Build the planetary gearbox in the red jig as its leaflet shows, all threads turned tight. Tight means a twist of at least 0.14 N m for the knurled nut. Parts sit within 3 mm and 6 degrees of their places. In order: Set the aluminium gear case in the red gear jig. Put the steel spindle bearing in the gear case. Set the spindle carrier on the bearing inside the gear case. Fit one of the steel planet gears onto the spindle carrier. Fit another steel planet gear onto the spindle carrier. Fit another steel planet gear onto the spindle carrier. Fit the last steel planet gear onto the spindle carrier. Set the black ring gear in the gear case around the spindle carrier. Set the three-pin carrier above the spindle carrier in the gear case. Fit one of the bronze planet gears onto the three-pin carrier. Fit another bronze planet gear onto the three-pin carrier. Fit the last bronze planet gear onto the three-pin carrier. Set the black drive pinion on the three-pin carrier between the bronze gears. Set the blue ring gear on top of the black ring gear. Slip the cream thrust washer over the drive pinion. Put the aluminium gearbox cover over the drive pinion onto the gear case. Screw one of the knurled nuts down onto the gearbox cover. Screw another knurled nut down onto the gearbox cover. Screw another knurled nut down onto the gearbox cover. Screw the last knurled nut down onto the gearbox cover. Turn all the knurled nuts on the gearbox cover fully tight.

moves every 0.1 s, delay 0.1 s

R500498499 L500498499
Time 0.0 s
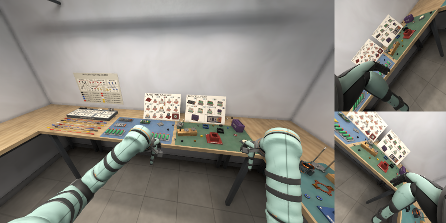C528 R586597332500600500529500596080t513490603i518589604m503590605e576609263 L486603343500600500471500404081t513510603i518411604m503410605e423603301

hold
L501498499500501500500
R500499498 L503498500501502499500e499499501
L505498501502503499500e497497502
L507497502502504498500e497495503
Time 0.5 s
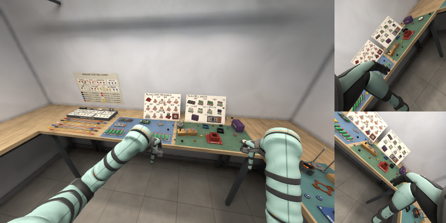C528 R586597332500600500529500596080t513490603i518589604m503590605e576609263 L487603344501600501468501405081t513510603i518411604m503410605e423602302

L508496504503506497500e496494503
L510495505504507497500e495493504
L512493507506508497500e495492505
L513491509508510496500e493490504
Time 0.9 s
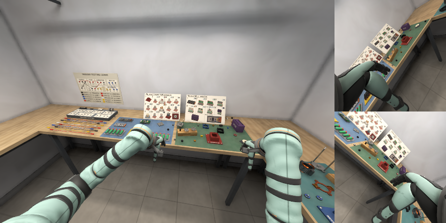C528 R586597332500600500529500596080t513490603i518589604m503590605e576609263 L492601347505600507459508409081t513510603i518411604m503410605e420599304

L514490511510512496500e492489504
L515487513513513496500e491488505
L516485515515514496500e491487505
L516481516518516496500e490486505
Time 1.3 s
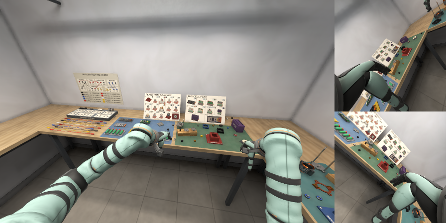C528 R586597332500600500529500596080t513490603i518589604m503590605e576609263 L498597352512597520445524420081t513510603i518411604m503410605e418595305

L516477517522517497500e489484505
L515474517526518498500e488484504
L514470516530519498500e488482504
L512468514533519499500e487482503
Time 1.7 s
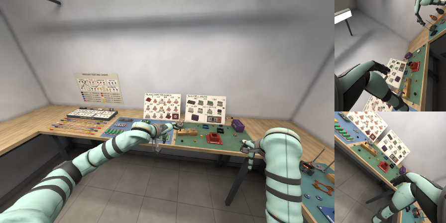C528 R586597332500600500529500596080t513490603i518589604m503590605e576609263 L506585363527581552427552456081t513510603i518411604m503410605e412586308

L510465510535519501500e488481503
L508463506538520502500e488479502
L506463500541520502500e488478501
L504464493543520502500e488479500
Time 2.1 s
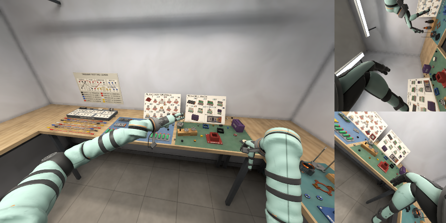C528 R586597332500600500529500596080t513490603i518589604m503590605e576609263 L510568367544543579420559513081t513510603i518411604m503410605e406577309

L501466487544520503500
L497470481544521503500
L494474474545521503500e489476498
L491476467548522504500e489472498
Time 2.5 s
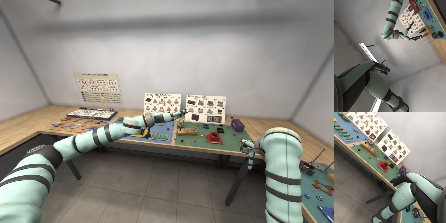C528 R586597332500600500529500596080t513490603i518589604m503590605e576609263 L510554359568492573431526568081t513510603i518411604m503410605e400567308

L489477458556524505500e490468498
L490483447568526509500e492462498
L490491444577527512500e497457499
L490500450578527513500e497456496
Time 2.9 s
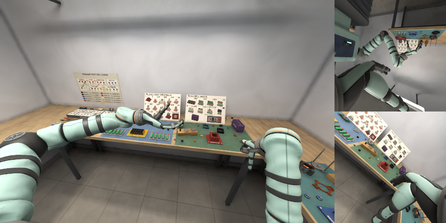C528 R586597332500600500529500596080t513490603i518589604m503590605e576609263 L506546336590457511463440571081t513510603i518411604m503410605e396551306

L487507461575526514500e500457495
L482511473571526515500e499463492
L476511485565527516500e498468490
L471510496560527517500e498470488
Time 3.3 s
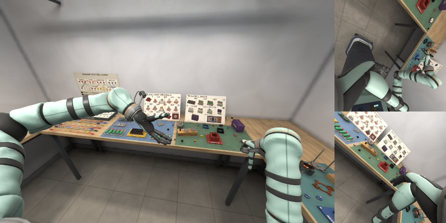C528 R586597332500600500529500596080t513490603i518589604m503590605e576609263 L497553322585504447494402483081t513510603i518411604m503410605e394534302

L468507505554526518500e497473486
L467502510548524520500e496478486
L466496514543521521500e496482486
L467491516538518521500e496484486
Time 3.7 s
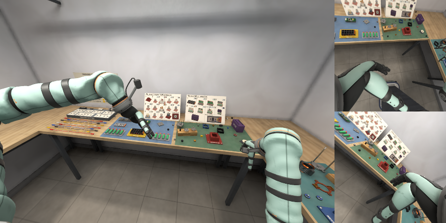C528 R586597332500600500529500596080t513490603i518589604m503590605e576609263 L483557326557561445500433425081t513510603i518411604m503410605e393526297

L469488516533515521500e495488487
L471485516529513520500e495491488
L474484513524511518500e496493489
L477484511520508516500e496495490
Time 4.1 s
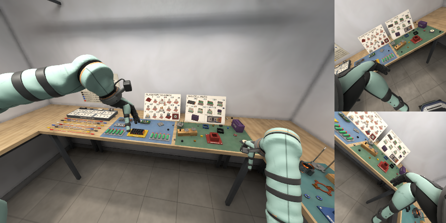C528 R586597332500600500529500596080t513490603i518589604m503590605e576609263 L466552335520595478494479402081t513510603i518411604m503410605e390519289

L481485509516506513500e497496492
L485487506513504511500
L489489504510503509500
L493492502506502506500
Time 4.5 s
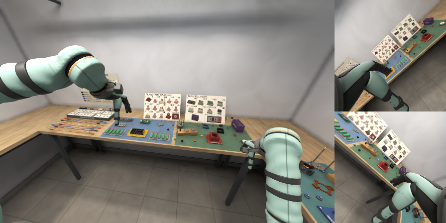C528 R586597332500600500529500596080t513490603i518589604m503590605e576609263 L458547339504600496489497401081t513510603i518411604m503410605e388518286

L497495500503501503500
hold
hold
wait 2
L501498498
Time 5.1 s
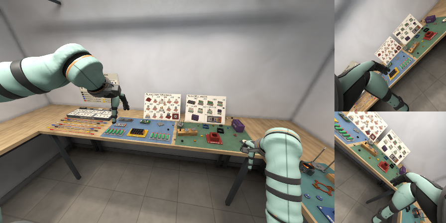C528 R586597332500600500529500596080t513490603i518589604m503590605e576609263 L457546340500600500488500401081t513510603i518411604m503410605e388518285

L502497497
L502497496
hold
hold
hold
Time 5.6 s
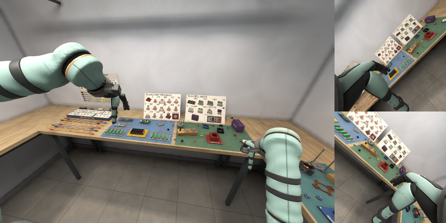C528 R586597332500600500529500596080t513490603i518589604m503590605e576609263 L457545340500600500488500401081t513510603i518411604m503410605e388518285

hold
R502498499501501500500
R503496500503502501500
R505494500506504501500
R507493501508506501500e515501492
R509491502510507501500e520501490
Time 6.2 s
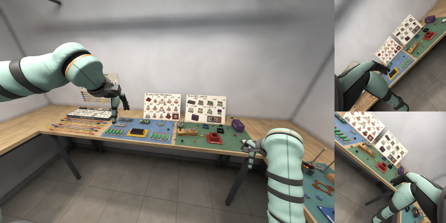C528 R588596333499600506534495594080t513490603i518589604m503590605e580609261 L457545340500600500488500401081t513510603i518411604m503410605e388518285

R510488502512507501500e520501488
R510486502515507501500e522502486
R510483503518506501500e525501483
R509481503520505500500e527500481
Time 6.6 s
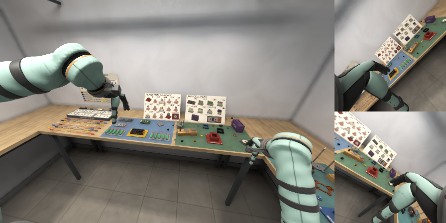C528 R591591335500597523543480588080t513490603i518589604m503590605e586610257 L457545340500600500488500401081t513510603i518411604m503410605e388518285

R507477502521503499500e528497479
R505474502523501496500e529496478
R502471504524499492500e528493478
R500469506525496485500e526491481
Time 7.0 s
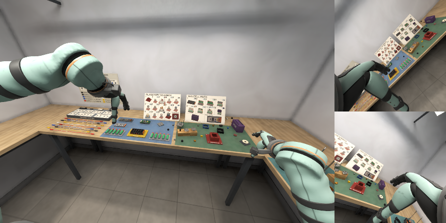C528 R594580338506583556545448573080t513490603i518589604m503590605e601608246 L457545340500600500488500401081t513510603i518411604m503410605e388518286

R498465507525495476500e524489484
R495465509524495468500
R491465510521496461500
R485468509519497455500
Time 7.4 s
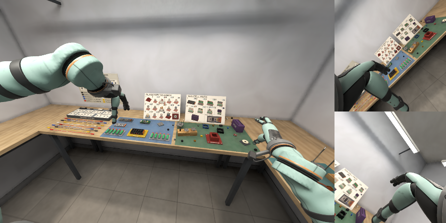C528 R594566343524556580518417553080t513490603i518589604m503590605e609604242 L457545340500600500488500401081t513510603i518411604m503410605e388518286

R478472507517497450500e509489502
R470479505516498446500
R463490504514497443500
R458502504512496440500
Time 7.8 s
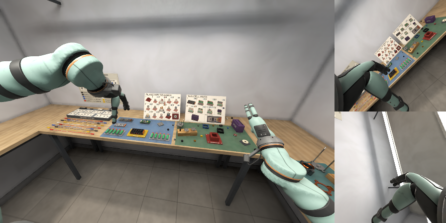C528 R585553347544506590451418529080t513490603i518589604m503590605e613599243 L457545340500600500488500401081t513510603i518411604m503410605e388518286

R454515503511496436500e507487504
R451527502510495430500e508484506
R451536500511493421500e512473510
R455537495515489412500e516458515 L500499499
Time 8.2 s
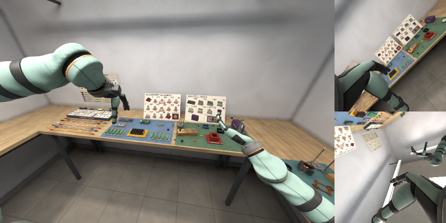C528 R563558348517456588401493516080t513490603i518589604m503590605e617592245 L457545340500600500488500401081t513510603i518411604m503410605e388518286

R466530490519485408500e516444518
R483518485521481413500e514437515
R500509482519479421500e511432510
R516504480516478428500e508433503
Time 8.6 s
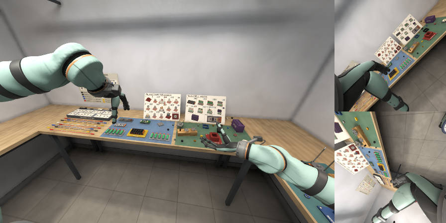C528 R546573343430473566481596519080t513490603i518589604m503590605e625562251 L457546340500600500488500401081t513510603i518411604m503410605e388518285

R531499480512479433500e506439495
R541494479507480438500e502444491
R548489478502483444500
R552484476499485450500
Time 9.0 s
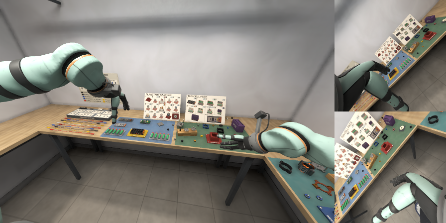C528 R558575334418537544554574539080t513490603i518589604m503590605e627542248 L457545340500600500488500401081t513510603i518411604m503410605e388518285

R551480473495487456500
R548477471492490462500
R544477469491493467500
R539477469490495472500
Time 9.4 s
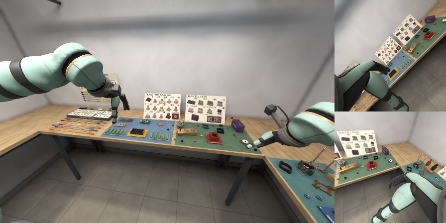C528 R585568321459588525583524551080t513490603i518589604m503590605e627522235 L457545340500600500488500401081t513510603i518411604m503410605e388518286

R533478470490496478500
R527481472490497482500
R522484475490498486500
R517486478492498490500
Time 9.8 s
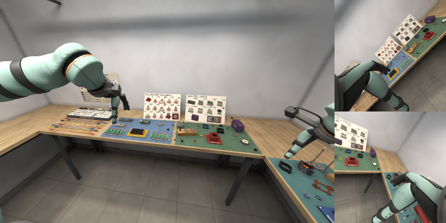C528 R601560308489599510584504553080t513490603i518589604m503590605e626517227 L457545340500600500488500401081t513510603i518411604m503410605e388518286

R512489482493499492500
R508492486494500494500
R505494490
R502497495499499499500
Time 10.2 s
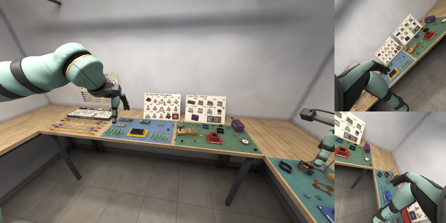C528 R606556300499600501584500554080t513490603i518589604m503590605e626515223 L457545340500600500488500401081t513510603i518411604m503410605e388518286

R500498498
hold
hold
hold
hold
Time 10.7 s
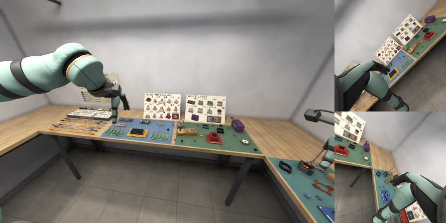C528 R606556300500600500584500555080t513490603i518589604m503590605e626515223 L457545340500600500488500401081t513510603i518411604m503410605e388518286

R499498498
hold
R500498498
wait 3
R499502499 L500502499
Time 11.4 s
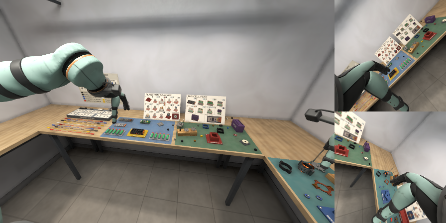C528 R606555300500600500584500555080t513490603i518589604m503590605e626515222 L457545340500600500488500401081t513510603i518411604m503410605e388518286

R499508499e501510503 L500508499e500512503
R500514499499500500500e502520504 L500514499e500522506
R500520499e503526504 L500520500e500527506
R500523500e503526503 L500523500e499526504
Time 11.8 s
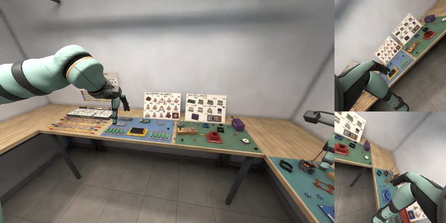C528 R606557299500600499584501555080t513490603i518589604m503590605e627518223 L457546339500600500488500401081t513510603i518411604m503410605e387521287

R500522500e503524502 L499521499e500525504
R500518499e502522502 L499518499e500523504
R500515498e502521502 L500516498500500500500e501521504
R500516498e502522503 L500516498e501521504
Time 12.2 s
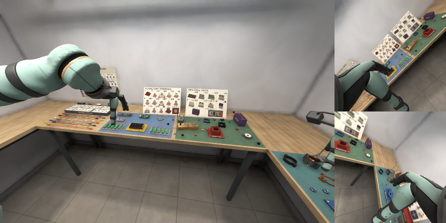C529 R605557296500600499584501555080t513490603i518589604m503590605e627519221 L456547337500600500488500401081t513510603i518411604m503410605e386522285

R500517499e502522503 L500516499e501521504
R500517499e502522503 L500517500e501522504
R500518499e502523503 L500518499499500500500e500523504
R500519499e503524504 L499519499e500524504
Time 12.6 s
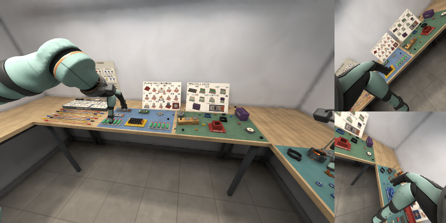C531 R605556293500600499584501555080t513490603i518589604m503590605e627520219 L455546334500600500488500401081t513510603i518411604m503410605e385523284

R499518499e503523504 L500518499e500523504
R499517498e502522504 L500517498e500522504
R500517498e503523504 L500517498e500523504
R500516498e503523504 L499517498e500523504
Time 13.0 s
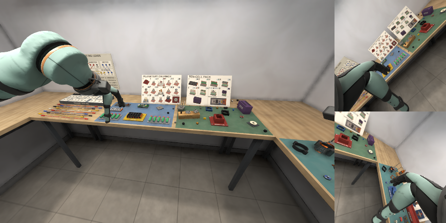C532 R603555290500600499584500555080t513490603i518589604m503590605e627519216 L454545330500600499488499401081t513510603i518411604m503410605e384522281

R499514498e503522504 L499514498501500500500e500522504
R499509498e502520504 L499509498e501520505
Re501513502 L500503497e501513505
R500499498 L500498497
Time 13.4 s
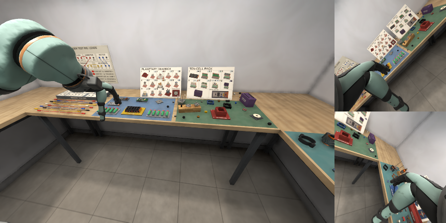C534 R602552285500600500583500555080t513490603i518589604m503590605e627519213 L453542325500600500488500401081t513510603i518411604m503410605e383522278

hold
hold
hold
hold
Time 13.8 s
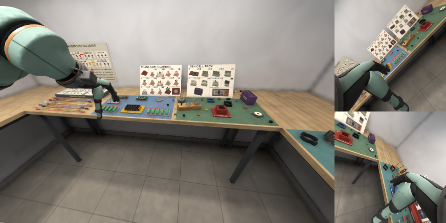C534 R602550284500600500584500555080t513490603i518589604m503590605e627518213 L452540324500600500488500401081t513510603i518411604m503410605e383521278

B503499501
B510497502
B518495503
R502501502500500500500 B525493504
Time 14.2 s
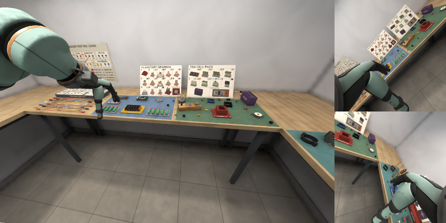C534 R602550285500600500584500555080t513490603i518589604m503590605e629519216 L453540325500600500488500401081t513510603i518411604m503410605e384522281

B533491505
B540489506
B546488508
B552486509
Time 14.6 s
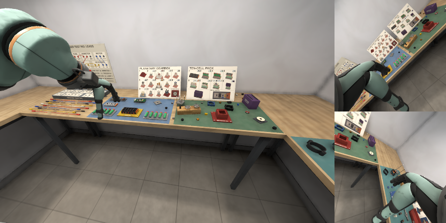C534 R602551285500600500584500555080t513490603i518589604m503590605e629519216 L453540325500600500488500401081t513510603i518411604m503410605e384521281

B556485509
B560484510
B563483511
B566482511
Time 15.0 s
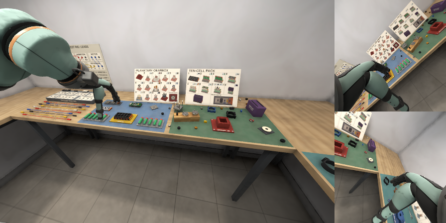C534 R602551285500600500584500555080t513490603i518589604m503590605e627519213 L453540325500600500488500401081t513510603i518411604m503410605e383521279

B566482511
R500499499 B566482511
B565482511
B564483511
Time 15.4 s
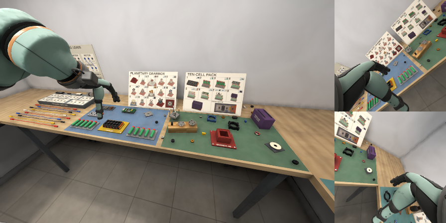C534 R602551284500600500584500555080t513490603i518589604m503590605e627518212 L452540324500600500488500401081t513510603i518411604m503410605e382521278

B561484510
B557485509
B552486509
B546487508
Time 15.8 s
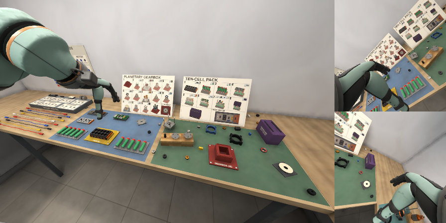C534 R602551284500600500584500555080t513490603i518589604m503590605e627518212 L452540324500600500488500401081t513510603i518411604m503410605e382521277

B540489507
B534491506
B527493504
B519494503
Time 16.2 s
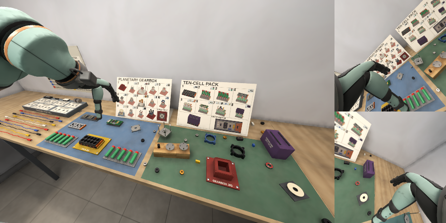C534 R601551284500600500584500555080t513490603i518589604m503590605e626518211 L452540324500600500488500401081t513510603i518411604m503410605e382521277

L498499498 B511497502
hold
hold
hold
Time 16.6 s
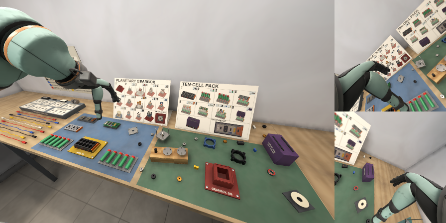C534 R601551284500600500584500555080t513490603i518589604m503590605e627518211 L452540324500600500488500401081t513510603i518411604m503410605e382521277

hold
hold
hold
hold
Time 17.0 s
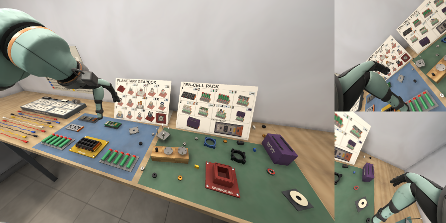C534 R602551285500600500584500555080t513490603i518589604m503590605e627518213 L452541325500600500488500401081t513510603i518411604m503410605e383521278

hold
L503504502500503500500t500499500i500501500m500501500
L508511509500506500500t500495501i500505501m500505500
L515520518500509500500t500496501i500505501
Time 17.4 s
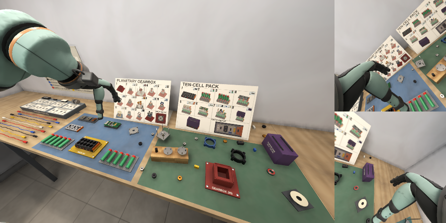C534 R602551284500600500584500555080t513490603i518589604m503590605e627518213 L454542326500600500485500401081t513510603i518412604m503411605e383522280

L521528524500513500500t500493501i500507501m500505500
L524533526501514499500m500505500
L524534526501512499500t500494501i500503501m500501500
L525535524501509500500t500487501i500508501m500504500
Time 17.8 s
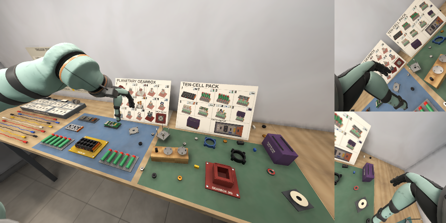C534 R602551284500600500584500555080t513490603i518589604m503590605e627518212 L463555336500600499467499406072t513503605i518419606m504417605e388528289

L527536523501506500500t500499500i500501500m500501500
L527535522501504499500t500493500i500505500m500504500
L526534520501504499500t500506499i500496499m500501500
L526534521501504500500
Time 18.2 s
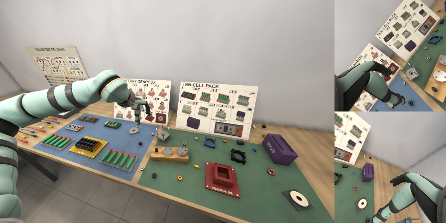C534 R602551284500600500584500555080t513490603i518589604m503590605e627518212 L473570346500600499460499409064t513497605i518423606m504419605e394535299

L526535522501506500500m500499500
L525534523501511500500
L522532523501515499500
L516523518501514499500
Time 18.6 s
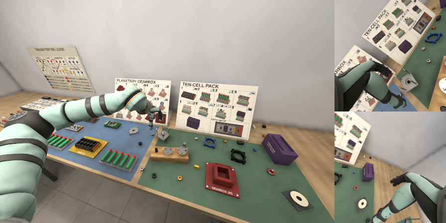C534 R602551284500600500584500555080t513490603i518589604m503590605e627518212 L486587357499600499447499415069t513501605i518420605m504419605e406548309

L509514512501511499500
L504506505501506500500
L501501501501502500500
hold
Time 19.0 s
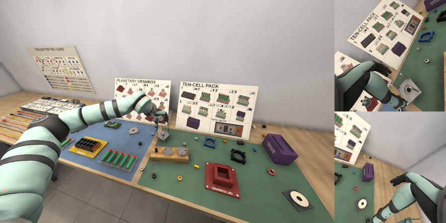C534 R602551284500600500584500555080t513490603i518589604m503590605e627518212 L490593362500600500436500423069t513502605i518420605m504419605e408551310

hold
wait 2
L499498499
L498498499
hold
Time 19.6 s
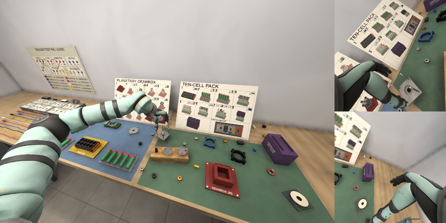C534 R602551284500600500584500555080t513490603i518589604m503590605e627518212 L490593362500600500436500423070t513502605i518420605m504419605e408551310

hold
hold
L501504500
L502511501
L501517501
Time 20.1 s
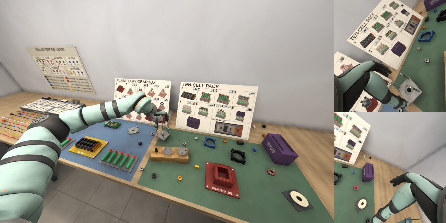C534 R602551284500600500584500555080t513490603i518589604m503590605e627518212 L490595362500600500436500423070t513502605i518420605m504419605e409552311

L501522501
L501524500
L500523499e503506501
L499522498e503505501
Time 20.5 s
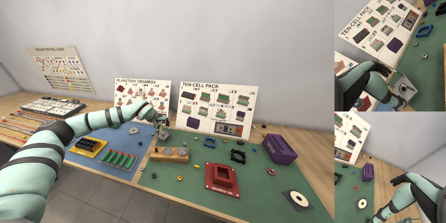C534 R602551284500600500584500555080t513490603i518589604m503590605e627518212 L490605363500600500436500423070t513502605i518420605m504419605e410557311

L499520498
L499514499
L499507500
hold
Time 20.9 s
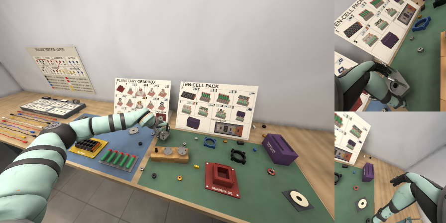C534 R602551284500600500584500555080t513490603i518589604m503590605e627518212 L490613363500600500436500423070t513502605i518420605m504419605e410560310

hold
Lt500497500i500502500m500503500
Lt500495500i500504500m500505500
Li500504500m500505500
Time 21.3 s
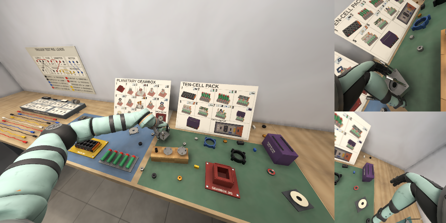C534 R602551284500600500584500555080t513490603i518589604m503590605e627518212 L490614363500600500436500423067t513500605i518421605m504421605e410560310

Lt500495500i500504500m500505500
Lt500495500i500504500m500505500
Li500505500m500505500
Lt500501500i500505500m500502500
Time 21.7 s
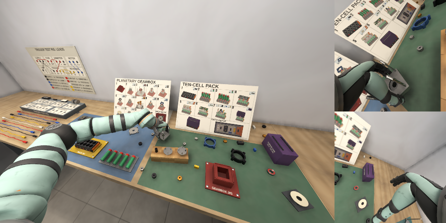C534 R602551284500600500584500555080t513490603i518589604m503590605e627518212 L490614363500600500436500423057t513496605i518426605m504427605e410560310

Lt500499500i500501500m500501500
Lt500484499i500508500m500504499
Lt501469496i500516499m500509499
Lt503461491i499523497m500513498
hold
Lt503462490i499525495m500515497
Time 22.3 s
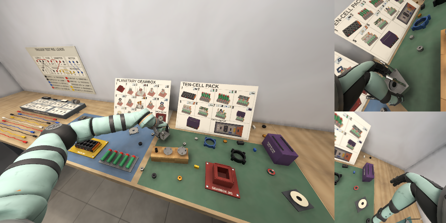C534 R602551284500600500584500555080t513490603i518589604m503590605e627518212 L490614363500600500436500423053t513493605i518428605m504427605e410560310

hold
hold
L501493497i500525496
L502486495
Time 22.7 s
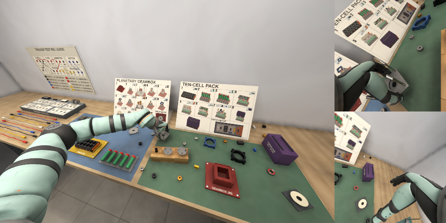C534 R602551284500600500584500555080t513490603i518589604m503590605e627518212 L490614363500600500436500423053t513493605i517428605m503427605e410559310

L505476490500502500500
L509467484500503500500
L513461478500504500500
L516457474500505500500
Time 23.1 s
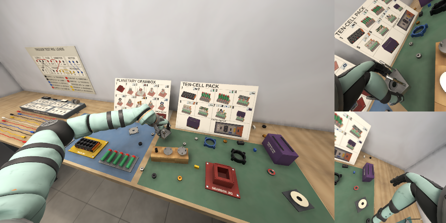C534 R602551284500600500584500555080t513490603i518589604m503590605e627518212 L493603358500600500434500425053t513493605i517428605m503427605e410552311

L517457473500506500500
L516458473500506500500
L516457472499506500500
L517456472499506500500
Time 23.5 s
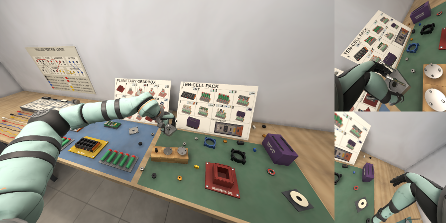C534 R602551284500600500584500555080t513490603i518589604m503590605e627518212 L501585346500600500427500431053t513493605i517428605m503427605e412543312

L517457473500505500500
L516458473500505499500
L517460470
L519463468
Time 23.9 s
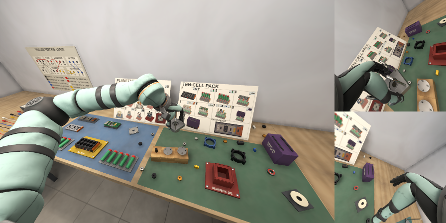C534 R602551284500600500584500555080t513490603i518589604m503590605e627518212 L507569336500600500423500436053t513493605i517428605m503427605e415535313

L521467467
L522470467500498500500
L523471465500496500500
L524471463500495500500e535477500
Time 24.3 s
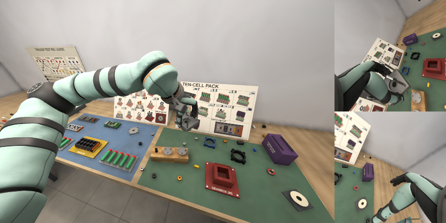C534 R602551284500600500584500555080t513490603i518589604m503590605e627518212 L518553320500600500424500435053t513493605i517428605m503427605e429522314

L525471462500495500500
L524471463500495500500
L522475466500495499500
L521482470500495499500
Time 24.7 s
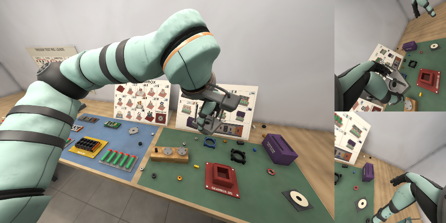C534 R602551284500600500584500555080t513490603i518589604m503590605e627518212 L527543306499600500429500430053t513493605i518428605m503427605e441513312

L518500481500494500500
L516519492500492500500
L514533500500491499500
L512541505500490499500e520522508
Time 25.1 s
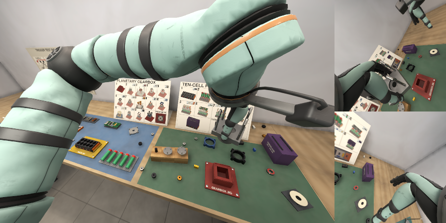C534 R601551284500600500584500555080t513490603i518589604m503590605e627518213 L537545297499600500438500422053t513493605i518428605m503427605e456510310

L511546507500490499500
L512548508500490500500
L512547507500490500500
L512545506500490499500
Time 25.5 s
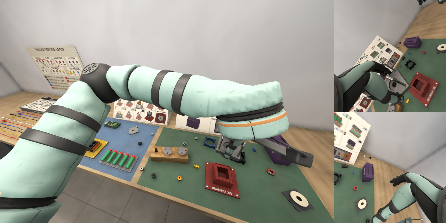C534 R601551284500600500584500555080t513490603i518589604m503590605e627518212 L543564300500600500449500414053t513493605i518428605m503427605e463518312

L512546507500490499500e521521500
L512547508500490500500e523515496
L510544507501491500500e522514495
L508537505501492499500e519513495
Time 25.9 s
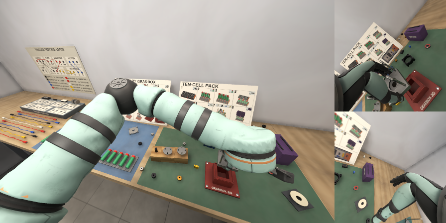C534 R601551284500600500584500555080t513490603i518589604m503590605e627518212 L549588304499600500465500406053t513493605i518428605m503427605e475528311

L505526503500495499500e513509496
L502515502e506504498
L499505500500499500500e503503499
hold
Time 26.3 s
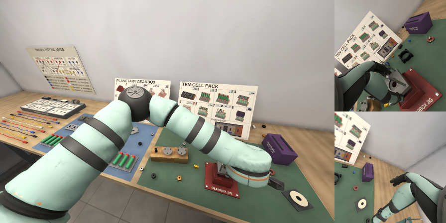C534 R601551284500600500584500555080t513490603i518589604m503590605e626518212 L552599305500600500470500405053t513493605i518428605m503427605e479530310

hold
hold
L499500500
L499501501500501500500
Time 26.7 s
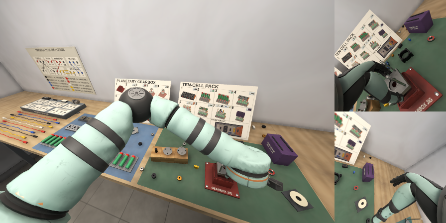C534 R601551284500600500584500555080t513490603i518589604m503590605e627518213 L552600305500600500471500404053t513493605i518428605m503427605e479531310

L499502501t501463490
L499503501
L499504500501501499500
L499505499
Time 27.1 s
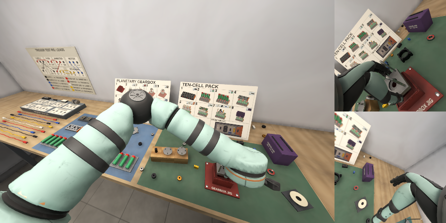C534 R601551284500600500584500555080t513490603i518589604m503590605e627518212 L552602306500600500470500405053t512493605i518428605m503427605e479533310

L499508499500500500500e503503499
L499510499e506500497
L498507499e504500498
L498503499t504463490
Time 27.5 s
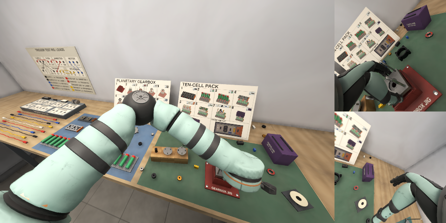C534 R601551284500600500584500555080t513490603i518589604m503590605e626518212 L552606306500600500470500405053t511493605i518428605m503427605e480533309

hold
hold
L499498500
hold
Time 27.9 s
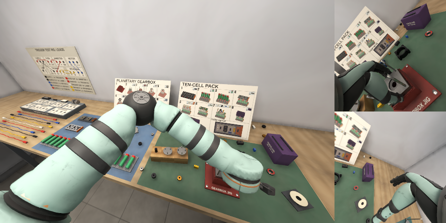C534 R601551284500600500584500555080t513490603i518589604m503590605e626518213 L552607306500600500470500405053t512493605i518428605m503427605e481533309

L499499500t502471495i499519498m500511499
Lt500490500i500506500m500504500
Lt499500500i500499500m500499500
Lt500501500i500499500m500498500
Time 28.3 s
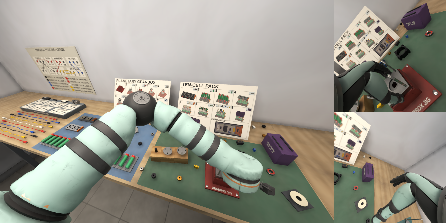C534 R601551284500600500584500555080t513490603i518589604m503590605e626518213 L552607306500600500470500405055t513495605i517428605m503427605e481533309

Lt500501500i500498500m500497500
Lt500501500i500497500m500497500
Lt500505499i500494500m500495500
Lt500507499i500493500m500494500
Lt500504500i500496500m500497500
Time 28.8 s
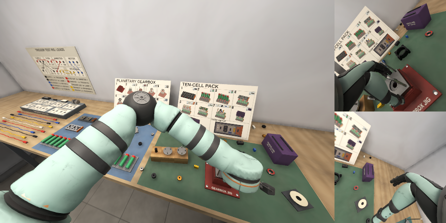C534 R601551284500600500584500555080t513490603i518589604m503590605e627518213 L552607306500600500470500405061t512497604i517424605m503423605e481533309

Lt500501500i500501500m501500500
Lt500498501m500502500
hold
Lm500501500
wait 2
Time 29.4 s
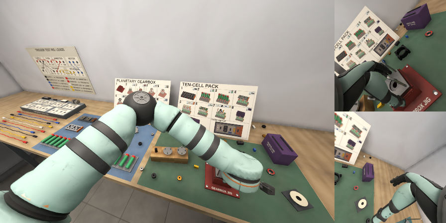C534 R601551284500600500584500555080t513490603i518589604m503590605e627518213 L552607306500600500470500405066t512500605i517422605m503422605e481533309

R500504503500499500500t500505501i500495501m500494500 L498493499
R501511507500496500500t500511501i500489501m500489500 L498487499
R503522513500492500500i500488501m500488500 L499478499
R505532518500488500500t500513500i500488500m500488500 L499471499
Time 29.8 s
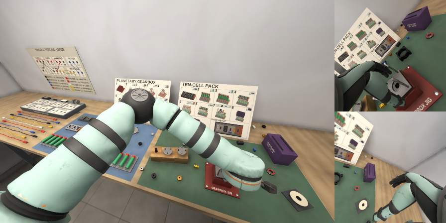C534 R602555287500600499581500559073t513496605i518581606m503582605e627519213 L552603306500600500470500405065t512500605i517422605m504422605e480532309

R504538520501482500500t500512500i500489500m500488500 L498467500
R503541519501478500500t500512500i500489500m500488500 L496467501
R502543518501474500500t500506500i500497500m500498500 L489469502
R501546518501470500500t501517498i500490499m500495499 L479472505500499500500
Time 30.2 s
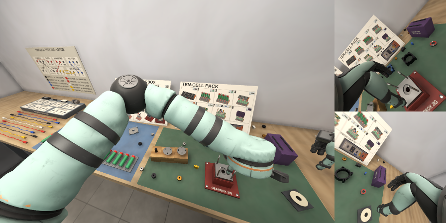C534 R604575297500600499557501582044t513511605i518568606m504568605e629527213 L550588307500600500470500405065t512500605i517422605m504422605e475520309

R501545518501470500500t500503500i500498500m500497500 L468473509
R501544517501472500500t500509499i500492499m500494499 L459474512500498500500e460486507
R501543517501474500500t499495500i500502500m500498500 L455474514e454488506
R501542516501476500500t500496500 L455475514499498501500
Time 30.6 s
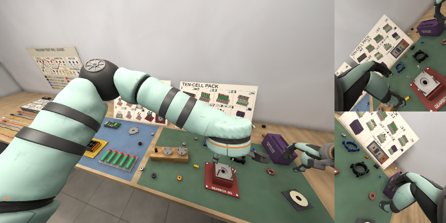C534 R606595305500600499517501599032t513519604i518562605m504564605e631534216 L534577312501600501472501404065t512500605i517422605m504422605e457513311

R501543514501480500500 L454475513
R502541510501486500500e500517518 L453475511500499501500
R501530505501492500500e500514512 L453475511
R499517501e500510507 L452475510500499501500
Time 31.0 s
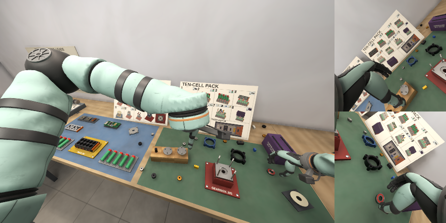C534 R607613310500600500495500600038t513514604i518565605m504565605e631541221 L514566317501600500473501404065t512500605i517422605m504422605e434508308

R499507500 L451476510
R499500500 L452476510
R498499499500500500500 L452476510
L452476511500499500500
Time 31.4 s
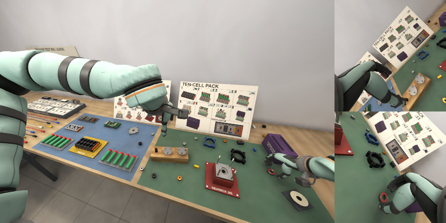C534 R607615310500600500494500600038t513514604i518565605m504565605e632542222 L496557321500600500474500404065t512500605i517422605m504422605e417507302

L454477510
L456478509500499501500
L455479506500497501500
L452482502500495501500
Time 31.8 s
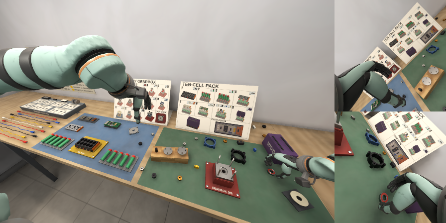C534 R607615310500600500494500600038t513514604i518565605m504565605e632542222 L473546326501600500476501403065t512500605i517422605m504422605e394511287

L451486497500493501500
L454489494500492500500
L467492494500493500500
L480495496499495501500
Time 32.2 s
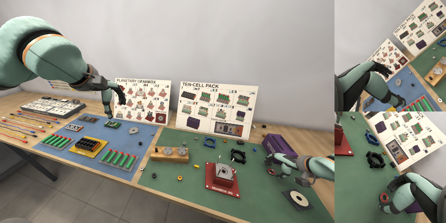C534 R607615310500600500494500600038t513514604i518565605m504565605e632543223 L455542325501600501486501401065t512500605i517422605m504422605e383517275

L491497498
hold
hold
hold
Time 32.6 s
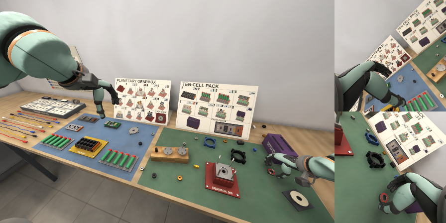C534 R607615310500600500494500600038t513514604i518565605m504565605e632543222 L452541324500600500488500401065t512500605i517422605m504422605e382517274

R500500500
R501503501
R502506501
R502508502
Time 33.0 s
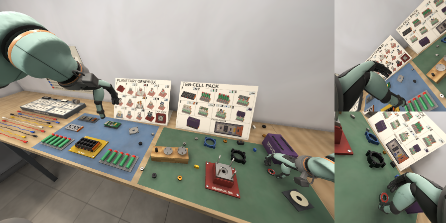C534 R607616311500600500494500600038t513514604i518565605m504565605e632543223 L452541324500600500488500401065t512500605i517422605m504422605e382517274

R501507501
R499504500
R499501499
hold
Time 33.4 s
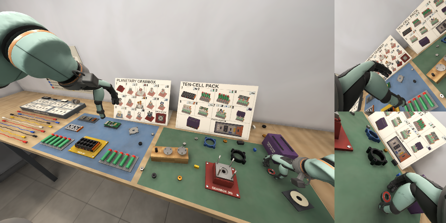C534 R607620311500600500494500600038t513514604i518565605m504565605e632545224 L452541324500600500488500401065t512500605i517422605m504422605e382517274

hold
Rt500502500i500497500m500498500
Rt500505500i500495500m500496500
hold
Rt500504500i500495500m500496500
Rt500503500i500495500m500496500
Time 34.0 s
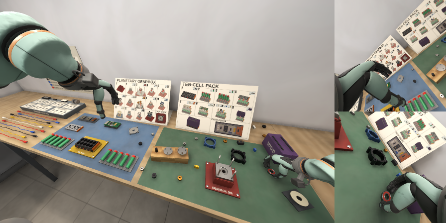C534 R608620311500600500494500600030t513518604i518561605m504561605e632545224 L453541324500600500488500401065t512500605i517422605m504422605e382517274

Rt500503500m500496500
Rt500503500i500495500m500496500
Rt500503500i500495500m500496500
Rt499501500i500495500m500498500
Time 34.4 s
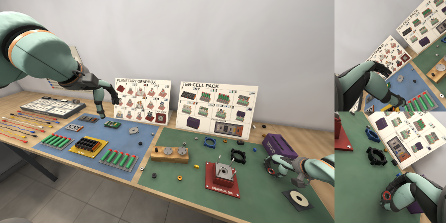C534 R608620311500600500494500600024t513520604i518557605m504557605e632545224 L453541324500600500488500401065t512500605i517422605m504422605e382517274

Rt499499500i500495500m500501500
Rt500505499i500497499m500499500
Rt501512497i500494498m500497499
Rt502518495i499491496m500495498
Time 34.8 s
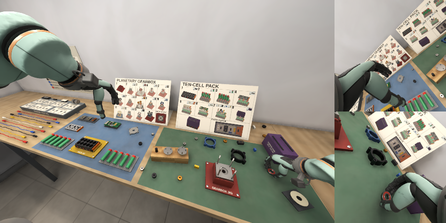C534 R608620311500600500494500600022t513521604i518555605m504556605e632545224 L453541324500600500488500401065t512500605i517422605m504422605e382517274

Rt501511498i500494498m500497499
Ri499493498m500496499
Rt501510498
hold
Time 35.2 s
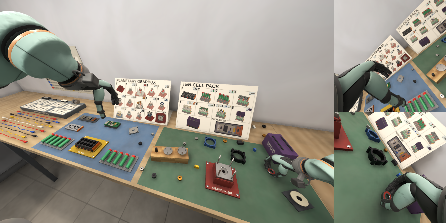C534 R608620311500600500494500600021t513522604i518555605m503556605e632545224 L453541324500600500488500401065t512500605i517422605m504422605e382517274

R500498499
R499494501500501500500
R498488504500502500500
R496480512500507500500
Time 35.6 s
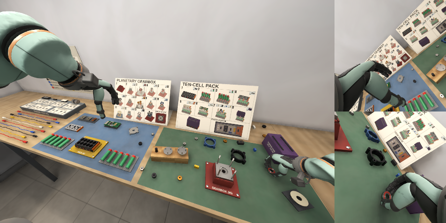C534 R607617312500600500496500600021t513522604i517555605m503556605e631544225 L452541324500600500488500401065t512500605i517422605m504422605e382517274

R494474522500512500500
R492471531500517500500
R490469538500522499500
R487468538501524499500t501511497
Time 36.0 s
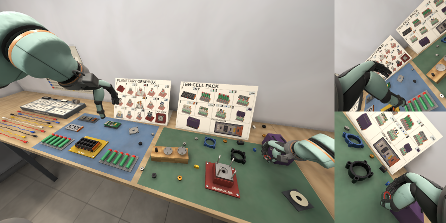C534 R604606325500600499521501598021t513522604i517555605m503556605e628543236 L453541324500600500488500401065t512500605i517422605m504422605e382517274

R483469532501524500500t501513497i500492498m500495499
R476472518501525500500t501515496i500491497m500495498
R469476504500526499500i500490497m500494498
R461478494500528499500
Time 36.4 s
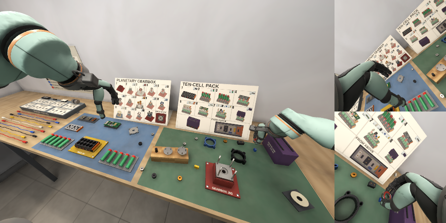C534 R596595334499600500552500585020t513522604i517555605m503556605e622540248 L452541324500600500488500401065t512500605i517422605m504422605e382517274

R455480488500530499500
R452481485500530500500e464475534
R452481484499530500500e460471531
R455483480499531500500
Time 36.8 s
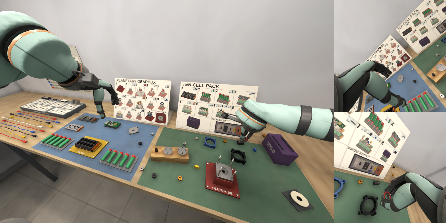C534 R576587330500600501584500554020t513522604i518555605m503556605e610531262 L452541324500600500488500401065t512500605i517422605m504422605e382517274

R459488476499531500500e460481524
R467495470499530500500e468485515
R474502464499528500500e475491511
R479508462499526500500e483499509
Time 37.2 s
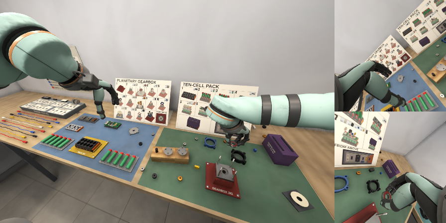C534 R560583319500600501599500510020t513522604i518555605m503556605e594521271 L453542324500600500488500401065t512500605i517422605m504422605e383517274

R483514466499523500500e488509509
R489520477499516501500
R495527487499508501500
R499529494t501513496i500492498m501495498
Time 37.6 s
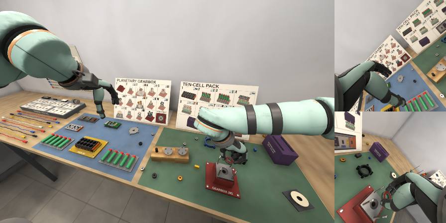C534 R553593307501600501598500480020t513522604i518555605m503556605e589526276 L453541324500600500488500401065t512500605i517422605m504422605e383517274

R501527498t501510497i500494498m501496498
R501520498
R500513498i499494499
Rm500496499
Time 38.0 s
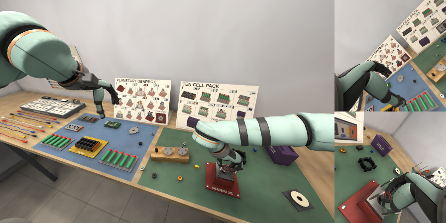C534 R553602306500600500598500480021t513522604i518555605m504556605e589533277 L453541324500600500488500401065t512500605i517422605m504422605e383517274

R501500499
R501499499
hold
hold
hold
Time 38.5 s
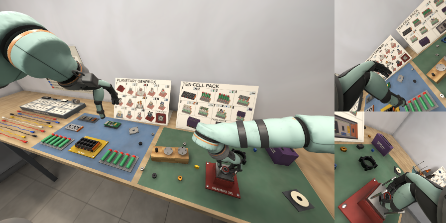C534 R553603306500600500598500480021t513522604i517555606m503556605e589534278 L453541324500600500488500401065t512500605i517422605m504422605e383517274

R501498499
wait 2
R501500499
R501501499
R500502499
R500503500
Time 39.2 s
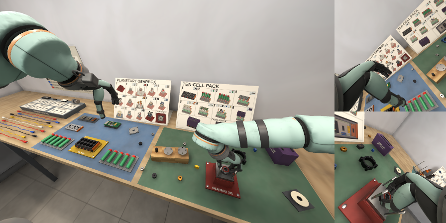C534 R553603306500600500598500480021t513522604i517555606m503556605e589534278 L453541324500600500488500401065t512500605i517422605m504422605e383517274

R501502500
R501501499
hold
hold
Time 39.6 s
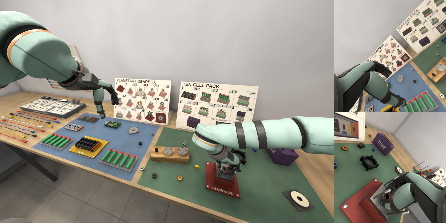C534 R553605307500600500598500480021t513522604i517555606m503556605e589535278 L453541324500600500488500401065t512500605i517422605m504422605e383517274

R501499498499500500500t500508498i500494498
Rt500503500i500498500m500499500
Rt500499500i500501500m500501500
Rt500499500i500502500m500502500
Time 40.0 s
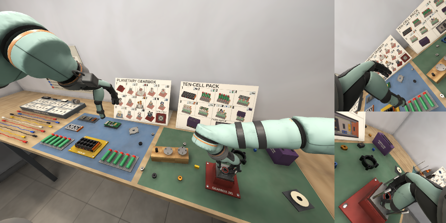C534 R553605307500600499598499480023t513520604i518555606m503556605e589535278 L453541324500600500488500401065t512500605i517422605m504422605e383517274

Rt500499500i500503500m500502500
Rt500498500i500503500m500503500
Rt500496500i500507500m500505500
Rt500495500i500507500
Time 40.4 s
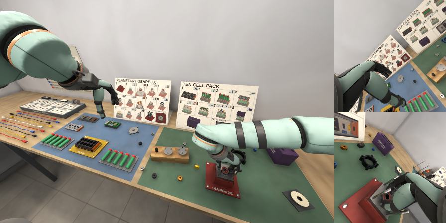C534 R553605307500600499598499480028t513519604i518559605m503560605e589535278 L453541324500600500488500401065t512500605i517422605m504422605e383517274

Rt500497500i500507500
R500499499t500499500
hold
hold
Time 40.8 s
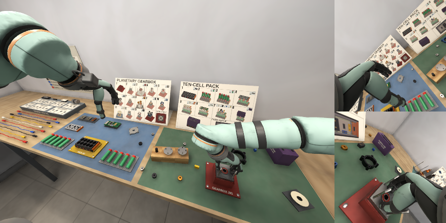C534 R553605307500600499598499480035t513516604i518564605m503563605e589535278 L453541324500600500488500401065t512500605i517422605m504422605e383517274

Ri500499500
Ri500498500
Ri500497500
R501498499 L502499499t500499500i500502500m500503500
R501494499i500498500 L507502503t500497500i500505500m500505500
R501488498 L514507507
R501480499 L524514512t500497500
R501473499 L533521515t500497500
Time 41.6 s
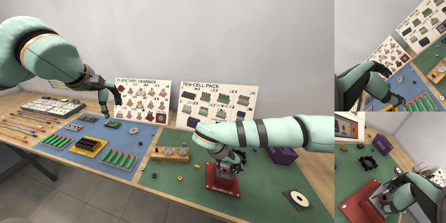C534 R553602307500600499598499480034t513516604i518562605m503563605e589533278 L456543326500600500488500401059t513498605i517426605m504426605e385516277

R502470498 L538527512t500499500i500501500m500501500
R504469497500498500500e504481492 L540531506t500492500i500507500m500504500e529494531
R513469494500491500500 L540533502t500501500i501500500m500501500
R523468490500486500500 L539534499t500494500i500504500m500502500
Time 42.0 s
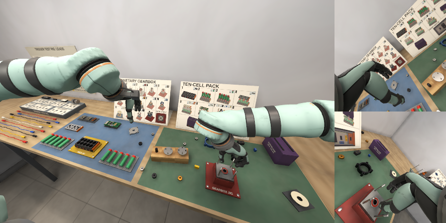C534 R554588306500600500599500483034t513516604i518562605m503563605e592521272 L473557332500600499488499401052t513493605i517430605m504428605e399513293

R532468487500485500500 L538534497t500502500i500497500m500498500
R538469485500486500500 L537533497
R538470485500491500500 L537534498i500497500
R536471486500496500500 L538534499
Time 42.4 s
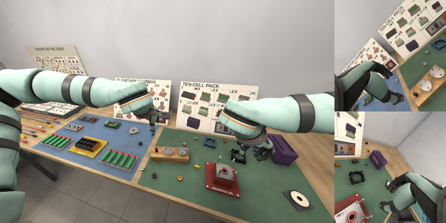C534 R569575301500600500600500505034t513516604i518562605m503563605e605510256 L490573332500600499488499401053t512493605i517428605m504427605e415516306

R534472486500496500500 L538535499
R534473484499493499500 L537536499
R536473481499485499500 L534535498
R538473478500478500500 L529532497
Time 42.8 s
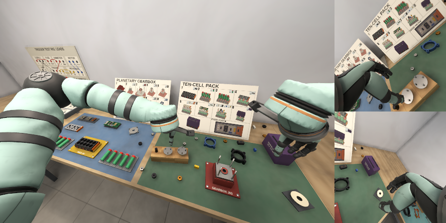C534 R584563294500600500599500515034t513516604i518562605m503563605e615505236 L506589332500600499488499401055t512494605i518427605m504427605e434524315

R537474477500475500500 L520524496
R533478479500476499500 L510515497
R522484485500482499500 L503507498
R511490492500490499500
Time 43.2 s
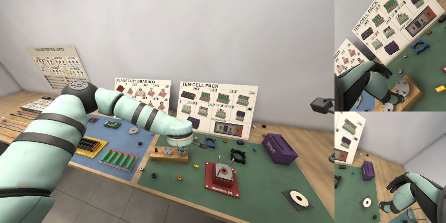C534 R600553286500600501587500549034t513516604i518562605m503563605e623511211 L514599331500600500488500401055t512494605i518427605m504427605e441529318

R503494498500496499500
L498499501
hold
R499499498500500500500
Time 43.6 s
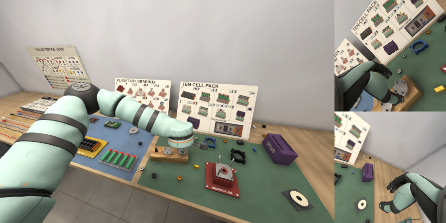C534 R602551284500600501584499555034t513516604i518562605m503563605e624512209 L514600331500600500488500401055t512494605i518427605m504427605e441529317

hold
hold
L498501499501499500500
R499498500 L498506499
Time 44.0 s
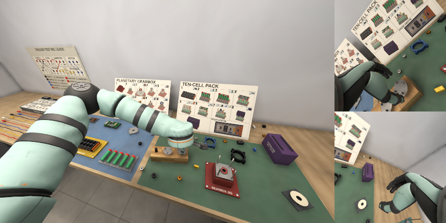C534 R602551284500600501584499555034t513516604i518562605m503563605e624512209 L514600331500600500488500401055t512494605i518427605m504427605e441529318

L499513498500499500500
L499517498
L498513499
L499507499
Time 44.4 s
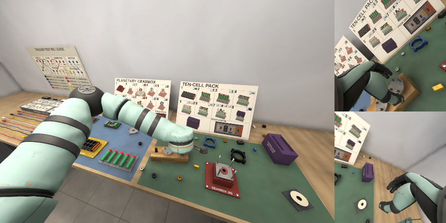C534 R602551284500600501584499555034t513516604i518562605m503563605e624512209 L514605331500600500490500401055t512494605i518427605m504427605e443532318

L499502499
hold
Li500502500m500503500
Lt500497500i500505500m500505500
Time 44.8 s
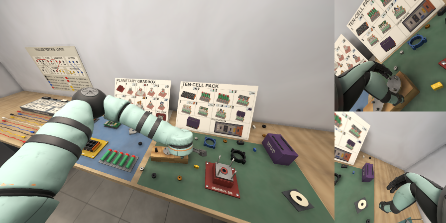C534 R602551284500600501584499555034t513516604i518562605m503563605e624512209 L514607331500600500490500401055t512494605i518427605m504427605e443533318

Lm500505500
Li500505500m500505500
Li500505500m500505500
Lt500497500i500505500m500505500
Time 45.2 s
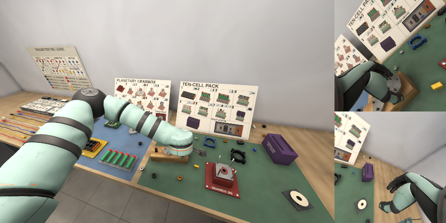C534 R602551284500600501584499555034t513516604i518562605m503563605e624512209 L514607331500600500490500401046t513492605i517433605m504433605e443533318

Li500505500m500505500
Li500505500m500505500
Lt500497500i500501500m500501500
Li500503499m500501499
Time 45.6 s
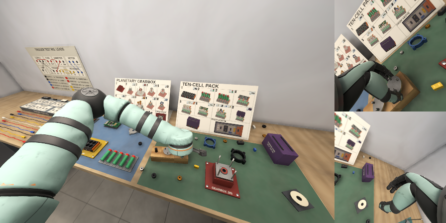C534 R602551284500600501584499555034t513516604i518562605m503563605e624512209 L514607331500600500490500401041t513490605i518437606m504437606e443533318

Lt501485498i500509498m500504499
Lt502476494i500516496m500508497
Lt502473493i500517495m500509497
Lt501480496i499515497m500509498
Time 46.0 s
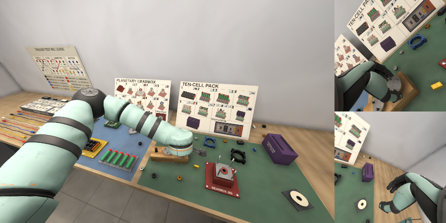C534 R602551284500600501584499555034t513516604i518562605m503563605e624512209 L514607331500600500490500401037t513487604i518438605m503438605e443533318

hold
Li499514497
hold
L499498499
L499493499
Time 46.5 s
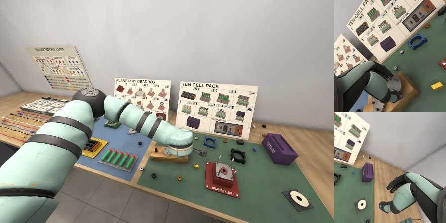C534 R602551284500600501584499555034t513516604i518562605m503563605e624512209 L514607331500600500490500401037t513488605i518439605m503438605e443533318

L499487499
L499479499
L501471498
L506470494500501500500t501477495i499515496m501509497
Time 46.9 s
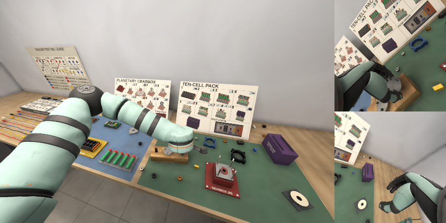C534 R602551284500600501584499555034t513516604i518562605m503563605e624512209 L514602331500600500490500401037t513488605i518439605m503438605e442530318

L514472490500502500500t502474494i499517496m501510497
L524474484500503500500t502472493i499519495m500511497
L533474478500503500500m500511497
L537473475500502500500
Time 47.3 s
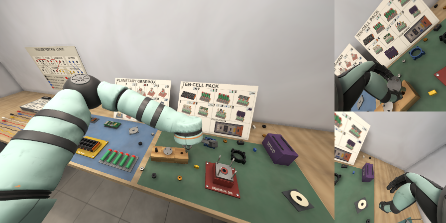C534 R602551284500600501584499555034t513516604i518562605m503563605e624512209 L520591326500600500487500401037t513488605i518439605m504439605e447523316

L538473474500502500500i499518495
L538474474500503500500e536491489
L538477475500504499500
L535485477500507499500
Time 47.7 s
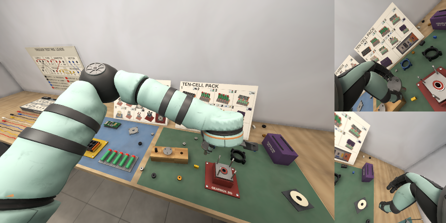C534 R602551284500600501584499555034t513516604i518562605m503563605e624512209 L539578314499600500482500402037t513488605i517439605m503439605e467516310

L531495479500509499500
L521508485500507499500
L510518492500505499500
L503525497
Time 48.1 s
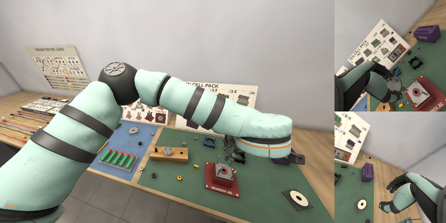C534 R602551284500600501584499555034t513516604i518562605m503563605e624512209 L552579306500600500472500404037t513488605i517439605m503439605e476518307

L499527499
L498522499
L499513499
L499505499
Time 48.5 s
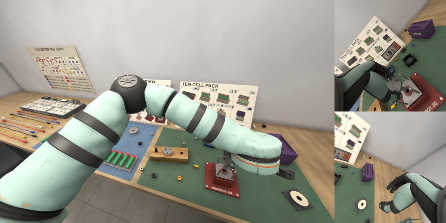C534 R602551284500600501584499555034t513516604i518562605m503563605e624512209 L552590306500600500471500404037t513488605i517439605m503439605e478524308

hold
hold
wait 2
L498498500
hold
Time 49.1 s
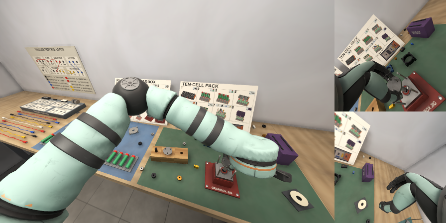C534 R602551284500600501584499555034t513516604i518562605m503563605e624512209 L552591306500600500471500404037t513488605i517439605m503439605e478524308

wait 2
L498500500500499500500
L499502500e503505500
L499503500501499501500e504507500
L499504499
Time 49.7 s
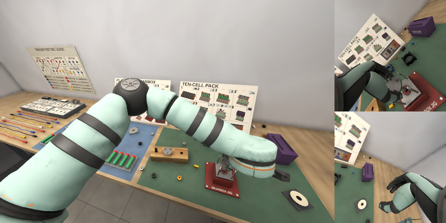C534 R602552284500600501584499555034t513516604i518562605m503563605e624512209 L552592307500600500472500404037t513488605i517439605m503439605e478526309

L499506499
L499507500
L498511500
L498516499
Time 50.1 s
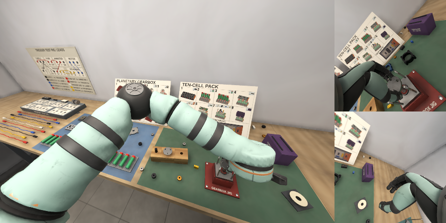C534 R602552285500600501584499555034t513516604i518562605m503563605e624512209 L552596307499600501472500404037t513488605i517439605m503439605e479529309

L499517499
L499515499
L498509499
L498504499
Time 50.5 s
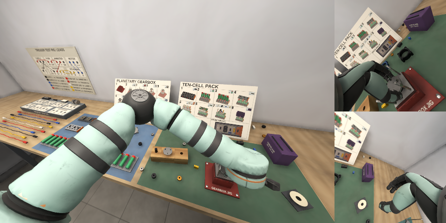C534 R602552285500600501584499555034t513516604i518562605m503563605e624512209 L552604307499600501472500404037t513488605i517439605m503439605e481533309

hold
L499499499
hold
hold
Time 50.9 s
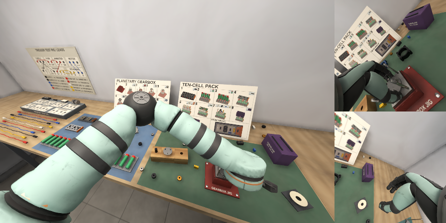C534 R602552285500600501584499555034t513516604i518562605m503563605e624512209 L552605307499600501472500404037t513488605i517439605m503439605e481534309

Lt501478496i500514497m501508498
Lt500492499i500505499m500503499
Lt500501500i500499500m500499500
Lt500501500
Lt500501500i500498500m500498500
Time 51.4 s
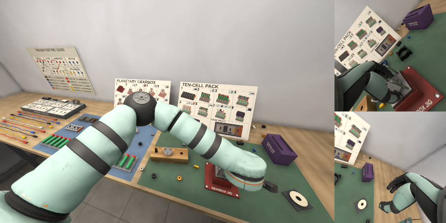C534 R602552285500600501584499555034t513516604i518562605m503563605e624512209 L552605307499600501472500404040t512490605i518438606m503438606e481534309

Lt500502500i500498500m500498500
Lt500504500i500493500m500493500
Lt500504500i500492500m500493500
Lt500501500i500494500
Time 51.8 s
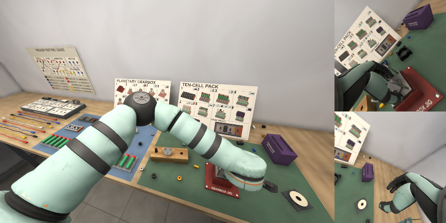C534 R602552285500600501584499555034t513516604i518562605m503563605e624512209 L552605307499600501472500404047t512493605i518434606m503434606e481533309

Lt500499500
hold
hold
L498494500t500499500
L498487499
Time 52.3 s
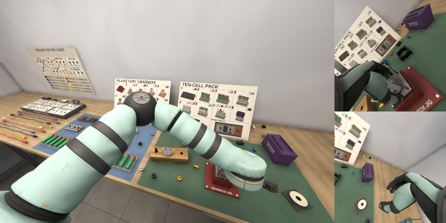C534 R602552285500600501584499555034t513516604i518562605m503563605e624512209 L552605307499600501472500404051t512493605i518430606m503430606e481533309

L499480499
R497499500t500502500i500497500m500497500 L499474500
R494502504i500498500m500499500 L498470500
R489506511t500507499i500495499m500498499 L494468500e490483500
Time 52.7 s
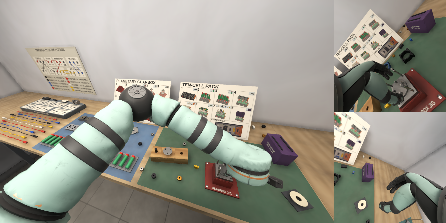C534 R601552285500600501584499555032t513516604i518561605m503561605e624512211 L552596307499600501472500404050t512493605i518429606m503430606e479526309

R482512519t500503500i500498500m500498500 L484469504500499500500e482484503
R475517526t500505499i500496499 L473471507
R471521531t500499501i500501501 L463472510
R469522533500500500500t500503500i500498500m500499500 L456474512499499500500
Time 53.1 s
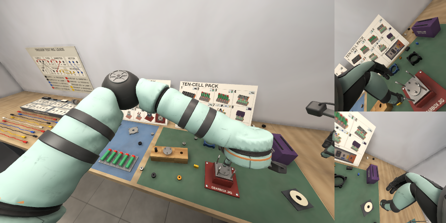C534 R593558294500600500584500555024t513521604i518557605m503559605e620508227 L544582309500600501473501404050t512493605i518429606m503430606e466517311

R470522532t500508499i500495499m500497499 L455476511
R471522531t500499500i500501500m500499500 L456477510500498500500
R471523531 L456476510
R470525533 L454475511500498501500e450493496
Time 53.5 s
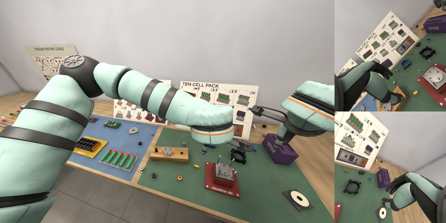C534 R581569309500600499584500555020t513524604i518556605m503558605e612510247 L525572314501600500475500403050t512492605i518429606m503430606e445510311

R470525535m500501500 L452475511500497501500
R470525535501499500500 L452476510500496501500
R471525533e473523537 L454477509500496501500
R472523531e473525533 L456477509500497501500
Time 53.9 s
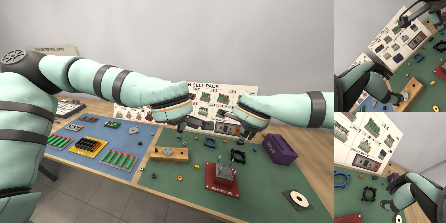C534 R568582325501600499584500555026t513520604i518559605m503559605e600518265 L505562319500600501479501402050t512492605i518429606m503430606e423508305

R472524532 L456476509500497501500
R472525533 L455475510499496500500
R472524533501499500500 L453475510499496500500
R473524532 L453476509500497501500
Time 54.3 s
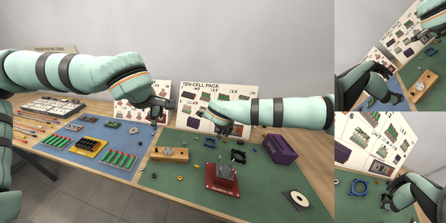C534 R555593339500600499583500555026t513520604i518559605m503559605e585528278 L485551324501600500484500401050t512492605i518429606m503430606e403509294

R473524532 L453478506500497501500
R473525532 L453481501
R476526528 L456486497500498501500
R482525522502499501500 L462491494
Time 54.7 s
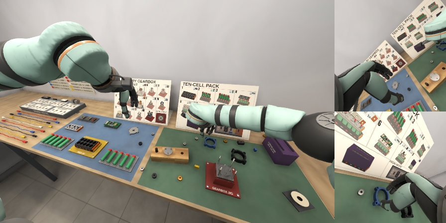C534 R543605354501600499583500555026t513520604i518559605m503559605e566541285 L464543326501600500487500401050t512492605i518429606m503430606e388514280

R491521513 L473493493
R497516505 L484494494
R501508501 L493496497
hold
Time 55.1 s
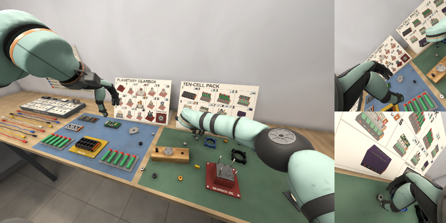C534 R538614359500600500583500556026t513520604i518559605m503559605e560549286 L453541324500600500488500401050t512492605i518429606m503430606e383517274

hold
hold
hold
hold
L502498498
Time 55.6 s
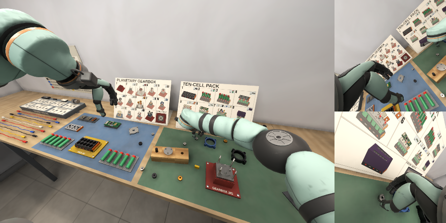C534 R539614359500600500583500556026t513520604i518559605m503559605e560549286 L452541324500600500488500401050t512492605i518429606m503430606e383517274

L503498497
hold
L502499498
hold
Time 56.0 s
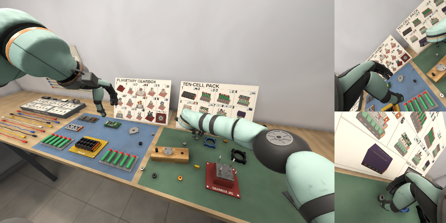C534 R539614359500600500583500556026t513520604i518559605m503559605e560549286 L453541324500600500488500401050t512492605i518429606m503430606e383517274

hold
R501500498
R501504499
R501508499
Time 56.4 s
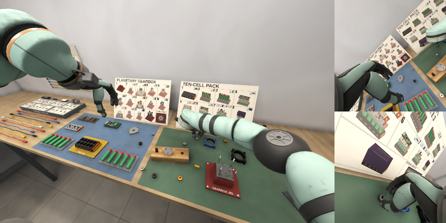C534 R539615360500600500583500556026t513520604i518559605m503559605e559549286 L453541324500600500488500401050t512492605i518429606m503430606e383517274

R501510499
R501507498
R501504498
hold
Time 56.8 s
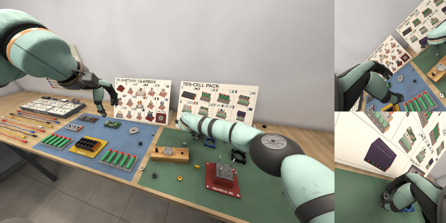C534 R539619360500600500583500556026t513520604i518559605m503559605e559552285 L453541324500600500488500401050t512492605i518429606m503430606e383517274

hold
Rt500502500i500497500m500498500
Rt500505500i500495500m500495500
Ri500495500
Rt500504500i500494500m500495500
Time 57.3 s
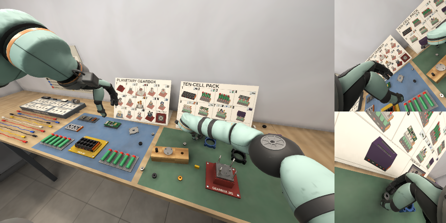C534 R539619360500600500583500556021t513522604i518556605m503556605e559552285 L453541324500600500488500401050t512492605i518429606m503430606e383517274

Rt500503500i500494500m500495500
Rt500503500i500494500m500495500
Rt500503500i500494500m500495500
Rt500499500i500499499m500495500
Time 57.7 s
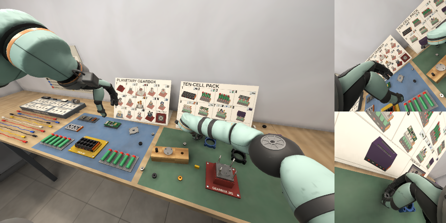C534 R539619360500600500583500556012t513525605i518550606m503550605e559552285 L453541324500600500488500401050t512492605i518429606m503430606e383517274

Ri500500499m500495500
Rm500495500
Rm500495500
Rt500506499i500497499m500500499
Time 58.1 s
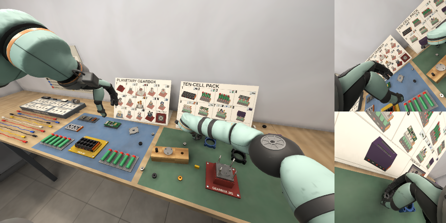C534 R539619360500600500583500556011t513524605i518550605m503544606e559552285 L453541324500600500488500401050t512492605i518429606m503430606e383517274

Rt500508498i500496499
Rt500506499i500497499
Ri500496499m500499499
Rt501505499
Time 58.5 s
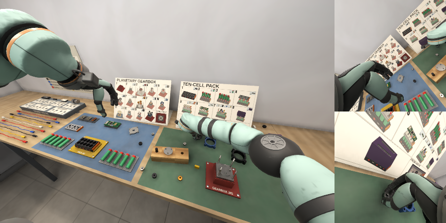C534 R539619360500600500583500556009t512526604i518550605m503546605e559552285 L453541324500600500488500401050t512492605i518429606m503430606e383517274

Ri499495499
hold
hold
R501493497500501500500
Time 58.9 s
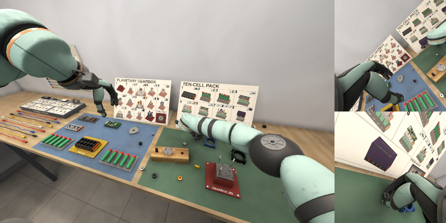C534 R539619360500600500583500556009t512526604i518549606m503545605e559552285 L453541324500600500488500401050t512492605i518429606m503430606e383517274

R502487493500504500500
R506479484500511500500
R510472475500518500500
R513468467500525500500t501506498i500495498e513475499
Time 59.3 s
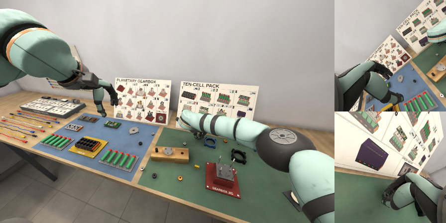C534 R541611353500600501591500542009t512526604i517549606m503545604e563544285 L453541324500600500488500401050t512492605i518429606m503430606e383517274

R515467462499529500500t501507498i500494498e514475497
R517469462499529500500t501508498
R518471463499529499500
R521472462499530499500
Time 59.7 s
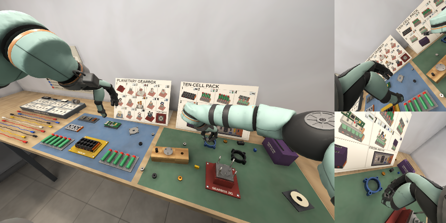C534 R548599338500600501600500500008t512526604i518549605m503545604e571533283 L453541324500600500488500401050t512492605i518429606m503430606e383517274

R524473461499531500500i499493498
R526473460499531500500
R526475461499532500500
R519480465499532500500
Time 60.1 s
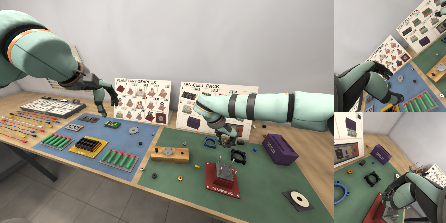C534 R558587321500600501589500455008t512526604i517549606m503545604e583524278 L453541324500600500488500401050t512492605i518429606m503430606e383517274

R510486470498532500500
R500492476498532500500
R492498481499532500500e505506500
R488500484499532500500e505511501
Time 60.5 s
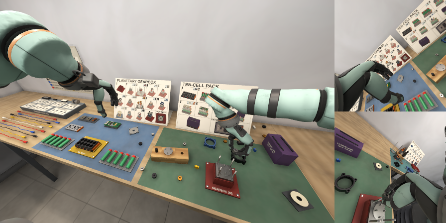C534 R560584312500600500563500422008t512526604i517549606m503545604e588523275 L453541324500600500488500401050t512492605i518429606m503430606e383517274

R488501484499532500500e507513501
R489501484500530500500
R490502485500528500500 L501498498
R491507487500524501500
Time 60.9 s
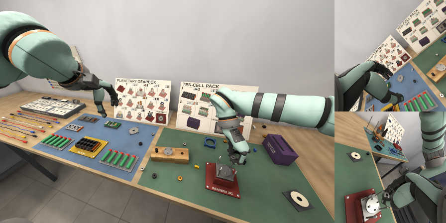C534 R554585305501600500521500402008t512526604i517549606m503545604e593529275 L453541324500600500488500401050t512492605i518429606m503430606e383517274

R493513490500519501500
R496520494499511500500t501506499m500500501
R499524497500504500500t501505499i500495498
R500520498500501500500
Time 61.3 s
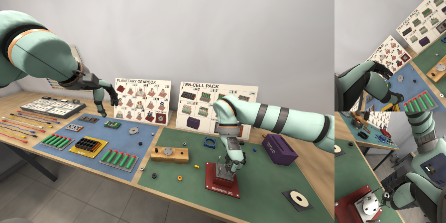C534 R551593302500600499497499400008t512526604i517549606m503546605e598541274 L453541324500600500488500401050t512492605i518429606m503430606e383517274

R500512498
R501505498
R501501499
hold
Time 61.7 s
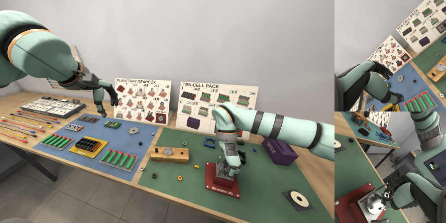C534 R551598302500600499497499400009t512526604i518549605m503546606e598545274 L453541324500600500488500401050t512492605i518429606m503430606e383517274

hold
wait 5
R500501498
R500503498
R500503499
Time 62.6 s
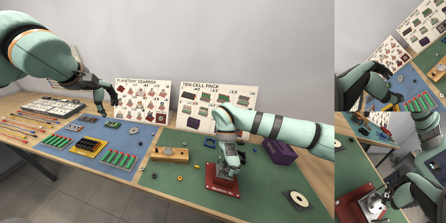C534 R551599302500600499497499400009t512526604i518549605m503546606e598546274 L453541324500600500488500401050t512492605i518429606m503430606e383517274

R500504499499500500500
R500505498
R500506498
R501505499
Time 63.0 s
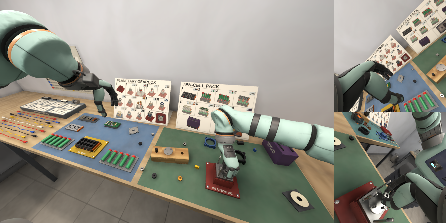C534 R551601302500600498497498400009t512526604i518549605m503546606e597547274 L453541324500600500488500401050t512492605i518429606m503430606e383517274

R501503499
R500501498
hold
hold
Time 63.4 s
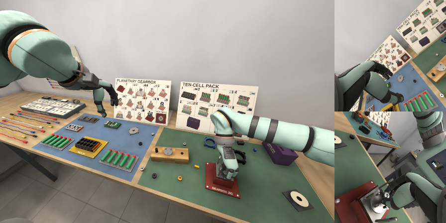C534 R551603302500600498497498400009t512526604i518549605m503546606e597548274 L453541324500600500488500401050t512492605i518429606m503430606e383517274

R501499499
Rt501504499i500496499
Rt500501500i500499500
Rt500499500i500501500m500501500
Rt500498500i500501500m500502500
Rt500498500i500502500m500503500
Rt500497500i500503500m500503500
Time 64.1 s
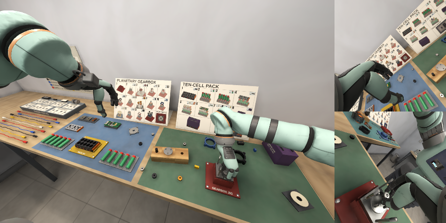C534 R551603302500600498497498400012t512524605i518551606m503547606e597548274 L453541324500600500488500401050t512492605i518429606m503430606e383517274

Rt500495500i500504500m500504500
hold
Rt500496500
Rt501497500
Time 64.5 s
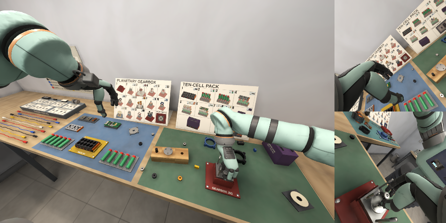C534 R551603302500600498497498400019t512521604i518554606m503551606e597548274 L453541324500600500488500401050t512492605i518429606m503430606e383517274

hold
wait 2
R501494499
R501487499
R500480498t500503500m500504500
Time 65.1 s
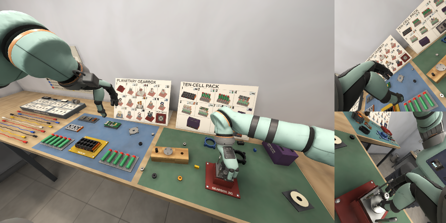C534 R551601302500600498497499400021t513519604i518555606m503551606e597546274 L453541324500600500488500401050t512492605i518429606m503430606e383517274

R500474499500501500500t500501500i500503500m500507500
R499471503500503500500i500504500m500507500
R498472509500507500500
R495479520500516500500
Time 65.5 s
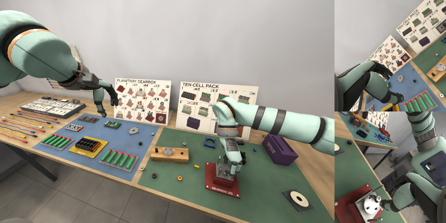C534 R551590304500600499493499400025t513520604i518557606m503557606e596539275 L453541324500600500488500401050t512492605i518429606m503430606e383517274

R492485531500524500500
R490490536501527500500
R488496536501528500500
R483505535501530500500
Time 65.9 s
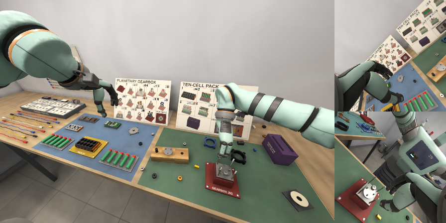C534 R547584318500600498458499409026t513520604i518559606m503559606e588542279 L453541324500600500488500401050t512492605i518429606m503430606e383517274

R479514534501531500500
R477522531501530500500
R475526529501529500500
R474527529501530500500
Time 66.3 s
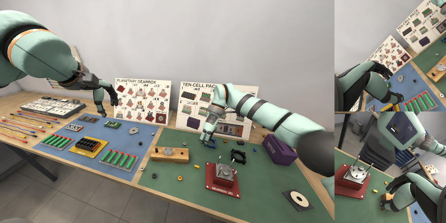C534 R537592333499600498423499437026t513520604i518559606m503559606e577551283 L453541324500600500488500401050t512492605i518429606m503430606e383517274

R473528529501531499500
R474526526502532499500e479524502
R476523522502531500500
R480522517502527500500
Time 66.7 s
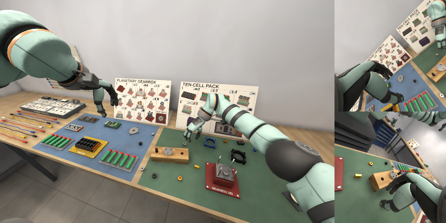C534 R526603345500600499402500479026t513520604i518559606m503559606e568560284 L453541324500600500488500401050t512492605i518429606m503430606e383517274

R485522512501521500500
R491520507501513500500
R496516502501506500500
R499508499501502500500
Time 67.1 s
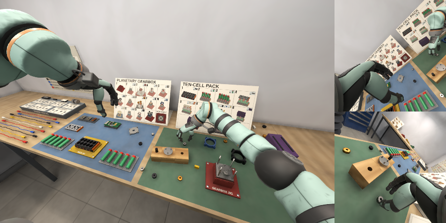C534 R520613350500600499400500505026t513520604i518559606m503559606e565566283 L453541324500600500488500401050t512492605i518429606m503430606e383517274

hold
R500499498
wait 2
R501498498
hold
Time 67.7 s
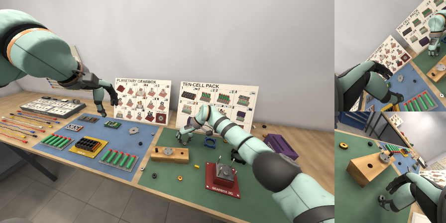C534 R519615351500600500400500506026t513520604i518559606m503559606e565566283 L453541324500600500488500401050t512492605i518429606m503430606e383517274

hold
R501498497
hold
hold
R501500498
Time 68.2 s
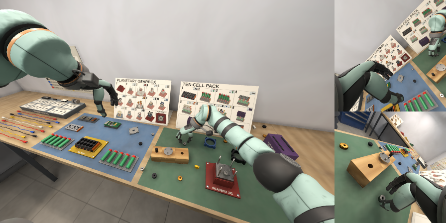C534 R520615350500600500400500506026t513520604i518559606m503559606e565566283 L453541324500600500488500401050t512492605i518429606m503430606e383517274

R501503498
R501507498
R501509498
R501507498
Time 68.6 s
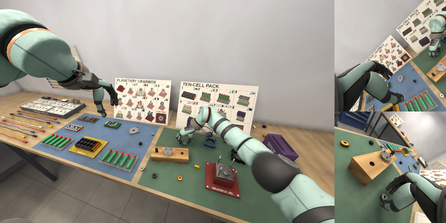C534 R520618351500600499400500506026t513520604i518559606m503559606e564567283 L453541324500600500488500401050t512492605i518429606m503430606e383517274

R501504498
R501501498
hold
hold
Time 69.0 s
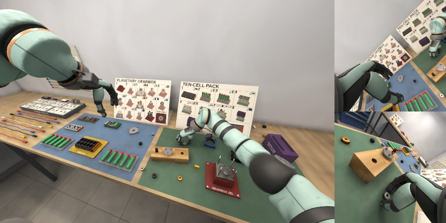C534 R520619351500600500400500506026t513520604i518559606m503559606e563568283 L453541324500600500488500401050t512492605i518429606m503430606e383517274

Rt500503500i500496500m500496500
Rt500506500i500493500m500494500
hold
Rt500505500i500493499m500494499
Rt500504500i500493499m500494499
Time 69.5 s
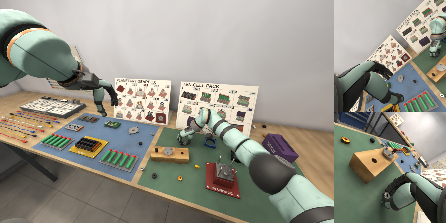C534 R520619351500600500400500506015t513525604i518552606m503553606e563568283 L453541324500600500488500401050t512492605i518429606m503430606e383517274

Rt500504500i500494500m500494500
Rt500499500i499500500m500495500
Rm500495500
Rt500503499i499496499m501499500
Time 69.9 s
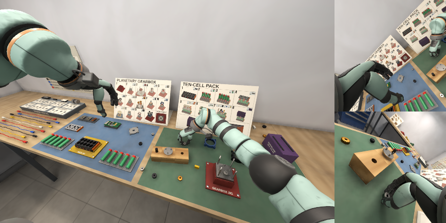C534 R520619351500600500400500506011t513525605i518550606m503547605e563568283 L453541324500600500488500401050t512492605i518429606m503430606e383517274

Rt500509498i500493498m501500499
Rt500510498
Rm500499499
Rt501508498
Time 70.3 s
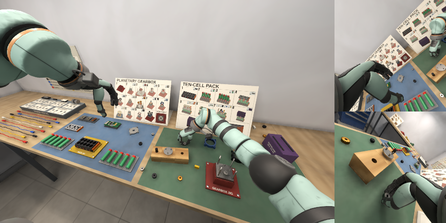C534 R520619351500600500400500506009t512526605i518548606m504548605e563568283 L453541324500600500488500401050t512492605i518429606m503430606e383517274

Rm500497499
hold
R501497497
R502493496t502508498
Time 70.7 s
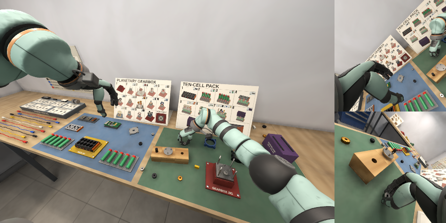C534 R520619351500600500400500506009t512526605i518548606m503547605e563568283 L453541324500600500488500401050t512492605i518429606m503430606e383517274

R503487494
R508478487i499494498
R514470478
R520467470t501509497i499493498
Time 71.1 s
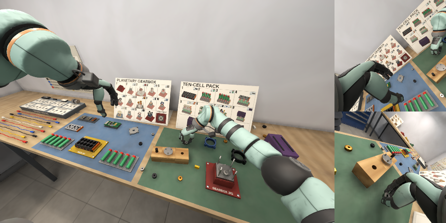C534 R522613347500600500400500506009t513526605i518548606m504547605e571568281 L453541324500600500488500401050t512492605i518429606m503430606e383517274

R523466464500499501500t501510497
R524467461
R523468461499499500500e537498481
R523468461
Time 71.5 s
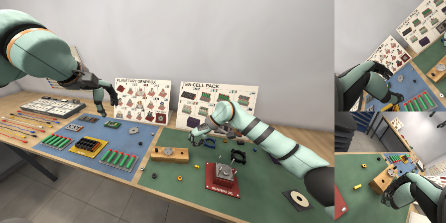C534 R533597330500600501400500505008t513527604i518548606m504547605e596569272 L453541324500600500488500401050t512492605i518429606m503430606e383517274

R524469461499499500500
R525473461
R525480462
R523495467498499500500
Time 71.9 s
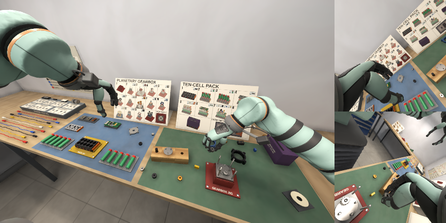C534 R542587315500600501400500505008t513527604i518548606m504547605e607566264 L453541324500600500488500401050t512492605i518429606m503430606e383517274

R519509475
R511519486
R504524494500499500500
R501520498
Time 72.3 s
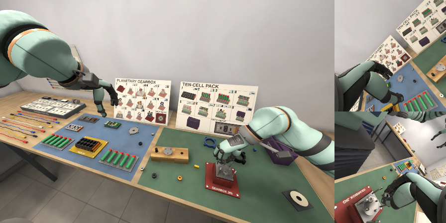C534 R548594307500600500400500504008t513527604i518548606m504547605e615571254 L453541324500600500488500401050t512492605i518429606m503430606e383517275

R500512499
R500505498
R500501498
hold
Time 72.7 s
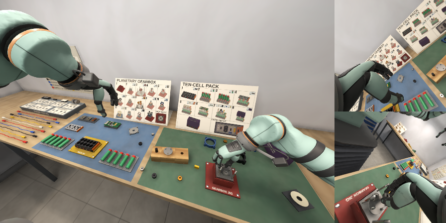C534 R548597306500600500400500503008t513527604i518548606m504547605e615572253 L453541324500600500488500401050t512492605i518429606m503430606e383517274

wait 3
R500498500
R500499500
Rt501509498i500492497
hold
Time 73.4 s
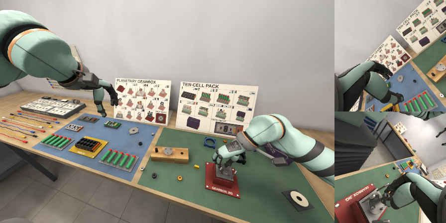C534 R548598307500600500400500503008t513527604i518548606m504547605e615573253 L453541324500600500488500401050t512492605i518429606m503430606e383517274

R500498499
hold
R500499499
R499501500499500501500
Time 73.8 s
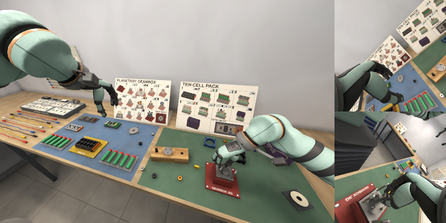C534 R548598307500600500400500503008t513526605i519548606m504547605e615572253 L453541324500600500488500401050t512492605i518429606m503430606e383517274

R499502501
R500503500499500500500
R500505499
R500506499
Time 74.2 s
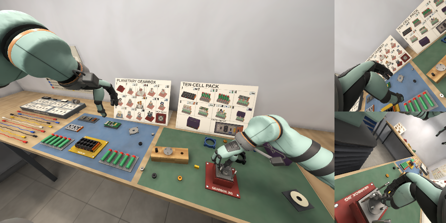C534 R548599307499600499400499503008t513526605i519548606m504547605e614573254 L453541324500600500488500401050t512492605i518429606m503430606e383517274

R500505499
R500504499
R500502499t503510497
hold
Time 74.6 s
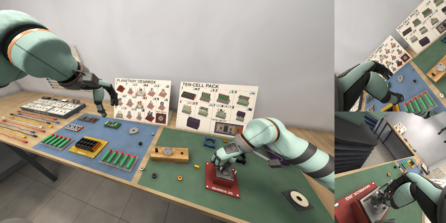C534 R548602307500600498400500503008t513526605i519548606m504547605e614575253 L453541324500600500488500401050t512492605i518429606m503430606e383517274

hold
Rt501507498i499494498m500499499
Rt500502500i500498500m500499500
Rt499499500i500501500m500501500
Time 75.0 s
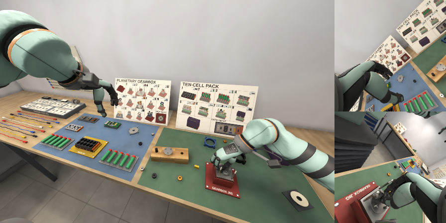C534 R548602307500600498400500503008t514526605i519548606m504547605e614575253 L453541324500600500488500401050t512492605i518429606m503430606e383517274

Rt500499500m500502500
R501499499t500498500i500502500m500503500
Rt500498500i500502500m500503500
Rt500496499i500506499m500506500
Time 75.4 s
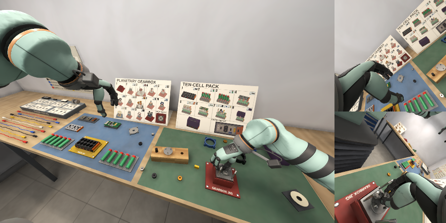C534 R548602307500600498400500503013t514524605i519550606m503549605e614575253 L453541324500600500488500401050t512492605i518429606m503430606e383517274

Rt499498499
Rt499500499i499504499
Rt499502500
Ri499500500
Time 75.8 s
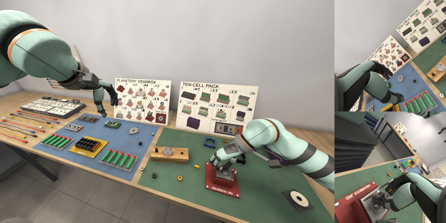C534 R548602307500600498400500503020t513522604i519555605m503554605e614575253 L453541324500600500488500401050t512492605i518429606m503430606e383517274

hold
hold
R500493499 L502504503t500495500i500505500m500506500
R500487499 L504510508t500490500i500511500m500512500
R500479499 L506519516t500489500i500511500
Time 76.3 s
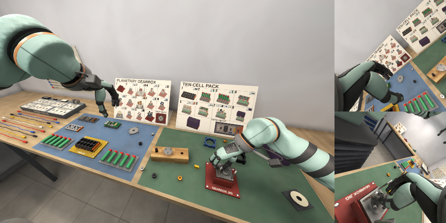C534 R548600307500600498400500503018t513524604i518555605m503554605e614573254 L454544326500600500488499401042t512489605i518434606m503434606e383517276

R500471499 L509527523t500491500i500505500m500506500
R501471498500496500500 L510532526t500496500i500503500m500502500
R502475498500491500500 L511534528501500499500t500499499i500503499m500501499
R503482498500485501500 L511535529t501495499i500506499m500503499
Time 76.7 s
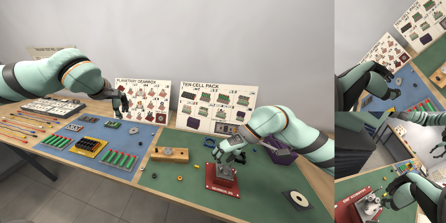C534 R548588307500600499400500497018t513524604i518555605m503555605e614566257 L458558338500600499488499401028t513481605i518441606m503441606e387518283

R504489498500478501500 L511535528t500499500i500501500m500501500e515504522
R505493497500473500500 L511537529
R505494496500471500500 L512538529m500499500
R505494497500470500500 L512539527
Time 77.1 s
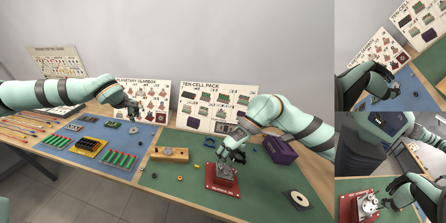C534 R550585306500600499407499464018t513524604i518555605m503555605e612560260 L462572349500600499488499401025t513480605i518442605m503442605e392520290

R505494497500470500500 L512538524
R505494496500470500500 L512538522
R505495496501470500500 L512538522
R506495497501470500500 L513538522
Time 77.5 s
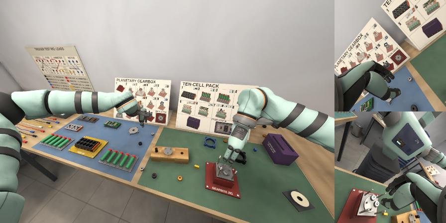C534 R552583305500600498432499426018t513524604i518555605m503555605e608550266 L468590360500600499488499401026t513480605i518442606m503442605e400526300

R506494496500470500500 L513538521
R505494496500470500500 L511537518
R506494496501470500500 L508534514
R512490493500471500500 L505526507
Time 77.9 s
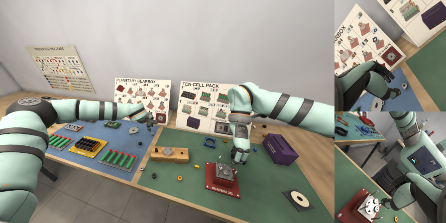C535 R555581304501600499478499402018t513524604i518555605m503555605e601535270 L473609370500600499488499401026t513480605i518442606m503442605e410538310

R518486490500472500500 L503517502
R527481486501471500500 L501507499
R535477483500470500500
R539474482500470500500
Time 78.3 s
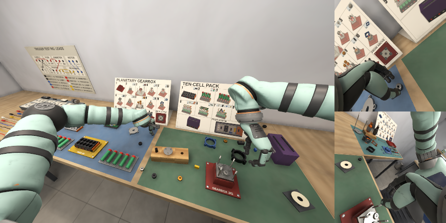C535 R565575300501600500517500401018t513524604i518555605m503555605e601523267 L473614371500600500488500401026t513480605i518442606m503442605e412541311

R540473482500470500500
R540473482500470500500
R540473482500470500500
R540473482500470500500
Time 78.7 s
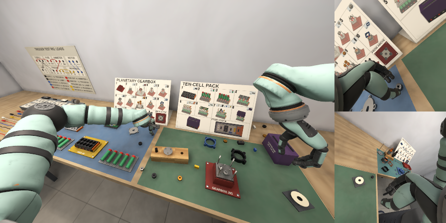C534 R585562291500600501563500422018t513524604i518555605m503555605e606502248 L473614371500600500488500401026t513480605i518442606m503442605e411541311

R539474482500469500500
R533477484500469499500
R526482488500470499500
R516489493500470499500
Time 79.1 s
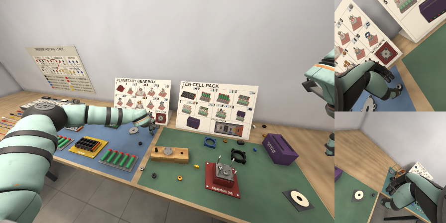C534 R598553286500600501589500454018t513524604i518555605m503555605e609496233 L473614371500600500488500401026t513480605i518442606m503442605e411541311

R507494497500470499500
R502497498500471500500
R501498498500472500500
R501498499500471500500
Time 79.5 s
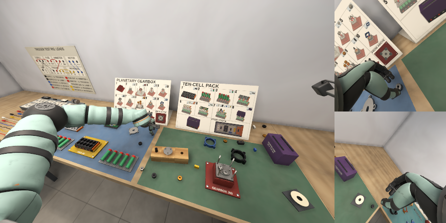C534 R601551284500600500600500503018t513524604i518555605m503555605e615498219 L473614371500600500488500401026t513480605i518442606m503442605e411541311

R500498499500471500500
R500499498500472500500
R500498498500474500500
R500498499500480500500
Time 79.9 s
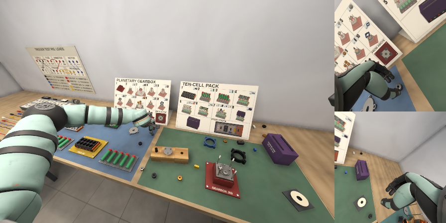C534 R601551284500600500589500545018t513524604i518555605m503555605e621505210 L473614371500600500488500401026t513480605i518442606m503442605e411541312

R500498499500488500500
hold
hold
hold
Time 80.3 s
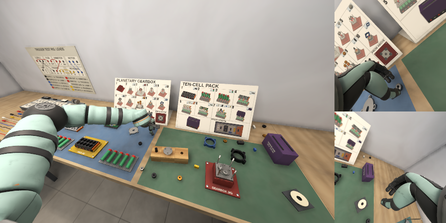C534 R602551284501600500584500555018t513524604i518555605m503555605e622507207 L473614371500600500488500401026t513480605i518442606m503442605e411541311

hold
L499499499
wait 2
L499501499
L499504499
L499507499
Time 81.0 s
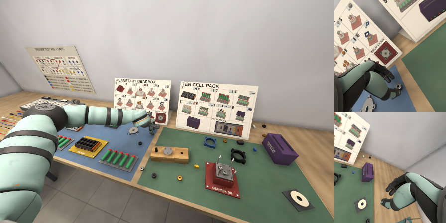C534 R602551284500600500584500554018t513524604i518555605m503555605e622507208 L473615371500600500488500401026t513480605i518442606m503442605e411542312

L499510499
L499508499
L500504499
hold
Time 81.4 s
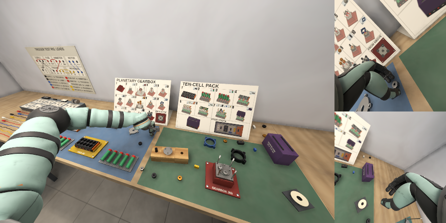C534 R602551284500600500584500554018t513524604i518555605m503555605e622507207 L473619371500600500488500401026t513480605i518442606m503442605e412543312

hold
Lt500496500i500504500m500502500
Lt500494500i500506500m500505500
Lt500494500
Lt500495500i500506500m500505500
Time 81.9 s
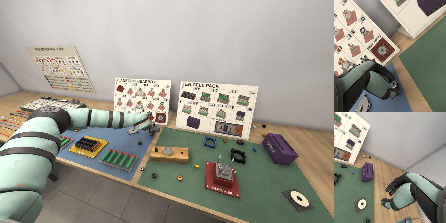C534 R602551284500600500584500554018t513524604i518555605m503555605e622507208 L473619371500600500488500401019t513476605i518446606m503444605e412544312

Lt500495500i500506500m500505500
Lt500495500i500506500m500505500
Lt500500499i500501499m500505500
Lt500500499m500505500
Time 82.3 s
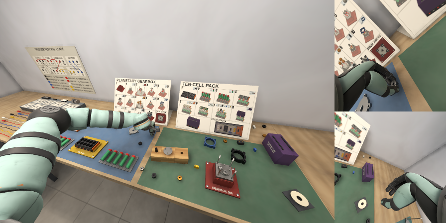C534 R602551284500600500584500554018t513524604i518555605m503555605e622507208 L473619371500600500488500401011t512473605i518450606m503449605e412544312

Lm500505500
Lm500505500
Lt501496499i500502499m500500499
Lt501492498i500505499m500500499
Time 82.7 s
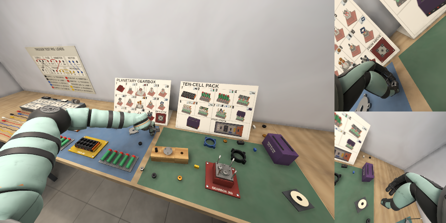C534 R602551284500600500584500554018t513524604i518555605m503555605e622507208 L473619371500600500488500401010t512475604i518449605m503455606e412544312

Lt501491498
Lt500494498
Lt500495499
hold
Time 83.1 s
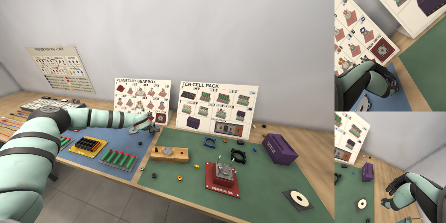C534 R602551284500600500584500554018t513524604i518555605m503555605e622507208 L473619371500600500488500401009t512473604i518450605m503453605e412544312

hold
L501494498
L504489495
L512485489500499500500
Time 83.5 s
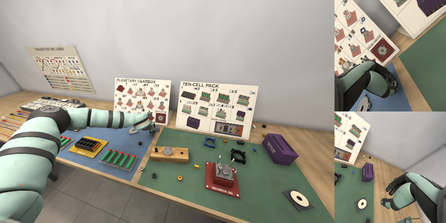C534 R602551284500600500584500554018t513524604i518555605m503555605e622507207 L474618371500600500488500401009t512473604i518450605m503453605e412543312

L521481483500498500500
L530479477500497500500
L536479473500497500500
L539479470500498500500
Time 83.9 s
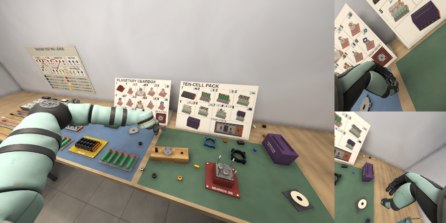C534 R602551284501600500584500554018t513524604i518555605m503555605e622507208 L482611364501600500491500400009t512473604i518450605m503453605e416539313

L540479469500498500500
L538480470
L537482471
L537482471t502495499
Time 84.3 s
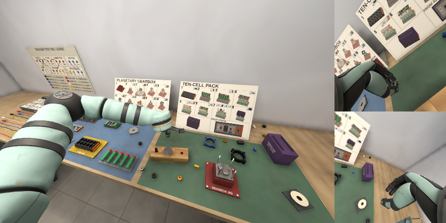C534 R602551284500600500584500554018t513524604i518555605m503555605e622507208 L501602350500600501494501400009t512473604i518450605m503453605e431533317

L539480470
L540480469500499500500t502494498m500502499
L540480469t501493498i499505498
L539480469t501492498i499506498
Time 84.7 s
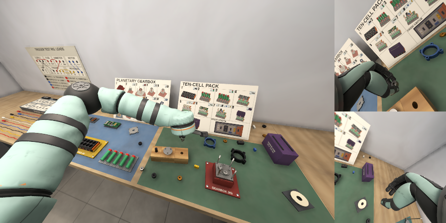C534 R602551284501600500584500554018t513524604i518555605m503555605e622507208 L517595338500600501495501400009t513473604i518450605m503453605e444528317

L538481469499500500500
L537482471
L536484472500499499500
L536490470
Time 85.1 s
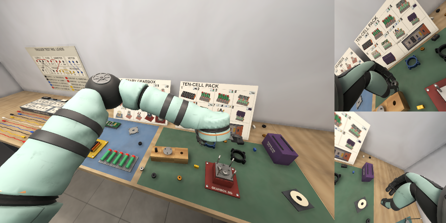C534 R602551284500600500584500554018t513524604i518555605m503555605e621507208 L537586324500600500495500400008t513472604i518450605m503454605e466521312

L535497469
L528506474
L519514481
R498498500500499500500 L510520490
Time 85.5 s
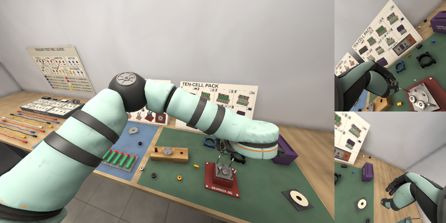C534 R601551284500600500584500554018t513524604i518555605m503555605e621507208 L550586313500600500496500400008t513472604i518450605m503454605e479522307

L502522496e509519501
L498518499t500494498e503516503
L498512500t500496499i499505499m501501500e503510501
Re502504501 L499505499500500500500e501506499
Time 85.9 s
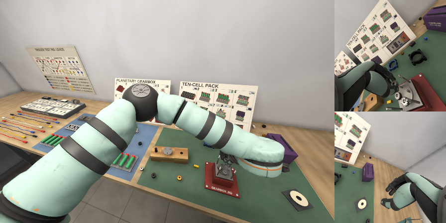C534 R601551285500600500584500555018t513524604i518555605m503555605e621507208 L553597310500600500496500400008t512473604i518450605m503454605e483529307

L499500499e500504501
L499499499
hold
hold
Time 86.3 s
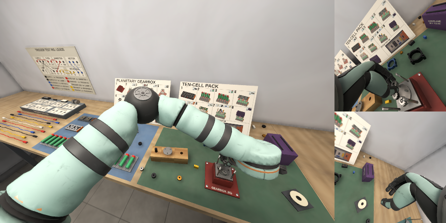C534 R601551285500600500584500555018t513524604i518555605m503555605e622508208 L553598310500600500496500400009t512473604i517450606m504454605e483530307

hold
L498498500
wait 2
L498500499
L498502499501500499500
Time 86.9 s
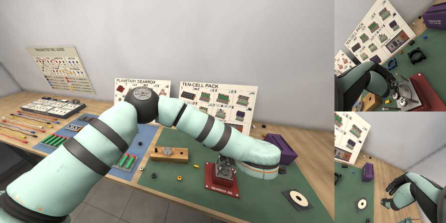C534 R601551285500600500584500555018t513524604i518555605m503555605e622508208 L553598310500600500496500400009t512473604i517450606m504454605e483530307

L498503499
L499504499500500499500
L499505499
L499505499
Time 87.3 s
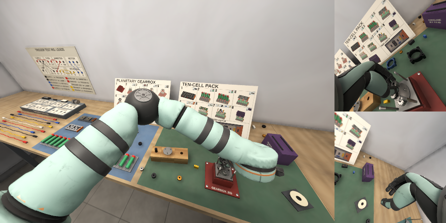C534 R601551285500600500584500555018t513524604i518555605m503555605e622508208 L552600310501600501496501400009t512473604i517450606m504454605e483531307

L499505499
L498503499
hold
hold
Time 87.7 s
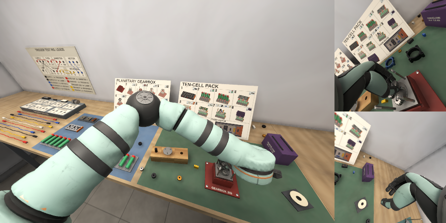C534 R601551285500600500584500555018t513524604i518555605m503555605e622508208 L552602310501600501496501400009t512473604i517450606m504454605e484533308

L499499500
hold
Lt500496499i500503499m500500499
Lt500499500i500501500m500500499
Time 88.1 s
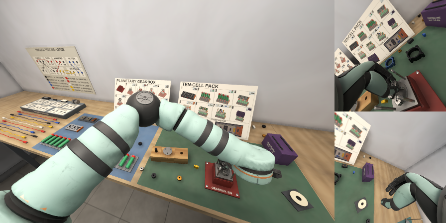C534 R601551285500600500584500555018t513524604i518555605m503555605e622508208 L552602310501600501496501400009t512473605i517450606m504454605e484533308

Lt500501500i500499500m500499500
Lt500501500i500498500m500499501
Lt500502500i500498500m500498501
Lt500502500i500497500m500497500
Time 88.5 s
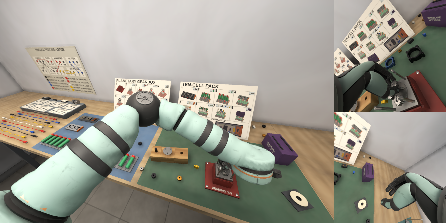C534 R601551285500600500584500555018t513524604i518555605m503555605e622508208 L552602310501600501496501400012t512475605i517448606m504452606e484533308

Lt500504500i500496500m500496500
Lt500502500m500494500
Lt501500500m500495500
hold
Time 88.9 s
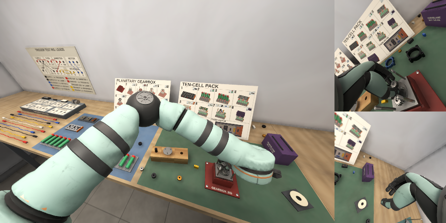C534 R601551285500600500584500555018t513524604i518555605m503555605e622508208 L552602310501600501496501400019t512478605i517445606m504448605e484533308

hold
Li500501500
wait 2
L499494499
L499489499
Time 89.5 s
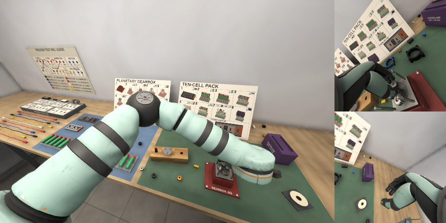C534 R601551285500600500584500555018t513524604i518555605m503555605e622508208 L552602310501600501496501400019t513477605i517445606m504445605e484532307

L498480499
L498472499
L497470502500502500500
L494471507500505500500t500502500i500498500m500498500
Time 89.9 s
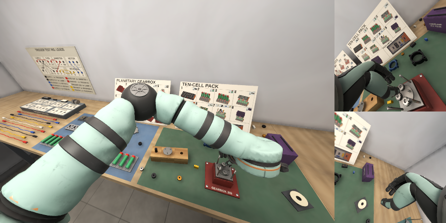C534 R601551285500600500584500555018t513524604i518555605m503555605e622508208 L552593310502600501495501400019t513477605i517445606m504445605e482527307

L487476515500510500500t500503500i500496500m500496500
L478482522500516500500e462497516
L468492521500518500500e452504519
L461502516500518500500
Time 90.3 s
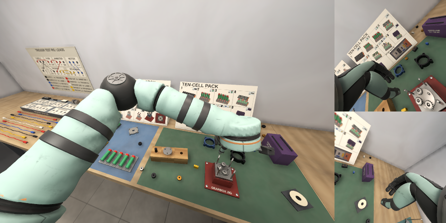C534 R601551285500600500584500555018t513524604i518555605m503555605e622508208 L545584318502600500477501403025t513479605i517442606m504442605e471522311

L458508510500517501500
L456510507500516501500
L453512507500516500500
L451513508499517500500
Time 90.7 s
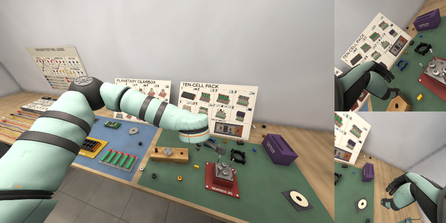C534 R602551285500600500584500555018t513524604i518555605m503555605e622508208 L527589323501600501452501412026t512480605i517441606m504441605e447525317

L452512508499517501500
L454512508500516501500
L455512507500516500500
L455512505500516500500
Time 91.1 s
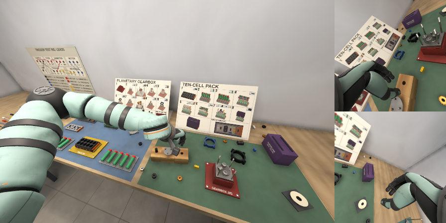C534 R602551285500600500584500555018t513524604i518555605m503555605e622508208 L504595327501600500429501430026t512480605i517441606m504441605e415531311

L455512501500515501500
L454513497499513501500
L456514490499510500500
L459514484500508500500
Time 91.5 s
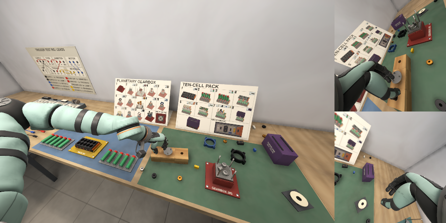C534 R602551285500600500584500555018t513524604i518555605m503555605e622508208 L484602326501600500416501445026t512480605i517441606m504441605e396532299

L461514481500507501500
L463513481500507501500
L472510486500505500500
L483506492
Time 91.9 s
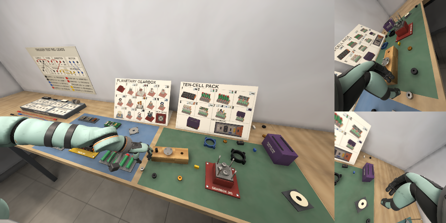C534 R602551285500600500584500555018t513524604i518555605m503555605e623508208 L468608319501600501411501454026t512480605i517441606m504441605e385531287

L493502496499501501500
hold
hold
L500498499
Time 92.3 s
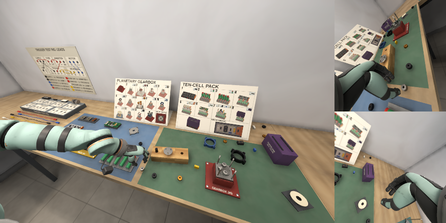C534 R602551285500600500584500555018t513524604i518555605m503555605e622508208 L466609318500600500411500455026t512480605i517441606m504441605e384531286

hold
L500500498
L500506498
L501512498
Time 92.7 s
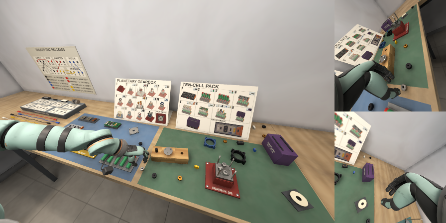C534 R602551285500600500584500555018t513524604i518555605m503555605e623508208 L466610318500600500411500455026t512480605i517441606m504441605e384532286

L501519498
L501523498
L500517499
L500508499
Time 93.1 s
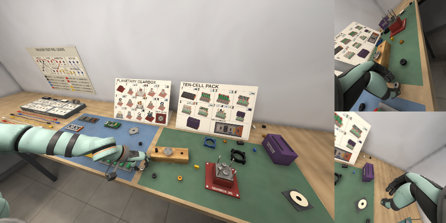C534 R602551285500600500584500555018t513524604i518555605m503555605e622508208 L467618317500600499411500455026t512480605i517441606m504441605e385536289

hold
L500500499
hold
Lt500493500i500507500m500505500
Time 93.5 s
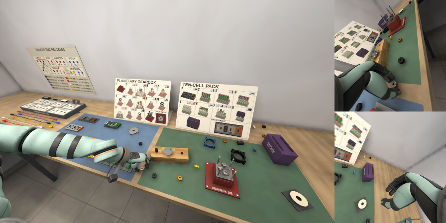C534 R602551285500600500584500555018t513524604i518555605m503555605e623508208 L467620317500600500411500455026t512480605i517441606m504441605e386537290

L499498499
Li500507500m500505500
Lt500494500i500508500m500505500
Lt500495500i500507500m500505500
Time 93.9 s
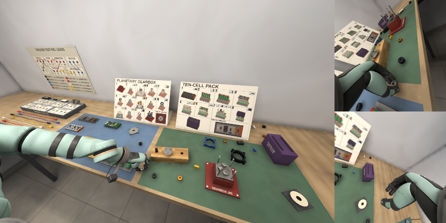C534 R602551285500600500584500555018t513524604i518555605m503555605e623508208 L467620317500600500411500455013t512473605i517448606m504447605e386537290

Lt500500499i500502499m500505500
Lm500505499
Lm500505500
Lm500505500
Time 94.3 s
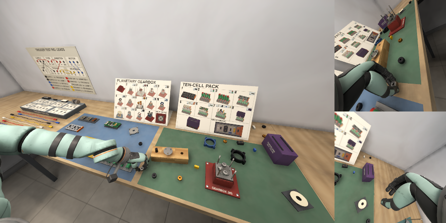C534 R602551285500600500584500555018t513524604i518555605m503555605e622508208 L467620317500600500411500455011t512475604i518450606m504452605e386537290

Lt501497500i500503500m500499500
Lt501492499i500506499m500500499
hold
Li500506498m500502499
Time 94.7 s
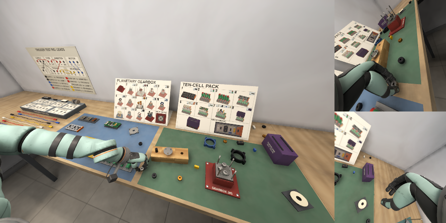C534 R602551285500600500584500555018t513524604i518555605m503555605e623508208 L467620317500600500411500455009t513473605i518451606m504453605e386537290

Lt500493498
hold
hold
hold
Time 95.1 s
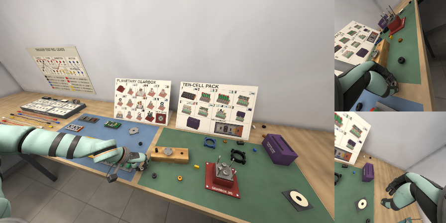C534 R602551285500600500584500555018t513524604i518555605m503555605e623508208 L467620317500600500411500455009t512473605i518451606m504453605e386537290

hold
L502499499
hold
hold
hold
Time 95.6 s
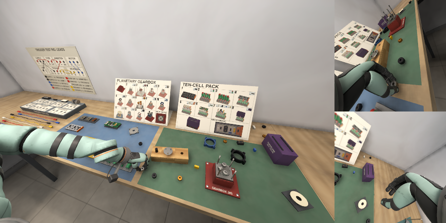C534 R602551285500600500584500555018t513524604i518555605m503555605e622508208 L467620317500600500411500455009t512473605i518451606m504453605e386537290

L500494499
L500488499
L503480501500499500500
L507472505500497500500
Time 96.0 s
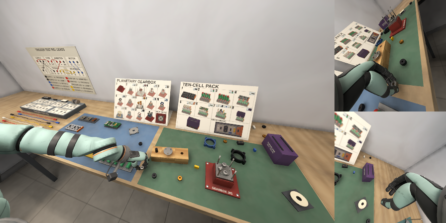C534 R602551285500600500584500555018t513524604i518555605m503555605e623508208 L468615318500600500411500454009t512473605i518451606m504453605e386535289

L512465510500495500500
L516461514500494500500
L518461516501494500500
L518463515501493500500e513486510
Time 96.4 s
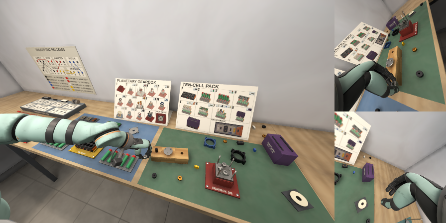C534 R602551285500600500584500555018t513524604i518555605m503555605e622508208 L474599324500600500415500447009t512473605i518451606m504453605e388530291

L517462515500493500500t502493498e514486510
L518460516500493500500
L518461516500493499500
L517464514501493499500
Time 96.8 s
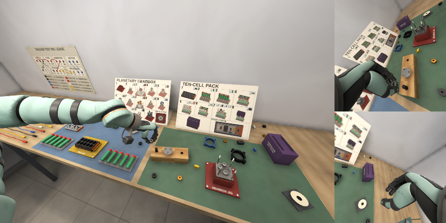C534 R602551285500600500584500555018t513524604i518555605m503555605e622508208 L482582331500600499422500438009t512473605i518451606m504453605e394524295

L512473510501495500500
L507483506500497500500
L503491503
hold
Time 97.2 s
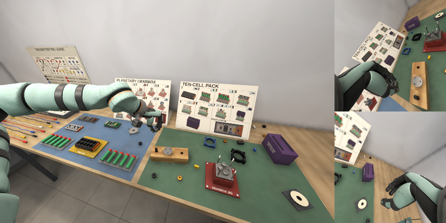C534 R602551284500600500584500555018t513524604i518555605m503555605e622508208 L486574335500600499425500433009t513473605i518451606m504453605e398521297

hold
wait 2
B501500500
B509500498
B522500495
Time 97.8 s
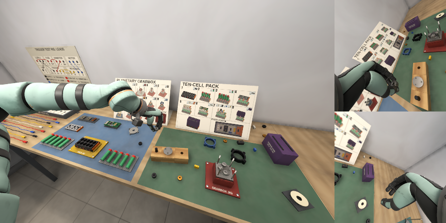C534 R602551285500600500584500555018t513524604i518555605m503555605e622508208 L486574335500600500425500434009t513473605i518451606m504453605e398521298

L501501503 B536499492
B546499490
R503502507 B551499489
B550499489
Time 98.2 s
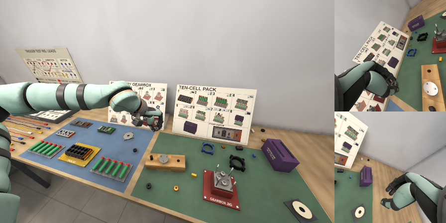C534 R602551285500600500584500555018t513524604i518555605m503555605e624508211 L486574335500600500425500434009t513473605i518451606m504453605e400521302

B542499490
B529499493
B514500497
hold
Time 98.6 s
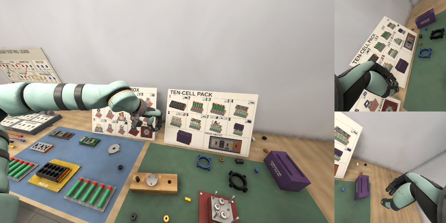C535 R601551283500600499584500555018t513524604i518555605m503555605e622508204 L486574333500600499425499434009t513473605i518451606m504453605e396521294

R498496494501500500500
hold
R501501504
hold
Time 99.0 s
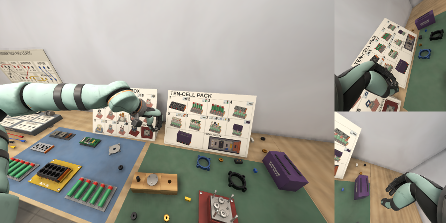C534 R602551285500600501584499555018t513524604i518555605m503555605e623509209 L486574335500600500425500434009t513473605i518451606m504453605e398521299

hold
hold
hold
L506498493
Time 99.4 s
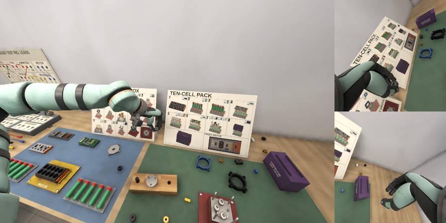C534 R602551284500600500584500555018t513524604i518555605m503555605e622508207 L486574334500600500425500434009t513473605i518451606m504453605e398521297

L515500489
L525500484
L532500478
L538500472500501500500
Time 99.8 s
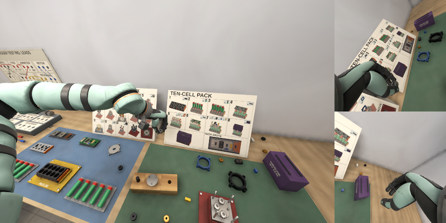C534 R602551285500600500584500555018t513524604i518555605m503555605e623508208 L495575329500600500425500434009t513473605i518451606m504453605e406520303

L541501468501503499500t501492498i499507498m500502499
L540502466501507498500t501491498
L537504465501512498500i499508497
L534506464502519497500
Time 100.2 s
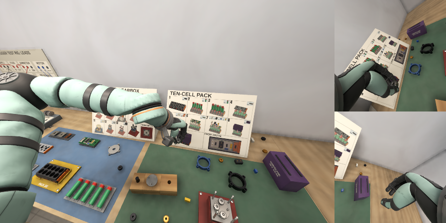C534 R602551284500600500584500555018t513524604i518555605m503555605e622508208 L510576317501600501422501438009t512473605i518451606m504453605e418519309

L532507463502524496500
L530507463501524495500m500502499e525510510
L530507464501524495500e527510509
L530507464501524495500e529511508
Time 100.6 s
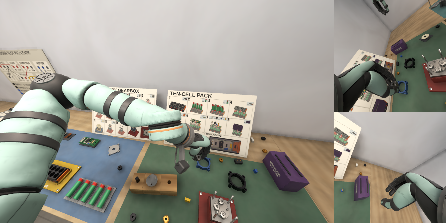C534 R602551285500600500584500555018t513524604i518555605m503555605e622508208 L527580299507600502405507470009t512473605i518451606m504453605e434523315

L530508463501525496500
L525508462500525500500
L519508463500524504500
L511512469501519506500
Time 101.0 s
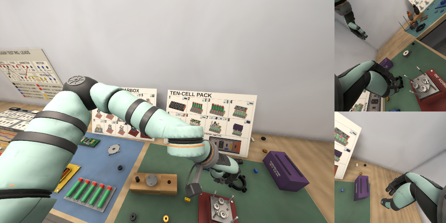C534 R602551284500600500584500555018t513524604i518555605m503555605e622508208 L538583285510600500401510502008t512473605i518451606m503453605e446525316

L503517477501513507500
L499521487500508505500t501492498i499506498
L498523495t501493498i499505498m500501500
L498518499
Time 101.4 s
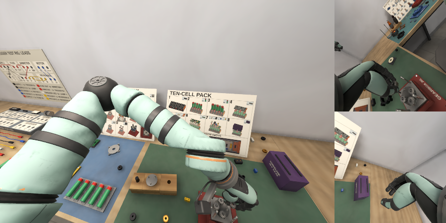C534 R601551284500600500584500555018t513524604i518555605m503555605e622508208 L541592274500600500403500525009t512473605i518451606m503453605e458528317

L498512500
L499506499
hold
hold
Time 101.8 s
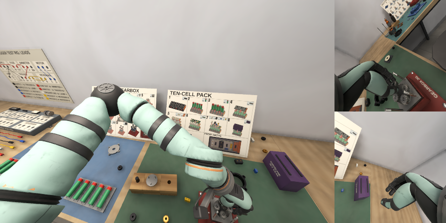C534 R602551284500600500584500555018t513524604i518555605m503555605e622508208 L541597274500600500403500525009t512473605i517451606m503453605e459531317

hold
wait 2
L498498500
hold
hold
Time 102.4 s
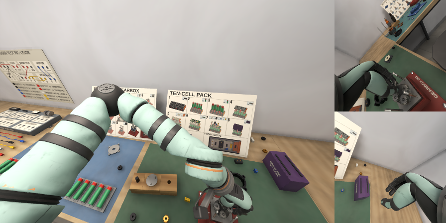C534 R602551284500600500584500555018t513524604i518555605m503555605e622508208 L541597274500600500403500525009t512473605i517451606m503453605e458530317

L499501500
L500503502
L500504502
L500504500
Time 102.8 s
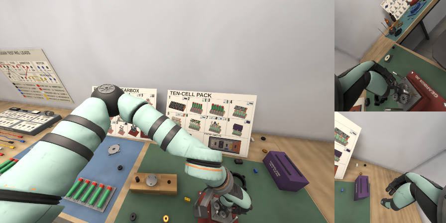C534 R602551284500600500584500555018t513524604i518555605m503555605e622508208 L541598275500600500403500525009t512473605i517451606m503453605e458532317

L499505500
L499506500
L499505499
L499503499
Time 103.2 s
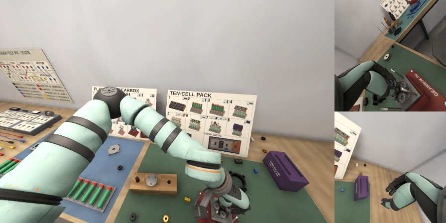C534 R602551284500600500584500555018t513524604i518555605m503555605e622508208 L541601275500600500403500525009t512473605i517451606m503453605e459534317

L498501499
hold
hold
hold
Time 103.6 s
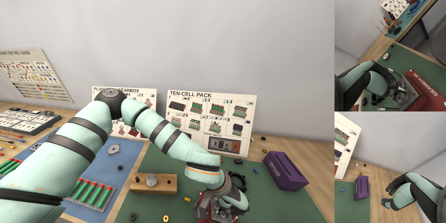C534 R602551284500600500584500555018t513524604i518555605m503555605e622508208 L541602275500600500403500525009t512473605i517451606m503453605e459534317

Lt500497499i500503499
Lt500501500i500501500m500501500
Li500499500m500499500
Lt500502500i500498500m500498500
Lt500502500i500497500m500497500
Lt500503500i500497500m500496500
Lt500505500i500496500m500496500
hold
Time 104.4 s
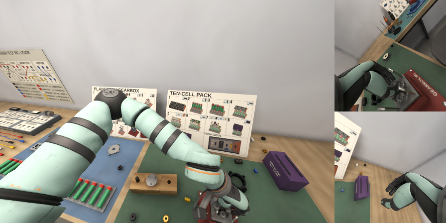C534 R602551284500600500584500555018t513524604i518555605m503555605e622508208 L541602275500600500403500525015t512476605i518447606m503450605e459534317

Lt501504500
Lt501504500
hold
Lt500504500
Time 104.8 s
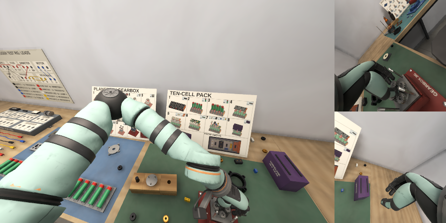C534 R602551284500600500584500555018t513524604i518555605m503555605e622508208 L541602275500600500403500525020t512478604i518445606m503448605e459534317

hold
hold
Lt500503501
L499496499
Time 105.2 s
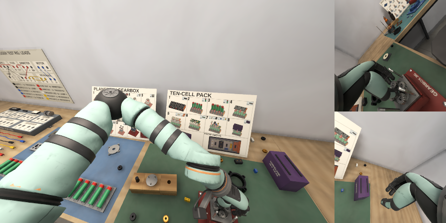C534 R601551284500600500584500555018t513524604i518555605m503555605e622508208 L541602275500600500403500525020t512479604i518445606m503448605e459534317

L499491499t500503501
L498483500500500500500
L498474500
R496502501500502500500t500494500i500506500m500506500 L497469501500499500500t500497500m500498500
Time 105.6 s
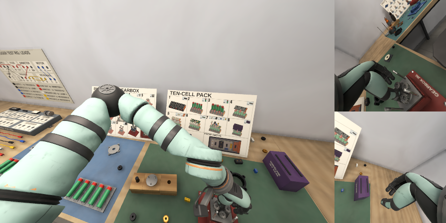C534 R602551284500600500584500555018t513524604i518555605m503555605e622508208 L541595275500600500403500524023t512482605i518445606m503448605e458529316

R493508503500507500500t500488500i500512500m500512500 L495469504500496500500t500495500
R487516506500512500500t500483500i500516500m500517500 L488470512500492500500i500501500m500498500
R480524510500518500500t500482500i500518500m500518500 L480470522500486500500
R476531512500521499500t500484500i500516500m500516500 L473470529500482500500
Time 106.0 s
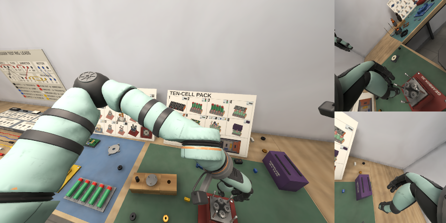C534 R596559288500600500592500539049t512509605i518570605m503570605e618504219 L536582281500600500401500512019t512477605i518445606m503445605e448520315

R474535511500521499500 L470470533500479500500
R473537510501520500500 L470470533500478500500
R472540509501520501500 L471470533500478500500
R472542509500520501500 L471472531500479501500
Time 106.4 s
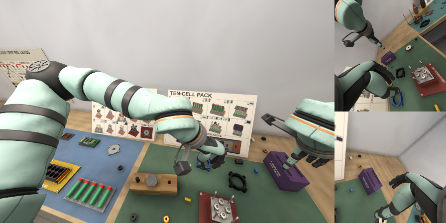C534 R587574292501600500599499512069t512499605i518580605m503580605e613503236 L526571294501600500401501483019t512477605i518445606m503445605e435514312

R472542509500521500500 L470474529500480501500
R472541509501520500500 L467476527501481500500
R474539510501518500500 L462478524501482500500
R476537509501517501500 L459478522500482501500
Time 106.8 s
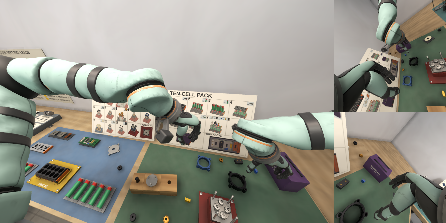C534 R573595297501600499597499477070t512498605i518581605m503581605e601517264 L509559308501600500413501451019t512477605i518445606m503445605e414510302

R479536507501515501500 L458479521500482501500
R485532505501511500500 L458480520501482501500
R492524503501506500500 L458480520501482501500
R497513501 L458480520500481501500e475500477
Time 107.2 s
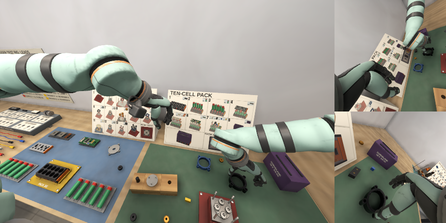C534 R566610300501600500592499461070t512498605i518581605m503581605e595529273 L490550318501600500429501429019t512477605i518445606m503445605e400510292

R499504499 L457481518500480501500
L456483513501479501500
L455488507501478501500
L454491502500476501500
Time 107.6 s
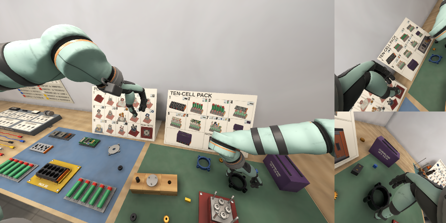C534 R566611300501600500592500461070t512498605i518581605m503581605e595531274 L470544325501600500455501411019t512477605i518445606m503445605e389513282

L453492498500475501500
R501499499 L461493497500478501500
L474495498500484501500
L486497498500491502500
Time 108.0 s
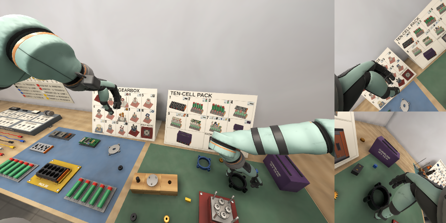C534 R566611300501600500592500461070t512498605i518581605m503581605e595531274 L454542324501600500486500401019t512477605i518445606m503445605e383517274

hold
hold
L501498499
hold
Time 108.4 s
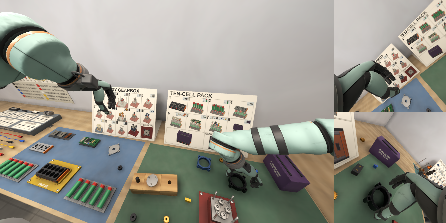C534 R566611300500600500592500461070t512498605i518581605m503581605e595531274 L452541324500600500488500401019t512477605i518445606m503445605e382517273

R501500499
R502502500
R503507501
R503513501
R502513500
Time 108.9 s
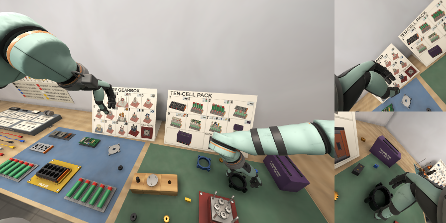C534 R567614301501600500592500461070t512498605i518581605m503581605e595533274 L452541324500600500488500401019t512477605i518445606m503445605e382517273

R501508500
R501504499
hold
hold
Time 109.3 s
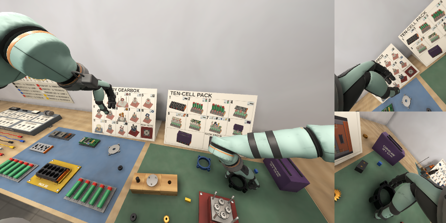C534 R567618301501600500592500461070t512498605i518581605m503581605e595535275 L452541324500600500488500401019t512477605i518445606m503445605e382517273

Rt500502500i500496500m500497500
Rt500504500i500494500m500495500
Rt500504500m500495500
Rt500504500i500494500m500495500
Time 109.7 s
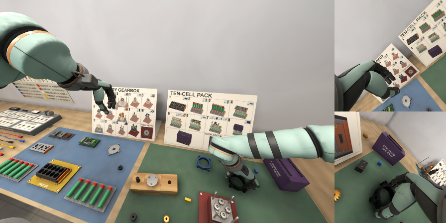C534 R567618301501600500592500461063t513501605i518576605m503577605e595535275 L452541324500600500488500401019t512477605i518445606m503445605e382517273

Rt500504500i500494500m500495500
Rt500504500i500494500m500495500
Rt500499500i500494500m500495500
Ri500499500m500495500
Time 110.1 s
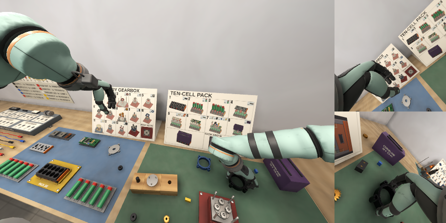C534 R567618301501600500592500461056t513502605i518570605m503571605e595535275 L452541324500600500488500401019t512477605i518445606m503445605e382517273

Rt500503500i500498500m500499500
Rt501513500i500495500m500499500
Rt501521499i500490499m500497499
Rt501522498i500488499m500495499
Rt501521498i499486499m500493499
hold
Rm500492499
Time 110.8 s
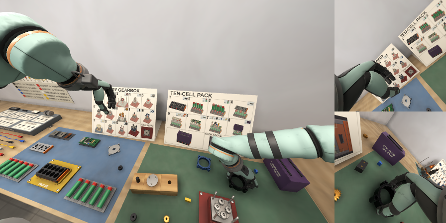C534 R567618301501600500592500461052t513505605i518570605m503571605e595535275 L452541324500600500488500401019t512477605i518445606m503445605e382517273

hold
hold
R500494498
R499488497500499500500
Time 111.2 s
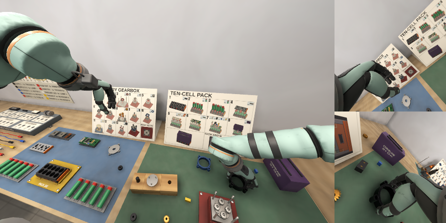C534 R567618301501600500592500461052t513505605i517570605m503570605e595535275 L452541324500600500488500401019t512477605i518445606m503445605e382517273

R496478495
R492468492500499500500
R488461488500498500500
R486458485500498500500
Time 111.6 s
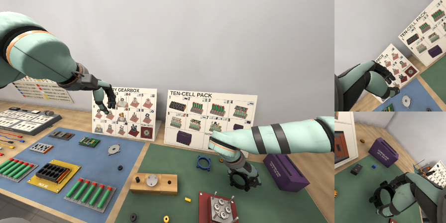C534 R563605298501600501593500463052t513505605i517570606m503570605e594525272 L452541324500600500488500401019t512477605i518445606m503445605e382517273

R485458484499498500500
R484460483499497500500
R481466481500496500500e494482495
R478475479500496500500
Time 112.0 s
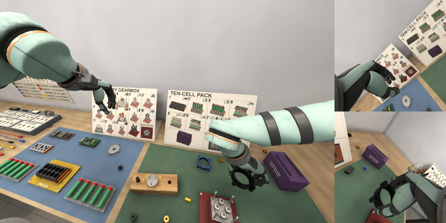C534 R556588291501600501595500468052t513505605i517570606m503570605e592514269 L452541324500600500488500401019t512477605i518445606m503445605e382517273

R473484475499496501500
R468491472499495500500
R470498474499496500500t500520498i500486498m501493499
R476503478499497501500
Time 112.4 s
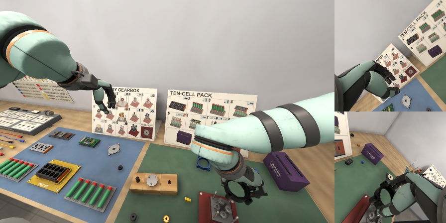C534 R544584281501600501596499474052t513505605i517570606m503570605e587513271 L452541324500600500488500401019t512477605i518445606m503445605e382517273

R485505486500498501500
R493504493
R498502496
hold
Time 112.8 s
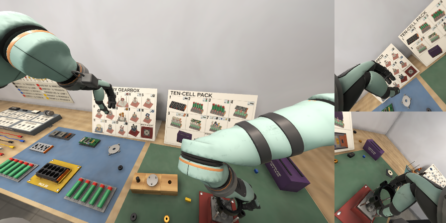C534 R539586276500600501597500476052t512505605i518570605m504570605e581516275 L452541324500600500488500401019t512477605i518445606m503445605e383517273

hold
hold
R501500499
R501503499500501500500
R501504499500502499500
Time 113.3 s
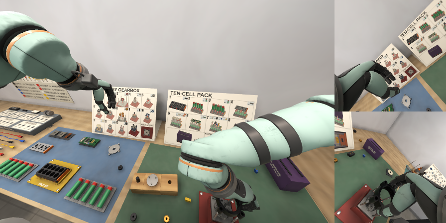C534 R539587276500600500597500475052t512505605i518570605m504570605e581517276 L452541324500600500488500401019t512477605i518445606m503445605e383517273

R501504499
R500507499
R500511499
R501514499
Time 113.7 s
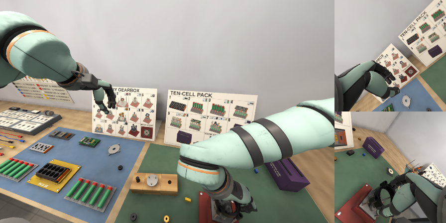C534 R539592277501600500597499474052t512505605i518570605m504570605e580520277 L452541324500600500488500401019t512477605i518445606m503445605e383517273

R501514498
R501512498
R500510499
R500511499
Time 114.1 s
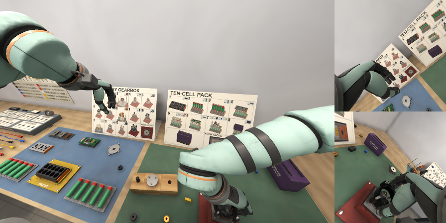C534 R538598276501600500597499474052t512505605i518570605m504570605e580525279 L452541324500600500488500401019t512477605i518445606m503445605e382517273

R501512498t502521498
R501509498
R501505499
hold
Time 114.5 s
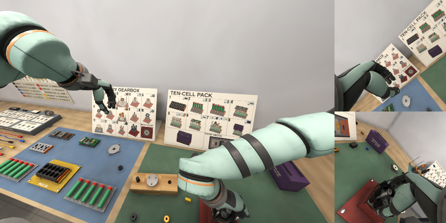C534 R539603276501600500597499474052t512505605i518570605m504570605e579528280 L452541324500600500488500401019t512477605i518445606m503445605e382517273

hold
R500499499t502516499i499490499m500495499
Rt500505500i500497500m500498500
Rt500499500i500501500m500501500
Rt500499500i500501500m500501500
Rt500498500i500502500m500502500
Rt500498500i500502500m500502500
R501499498t500495500i500506500m500506500
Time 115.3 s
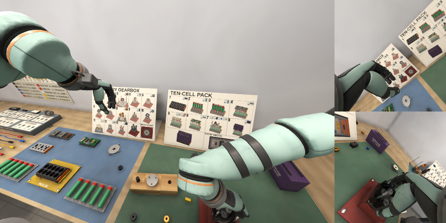C534 R538603277501600500597499474058t512502604i518573605m504573605e579528280 L452541324500600500488500401019t512477605i518445606m503445605e383517273

Rt500497500
Rt500499500
hold
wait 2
R501495499
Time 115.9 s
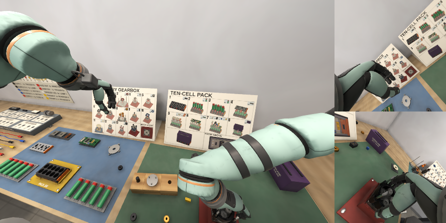C534 R539603276501600500597499474065t512500604i518578605m504578605e579528280 L452541324500600500488500401019t512477605i518445606m503445605e383517273

R501489499
R500481499
R500475498
R503470499e508480491
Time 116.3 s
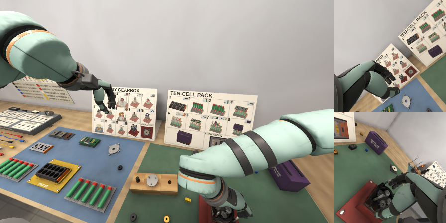C534 R539598276501600500597499474065t512500604i518578605m504578605e580525279 L452541324500600500488500401019t512477605i518445606m503445605e382517273

R507468501500499500500
R516470503500498500500
R525472505500497500500
R533473507500496500500
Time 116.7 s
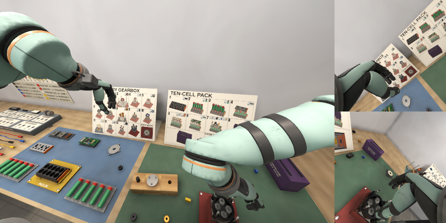C534 R544584278500600501597500476065t512500604i518578605m504578605e587512271 L452542324500600500488500401019t512477605i518445606m503445605e383517274

R537474508500495500500
R539475508500493500500
R539475508500490499500
R539475509500486499500
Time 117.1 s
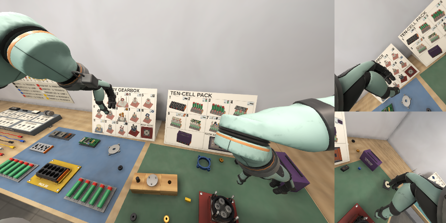C534 R557574281500600500599500484065t512500604i518578605m504578605e596503259 L452541324500600500488500401019t512477605i518445606m503445605e382517273

R540475509500484499500
R541475509500483499500
R541475508500482500500
R544476505501479500500
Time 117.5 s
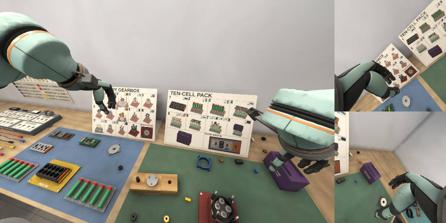C534 R575563286500600500600500507065t512500604i518578605m504578605e607497241 L452541324500600500488500401019t512477605i518445606m503445605e382517274

R545477501501477499500
R542481495501477499500
R537486491500478499500
R526491491500484499500
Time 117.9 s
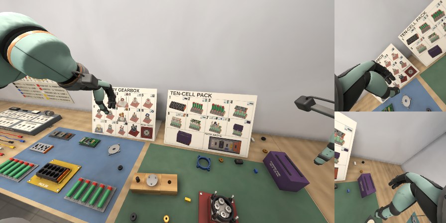C534 R596553286499600500590501543065t512500604i518578605m504578605e621505213 L452541324500600500488500401019t512477605i518445606m503445605e382517274

R515494494501490499500
R506496497500495499500
R501498499
hold
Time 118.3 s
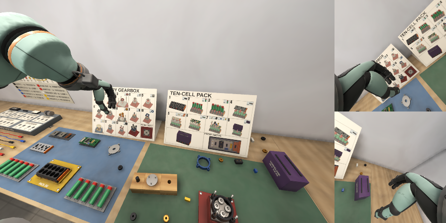C534 R602552284500600500583500555065t512500604i518578605m504578605e623509208 L452541325500600500488500401019t512477605i518445606m503445605e382517274

hold
B499500500
B491499503
B476497508
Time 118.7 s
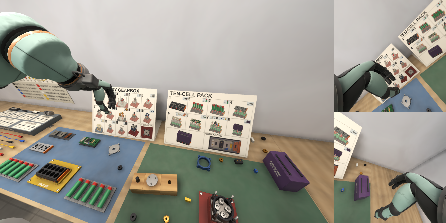C534 R602552284500600500584500555065t512500604i518578605m504578605e623509207 L452542324500600500488500401019t512477605i518445606m503445605e382517272

B462496512
B456496514
B459496513
B470497510
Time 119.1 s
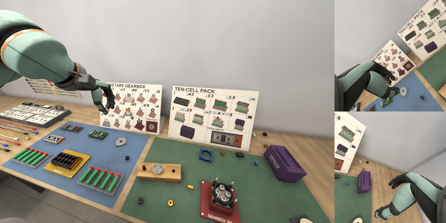C534 R601551283500600501584499555065t512500604i518578605m504578605e623509206 L452541323500600501488501401019t512477605i518445606m503445605e381517271

B486498505
hold
hold
hold
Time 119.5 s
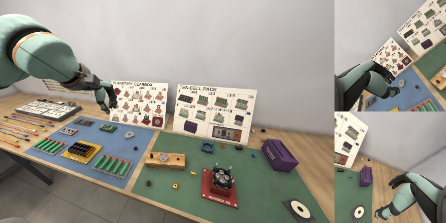C534 R602552285500600500584500555065t512500604i518578605m504578605e623509210 L452542326500600500488500401019t512477605i518445606m503445605e383517275

hold
hold
hold
hold
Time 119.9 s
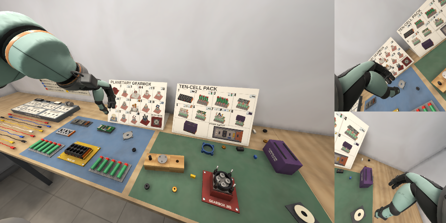C534 R602551284500600500584499555065t512500604i518578605m504578605e623509208 L452541324500600501488501401019t512477605i518445606m503445605e382517274

hold
hold
L505503501500505500500t500501500i500498500m500498500
L512508502500510500500t500507500i500493500m500493500
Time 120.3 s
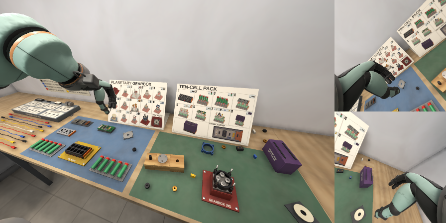C534 R602552284500600500584500555065t512500604i518578605m504578605e623509208 L453542325500600500487500401019t512477605i518445606m503445605e382517274

L520514506500517500500t500512500i500487500m500488500
L527521511500523499500t500517500i500484500m500484500
L531528512500524499500
L532533509500524499500m500492500
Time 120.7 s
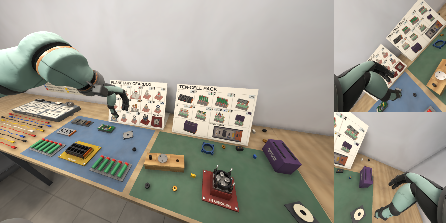C534 R602552284500600500584500555065t512500604i518578605m504578605e623509208 L463550329500600500460499408045t512489605i518432606m503432606e386517280

L530536504501522499500
L528538500501518499500i500499500
L527540497500517500500
L526543495500518500500e516506523
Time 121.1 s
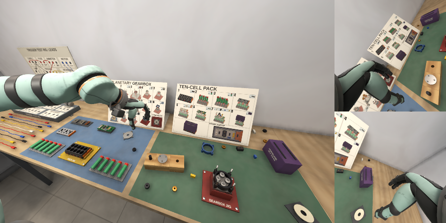C534 R602552284500600500584500555065t512500604i518578605m504578605e623509208 L474565331500600500437500423055t512495605i518428606m503427605e390518287

L525544491500518499500
L522543488500518499500
L519541486501517499500
L516537486501515499500
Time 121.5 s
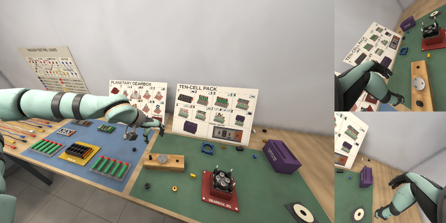C534 R602552284500600500584500555065t512500604i518578605m504578605e623509208 L486587327500600500416499446055t512495605i518427606m503427605e398524299

L512527488500512500500
L508517492500508500500
L504508495
L500502498500501500500
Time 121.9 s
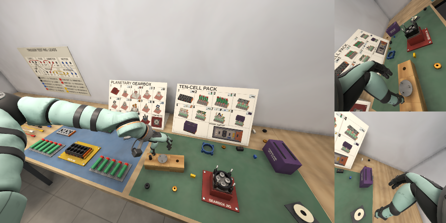C534 R602552284500600500584500555065t512500604i518578605m504578605e623509208 L491597323500600500409500459055t512495605i518427606m503427605e401528303

L499499499
hold
hold
hold
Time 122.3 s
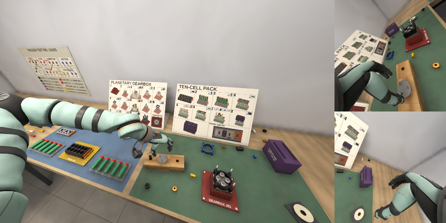C534 R602552284500600500584500555065t512500604i518578605m504578605e623509208 L491598323500600500409500460055t512495605i518427606m503427605e401528303

L500499498
hold
hold
hold
L500507498
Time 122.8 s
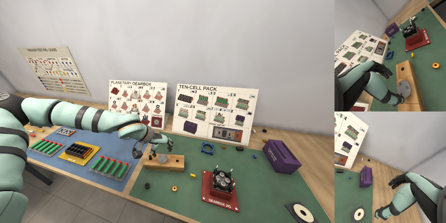C534 R602552284500600500584500555065t512500604i518578605m504578605e623509208 L491598323500600500409500460055t512495605i518427606m503427605e402528303

L500515498
L499519499
L499520499
L500515498
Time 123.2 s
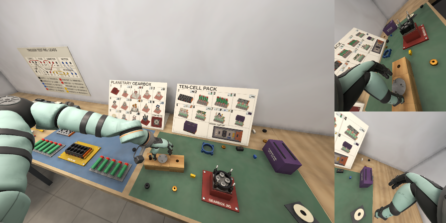C534 R602552284500600500584500555065t512500604i518578605m504578605e623509208 L491607322500600500409500460055t512495605i518427606m503427605e403533305

L500508499
L499503499
hold
hold
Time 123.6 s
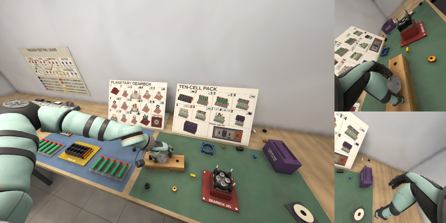C534 R602552284500600500584500555065t512500604i518578605m504578605e623509208 L491609322500600500409500460055t512495605i518427606m503426605e403535306

Lt500499500i500501500m500503500
Lt500497500i500503500m500505500
hold
Lt500497500i500503500m500505500
Lt500497500i500503500m500505500
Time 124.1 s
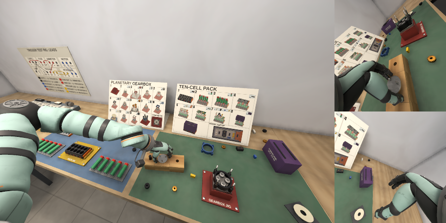C534 R602552284500600500584500555065t512500604i518578605m504578605e623509208 L491609322500600500409500460050t512493605i518430606m503430605e403535306

Lt500497500i500504500m500505500
Lt500497500i500504500m500505500
Lt500496500i500505500m500505500
Li500506500m500505500
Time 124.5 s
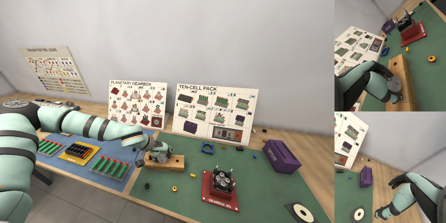C534 R602552284500600500584500555065t512500604i518578605m504578605e623509208 L491609322500600500409500460042t512490605i518434606m503436606e403535306

Lt500501500i500506500m500501500
Li500507500
Lt501493499i500505499m500503499
Lt501484498i500508498m500505499
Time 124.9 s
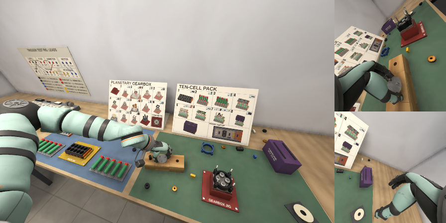C534 R602552284500600500584500555065t512500604i518578605m504578605e623509208 L491609322500600500409500460040t512491605i518439606m503438605e403535306

Lt502477496i500511497m500507498
Lt501482497i500510497m501505498
Lt501482497i499511497m501507498
Li499512497
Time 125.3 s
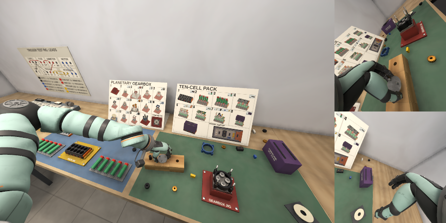C534 R602552284500600500584500555065t512500604i518578605m504578605e623509208 L491609322500600500409500460037t513488605i518438605m503438605e403535306

Lt501482497
hold
L500498499t501480496m500508498
L500494499
L502489499i499513497
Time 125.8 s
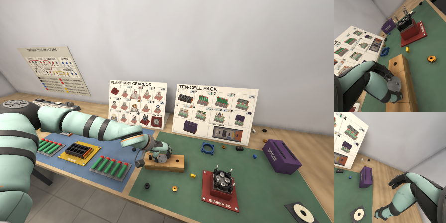C534 R602552284500600500584500555065t512500604i518578605m504578605e623509208 L491609322500600500409500460037t513488605i518438605m503439605e403534306

L510483497t501479496
L520477494500499500500e516489508
L531477490500496500500e526490513
L538479487500492500500e535494517
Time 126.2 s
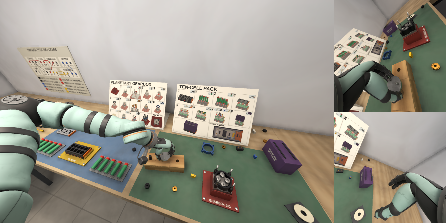C534 R602552284500600500584500555065t512500604i518578605m504578605e623509208 L498601321500600500409500458037t513488605i518438605m503439605e410530309

L542480483500486499500e543495518
L543480479501481499500e551492517
L541481477501479500500e559488513
L538482477500478500500
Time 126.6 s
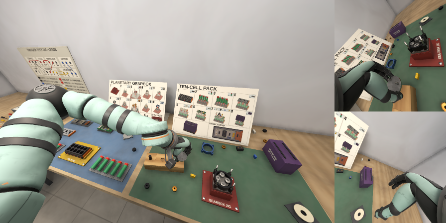C534 R602552284500600500584500555065t512500604i518578605m504578605e623509208 L516593313500600500421500438037t513488605i518438605m503439605e432527316

L538482478500478499500
L538483479500478499500
L539486478500477500500
L538489477501477500500
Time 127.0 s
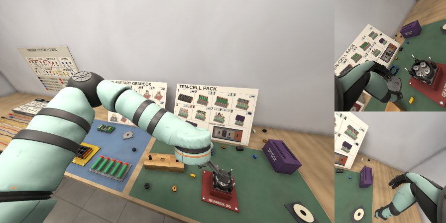C534 R602552284500600500584500555065t512500604i518578605m504578605e622509208 L534586304500600500447500415037t513488605i518438605m503439605e460519313

L530498481501481500500
L520509486500486499500
L510519492500493499500
L502523497500498500500
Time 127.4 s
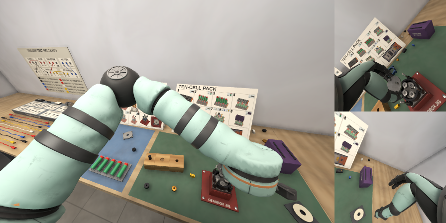C534 R601552284500600500584500555065t512500604i518578605m504578605e622509208 L545587297500600500470500405037t513488605i518438605m503439605e475519308

L499519500
L499511499
L499504499
L499500499
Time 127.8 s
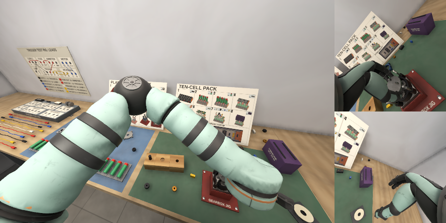C534 R601552284500600500584500555065t512500604i518578605m504578605e622509208 L547596296500600500472500404037t513488605i518438605m503439605e480524307

hold
hold
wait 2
L498498500
hold
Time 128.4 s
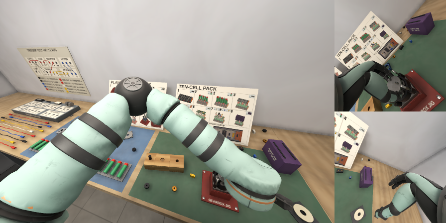C534 R601552284500600500584500555065t512500604i518578605m504578605e622509208 L547596296500600500472500404037t513488605i518438605m503439605e479524307

L498498499
hold
Lt500479496
hold
L498499500
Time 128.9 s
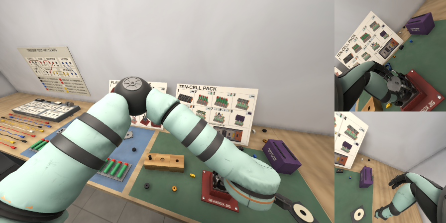C534 R601552284500600500584500555065t512500604i518578605m504578605e622509208 L546596296500600500472500404037t512488605i518438605m503439605e479524308

L498500500
L498502500500501500500
L498503500
L498503500
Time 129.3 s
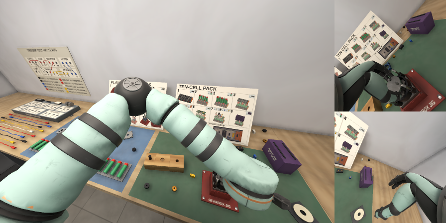C534 R601552284500600500584500555065t512500604i518578605m504578605e622509208 L546597296500600500471500404037t512488605i518438605m503439605e479524308

L499502499
L499501499
L499501499
hold
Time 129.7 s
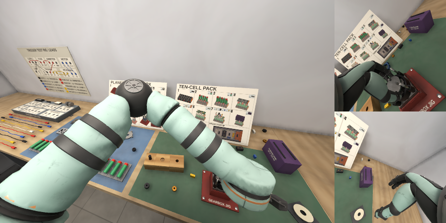C534 R601552284500600500584500555065t512500604i518578605m504578605e622509208 L546599296499600500471500404037t512488605i518438605m503439605e479526308

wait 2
Lt501490499i500507499m501504499
Lt500501500i500501500m500501500
Li500499500m500499500
Lt500501500i500498500m500498500
Lt500501500i500497500m500497500
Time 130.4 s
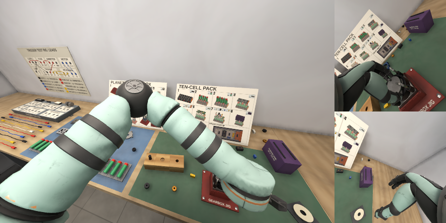C534 R601552284500600500584500555065t512500604i518578605m504578605e622509208 L546599296499600500471500404040t512491605i518437605m503438606e479526308

Lt500502500i500497500m500497500
Lt500504500i500493500m500492500
Lt501502500
Lt501500500m500495500
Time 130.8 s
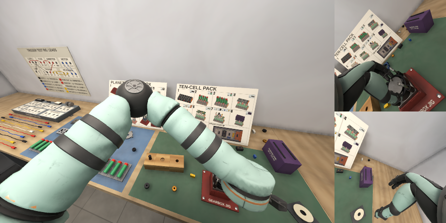C534 R601552284500600500584500555065t512500604i518578605m504578605e622509208 L546599296499600500471500404048t512493605i518432605m503432606e479526308

hold
hold
hold
L499495499
L499489499e496499502
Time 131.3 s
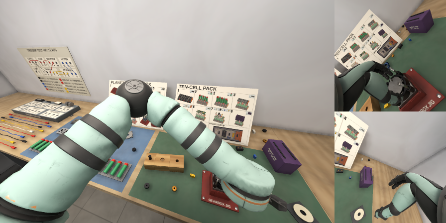C534 R601552284500600500584500555065t512500604i518578605m504578605e622509208 L546598296499600500471500404050t513492605i518430605m503429605e479525308

L499481499e495495501
L497475500t500497500i500503500m500503500e494488499
L491474499500496499500t500491500i500508500m500509500e492482497
L483477499500491499500t500498500i500501500m501501500e490483498
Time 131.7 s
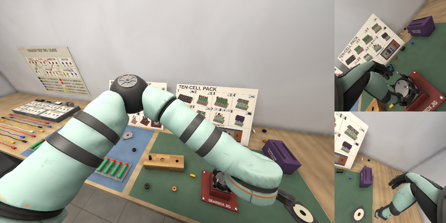C534 R601552284500600500584500555065t512500604i518578605m504578605e622509208 L545589297500600500473500404045t513490605i518432605m503432606e476520308

L473485500500484500500t500492499i500505499m501503499e490487499
L464496501500479501500t500498500i500504500m500504500e489491501
L458509501500475501500t500496500e490501505
L456521501500474500500t500497500i500504500m500505500
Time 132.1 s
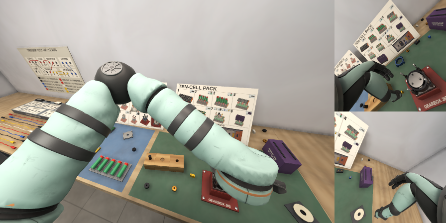C534 R601552284500600500584500555065t512500604i518578605m504578605e622509208 L530588297500600500503500400035t513485604i518437605m503437605e471517309

L457526501500478500500t500496500m500501500
L459528500500482501500t501489498i500507499m500503499
L461529499500486501500t500499500i499500500m500501500
L463530497500490501500t500494498i500504499m500504499
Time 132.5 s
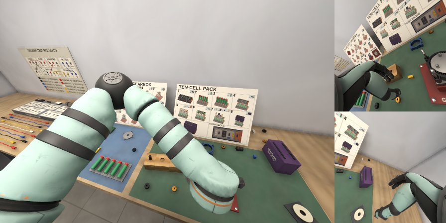C534 R602552284500600500584500555065t512500604i518578605m504578605e622509208 L513600297501600500531500405024t513477604i518442605m503440605e466524313

L469529497500493501500t499504501i500498501m500500501
L477528498500495500500e497516505
L487522499500497500500m500499500e502512502
L495514499
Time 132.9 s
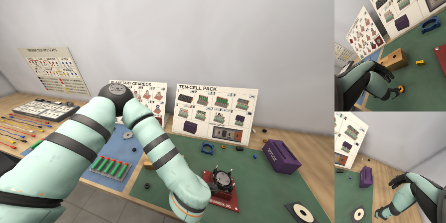C534 R602552284500600500584500555065t512500604i518578605m504578605e623509208 L503612297500600500538500408028t512481604i518440606m503440606e465531315

L498506499
hold
L499499499
hold
hold
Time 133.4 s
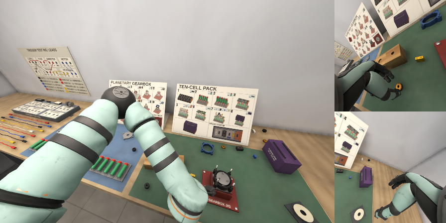C534 R602552284500600500584500555065t512500604i518578605m504578605e622509208 L502614297500600500538500408028t512481605i518440606m503441605e465532316

L499501499
L499503499e503499499
L499507499e506501498
L499510498e508502498
L499508498e504504500
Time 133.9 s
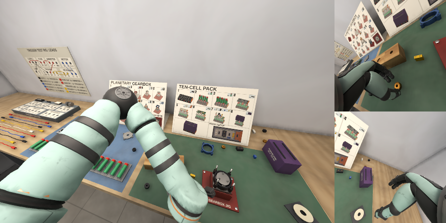C534 R602552284500600500584500555065t512500604i518578605m504578605e622509208 L502618296500600500538500408028t512481605i518440606m503441605e468533315

L499504500
L499501500
hold
Lt500496500i500504500m500502501
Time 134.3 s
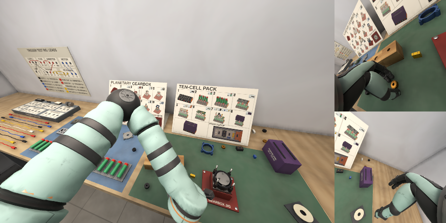C534 R602552284500600500584500555065t512500604i518578605m504578605e622509208 L503620296500600500538500408028t512481605i518440606m503441605e468534315

Lt500494500i500506500m500504501
Li500506500m500505500
Lt500495500i500507500m500506500
Lt500495500i500507500m500506500
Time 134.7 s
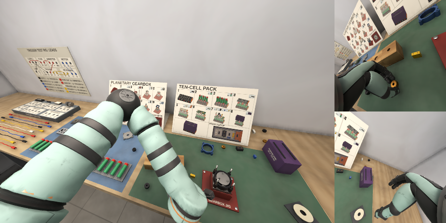C534 R602552284500600500584500555065t512500604i518578605m504578605e622509208 L503620296500600500538500408019t512476605i518446606m503444606e468534315

Lt500495500i500507500m500505500
Lt500500499i500503499m500506499
Li500502499m500506500
Lt501497499i500505498m500501499
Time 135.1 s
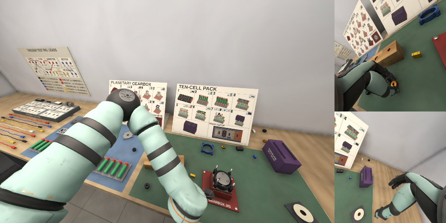C534 R602552284500600500584500555065t512500604i518578605m504578605e622509208 L503619296500600500538500408013t512475605i518449606m503451605e468534315

Lt501491498i500507498
Lt501489498m500499499
Li499506499m500501500
Lt501492498
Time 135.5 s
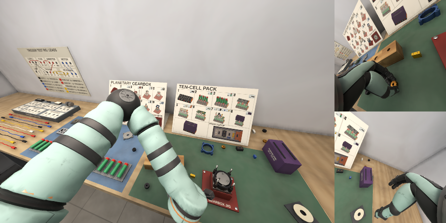C534 R602552284500600500584500555065t512500604i518578605m504578605e622509208 L503620296500600500538500408011t512474604i519450606m503450605e468534315

Lm500502499
Li499507498
hold
L500495499t501491498
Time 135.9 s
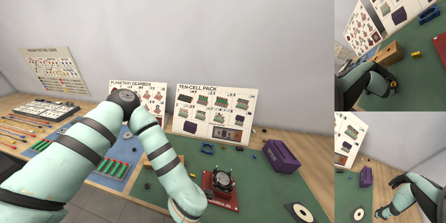C534 R602552284500600500584500555065t512500604i518578605m504578605e622509208 L503619296500600500538500408011t512474605i518450606m503451605e468534315

L502490500500501500500
L508481501500505500500i499508497
L516472501500508500500m500502499
L525467502500511500500
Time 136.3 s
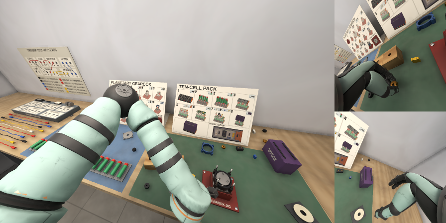C534 R602552284500600500584500555065t512500604i518578605m504578605e622509208 L507612297500600500532500405011t512474605i518451606m503451605e468527313

L530465503500513500500t502490497
L532465504500515500500
L533466503500516499500
L535466503500518499500e500484493
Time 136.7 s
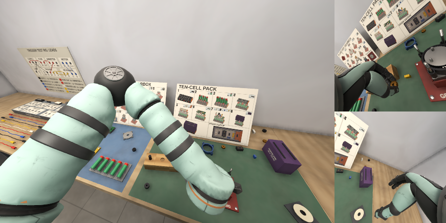C534 R602552284500600500584500555065t512500604i518578605m504578605e622509208 L519599298499600500513500401011t512474605i517450606m503451605e469518310

L536467503501520499500e502488493
L536472502501519500500
L535478501500517500500
L532492500500514499500
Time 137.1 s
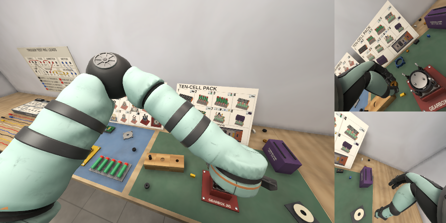C534 R601552284500600500584500555065t512500604i518578605m504578605e622509208 L538585299499600500482500402011t512474605i517450606m503451605e472511306

L527506500500510499500
L518516500500506499500
L508520500
L502517499
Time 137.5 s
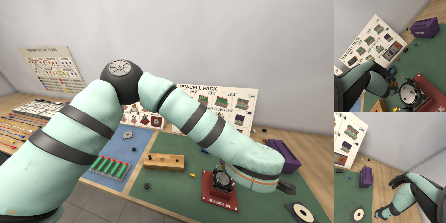C534 R601552284500600500584500555065t512500604i518578605m504578605e622509208 L547590300499600500472500404011t512474605i517450606m503451605e478516305

L499511498
L498504499
hold
hold
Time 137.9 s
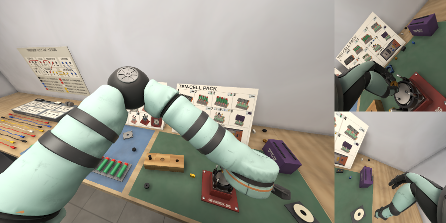C534 R601552284500600500584500555065t512500604i518578605m504578605e622509208 L547594300500600500472500404011t512474605i517450606m503451605e479518306

L499501499
L498503499499500499500
L498504499
L498504499
L499504499
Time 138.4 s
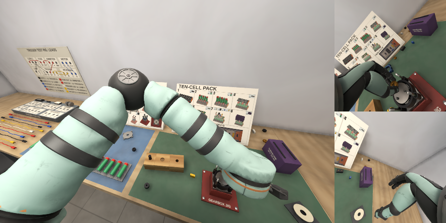C534 R601552284500600500584500555065t512500604i518578605m504578605e622509208 L547595299501600499472500404011t512474605i517450606m503451605e479519306

L499504499
L499503500
L499502500
hold
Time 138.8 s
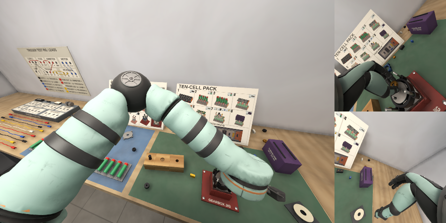C534 R601552284500600500584500555065t512500604i518578605m504578605e622509208 L547598299501600499472499404011t512474605i517450606m503451605e479521306

hold
Lt501492498i500506498
Lt500497500i500502500m500501500
Lt500501500i500499500m500499500
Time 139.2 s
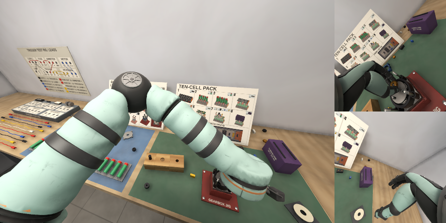C534 R601552284500600500584500555065t512500604i518578605m504578605e622509208 L547598300501600499472500404011t512474605i518450606m503451605e479521307

Lt500501500i500499500m500498500
Lt500502500i500498500m500498500
Lt500502500i500498500m500497500
Lt500505500i499496500m500496500
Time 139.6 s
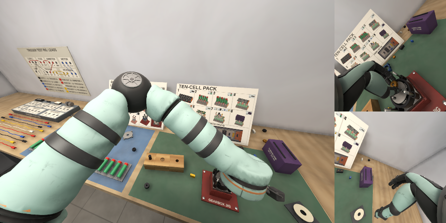C534 R601552284500600500584500555065t512500604i518578605m504578605e622509208 L547598300501600499472499404015t511476605i518448606m503448605e479521307

hold
Lt501505500
Lt501504500
hold
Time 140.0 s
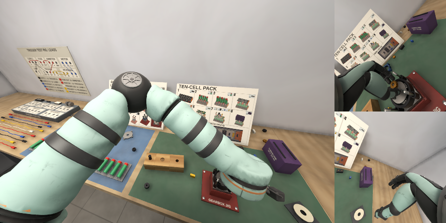C534 R601552284500600500584500555065t512500604i518578605m504578605e622509208 L547598300501600499472499404022t512480605i517445606m503445605e479521306

hold
hold
hold
L499494499
L499488499t500500499
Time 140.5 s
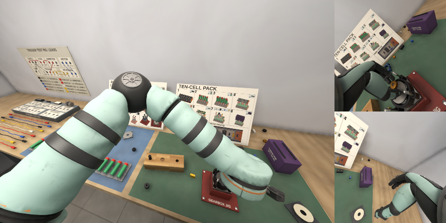C534 R601552284500600500584500555065t512500604i518578605m504578605e622509208 L547597299501600499472499404024t512482605i517445606m503445605e479520306

L498480499t500497500i501498499
L495474500t500496500i501499499m500499500e490488500
L487471505e483487502
L479471510500499500500m501499500
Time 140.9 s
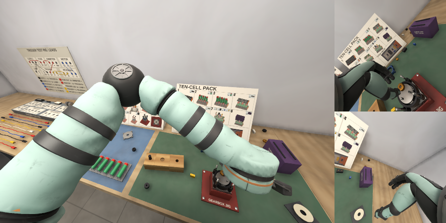C534 R601552284500600500584500555065t512500604i518578605m504578605e622509208 L546589300501600499472500404022t512479604i518444605m503445605e477516306

L468472514
L461472517500498500500t500499500
L460474518
L461475517500498501500
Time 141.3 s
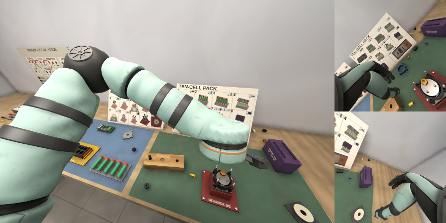C534 R601551284500600500584500555065t512500604i518578605m504578605e622509208 L530575308501600499474500404021t512477604i518444605m504444605e456507308

L459475516500498501500
L456475515500498501500
L455475515500498501500
L454475515500498501500
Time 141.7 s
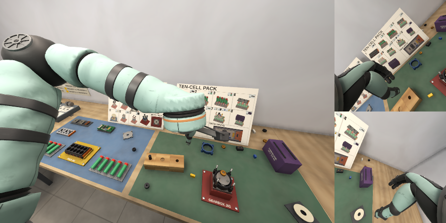C534 R602552284500600500584500555065t512500604i518578605m504578605e622509208 L511565315501600500476500403021t513477604i518444605m504444605e433502305

L454475514500498500500
L454475514500498500500
L456477513500498501500
L458478512500498501500
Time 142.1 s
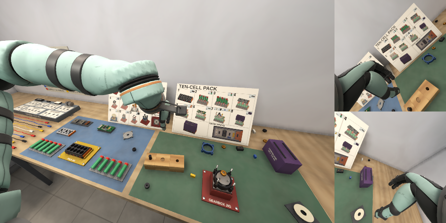C534 R602551284500600500584500555065t512500604i518578605m504578605e623509208 L492554321501600499479500402021t513477604i518444605m504444605e411503296

L457477512500497501500
L455477511
L452480506501497501500
L451485501501496501500
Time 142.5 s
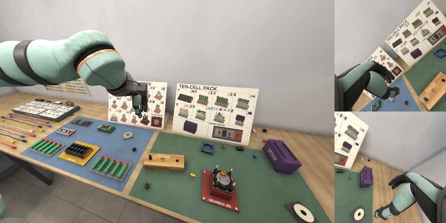C534 R602551284500600500584500555065t512500604i518578605m504578605e623509208 L472545326501600500483500401021t513477604i518444605m504444605e394508285

L454489496500496501500
L459492494500497501500
L470494495500498501500
L482495496500498501500
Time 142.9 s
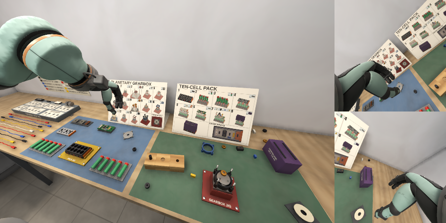C534 R602551284500600500584500555065t512500604i518578605m504578605e623509208 L455542325501600500487500401021t513477604i518444605m504444605e383516275

L492496498
hold
hold
hold
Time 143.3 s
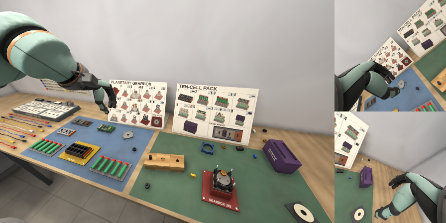C534 R602551284500600500584500555065t512500604i518578605m504578605e623509208 L452541324500600500488500401021t513477604i518444605m504444605e382516273

hold
hold
L500499498
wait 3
B508497500
B522492500
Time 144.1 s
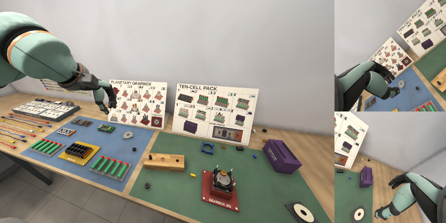C534 R602551284500600500584500555065t512500604i518578605m504578605e624509209 L452541324500600500488500401021t513477604i518444605m504444605e383516275

B536488500
L507501507 B546485500
B550483500
B548483500
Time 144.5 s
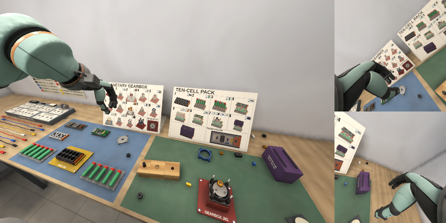C534 R602552285500600500584500555065t512500604i518578605m504578605e625509212 L453542325500600500488500401021t513477604i518444605m504444605e385516277

B540486500
B528491500
L494496491 B513496500
hold
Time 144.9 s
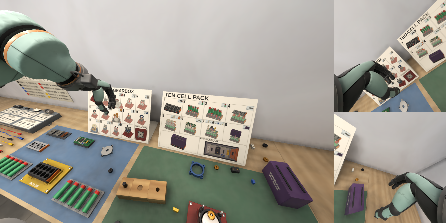C535 R601552283500600500584500555065t512500604i518578605m504578605e621509205 L452541323499600500488500401021t513477604i518444605m504444605e380516271

hold
hold
hold
hold
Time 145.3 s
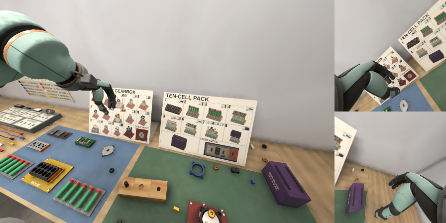C534 R602551284500600500584499555065t512500604i518578605m504578605e624509209 L453541324500600500488500401021t513477604i518444605m504444605e383517275

hold
hold
hold
hold
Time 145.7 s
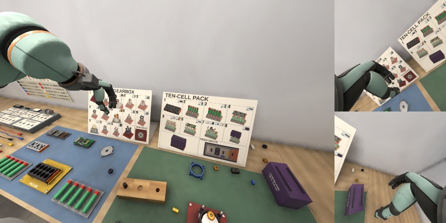C534 R602552284500600500584500555065t512500604i518578605m504578605e623509208 L452541324500600500488500401021t513477604i518444605m504444605e382516273

R500501501500505500500t500502500i500498500m500499500
R501505504500511500500t500507500i500493500m500493500
R501508507500518500500t500512500i500488500m500488500
R501511509500525500500t500512500i500488500m500488500
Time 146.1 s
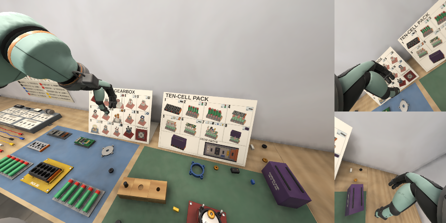C534 R602553285500600500588500548061t512502604i518576605m504577605e622507211 L452541324500600500488500401021t513477604i518444605m504444605e382516274

R501513509500528500500t500511500i500488500m500488500
R501513509500529499500t500509500i500495500m500495500
R501513510500530499500t500503500i500495500m500495500
R501513510501530500500t500503500m500497500
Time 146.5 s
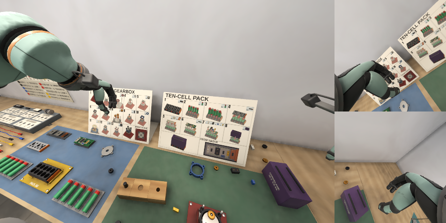C534 R603559290500600500600500508034t513515605i518562605m504563605e617502225 L452541324500600500488500401021t513477604i518444605m504444605e382516273

R502514510501530500500t500501500m500498500
R502514510500529500500t501508499i500494499m500497499
R501512509500529500500t500501500i500499500m500499500
R501511509500530500500t500501500i500501500
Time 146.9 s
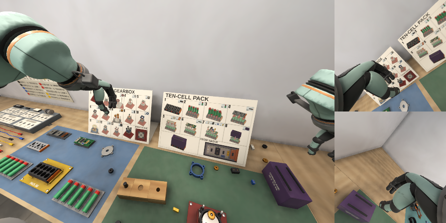C534 R603565295500600500593500462028t513518604i518559605m504560605e613503239 L452541324500600500488500401021t513477604i518444605m504444605e382516273

R502510509500530500500
R502509509501530499500
R502509509501530499500
R502509509500530500500
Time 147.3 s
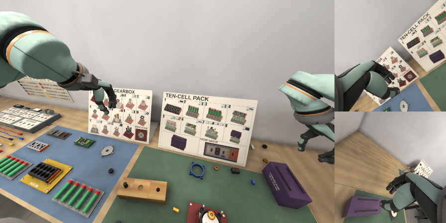C534 R604571300501600500561500421027t513519604i518560605m504559605e609510252 L452541324500600500488500401021t513477604i518444605m504444605e382516273

R502508509500530500500
R502509509500530500500
R502509509501530500500
R502509509501530500500
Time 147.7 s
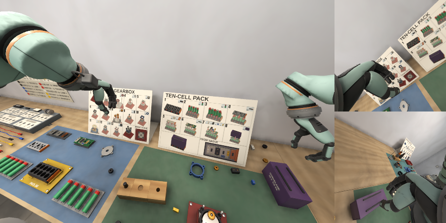C534 R605576304500600499518499402027t513519604i518560605m504559605e607517258 L452541324500600500488500401021t513477604i518444605m504444605e382516273

R503510509500529500500
R503512509500530500500
R503517510501530500500
R503522511501530500500
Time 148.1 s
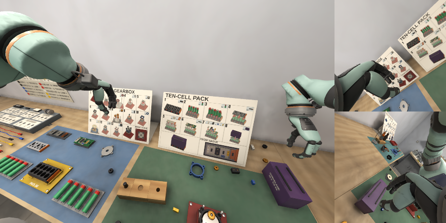C534 R606580309500600499477499403027t513519604i518560605m504559605e608524262 L452541324500600500488500401021t513477604i518444605m504444605e382516273

R503524512500531500500
R503524512500531500500
R503525512501530500500
R503525511501530499500
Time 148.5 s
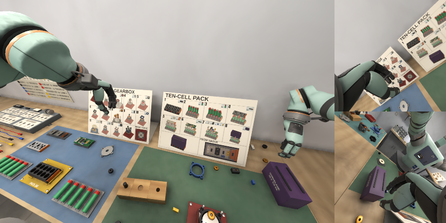C535 R607593315500600499431499428027t513519604i518560605m504559605e609541264 L452541324500600500488500401021t513477604i518444605m504444605e382516273

R503525511501531499500
R503525512501530500500
R503527510501526500500
R502527507501520500500
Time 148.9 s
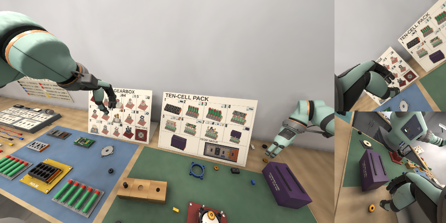C534 R609603320500600499408500462027t513519604i518560605m504559605e611549264 L452541324500600500488500401021t513477604i518444605m504444605e382516273

R501522504501512500500
R500516501501505499500
R499508499
hold
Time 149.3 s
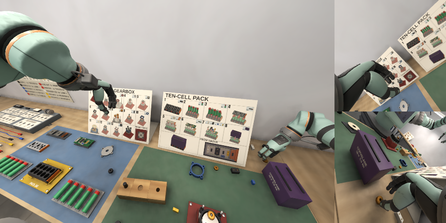C534 R609614323500600500402500482027t513519604i518560605m504559605e611557262 L452541324500600500488500401021t513477604i518444605m504444605e382516273

R499498499500500500500
hold
R500498498
hold
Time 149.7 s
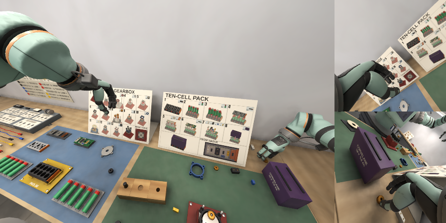C534 R609614323500600500402500482027t513519604i518560605m504559605e611557263 L452541324500600500488500401021t513477604i518444605m504444605e382516273

R501500498
R502503498
R502507499
R502509499
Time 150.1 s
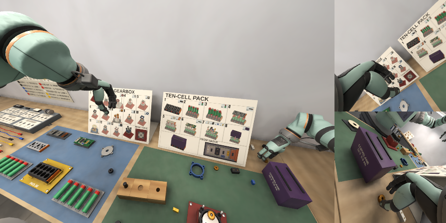C534 R610616323500600500402500482027t513519604i518560605m504559605e609558264 L452541324500600500488500401021t513477604i518444605m504444605e382516273

R500507498
R500504498
hold
R499499498
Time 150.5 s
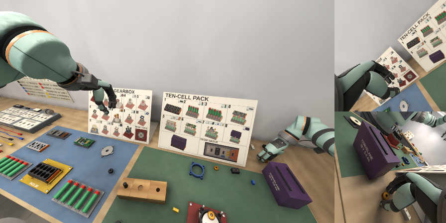C535 R611619323500600500402500482027t513519604i518560605m504559605e608559265 L452541324500600500488500401021t513477604i518444605m504444605e382516273

Rt500503500i500497500m500497500
Rt500505500i500495500m500495500
Rm500495500
Rt500505500i500495500m500494500
Rt500504500i500495500m500494500
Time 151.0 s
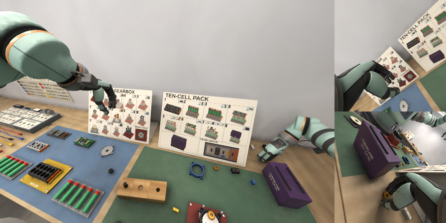C534 R611619323500600500402500482019t513524604i518555605m504555605e608560265 L452541324500600500488500401021t513477604i518444605m504444605e382516273

Rt500504500i500495500m500494500
Rt500504500i500495500m500494500
Rt500499500i499500500m500494500
Rt500504499i499497499m500499499
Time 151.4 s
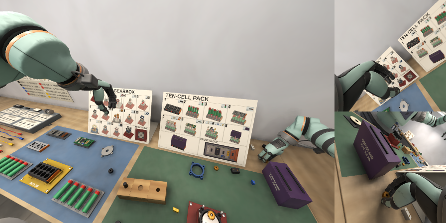C534 R611619323500600500402500482012t513526605i518552606m504549606e608560265 L452541324500600500488500401021t513477604i518444605m504444605e382516273

Rt501509497i499495498m500499498
Rt500508498i500496499m500501499
Rt500508498i500495499m500498499
hold
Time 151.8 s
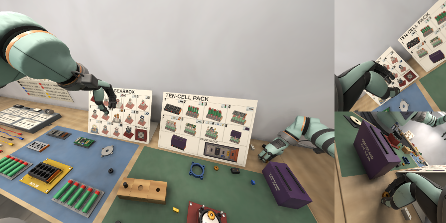C534 R611619323500600500402500482011t513526604i517551605m503549605e608560265 L452541324500600500488500401021t513477604i518444605m504444605e382516273

hold
hold
hold
R499499497
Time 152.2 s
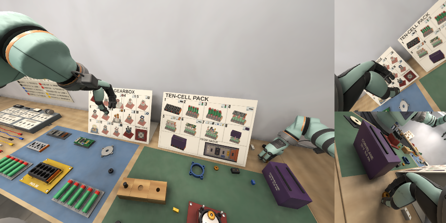C534 R611619323500600500402500482011t513526604i518551606m503549605e608560265 L452541324500600500488500401021t513477604i518444605m504444605e382516273

Rt500508498i500494498
hold
R499499498
hold
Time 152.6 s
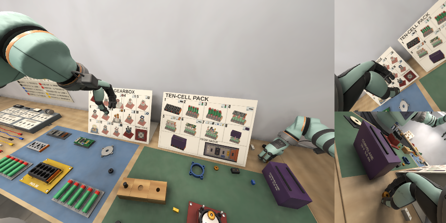C534 R611619323500600500402500482011t512526604i518551606m503549605e609560264 L452541324500600500488500401021t513477604i518444605m504444605e382516273

R499497498
R499492498t501509498
R499486498
R500479498m500497499
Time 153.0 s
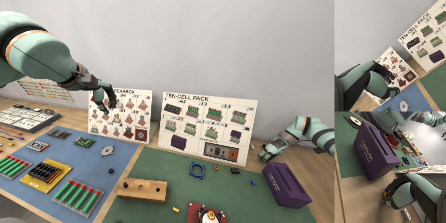C535 R610617323500600500402500482010t512527605i518551606m503549605e610558263 L452541324500600500488500401021t513477604i518444605m504444605e382516273

R499474498i499494498
R499471498t502509497
R499470498
R499470498
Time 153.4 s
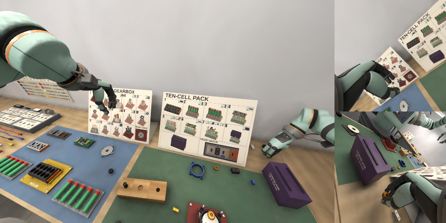C534 R610608323500600500402500482010t512527605i518551606m503548605e612553262 L452541324500600500488500401021t513477604i518444605m504444605e382516273

R499470498e501490500
R500471498
R499473498
R499478498
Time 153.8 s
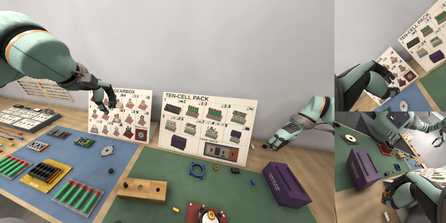C535 R610594323500600500402500482010t513527604i518551606m503548605e613546260 L452541324500600500488500401021t513477604i518444605m504444605e382516273

R499484499
R499492499
hold
hold
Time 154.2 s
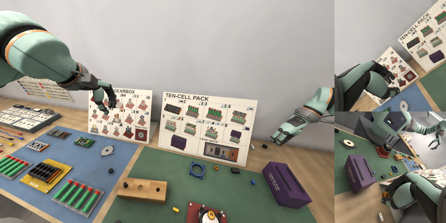C535 R610588323500600500402500482010t513527604i518551606m503548605e613544261 L452541324500600500488500401021t513477604i518444605m504444605e382516273

R500498498 B497501500
B487504500
B473508500
Rt500509498i500493498 B460512500
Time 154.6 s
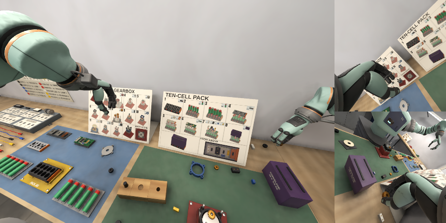C535 R610589322500600499402500482010t513527604i518551606m503548605e611543256 L452541323499600499488499401021t513477604i518444605m504444605e379516268

B451516500
B446517500
B445517500
B449516500
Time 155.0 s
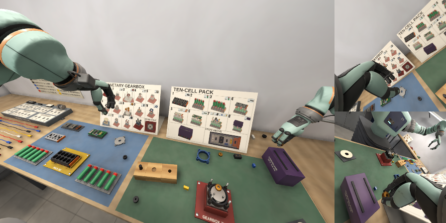C534 R611588323500600500402500482010t512527605i518551606m503548605e612544258 L452541323500600501488501401021t513477604i518444605m504444605e381517271

B457514500
R502502502 B468510500
B481506500
hold
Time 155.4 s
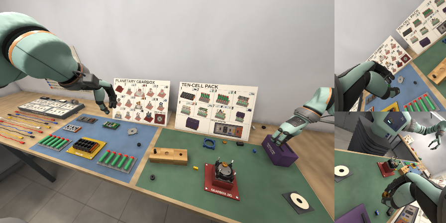C534 R611588324500600500402500482010t512527605i518551606m503548605e614544262 L453541325500600500488500401021t513477604i518444605m504444605e383516275

hold
hold
hold
hold
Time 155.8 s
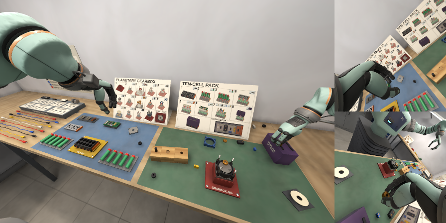C535 R610589323500600499402500482010t512527605i518551606m503548605e612544260 L452542324500600500488500401021t513477604i518444605m504444605e382516272

hold
hold
hold
hold
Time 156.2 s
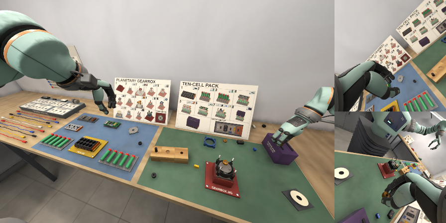C534 R611588323500600500402500482010t512527605i518551606m503548605e614544261 L452541324500600500488500401021t513477604i518444605m504444605e382517273

hold
R493496496
R485494493500501500500
R475493490500502500500
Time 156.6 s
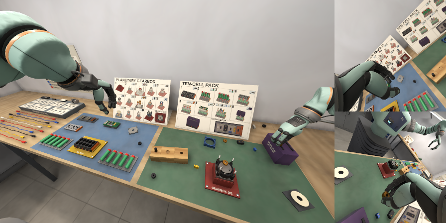C535 R608588322500600500402500482010t512527605i518551606m503548605e615543258 L452541324500600500488500401021t513477604i518444605m504444605e382516273

R465492487500503500500
R457490486501508501500
R453490485501512501500
R453491485500516501500
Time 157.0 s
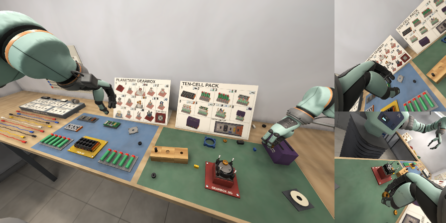C535 R595585318501600500401501489010t512527605i518551606m503548605e620545251 L452541324500600500488500401021t513477604i518444605m504444605e382516273

R454492487500520501500
R455493487500521501500
R455495487500521501500
R455499486500520501500
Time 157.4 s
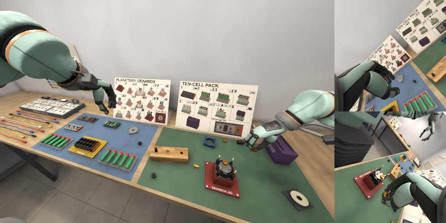C534 R574582313501600500401501517010t512527605i518551606m503548605e625548245 L452541324500600500488500401021t513477604i518444605m504444605e382516273

R455503486500519501500
R458508487500517501500
R463514488500514501500
R476518491500509501500
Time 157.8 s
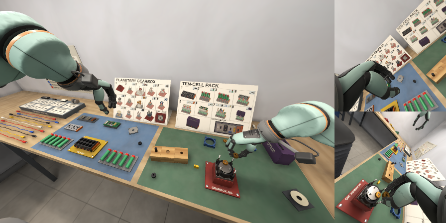C534 R553585307501600500411501546010t512527605i518551606m503548605e624551246 L452541324500600500488500401021t513477604i518444605m504444605e382516273

R488519495500505501500
R496515497
R499509498
R500504499
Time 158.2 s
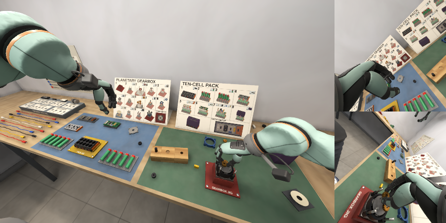C534 R548592305500600500415500552010t512527605i518551606m503548605e624554246 L452541324500600500488500401021t513477604i518444605m504444605e382516273

hold
hold
hold
Rt502509497i499493497m500498499
R501499499
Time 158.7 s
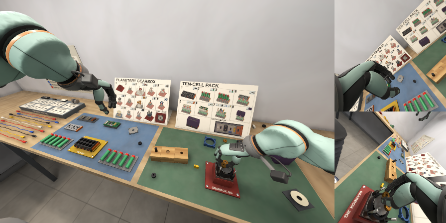C534 R548593305500600500415500552010t512527605i518551606m503548605e624555246 L452541324500600500488500401021t513477604i518444605m504444605e382516273

hold
hold
hold
R500500499500503500500
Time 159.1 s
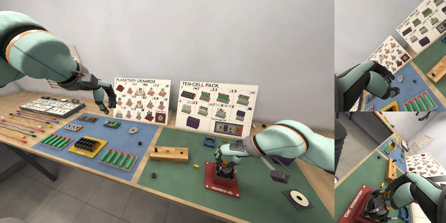C534 R548594305500600500415500552010t513527604i518551605m503548605e624555246 L452541324500600500488500401021t513477604i518444605m504444605e382516273

R500501500500506500500
R500503499500505500500
R500504499
R500504499500501500500
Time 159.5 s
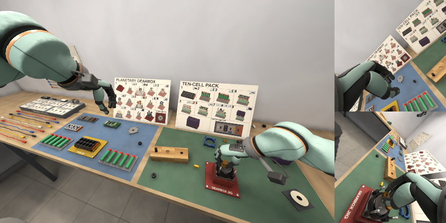C534 R548595305500600499418500557010t513527604i518551605m503548605e624556246 L452541324500600500488500401021t513477604i518444605m504444605e382516273

R500504499
R500504499
R501503499
hold
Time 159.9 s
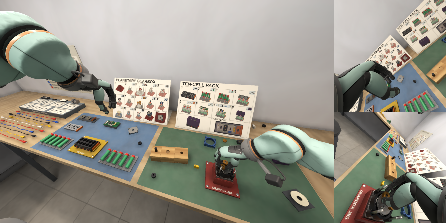C534 R548597305500600499419500558010t513527604i518551605m503548605e624557246 L452541324500600500488500401021t513477604i518444605m504444605e382516273

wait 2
R500499499t500507499i499494499m501499500
Rt500502500i500498500m500499500
Rt500499500i500501500m500501500
Rm500501500
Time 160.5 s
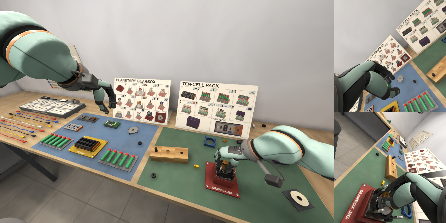C534 R548597305500600499419500558011t513526605i518552606m503548605e624557246 L452541324500600500488500401021t513477604i518444605m504444605e382516273

Rt500498500i500502500m500502500
Rt500498500i500503500m500503500
Rt500496500i500504500m500504500
Rm500504500
Rt500496500i500500499m500504500
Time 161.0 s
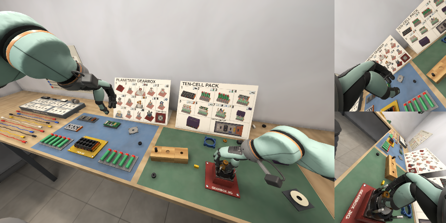C534 R548598305500600499419500558016t513525604i518555606m503551605e624557246 L452541324500600500488500401021t513477604i518444605m504444605e382516273

Rt500497500i500499500m499503500
Ri500499500m500501500
Rm500499500
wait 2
R500494499
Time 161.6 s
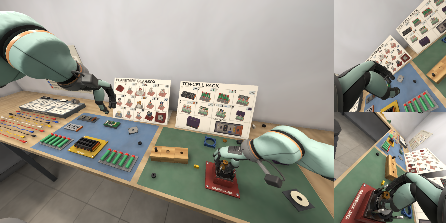C534 R548598305500600499419500558020t513521604i518555605m503554605e624557246 L452541324500600500488500401021t513477604i518444605m504444605e382516273

R500487499
R501479499500499500500t500501500m500501500
R501475499500497500500t500499500i500503500m500505500
R502477503501491500500t500498500i500504500m500506500
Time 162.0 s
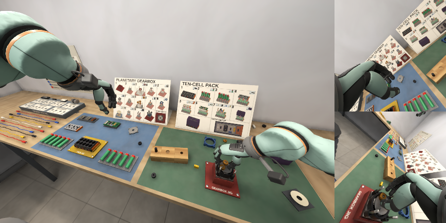C534 R548593305500600499418500558021t513521604i518555605m503553605e624555246 L452541324500600500488500401021t513477604i518444605m504444605e382516273

R505483506500483500500
R507489509500476500500
R509493511500472500500
R509495512500470500500
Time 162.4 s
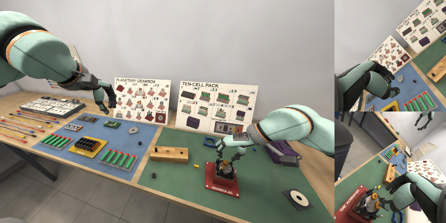C534 R551585309500600500405500531027t513519604i518559605m503559605e621551251 L452541324500600500488500401021t513477604i518444605m504444605e382516273

R508494512500470500500
R508494511500469500500
R509495511501469500500
R509495512501470500500
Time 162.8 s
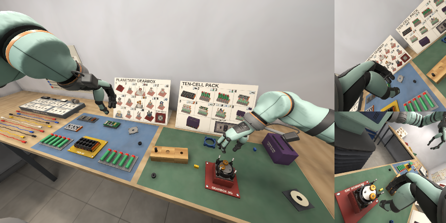C535 R555583314500600499401500485028t513519604i518559605m503559605e614547261 L452541324500600500488500401021t513477604i518444605m504444605e382516273

R509495512501470500500
R509498511501469500500
R508501510501469500500
R508504510501469499500
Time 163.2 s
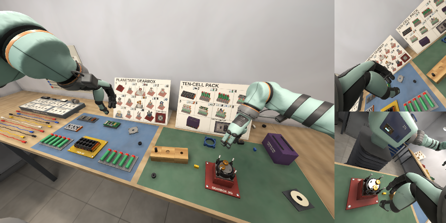C535 R559583320499600499419499442028t513519604i518559605m503559605e602540270 L452541324500600500488500401021t513477604i518444605m504444605e382516273

R508506509501469499500
R508507508501469499500
R509507509501469499500
R509507509501468499500
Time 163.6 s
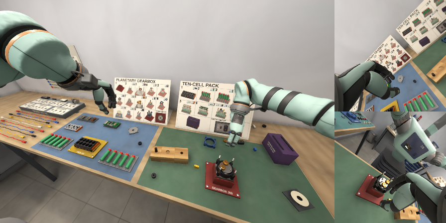C535 R562585324499600499449499414028t513519604i518559605m503559605e591536277 L452541324500600500488500401021t513477604i518444605m504444605e382516273

R509507508501468499500
R509508508501468499500
R510508508501468500500
R510507508500468500500
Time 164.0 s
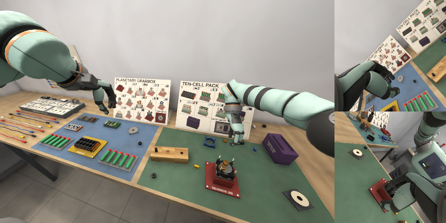C535 R566589329500600500495500400028t513519604i518559605m503559605e576533282 L452541324500600500488500401021t513477604i518444605m504444605e382516273

R510508508500468499500
R509509510501469499500
R509511512501469500500
R508513515501469500500
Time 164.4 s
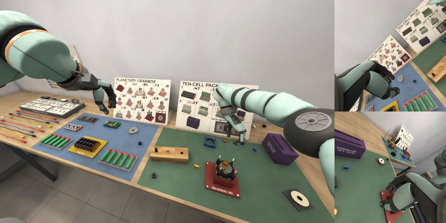C535 R570593334500600500547500411028t513519604i518559605m503559605e567535284 L452541324500600500488500401021t513477604i518444605m504444605e383516273

R508514518501469499500
R508515519500469500500
R509517519500469500500
R509517520501470500500
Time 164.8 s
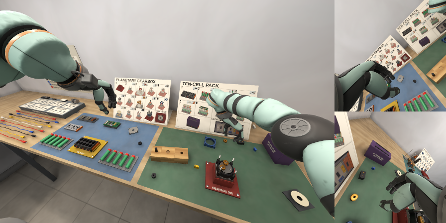C535 R573599342500600499578500438028t513519604i518559605m503559605e564539285 L452541324500600500488500401021t513477604i518444605m504444605e383516273

R508517519501470500500
R507519516501474500500
R506522512501480500500
R504521507501487500500
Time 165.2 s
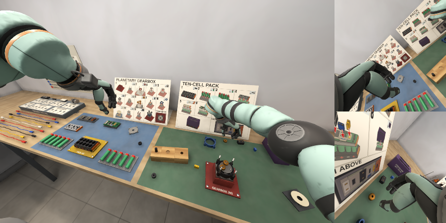C535 R576608352501600499598499480028t513519604i518559605m503559605e566545285 L452541324500600500488500401021t513477604i518444605m504444605e382516273

R502516502
R500508499501499501500
hold
R501499498501500500500
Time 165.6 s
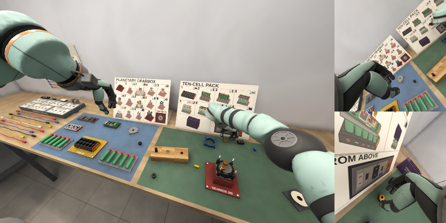C535 R577614353500600499599500488028t513519604i518559605m503559605e566548285 L452541324500600500488500401021t513477604i518444605m504444605e382516273

R501498498
hold
R501499498
R502501498
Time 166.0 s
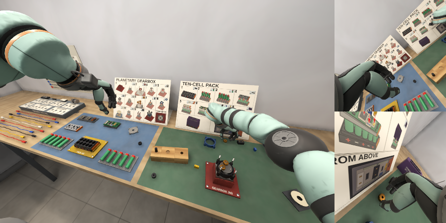C535 R577614353500600500599500488028t513519604i518559605m503559605e566548285 L452541324500600500488500401021t513477604i518444605m504444605e382516273

R502503497
R502506497
R502509498
R501507498
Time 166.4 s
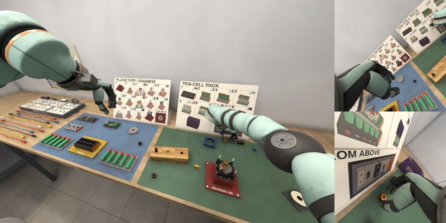C535 R577618353500600500599500488028t513519604i518559605m503559605e565551285 L452541324500600500488500401021t513477604i518444605m504444605e382516273

R501504497
hold
hold
hold
Rt500505500i500495500m500495500
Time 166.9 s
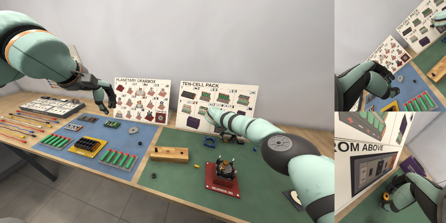C535 R578619353500600500599500488028t513519604i518559605m503559605e565551285 L452541324500600500488500401021t513477604i518444605m504444605e382516273

hold
Ri500495500
Rt500504500i500495500m500495500
Rt500504500i500495500m500495500
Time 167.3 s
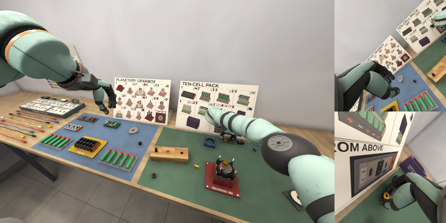C535 R578619353500600500599500488019t513523604i518555605m503555605e565551285 L452541324500600500488500401021t513477604i518444605m504444605e383516273

Ri500495500m500495500
Rt500504500i500494500m500495500
Rt500499500i500499500m500495500
Rm500495500
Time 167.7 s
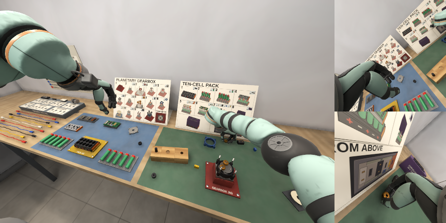C535 R578619353500600500599500488012t513525605i518551606m503548606e565551285 L452541324500600500488500401021t513477604i518444605m504444605e382516273

Rm500494500
Rt500507498i499494498m501500499
R500499498t500510498i499492498
hold
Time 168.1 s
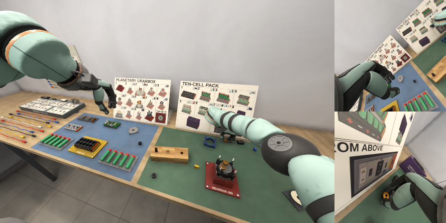C535 R578619353500600500599500488011t513524605i518550606m503546605e565551285 L452541324500600500488500401021t513477604i518444605m504444605e382516273

Rm500499499
hold
hold
R500494496t502508498
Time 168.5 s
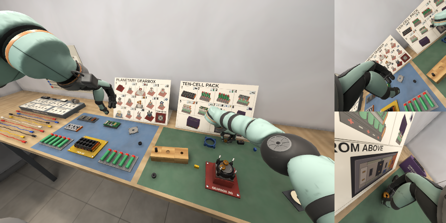C535 R578619353500600500599500488010t512526605i518550606m503547605e565552285 L452541324500600500488500401021t513477604i518444605m504444605e383516273

R499488493500499500500t502509498i500492498
R495479485500497500500
R491471476500496500500e527461493
R488468468500495501500t501510497i499492497m500498499
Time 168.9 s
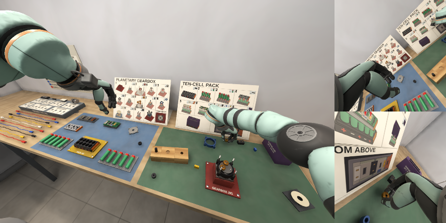C535 R575611347501600500600499492010t513526605i519550606m503547605e574539283 L452541324500600500488500401021t513477604i518444605m504444605e382516273

R485469464500494501500
R483469462499494500500
R483468460499494500500
R483468459499494500500
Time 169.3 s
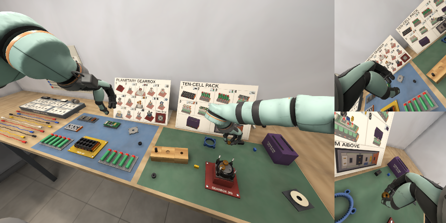C534 R568600334501600501600499501010t512526605i518550606m503547605e581525279 L452541324500600500488500401021t513477604i518444605m504444605e382516273

R482468459499494500500
R482469459499492501500
R482473459499491501500
R484485461498489500500
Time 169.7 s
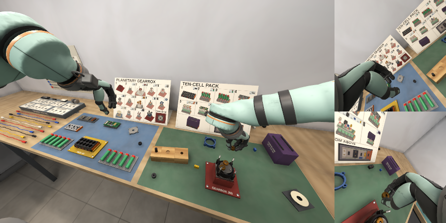C534 R560587316500600501599500513010t512526604i518550606m503547605e586510270 L452541324500600500488500401021t513477604i518444605m504444605e382516273

R486499466498487500500t503509498
R490512476499489500500
R494520485499492500500
R497518493
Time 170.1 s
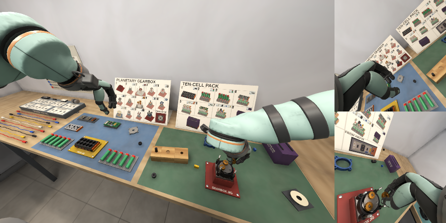C534 R555588304501600500596499529010t513526605i518550606m503547605e588506267 L452541324500600500488500401021t513477604i518444605m504444605e383516273

R500512497500499501500
R501506498
hold
hold
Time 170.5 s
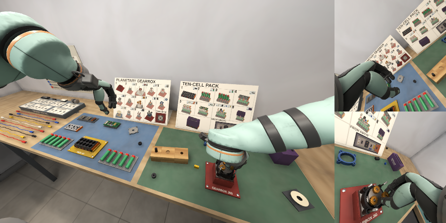C534 R554593303500600500595500532010t514526605i518550606m503546605e588509269 L452541324500600500488500401021t513477604i518444605m504444605e382516273

hold
R501500499500497500500t501510497m500499500e504503500
R502502499500494500500e505505500
R502504498501495500500
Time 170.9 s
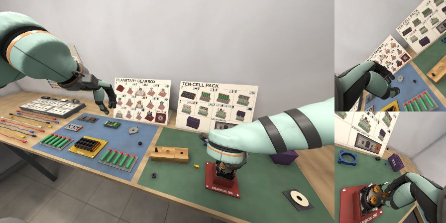C534 R555594303500600500594500535010t513526605i518550606m503547605e589510269 L452541324500600500488500401021t513477604i518444605m504444605e383516273

R502504498501497500500
R501504499
R501504499
R501503499
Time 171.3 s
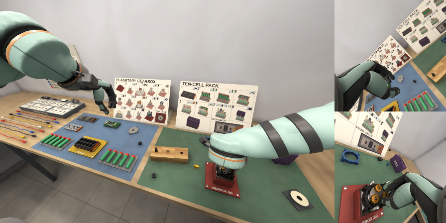C534 R555596303500600500592500538010t513526605i518550606m503547605e589511269 L452541324500600500488500401021t513477604i518444605m504444605e382516273

R500502499
R500501499
hold
hold
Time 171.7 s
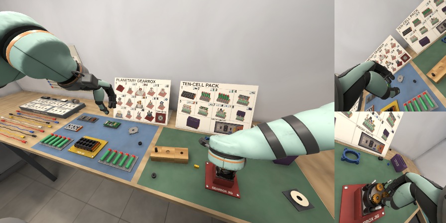C534 R555597303500600500592500538010t513526605i518550606m503547605e589512270 L452541324500600500488500401021t513477604i518444605m504444605e382516273

Rt501507498i499493498m500499500
Rt500502500i500498500
Rt500499500i500501500m500501500
Rt500499500i500501500m500502500
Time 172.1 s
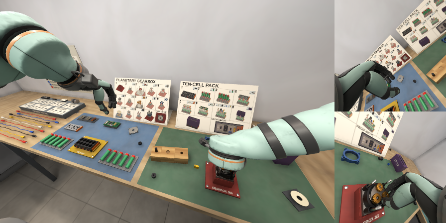C534 R555597303500600500592500538011t513525605i518551607m503547605e589512270 L452541324500600500488500401021t513477604i518444605m504444605e382516273

Rt500498500i500502500m500503500
Rt500498500i500502500m500503500
Rt500496500i500506500m500506500
Rt500497500i500504499m500506500
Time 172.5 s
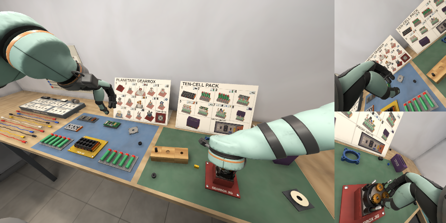C534 R555597303500600500592500538017t513523605i518554606m503551605e589512270 L452541324500600500488500401021t513477604i518444605m504444605e382516273

Rt500500499
Rt500501500
hold
Rt500501500i500499500
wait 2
R501495498 L505502502500503500500t500502500i500499500m500498500
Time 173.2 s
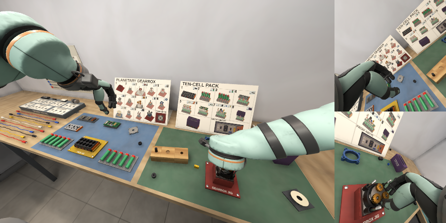C534 R555597303500600500592500538020t513523605i518556606m503555605e589512270 L452541324500600500488500401021t513477604i518444605m504444605e382516273

R501489498 L509507507500506500500
R502481499 L515514513500509500500
R503474499 L521522517500513500500
R510472496 L523530516501514500500
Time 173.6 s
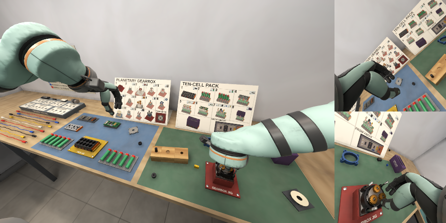C534 R555593303500600501592500538020t513523604i518556605m503555605e590509268 L456545328500600500480500402024t512479605i518443605m504442605e384516276

R518471494 L523536512501514500500
R526471491 L523539508500514499500
R533472488 L522540506500514499500
R538471486 L521539505501512499500
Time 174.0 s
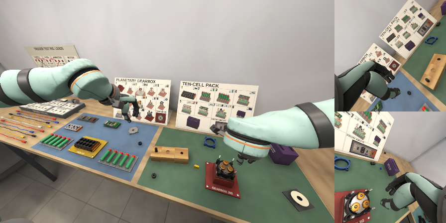C535 R562581301500600501592500538020t513523604i518556605m503555605e597501257 L466561334500600499459499409024t512479605i518443605m504442605e388517283

R540469485 L519538503501510500500
R539469485 L519539500500508500500e516505521
R537470485499500499500 L519540498500505499500
R537471485499499499500 L518540496500503499500
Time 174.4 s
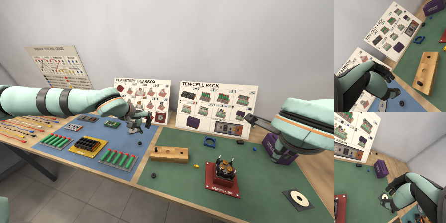C534 R581566294499600501592500539020t513523604i518556605m503555605e611497232 L476581336500600500445499417024t512479605i518443605m504442605e395520294

R536472485500498499500 L516536494
R534473483500493499500e522518458 L512526495501501500500
R532476482499488499500e523526460 L508516497
R523483486500489499500e516522471 L504507498
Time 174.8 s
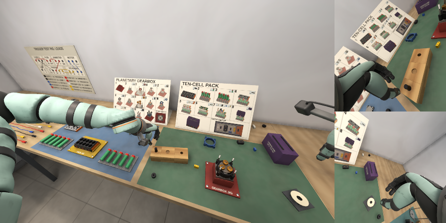C535 R596554287500600500589500546020t513523604i518556605m503556605e621505212 L482596334500600500443500418024t512479605i518443605m504442605e401525301

R513490491500492499500e508514483
R505495496
hold
R498499500500500500500
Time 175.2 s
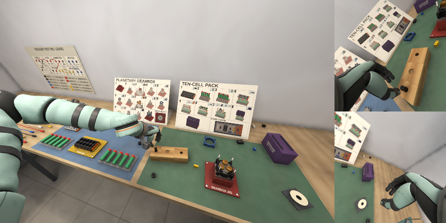C534 R602551284500600500584500555020t513523604i518556605m503556605e622509208 L482597335500600500443500418024t512479605i518443605m504442605e401525302

R499499499
L500499498
L499506498
L499514498
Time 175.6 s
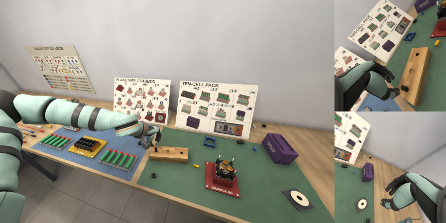C535 R602551284500600500584500555020t513523604i518556605m503556605e623509208 L482598334500600500443500418024t512479605i518443605m504442605e401526302

L499519498
L499521499
L499516499
L499508498
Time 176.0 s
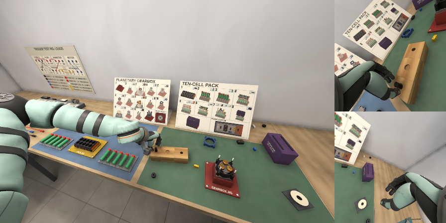C535 R602551284500600500584500555020t513523604i518556605m503556605e623509208 L482605334500600500443500418024t512479605i518443605m504442605e402530304

L500502498
L500500499
hold
Lt500497500i500503500m500502500
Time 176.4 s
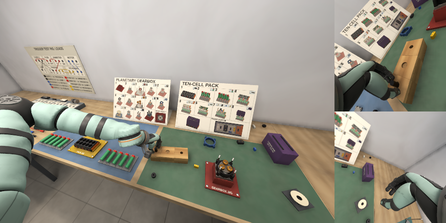C534 R602551284500600500584500555020t513523604i518556605m503556605e623509208 L482608334500600500443500418024t512479605i518443605m504442605e402531304

Lt500494500i500505500m500505500
Li500505500
Lt500495500i500506500m500505500
Lt500495500i500506500m500505500
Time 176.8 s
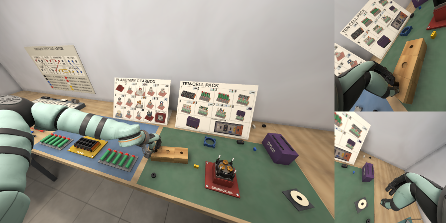C535 R602551284500600500584500555020t513523604i518556605m503556605e623509208 L482608334500600500443500418014t512474605i518448606m504447605e402531304

Lt500496500i500506500m500505500
Lt501500500i500503500m500505500
Li500501499m500505500
Lt500500499m500505500
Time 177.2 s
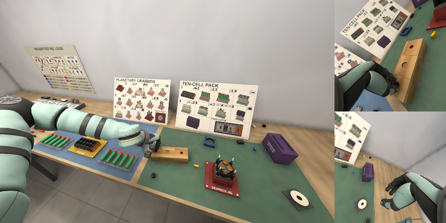C535 R602551284500600500584500555020t513523604i518556605m503556605e623509208 L482608334500600500443500418009t512473605i518451606m504452605e402531304

Lm500505500
Lt500496499i500503499m500500499
Lt501492498i499506498m500500499
Lt501489498i499508498m500500499
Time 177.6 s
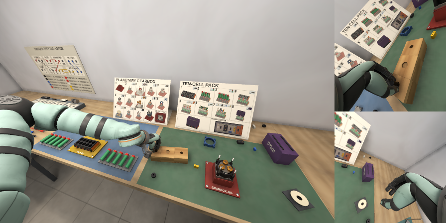C535 R602551284500600500584500555020t513523604i518556605m503556605e623509208 L482608334500600500443500418007t512472604i518451605m504455605e402531304

Lt501490497
hold
Lt502492497i500509497m500501499
hold
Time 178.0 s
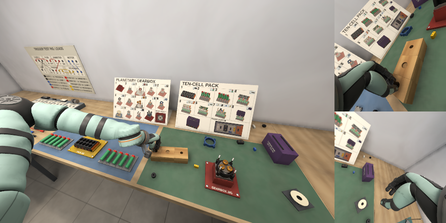C535 R602551284500600500584500555020t513523604i518556605m503556605e623509208 L482608334500600500443500418005t512470604i518451606m504456604e402531304

hold
L500494499
L501489499
L505485497500499500500
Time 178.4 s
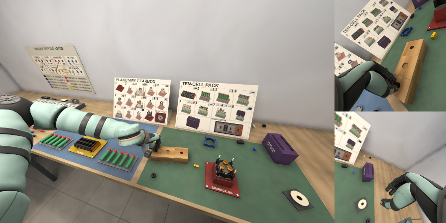C535 R602551284500600500584500555020t513523604i518556605m503556605e623509208 L482606334500600500443500418004t512471604i519451606m504456604e402530304

L513481495500497500500
L526481491500494500500e526489513
L538483488500491500500t503492498
L543484486500492500500
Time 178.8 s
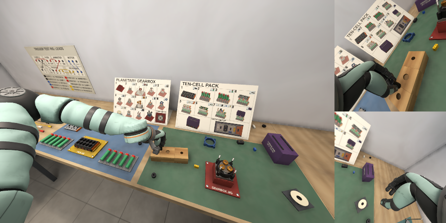C534 R602551284500600500584500555020t513523604i518556605m503556605e623509208 L493599331500600500451500413004t512471604i519451606m504456604e413526309

L543485484500494500500
L541485482500496500500
L540484481
L540484481
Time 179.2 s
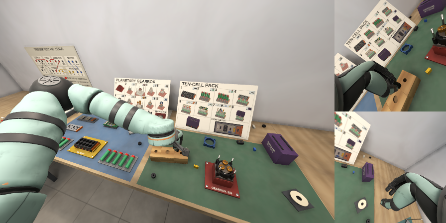C534 R602551284500600500584500555020t513523604i518556605m503556605e622509208 L512593323499600500456500410004t512471604i519451606m504456604e432522314

L540484480500500499500
L541484481
L541484481
L540484481500499499500t504492498i498509496
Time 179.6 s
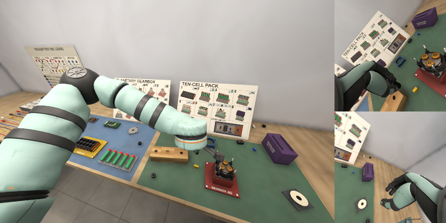C534 R602551284500600500584500555020t513523604i518556605m503556605e622509208 L531586315500600500456499410004t512471604i519451606m504456604e452518314

L539486481
L538492481501497500500
L535498483501495500500
L524508488500496499500
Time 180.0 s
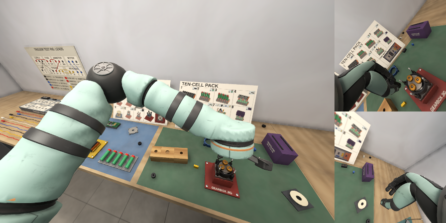C534 R602551284500600500584500555020t513523604i518556605m503556605e622509208 L548583307499600500461500408005t514472604i517451605m504456604e471516309

L512515493500498499500
L503514497500499499500
L499510499
L498505500
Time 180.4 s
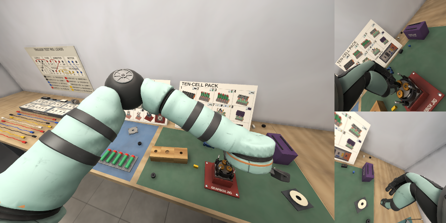C534 R601551284500600500584500555020t513523604i518556605m503556605e622508208 L551590305500600500463500407005t514472604i517451605m504456604e476520308

hold
Lt501491497i500508497
hold
hold
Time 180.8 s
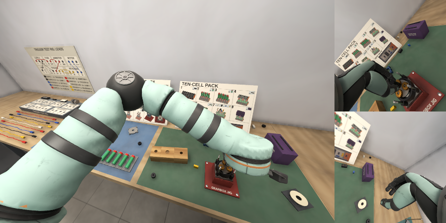C534 R602551284500600500584500555020t513523604i518556605m503556605e622509208 L551590306500600500463500407005t513472604i517451605m504456604e476521308

hold
L498498500
L497498500
hold
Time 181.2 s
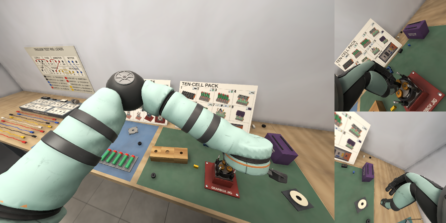C534 R602551284500600500584500555020t513523604i518556605m503556605e622509208 L551590306500600500463500407005t513472604i518451605m504456604e476520308

hold
hold
L499500500501500500500
L499502500
L498503499501500500500
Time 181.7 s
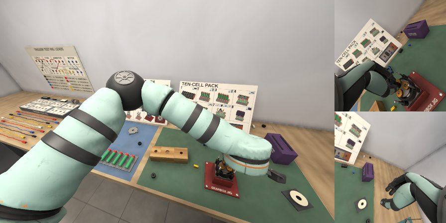C534 R602551284500600500584500555020t513523604i518556605m503556605e622509208 L551591306500600501463501407005t513472604i518451605m504456604e476521308

L498504499
L498505499
L499505499
L499503499
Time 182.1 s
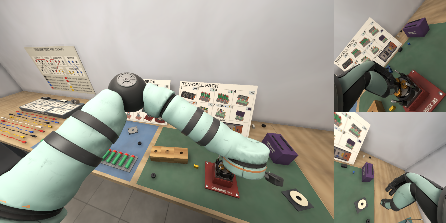C534 R602551284500600500584500555020t513523604i518556605m503556605e622509208 L551594306500600501463501407005t513471604i518451605m504456604e477522308

L499502499
hold
hold
hold
Lt500496499i500504499
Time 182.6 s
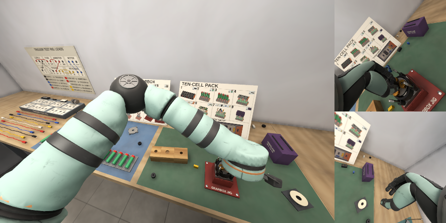C534 R602551284500600500584500555020t513523604i518556605m503556605e622509208 L551595306500600501463501407005t513471604i518451605m504456604e477523308

Lt499500500i500501500
Lt500501500i500499500m500499500
Lt500502500i500498500m500498500
Lt501502500i500498500m500497500
Lt501503500i500497500m500496500
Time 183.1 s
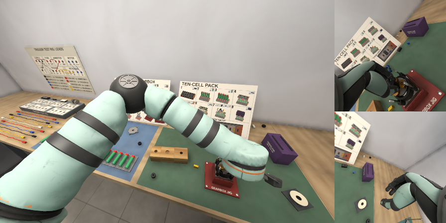C534 R602551284500600500584500555020t513523604i518556605m503556605e622509208 L551595306500600501463501407009t512474604i518449606m504455604e477523308

Lt501504500i500496500m500495501
Lt500502500m500493501
Lm500494501
Lm500495501
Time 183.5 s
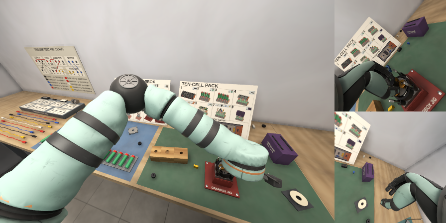C534 R602551284500600500584500555020t513523604i518556605m503556605e622509208 L551595306500600501463501407017t513477604i518446606m504449604e477523308

hold
hold
L498494499
L499488500t500502500i500497500m500497500
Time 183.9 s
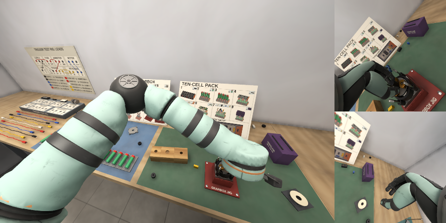C534 R602551284500600500584500555020t513523604i518556605m503556605e622509208 L551594306500600501463501407019t513477604i518445606m504445605e477522308

L499481505t500508500i500492500m500491500
L499477512t500513500i500487500m500486500
L500479524t500517500i500483500m500483500
L502485536t500519500i500482500m500482500e490504506
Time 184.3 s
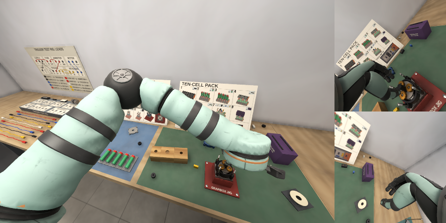C534 R602551284500600500584500555020t513523604i518556605m503556605e622509208 L551588309500600501463501407032t513482605i518438606m504438605e475519308

L502496543t500515500i500486500m500487500e492514508
L502508544t500509500m500492500
L502518541500501499500
L502525538500502499500
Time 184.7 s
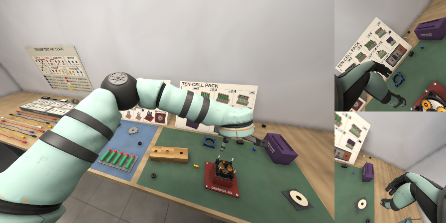C534 R602551284500600500584500555020t513523604i518556605m503556605e622509208 L553587329500600500463500407069t513502605i518420606m504420605e471526312

L501530537
L501533536501501500500
L500536531
L500535524500501499500
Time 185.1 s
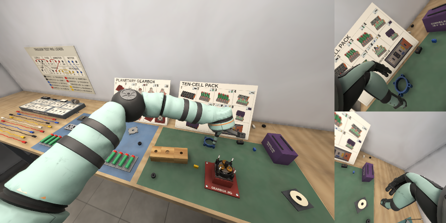C534 R602551284500600500584500555020t513523604i518556605m503556605e622509208 L554601345499600500461500408070t513502605i518419606m504420605e473538314

L500528514
L499519505
L499508500
L499501499
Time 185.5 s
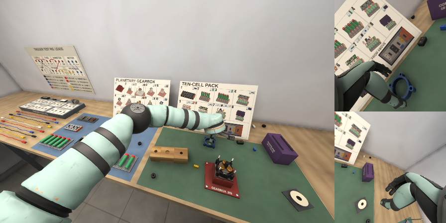C534 R602551284500600500584500555020t513523604i518556605m503556605e622509207 L554612351500600499460499408070t513502605i518419606m504420605e475545313

hold
hold
L498501500
L498505500
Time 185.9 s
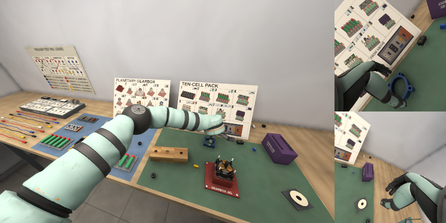C534 R602551284500600500584500555020t513523604i518556605m503556605e622509208 L554613351500600500460500408070t513502605i518419606m504420605e475546313

L498509499
L499512499500499500500
L499509499
L499505499
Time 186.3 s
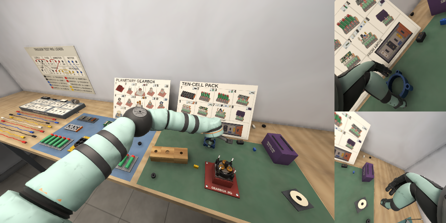C534 R602551284500600500584500555020t513523604i518556605m503556605e622509208 L554618351500600500461500408070t513502605i518419606m504420605e476549313

hold
hold
Lt500498500i500501500m500503500
Lt500496500i500503500m500505500
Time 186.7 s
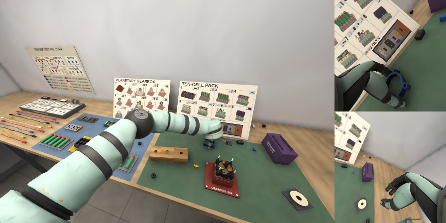C534 R602551284500600500584500555020t513523604i518556605m503556605e622509208 L554619351500600500461500408070t513502605i518420606m504420605e476549313

hold
Lt500496500i500503500m500505500
Lt500496500i500503500m500505500
Lm500505500
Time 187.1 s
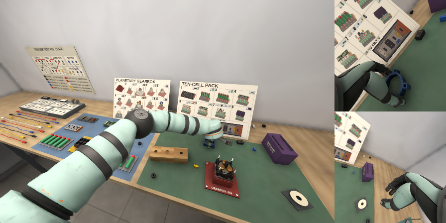C534 R602551284500600500584500555020t513523604i518556605m503556605e622509208 L554619351500600500461500408061t513498605i518423606m504425605e476549313

Lt500496500i500503500m500505500
Lt500501500m500502500
Li500503500m500499500
Li500503500
hold
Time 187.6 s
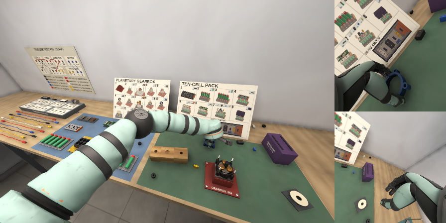C534 R602551284500600500584500555020t513523604i518556605m503556605e622509208 L554619351500600500461500408057t513497605i518428606m504427605e476549313

Li500503500
hold
Lt500497500i500500499m500501500
Lt500489500i500504499m500504499
Lt501482499i500509499m500506499
Lt501481499i499512500m500506499
Lt501480498i499514499m500509499
hold
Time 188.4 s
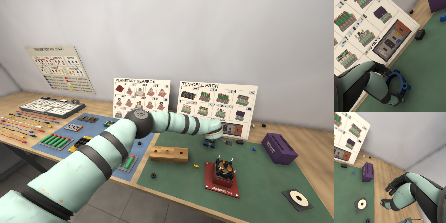C534 R602551284500600500584500555020t513523604i518556605m503556605e622509208 L554619351500600500461500408053t513494605i518429605m503429605e476549313

hold
L498494498
L498488496
L499477489
L500468481
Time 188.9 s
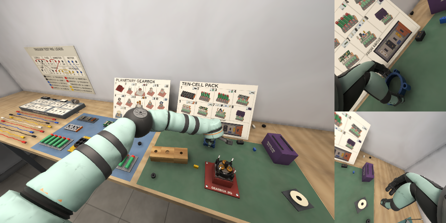C534 R602551284500600500584500555020t513523604i518556605m503556605e622509207 L554617351500600500461500408053t513495605i518430605m503430605e475548313

L501462475500499500500e497476500
L501461471
L499460468500497500500
L497460465500496500500
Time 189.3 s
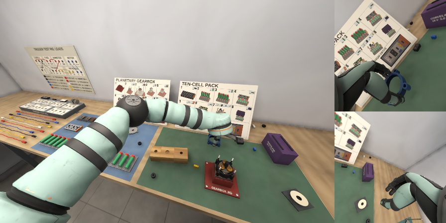C534 R602551284500600500584500555020t513523604i518556605m503556605e622509207 L555602341500600500462500408053t513495605i517430605m503430605e473536313

L496464464500495501500
L495469463499495501500
L494479460499496500500
L494488458t499480498
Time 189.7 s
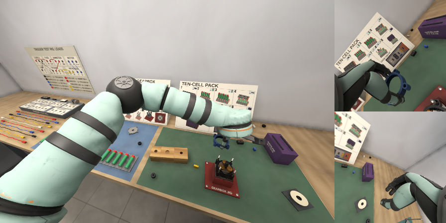C534 R602551284500600500584500555020t513523604i518556605m503556605e622509208 L553586324500600500469500405053t513495605i517430605m503430605e474521309

L495497460500499501500
L495504464500499501500
L496506476499499500500e507503498
L497505488e504507501
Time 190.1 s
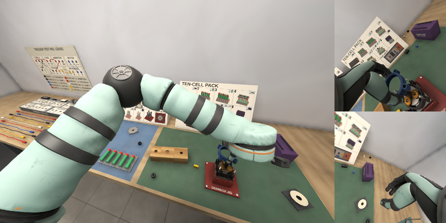C534 R602551284500600500584500555020t513523604i518556605m503556605e622508208 L552586308500600501471501404053t512495605i517430605m503430605e477518307

L498503495
hold
hold
hold
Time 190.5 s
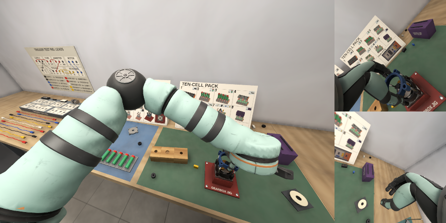C534 R602552284500600500584500555020t513523604i518556605m503556605e622509208 L551588306500600500471500404053t512495605i517430605m503429605e477519307

Lt502480498
hold
L499499500
L499500500500499500500
L500501500500498500500
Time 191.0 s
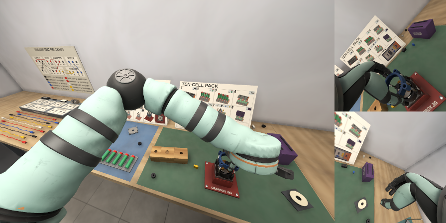C534 R602552284500600500584500555020t513523604i518556605m503556605e622509208 L551588306500600500471500404053t513495605i517430605m503430605e477519307

L500503499
L499505499
L498507499
L498509499
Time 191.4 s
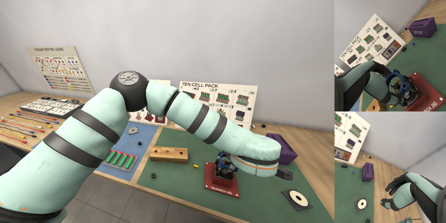C534 R602552284500600500584500555020t513523604i518556605m503556605e622509208 L552591306500600500473500404053t513495605i517430605m503430605e479521307

L499509499
L499509499
L499510499
L499508499
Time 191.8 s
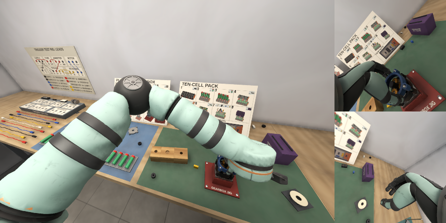C534 R602552284500600500584500555020t513523604i518556605m503556605e622509208 L552596306500600500473500404053t513495605i517430605m503430605e480524307

L498504500
L498501500
hold
hold
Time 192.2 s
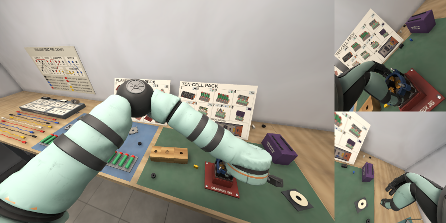C534 R602552284500600500584500555020t513523604i518556605m503556605e622509208 L552598306500600500473500404053t513495605i517430605m503430605e480525308

L499499499t501485499i500510499m500506499
Lt500495500i500503500m500502500
Lt500501500i500499500m500499500
Lt500501500i500498500
Lt500501500i500498500m500498500
Lt500502500i500498500m500497500
Lt500505500i500494500m500493500
Lt500504500i500495500m500494500
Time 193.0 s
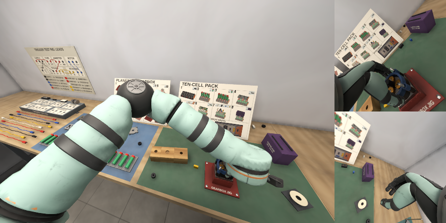C534 R602552284500600500584500555020t513523604i518556605m503556605e622509208 L552598306500600500473500404059t513498604i518427605m503427605e480525308

Lt500501500m500496500
hold
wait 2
R501504501500504500500t500495500i500506500m500506500 L499493499
R503511503500508500500t500489500i500511500m500511500 L499487499
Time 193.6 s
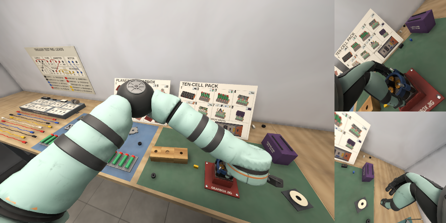C534 R602552284500600500584500555020t513523604i518556605m503556605e622509208 L552599306500600500473500404065t513500604i518422605m503422605e480525308

R506522505500514500500t500484500i500516500m500516500 L498479500
R508532506500518500500t500485500i499514500m500514500 L495473501
R507540504500519499500t500490500 L486471503500499500500
R507543501500517499500 L476471506
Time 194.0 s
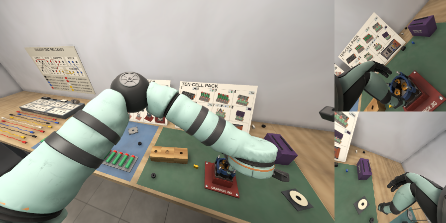C534 R605562287499600500593501537048t513509605i518570606m503570606e622508215 L551590306500600500473500404065t513500604i518422605m503422605e478520307

R506544499500513500500i500501500 L467473509500499500500e466485507
R506544498501509500500 L460475511e460487507
R506544498501505499500 L456476512500499500500e454486505
R506544497500503500500 L454475513e450487502
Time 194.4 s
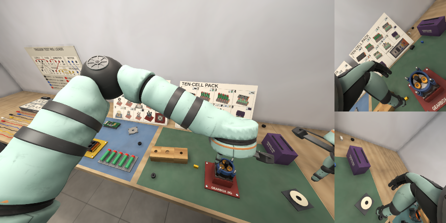C534 R609585287500600500599500516057t513504605i517574606m503574605e623514226 L536577311501600500474500403065t513500604i518422605m503422605e458510309

R506542497500502500500 L453474513500498501500e450488498
R505538497501502500500 L452475512
R504527498501502500500 L452475511
R502516498 L452476510500499501500
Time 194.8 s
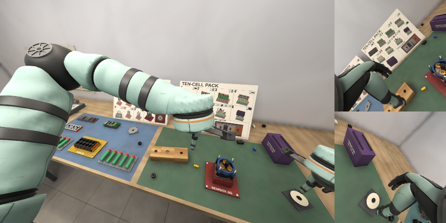C535 R612603286500600500599500512057t513504605i518574606m503574605e624520231 L515567317501600500476500403065t513500604i518422605m503422605e434505307

R500507498 L452476510500498501500
L452475510
L452475510500499500500
L453476511500499500500
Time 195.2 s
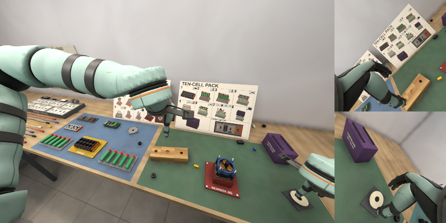C534 R612607286500600500599500512057t513504605i518574606m503574605e625522232 L495556321501600500478500403065t513500604i518422605m503422605e411505298

L454477510500498501500
L456478509
L455479506500498501500
L454482502500496501500
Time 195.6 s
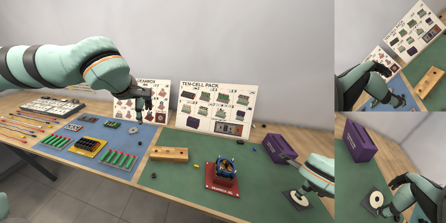C534 R612606286500600500599500512057t513504605i518574606m503574605e625522232 L477548326501600500479500402065t513500604i518422605m503422605e398508289

L454486497500495501500
L457489493500495500500
L468492493500496500500
L480495496500497501500
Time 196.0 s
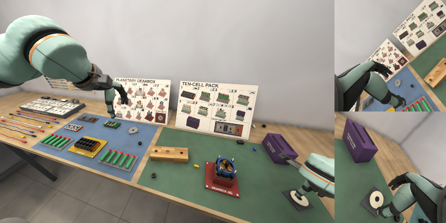C534 R612606286500600500599500512057t513504605i518574606m503574605e625522232 L456541325501600500486501401065t513500604i518422605m503422605e383516275

R501499500 L491497498
hold
hold
L500499499
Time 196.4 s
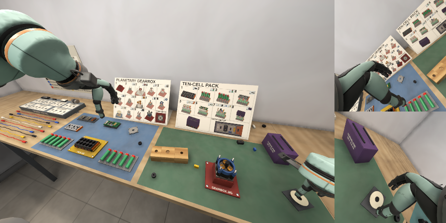C534 R612606286500600500599500512057t513504605i518574606m503574605e625522232 L452541324500600500488500401065t513500604i518422605m503422605e382517273

hold
hold
L500499498
R499499499 L501499498
hold
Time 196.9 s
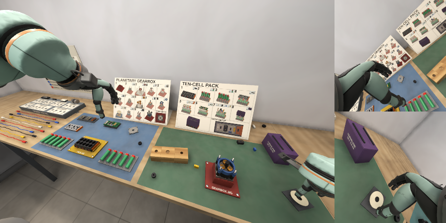C534 R612606286500600500599500512057t513504605i518574606m503574605e625522232 L452541324500600500488500401065t513500604i518422605m503422605e382517273

hold
hold
R500505499
R501513500
R502520500
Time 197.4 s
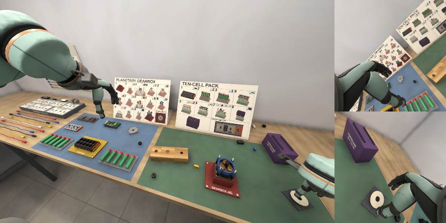C534 R612609286500600500599500512057t513504605i518574606m503574605e625523234 L452541324500600500488500401065t513500604i518422605m503422605e382517274

R503523500
R501517500500500500500
R500508499
hold
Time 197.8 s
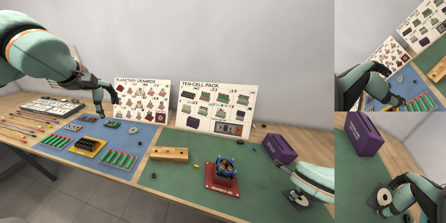C534 R613617286500600500599500512057t513504605i518574606m503574605e625527237 L452541324500600500488500401065t513500604i518422605m503422605e382517273

R500499499
R500499499t500503500i500499500m500497500
Rt500505500i500496500m500495500
hold
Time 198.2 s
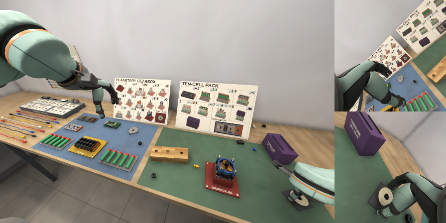C534 R613618287500600500599500512056t513505605i518574606m503574605e625527238 L452541324500600500488500401065t513500604i518422605m503422605e382517274

Rt500505500i500496500m500495500
Rt500504500i500496500m500495500
Rt500504500i500496500m500495500
Rt500504500i500495500m500495500
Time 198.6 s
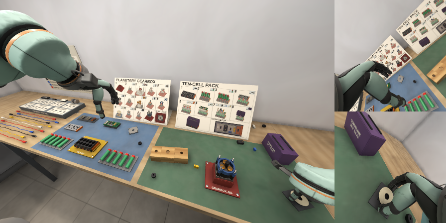C534 R613618287500600500599500512045t513510605i517569606m503568605e625527238 L452541324500600500488500401065t513500604i518422605m503422605e382517273

Rt500504500i500495500m500494500
Rt500499500i500495500m501500500
Rt500501500i500499500m501499500
Rt500506499i500497499m500498499
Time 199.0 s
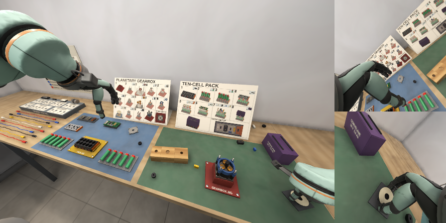C534 R613618287500600500599500512041t513511605i518564606m503564606e625527238 L452541324500600500488500401065t513500604i518422605m503422605e382517274

Rt500511499i500496499m500496499
Rt500508499i500497499m500497499
Rt500508499i500496499m500496499
hold
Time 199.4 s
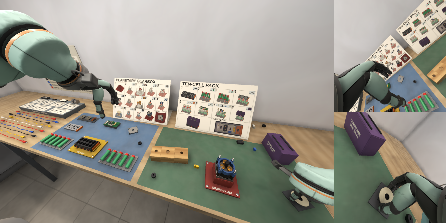C534 R613618287500600500599500512039t513512604i518564605m503564606e625527238 L452541324500600500488500401065t513500604i518422605m503422605e382517274

hold
R498494500
R495488501500501500500
R486482504500502500500
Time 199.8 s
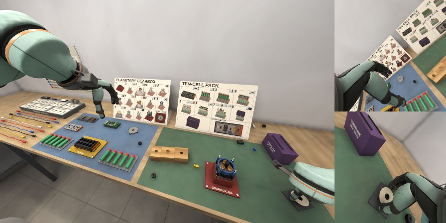C534 R613616287500600500599500512039t513512604i518564605m503564605e624526237 L452541324500600500488500401065t513500604i518422605m503422605e382517274

R477477507500502500500
R468474511500503500500
R460472513500503500500
R457471514500502500500t501509499i500495500
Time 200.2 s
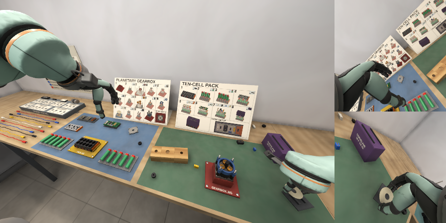C534 R601606291500600500600500508039t513512604i518564605m503564605e619521246 L452541324500600500488500401065t513500604i518422605m503422605e382517274

R457471513500502500500
R459472512500502500500
R461473512500502500500
R460474512500502501500
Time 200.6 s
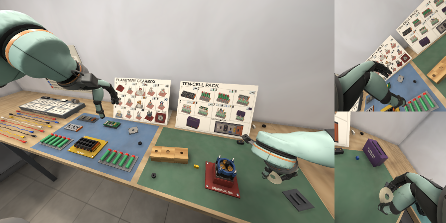C535 R585596296501600500600499505039t513512604i518564605m503564605e610516254 L452541324500600500488500401065t513500604i518422605m503422605e382517273

R458476513500502501500
R456483513500502500500
R455491512500503500500
R462499509500503501500
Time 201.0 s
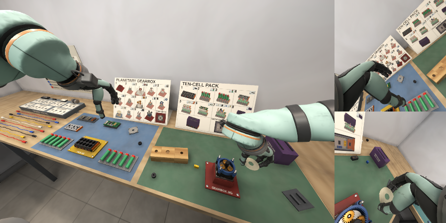C534 R563586303501600500600499501039t513512604i518564605m503564605e592511267 L452541324500600500488500401065t513500604i518422605m503422605e382517273

R472505506500502501500
R485508503
R495508500
R499504499
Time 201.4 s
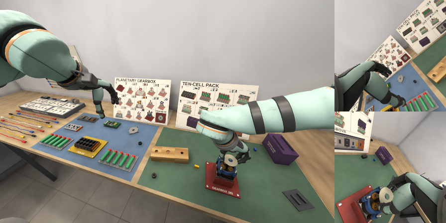C535 R553588306500600499600500498039t513512604i518564605m503564605e586514272 L453541324500600500488500401065t513500604i518422605m503422605e383517273

hold
R501499499500501500500
hold
hold
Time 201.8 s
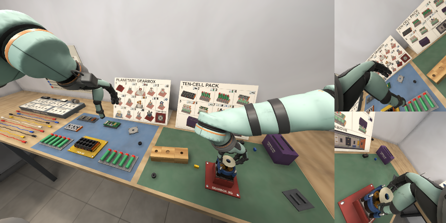C534 R552589306500600500600500498039t513512604i518564605m503564605e585514273 L453541324500600500488500401065t513500604i518422605m503422605e382517273

hold
hold
R502499498
hold
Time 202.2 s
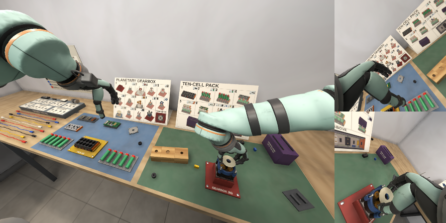C535 R552589306500600500600500497039t513512604i518564605m503564605e585514273 L453541324500600500488500401065t513500604i518422605m503422605e382517273

hold
R501498499
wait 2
R501501499
R500503499501500500500
R500504499
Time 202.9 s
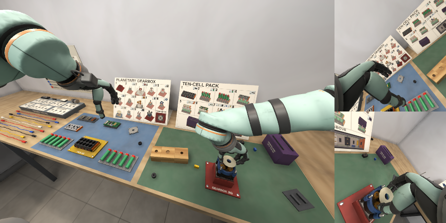C535 R553590306500600500600500497039t513512604i518564605m503564605e586514273 L453541324500600500488500401065t513500604i518422605m503422605e383517273

R501505499
R501506499
R500507499
R500506499
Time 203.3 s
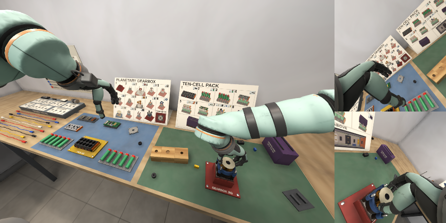C535 R553592306500600500600500497039t513512604i518564605m503564605e585516274 L453541324500600500488500401065t513500604i518422605m503422605e383517273

R500503499
hold
hold
R501500499
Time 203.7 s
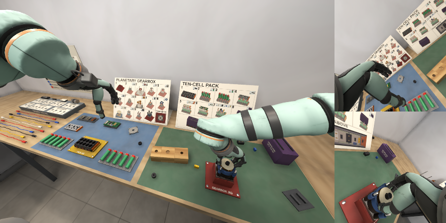C534 R552594306500600500600500497039t513512604i518564605m503564605e585517274 L453541324500600500488500401065t513500604i518422605m503422605e382517273

Rt500504500i499497500m501498500
Rt500501500i500501500m500500501
Rt500499500m500501500
Rt500499500i500502500m500502500
Rt500498500i500502500m500503500
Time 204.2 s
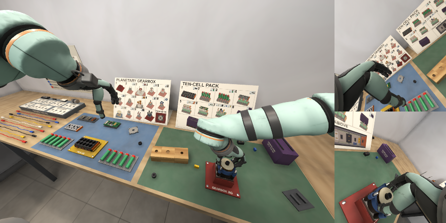C534 R552594306501600500600499497042t513510604i518565605m503564605e585517274 L453541324500600500488500401065t513500604i518422605m503422605e383517274

Rt500497500i500504500m500504500
Rt500495500i500508500m500508500
Rt500497500i500508500m500510500
Rt500499500i500504500m500510500
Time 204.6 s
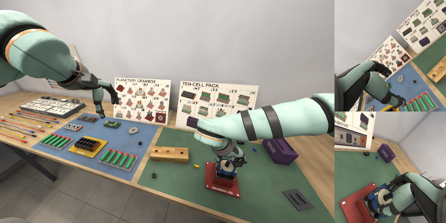C534 R552595306500600500600500497052t513506605i518571606m503570605e585518274 L453541324500600500488500401065t513500604i518422605m503422605e383517273

Rm500505500
Ri500499500m500499500
R500498498m500497500
hold
hold
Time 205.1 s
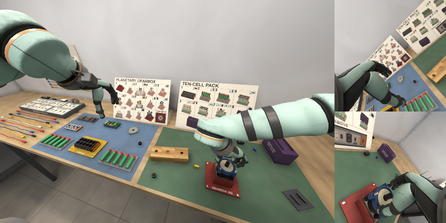C535 R552595306500600500600500497053t513507604i518572605m503573605e585518274 L453541324500600500488500401065t513500604i518422605m503422605e383517273

hold
R501495499 L500505504500499500500t500502500i500497500m500498500
R501490499 L498512510500497500500
R503483498500499500500 L497521518500496500500
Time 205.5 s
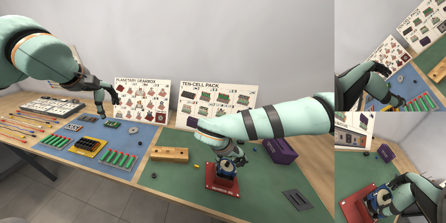C534 R552593306500600500600500497053t513507604i518572605m503572605e585516274 L452544326500600500490500400068t513501604i518420605m503420605e382517274

R507476496500498500500 L495528524500495500500
R515473494500495500500 L494533529500494500500
R524472490500493500500 L494536531501493500500
R532472487500493500500 L494537531501493500500
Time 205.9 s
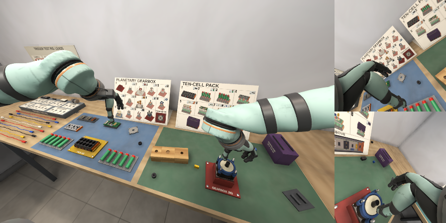C535 R559582304500600501600500505053t513507604i518572605m503572605e592508266 L449559339500600499499499400070t513502604i518419605m503420605e384519278

R537472486499493500500 L495536530501493500500
R540471485499494500500 L494536530501493500500e512502519
R541470484500496500500 L493537532501492500500
R539471483500496499500 L493538533501489500500
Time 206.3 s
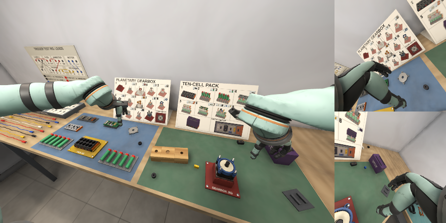C535 R573571299499600500599501513053t513507604i518572605m503572605e601502253 L447574352500600499509499400070t513502604i518419605m503420605e387520284

R538472483500494499500 L493538532501486500500
R537474482499488500500 L494537531501488501500
R536475480499482499500 L495535530501491501500
R534477479500479499500 L495535530501494500500
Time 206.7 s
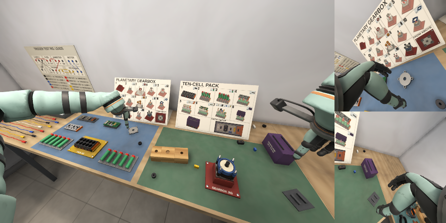C535 R590559291499600500596501528053t513507604i518572605m503572605e613499231 L443591366500600499526499404070t513502604i518419605m503420605e395524295

R529480481500479500500 L494536530501496500500
R520485486500484499500 L495536526501497500500
R512491491500490499500 L496534519501498500500
R505495497 L497527512
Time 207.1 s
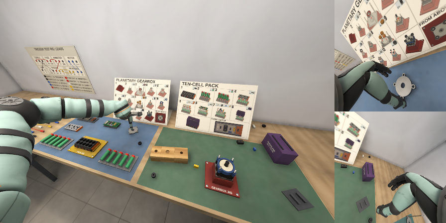C534 R601552284500600501584500554053t513507604i518572605m503572605e622508208 L441609380500600499532499405070t513502604i518419605m503420605e403534306

R501497499 L499518505
L500508501
R499498498500500500500 L500501499
L500498498501500500500
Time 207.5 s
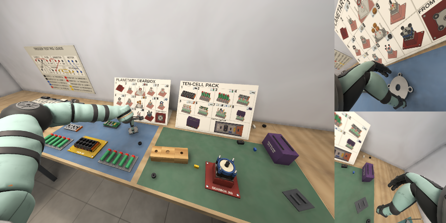C535 R602551284500600500584500555053t513507604i518572605m503572605e623508207 L441615381500600499533499405070t513502604i518419605m503420605e405537307

hold
hold
R500499499
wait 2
R499498499 L501498499
hold
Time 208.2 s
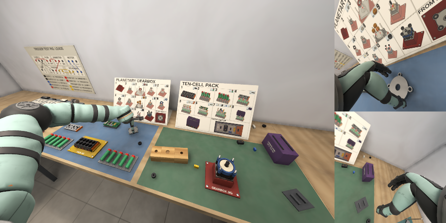C535 R602551284500600500584500555053t513507604i518572605m503572605e623508207 L441615381500600500533500405070t513502604i518419605m503420605e405537307

L500498500
hold
hold
L500500498
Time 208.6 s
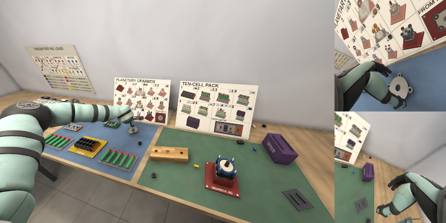C535 R601551284500600500584500555053t513507604i518572605m503572605e622508207 L441615381500600500533500405070t513502604i518419605m503420605e405537307

L500503497500499500500
L499506497
L499508497
L499507497
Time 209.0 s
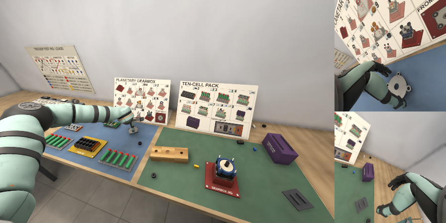C535 R601551284500600500584500555053t513507604i518572605m503572605e622508207 L441617381500600500533500406070t513502604i518419605m503420605e405539308

L500504498
L500501499
hold
hold
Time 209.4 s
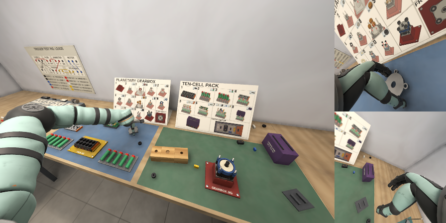C534 R601551284500600500584500555053t513507604i518572605m503572605e622508207 L441619380500600500533500406070t513502604i518419605m503420605e405540308

Lt500495500i500505500m500505500
hold
Lt500495500i500505500
Lt500495500i500505500m500505500
Lt500495500i500505500m500505500
Lt500495500i500505500m500505500
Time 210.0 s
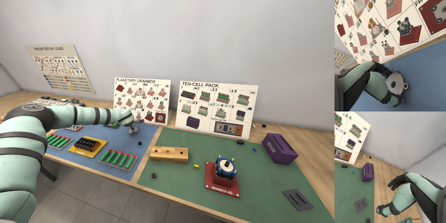C535 R601551284500600500584500555053t513507604i518572605m503572605e622508207 L441619380500600500533500406056t513495605i518427605m503426605e405540308

Lt500501500i500501500m500505500
Lt500498500i500502500m500501500
Lt500491500i500506500m500502500
Lt501483499i500509500m500503500
Lt501481498i500510499m500505499
Li499511499m500506499
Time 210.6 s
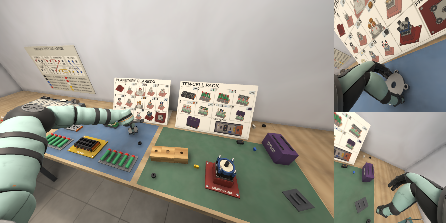C535 R601551284500600500584500555053t513507604i518572605m503572605e622508207 L441619380500600500533500406053t513494605i518428605m503428605e405540308

Li499512499m501507499
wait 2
L501495498
L504491496
L513486490500501500500
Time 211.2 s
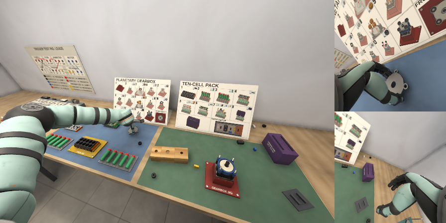C535 R601551284500600500584500555053t513507604i518572605m503572605e623508207 L441618380500600500534500406052t513493604i518428605m504428605e405539307

L524483484500502500500
L532483478500502500500e509486503
L537485474500503500500
L540485472500503500500
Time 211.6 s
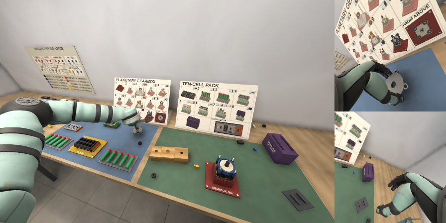C535 R601551284500600500584500555053t513507604i518572605m503572605e622508207 L455611371500600500530500405052t513493604i518428605m504428605e408533308

L542485471500503500500
L541485472499504500500
L539485473499504500500
L538486474500504500500
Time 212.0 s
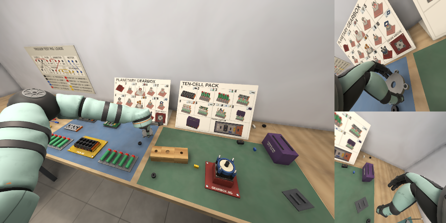C535 R601551284500600500584500555053t513507604i518572605m503572605e622508207 L473605359500600500525500403052t513493604i518428605m504428605e415529311

L538486474500504499500
L540485473499504499500
L541484472499504500500
L540485472500505500500
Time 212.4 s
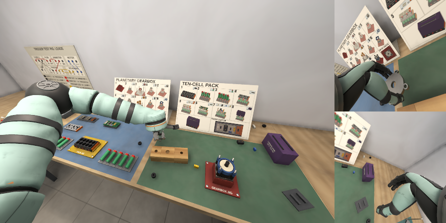C535 R601551284500600500584500555053t513507604i518572605m503572605e622508207 L488600349500600500520500402052t513493604i518428605m504428605e423526313

L539485473500505500500
L539485472500504500500
L540485472500504500500
L539485473500505499500
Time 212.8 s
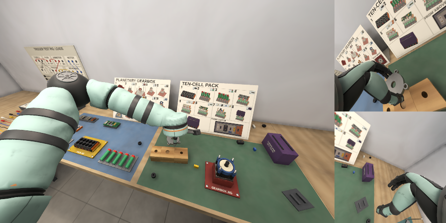C535 R601551284500600500584500555053t513507604i518572605m503572605e622508207 L508593335499600500512501401052t513493604i518428605m504428605e442520315

L538485473499504499500
L537485474499504500500
L537486474500505500500
L539487472500507499500
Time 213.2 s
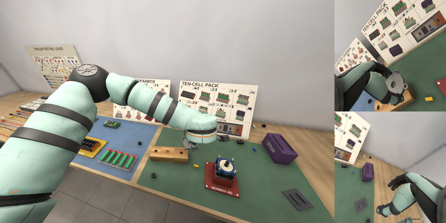C535 R601551284500600500584500555053t513507604i518572605m503572605e622508207 L524588325499600500506500400052t513493604i518428605m504428605e454517313

L540490471500510499500
L540494472500514500500e531504492
L538497474500516499500e527509494
L533501477500515499500
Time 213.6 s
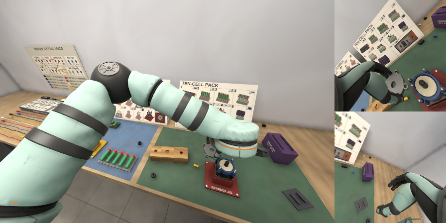C535 R601551284500600500584500555053t513507604i518572605m503572605e622508208 L544585311499600500486500401052t513493604i518428605m504428605e472517308

L526504481500513499500
L515506488500509499500
L505504495500504499500
L500502499
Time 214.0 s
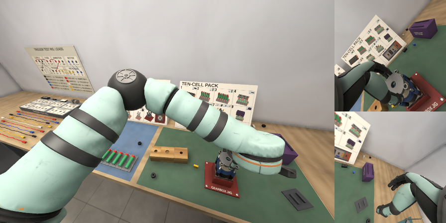C534 R601551284500600500584500555053t513507604i518572605m503572605e622508208 L552588306500600500472500404052t513493604i518428605m504428605e478520307

hold
hold
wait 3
L498498499
hold
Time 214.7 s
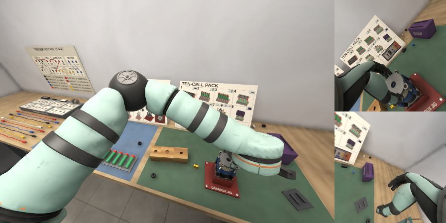C534 R601551284500600500584500555053t513507604i518572605m503572605e622508208 L552588306500600500472500404052t513493604i518428605m504428605e478520307

hold
L498500499
L497501499
L497502499
L498503500
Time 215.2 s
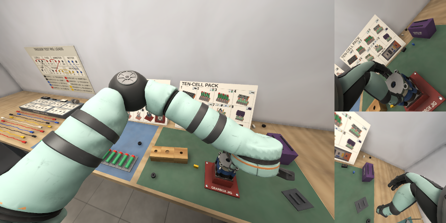C534 R601551284500600500584500555053t513507604i518572605m503572605e622508208 L552589306500600500472500404052t513493604i518428605m504428605e478520307

L498505500
L498506499
L499507499
L499508499
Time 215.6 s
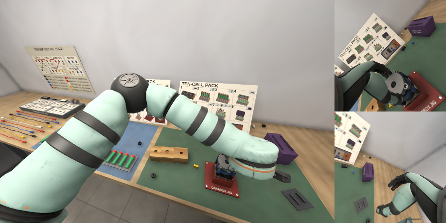C534 R601551284500600500584500555053t513507604i518572605m503572605e622508208 L551592306500600500472500404052t513493604i518428605m504428605e478522307

L499506499
L499502499
L498500499
hold
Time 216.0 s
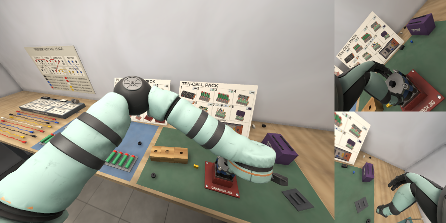C534 R601551284500600500584500555053t513507604i518572605m503572605e622508208 L551595305500600500472500404052t513493604i518428605m504428605e479524308

hold
L499499500
hold
Lt500487499i500509499m500505499
Lt500496500i500503500m500502500
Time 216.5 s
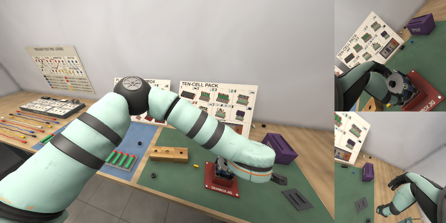C534 R601551284500600500584500555053t513507604i518572605m503572605e622508208 L551595306500600500473500404055t513495604i518427605m503427605e479524308

Lt500501500i500499500m500499500
Lt500501500i500498500m500498500
Lt500501500i500498500m500498500
Lt500502500i500498500m500497500
Lt500505500i500495500m500495500
Lm500496500
Lt500503500
hold
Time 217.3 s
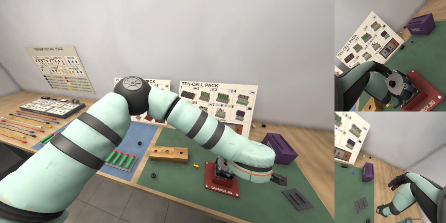C534 R601551284500600500584500555053t513507604i518572605m503572605e622508208 L551595306500600500472500404065t513500604i518422605m503422605e479524308

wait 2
Ri500501500
Rt500496501i500505501m500502501
Rt500490500i501511500m501508501
Rt500485499i502515499m502514501
Rt500486498i502510499m502515500
Ri501507498
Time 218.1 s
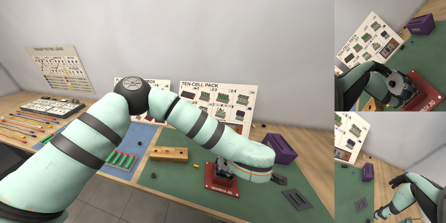C534 R601551284500600500584500555080t513493604i519587605m505585606e622508208 L551595306500600500472500404066t513500604i518422605m503422605e479524308

Rt500496499
Rm500502499
hold
R501501500500502500500t500505501i501496500m500495499 L499496499
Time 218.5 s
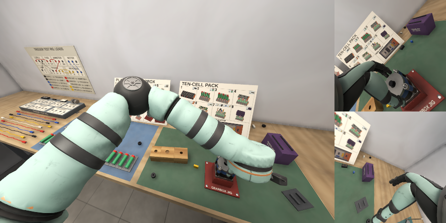C534 R601551284500600500584500555080t513489603i519586605m505590605e622508208 L551595306500600500472500404066t513500604i518422605m503422605e479524308

R505506500500506500500t500511501i501491500m500489500 L499492499
R510516500500512500500t500512501i500491500m500488500 L497486500
R516527499500520500500t500513500m500487500 L493478501
R518535495500525499500t500512500i500494499m500488500 L485473503
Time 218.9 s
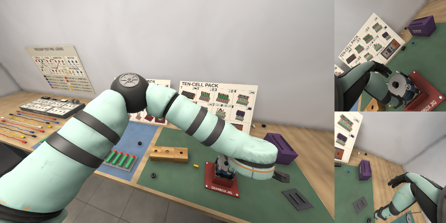C534 R606559285499600500593501538062t513501604i520576606m505577605e622509211 L550589306500600500473500404066t513500604i518422605m503422605e477520307

R514538491500526499500t500513500i500491499m500488500 L475474506500499501500
R510540487500526499500t500512500i500490499m500488500 L465475509e466486507
R509542484500527500500t500505500i500489500m500495500 L458475511500499500500
R508542482500527500500t500503500i500495500m500495500 L455475512
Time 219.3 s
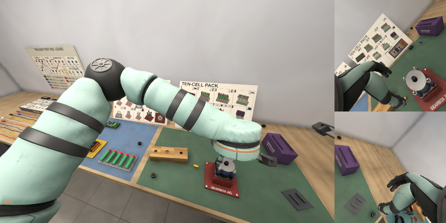C534 R612578279500600500600500498037t513515604i520565605m505564605e623512218 L537578310500600500473500404066t513500604i518422605m503422605e462513310

R507541480500525499500t500503500i500496500 L456476512
R505539478500523499500t500502500i500500499m500498500 L457477511500499501500
R503539475500522500500t500506499i500497500m500497499 L457477510
R501539475500520500500t499500500i500501500m501500500 L456477510500499501500
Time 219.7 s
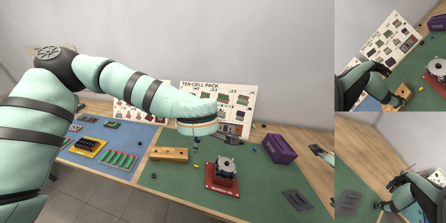C534 R615595271500600500594500466033t513516605i520562605m505562605e625516222 L520570315500600500474500403066t513500604i518422605m503422605e446508309

R501539478500516500500t500504499i500498500m500498499 L454476511500498500500
R500533485500512500500t500499500i500500501m500501500 L453475511
R499522492501506500500 L454476511
R499511497501502500500m500501501 L456477511500499501500
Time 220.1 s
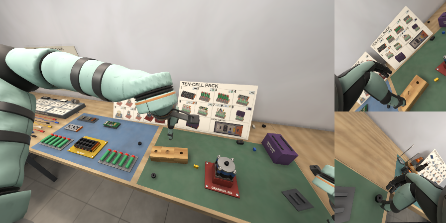C534 R616612263500600500584500446030t513518604i520561606m505561605e627525226 L498558320501600500476501403066t513500604i518422605m503422605e417506301

R499503499 L457477510
Ri500500499 L456477510499498501500
L454476510
L453478507500498500500
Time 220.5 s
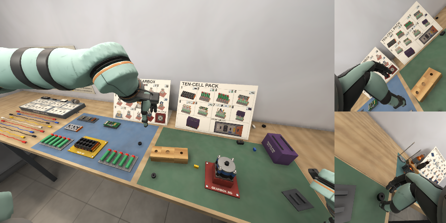C534 R616613263500600500584500445031t513518604i520561605m505561605e628526227 L479548325500600500478500403066t513500604i518422605m503422605e399508290

L454483503500497500500
L455487499500495501500
L456490494500494501500
L464492493500494501500
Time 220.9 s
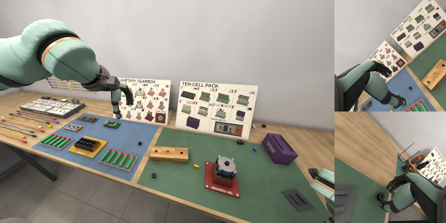C534 R616613263500600500584500445031t513518604i520561605m505561605e628526227 L459543325501600500484500401066t513500604i518422605m503422605e385515278

L476495495500496501500
L488497497500498501500
hold
hold
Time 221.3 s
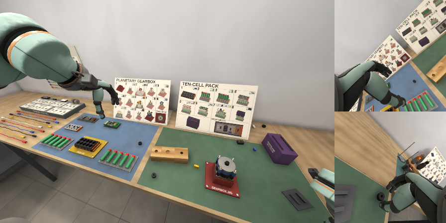C534 R616613263500600500584500445031t513518604i520561605m505561605e628526227 L452542324500600500488500401066t513500604i518422605m503422605e382517274

hold
hold
hold
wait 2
L501498499
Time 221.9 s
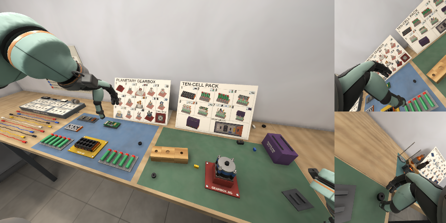C534 R616613263500600500584500445031t513518604i520561605m505561605e628526227 L452542324500600500488500401066t513500604i518422605m503422605e382517274

R500499499
hold
L499499498
hold
R501500499
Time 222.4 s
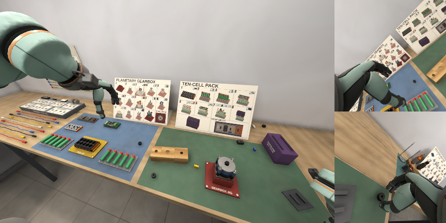C534 R616613263500600500584500445031t513518604i520561605m505561605e628526227 L452541324500600500488500401066t513500604i518422605m503422605e382517274

R502503500
R502508500
R501511500
R501509500
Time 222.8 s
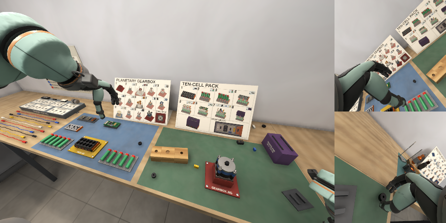C534 R617616264500600500584500445031t513518604i520561605m505561605e628528228 L452541324500600500488500401066t513500604i518422605m503422605e382517274

R500505500
hold
hold
Rt500502500i500498500m500497500
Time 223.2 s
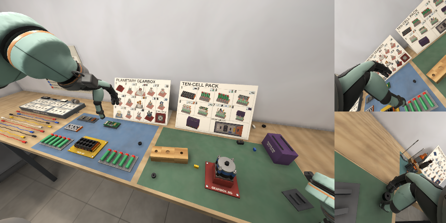C534 R617619264500600500584500445031t513518604i520561605m505561605e628529229 L452541324500600500488500401066t513500604i518422605m503422605e382517274

Rt500504500i500496500m500495500
Rm500495500
Rt500503501i500496501m500495500
Rt500503501i500496501m500495500
Rt500503500i500495500m500495500
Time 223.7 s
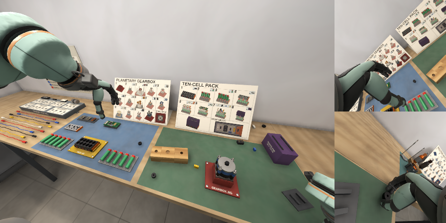C534 R617619264500600500584500445022t513521605i520557606m505556605e628529229 L452541324500600500488500401066t513500604i518422605m503422605e382517274

Rt500505500i500493500m500495500
Rt500506500i500493500m500495500
R500499499t500501500i500494500m500499500
Rt500503499i500498499m500498499
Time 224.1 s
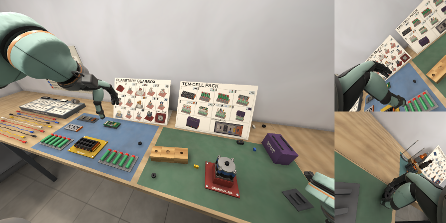C534 R617619264500600500584500445014t513524605i520551606m505551606e628529229 L452541324500600500488500401066t513500604i518422605m503422605e382517274

Rt500508497i499497498m500497498
Rt501513497i499496498m500495498
Rt501512497
hold
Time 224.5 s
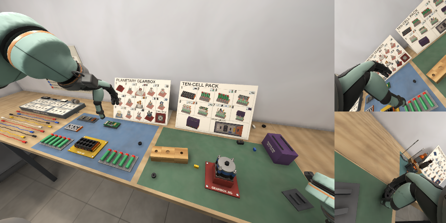C534 R617619264500600500584500445013t513525605i520550605m505551605e628529229 L452541324500600500488500401066t513500604i518422605m503422605e382517274

Ri499495498m500494498
Ri499494498
hold
R500498499
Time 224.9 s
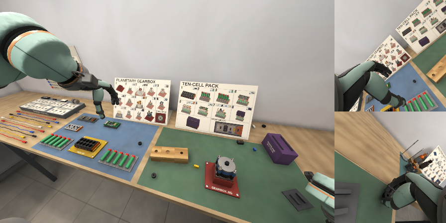C534 R617619264500600500584500445013t513525605i520550605m506551606e628529229 L452541324500600500488500401066t513500604i518422605m503422605e382517274

R499494500500499500500m499494497
R496489504500497500500t501512496
R488483512500490500500
R479478521500483500500
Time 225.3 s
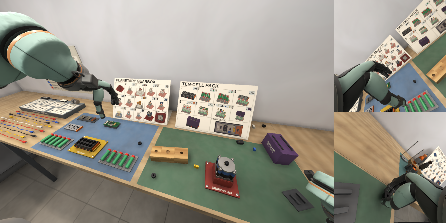C534 R616616265500600500586500449012t513525605i520550605m505551605e627526230 L452541324500600500488500401066t513500604i518422605m503422605e382517274

R472476529500477500500
R469476535500474500500
R467476536500473500500
R467477535500472500500
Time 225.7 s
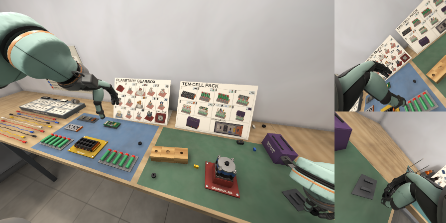C534 R605607277500600500597500477012t513525604i520550605m505551605e623522238 L452541324500600500488500401066t513500604i518422605m503422605e382517274

R467476533500472500500
R466476531500472501500
R465476529501471501500
R464476529501470501500
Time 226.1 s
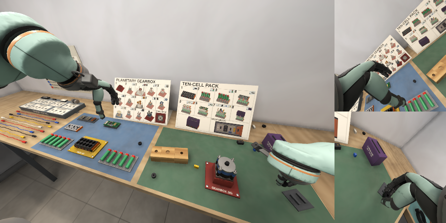C534 R588596294500600499597500526012t513525604i520550605m505551605e614514248 L452542324500600500488500401066t513500604i518422605m503422605e382517274

R464476528500470501500e485486509
R464476527500470501500
R463479521501470501500
R462484513501471501500
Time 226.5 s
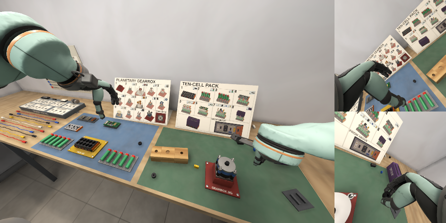C534 R574587305500600499578500562012t513525604i520550605m505551605e609509251 L452541324500600500488500401066t513500604i518422605m503422605e382517274

R459492500501471501500
R457500488501471501500
R460505482500473501500
R465508482500477501500
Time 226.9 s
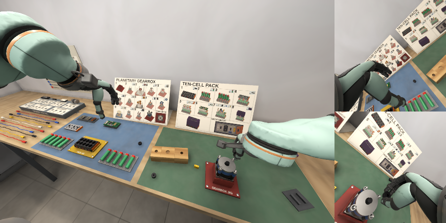C534 R553584306501600500539499592012t513525604i520550605m505551605e604507255 L452541324500600500488500401066t513500604i518422605m503422605e382517274

R477509488500485501500
R489508493500493501500
R497504496
R500501498
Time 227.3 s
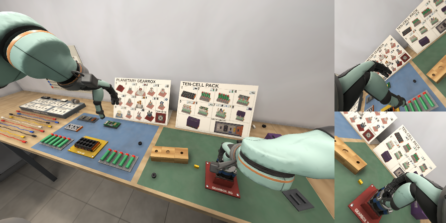C534 R544587302501600500520499598012t513525604i520550605m505551605e603509258 L452541324500600500488500401066t513500604i518422605m503422605e382517274

R501499499500500501500
hold
hold
hold
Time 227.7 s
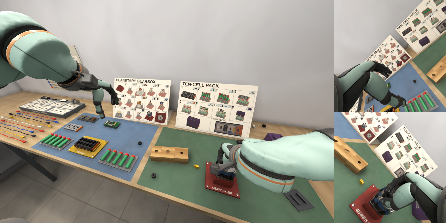C534 R544588302500600500520500598012t513525604i520550605m505551605e603509258 L452541324500600500488500401066t513500604i518422605m503422605e382517273

hold
hold
R501499499
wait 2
R500500499500500498500
R500501499501500497500
R499502499501500497500
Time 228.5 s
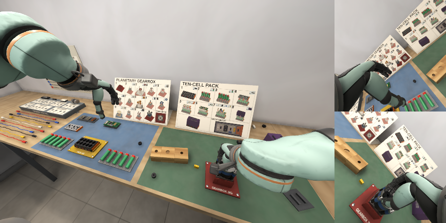C534 R544588302501600500520500598012t513525604i520550605m505551605e603509258 L452541324500600500488500401066t513500604i518422605m503422605e382517274

R499503499
R500504499500500499500
R501504499
R501503498
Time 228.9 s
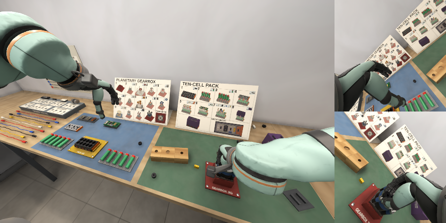C534 R544590302504600501520498598012t513525604i520550605m505551605e600510260 L452541324500600500488500401066t513500604i518422605m503422605e382517273

R501502498
hold
hold
R501499499500522500500
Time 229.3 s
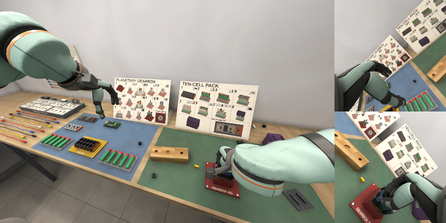C534 R544591302504600501520498598012t513526604i520550605m505551605e600510261 L452541324500600500488500401066t513500604i518422605m503422605e382517273

R501499499500544501500t500511497
R500499500501550501500
R501499500501551500500
R501499499501551500500
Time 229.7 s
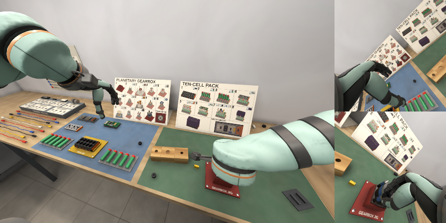C534 R545591302503600499574499568012t512525604i520550605m505551605e586510270 L452542324500600500488500401066t513500604i518422605m503422605e383517274

R501499498501551501500
R501499498501551501500
R501499498501551500500
R500499498501551500500
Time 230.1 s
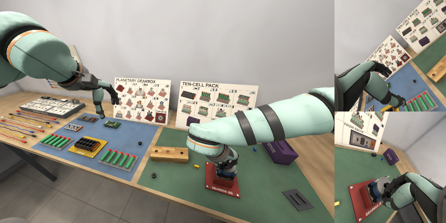C535 R545591302501600499600499495012t512525604i520550605m505551605e579516276 L452541324500600500488500401066t513500604i518422605m503422605e382517273

R500499498501550500500e505526507
R500499499501550500500
R500499499501550500500
R500499499500551500500
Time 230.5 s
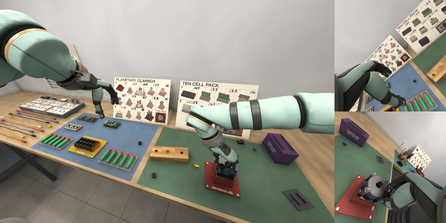C535 R545591301500600500574500433012t512526604i520550605m505551605e582524278 L452541324500600500488500401066t513500604i518422605m503422605e382517273

R501499499500551500500
R501499499501550500500
R501499500501550500500t502511497i498493498
R501499500500551500500
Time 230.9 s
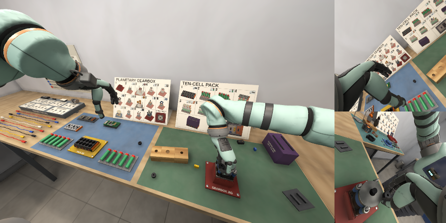C535 R544591301500600500504500400012t512526604i520550605m505551605e592537276 L452541324500600500488500401066t513500604i518422605m503422605e382517273

R501500499500551500500
R501500499501551500500e529539475
R502499499501551500500
R502500499500551500500
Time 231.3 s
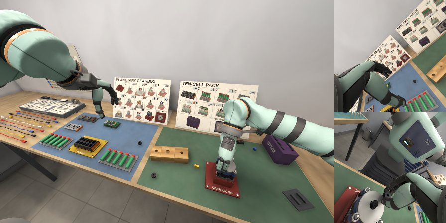C534 R545591302500600500426500433012t513526604i520551606m505552605e609558264 L452541324500600500488500401066t513500604i518422605m503422605e382517273

R502500499500552500500
R502500499501552500500
R502500499501551499500t502508498i499494498m500494498e515521473
R501500499501551499500t501502499i500498499m500498499
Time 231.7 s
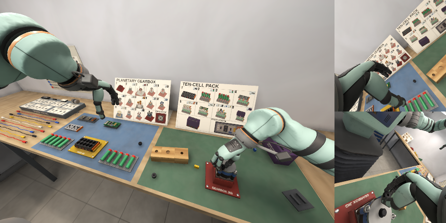C534 R545592302500600499400500506012t513526604i520551606m505552605e618569252 L452542324500600500488500401066t513500604i518422605m503422605e383517274

R501500499501548500500t500499500i500501500m500501500
R501499499502529501500t499499500
R501499499502509500500t500498500i499501500m500502500
Rt500497500i499502500m500502500
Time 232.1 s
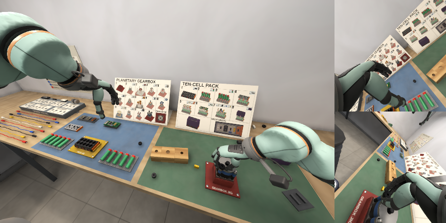C534 R545591302499600500418500557015t513525604i520553606m505554606e620571247 L452542324500600500488500401066t513500604i518422605m503422605e382517274

Rt500496500i499503500m500504500
Rt500498500i499503499
R500498498500496500500t500499500m500502500
R500498498500478500500
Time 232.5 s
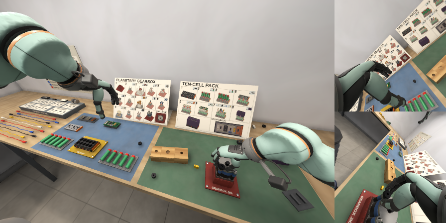C534 R545592302500600500418500557022t513522604i519556606m505558606e620571247 L452542324500600500488500401066t513500604i518422605m503422605e382517273

R500499499500458500500i501501500
R500499500500449500500
R499498500500447500500i501500500
R499498500500447500500
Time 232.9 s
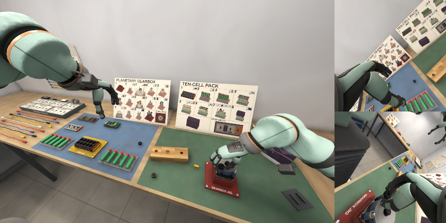C534 R545592302500600500400500508023t513522604i520558605m505558606e617567253 L452541324500600500488500401066t513500604i518422605m503422605e382517274

R499498500501447500500
R499498499501447501500
R499498499500447501500
R499498499500447500500
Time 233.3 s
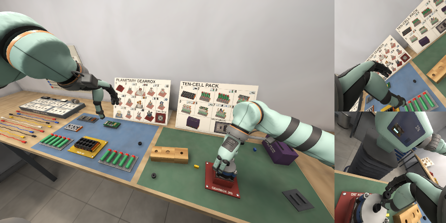C534 R545592302500600500426500433023t513522604i520557605m505558606e608555266 L452541324500600500488500401066t513500604i518422605m503422605e382517273

R499498499501448500500
R500498498501448500500
R500499498501447500500
R500499498501447500500
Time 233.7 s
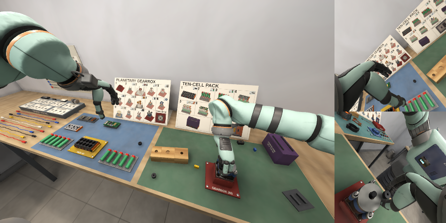C535 R545591302500600500497500400023t513522604i520557605m505558606e594539276 L452542324500600500488500401066t513500604i518422605m503422605e382517273

R500498498500447500500
R501498498500448500500e479473501
R501499498500448501500
R501499498500448501500
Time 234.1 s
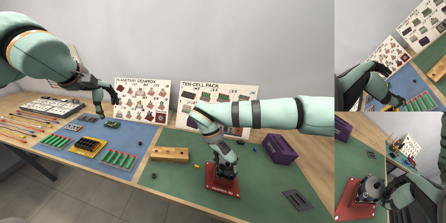C534 R545591302501600500570500429023t513522604i520557605m505558606e582524278 L452542324500600500488500401066t513500604i518422605m503422605e383517273

R501498498500448500500
R500498498500448500500
R500499499500448500500e512488490
R501499499500448501500
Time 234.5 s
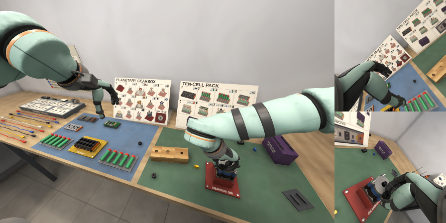C534 R545591302500600500599500512023t513522604i520557605m505558606e582513274 L452541324500600500488500401066t513500604i518422605m503422605e383517273

R502499499500448501500
R502498498500448500500
R501498498500448500500
R501499499500449501500
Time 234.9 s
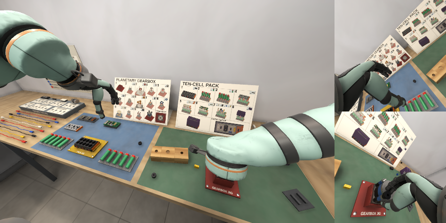C535 R545591301501600500567500574023t513522604i520557605m505557606e591510267 L452541324500600500488500401066t513500604i518422605m503422605e382517273

R501499499500449501500
R502499499500448501500
R502500499499448501500
R502500499499450501500
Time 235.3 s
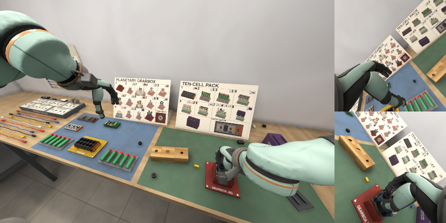C535 R545591301501600500482500598023t513522604i520557605m505557606e612514251 L452541324500600500488500401066t513500604i518422605m503422605e382517273

R502499500499454501500
R501498502500470501500e500492494
R500497502501489502500
hold
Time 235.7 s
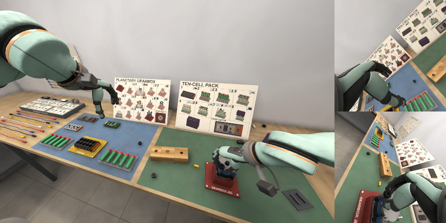C534 R545591302501600500433500574023t513522604i520557605m505558606e614512247 L452541324500600500488500401066t513500604i518422605m503422605e382517273

R500499499t500501500i500498500m500497499
Rt500505500i500495500m500495499
hold
Rt501506499i499497499m500497499
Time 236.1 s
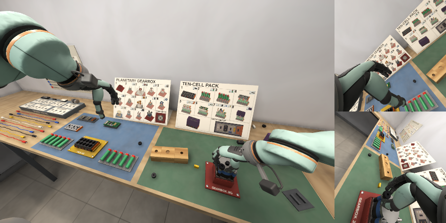C534 R545591302500600500432500574018t513524604i520555605m505554605e614512247 L452541324500600500488500401066t513500604i518422605m503422605e382517274

Rt502515495i499493497m500493497
Rt502518494i499492497m500492497
R500499499500501500500
R500499498499516499500t501517493i499491497m499492497e501505503
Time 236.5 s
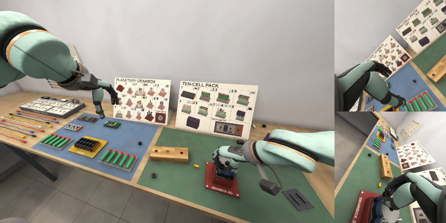C534 R545591302500600500433500574012t513527604i520553605m505552604e614512247 L452541324500600500488500401066t513500604i518422605m503422605e382517274

R500499498499536499500t501517494i498491498
R500498499501548500500t501514495i498492498
R500498499502552500500m500493497
R500498500501552500500t502512496m500494498
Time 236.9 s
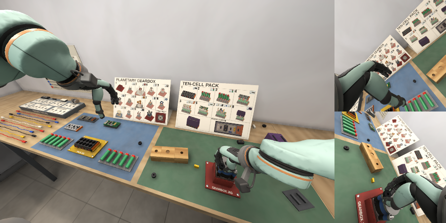C534 R545591301500600499492501600012t512528604i520553605m504552604e609514254 L452541324500600500488500401066t513500604i518422605m503422605e382517274

R500498500501553500500t502511496i499494498m501495498
R500498500500553499500t502510497m500496499
R500498499500553499500t502509497i499496499m500497499
R500498499500553499500i499497499
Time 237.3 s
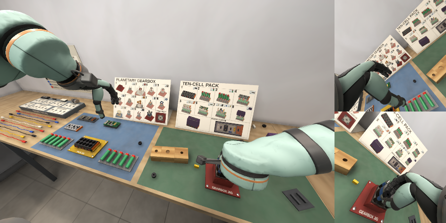C535 R545591301500600500567500575013t512526604i520552605m505552605e592511267 L452541324500600500488500401066t513500604i518422605m503422605e383517274

R500498499500553500500
R501498499500553500500
R501498499500552500500
R500498499499552500500
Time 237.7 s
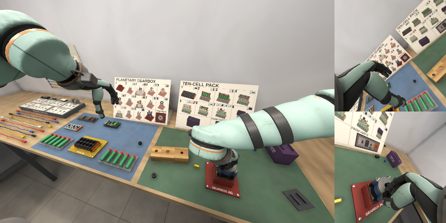C535 R545591302500600501599500513013t512526604i520552605m505552605e583514273 L452541324500600500488500401066t513500604i518422605m503422605e383517273

R500498499499553500500t502511497i499495499m500495498
R501498499500553500500
R501498499500552500500t502511497e510528506
R501498499500552500500
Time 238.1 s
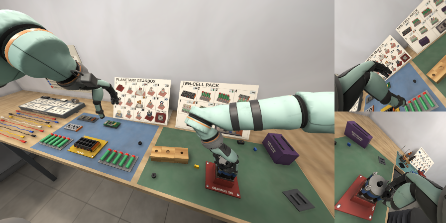C535 R545591302500600500571500429013t512527604i520553605m505552605e583525278 L452541324500600500488500401066t513500604i518422605m503422605e383517273

R501499499500552500500t502510497
R501499499500551500500t502508498
R501498498500552500500i500495498m500496498
R501498498500552500500t502507498
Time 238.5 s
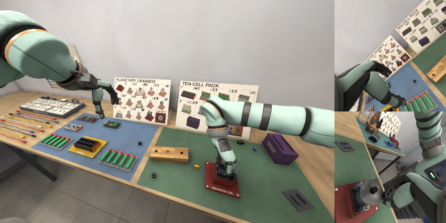C535 R545591302500600500498500400013t512527604i520553605m505552605e594540276 L452541324500600500488500401066t513500604i518422605m503422605e382517273

R501499499500552500500t501507498i500497499m500497499
R501499498500552499500
R502498498500553499500e528539474
R501498498500553500500
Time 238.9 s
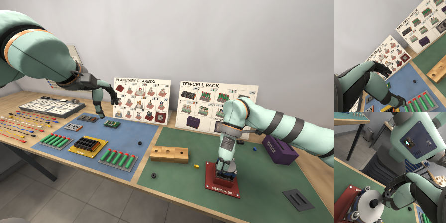C535 R545591302500600500426500432013t512527604i521553605m505552605e607557266 L452541324500600500488500401066t513500604i518422605m503422605e382517273

R501499498500553500500
R501499498500552500500
R501499498500552500500m500496498e515525471
R500499498501553500500t501503499i499498499m500498499
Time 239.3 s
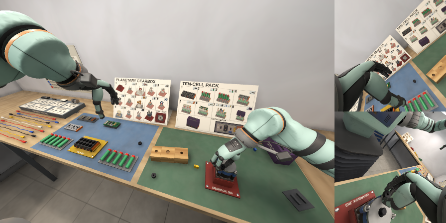C534 R545591302500600499400500507013t512527604i521553605m505553605e616570253 L452541324500600500488500401066t513500604i518422605m503422605e382517273

R500499498501553500500t500499500i500499500m500499500
R500499498500538500500t500499500i500501500m500501500
R500498499500516500500t500498500i500502500m500502500
R500499499500504500500t500497500i500502500m500502500
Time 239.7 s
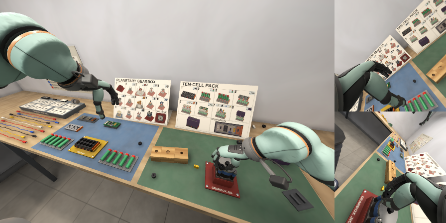C534 R545591302500600500418500558016t512526604i521555605m505554606e619574248 L452542324500600500488500401066t513500604i518422605m503422605e382517274

Ri500502500m500502500
Ri500502500
R500499499500485500500i500501500m500502500
R500499499500464500500t501499501
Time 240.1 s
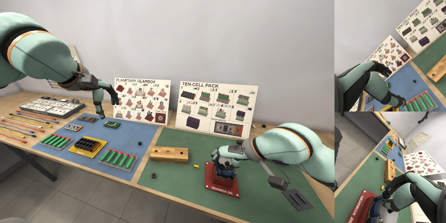C534 R545592302500600500414500551020t512523604i521557605m505556606e618573248 L452542324500600500488500401066t513500604i518422605m503422605e382517274

R500499499500451500500t501498501i499500500
R499498500500448500500
R499498500501447500500e483479530
R500498500501447501500
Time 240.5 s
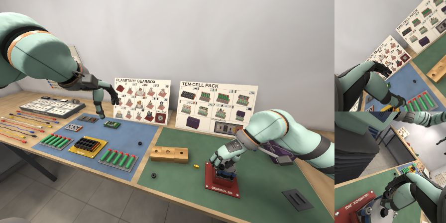C534 R545592302500600500403500476023t512522605i520557605m505557606e613565258 L452542324500600500488500401066t513500604i518422605m503422605e382517273

R500498499500447501500
R499497499500447500500
R499498499501447500500
R499498499501448500500
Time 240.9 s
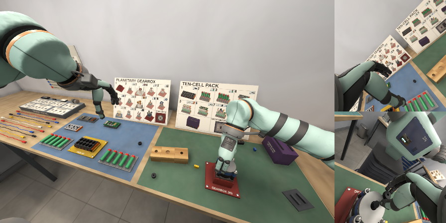C535 R545592302500600499451499413023t512522605i520557605m505557606e602550271 L452541324500600500488500401066t513500604i518422605m503422605e382517273

R499498499501448500500
R500498498501447500500
R500499498500447500500
R500499498500448500500
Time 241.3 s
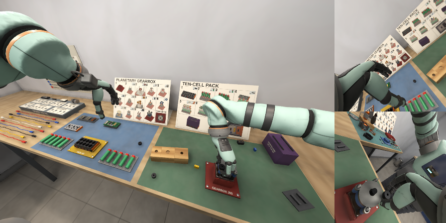C535 R545591302500600500529500404023t512522605i520557605m505557606e588533278 L452541324500600500488500401066t513500604i518422605m503422605e382517273

R500499498500447501500
R501499498500447501500e483474499
R501498498500448500500
R501498498500448500500
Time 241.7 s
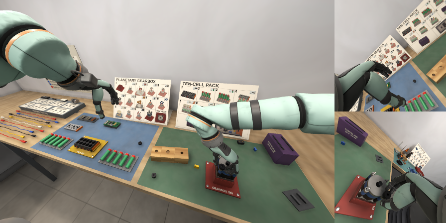C535 R545591301500600500589500455023t512522605i520557605m505557606e580520277 L452541324500600500488500401066t513500604i518422605m503422605e383517273

R501498498500448501500e502483492
R501499498500448501500
R501499499501448500500
R501498499500448500500
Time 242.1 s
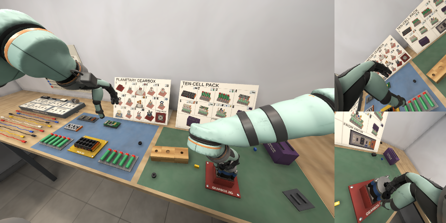C535 R545591301500600500597500524023t512522605i520557605m505557606e582514274 L452541324500600500488500401066t513500604i518422605m503422605e383517273

R501498498500448501500
R501499498500448501500
R501499499500449500500e541505476
R501499499500449500500
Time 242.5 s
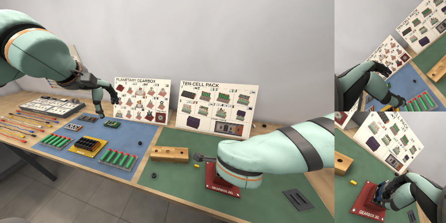C535 R545591301501600500540500592023t512522605i520557605m505557606e598510263 L452541324500600500488500401066t513500604i518422605m503422605e382517274

R502499499500448501500
R502499499499448501500
R502499499499450501500
R501500500499451501500e513498481
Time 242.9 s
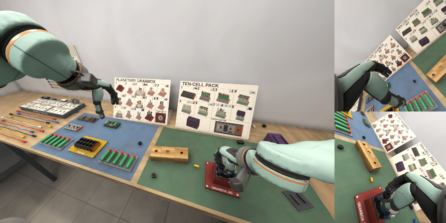C534 R545591301501600500462501592023t512522605i520557605m505557606e613515250 L452541324500600500488500401066t513500604i518422605m503422605e382517274

R501499501500462502500
R500497502500482502500
hold
R500499500500500500500
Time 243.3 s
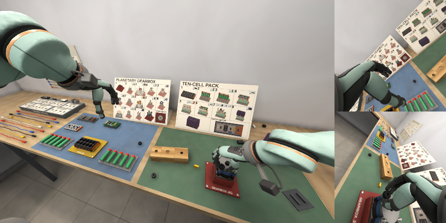C534 R545591301500600500432500573023t512522605i520557605m505557606e614513247 L452541324500600500488500401066t513500604i518422605m503422605e382517273

R501499499t500505500i500495500m500495500
Rt501509498i500497499m500496499
Rt500503500i500499500m500498500
Rt500505499i500498500m500498499
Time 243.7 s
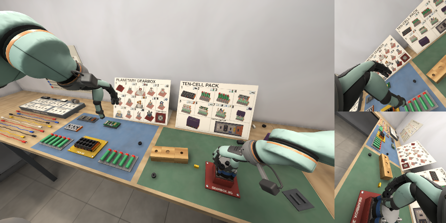C534 R545591302500600500432500574016t513526604i520555605m505554605e614513247 L452541324500600500488500401066t513500604i518422605m503422605e382517274

R500499498500510500500t501510497i499493499m500495498
R500499498500530499500t502518494i499490497m500491497e499507507
R500499499500545500500t502514495m500493497
R500498500501551501500t502512496
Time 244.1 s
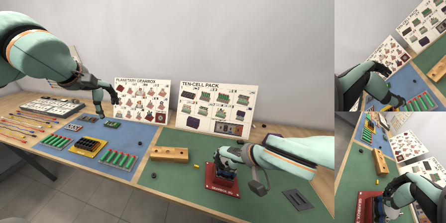C534 R545592301500600499466501594012t512528604i520553605m505552605e613515250 L452541324500600500488500401066t513500604i518422605m503422605e382517274

R499498500501553500500t502511497i499493498m500495498
R499498500501553500500t502510497i499494499
R500498499501553499500t502510497i499495499m500497499
R500498499500553499500t502509497i499497499
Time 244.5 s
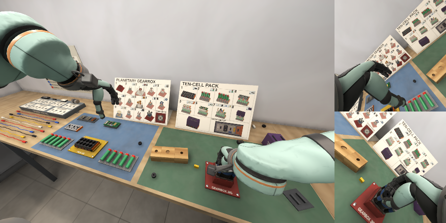C534 R545592302499600500535500594013t512527604i521552605m506552604e603513261 L452541324500600500488500401066t513500604i518422605m503422605e382517274

R500498499500553499500t502507498m500499500
R500498499500553499500t502506498i499498499
R500498499500553500500
R500498499499553500500
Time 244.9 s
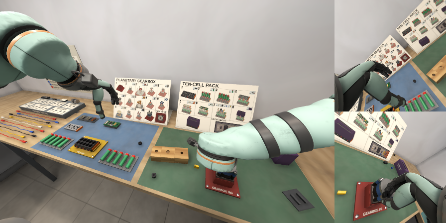C534 R545591302500600501596500529014t512526604i520553605m506553605e584514273 L452541324500600500488500401066t513500604i518422605m503422605e383517274

R500499499499553500500t503508498
R500499499500553500500t503509498i499497499m499497499
R501498499500552500500t503510497i499496499m499496498
R501498499500552500500t503509498i499495499
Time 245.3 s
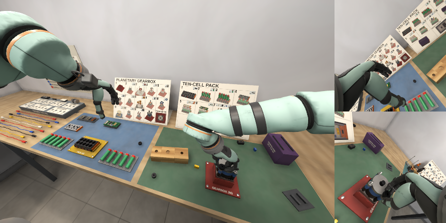C535 R545591302500600500591500459013t512527604i520553605m505553605e581519277 L452541324500600500488500401066t513500604i518422605m503422605e383517273

R501498499500552500500e514530504
R501498499500552500500
R502499499500552500500
R501499499500552500500t502506498i499496499m500498499
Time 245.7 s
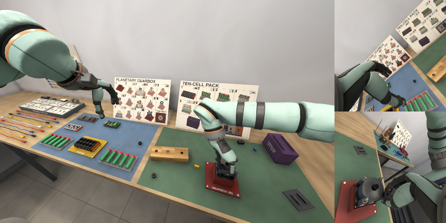C535 R545591302500600500524500403013t513527604i520553605m505552605e589535277 L452541324500600500488500401066t513500604i518422605m503422605e382517273

R501499498501552500500i499497499
R502499498501552500500t501505499m501499500
R502499499500552500500
R501499498500553500500t501507498m500498500
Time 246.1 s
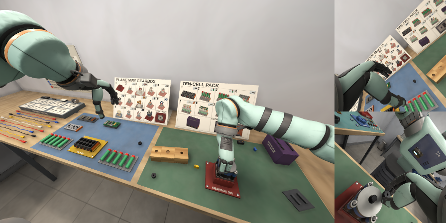C535 R545591302500600500447500415014t513527604i520553605m505553605e603553270 L452541324500600500488500401066t513500604i518422605m503422605e382517273

R501499498500553500500t502506498e525540472
R501499498500552500500m500498499
R501499498500552500500t502505499
R500499498501553500500
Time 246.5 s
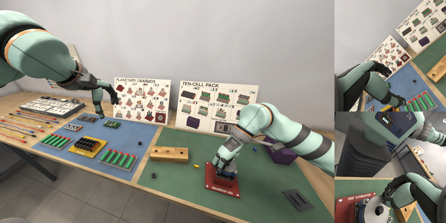C535 R545591302500600499402500480014t513527604i520554605m505553605e613568257 L452541324500600500488500401066t513500604i518422605m503422605e382517273

R500499498501553500500t501503499i500498499e512524473
R500499498501552500500t500501500i500499500m500499500
R500499498501544500500t500499500i500501500m500501500
R499498498501523500500t500498500i500501500m500501500
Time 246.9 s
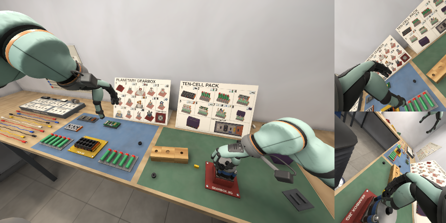C534 R545591302500600499412500548015t513527604i520554605m505554605e617575249 L452541324500600500488500401066t513500604i518422605m503422605e382517273

R500498499501506500500t500498500i500502500m500502500
Rt500497500i500503500m500502500
R500499499t500498500
Rt500498500i500501500
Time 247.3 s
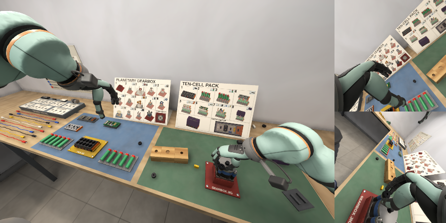C535 R545591302500600500419500558021t512523604i520558605m505556605e617576247 L452541324500600500488500401066t513500604i518422605m503422605e382517273

Rm500501500
R499499498t500499500
R498499498t500499500
hold
hold
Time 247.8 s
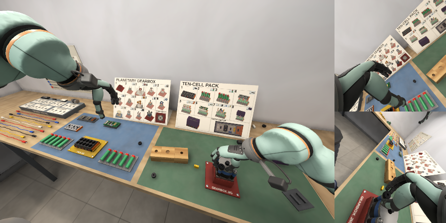C534 R545591302500600500419500558022t512523604i520557605m505557605e617576248 L452541324500600500488500401066t513500604i518422605m503422605e382517274

R501498499500478500500
R501498499500455500500
R500499500500448500500e490485522
R499499500500447500500
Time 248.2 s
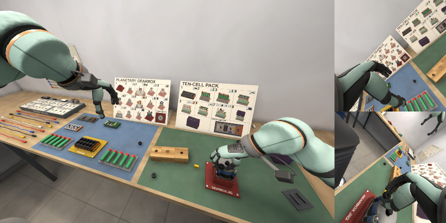C534 R545591302500600500402500518022t512522604i520557605m505557605e615572253 L452541324500600500488500401066t513500604i518422605m503422605e382517274

R499498499500447500500
R499498499500448501500
R500498499500448501500
R500498499501447500500
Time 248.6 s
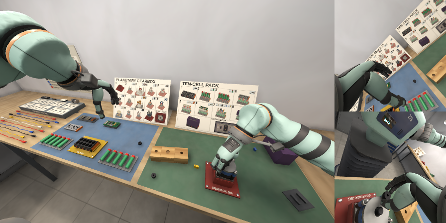C535 R544592301500600499419499441022t512522604i520557605m505557605e607558266 L452541324500600500488500401066t513500604i518422605m503422605e382517273

R499498499501447500500
R499498499501447500500
R500498499501447500500
R500498499500448500500
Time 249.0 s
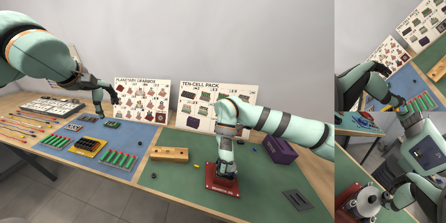C535 R544591302500600500477500403022t512522604i520557605m505557605e597545274 L452541324500600500488500401066t513500604i518422605m503422605e382517273

R500499498500448500500
R500499498500447501500
R501498498500447501500e478473502
R501498498501448500500
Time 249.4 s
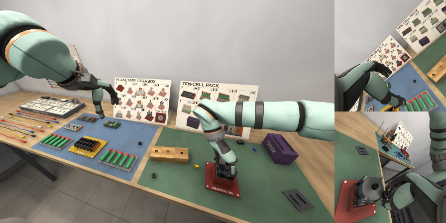C535 R544591302500600500563500422022t512522604i520557605m505557605e583525278 L452541324500600500488500401066t513500604i518422605m503422605e383517273

R501499498500448500500
R500499498500447500500
R500498498500447501500
R501498498500448501500e511486489
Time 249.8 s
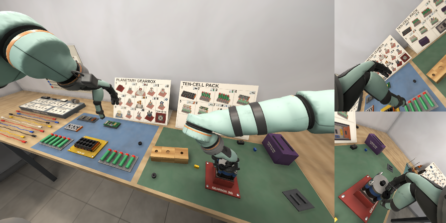C535 R544591301500600500600500493022t512522604i520557605m505557605e581515275 L452541324500600500488500401066t513500604i518422605m503422605e383517273

R502499498500449500500
R502499499500449500500
R501498499500449501500
R501499498500448501500e539502477
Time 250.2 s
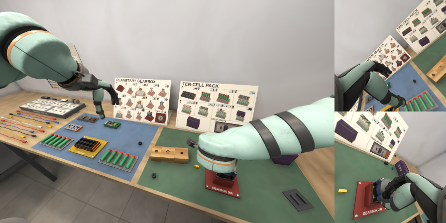C534 R545592302501600500574500567022t512522604i520557605m505557605e591510268 L452542324500600500488500401066t513500604i518422605m503422605e383517274

R501499499500448501500
R502499499500448501500
R502499499500448501500
R502499499500449501500
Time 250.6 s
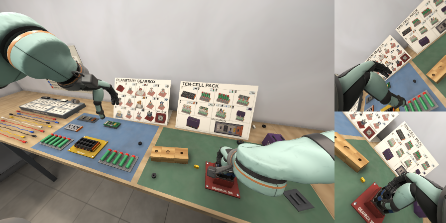C534 R544592301501600500502500600022t512522604i520557605m505557605e609514255 L452542324500600500488500401066t513500604i518422605m503422605e382517274

R501499499499450500500
R501499500499453501500
R500498502500470502500e502494493
R500497502501489502500
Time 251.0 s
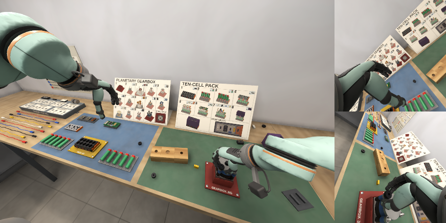C534 R545592301501600500436501577022t512522604i520557605m505557605e614514247 L452542324500600500488500401066t513500604i518422605m503422605e382517274

hold
Rt500501500i500498500m500498500
Rt501502500m500499500
Rt501512497i499494498m500494498
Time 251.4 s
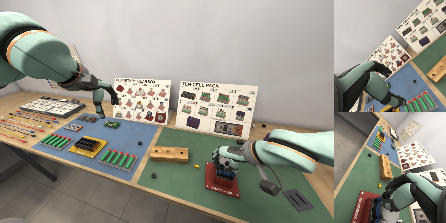C534 R545591302500600500432500573021t512522604i520557605m505557605e615514247 L452541324500600500488500401066t513500604i518422605m503422605e382517274

Rt500503500i500496500m500496500
Rt501508498i499495499m500495499
Rt502518494i499491498m499492497
R500499499500502500500t503524490i498488496m499489495
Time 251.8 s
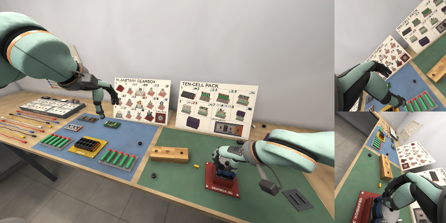C534 R545591302500600500432500574013t513527604i520553605m505553605e615514247 L452542324500600500488500401066t513500604i518422605m503422605e382517274

R500500498499517499500t502517493i499492497m500493496e501506504
R500500498500537499500t501516494m500493497
R500499499501549500500t502515495i499492497
R500498499501553500500t502514495
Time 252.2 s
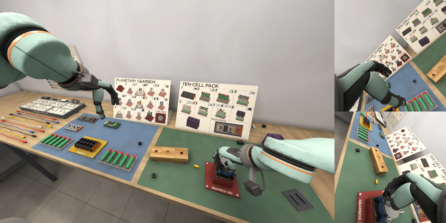C534 R545592301500600499464501593012t512528603i520553605m505553604e614516249 L452542324500600500488500401066t513500604i518422605m503422605e382517274

R499498500501553500500t502513496i498492498
R499498500501553500500m500493498e457489534
R500498499501554499500t502512496i498493498m500494498
R500498499500554499500t502512496i499494498m500495498
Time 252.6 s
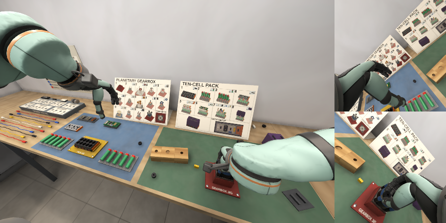C535 R544591301499600500552500586012t512527604i520552605m505552605e596512265 L452541324500600500488500401066t513500604i518422605m503422605e382517274

R500498498500553499500t502510497i499495499m500496499
R500499498500553499500
R500499498500553500500t502509498i499495499
R500498498500552500500t502508498i499495498m500496498
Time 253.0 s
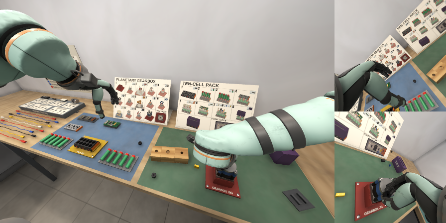C535 R544591301500600500598500521013t512528604i520553606m505553605e583514274 L452541324500600500488500401066t513500604i518422605m503422605e383517273

R500499498500552499500t502507498i499495498e491519512
R500499499500552500500t501506498i499496498m500497498
R500499499500552500500m500497499
R501498499500551500500t501507498i499495499m500496499
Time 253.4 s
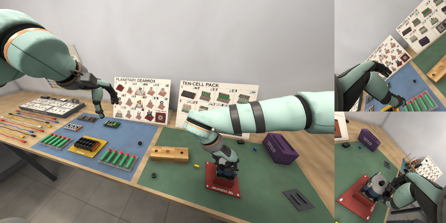C535 R544591301500600500582500443013t513527604i520553605m505553605e581523278 L452541324500600500488500401066t513500604i518422605m503422605e382517273

R501498499500551500500t501510497i499493498m500494498
R501499499500552500500t502512496i499492498e522535499
R501499498500552500500i499493498
R501499498500552500500t501510497
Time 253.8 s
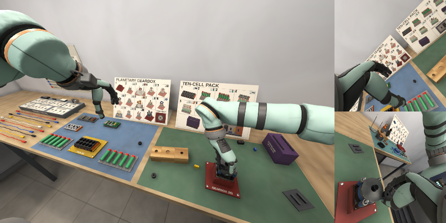C535 R544591302500600500516500401012t513527604i520553605m506553605e591538277 L452541324500600500488500401066t513500604i518422605m503422605e382517273

R501499498500552499500i499494498m499495498
R501499498500552499500t501509497i499495498m499496498
R501499498500553500500e528545477
R501499498500553500500
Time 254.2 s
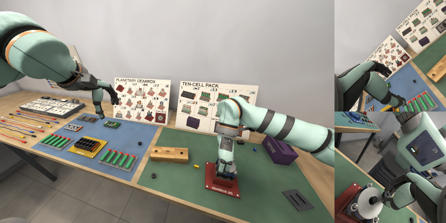C535 R544592302500600500440500420013t513527604i520552605m505552605e604556269 L452541324500600500488500401066t513500604i518422605m503422605e382517273

R501498499500553500500t502510497
R500498499500553500500t502512497i499494499m500495499
R500499498500553500500t502512496m500495498e515533471
R501499498500552500500
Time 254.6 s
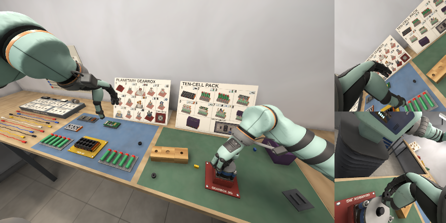C534 R545591302500600501401500489012t512527604i520552605m505553605e613572256 L452541324500600500488500401066t513500604i518422605m503422605e382517273

R500499498499552500500t501505499i499497499m500498499
R500499498499552500500t500499500i500500499m500500499e505518482
R500499499500537501500t500498500i500501499m500501500
R500499499500515501500t500498500i500502500m500501500
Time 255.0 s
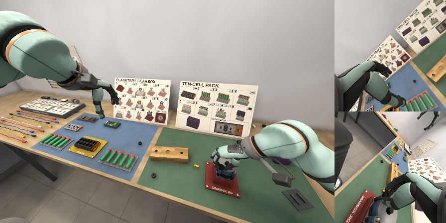C534 R545591302500600500417500556015t512526604i521554605m505554605e616579248 L452541324500600500488500401066t513500604i518422605m503422605e382517274

Rt500498500i500502500m500502500
hold
hold
R500498499500484500500
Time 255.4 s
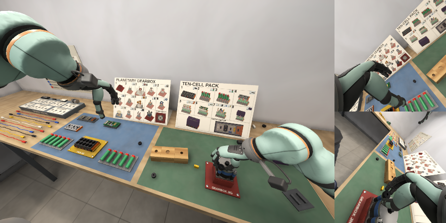C535 R545591301500600500419500558018t512524604i521555605m505556605e615579248 L452541324500600500488500401066t513500604i518422605m503422605e382517273

R500498499500462500500t501498500i499501500m500501500
R500499499500451500500
R500499500500449500500t501498500
R500498500500448500500i500501500
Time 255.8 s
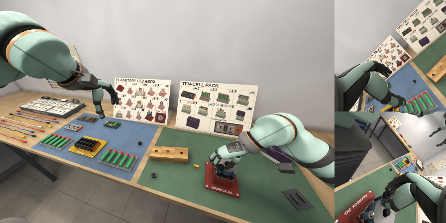C534 R545592302500600500400500495021t513523604i520556605m505557605e613572255 L452541324500600500488500401066t513500604i518422605m503422605e382517274

R499498499500448500500
R499498499500448501500e479469530
R500498499501448501500
R499498499501448500500
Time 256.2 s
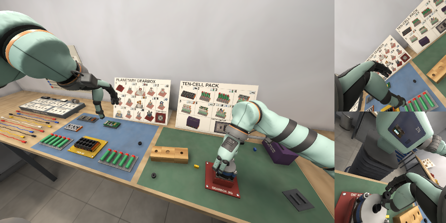C535 R545592302500600500434499425022t513522604i520557605m505557605e605558268 L452541324500600500488500401066t513500604i518422605m503422605e382517273

R499498499501448500500
R500498499501448500500
R500498499500448500500
R500498498500448500500
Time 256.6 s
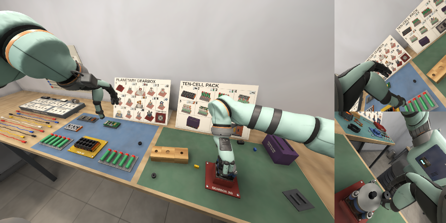C535 R544591302500600500508500400022t513522604i520557605m505557605e592539277 L452541324500600500488500401066t513500604i518422605m503422605e382517273

R500499498500448501500
R500499498500448501500
R501499498501448500500e484474499
R501499498501448500500
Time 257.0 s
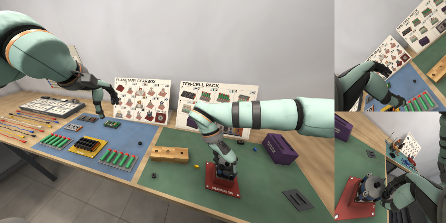C535 R544591302500600500577500437022t513522604i520557605m505557605e582524278 L452541324500600500488500401066t513500604i518422605m503422605e383517273

R501498498500448500500
R501498498500449500500
R501499498500449500500
R501499498500449501500e516488488
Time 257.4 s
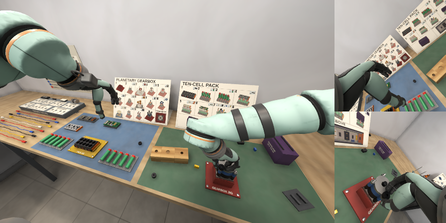C535 R545591301501600500599499512022t513522604i520557605m505557605e582515274 L452541324500600500488500401066t513500604i518422605m503422605e383517273

R501498498500450501500
R501498499500465500500
R500498499500486500500
R500499499
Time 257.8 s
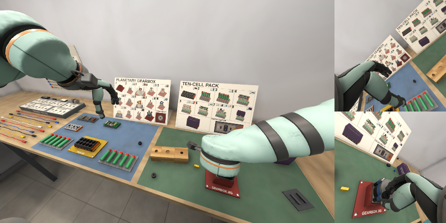C534 R544591301500600500580500560022t513522604i520557605m505557605e587511270 L452541324500600500488500401066t513500604i518422605m503422605e382517274

hold
Rt500504500i500496500m500496500
hold
R501499498500500500500
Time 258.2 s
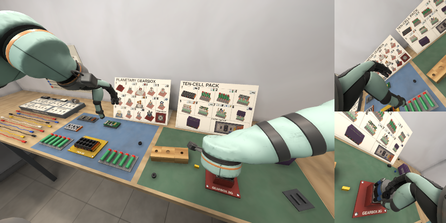C535 R544591301500600500580500559017t513524604i520554605m505554605e588511270 L452541324500600500488500401066t513500604i518422605m503422605e383517273

Rt500504500
Rt501513496i499494498m500495498
R500498499500501500500
R501498499500516500500t500509497i499496499m500497498
R501499500500537500500t500509497i499495498m500496498
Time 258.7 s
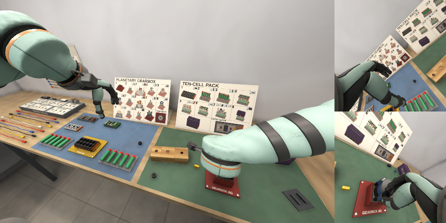C535 R544591301500600500583500556013t513527604i520553605m505552604e586512271 L452541324500600500488500401066t513500604i518422605m503422605e382517274

R500499500500549500500t501511496
R500498499501552500500t502512496i499495498m500495498e489518513
R501498499501551500500t503514495i499494498m500494497
R501498499500551500500t503516494i499492498m500492497
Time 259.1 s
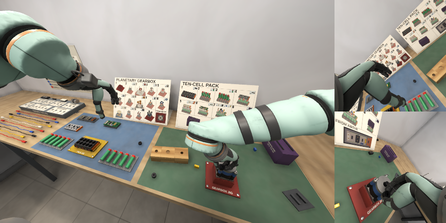C534 R544592301500600500599500486012t512528603i520553604m505553604e581519277 L452542324500600500488500401066t513500604i518422605m503422605e383517273

R501498498500551500500
R501498499500551500500t503517494i498491498m500491497
R501498499500552500500
R501499499500552500500t503515495m499492497e522535499
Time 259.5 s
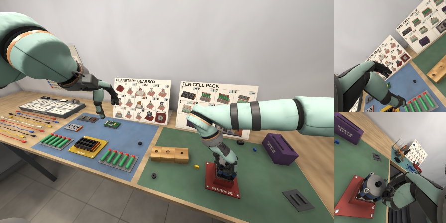C534 R544592302500600500559500419012t513528603i520553605m505552605e585530278 L452542324500600500488500401066t513500604i518422605m503422605e382517273

R501499499500551500500t503513495i499492497m499493497
R501498499500551500500t502509497i499495498m500496498
R501499498500551499500t501506499i500496499m500498499
R501499498500551499500i499496499e529545481
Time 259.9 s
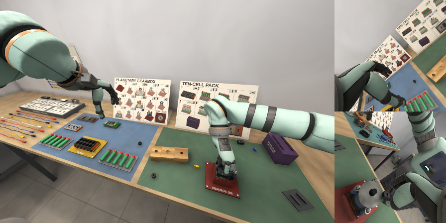C535 R544591302500600500484500401012t513527604i520553605m505552605e598547274 L452541324500600500488500401066t513500604i518422605m503422605e382517273

R501499498500552500500t501508498m500497499
R501499498500552500500t501509497i499495499
R501499498500552500500t502510497
R501499498500552500500t502510497m500495499
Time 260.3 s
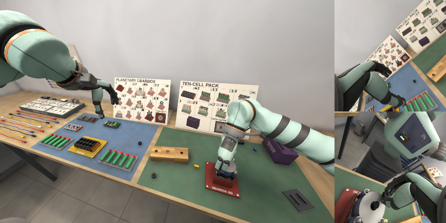C535 R544591302500600500418500443013t513527604i520553605m505552605e609565262 L452541324500600500488500401066t513500604i518422605m503422605e382517273

R501499498500552500500e515532471
R500499498500552500500t502508498m500496499
R500499498500552500500t501503499i500498499m500498499
R500499498500551500500t500499500i500501500m500500499
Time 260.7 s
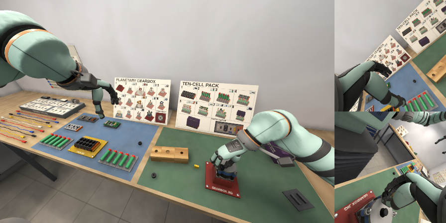C535 R545591302500600500400500509013t512527604i520553605m505552605e614574253 L452541324500600500488500401066t513500604i518422605m503422605e382517273

R500499499500536500500i500501500m500501500
R500499499500515500500t501498500i500502500m500501500
Rt501498500i500502500m500502500
R500499499500500500500t501498500i500502500
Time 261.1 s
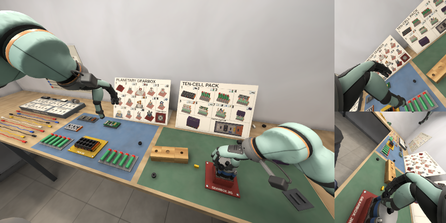C534 R545591302500600500419500558016t512525604i520554605m505554605e616578248 L452541324500600500488500401066t513500604i518422605m503422605e382517274

R500498499500499500500
R500495498500483500500t500498500m500501500
R500491498500460500500i500501500m500501500e495488514
R500488499500448500500m500501500e492479523
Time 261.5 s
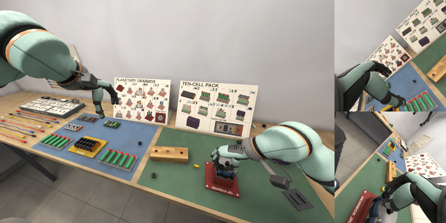C534 R545590301500600500409500541020t513523604i520556605m505556605e615576251 L452541324500600500488500401066t513500604i518422605m503422605e382517274

R500487500500445500500m500501500e489471529
R500490500500445500500e485467531
R500495499500445500500
R499498498500444501500
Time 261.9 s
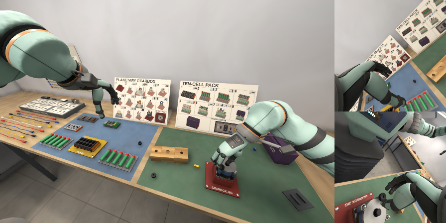C535 R545586301500600500408500460022t512522604i520557605m505557605e609561263 L452541324500600500488500401066t513500604i518422605m503422605e382517273

R500498498500445501500
R500498499501445500500
R500498499501445500500
R500498499501445501500
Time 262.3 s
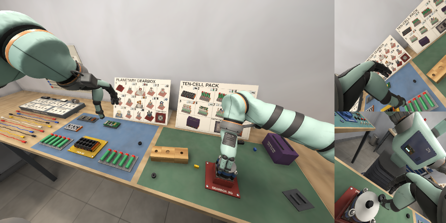C535 R545586301500600499460500408022t512522604i520557605m505557605e601547272 L452541324500600500488500401066t513500604i518422605m503422605e382517273

R500499499501444501500
R500499498501444500500
R501498498500445500500
R501498498500445500500
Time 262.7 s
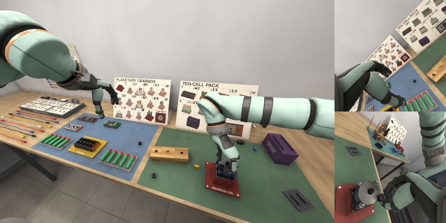C535 R545586301500600500552500414022t512522604i520557605m505557605e584524277 L452541324500600500488500401066t513500604i518422605m503422605e382517273

R501499498500445500500e487476496
R501499499500445500500
R501499499500445500500
R500498499500445501500
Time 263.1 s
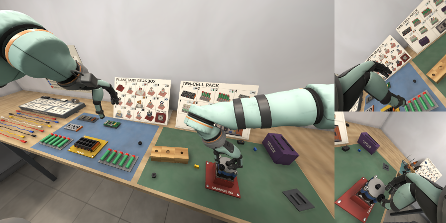C535 R545586301500600500599500483022t512522604i520557605m505557605e581513274 L452541324500600500488500401066t513500604i518422605m503422605e383517273

R500498498500446501500e519489486
R501499498500463500500
R501499499500485500500
hold
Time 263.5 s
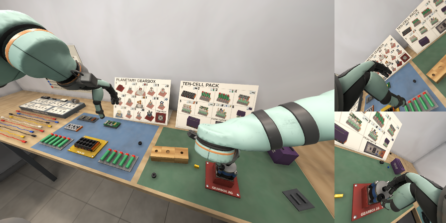C534 R545586301501600500588500547022t512522604i520557605m505557605e587510270 L452541324500600500488500401066t513500604i518422605m503422605e382517274

hold
hold
hold
hold
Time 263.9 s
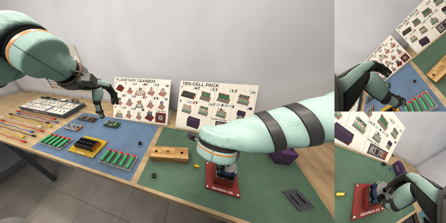C535 R545586301500600500588500548022t512522604i520557605m505557605e587510269 L452541324500600500488500401066t513500604i518422605m503422605e383517273

R502498498
hold
hold
R493496500500496500500t500498500i500501500m500501500
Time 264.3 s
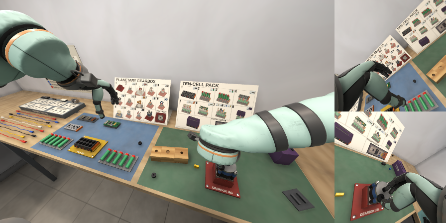C535 R545586301500600500588500547022t512522604i520557605m505557605e587510269 L452541324500600500488500401066t513500604i518422605m503422605e382517273

R483494501500491500500t500495500i500504500m500504500
R471494503500484500500
R460497504500478500500
R455505504501474501500
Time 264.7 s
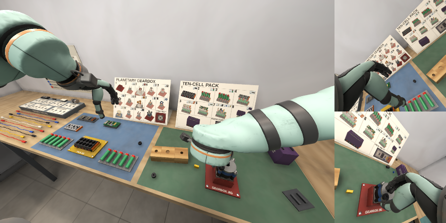C535 R535584303501600499578500563029t512518604i520560605m505560605e579508272 L452541324500600500488500401066t513500604i518422605m503422605e382517273

R455514504501472501500
R455520504500471501500
R455522504500471501500e478522515
R455522504500470501500e479525514
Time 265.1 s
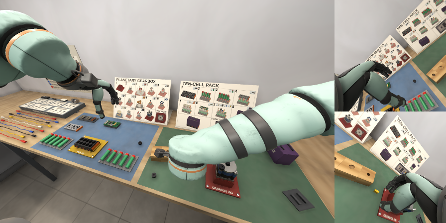C535 R515591305501600500545500589031t512517604i520561605m505561605e568515278 L452541324500600500488500401066t513500604i518422605m503422605e383517274

R455522504500471501500e480525513
R454522503500472501500
R454521503501472502500
R459522502501476502500
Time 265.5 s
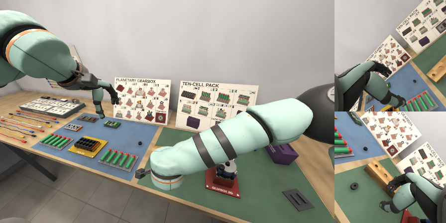C535 R494602307501600499502501600031t512517604i520561605m505561605e559525283 L452541324500600500488500401066t513500604i518422605m503422605e383517273

R467523501500481501500
R480521501500488501500
R492516500501494501500
R498508499
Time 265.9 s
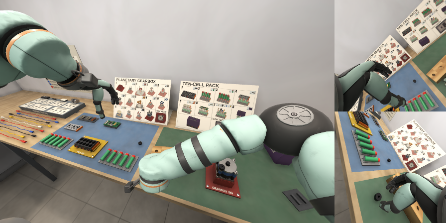C535 R482612308501600500478500598031t512517604i520561605m505561605e553533284 L453541324500600500488500401066t513500604i518422605m503422605e383517273

hold
R501499499
hold
hold
hold
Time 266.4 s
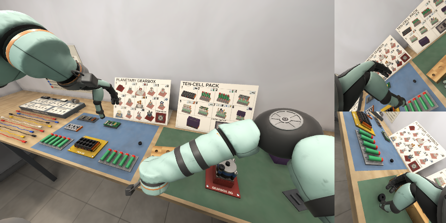C535 R481613308500600500477500597031t512517604i520561605m505561605e553534285 L452541324500600500488500401066t513500604i518422605m503422605e383517274

R501501499
R501504499
R501507499
R500510499
R500508500
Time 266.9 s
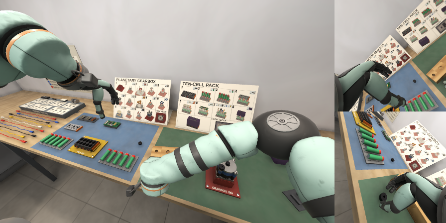C535 R481616308500600500477500597031t512517604i520561605m505561605e552535285 L452541324500600500488500401066t513500604i518422605m503422605e383517274

R501504499
R501501498
hold
hold
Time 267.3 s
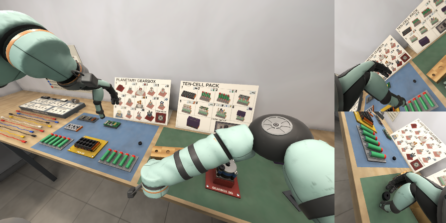C535 R481618308500600500477500597031t512517604i520561605m505561605e552537285 L452541324500600500488500401066t513500604i518422605m503422605e383517274

Rt500505501i500494500m500495500
hold
Rm500495500
Rt500506500i499494500m500495500
Rt500506500i500494500m500495500
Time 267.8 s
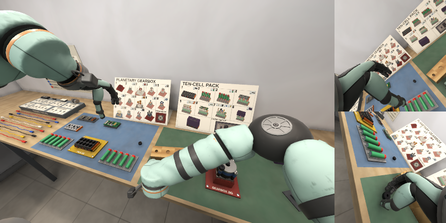C535 R481618308500600500477500597021t512522605i520555605m505556605e552537285 L452541324500600500488500401066t513500604i518422605m503422605e383517274

Rt500506500i500494500m500495500
Rt500502500i500498500m500495500
Rt501504498i499498499m500499499
Rt501509497i499496498m500498498
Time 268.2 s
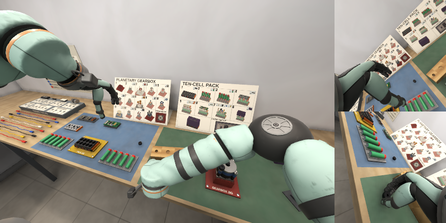C535 R481618308500600500477500597014t512525605i521551606m505552606e552537285 L452541324500600500488500401066t513500604i518422605m503422605e383517274

Rt501513496i499494498m500497498
Rt501513496m500495498
hold
Ri499493498
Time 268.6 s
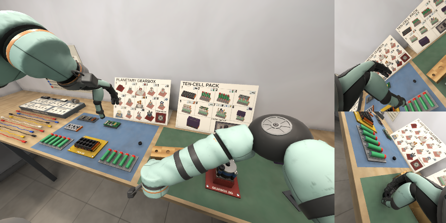C535 R481618308500600500477500597012t512527604i521551606m506552605e552537285 L452541324500600500488500401066t513500604i518422605m503422605e383517274

Rt501511497
hold
R502496499
R503492499
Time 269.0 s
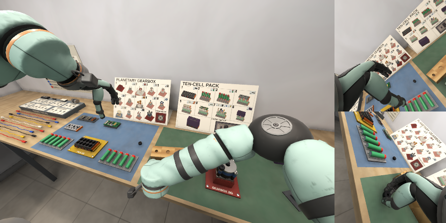C535 R481618308500600500477500597012t512527604i521551606m506552605e552537285 L452541324500600500488500401066t513500604i518422605m503422605e383517274

R510485500500502500500
R519479501500504500500
R529474501500506500500e527483497
R538472501500507500500
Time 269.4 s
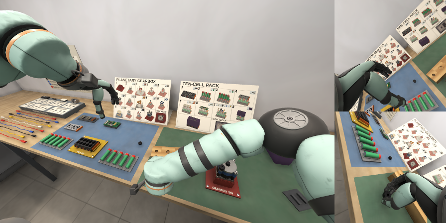C535 R486613309500600500480500598012t512526604i521551606m506552605e556533284 L453541324500600500488500401066t513500604i518422605m503422605e383517273

R543471502500508500500
R544469501500509500500
R543469501499509500500t503511497
R542472501499508499500
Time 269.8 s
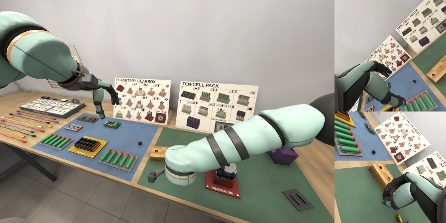C534 R506599310499600500494500600012t512526604i521551606m506552605e576520279 L452541324500600500488500401066t513500604i518422605m503422605e382517273

R544476501500506499500
R547480501500504500500
R550484502
R552486503500501499500
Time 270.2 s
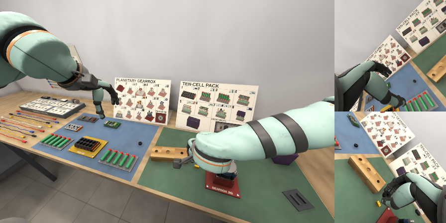C534 R525590311499600500501500600012t513526604i521551606m506552605e594515268 L452542324500600500488500401066t513500604i518422605m503422605e383517273

R549490503
R541494502
R529498501
R516502500
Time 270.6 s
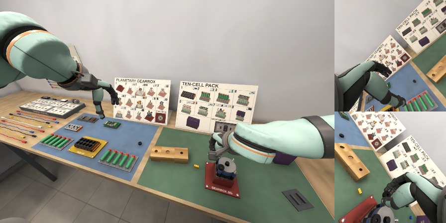C534 R545586313500600500502500600012t513526604i521551606m506552605e607515257 L452541324500600500488500401066t513500604i518422605m503422605e382517274

R507503500
R502501499
hold
hold
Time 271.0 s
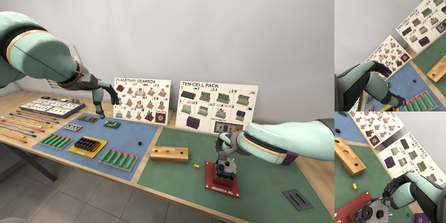C534 R548588313500600500502500600012t513526604i521551606m506552605e609515256 L452541324500600500488500401066t513500604i518422605m503422605e382517273

hold
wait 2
R500498500
hold
R500499499
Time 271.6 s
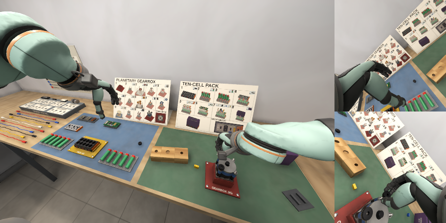C534 R548587313500600500502500600012t513526604i521551606m506552605e608515256 L452541324500600500488500401066t513500604i518422605m503422605e382517273

hold
hold
R500499498501500501500
R500501497502500501500
R501503497503500501500
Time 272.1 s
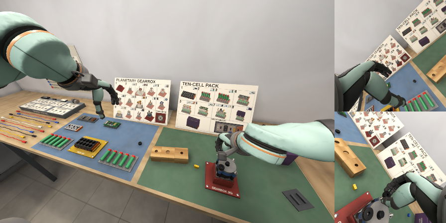C534 R547588313499600501502499600012t513526604i521551606m506552605e609516256 L452541324500600500488500401066t513500604i518422605m503422605e382517273

R501504497
R501504498501500500500t500511497i498493498
R501504499501500500500
R501503499
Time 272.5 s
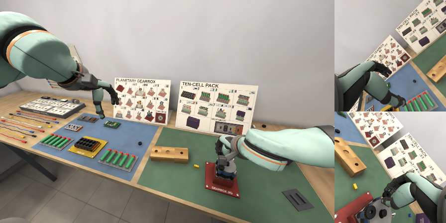C534 R548590313499600504502496600012t513526604i521551606m506552605e609517256 L452541324500600500488500401066t513500604i518422605m503422605e382517273

R500502499
hold
hold
R500499499499522500500
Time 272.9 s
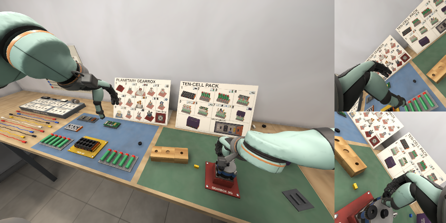C534 R548591313499600504502496600012t512526604i520551606m506552605e609518257 L452541324500600500488500401066t513500604i518422605m503422605e382517273

R500499499499544500500
R499499499499551500500
R499499499499552500500
R500499499499552499500t503511497
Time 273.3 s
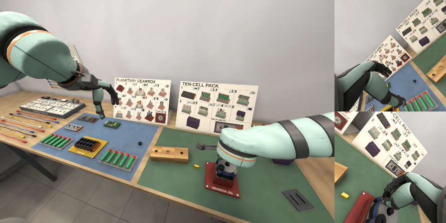C534 R548591313500600502568499574012t511526604i520550606m506552605e594515269 L452542324500600500488500401066t513500604i518422605m503422605e383517273

R500499499499552499500
R500499499500552500500
R500499499500552501500
R500499499500552501500e484517513
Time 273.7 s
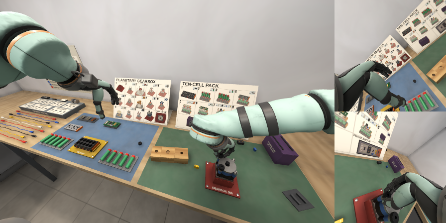C534 R548591313501600500600499503012t511526604i520551606m506552605e581518276 L452541324500600500488500401066t513500604i518422605m503422605e382517273

R500499499500551501500
R500499498500551500500
R499499499500552500500t504511497m499494498
R499499499500552500500
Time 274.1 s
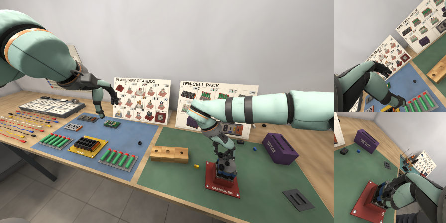C535 R548591313500600500572500431012t512527604i521551606m506553605e578526280 L452541324500600500488500401066t513500604i518422605m503422605e382517273

R500499499500551500500e514530502
R501499499500551501500
R501499499500551501500
R501499499500551500500
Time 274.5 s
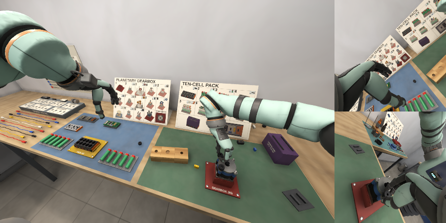C535 R548591313500600500512500401012t514527605i521552606m505552605e584536280 L452541324500600500488500401066t513500604i518422605m503422605e382517273

R501499499500551499500t500510497i498491497
R501499499500551500500
R501499499500552500500
R501499499500552500500e523546476
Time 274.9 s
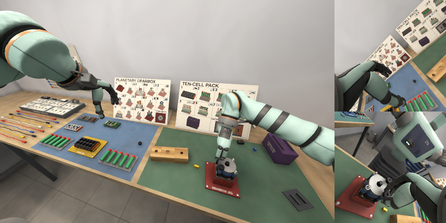C535 R548591313500600500430500428012t514526605i521551606m505551605e600558272 L452541324500600500488500401066t513500604i518422605m503422605e382517273

R501499499500552500500
R501499499500552500500
R501499498500551500500
R501499498499551500500e507533476
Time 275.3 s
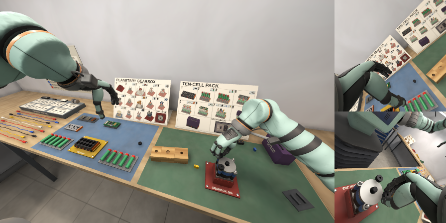C534 R548591313500600501400500500012t513526605i521551606m505551605e608575260 L452541324500600500488500401066t513500604i518422605m503422605e382517273

R500500499499552500500t501508498i499494498m500497499
R500500498500552500500t501503499i500498499m500499499
R500499498500548500500t501500500i500501500m500501500
R500499499500529501500t501499500i500502500m500501500
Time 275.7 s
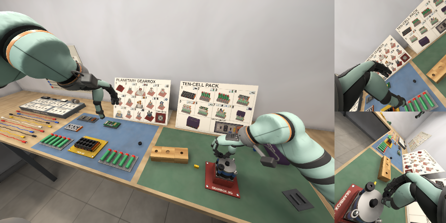C534 R548591313500600500428500570014t512526605i521552606m505553605e609585253 L452541324500600500488500401066t513500604i518422605m503422605e382517274

R500499499500510500500t501498500i500502500m500501500
Rt501498500i500503500m500502500
Rt500496500i500504500m500504500
hold
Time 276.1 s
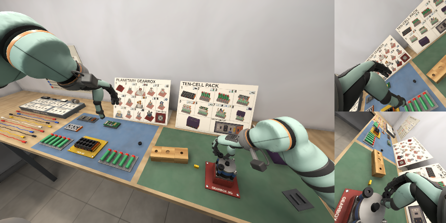C534 R548591313500600500435500576019t513523605i521555606m505555605e609585252 L452541324500600500488500401066t513500604i518422605m503422605e382517273

Rt500498500i499503500
R500499498500487500500
R500499499500465500500e498495506
R501499500500451500500
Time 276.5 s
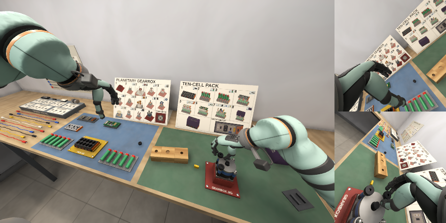C534 R548592313501600500418501557024t513521605i520558606m505557605e609584254 L452541324500600500488500401066t513500604i518422605m503422605e382517274

R501498500500447501500i500499500
R500498499500447501500
R499498499500447500500e489467527
R499498499500446500500
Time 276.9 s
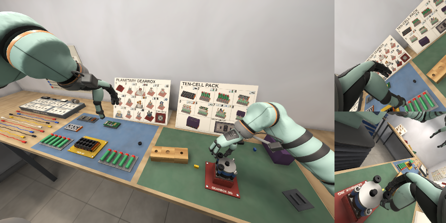C534 R548592313500600500402500480023t513521605i520557606m505557605e606571263 L452541324500600500488500401066t513500604i518422605m503422605e382517273

R499498499500446501500
R500497499501447501500
R500497499501447500500
R499498499501447500500
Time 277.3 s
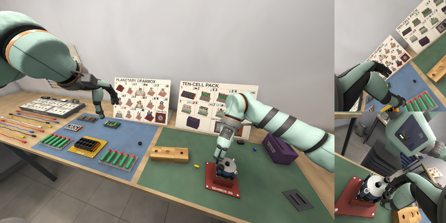C535 R548591313500600500449500414023t513521605i520557606m505557605e597551274 L452541324500600500488500401066t513500604i518422605m503422605e382517273

R499499499501447500500t500501500
R500499498500446500500
R500499498500446500500
R500499498500446500500e475472504
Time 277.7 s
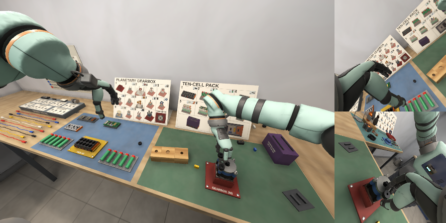C535 R548591313500600500528500404023t513522605i520557606m505557605e583533280 L452541324500600500488500401066t513500604i518422605m503422605e382517273

R501499498500446500500
R501499498500447501500
R501498498500447501500
R501498498500447500500
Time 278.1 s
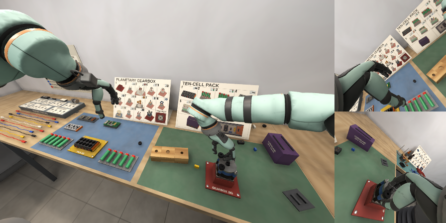C535 R548591313500600500585500447022t513522605i520557606m505557605e578525279 L452541324500600500488500401066t513500604i518422605m503422605e383517273

R501499498500447500500e510485491
R501499498500447501500
R501498498500447501500
R501499498500447500500e528493484
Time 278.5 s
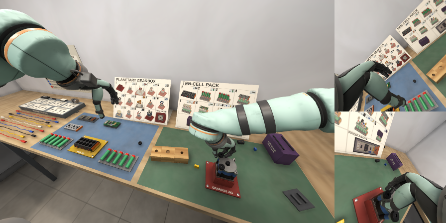C535 R548591313500600499596500526022t513522605i520557606m505557605e583517275 L452541324500600500488500401066t513500604i518422605m503422605e383517273

R501499499501448500500
R501498499500448501500
R502499498499448501500
R502499499500447501500
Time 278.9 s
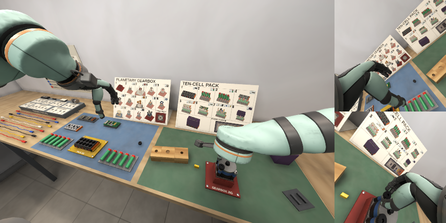C535 R548591312501600499537500593022t513522605i520557606m505557605e601515263 L452541324500600500488500401066t513500604i518422605m503422605e382517273

R502499500500447501500
R502499499499447501500
R502499499499447501500
R502498501500460502500
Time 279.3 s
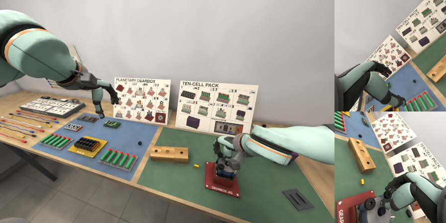C535 R548591312502600499456501590022t513522605i520557606m505557605e614519252 L452541324500600500488500401066t513500604i518422605m503422605e382517274

R501498502501482502500
R501499501500496501500
hold
Rt500505500i500495500m501495500
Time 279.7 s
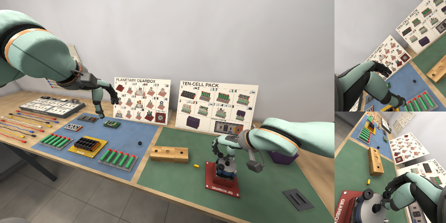C535 R548591313500600500442500582022t513522605i520557606m505557605e615520251 L452541324500600500488500401066t513500604i518422605m503422605e382517273

Rt500509498i499495499m500496499
Rt500502500i500497500m500498500
Rt500502499i500498499m500499499
Rt500507498i500495499m500497499
Rt501513496i499492498m500494498
R500499498500512500500t501517494i498491497m500492497
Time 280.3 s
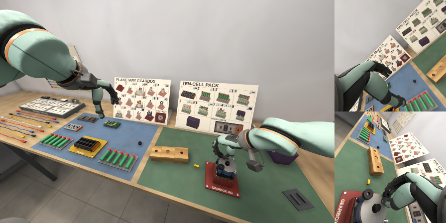C535 R548591313500600500443500582014t513526604i520553605m505553605e615520251 L452541324500600500488500401066t513500604i518422605m503422605e382517273

R500499498500534500500t502516495m500494498
R499498498500549500500t502514496
R499498499501554500500t502512496
R499498499501554499500t503511497i499492498
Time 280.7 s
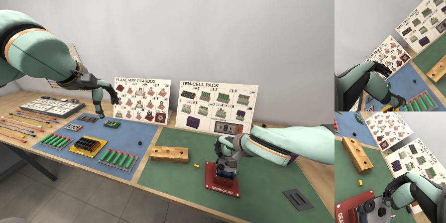C535 R548591313499600499504501600012t512527604i520552605m505553605e609518257 L452541324500600500488500401066t513500604i518422605m503422605e382517274

R499498499500554499500t503510497i499493498m500495498
R499498499500554499500t503509497i499494498m500496498
R500498499500554499500t503509498i499495499
R500498499500554499500t503508498i499496499m499497499
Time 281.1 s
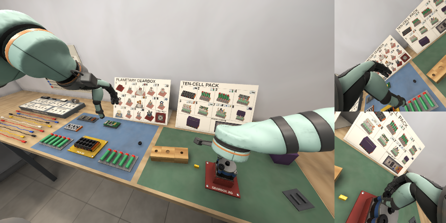C535 R548591313500600500576500565013t512526604i520552605m506552604e592515270 L452541324500600500488500401066t513500604i518422605m503422605e382517273

R499498498500554499500
R499498498500553500500t503507498
R500498498500553500500t502506498i500496499m500498499
R500498498500554500500t502505499i500496499
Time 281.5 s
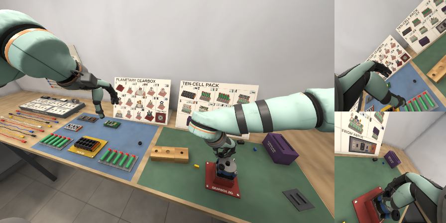C535 R548591313500600500600500498013t513527604i520553606m505553605e582517275 L452541324500600500488500401066t513500604i518422605m503422605e383517273

R499498499500553500500e492522510
R500498499499553500500
R500499498500553500500m500497499
R500499499500552500500t501504499
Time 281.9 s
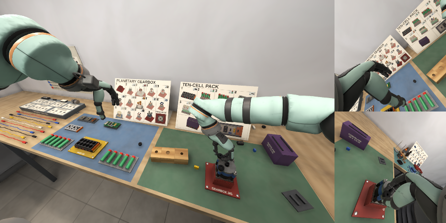C534 R548592313500600500558500419013t514527604i521553606m505553605e579529280 L452542324500600500488500401066t513500604i518422605m503422605e382517273

R501499499500552500500i499497499m500498500
R501499498500553500500t500503499m500499500
R501499498500553500500e531541491
R501499498500553500500t500503499
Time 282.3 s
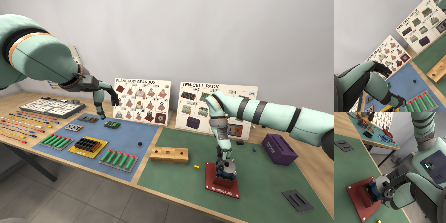C534 R548592313500600500481500402014t514526604i521553606m505552605e590544278 L452542324500600500488500401066t513500604i518422605m503422605e382517273

R501499498500553500500
R501499498500553499500t501505498
R501499498500554499500t501506498i499496499
R501499498500554500500t502507498m500498499e521545473
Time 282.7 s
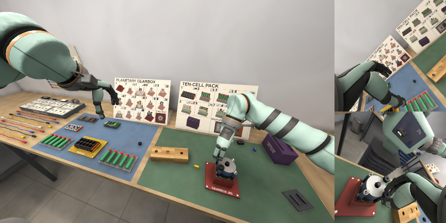C534 R548592313501600500415501448014t513526604i520552605m505552605e604562268 L452542324500600500488500401066t513500604i518422605m503422605e382517273

R501499498500554500500t502509498i499495499m500497499
R501499498500553500500t503511497i499495498m500496498
R500499498500553500500i499494498e508531475
R500499498500554500500t501505499i499497499m500498499
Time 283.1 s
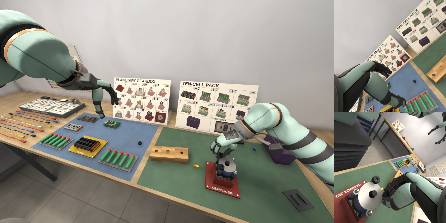C535 R548591313501600500401501517013t513527604i520552605m505552605e609575259 L452541324500600500488500401066t513500604i518422605m503422605e382517273

R500499498501554500500t500499500i500500501m500500501
R500499498501541500500t500498500i500501500m500501500
R500498499501519500500t500497500i500501500m500502500
Rt500497500i500502499m500502499
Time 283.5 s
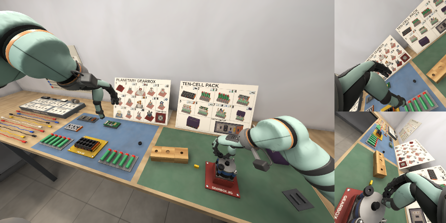C534 R548591313500600500434499575016t512525604i521554606m505554605e611583252 L452541324500600500488500401066t513500604i518422605m503422605e382517274

R500499499
Rt500499500
R500499498500500500500i500502500
R500499499500488500500t500499500m500501500
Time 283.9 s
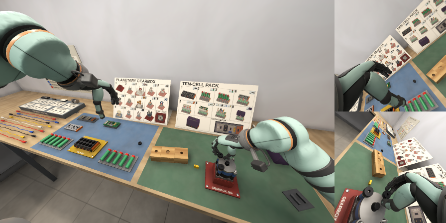C535 R548591313500600500434499576020t512523604i521556605m505556605e610583252 L452541324500600500488500401066t513500604i518422605m503422605e382517273

R500499499499466500500i499501500
R500498499500451500500e497486513
R500498500500447500500m500501501
R500499500500446500500t501499501
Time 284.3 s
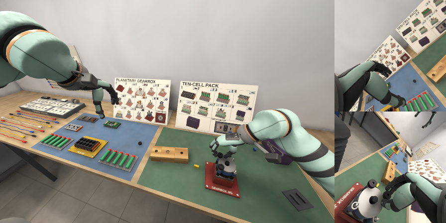C534 R548592313500600500402500521021t512523604i520557605m505557605e609577257 L452541324500600500488500401066t513500604i518422605m503422605e382517274

R500498499500446501500
R500497499500446501500e483465529
R499498499501446500500
R499498499501447500500
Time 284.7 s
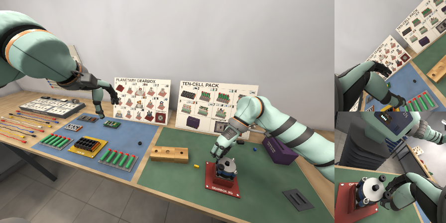C535 R548591313500600499413500450023t513522605i520557605m505557605e605565266 L452541324500600500488500401066t513500604i518422605m503422605e382517273

R500497499501447500500
R499498499501446501500
R499499499500447500500
R500499498500447500500
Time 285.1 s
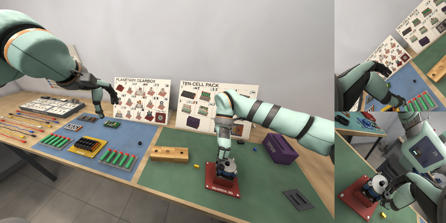C535 R548591313500600500487500401023t513522605i520557605m505557605e589541278 L452541324500600500488500401066t513500604i518422605m503422605e382517273

R500499498501446500500
R501499498501446500500
R501499498500446500500
R501499497500446500500e490478497
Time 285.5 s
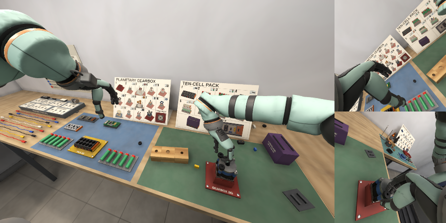C535 R548591313500600500556500417023t513522605i520557605m505557605e580529280 L452541324500600500488500401066t513500604i518422605m503422605e383517273

R501498497500447500500
R501498498500447500500
R501499498500447501500e511488492
R501499499500448501500
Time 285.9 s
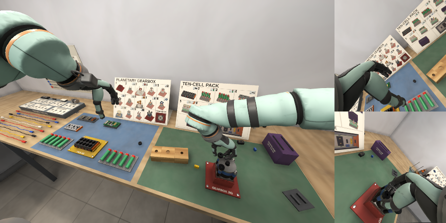C535 R548591313501600500599499486023t513522605i520557605m505557605e579520278 L452541324500600500488500401066t513500604i518422605m503422605e383517273

R501499499500448500500
R501499498500447500500
R501498498500447501500
R501498499500448501500
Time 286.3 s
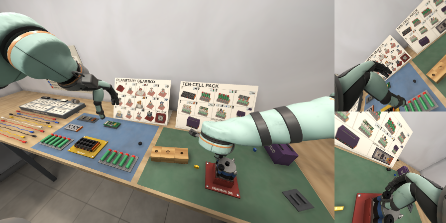C534 R548592313500600500571500570023t513522605i520557605m505557605e592514269 L452542324500600500488500401066t513500604i518422605m503422605e383517273

R502499499500448501500e542509474
R502499499500447501500 L501498499
R502499499500447501500
R502499499500447501500
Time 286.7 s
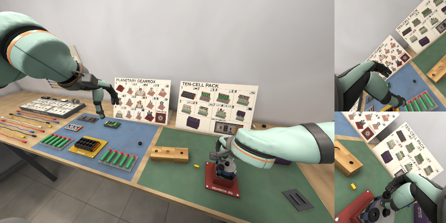C534 R548592312501600500496500600023t513522605i520557605m505557605e609518257 L452541324500600500488500401066t513500604i518422605m503422605e382517274

R502499499499447501500
R501498501500460501500
R501498502501482502500
R501499501
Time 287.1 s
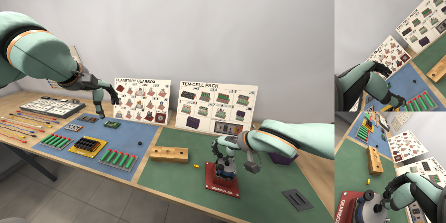C534 R548591313500600501443500582023t513522605i520557605m505557606e615520251 L452541324500600500488500401066t513500604i518422605m503422605e382517274

hold
Rt500505500i500496500m500495500
hold
Rt500502499i500498500m500498499
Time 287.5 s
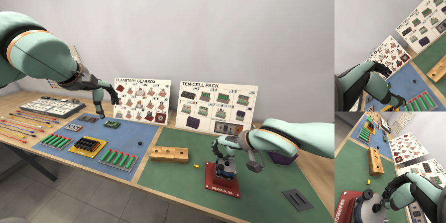C534 R548592313500600500443500582017t513525605i520555605m505554606e615520251 L452541324500600500488500401066t513500604i518422605m503422605e382517274

Rt500507498i500498499m500497498
R500499498499512499500t501511497i499496499m500496498
R500499498499532499500t501513496i499494498m500494498
R500498499501547500500t502518493i499491497m500492497
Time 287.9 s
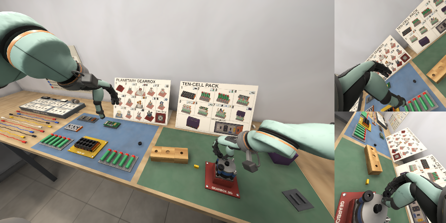C534 R548592313500600499463501593013t513528604i520554605m505553605e614519252 L452541324500600500488500401066t513500604i518422605m503422605e382517274

R499498499501553500500t502516494
R499498500501554500500t502515495
R499497500501554499500t502514495i498492498
R499497500500554499500t502513496i498494499m500494498
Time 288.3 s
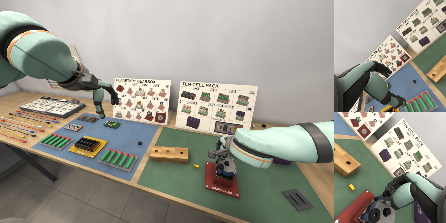C534 R548592313500600500542500591012t512528604i520553605m505552604e601516264 L452541324500600500488500401066t513500604i518422605m503422605e382517274

R499498499500554499500t502512496i499495499m500495498
R500498499500553499500t502511497i499496499m500496499
R500498499500553499500t502509498i500497499m500497499
R500498499500554500500t502508498
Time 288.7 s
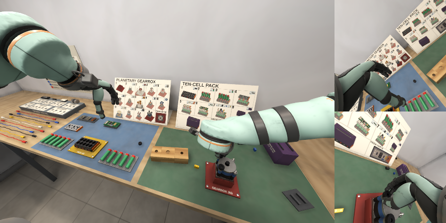C534 R548592313500600500591500541013t512527604i520553605m506552605e588516272 L452541324500600500488500401066t513500604i518422605m503422605e383517274

R500498499500554500500t502506498i500498499m500498499
R500498499500553500500t502505498i499499499
R500498499500553500500t502504499
R501498499500553500500t503505499i499498500e499524508
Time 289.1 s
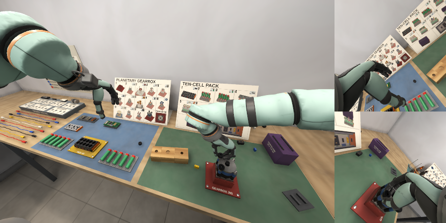C535 R548592313500600500587500451014t512527604i520554605m506553605e578522279 L452541324500600500488500401066t513500604i518422605m503422605e383517273

R501498499500553500500t503509498i499495499m499495498
R501498498500553500500t502512496i499493498m499494497
R501499498500552500500t502511496i499494498
R501499498500553500500t501511497
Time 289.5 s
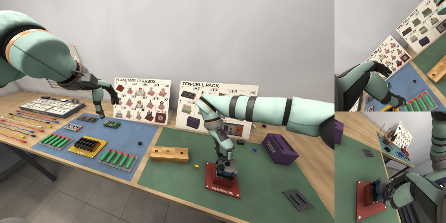C535 R548591313500600500523500403012t514527604i520554605m505552604e583534280 L452541324500600500488500401066t513500604i518422605m503422605e382517273

R501498498500553500500t501510497m500496499
R501498498500553500500t501511497i499494499
R501499498500553500500e532545482
R501499497500553500500
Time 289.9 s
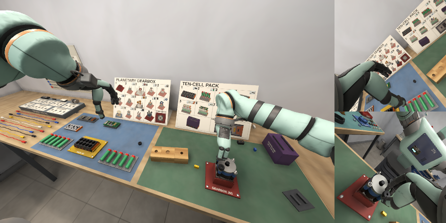C535 R548591313500600500453500412013t514527604i520553605m505552605e594546276 L452541324500600500488500401066t513500604i518422605m503422605e382517273

R501499497500553500500t501509497i500496499m500497499
R501499498500554500500t501508498i500497499m500498499
R501499498500554500500t502506498i500498499e518540472
R500499497500553500500t502505499i500499499m500498499
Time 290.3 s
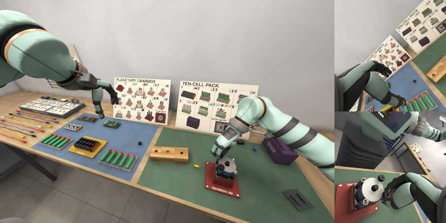C535 R548591313500600500403500474013t512527604i520553605m505552605e606565265 L452541324500600500488500401066t513500604i518422605m503422605e382517273

R500499498501553499500
R500499498501554499500t501503500i500499500m500499500e506524479
R499499498501554500500t500501500i500499500
R499499498501543500500t500499500i499500500m500501500
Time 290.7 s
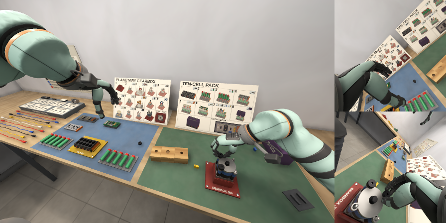C535 R548591313500600499416501554014t513527605i521554605m505553605e611579254 L452541324500600500488500401066t513500604i518422605m503422605e382517273

R499498498501521500500t500498500i500501500m500501500
Rt500497500i500502500m500502500
Rt500497500i500503500m500502500
R500499499
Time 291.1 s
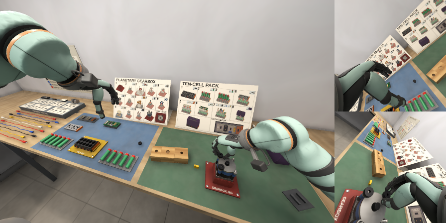C534 R548591313500600500435500576018t512524605i520556605m505555605e612581252 L452541324500600500488500401066t513500604i518422605m503422605e382517274

Rt501498500i500501500
R500499499500490500500
R500499499500468500500
R500499499500452500500t500499500
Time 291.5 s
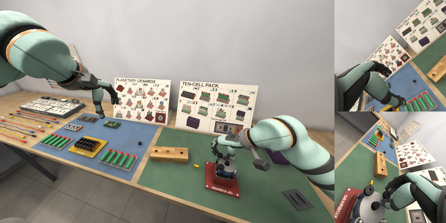C534 R548591313500600500419500559022t513522605i520557605m505557605e612580253 L452541324500600500488500401066t513500604i518422605m503422605e382517274

R501498500500447500500
R500498500500446500500e490475524
R499498500500446501500
R499498499500447501500
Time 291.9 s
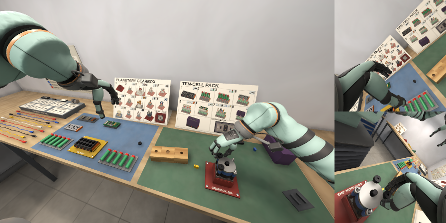C535 R548592313500600500402500481022t513522605i520557605m505557605e608569262 L452541324500600500488500401066t513500604i518422605m503422605e382517273

R500497499501447500500
R500497499501446500500
R499498499500446500500
R499498499500447500500
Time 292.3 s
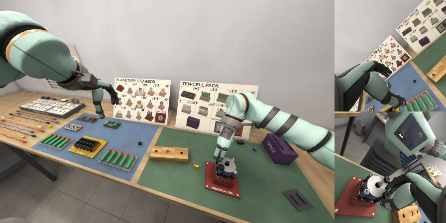C535 R548591313500600500439500421022t513522605i520557605m505557605e600555272 L452541324500600500488500401066t513500604i518422605m503422605e382517273

R499498499501447501500
R500499498501446501500
R501499498501446500500
R501499498501446500500
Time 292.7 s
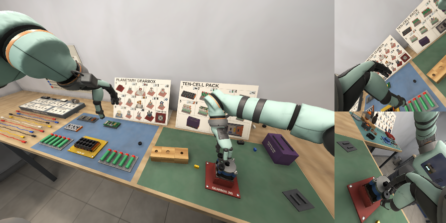C535 R548591313500600500516500401022t513522605i520557605m505557605e586537279 L452541324500600500488500401066t513500604i518422605m503422605e382517273

R501499498500446500500e481476501
R500499498500447500500
R500499498500447500500
R501498498500447500500
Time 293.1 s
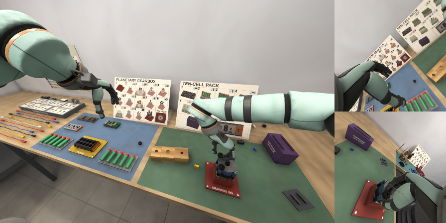C535 R548591313500600500589500454022t513522605i520557605m505557605e578522279 L452541324500600500488500401066t513500604i518422605m503422605e383517273

R501498498500447500500e512486491
R501499498500447501500
R501499498500447501500
R501499498500448500500
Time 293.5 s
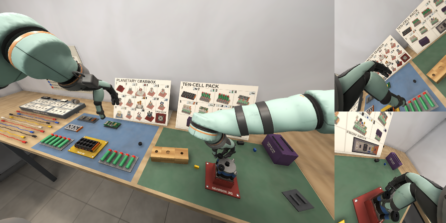C534 R548592313500600500594500534022t513522605i520557605m505557605e585516274 L452542324500600500488500401066t513500604i518422605m503422605e383517274

R501498499500448500500
R501499499500447501500
R502499499500447501500
R502499499500448501500
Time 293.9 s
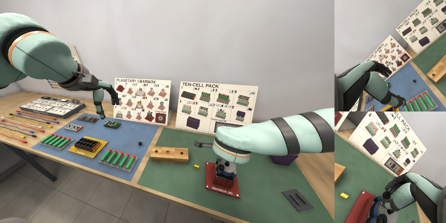C534 R548592313501600500548500588022t513522605i520557605m505557605e596515267 L452542324500600500488500401066t513500604i518422605m503422605e383517274

R502499499500448501500
R502499499499447501500
R502499499499447501500
R502499500500458502500
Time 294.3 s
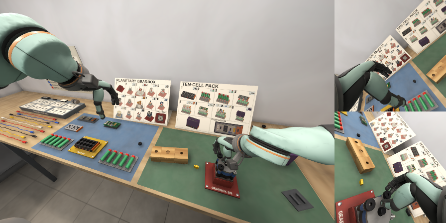C534 R548592312502600499468501595022t513522605i520557605m505557605e611518255 L452542324500600500488500401066t513500604i518422605m503422605e382517274

R501498502500480502500
R500498501500495501500
hold
Rt500505500i500495500m500495500
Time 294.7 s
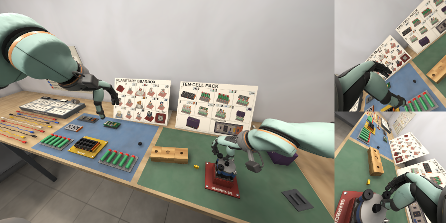C534 R548592313500600500442500582022t513522605i520557605m505557605e615519251 L452542324500600500488500401066t513500604i518422605m503422605e382517274

Rt501508498i499496499m500496499
Rt500502500i500499500m500499500
Rt500503499i499499499m500499499
Rt500509498i499495499m500495498
Rt502518494i499491498m500491497
Rt502522492i499489497m500489496
Rt502520492m500491496
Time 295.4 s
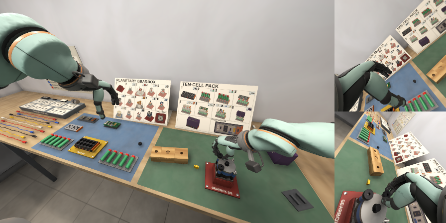C534 R548592313500600500443500582013t513527604i520553605m505552605e615519251 L452542324500600500488500401066t513500604i518422605m503422605e382517274

R501499499500510500500t501518493i498491497
R500499498500530499500t501515495i498493498m500493497
R500498498500545499500t500511496i498494498m500494498
R499498499501552500500t501509497i499495498m500495498
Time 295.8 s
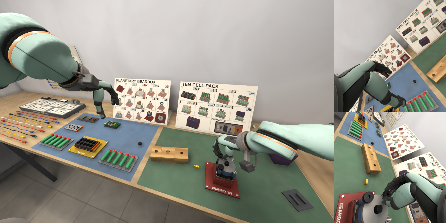C534 R548592313501600499461501592012t513528604i520553605m506553605e613519252 L452542324500600500488500401066t513500604i518422605m503422605e382517274

R499498499501554500500t501508498i499495499m499495499
R500498499501554500500
R500498499500554500500
R500499499500554499500t502508498i499497499m500497499
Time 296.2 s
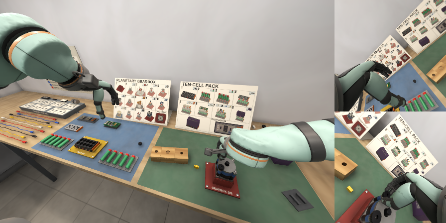C534 R548592313499600500549500587013t512526604i520552605m505552605e597515267 L452542324500600500488500401066t513500604i518422605m503422605e382517274

R500499498500553499500t502506498i500498499m500498499
R500498498500553499500t502505498i500499499m500499499
R500499499499554500500t502504499
R500499499500554500500t501505499
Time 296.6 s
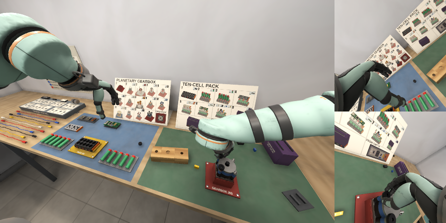C534 R548592313500600500597500523014t513526604i520553605m505553605e582517275 L452542324500600500488500401066t513500604i518422605m503422605e383517274

R500498498500553500500t502509498i499496499m500496498
R500498498500552500500t502513496i499494498m500494497
R500499499500552500500m500494498e498523508
R501498499500552500500t501511496
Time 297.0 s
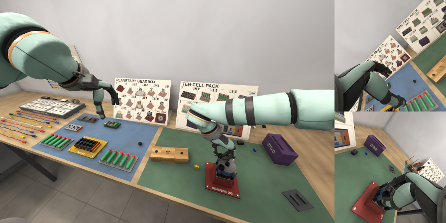C534 R548592313500600500583500444012t513528604i520553605m505552604e578525279 L452542324500600500488500401066t513500604i518422605m503422605e383517273

R501498499500553500500t501510497
R501499498500553500500m500495498
R501499498500553500500i498494499
R501498498500553500500t501510497m500496498e530539493
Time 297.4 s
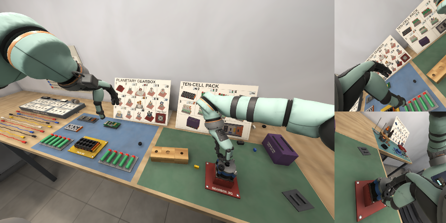C534 R548592313500600500515500401012t513527604i521553605m505552605e586537279 L452542324500600500488500401066t513500604i518422605m503422605e382517273

R501498498500552500500t501509497i499495499
R501499498500553499500t501508498m500497499
R501499498500554499500i499496499m500498499
R501499498500553500500t501507498
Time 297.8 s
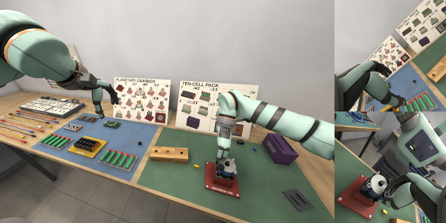C535 R548591313501600500438501421013t513527604i520553605m505552605e600555271 L452541324500600500488500401066t513500604i518422605m503422605e382517273

R501499498500554500500i499497499
R501499498500554500500t502506498e520539471
R500499498500554500500
R500499498500554500500t502507498
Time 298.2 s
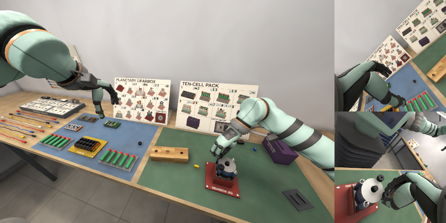C534 R548591313501600500400501492013t512527604i520553605m505553605e610571259 L452541324500600500488500401066t513500604i518422605m503422605e382517273

R500499498500553500500t501505499i500498499m500498499
R500499498500553500500t500501500i500499500m500499500e504519484
R500499498501545500500t500499500i500501500m500501500
R499498498501524500500t500498500i500501500m500501500
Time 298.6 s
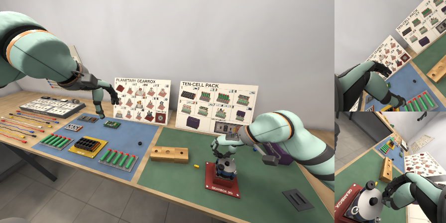C534 R548591313500600500425500566014t512527604i520554605m505553605e613579252 L452541324500600500488500401066t513500604i518422605m503422605e382517274

R500498499500507500500t500497500i500502500m500502500
R500499500500501500500i500502500m500502500
R500499499
R500499498500491500500t500498500
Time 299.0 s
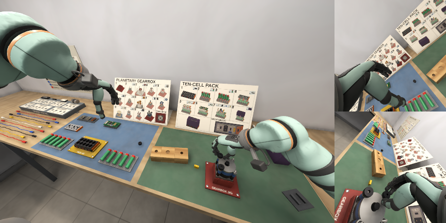C534 R548591313500600500435500576019t512524604i520556605m505556605e613579252 L452541324500600500488500401066t513500604i518422605m503422605e382517274

R500499498500470500500
R500499499500454500500t501498500i500501500m500501500
R500499500500448500500
R500498500500447500500
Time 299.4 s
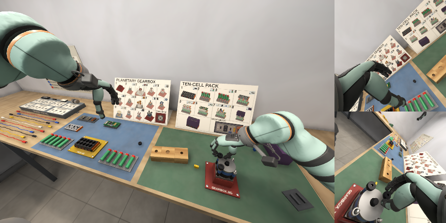C534 R548592313500600500406500535022t512522604i520557605m505557605e612574256 L452541324500600500488500401066t513500604i518422605m503422605e382517274

R500498500500447501500
R500498499500447501500e480469530
R499497499501447500500
R499498499501447500500
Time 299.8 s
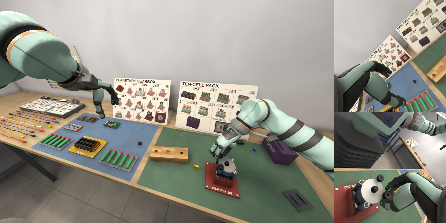C534 R548592313500600499410500456023t513522604i520557605m505557605e604560268 L452541324500600500488500401066t513500604i518422605m503422605e382517273

R499498499501447500500
R499498499501447500500
R500498499500447500500
R500498498500447500500
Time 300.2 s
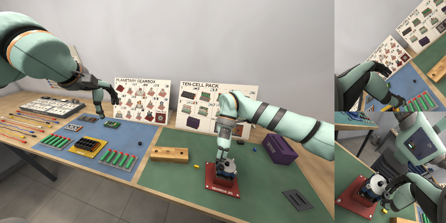C534 R548592313500600500471500404023t513522604i520557605m505557605e590541278 L452542324500600500488500401066t513500604i518422605m503422605e382517273

R500499498501447500500
R500499498501447501500
R501499498500447501500e480474501
R501499498500447500500
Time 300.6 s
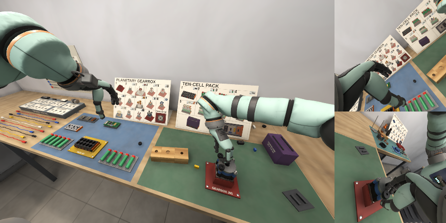C534 R548591313500600500540500408023t513521604i520557605m505557605e581530280 L452542324500600500488500401066t513500604i518422605m503422605e383517273

R501499498500447500500
R500498498500455500500e500485496
R500498498500477500500
R500499498500494500500
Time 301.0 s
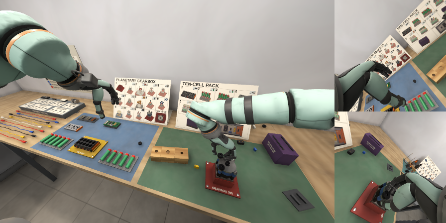C534 R548591313500600500594500466023t513521604i520557605m505557605e578520278 L452541324500600500488500401066t513500604i518422605m503422605e383517274

hold
R501499499t500504500i500496500m500496500
Ri500495500m500495500
Rt500504500
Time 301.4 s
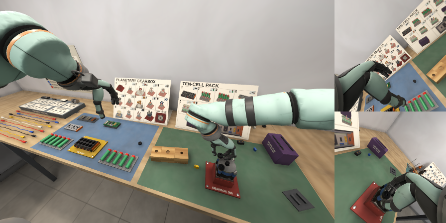C535 R548591313500600500595499468020t513523604i520556605m505556605e578520278 L452541324500600500488500401066t513500604i518422605m503422605e383517273

Rt500505499i499498499m500498499
Rt501512496i499494498m500495497
hold
R500499499500509500500i499494498
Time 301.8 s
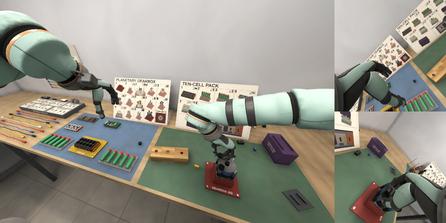C535 R548591313500600500595500467013t513527603i520553605m505552604e578520278 L452541324500600500488500401066t513500604i518422605m503422605e382517273

R501498499501529500500t501511496
R501498499501546500500t502512497i498493498m500495499
R501499499500552500500t502514495i498491497m500494498
R501498499500553500500t503516495i498490497m499493498
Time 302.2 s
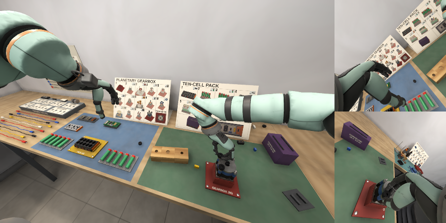C535 R548591313500600500559500419012t512527603i520553605m505552604e579527280 L452541324500600500488500401066t513500604i518422605m503422605e383517273

R501498499500552500500t503517494m499493497e520532500
R501499499500552500500t503516495
R502499498500552500500t503510497i499492498m500496499
R501499498501553500500t503509497i499493498m501497499
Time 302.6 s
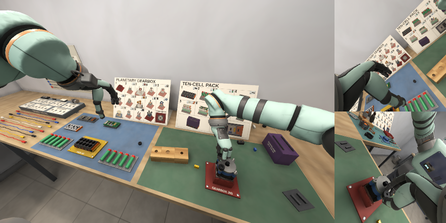C535 R548591313500600500482500402012t512527604i520553605m504551604e590542278 L452541324500600500488500401066t513500604i518422605m503422605e382517273

R501499498501553500500
R502499498500553500500i499494498m500498499
R501499497500552500500
R501499497500553500500t503509497
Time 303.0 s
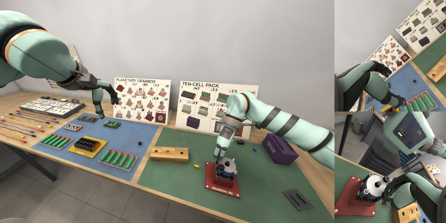C535 R548591313500600500416500445012t512527604i520553605m505551604e604559268 L452541324500600500488500401066t513500604i518422605m503422605e382517273

R501499497500553500500e520538471
R501499497501553500500t504510497
R500499497501553500500t504511497i499494498m500496499
R499499498501552500500t502507498i499496499m500498499
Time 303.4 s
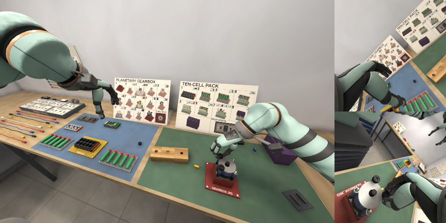C534 R548592313500600499403500524012t512527603i521553605m505551604e612574256 L452542324500600500488500401066t513500604i518422605m503422605e382517273

R499499498501552500500t500501500i500499500m500499500e504518485
R499498498501544500500t500499500i500501500m500501500
R499498499501524500500t500498500i500501500m500502500
R499499499t501498500i500502500m500502500
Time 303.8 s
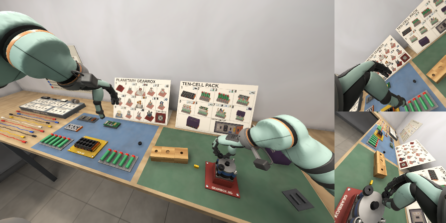C534 R548591313500600500435500576016t511525604i521554605m505553605e613579252 L452541324500600500488500401066t513500604i518422605m503422605e382517274

Ri500502500m500502500
Rt501499500
R500497498500491500500
R500492498500470500500
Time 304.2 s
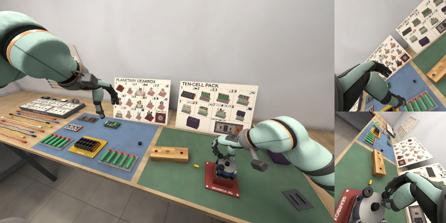C534 R548591313500600500433500574019t512524604i521556605m505555605e613579251 L452541324500600500488500401066t513500604i518422605m503422605e382517274

R500488499500453500500t500499500m500501500
R500487500500448500500i499501500m500502500
R500489499500447500500t501498500
R499493499500447501500t501498501e485472526
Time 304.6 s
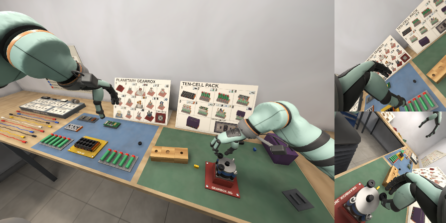C534 R548587313501600499400501505021t512523604i520557605m505556605e611568259 L452541324500600500488500401066t513500604i518422605m503422605e382517274

R499496499500447501500e480470528
R500498499501447500500e477465528
R500498499501447500500
R500498499501447501500
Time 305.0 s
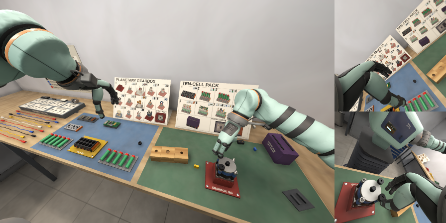C535 R548586313500600500428500430023t513521605i520557605m505557605e601552271 L452541324500600500488500401066t513500604i518422605m503422605e382517273

R500498498501447501500
R500498498501447500500
R500499499501447500500
R500499499500447500500
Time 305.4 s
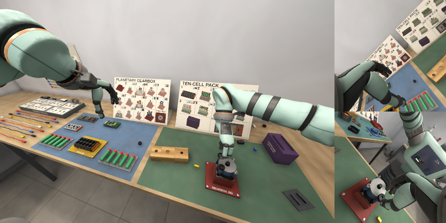C535 R548586313500600500491500400023t513521605i520557605m505557605e591538277 L452541324500600500488500401066t513500604i518422605m503422605e382517273

R501499498500447500500
R501499498501446500500
R501499498501446500500
R501498498500447500500e496482495
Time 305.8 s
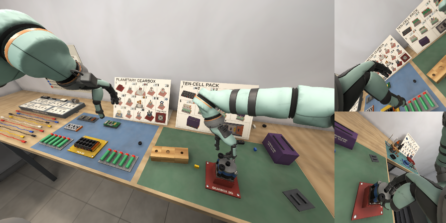C535 R548586313500600500567500426023t513521605i520557605m505557605e579523279 L452541324500600500488500401066t513500604i518422605m503422605e383517273

R501498498500448500500
R501499499500448500500
R501500499500447500500
R500498499500447501500
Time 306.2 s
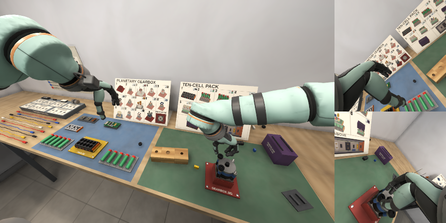C534 R549587313501600500600499509023t513521605i520557605m505557605e582514274 L453542324500600500488500401066t513500604i518422605m503422605e383517274

R500498498500456501500
R501498498500477500500
hold
hold
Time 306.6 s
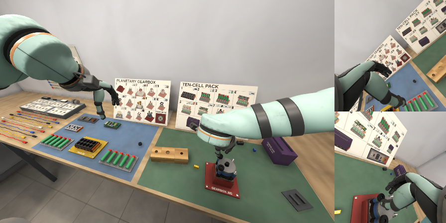C534 R548587313501600500588500548023t513521605i520557605m505557605e587512271 L452542324500600500488500401066t513500604i518422605m503422605e382517274

R500493499t500499500i500502500m501502500
R501487499t500496500i500504500m501504500
R501484499e502496496
R501485498
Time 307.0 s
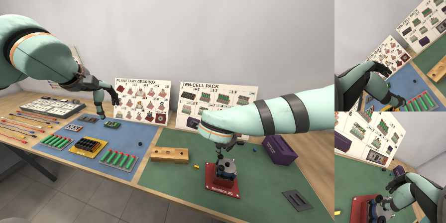C534 R548582313500600500588500547028t513519605i520560605m506560605e588509269 L452542324500600500488500401066t513500604i518422605m503422605e383517274

R501490498
hold
hold
hold
B501504500
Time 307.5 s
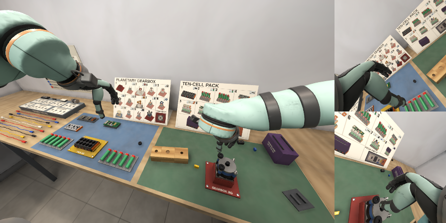C535 R548580313500600500588500547030t512518605i520561605m506561605e588508268 L452541324500600500488500401066t513500604i518422605m503422605e382517273

B503516500
B506531500
B509542500
B510547500
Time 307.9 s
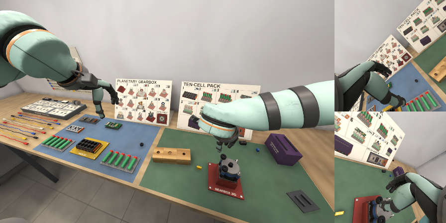C534 R547580313499600500588500547030t512518605i520561605m506561605e584508270 L452540324499600500488500401066t513500604i518422605m503422605e379517275

B509545500
B507535500
B504519500
hold
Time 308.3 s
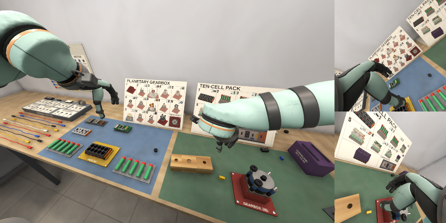C535 R549579312501600499588499547030t512518605i520561605m506561605e591508266 L453542324501600499488499401066t513500604i518422605m503422605e386517272

hold
hold
R496499501
hold
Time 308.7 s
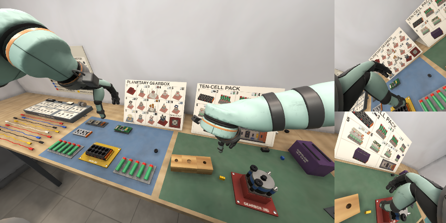C534 R548580313500600500588500547030t512518605i520561605m506561605e586508269 L452541324499600500488500401066t513500604i518422605m503422605e381517274

hold
hold
hold
hold
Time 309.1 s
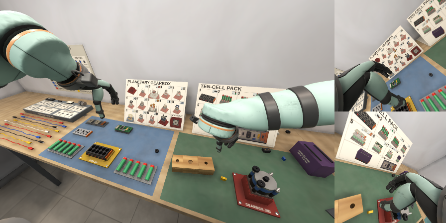C535 R548580313501600499588500547030t512518605i520561605m506561605e588508268 L452541324500600500488500401066t513500604i518422605m503422605e383517273

hold
R492502502500497500500
R483505506500494500500
R474509511500490500500
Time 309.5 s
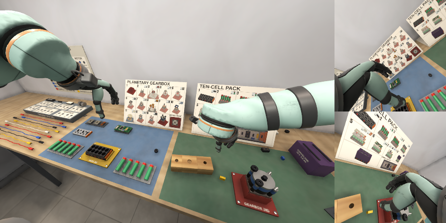C534 R546581314500600500587500550030t512518605i520561605m506561605e585509270 L452541324500600500488500401066t513500604i518422605m503422605e382517274

R466512514500486500500
R460515516501483501500
R457516517501481501500
R457514516501478501500
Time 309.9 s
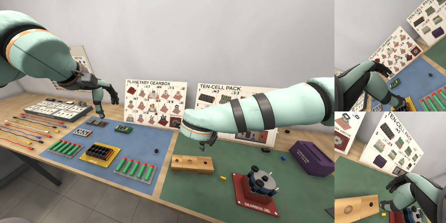C535 R532586320501600500576500565030t512518605i520561605m506561605e577513275 L452541324500600500488500401066t513500604i518422605m503422605e383517273

R459513516500475501500
R459513516500473501500e484521511
R458514516501471501500e484523510
R459514516501472501500e486525509
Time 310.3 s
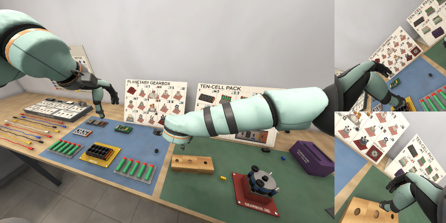C535 R511593328501600499543501590030t512518605i520561605m506561605e565522281 L452541324500600500488500401066t513500604i518422605m503422605e383517273

R460515515501473501500e484525508
R459519514501472501500e482527507
R459521514501472501500e481531506
R464522512501476501500
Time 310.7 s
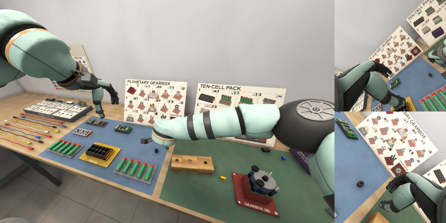C535 R493602336501600500502500600030t512518605i520561605m506561605e556534285 L452541324500600500488500401066t513500604i518422605m503422605e383517273

R472523509500482501500
R483520505500489501500
R493515502501494501500
R498508500
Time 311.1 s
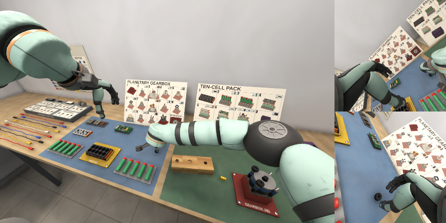C535 R483611339501600499480501598030t512518605i520561605m506561605e551542285 L453541324500600500488500401066t513500604i518422605m503422605e383517273

hold
hold
hold
R501501499
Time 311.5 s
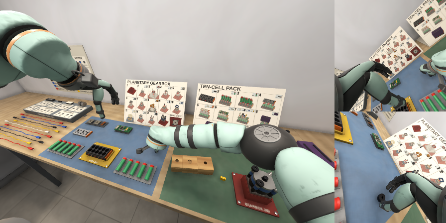C535 R482613340500600500478500597030t512518605i520561605m506561605e550544285 L453541324500600500488500401066t513500604i518422605m503422605e383517274

R501504499
R500507498
R500510498
R500508498
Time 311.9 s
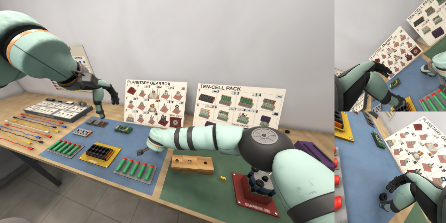C535 R482617340500600500478500597030t512518605i520561605m506561605e550547285 L453541324500600500488500401066t513500604i518422605m503422605e383517274

R501504498
R501501499
hold
hold
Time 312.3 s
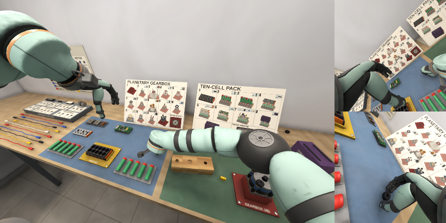C535 R482619340500600500478500597030t512518605i520561605m506561605e549548285 L453541324500600500488500401066t513500604i518422605m503422605e383517274

Rt500504500i500498500m500498500
Rt500507500i500495500m500496500
hold
Rt500506500i500495500m500496500
Rt500505500i500495500m500496500
Rt500505500i500495500m500496500
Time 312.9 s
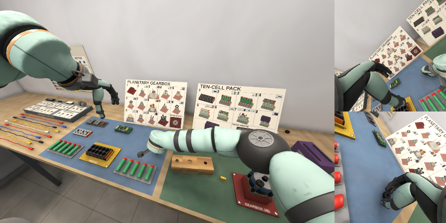C535 R482619340500600500478500597018t513525605i520555605m506556605e550548285 L453541324500600500488500401066t513500604i518422605m503422605e383517273

Rt500505500i500495500m500496500
Rt500500499i500501500m500495501
Rt501505498i500498499m500499499
Rt501509497i499496498m499498498
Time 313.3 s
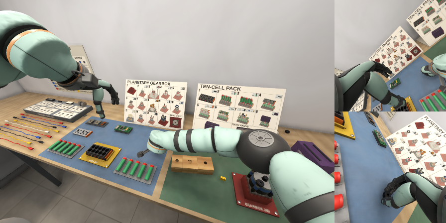C535 R482619340500600500478500597015t512525605i520553606m506553606e550548285 L453541324500600500488500401066t513500604i518422605m503422605e383517274

Rt501512497i499494499m499498498
Rt501509498i499496499
hold
Ri499495498
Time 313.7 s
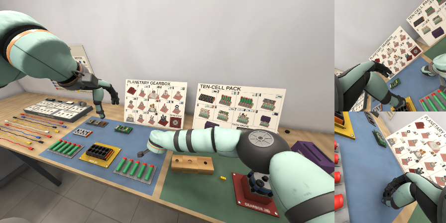C535 R482619340500600500478500597013t512528604i520553606m505554605e550548285 L453541324500600500488500401066t513500604i518422605m503422605e383517273

hold
hold
R501494498m500496499
R501487498t501509498
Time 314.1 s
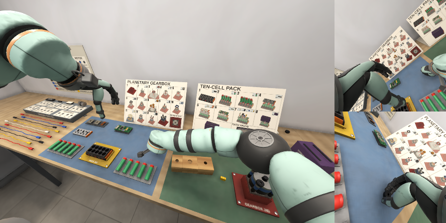C535 R482619340500600500478500597013t512527604i520553605m505554605e550547285 L453541324500600500488500401066t513500604i518422605m503422605e383517273

R500476499
R500467499t501509497
R501463498t501510497i499495499m500496498
R501464498
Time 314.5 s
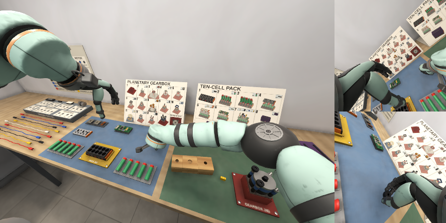C535 R481610340500600500478500597013t512527605i520553605m505553605e551541285 L453541324500600500488500401066t513500604i518422605m503422605e383517273

R501471499i499494498
R501480499e502493499
R501489499e502500500
Re501502500
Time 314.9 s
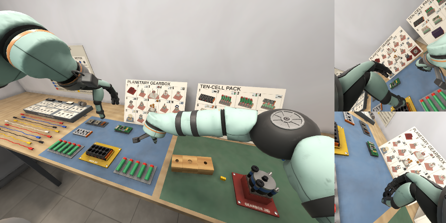C535 R482597340500600500478500597013t512528605i520553605m505553605e552534285 L453541324500600500488500401066t513500604i518422605m503422605e383517274

Rt501510497
hold
B500499500
B498491500
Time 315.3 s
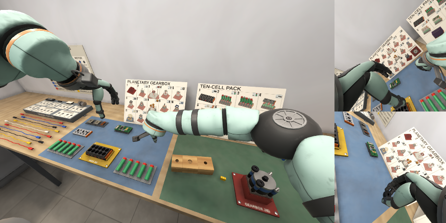C535 R482597340500600500478500597013t512528604i520553605m505553605e553534284 L453541324500600500488500401066t513500604i518422605m503422605e383517273

B495476500
B493462500
B491454500
B491453500
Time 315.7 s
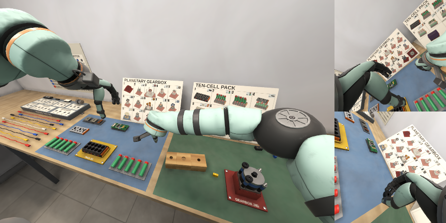C535 R483597339500600500478500597013t512528604i520553605m505553605e555534284 L454541323500600500488500401066t513500604i518422605m503422605e385516274

B492459500
B495472500
B498488500
hold
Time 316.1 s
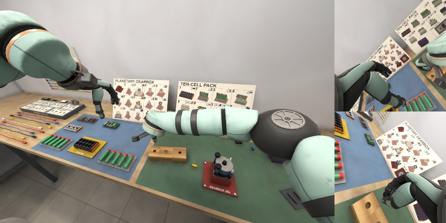C534 R480596340500600500478500597013t512528604i520553605m505553605e549535286 L452541324499600500488500401066t513500604i518422605m503422605e380517275

hold
hold
hold
hold
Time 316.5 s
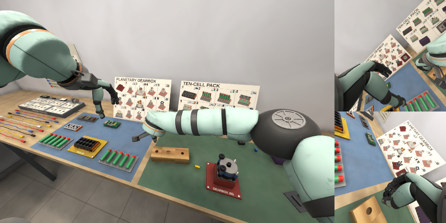C535 R482597339500600500478500597013t512528604i520553605m505553605e553534284 L453541324500600500488500401066t513500604i518422605m503422605e384517273

hold
hold
hold
hold
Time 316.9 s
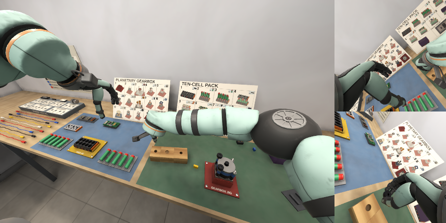C535 R481597340500600500478500597013t512528604i520553605m505553605e552534285 L452541324500600500488500401066t513500604i518422605m503422605e383517273

R509496495
R519492491
R530489487500501500500
R539486484
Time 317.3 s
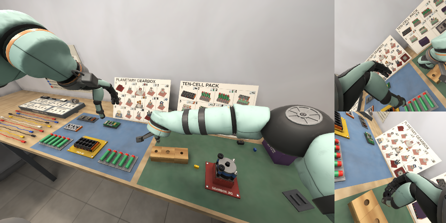C535 R487595337500600500478500598013t512528604i520553605m505553605e557532284 L453541324500600500488500401066t513500604i518422605m503422605e383517273

R545485481500502500500
R548486480
R549487479499502500500
R549487479
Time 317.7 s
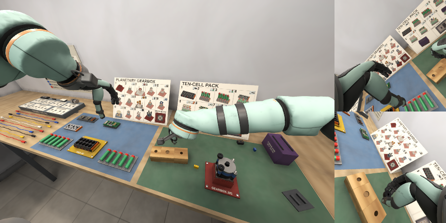C535 R509589329499600501481499598013t512528604i520553605m505553605e581523278 L452541324500600500488500401066t513500604i518422605m503422605e383517273

R550487479499502499500e545492477
R550487479499502499500
R550488479499502500500
R550490479499503500500
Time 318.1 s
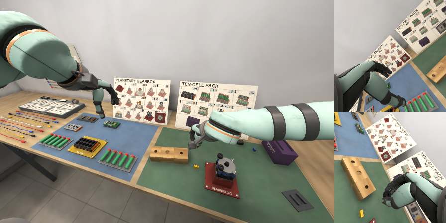C534 R531584320499600501483499599013t512528604i520553605m505553605e601519266 L452541324500600500488500401066t513500604i518422605m503422605e382517273

R550495479499505499500
R549500479499506499500
R545505481499506499500
R538510484499505499500
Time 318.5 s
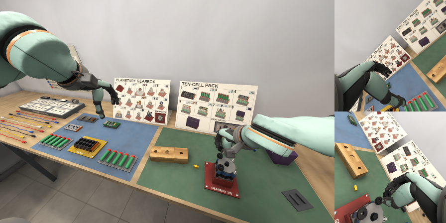C534 R551584312500600500491500600013t512528604i520553605m505553605e615519250 L452541324500600500488500401066t513500604i518422605m503422605e382517274

R525510489500504500500t500510497m500495498
R512508494500502500500
R505504497
hold
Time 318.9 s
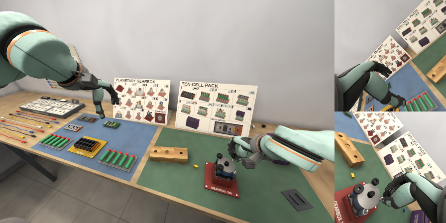C534 R558588309500600500495500600013t511528604i520553605m505553605e619522245 L452541324500600500488500401066t513500604i518422605m503422605e382517274

hold
hold
R500500499500500499500
R499501499500500498500
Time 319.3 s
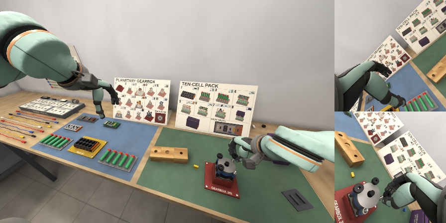C534 R558588309500600500495500600013t511528604i520553605m505553605e619522245 L452541324500600500488500401066t513500604i518422605m503422605e382517274

R499502499500500498500
R499503499
R500504499501500499500
R500504499
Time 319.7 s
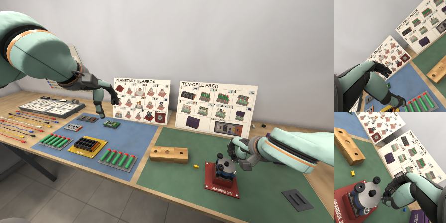C534 R558590309503600500495500600013t511528604i520553605m505553605e619522247 L452541324500600500488500401066t513500604i518422605m503422605e382517274

R500503498500500500500
R500502498
hold
Rt502507498i499496499m500496498
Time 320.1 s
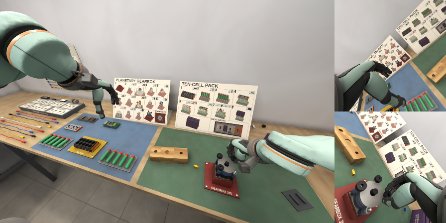C534 R558591309503600500495500600013t511528604i520553605m505554605e618523247 L452541324500600500488500401066t513500604i518422605m503422605e382517273

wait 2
R500499499500522500500t503509497i500495499m500495498
R500499500500543501500t503510497i500494499m500494498
R499499501500550501500
R499498501501551500500
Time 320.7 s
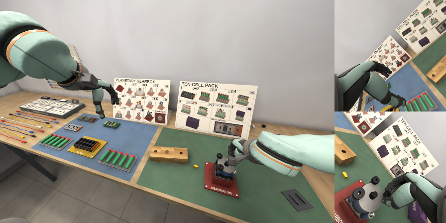C534 R558591309502600499526500597013t512528604i520553605m505554605e614522254 L452541324500600500488500401066t513500604i518422605m503422605e382517274

R500498500501551499500
R500499500501552500500
R500499500501552500500
R500498500500551500500
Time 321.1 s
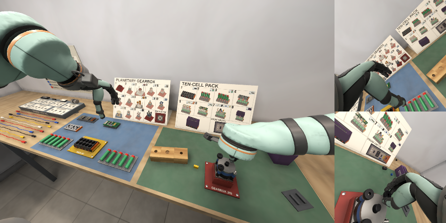C534 R558591309500600499586500550012t511527604i520552605m505553605e600520267 L452541324500600500488500401066t513500604i518422605m503422605e383517274

R500498499500551499500
R501499499501551499500
R500499499501551500500
R500498499500551500500
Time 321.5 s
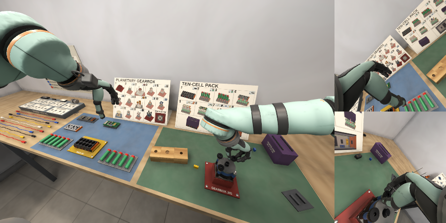C535 R559591309500600500597500475012t511527604i520552605m505553605e591523274 L452541324500600500488500401066t513500604i518422605m503422605e382517273

R500499499500550500500
R500499499500550500500
R500498498500550500500
R500498498500550500500t503510497i498494498
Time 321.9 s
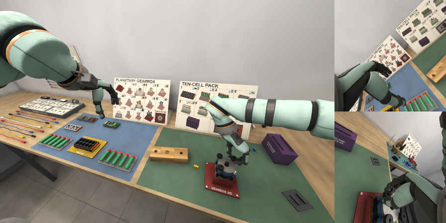C535 R558591310500600500542500409012t512528604i521553606m505553605e592534276 L452541324500600500488500401066t513500604i518422605m503422605e382517273

R501499499500550500500
R501499499500550499500
R501499498500550499500
R501499498500550500500
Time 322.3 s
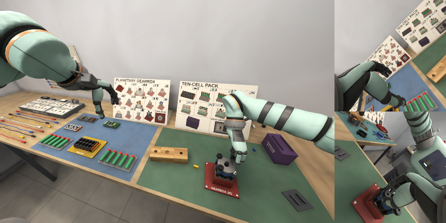C534 R558591310500600500466500406013t514527604i520553606m505553604e603551270 L452541324500600500488500401066t513500604i518422605m503422605e382517273

R501499499500550500500e519548477
R501499499500550500500
R501498498500551500500t500511497m500497499
R500499499500551500500
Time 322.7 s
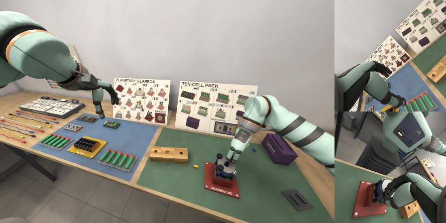C534 R559592310500600500415500447012t514527604i520553605m505552604e609566262 L452541324500600500488500401066t513500604i518422605m503422605e382517273

R500499499500551500500e503539475
R500499499500551500500t501508498i499495499m500497499
R500499499500550500500t500503499i500498499m500499499
R500499499500547500500t500499500i500501500m500501500e497523485
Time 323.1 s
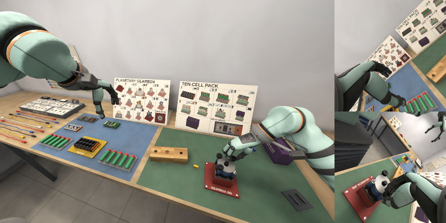C534 R559592310500600500405500532013t513527605i520553606m505553605e611586249 L452541324500600500488500401066t513500604i518422605m503422605e382517274

R500499499500529501500t500498500i500501500
R500498499500510501500t500498500i499502500m500502500
Rt501498500i500502500m500502500
R500499499t501497500i500503500m500503500
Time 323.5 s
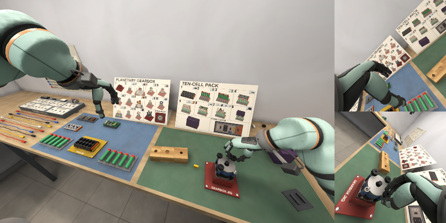C535 R559591309500600501423499563017t512525605i520555606m505555605e611589246 L452541324500600500488500401066t513500604i518422605m503422605e382517274

Rm500501500
R500499499500496500500
R500499499500477500500
R500499499499458500500t500499500m500500501
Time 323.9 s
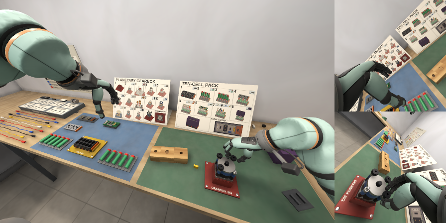C535 R559591309500600500418500557022t513522605i520558606m506556605e611587248 L452541324500600500488500401066t513500604i518422605m503422605e382517274

R500498500500450500500i500499500
R500498500500449500500e498467525
R500498499500448500500m500501500
R499498499500448501500
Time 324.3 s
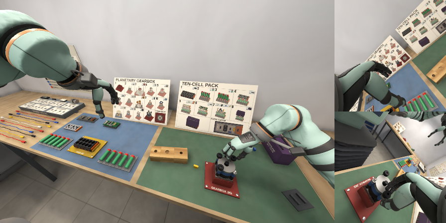C535 R559591310500600500400500495022t513522605i520557606m506557606e611577255 L452541324500600500488500401066t513500604i518422605m503422605e382517273

R499498499501449501500
R499497499501449500500
R500498499501448500500
R500499499500448500500
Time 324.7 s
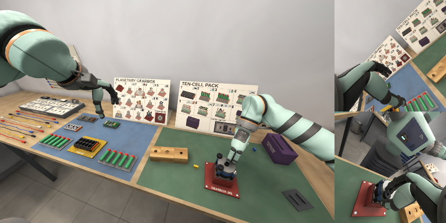C535 R559591310500600500441500419023t513522605i520557606m506557605e604552269 L452541324500600500488500401066t513500604i518422605m503422605e382517273

R500499498500448500500
R500498498501448500500
R500498498501449500500e476468510
R500499498500449500500
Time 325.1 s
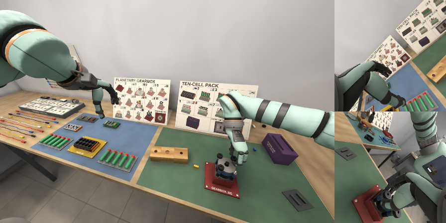C535 R559591309500600500507500400023t513522605i520557606m506557605e595538275 L452541324500600500488500401066t513500604i518422605m503422605e382517273

R500499498500448500500
R501499498500448501500
R501499498500448500500
R501498498500449500500e503484493
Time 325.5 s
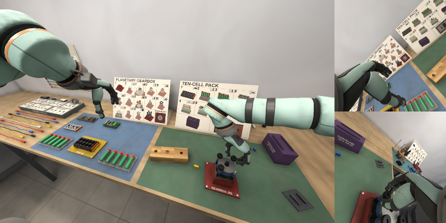C535 R559591309500600500582500443023t513522605i520557606m506557605e589523275 L452541324500600500488500401066t513500604i518422605m503422605e383517273

R501498498500449500500
R501499498500449500500
R501499498500449501500
R501499499500450501500e526496481
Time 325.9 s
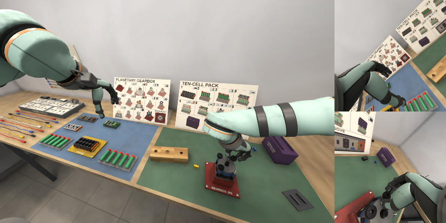C535 R559591309501600500598500520023t513522605i520557606m506557605e595517269 L452541324500600500488500401066t513500604i518422605m503422605e383517273

R501498499500449500500
R501498499500449500500
R501499498500450501500
R502499499500450501500
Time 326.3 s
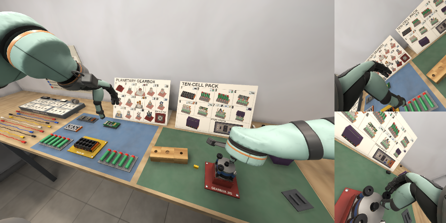C534 R559591309501600500554500584023t513522605i520557606m506557605e609518257 L452541324500600500488500401066t513500604i518422605m503422605e382517274

R502499499500449501500
R502499499499449501500
R502500499499449501500
R502499500499452502500
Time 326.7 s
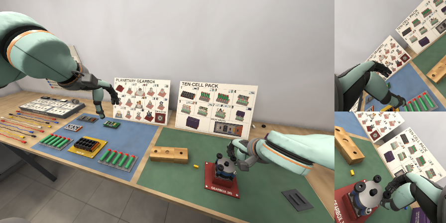C534 R559592309502600499478501598023t513522605i520557606m506558605e620521244 L452541324500600500488500401066t513500604i518422605m503422605e382517274

R501498501500471502500
hold
hold
Rt500503500i500496500m500497500
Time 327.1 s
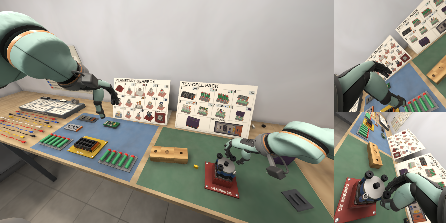C534 R559591309500600500445500584023t513522605i520557606m506558605e621522241 L452541324500600500488500401066t513500604i518422605m503422605e382517274

Rt500504499i500497499m500498499
Rt501515496i499492498m500493498
Rt500503500i500498500m500496500
Rt500507498i499494499m500496499
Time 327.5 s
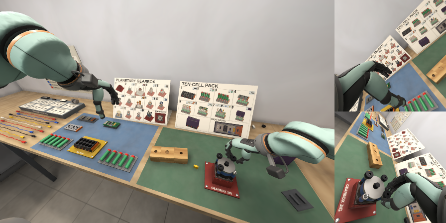C534 R559592309500600500446500584014t513527604i520554605m506554604e621522242 L452541324500600500488500401066t513500604i518422605m503422605e382517274

R500498500t501513496i499491498m499495498
R500499499500503500500t501514495i498491497
R501499498500521500500t501512496
R500499499500540499500t501510497i499493498m500497499
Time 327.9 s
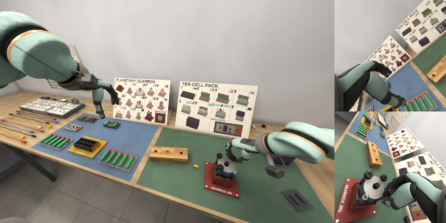C534 R559592309500600499458501591012t513528604i520553605m505552604e621522242 L452541324500600500488500401066t513500604i518422605m503422605e382517274

R500498500501549499500
R500498500501552500500t501511497i499492498m500496499
R499499500501552500500
R499498500501552500500
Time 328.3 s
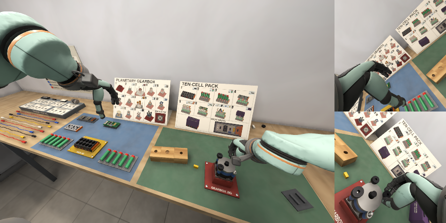C534 R559592310500600500532500595012t512526604i520551605m505552604e613519254 L452541324500600500488500401066t513500604i518422605m503422605e382517274

R500498499500552499500t503509497i499496498m500498499
R500499499500552499500t503507498i499497499m500499500
R499499498500552499500t503506499
R499498498499552500500
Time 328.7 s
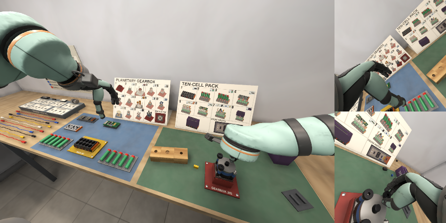C534 R559592309500600501590500543013t511526604i520552605m505553605e598518267 L452541324500600500488500401066t513500604i518422605m503422605e383517274

R500498499499552500500t503507498
R500499499499552500500t503505499
R499499499500552500500t503504499i499497499m500499499
R500499499500551500500
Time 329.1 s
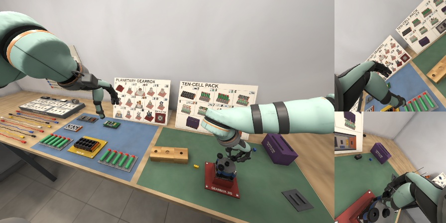C534 R559591310500600501594500465013t512527604i520553606m505553605e589522274 L452541324500600500488500401066t513500604i518422605m503422605e382517273

R500499499499551500500t502503499
R500498499499551500500t502504499i499495499e505526505
R500498498500551500500t502506498m500497499
R500499498501551500500t501507498i499493498
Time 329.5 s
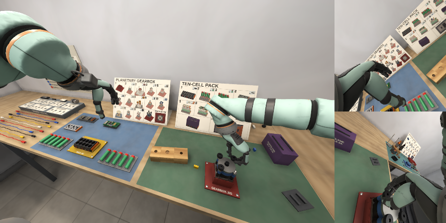C535 R559591309500600500541500409014t513527604i520553606m505553605e591532276 L452541324500600500488500401066t513500604i518422605m503422605e382517273

R500499499500551500500
R501499498500551500500
R501499498500551500500
R501499498500552500500i499495498
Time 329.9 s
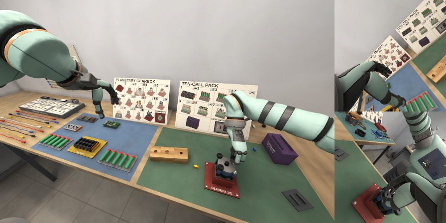C535 R558591310500600500464500407013t513526604i520552606m505552605e602548271 L452541324500600500488500401066t513500604i518422605m503422605e382517273

R501498498500552500500
R501498498500552500500e518547475
R500499498500552500500
R500499498500552500500t502509498i499494499m500497499
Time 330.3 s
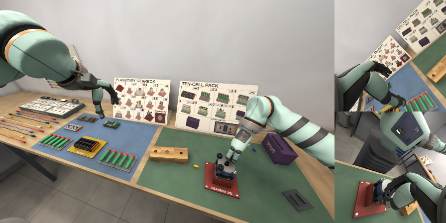C535 R559592309500600500408500461013t513526604i520552605m505552605e610569260 L452541324500600500488500401066t513500604i518422605m503422605e382517273

R500498498500552500500t502510497
R500498499499552500500t502508498i499495499e503535475
R500499499499551500500t501503499i499498499m500499499
R500499498500549500500t500499500i500500499m500501500
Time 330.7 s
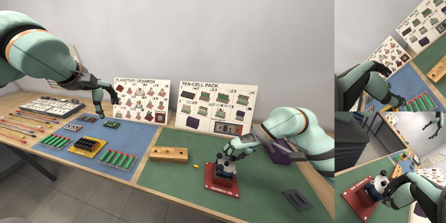C535 R559591310501600500408501538013t512527604i520552606m505553605e613583249 L452541324500600500488500401066t513500604i518422605m503422605e382517273

R500498498500532501500t500498500i500501499
R500498499500511501500t500498500i500502500m500502500
R500499499500502500500t500497500i500502500m500502500
R500499499i500502500
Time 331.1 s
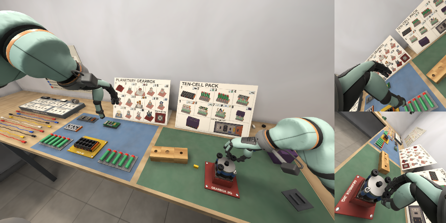C534 R559591309500600500423500563018t512524604i521554605m505555605e613587246 L452541324500600500488500401066t513500604i518422605m503422605e382517274

Rm500501500
R500499499500497500500i500502500
R500499499500479500500m500501500
R500498499500459500500t501499500e499484515
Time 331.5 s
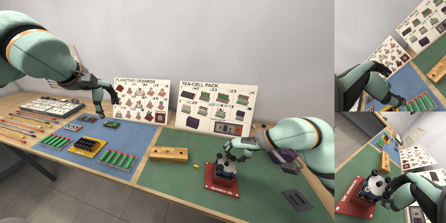C534 R559591309500600500419500558021t512523604i521556605m505556605e613586246 L452541324500600500488500401066t513500604i518422605m503422605e382517274

R500498500500451500500
R500499500500449500500i499500500
R500498499500448500500
R500498499500448501500
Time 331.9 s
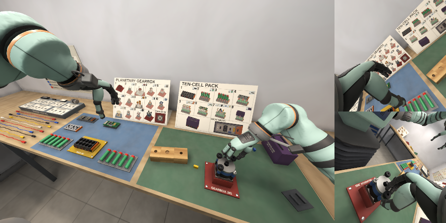C535 R559592310500600500403500477022t513522604i520557605m505557605e612571257 L452541324500600500488500401066t513500604i518422605m503422605e382517273

R499498499500449501500e485460529
R499498499501449500500
R499498499501448500500
R499498499501448500500
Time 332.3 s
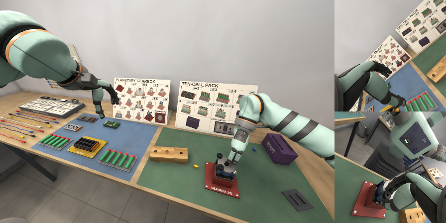C535 R558591310500600500448500414022t513522604i520557605m505557605e604552269 L452541324500600500488500401066t513500604i518422605m503422605e382517273

R500498499501449500500
R500499498500449500500
R500499498500448500500
R500499498500448500500e479472506
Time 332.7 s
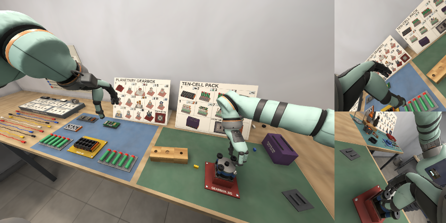C535 R558591310500600500525500403022t513522604i520557605m505557605e593534275 L452541324500600500488500401066t513500604i518422605m503422605e382517273

R501499498500448500500
R501499498500448501500
R501498498500449501500
R501498498500449500500
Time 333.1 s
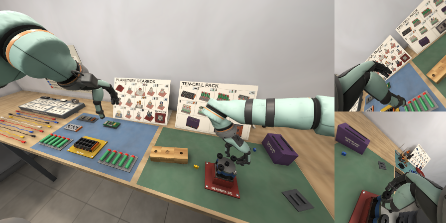C535 R559591309500600500587500450022t513522604i520557605m505557605e589523275 L452541324500600500488500401066t513500604i518422605m503422605e383517273

R501499498500449500500e508487491
R500499498500449500500
R501499498500449501500
R502498498500449501500
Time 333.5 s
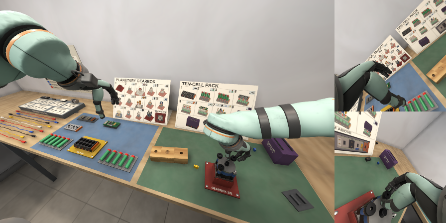C535 R559591309500600500598500518022t513522604i520557605m505557605e592519271 L452541324500600500488500401066t513500604i518422605m503422605e383517273

R501498499501450501500
R501499499500450501500
R501499499500449500500
R502499499500449500500
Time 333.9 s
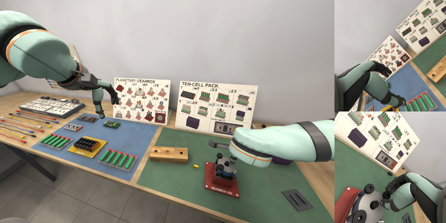C534 R558591309501600500548500588022t513522604i520557605m505557605e608517258 L452541324500600500488500401066t513500604i518422605m503422605e382517274

R502499499500449501500
R502499499500449501500
R502500499499450501500
R502499500499453502500
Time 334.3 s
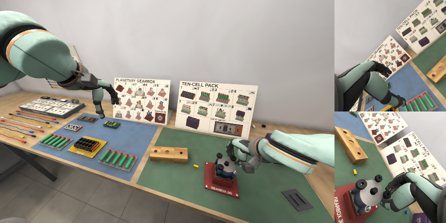C534 R559592309502600499471501596022t513522604i520557605m505557605e619521244 L452541324500600500488500401066t513500604i518422605m503422605e382517274

R501498501500469502500
hold
R500498500500498501500
Rt500501500i500499500m500499500
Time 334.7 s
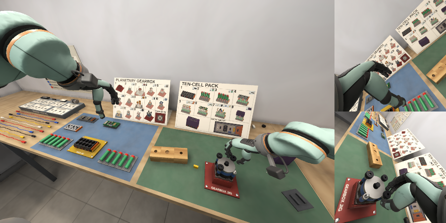C534 R559591309500600500445500584022t513522604i520557605m505557605e621521242 L452541324500600500488500401066t513500604i518422605m503422605e382517273

Rt500504500i500495500m500496500
hold
Rm500496500
Rt500504499i500498499m500499499
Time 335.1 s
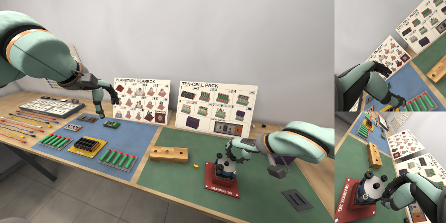C534 R559591309500600500445500584016t513525604i520554606m505554605e621521241 L452541324500600500488500401066t513500604i518422605m503422605e382517274

Rt501510497i499495498m500496498
R501499499500502500500t501512496i499494498m500496498
R501499498499517499500t501512496i499494498
R500499498500537499500t501512496i499493498m500495498
R499499499501548500500t501512496i499492497
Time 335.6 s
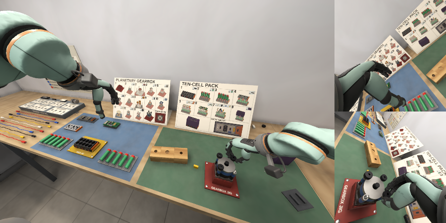C534 R559591309501600499462501593013t513528603i520554605m505553604e620520243 L452541324500600500488500401066t513500604i518422605m503422605e382517274

R500498500501551500500t502514495i498491497m500493497
R500498500501552500500t502516494i498490497
R499498500501552499500i498491497
R499498499500552499500t502517494i499490497m500492498
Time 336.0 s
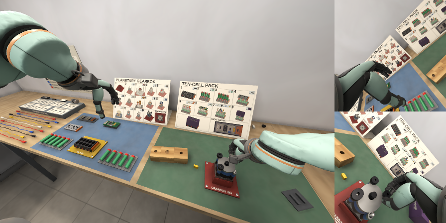C534 R559591309499600500529501596012t513528603i520553605m505552604e613519253 L452541324500600500488500401066t513500604i518422605m503422605e382517274

R500498499500552499500t502517494m500493498
R500498499500552499500t502515495i499492498m500494498
R500498499500552499500t502514495i499493498
R500498499500552500500t503512496i499495498m500496498
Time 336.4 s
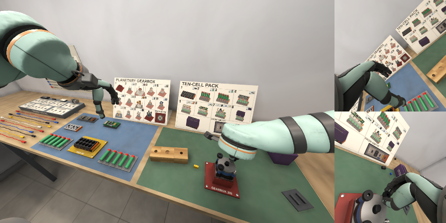C534 R559591309500600500588500547012t512527604i520552605m505552605e598517267 L452541324500600500488500401066t513500604i518422605m503422605e383517274

R500499499500552500500t503510497
R500499499499552500500t503509498i499496499m500496499
R500498499499552500500
R500498499500551500500e498521508
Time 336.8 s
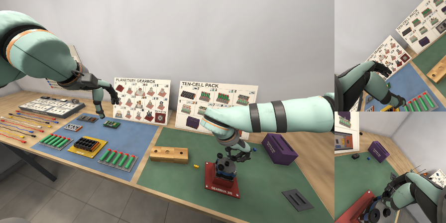C535 R559591309500600500591500460013t513527604i521553605m506553605e588523275 L452541324500600500488500401066t513500604i518422605m503422605e383517273

R500499499500551500500t502508497m499496498
R501499499500551500500t502506498m499497498
R501499499500551500500t501504499i499496499
R500498499500551500500t501505499i498495499
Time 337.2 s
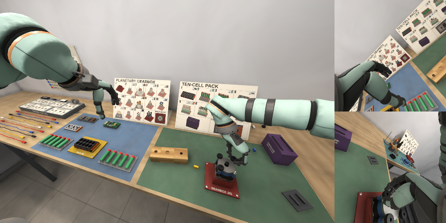C534 R559592310500600500535500406013t513527604i521553605m505553605e592534276 L452542324500600500488500401066t513500604i518422605m503422605e382517273

R501498498500551500500t501506498e526539490
R501499498500551500500t501507498i498494498
R501499498500551500500t501509498i499494498m500497500
R501499498500552499500i499494498
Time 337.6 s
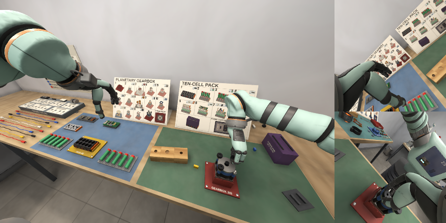C535 R558591309500600500458500409013t513527604i520553606m505552604e604551269 L452541324500600500488500401066t513500604i518422605m503422605e382517273

R501499498500552499500t501510497i499493498m500496499
R501499498500552500500t502509497i499494498m500497499e517545472
R501499498500552500500t502508498i499495499m500498499
R501499498500552500500t502506498i499496499
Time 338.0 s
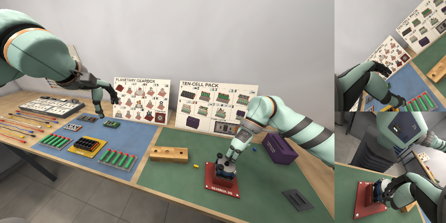C535 R559591309500600500406500467013t513527604i520552605m505552605e612570257 L452541324500600500488500401066t513500604i518422605m503422605e382517273

R500499498501551500500e505535474
R500499498501551500500t501502499i500498499m500499499
R500499499500551500500t500499500i500499500m500499500
R499499499500536500500i500501500m500501500
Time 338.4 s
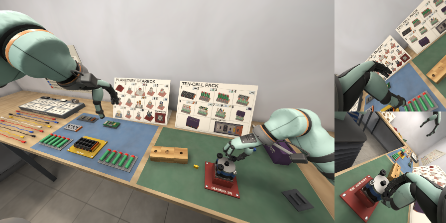C535 R559591309500600500410500544014t513527604i520553606m505553605e614583246 L452541324500600500488500401066t513500604i518422605m503422605e382517273

R499499499501515500500t500498500i500501500m500502500
R500499499t500498500i500502499m500503500
Rt500497500i500502499
R500498499500499500500t500498500i499502500
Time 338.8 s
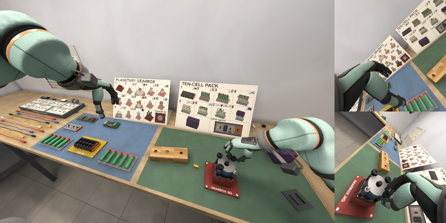C534 R559591309500600500423499563018t512524604i520555605m505555605e614585245 L452541324500600500488500401066t513500604i518422605m503422605e382517274

R500498499500484499500
R499499499500462499500i500501500m500501500
R499499499500451500500t500499500e497478521
R500498500500449501500m501501500
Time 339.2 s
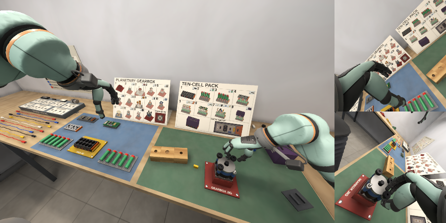C534 R559591310501600500405501530021t512523604i520557605m505556605e614579251 L452541324500600500488500401066t513500604i518422605m503422605e382517274

R500498500500448501500
R500498499500448500500
R499498499500448500500
R499498499501449500500
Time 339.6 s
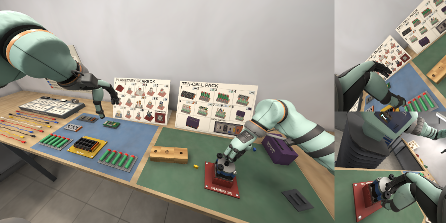C535 R559592309500600499408500462022t512522604i520557605m506557605e611566259 L452541324500600500488500401066t513500604i518422605m503422605e382517273

R499498499501449501500
R499498499500448500500
R499498499501448500500
R500499499501449500500
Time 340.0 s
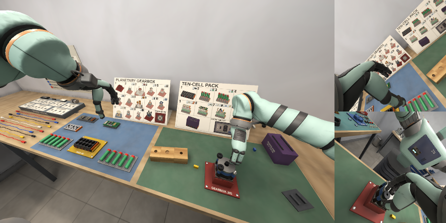C535 R558591310500600499462499407022t512522604i520557605m506557605e602547271 L452541324500600500488500401066t513500604i518422605m503422605e382517273

R501499498500448500500e474467511
R501499498500448500500
R500499498500448500500
R500498498500448500500
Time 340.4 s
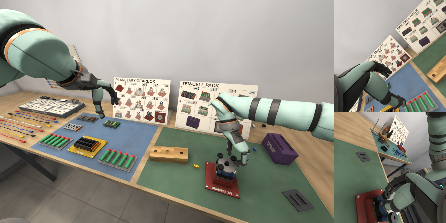C535 R559591310500600500549500413022t512522604i520557605m506557605e589528276 L452541324500600500488500401066t513500604i518422605m503422605e382517273

R500499498500449501500
R501499498500449501500e503484493
R501498498500449500500
R501498498500449500500
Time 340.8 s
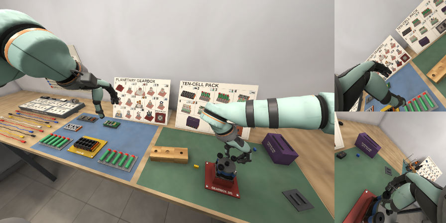C535 R559591309500600500597500474022t512522604i520557605m506557605e590519273 L452541324500600500488500401066t513500604i518422605m503422605e383517273

R501499498500449501500
R501499498500449501500e525496482
R502499498500449500500
R502499499500449501500
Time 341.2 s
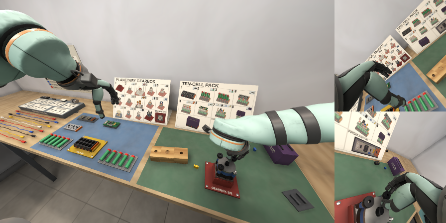C535 R559591309500600499586500551022t512522604i520557605m506557605e600516265 L452541324500600500488500401066t513500604i518422605m503422605e383517273

R501499499500450501500
R501499499500450501500
R502499499500449501500
R502499499500449501500
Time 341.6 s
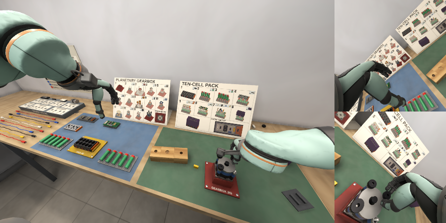C535 R558591309501600499524501597022t512522604i520557605m506557605e615519250 L452541324500600500488500401066t513500604i518422605m503422605e382517274

R502499499499450501500
R502499499499451501500
R501498501500465502500
R500497502501485502500
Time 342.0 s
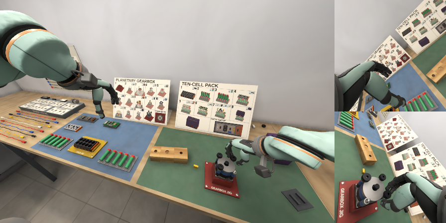C534 R559591309501600500451501587022t512522604i520557605m506557605e621521242 L452541324500600500488500401066t513500604i518422605m503422605e382517274

R500498501
hold
Rt501504500i500496500m500496500
hold
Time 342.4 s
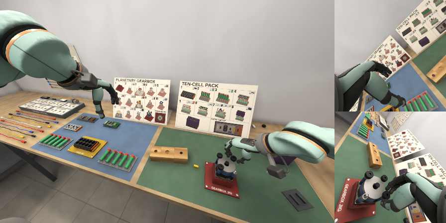C535 R559591309500600500445500584021t512522604i520556605m506557605e621521241 L452541324500600500488500401066t513500604i518422605m503422605e382517274

Ri500496500m500496500
Ri500499500m500499500
Rt501512497i499495499m499495498
Rt501514496i499494498m499494497
R500499498499513500500t501509497i499496498m500496498
R500499498499534500500t501509497i499496498
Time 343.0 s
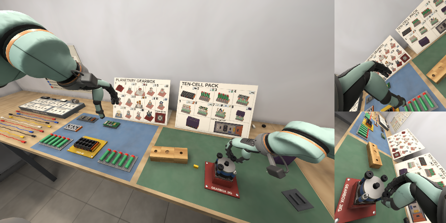C534 R559591309500600500448500585013t513527604i520553605m505552604e621521242 L452541324500600500488500401066t513500604i518422605m503422605e382517274

R500499499501546499500t501510497i499494499m500496499
R499498500502551499500t501512496i499493498m500494498
R499498500501552500500t502515494i498491497m499493497e473491534
R500498500501552500500t502516494
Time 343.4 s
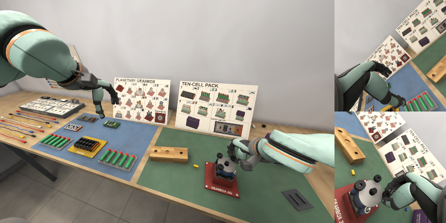C534 R559591309500600499505501600013t512527604i520553605m505552604e617520249 L452541324500600500488500401066t513500604i518422605m503422605e382517274

R500498500500552499500m500492497
R499498499500552499500t503516495i499492498m500493498
R500498499500552499500
R500498499500552499500t503515495i499493498
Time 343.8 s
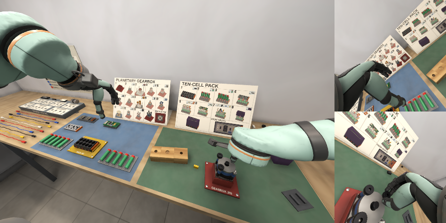C534 R559592309499600500575500566012t512527604i520552604m505552604e602516263 L452541324500600500488500401066t513500604i518422605m503422605e383517274

R499498499500552500500t503514496m500495498
R499498499500552500500t503512496i499495498m500496498
R500498499499552500500t502509498i499496499
R500498499499552500500t502508498m500496499
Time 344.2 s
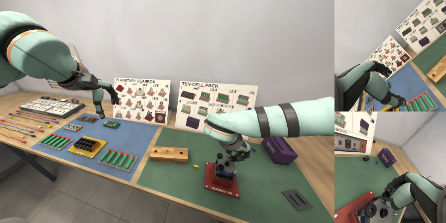C534 R559591309500600501598500483012t512527604i520552605m505552605e589520274 L452541324500600500488500401066t513500604i518422605m503422605e382517274

R500499499500552500500t502507498i499496499
R500498499500552500500m500496499e504525506
R500498499500551500500t502506498m500496498
R500499499500551500500t501505499
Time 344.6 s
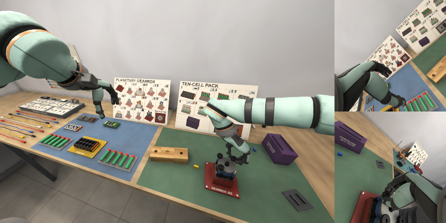C535 R559591309500600500556500417013t513527604i520553605m505552605e590530276 L452541324500600500488500401066t513500604i518422605m503422605e382517273

R500499499500551500500i499496499
R501498499500551500500t501506498i499495498
R501498498500551500500t501507498
R501499498500551500500
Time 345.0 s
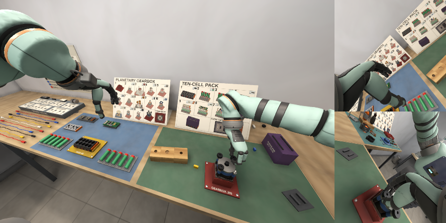C535 R558591310500600500480500402013t513527604i520553605m506552605e601545272 L452541324500600500488500401066t513500604i518422605m503422605e382517273

R501499498500551500500t501509498e525545478
R501498498500551500500t501511497i499494499m499496499
R501498498500552500500m499495498
R501499498500552500500t502512496
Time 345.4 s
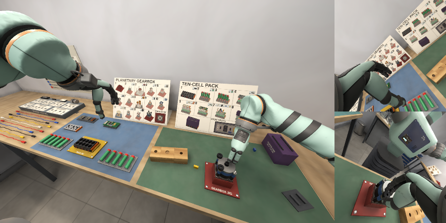C534 R559592310500600500423500437013t513526604i520553605m505552605e609559264 L452541324500600500488500401066t513500604i518422605m503422605e382517273

R500499498500552500500t502510497m500495498e512538472
R500498498500552500500t502508498i499495499m500496499
R500499498500552500500t501504499i500498499m500498499
R500499498500552500500t500500501i500499500m500499500e502525479
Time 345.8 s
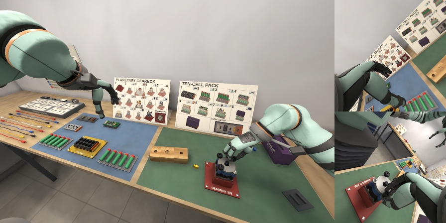C535 R559591309500600500402500522013t512527604i520553606m505552605e616578248 L452541324500600500488500401066t513500604i518422605m503422605e382517273

R500498499500540500500t500499500i500501500m500501500
R500498499501518500500t500498500i500501500m500501500
R500499499501504500500t500498499i500502499m500502499
Rt500497500i500502500m500502500
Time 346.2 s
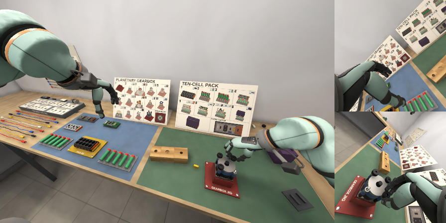C535 R559591309500600501422499563016t512525604i520554606m505554605e616583245 L452541324500600500488500401066t513500604i518422605m503422605e382517274

Ri499503500m500502500
R499499499499488500500i499502500m500501500
R499499499499467499500t501499500i500501500m500501500
R500498499500452500500t501499500
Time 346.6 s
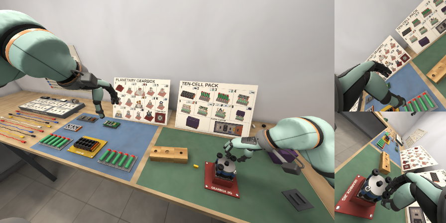C535 R559591309500600500414500551021t512523604i519557605m505556605e616580247 L452541324500600500488500401066t513500604i518422605m503422605e382517274

R500498500500448501500
R500498500500448501500
R499498500501448500500m501501500e486467530
R499498499501448500500
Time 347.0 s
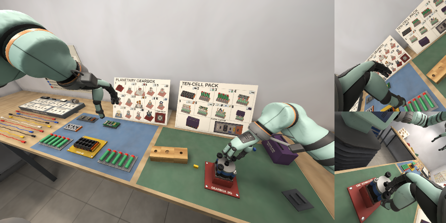C535 R559591309500600499403500475022t512522604i520557605m505556605e612566259 L452541324500600500488500401066t513500604i518422605m503422605e382517273

R499498499501448500500
R499498499501448501500
R499498499500448500500
R500498499500448500500
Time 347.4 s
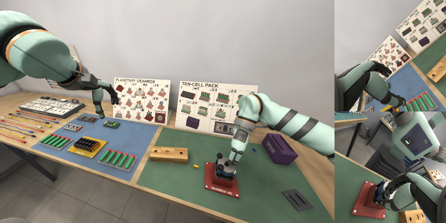C535 R559591310500600500451500413022t512522604i520557605m506557605e602547271 L452541324500600500488500401066t513500604i518422605m503422605e382517273

R500498499501448500500
R500499498501448500500
R500499497500448500500
R500499498500448500500e482474503
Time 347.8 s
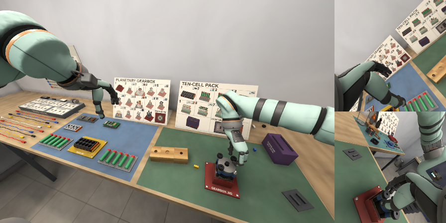C535 R559591310500600500528500404022t512522604i520557605m506557605e591531276 L452541324500600500488500401066t513500604i518422605m503422605e382517273

R501499498500448500500
R501499498500449500500
R501498498500448501500
R500498498500448501500e508487491
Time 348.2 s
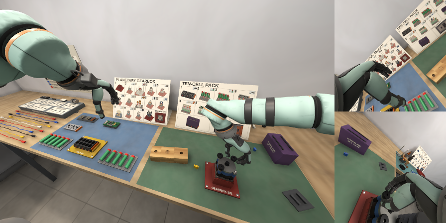C535 R559591309500600500588500453022t512522604i520557605m506557605e588521274 L452541324500600500488500401066t513500604i518422605m503422605e383517273

R501499498500449500500
R501499498500449500500
R501498498500449501500
R501498498500461501500
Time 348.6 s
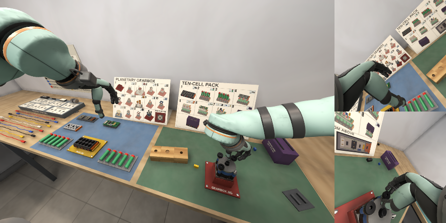C535 R559591309500600500595500531022t512522604i520557605m506557605e596515267 L452541324500600500488500401066t513500604i518422605m503422605e382517273

R501498498500482500500
R500499499
hold
Rt500504500i500495500m500495500
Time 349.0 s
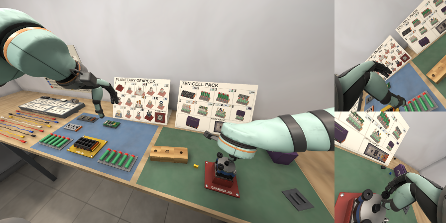C535 R558591309500600500584500555022t512522604i520557605m506557605e598515265 L452541324500600500488500401066t513500604i518422605m503422605e382517274

hold
Rt500501500i500499500m499500500
Rt501507499i499497499m499498499
Rt501513496i499494498m499495497
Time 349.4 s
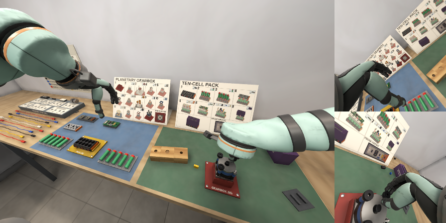C535 R558591309500600500584500554017t513525604i520554606m505555605e598515265 L452541324500600500488500401066t513500604i518422605m503422605e382517273

Rt502514495i499493497m500493497
R501499499501512500500t501511496i499493498m500494498
R501498499501533500500t501510497m500495499
R500498500500547500500t501511497
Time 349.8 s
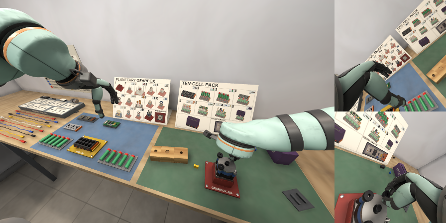C535 R558591309500600500591500541013t513527604i520553605m505552604e595515268 L452541324500600500488500401066t513500604i518422605m503422605e382517274

R500499500500551500500t501513496i499493498
R500498499500552500500t502513496m500494498e487517515
R501498498500552500500t503514496i499492498
R501499498500551500500t503512496i499493498
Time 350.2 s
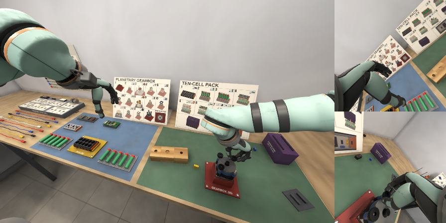C535 R559591309500600500597500474012t512528604i520553605m505553605e589520273 L452541324500600500488500401066t513500604i518422605m503422605e383517273

R500499499500551500500t502511496m500495498
R500499499500551500500t502509497i499495498m500496498
R500498499500551500500t501507498i499495499
R501498499500551500500m500497499e520534496
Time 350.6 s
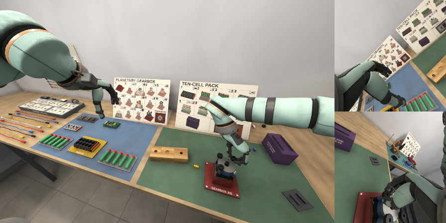C535 R558591309500600500549500413012t513528604i521553605m505553605e590529276 L452541324500600500488500401066t513500604i518422605m503422605e382517273

R501499498500551500500
R501499498500552499500
R501499498500552499500t501506498i499496498m500498499
R501499498500551500500
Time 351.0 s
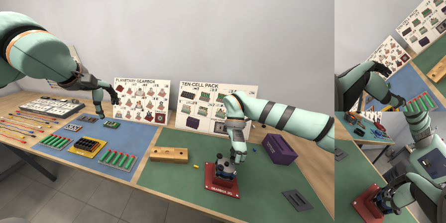C534 R559592310500600500462500407013t513527604i521553606m505553605e603550270 L452541324500600500488500401066t513500604i518422605m503422605e382517273

R501499498500552500500i499497499
R501499498500552500500t502508498i499496499m500497499
R501498498500552500500t502512497i498495499m500496499e516541471
R500498498500552500500t503512496i498494498m500495498
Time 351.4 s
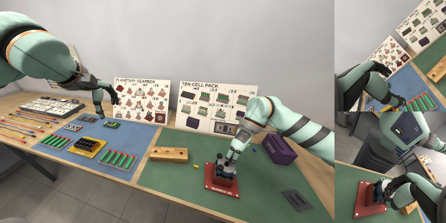C534 R559592310500600500412500453013t512527604i520552605m505553605e611563261 L452541324500600500488500401066t513500604i518422605m503422605e382517273

R500499498500552500500
R500499499500552500500t502506498i500497499m500497499
R500499499500552500500t500499500i501500500m499500500e503525479
R500498499500541501500i500501500m500501500
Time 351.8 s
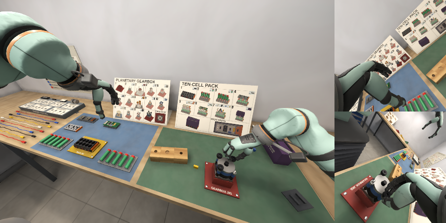C534 R559592310500600500405500530013t512527604i520553605m506553605e616578248 L452541324500600500488500401066t513500604i518422605m503422605e382517274

R500498499500519501500t500498500i500502500m500502500
Rt500498500i500502500m500502500
Rm500502500
Rt500498500i500501500
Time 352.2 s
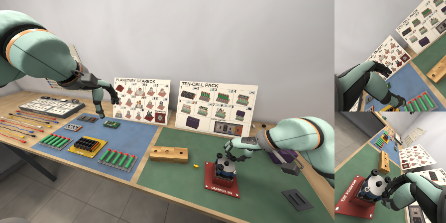C535 R559591309500600501422499563018t512525604i521555605m505555605e616582245 L452541324500600500488500401066t513500604i518422605m503422605e382517274

R500496498500489500500t501498500i500501500
R500492498499468500500m500501500
R500488499499453500500i499501500
R500487500500449500500t500499500
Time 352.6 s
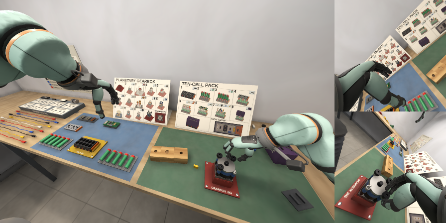C534 R559590309500600500410500543021t512523604i521556605m505556605e616579247 L452541324500600500488500401066t513500604i518422605m503422605e382517274

R500489500501449500500e490467529
R499494499501449501500t500499501
R499497498500449501500
R500498499500449500500
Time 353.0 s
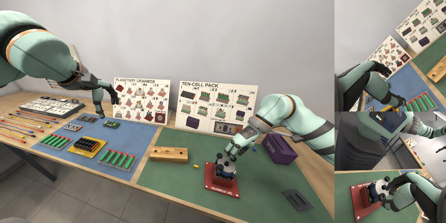C535 R559586309500600500409500458022t512522604i520557605m505557605e611560262 L452541324500600500488500401066t513500604i518422605m503422605e382517273

R500498499501449500500
R500498499501449500500
R500499499501449500500
R500499499501449500500
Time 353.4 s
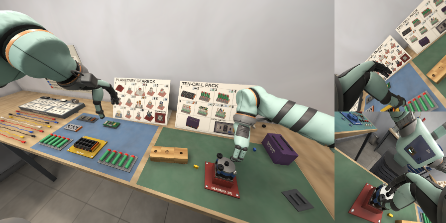C535 R559586309500600500465500406023t512521605i520557605m505557605e600540272 L452541324500600500488500401066t513500604i518422605m503422605e382517273

R500498498500449500500
R500498498500449500500
R501499498500449500500
R501499498500449500500e488479499
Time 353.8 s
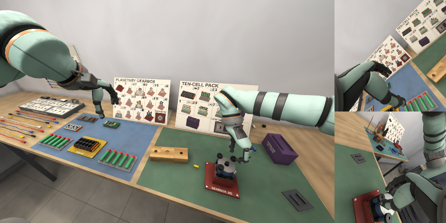C535 R559586309500600500542500409023t512522605i520557605m505557605e590524275 L452541324500600500488500401066t513500604i518422605m503422605e382517273

R501499499500449501500
R501499499500450501500
R501499498500450500500
R500499498501450500500
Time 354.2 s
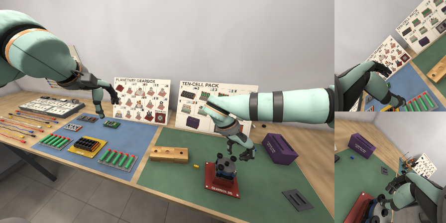C535 R559586309500600500594500465023t512522605i520557605m505557605e589516272 L452541324500600500488500401066t513500604i518422605m503422605e382517273

R501498499500450500500
R501498499500450500500e523494483
R501498499500461501500
R501499498500482501500
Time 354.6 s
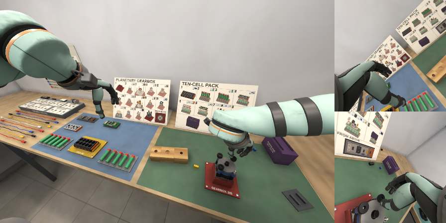C534 R559586309501600500595499533023t512522605i520557605m505557605e595513267 L452541324500600500488500401066t513500604i518422605m503422605e383517273

hold
hold
hold
R503497503t500496500i500504500m500504500
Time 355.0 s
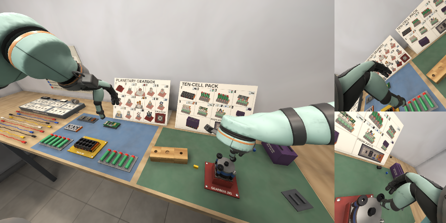C534 R559587309500600500588500547023t512522605i520557605m505557605e598513265 L452542324500600500488500401066t513500604i518422605m503422605e382517274

R508495507
R514492513500499500500
R517490517
R515491515
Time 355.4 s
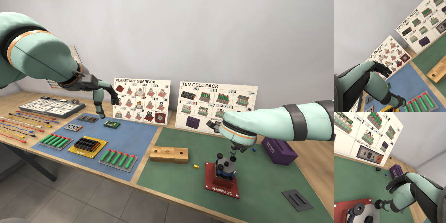C534 R563584314500600499588500548030t512518605i520561605m505561605e600513263 L452542324500600500488500401066t513500604i518422605m503422605e382517274

R510494510
R505496504
hold
R500499498501499500500
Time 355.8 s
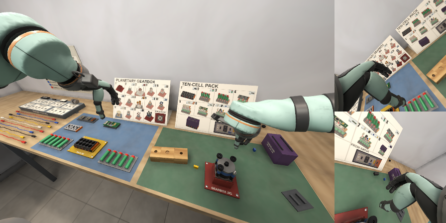C534 R567583318500600499588500548030t512518605i520561605m505561605e600513262 L452542324500600500488500401066t513500604i518422605m503422605e382517273

R500499498
hold
B501499500
B508496500
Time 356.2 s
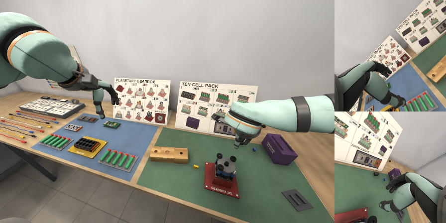C534 R567583318500600500587500549030t512518605i520561605m505561605e601513262 L452542324500600500488500401066t513500604i518422605m503422605e383517274

B521490500
B534484500
B544479500
B548477500
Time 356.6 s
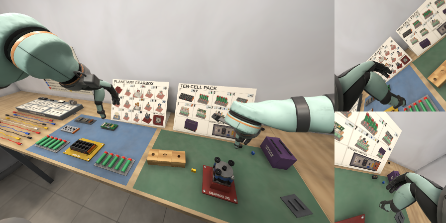C534 R568582319501600501587499549030t512518605i520561605m505561605e603513265 L453542325500600500488500401066t513500604i518422605m503422605e385517277

B545478500
B537482500
B524489500
B510496500
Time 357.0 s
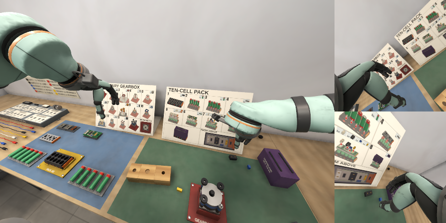C535 R566583317499600499587501549030t512518605i520561605m505561605e599512260 L452542323499600499488499401066t513500604i518422605m503422605e380517271

hold
hold
hold
hold
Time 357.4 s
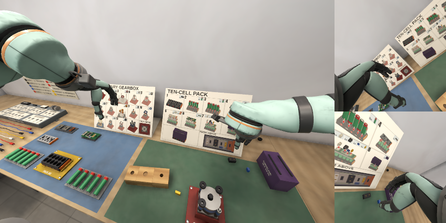C534 R567582318501600500587499549030t512518605i520561605m505561605e602513263 L452541324500600500488500401066t513500604i518422605m503422605e383517274

hold
hold
hold
hold
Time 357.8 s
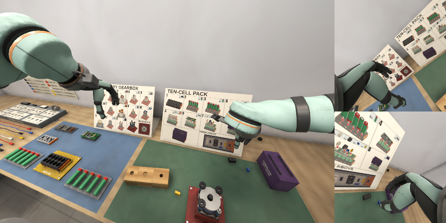C535 R567583318500600500587500549030t512518605i520561605m505561605e600513262 L452542324500600499488499401066t513500604i518422605m503422605e382517273

R508498499
R520498501501501500500
R535498503502501501500
R545499505502501501500
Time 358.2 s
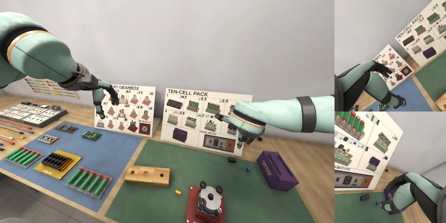C534 R573582319500600501588499548030t512518605i520561605m505561605e606513258 L452542324500600500488500401066t513500604i518422605m503422605e383517274

R548503507502502500500
R546508510502502500500
R545512513501502500500
R545514515500502501500
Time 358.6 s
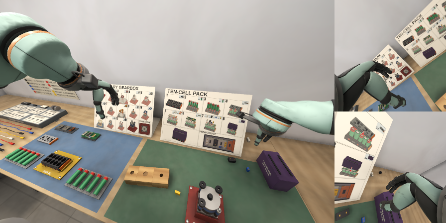C534 R593585324499600503589499546030t512518605i520561605m505561605e613518252 L452542324500600500488500401066t513500604i518422605m503422605e382517274

R545515515500502501500
R544515514501502500500
R543514514501502500500
R543513514501502500500
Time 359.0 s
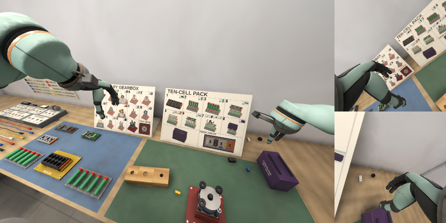C534 R613592330498600503590501543030t512518605i520561605m505561605e617525251 L452542324500600500488500401066t513500604i518422605m503422605e382517273

R544514514501502500500 L500499499
R545515515501502501500
R543514516
R539513515501502500500
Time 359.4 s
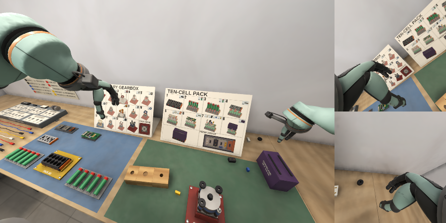C534 R633599337496600503592502540030t512518605i520561605m505561605e617534255 L452542324500600500488500401066t513500604i518422605m503422605e382517274

R525511514501502500500
R508508514501502500500
R491505514501503500500
R479504514501504500500
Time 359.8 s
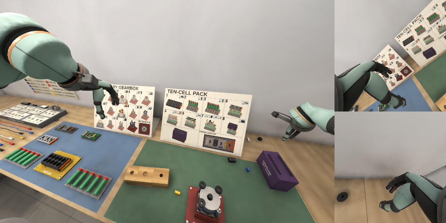C534 R642604343496600503593503538030t512518605i520561605m505561605e613540260 L452542324500600500488500401066t513500604i518422605m503422605e382517273

R476503514501503500500
R476502514500503500500
R476502514500503500500
R477503513500503500500
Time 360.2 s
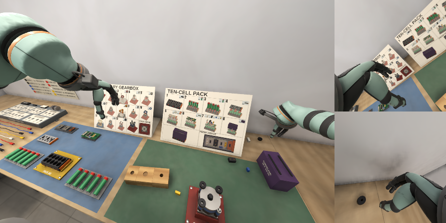C534 R633606350496600504594503533030t512518605i520561605m505561605e607542267 L452542324500600500488500401066t513500604i518422605m503422605e382517273

R483502509500502500500
R489501505
R495499501501501500500
hold
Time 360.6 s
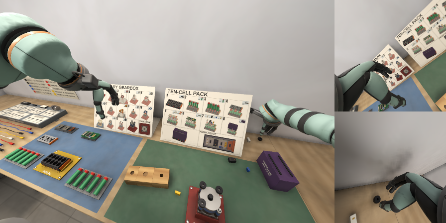C534 R625607355496600504595503530030t512518605i520561605m505561605e600544272 L452542324500600500488500401066t513500604i518422605m503422605e382517273

hold
R500499498
R500500498
R501506499
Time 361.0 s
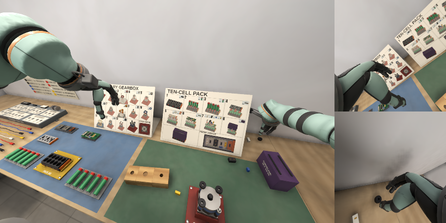C534 R625607355496600504596503529030t512518605i520561605m505561605e600545272 L452542324500600500488500401066t513500604i518422605m503422605e382517273

R501513499
R501520499
R502524499
R502517499
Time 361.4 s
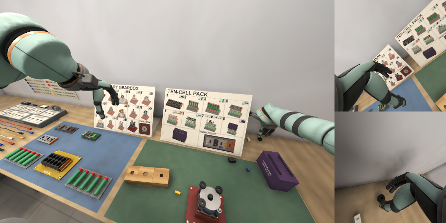C534 R625613355495600504596503529030t512518605i520561605m505561605e599549273 L452542324500600500488500401066t513500604i518422605m503422605e382517273

R500508498
R500502498
hold
hold
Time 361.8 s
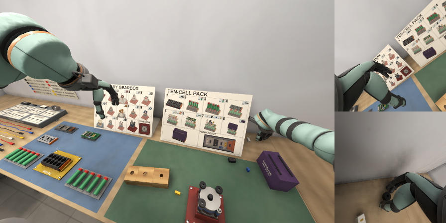C534 R626619355496600504596503529030t512518605i520561605m505561605e597553274 L452542324500600500488500401066t513500604i518422605m503422605e382517273

Rt501505500i500497500m500498500
Rt501507500i500495500m500496500
Rt501507500m500496500
Rt500506500i500495500m500496501
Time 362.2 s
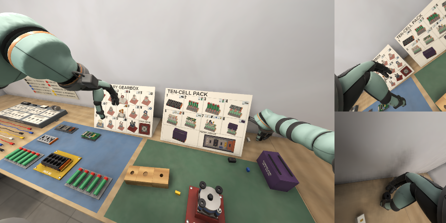C534 R626619355496600504596503529022t513523605i520557605m505558605e597553274 L452542324500600500488500401066t513500604i518422605m503422605e382517273

Rt500506500i500495500m500496501
Rt500505500i500495500m500495500
Ri500495500m500494500
Rt500503499i500498499m500499499
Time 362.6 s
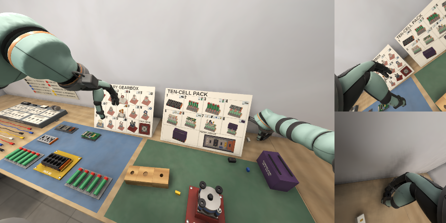C534 R626619355496600504596503529014t513526605i520553606m505554606e597553274 L452542324500600500488500401066t513500604i518422605m503422605e382517273

Rt500508498i500497499m500498499
Rt501512496i499496498m500497498
Rt501513495i499495498m500495498
Rt501512496
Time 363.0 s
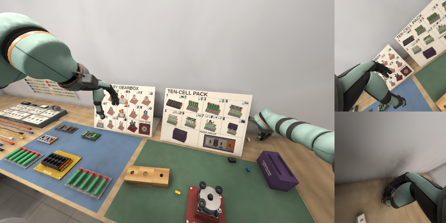C534 R626619355496600504596503529013t513528605i520553605m505554605e597553274 L452542324500600500488500401066t513500604i518422605m503422605e382517273

Ri499494498m500494498
hold
hold
R499493498
R499486498
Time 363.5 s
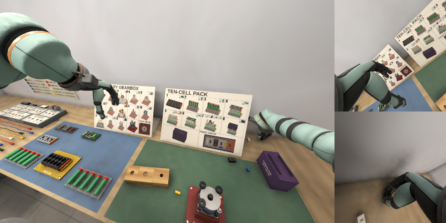C534 R626619355496600504596503529013t513528604i520553605m506554605e597552274 L452542324500600500488500401066t513500604i518422605m503422605e382517273

R500480498
R502476498
R506477494500499500500
R511481490500498500500
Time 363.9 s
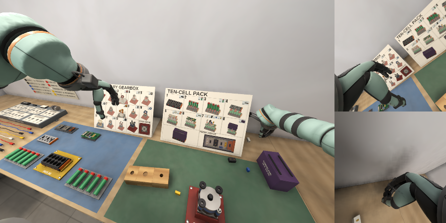C534 R626612355496600504596503529013t513528604i520553605m506554605e599548273 L452542324500600500488500401066t513500604i518422605m503422605e382517273

R517488487500497500500
R523492484500497500500
R524494483500497500500
R522494484500497500500
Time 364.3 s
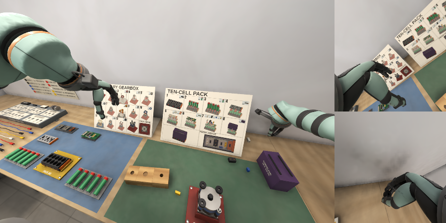C534 R635606349496600504594502534013t513528604i520553605m506554605e608542266 L452542324500600500488500401066t513500604i518422605m503422605e382517273

R521494484500497500500
R517493483500497500500
R499489483500497499500
R480486483500497499500
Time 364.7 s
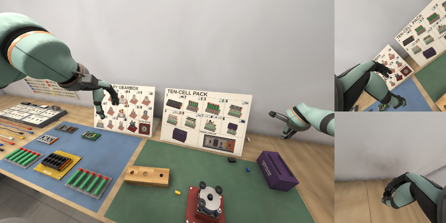C534 R642604343496600504593502537013t513528604i520553605m506554605e613540260 L452542324500600500488500401066t513500604i518422605m503422605e382517273

R465484482
R456482482499498500500
R454482483499498499500
R455483484
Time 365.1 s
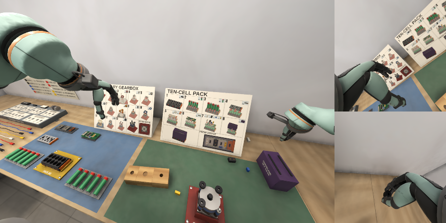C534 R627597335497600504591501542013t513528604i520553605m506554605e617528252 L452542324500600500488500401066t513500604i518422605m503422605e382517274

R454483484499498500500
R452482483499498500500
R451481482500498500500e493486502
R452481482500498500500e491488505
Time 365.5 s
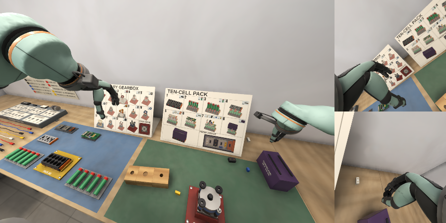C534 R606590328499600504590500544013t513528604i520553605m506554605e615521251 L452542324500600500488500401066t513500604i518422605m503422605e382517274

R454482483499498499500
R458484485
R468488489499499500500
R478491492
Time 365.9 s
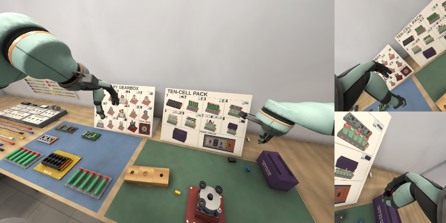C534 R589584322500600504589498546013t513528604i520553605m506554605e612516253 L452542324500600500488500401066t513500604i518422605m503422605e382517274

R489495495
hold
hold
hold
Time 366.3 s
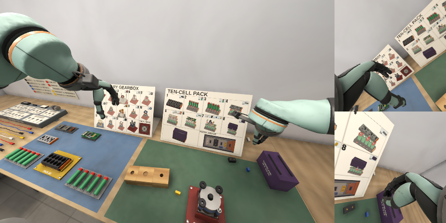C534 R583582320500600503588499547013t513528604i520553605m506554605e610514254 L452542324500600500488500401066t513500604i518422605m503422605e382517274

B499500500
B492504500
B479510500
B466517500
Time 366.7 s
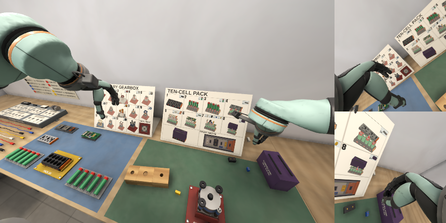C535 R583583320499600502588500547013t513528604i520553605m506554605e607514251 L452542324499600499488499401066t513500604i518422605m503422605e379517270

B457521500
B453523500
B455522500
R502501503500500500500 B463518500
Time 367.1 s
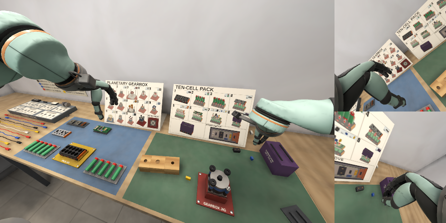C534 R583581320500600503588499547013t513528604i520553605m506554605e609514253 L452541324500600500488500401066t513500604i518422605m503422605e381517272

B475512500
Rt502511497 B489506500
hold
hold
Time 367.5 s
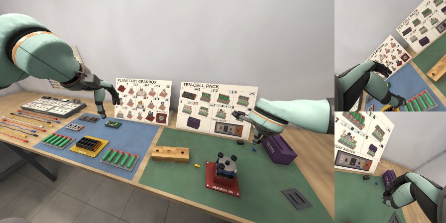C534 R584582321500600504588498547013t513528604i520553605m506554605e611515256 L453542325500600500488500401066t513500604i518422605m503422605e384517276

hold
hold
hold
hold
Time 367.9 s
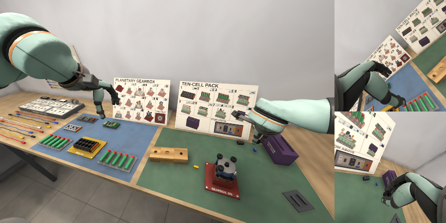C535 R583582320500600503588499547013t514528605i520553605m506554605e609514254 L452542324500600500488500401066t513500604i518422605m503422605e382517273

hold
hold
hold
R494497493500502500500
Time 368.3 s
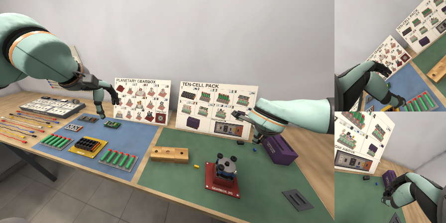C534 R583582321500600503588499547013t514528605i520553605m506553605e609514254 L452542324500600500488500401066t513500604i518422605m503422605e382517274

R486496486500505501500
R476496478500509502500
R467497472500512502500
R463500469500514502500
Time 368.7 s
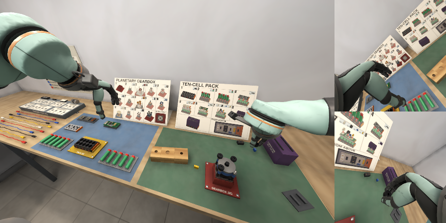C534 R575581314498600504593500538013t514528605i520553605m506553605e605511257 L452542324500600500488500401066t513500604i518422605m503422605e382517274

R461504469500516502500
R464510472500517502500
R470513476500517501500
R480512484500512501500
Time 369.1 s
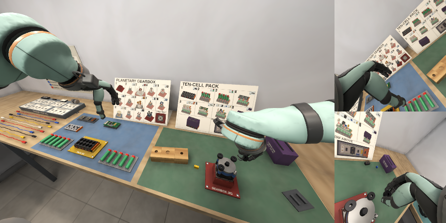C534 R559584301497600505599502514013t514528605i520553605m506553605e597513266 L452542324500600500488500401066t513500604i518422605m503422605e383517274

R491509491500506501500t500512497
R497505495
R500501498499501501500
hold
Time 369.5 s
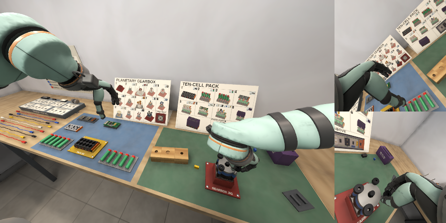C534 R555588298497600506600503506013t514528605i520553605m506554605e595515268 L452542324500600500488500401066t513500604i518422605m503422605e383517274

R501498499500500500500
hold
R500500499499500500500
R501501500498500499500
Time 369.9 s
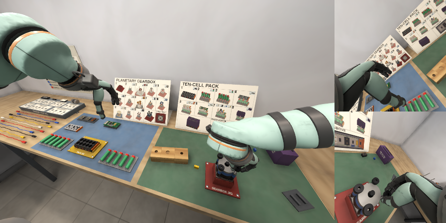C534 R555588298496600505600503505013t513528605i520553605m506554605e595515268 L452542324500600500488500401066t513500604i518422605m503422605e382517274

R501502500498500499500
R501503499
R501504499499500500500
R501504499
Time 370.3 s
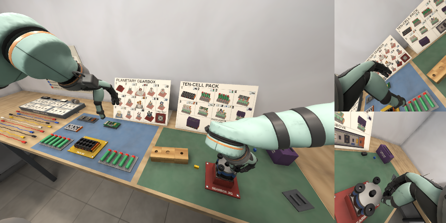C534 R555590298497600502600503505013t513528605i520553605m506554605e594516269 L452542324500600500488500401066t513500604i518422605m503422605e382517274

R501503498
R501503498
hold
hold
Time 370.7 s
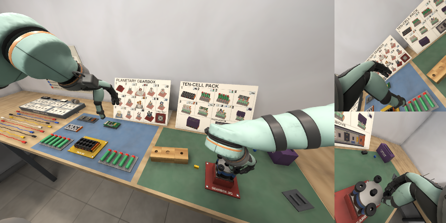C534 R555592298497600501600503505012t513528605i520553605m506554605e594517270 L452542324500600500488500401066t513500604i518422605m503422605e382517274

hold
R501499500500522499500
R501499500500544499500
R501499500500551500500e499522509
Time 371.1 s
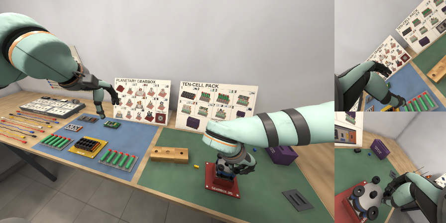C534 R555592299499600502596502472013t512528605i520553605m506554605e592520272 L452542324500600500488500401066t513500604i518422605m503422605e383517274

R502498500499551500500
R502498499499551500500
R502499498500552500500
R501499498499552500500e519535496
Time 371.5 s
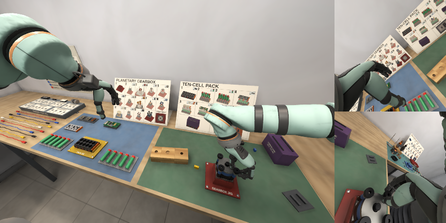C534 R556592299500600502547501412013t512528605i520553605m506554606e596531273 L452542324500600500488500401066t513500604i518422605m503422605e382517273

R501498498499551500500
R501498498500551500500
R501499498499551500500
R501499498499551500500
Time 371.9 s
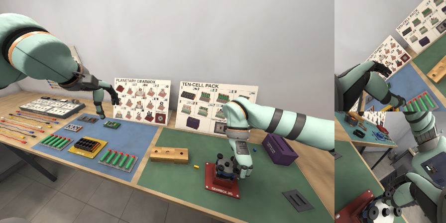C534 R556592299500600500470500405013t512528605i520553605m506554606e607549267 L452542324500600500488500401066t513500604i518422605m503422605e382517273

R501498498500551500500e521545475
R501498498500552500500
R501499498500552500500
R500499498500551500500t503512496m499493497
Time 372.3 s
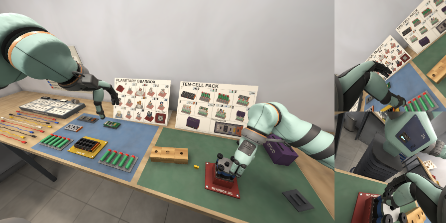C534 R556592298500600500411500454013t512528605i520553605m506554606e616567254 L452542324500600500488500401066t513500604i518422605m503422605e382517273

R500498499500552500500
R500499499499552500500e506529472
R500499499499552500500t501509497i499495499m500495498
R500499499500552500500t500503499i500498499m500498499
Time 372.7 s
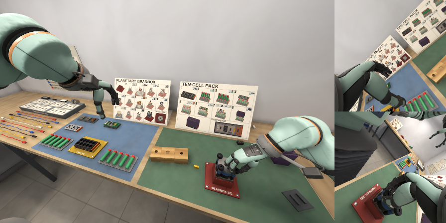C534 R556592298500600500402500522012t514529605i520553605m505554605e619577245 L452542324500600500488500401066t513500604i518422605m503422605e382517274

R500498499500548500500t499499500i500500499m500501500
R500498499500529501500t499499500i500501500m500502500
R500499499500510501500t499498500i499502500m500502500
Rt500498500i499502500m500503500
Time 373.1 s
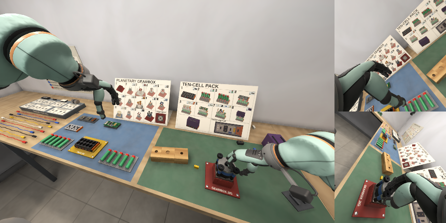C534 R556592298499600500429500571017t513526605i521555605m505556605e620582238 L452542325500600500488500401066t513500604i518422605m503422605e382517274

Rt500494500i500504500m500504500
Ri500504500m500502500
R500498499500496500500t500497499i500502500m500499500
R500499499500478499500i500499500m500499500e498498506
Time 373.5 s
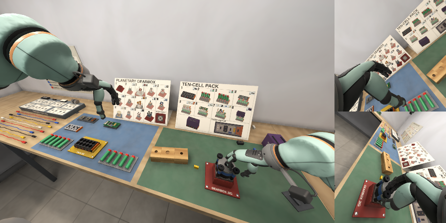C534 R556592298499600500429500570025t513521605i520559605m505559605e620582238 L452542324500600500488500401066t513500604i518422605m503422605e382517274

R500499499500459499500i500498500
R500499500500450501500
R500498500500448501500
R500498499500449500500
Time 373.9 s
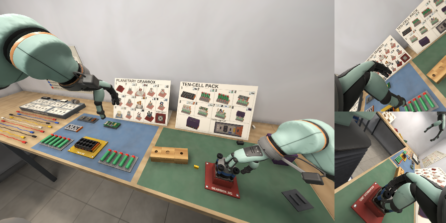C534 R556592298500600500400500506023t513522604i520557605m505557605e619575246 L452542325500600500488500401066t513500604i518422605m503422605e382517274

R500498499500449500500e489472532
R499498499500449500500
R499498499501449501500
R499498500501449501500
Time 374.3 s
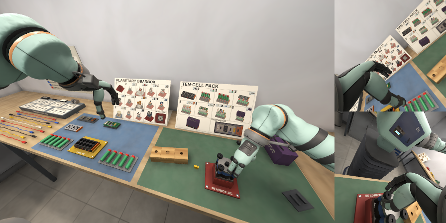C534 R556592298500600499425500434023t513522604i520557605m505557605e614561259 L452542324500600500488500401066t513500604i518422605m503422605e382517274

R499498499501449500500
R500498499501448500500
R499499499500448500500
R499499498500449500500
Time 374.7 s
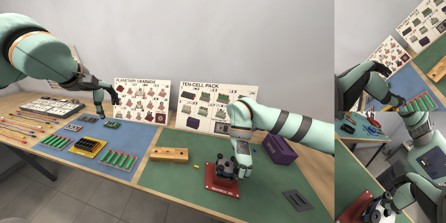C534 R556592298500600500495500400023t513522604i520557605m505557605e603542270 L452542324500600500488500401066t513500604i518422605m503422605e382517273

R500498498501449500500
R501498498501449500500
R501499498500449500500e482473504
R500499498500449500500
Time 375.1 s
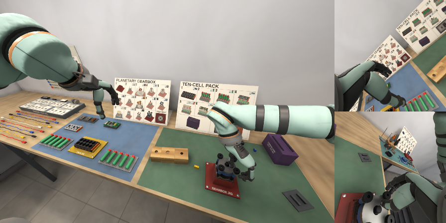C534 R556592298501600501559500420023t513522604i520557605m505557605e596530273 L452542324500600500488500401066t513500604i518422605m503422605e383517273

R500499498500449501500
R501499498500449501500
R501498498500449500500
R501498498500449500500e508486488
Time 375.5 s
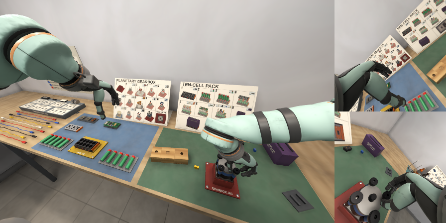C534 R556592298500600500600500496023t513522604i520557605m505557605e592517271 L452542324500600500488500401066t513500604i518422605m503422605e383517274

R501498499500450500500
R501499499500450500500
R501499499500449501500
R502499498500449501500
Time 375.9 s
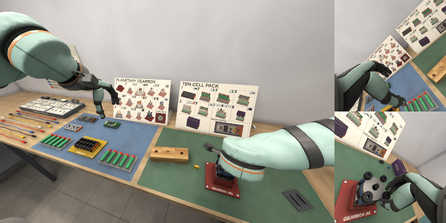C534 R556592298500600500579500561023t513522604i520557605m505557605e598513265 L452542324500600500488500401066t513500604i518422605m503422605e383517274

R502498498500454500500
R501498498500472500500
R501499499500491501500
hold
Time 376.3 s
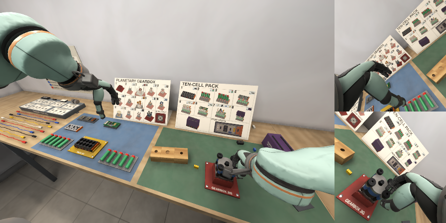C534 R556591298500600500535500594023t513522604i520557605m505557605e610514253 L452541324500600500488500401066t513500604i518422605m503422605e382517274

Rt500501500i500498500m500497500
Rt500504500i500495500m500495500
hold
hold
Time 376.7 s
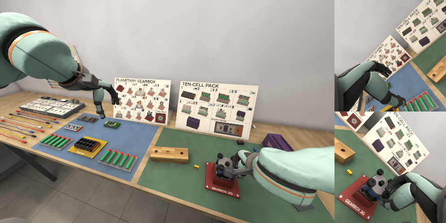C534 R556591298500600500536500593017t513524604i520554605m505554605e611514253 L452542324500600500488500401066t513500604i518422605m503422605e382517274

Rt500503499m500498499
Rt501512496i499494498m500494497
R500499499500503500500t502520492i498489496m500490495
R500499499500522500500t502519493m500492496
R500498500500542500500t502517494m500493497
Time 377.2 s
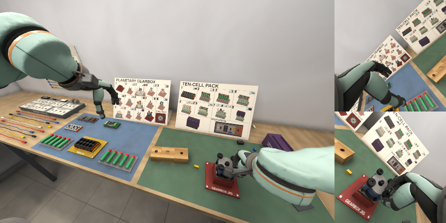C534 R556592298500600500542500591011t512527603i520553605m505549604e608514256 L452542324500600500488500401066t513500604i518422605m503422605e382517274

R499498500500550500500m499494498
R499498500500551499500t503515495i498491497m499495498
R500498500500551499500t504514496i499493498m499496499e474510524
R500499499501552500500t505512497i499494499m500497499
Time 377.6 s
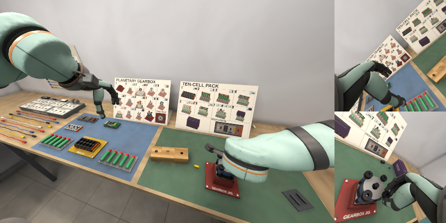C534 R556591298500600500593500538011t510527603i520552605m505549604e595515268 L452542324500600500488500401066t513500604i518422605m503422605e383517274

R500499499501552500500t505510497i499495499
R501498500500552500500t505508498i499496499m500498499
R501499500500552500500t504506499i499497499m500499500
R501499500500552500500t504505499e506526506
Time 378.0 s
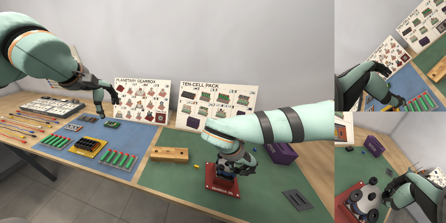C534 R556591298500600500592500461012t511526604i520552605m505550604e592522273 L452542324500600500488500401066t513500604i518422605m503422605e383517274

R501499500500552500500t504505499i499497499m500499500
R502499500500552500500t503504499
R502499499500551500500t502503499i499497499
R501499499500551500500
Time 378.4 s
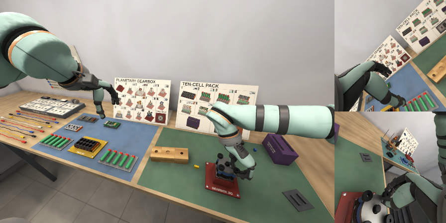C534 R556591298500600501537500407014t513526604i520553605m505552605e599535272 L452542324500600500488500401066t513500604i518422605m503422605e382517273

R501499499500552500500t501504499e525543486
R502499499500552500500t501506499m500497498
R503499499500551500500t500507498i499495499m500496498
R502499499500551500500t501507498
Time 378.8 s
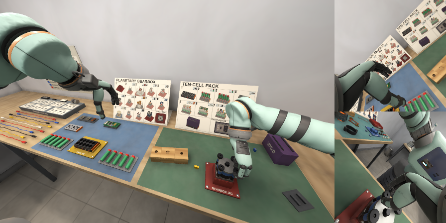C534 R556592298501600500460501408013t513526604i520553605m505552605e610554264 L452542324500600500488500401066t513500604i518422605m503422605e382517273

R501499498500552500500
R502500498500552500500t501506498e516541470
R501500499500551501500i500496498
R501499498500551500500t501505499
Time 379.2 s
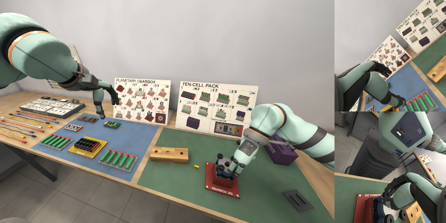C534 R556591298501600500411501455013t513527604i520553606m505552605e616567255 L452542324500600500488500401066t513500604i518422605m503422605e382517273

R501499498500551500500
R501499498501551500500e504525473
R501499498501551500500t500502499i499499500m500499499
R500499498501548500500t500499500i499500500m500501500
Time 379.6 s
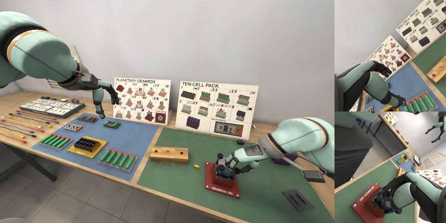C534 R557591298500600499409500541013t513527604i520553605m505552605e619581240 L452542324500600500488500401066t513500604i518422605m503422605e382517274

R500499499501530500500t500498500i500501500m500501500
R500499499t500497500i500502500m500501500
R500499499500501500500m500502500
hold
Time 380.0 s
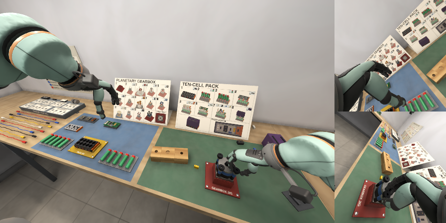C534 R556591298500600500430500571017t513525604i520555605m505554605e620583238 L452542324500600500488500401066t513500604i518422605m503422605e382517274

R500499499500496500500
R500499499500478500500
R500499499500458500500
R500498499500450500500i500501500m500501500e497484520
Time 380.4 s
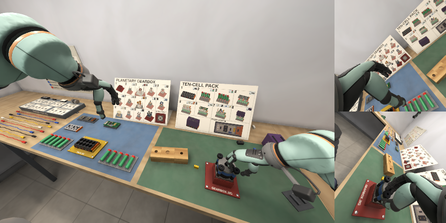C534 R556592298500600499415500553019t513524604i520556605m505556605e620580240 L452542324500600500488500401066t513500604i518422605m503422605e382517274

R500498500500449500500
R499498500500448500500
R499498499500449501500t500499501
R499498499501449501500t500498501
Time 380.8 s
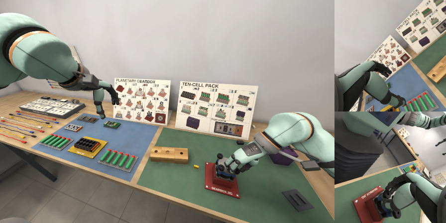C534 R556592298500600499401500486020t513524604i520557605m505556605e618572249 L452542324500600500488500401066t513500604i518422605m503422605e382517274

R499498499501449500500m501501500
R500498499501449500500
R500498499501449500500
R499498499500449500500
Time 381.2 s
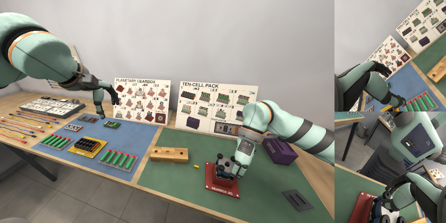C534 R556592298500600500448500415023t513522605i520557605m506557605e609551265 L452542324500600500488500401066t513500604i518422605m503422605e382517274

R499499499500449500500
R500499498501448500500
R500499498501448500500
R500498498500449500500e478470508
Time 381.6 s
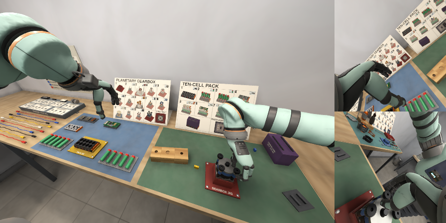C534 R556592298501600500524500403023t513522605i520557605m506557605e598533272 L452542324500600500488500401066t513500604i518422605m503422605e382517273

R500498498500449501500
R500499498500449501500
R501499498500449500500
R501499498500449500500
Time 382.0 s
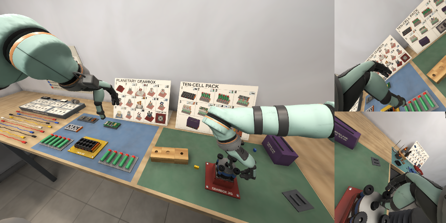C534 R556592298500600500586500449023t513522605i520557605m506557605e592522273 L452542324500600500488500401066t513500604i518422605m503422605e383517274

R501499498500449500500
R501498498500450500500e510487488
R501498499500450500500
R501499499500449501500
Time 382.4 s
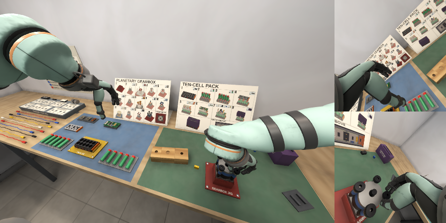C534 R556592298500600500597500525023t513522605i520557605m506557605e596515267 L452542324500600500488500401066t513500604i518422605m503422605e383517274

R501498499500449501500
R502499498500450500500
R501499498500453500500
R501499498500471501500
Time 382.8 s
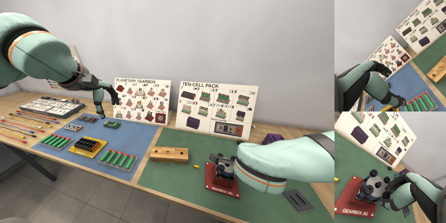C534 R556592298501600500551500586023t513522605i520557605m506557605e609514255 L452542324500600500488500401066t513500604i518422605m503422605e382517274

hold
hold
Rt500503500i500497500m500497500
Rt500504499i500498499m500498499
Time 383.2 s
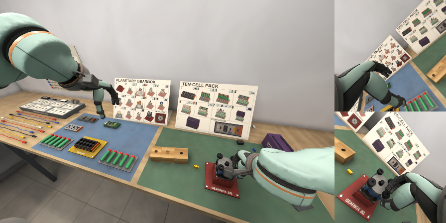C534 R556592298500600500536500593023t513522605i520557605m506557605e611515253 L452542324500600500488500401066t513500604i518422605m503422605e382517274

Rt501515496i499493498m499493498
Rt500503500i500497500m500497500
Rt501510497i499495499m500496499
Rt502520492i498489497m500492497
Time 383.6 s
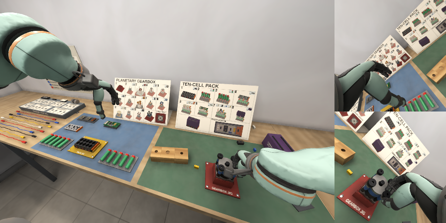C534 R556592298500600500536500593014t513526604i520554605m505553604e611515253 L452542324500600500488500401066t513500604i518422605m503422605e382517274

R500499500500503500500t503525489i498487495m499490495
R500498500500522500500t503521491i498489496m499492496
R500498500500542500500t503519492m499493497
R499498500500550500500t504517494i498490497m500495498
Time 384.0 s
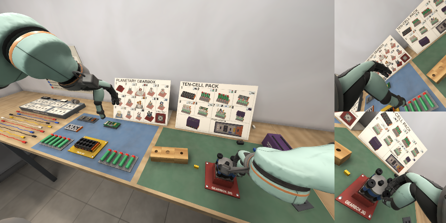C534 R556592298499600500556501583011t512528603i520553605m505550603e604514260 L452542325500600500488500401066t513500604i518422605m503422605e382517274

R500498500500552499500t503515495i499491497m500497499
R500499500500552499500t504514496i499492498
R500499499501552500500t504512496i499494498m501498499
R501498499501552500500t504511497i499495499m501498500e487518516
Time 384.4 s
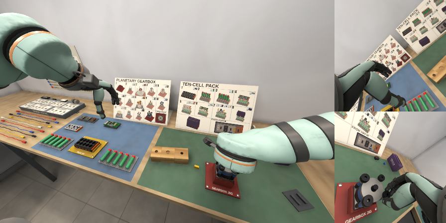C534 R556592298500600500596500528012t511527604i520552605m504551604e595515268 L452542324500600500488500401066t513500604i518422605m503422605e383517274

R501499500500552499500t504509498i499496499m501499500
R501499500500552500500t504508498m500499500
R501498500500552500500t504508498
R501499499500552500500t504507498i499496499
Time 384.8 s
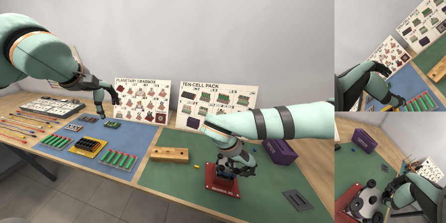C534 R556592298500600500583500444013t511527604i520553605m505552605e593525273 L453542324500600500488500401066t513500604i518422605m503422605e383517274

R501499499500552500500t503506498m500498499e515532500
R501499499500552500500
R501499499500551500500
R501499498500550500500t502508498i499495498m500497499
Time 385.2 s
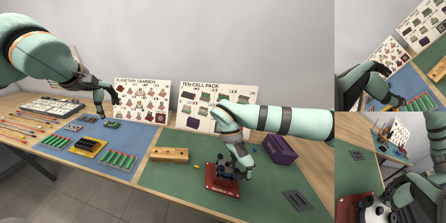C534 R556592298500600500517500401013t513527604i520554605m505553605e601540271 L452542324500600500488500401066t513500604i518422605m503422605e382517273

R501499498500551500500t502510497i499494498m500496498e525544482
R502499498500551500500t502507498i499495498m500498499
R502499498500551500500
R501499498500551500500t502509498i499495499m500497499
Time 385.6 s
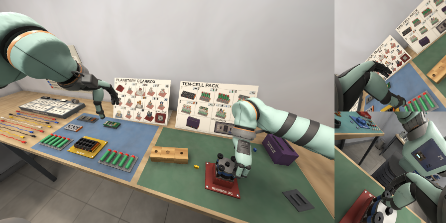C535 R556591298500600500451500413013t513527604i520553605m505552604e610554264 L452542324500600500488500401066t513500604i518422605m503422605e382517273

R501499498500551500500t503512496i499493498m500495498e514540471
R501499499500551500500t503514496i499492498m500494498
R501499498500552500500t503513496
R500499498500551500500t502511497
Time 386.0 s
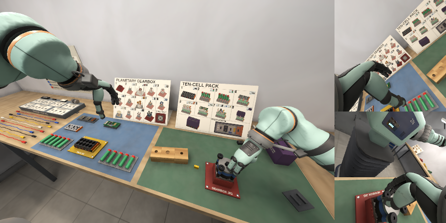C534 R556592298500600500401500483012t513528604i520553605m505553605e618574247 L452542324500600500488500401066t513500604i518422605m503422605e382517273

R500499498500551500500t502508497i499494498m500496498e503525475
R500499498500551500500t501503499i500498499m500499499
R500499499501547500500t500499500i500501500m500501500
R499498499501529500500t500499500i500501500m500501500
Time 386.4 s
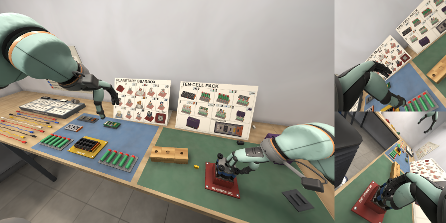C534 R557592298500600499418500558013t513528604i521554605m506554604e620583238 L452542324500600500488500401066t513500604i518422605m503422605e382517274

R499498499500510500500t500498500i499502500m500502500
Rt500498500m500502500
Rt500498500i500502500
R500499499501496500500i500501500
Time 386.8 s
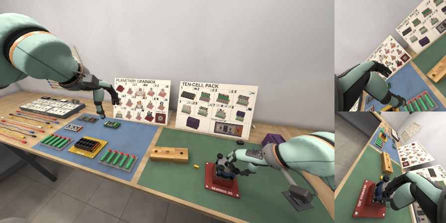C534 R556592298499600499430500571018t513525604i520556605m506556605e619583238 L452542325500600500488500401066t513500604i518422605m503422605e382517274

R500499498500478500500t500498500
R500499499500458499500t500498500
R500499500500450500500
R500498500500449501500t500498500m500501500e495480525
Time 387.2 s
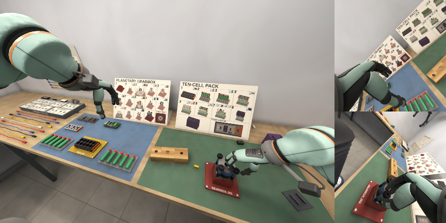C534 R556592298501600500406501535021t512523604i520557605m506556605e619578243 L452542324500600500488500401066t513500604i518422605m503422605e382517274

R499498500500449501500
R499498499500449500500
R499498499501449500500
R499498499501448500500
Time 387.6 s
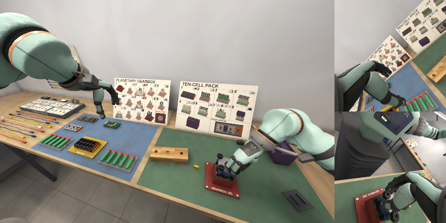C534 R556592298500600499409500458022t512522604i520557605m506557605e615565256 L452542324500600500488500401066t513500604i518422605m503422605e382517274

R500498499501449500500
R499498499500449500500
R499498499500449500500
R500499499501449501500
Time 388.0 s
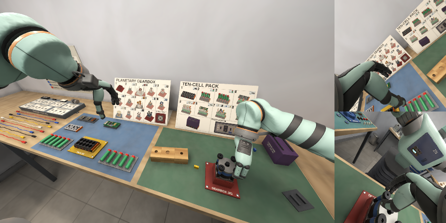C534 R556592298500600499466500406023t512522604i520557605m506557605e606547268 L452542324500600500488500401066t513500604i518422605m503422605e382517273

R500499498501449501500
R500498498500449500500
R500498498500448500500e476468509
R500499498500448500500
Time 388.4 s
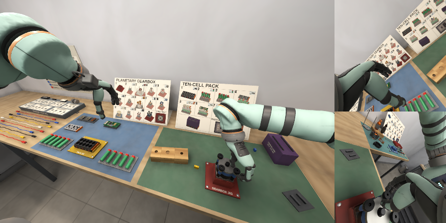C534 R556592298500600500533500406023t512522604i520557605m506557605e598533272 L452542324500600500488500401066t513500604i518422605m503422605e382517273

R500499498500449500500
R501499498500450501500
R501499498500449501500
R501498498500449500500e504484491
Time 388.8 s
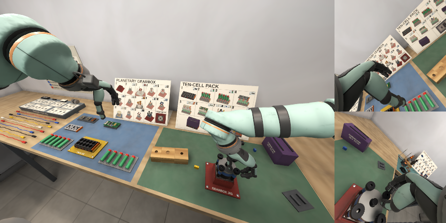C534 R556592298500600500594500467023t512522604i520557605m506557605e592519272 L452542324500600500488500401066t513500604i518422605m503422605e383517274

R501498498501450500500
R501499499500450501500
R501499499500449500500
R501498498500449500500
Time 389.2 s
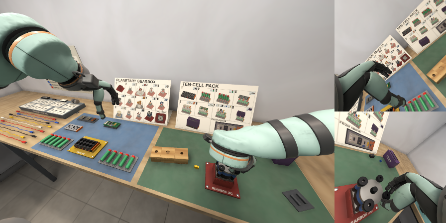C534 R556592298500600500590500544023t512522604i520557605m506557605e598514265 L452542324500600500488500401066t513500604i518422605m503422605e383517274

R501498498500450501500
R501499499500454501500
R502499498500472500500
R502499499500491501500
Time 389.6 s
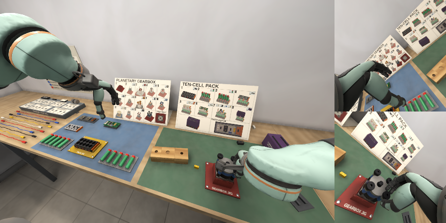C534 R556592298501600500539500592023t512522604i520557605m506557605e610514253 L452542324500600500488500401066t513500604i518422605m503422605e382517274

R500499500500499501500
Rt500502501i500497500m500498501
Rt500504501i500495500m500496501
Rm500496500
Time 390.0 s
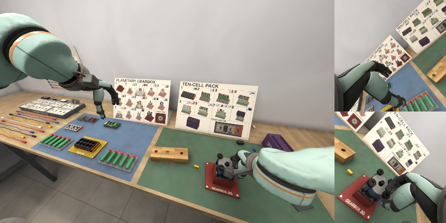C534 R556592298500600500536500593021t512522604i520556605m506557605e611514253 L452542324500600500488500401066t513500604i518422605m503422605e382517274

Rt501504499
R501499499500504500500t501510497i499495498m500496498
R500499499500522500500t501506498i499497499m500498499
R500498499500541500500t500504499
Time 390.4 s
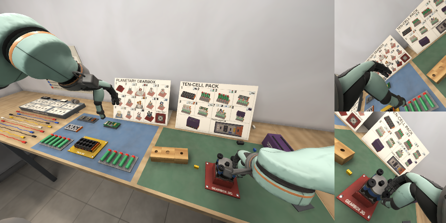C534 R556592298500600500538500592015t513526604i520553605m506553605e610514253 L452542324500600500488500401066t513500604i518422605m503422605e382517274

R499498500500550500500t501505499i499496499m500499500
R499499500500552499500t502507498m500498499
R500499499500551499500t503509498i500495499m500497499
R500499499500551500500t503510498e482514519
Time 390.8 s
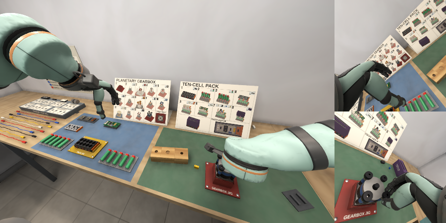C534 R556592298500600500593500537014t511526604i520552605m506552605e595515268 L452542324500600500488500401066t513500604i518422605m503422605e383517274

R500498499500552500500m499496499
R501499499500552499500t503509497m499495498
R501499499500551499500t503507498m499497499
R501499499500551500500t503505498i499497499m500498499e507525505
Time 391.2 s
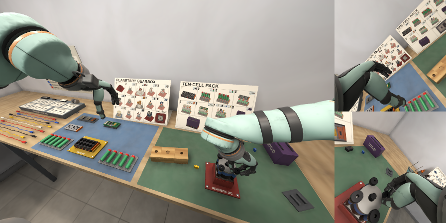C534 R556592298500600500595500469013t511526604i521552605m505552605e591520272 L452542324500600500488500401066t513500604i518422605m503422605e383517274

R501499499500551500500t502504499i499498499
R501499499500551500500t502503499
R501499499501551500500t502505499i499497499
R501499499501550500500t502507499i499495499m500496499e523538491
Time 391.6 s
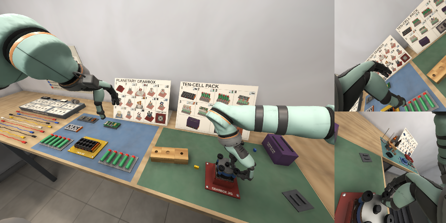C534 R556592298500600500536500407014t512526604i520553605m505552605e599536272 L452542324500600500488500401066t513500604i518422605m503422605e382517274

R501499499500550500500t502509498
R501499499500551500500i499494498m500496498
R502499499500551500500t501508498e523545478
R502499499500551500500t501505499i499496499m500497499
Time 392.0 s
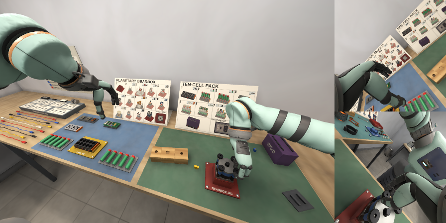C534 R556592298500600500460500409013t513527604i520552605m505552605e610554264 L452542324500600500488500401066t513500604i518422605m503422605e382517273

R501499499500551500500t501504499m500498499
R501499498500551500500i499497499
R501499498500551500500t502503499
R501499499500552500500e509533470
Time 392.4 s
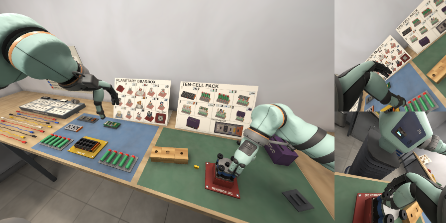C534 R556592298500600500411500455014t512526604i520553606m505553605e616567254 L452542324500600500488500401066t513500604i518422605m503422605e382517274

R501499499500552499500m500497499
R500499498500551500500
R500499498501551500500t500501500i500499500m500499500e502520479
R500499498501547500500t499499500i500501500m500501500
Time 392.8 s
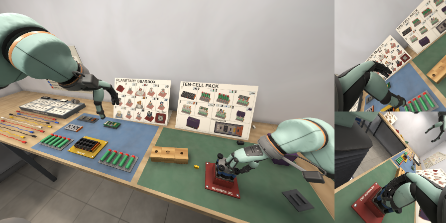C534 R557592298500600499409500542014t513527604i520553605m505553605e619582240 L452542324500600500488500401066t513500604i518422605m503422605e382517274

R500498499501529500500t499498500i500501500
Rt500497500i500502500m500502500
Rt500497500i500502500m500502500
R500499499500500500500m500502500
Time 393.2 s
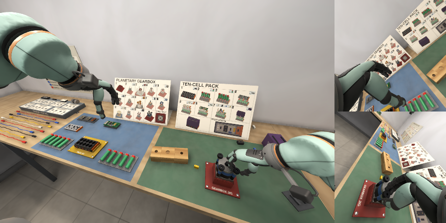C534 R557591298500600500430500571017t512525604i520555606m505555605e619583238 L452542324500600500488500401066t513500604i518422605m503422605e382517274

Rm500501500
Rt500499500
R499499499500496500500t501499500
R499499499500478500500m500501500
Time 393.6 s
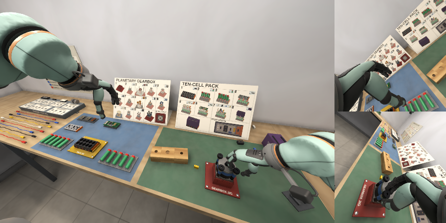C534 R556591298499600500429500570021t512523604i520557606m505556605e619583238 L452542324500600500488500401066t513500604i518422605m503422605e382517274

R500499499500458500500t501499500
R500499500500450500500
R500498500500449500500e495479525
R500498499500449500500
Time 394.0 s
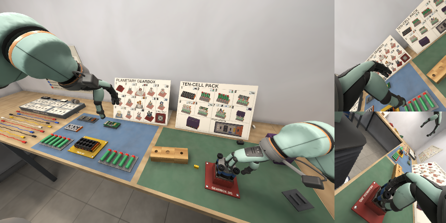C534 R556592298500600499401500516022t513522604i520557606m505557605e618576246 L452542324500600500488500401066t513500604i518422605m503422605e382517274

R499498499500448501500
R499498499501448501500
R500498500501449500500
R500498499501449500500
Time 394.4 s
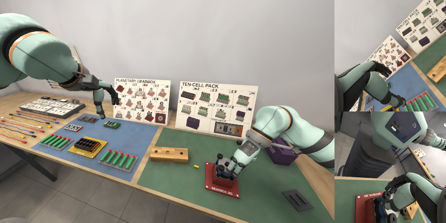C534 R556592298500600500419500441023t513522604i520557606m505557605e613561259 L452542324500600500488500401066t513500604i518422605m503422605e382517274

R499498499501449500500
R499498499500449500500
R499498499500449500500
R500499498501449500500
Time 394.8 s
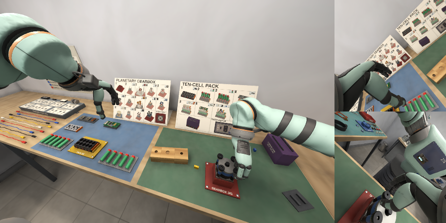C534 R556592298500600499485500401023t513522604i520557606m505557605e603542270 L452542324500600500488500401066t513500604i518422605m503422605e382517273

R500499498501449500500
R500499498500449501500e478469508
R500498498500449501500
R501499498500448500500
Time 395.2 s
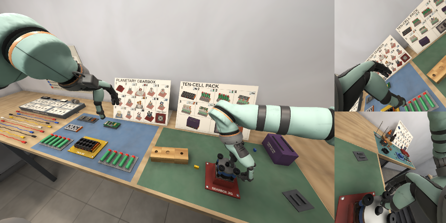C534 R556592298500600500559500419023t513522604i520557606m505557605e594527273 L452542324500600500488500401066t513500604i518422605m503422605e383517273

R501499498500449500500
R500498498500449500500e498481494
R501498498500449500500
R501499498500450500500
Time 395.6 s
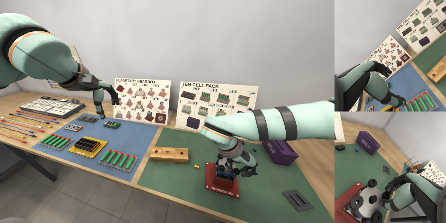C534 R556592298500600500599500486023t513522604i520557606m505557605e593518271 L452542324500600500488500401066t513500604i518422605m503422605e383517274

R501499498500450501500
R501499499500449501500
R501498499500449500500e529498476
R502498498500450500500
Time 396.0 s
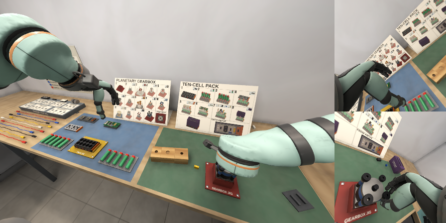C534 R556592298500600500579500561023t513522604i520557606m505557605e602514262 L452542324500600500488500401066t513500604i518422605m503422605e383517274

R502499498500454501500
R501499499500472501500
R501499499500491501500
hold
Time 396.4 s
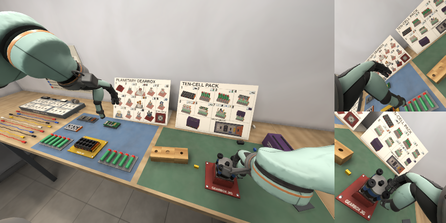C534 R556591298500600500536500593023t513522604i520557606m505557605e611515253 L452541324500600500488500401066t513500604i518422605m503422605e382517274

Rt500502500i500496499m500498500
Rt500504500i500495499m500495500
Rt500504500i500496500
Ri499499500m500499500
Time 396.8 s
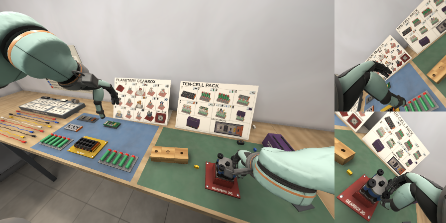C534 R556591298500600500536500593017t513524604i521554605m505555605e612515252 L452541324500600500488500401066t513500604i518422605m503422605e383517274

Rt501514496i498494498m500495498
Rt502523491i498488496m499491496
R500499499500503500500
R500498500500522500500t502517494m500494498
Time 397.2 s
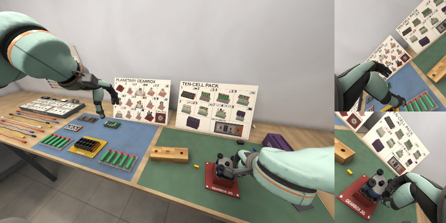C534 R556591298500600500537500593012t512527604i520553605m505551604e611515253 L452541324500600500488500401066t513500604i518422605m503422605e382517274

R500498500500541500500t502512497i498491498m500497499
R499498500500550499500t503512496i498493498
R499498500500552499500t503512496m500498499
R500499499500552499500t504509497i499495498m500499499
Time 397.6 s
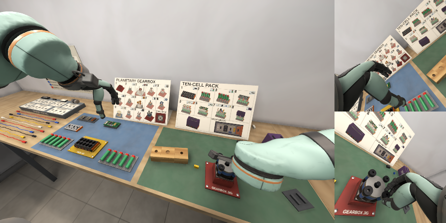C534 R556591298499600500578501563012t511526604i520552605m505551604e601514263 L452541324500600500488500401066t513500604i518422605m503422605e383517274

R500499499500552500500t504507498i499497499m500499500
R501498499501552500500t504506499m500499500
R501498499500552499500t503507499i499496499
R500499499500551499500t503508498i499495499m500498499e499522509
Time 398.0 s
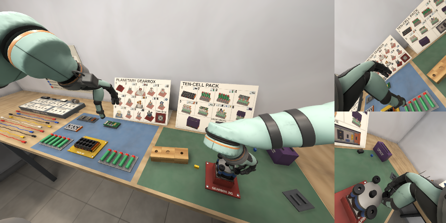C534 R556591298500600500598500479013t512526604i520552605m505552605e592520272 L452541324500600500488500401066t513500604i518422605m503422605e383517274

R500499499500551500500t503509498m500497499
R501499499500551500500t502507498
R501499499500551500500t502506498m500497499
R501499499500551500500t502504499i499496499m500498500
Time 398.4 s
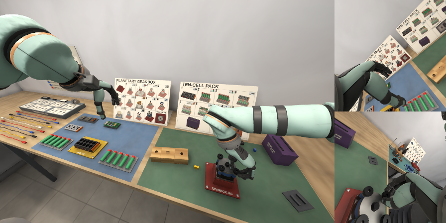C534 R556592298500600500554500416013t513527604i520553606m505552605e596532273 L452542324500600500488500401066t513500604i518422605m503422605e382517274

R501499499500550500500m500499500e523538491
R501499499500550500500
R501499499500551499500t501503499
R501499499500551499500i500496499
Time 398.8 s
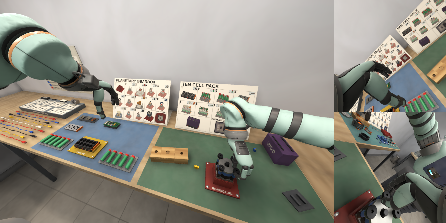C534 R556591298500600500478500402014t513526604i520553606m505553605e607549267 L452542324500600500488500401066t513500604i518422605m503422605e382517273

R501499499500551500500e521545474
R501499498500551500500
R501499498500552499500t501504499
R501499499500552500500t501505499i499496498m500498499
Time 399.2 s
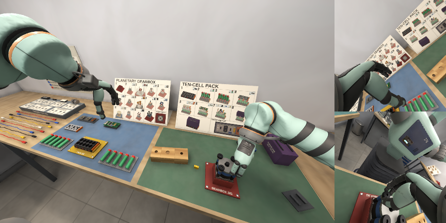C534 R556592298500600500416500446014t513526604i521552606m505553605e616567255 L452542324500600500488500401066t513500604i518422605m503422605e382517274

R501499499500551500500e509534470
R501499498500551500500
R500499499500551500500t501504499i499496499
R500499499500551500500t500501500i500499500m500499500
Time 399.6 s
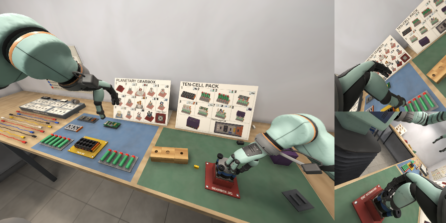C534 R556592298500600500403500523013t513527604i521552605m505553605e619580242 L452542324500600500488500401066t513500604i518422605m503422605e382517274

R500499499500548500500t500499500i500501500m500501500
R500499499500530500500t500498500i500501500
Rt500498500i500502500m500502500
R500499499500501500500t500497500i500502500m500503500
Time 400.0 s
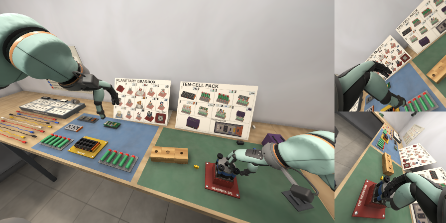C534 R556592298500600500429500571016t513525604i521554605m505554605e620583238 L452542325500600500488500401066t513500604i518422605m503422605e382517274

Ri500502500
R500498499500496500500t500499500
R500499498500478500500t500499500i499502500
R500499499500458500500i499501500e498492512
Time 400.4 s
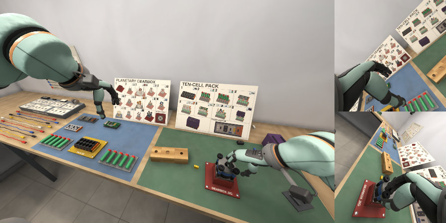C534 R556592298500600500425500566021t512523604i521556605m505557605e620582239 L452542324500600500488500401066t513500604i518422605m503422605e382517274

R500499500500449500500t500499500
R500498500500448501500
R500498500500448501500
R499498499500448500500
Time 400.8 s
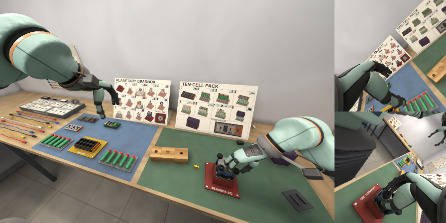C534 R556592298500600499400500495022t512522604i520557605m505557605e618572249 L452542324500600500488500401066t513500604i518422605m503422605e382517274

R499498499501448500500e486468533
R499498499501448500500
R499498499501449500500
R499498499500449500500
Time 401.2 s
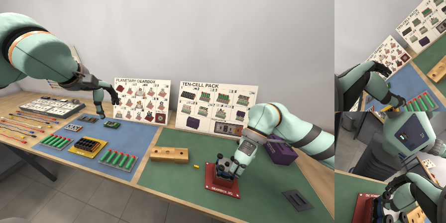C534 R556592298500600500434500425022t512522604i520557605m505557605e611556263 L452542324500600500488500401066t513500604i518422605m503422605e382517274

R500498499500448500500
R500498499500448501500
R500499498501448501500
R500499498501448500500
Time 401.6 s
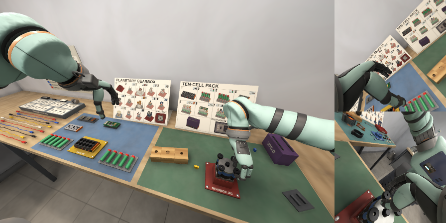C534 R556592298500600500507500400022t512522604i520557605m505557605e600537271 L452542324500600500488500401066t513500604i518422605m503422605e382517273

R500498498500448500500
R500498498500448500500e481472504
R500499498500449500500
R501499498500452501500
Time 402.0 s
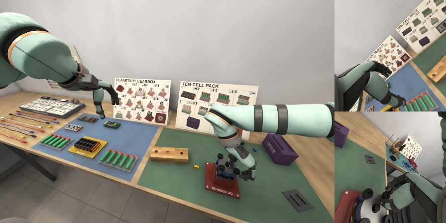C534 R556591298501600500570500429022t512522604i520557605m505557605e594526273 L452542324500600500488500401066t513500604i518422605m503422605e383517273

R501499498500470501500
hold
hold
Rt500502500i500497500m500497500
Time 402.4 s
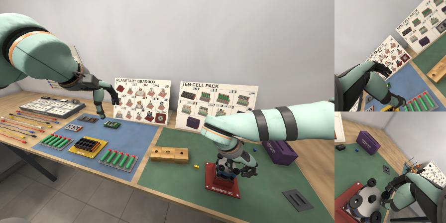C534 R556592298500600500595500468022t512522604i520557605m505557605e592521273 L452542324500600500488500401066t513500604i518422605m503422605e383517274

Rt501503500i500498500m500498500
R500498499t501514496i499493498m500493497
Rt500503501i500497500m500497500
Rt501508498i499495499m500495498
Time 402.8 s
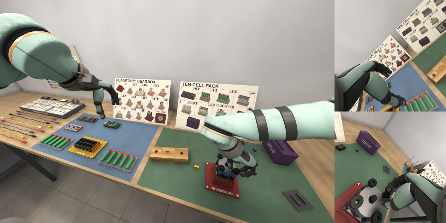C534 R556592298500600500594500467015t513526604i520554605m505554604e592521272 L452542324500600500488500401066t513500604i518422605m503422605e382517274

Rt502517494i499490497m500491497
R501499498500503500500t503522490i498488495m500489495
R501499499500522500500t502518493i499491497m500492497
R501499499500542500500t501517494
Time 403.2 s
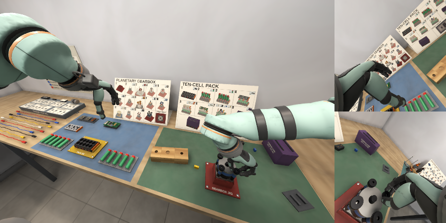C534 R556592298500600500592500461012t514527604i520552605m506552605e592521272 L452542324500600500488500401066t513500604i518422605m503422605e383517274

R501499499500550500500t501515495e509528504
R501499499500552500500t501514495i498493498
R501499499500552500500t502511497m499493498
R501499498500551499500t502510497i499494499m499494498
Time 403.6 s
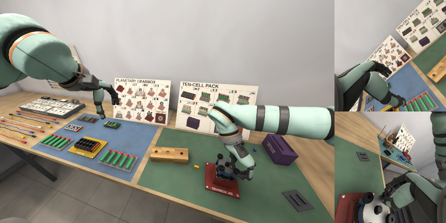C534 R556592298500600500529500404012t512527604i520552605m505553605e598535272 L452542324500600500488500401066t513500604i518422605m503422605e382517273

R501499498500551499500t502509498i499495499m500495498
R501499499501551500500t502508498e525545483
R501499499501551500500t502507498i499496499m500497499
R501499499500552500500t502505498i499497499m500497499
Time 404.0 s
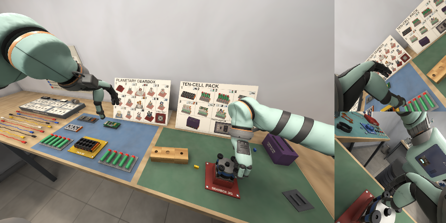C534 R556591298500600500462500407013t512527604i520552605m506552605e607548267 L452542324500600500488500401066t513500604i518422605m503422605e382517273

R501499499500552500500t501504499m500498499
R501499498500552500500e516540470
R501499498500552500500t501505499m500497499
R501499499500552500500t502508498i499496499m500496499
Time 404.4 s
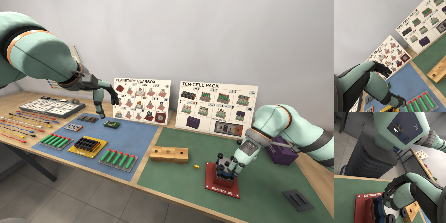C534 R556591298500600500404500473014t512526604i520553605m506553605e617571251 L452541324500600500488500401066t513500604i518422605m503422605e382517274

R501499499500552500500i499495499m499495499e506529471
R500500499500552500500t502506499i500496499m500496499
R500500499500552499500t500501499i500498499m500498499
R500499499500548500500t499499500i500500499m500501500
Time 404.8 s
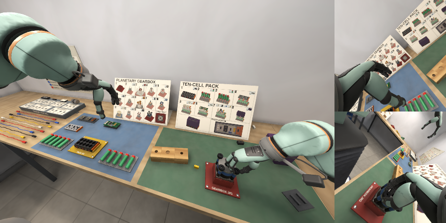C534 R557591298500600499413501550013t513527604i521553606m505553606e619581240 L452542324500600500488500401066t513500604i518422605m503422605e382517274

R500499499501529500500t499498500i499501500m500502500
R500499499501510500500t500498500i499502500m500502500
Rt500497500i499502500m500503500
Ri500502500
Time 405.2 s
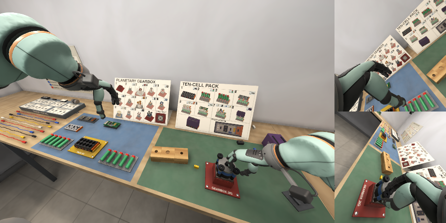C534 R557591298500600500430500571017t512525604i520555605m505555606e620583238 L452542324500600500488500401066t513500604i518422605m503422605e382517274

R499499499500496500500
R499499499500479500500
R499499499500461500500e498492512
R500499499500453500500
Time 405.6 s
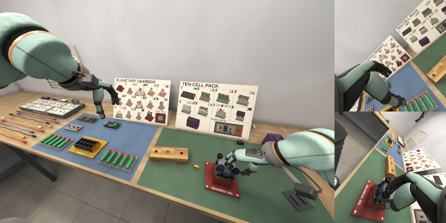C534 R556592298500600500411500546021t512523604i520557605m505557606e619581240 L452542324500600500488500401066t513500604i518422605m503422605e382517274

R500498500500451500500
R500498500500452500500t501499501
R499498500500452500500
R499499499500452500500e487472531
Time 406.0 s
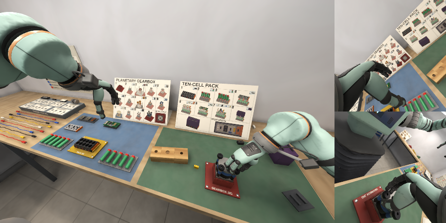C534 R556592298500600499404500474022t513522605i520557605m505557606e617570251 L452542324500600500488500401066t513500604i518422605m503422605e382517274

R499500499501452500500t500499500
R499500499501452501500
R500499499500451501500
R500498499500452500500
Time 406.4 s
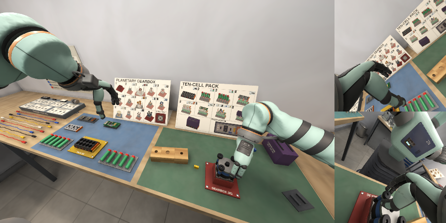C534 R556592298500600499447499415023t513521605i520557605m505557606e610555264 L452542324500600500488500401066t513500604i518422605m503422605e382517274

R499498499501452500500
R499498498501452500500
R500498498501452500500
R500499498500452500500
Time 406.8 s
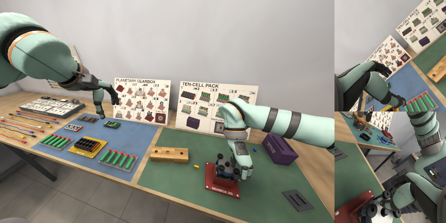C534 R556592298500600500509500400023t513521605i520557605m505557606e602542270 L452542324500600500488500401066t513500604i518422605m503422605e382517273

R500499498500452500500
R500499499500452501500e484474503
R501498498500455501500t500503500i500497500m500496500
R501498498500472500500t500506500i500495500m500494500
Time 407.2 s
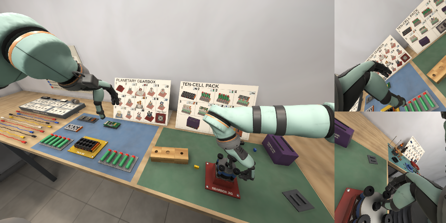C534 R556592298500600500579500438022t513522605i520557605m505557606e593525273 L452542324500600500488500401066t513500604i518422605m503422605e383517274

R500499498500491500500i500494500
Rt500502500i500499500m500499500
Rt501506498i499497499m500497498
Rt501513495i499493497m500494496
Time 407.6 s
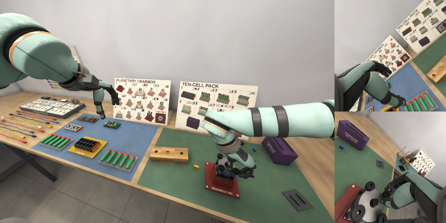C534 R556592298500600500583500445015t513525605i520554606m505553606e592524274 L452542324500600500488500401066t513500604i518422605m503422605e382517274

R500499499500504500500t501515494i499492497m499492496
R501499499500521500500t501515495i499491497
R501498500501539500500t502518493i498490496m499490496
R501498500501546500500t503520492i498489496e515529499
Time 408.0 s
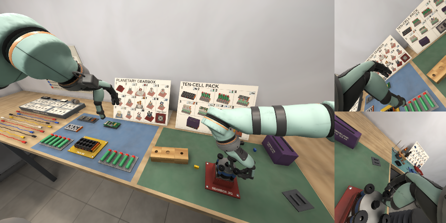C534 R556592298500600500562500422012t512528604i521553605m505552605e594528274 L452542324500600500488500401066t513500604i518422605m503422605e383517274

R501499499500547500500t503521492i498488496m500488495
R501499499500548500500m500489495
R501498498500548500500t504520492
R501498498500548500500t504518493i497490497m500490496
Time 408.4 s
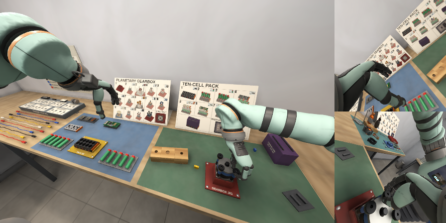C534 R556592298500600500493500400010t511529604i521552605m505551605e603543270 L452542324500600500488500401066t513500604i518422605m503422605e382517273

R501499498500545500500t505516494i497491497m500492497
R501498498500528500500t504512496i497492498m500494498
Rt504509497i498494498m500495498
R500499499500501500500t505510497i498493498
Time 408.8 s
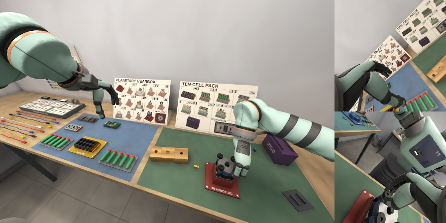C534 R556592298500600500452500412012t511528604i520552605m505552605e609553265 L452542324500600500488500401066t513500604i518422605m503422605e382517273

hold
R501498499500501500500t505511497m500494498
R501498499500509500500t504512496
R501499499500517500500t504513496e506517492
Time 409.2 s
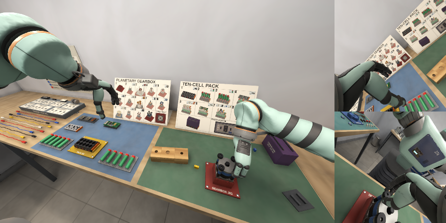C534 R556592299500600499447500415012t512528604i520553605m505552605e610555264 L452542324500600500488500401066t513500604i518422605m503422605e382517273

R501499498500512500500t504512496i498492497
R501499498500504500500t504507498i499494498m500496498
Rt505509498m500495498
R500498499t505511497i499493498
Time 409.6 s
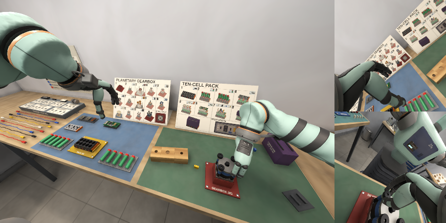C534 R556592298500600499438500422012t511527604i520552605m505552605e611558262 L452542324500600500488500401066t513500604i518422605m503422605e382517273

R501498499501502500500t505514495i498492497m500493497
R501499499501510500500m500494497
R501499499500517500500t505512496
R501498498500512500500t505512496
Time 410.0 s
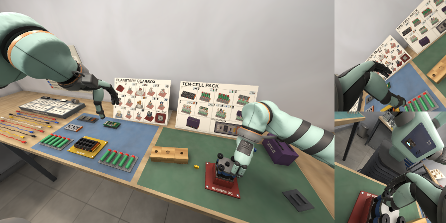C534 R556592298500600500430500428011t512528604i521553605m505552605e612559261 L452542324500600500488500401066t513500604i518422605m503422605e382517273

R500498498500504500500t505514495i498491497m500493497
Rt505515495i498490497
Rt505516494
Rt504512496i498492498m500495498
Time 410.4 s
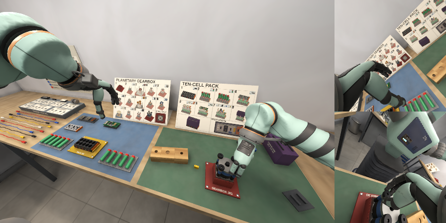C534 R556592298500600499425500434013t512527604i521553605m505552605e613562259 L452542324500600500488500401066t513500604i518422605m503422605e382517273

Rt501504499i499498499m500498499
Rt500499500i500501500m500501500
Rt500499500i500501500m500502500
R501499499t500498500i500502500m500502500
Rt500498500i500503500m500502500
Rm500502500
Rm500502500
hold
Rt501498500
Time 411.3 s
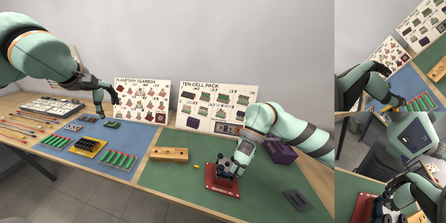C534 R556592298500600500425500434019t511524604i521557605m505555605e613562259 L452542324500600500488500401066t513500604i518422605m503422605e382517274

hold
Ri499500500m501501500
Rt501499500
R500497499
R500491499
R499486500500501500500
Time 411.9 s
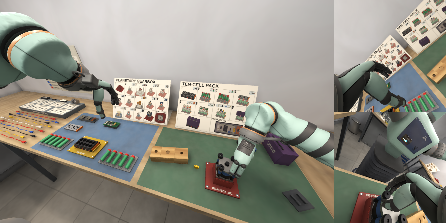C534 R556591299500600500425500434022t513522604i520557605m506557605e613561259 L452542324500600500488500401066t513500604i518422605m503422605e382517274

R496488506500504500500
R492492513500507500500t500499500
R488496522500508500500
R485498527501508500500
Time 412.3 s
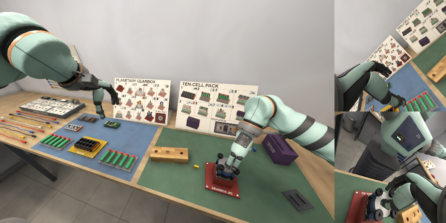C534 R553587305500600499420500440022t513522604i520557605m506557605e609560264 L452542324500600500488500401066t513500604i518422605m503422605e382517274

R486499524501508500500
R489499517501508500500
R495499508
hold
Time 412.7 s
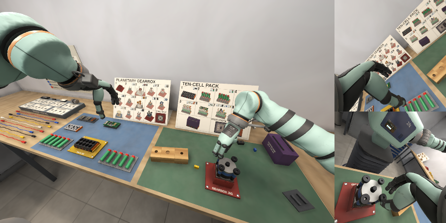C535 R548587313500600499414500449023t513521604i520557605m506557605e605560268 L452542324500600500488500401066t513500604i518422605m503422605e382517273

hold
hold
R500504499
R500510499
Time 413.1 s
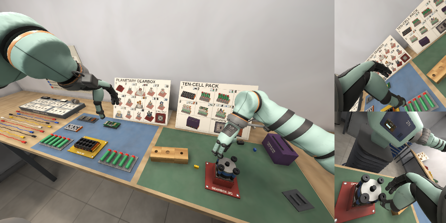C534 R548588313500600500414500449023t513521604i520557605m506557605e604561268 L452542324500600500488500401066t513500604i518422605m503422605e382517273

R501510498
R501506498t500502500i500497500m500498500
R500502498t500504500i500495500m500496500
R500500498i500495500m500496500
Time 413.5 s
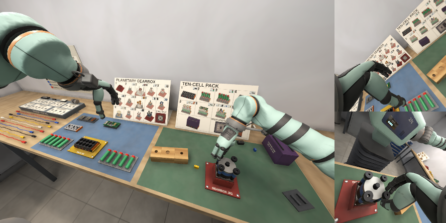C534 R548592313500600500414500449021t513522604i520556605m506556605e604562268 L452542324500600500488500401066t513500604i518422605m503422605e382517273

Rt500504500i500496500m500496500
Rt500499500i500499500m499500500
Rt501511497i499494498m499496498
Rt502522492i498489496m499491496
Rt503526490i498487495m500489495
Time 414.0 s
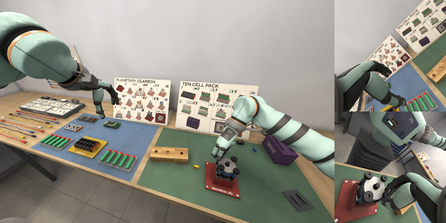C534 R548592313500600500414500449013t513526604i520552605m505552604e604563267 L452542324500600500488500401066t513500604i518422605m503422605e382517273

R500498499500504500500t503524490
R500498499500520500500t503521492m500491496
R500499498500536500500t502516494i498490496m500493497e511529481
R501499498500543500500t503514495i498490497m500494498
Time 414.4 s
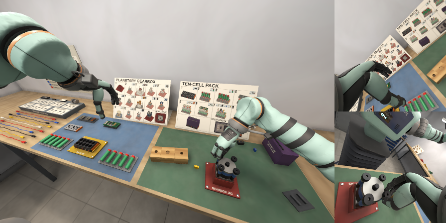C535 R548592313501600500403501476011t511527604i521551605m505551604e607569263 L452542324500600500488500401066t513500604i518422605m503422605e382517273

R501499498500545500500t504515495i498491497
R501499498500545500500m499493497
R500499498500545500500e503523482
R500499498500546500500
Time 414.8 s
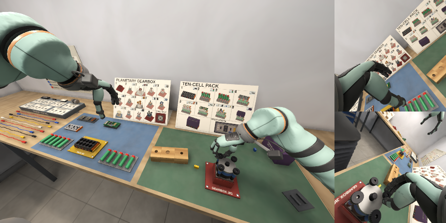C534 R548592313501600500410501543012t511527604i521551605m505552604e611580254 L452542324500600500488500401066t513500604i518422605m503422605e382517274

R500499498500542501500t505514495
R500499499500526501500t505511496i498493497m500495498
Rt505510497i498493498
Rt504512497
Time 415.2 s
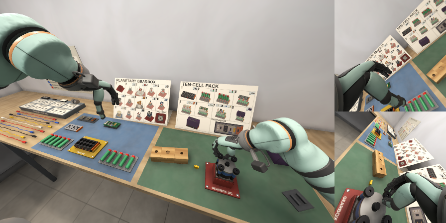C534 R548592313500600500434500575012t512526604i520551605m504552604e611583252 L452542324500600500488500401066t513500604i518422605m503422605e382517274

R501498499500500500500t504515495i498492497m500493497
R501498499500502500500t504518494i498490497m500492497
R501499499500510500500
R501499499500517500500
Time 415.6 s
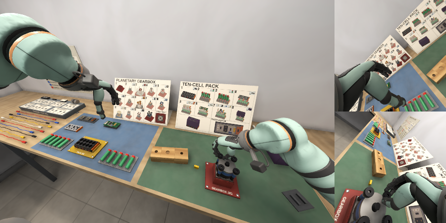C534 R548592313499600500439500579011t512527604i520551605m505552604e611583252 L452542324500600500488500401066t513500604i518422605m503422605e382517274

R501499499500512500500t504516494i498491496
Rt505515495i498491497m500493497
R501499499500501500500t505514495i498492497
hold
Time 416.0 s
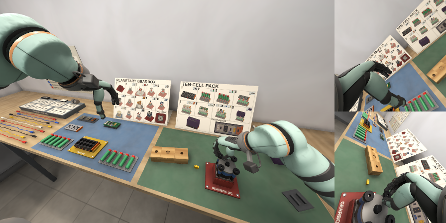C534 R548592313499600500448500585012t512527604i520550605m505552605e611583252 L452542324500600500488500401066t513500604i518422605m503422605e383517274

Rt505513495m500494497
Rt503510497i499494498m500495498
Rt501503499i500498499m500498499
Rt500499500i500501500m500501500
Rt500499500i500502500m500501500
Rt500498500i499502500m500502500
Rt500498500i500502500m500502500
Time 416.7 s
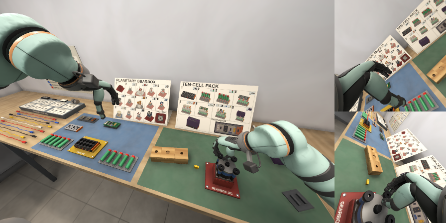C534 R548592313499600500448500586015t512525604i521552605m505553605e611583252 L452542324500600500488500401066t513500604i518422605m503422605e382517274

Rt500497500i500503500m500503500
Rt500498500m500502500
Ri500503500
hold
Rt501499501
Rm500501501
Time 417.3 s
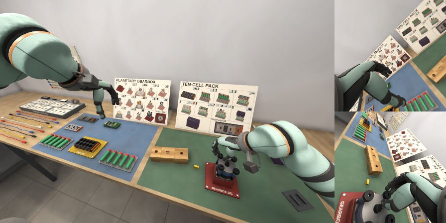C534 R548592313499600500448500586022t512522604i520557605m505556605e611583252 L452542324500600500488500401066t513500604i518422605m503422605e382517274

hold
R500498499500497500500
R500498499500481500500
R501499500500465500500
R501499500500458500500
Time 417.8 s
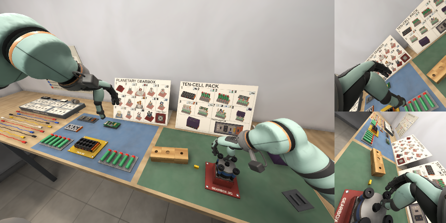C534 R548592313500600499427500568023t513521605i520557605m505557606e611582252 L452542324500600500488500401066t513500604i518422605m503422605e382517274

R501498500500456500500
R500498500500456501500
R500498499500459501500t500504500i500497500m501496500
R500498499501475500500t500506500i500494500m501494500
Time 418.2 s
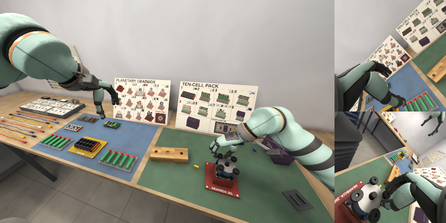C534 R548592313500600499400500509022t513522605i520557605m505557606e610574258 L452542324500600500488500401066t513500604i518422605m503422605e382517274

R500498499501492500500
Rt500505499i499497499m500497499
Rt501512496i498495498m499495497
Rt502519493i498492497m499492496
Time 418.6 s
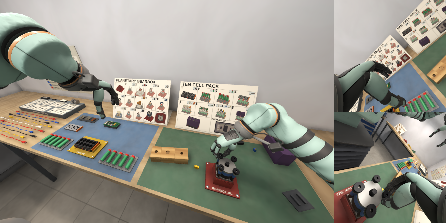C534 R548592313500600500400500501014t512526605i520553605m506552605e609573259 L452542324500600500488500401066t513500604i518422605m503422605e382517274

R500499498500504500500t502516494
R500499498500521500500t502514496m500494498e502514491
R500499498500536500500t502512496
R500498498500527500500
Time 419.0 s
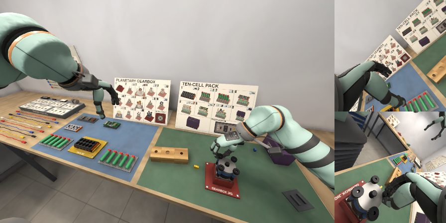C534 R548592313500600500405500531012t510528604i520553605m505551605e611578255 L452542324500600500488500401066t513500604i518422605m503422605e382517273

R500498498500510500500t505513496
Rt506511497i499494499m500495498
Rt506512497
R500498499500502500500t507513496i499493498m500494497
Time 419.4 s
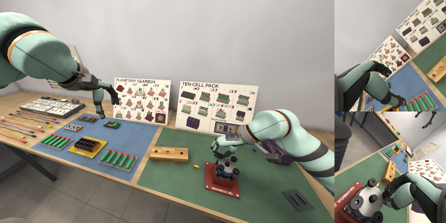C534 R548592313500600499408500539012t509527604i520552605m506551605e611579254 L452542324500600500488500401066t513500604i518422605m503422605e382517273

R500499498500510500500i499494498m499495498
R500499498501516500500t507511497i499495498m499496498
R500498498501512500500t507510497
R500498498500505500500t507509498m500497499
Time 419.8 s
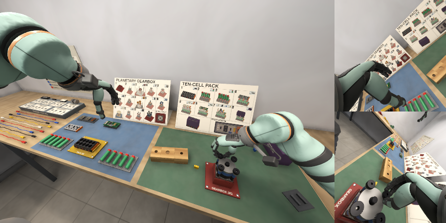C534 R548592313500600500415500553012t510527604i521552605m505551605e611580253 L452542324500600500488500401066t513500604i518422605m503422605e382517274

hold
Rt508510497m500496498
R500499499500502500500
R500499499500510500500
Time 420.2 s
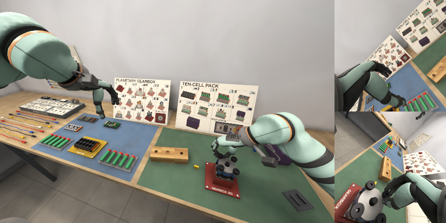C534 R548592313500600500417500555012t510527604i521552605m505551605e611580252 L452542324500600500488500401066t513500604i518422605m503422605e382517273

R500498498500517500500
R499498498500512500500t508512496i498493498m500496499
hold
R500499499501501500500t505511497m500496499
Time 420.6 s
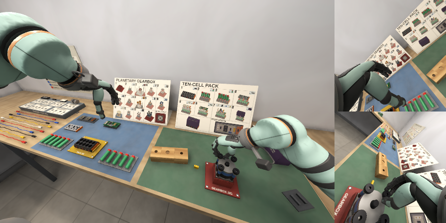C534 R548592313500600500426500567012t513527604i520552605m505551605e611581252 L452542324500600500488500401066t513500604i518422605m503422605e382517274

R500499499t504513496m500495498
hold
R500499499500502500500
R500499499500510500500
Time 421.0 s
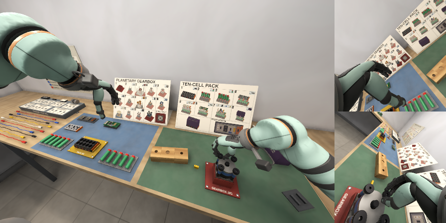C534 R548592313500600500427500568012t514527604i520552605m505551605e612582252 L452542324500600500488500401066t513500604i518422605m503422605e382517274

R500499499500517500500
R500498499500513500500
hold
hold
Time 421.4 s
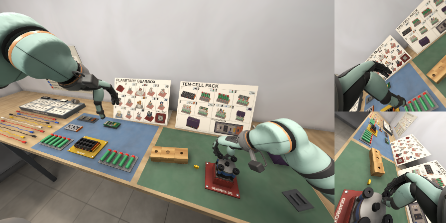C534 R548592313499600500440500580012t513527604i520552605m505551605e612582251 L452542324500600500488500401066t513500604i518422605m503422605e382517274

Rt503510497i499495498m500496499
Rt501503499i500498499m500499499
Rt500499500i500501500m500501500
Rt500499500i500501500m500501500
Rt501498500i500502500m500502500
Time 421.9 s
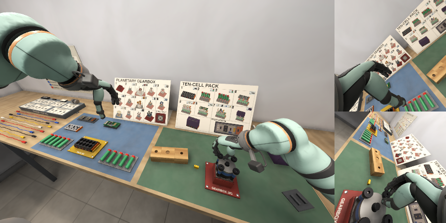C534 R548592313499600500440500580015t512525604i521553605m505552605e611582251 L452542324500600500488500401066t513500604i518422605m503422605e382517274

Rt501498500i500503500m500503500
Rt501497500i500503500m500503500
hold
Rm500502500
R500499499
hold
Ri499500500
hold
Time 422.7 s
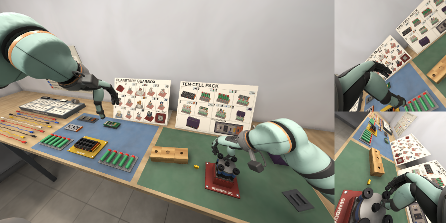C534 R548592313500600500440500580022t513522604i520557605m505557605e611582251 L452542324500600500488500401066t513500604i518422605m503422605e382517274

R500497498
R500492498
R501486499500496500500
R501488499500477500500
R501492499500457500500
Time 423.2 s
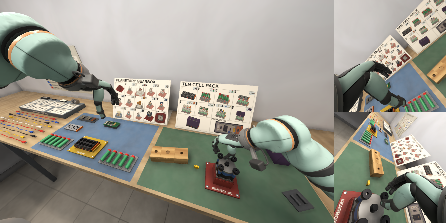C534 R548588313500600500434500575022t513522604i520557605m505557605e612579253 L452542324500600500488500401066t513500604i518422605m503422605e382517274

R502496499500449500500e496485513
R502498498500448500500e493480518
R502498498500447500500
R503498498500447501500
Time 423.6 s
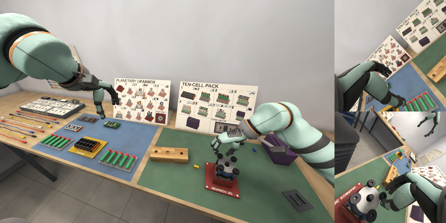C534 R549588313500600500400501507022t513522604i520557605m505557605e610570260 L452542324500600500488500401066t513500604i518422605m503422605e382517274

R503498498500447501500
R504498498501446500500
R504498497501447500500
R504498497501447500500
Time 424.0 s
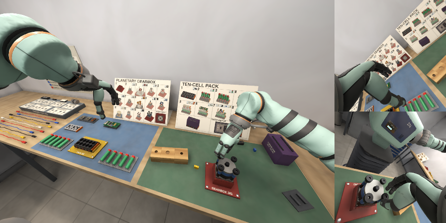C534 R551588312500600500427500432022t513522604i520557605m505557605e602552271 L452542324500600500488500401066t513500604i518422605m503422605e382517273

R505498497501447500500
R505498497500447500500
R505499497500446500500
R506499497501446500500
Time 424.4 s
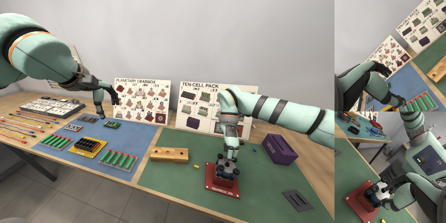C534 R552587311500600500488500401022t513522604i520557605m505557605e593537276 L452542324500600500488500401066t513500604i518422605m503422605e382517273

R506499497501446500500e483471500
R506499496500447500500e489477498
R507499497500447500500e497480495
R506499497500447500500e501480492
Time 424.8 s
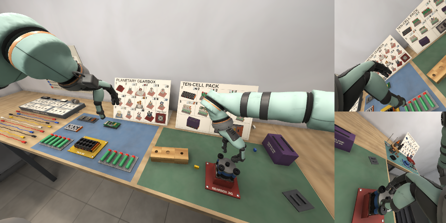C534 R555588311500600500565500424022t513522604i520557605m505557605e585524277 L452542324500600500488500401066t513500604i518422605m503422605e383517273

R505499497500447500500e507481489
R505498497500447500500e515485486
R505498497500448500500
R505499497500448501500
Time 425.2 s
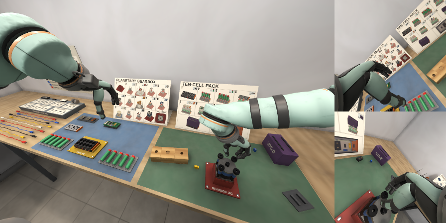C534 R558587310500600500600500507022t513522604i520557605m505557605e591514269 L452542324500600500488500401066t513500604i518422605m503422605e383517274

R505499498500448501500
R505499498500448500500
R503498498500447500500
R503498498500447501500
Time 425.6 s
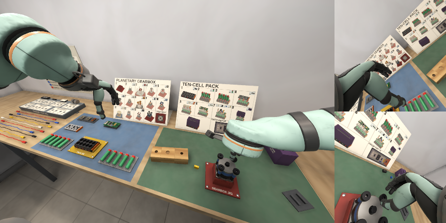C534 R559588310500600500571500570022t513522604i520557605m505557605e602512261 L452542324500600500488500401066t513500604i518422605m503422605e382517274

R503499498500448501500
R502499499500452501500
R501498500500471501500
R501498500500490501500
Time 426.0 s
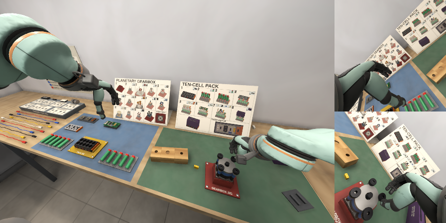C534 R559587309501600500495500600022t513522604i520557605m505557605e618517245 L452542324500600500488500401066t513500604i518422605m503422605e382517274

R500499500500499501500
hold
hold
R501504499
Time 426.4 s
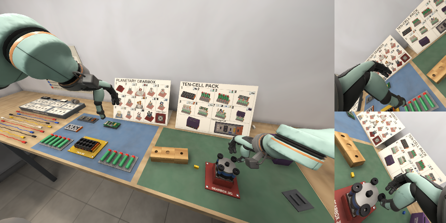C534 R560587309500600500491500600022t513522604i520557605m505557605e618518244 L452542324500600500488500401066t513500604i518422605m503422605e382517274

R501510498
R500510498
R500508499t500503500i500498500m500498500
Rt500505500i500495500m500496500
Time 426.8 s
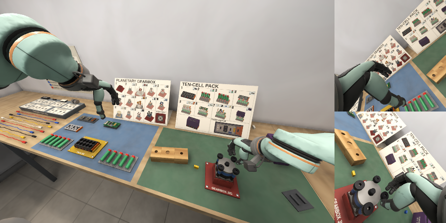C534 R559591309500600500491500600022t513522604i520557605m505557605e618520246 L452542324500600500488500401066t513500604i518422605m503422605e382517274

R500500499m500496500
Rt500504500i500495500m500495500
Rt501508498i500497499m500498499
Rt502518493i499493497m500494497
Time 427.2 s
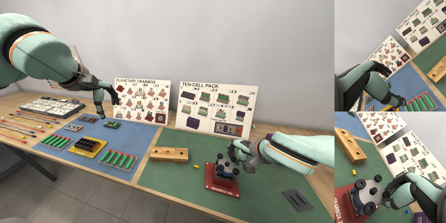C534 R559592309500600500491500600015t513525605i520553606m505552605e619520246 L452542324500600500488500401066t513500604i518422605m503422605e382517274

R500499499500503500500t502522491i498491496m500492496
R500499499500520500500t502520492
R500498500500538500500t503521491i498490496m499492496
R499498500500546500500i498489496
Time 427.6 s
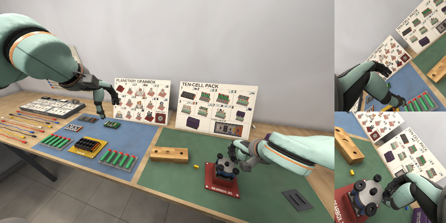C534 R559593309500600500504500600012t512528604i520553605m505551604e617520248 L452542325500600500488500401066t513500604i518422605m503422605e382517274

R499498500500548499500
R500498500500548499500t503520492
R500498500501548499500
R500498499501548499500
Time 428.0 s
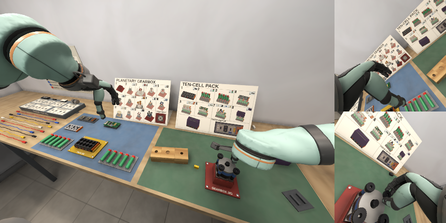C534 R560593309499600500575501566011t511528604i519553605m504551604e601517265 L452542325500600500488500401066t513500604i518422605m503422605e383517274

R500498499500548500500
R500498500500548500500t507519493i499490497m501494498
R500498500500548500500
R500498499500548500500t509518493i499491497
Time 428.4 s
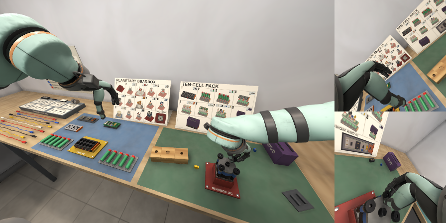C534 R559593309500600500600500499011t508528603i520552605m505551604e591520273 L452542324500600500488500401066t513500604i518422605m503422605e383517274

R500498499500544500500t509517494
R500498500500527500500t509515495i498492497m499494497
R500498499500510500500t510514495
R500498499500502500500i498493497
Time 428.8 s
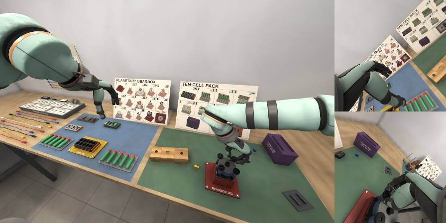C534 R559593309500600500587500451011t508528603i520552605m505552604e588523275 L452542324500600500488500401066t513500604i518422605m503422605e382517273

Rt511514495
R501498499500502500500t511515495i498491497
R501498500500510500500t510518493i498489496m500493497
R501498500500517500500t508519492i498488496
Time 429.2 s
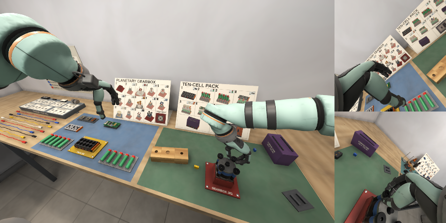C534 R559593309501600500586500450011t511528603i520553605m505551604e588523275 L452542324500600500488500401066t513500604i518422605m503422605e382517274

R501498499500512500500t506520492
Rm500491496
hold
hold
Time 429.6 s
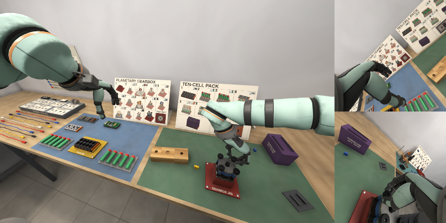C534 R559592310501600500577499437011t513528604i520553605m505552604e588525276 L452542324500600500488500401066t513500604i518422605m503422605e382517273

hold
R501498498500501500500t505514495i498492498m500494498
Rt502505498i499497499m500498499
Rt500499500i500501500m500501500
Ri500501500m500501500
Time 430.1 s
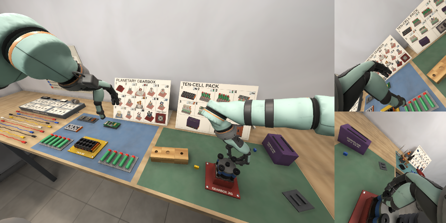C534 R559592309501600500577499436014t512527604i521554605m505553604e588525276 L452542324500600500488500401066t513500604i518422605m503422605e382517273

Rt501499500i500502500m500502500
Rt501498500i500502500m500502500
Rm500502500
Rm500501500
Rt500498500i500499500
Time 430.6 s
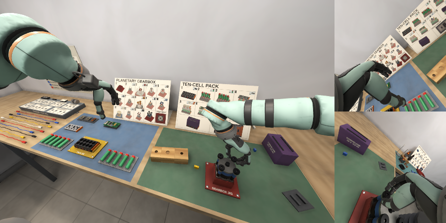C534 R559592309501600500577499436018t513525604i521556605m505555604e588525276 L452542324500600500488500401066t513500604i518422605m503422605e383517274

Ri499500500m500501500
hold
Rt500498501
Ri500501501m501501501
R500498499
R500492499i500501500
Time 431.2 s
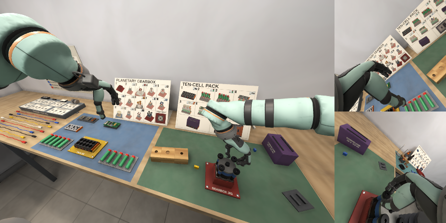C534 R559592309501600500577499436022t512521605i520557605m505557605e588525276 L452542324500600500488500401066t513500604i518422605m503422605e382517274

R500486498501502501500e501495498
R494487494501510501500e501501500
R486492490500519500500e498509504
R478496487500523500500
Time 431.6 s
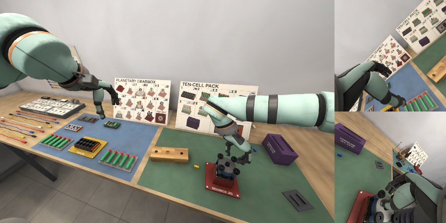C534 R556588308500600500566500425023t512521605i520557605m506557605e588525276 L452542324500600500488500401066t513500604i518422605m503422605e382517274

R473498484500523500500
R476499486499523500500
R483499489499522500500
R492499493500513500500
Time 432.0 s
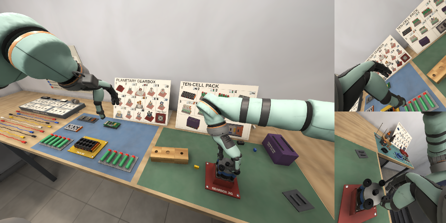C534 R546587303501600500540500408023t512521605i520557605m506557605e588531277 L452542324500600500488500401066t513500604i518422605m503422605e383517273

hold
R500499498
R500499498500500501500
hold
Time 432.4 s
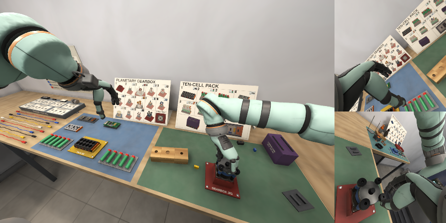C534 R545588302500600500533500406023t512521605i520557605m506557605e589534278 L452542324500600500488500401066t513500604i518422605m503422605e382517273

R501500499500500500500
R501504499
R500509498
R500510498
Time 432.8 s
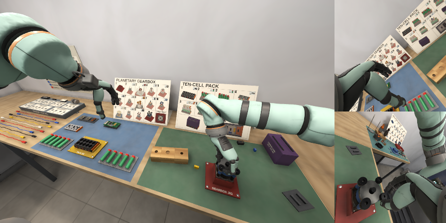C534 R545590302500600500533500406023t512521605i520557605m506557605e589536278 L452542324500600500488500401066t513500604i518422605m503422605e382517274

R501507498t500504500i500498500m500497500
Rt500506500i500496500m500494500
Rt500506500i500496500
Ri500495500
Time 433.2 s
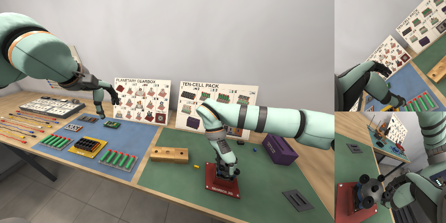C534 R545592301500600500533500406016t512525605i520554605m506553606e589537278 L452542324500600500488500401066t513500604i518422605m503422605e382517273

Rt501505499i500499500m499498499
Rt501513495i499496498m499495497
R501499499500503500500t501515495i499496498m499494497
R501499498500520500500t501510497i500498499m500496498
R501499498501538500500t501510497i500497499m500495498
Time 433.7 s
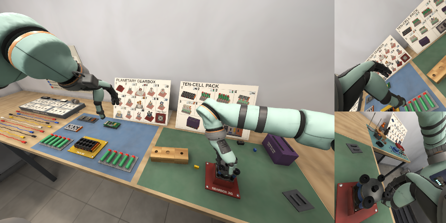C534 R545592302500600500527500404013t512527604i520553605m505552605e591540277 L452542324500600500488500401066t513500604i518422605m503422605e383517273

R501499498500546500500t502513495i499495498m500494497
R502499498500547500500t502516495i499494498m500493497
R501499498500547500500t502517494i499493498m500492496
R501499498500547500500t503520493i499492498m499490496
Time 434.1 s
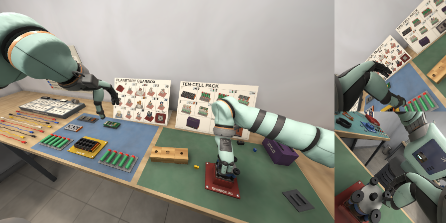C534 R545592302500600500468500405012t512527604i520552604m505552605e599554273 L452542324500600500488500401066t513500604i518422605m503422605e382517273

R501499498500548500500t504520492
R501499498500548500500m499489496
R501499498500547500500t506519493m500491496e509538475
R501499498500547500500t506517494
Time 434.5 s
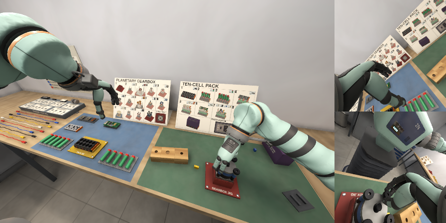C534 R545592302500600500409500459011t510529604i521552605m504552605e608576259 L452542324500600500488500401066t513500604i518422605m503422605e382517273

R500499498500547500500t507515495
R500499498500544500500t507514496i498493498m500492497
R501499497500527500500t508513496
R500498498500509500500t508512496m500494498
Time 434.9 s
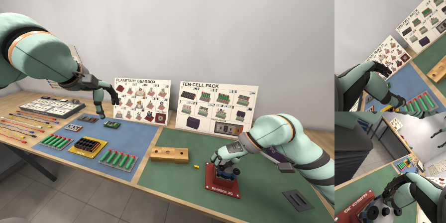C534 R545592302500600500402500519010t509529604i521553605m505551605e609585252 L452542324500600500488500401066t513500604i518422605m503422605e382517273

R500499499t508511497i498494498
R500499498500500500500t507510497
R500499498i498494498m500494497
Rt506510497
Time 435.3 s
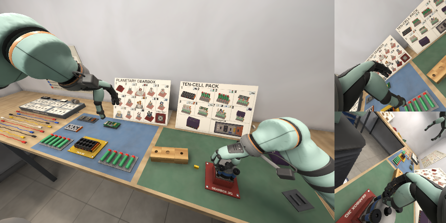C534 R545592301500600500404500527012t511528604i521553605m505552605e609586251 L452542324500600500488500401066t513500604i518422605m503422605e382517274

R500499498500501500500
R500499498500510500500
R500499498500517500500t507512497i498493498e497509495
R500499498500512500500t507513496i498492498m500494498
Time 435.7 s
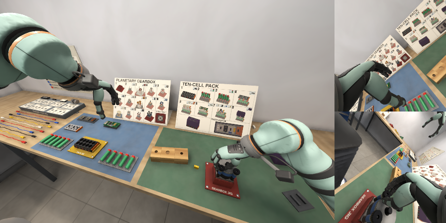C534 R545592301500600500407500537012t511528604i520553605m505551605e609587250 L452542324500600500488500401066t513500604i518422605m503422605e382517273

hold
R500499498i499492497
Rt507512496
Rt506509497i499494498m500496498
Rt502503500i499498500m500499500
Rt500499500i500501500m500501500
Rt500499500i500501500m500501500
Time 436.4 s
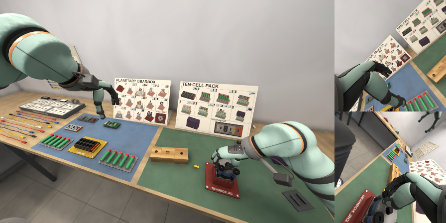C534 R545592302499600500410500543014t510527604i520554605m505552605e609588249 L452542324500600500488500401066t513500604i518422605m503422605e382517274

Rt501498500i500502500m500502500
Rt501498500i500503500m500502500
Rt501497500i499504500m500504500
Ri500502500
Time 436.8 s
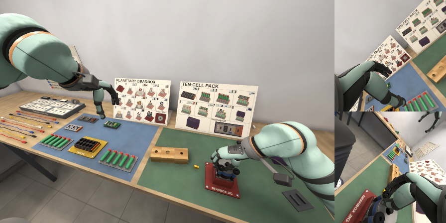C534 R545592302500600500410500543018t511525604i520556605m505554605e609588249 L452542324500600500488500401066t513500604i518422605m503422605e382517274

Rt500497500m500502500
Rt501498500i500499500
Ri500499500
Rt502499500
Rt501500500
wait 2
R500491498
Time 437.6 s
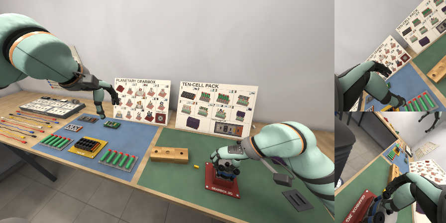C534 R545592302500600500410500543023t512521604i519557605m505557605e609588249 L452542324500600500488500401066t513500604i518422605m503422605e382517274

R501485498500497500500
R502487499500479500500
R504492498500458500500
R506496498500450500500e501471519
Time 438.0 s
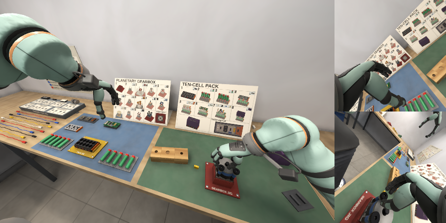C534 R546588301500600500402500521023t512522604i519557605m505557605e610581254 L452542324500600500488500401066t513500604i518422605m503422605e382517274

R508498498500449500500e499468521
R510498497500448500500e498462521
R511498496500448500500
R512498495501449500500
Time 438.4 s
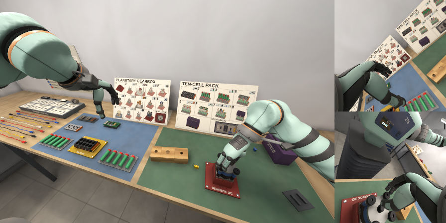C535 R549588300500600499411500454023t512522604i519557605m505557605e609569261 L452542324500600500488500401066t513500604i518422605m503422605e382517273

R511498495501449501500
R510498496500448501500
R509498497500448500500
R507499497500449500500
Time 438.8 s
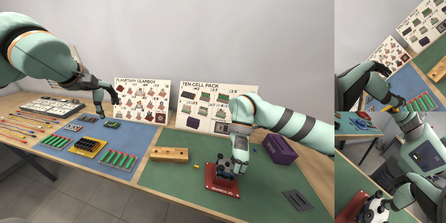C534 R554587299500600500480500402023t512522604i519557605m505557605e603542270 L452542324500600500488500401066t513500604i518422605m503422605e382517274

R505499497500452500500
R503498498500470500500
R501498498500490500500
hold
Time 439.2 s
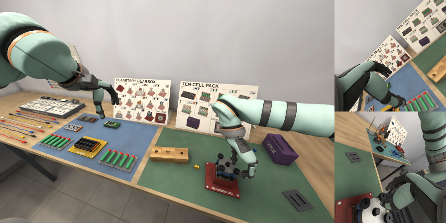C534 R556587298500600499535499406023t512522604i519557605m505557605e598531272 L452542324500600500488500401066t513500604i518422605m503422605e383517274

R501500499
hold
hold
R500504498
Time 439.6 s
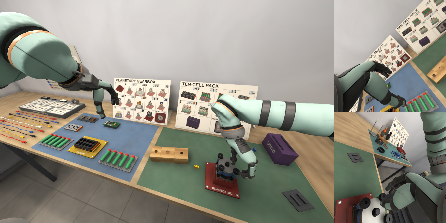C534 R556587298500600499535499406023t512522604i519557605m505557605e597531272 L452542324500600500488500401066t513500604i518422605m503422605e382517273

R500510497
R501510497
R501507498t500503500i501498500m500497500
R501503498t500505500i501495500m500495500
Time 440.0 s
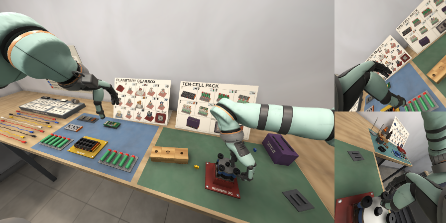C534 R556591298500600499535499406023t512522604i519557605m505557605e598534273 L452542324500600500488500401066t513500604i518422605m503422605e382517273

Ri500495500m500495500
Rt500504500i500495500m500496500
Rt501507498i499498499m500497499
Rt502517494i499494497m500493496
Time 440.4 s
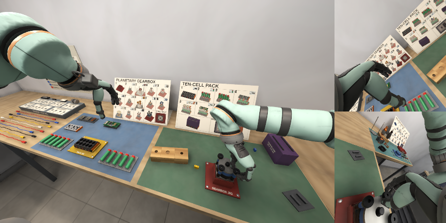C534 R556592298500600499535499406014t512525605i520552605m505552605e598534273 L452542324500600500488500401066t513500604i518422605m503422605e382517273

R500499499501502500500t503522491i498491496m499491495e501505500
R500499499501516500500t502519492i499492497m499493496e508516497
R501498498500531500500t502521492i498490497m499490496
R502498498500537500500t503522491i498488496m500489495
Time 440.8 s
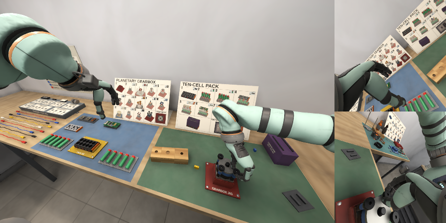C534 R556592298500600500519500402012t512528604i520552605m505552604e600538272 L452542324500600500488500401066t513500604i518422605m503422605e383517273

R502498498500538500500m500489495
R501499498500538500500t505521492i498490497
R501499498500535500500t506519493i498491497m500490496
R501498499500522501500t507515495i498493498m500492497
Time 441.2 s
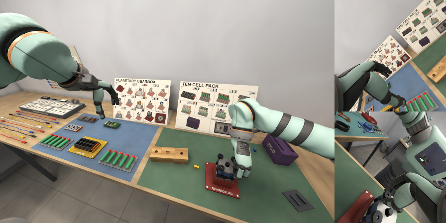C534 R556592298501600500462500407011t509528603i520551605m505552604e607551267 L452542324500600500488500401066t513500604i518422605m503422605e382517273

Ri498494498m500493497
Rm500492497
Rt508513496
R501499499500502500500t508512496i499494498m500493497
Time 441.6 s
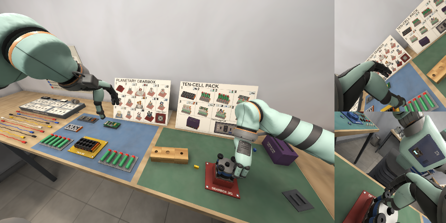C534 R556592298500600500451499413012t509528604i520552605m505552605e610556264 L452542324500600500488500401066t513500604i518422605m503422605e382517274

R501499498500510500500e503512496
R501499498500517499500
R502498498500512500500t508514496i498493498
Rt508516495i498492497m500492497
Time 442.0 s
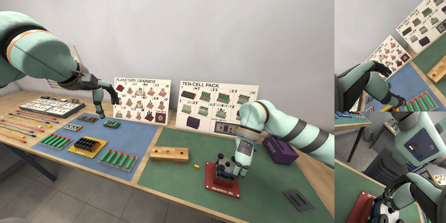C535 R556592298500600499437499422012t512527604i520552605m505552605e611560261 L452541324500600500488500401066t513500604i518422605m503422605e382517273

R500499499500501500500t505517494i498491497m500490496
R500499499
Rt503513496i499494498m499492497
Rt501504499i499498499m499498499
Rt500499500i500501500m500501500
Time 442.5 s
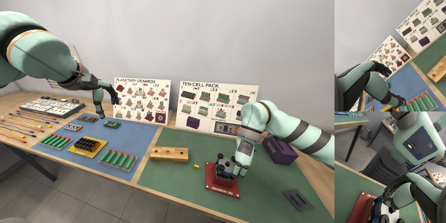C535 R556592298500600499437499423012t513527604i520552605m505552605e611560261 L452541324500600500488500401066t513500604i518422605m503422605e382517273

Rt500499500i500501500m500502500
Rt500498500i500502500m500502500
Rt500498500i500502500m500502500
Rt501497500i500503500m500502500
Rt501498500i500502500
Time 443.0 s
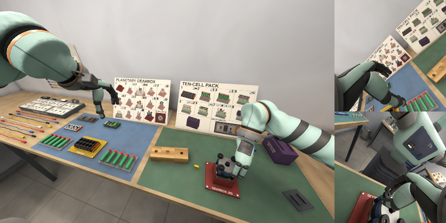C535 R556592298500600499437499423017t513525604i520554605m505555605e611560261 L452541324500600500488500401066t513500604i518422605m503422605e382517274

Rt500498500
Ri500501500
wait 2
R499498499501483500500t500499500
R499498498501465500500
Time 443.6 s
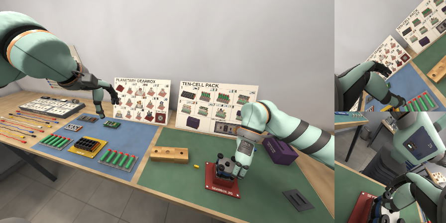C534 R556592298500600500445500416022t513522604i520557605m505557605e610558263 L452541324500600500488500401066t513500604i518422605m503422605e382517274

R499497499500460500500
R499498499500460500500
R499498499500460500500
R500498498500460500500
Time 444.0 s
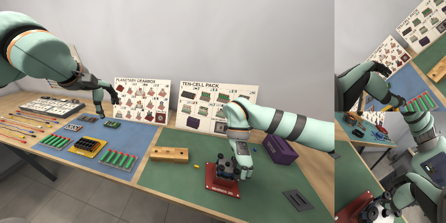C535 R556592298500600500496500400022t513522604i520557605m505557605e605546269 L452541324500600500488500401066t513500604i518422605m503422605e382517273

R500498498500459500500
R500498498500462500500t500502500i500498500m500497500
R500498498500477501500t500504500i500496500m500495500
hold
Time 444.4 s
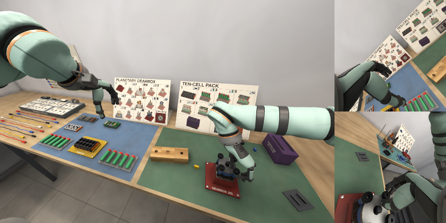C535 R556592298501600500551499414021t513522604i520556605m505555605e596532273 L452541324500600500488500401066t513500604i518422605m503422605e383517273

Rt500504500i500496500m500495500
Rt500499500i500495500m500496500
R501499499t501506498i499497499m500497498
Rt502519493i498492497m500492495
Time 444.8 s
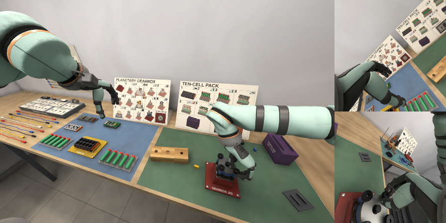C535 R556591298500600499553500415015t513524604i520552606m505551606e595531273 L452541324500600500488500401066t513500604i518422605m503422605e382517274

Rt504531486i497486494m499487492
R500499499501503500500t504532484i498485493m499486492
R501500499501523500500i498484493m499485492e509518498
R501500499500544500500i497483493
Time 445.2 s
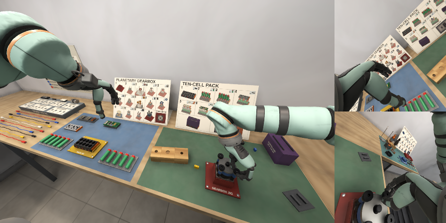C534 R556592298500600500540500408009t512528603i521552605m502548603e598534273 L452542324500600500488500401066t513500604i518422605m503422605e383517273

R501500498500552500500t504526488i496484494m502489495e523544489
R502500497500550500500t505521491i496487495m503494497
R502500497500531500500t503507498i499495498m501499499
R502500498500511500500t502499500i501500499m498501500
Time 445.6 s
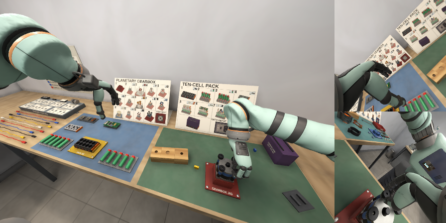C534 R556592298500600500476500403007t508529602i520553605m503545602e606550268 L452542324500600500488500401066t513500604i518422605m503422605e382517273

Rt503498500i501501500m498502500
R501499499500501500500t503498500i501502500m499503500
R502499498t503498500i501502500m499503500
Rt502498500i500503500m499505501
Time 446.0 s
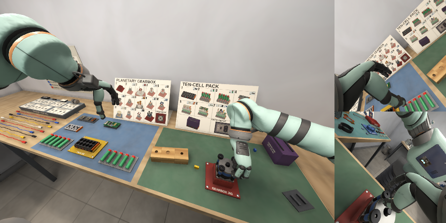C534 R556592298500600500473500404012t510526603i522554605m501548602e607551268 L452542324500600500488500401066t513500604i518422605m503422605e383517273

Rt502498500i500502500
Rm500503501
hold
hold
R500498499500477500500t500501500m500499500
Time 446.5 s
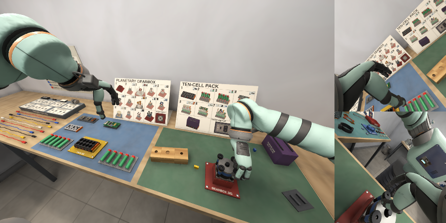C534 R556593298500600500473500404018t512524603i522556605m500552603e607551267 L452542324500600500488500401066t513500604i518422605m503422605e382517274

R499498499500455500500m501500500
R499497499500448500500t500500501m501501500
R499497499500447500500t500499501i499500500m502503501
R500498498500447500500t501498501m502504501e480469506
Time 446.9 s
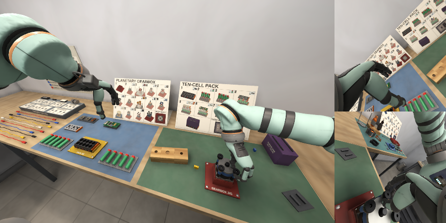C534 R556592298501600500537500407018t512524603i522556605m501552603e596533273 L452542324500600500488500401066t513500604i518422605m503422605e382517273

R501498498500451501500t501500501i498498501m504501502
R501498498500470501500t501503500i499496500m503498501
Rt501504501
R500499499500499500500t500504500i500495500m501495500
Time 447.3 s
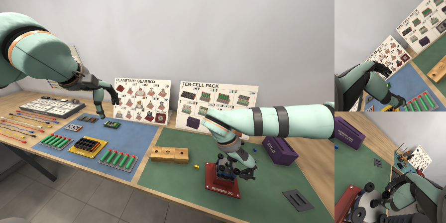C534 R556592298500600500581500442017t512524604i520554605m505554605e593526274 L452542324500600500488500401066t513500604i518422605m503422605e383517274

R500499499t500499500i499500500m500498500
Rt501512496i499494498m500494497
Rt503524490i498488495m499489494
Rt504532484i498483493m499485492
R500499499500504500500m499485492
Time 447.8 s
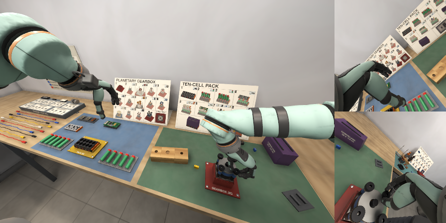C534 R556592298500600500581500442012t513527604i520553605m505551605e593526274 L452542324500600500488500401066t513500604i518422605m503422605e382517274

R501500499500523500500t504531484i497483493m499484492
R501500499501543500500
R501500500501552500500t508529485
R502500499500551500500t508521491i496487495m502491495
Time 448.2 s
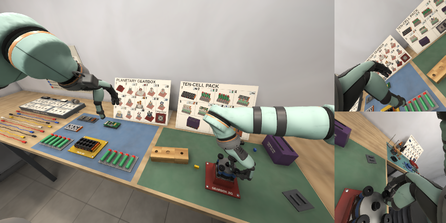C534 R556592298501600500549500413005t507532602i522552605m502546603e598534273 L452542324500600500488500401066t513500604i518422605m503422605e383517274

R502499498500532500500t505505499i498495499m501499500
Rt503497501i500501500m500504501
Rt503495501m499506502
Rt503496501i500502500m500505501
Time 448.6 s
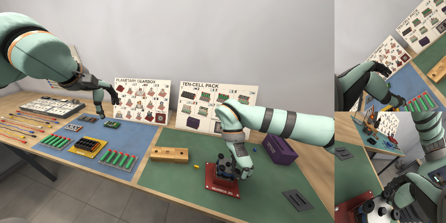C534 R555592298501600500512500401005t505532602i522553605m503546603e601540272 L452542324500600500488500401066t513500604i518422605m503422605e382517274

Rt503496501i500502500m500504501
Rt503496500i500503499m500504500
Rt502497500i500502500
Ri500501500
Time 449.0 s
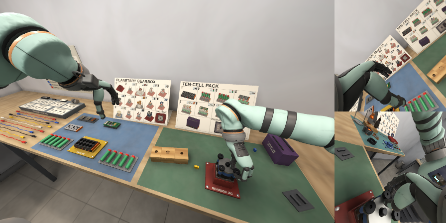C534 R556592298501600500512500401016t508526603i522556605m503552604e601540271 L452542324500600500488500401066t513500604i518422605m503422605e382517273

hold
R501499499i500499500
R501499499
Rt502499501i499500500m501502501
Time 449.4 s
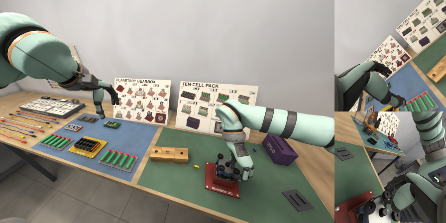C534 R556592298501600500512500401017t509525603i522556605m503553604e601540271 L452542324500600500488500401066t513500604i518422605m503422605e382517273

Rt503498501m502503501
Ri499501500
R500499498500498500500t502498501
R501498498500485501500m501501501e493492504
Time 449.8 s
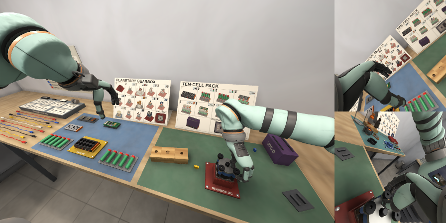C534 R556592298501600500514500401021t512523604i521557605m505556605e601540272 L452542324500600500488500401066t513500604i518422605m503422605e382517273

R501497498500471501500t501499501
R500497498500465500500i499500500
R500498498500464500500
R500498498500464500500
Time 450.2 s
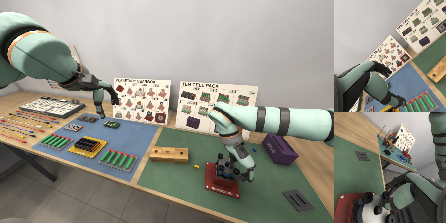C534 R556592298500600500559500420022t512522605i520557605m505557606e595530273 L452542324500600500488500401066t513500604i518422605m503422605e382517273

R501498498500467500500t500503500i500499501m500497500
R501499498500480500500t500505500i500496501m500494500
R501499499501493500500t500505500i500496500
Rt500505500i500494500m500494500
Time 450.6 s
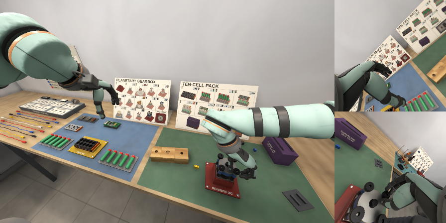C534 R556592298500600500582500443016t512525605i520554606m505552606e593525273 L452542324500600500488500401066t513500604i518422605m503422605e383517274

Rt501506499i500496499m500497499
Rt502517494i499491497m500493496
R500499499500504500500t504526488i498487495m499488493
R500500499500523500500t503525489i498488495m499489494e505516502
R501500499500544500500t503521492i498488496m499489495
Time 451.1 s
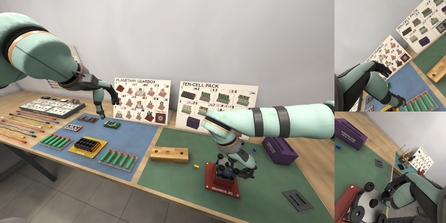C534 R556592298500600500581500441012t512527604i520552605m505551605e593525273 L452542324500600500488500401066t513500604i518422605m503422605e383517274

R502500499500553500500t504519493m500491496
R502500499500550500500t505515495i498491497m500493497
R502499498500531500500t504505499i499497499m500498499
R502499499500511500500t504498501i500501500m500501500
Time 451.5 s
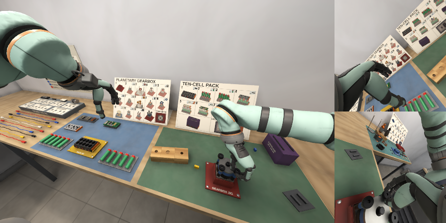C535 R556592298500600500517500402008t505530603i521551605m505549604e601540271 L452541324500600500488500401066t513500604i518422605m503422605e382517273

Rt505498500i500503500m500502500
Rt504498500i500503500m500503500
Rt503498500i500503500m500503500
Rt502497500i500504500m500504500
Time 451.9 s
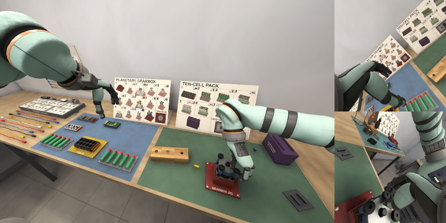C535 R556592298500600500513500401014t508526604i521554605m505552604e601540271 L452541324500600500488500401066t513500604i518422605m503422605e383517273

Rt502497500i500503500
hold
hold
Rt501499500i499500500m500501500
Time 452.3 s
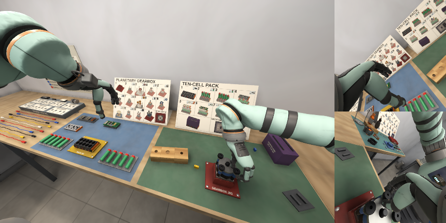C535 R556592298500600500513500401021t510523603i521557605m505556605e601540271 L452541324500600500488500401066t513500604i518422605m503422605e382517273

Rt502499501
Rm500501501
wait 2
R501491498t501500500
R500484499500504500500
R496487506500523500500e504513498
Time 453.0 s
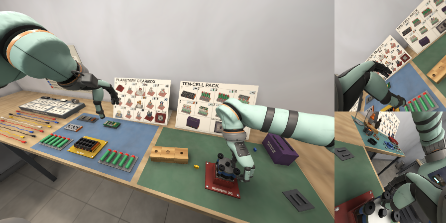C535 R556590298500600500512500401022t512522604i520557605m505557605e601538271 L452541324500600500488500401066t513500604i518422605m503422605e382517273

R492493514500543500500e507535497
R489497523500553500500e503543498
R488499528500554500500e499543498
R488499525500554500500
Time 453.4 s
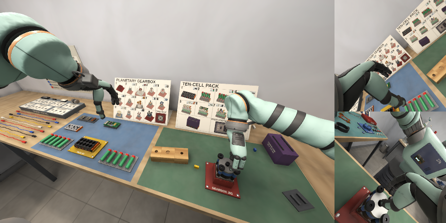C534 R552587306500600500450500413022t513522604i520557605m505557605e602555270 L452542324500600500488500401066t513500604i518422605m503422605e382517274

R490499518500551500500
R495499509501532500500
R499499502501511501500
hold
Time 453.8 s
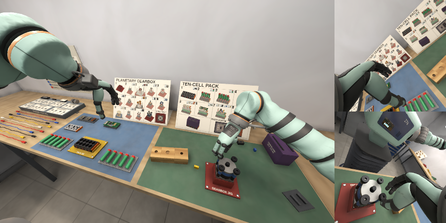C534 R548587313501600499411500455022t513522604i520557605m505557605e603565267 L452542324500600500488500401066t513500604i518422605m503422605e382517273

R500499499500500500500
hold
R500500499
R500504498
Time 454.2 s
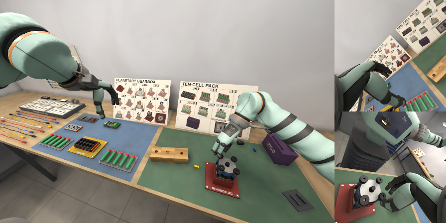C534 R548587313500600499410500456022t513522604i520557605m505557605e604566267 L452542324500600500488500401066t513500604i518422605m503422605e382517273

R500509497
R500510498
R500507499t500503500i500498500m500497500
R501504499t500505500i500495500m500495500
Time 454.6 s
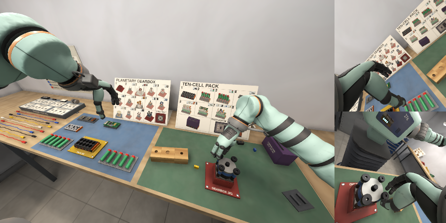C534 R548591313500600499410500456022t513522604i520557605m505557605e603568267 L452542324500600500488500401066t513500604i518422605m503422605e382517274

Rm500494500
Rt500504500i500495500m500496500
R500498498t500505499i499498500m500497499
Rt501515495i499494498m500493496
R501499499500503500500t502522491i498491496m500490494
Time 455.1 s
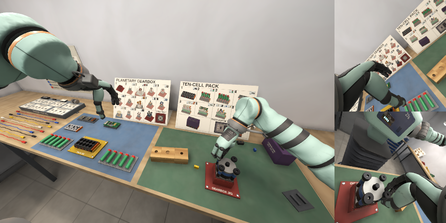C534 R548592313500600499410500456015t513525605i520553606m505552606e604568266 L452542324500600500488500401066t513500604i518422605m503422605e382517273

R501499499500519500500t502518493i499493497m500492496
R500498498501536500500t501518494i498491497m499491497e506530482
R500498497501543500500m499490496
R500498498500541500500t504519493
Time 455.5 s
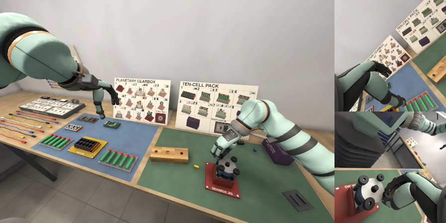C534 R548592313500600500400500492012t510527604i520552605m505552605e606579259 L452542324500600500488500401066t513500604i518422605m503422605e382517273

R500498499500526500500t506518494i499493498
Rt507516495i499494498m500491496
Rt508514496i499495499
Rt508513496i499496499m499492497
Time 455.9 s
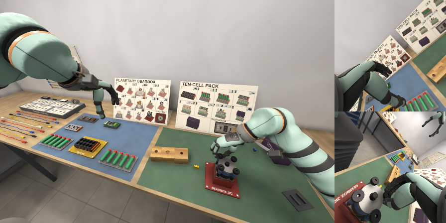C534 R548592313500600500403500523011t509527604i520551605m505552605e607583257 L452542324500600500488500401066t513500604i518422605m503422605e382517274

R500498499500502500500t507512497m499493497
R500498499500510500500t507511497i499497499
R500499498500517500500t506510497m500494498
R500498498500512500500m500495498
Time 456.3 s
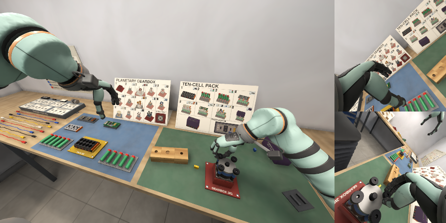C534 R548592313500600500405500533012t511527604i520552605m505551605e607584255 L452542324500600500488500401066t513500604i518422605m503422605e382517273

R500498498500504500500t507509498
hold
Rt507510497
Rt505508498i499496499m500496499
Rt502503500i500499500m500499500
Rt500499500i500501500m500501500
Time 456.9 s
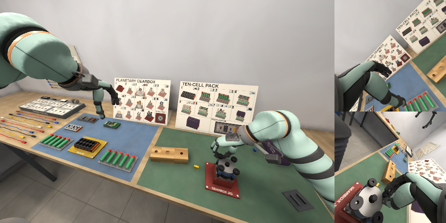C534 R548592313500600500408500539012t511527604i520553605m505551605e607585254 L452542324500600500488500401066t513500604i518422605m503422605e382517273

Rt500499500i500501500m500501500
Rt500498500i500502500m500502500
Rt501498500i500503500m500502500
Rt501496500i500504500m500504500
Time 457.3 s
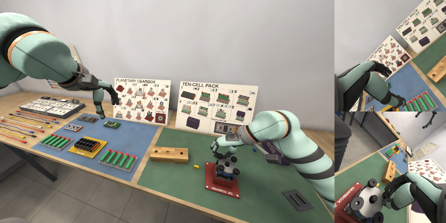C534 R548592313500600500408500539017t510524605i520554606m505553606e607585255 L452542324500600500488500401066t513500604i518422605m503422605e382517274

Ri500502500
Rt500498500
Rt501500500
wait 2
R500499499500478500500t501500500
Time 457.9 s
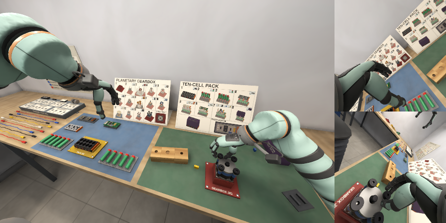C534 R548592313500600500408500539023t511521605i520557606m505557606e607585255 L452542324500600500488500401066t513500604i518422605m503422605e382517274

R500498500500459500500t501504500i500496500m500496500e496478519
R501497500500471501500t501506500i500494500m500494500
R500498499500490501500
Rt500505500i499495500m500495500
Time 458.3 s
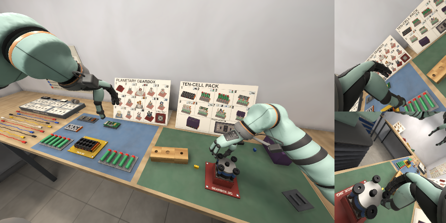C534 R548592313500600500400500501016t512525605i521553606m505553606e606579259 L452542324500600500488500401066t513500604i518422605m503422605e382517273

Rt501507498i499496499m500497498
Rt502520492i498490496m499491495
R501499499500504500500t503524490i498489495m499489494
R501500499500523499500t502517494i498492497m500493497
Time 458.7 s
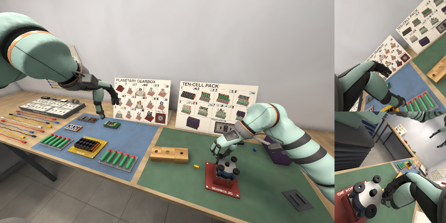C534 R548592313500600500400500501012t512527604i520551605m505551605e606579259 L452542324500600500488500401066t513500604i518422605m503422605e382517274

R500500498500543499500m500493497
R500500498500552500500t503518493i498490496m500492496e499525482
R500499499500550500500t505515495i498492497m500493497
R500499499501532500500t504505499i500497499m500497499
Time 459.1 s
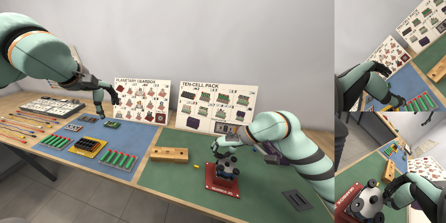C534 R548593313500600499420501560010t507528603i520551605m505551605e606588253 L452542324500600500488500401066t513500604i518422605m503422605e382517274

Rt504498501i500501500m500501500
Rt504497501i500502500m500502500
Rt504497500i500502500m500503500
Rt502498500i500502500m500503500
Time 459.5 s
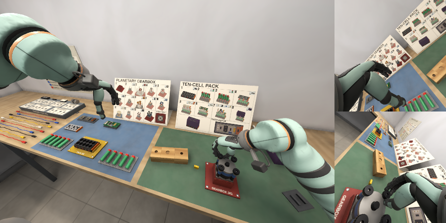C534 R548593313500600500433500574015t509526604i521554605m505552605e606589252 L452542324500600500488500401066t513500604i518422605m503422605e382517274

Rt501496500i500503500m500504500
Rt501497500
hold
Rt502499500
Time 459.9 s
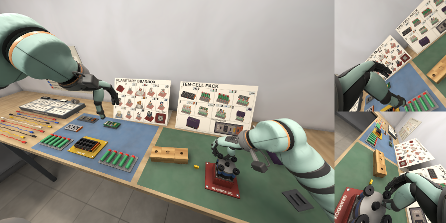C534 R548593313500600500432500574022t511522604i521557605m505556605e606589252 L452542324500600500488500401066t513500604i518422605m503422605e382517274

hold
Ri499500500m500501500
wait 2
R500491498
R500484498500496500500t501500500
R501486499499477500500
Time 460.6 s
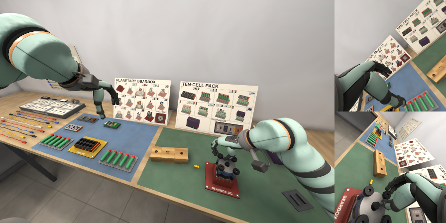C534 R548591313500600500432500574022t512522604i520557605m505557605e607588253 L452542324500600500488500401066t513500604i518422605m503422605e382517274

R502492499499456500500
R504496498500447501500e500478515
R505497498500445501500e498473519
R505498497500444501500
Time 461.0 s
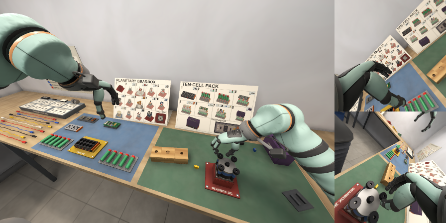C534 R549588312500600499401501516023t513522604i520557605m505557605e607577260 L452542324500600500488500401066t513500604i518422605m503422605e382517274

R506498497501445501500
R507497497501445501500
R507498496500445500500
R507498496501445500500
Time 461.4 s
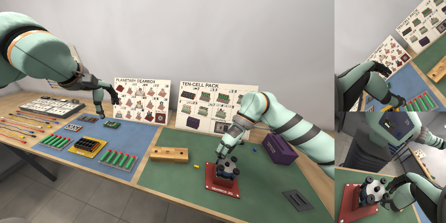C534 R551587311500600499417500445023t513522604i520557605m505557605e605562267 L452542324500600500488500401066t513500604i518422605m503422605e382517273

R508498496501445500500
R508499496500445500500
R508499496500445500500
R508499496501444500500
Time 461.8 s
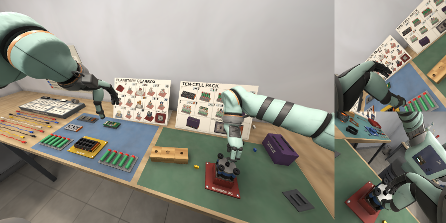C535 R555587310500600500486500401023t513522604i520557605m505557605e596539275 L452542324500600500488500401066t513500604i518422605m503422605e382517273

R507499496501444500500e484470501
R506499496500445500500
R506499497500445500500
R504499498500445500500
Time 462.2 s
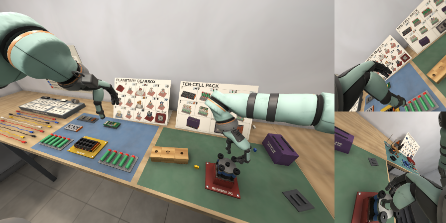C534 R558587309500600500565500424023t513522604i520557605m505557605e589525275 L452542324500600500488500401066t513500604i518422605m503422605e383517273

R502498498500449500500
R501498498500469500500
R501499498500490500500
hold
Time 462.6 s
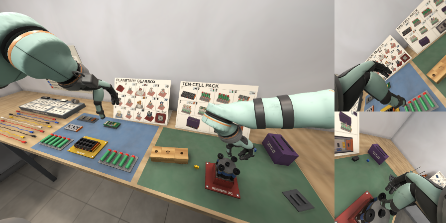C534 R559587309500600500599500484023t513522604i520557605m505557605e590516272 L452542324500600500488500401066t513500604i518422605m503422605e383517274

hold
R501504499
R502509498
R502510498
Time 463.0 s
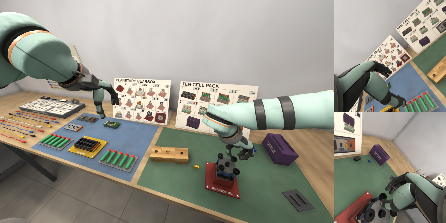C534 R559589309500600500599500485023t513522604i520557605m505557605e590518272 L452542324500600500488500401066t513500604i518422605m503422605e383517273

R501508498t500502500i500498500m500498500
R501504498t500504500i500496500m500496500
R501500499i500496500
Rt500503500i500495500m500496500
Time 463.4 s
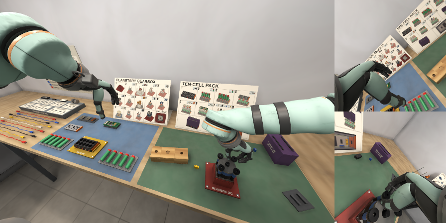C534 R559592309500600500599500485018t513524604i520554605m505555605e590520273 L452542324500600500488500401066t513500604i518422605m503422605e382517273

Ri500499500m500499500
Rt502515496i499494498m500494498
Rt503527489i498488495m499489495
Rt504529486i498486494m499487493
R501499498500503500500t503528487i498486495m499487494
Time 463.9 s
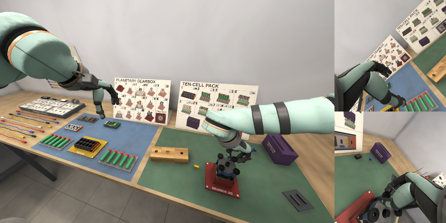C534 R559592309500600500599500485013t513526604i520552605m505552605e590520273 L452542324500600500488500401066t513500604i518422605m503422605e383517274

R501498498500521500500t502525489m500488495e498509506
R502498498500537500500t501524490i498487496m500489496
R501498498500528500500t502522491i498488496m500490496
Rt504519493i498491497m500492497
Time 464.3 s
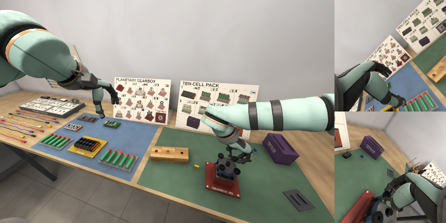C535 R559592309500600500590500457011t511527604i520551605m505551605e590522274 L452541324500600500488500401066t513500604i518422605m503422605e383517273

Rt506515495i498493498m500493497
Rt506512496i498495498m500495497
R501499498500502500500t505509497i498497498m500496498
R501499499500510500500t505508498i498497499m500497499
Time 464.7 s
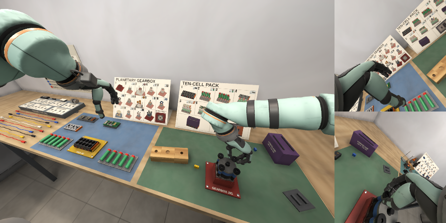C535 R559592309501600500586500449012t510527604i521551605m505552605e589523275 L452541324500600500488500401066t513500604i518422605m503422605e382517273

R501498499500517500500t505509498i498496499m500496499
R501498498500512500500t506514496i498493498m500493497
Rt506517494i498491497m500491496
R500499498500501500500i499492497
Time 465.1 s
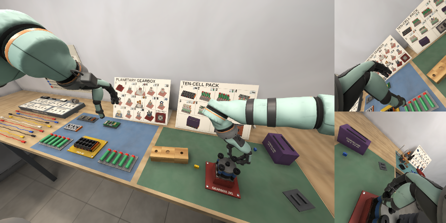C535 R559591309501600500576499435013t511526604i520551605m505552605e589525275 L452541324500600500488500401066t513500604i518422605m503422605e382517273

Rt506516495m499492497
Rt505512497i499495498m499494498
Rt501504499i499498499m500498499
Rt500499500i499500500m501501500
Rt500498500i499501500m501502500
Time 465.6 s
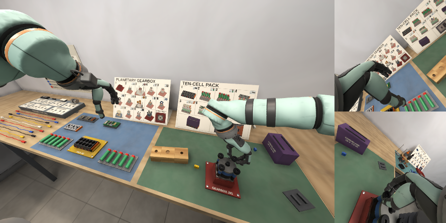C535 R559592309501600500576499435013t511526604i521552605m505552605e589525275 L452541324500600500488500401066t513500604i518422605m503422605e382517273

Rt500498500i499502500m500502500
Rt500498500i500502500m500503500
R501499499t500497500i500503500m500503500
Rt500498500i500502500m500502500
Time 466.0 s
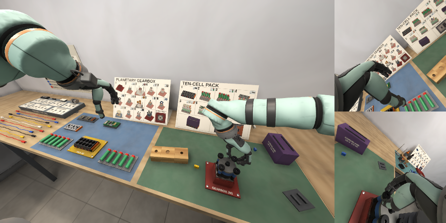C535 R559592309501600500576499435019t510523604i520554605m506556605e589525275 L452541324500600500488500401066t513500604i518422605m503422605e382517273

Rt501499500i500502500
Rt502499500
Ri500501500
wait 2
R501498498500483501500
R501497498500465501500
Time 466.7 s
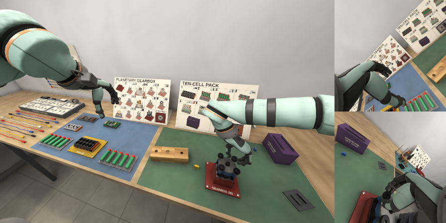C535 R559592309501600500576499435022t512522604i520557605m506557605e589525275 L452541324500600500488500401066t513500604i518422605m503422605e382517273

R501497497501459500500e506488493
R500498497501459500500
R501499498500460500500t501500500
R501499499500460500500
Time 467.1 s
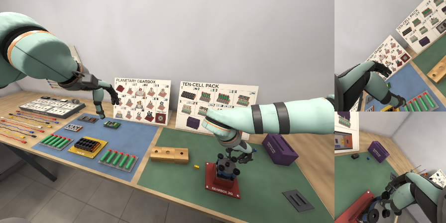C534 R560592309500600500599500487022t512522604i520557605m506557605e591520272 L452542324500600500488500401066t513500604i518422605m503422605e383517274

R501498499500460500500
R501498499500463500500t500502500i500498500m500498500
R501499498500477500500t500504500i500495500m500495500
hold
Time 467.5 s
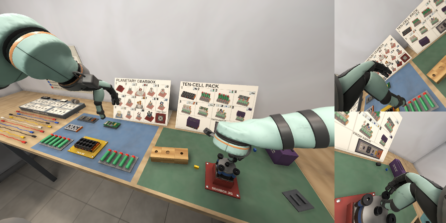C534 R560592309501600500587499550021t513522604i520556605m506556605e598516266 L452542324500600500488500401066t513500604i518422605m503422605e382517274

Rt500504500i500495500m500495500
Rt500503500i500500499m500496500
Rt501509497i499494498m500496498
Rt502520492i498489496m499491495
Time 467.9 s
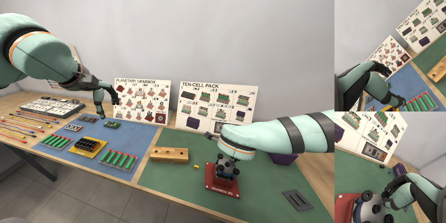C534 R560592309500600500586499552013t513526604i520553605m506551605e599516266 L452542324500600500488500401066t513500604i518422605m503422605e382517274

Rt503523491i498487496m499490495
R501498499500504501500
R501499499500523501500t503522491i498487495m500490495e490506510
R501500500500543500500i497488496
R500500500500552499500t505525489i497486495m499490495
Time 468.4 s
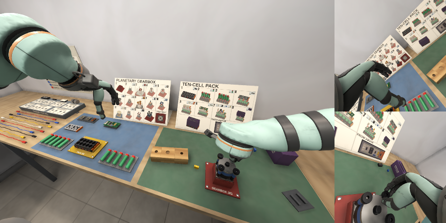C534 R560592309500600500593500538011t511527604i521552605m505549604e597517268 L452542324500600500488500401066t513500604i518422605m503422605e382517274

R499500500500550500500t505520492i498490496m499492496
R500500500500531500500t505506499i500497499m500497499
R501499499500511500500t505497501i500501500m501500500
Rt505496501i500502500m501502500
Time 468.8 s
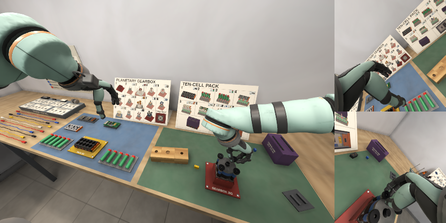C534 R560592309500600500596500473008t506529603i521551605m505548604e590521273 L452542324500600500488500401066t513500604i518422605m503422605e383517274

Rt505496501i500503500m500503500
Rt503497500i500503500m500503500
Rt502497500i500503500m500504500
hold
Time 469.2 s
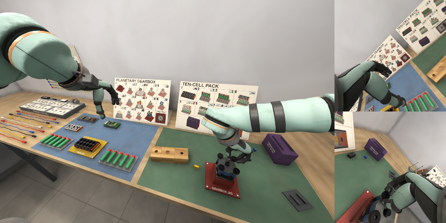C534 R560592309500600500596500472017t510524604i521554605m506552604e590521273 L452542324500600500488500401066t513500604i518422605m503422605e383517274

Ri500501500m500501500
Rt501499501m500502501
Rt501500501i499501500m500503501
Rt502500501
hold
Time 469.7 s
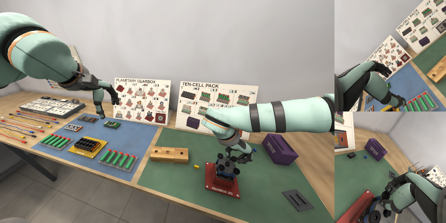C534 R560592309500600500596500472021t511522604i521556605m506556605e590521273 L452542324500600500488500401066t513500604i518422605m503422605e382517274

R500498499
R500492498e502500499
R500486498500504500500
R494487495500523500500
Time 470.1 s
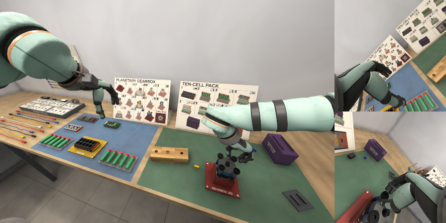C535 R559589309500600500595500470022t513522605i520557605m506557605e590520273 L452541324500600500488500401066t513500604i518422605m503422605e382517273

R485492491500542500500
R476497487500551500500
R472498485500552500500
R476499486500552500500
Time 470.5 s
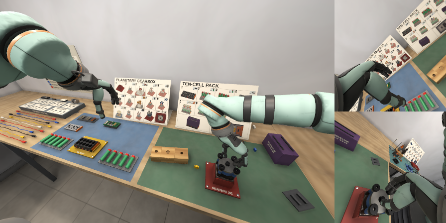C535 R550587304500600500552500414022t513522605i520557605m506557605e588528276 L452541324500600500488500401066t513500604i518422605m503422605e383517273

R483499488500548500500
R492499492499530500500
R498499497499511501500
hold
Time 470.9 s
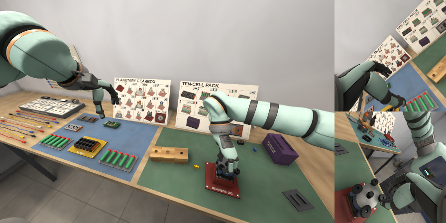C535 R545587301501600500508499400022t513522605i520557605m506557605e592539276 L452541324500600500488500401066t513500604i518422605m503422605e382517273

hold
hold
hold
R502500498
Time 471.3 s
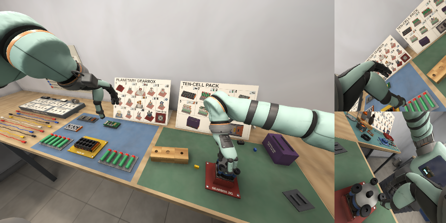C535 R545587301500600499507499400022t513522605i520557605m506557605e593539276 L452541324500600500488500401066t513500604i518422605m503422605e383517273

hold
hold
hold
R500504499
R500509499
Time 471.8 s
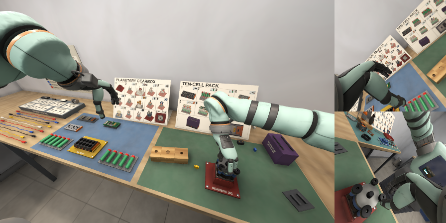C535 R545588301500600499507499400022t513522605i520557605m506557605e593540276 L452541324500600500488500401066t513500604i518422605m503422605e382517273

R501509499
R501507498t500503500i500498500m500498500
Rt500506500i500496500m500496500
hold
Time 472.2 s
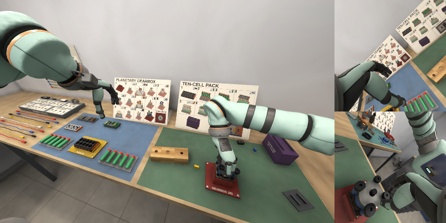C535 R545592301500600499507499400021t513522605i520556605m506557605e593542277 L452541324500600500488500401066t513500604i518422605m503422605e382517273

Rt500501500i500496500m500496500
Rt500504499i499500500m499500500
Rt501512496i499497499m499497498
R501499499t502520493i499494498m499493497
Rt502522492i499491497m500492496
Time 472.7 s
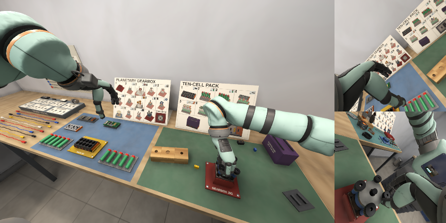C535 R545592301500600499507499400014t513526604i519553605m505552604e593542276 L452541324500600500488500401066t513500604i518422605m503422605e382517273

R500498498501503500500t502522491i499490496m500491496
R501498498501521500500
R501499498500537500500t502522491i498489496m499490496
R501499498500527500500i498490497
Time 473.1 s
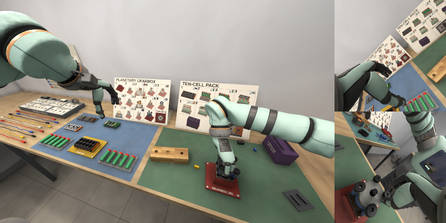C535 R545592301500600500486500401011t511528604i520552604m506553604e598550274 L452541324500600500488500401066t513500604i518422605m503422605e383517273

R501498498500510500500t505521492i498491497
Rt507519493i499492498
Rt508518494i499493498m500490496
Rt508517494i499494498m500492497
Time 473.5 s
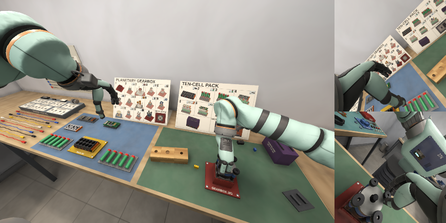C535 R545592301500600500469500405011t509528604i520551605m505552604e599552273 L452541324500600500488500401066t513500604i518422605m503422605e382517273

Rt507515495m500493497
Rt506514495i498495498m500494497
R501498498t506513496m500494498
hold
Rt507514496i498494498
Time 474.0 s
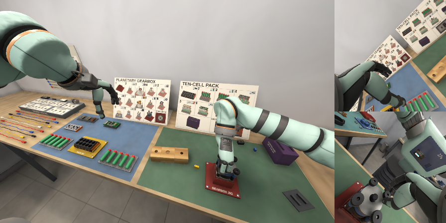C535 R545592301500600500470500405012t511527604i520552605m505552605e599552273 L452541324500600500488500401066t513500604i518422605m503422605e382517273

R501498498500500500500t507515495m500493497
hold
R501498498500505500500
R501498498500515500500
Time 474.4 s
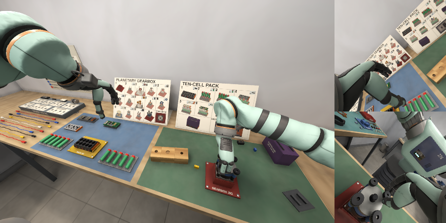C535 R545592301500600500470500405012t511527604i520552605m505552605e599552273 L452541324500600500488500401066t513500604i518422605m503422605e382517273

R501498498500516500500
R501498498500508500500
hold
hold
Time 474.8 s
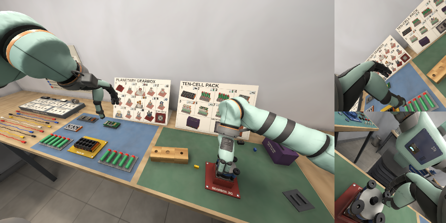C535 R545592301500600500454500411012t512527604i520552605m505552605e601556271 L452541324500600500488500401066t513500604i518422605m503422605e382517273

hold
R501498498500510500500
R501498498500518500500
R501498498500513500500
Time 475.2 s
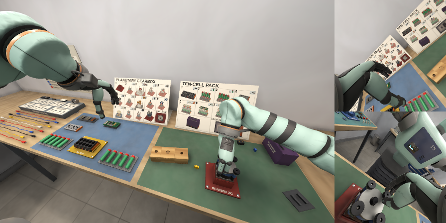C535 R545592301500600500445500416012t511527604i520552605m505552605e603559269 L452541324500600500488500401066t513500604i518422605m503422605e382517273

R501498498
hold
hold
R501498498501510500500t507516495i499492498
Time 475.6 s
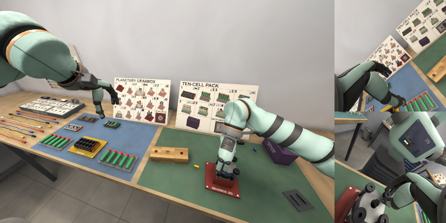C535 R545592301501600499439500421012t511527604i520552605m505552605e603560269 L452541324500600500488500401066t513500604i518422605m503422605e382517273

R501498498501518500500
R501498498500513501500
hold
R500499499500501500500t503514496i499495498
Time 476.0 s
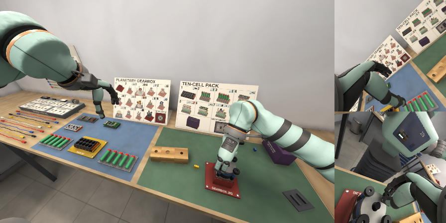C534 R545592301500600500427500432012t515528604i520551605m505553605e605564266 L452541324500600500488500401066t513500604i518422605m503422605e382517273

Rt502512496
Rm500493497
Rt502509497i499496499m500495498
Rt501503499i500499499m500498499
Rt501500500i500501500m500501500
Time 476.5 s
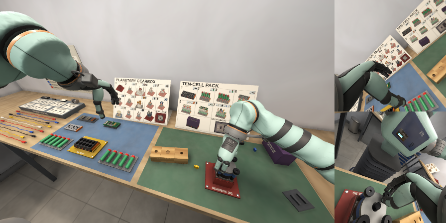C535 R545592301500600500426500433013t514527604i520551605m505553605e606564266 L452541324500600500488500401066t513500604i518422605m503422605e382517273

Rt501499500i500501500m500501500
Rt501498500i500502500m500502500
Rt500498500i500503500m500502500
Rt500497500i500504500m500503500
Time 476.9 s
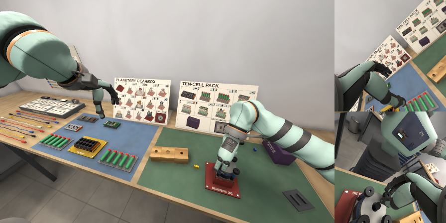C535 R545592301500600500426500433017t514525605i521554605m505555605e606564266 L452541324500600500488500401066t513500604i518422605m503422605e382517273

Rt500497500i500503500
Rt499497500m500501500
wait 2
Rt499500500
hold
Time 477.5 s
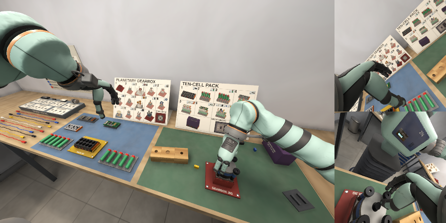C535 R545592301500600500426500433023t513521605i521557605m505557605e606564266 L452541324500600500488500401066t513500604i518422605m503422605e382517273

hold
R499498499500485500500
R499498499500472500500t500503500i499499501m500498501
R499498499500480500500t500506500i499497501m500496501
Ri500496500m500495500
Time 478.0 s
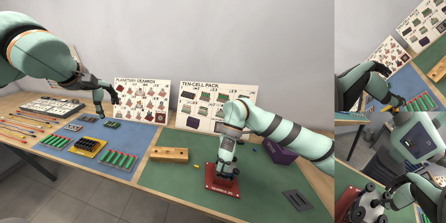C535 R544592301500600500445500417021t513523605i520556605m505557606e603559269 L452541324500600500488500401066t513500604i518422605m503422605e382517273

Rt500505500i500494500m501494500
Rt500502499i500498499m500498499
Rt501515495i499493498m500494497
R500499499500504500500t503526489i498488496m499488494
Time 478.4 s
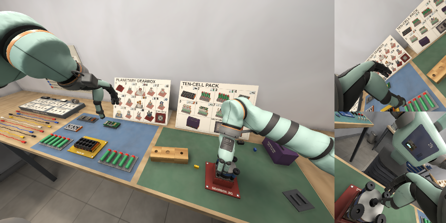C535 R544592301500600500447500415014t513525605i520552605m505552605e602557270 L452541324500600500488500401066t513500604i518422605m503422605e382517273

R500500499500522500500t504531485i498486494m499486492
R501500498501543500500t504531485i497485494m499486493
R502500497501552500500i497484493
R502500497500551500500t506523491i497488496m500490496e512539471
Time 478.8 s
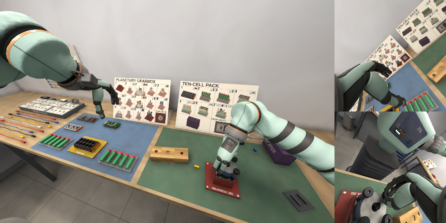C535 R545592301500600500411501455008t507530603i521551605m503550604e608570261 L452541324500600500488500401066t513500604i518422605m503422605e382517273

R500499498499532501500t505507499i499496499m501497499
R500499499500511501500t504498501i500502501m501500500
Rt505497500i500503500m501501499
Rt505497500i500503500m500501499
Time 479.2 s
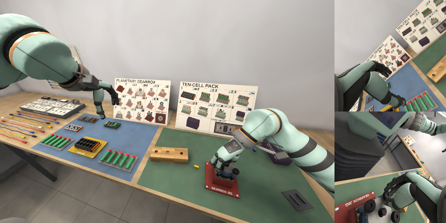C534 R545592302500600500402500482013t507527604i521553605m504552605e610576257 L452542324500600500488500401066t513500604i518422605m503422605e382517274

Rt503497500i500503500m500502500
Rt502497500i500503500m500503500
Rm500502500
R500498498
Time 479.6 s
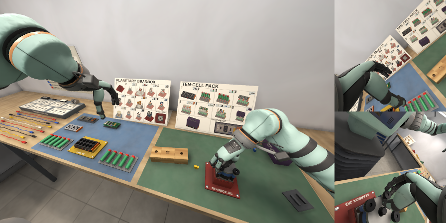C534 R545593302500600500402500482019t510523604i521556605m504555604e610577257 L452542324500600500488500401066t513500604i518422605m503422605e382517274

Rm500501500
Rt501499501i499501500m501502501
Rt502499501
hold
R500498499
R500492499
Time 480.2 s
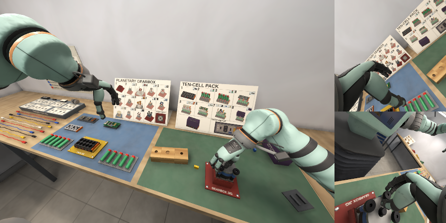C534 R545592302500600500402500482022t512522604i520557605m505556605e610576257 L452542324500600500488500401066t513500604i518422605m503422605e382517274

R501486498500497500500
R506487497500477500500
R512492495500457500500
R518495494500449500500
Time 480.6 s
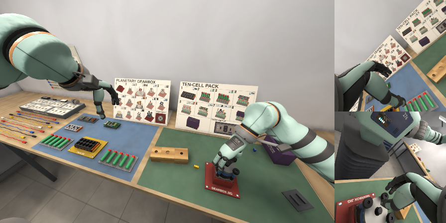C534 R547588301500600500414500450022t512522604i520557605m505557605e609566262 L452542324500600500488500401066t513500604i518422605m503422605e382517274

R521497492500447500500
R519498492500446500500
R515498494500450500500
R508498496500470500500
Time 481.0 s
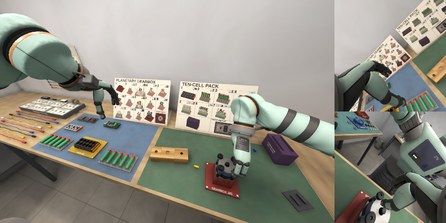C534 R555588298500600500476500403022t512522604i520557605m505557605e606545268 L452542324500600500488500401066t513500604i518422605m503422605e382517273

R503498498500490500500
hold
hold
hold
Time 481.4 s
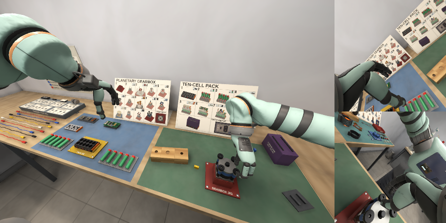C534 R556588298500600499484499401022t512522604i520557605m505557605e605543269 L452542324500600500488500401066t513500604i518422605m503422605e382517274

hold
R499499499
hold
hold
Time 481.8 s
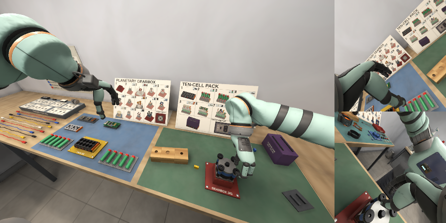C534 R556588298500600500484500401022t512522604i520557605m505557605e605543269 L452542324500600500488500401066t513500604i518422605m503422605e382517274

hold
R500505498
R500511498
R500510498
R500506499t500503500i500498500m500497500
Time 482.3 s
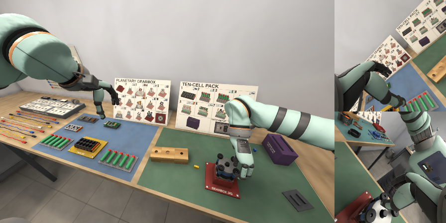C534 R556591298500600500484500401022t512522604i520557605m505557605e605545269 L452542324500600500488500401066t513500604i518422605m503422605e382517274

R500503499t500505500i500496500m500495500
Ri500496500
Rt500504500i500496500m500496500
Rt501505499i499499500m500498499
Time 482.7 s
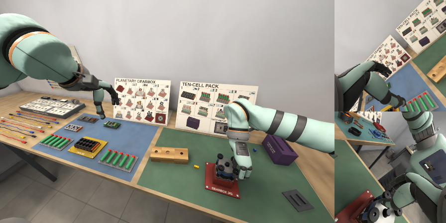C534 R556593298500600500484500401016t512525605i520554605m505553605e605546269 L452542324500600500488500401066t513500604i518422605m503422605e382517273

Rt502513495i499495498m500495497
R501499498500503500500t503520492i498492497m500492496e501506500
R501499498500521500500t502518493i499493497e510521492
R501498498500537500500t503520492i499492497
R502498497500527500500t504521492i498491497m499492497
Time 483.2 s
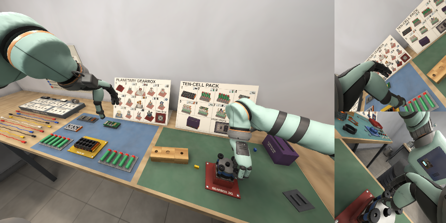C535 R556592298500600500463500407012t511527604i520552605m505551604e609553264 L452542324500600500488500401066t513500604i518422605m503422605e383517273

R501498497500510500500i498491497m499491496
R500498498t506518493i498493498m500491496
Rt507520493
R500498498500501500500t507518493i499494498m500492496
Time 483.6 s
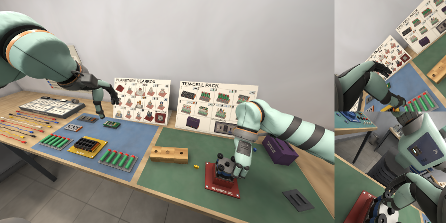C535 R556592298500600500448500415011t509527604i520551604m505552605e610555263 L452541324500600500488500401066t513500604i518422605m503422605e382517273

R500498498500509500500t507517494
R501498498500516500500i499494498
R501498498500512500500t508516494i499495498m500493497
Rt508516495m500493497
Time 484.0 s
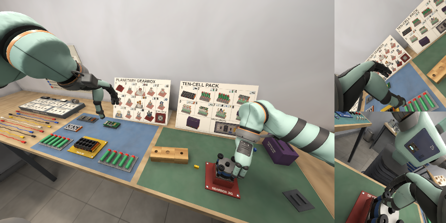C535 R556592298500600499438499422011t509527604i520551604m505552604e612558261 L452541324500600500488500401066t513500604i518422605m503422605e382517273

hold
hold
Rt506512496i499496499m499494498
Rt502504499i500498500m500498500
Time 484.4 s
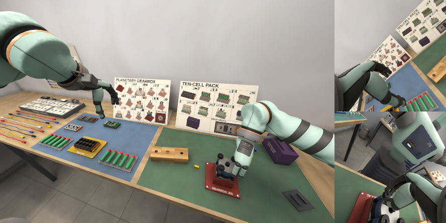C535 R556592298500600499435499424012t510527604i520553605m505552605e612559261 L452541324500600500488500401066t513500604i518422605m503422605e382517273

Rt500499500i500500499m500501500
Rt500499500i500501500m501502500
Rt500498500i500502500m500503500
Rt501498500i500503501m500503500
Ri500502500
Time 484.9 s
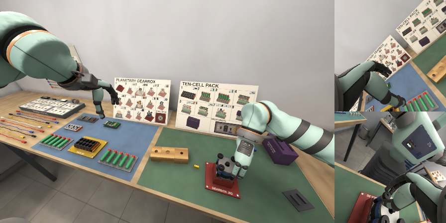C534 R556592298500600499435499424018t509524604i521554605m505555605e612559261 L452541324500600500488500401066t513500604i518422605m503422605e382517273

Ri500500499
Rt501498500i499500500m500501500
R500499499t502498500i500501500m500501500
Ri500502501m500501500
Rt502499500
hold
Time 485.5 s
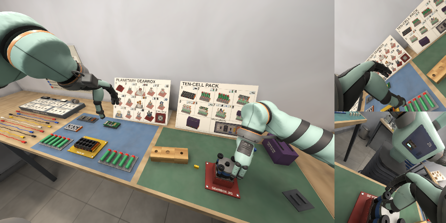C534 R556592298500600499435499424022t512522604i520556605m505557605e612559261 L452541324500600500488500401066t513500604i518422605m503422605e382517273

R500499499501497500500
R500498499501478500500
R499497499500457500500
R498497499500448500500
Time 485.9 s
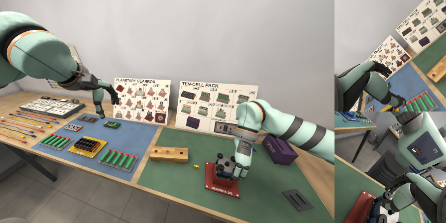C534 R556592298500600500464500407023t512521604i520557605m505557605e607551266 L452541324500600500488500401066t513500604i518422605m503422605e382517274

R498497499500447500500
R499498498500447500500
R500498498500451500500t500502500i500498500m500498500
R501498498500470500500t500504500i500495500m500496500
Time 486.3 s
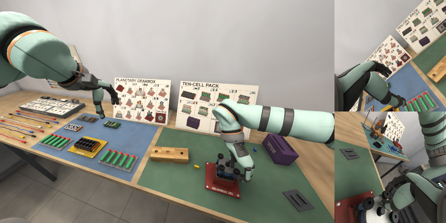C535 R555592298501600500541499409022t512522604i520556605m505556605e597532273 L452542324500600500488500401066t513500604i518422605m503422605e383517273

R501499498500490501500m500496500
Rt500504500i500495500m500495500
Rt500503500i499500500m500495500
Rt501504499i499497499m500498499
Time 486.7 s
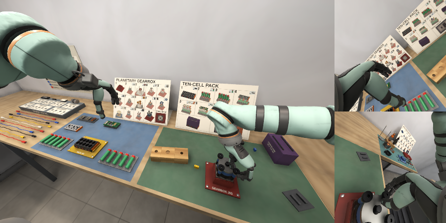C534 R555592298500600500549500413015t512525604i521553606m505552605e595531273 L452541324500600500488500401066t513500604i518422605m503422605e382517274

Rt502516495i498492497m500494497
Rt503524490i498487495m499490494
R501498499500504500500t503522491e502506500
R501499499501523500500t503522491i498486495m499490495
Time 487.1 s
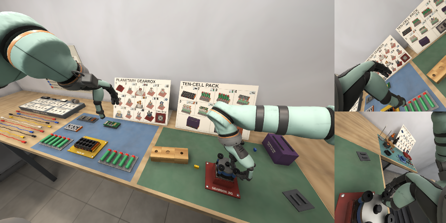C535 R555592298500600500548500412011t512527604i520552605m505551604e596531273 L452542324500600500488500401066t513500604i518422605m503422605e382517273

R501500499501543500500m500489495
R501500499500552500500m500490496
R502500499500550500500t505517494i497489497m500492497
R502500499500531500500t504505499i499497499m500498499
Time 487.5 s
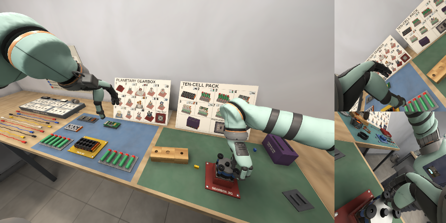C534 R555592298500600500478500402008t506530602i521551605m505549604e606548268 L452542324500600500488500401066t513500604i518422605m503422605e382517274

R501499499500511500500t504498501i500502500m500502500
Rt504497501i500502500m500503500
Rt504497500i500503500m500503500
Rt503497500i500503500m500504500
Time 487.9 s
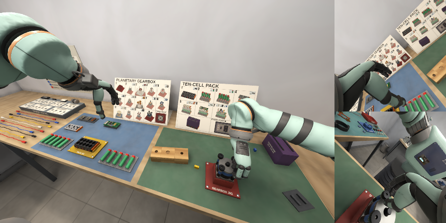C534 R556592298500600500469500405014t508526603i521554605m505551604e607550267 L452542324500600500488500401066t513500604i518422605m503422605e383517273

Ri500503500
R501499498t502498500i500502500
hold
hold
hold
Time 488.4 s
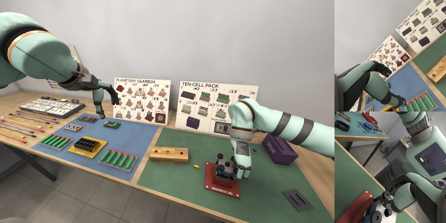C534 R556592298500600500469500405019t510524603i521556605m505554604e607550267 L452542324500600500488500401066t513500604i518422605m503422605e382517273

Rt500501500
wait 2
R500491499
R499484500500504500500
R497487506500523500500e503514497
R493493514500542500500t501499501m500501501e505533493
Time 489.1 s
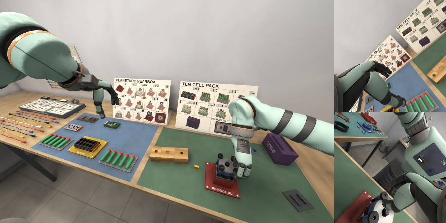C534 R555588299501600500462500407019t510524603i521556605m505554604e608551266 L452542324500600500488500401066t513500604i518422605m503422605e382517273

R490497522500550500500t502498501i499500500m500502501e501538494
R487498527500552500500
R488499525500553500500
R490499518501549500500
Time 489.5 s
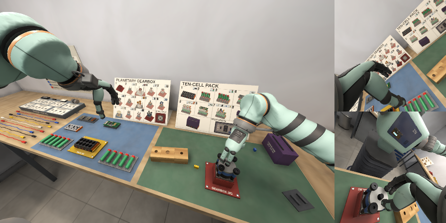C534 R550587309501600499409500459021t512523604i520557605m505556605e608566263 L452542324500600500488500401066t513500604i518422605m503422605e382517273

R494499509501531501500t501499500m501501500
hold
Ri500501500
hold
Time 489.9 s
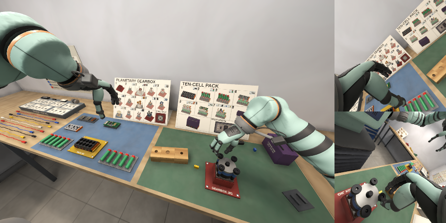C534 R548587313500600499400500496022t513522604i520557605m506557605e608571261 L452541324500600500488500401066t513500604i518422605m503422605e382517274

hold
R500505498
R500510498
R501509498
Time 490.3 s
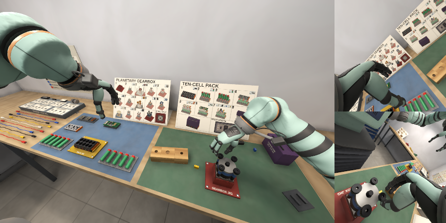C534 R548589313500600500400500495023t513522604i520557605m506557605e608573261 L452542324500600500488500401066t513500604i518422605m503422605e382517273

R501506499t500502500i500498500m500498500
R500503499t500504500i500495500m500496500
hold
Rt500504500i500495500m500496500
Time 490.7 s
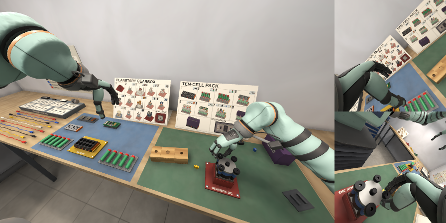C534 R548592313500600500400499495018t513524604i520555605m506555605e608574260 L452542324500600500488500401066t513500604i518422605m503422605e382517273

Rt500501500m500497500
Rt501510497i499495498m499496498
Rt502519493i498491496m499493496
Rt502521492i498491496m499492496
R500499499500504500500i499490497
R500499499500521499500i499489497m500492497e501515490
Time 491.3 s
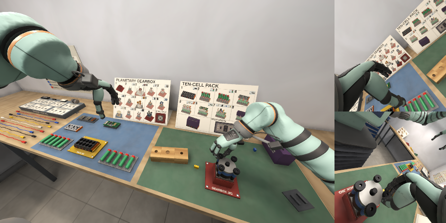C534 R548592313500600500400499496012t513527604i520552605m505551604e608574260 L452542324500600500488500401066t513500604i518422605m503422605e382517274

R500498498500537499500t502521492
R500498498501527500500t503522491i497488496m500491496
R500499499501509501500t506522491m499490496
Rt507515495i497492497m500493497
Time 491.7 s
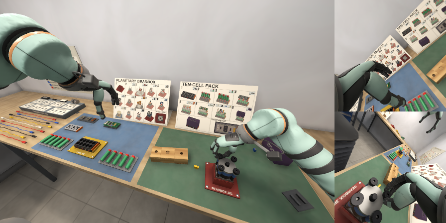C534 R548592313500600500405500533011t509528603i521551605m505551604e609581255 L452542324500600500488500401066t513500604i518422605m503422605e382517274

Rt507513496i498493498m500494498
Rt507514496
R500499499500502499500i498492497
R500499498500510499500
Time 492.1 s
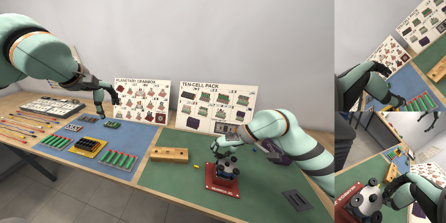C534 R548592313500600500406500533012t510527604i520552605m505551604e609581255 L452542324500600500488500401066t513500604i518422605m503422605e382517274

R500499498500517500500t506510497i499494498m500497499
R500498498500513500500t507508497i499495498m500498499
R500498498t507510497i499494498
Rt508512496i498493498m499496498
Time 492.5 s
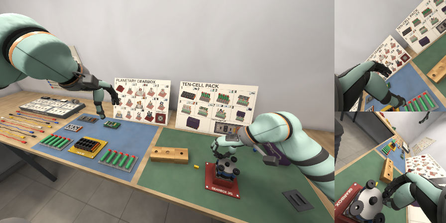C534 R548592313500600500413500549012t510527604i520552605m506551605e610582253 L452542324500600500488500401066t513500604i518422605m503422605e382517274

Rt508517494i498491497m499493497
Rt507514496i498492498m499494498
Rt502504499i500497499m500499500
Rt500499500i500501500m501501500
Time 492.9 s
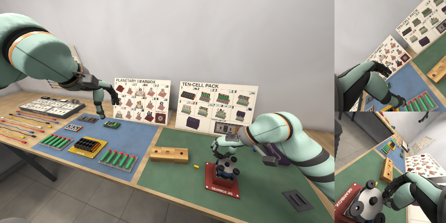C534 R548592313500600500413500549011t510527603i520552605m505550604e610582253 L452542324500600500488500401066t513500604i518422605m503422605e382517273

Rt500498500m501502500
Rt501498500i500502500m501503500
Rt501498500i500503500m500503500
Rt501498500
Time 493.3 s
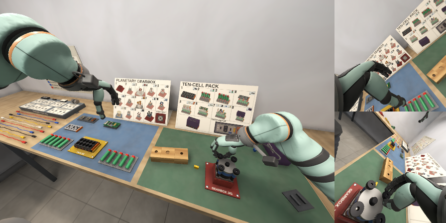C534 R548592313500600500413500549016t509525604i520553605m506553605e610582253 L452542324500600500488500401066t513500604i518422605m503422605e382517274

hold
Rt501499500m500501500
Rt502499501i500501500m500502501
hold
Rt502499501
hold
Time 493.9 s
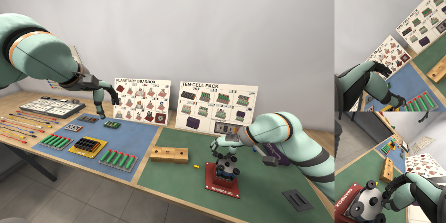C534 R548592313500600500413500549022t511522605i520557605m506557605e610582253 L452542324500600500488500401066t513500604i518422605m503422605e382517274

R500499499500497500500
R500499499500484500500
R500498499500470500500
R500498500500464501500
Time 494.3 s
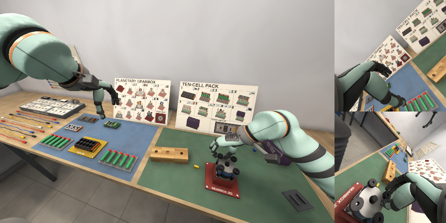C534 R548592313500600500404500527022t512522605i520557605m506557605e609579256 L452542324500600500488500401066t513500604i518422605m503422605e382517274

R501498500500466501500t500504500i500497500m500497500
R501498499500479500500t500506500i500495500m500494500
Ri500495500
R500498498500499500500t500506500i500495500m500494500
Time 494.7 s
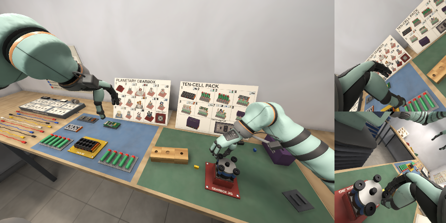C534 R548592313500600500400500494016t512525605i520554606m506553606e608573260 L452542324500600500488500401066t513500604i518422605m503422605e382517273

Rt501508498i499497499m500497499
Rt503520492i498491496m499492495
R500499499500504500500t504525489i498489495m499490494
R500500498500523500500t502517493i499492497m499494496e502517489
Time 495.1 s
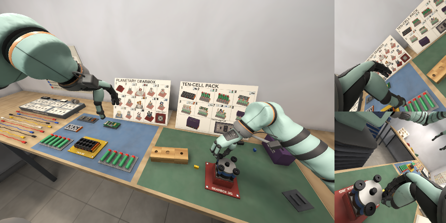C534 R548592313500600499400500495012t512527605i520553605m505551605e608573260 L452542324500600500488500401066t513500604i518422605m503422605e382517273

R500500498500543499500t503517493m500494497
R500500497501553499500t505521491i498489496m500492496
R500499498501551500500t505518493i498491497m500493497e501521485
R500499499501531501500t504505499i499497499m500497499
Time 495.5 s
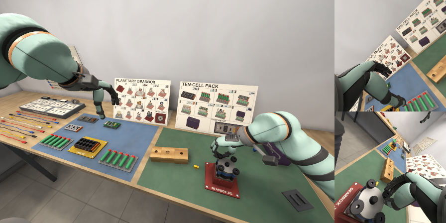C534 R548593313500600500422500562009t507530603i521552605m505551604e610583253 L452542324500600500488500401066t513500604i518422605m503422605e382517274

R499499499500511501500t503497501i500501500m499500500
R499498499500502500500t504496501i500502500m500502500
Rt504497501i500502500m500503500
R500499498t503497500i500503500m500504500
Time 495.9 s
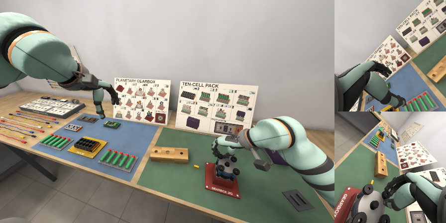C534 R548592313500600500428500569014t508525604i521554605m505551604e609584252 L452542324500600500488500401066t513500604i518422605m503422605e382517273

Rt502497500
Ri500501500
Rm500502500
Rt501499501i499500501m500502501
Rt502499501
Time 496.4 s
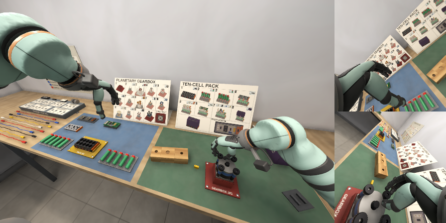C534 R548593313500600500428500569020t510523604i521556605m505555604e610584252 L452542324500600500488500401066t513500604i518422605m503422605e382517274

Ri499501500m500502501
hold
hold
hold
hold
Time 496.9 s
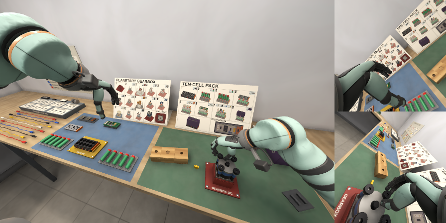C534 R548592313500600500428500569022t512522605i520557605m505557605e610584252 L452542324500600500488500401066t513500604i518422605m503422605e382517274

hold
hold
R500494499
R501487498t501497500i500503500m501502500
R503478493t501492500i500508500m501508500
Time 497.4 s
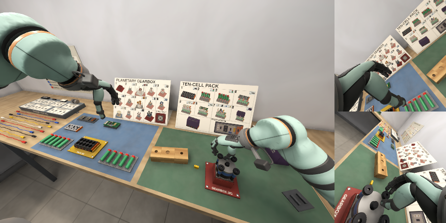C534 R548590313500600500428500569023t512522605i520557605m505557605e610583253 L452542324500600500488500401066t513500604i518422605m503422605e382517274

R506471487t500486500i500513500m500513500
R511469479t500483500i500516500m500516500
R515472471
R519476465m500507500
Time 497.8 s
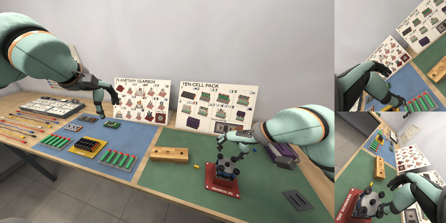C534 R553578304500600500428500570055t513506605i520573605m505573605e615576250 L452542324500600500488500401066t513500604i518422605m503422605e382517273

R520480462
R516486469t500499500
R511491480
R505495490
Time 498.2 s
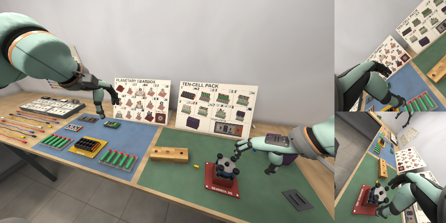C534 R559572292500600501428499570060t513503605i520575605m505575605e621574242 L452542324500600500488500401066t513500604i518422605m503422605e382517274

hold
R500499499
hold
hold
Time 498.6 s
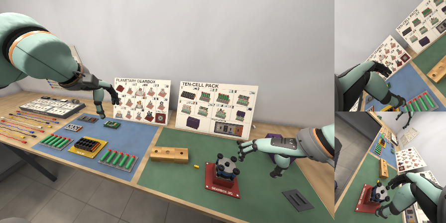C534 R560571291500600500428500569060t513503605i520575605m505575605e622574241 L452542324500600500488500401066t513500604i518422605m503422605e382517274

hold
hold
hold
hold
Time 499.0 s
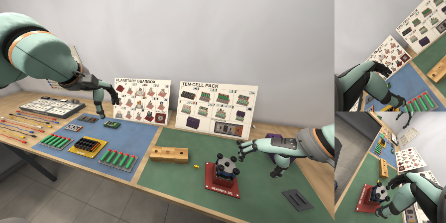C534 R560571291500600500428500569060t513503605i520575605m505575605e622574241 L452542324500600500488500401066t513500604i518422605m503422605e382517274

hold
hold
hold
hold
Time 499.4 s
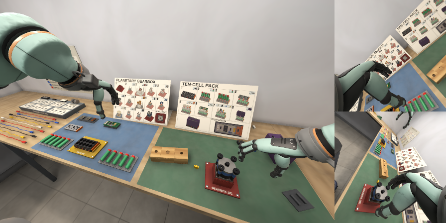C534 R560571291500600500428500569060t513503605i520575605m505575605e622574241 L452542324500600500488500401066t513500604i518422605m503422605e382517274

done
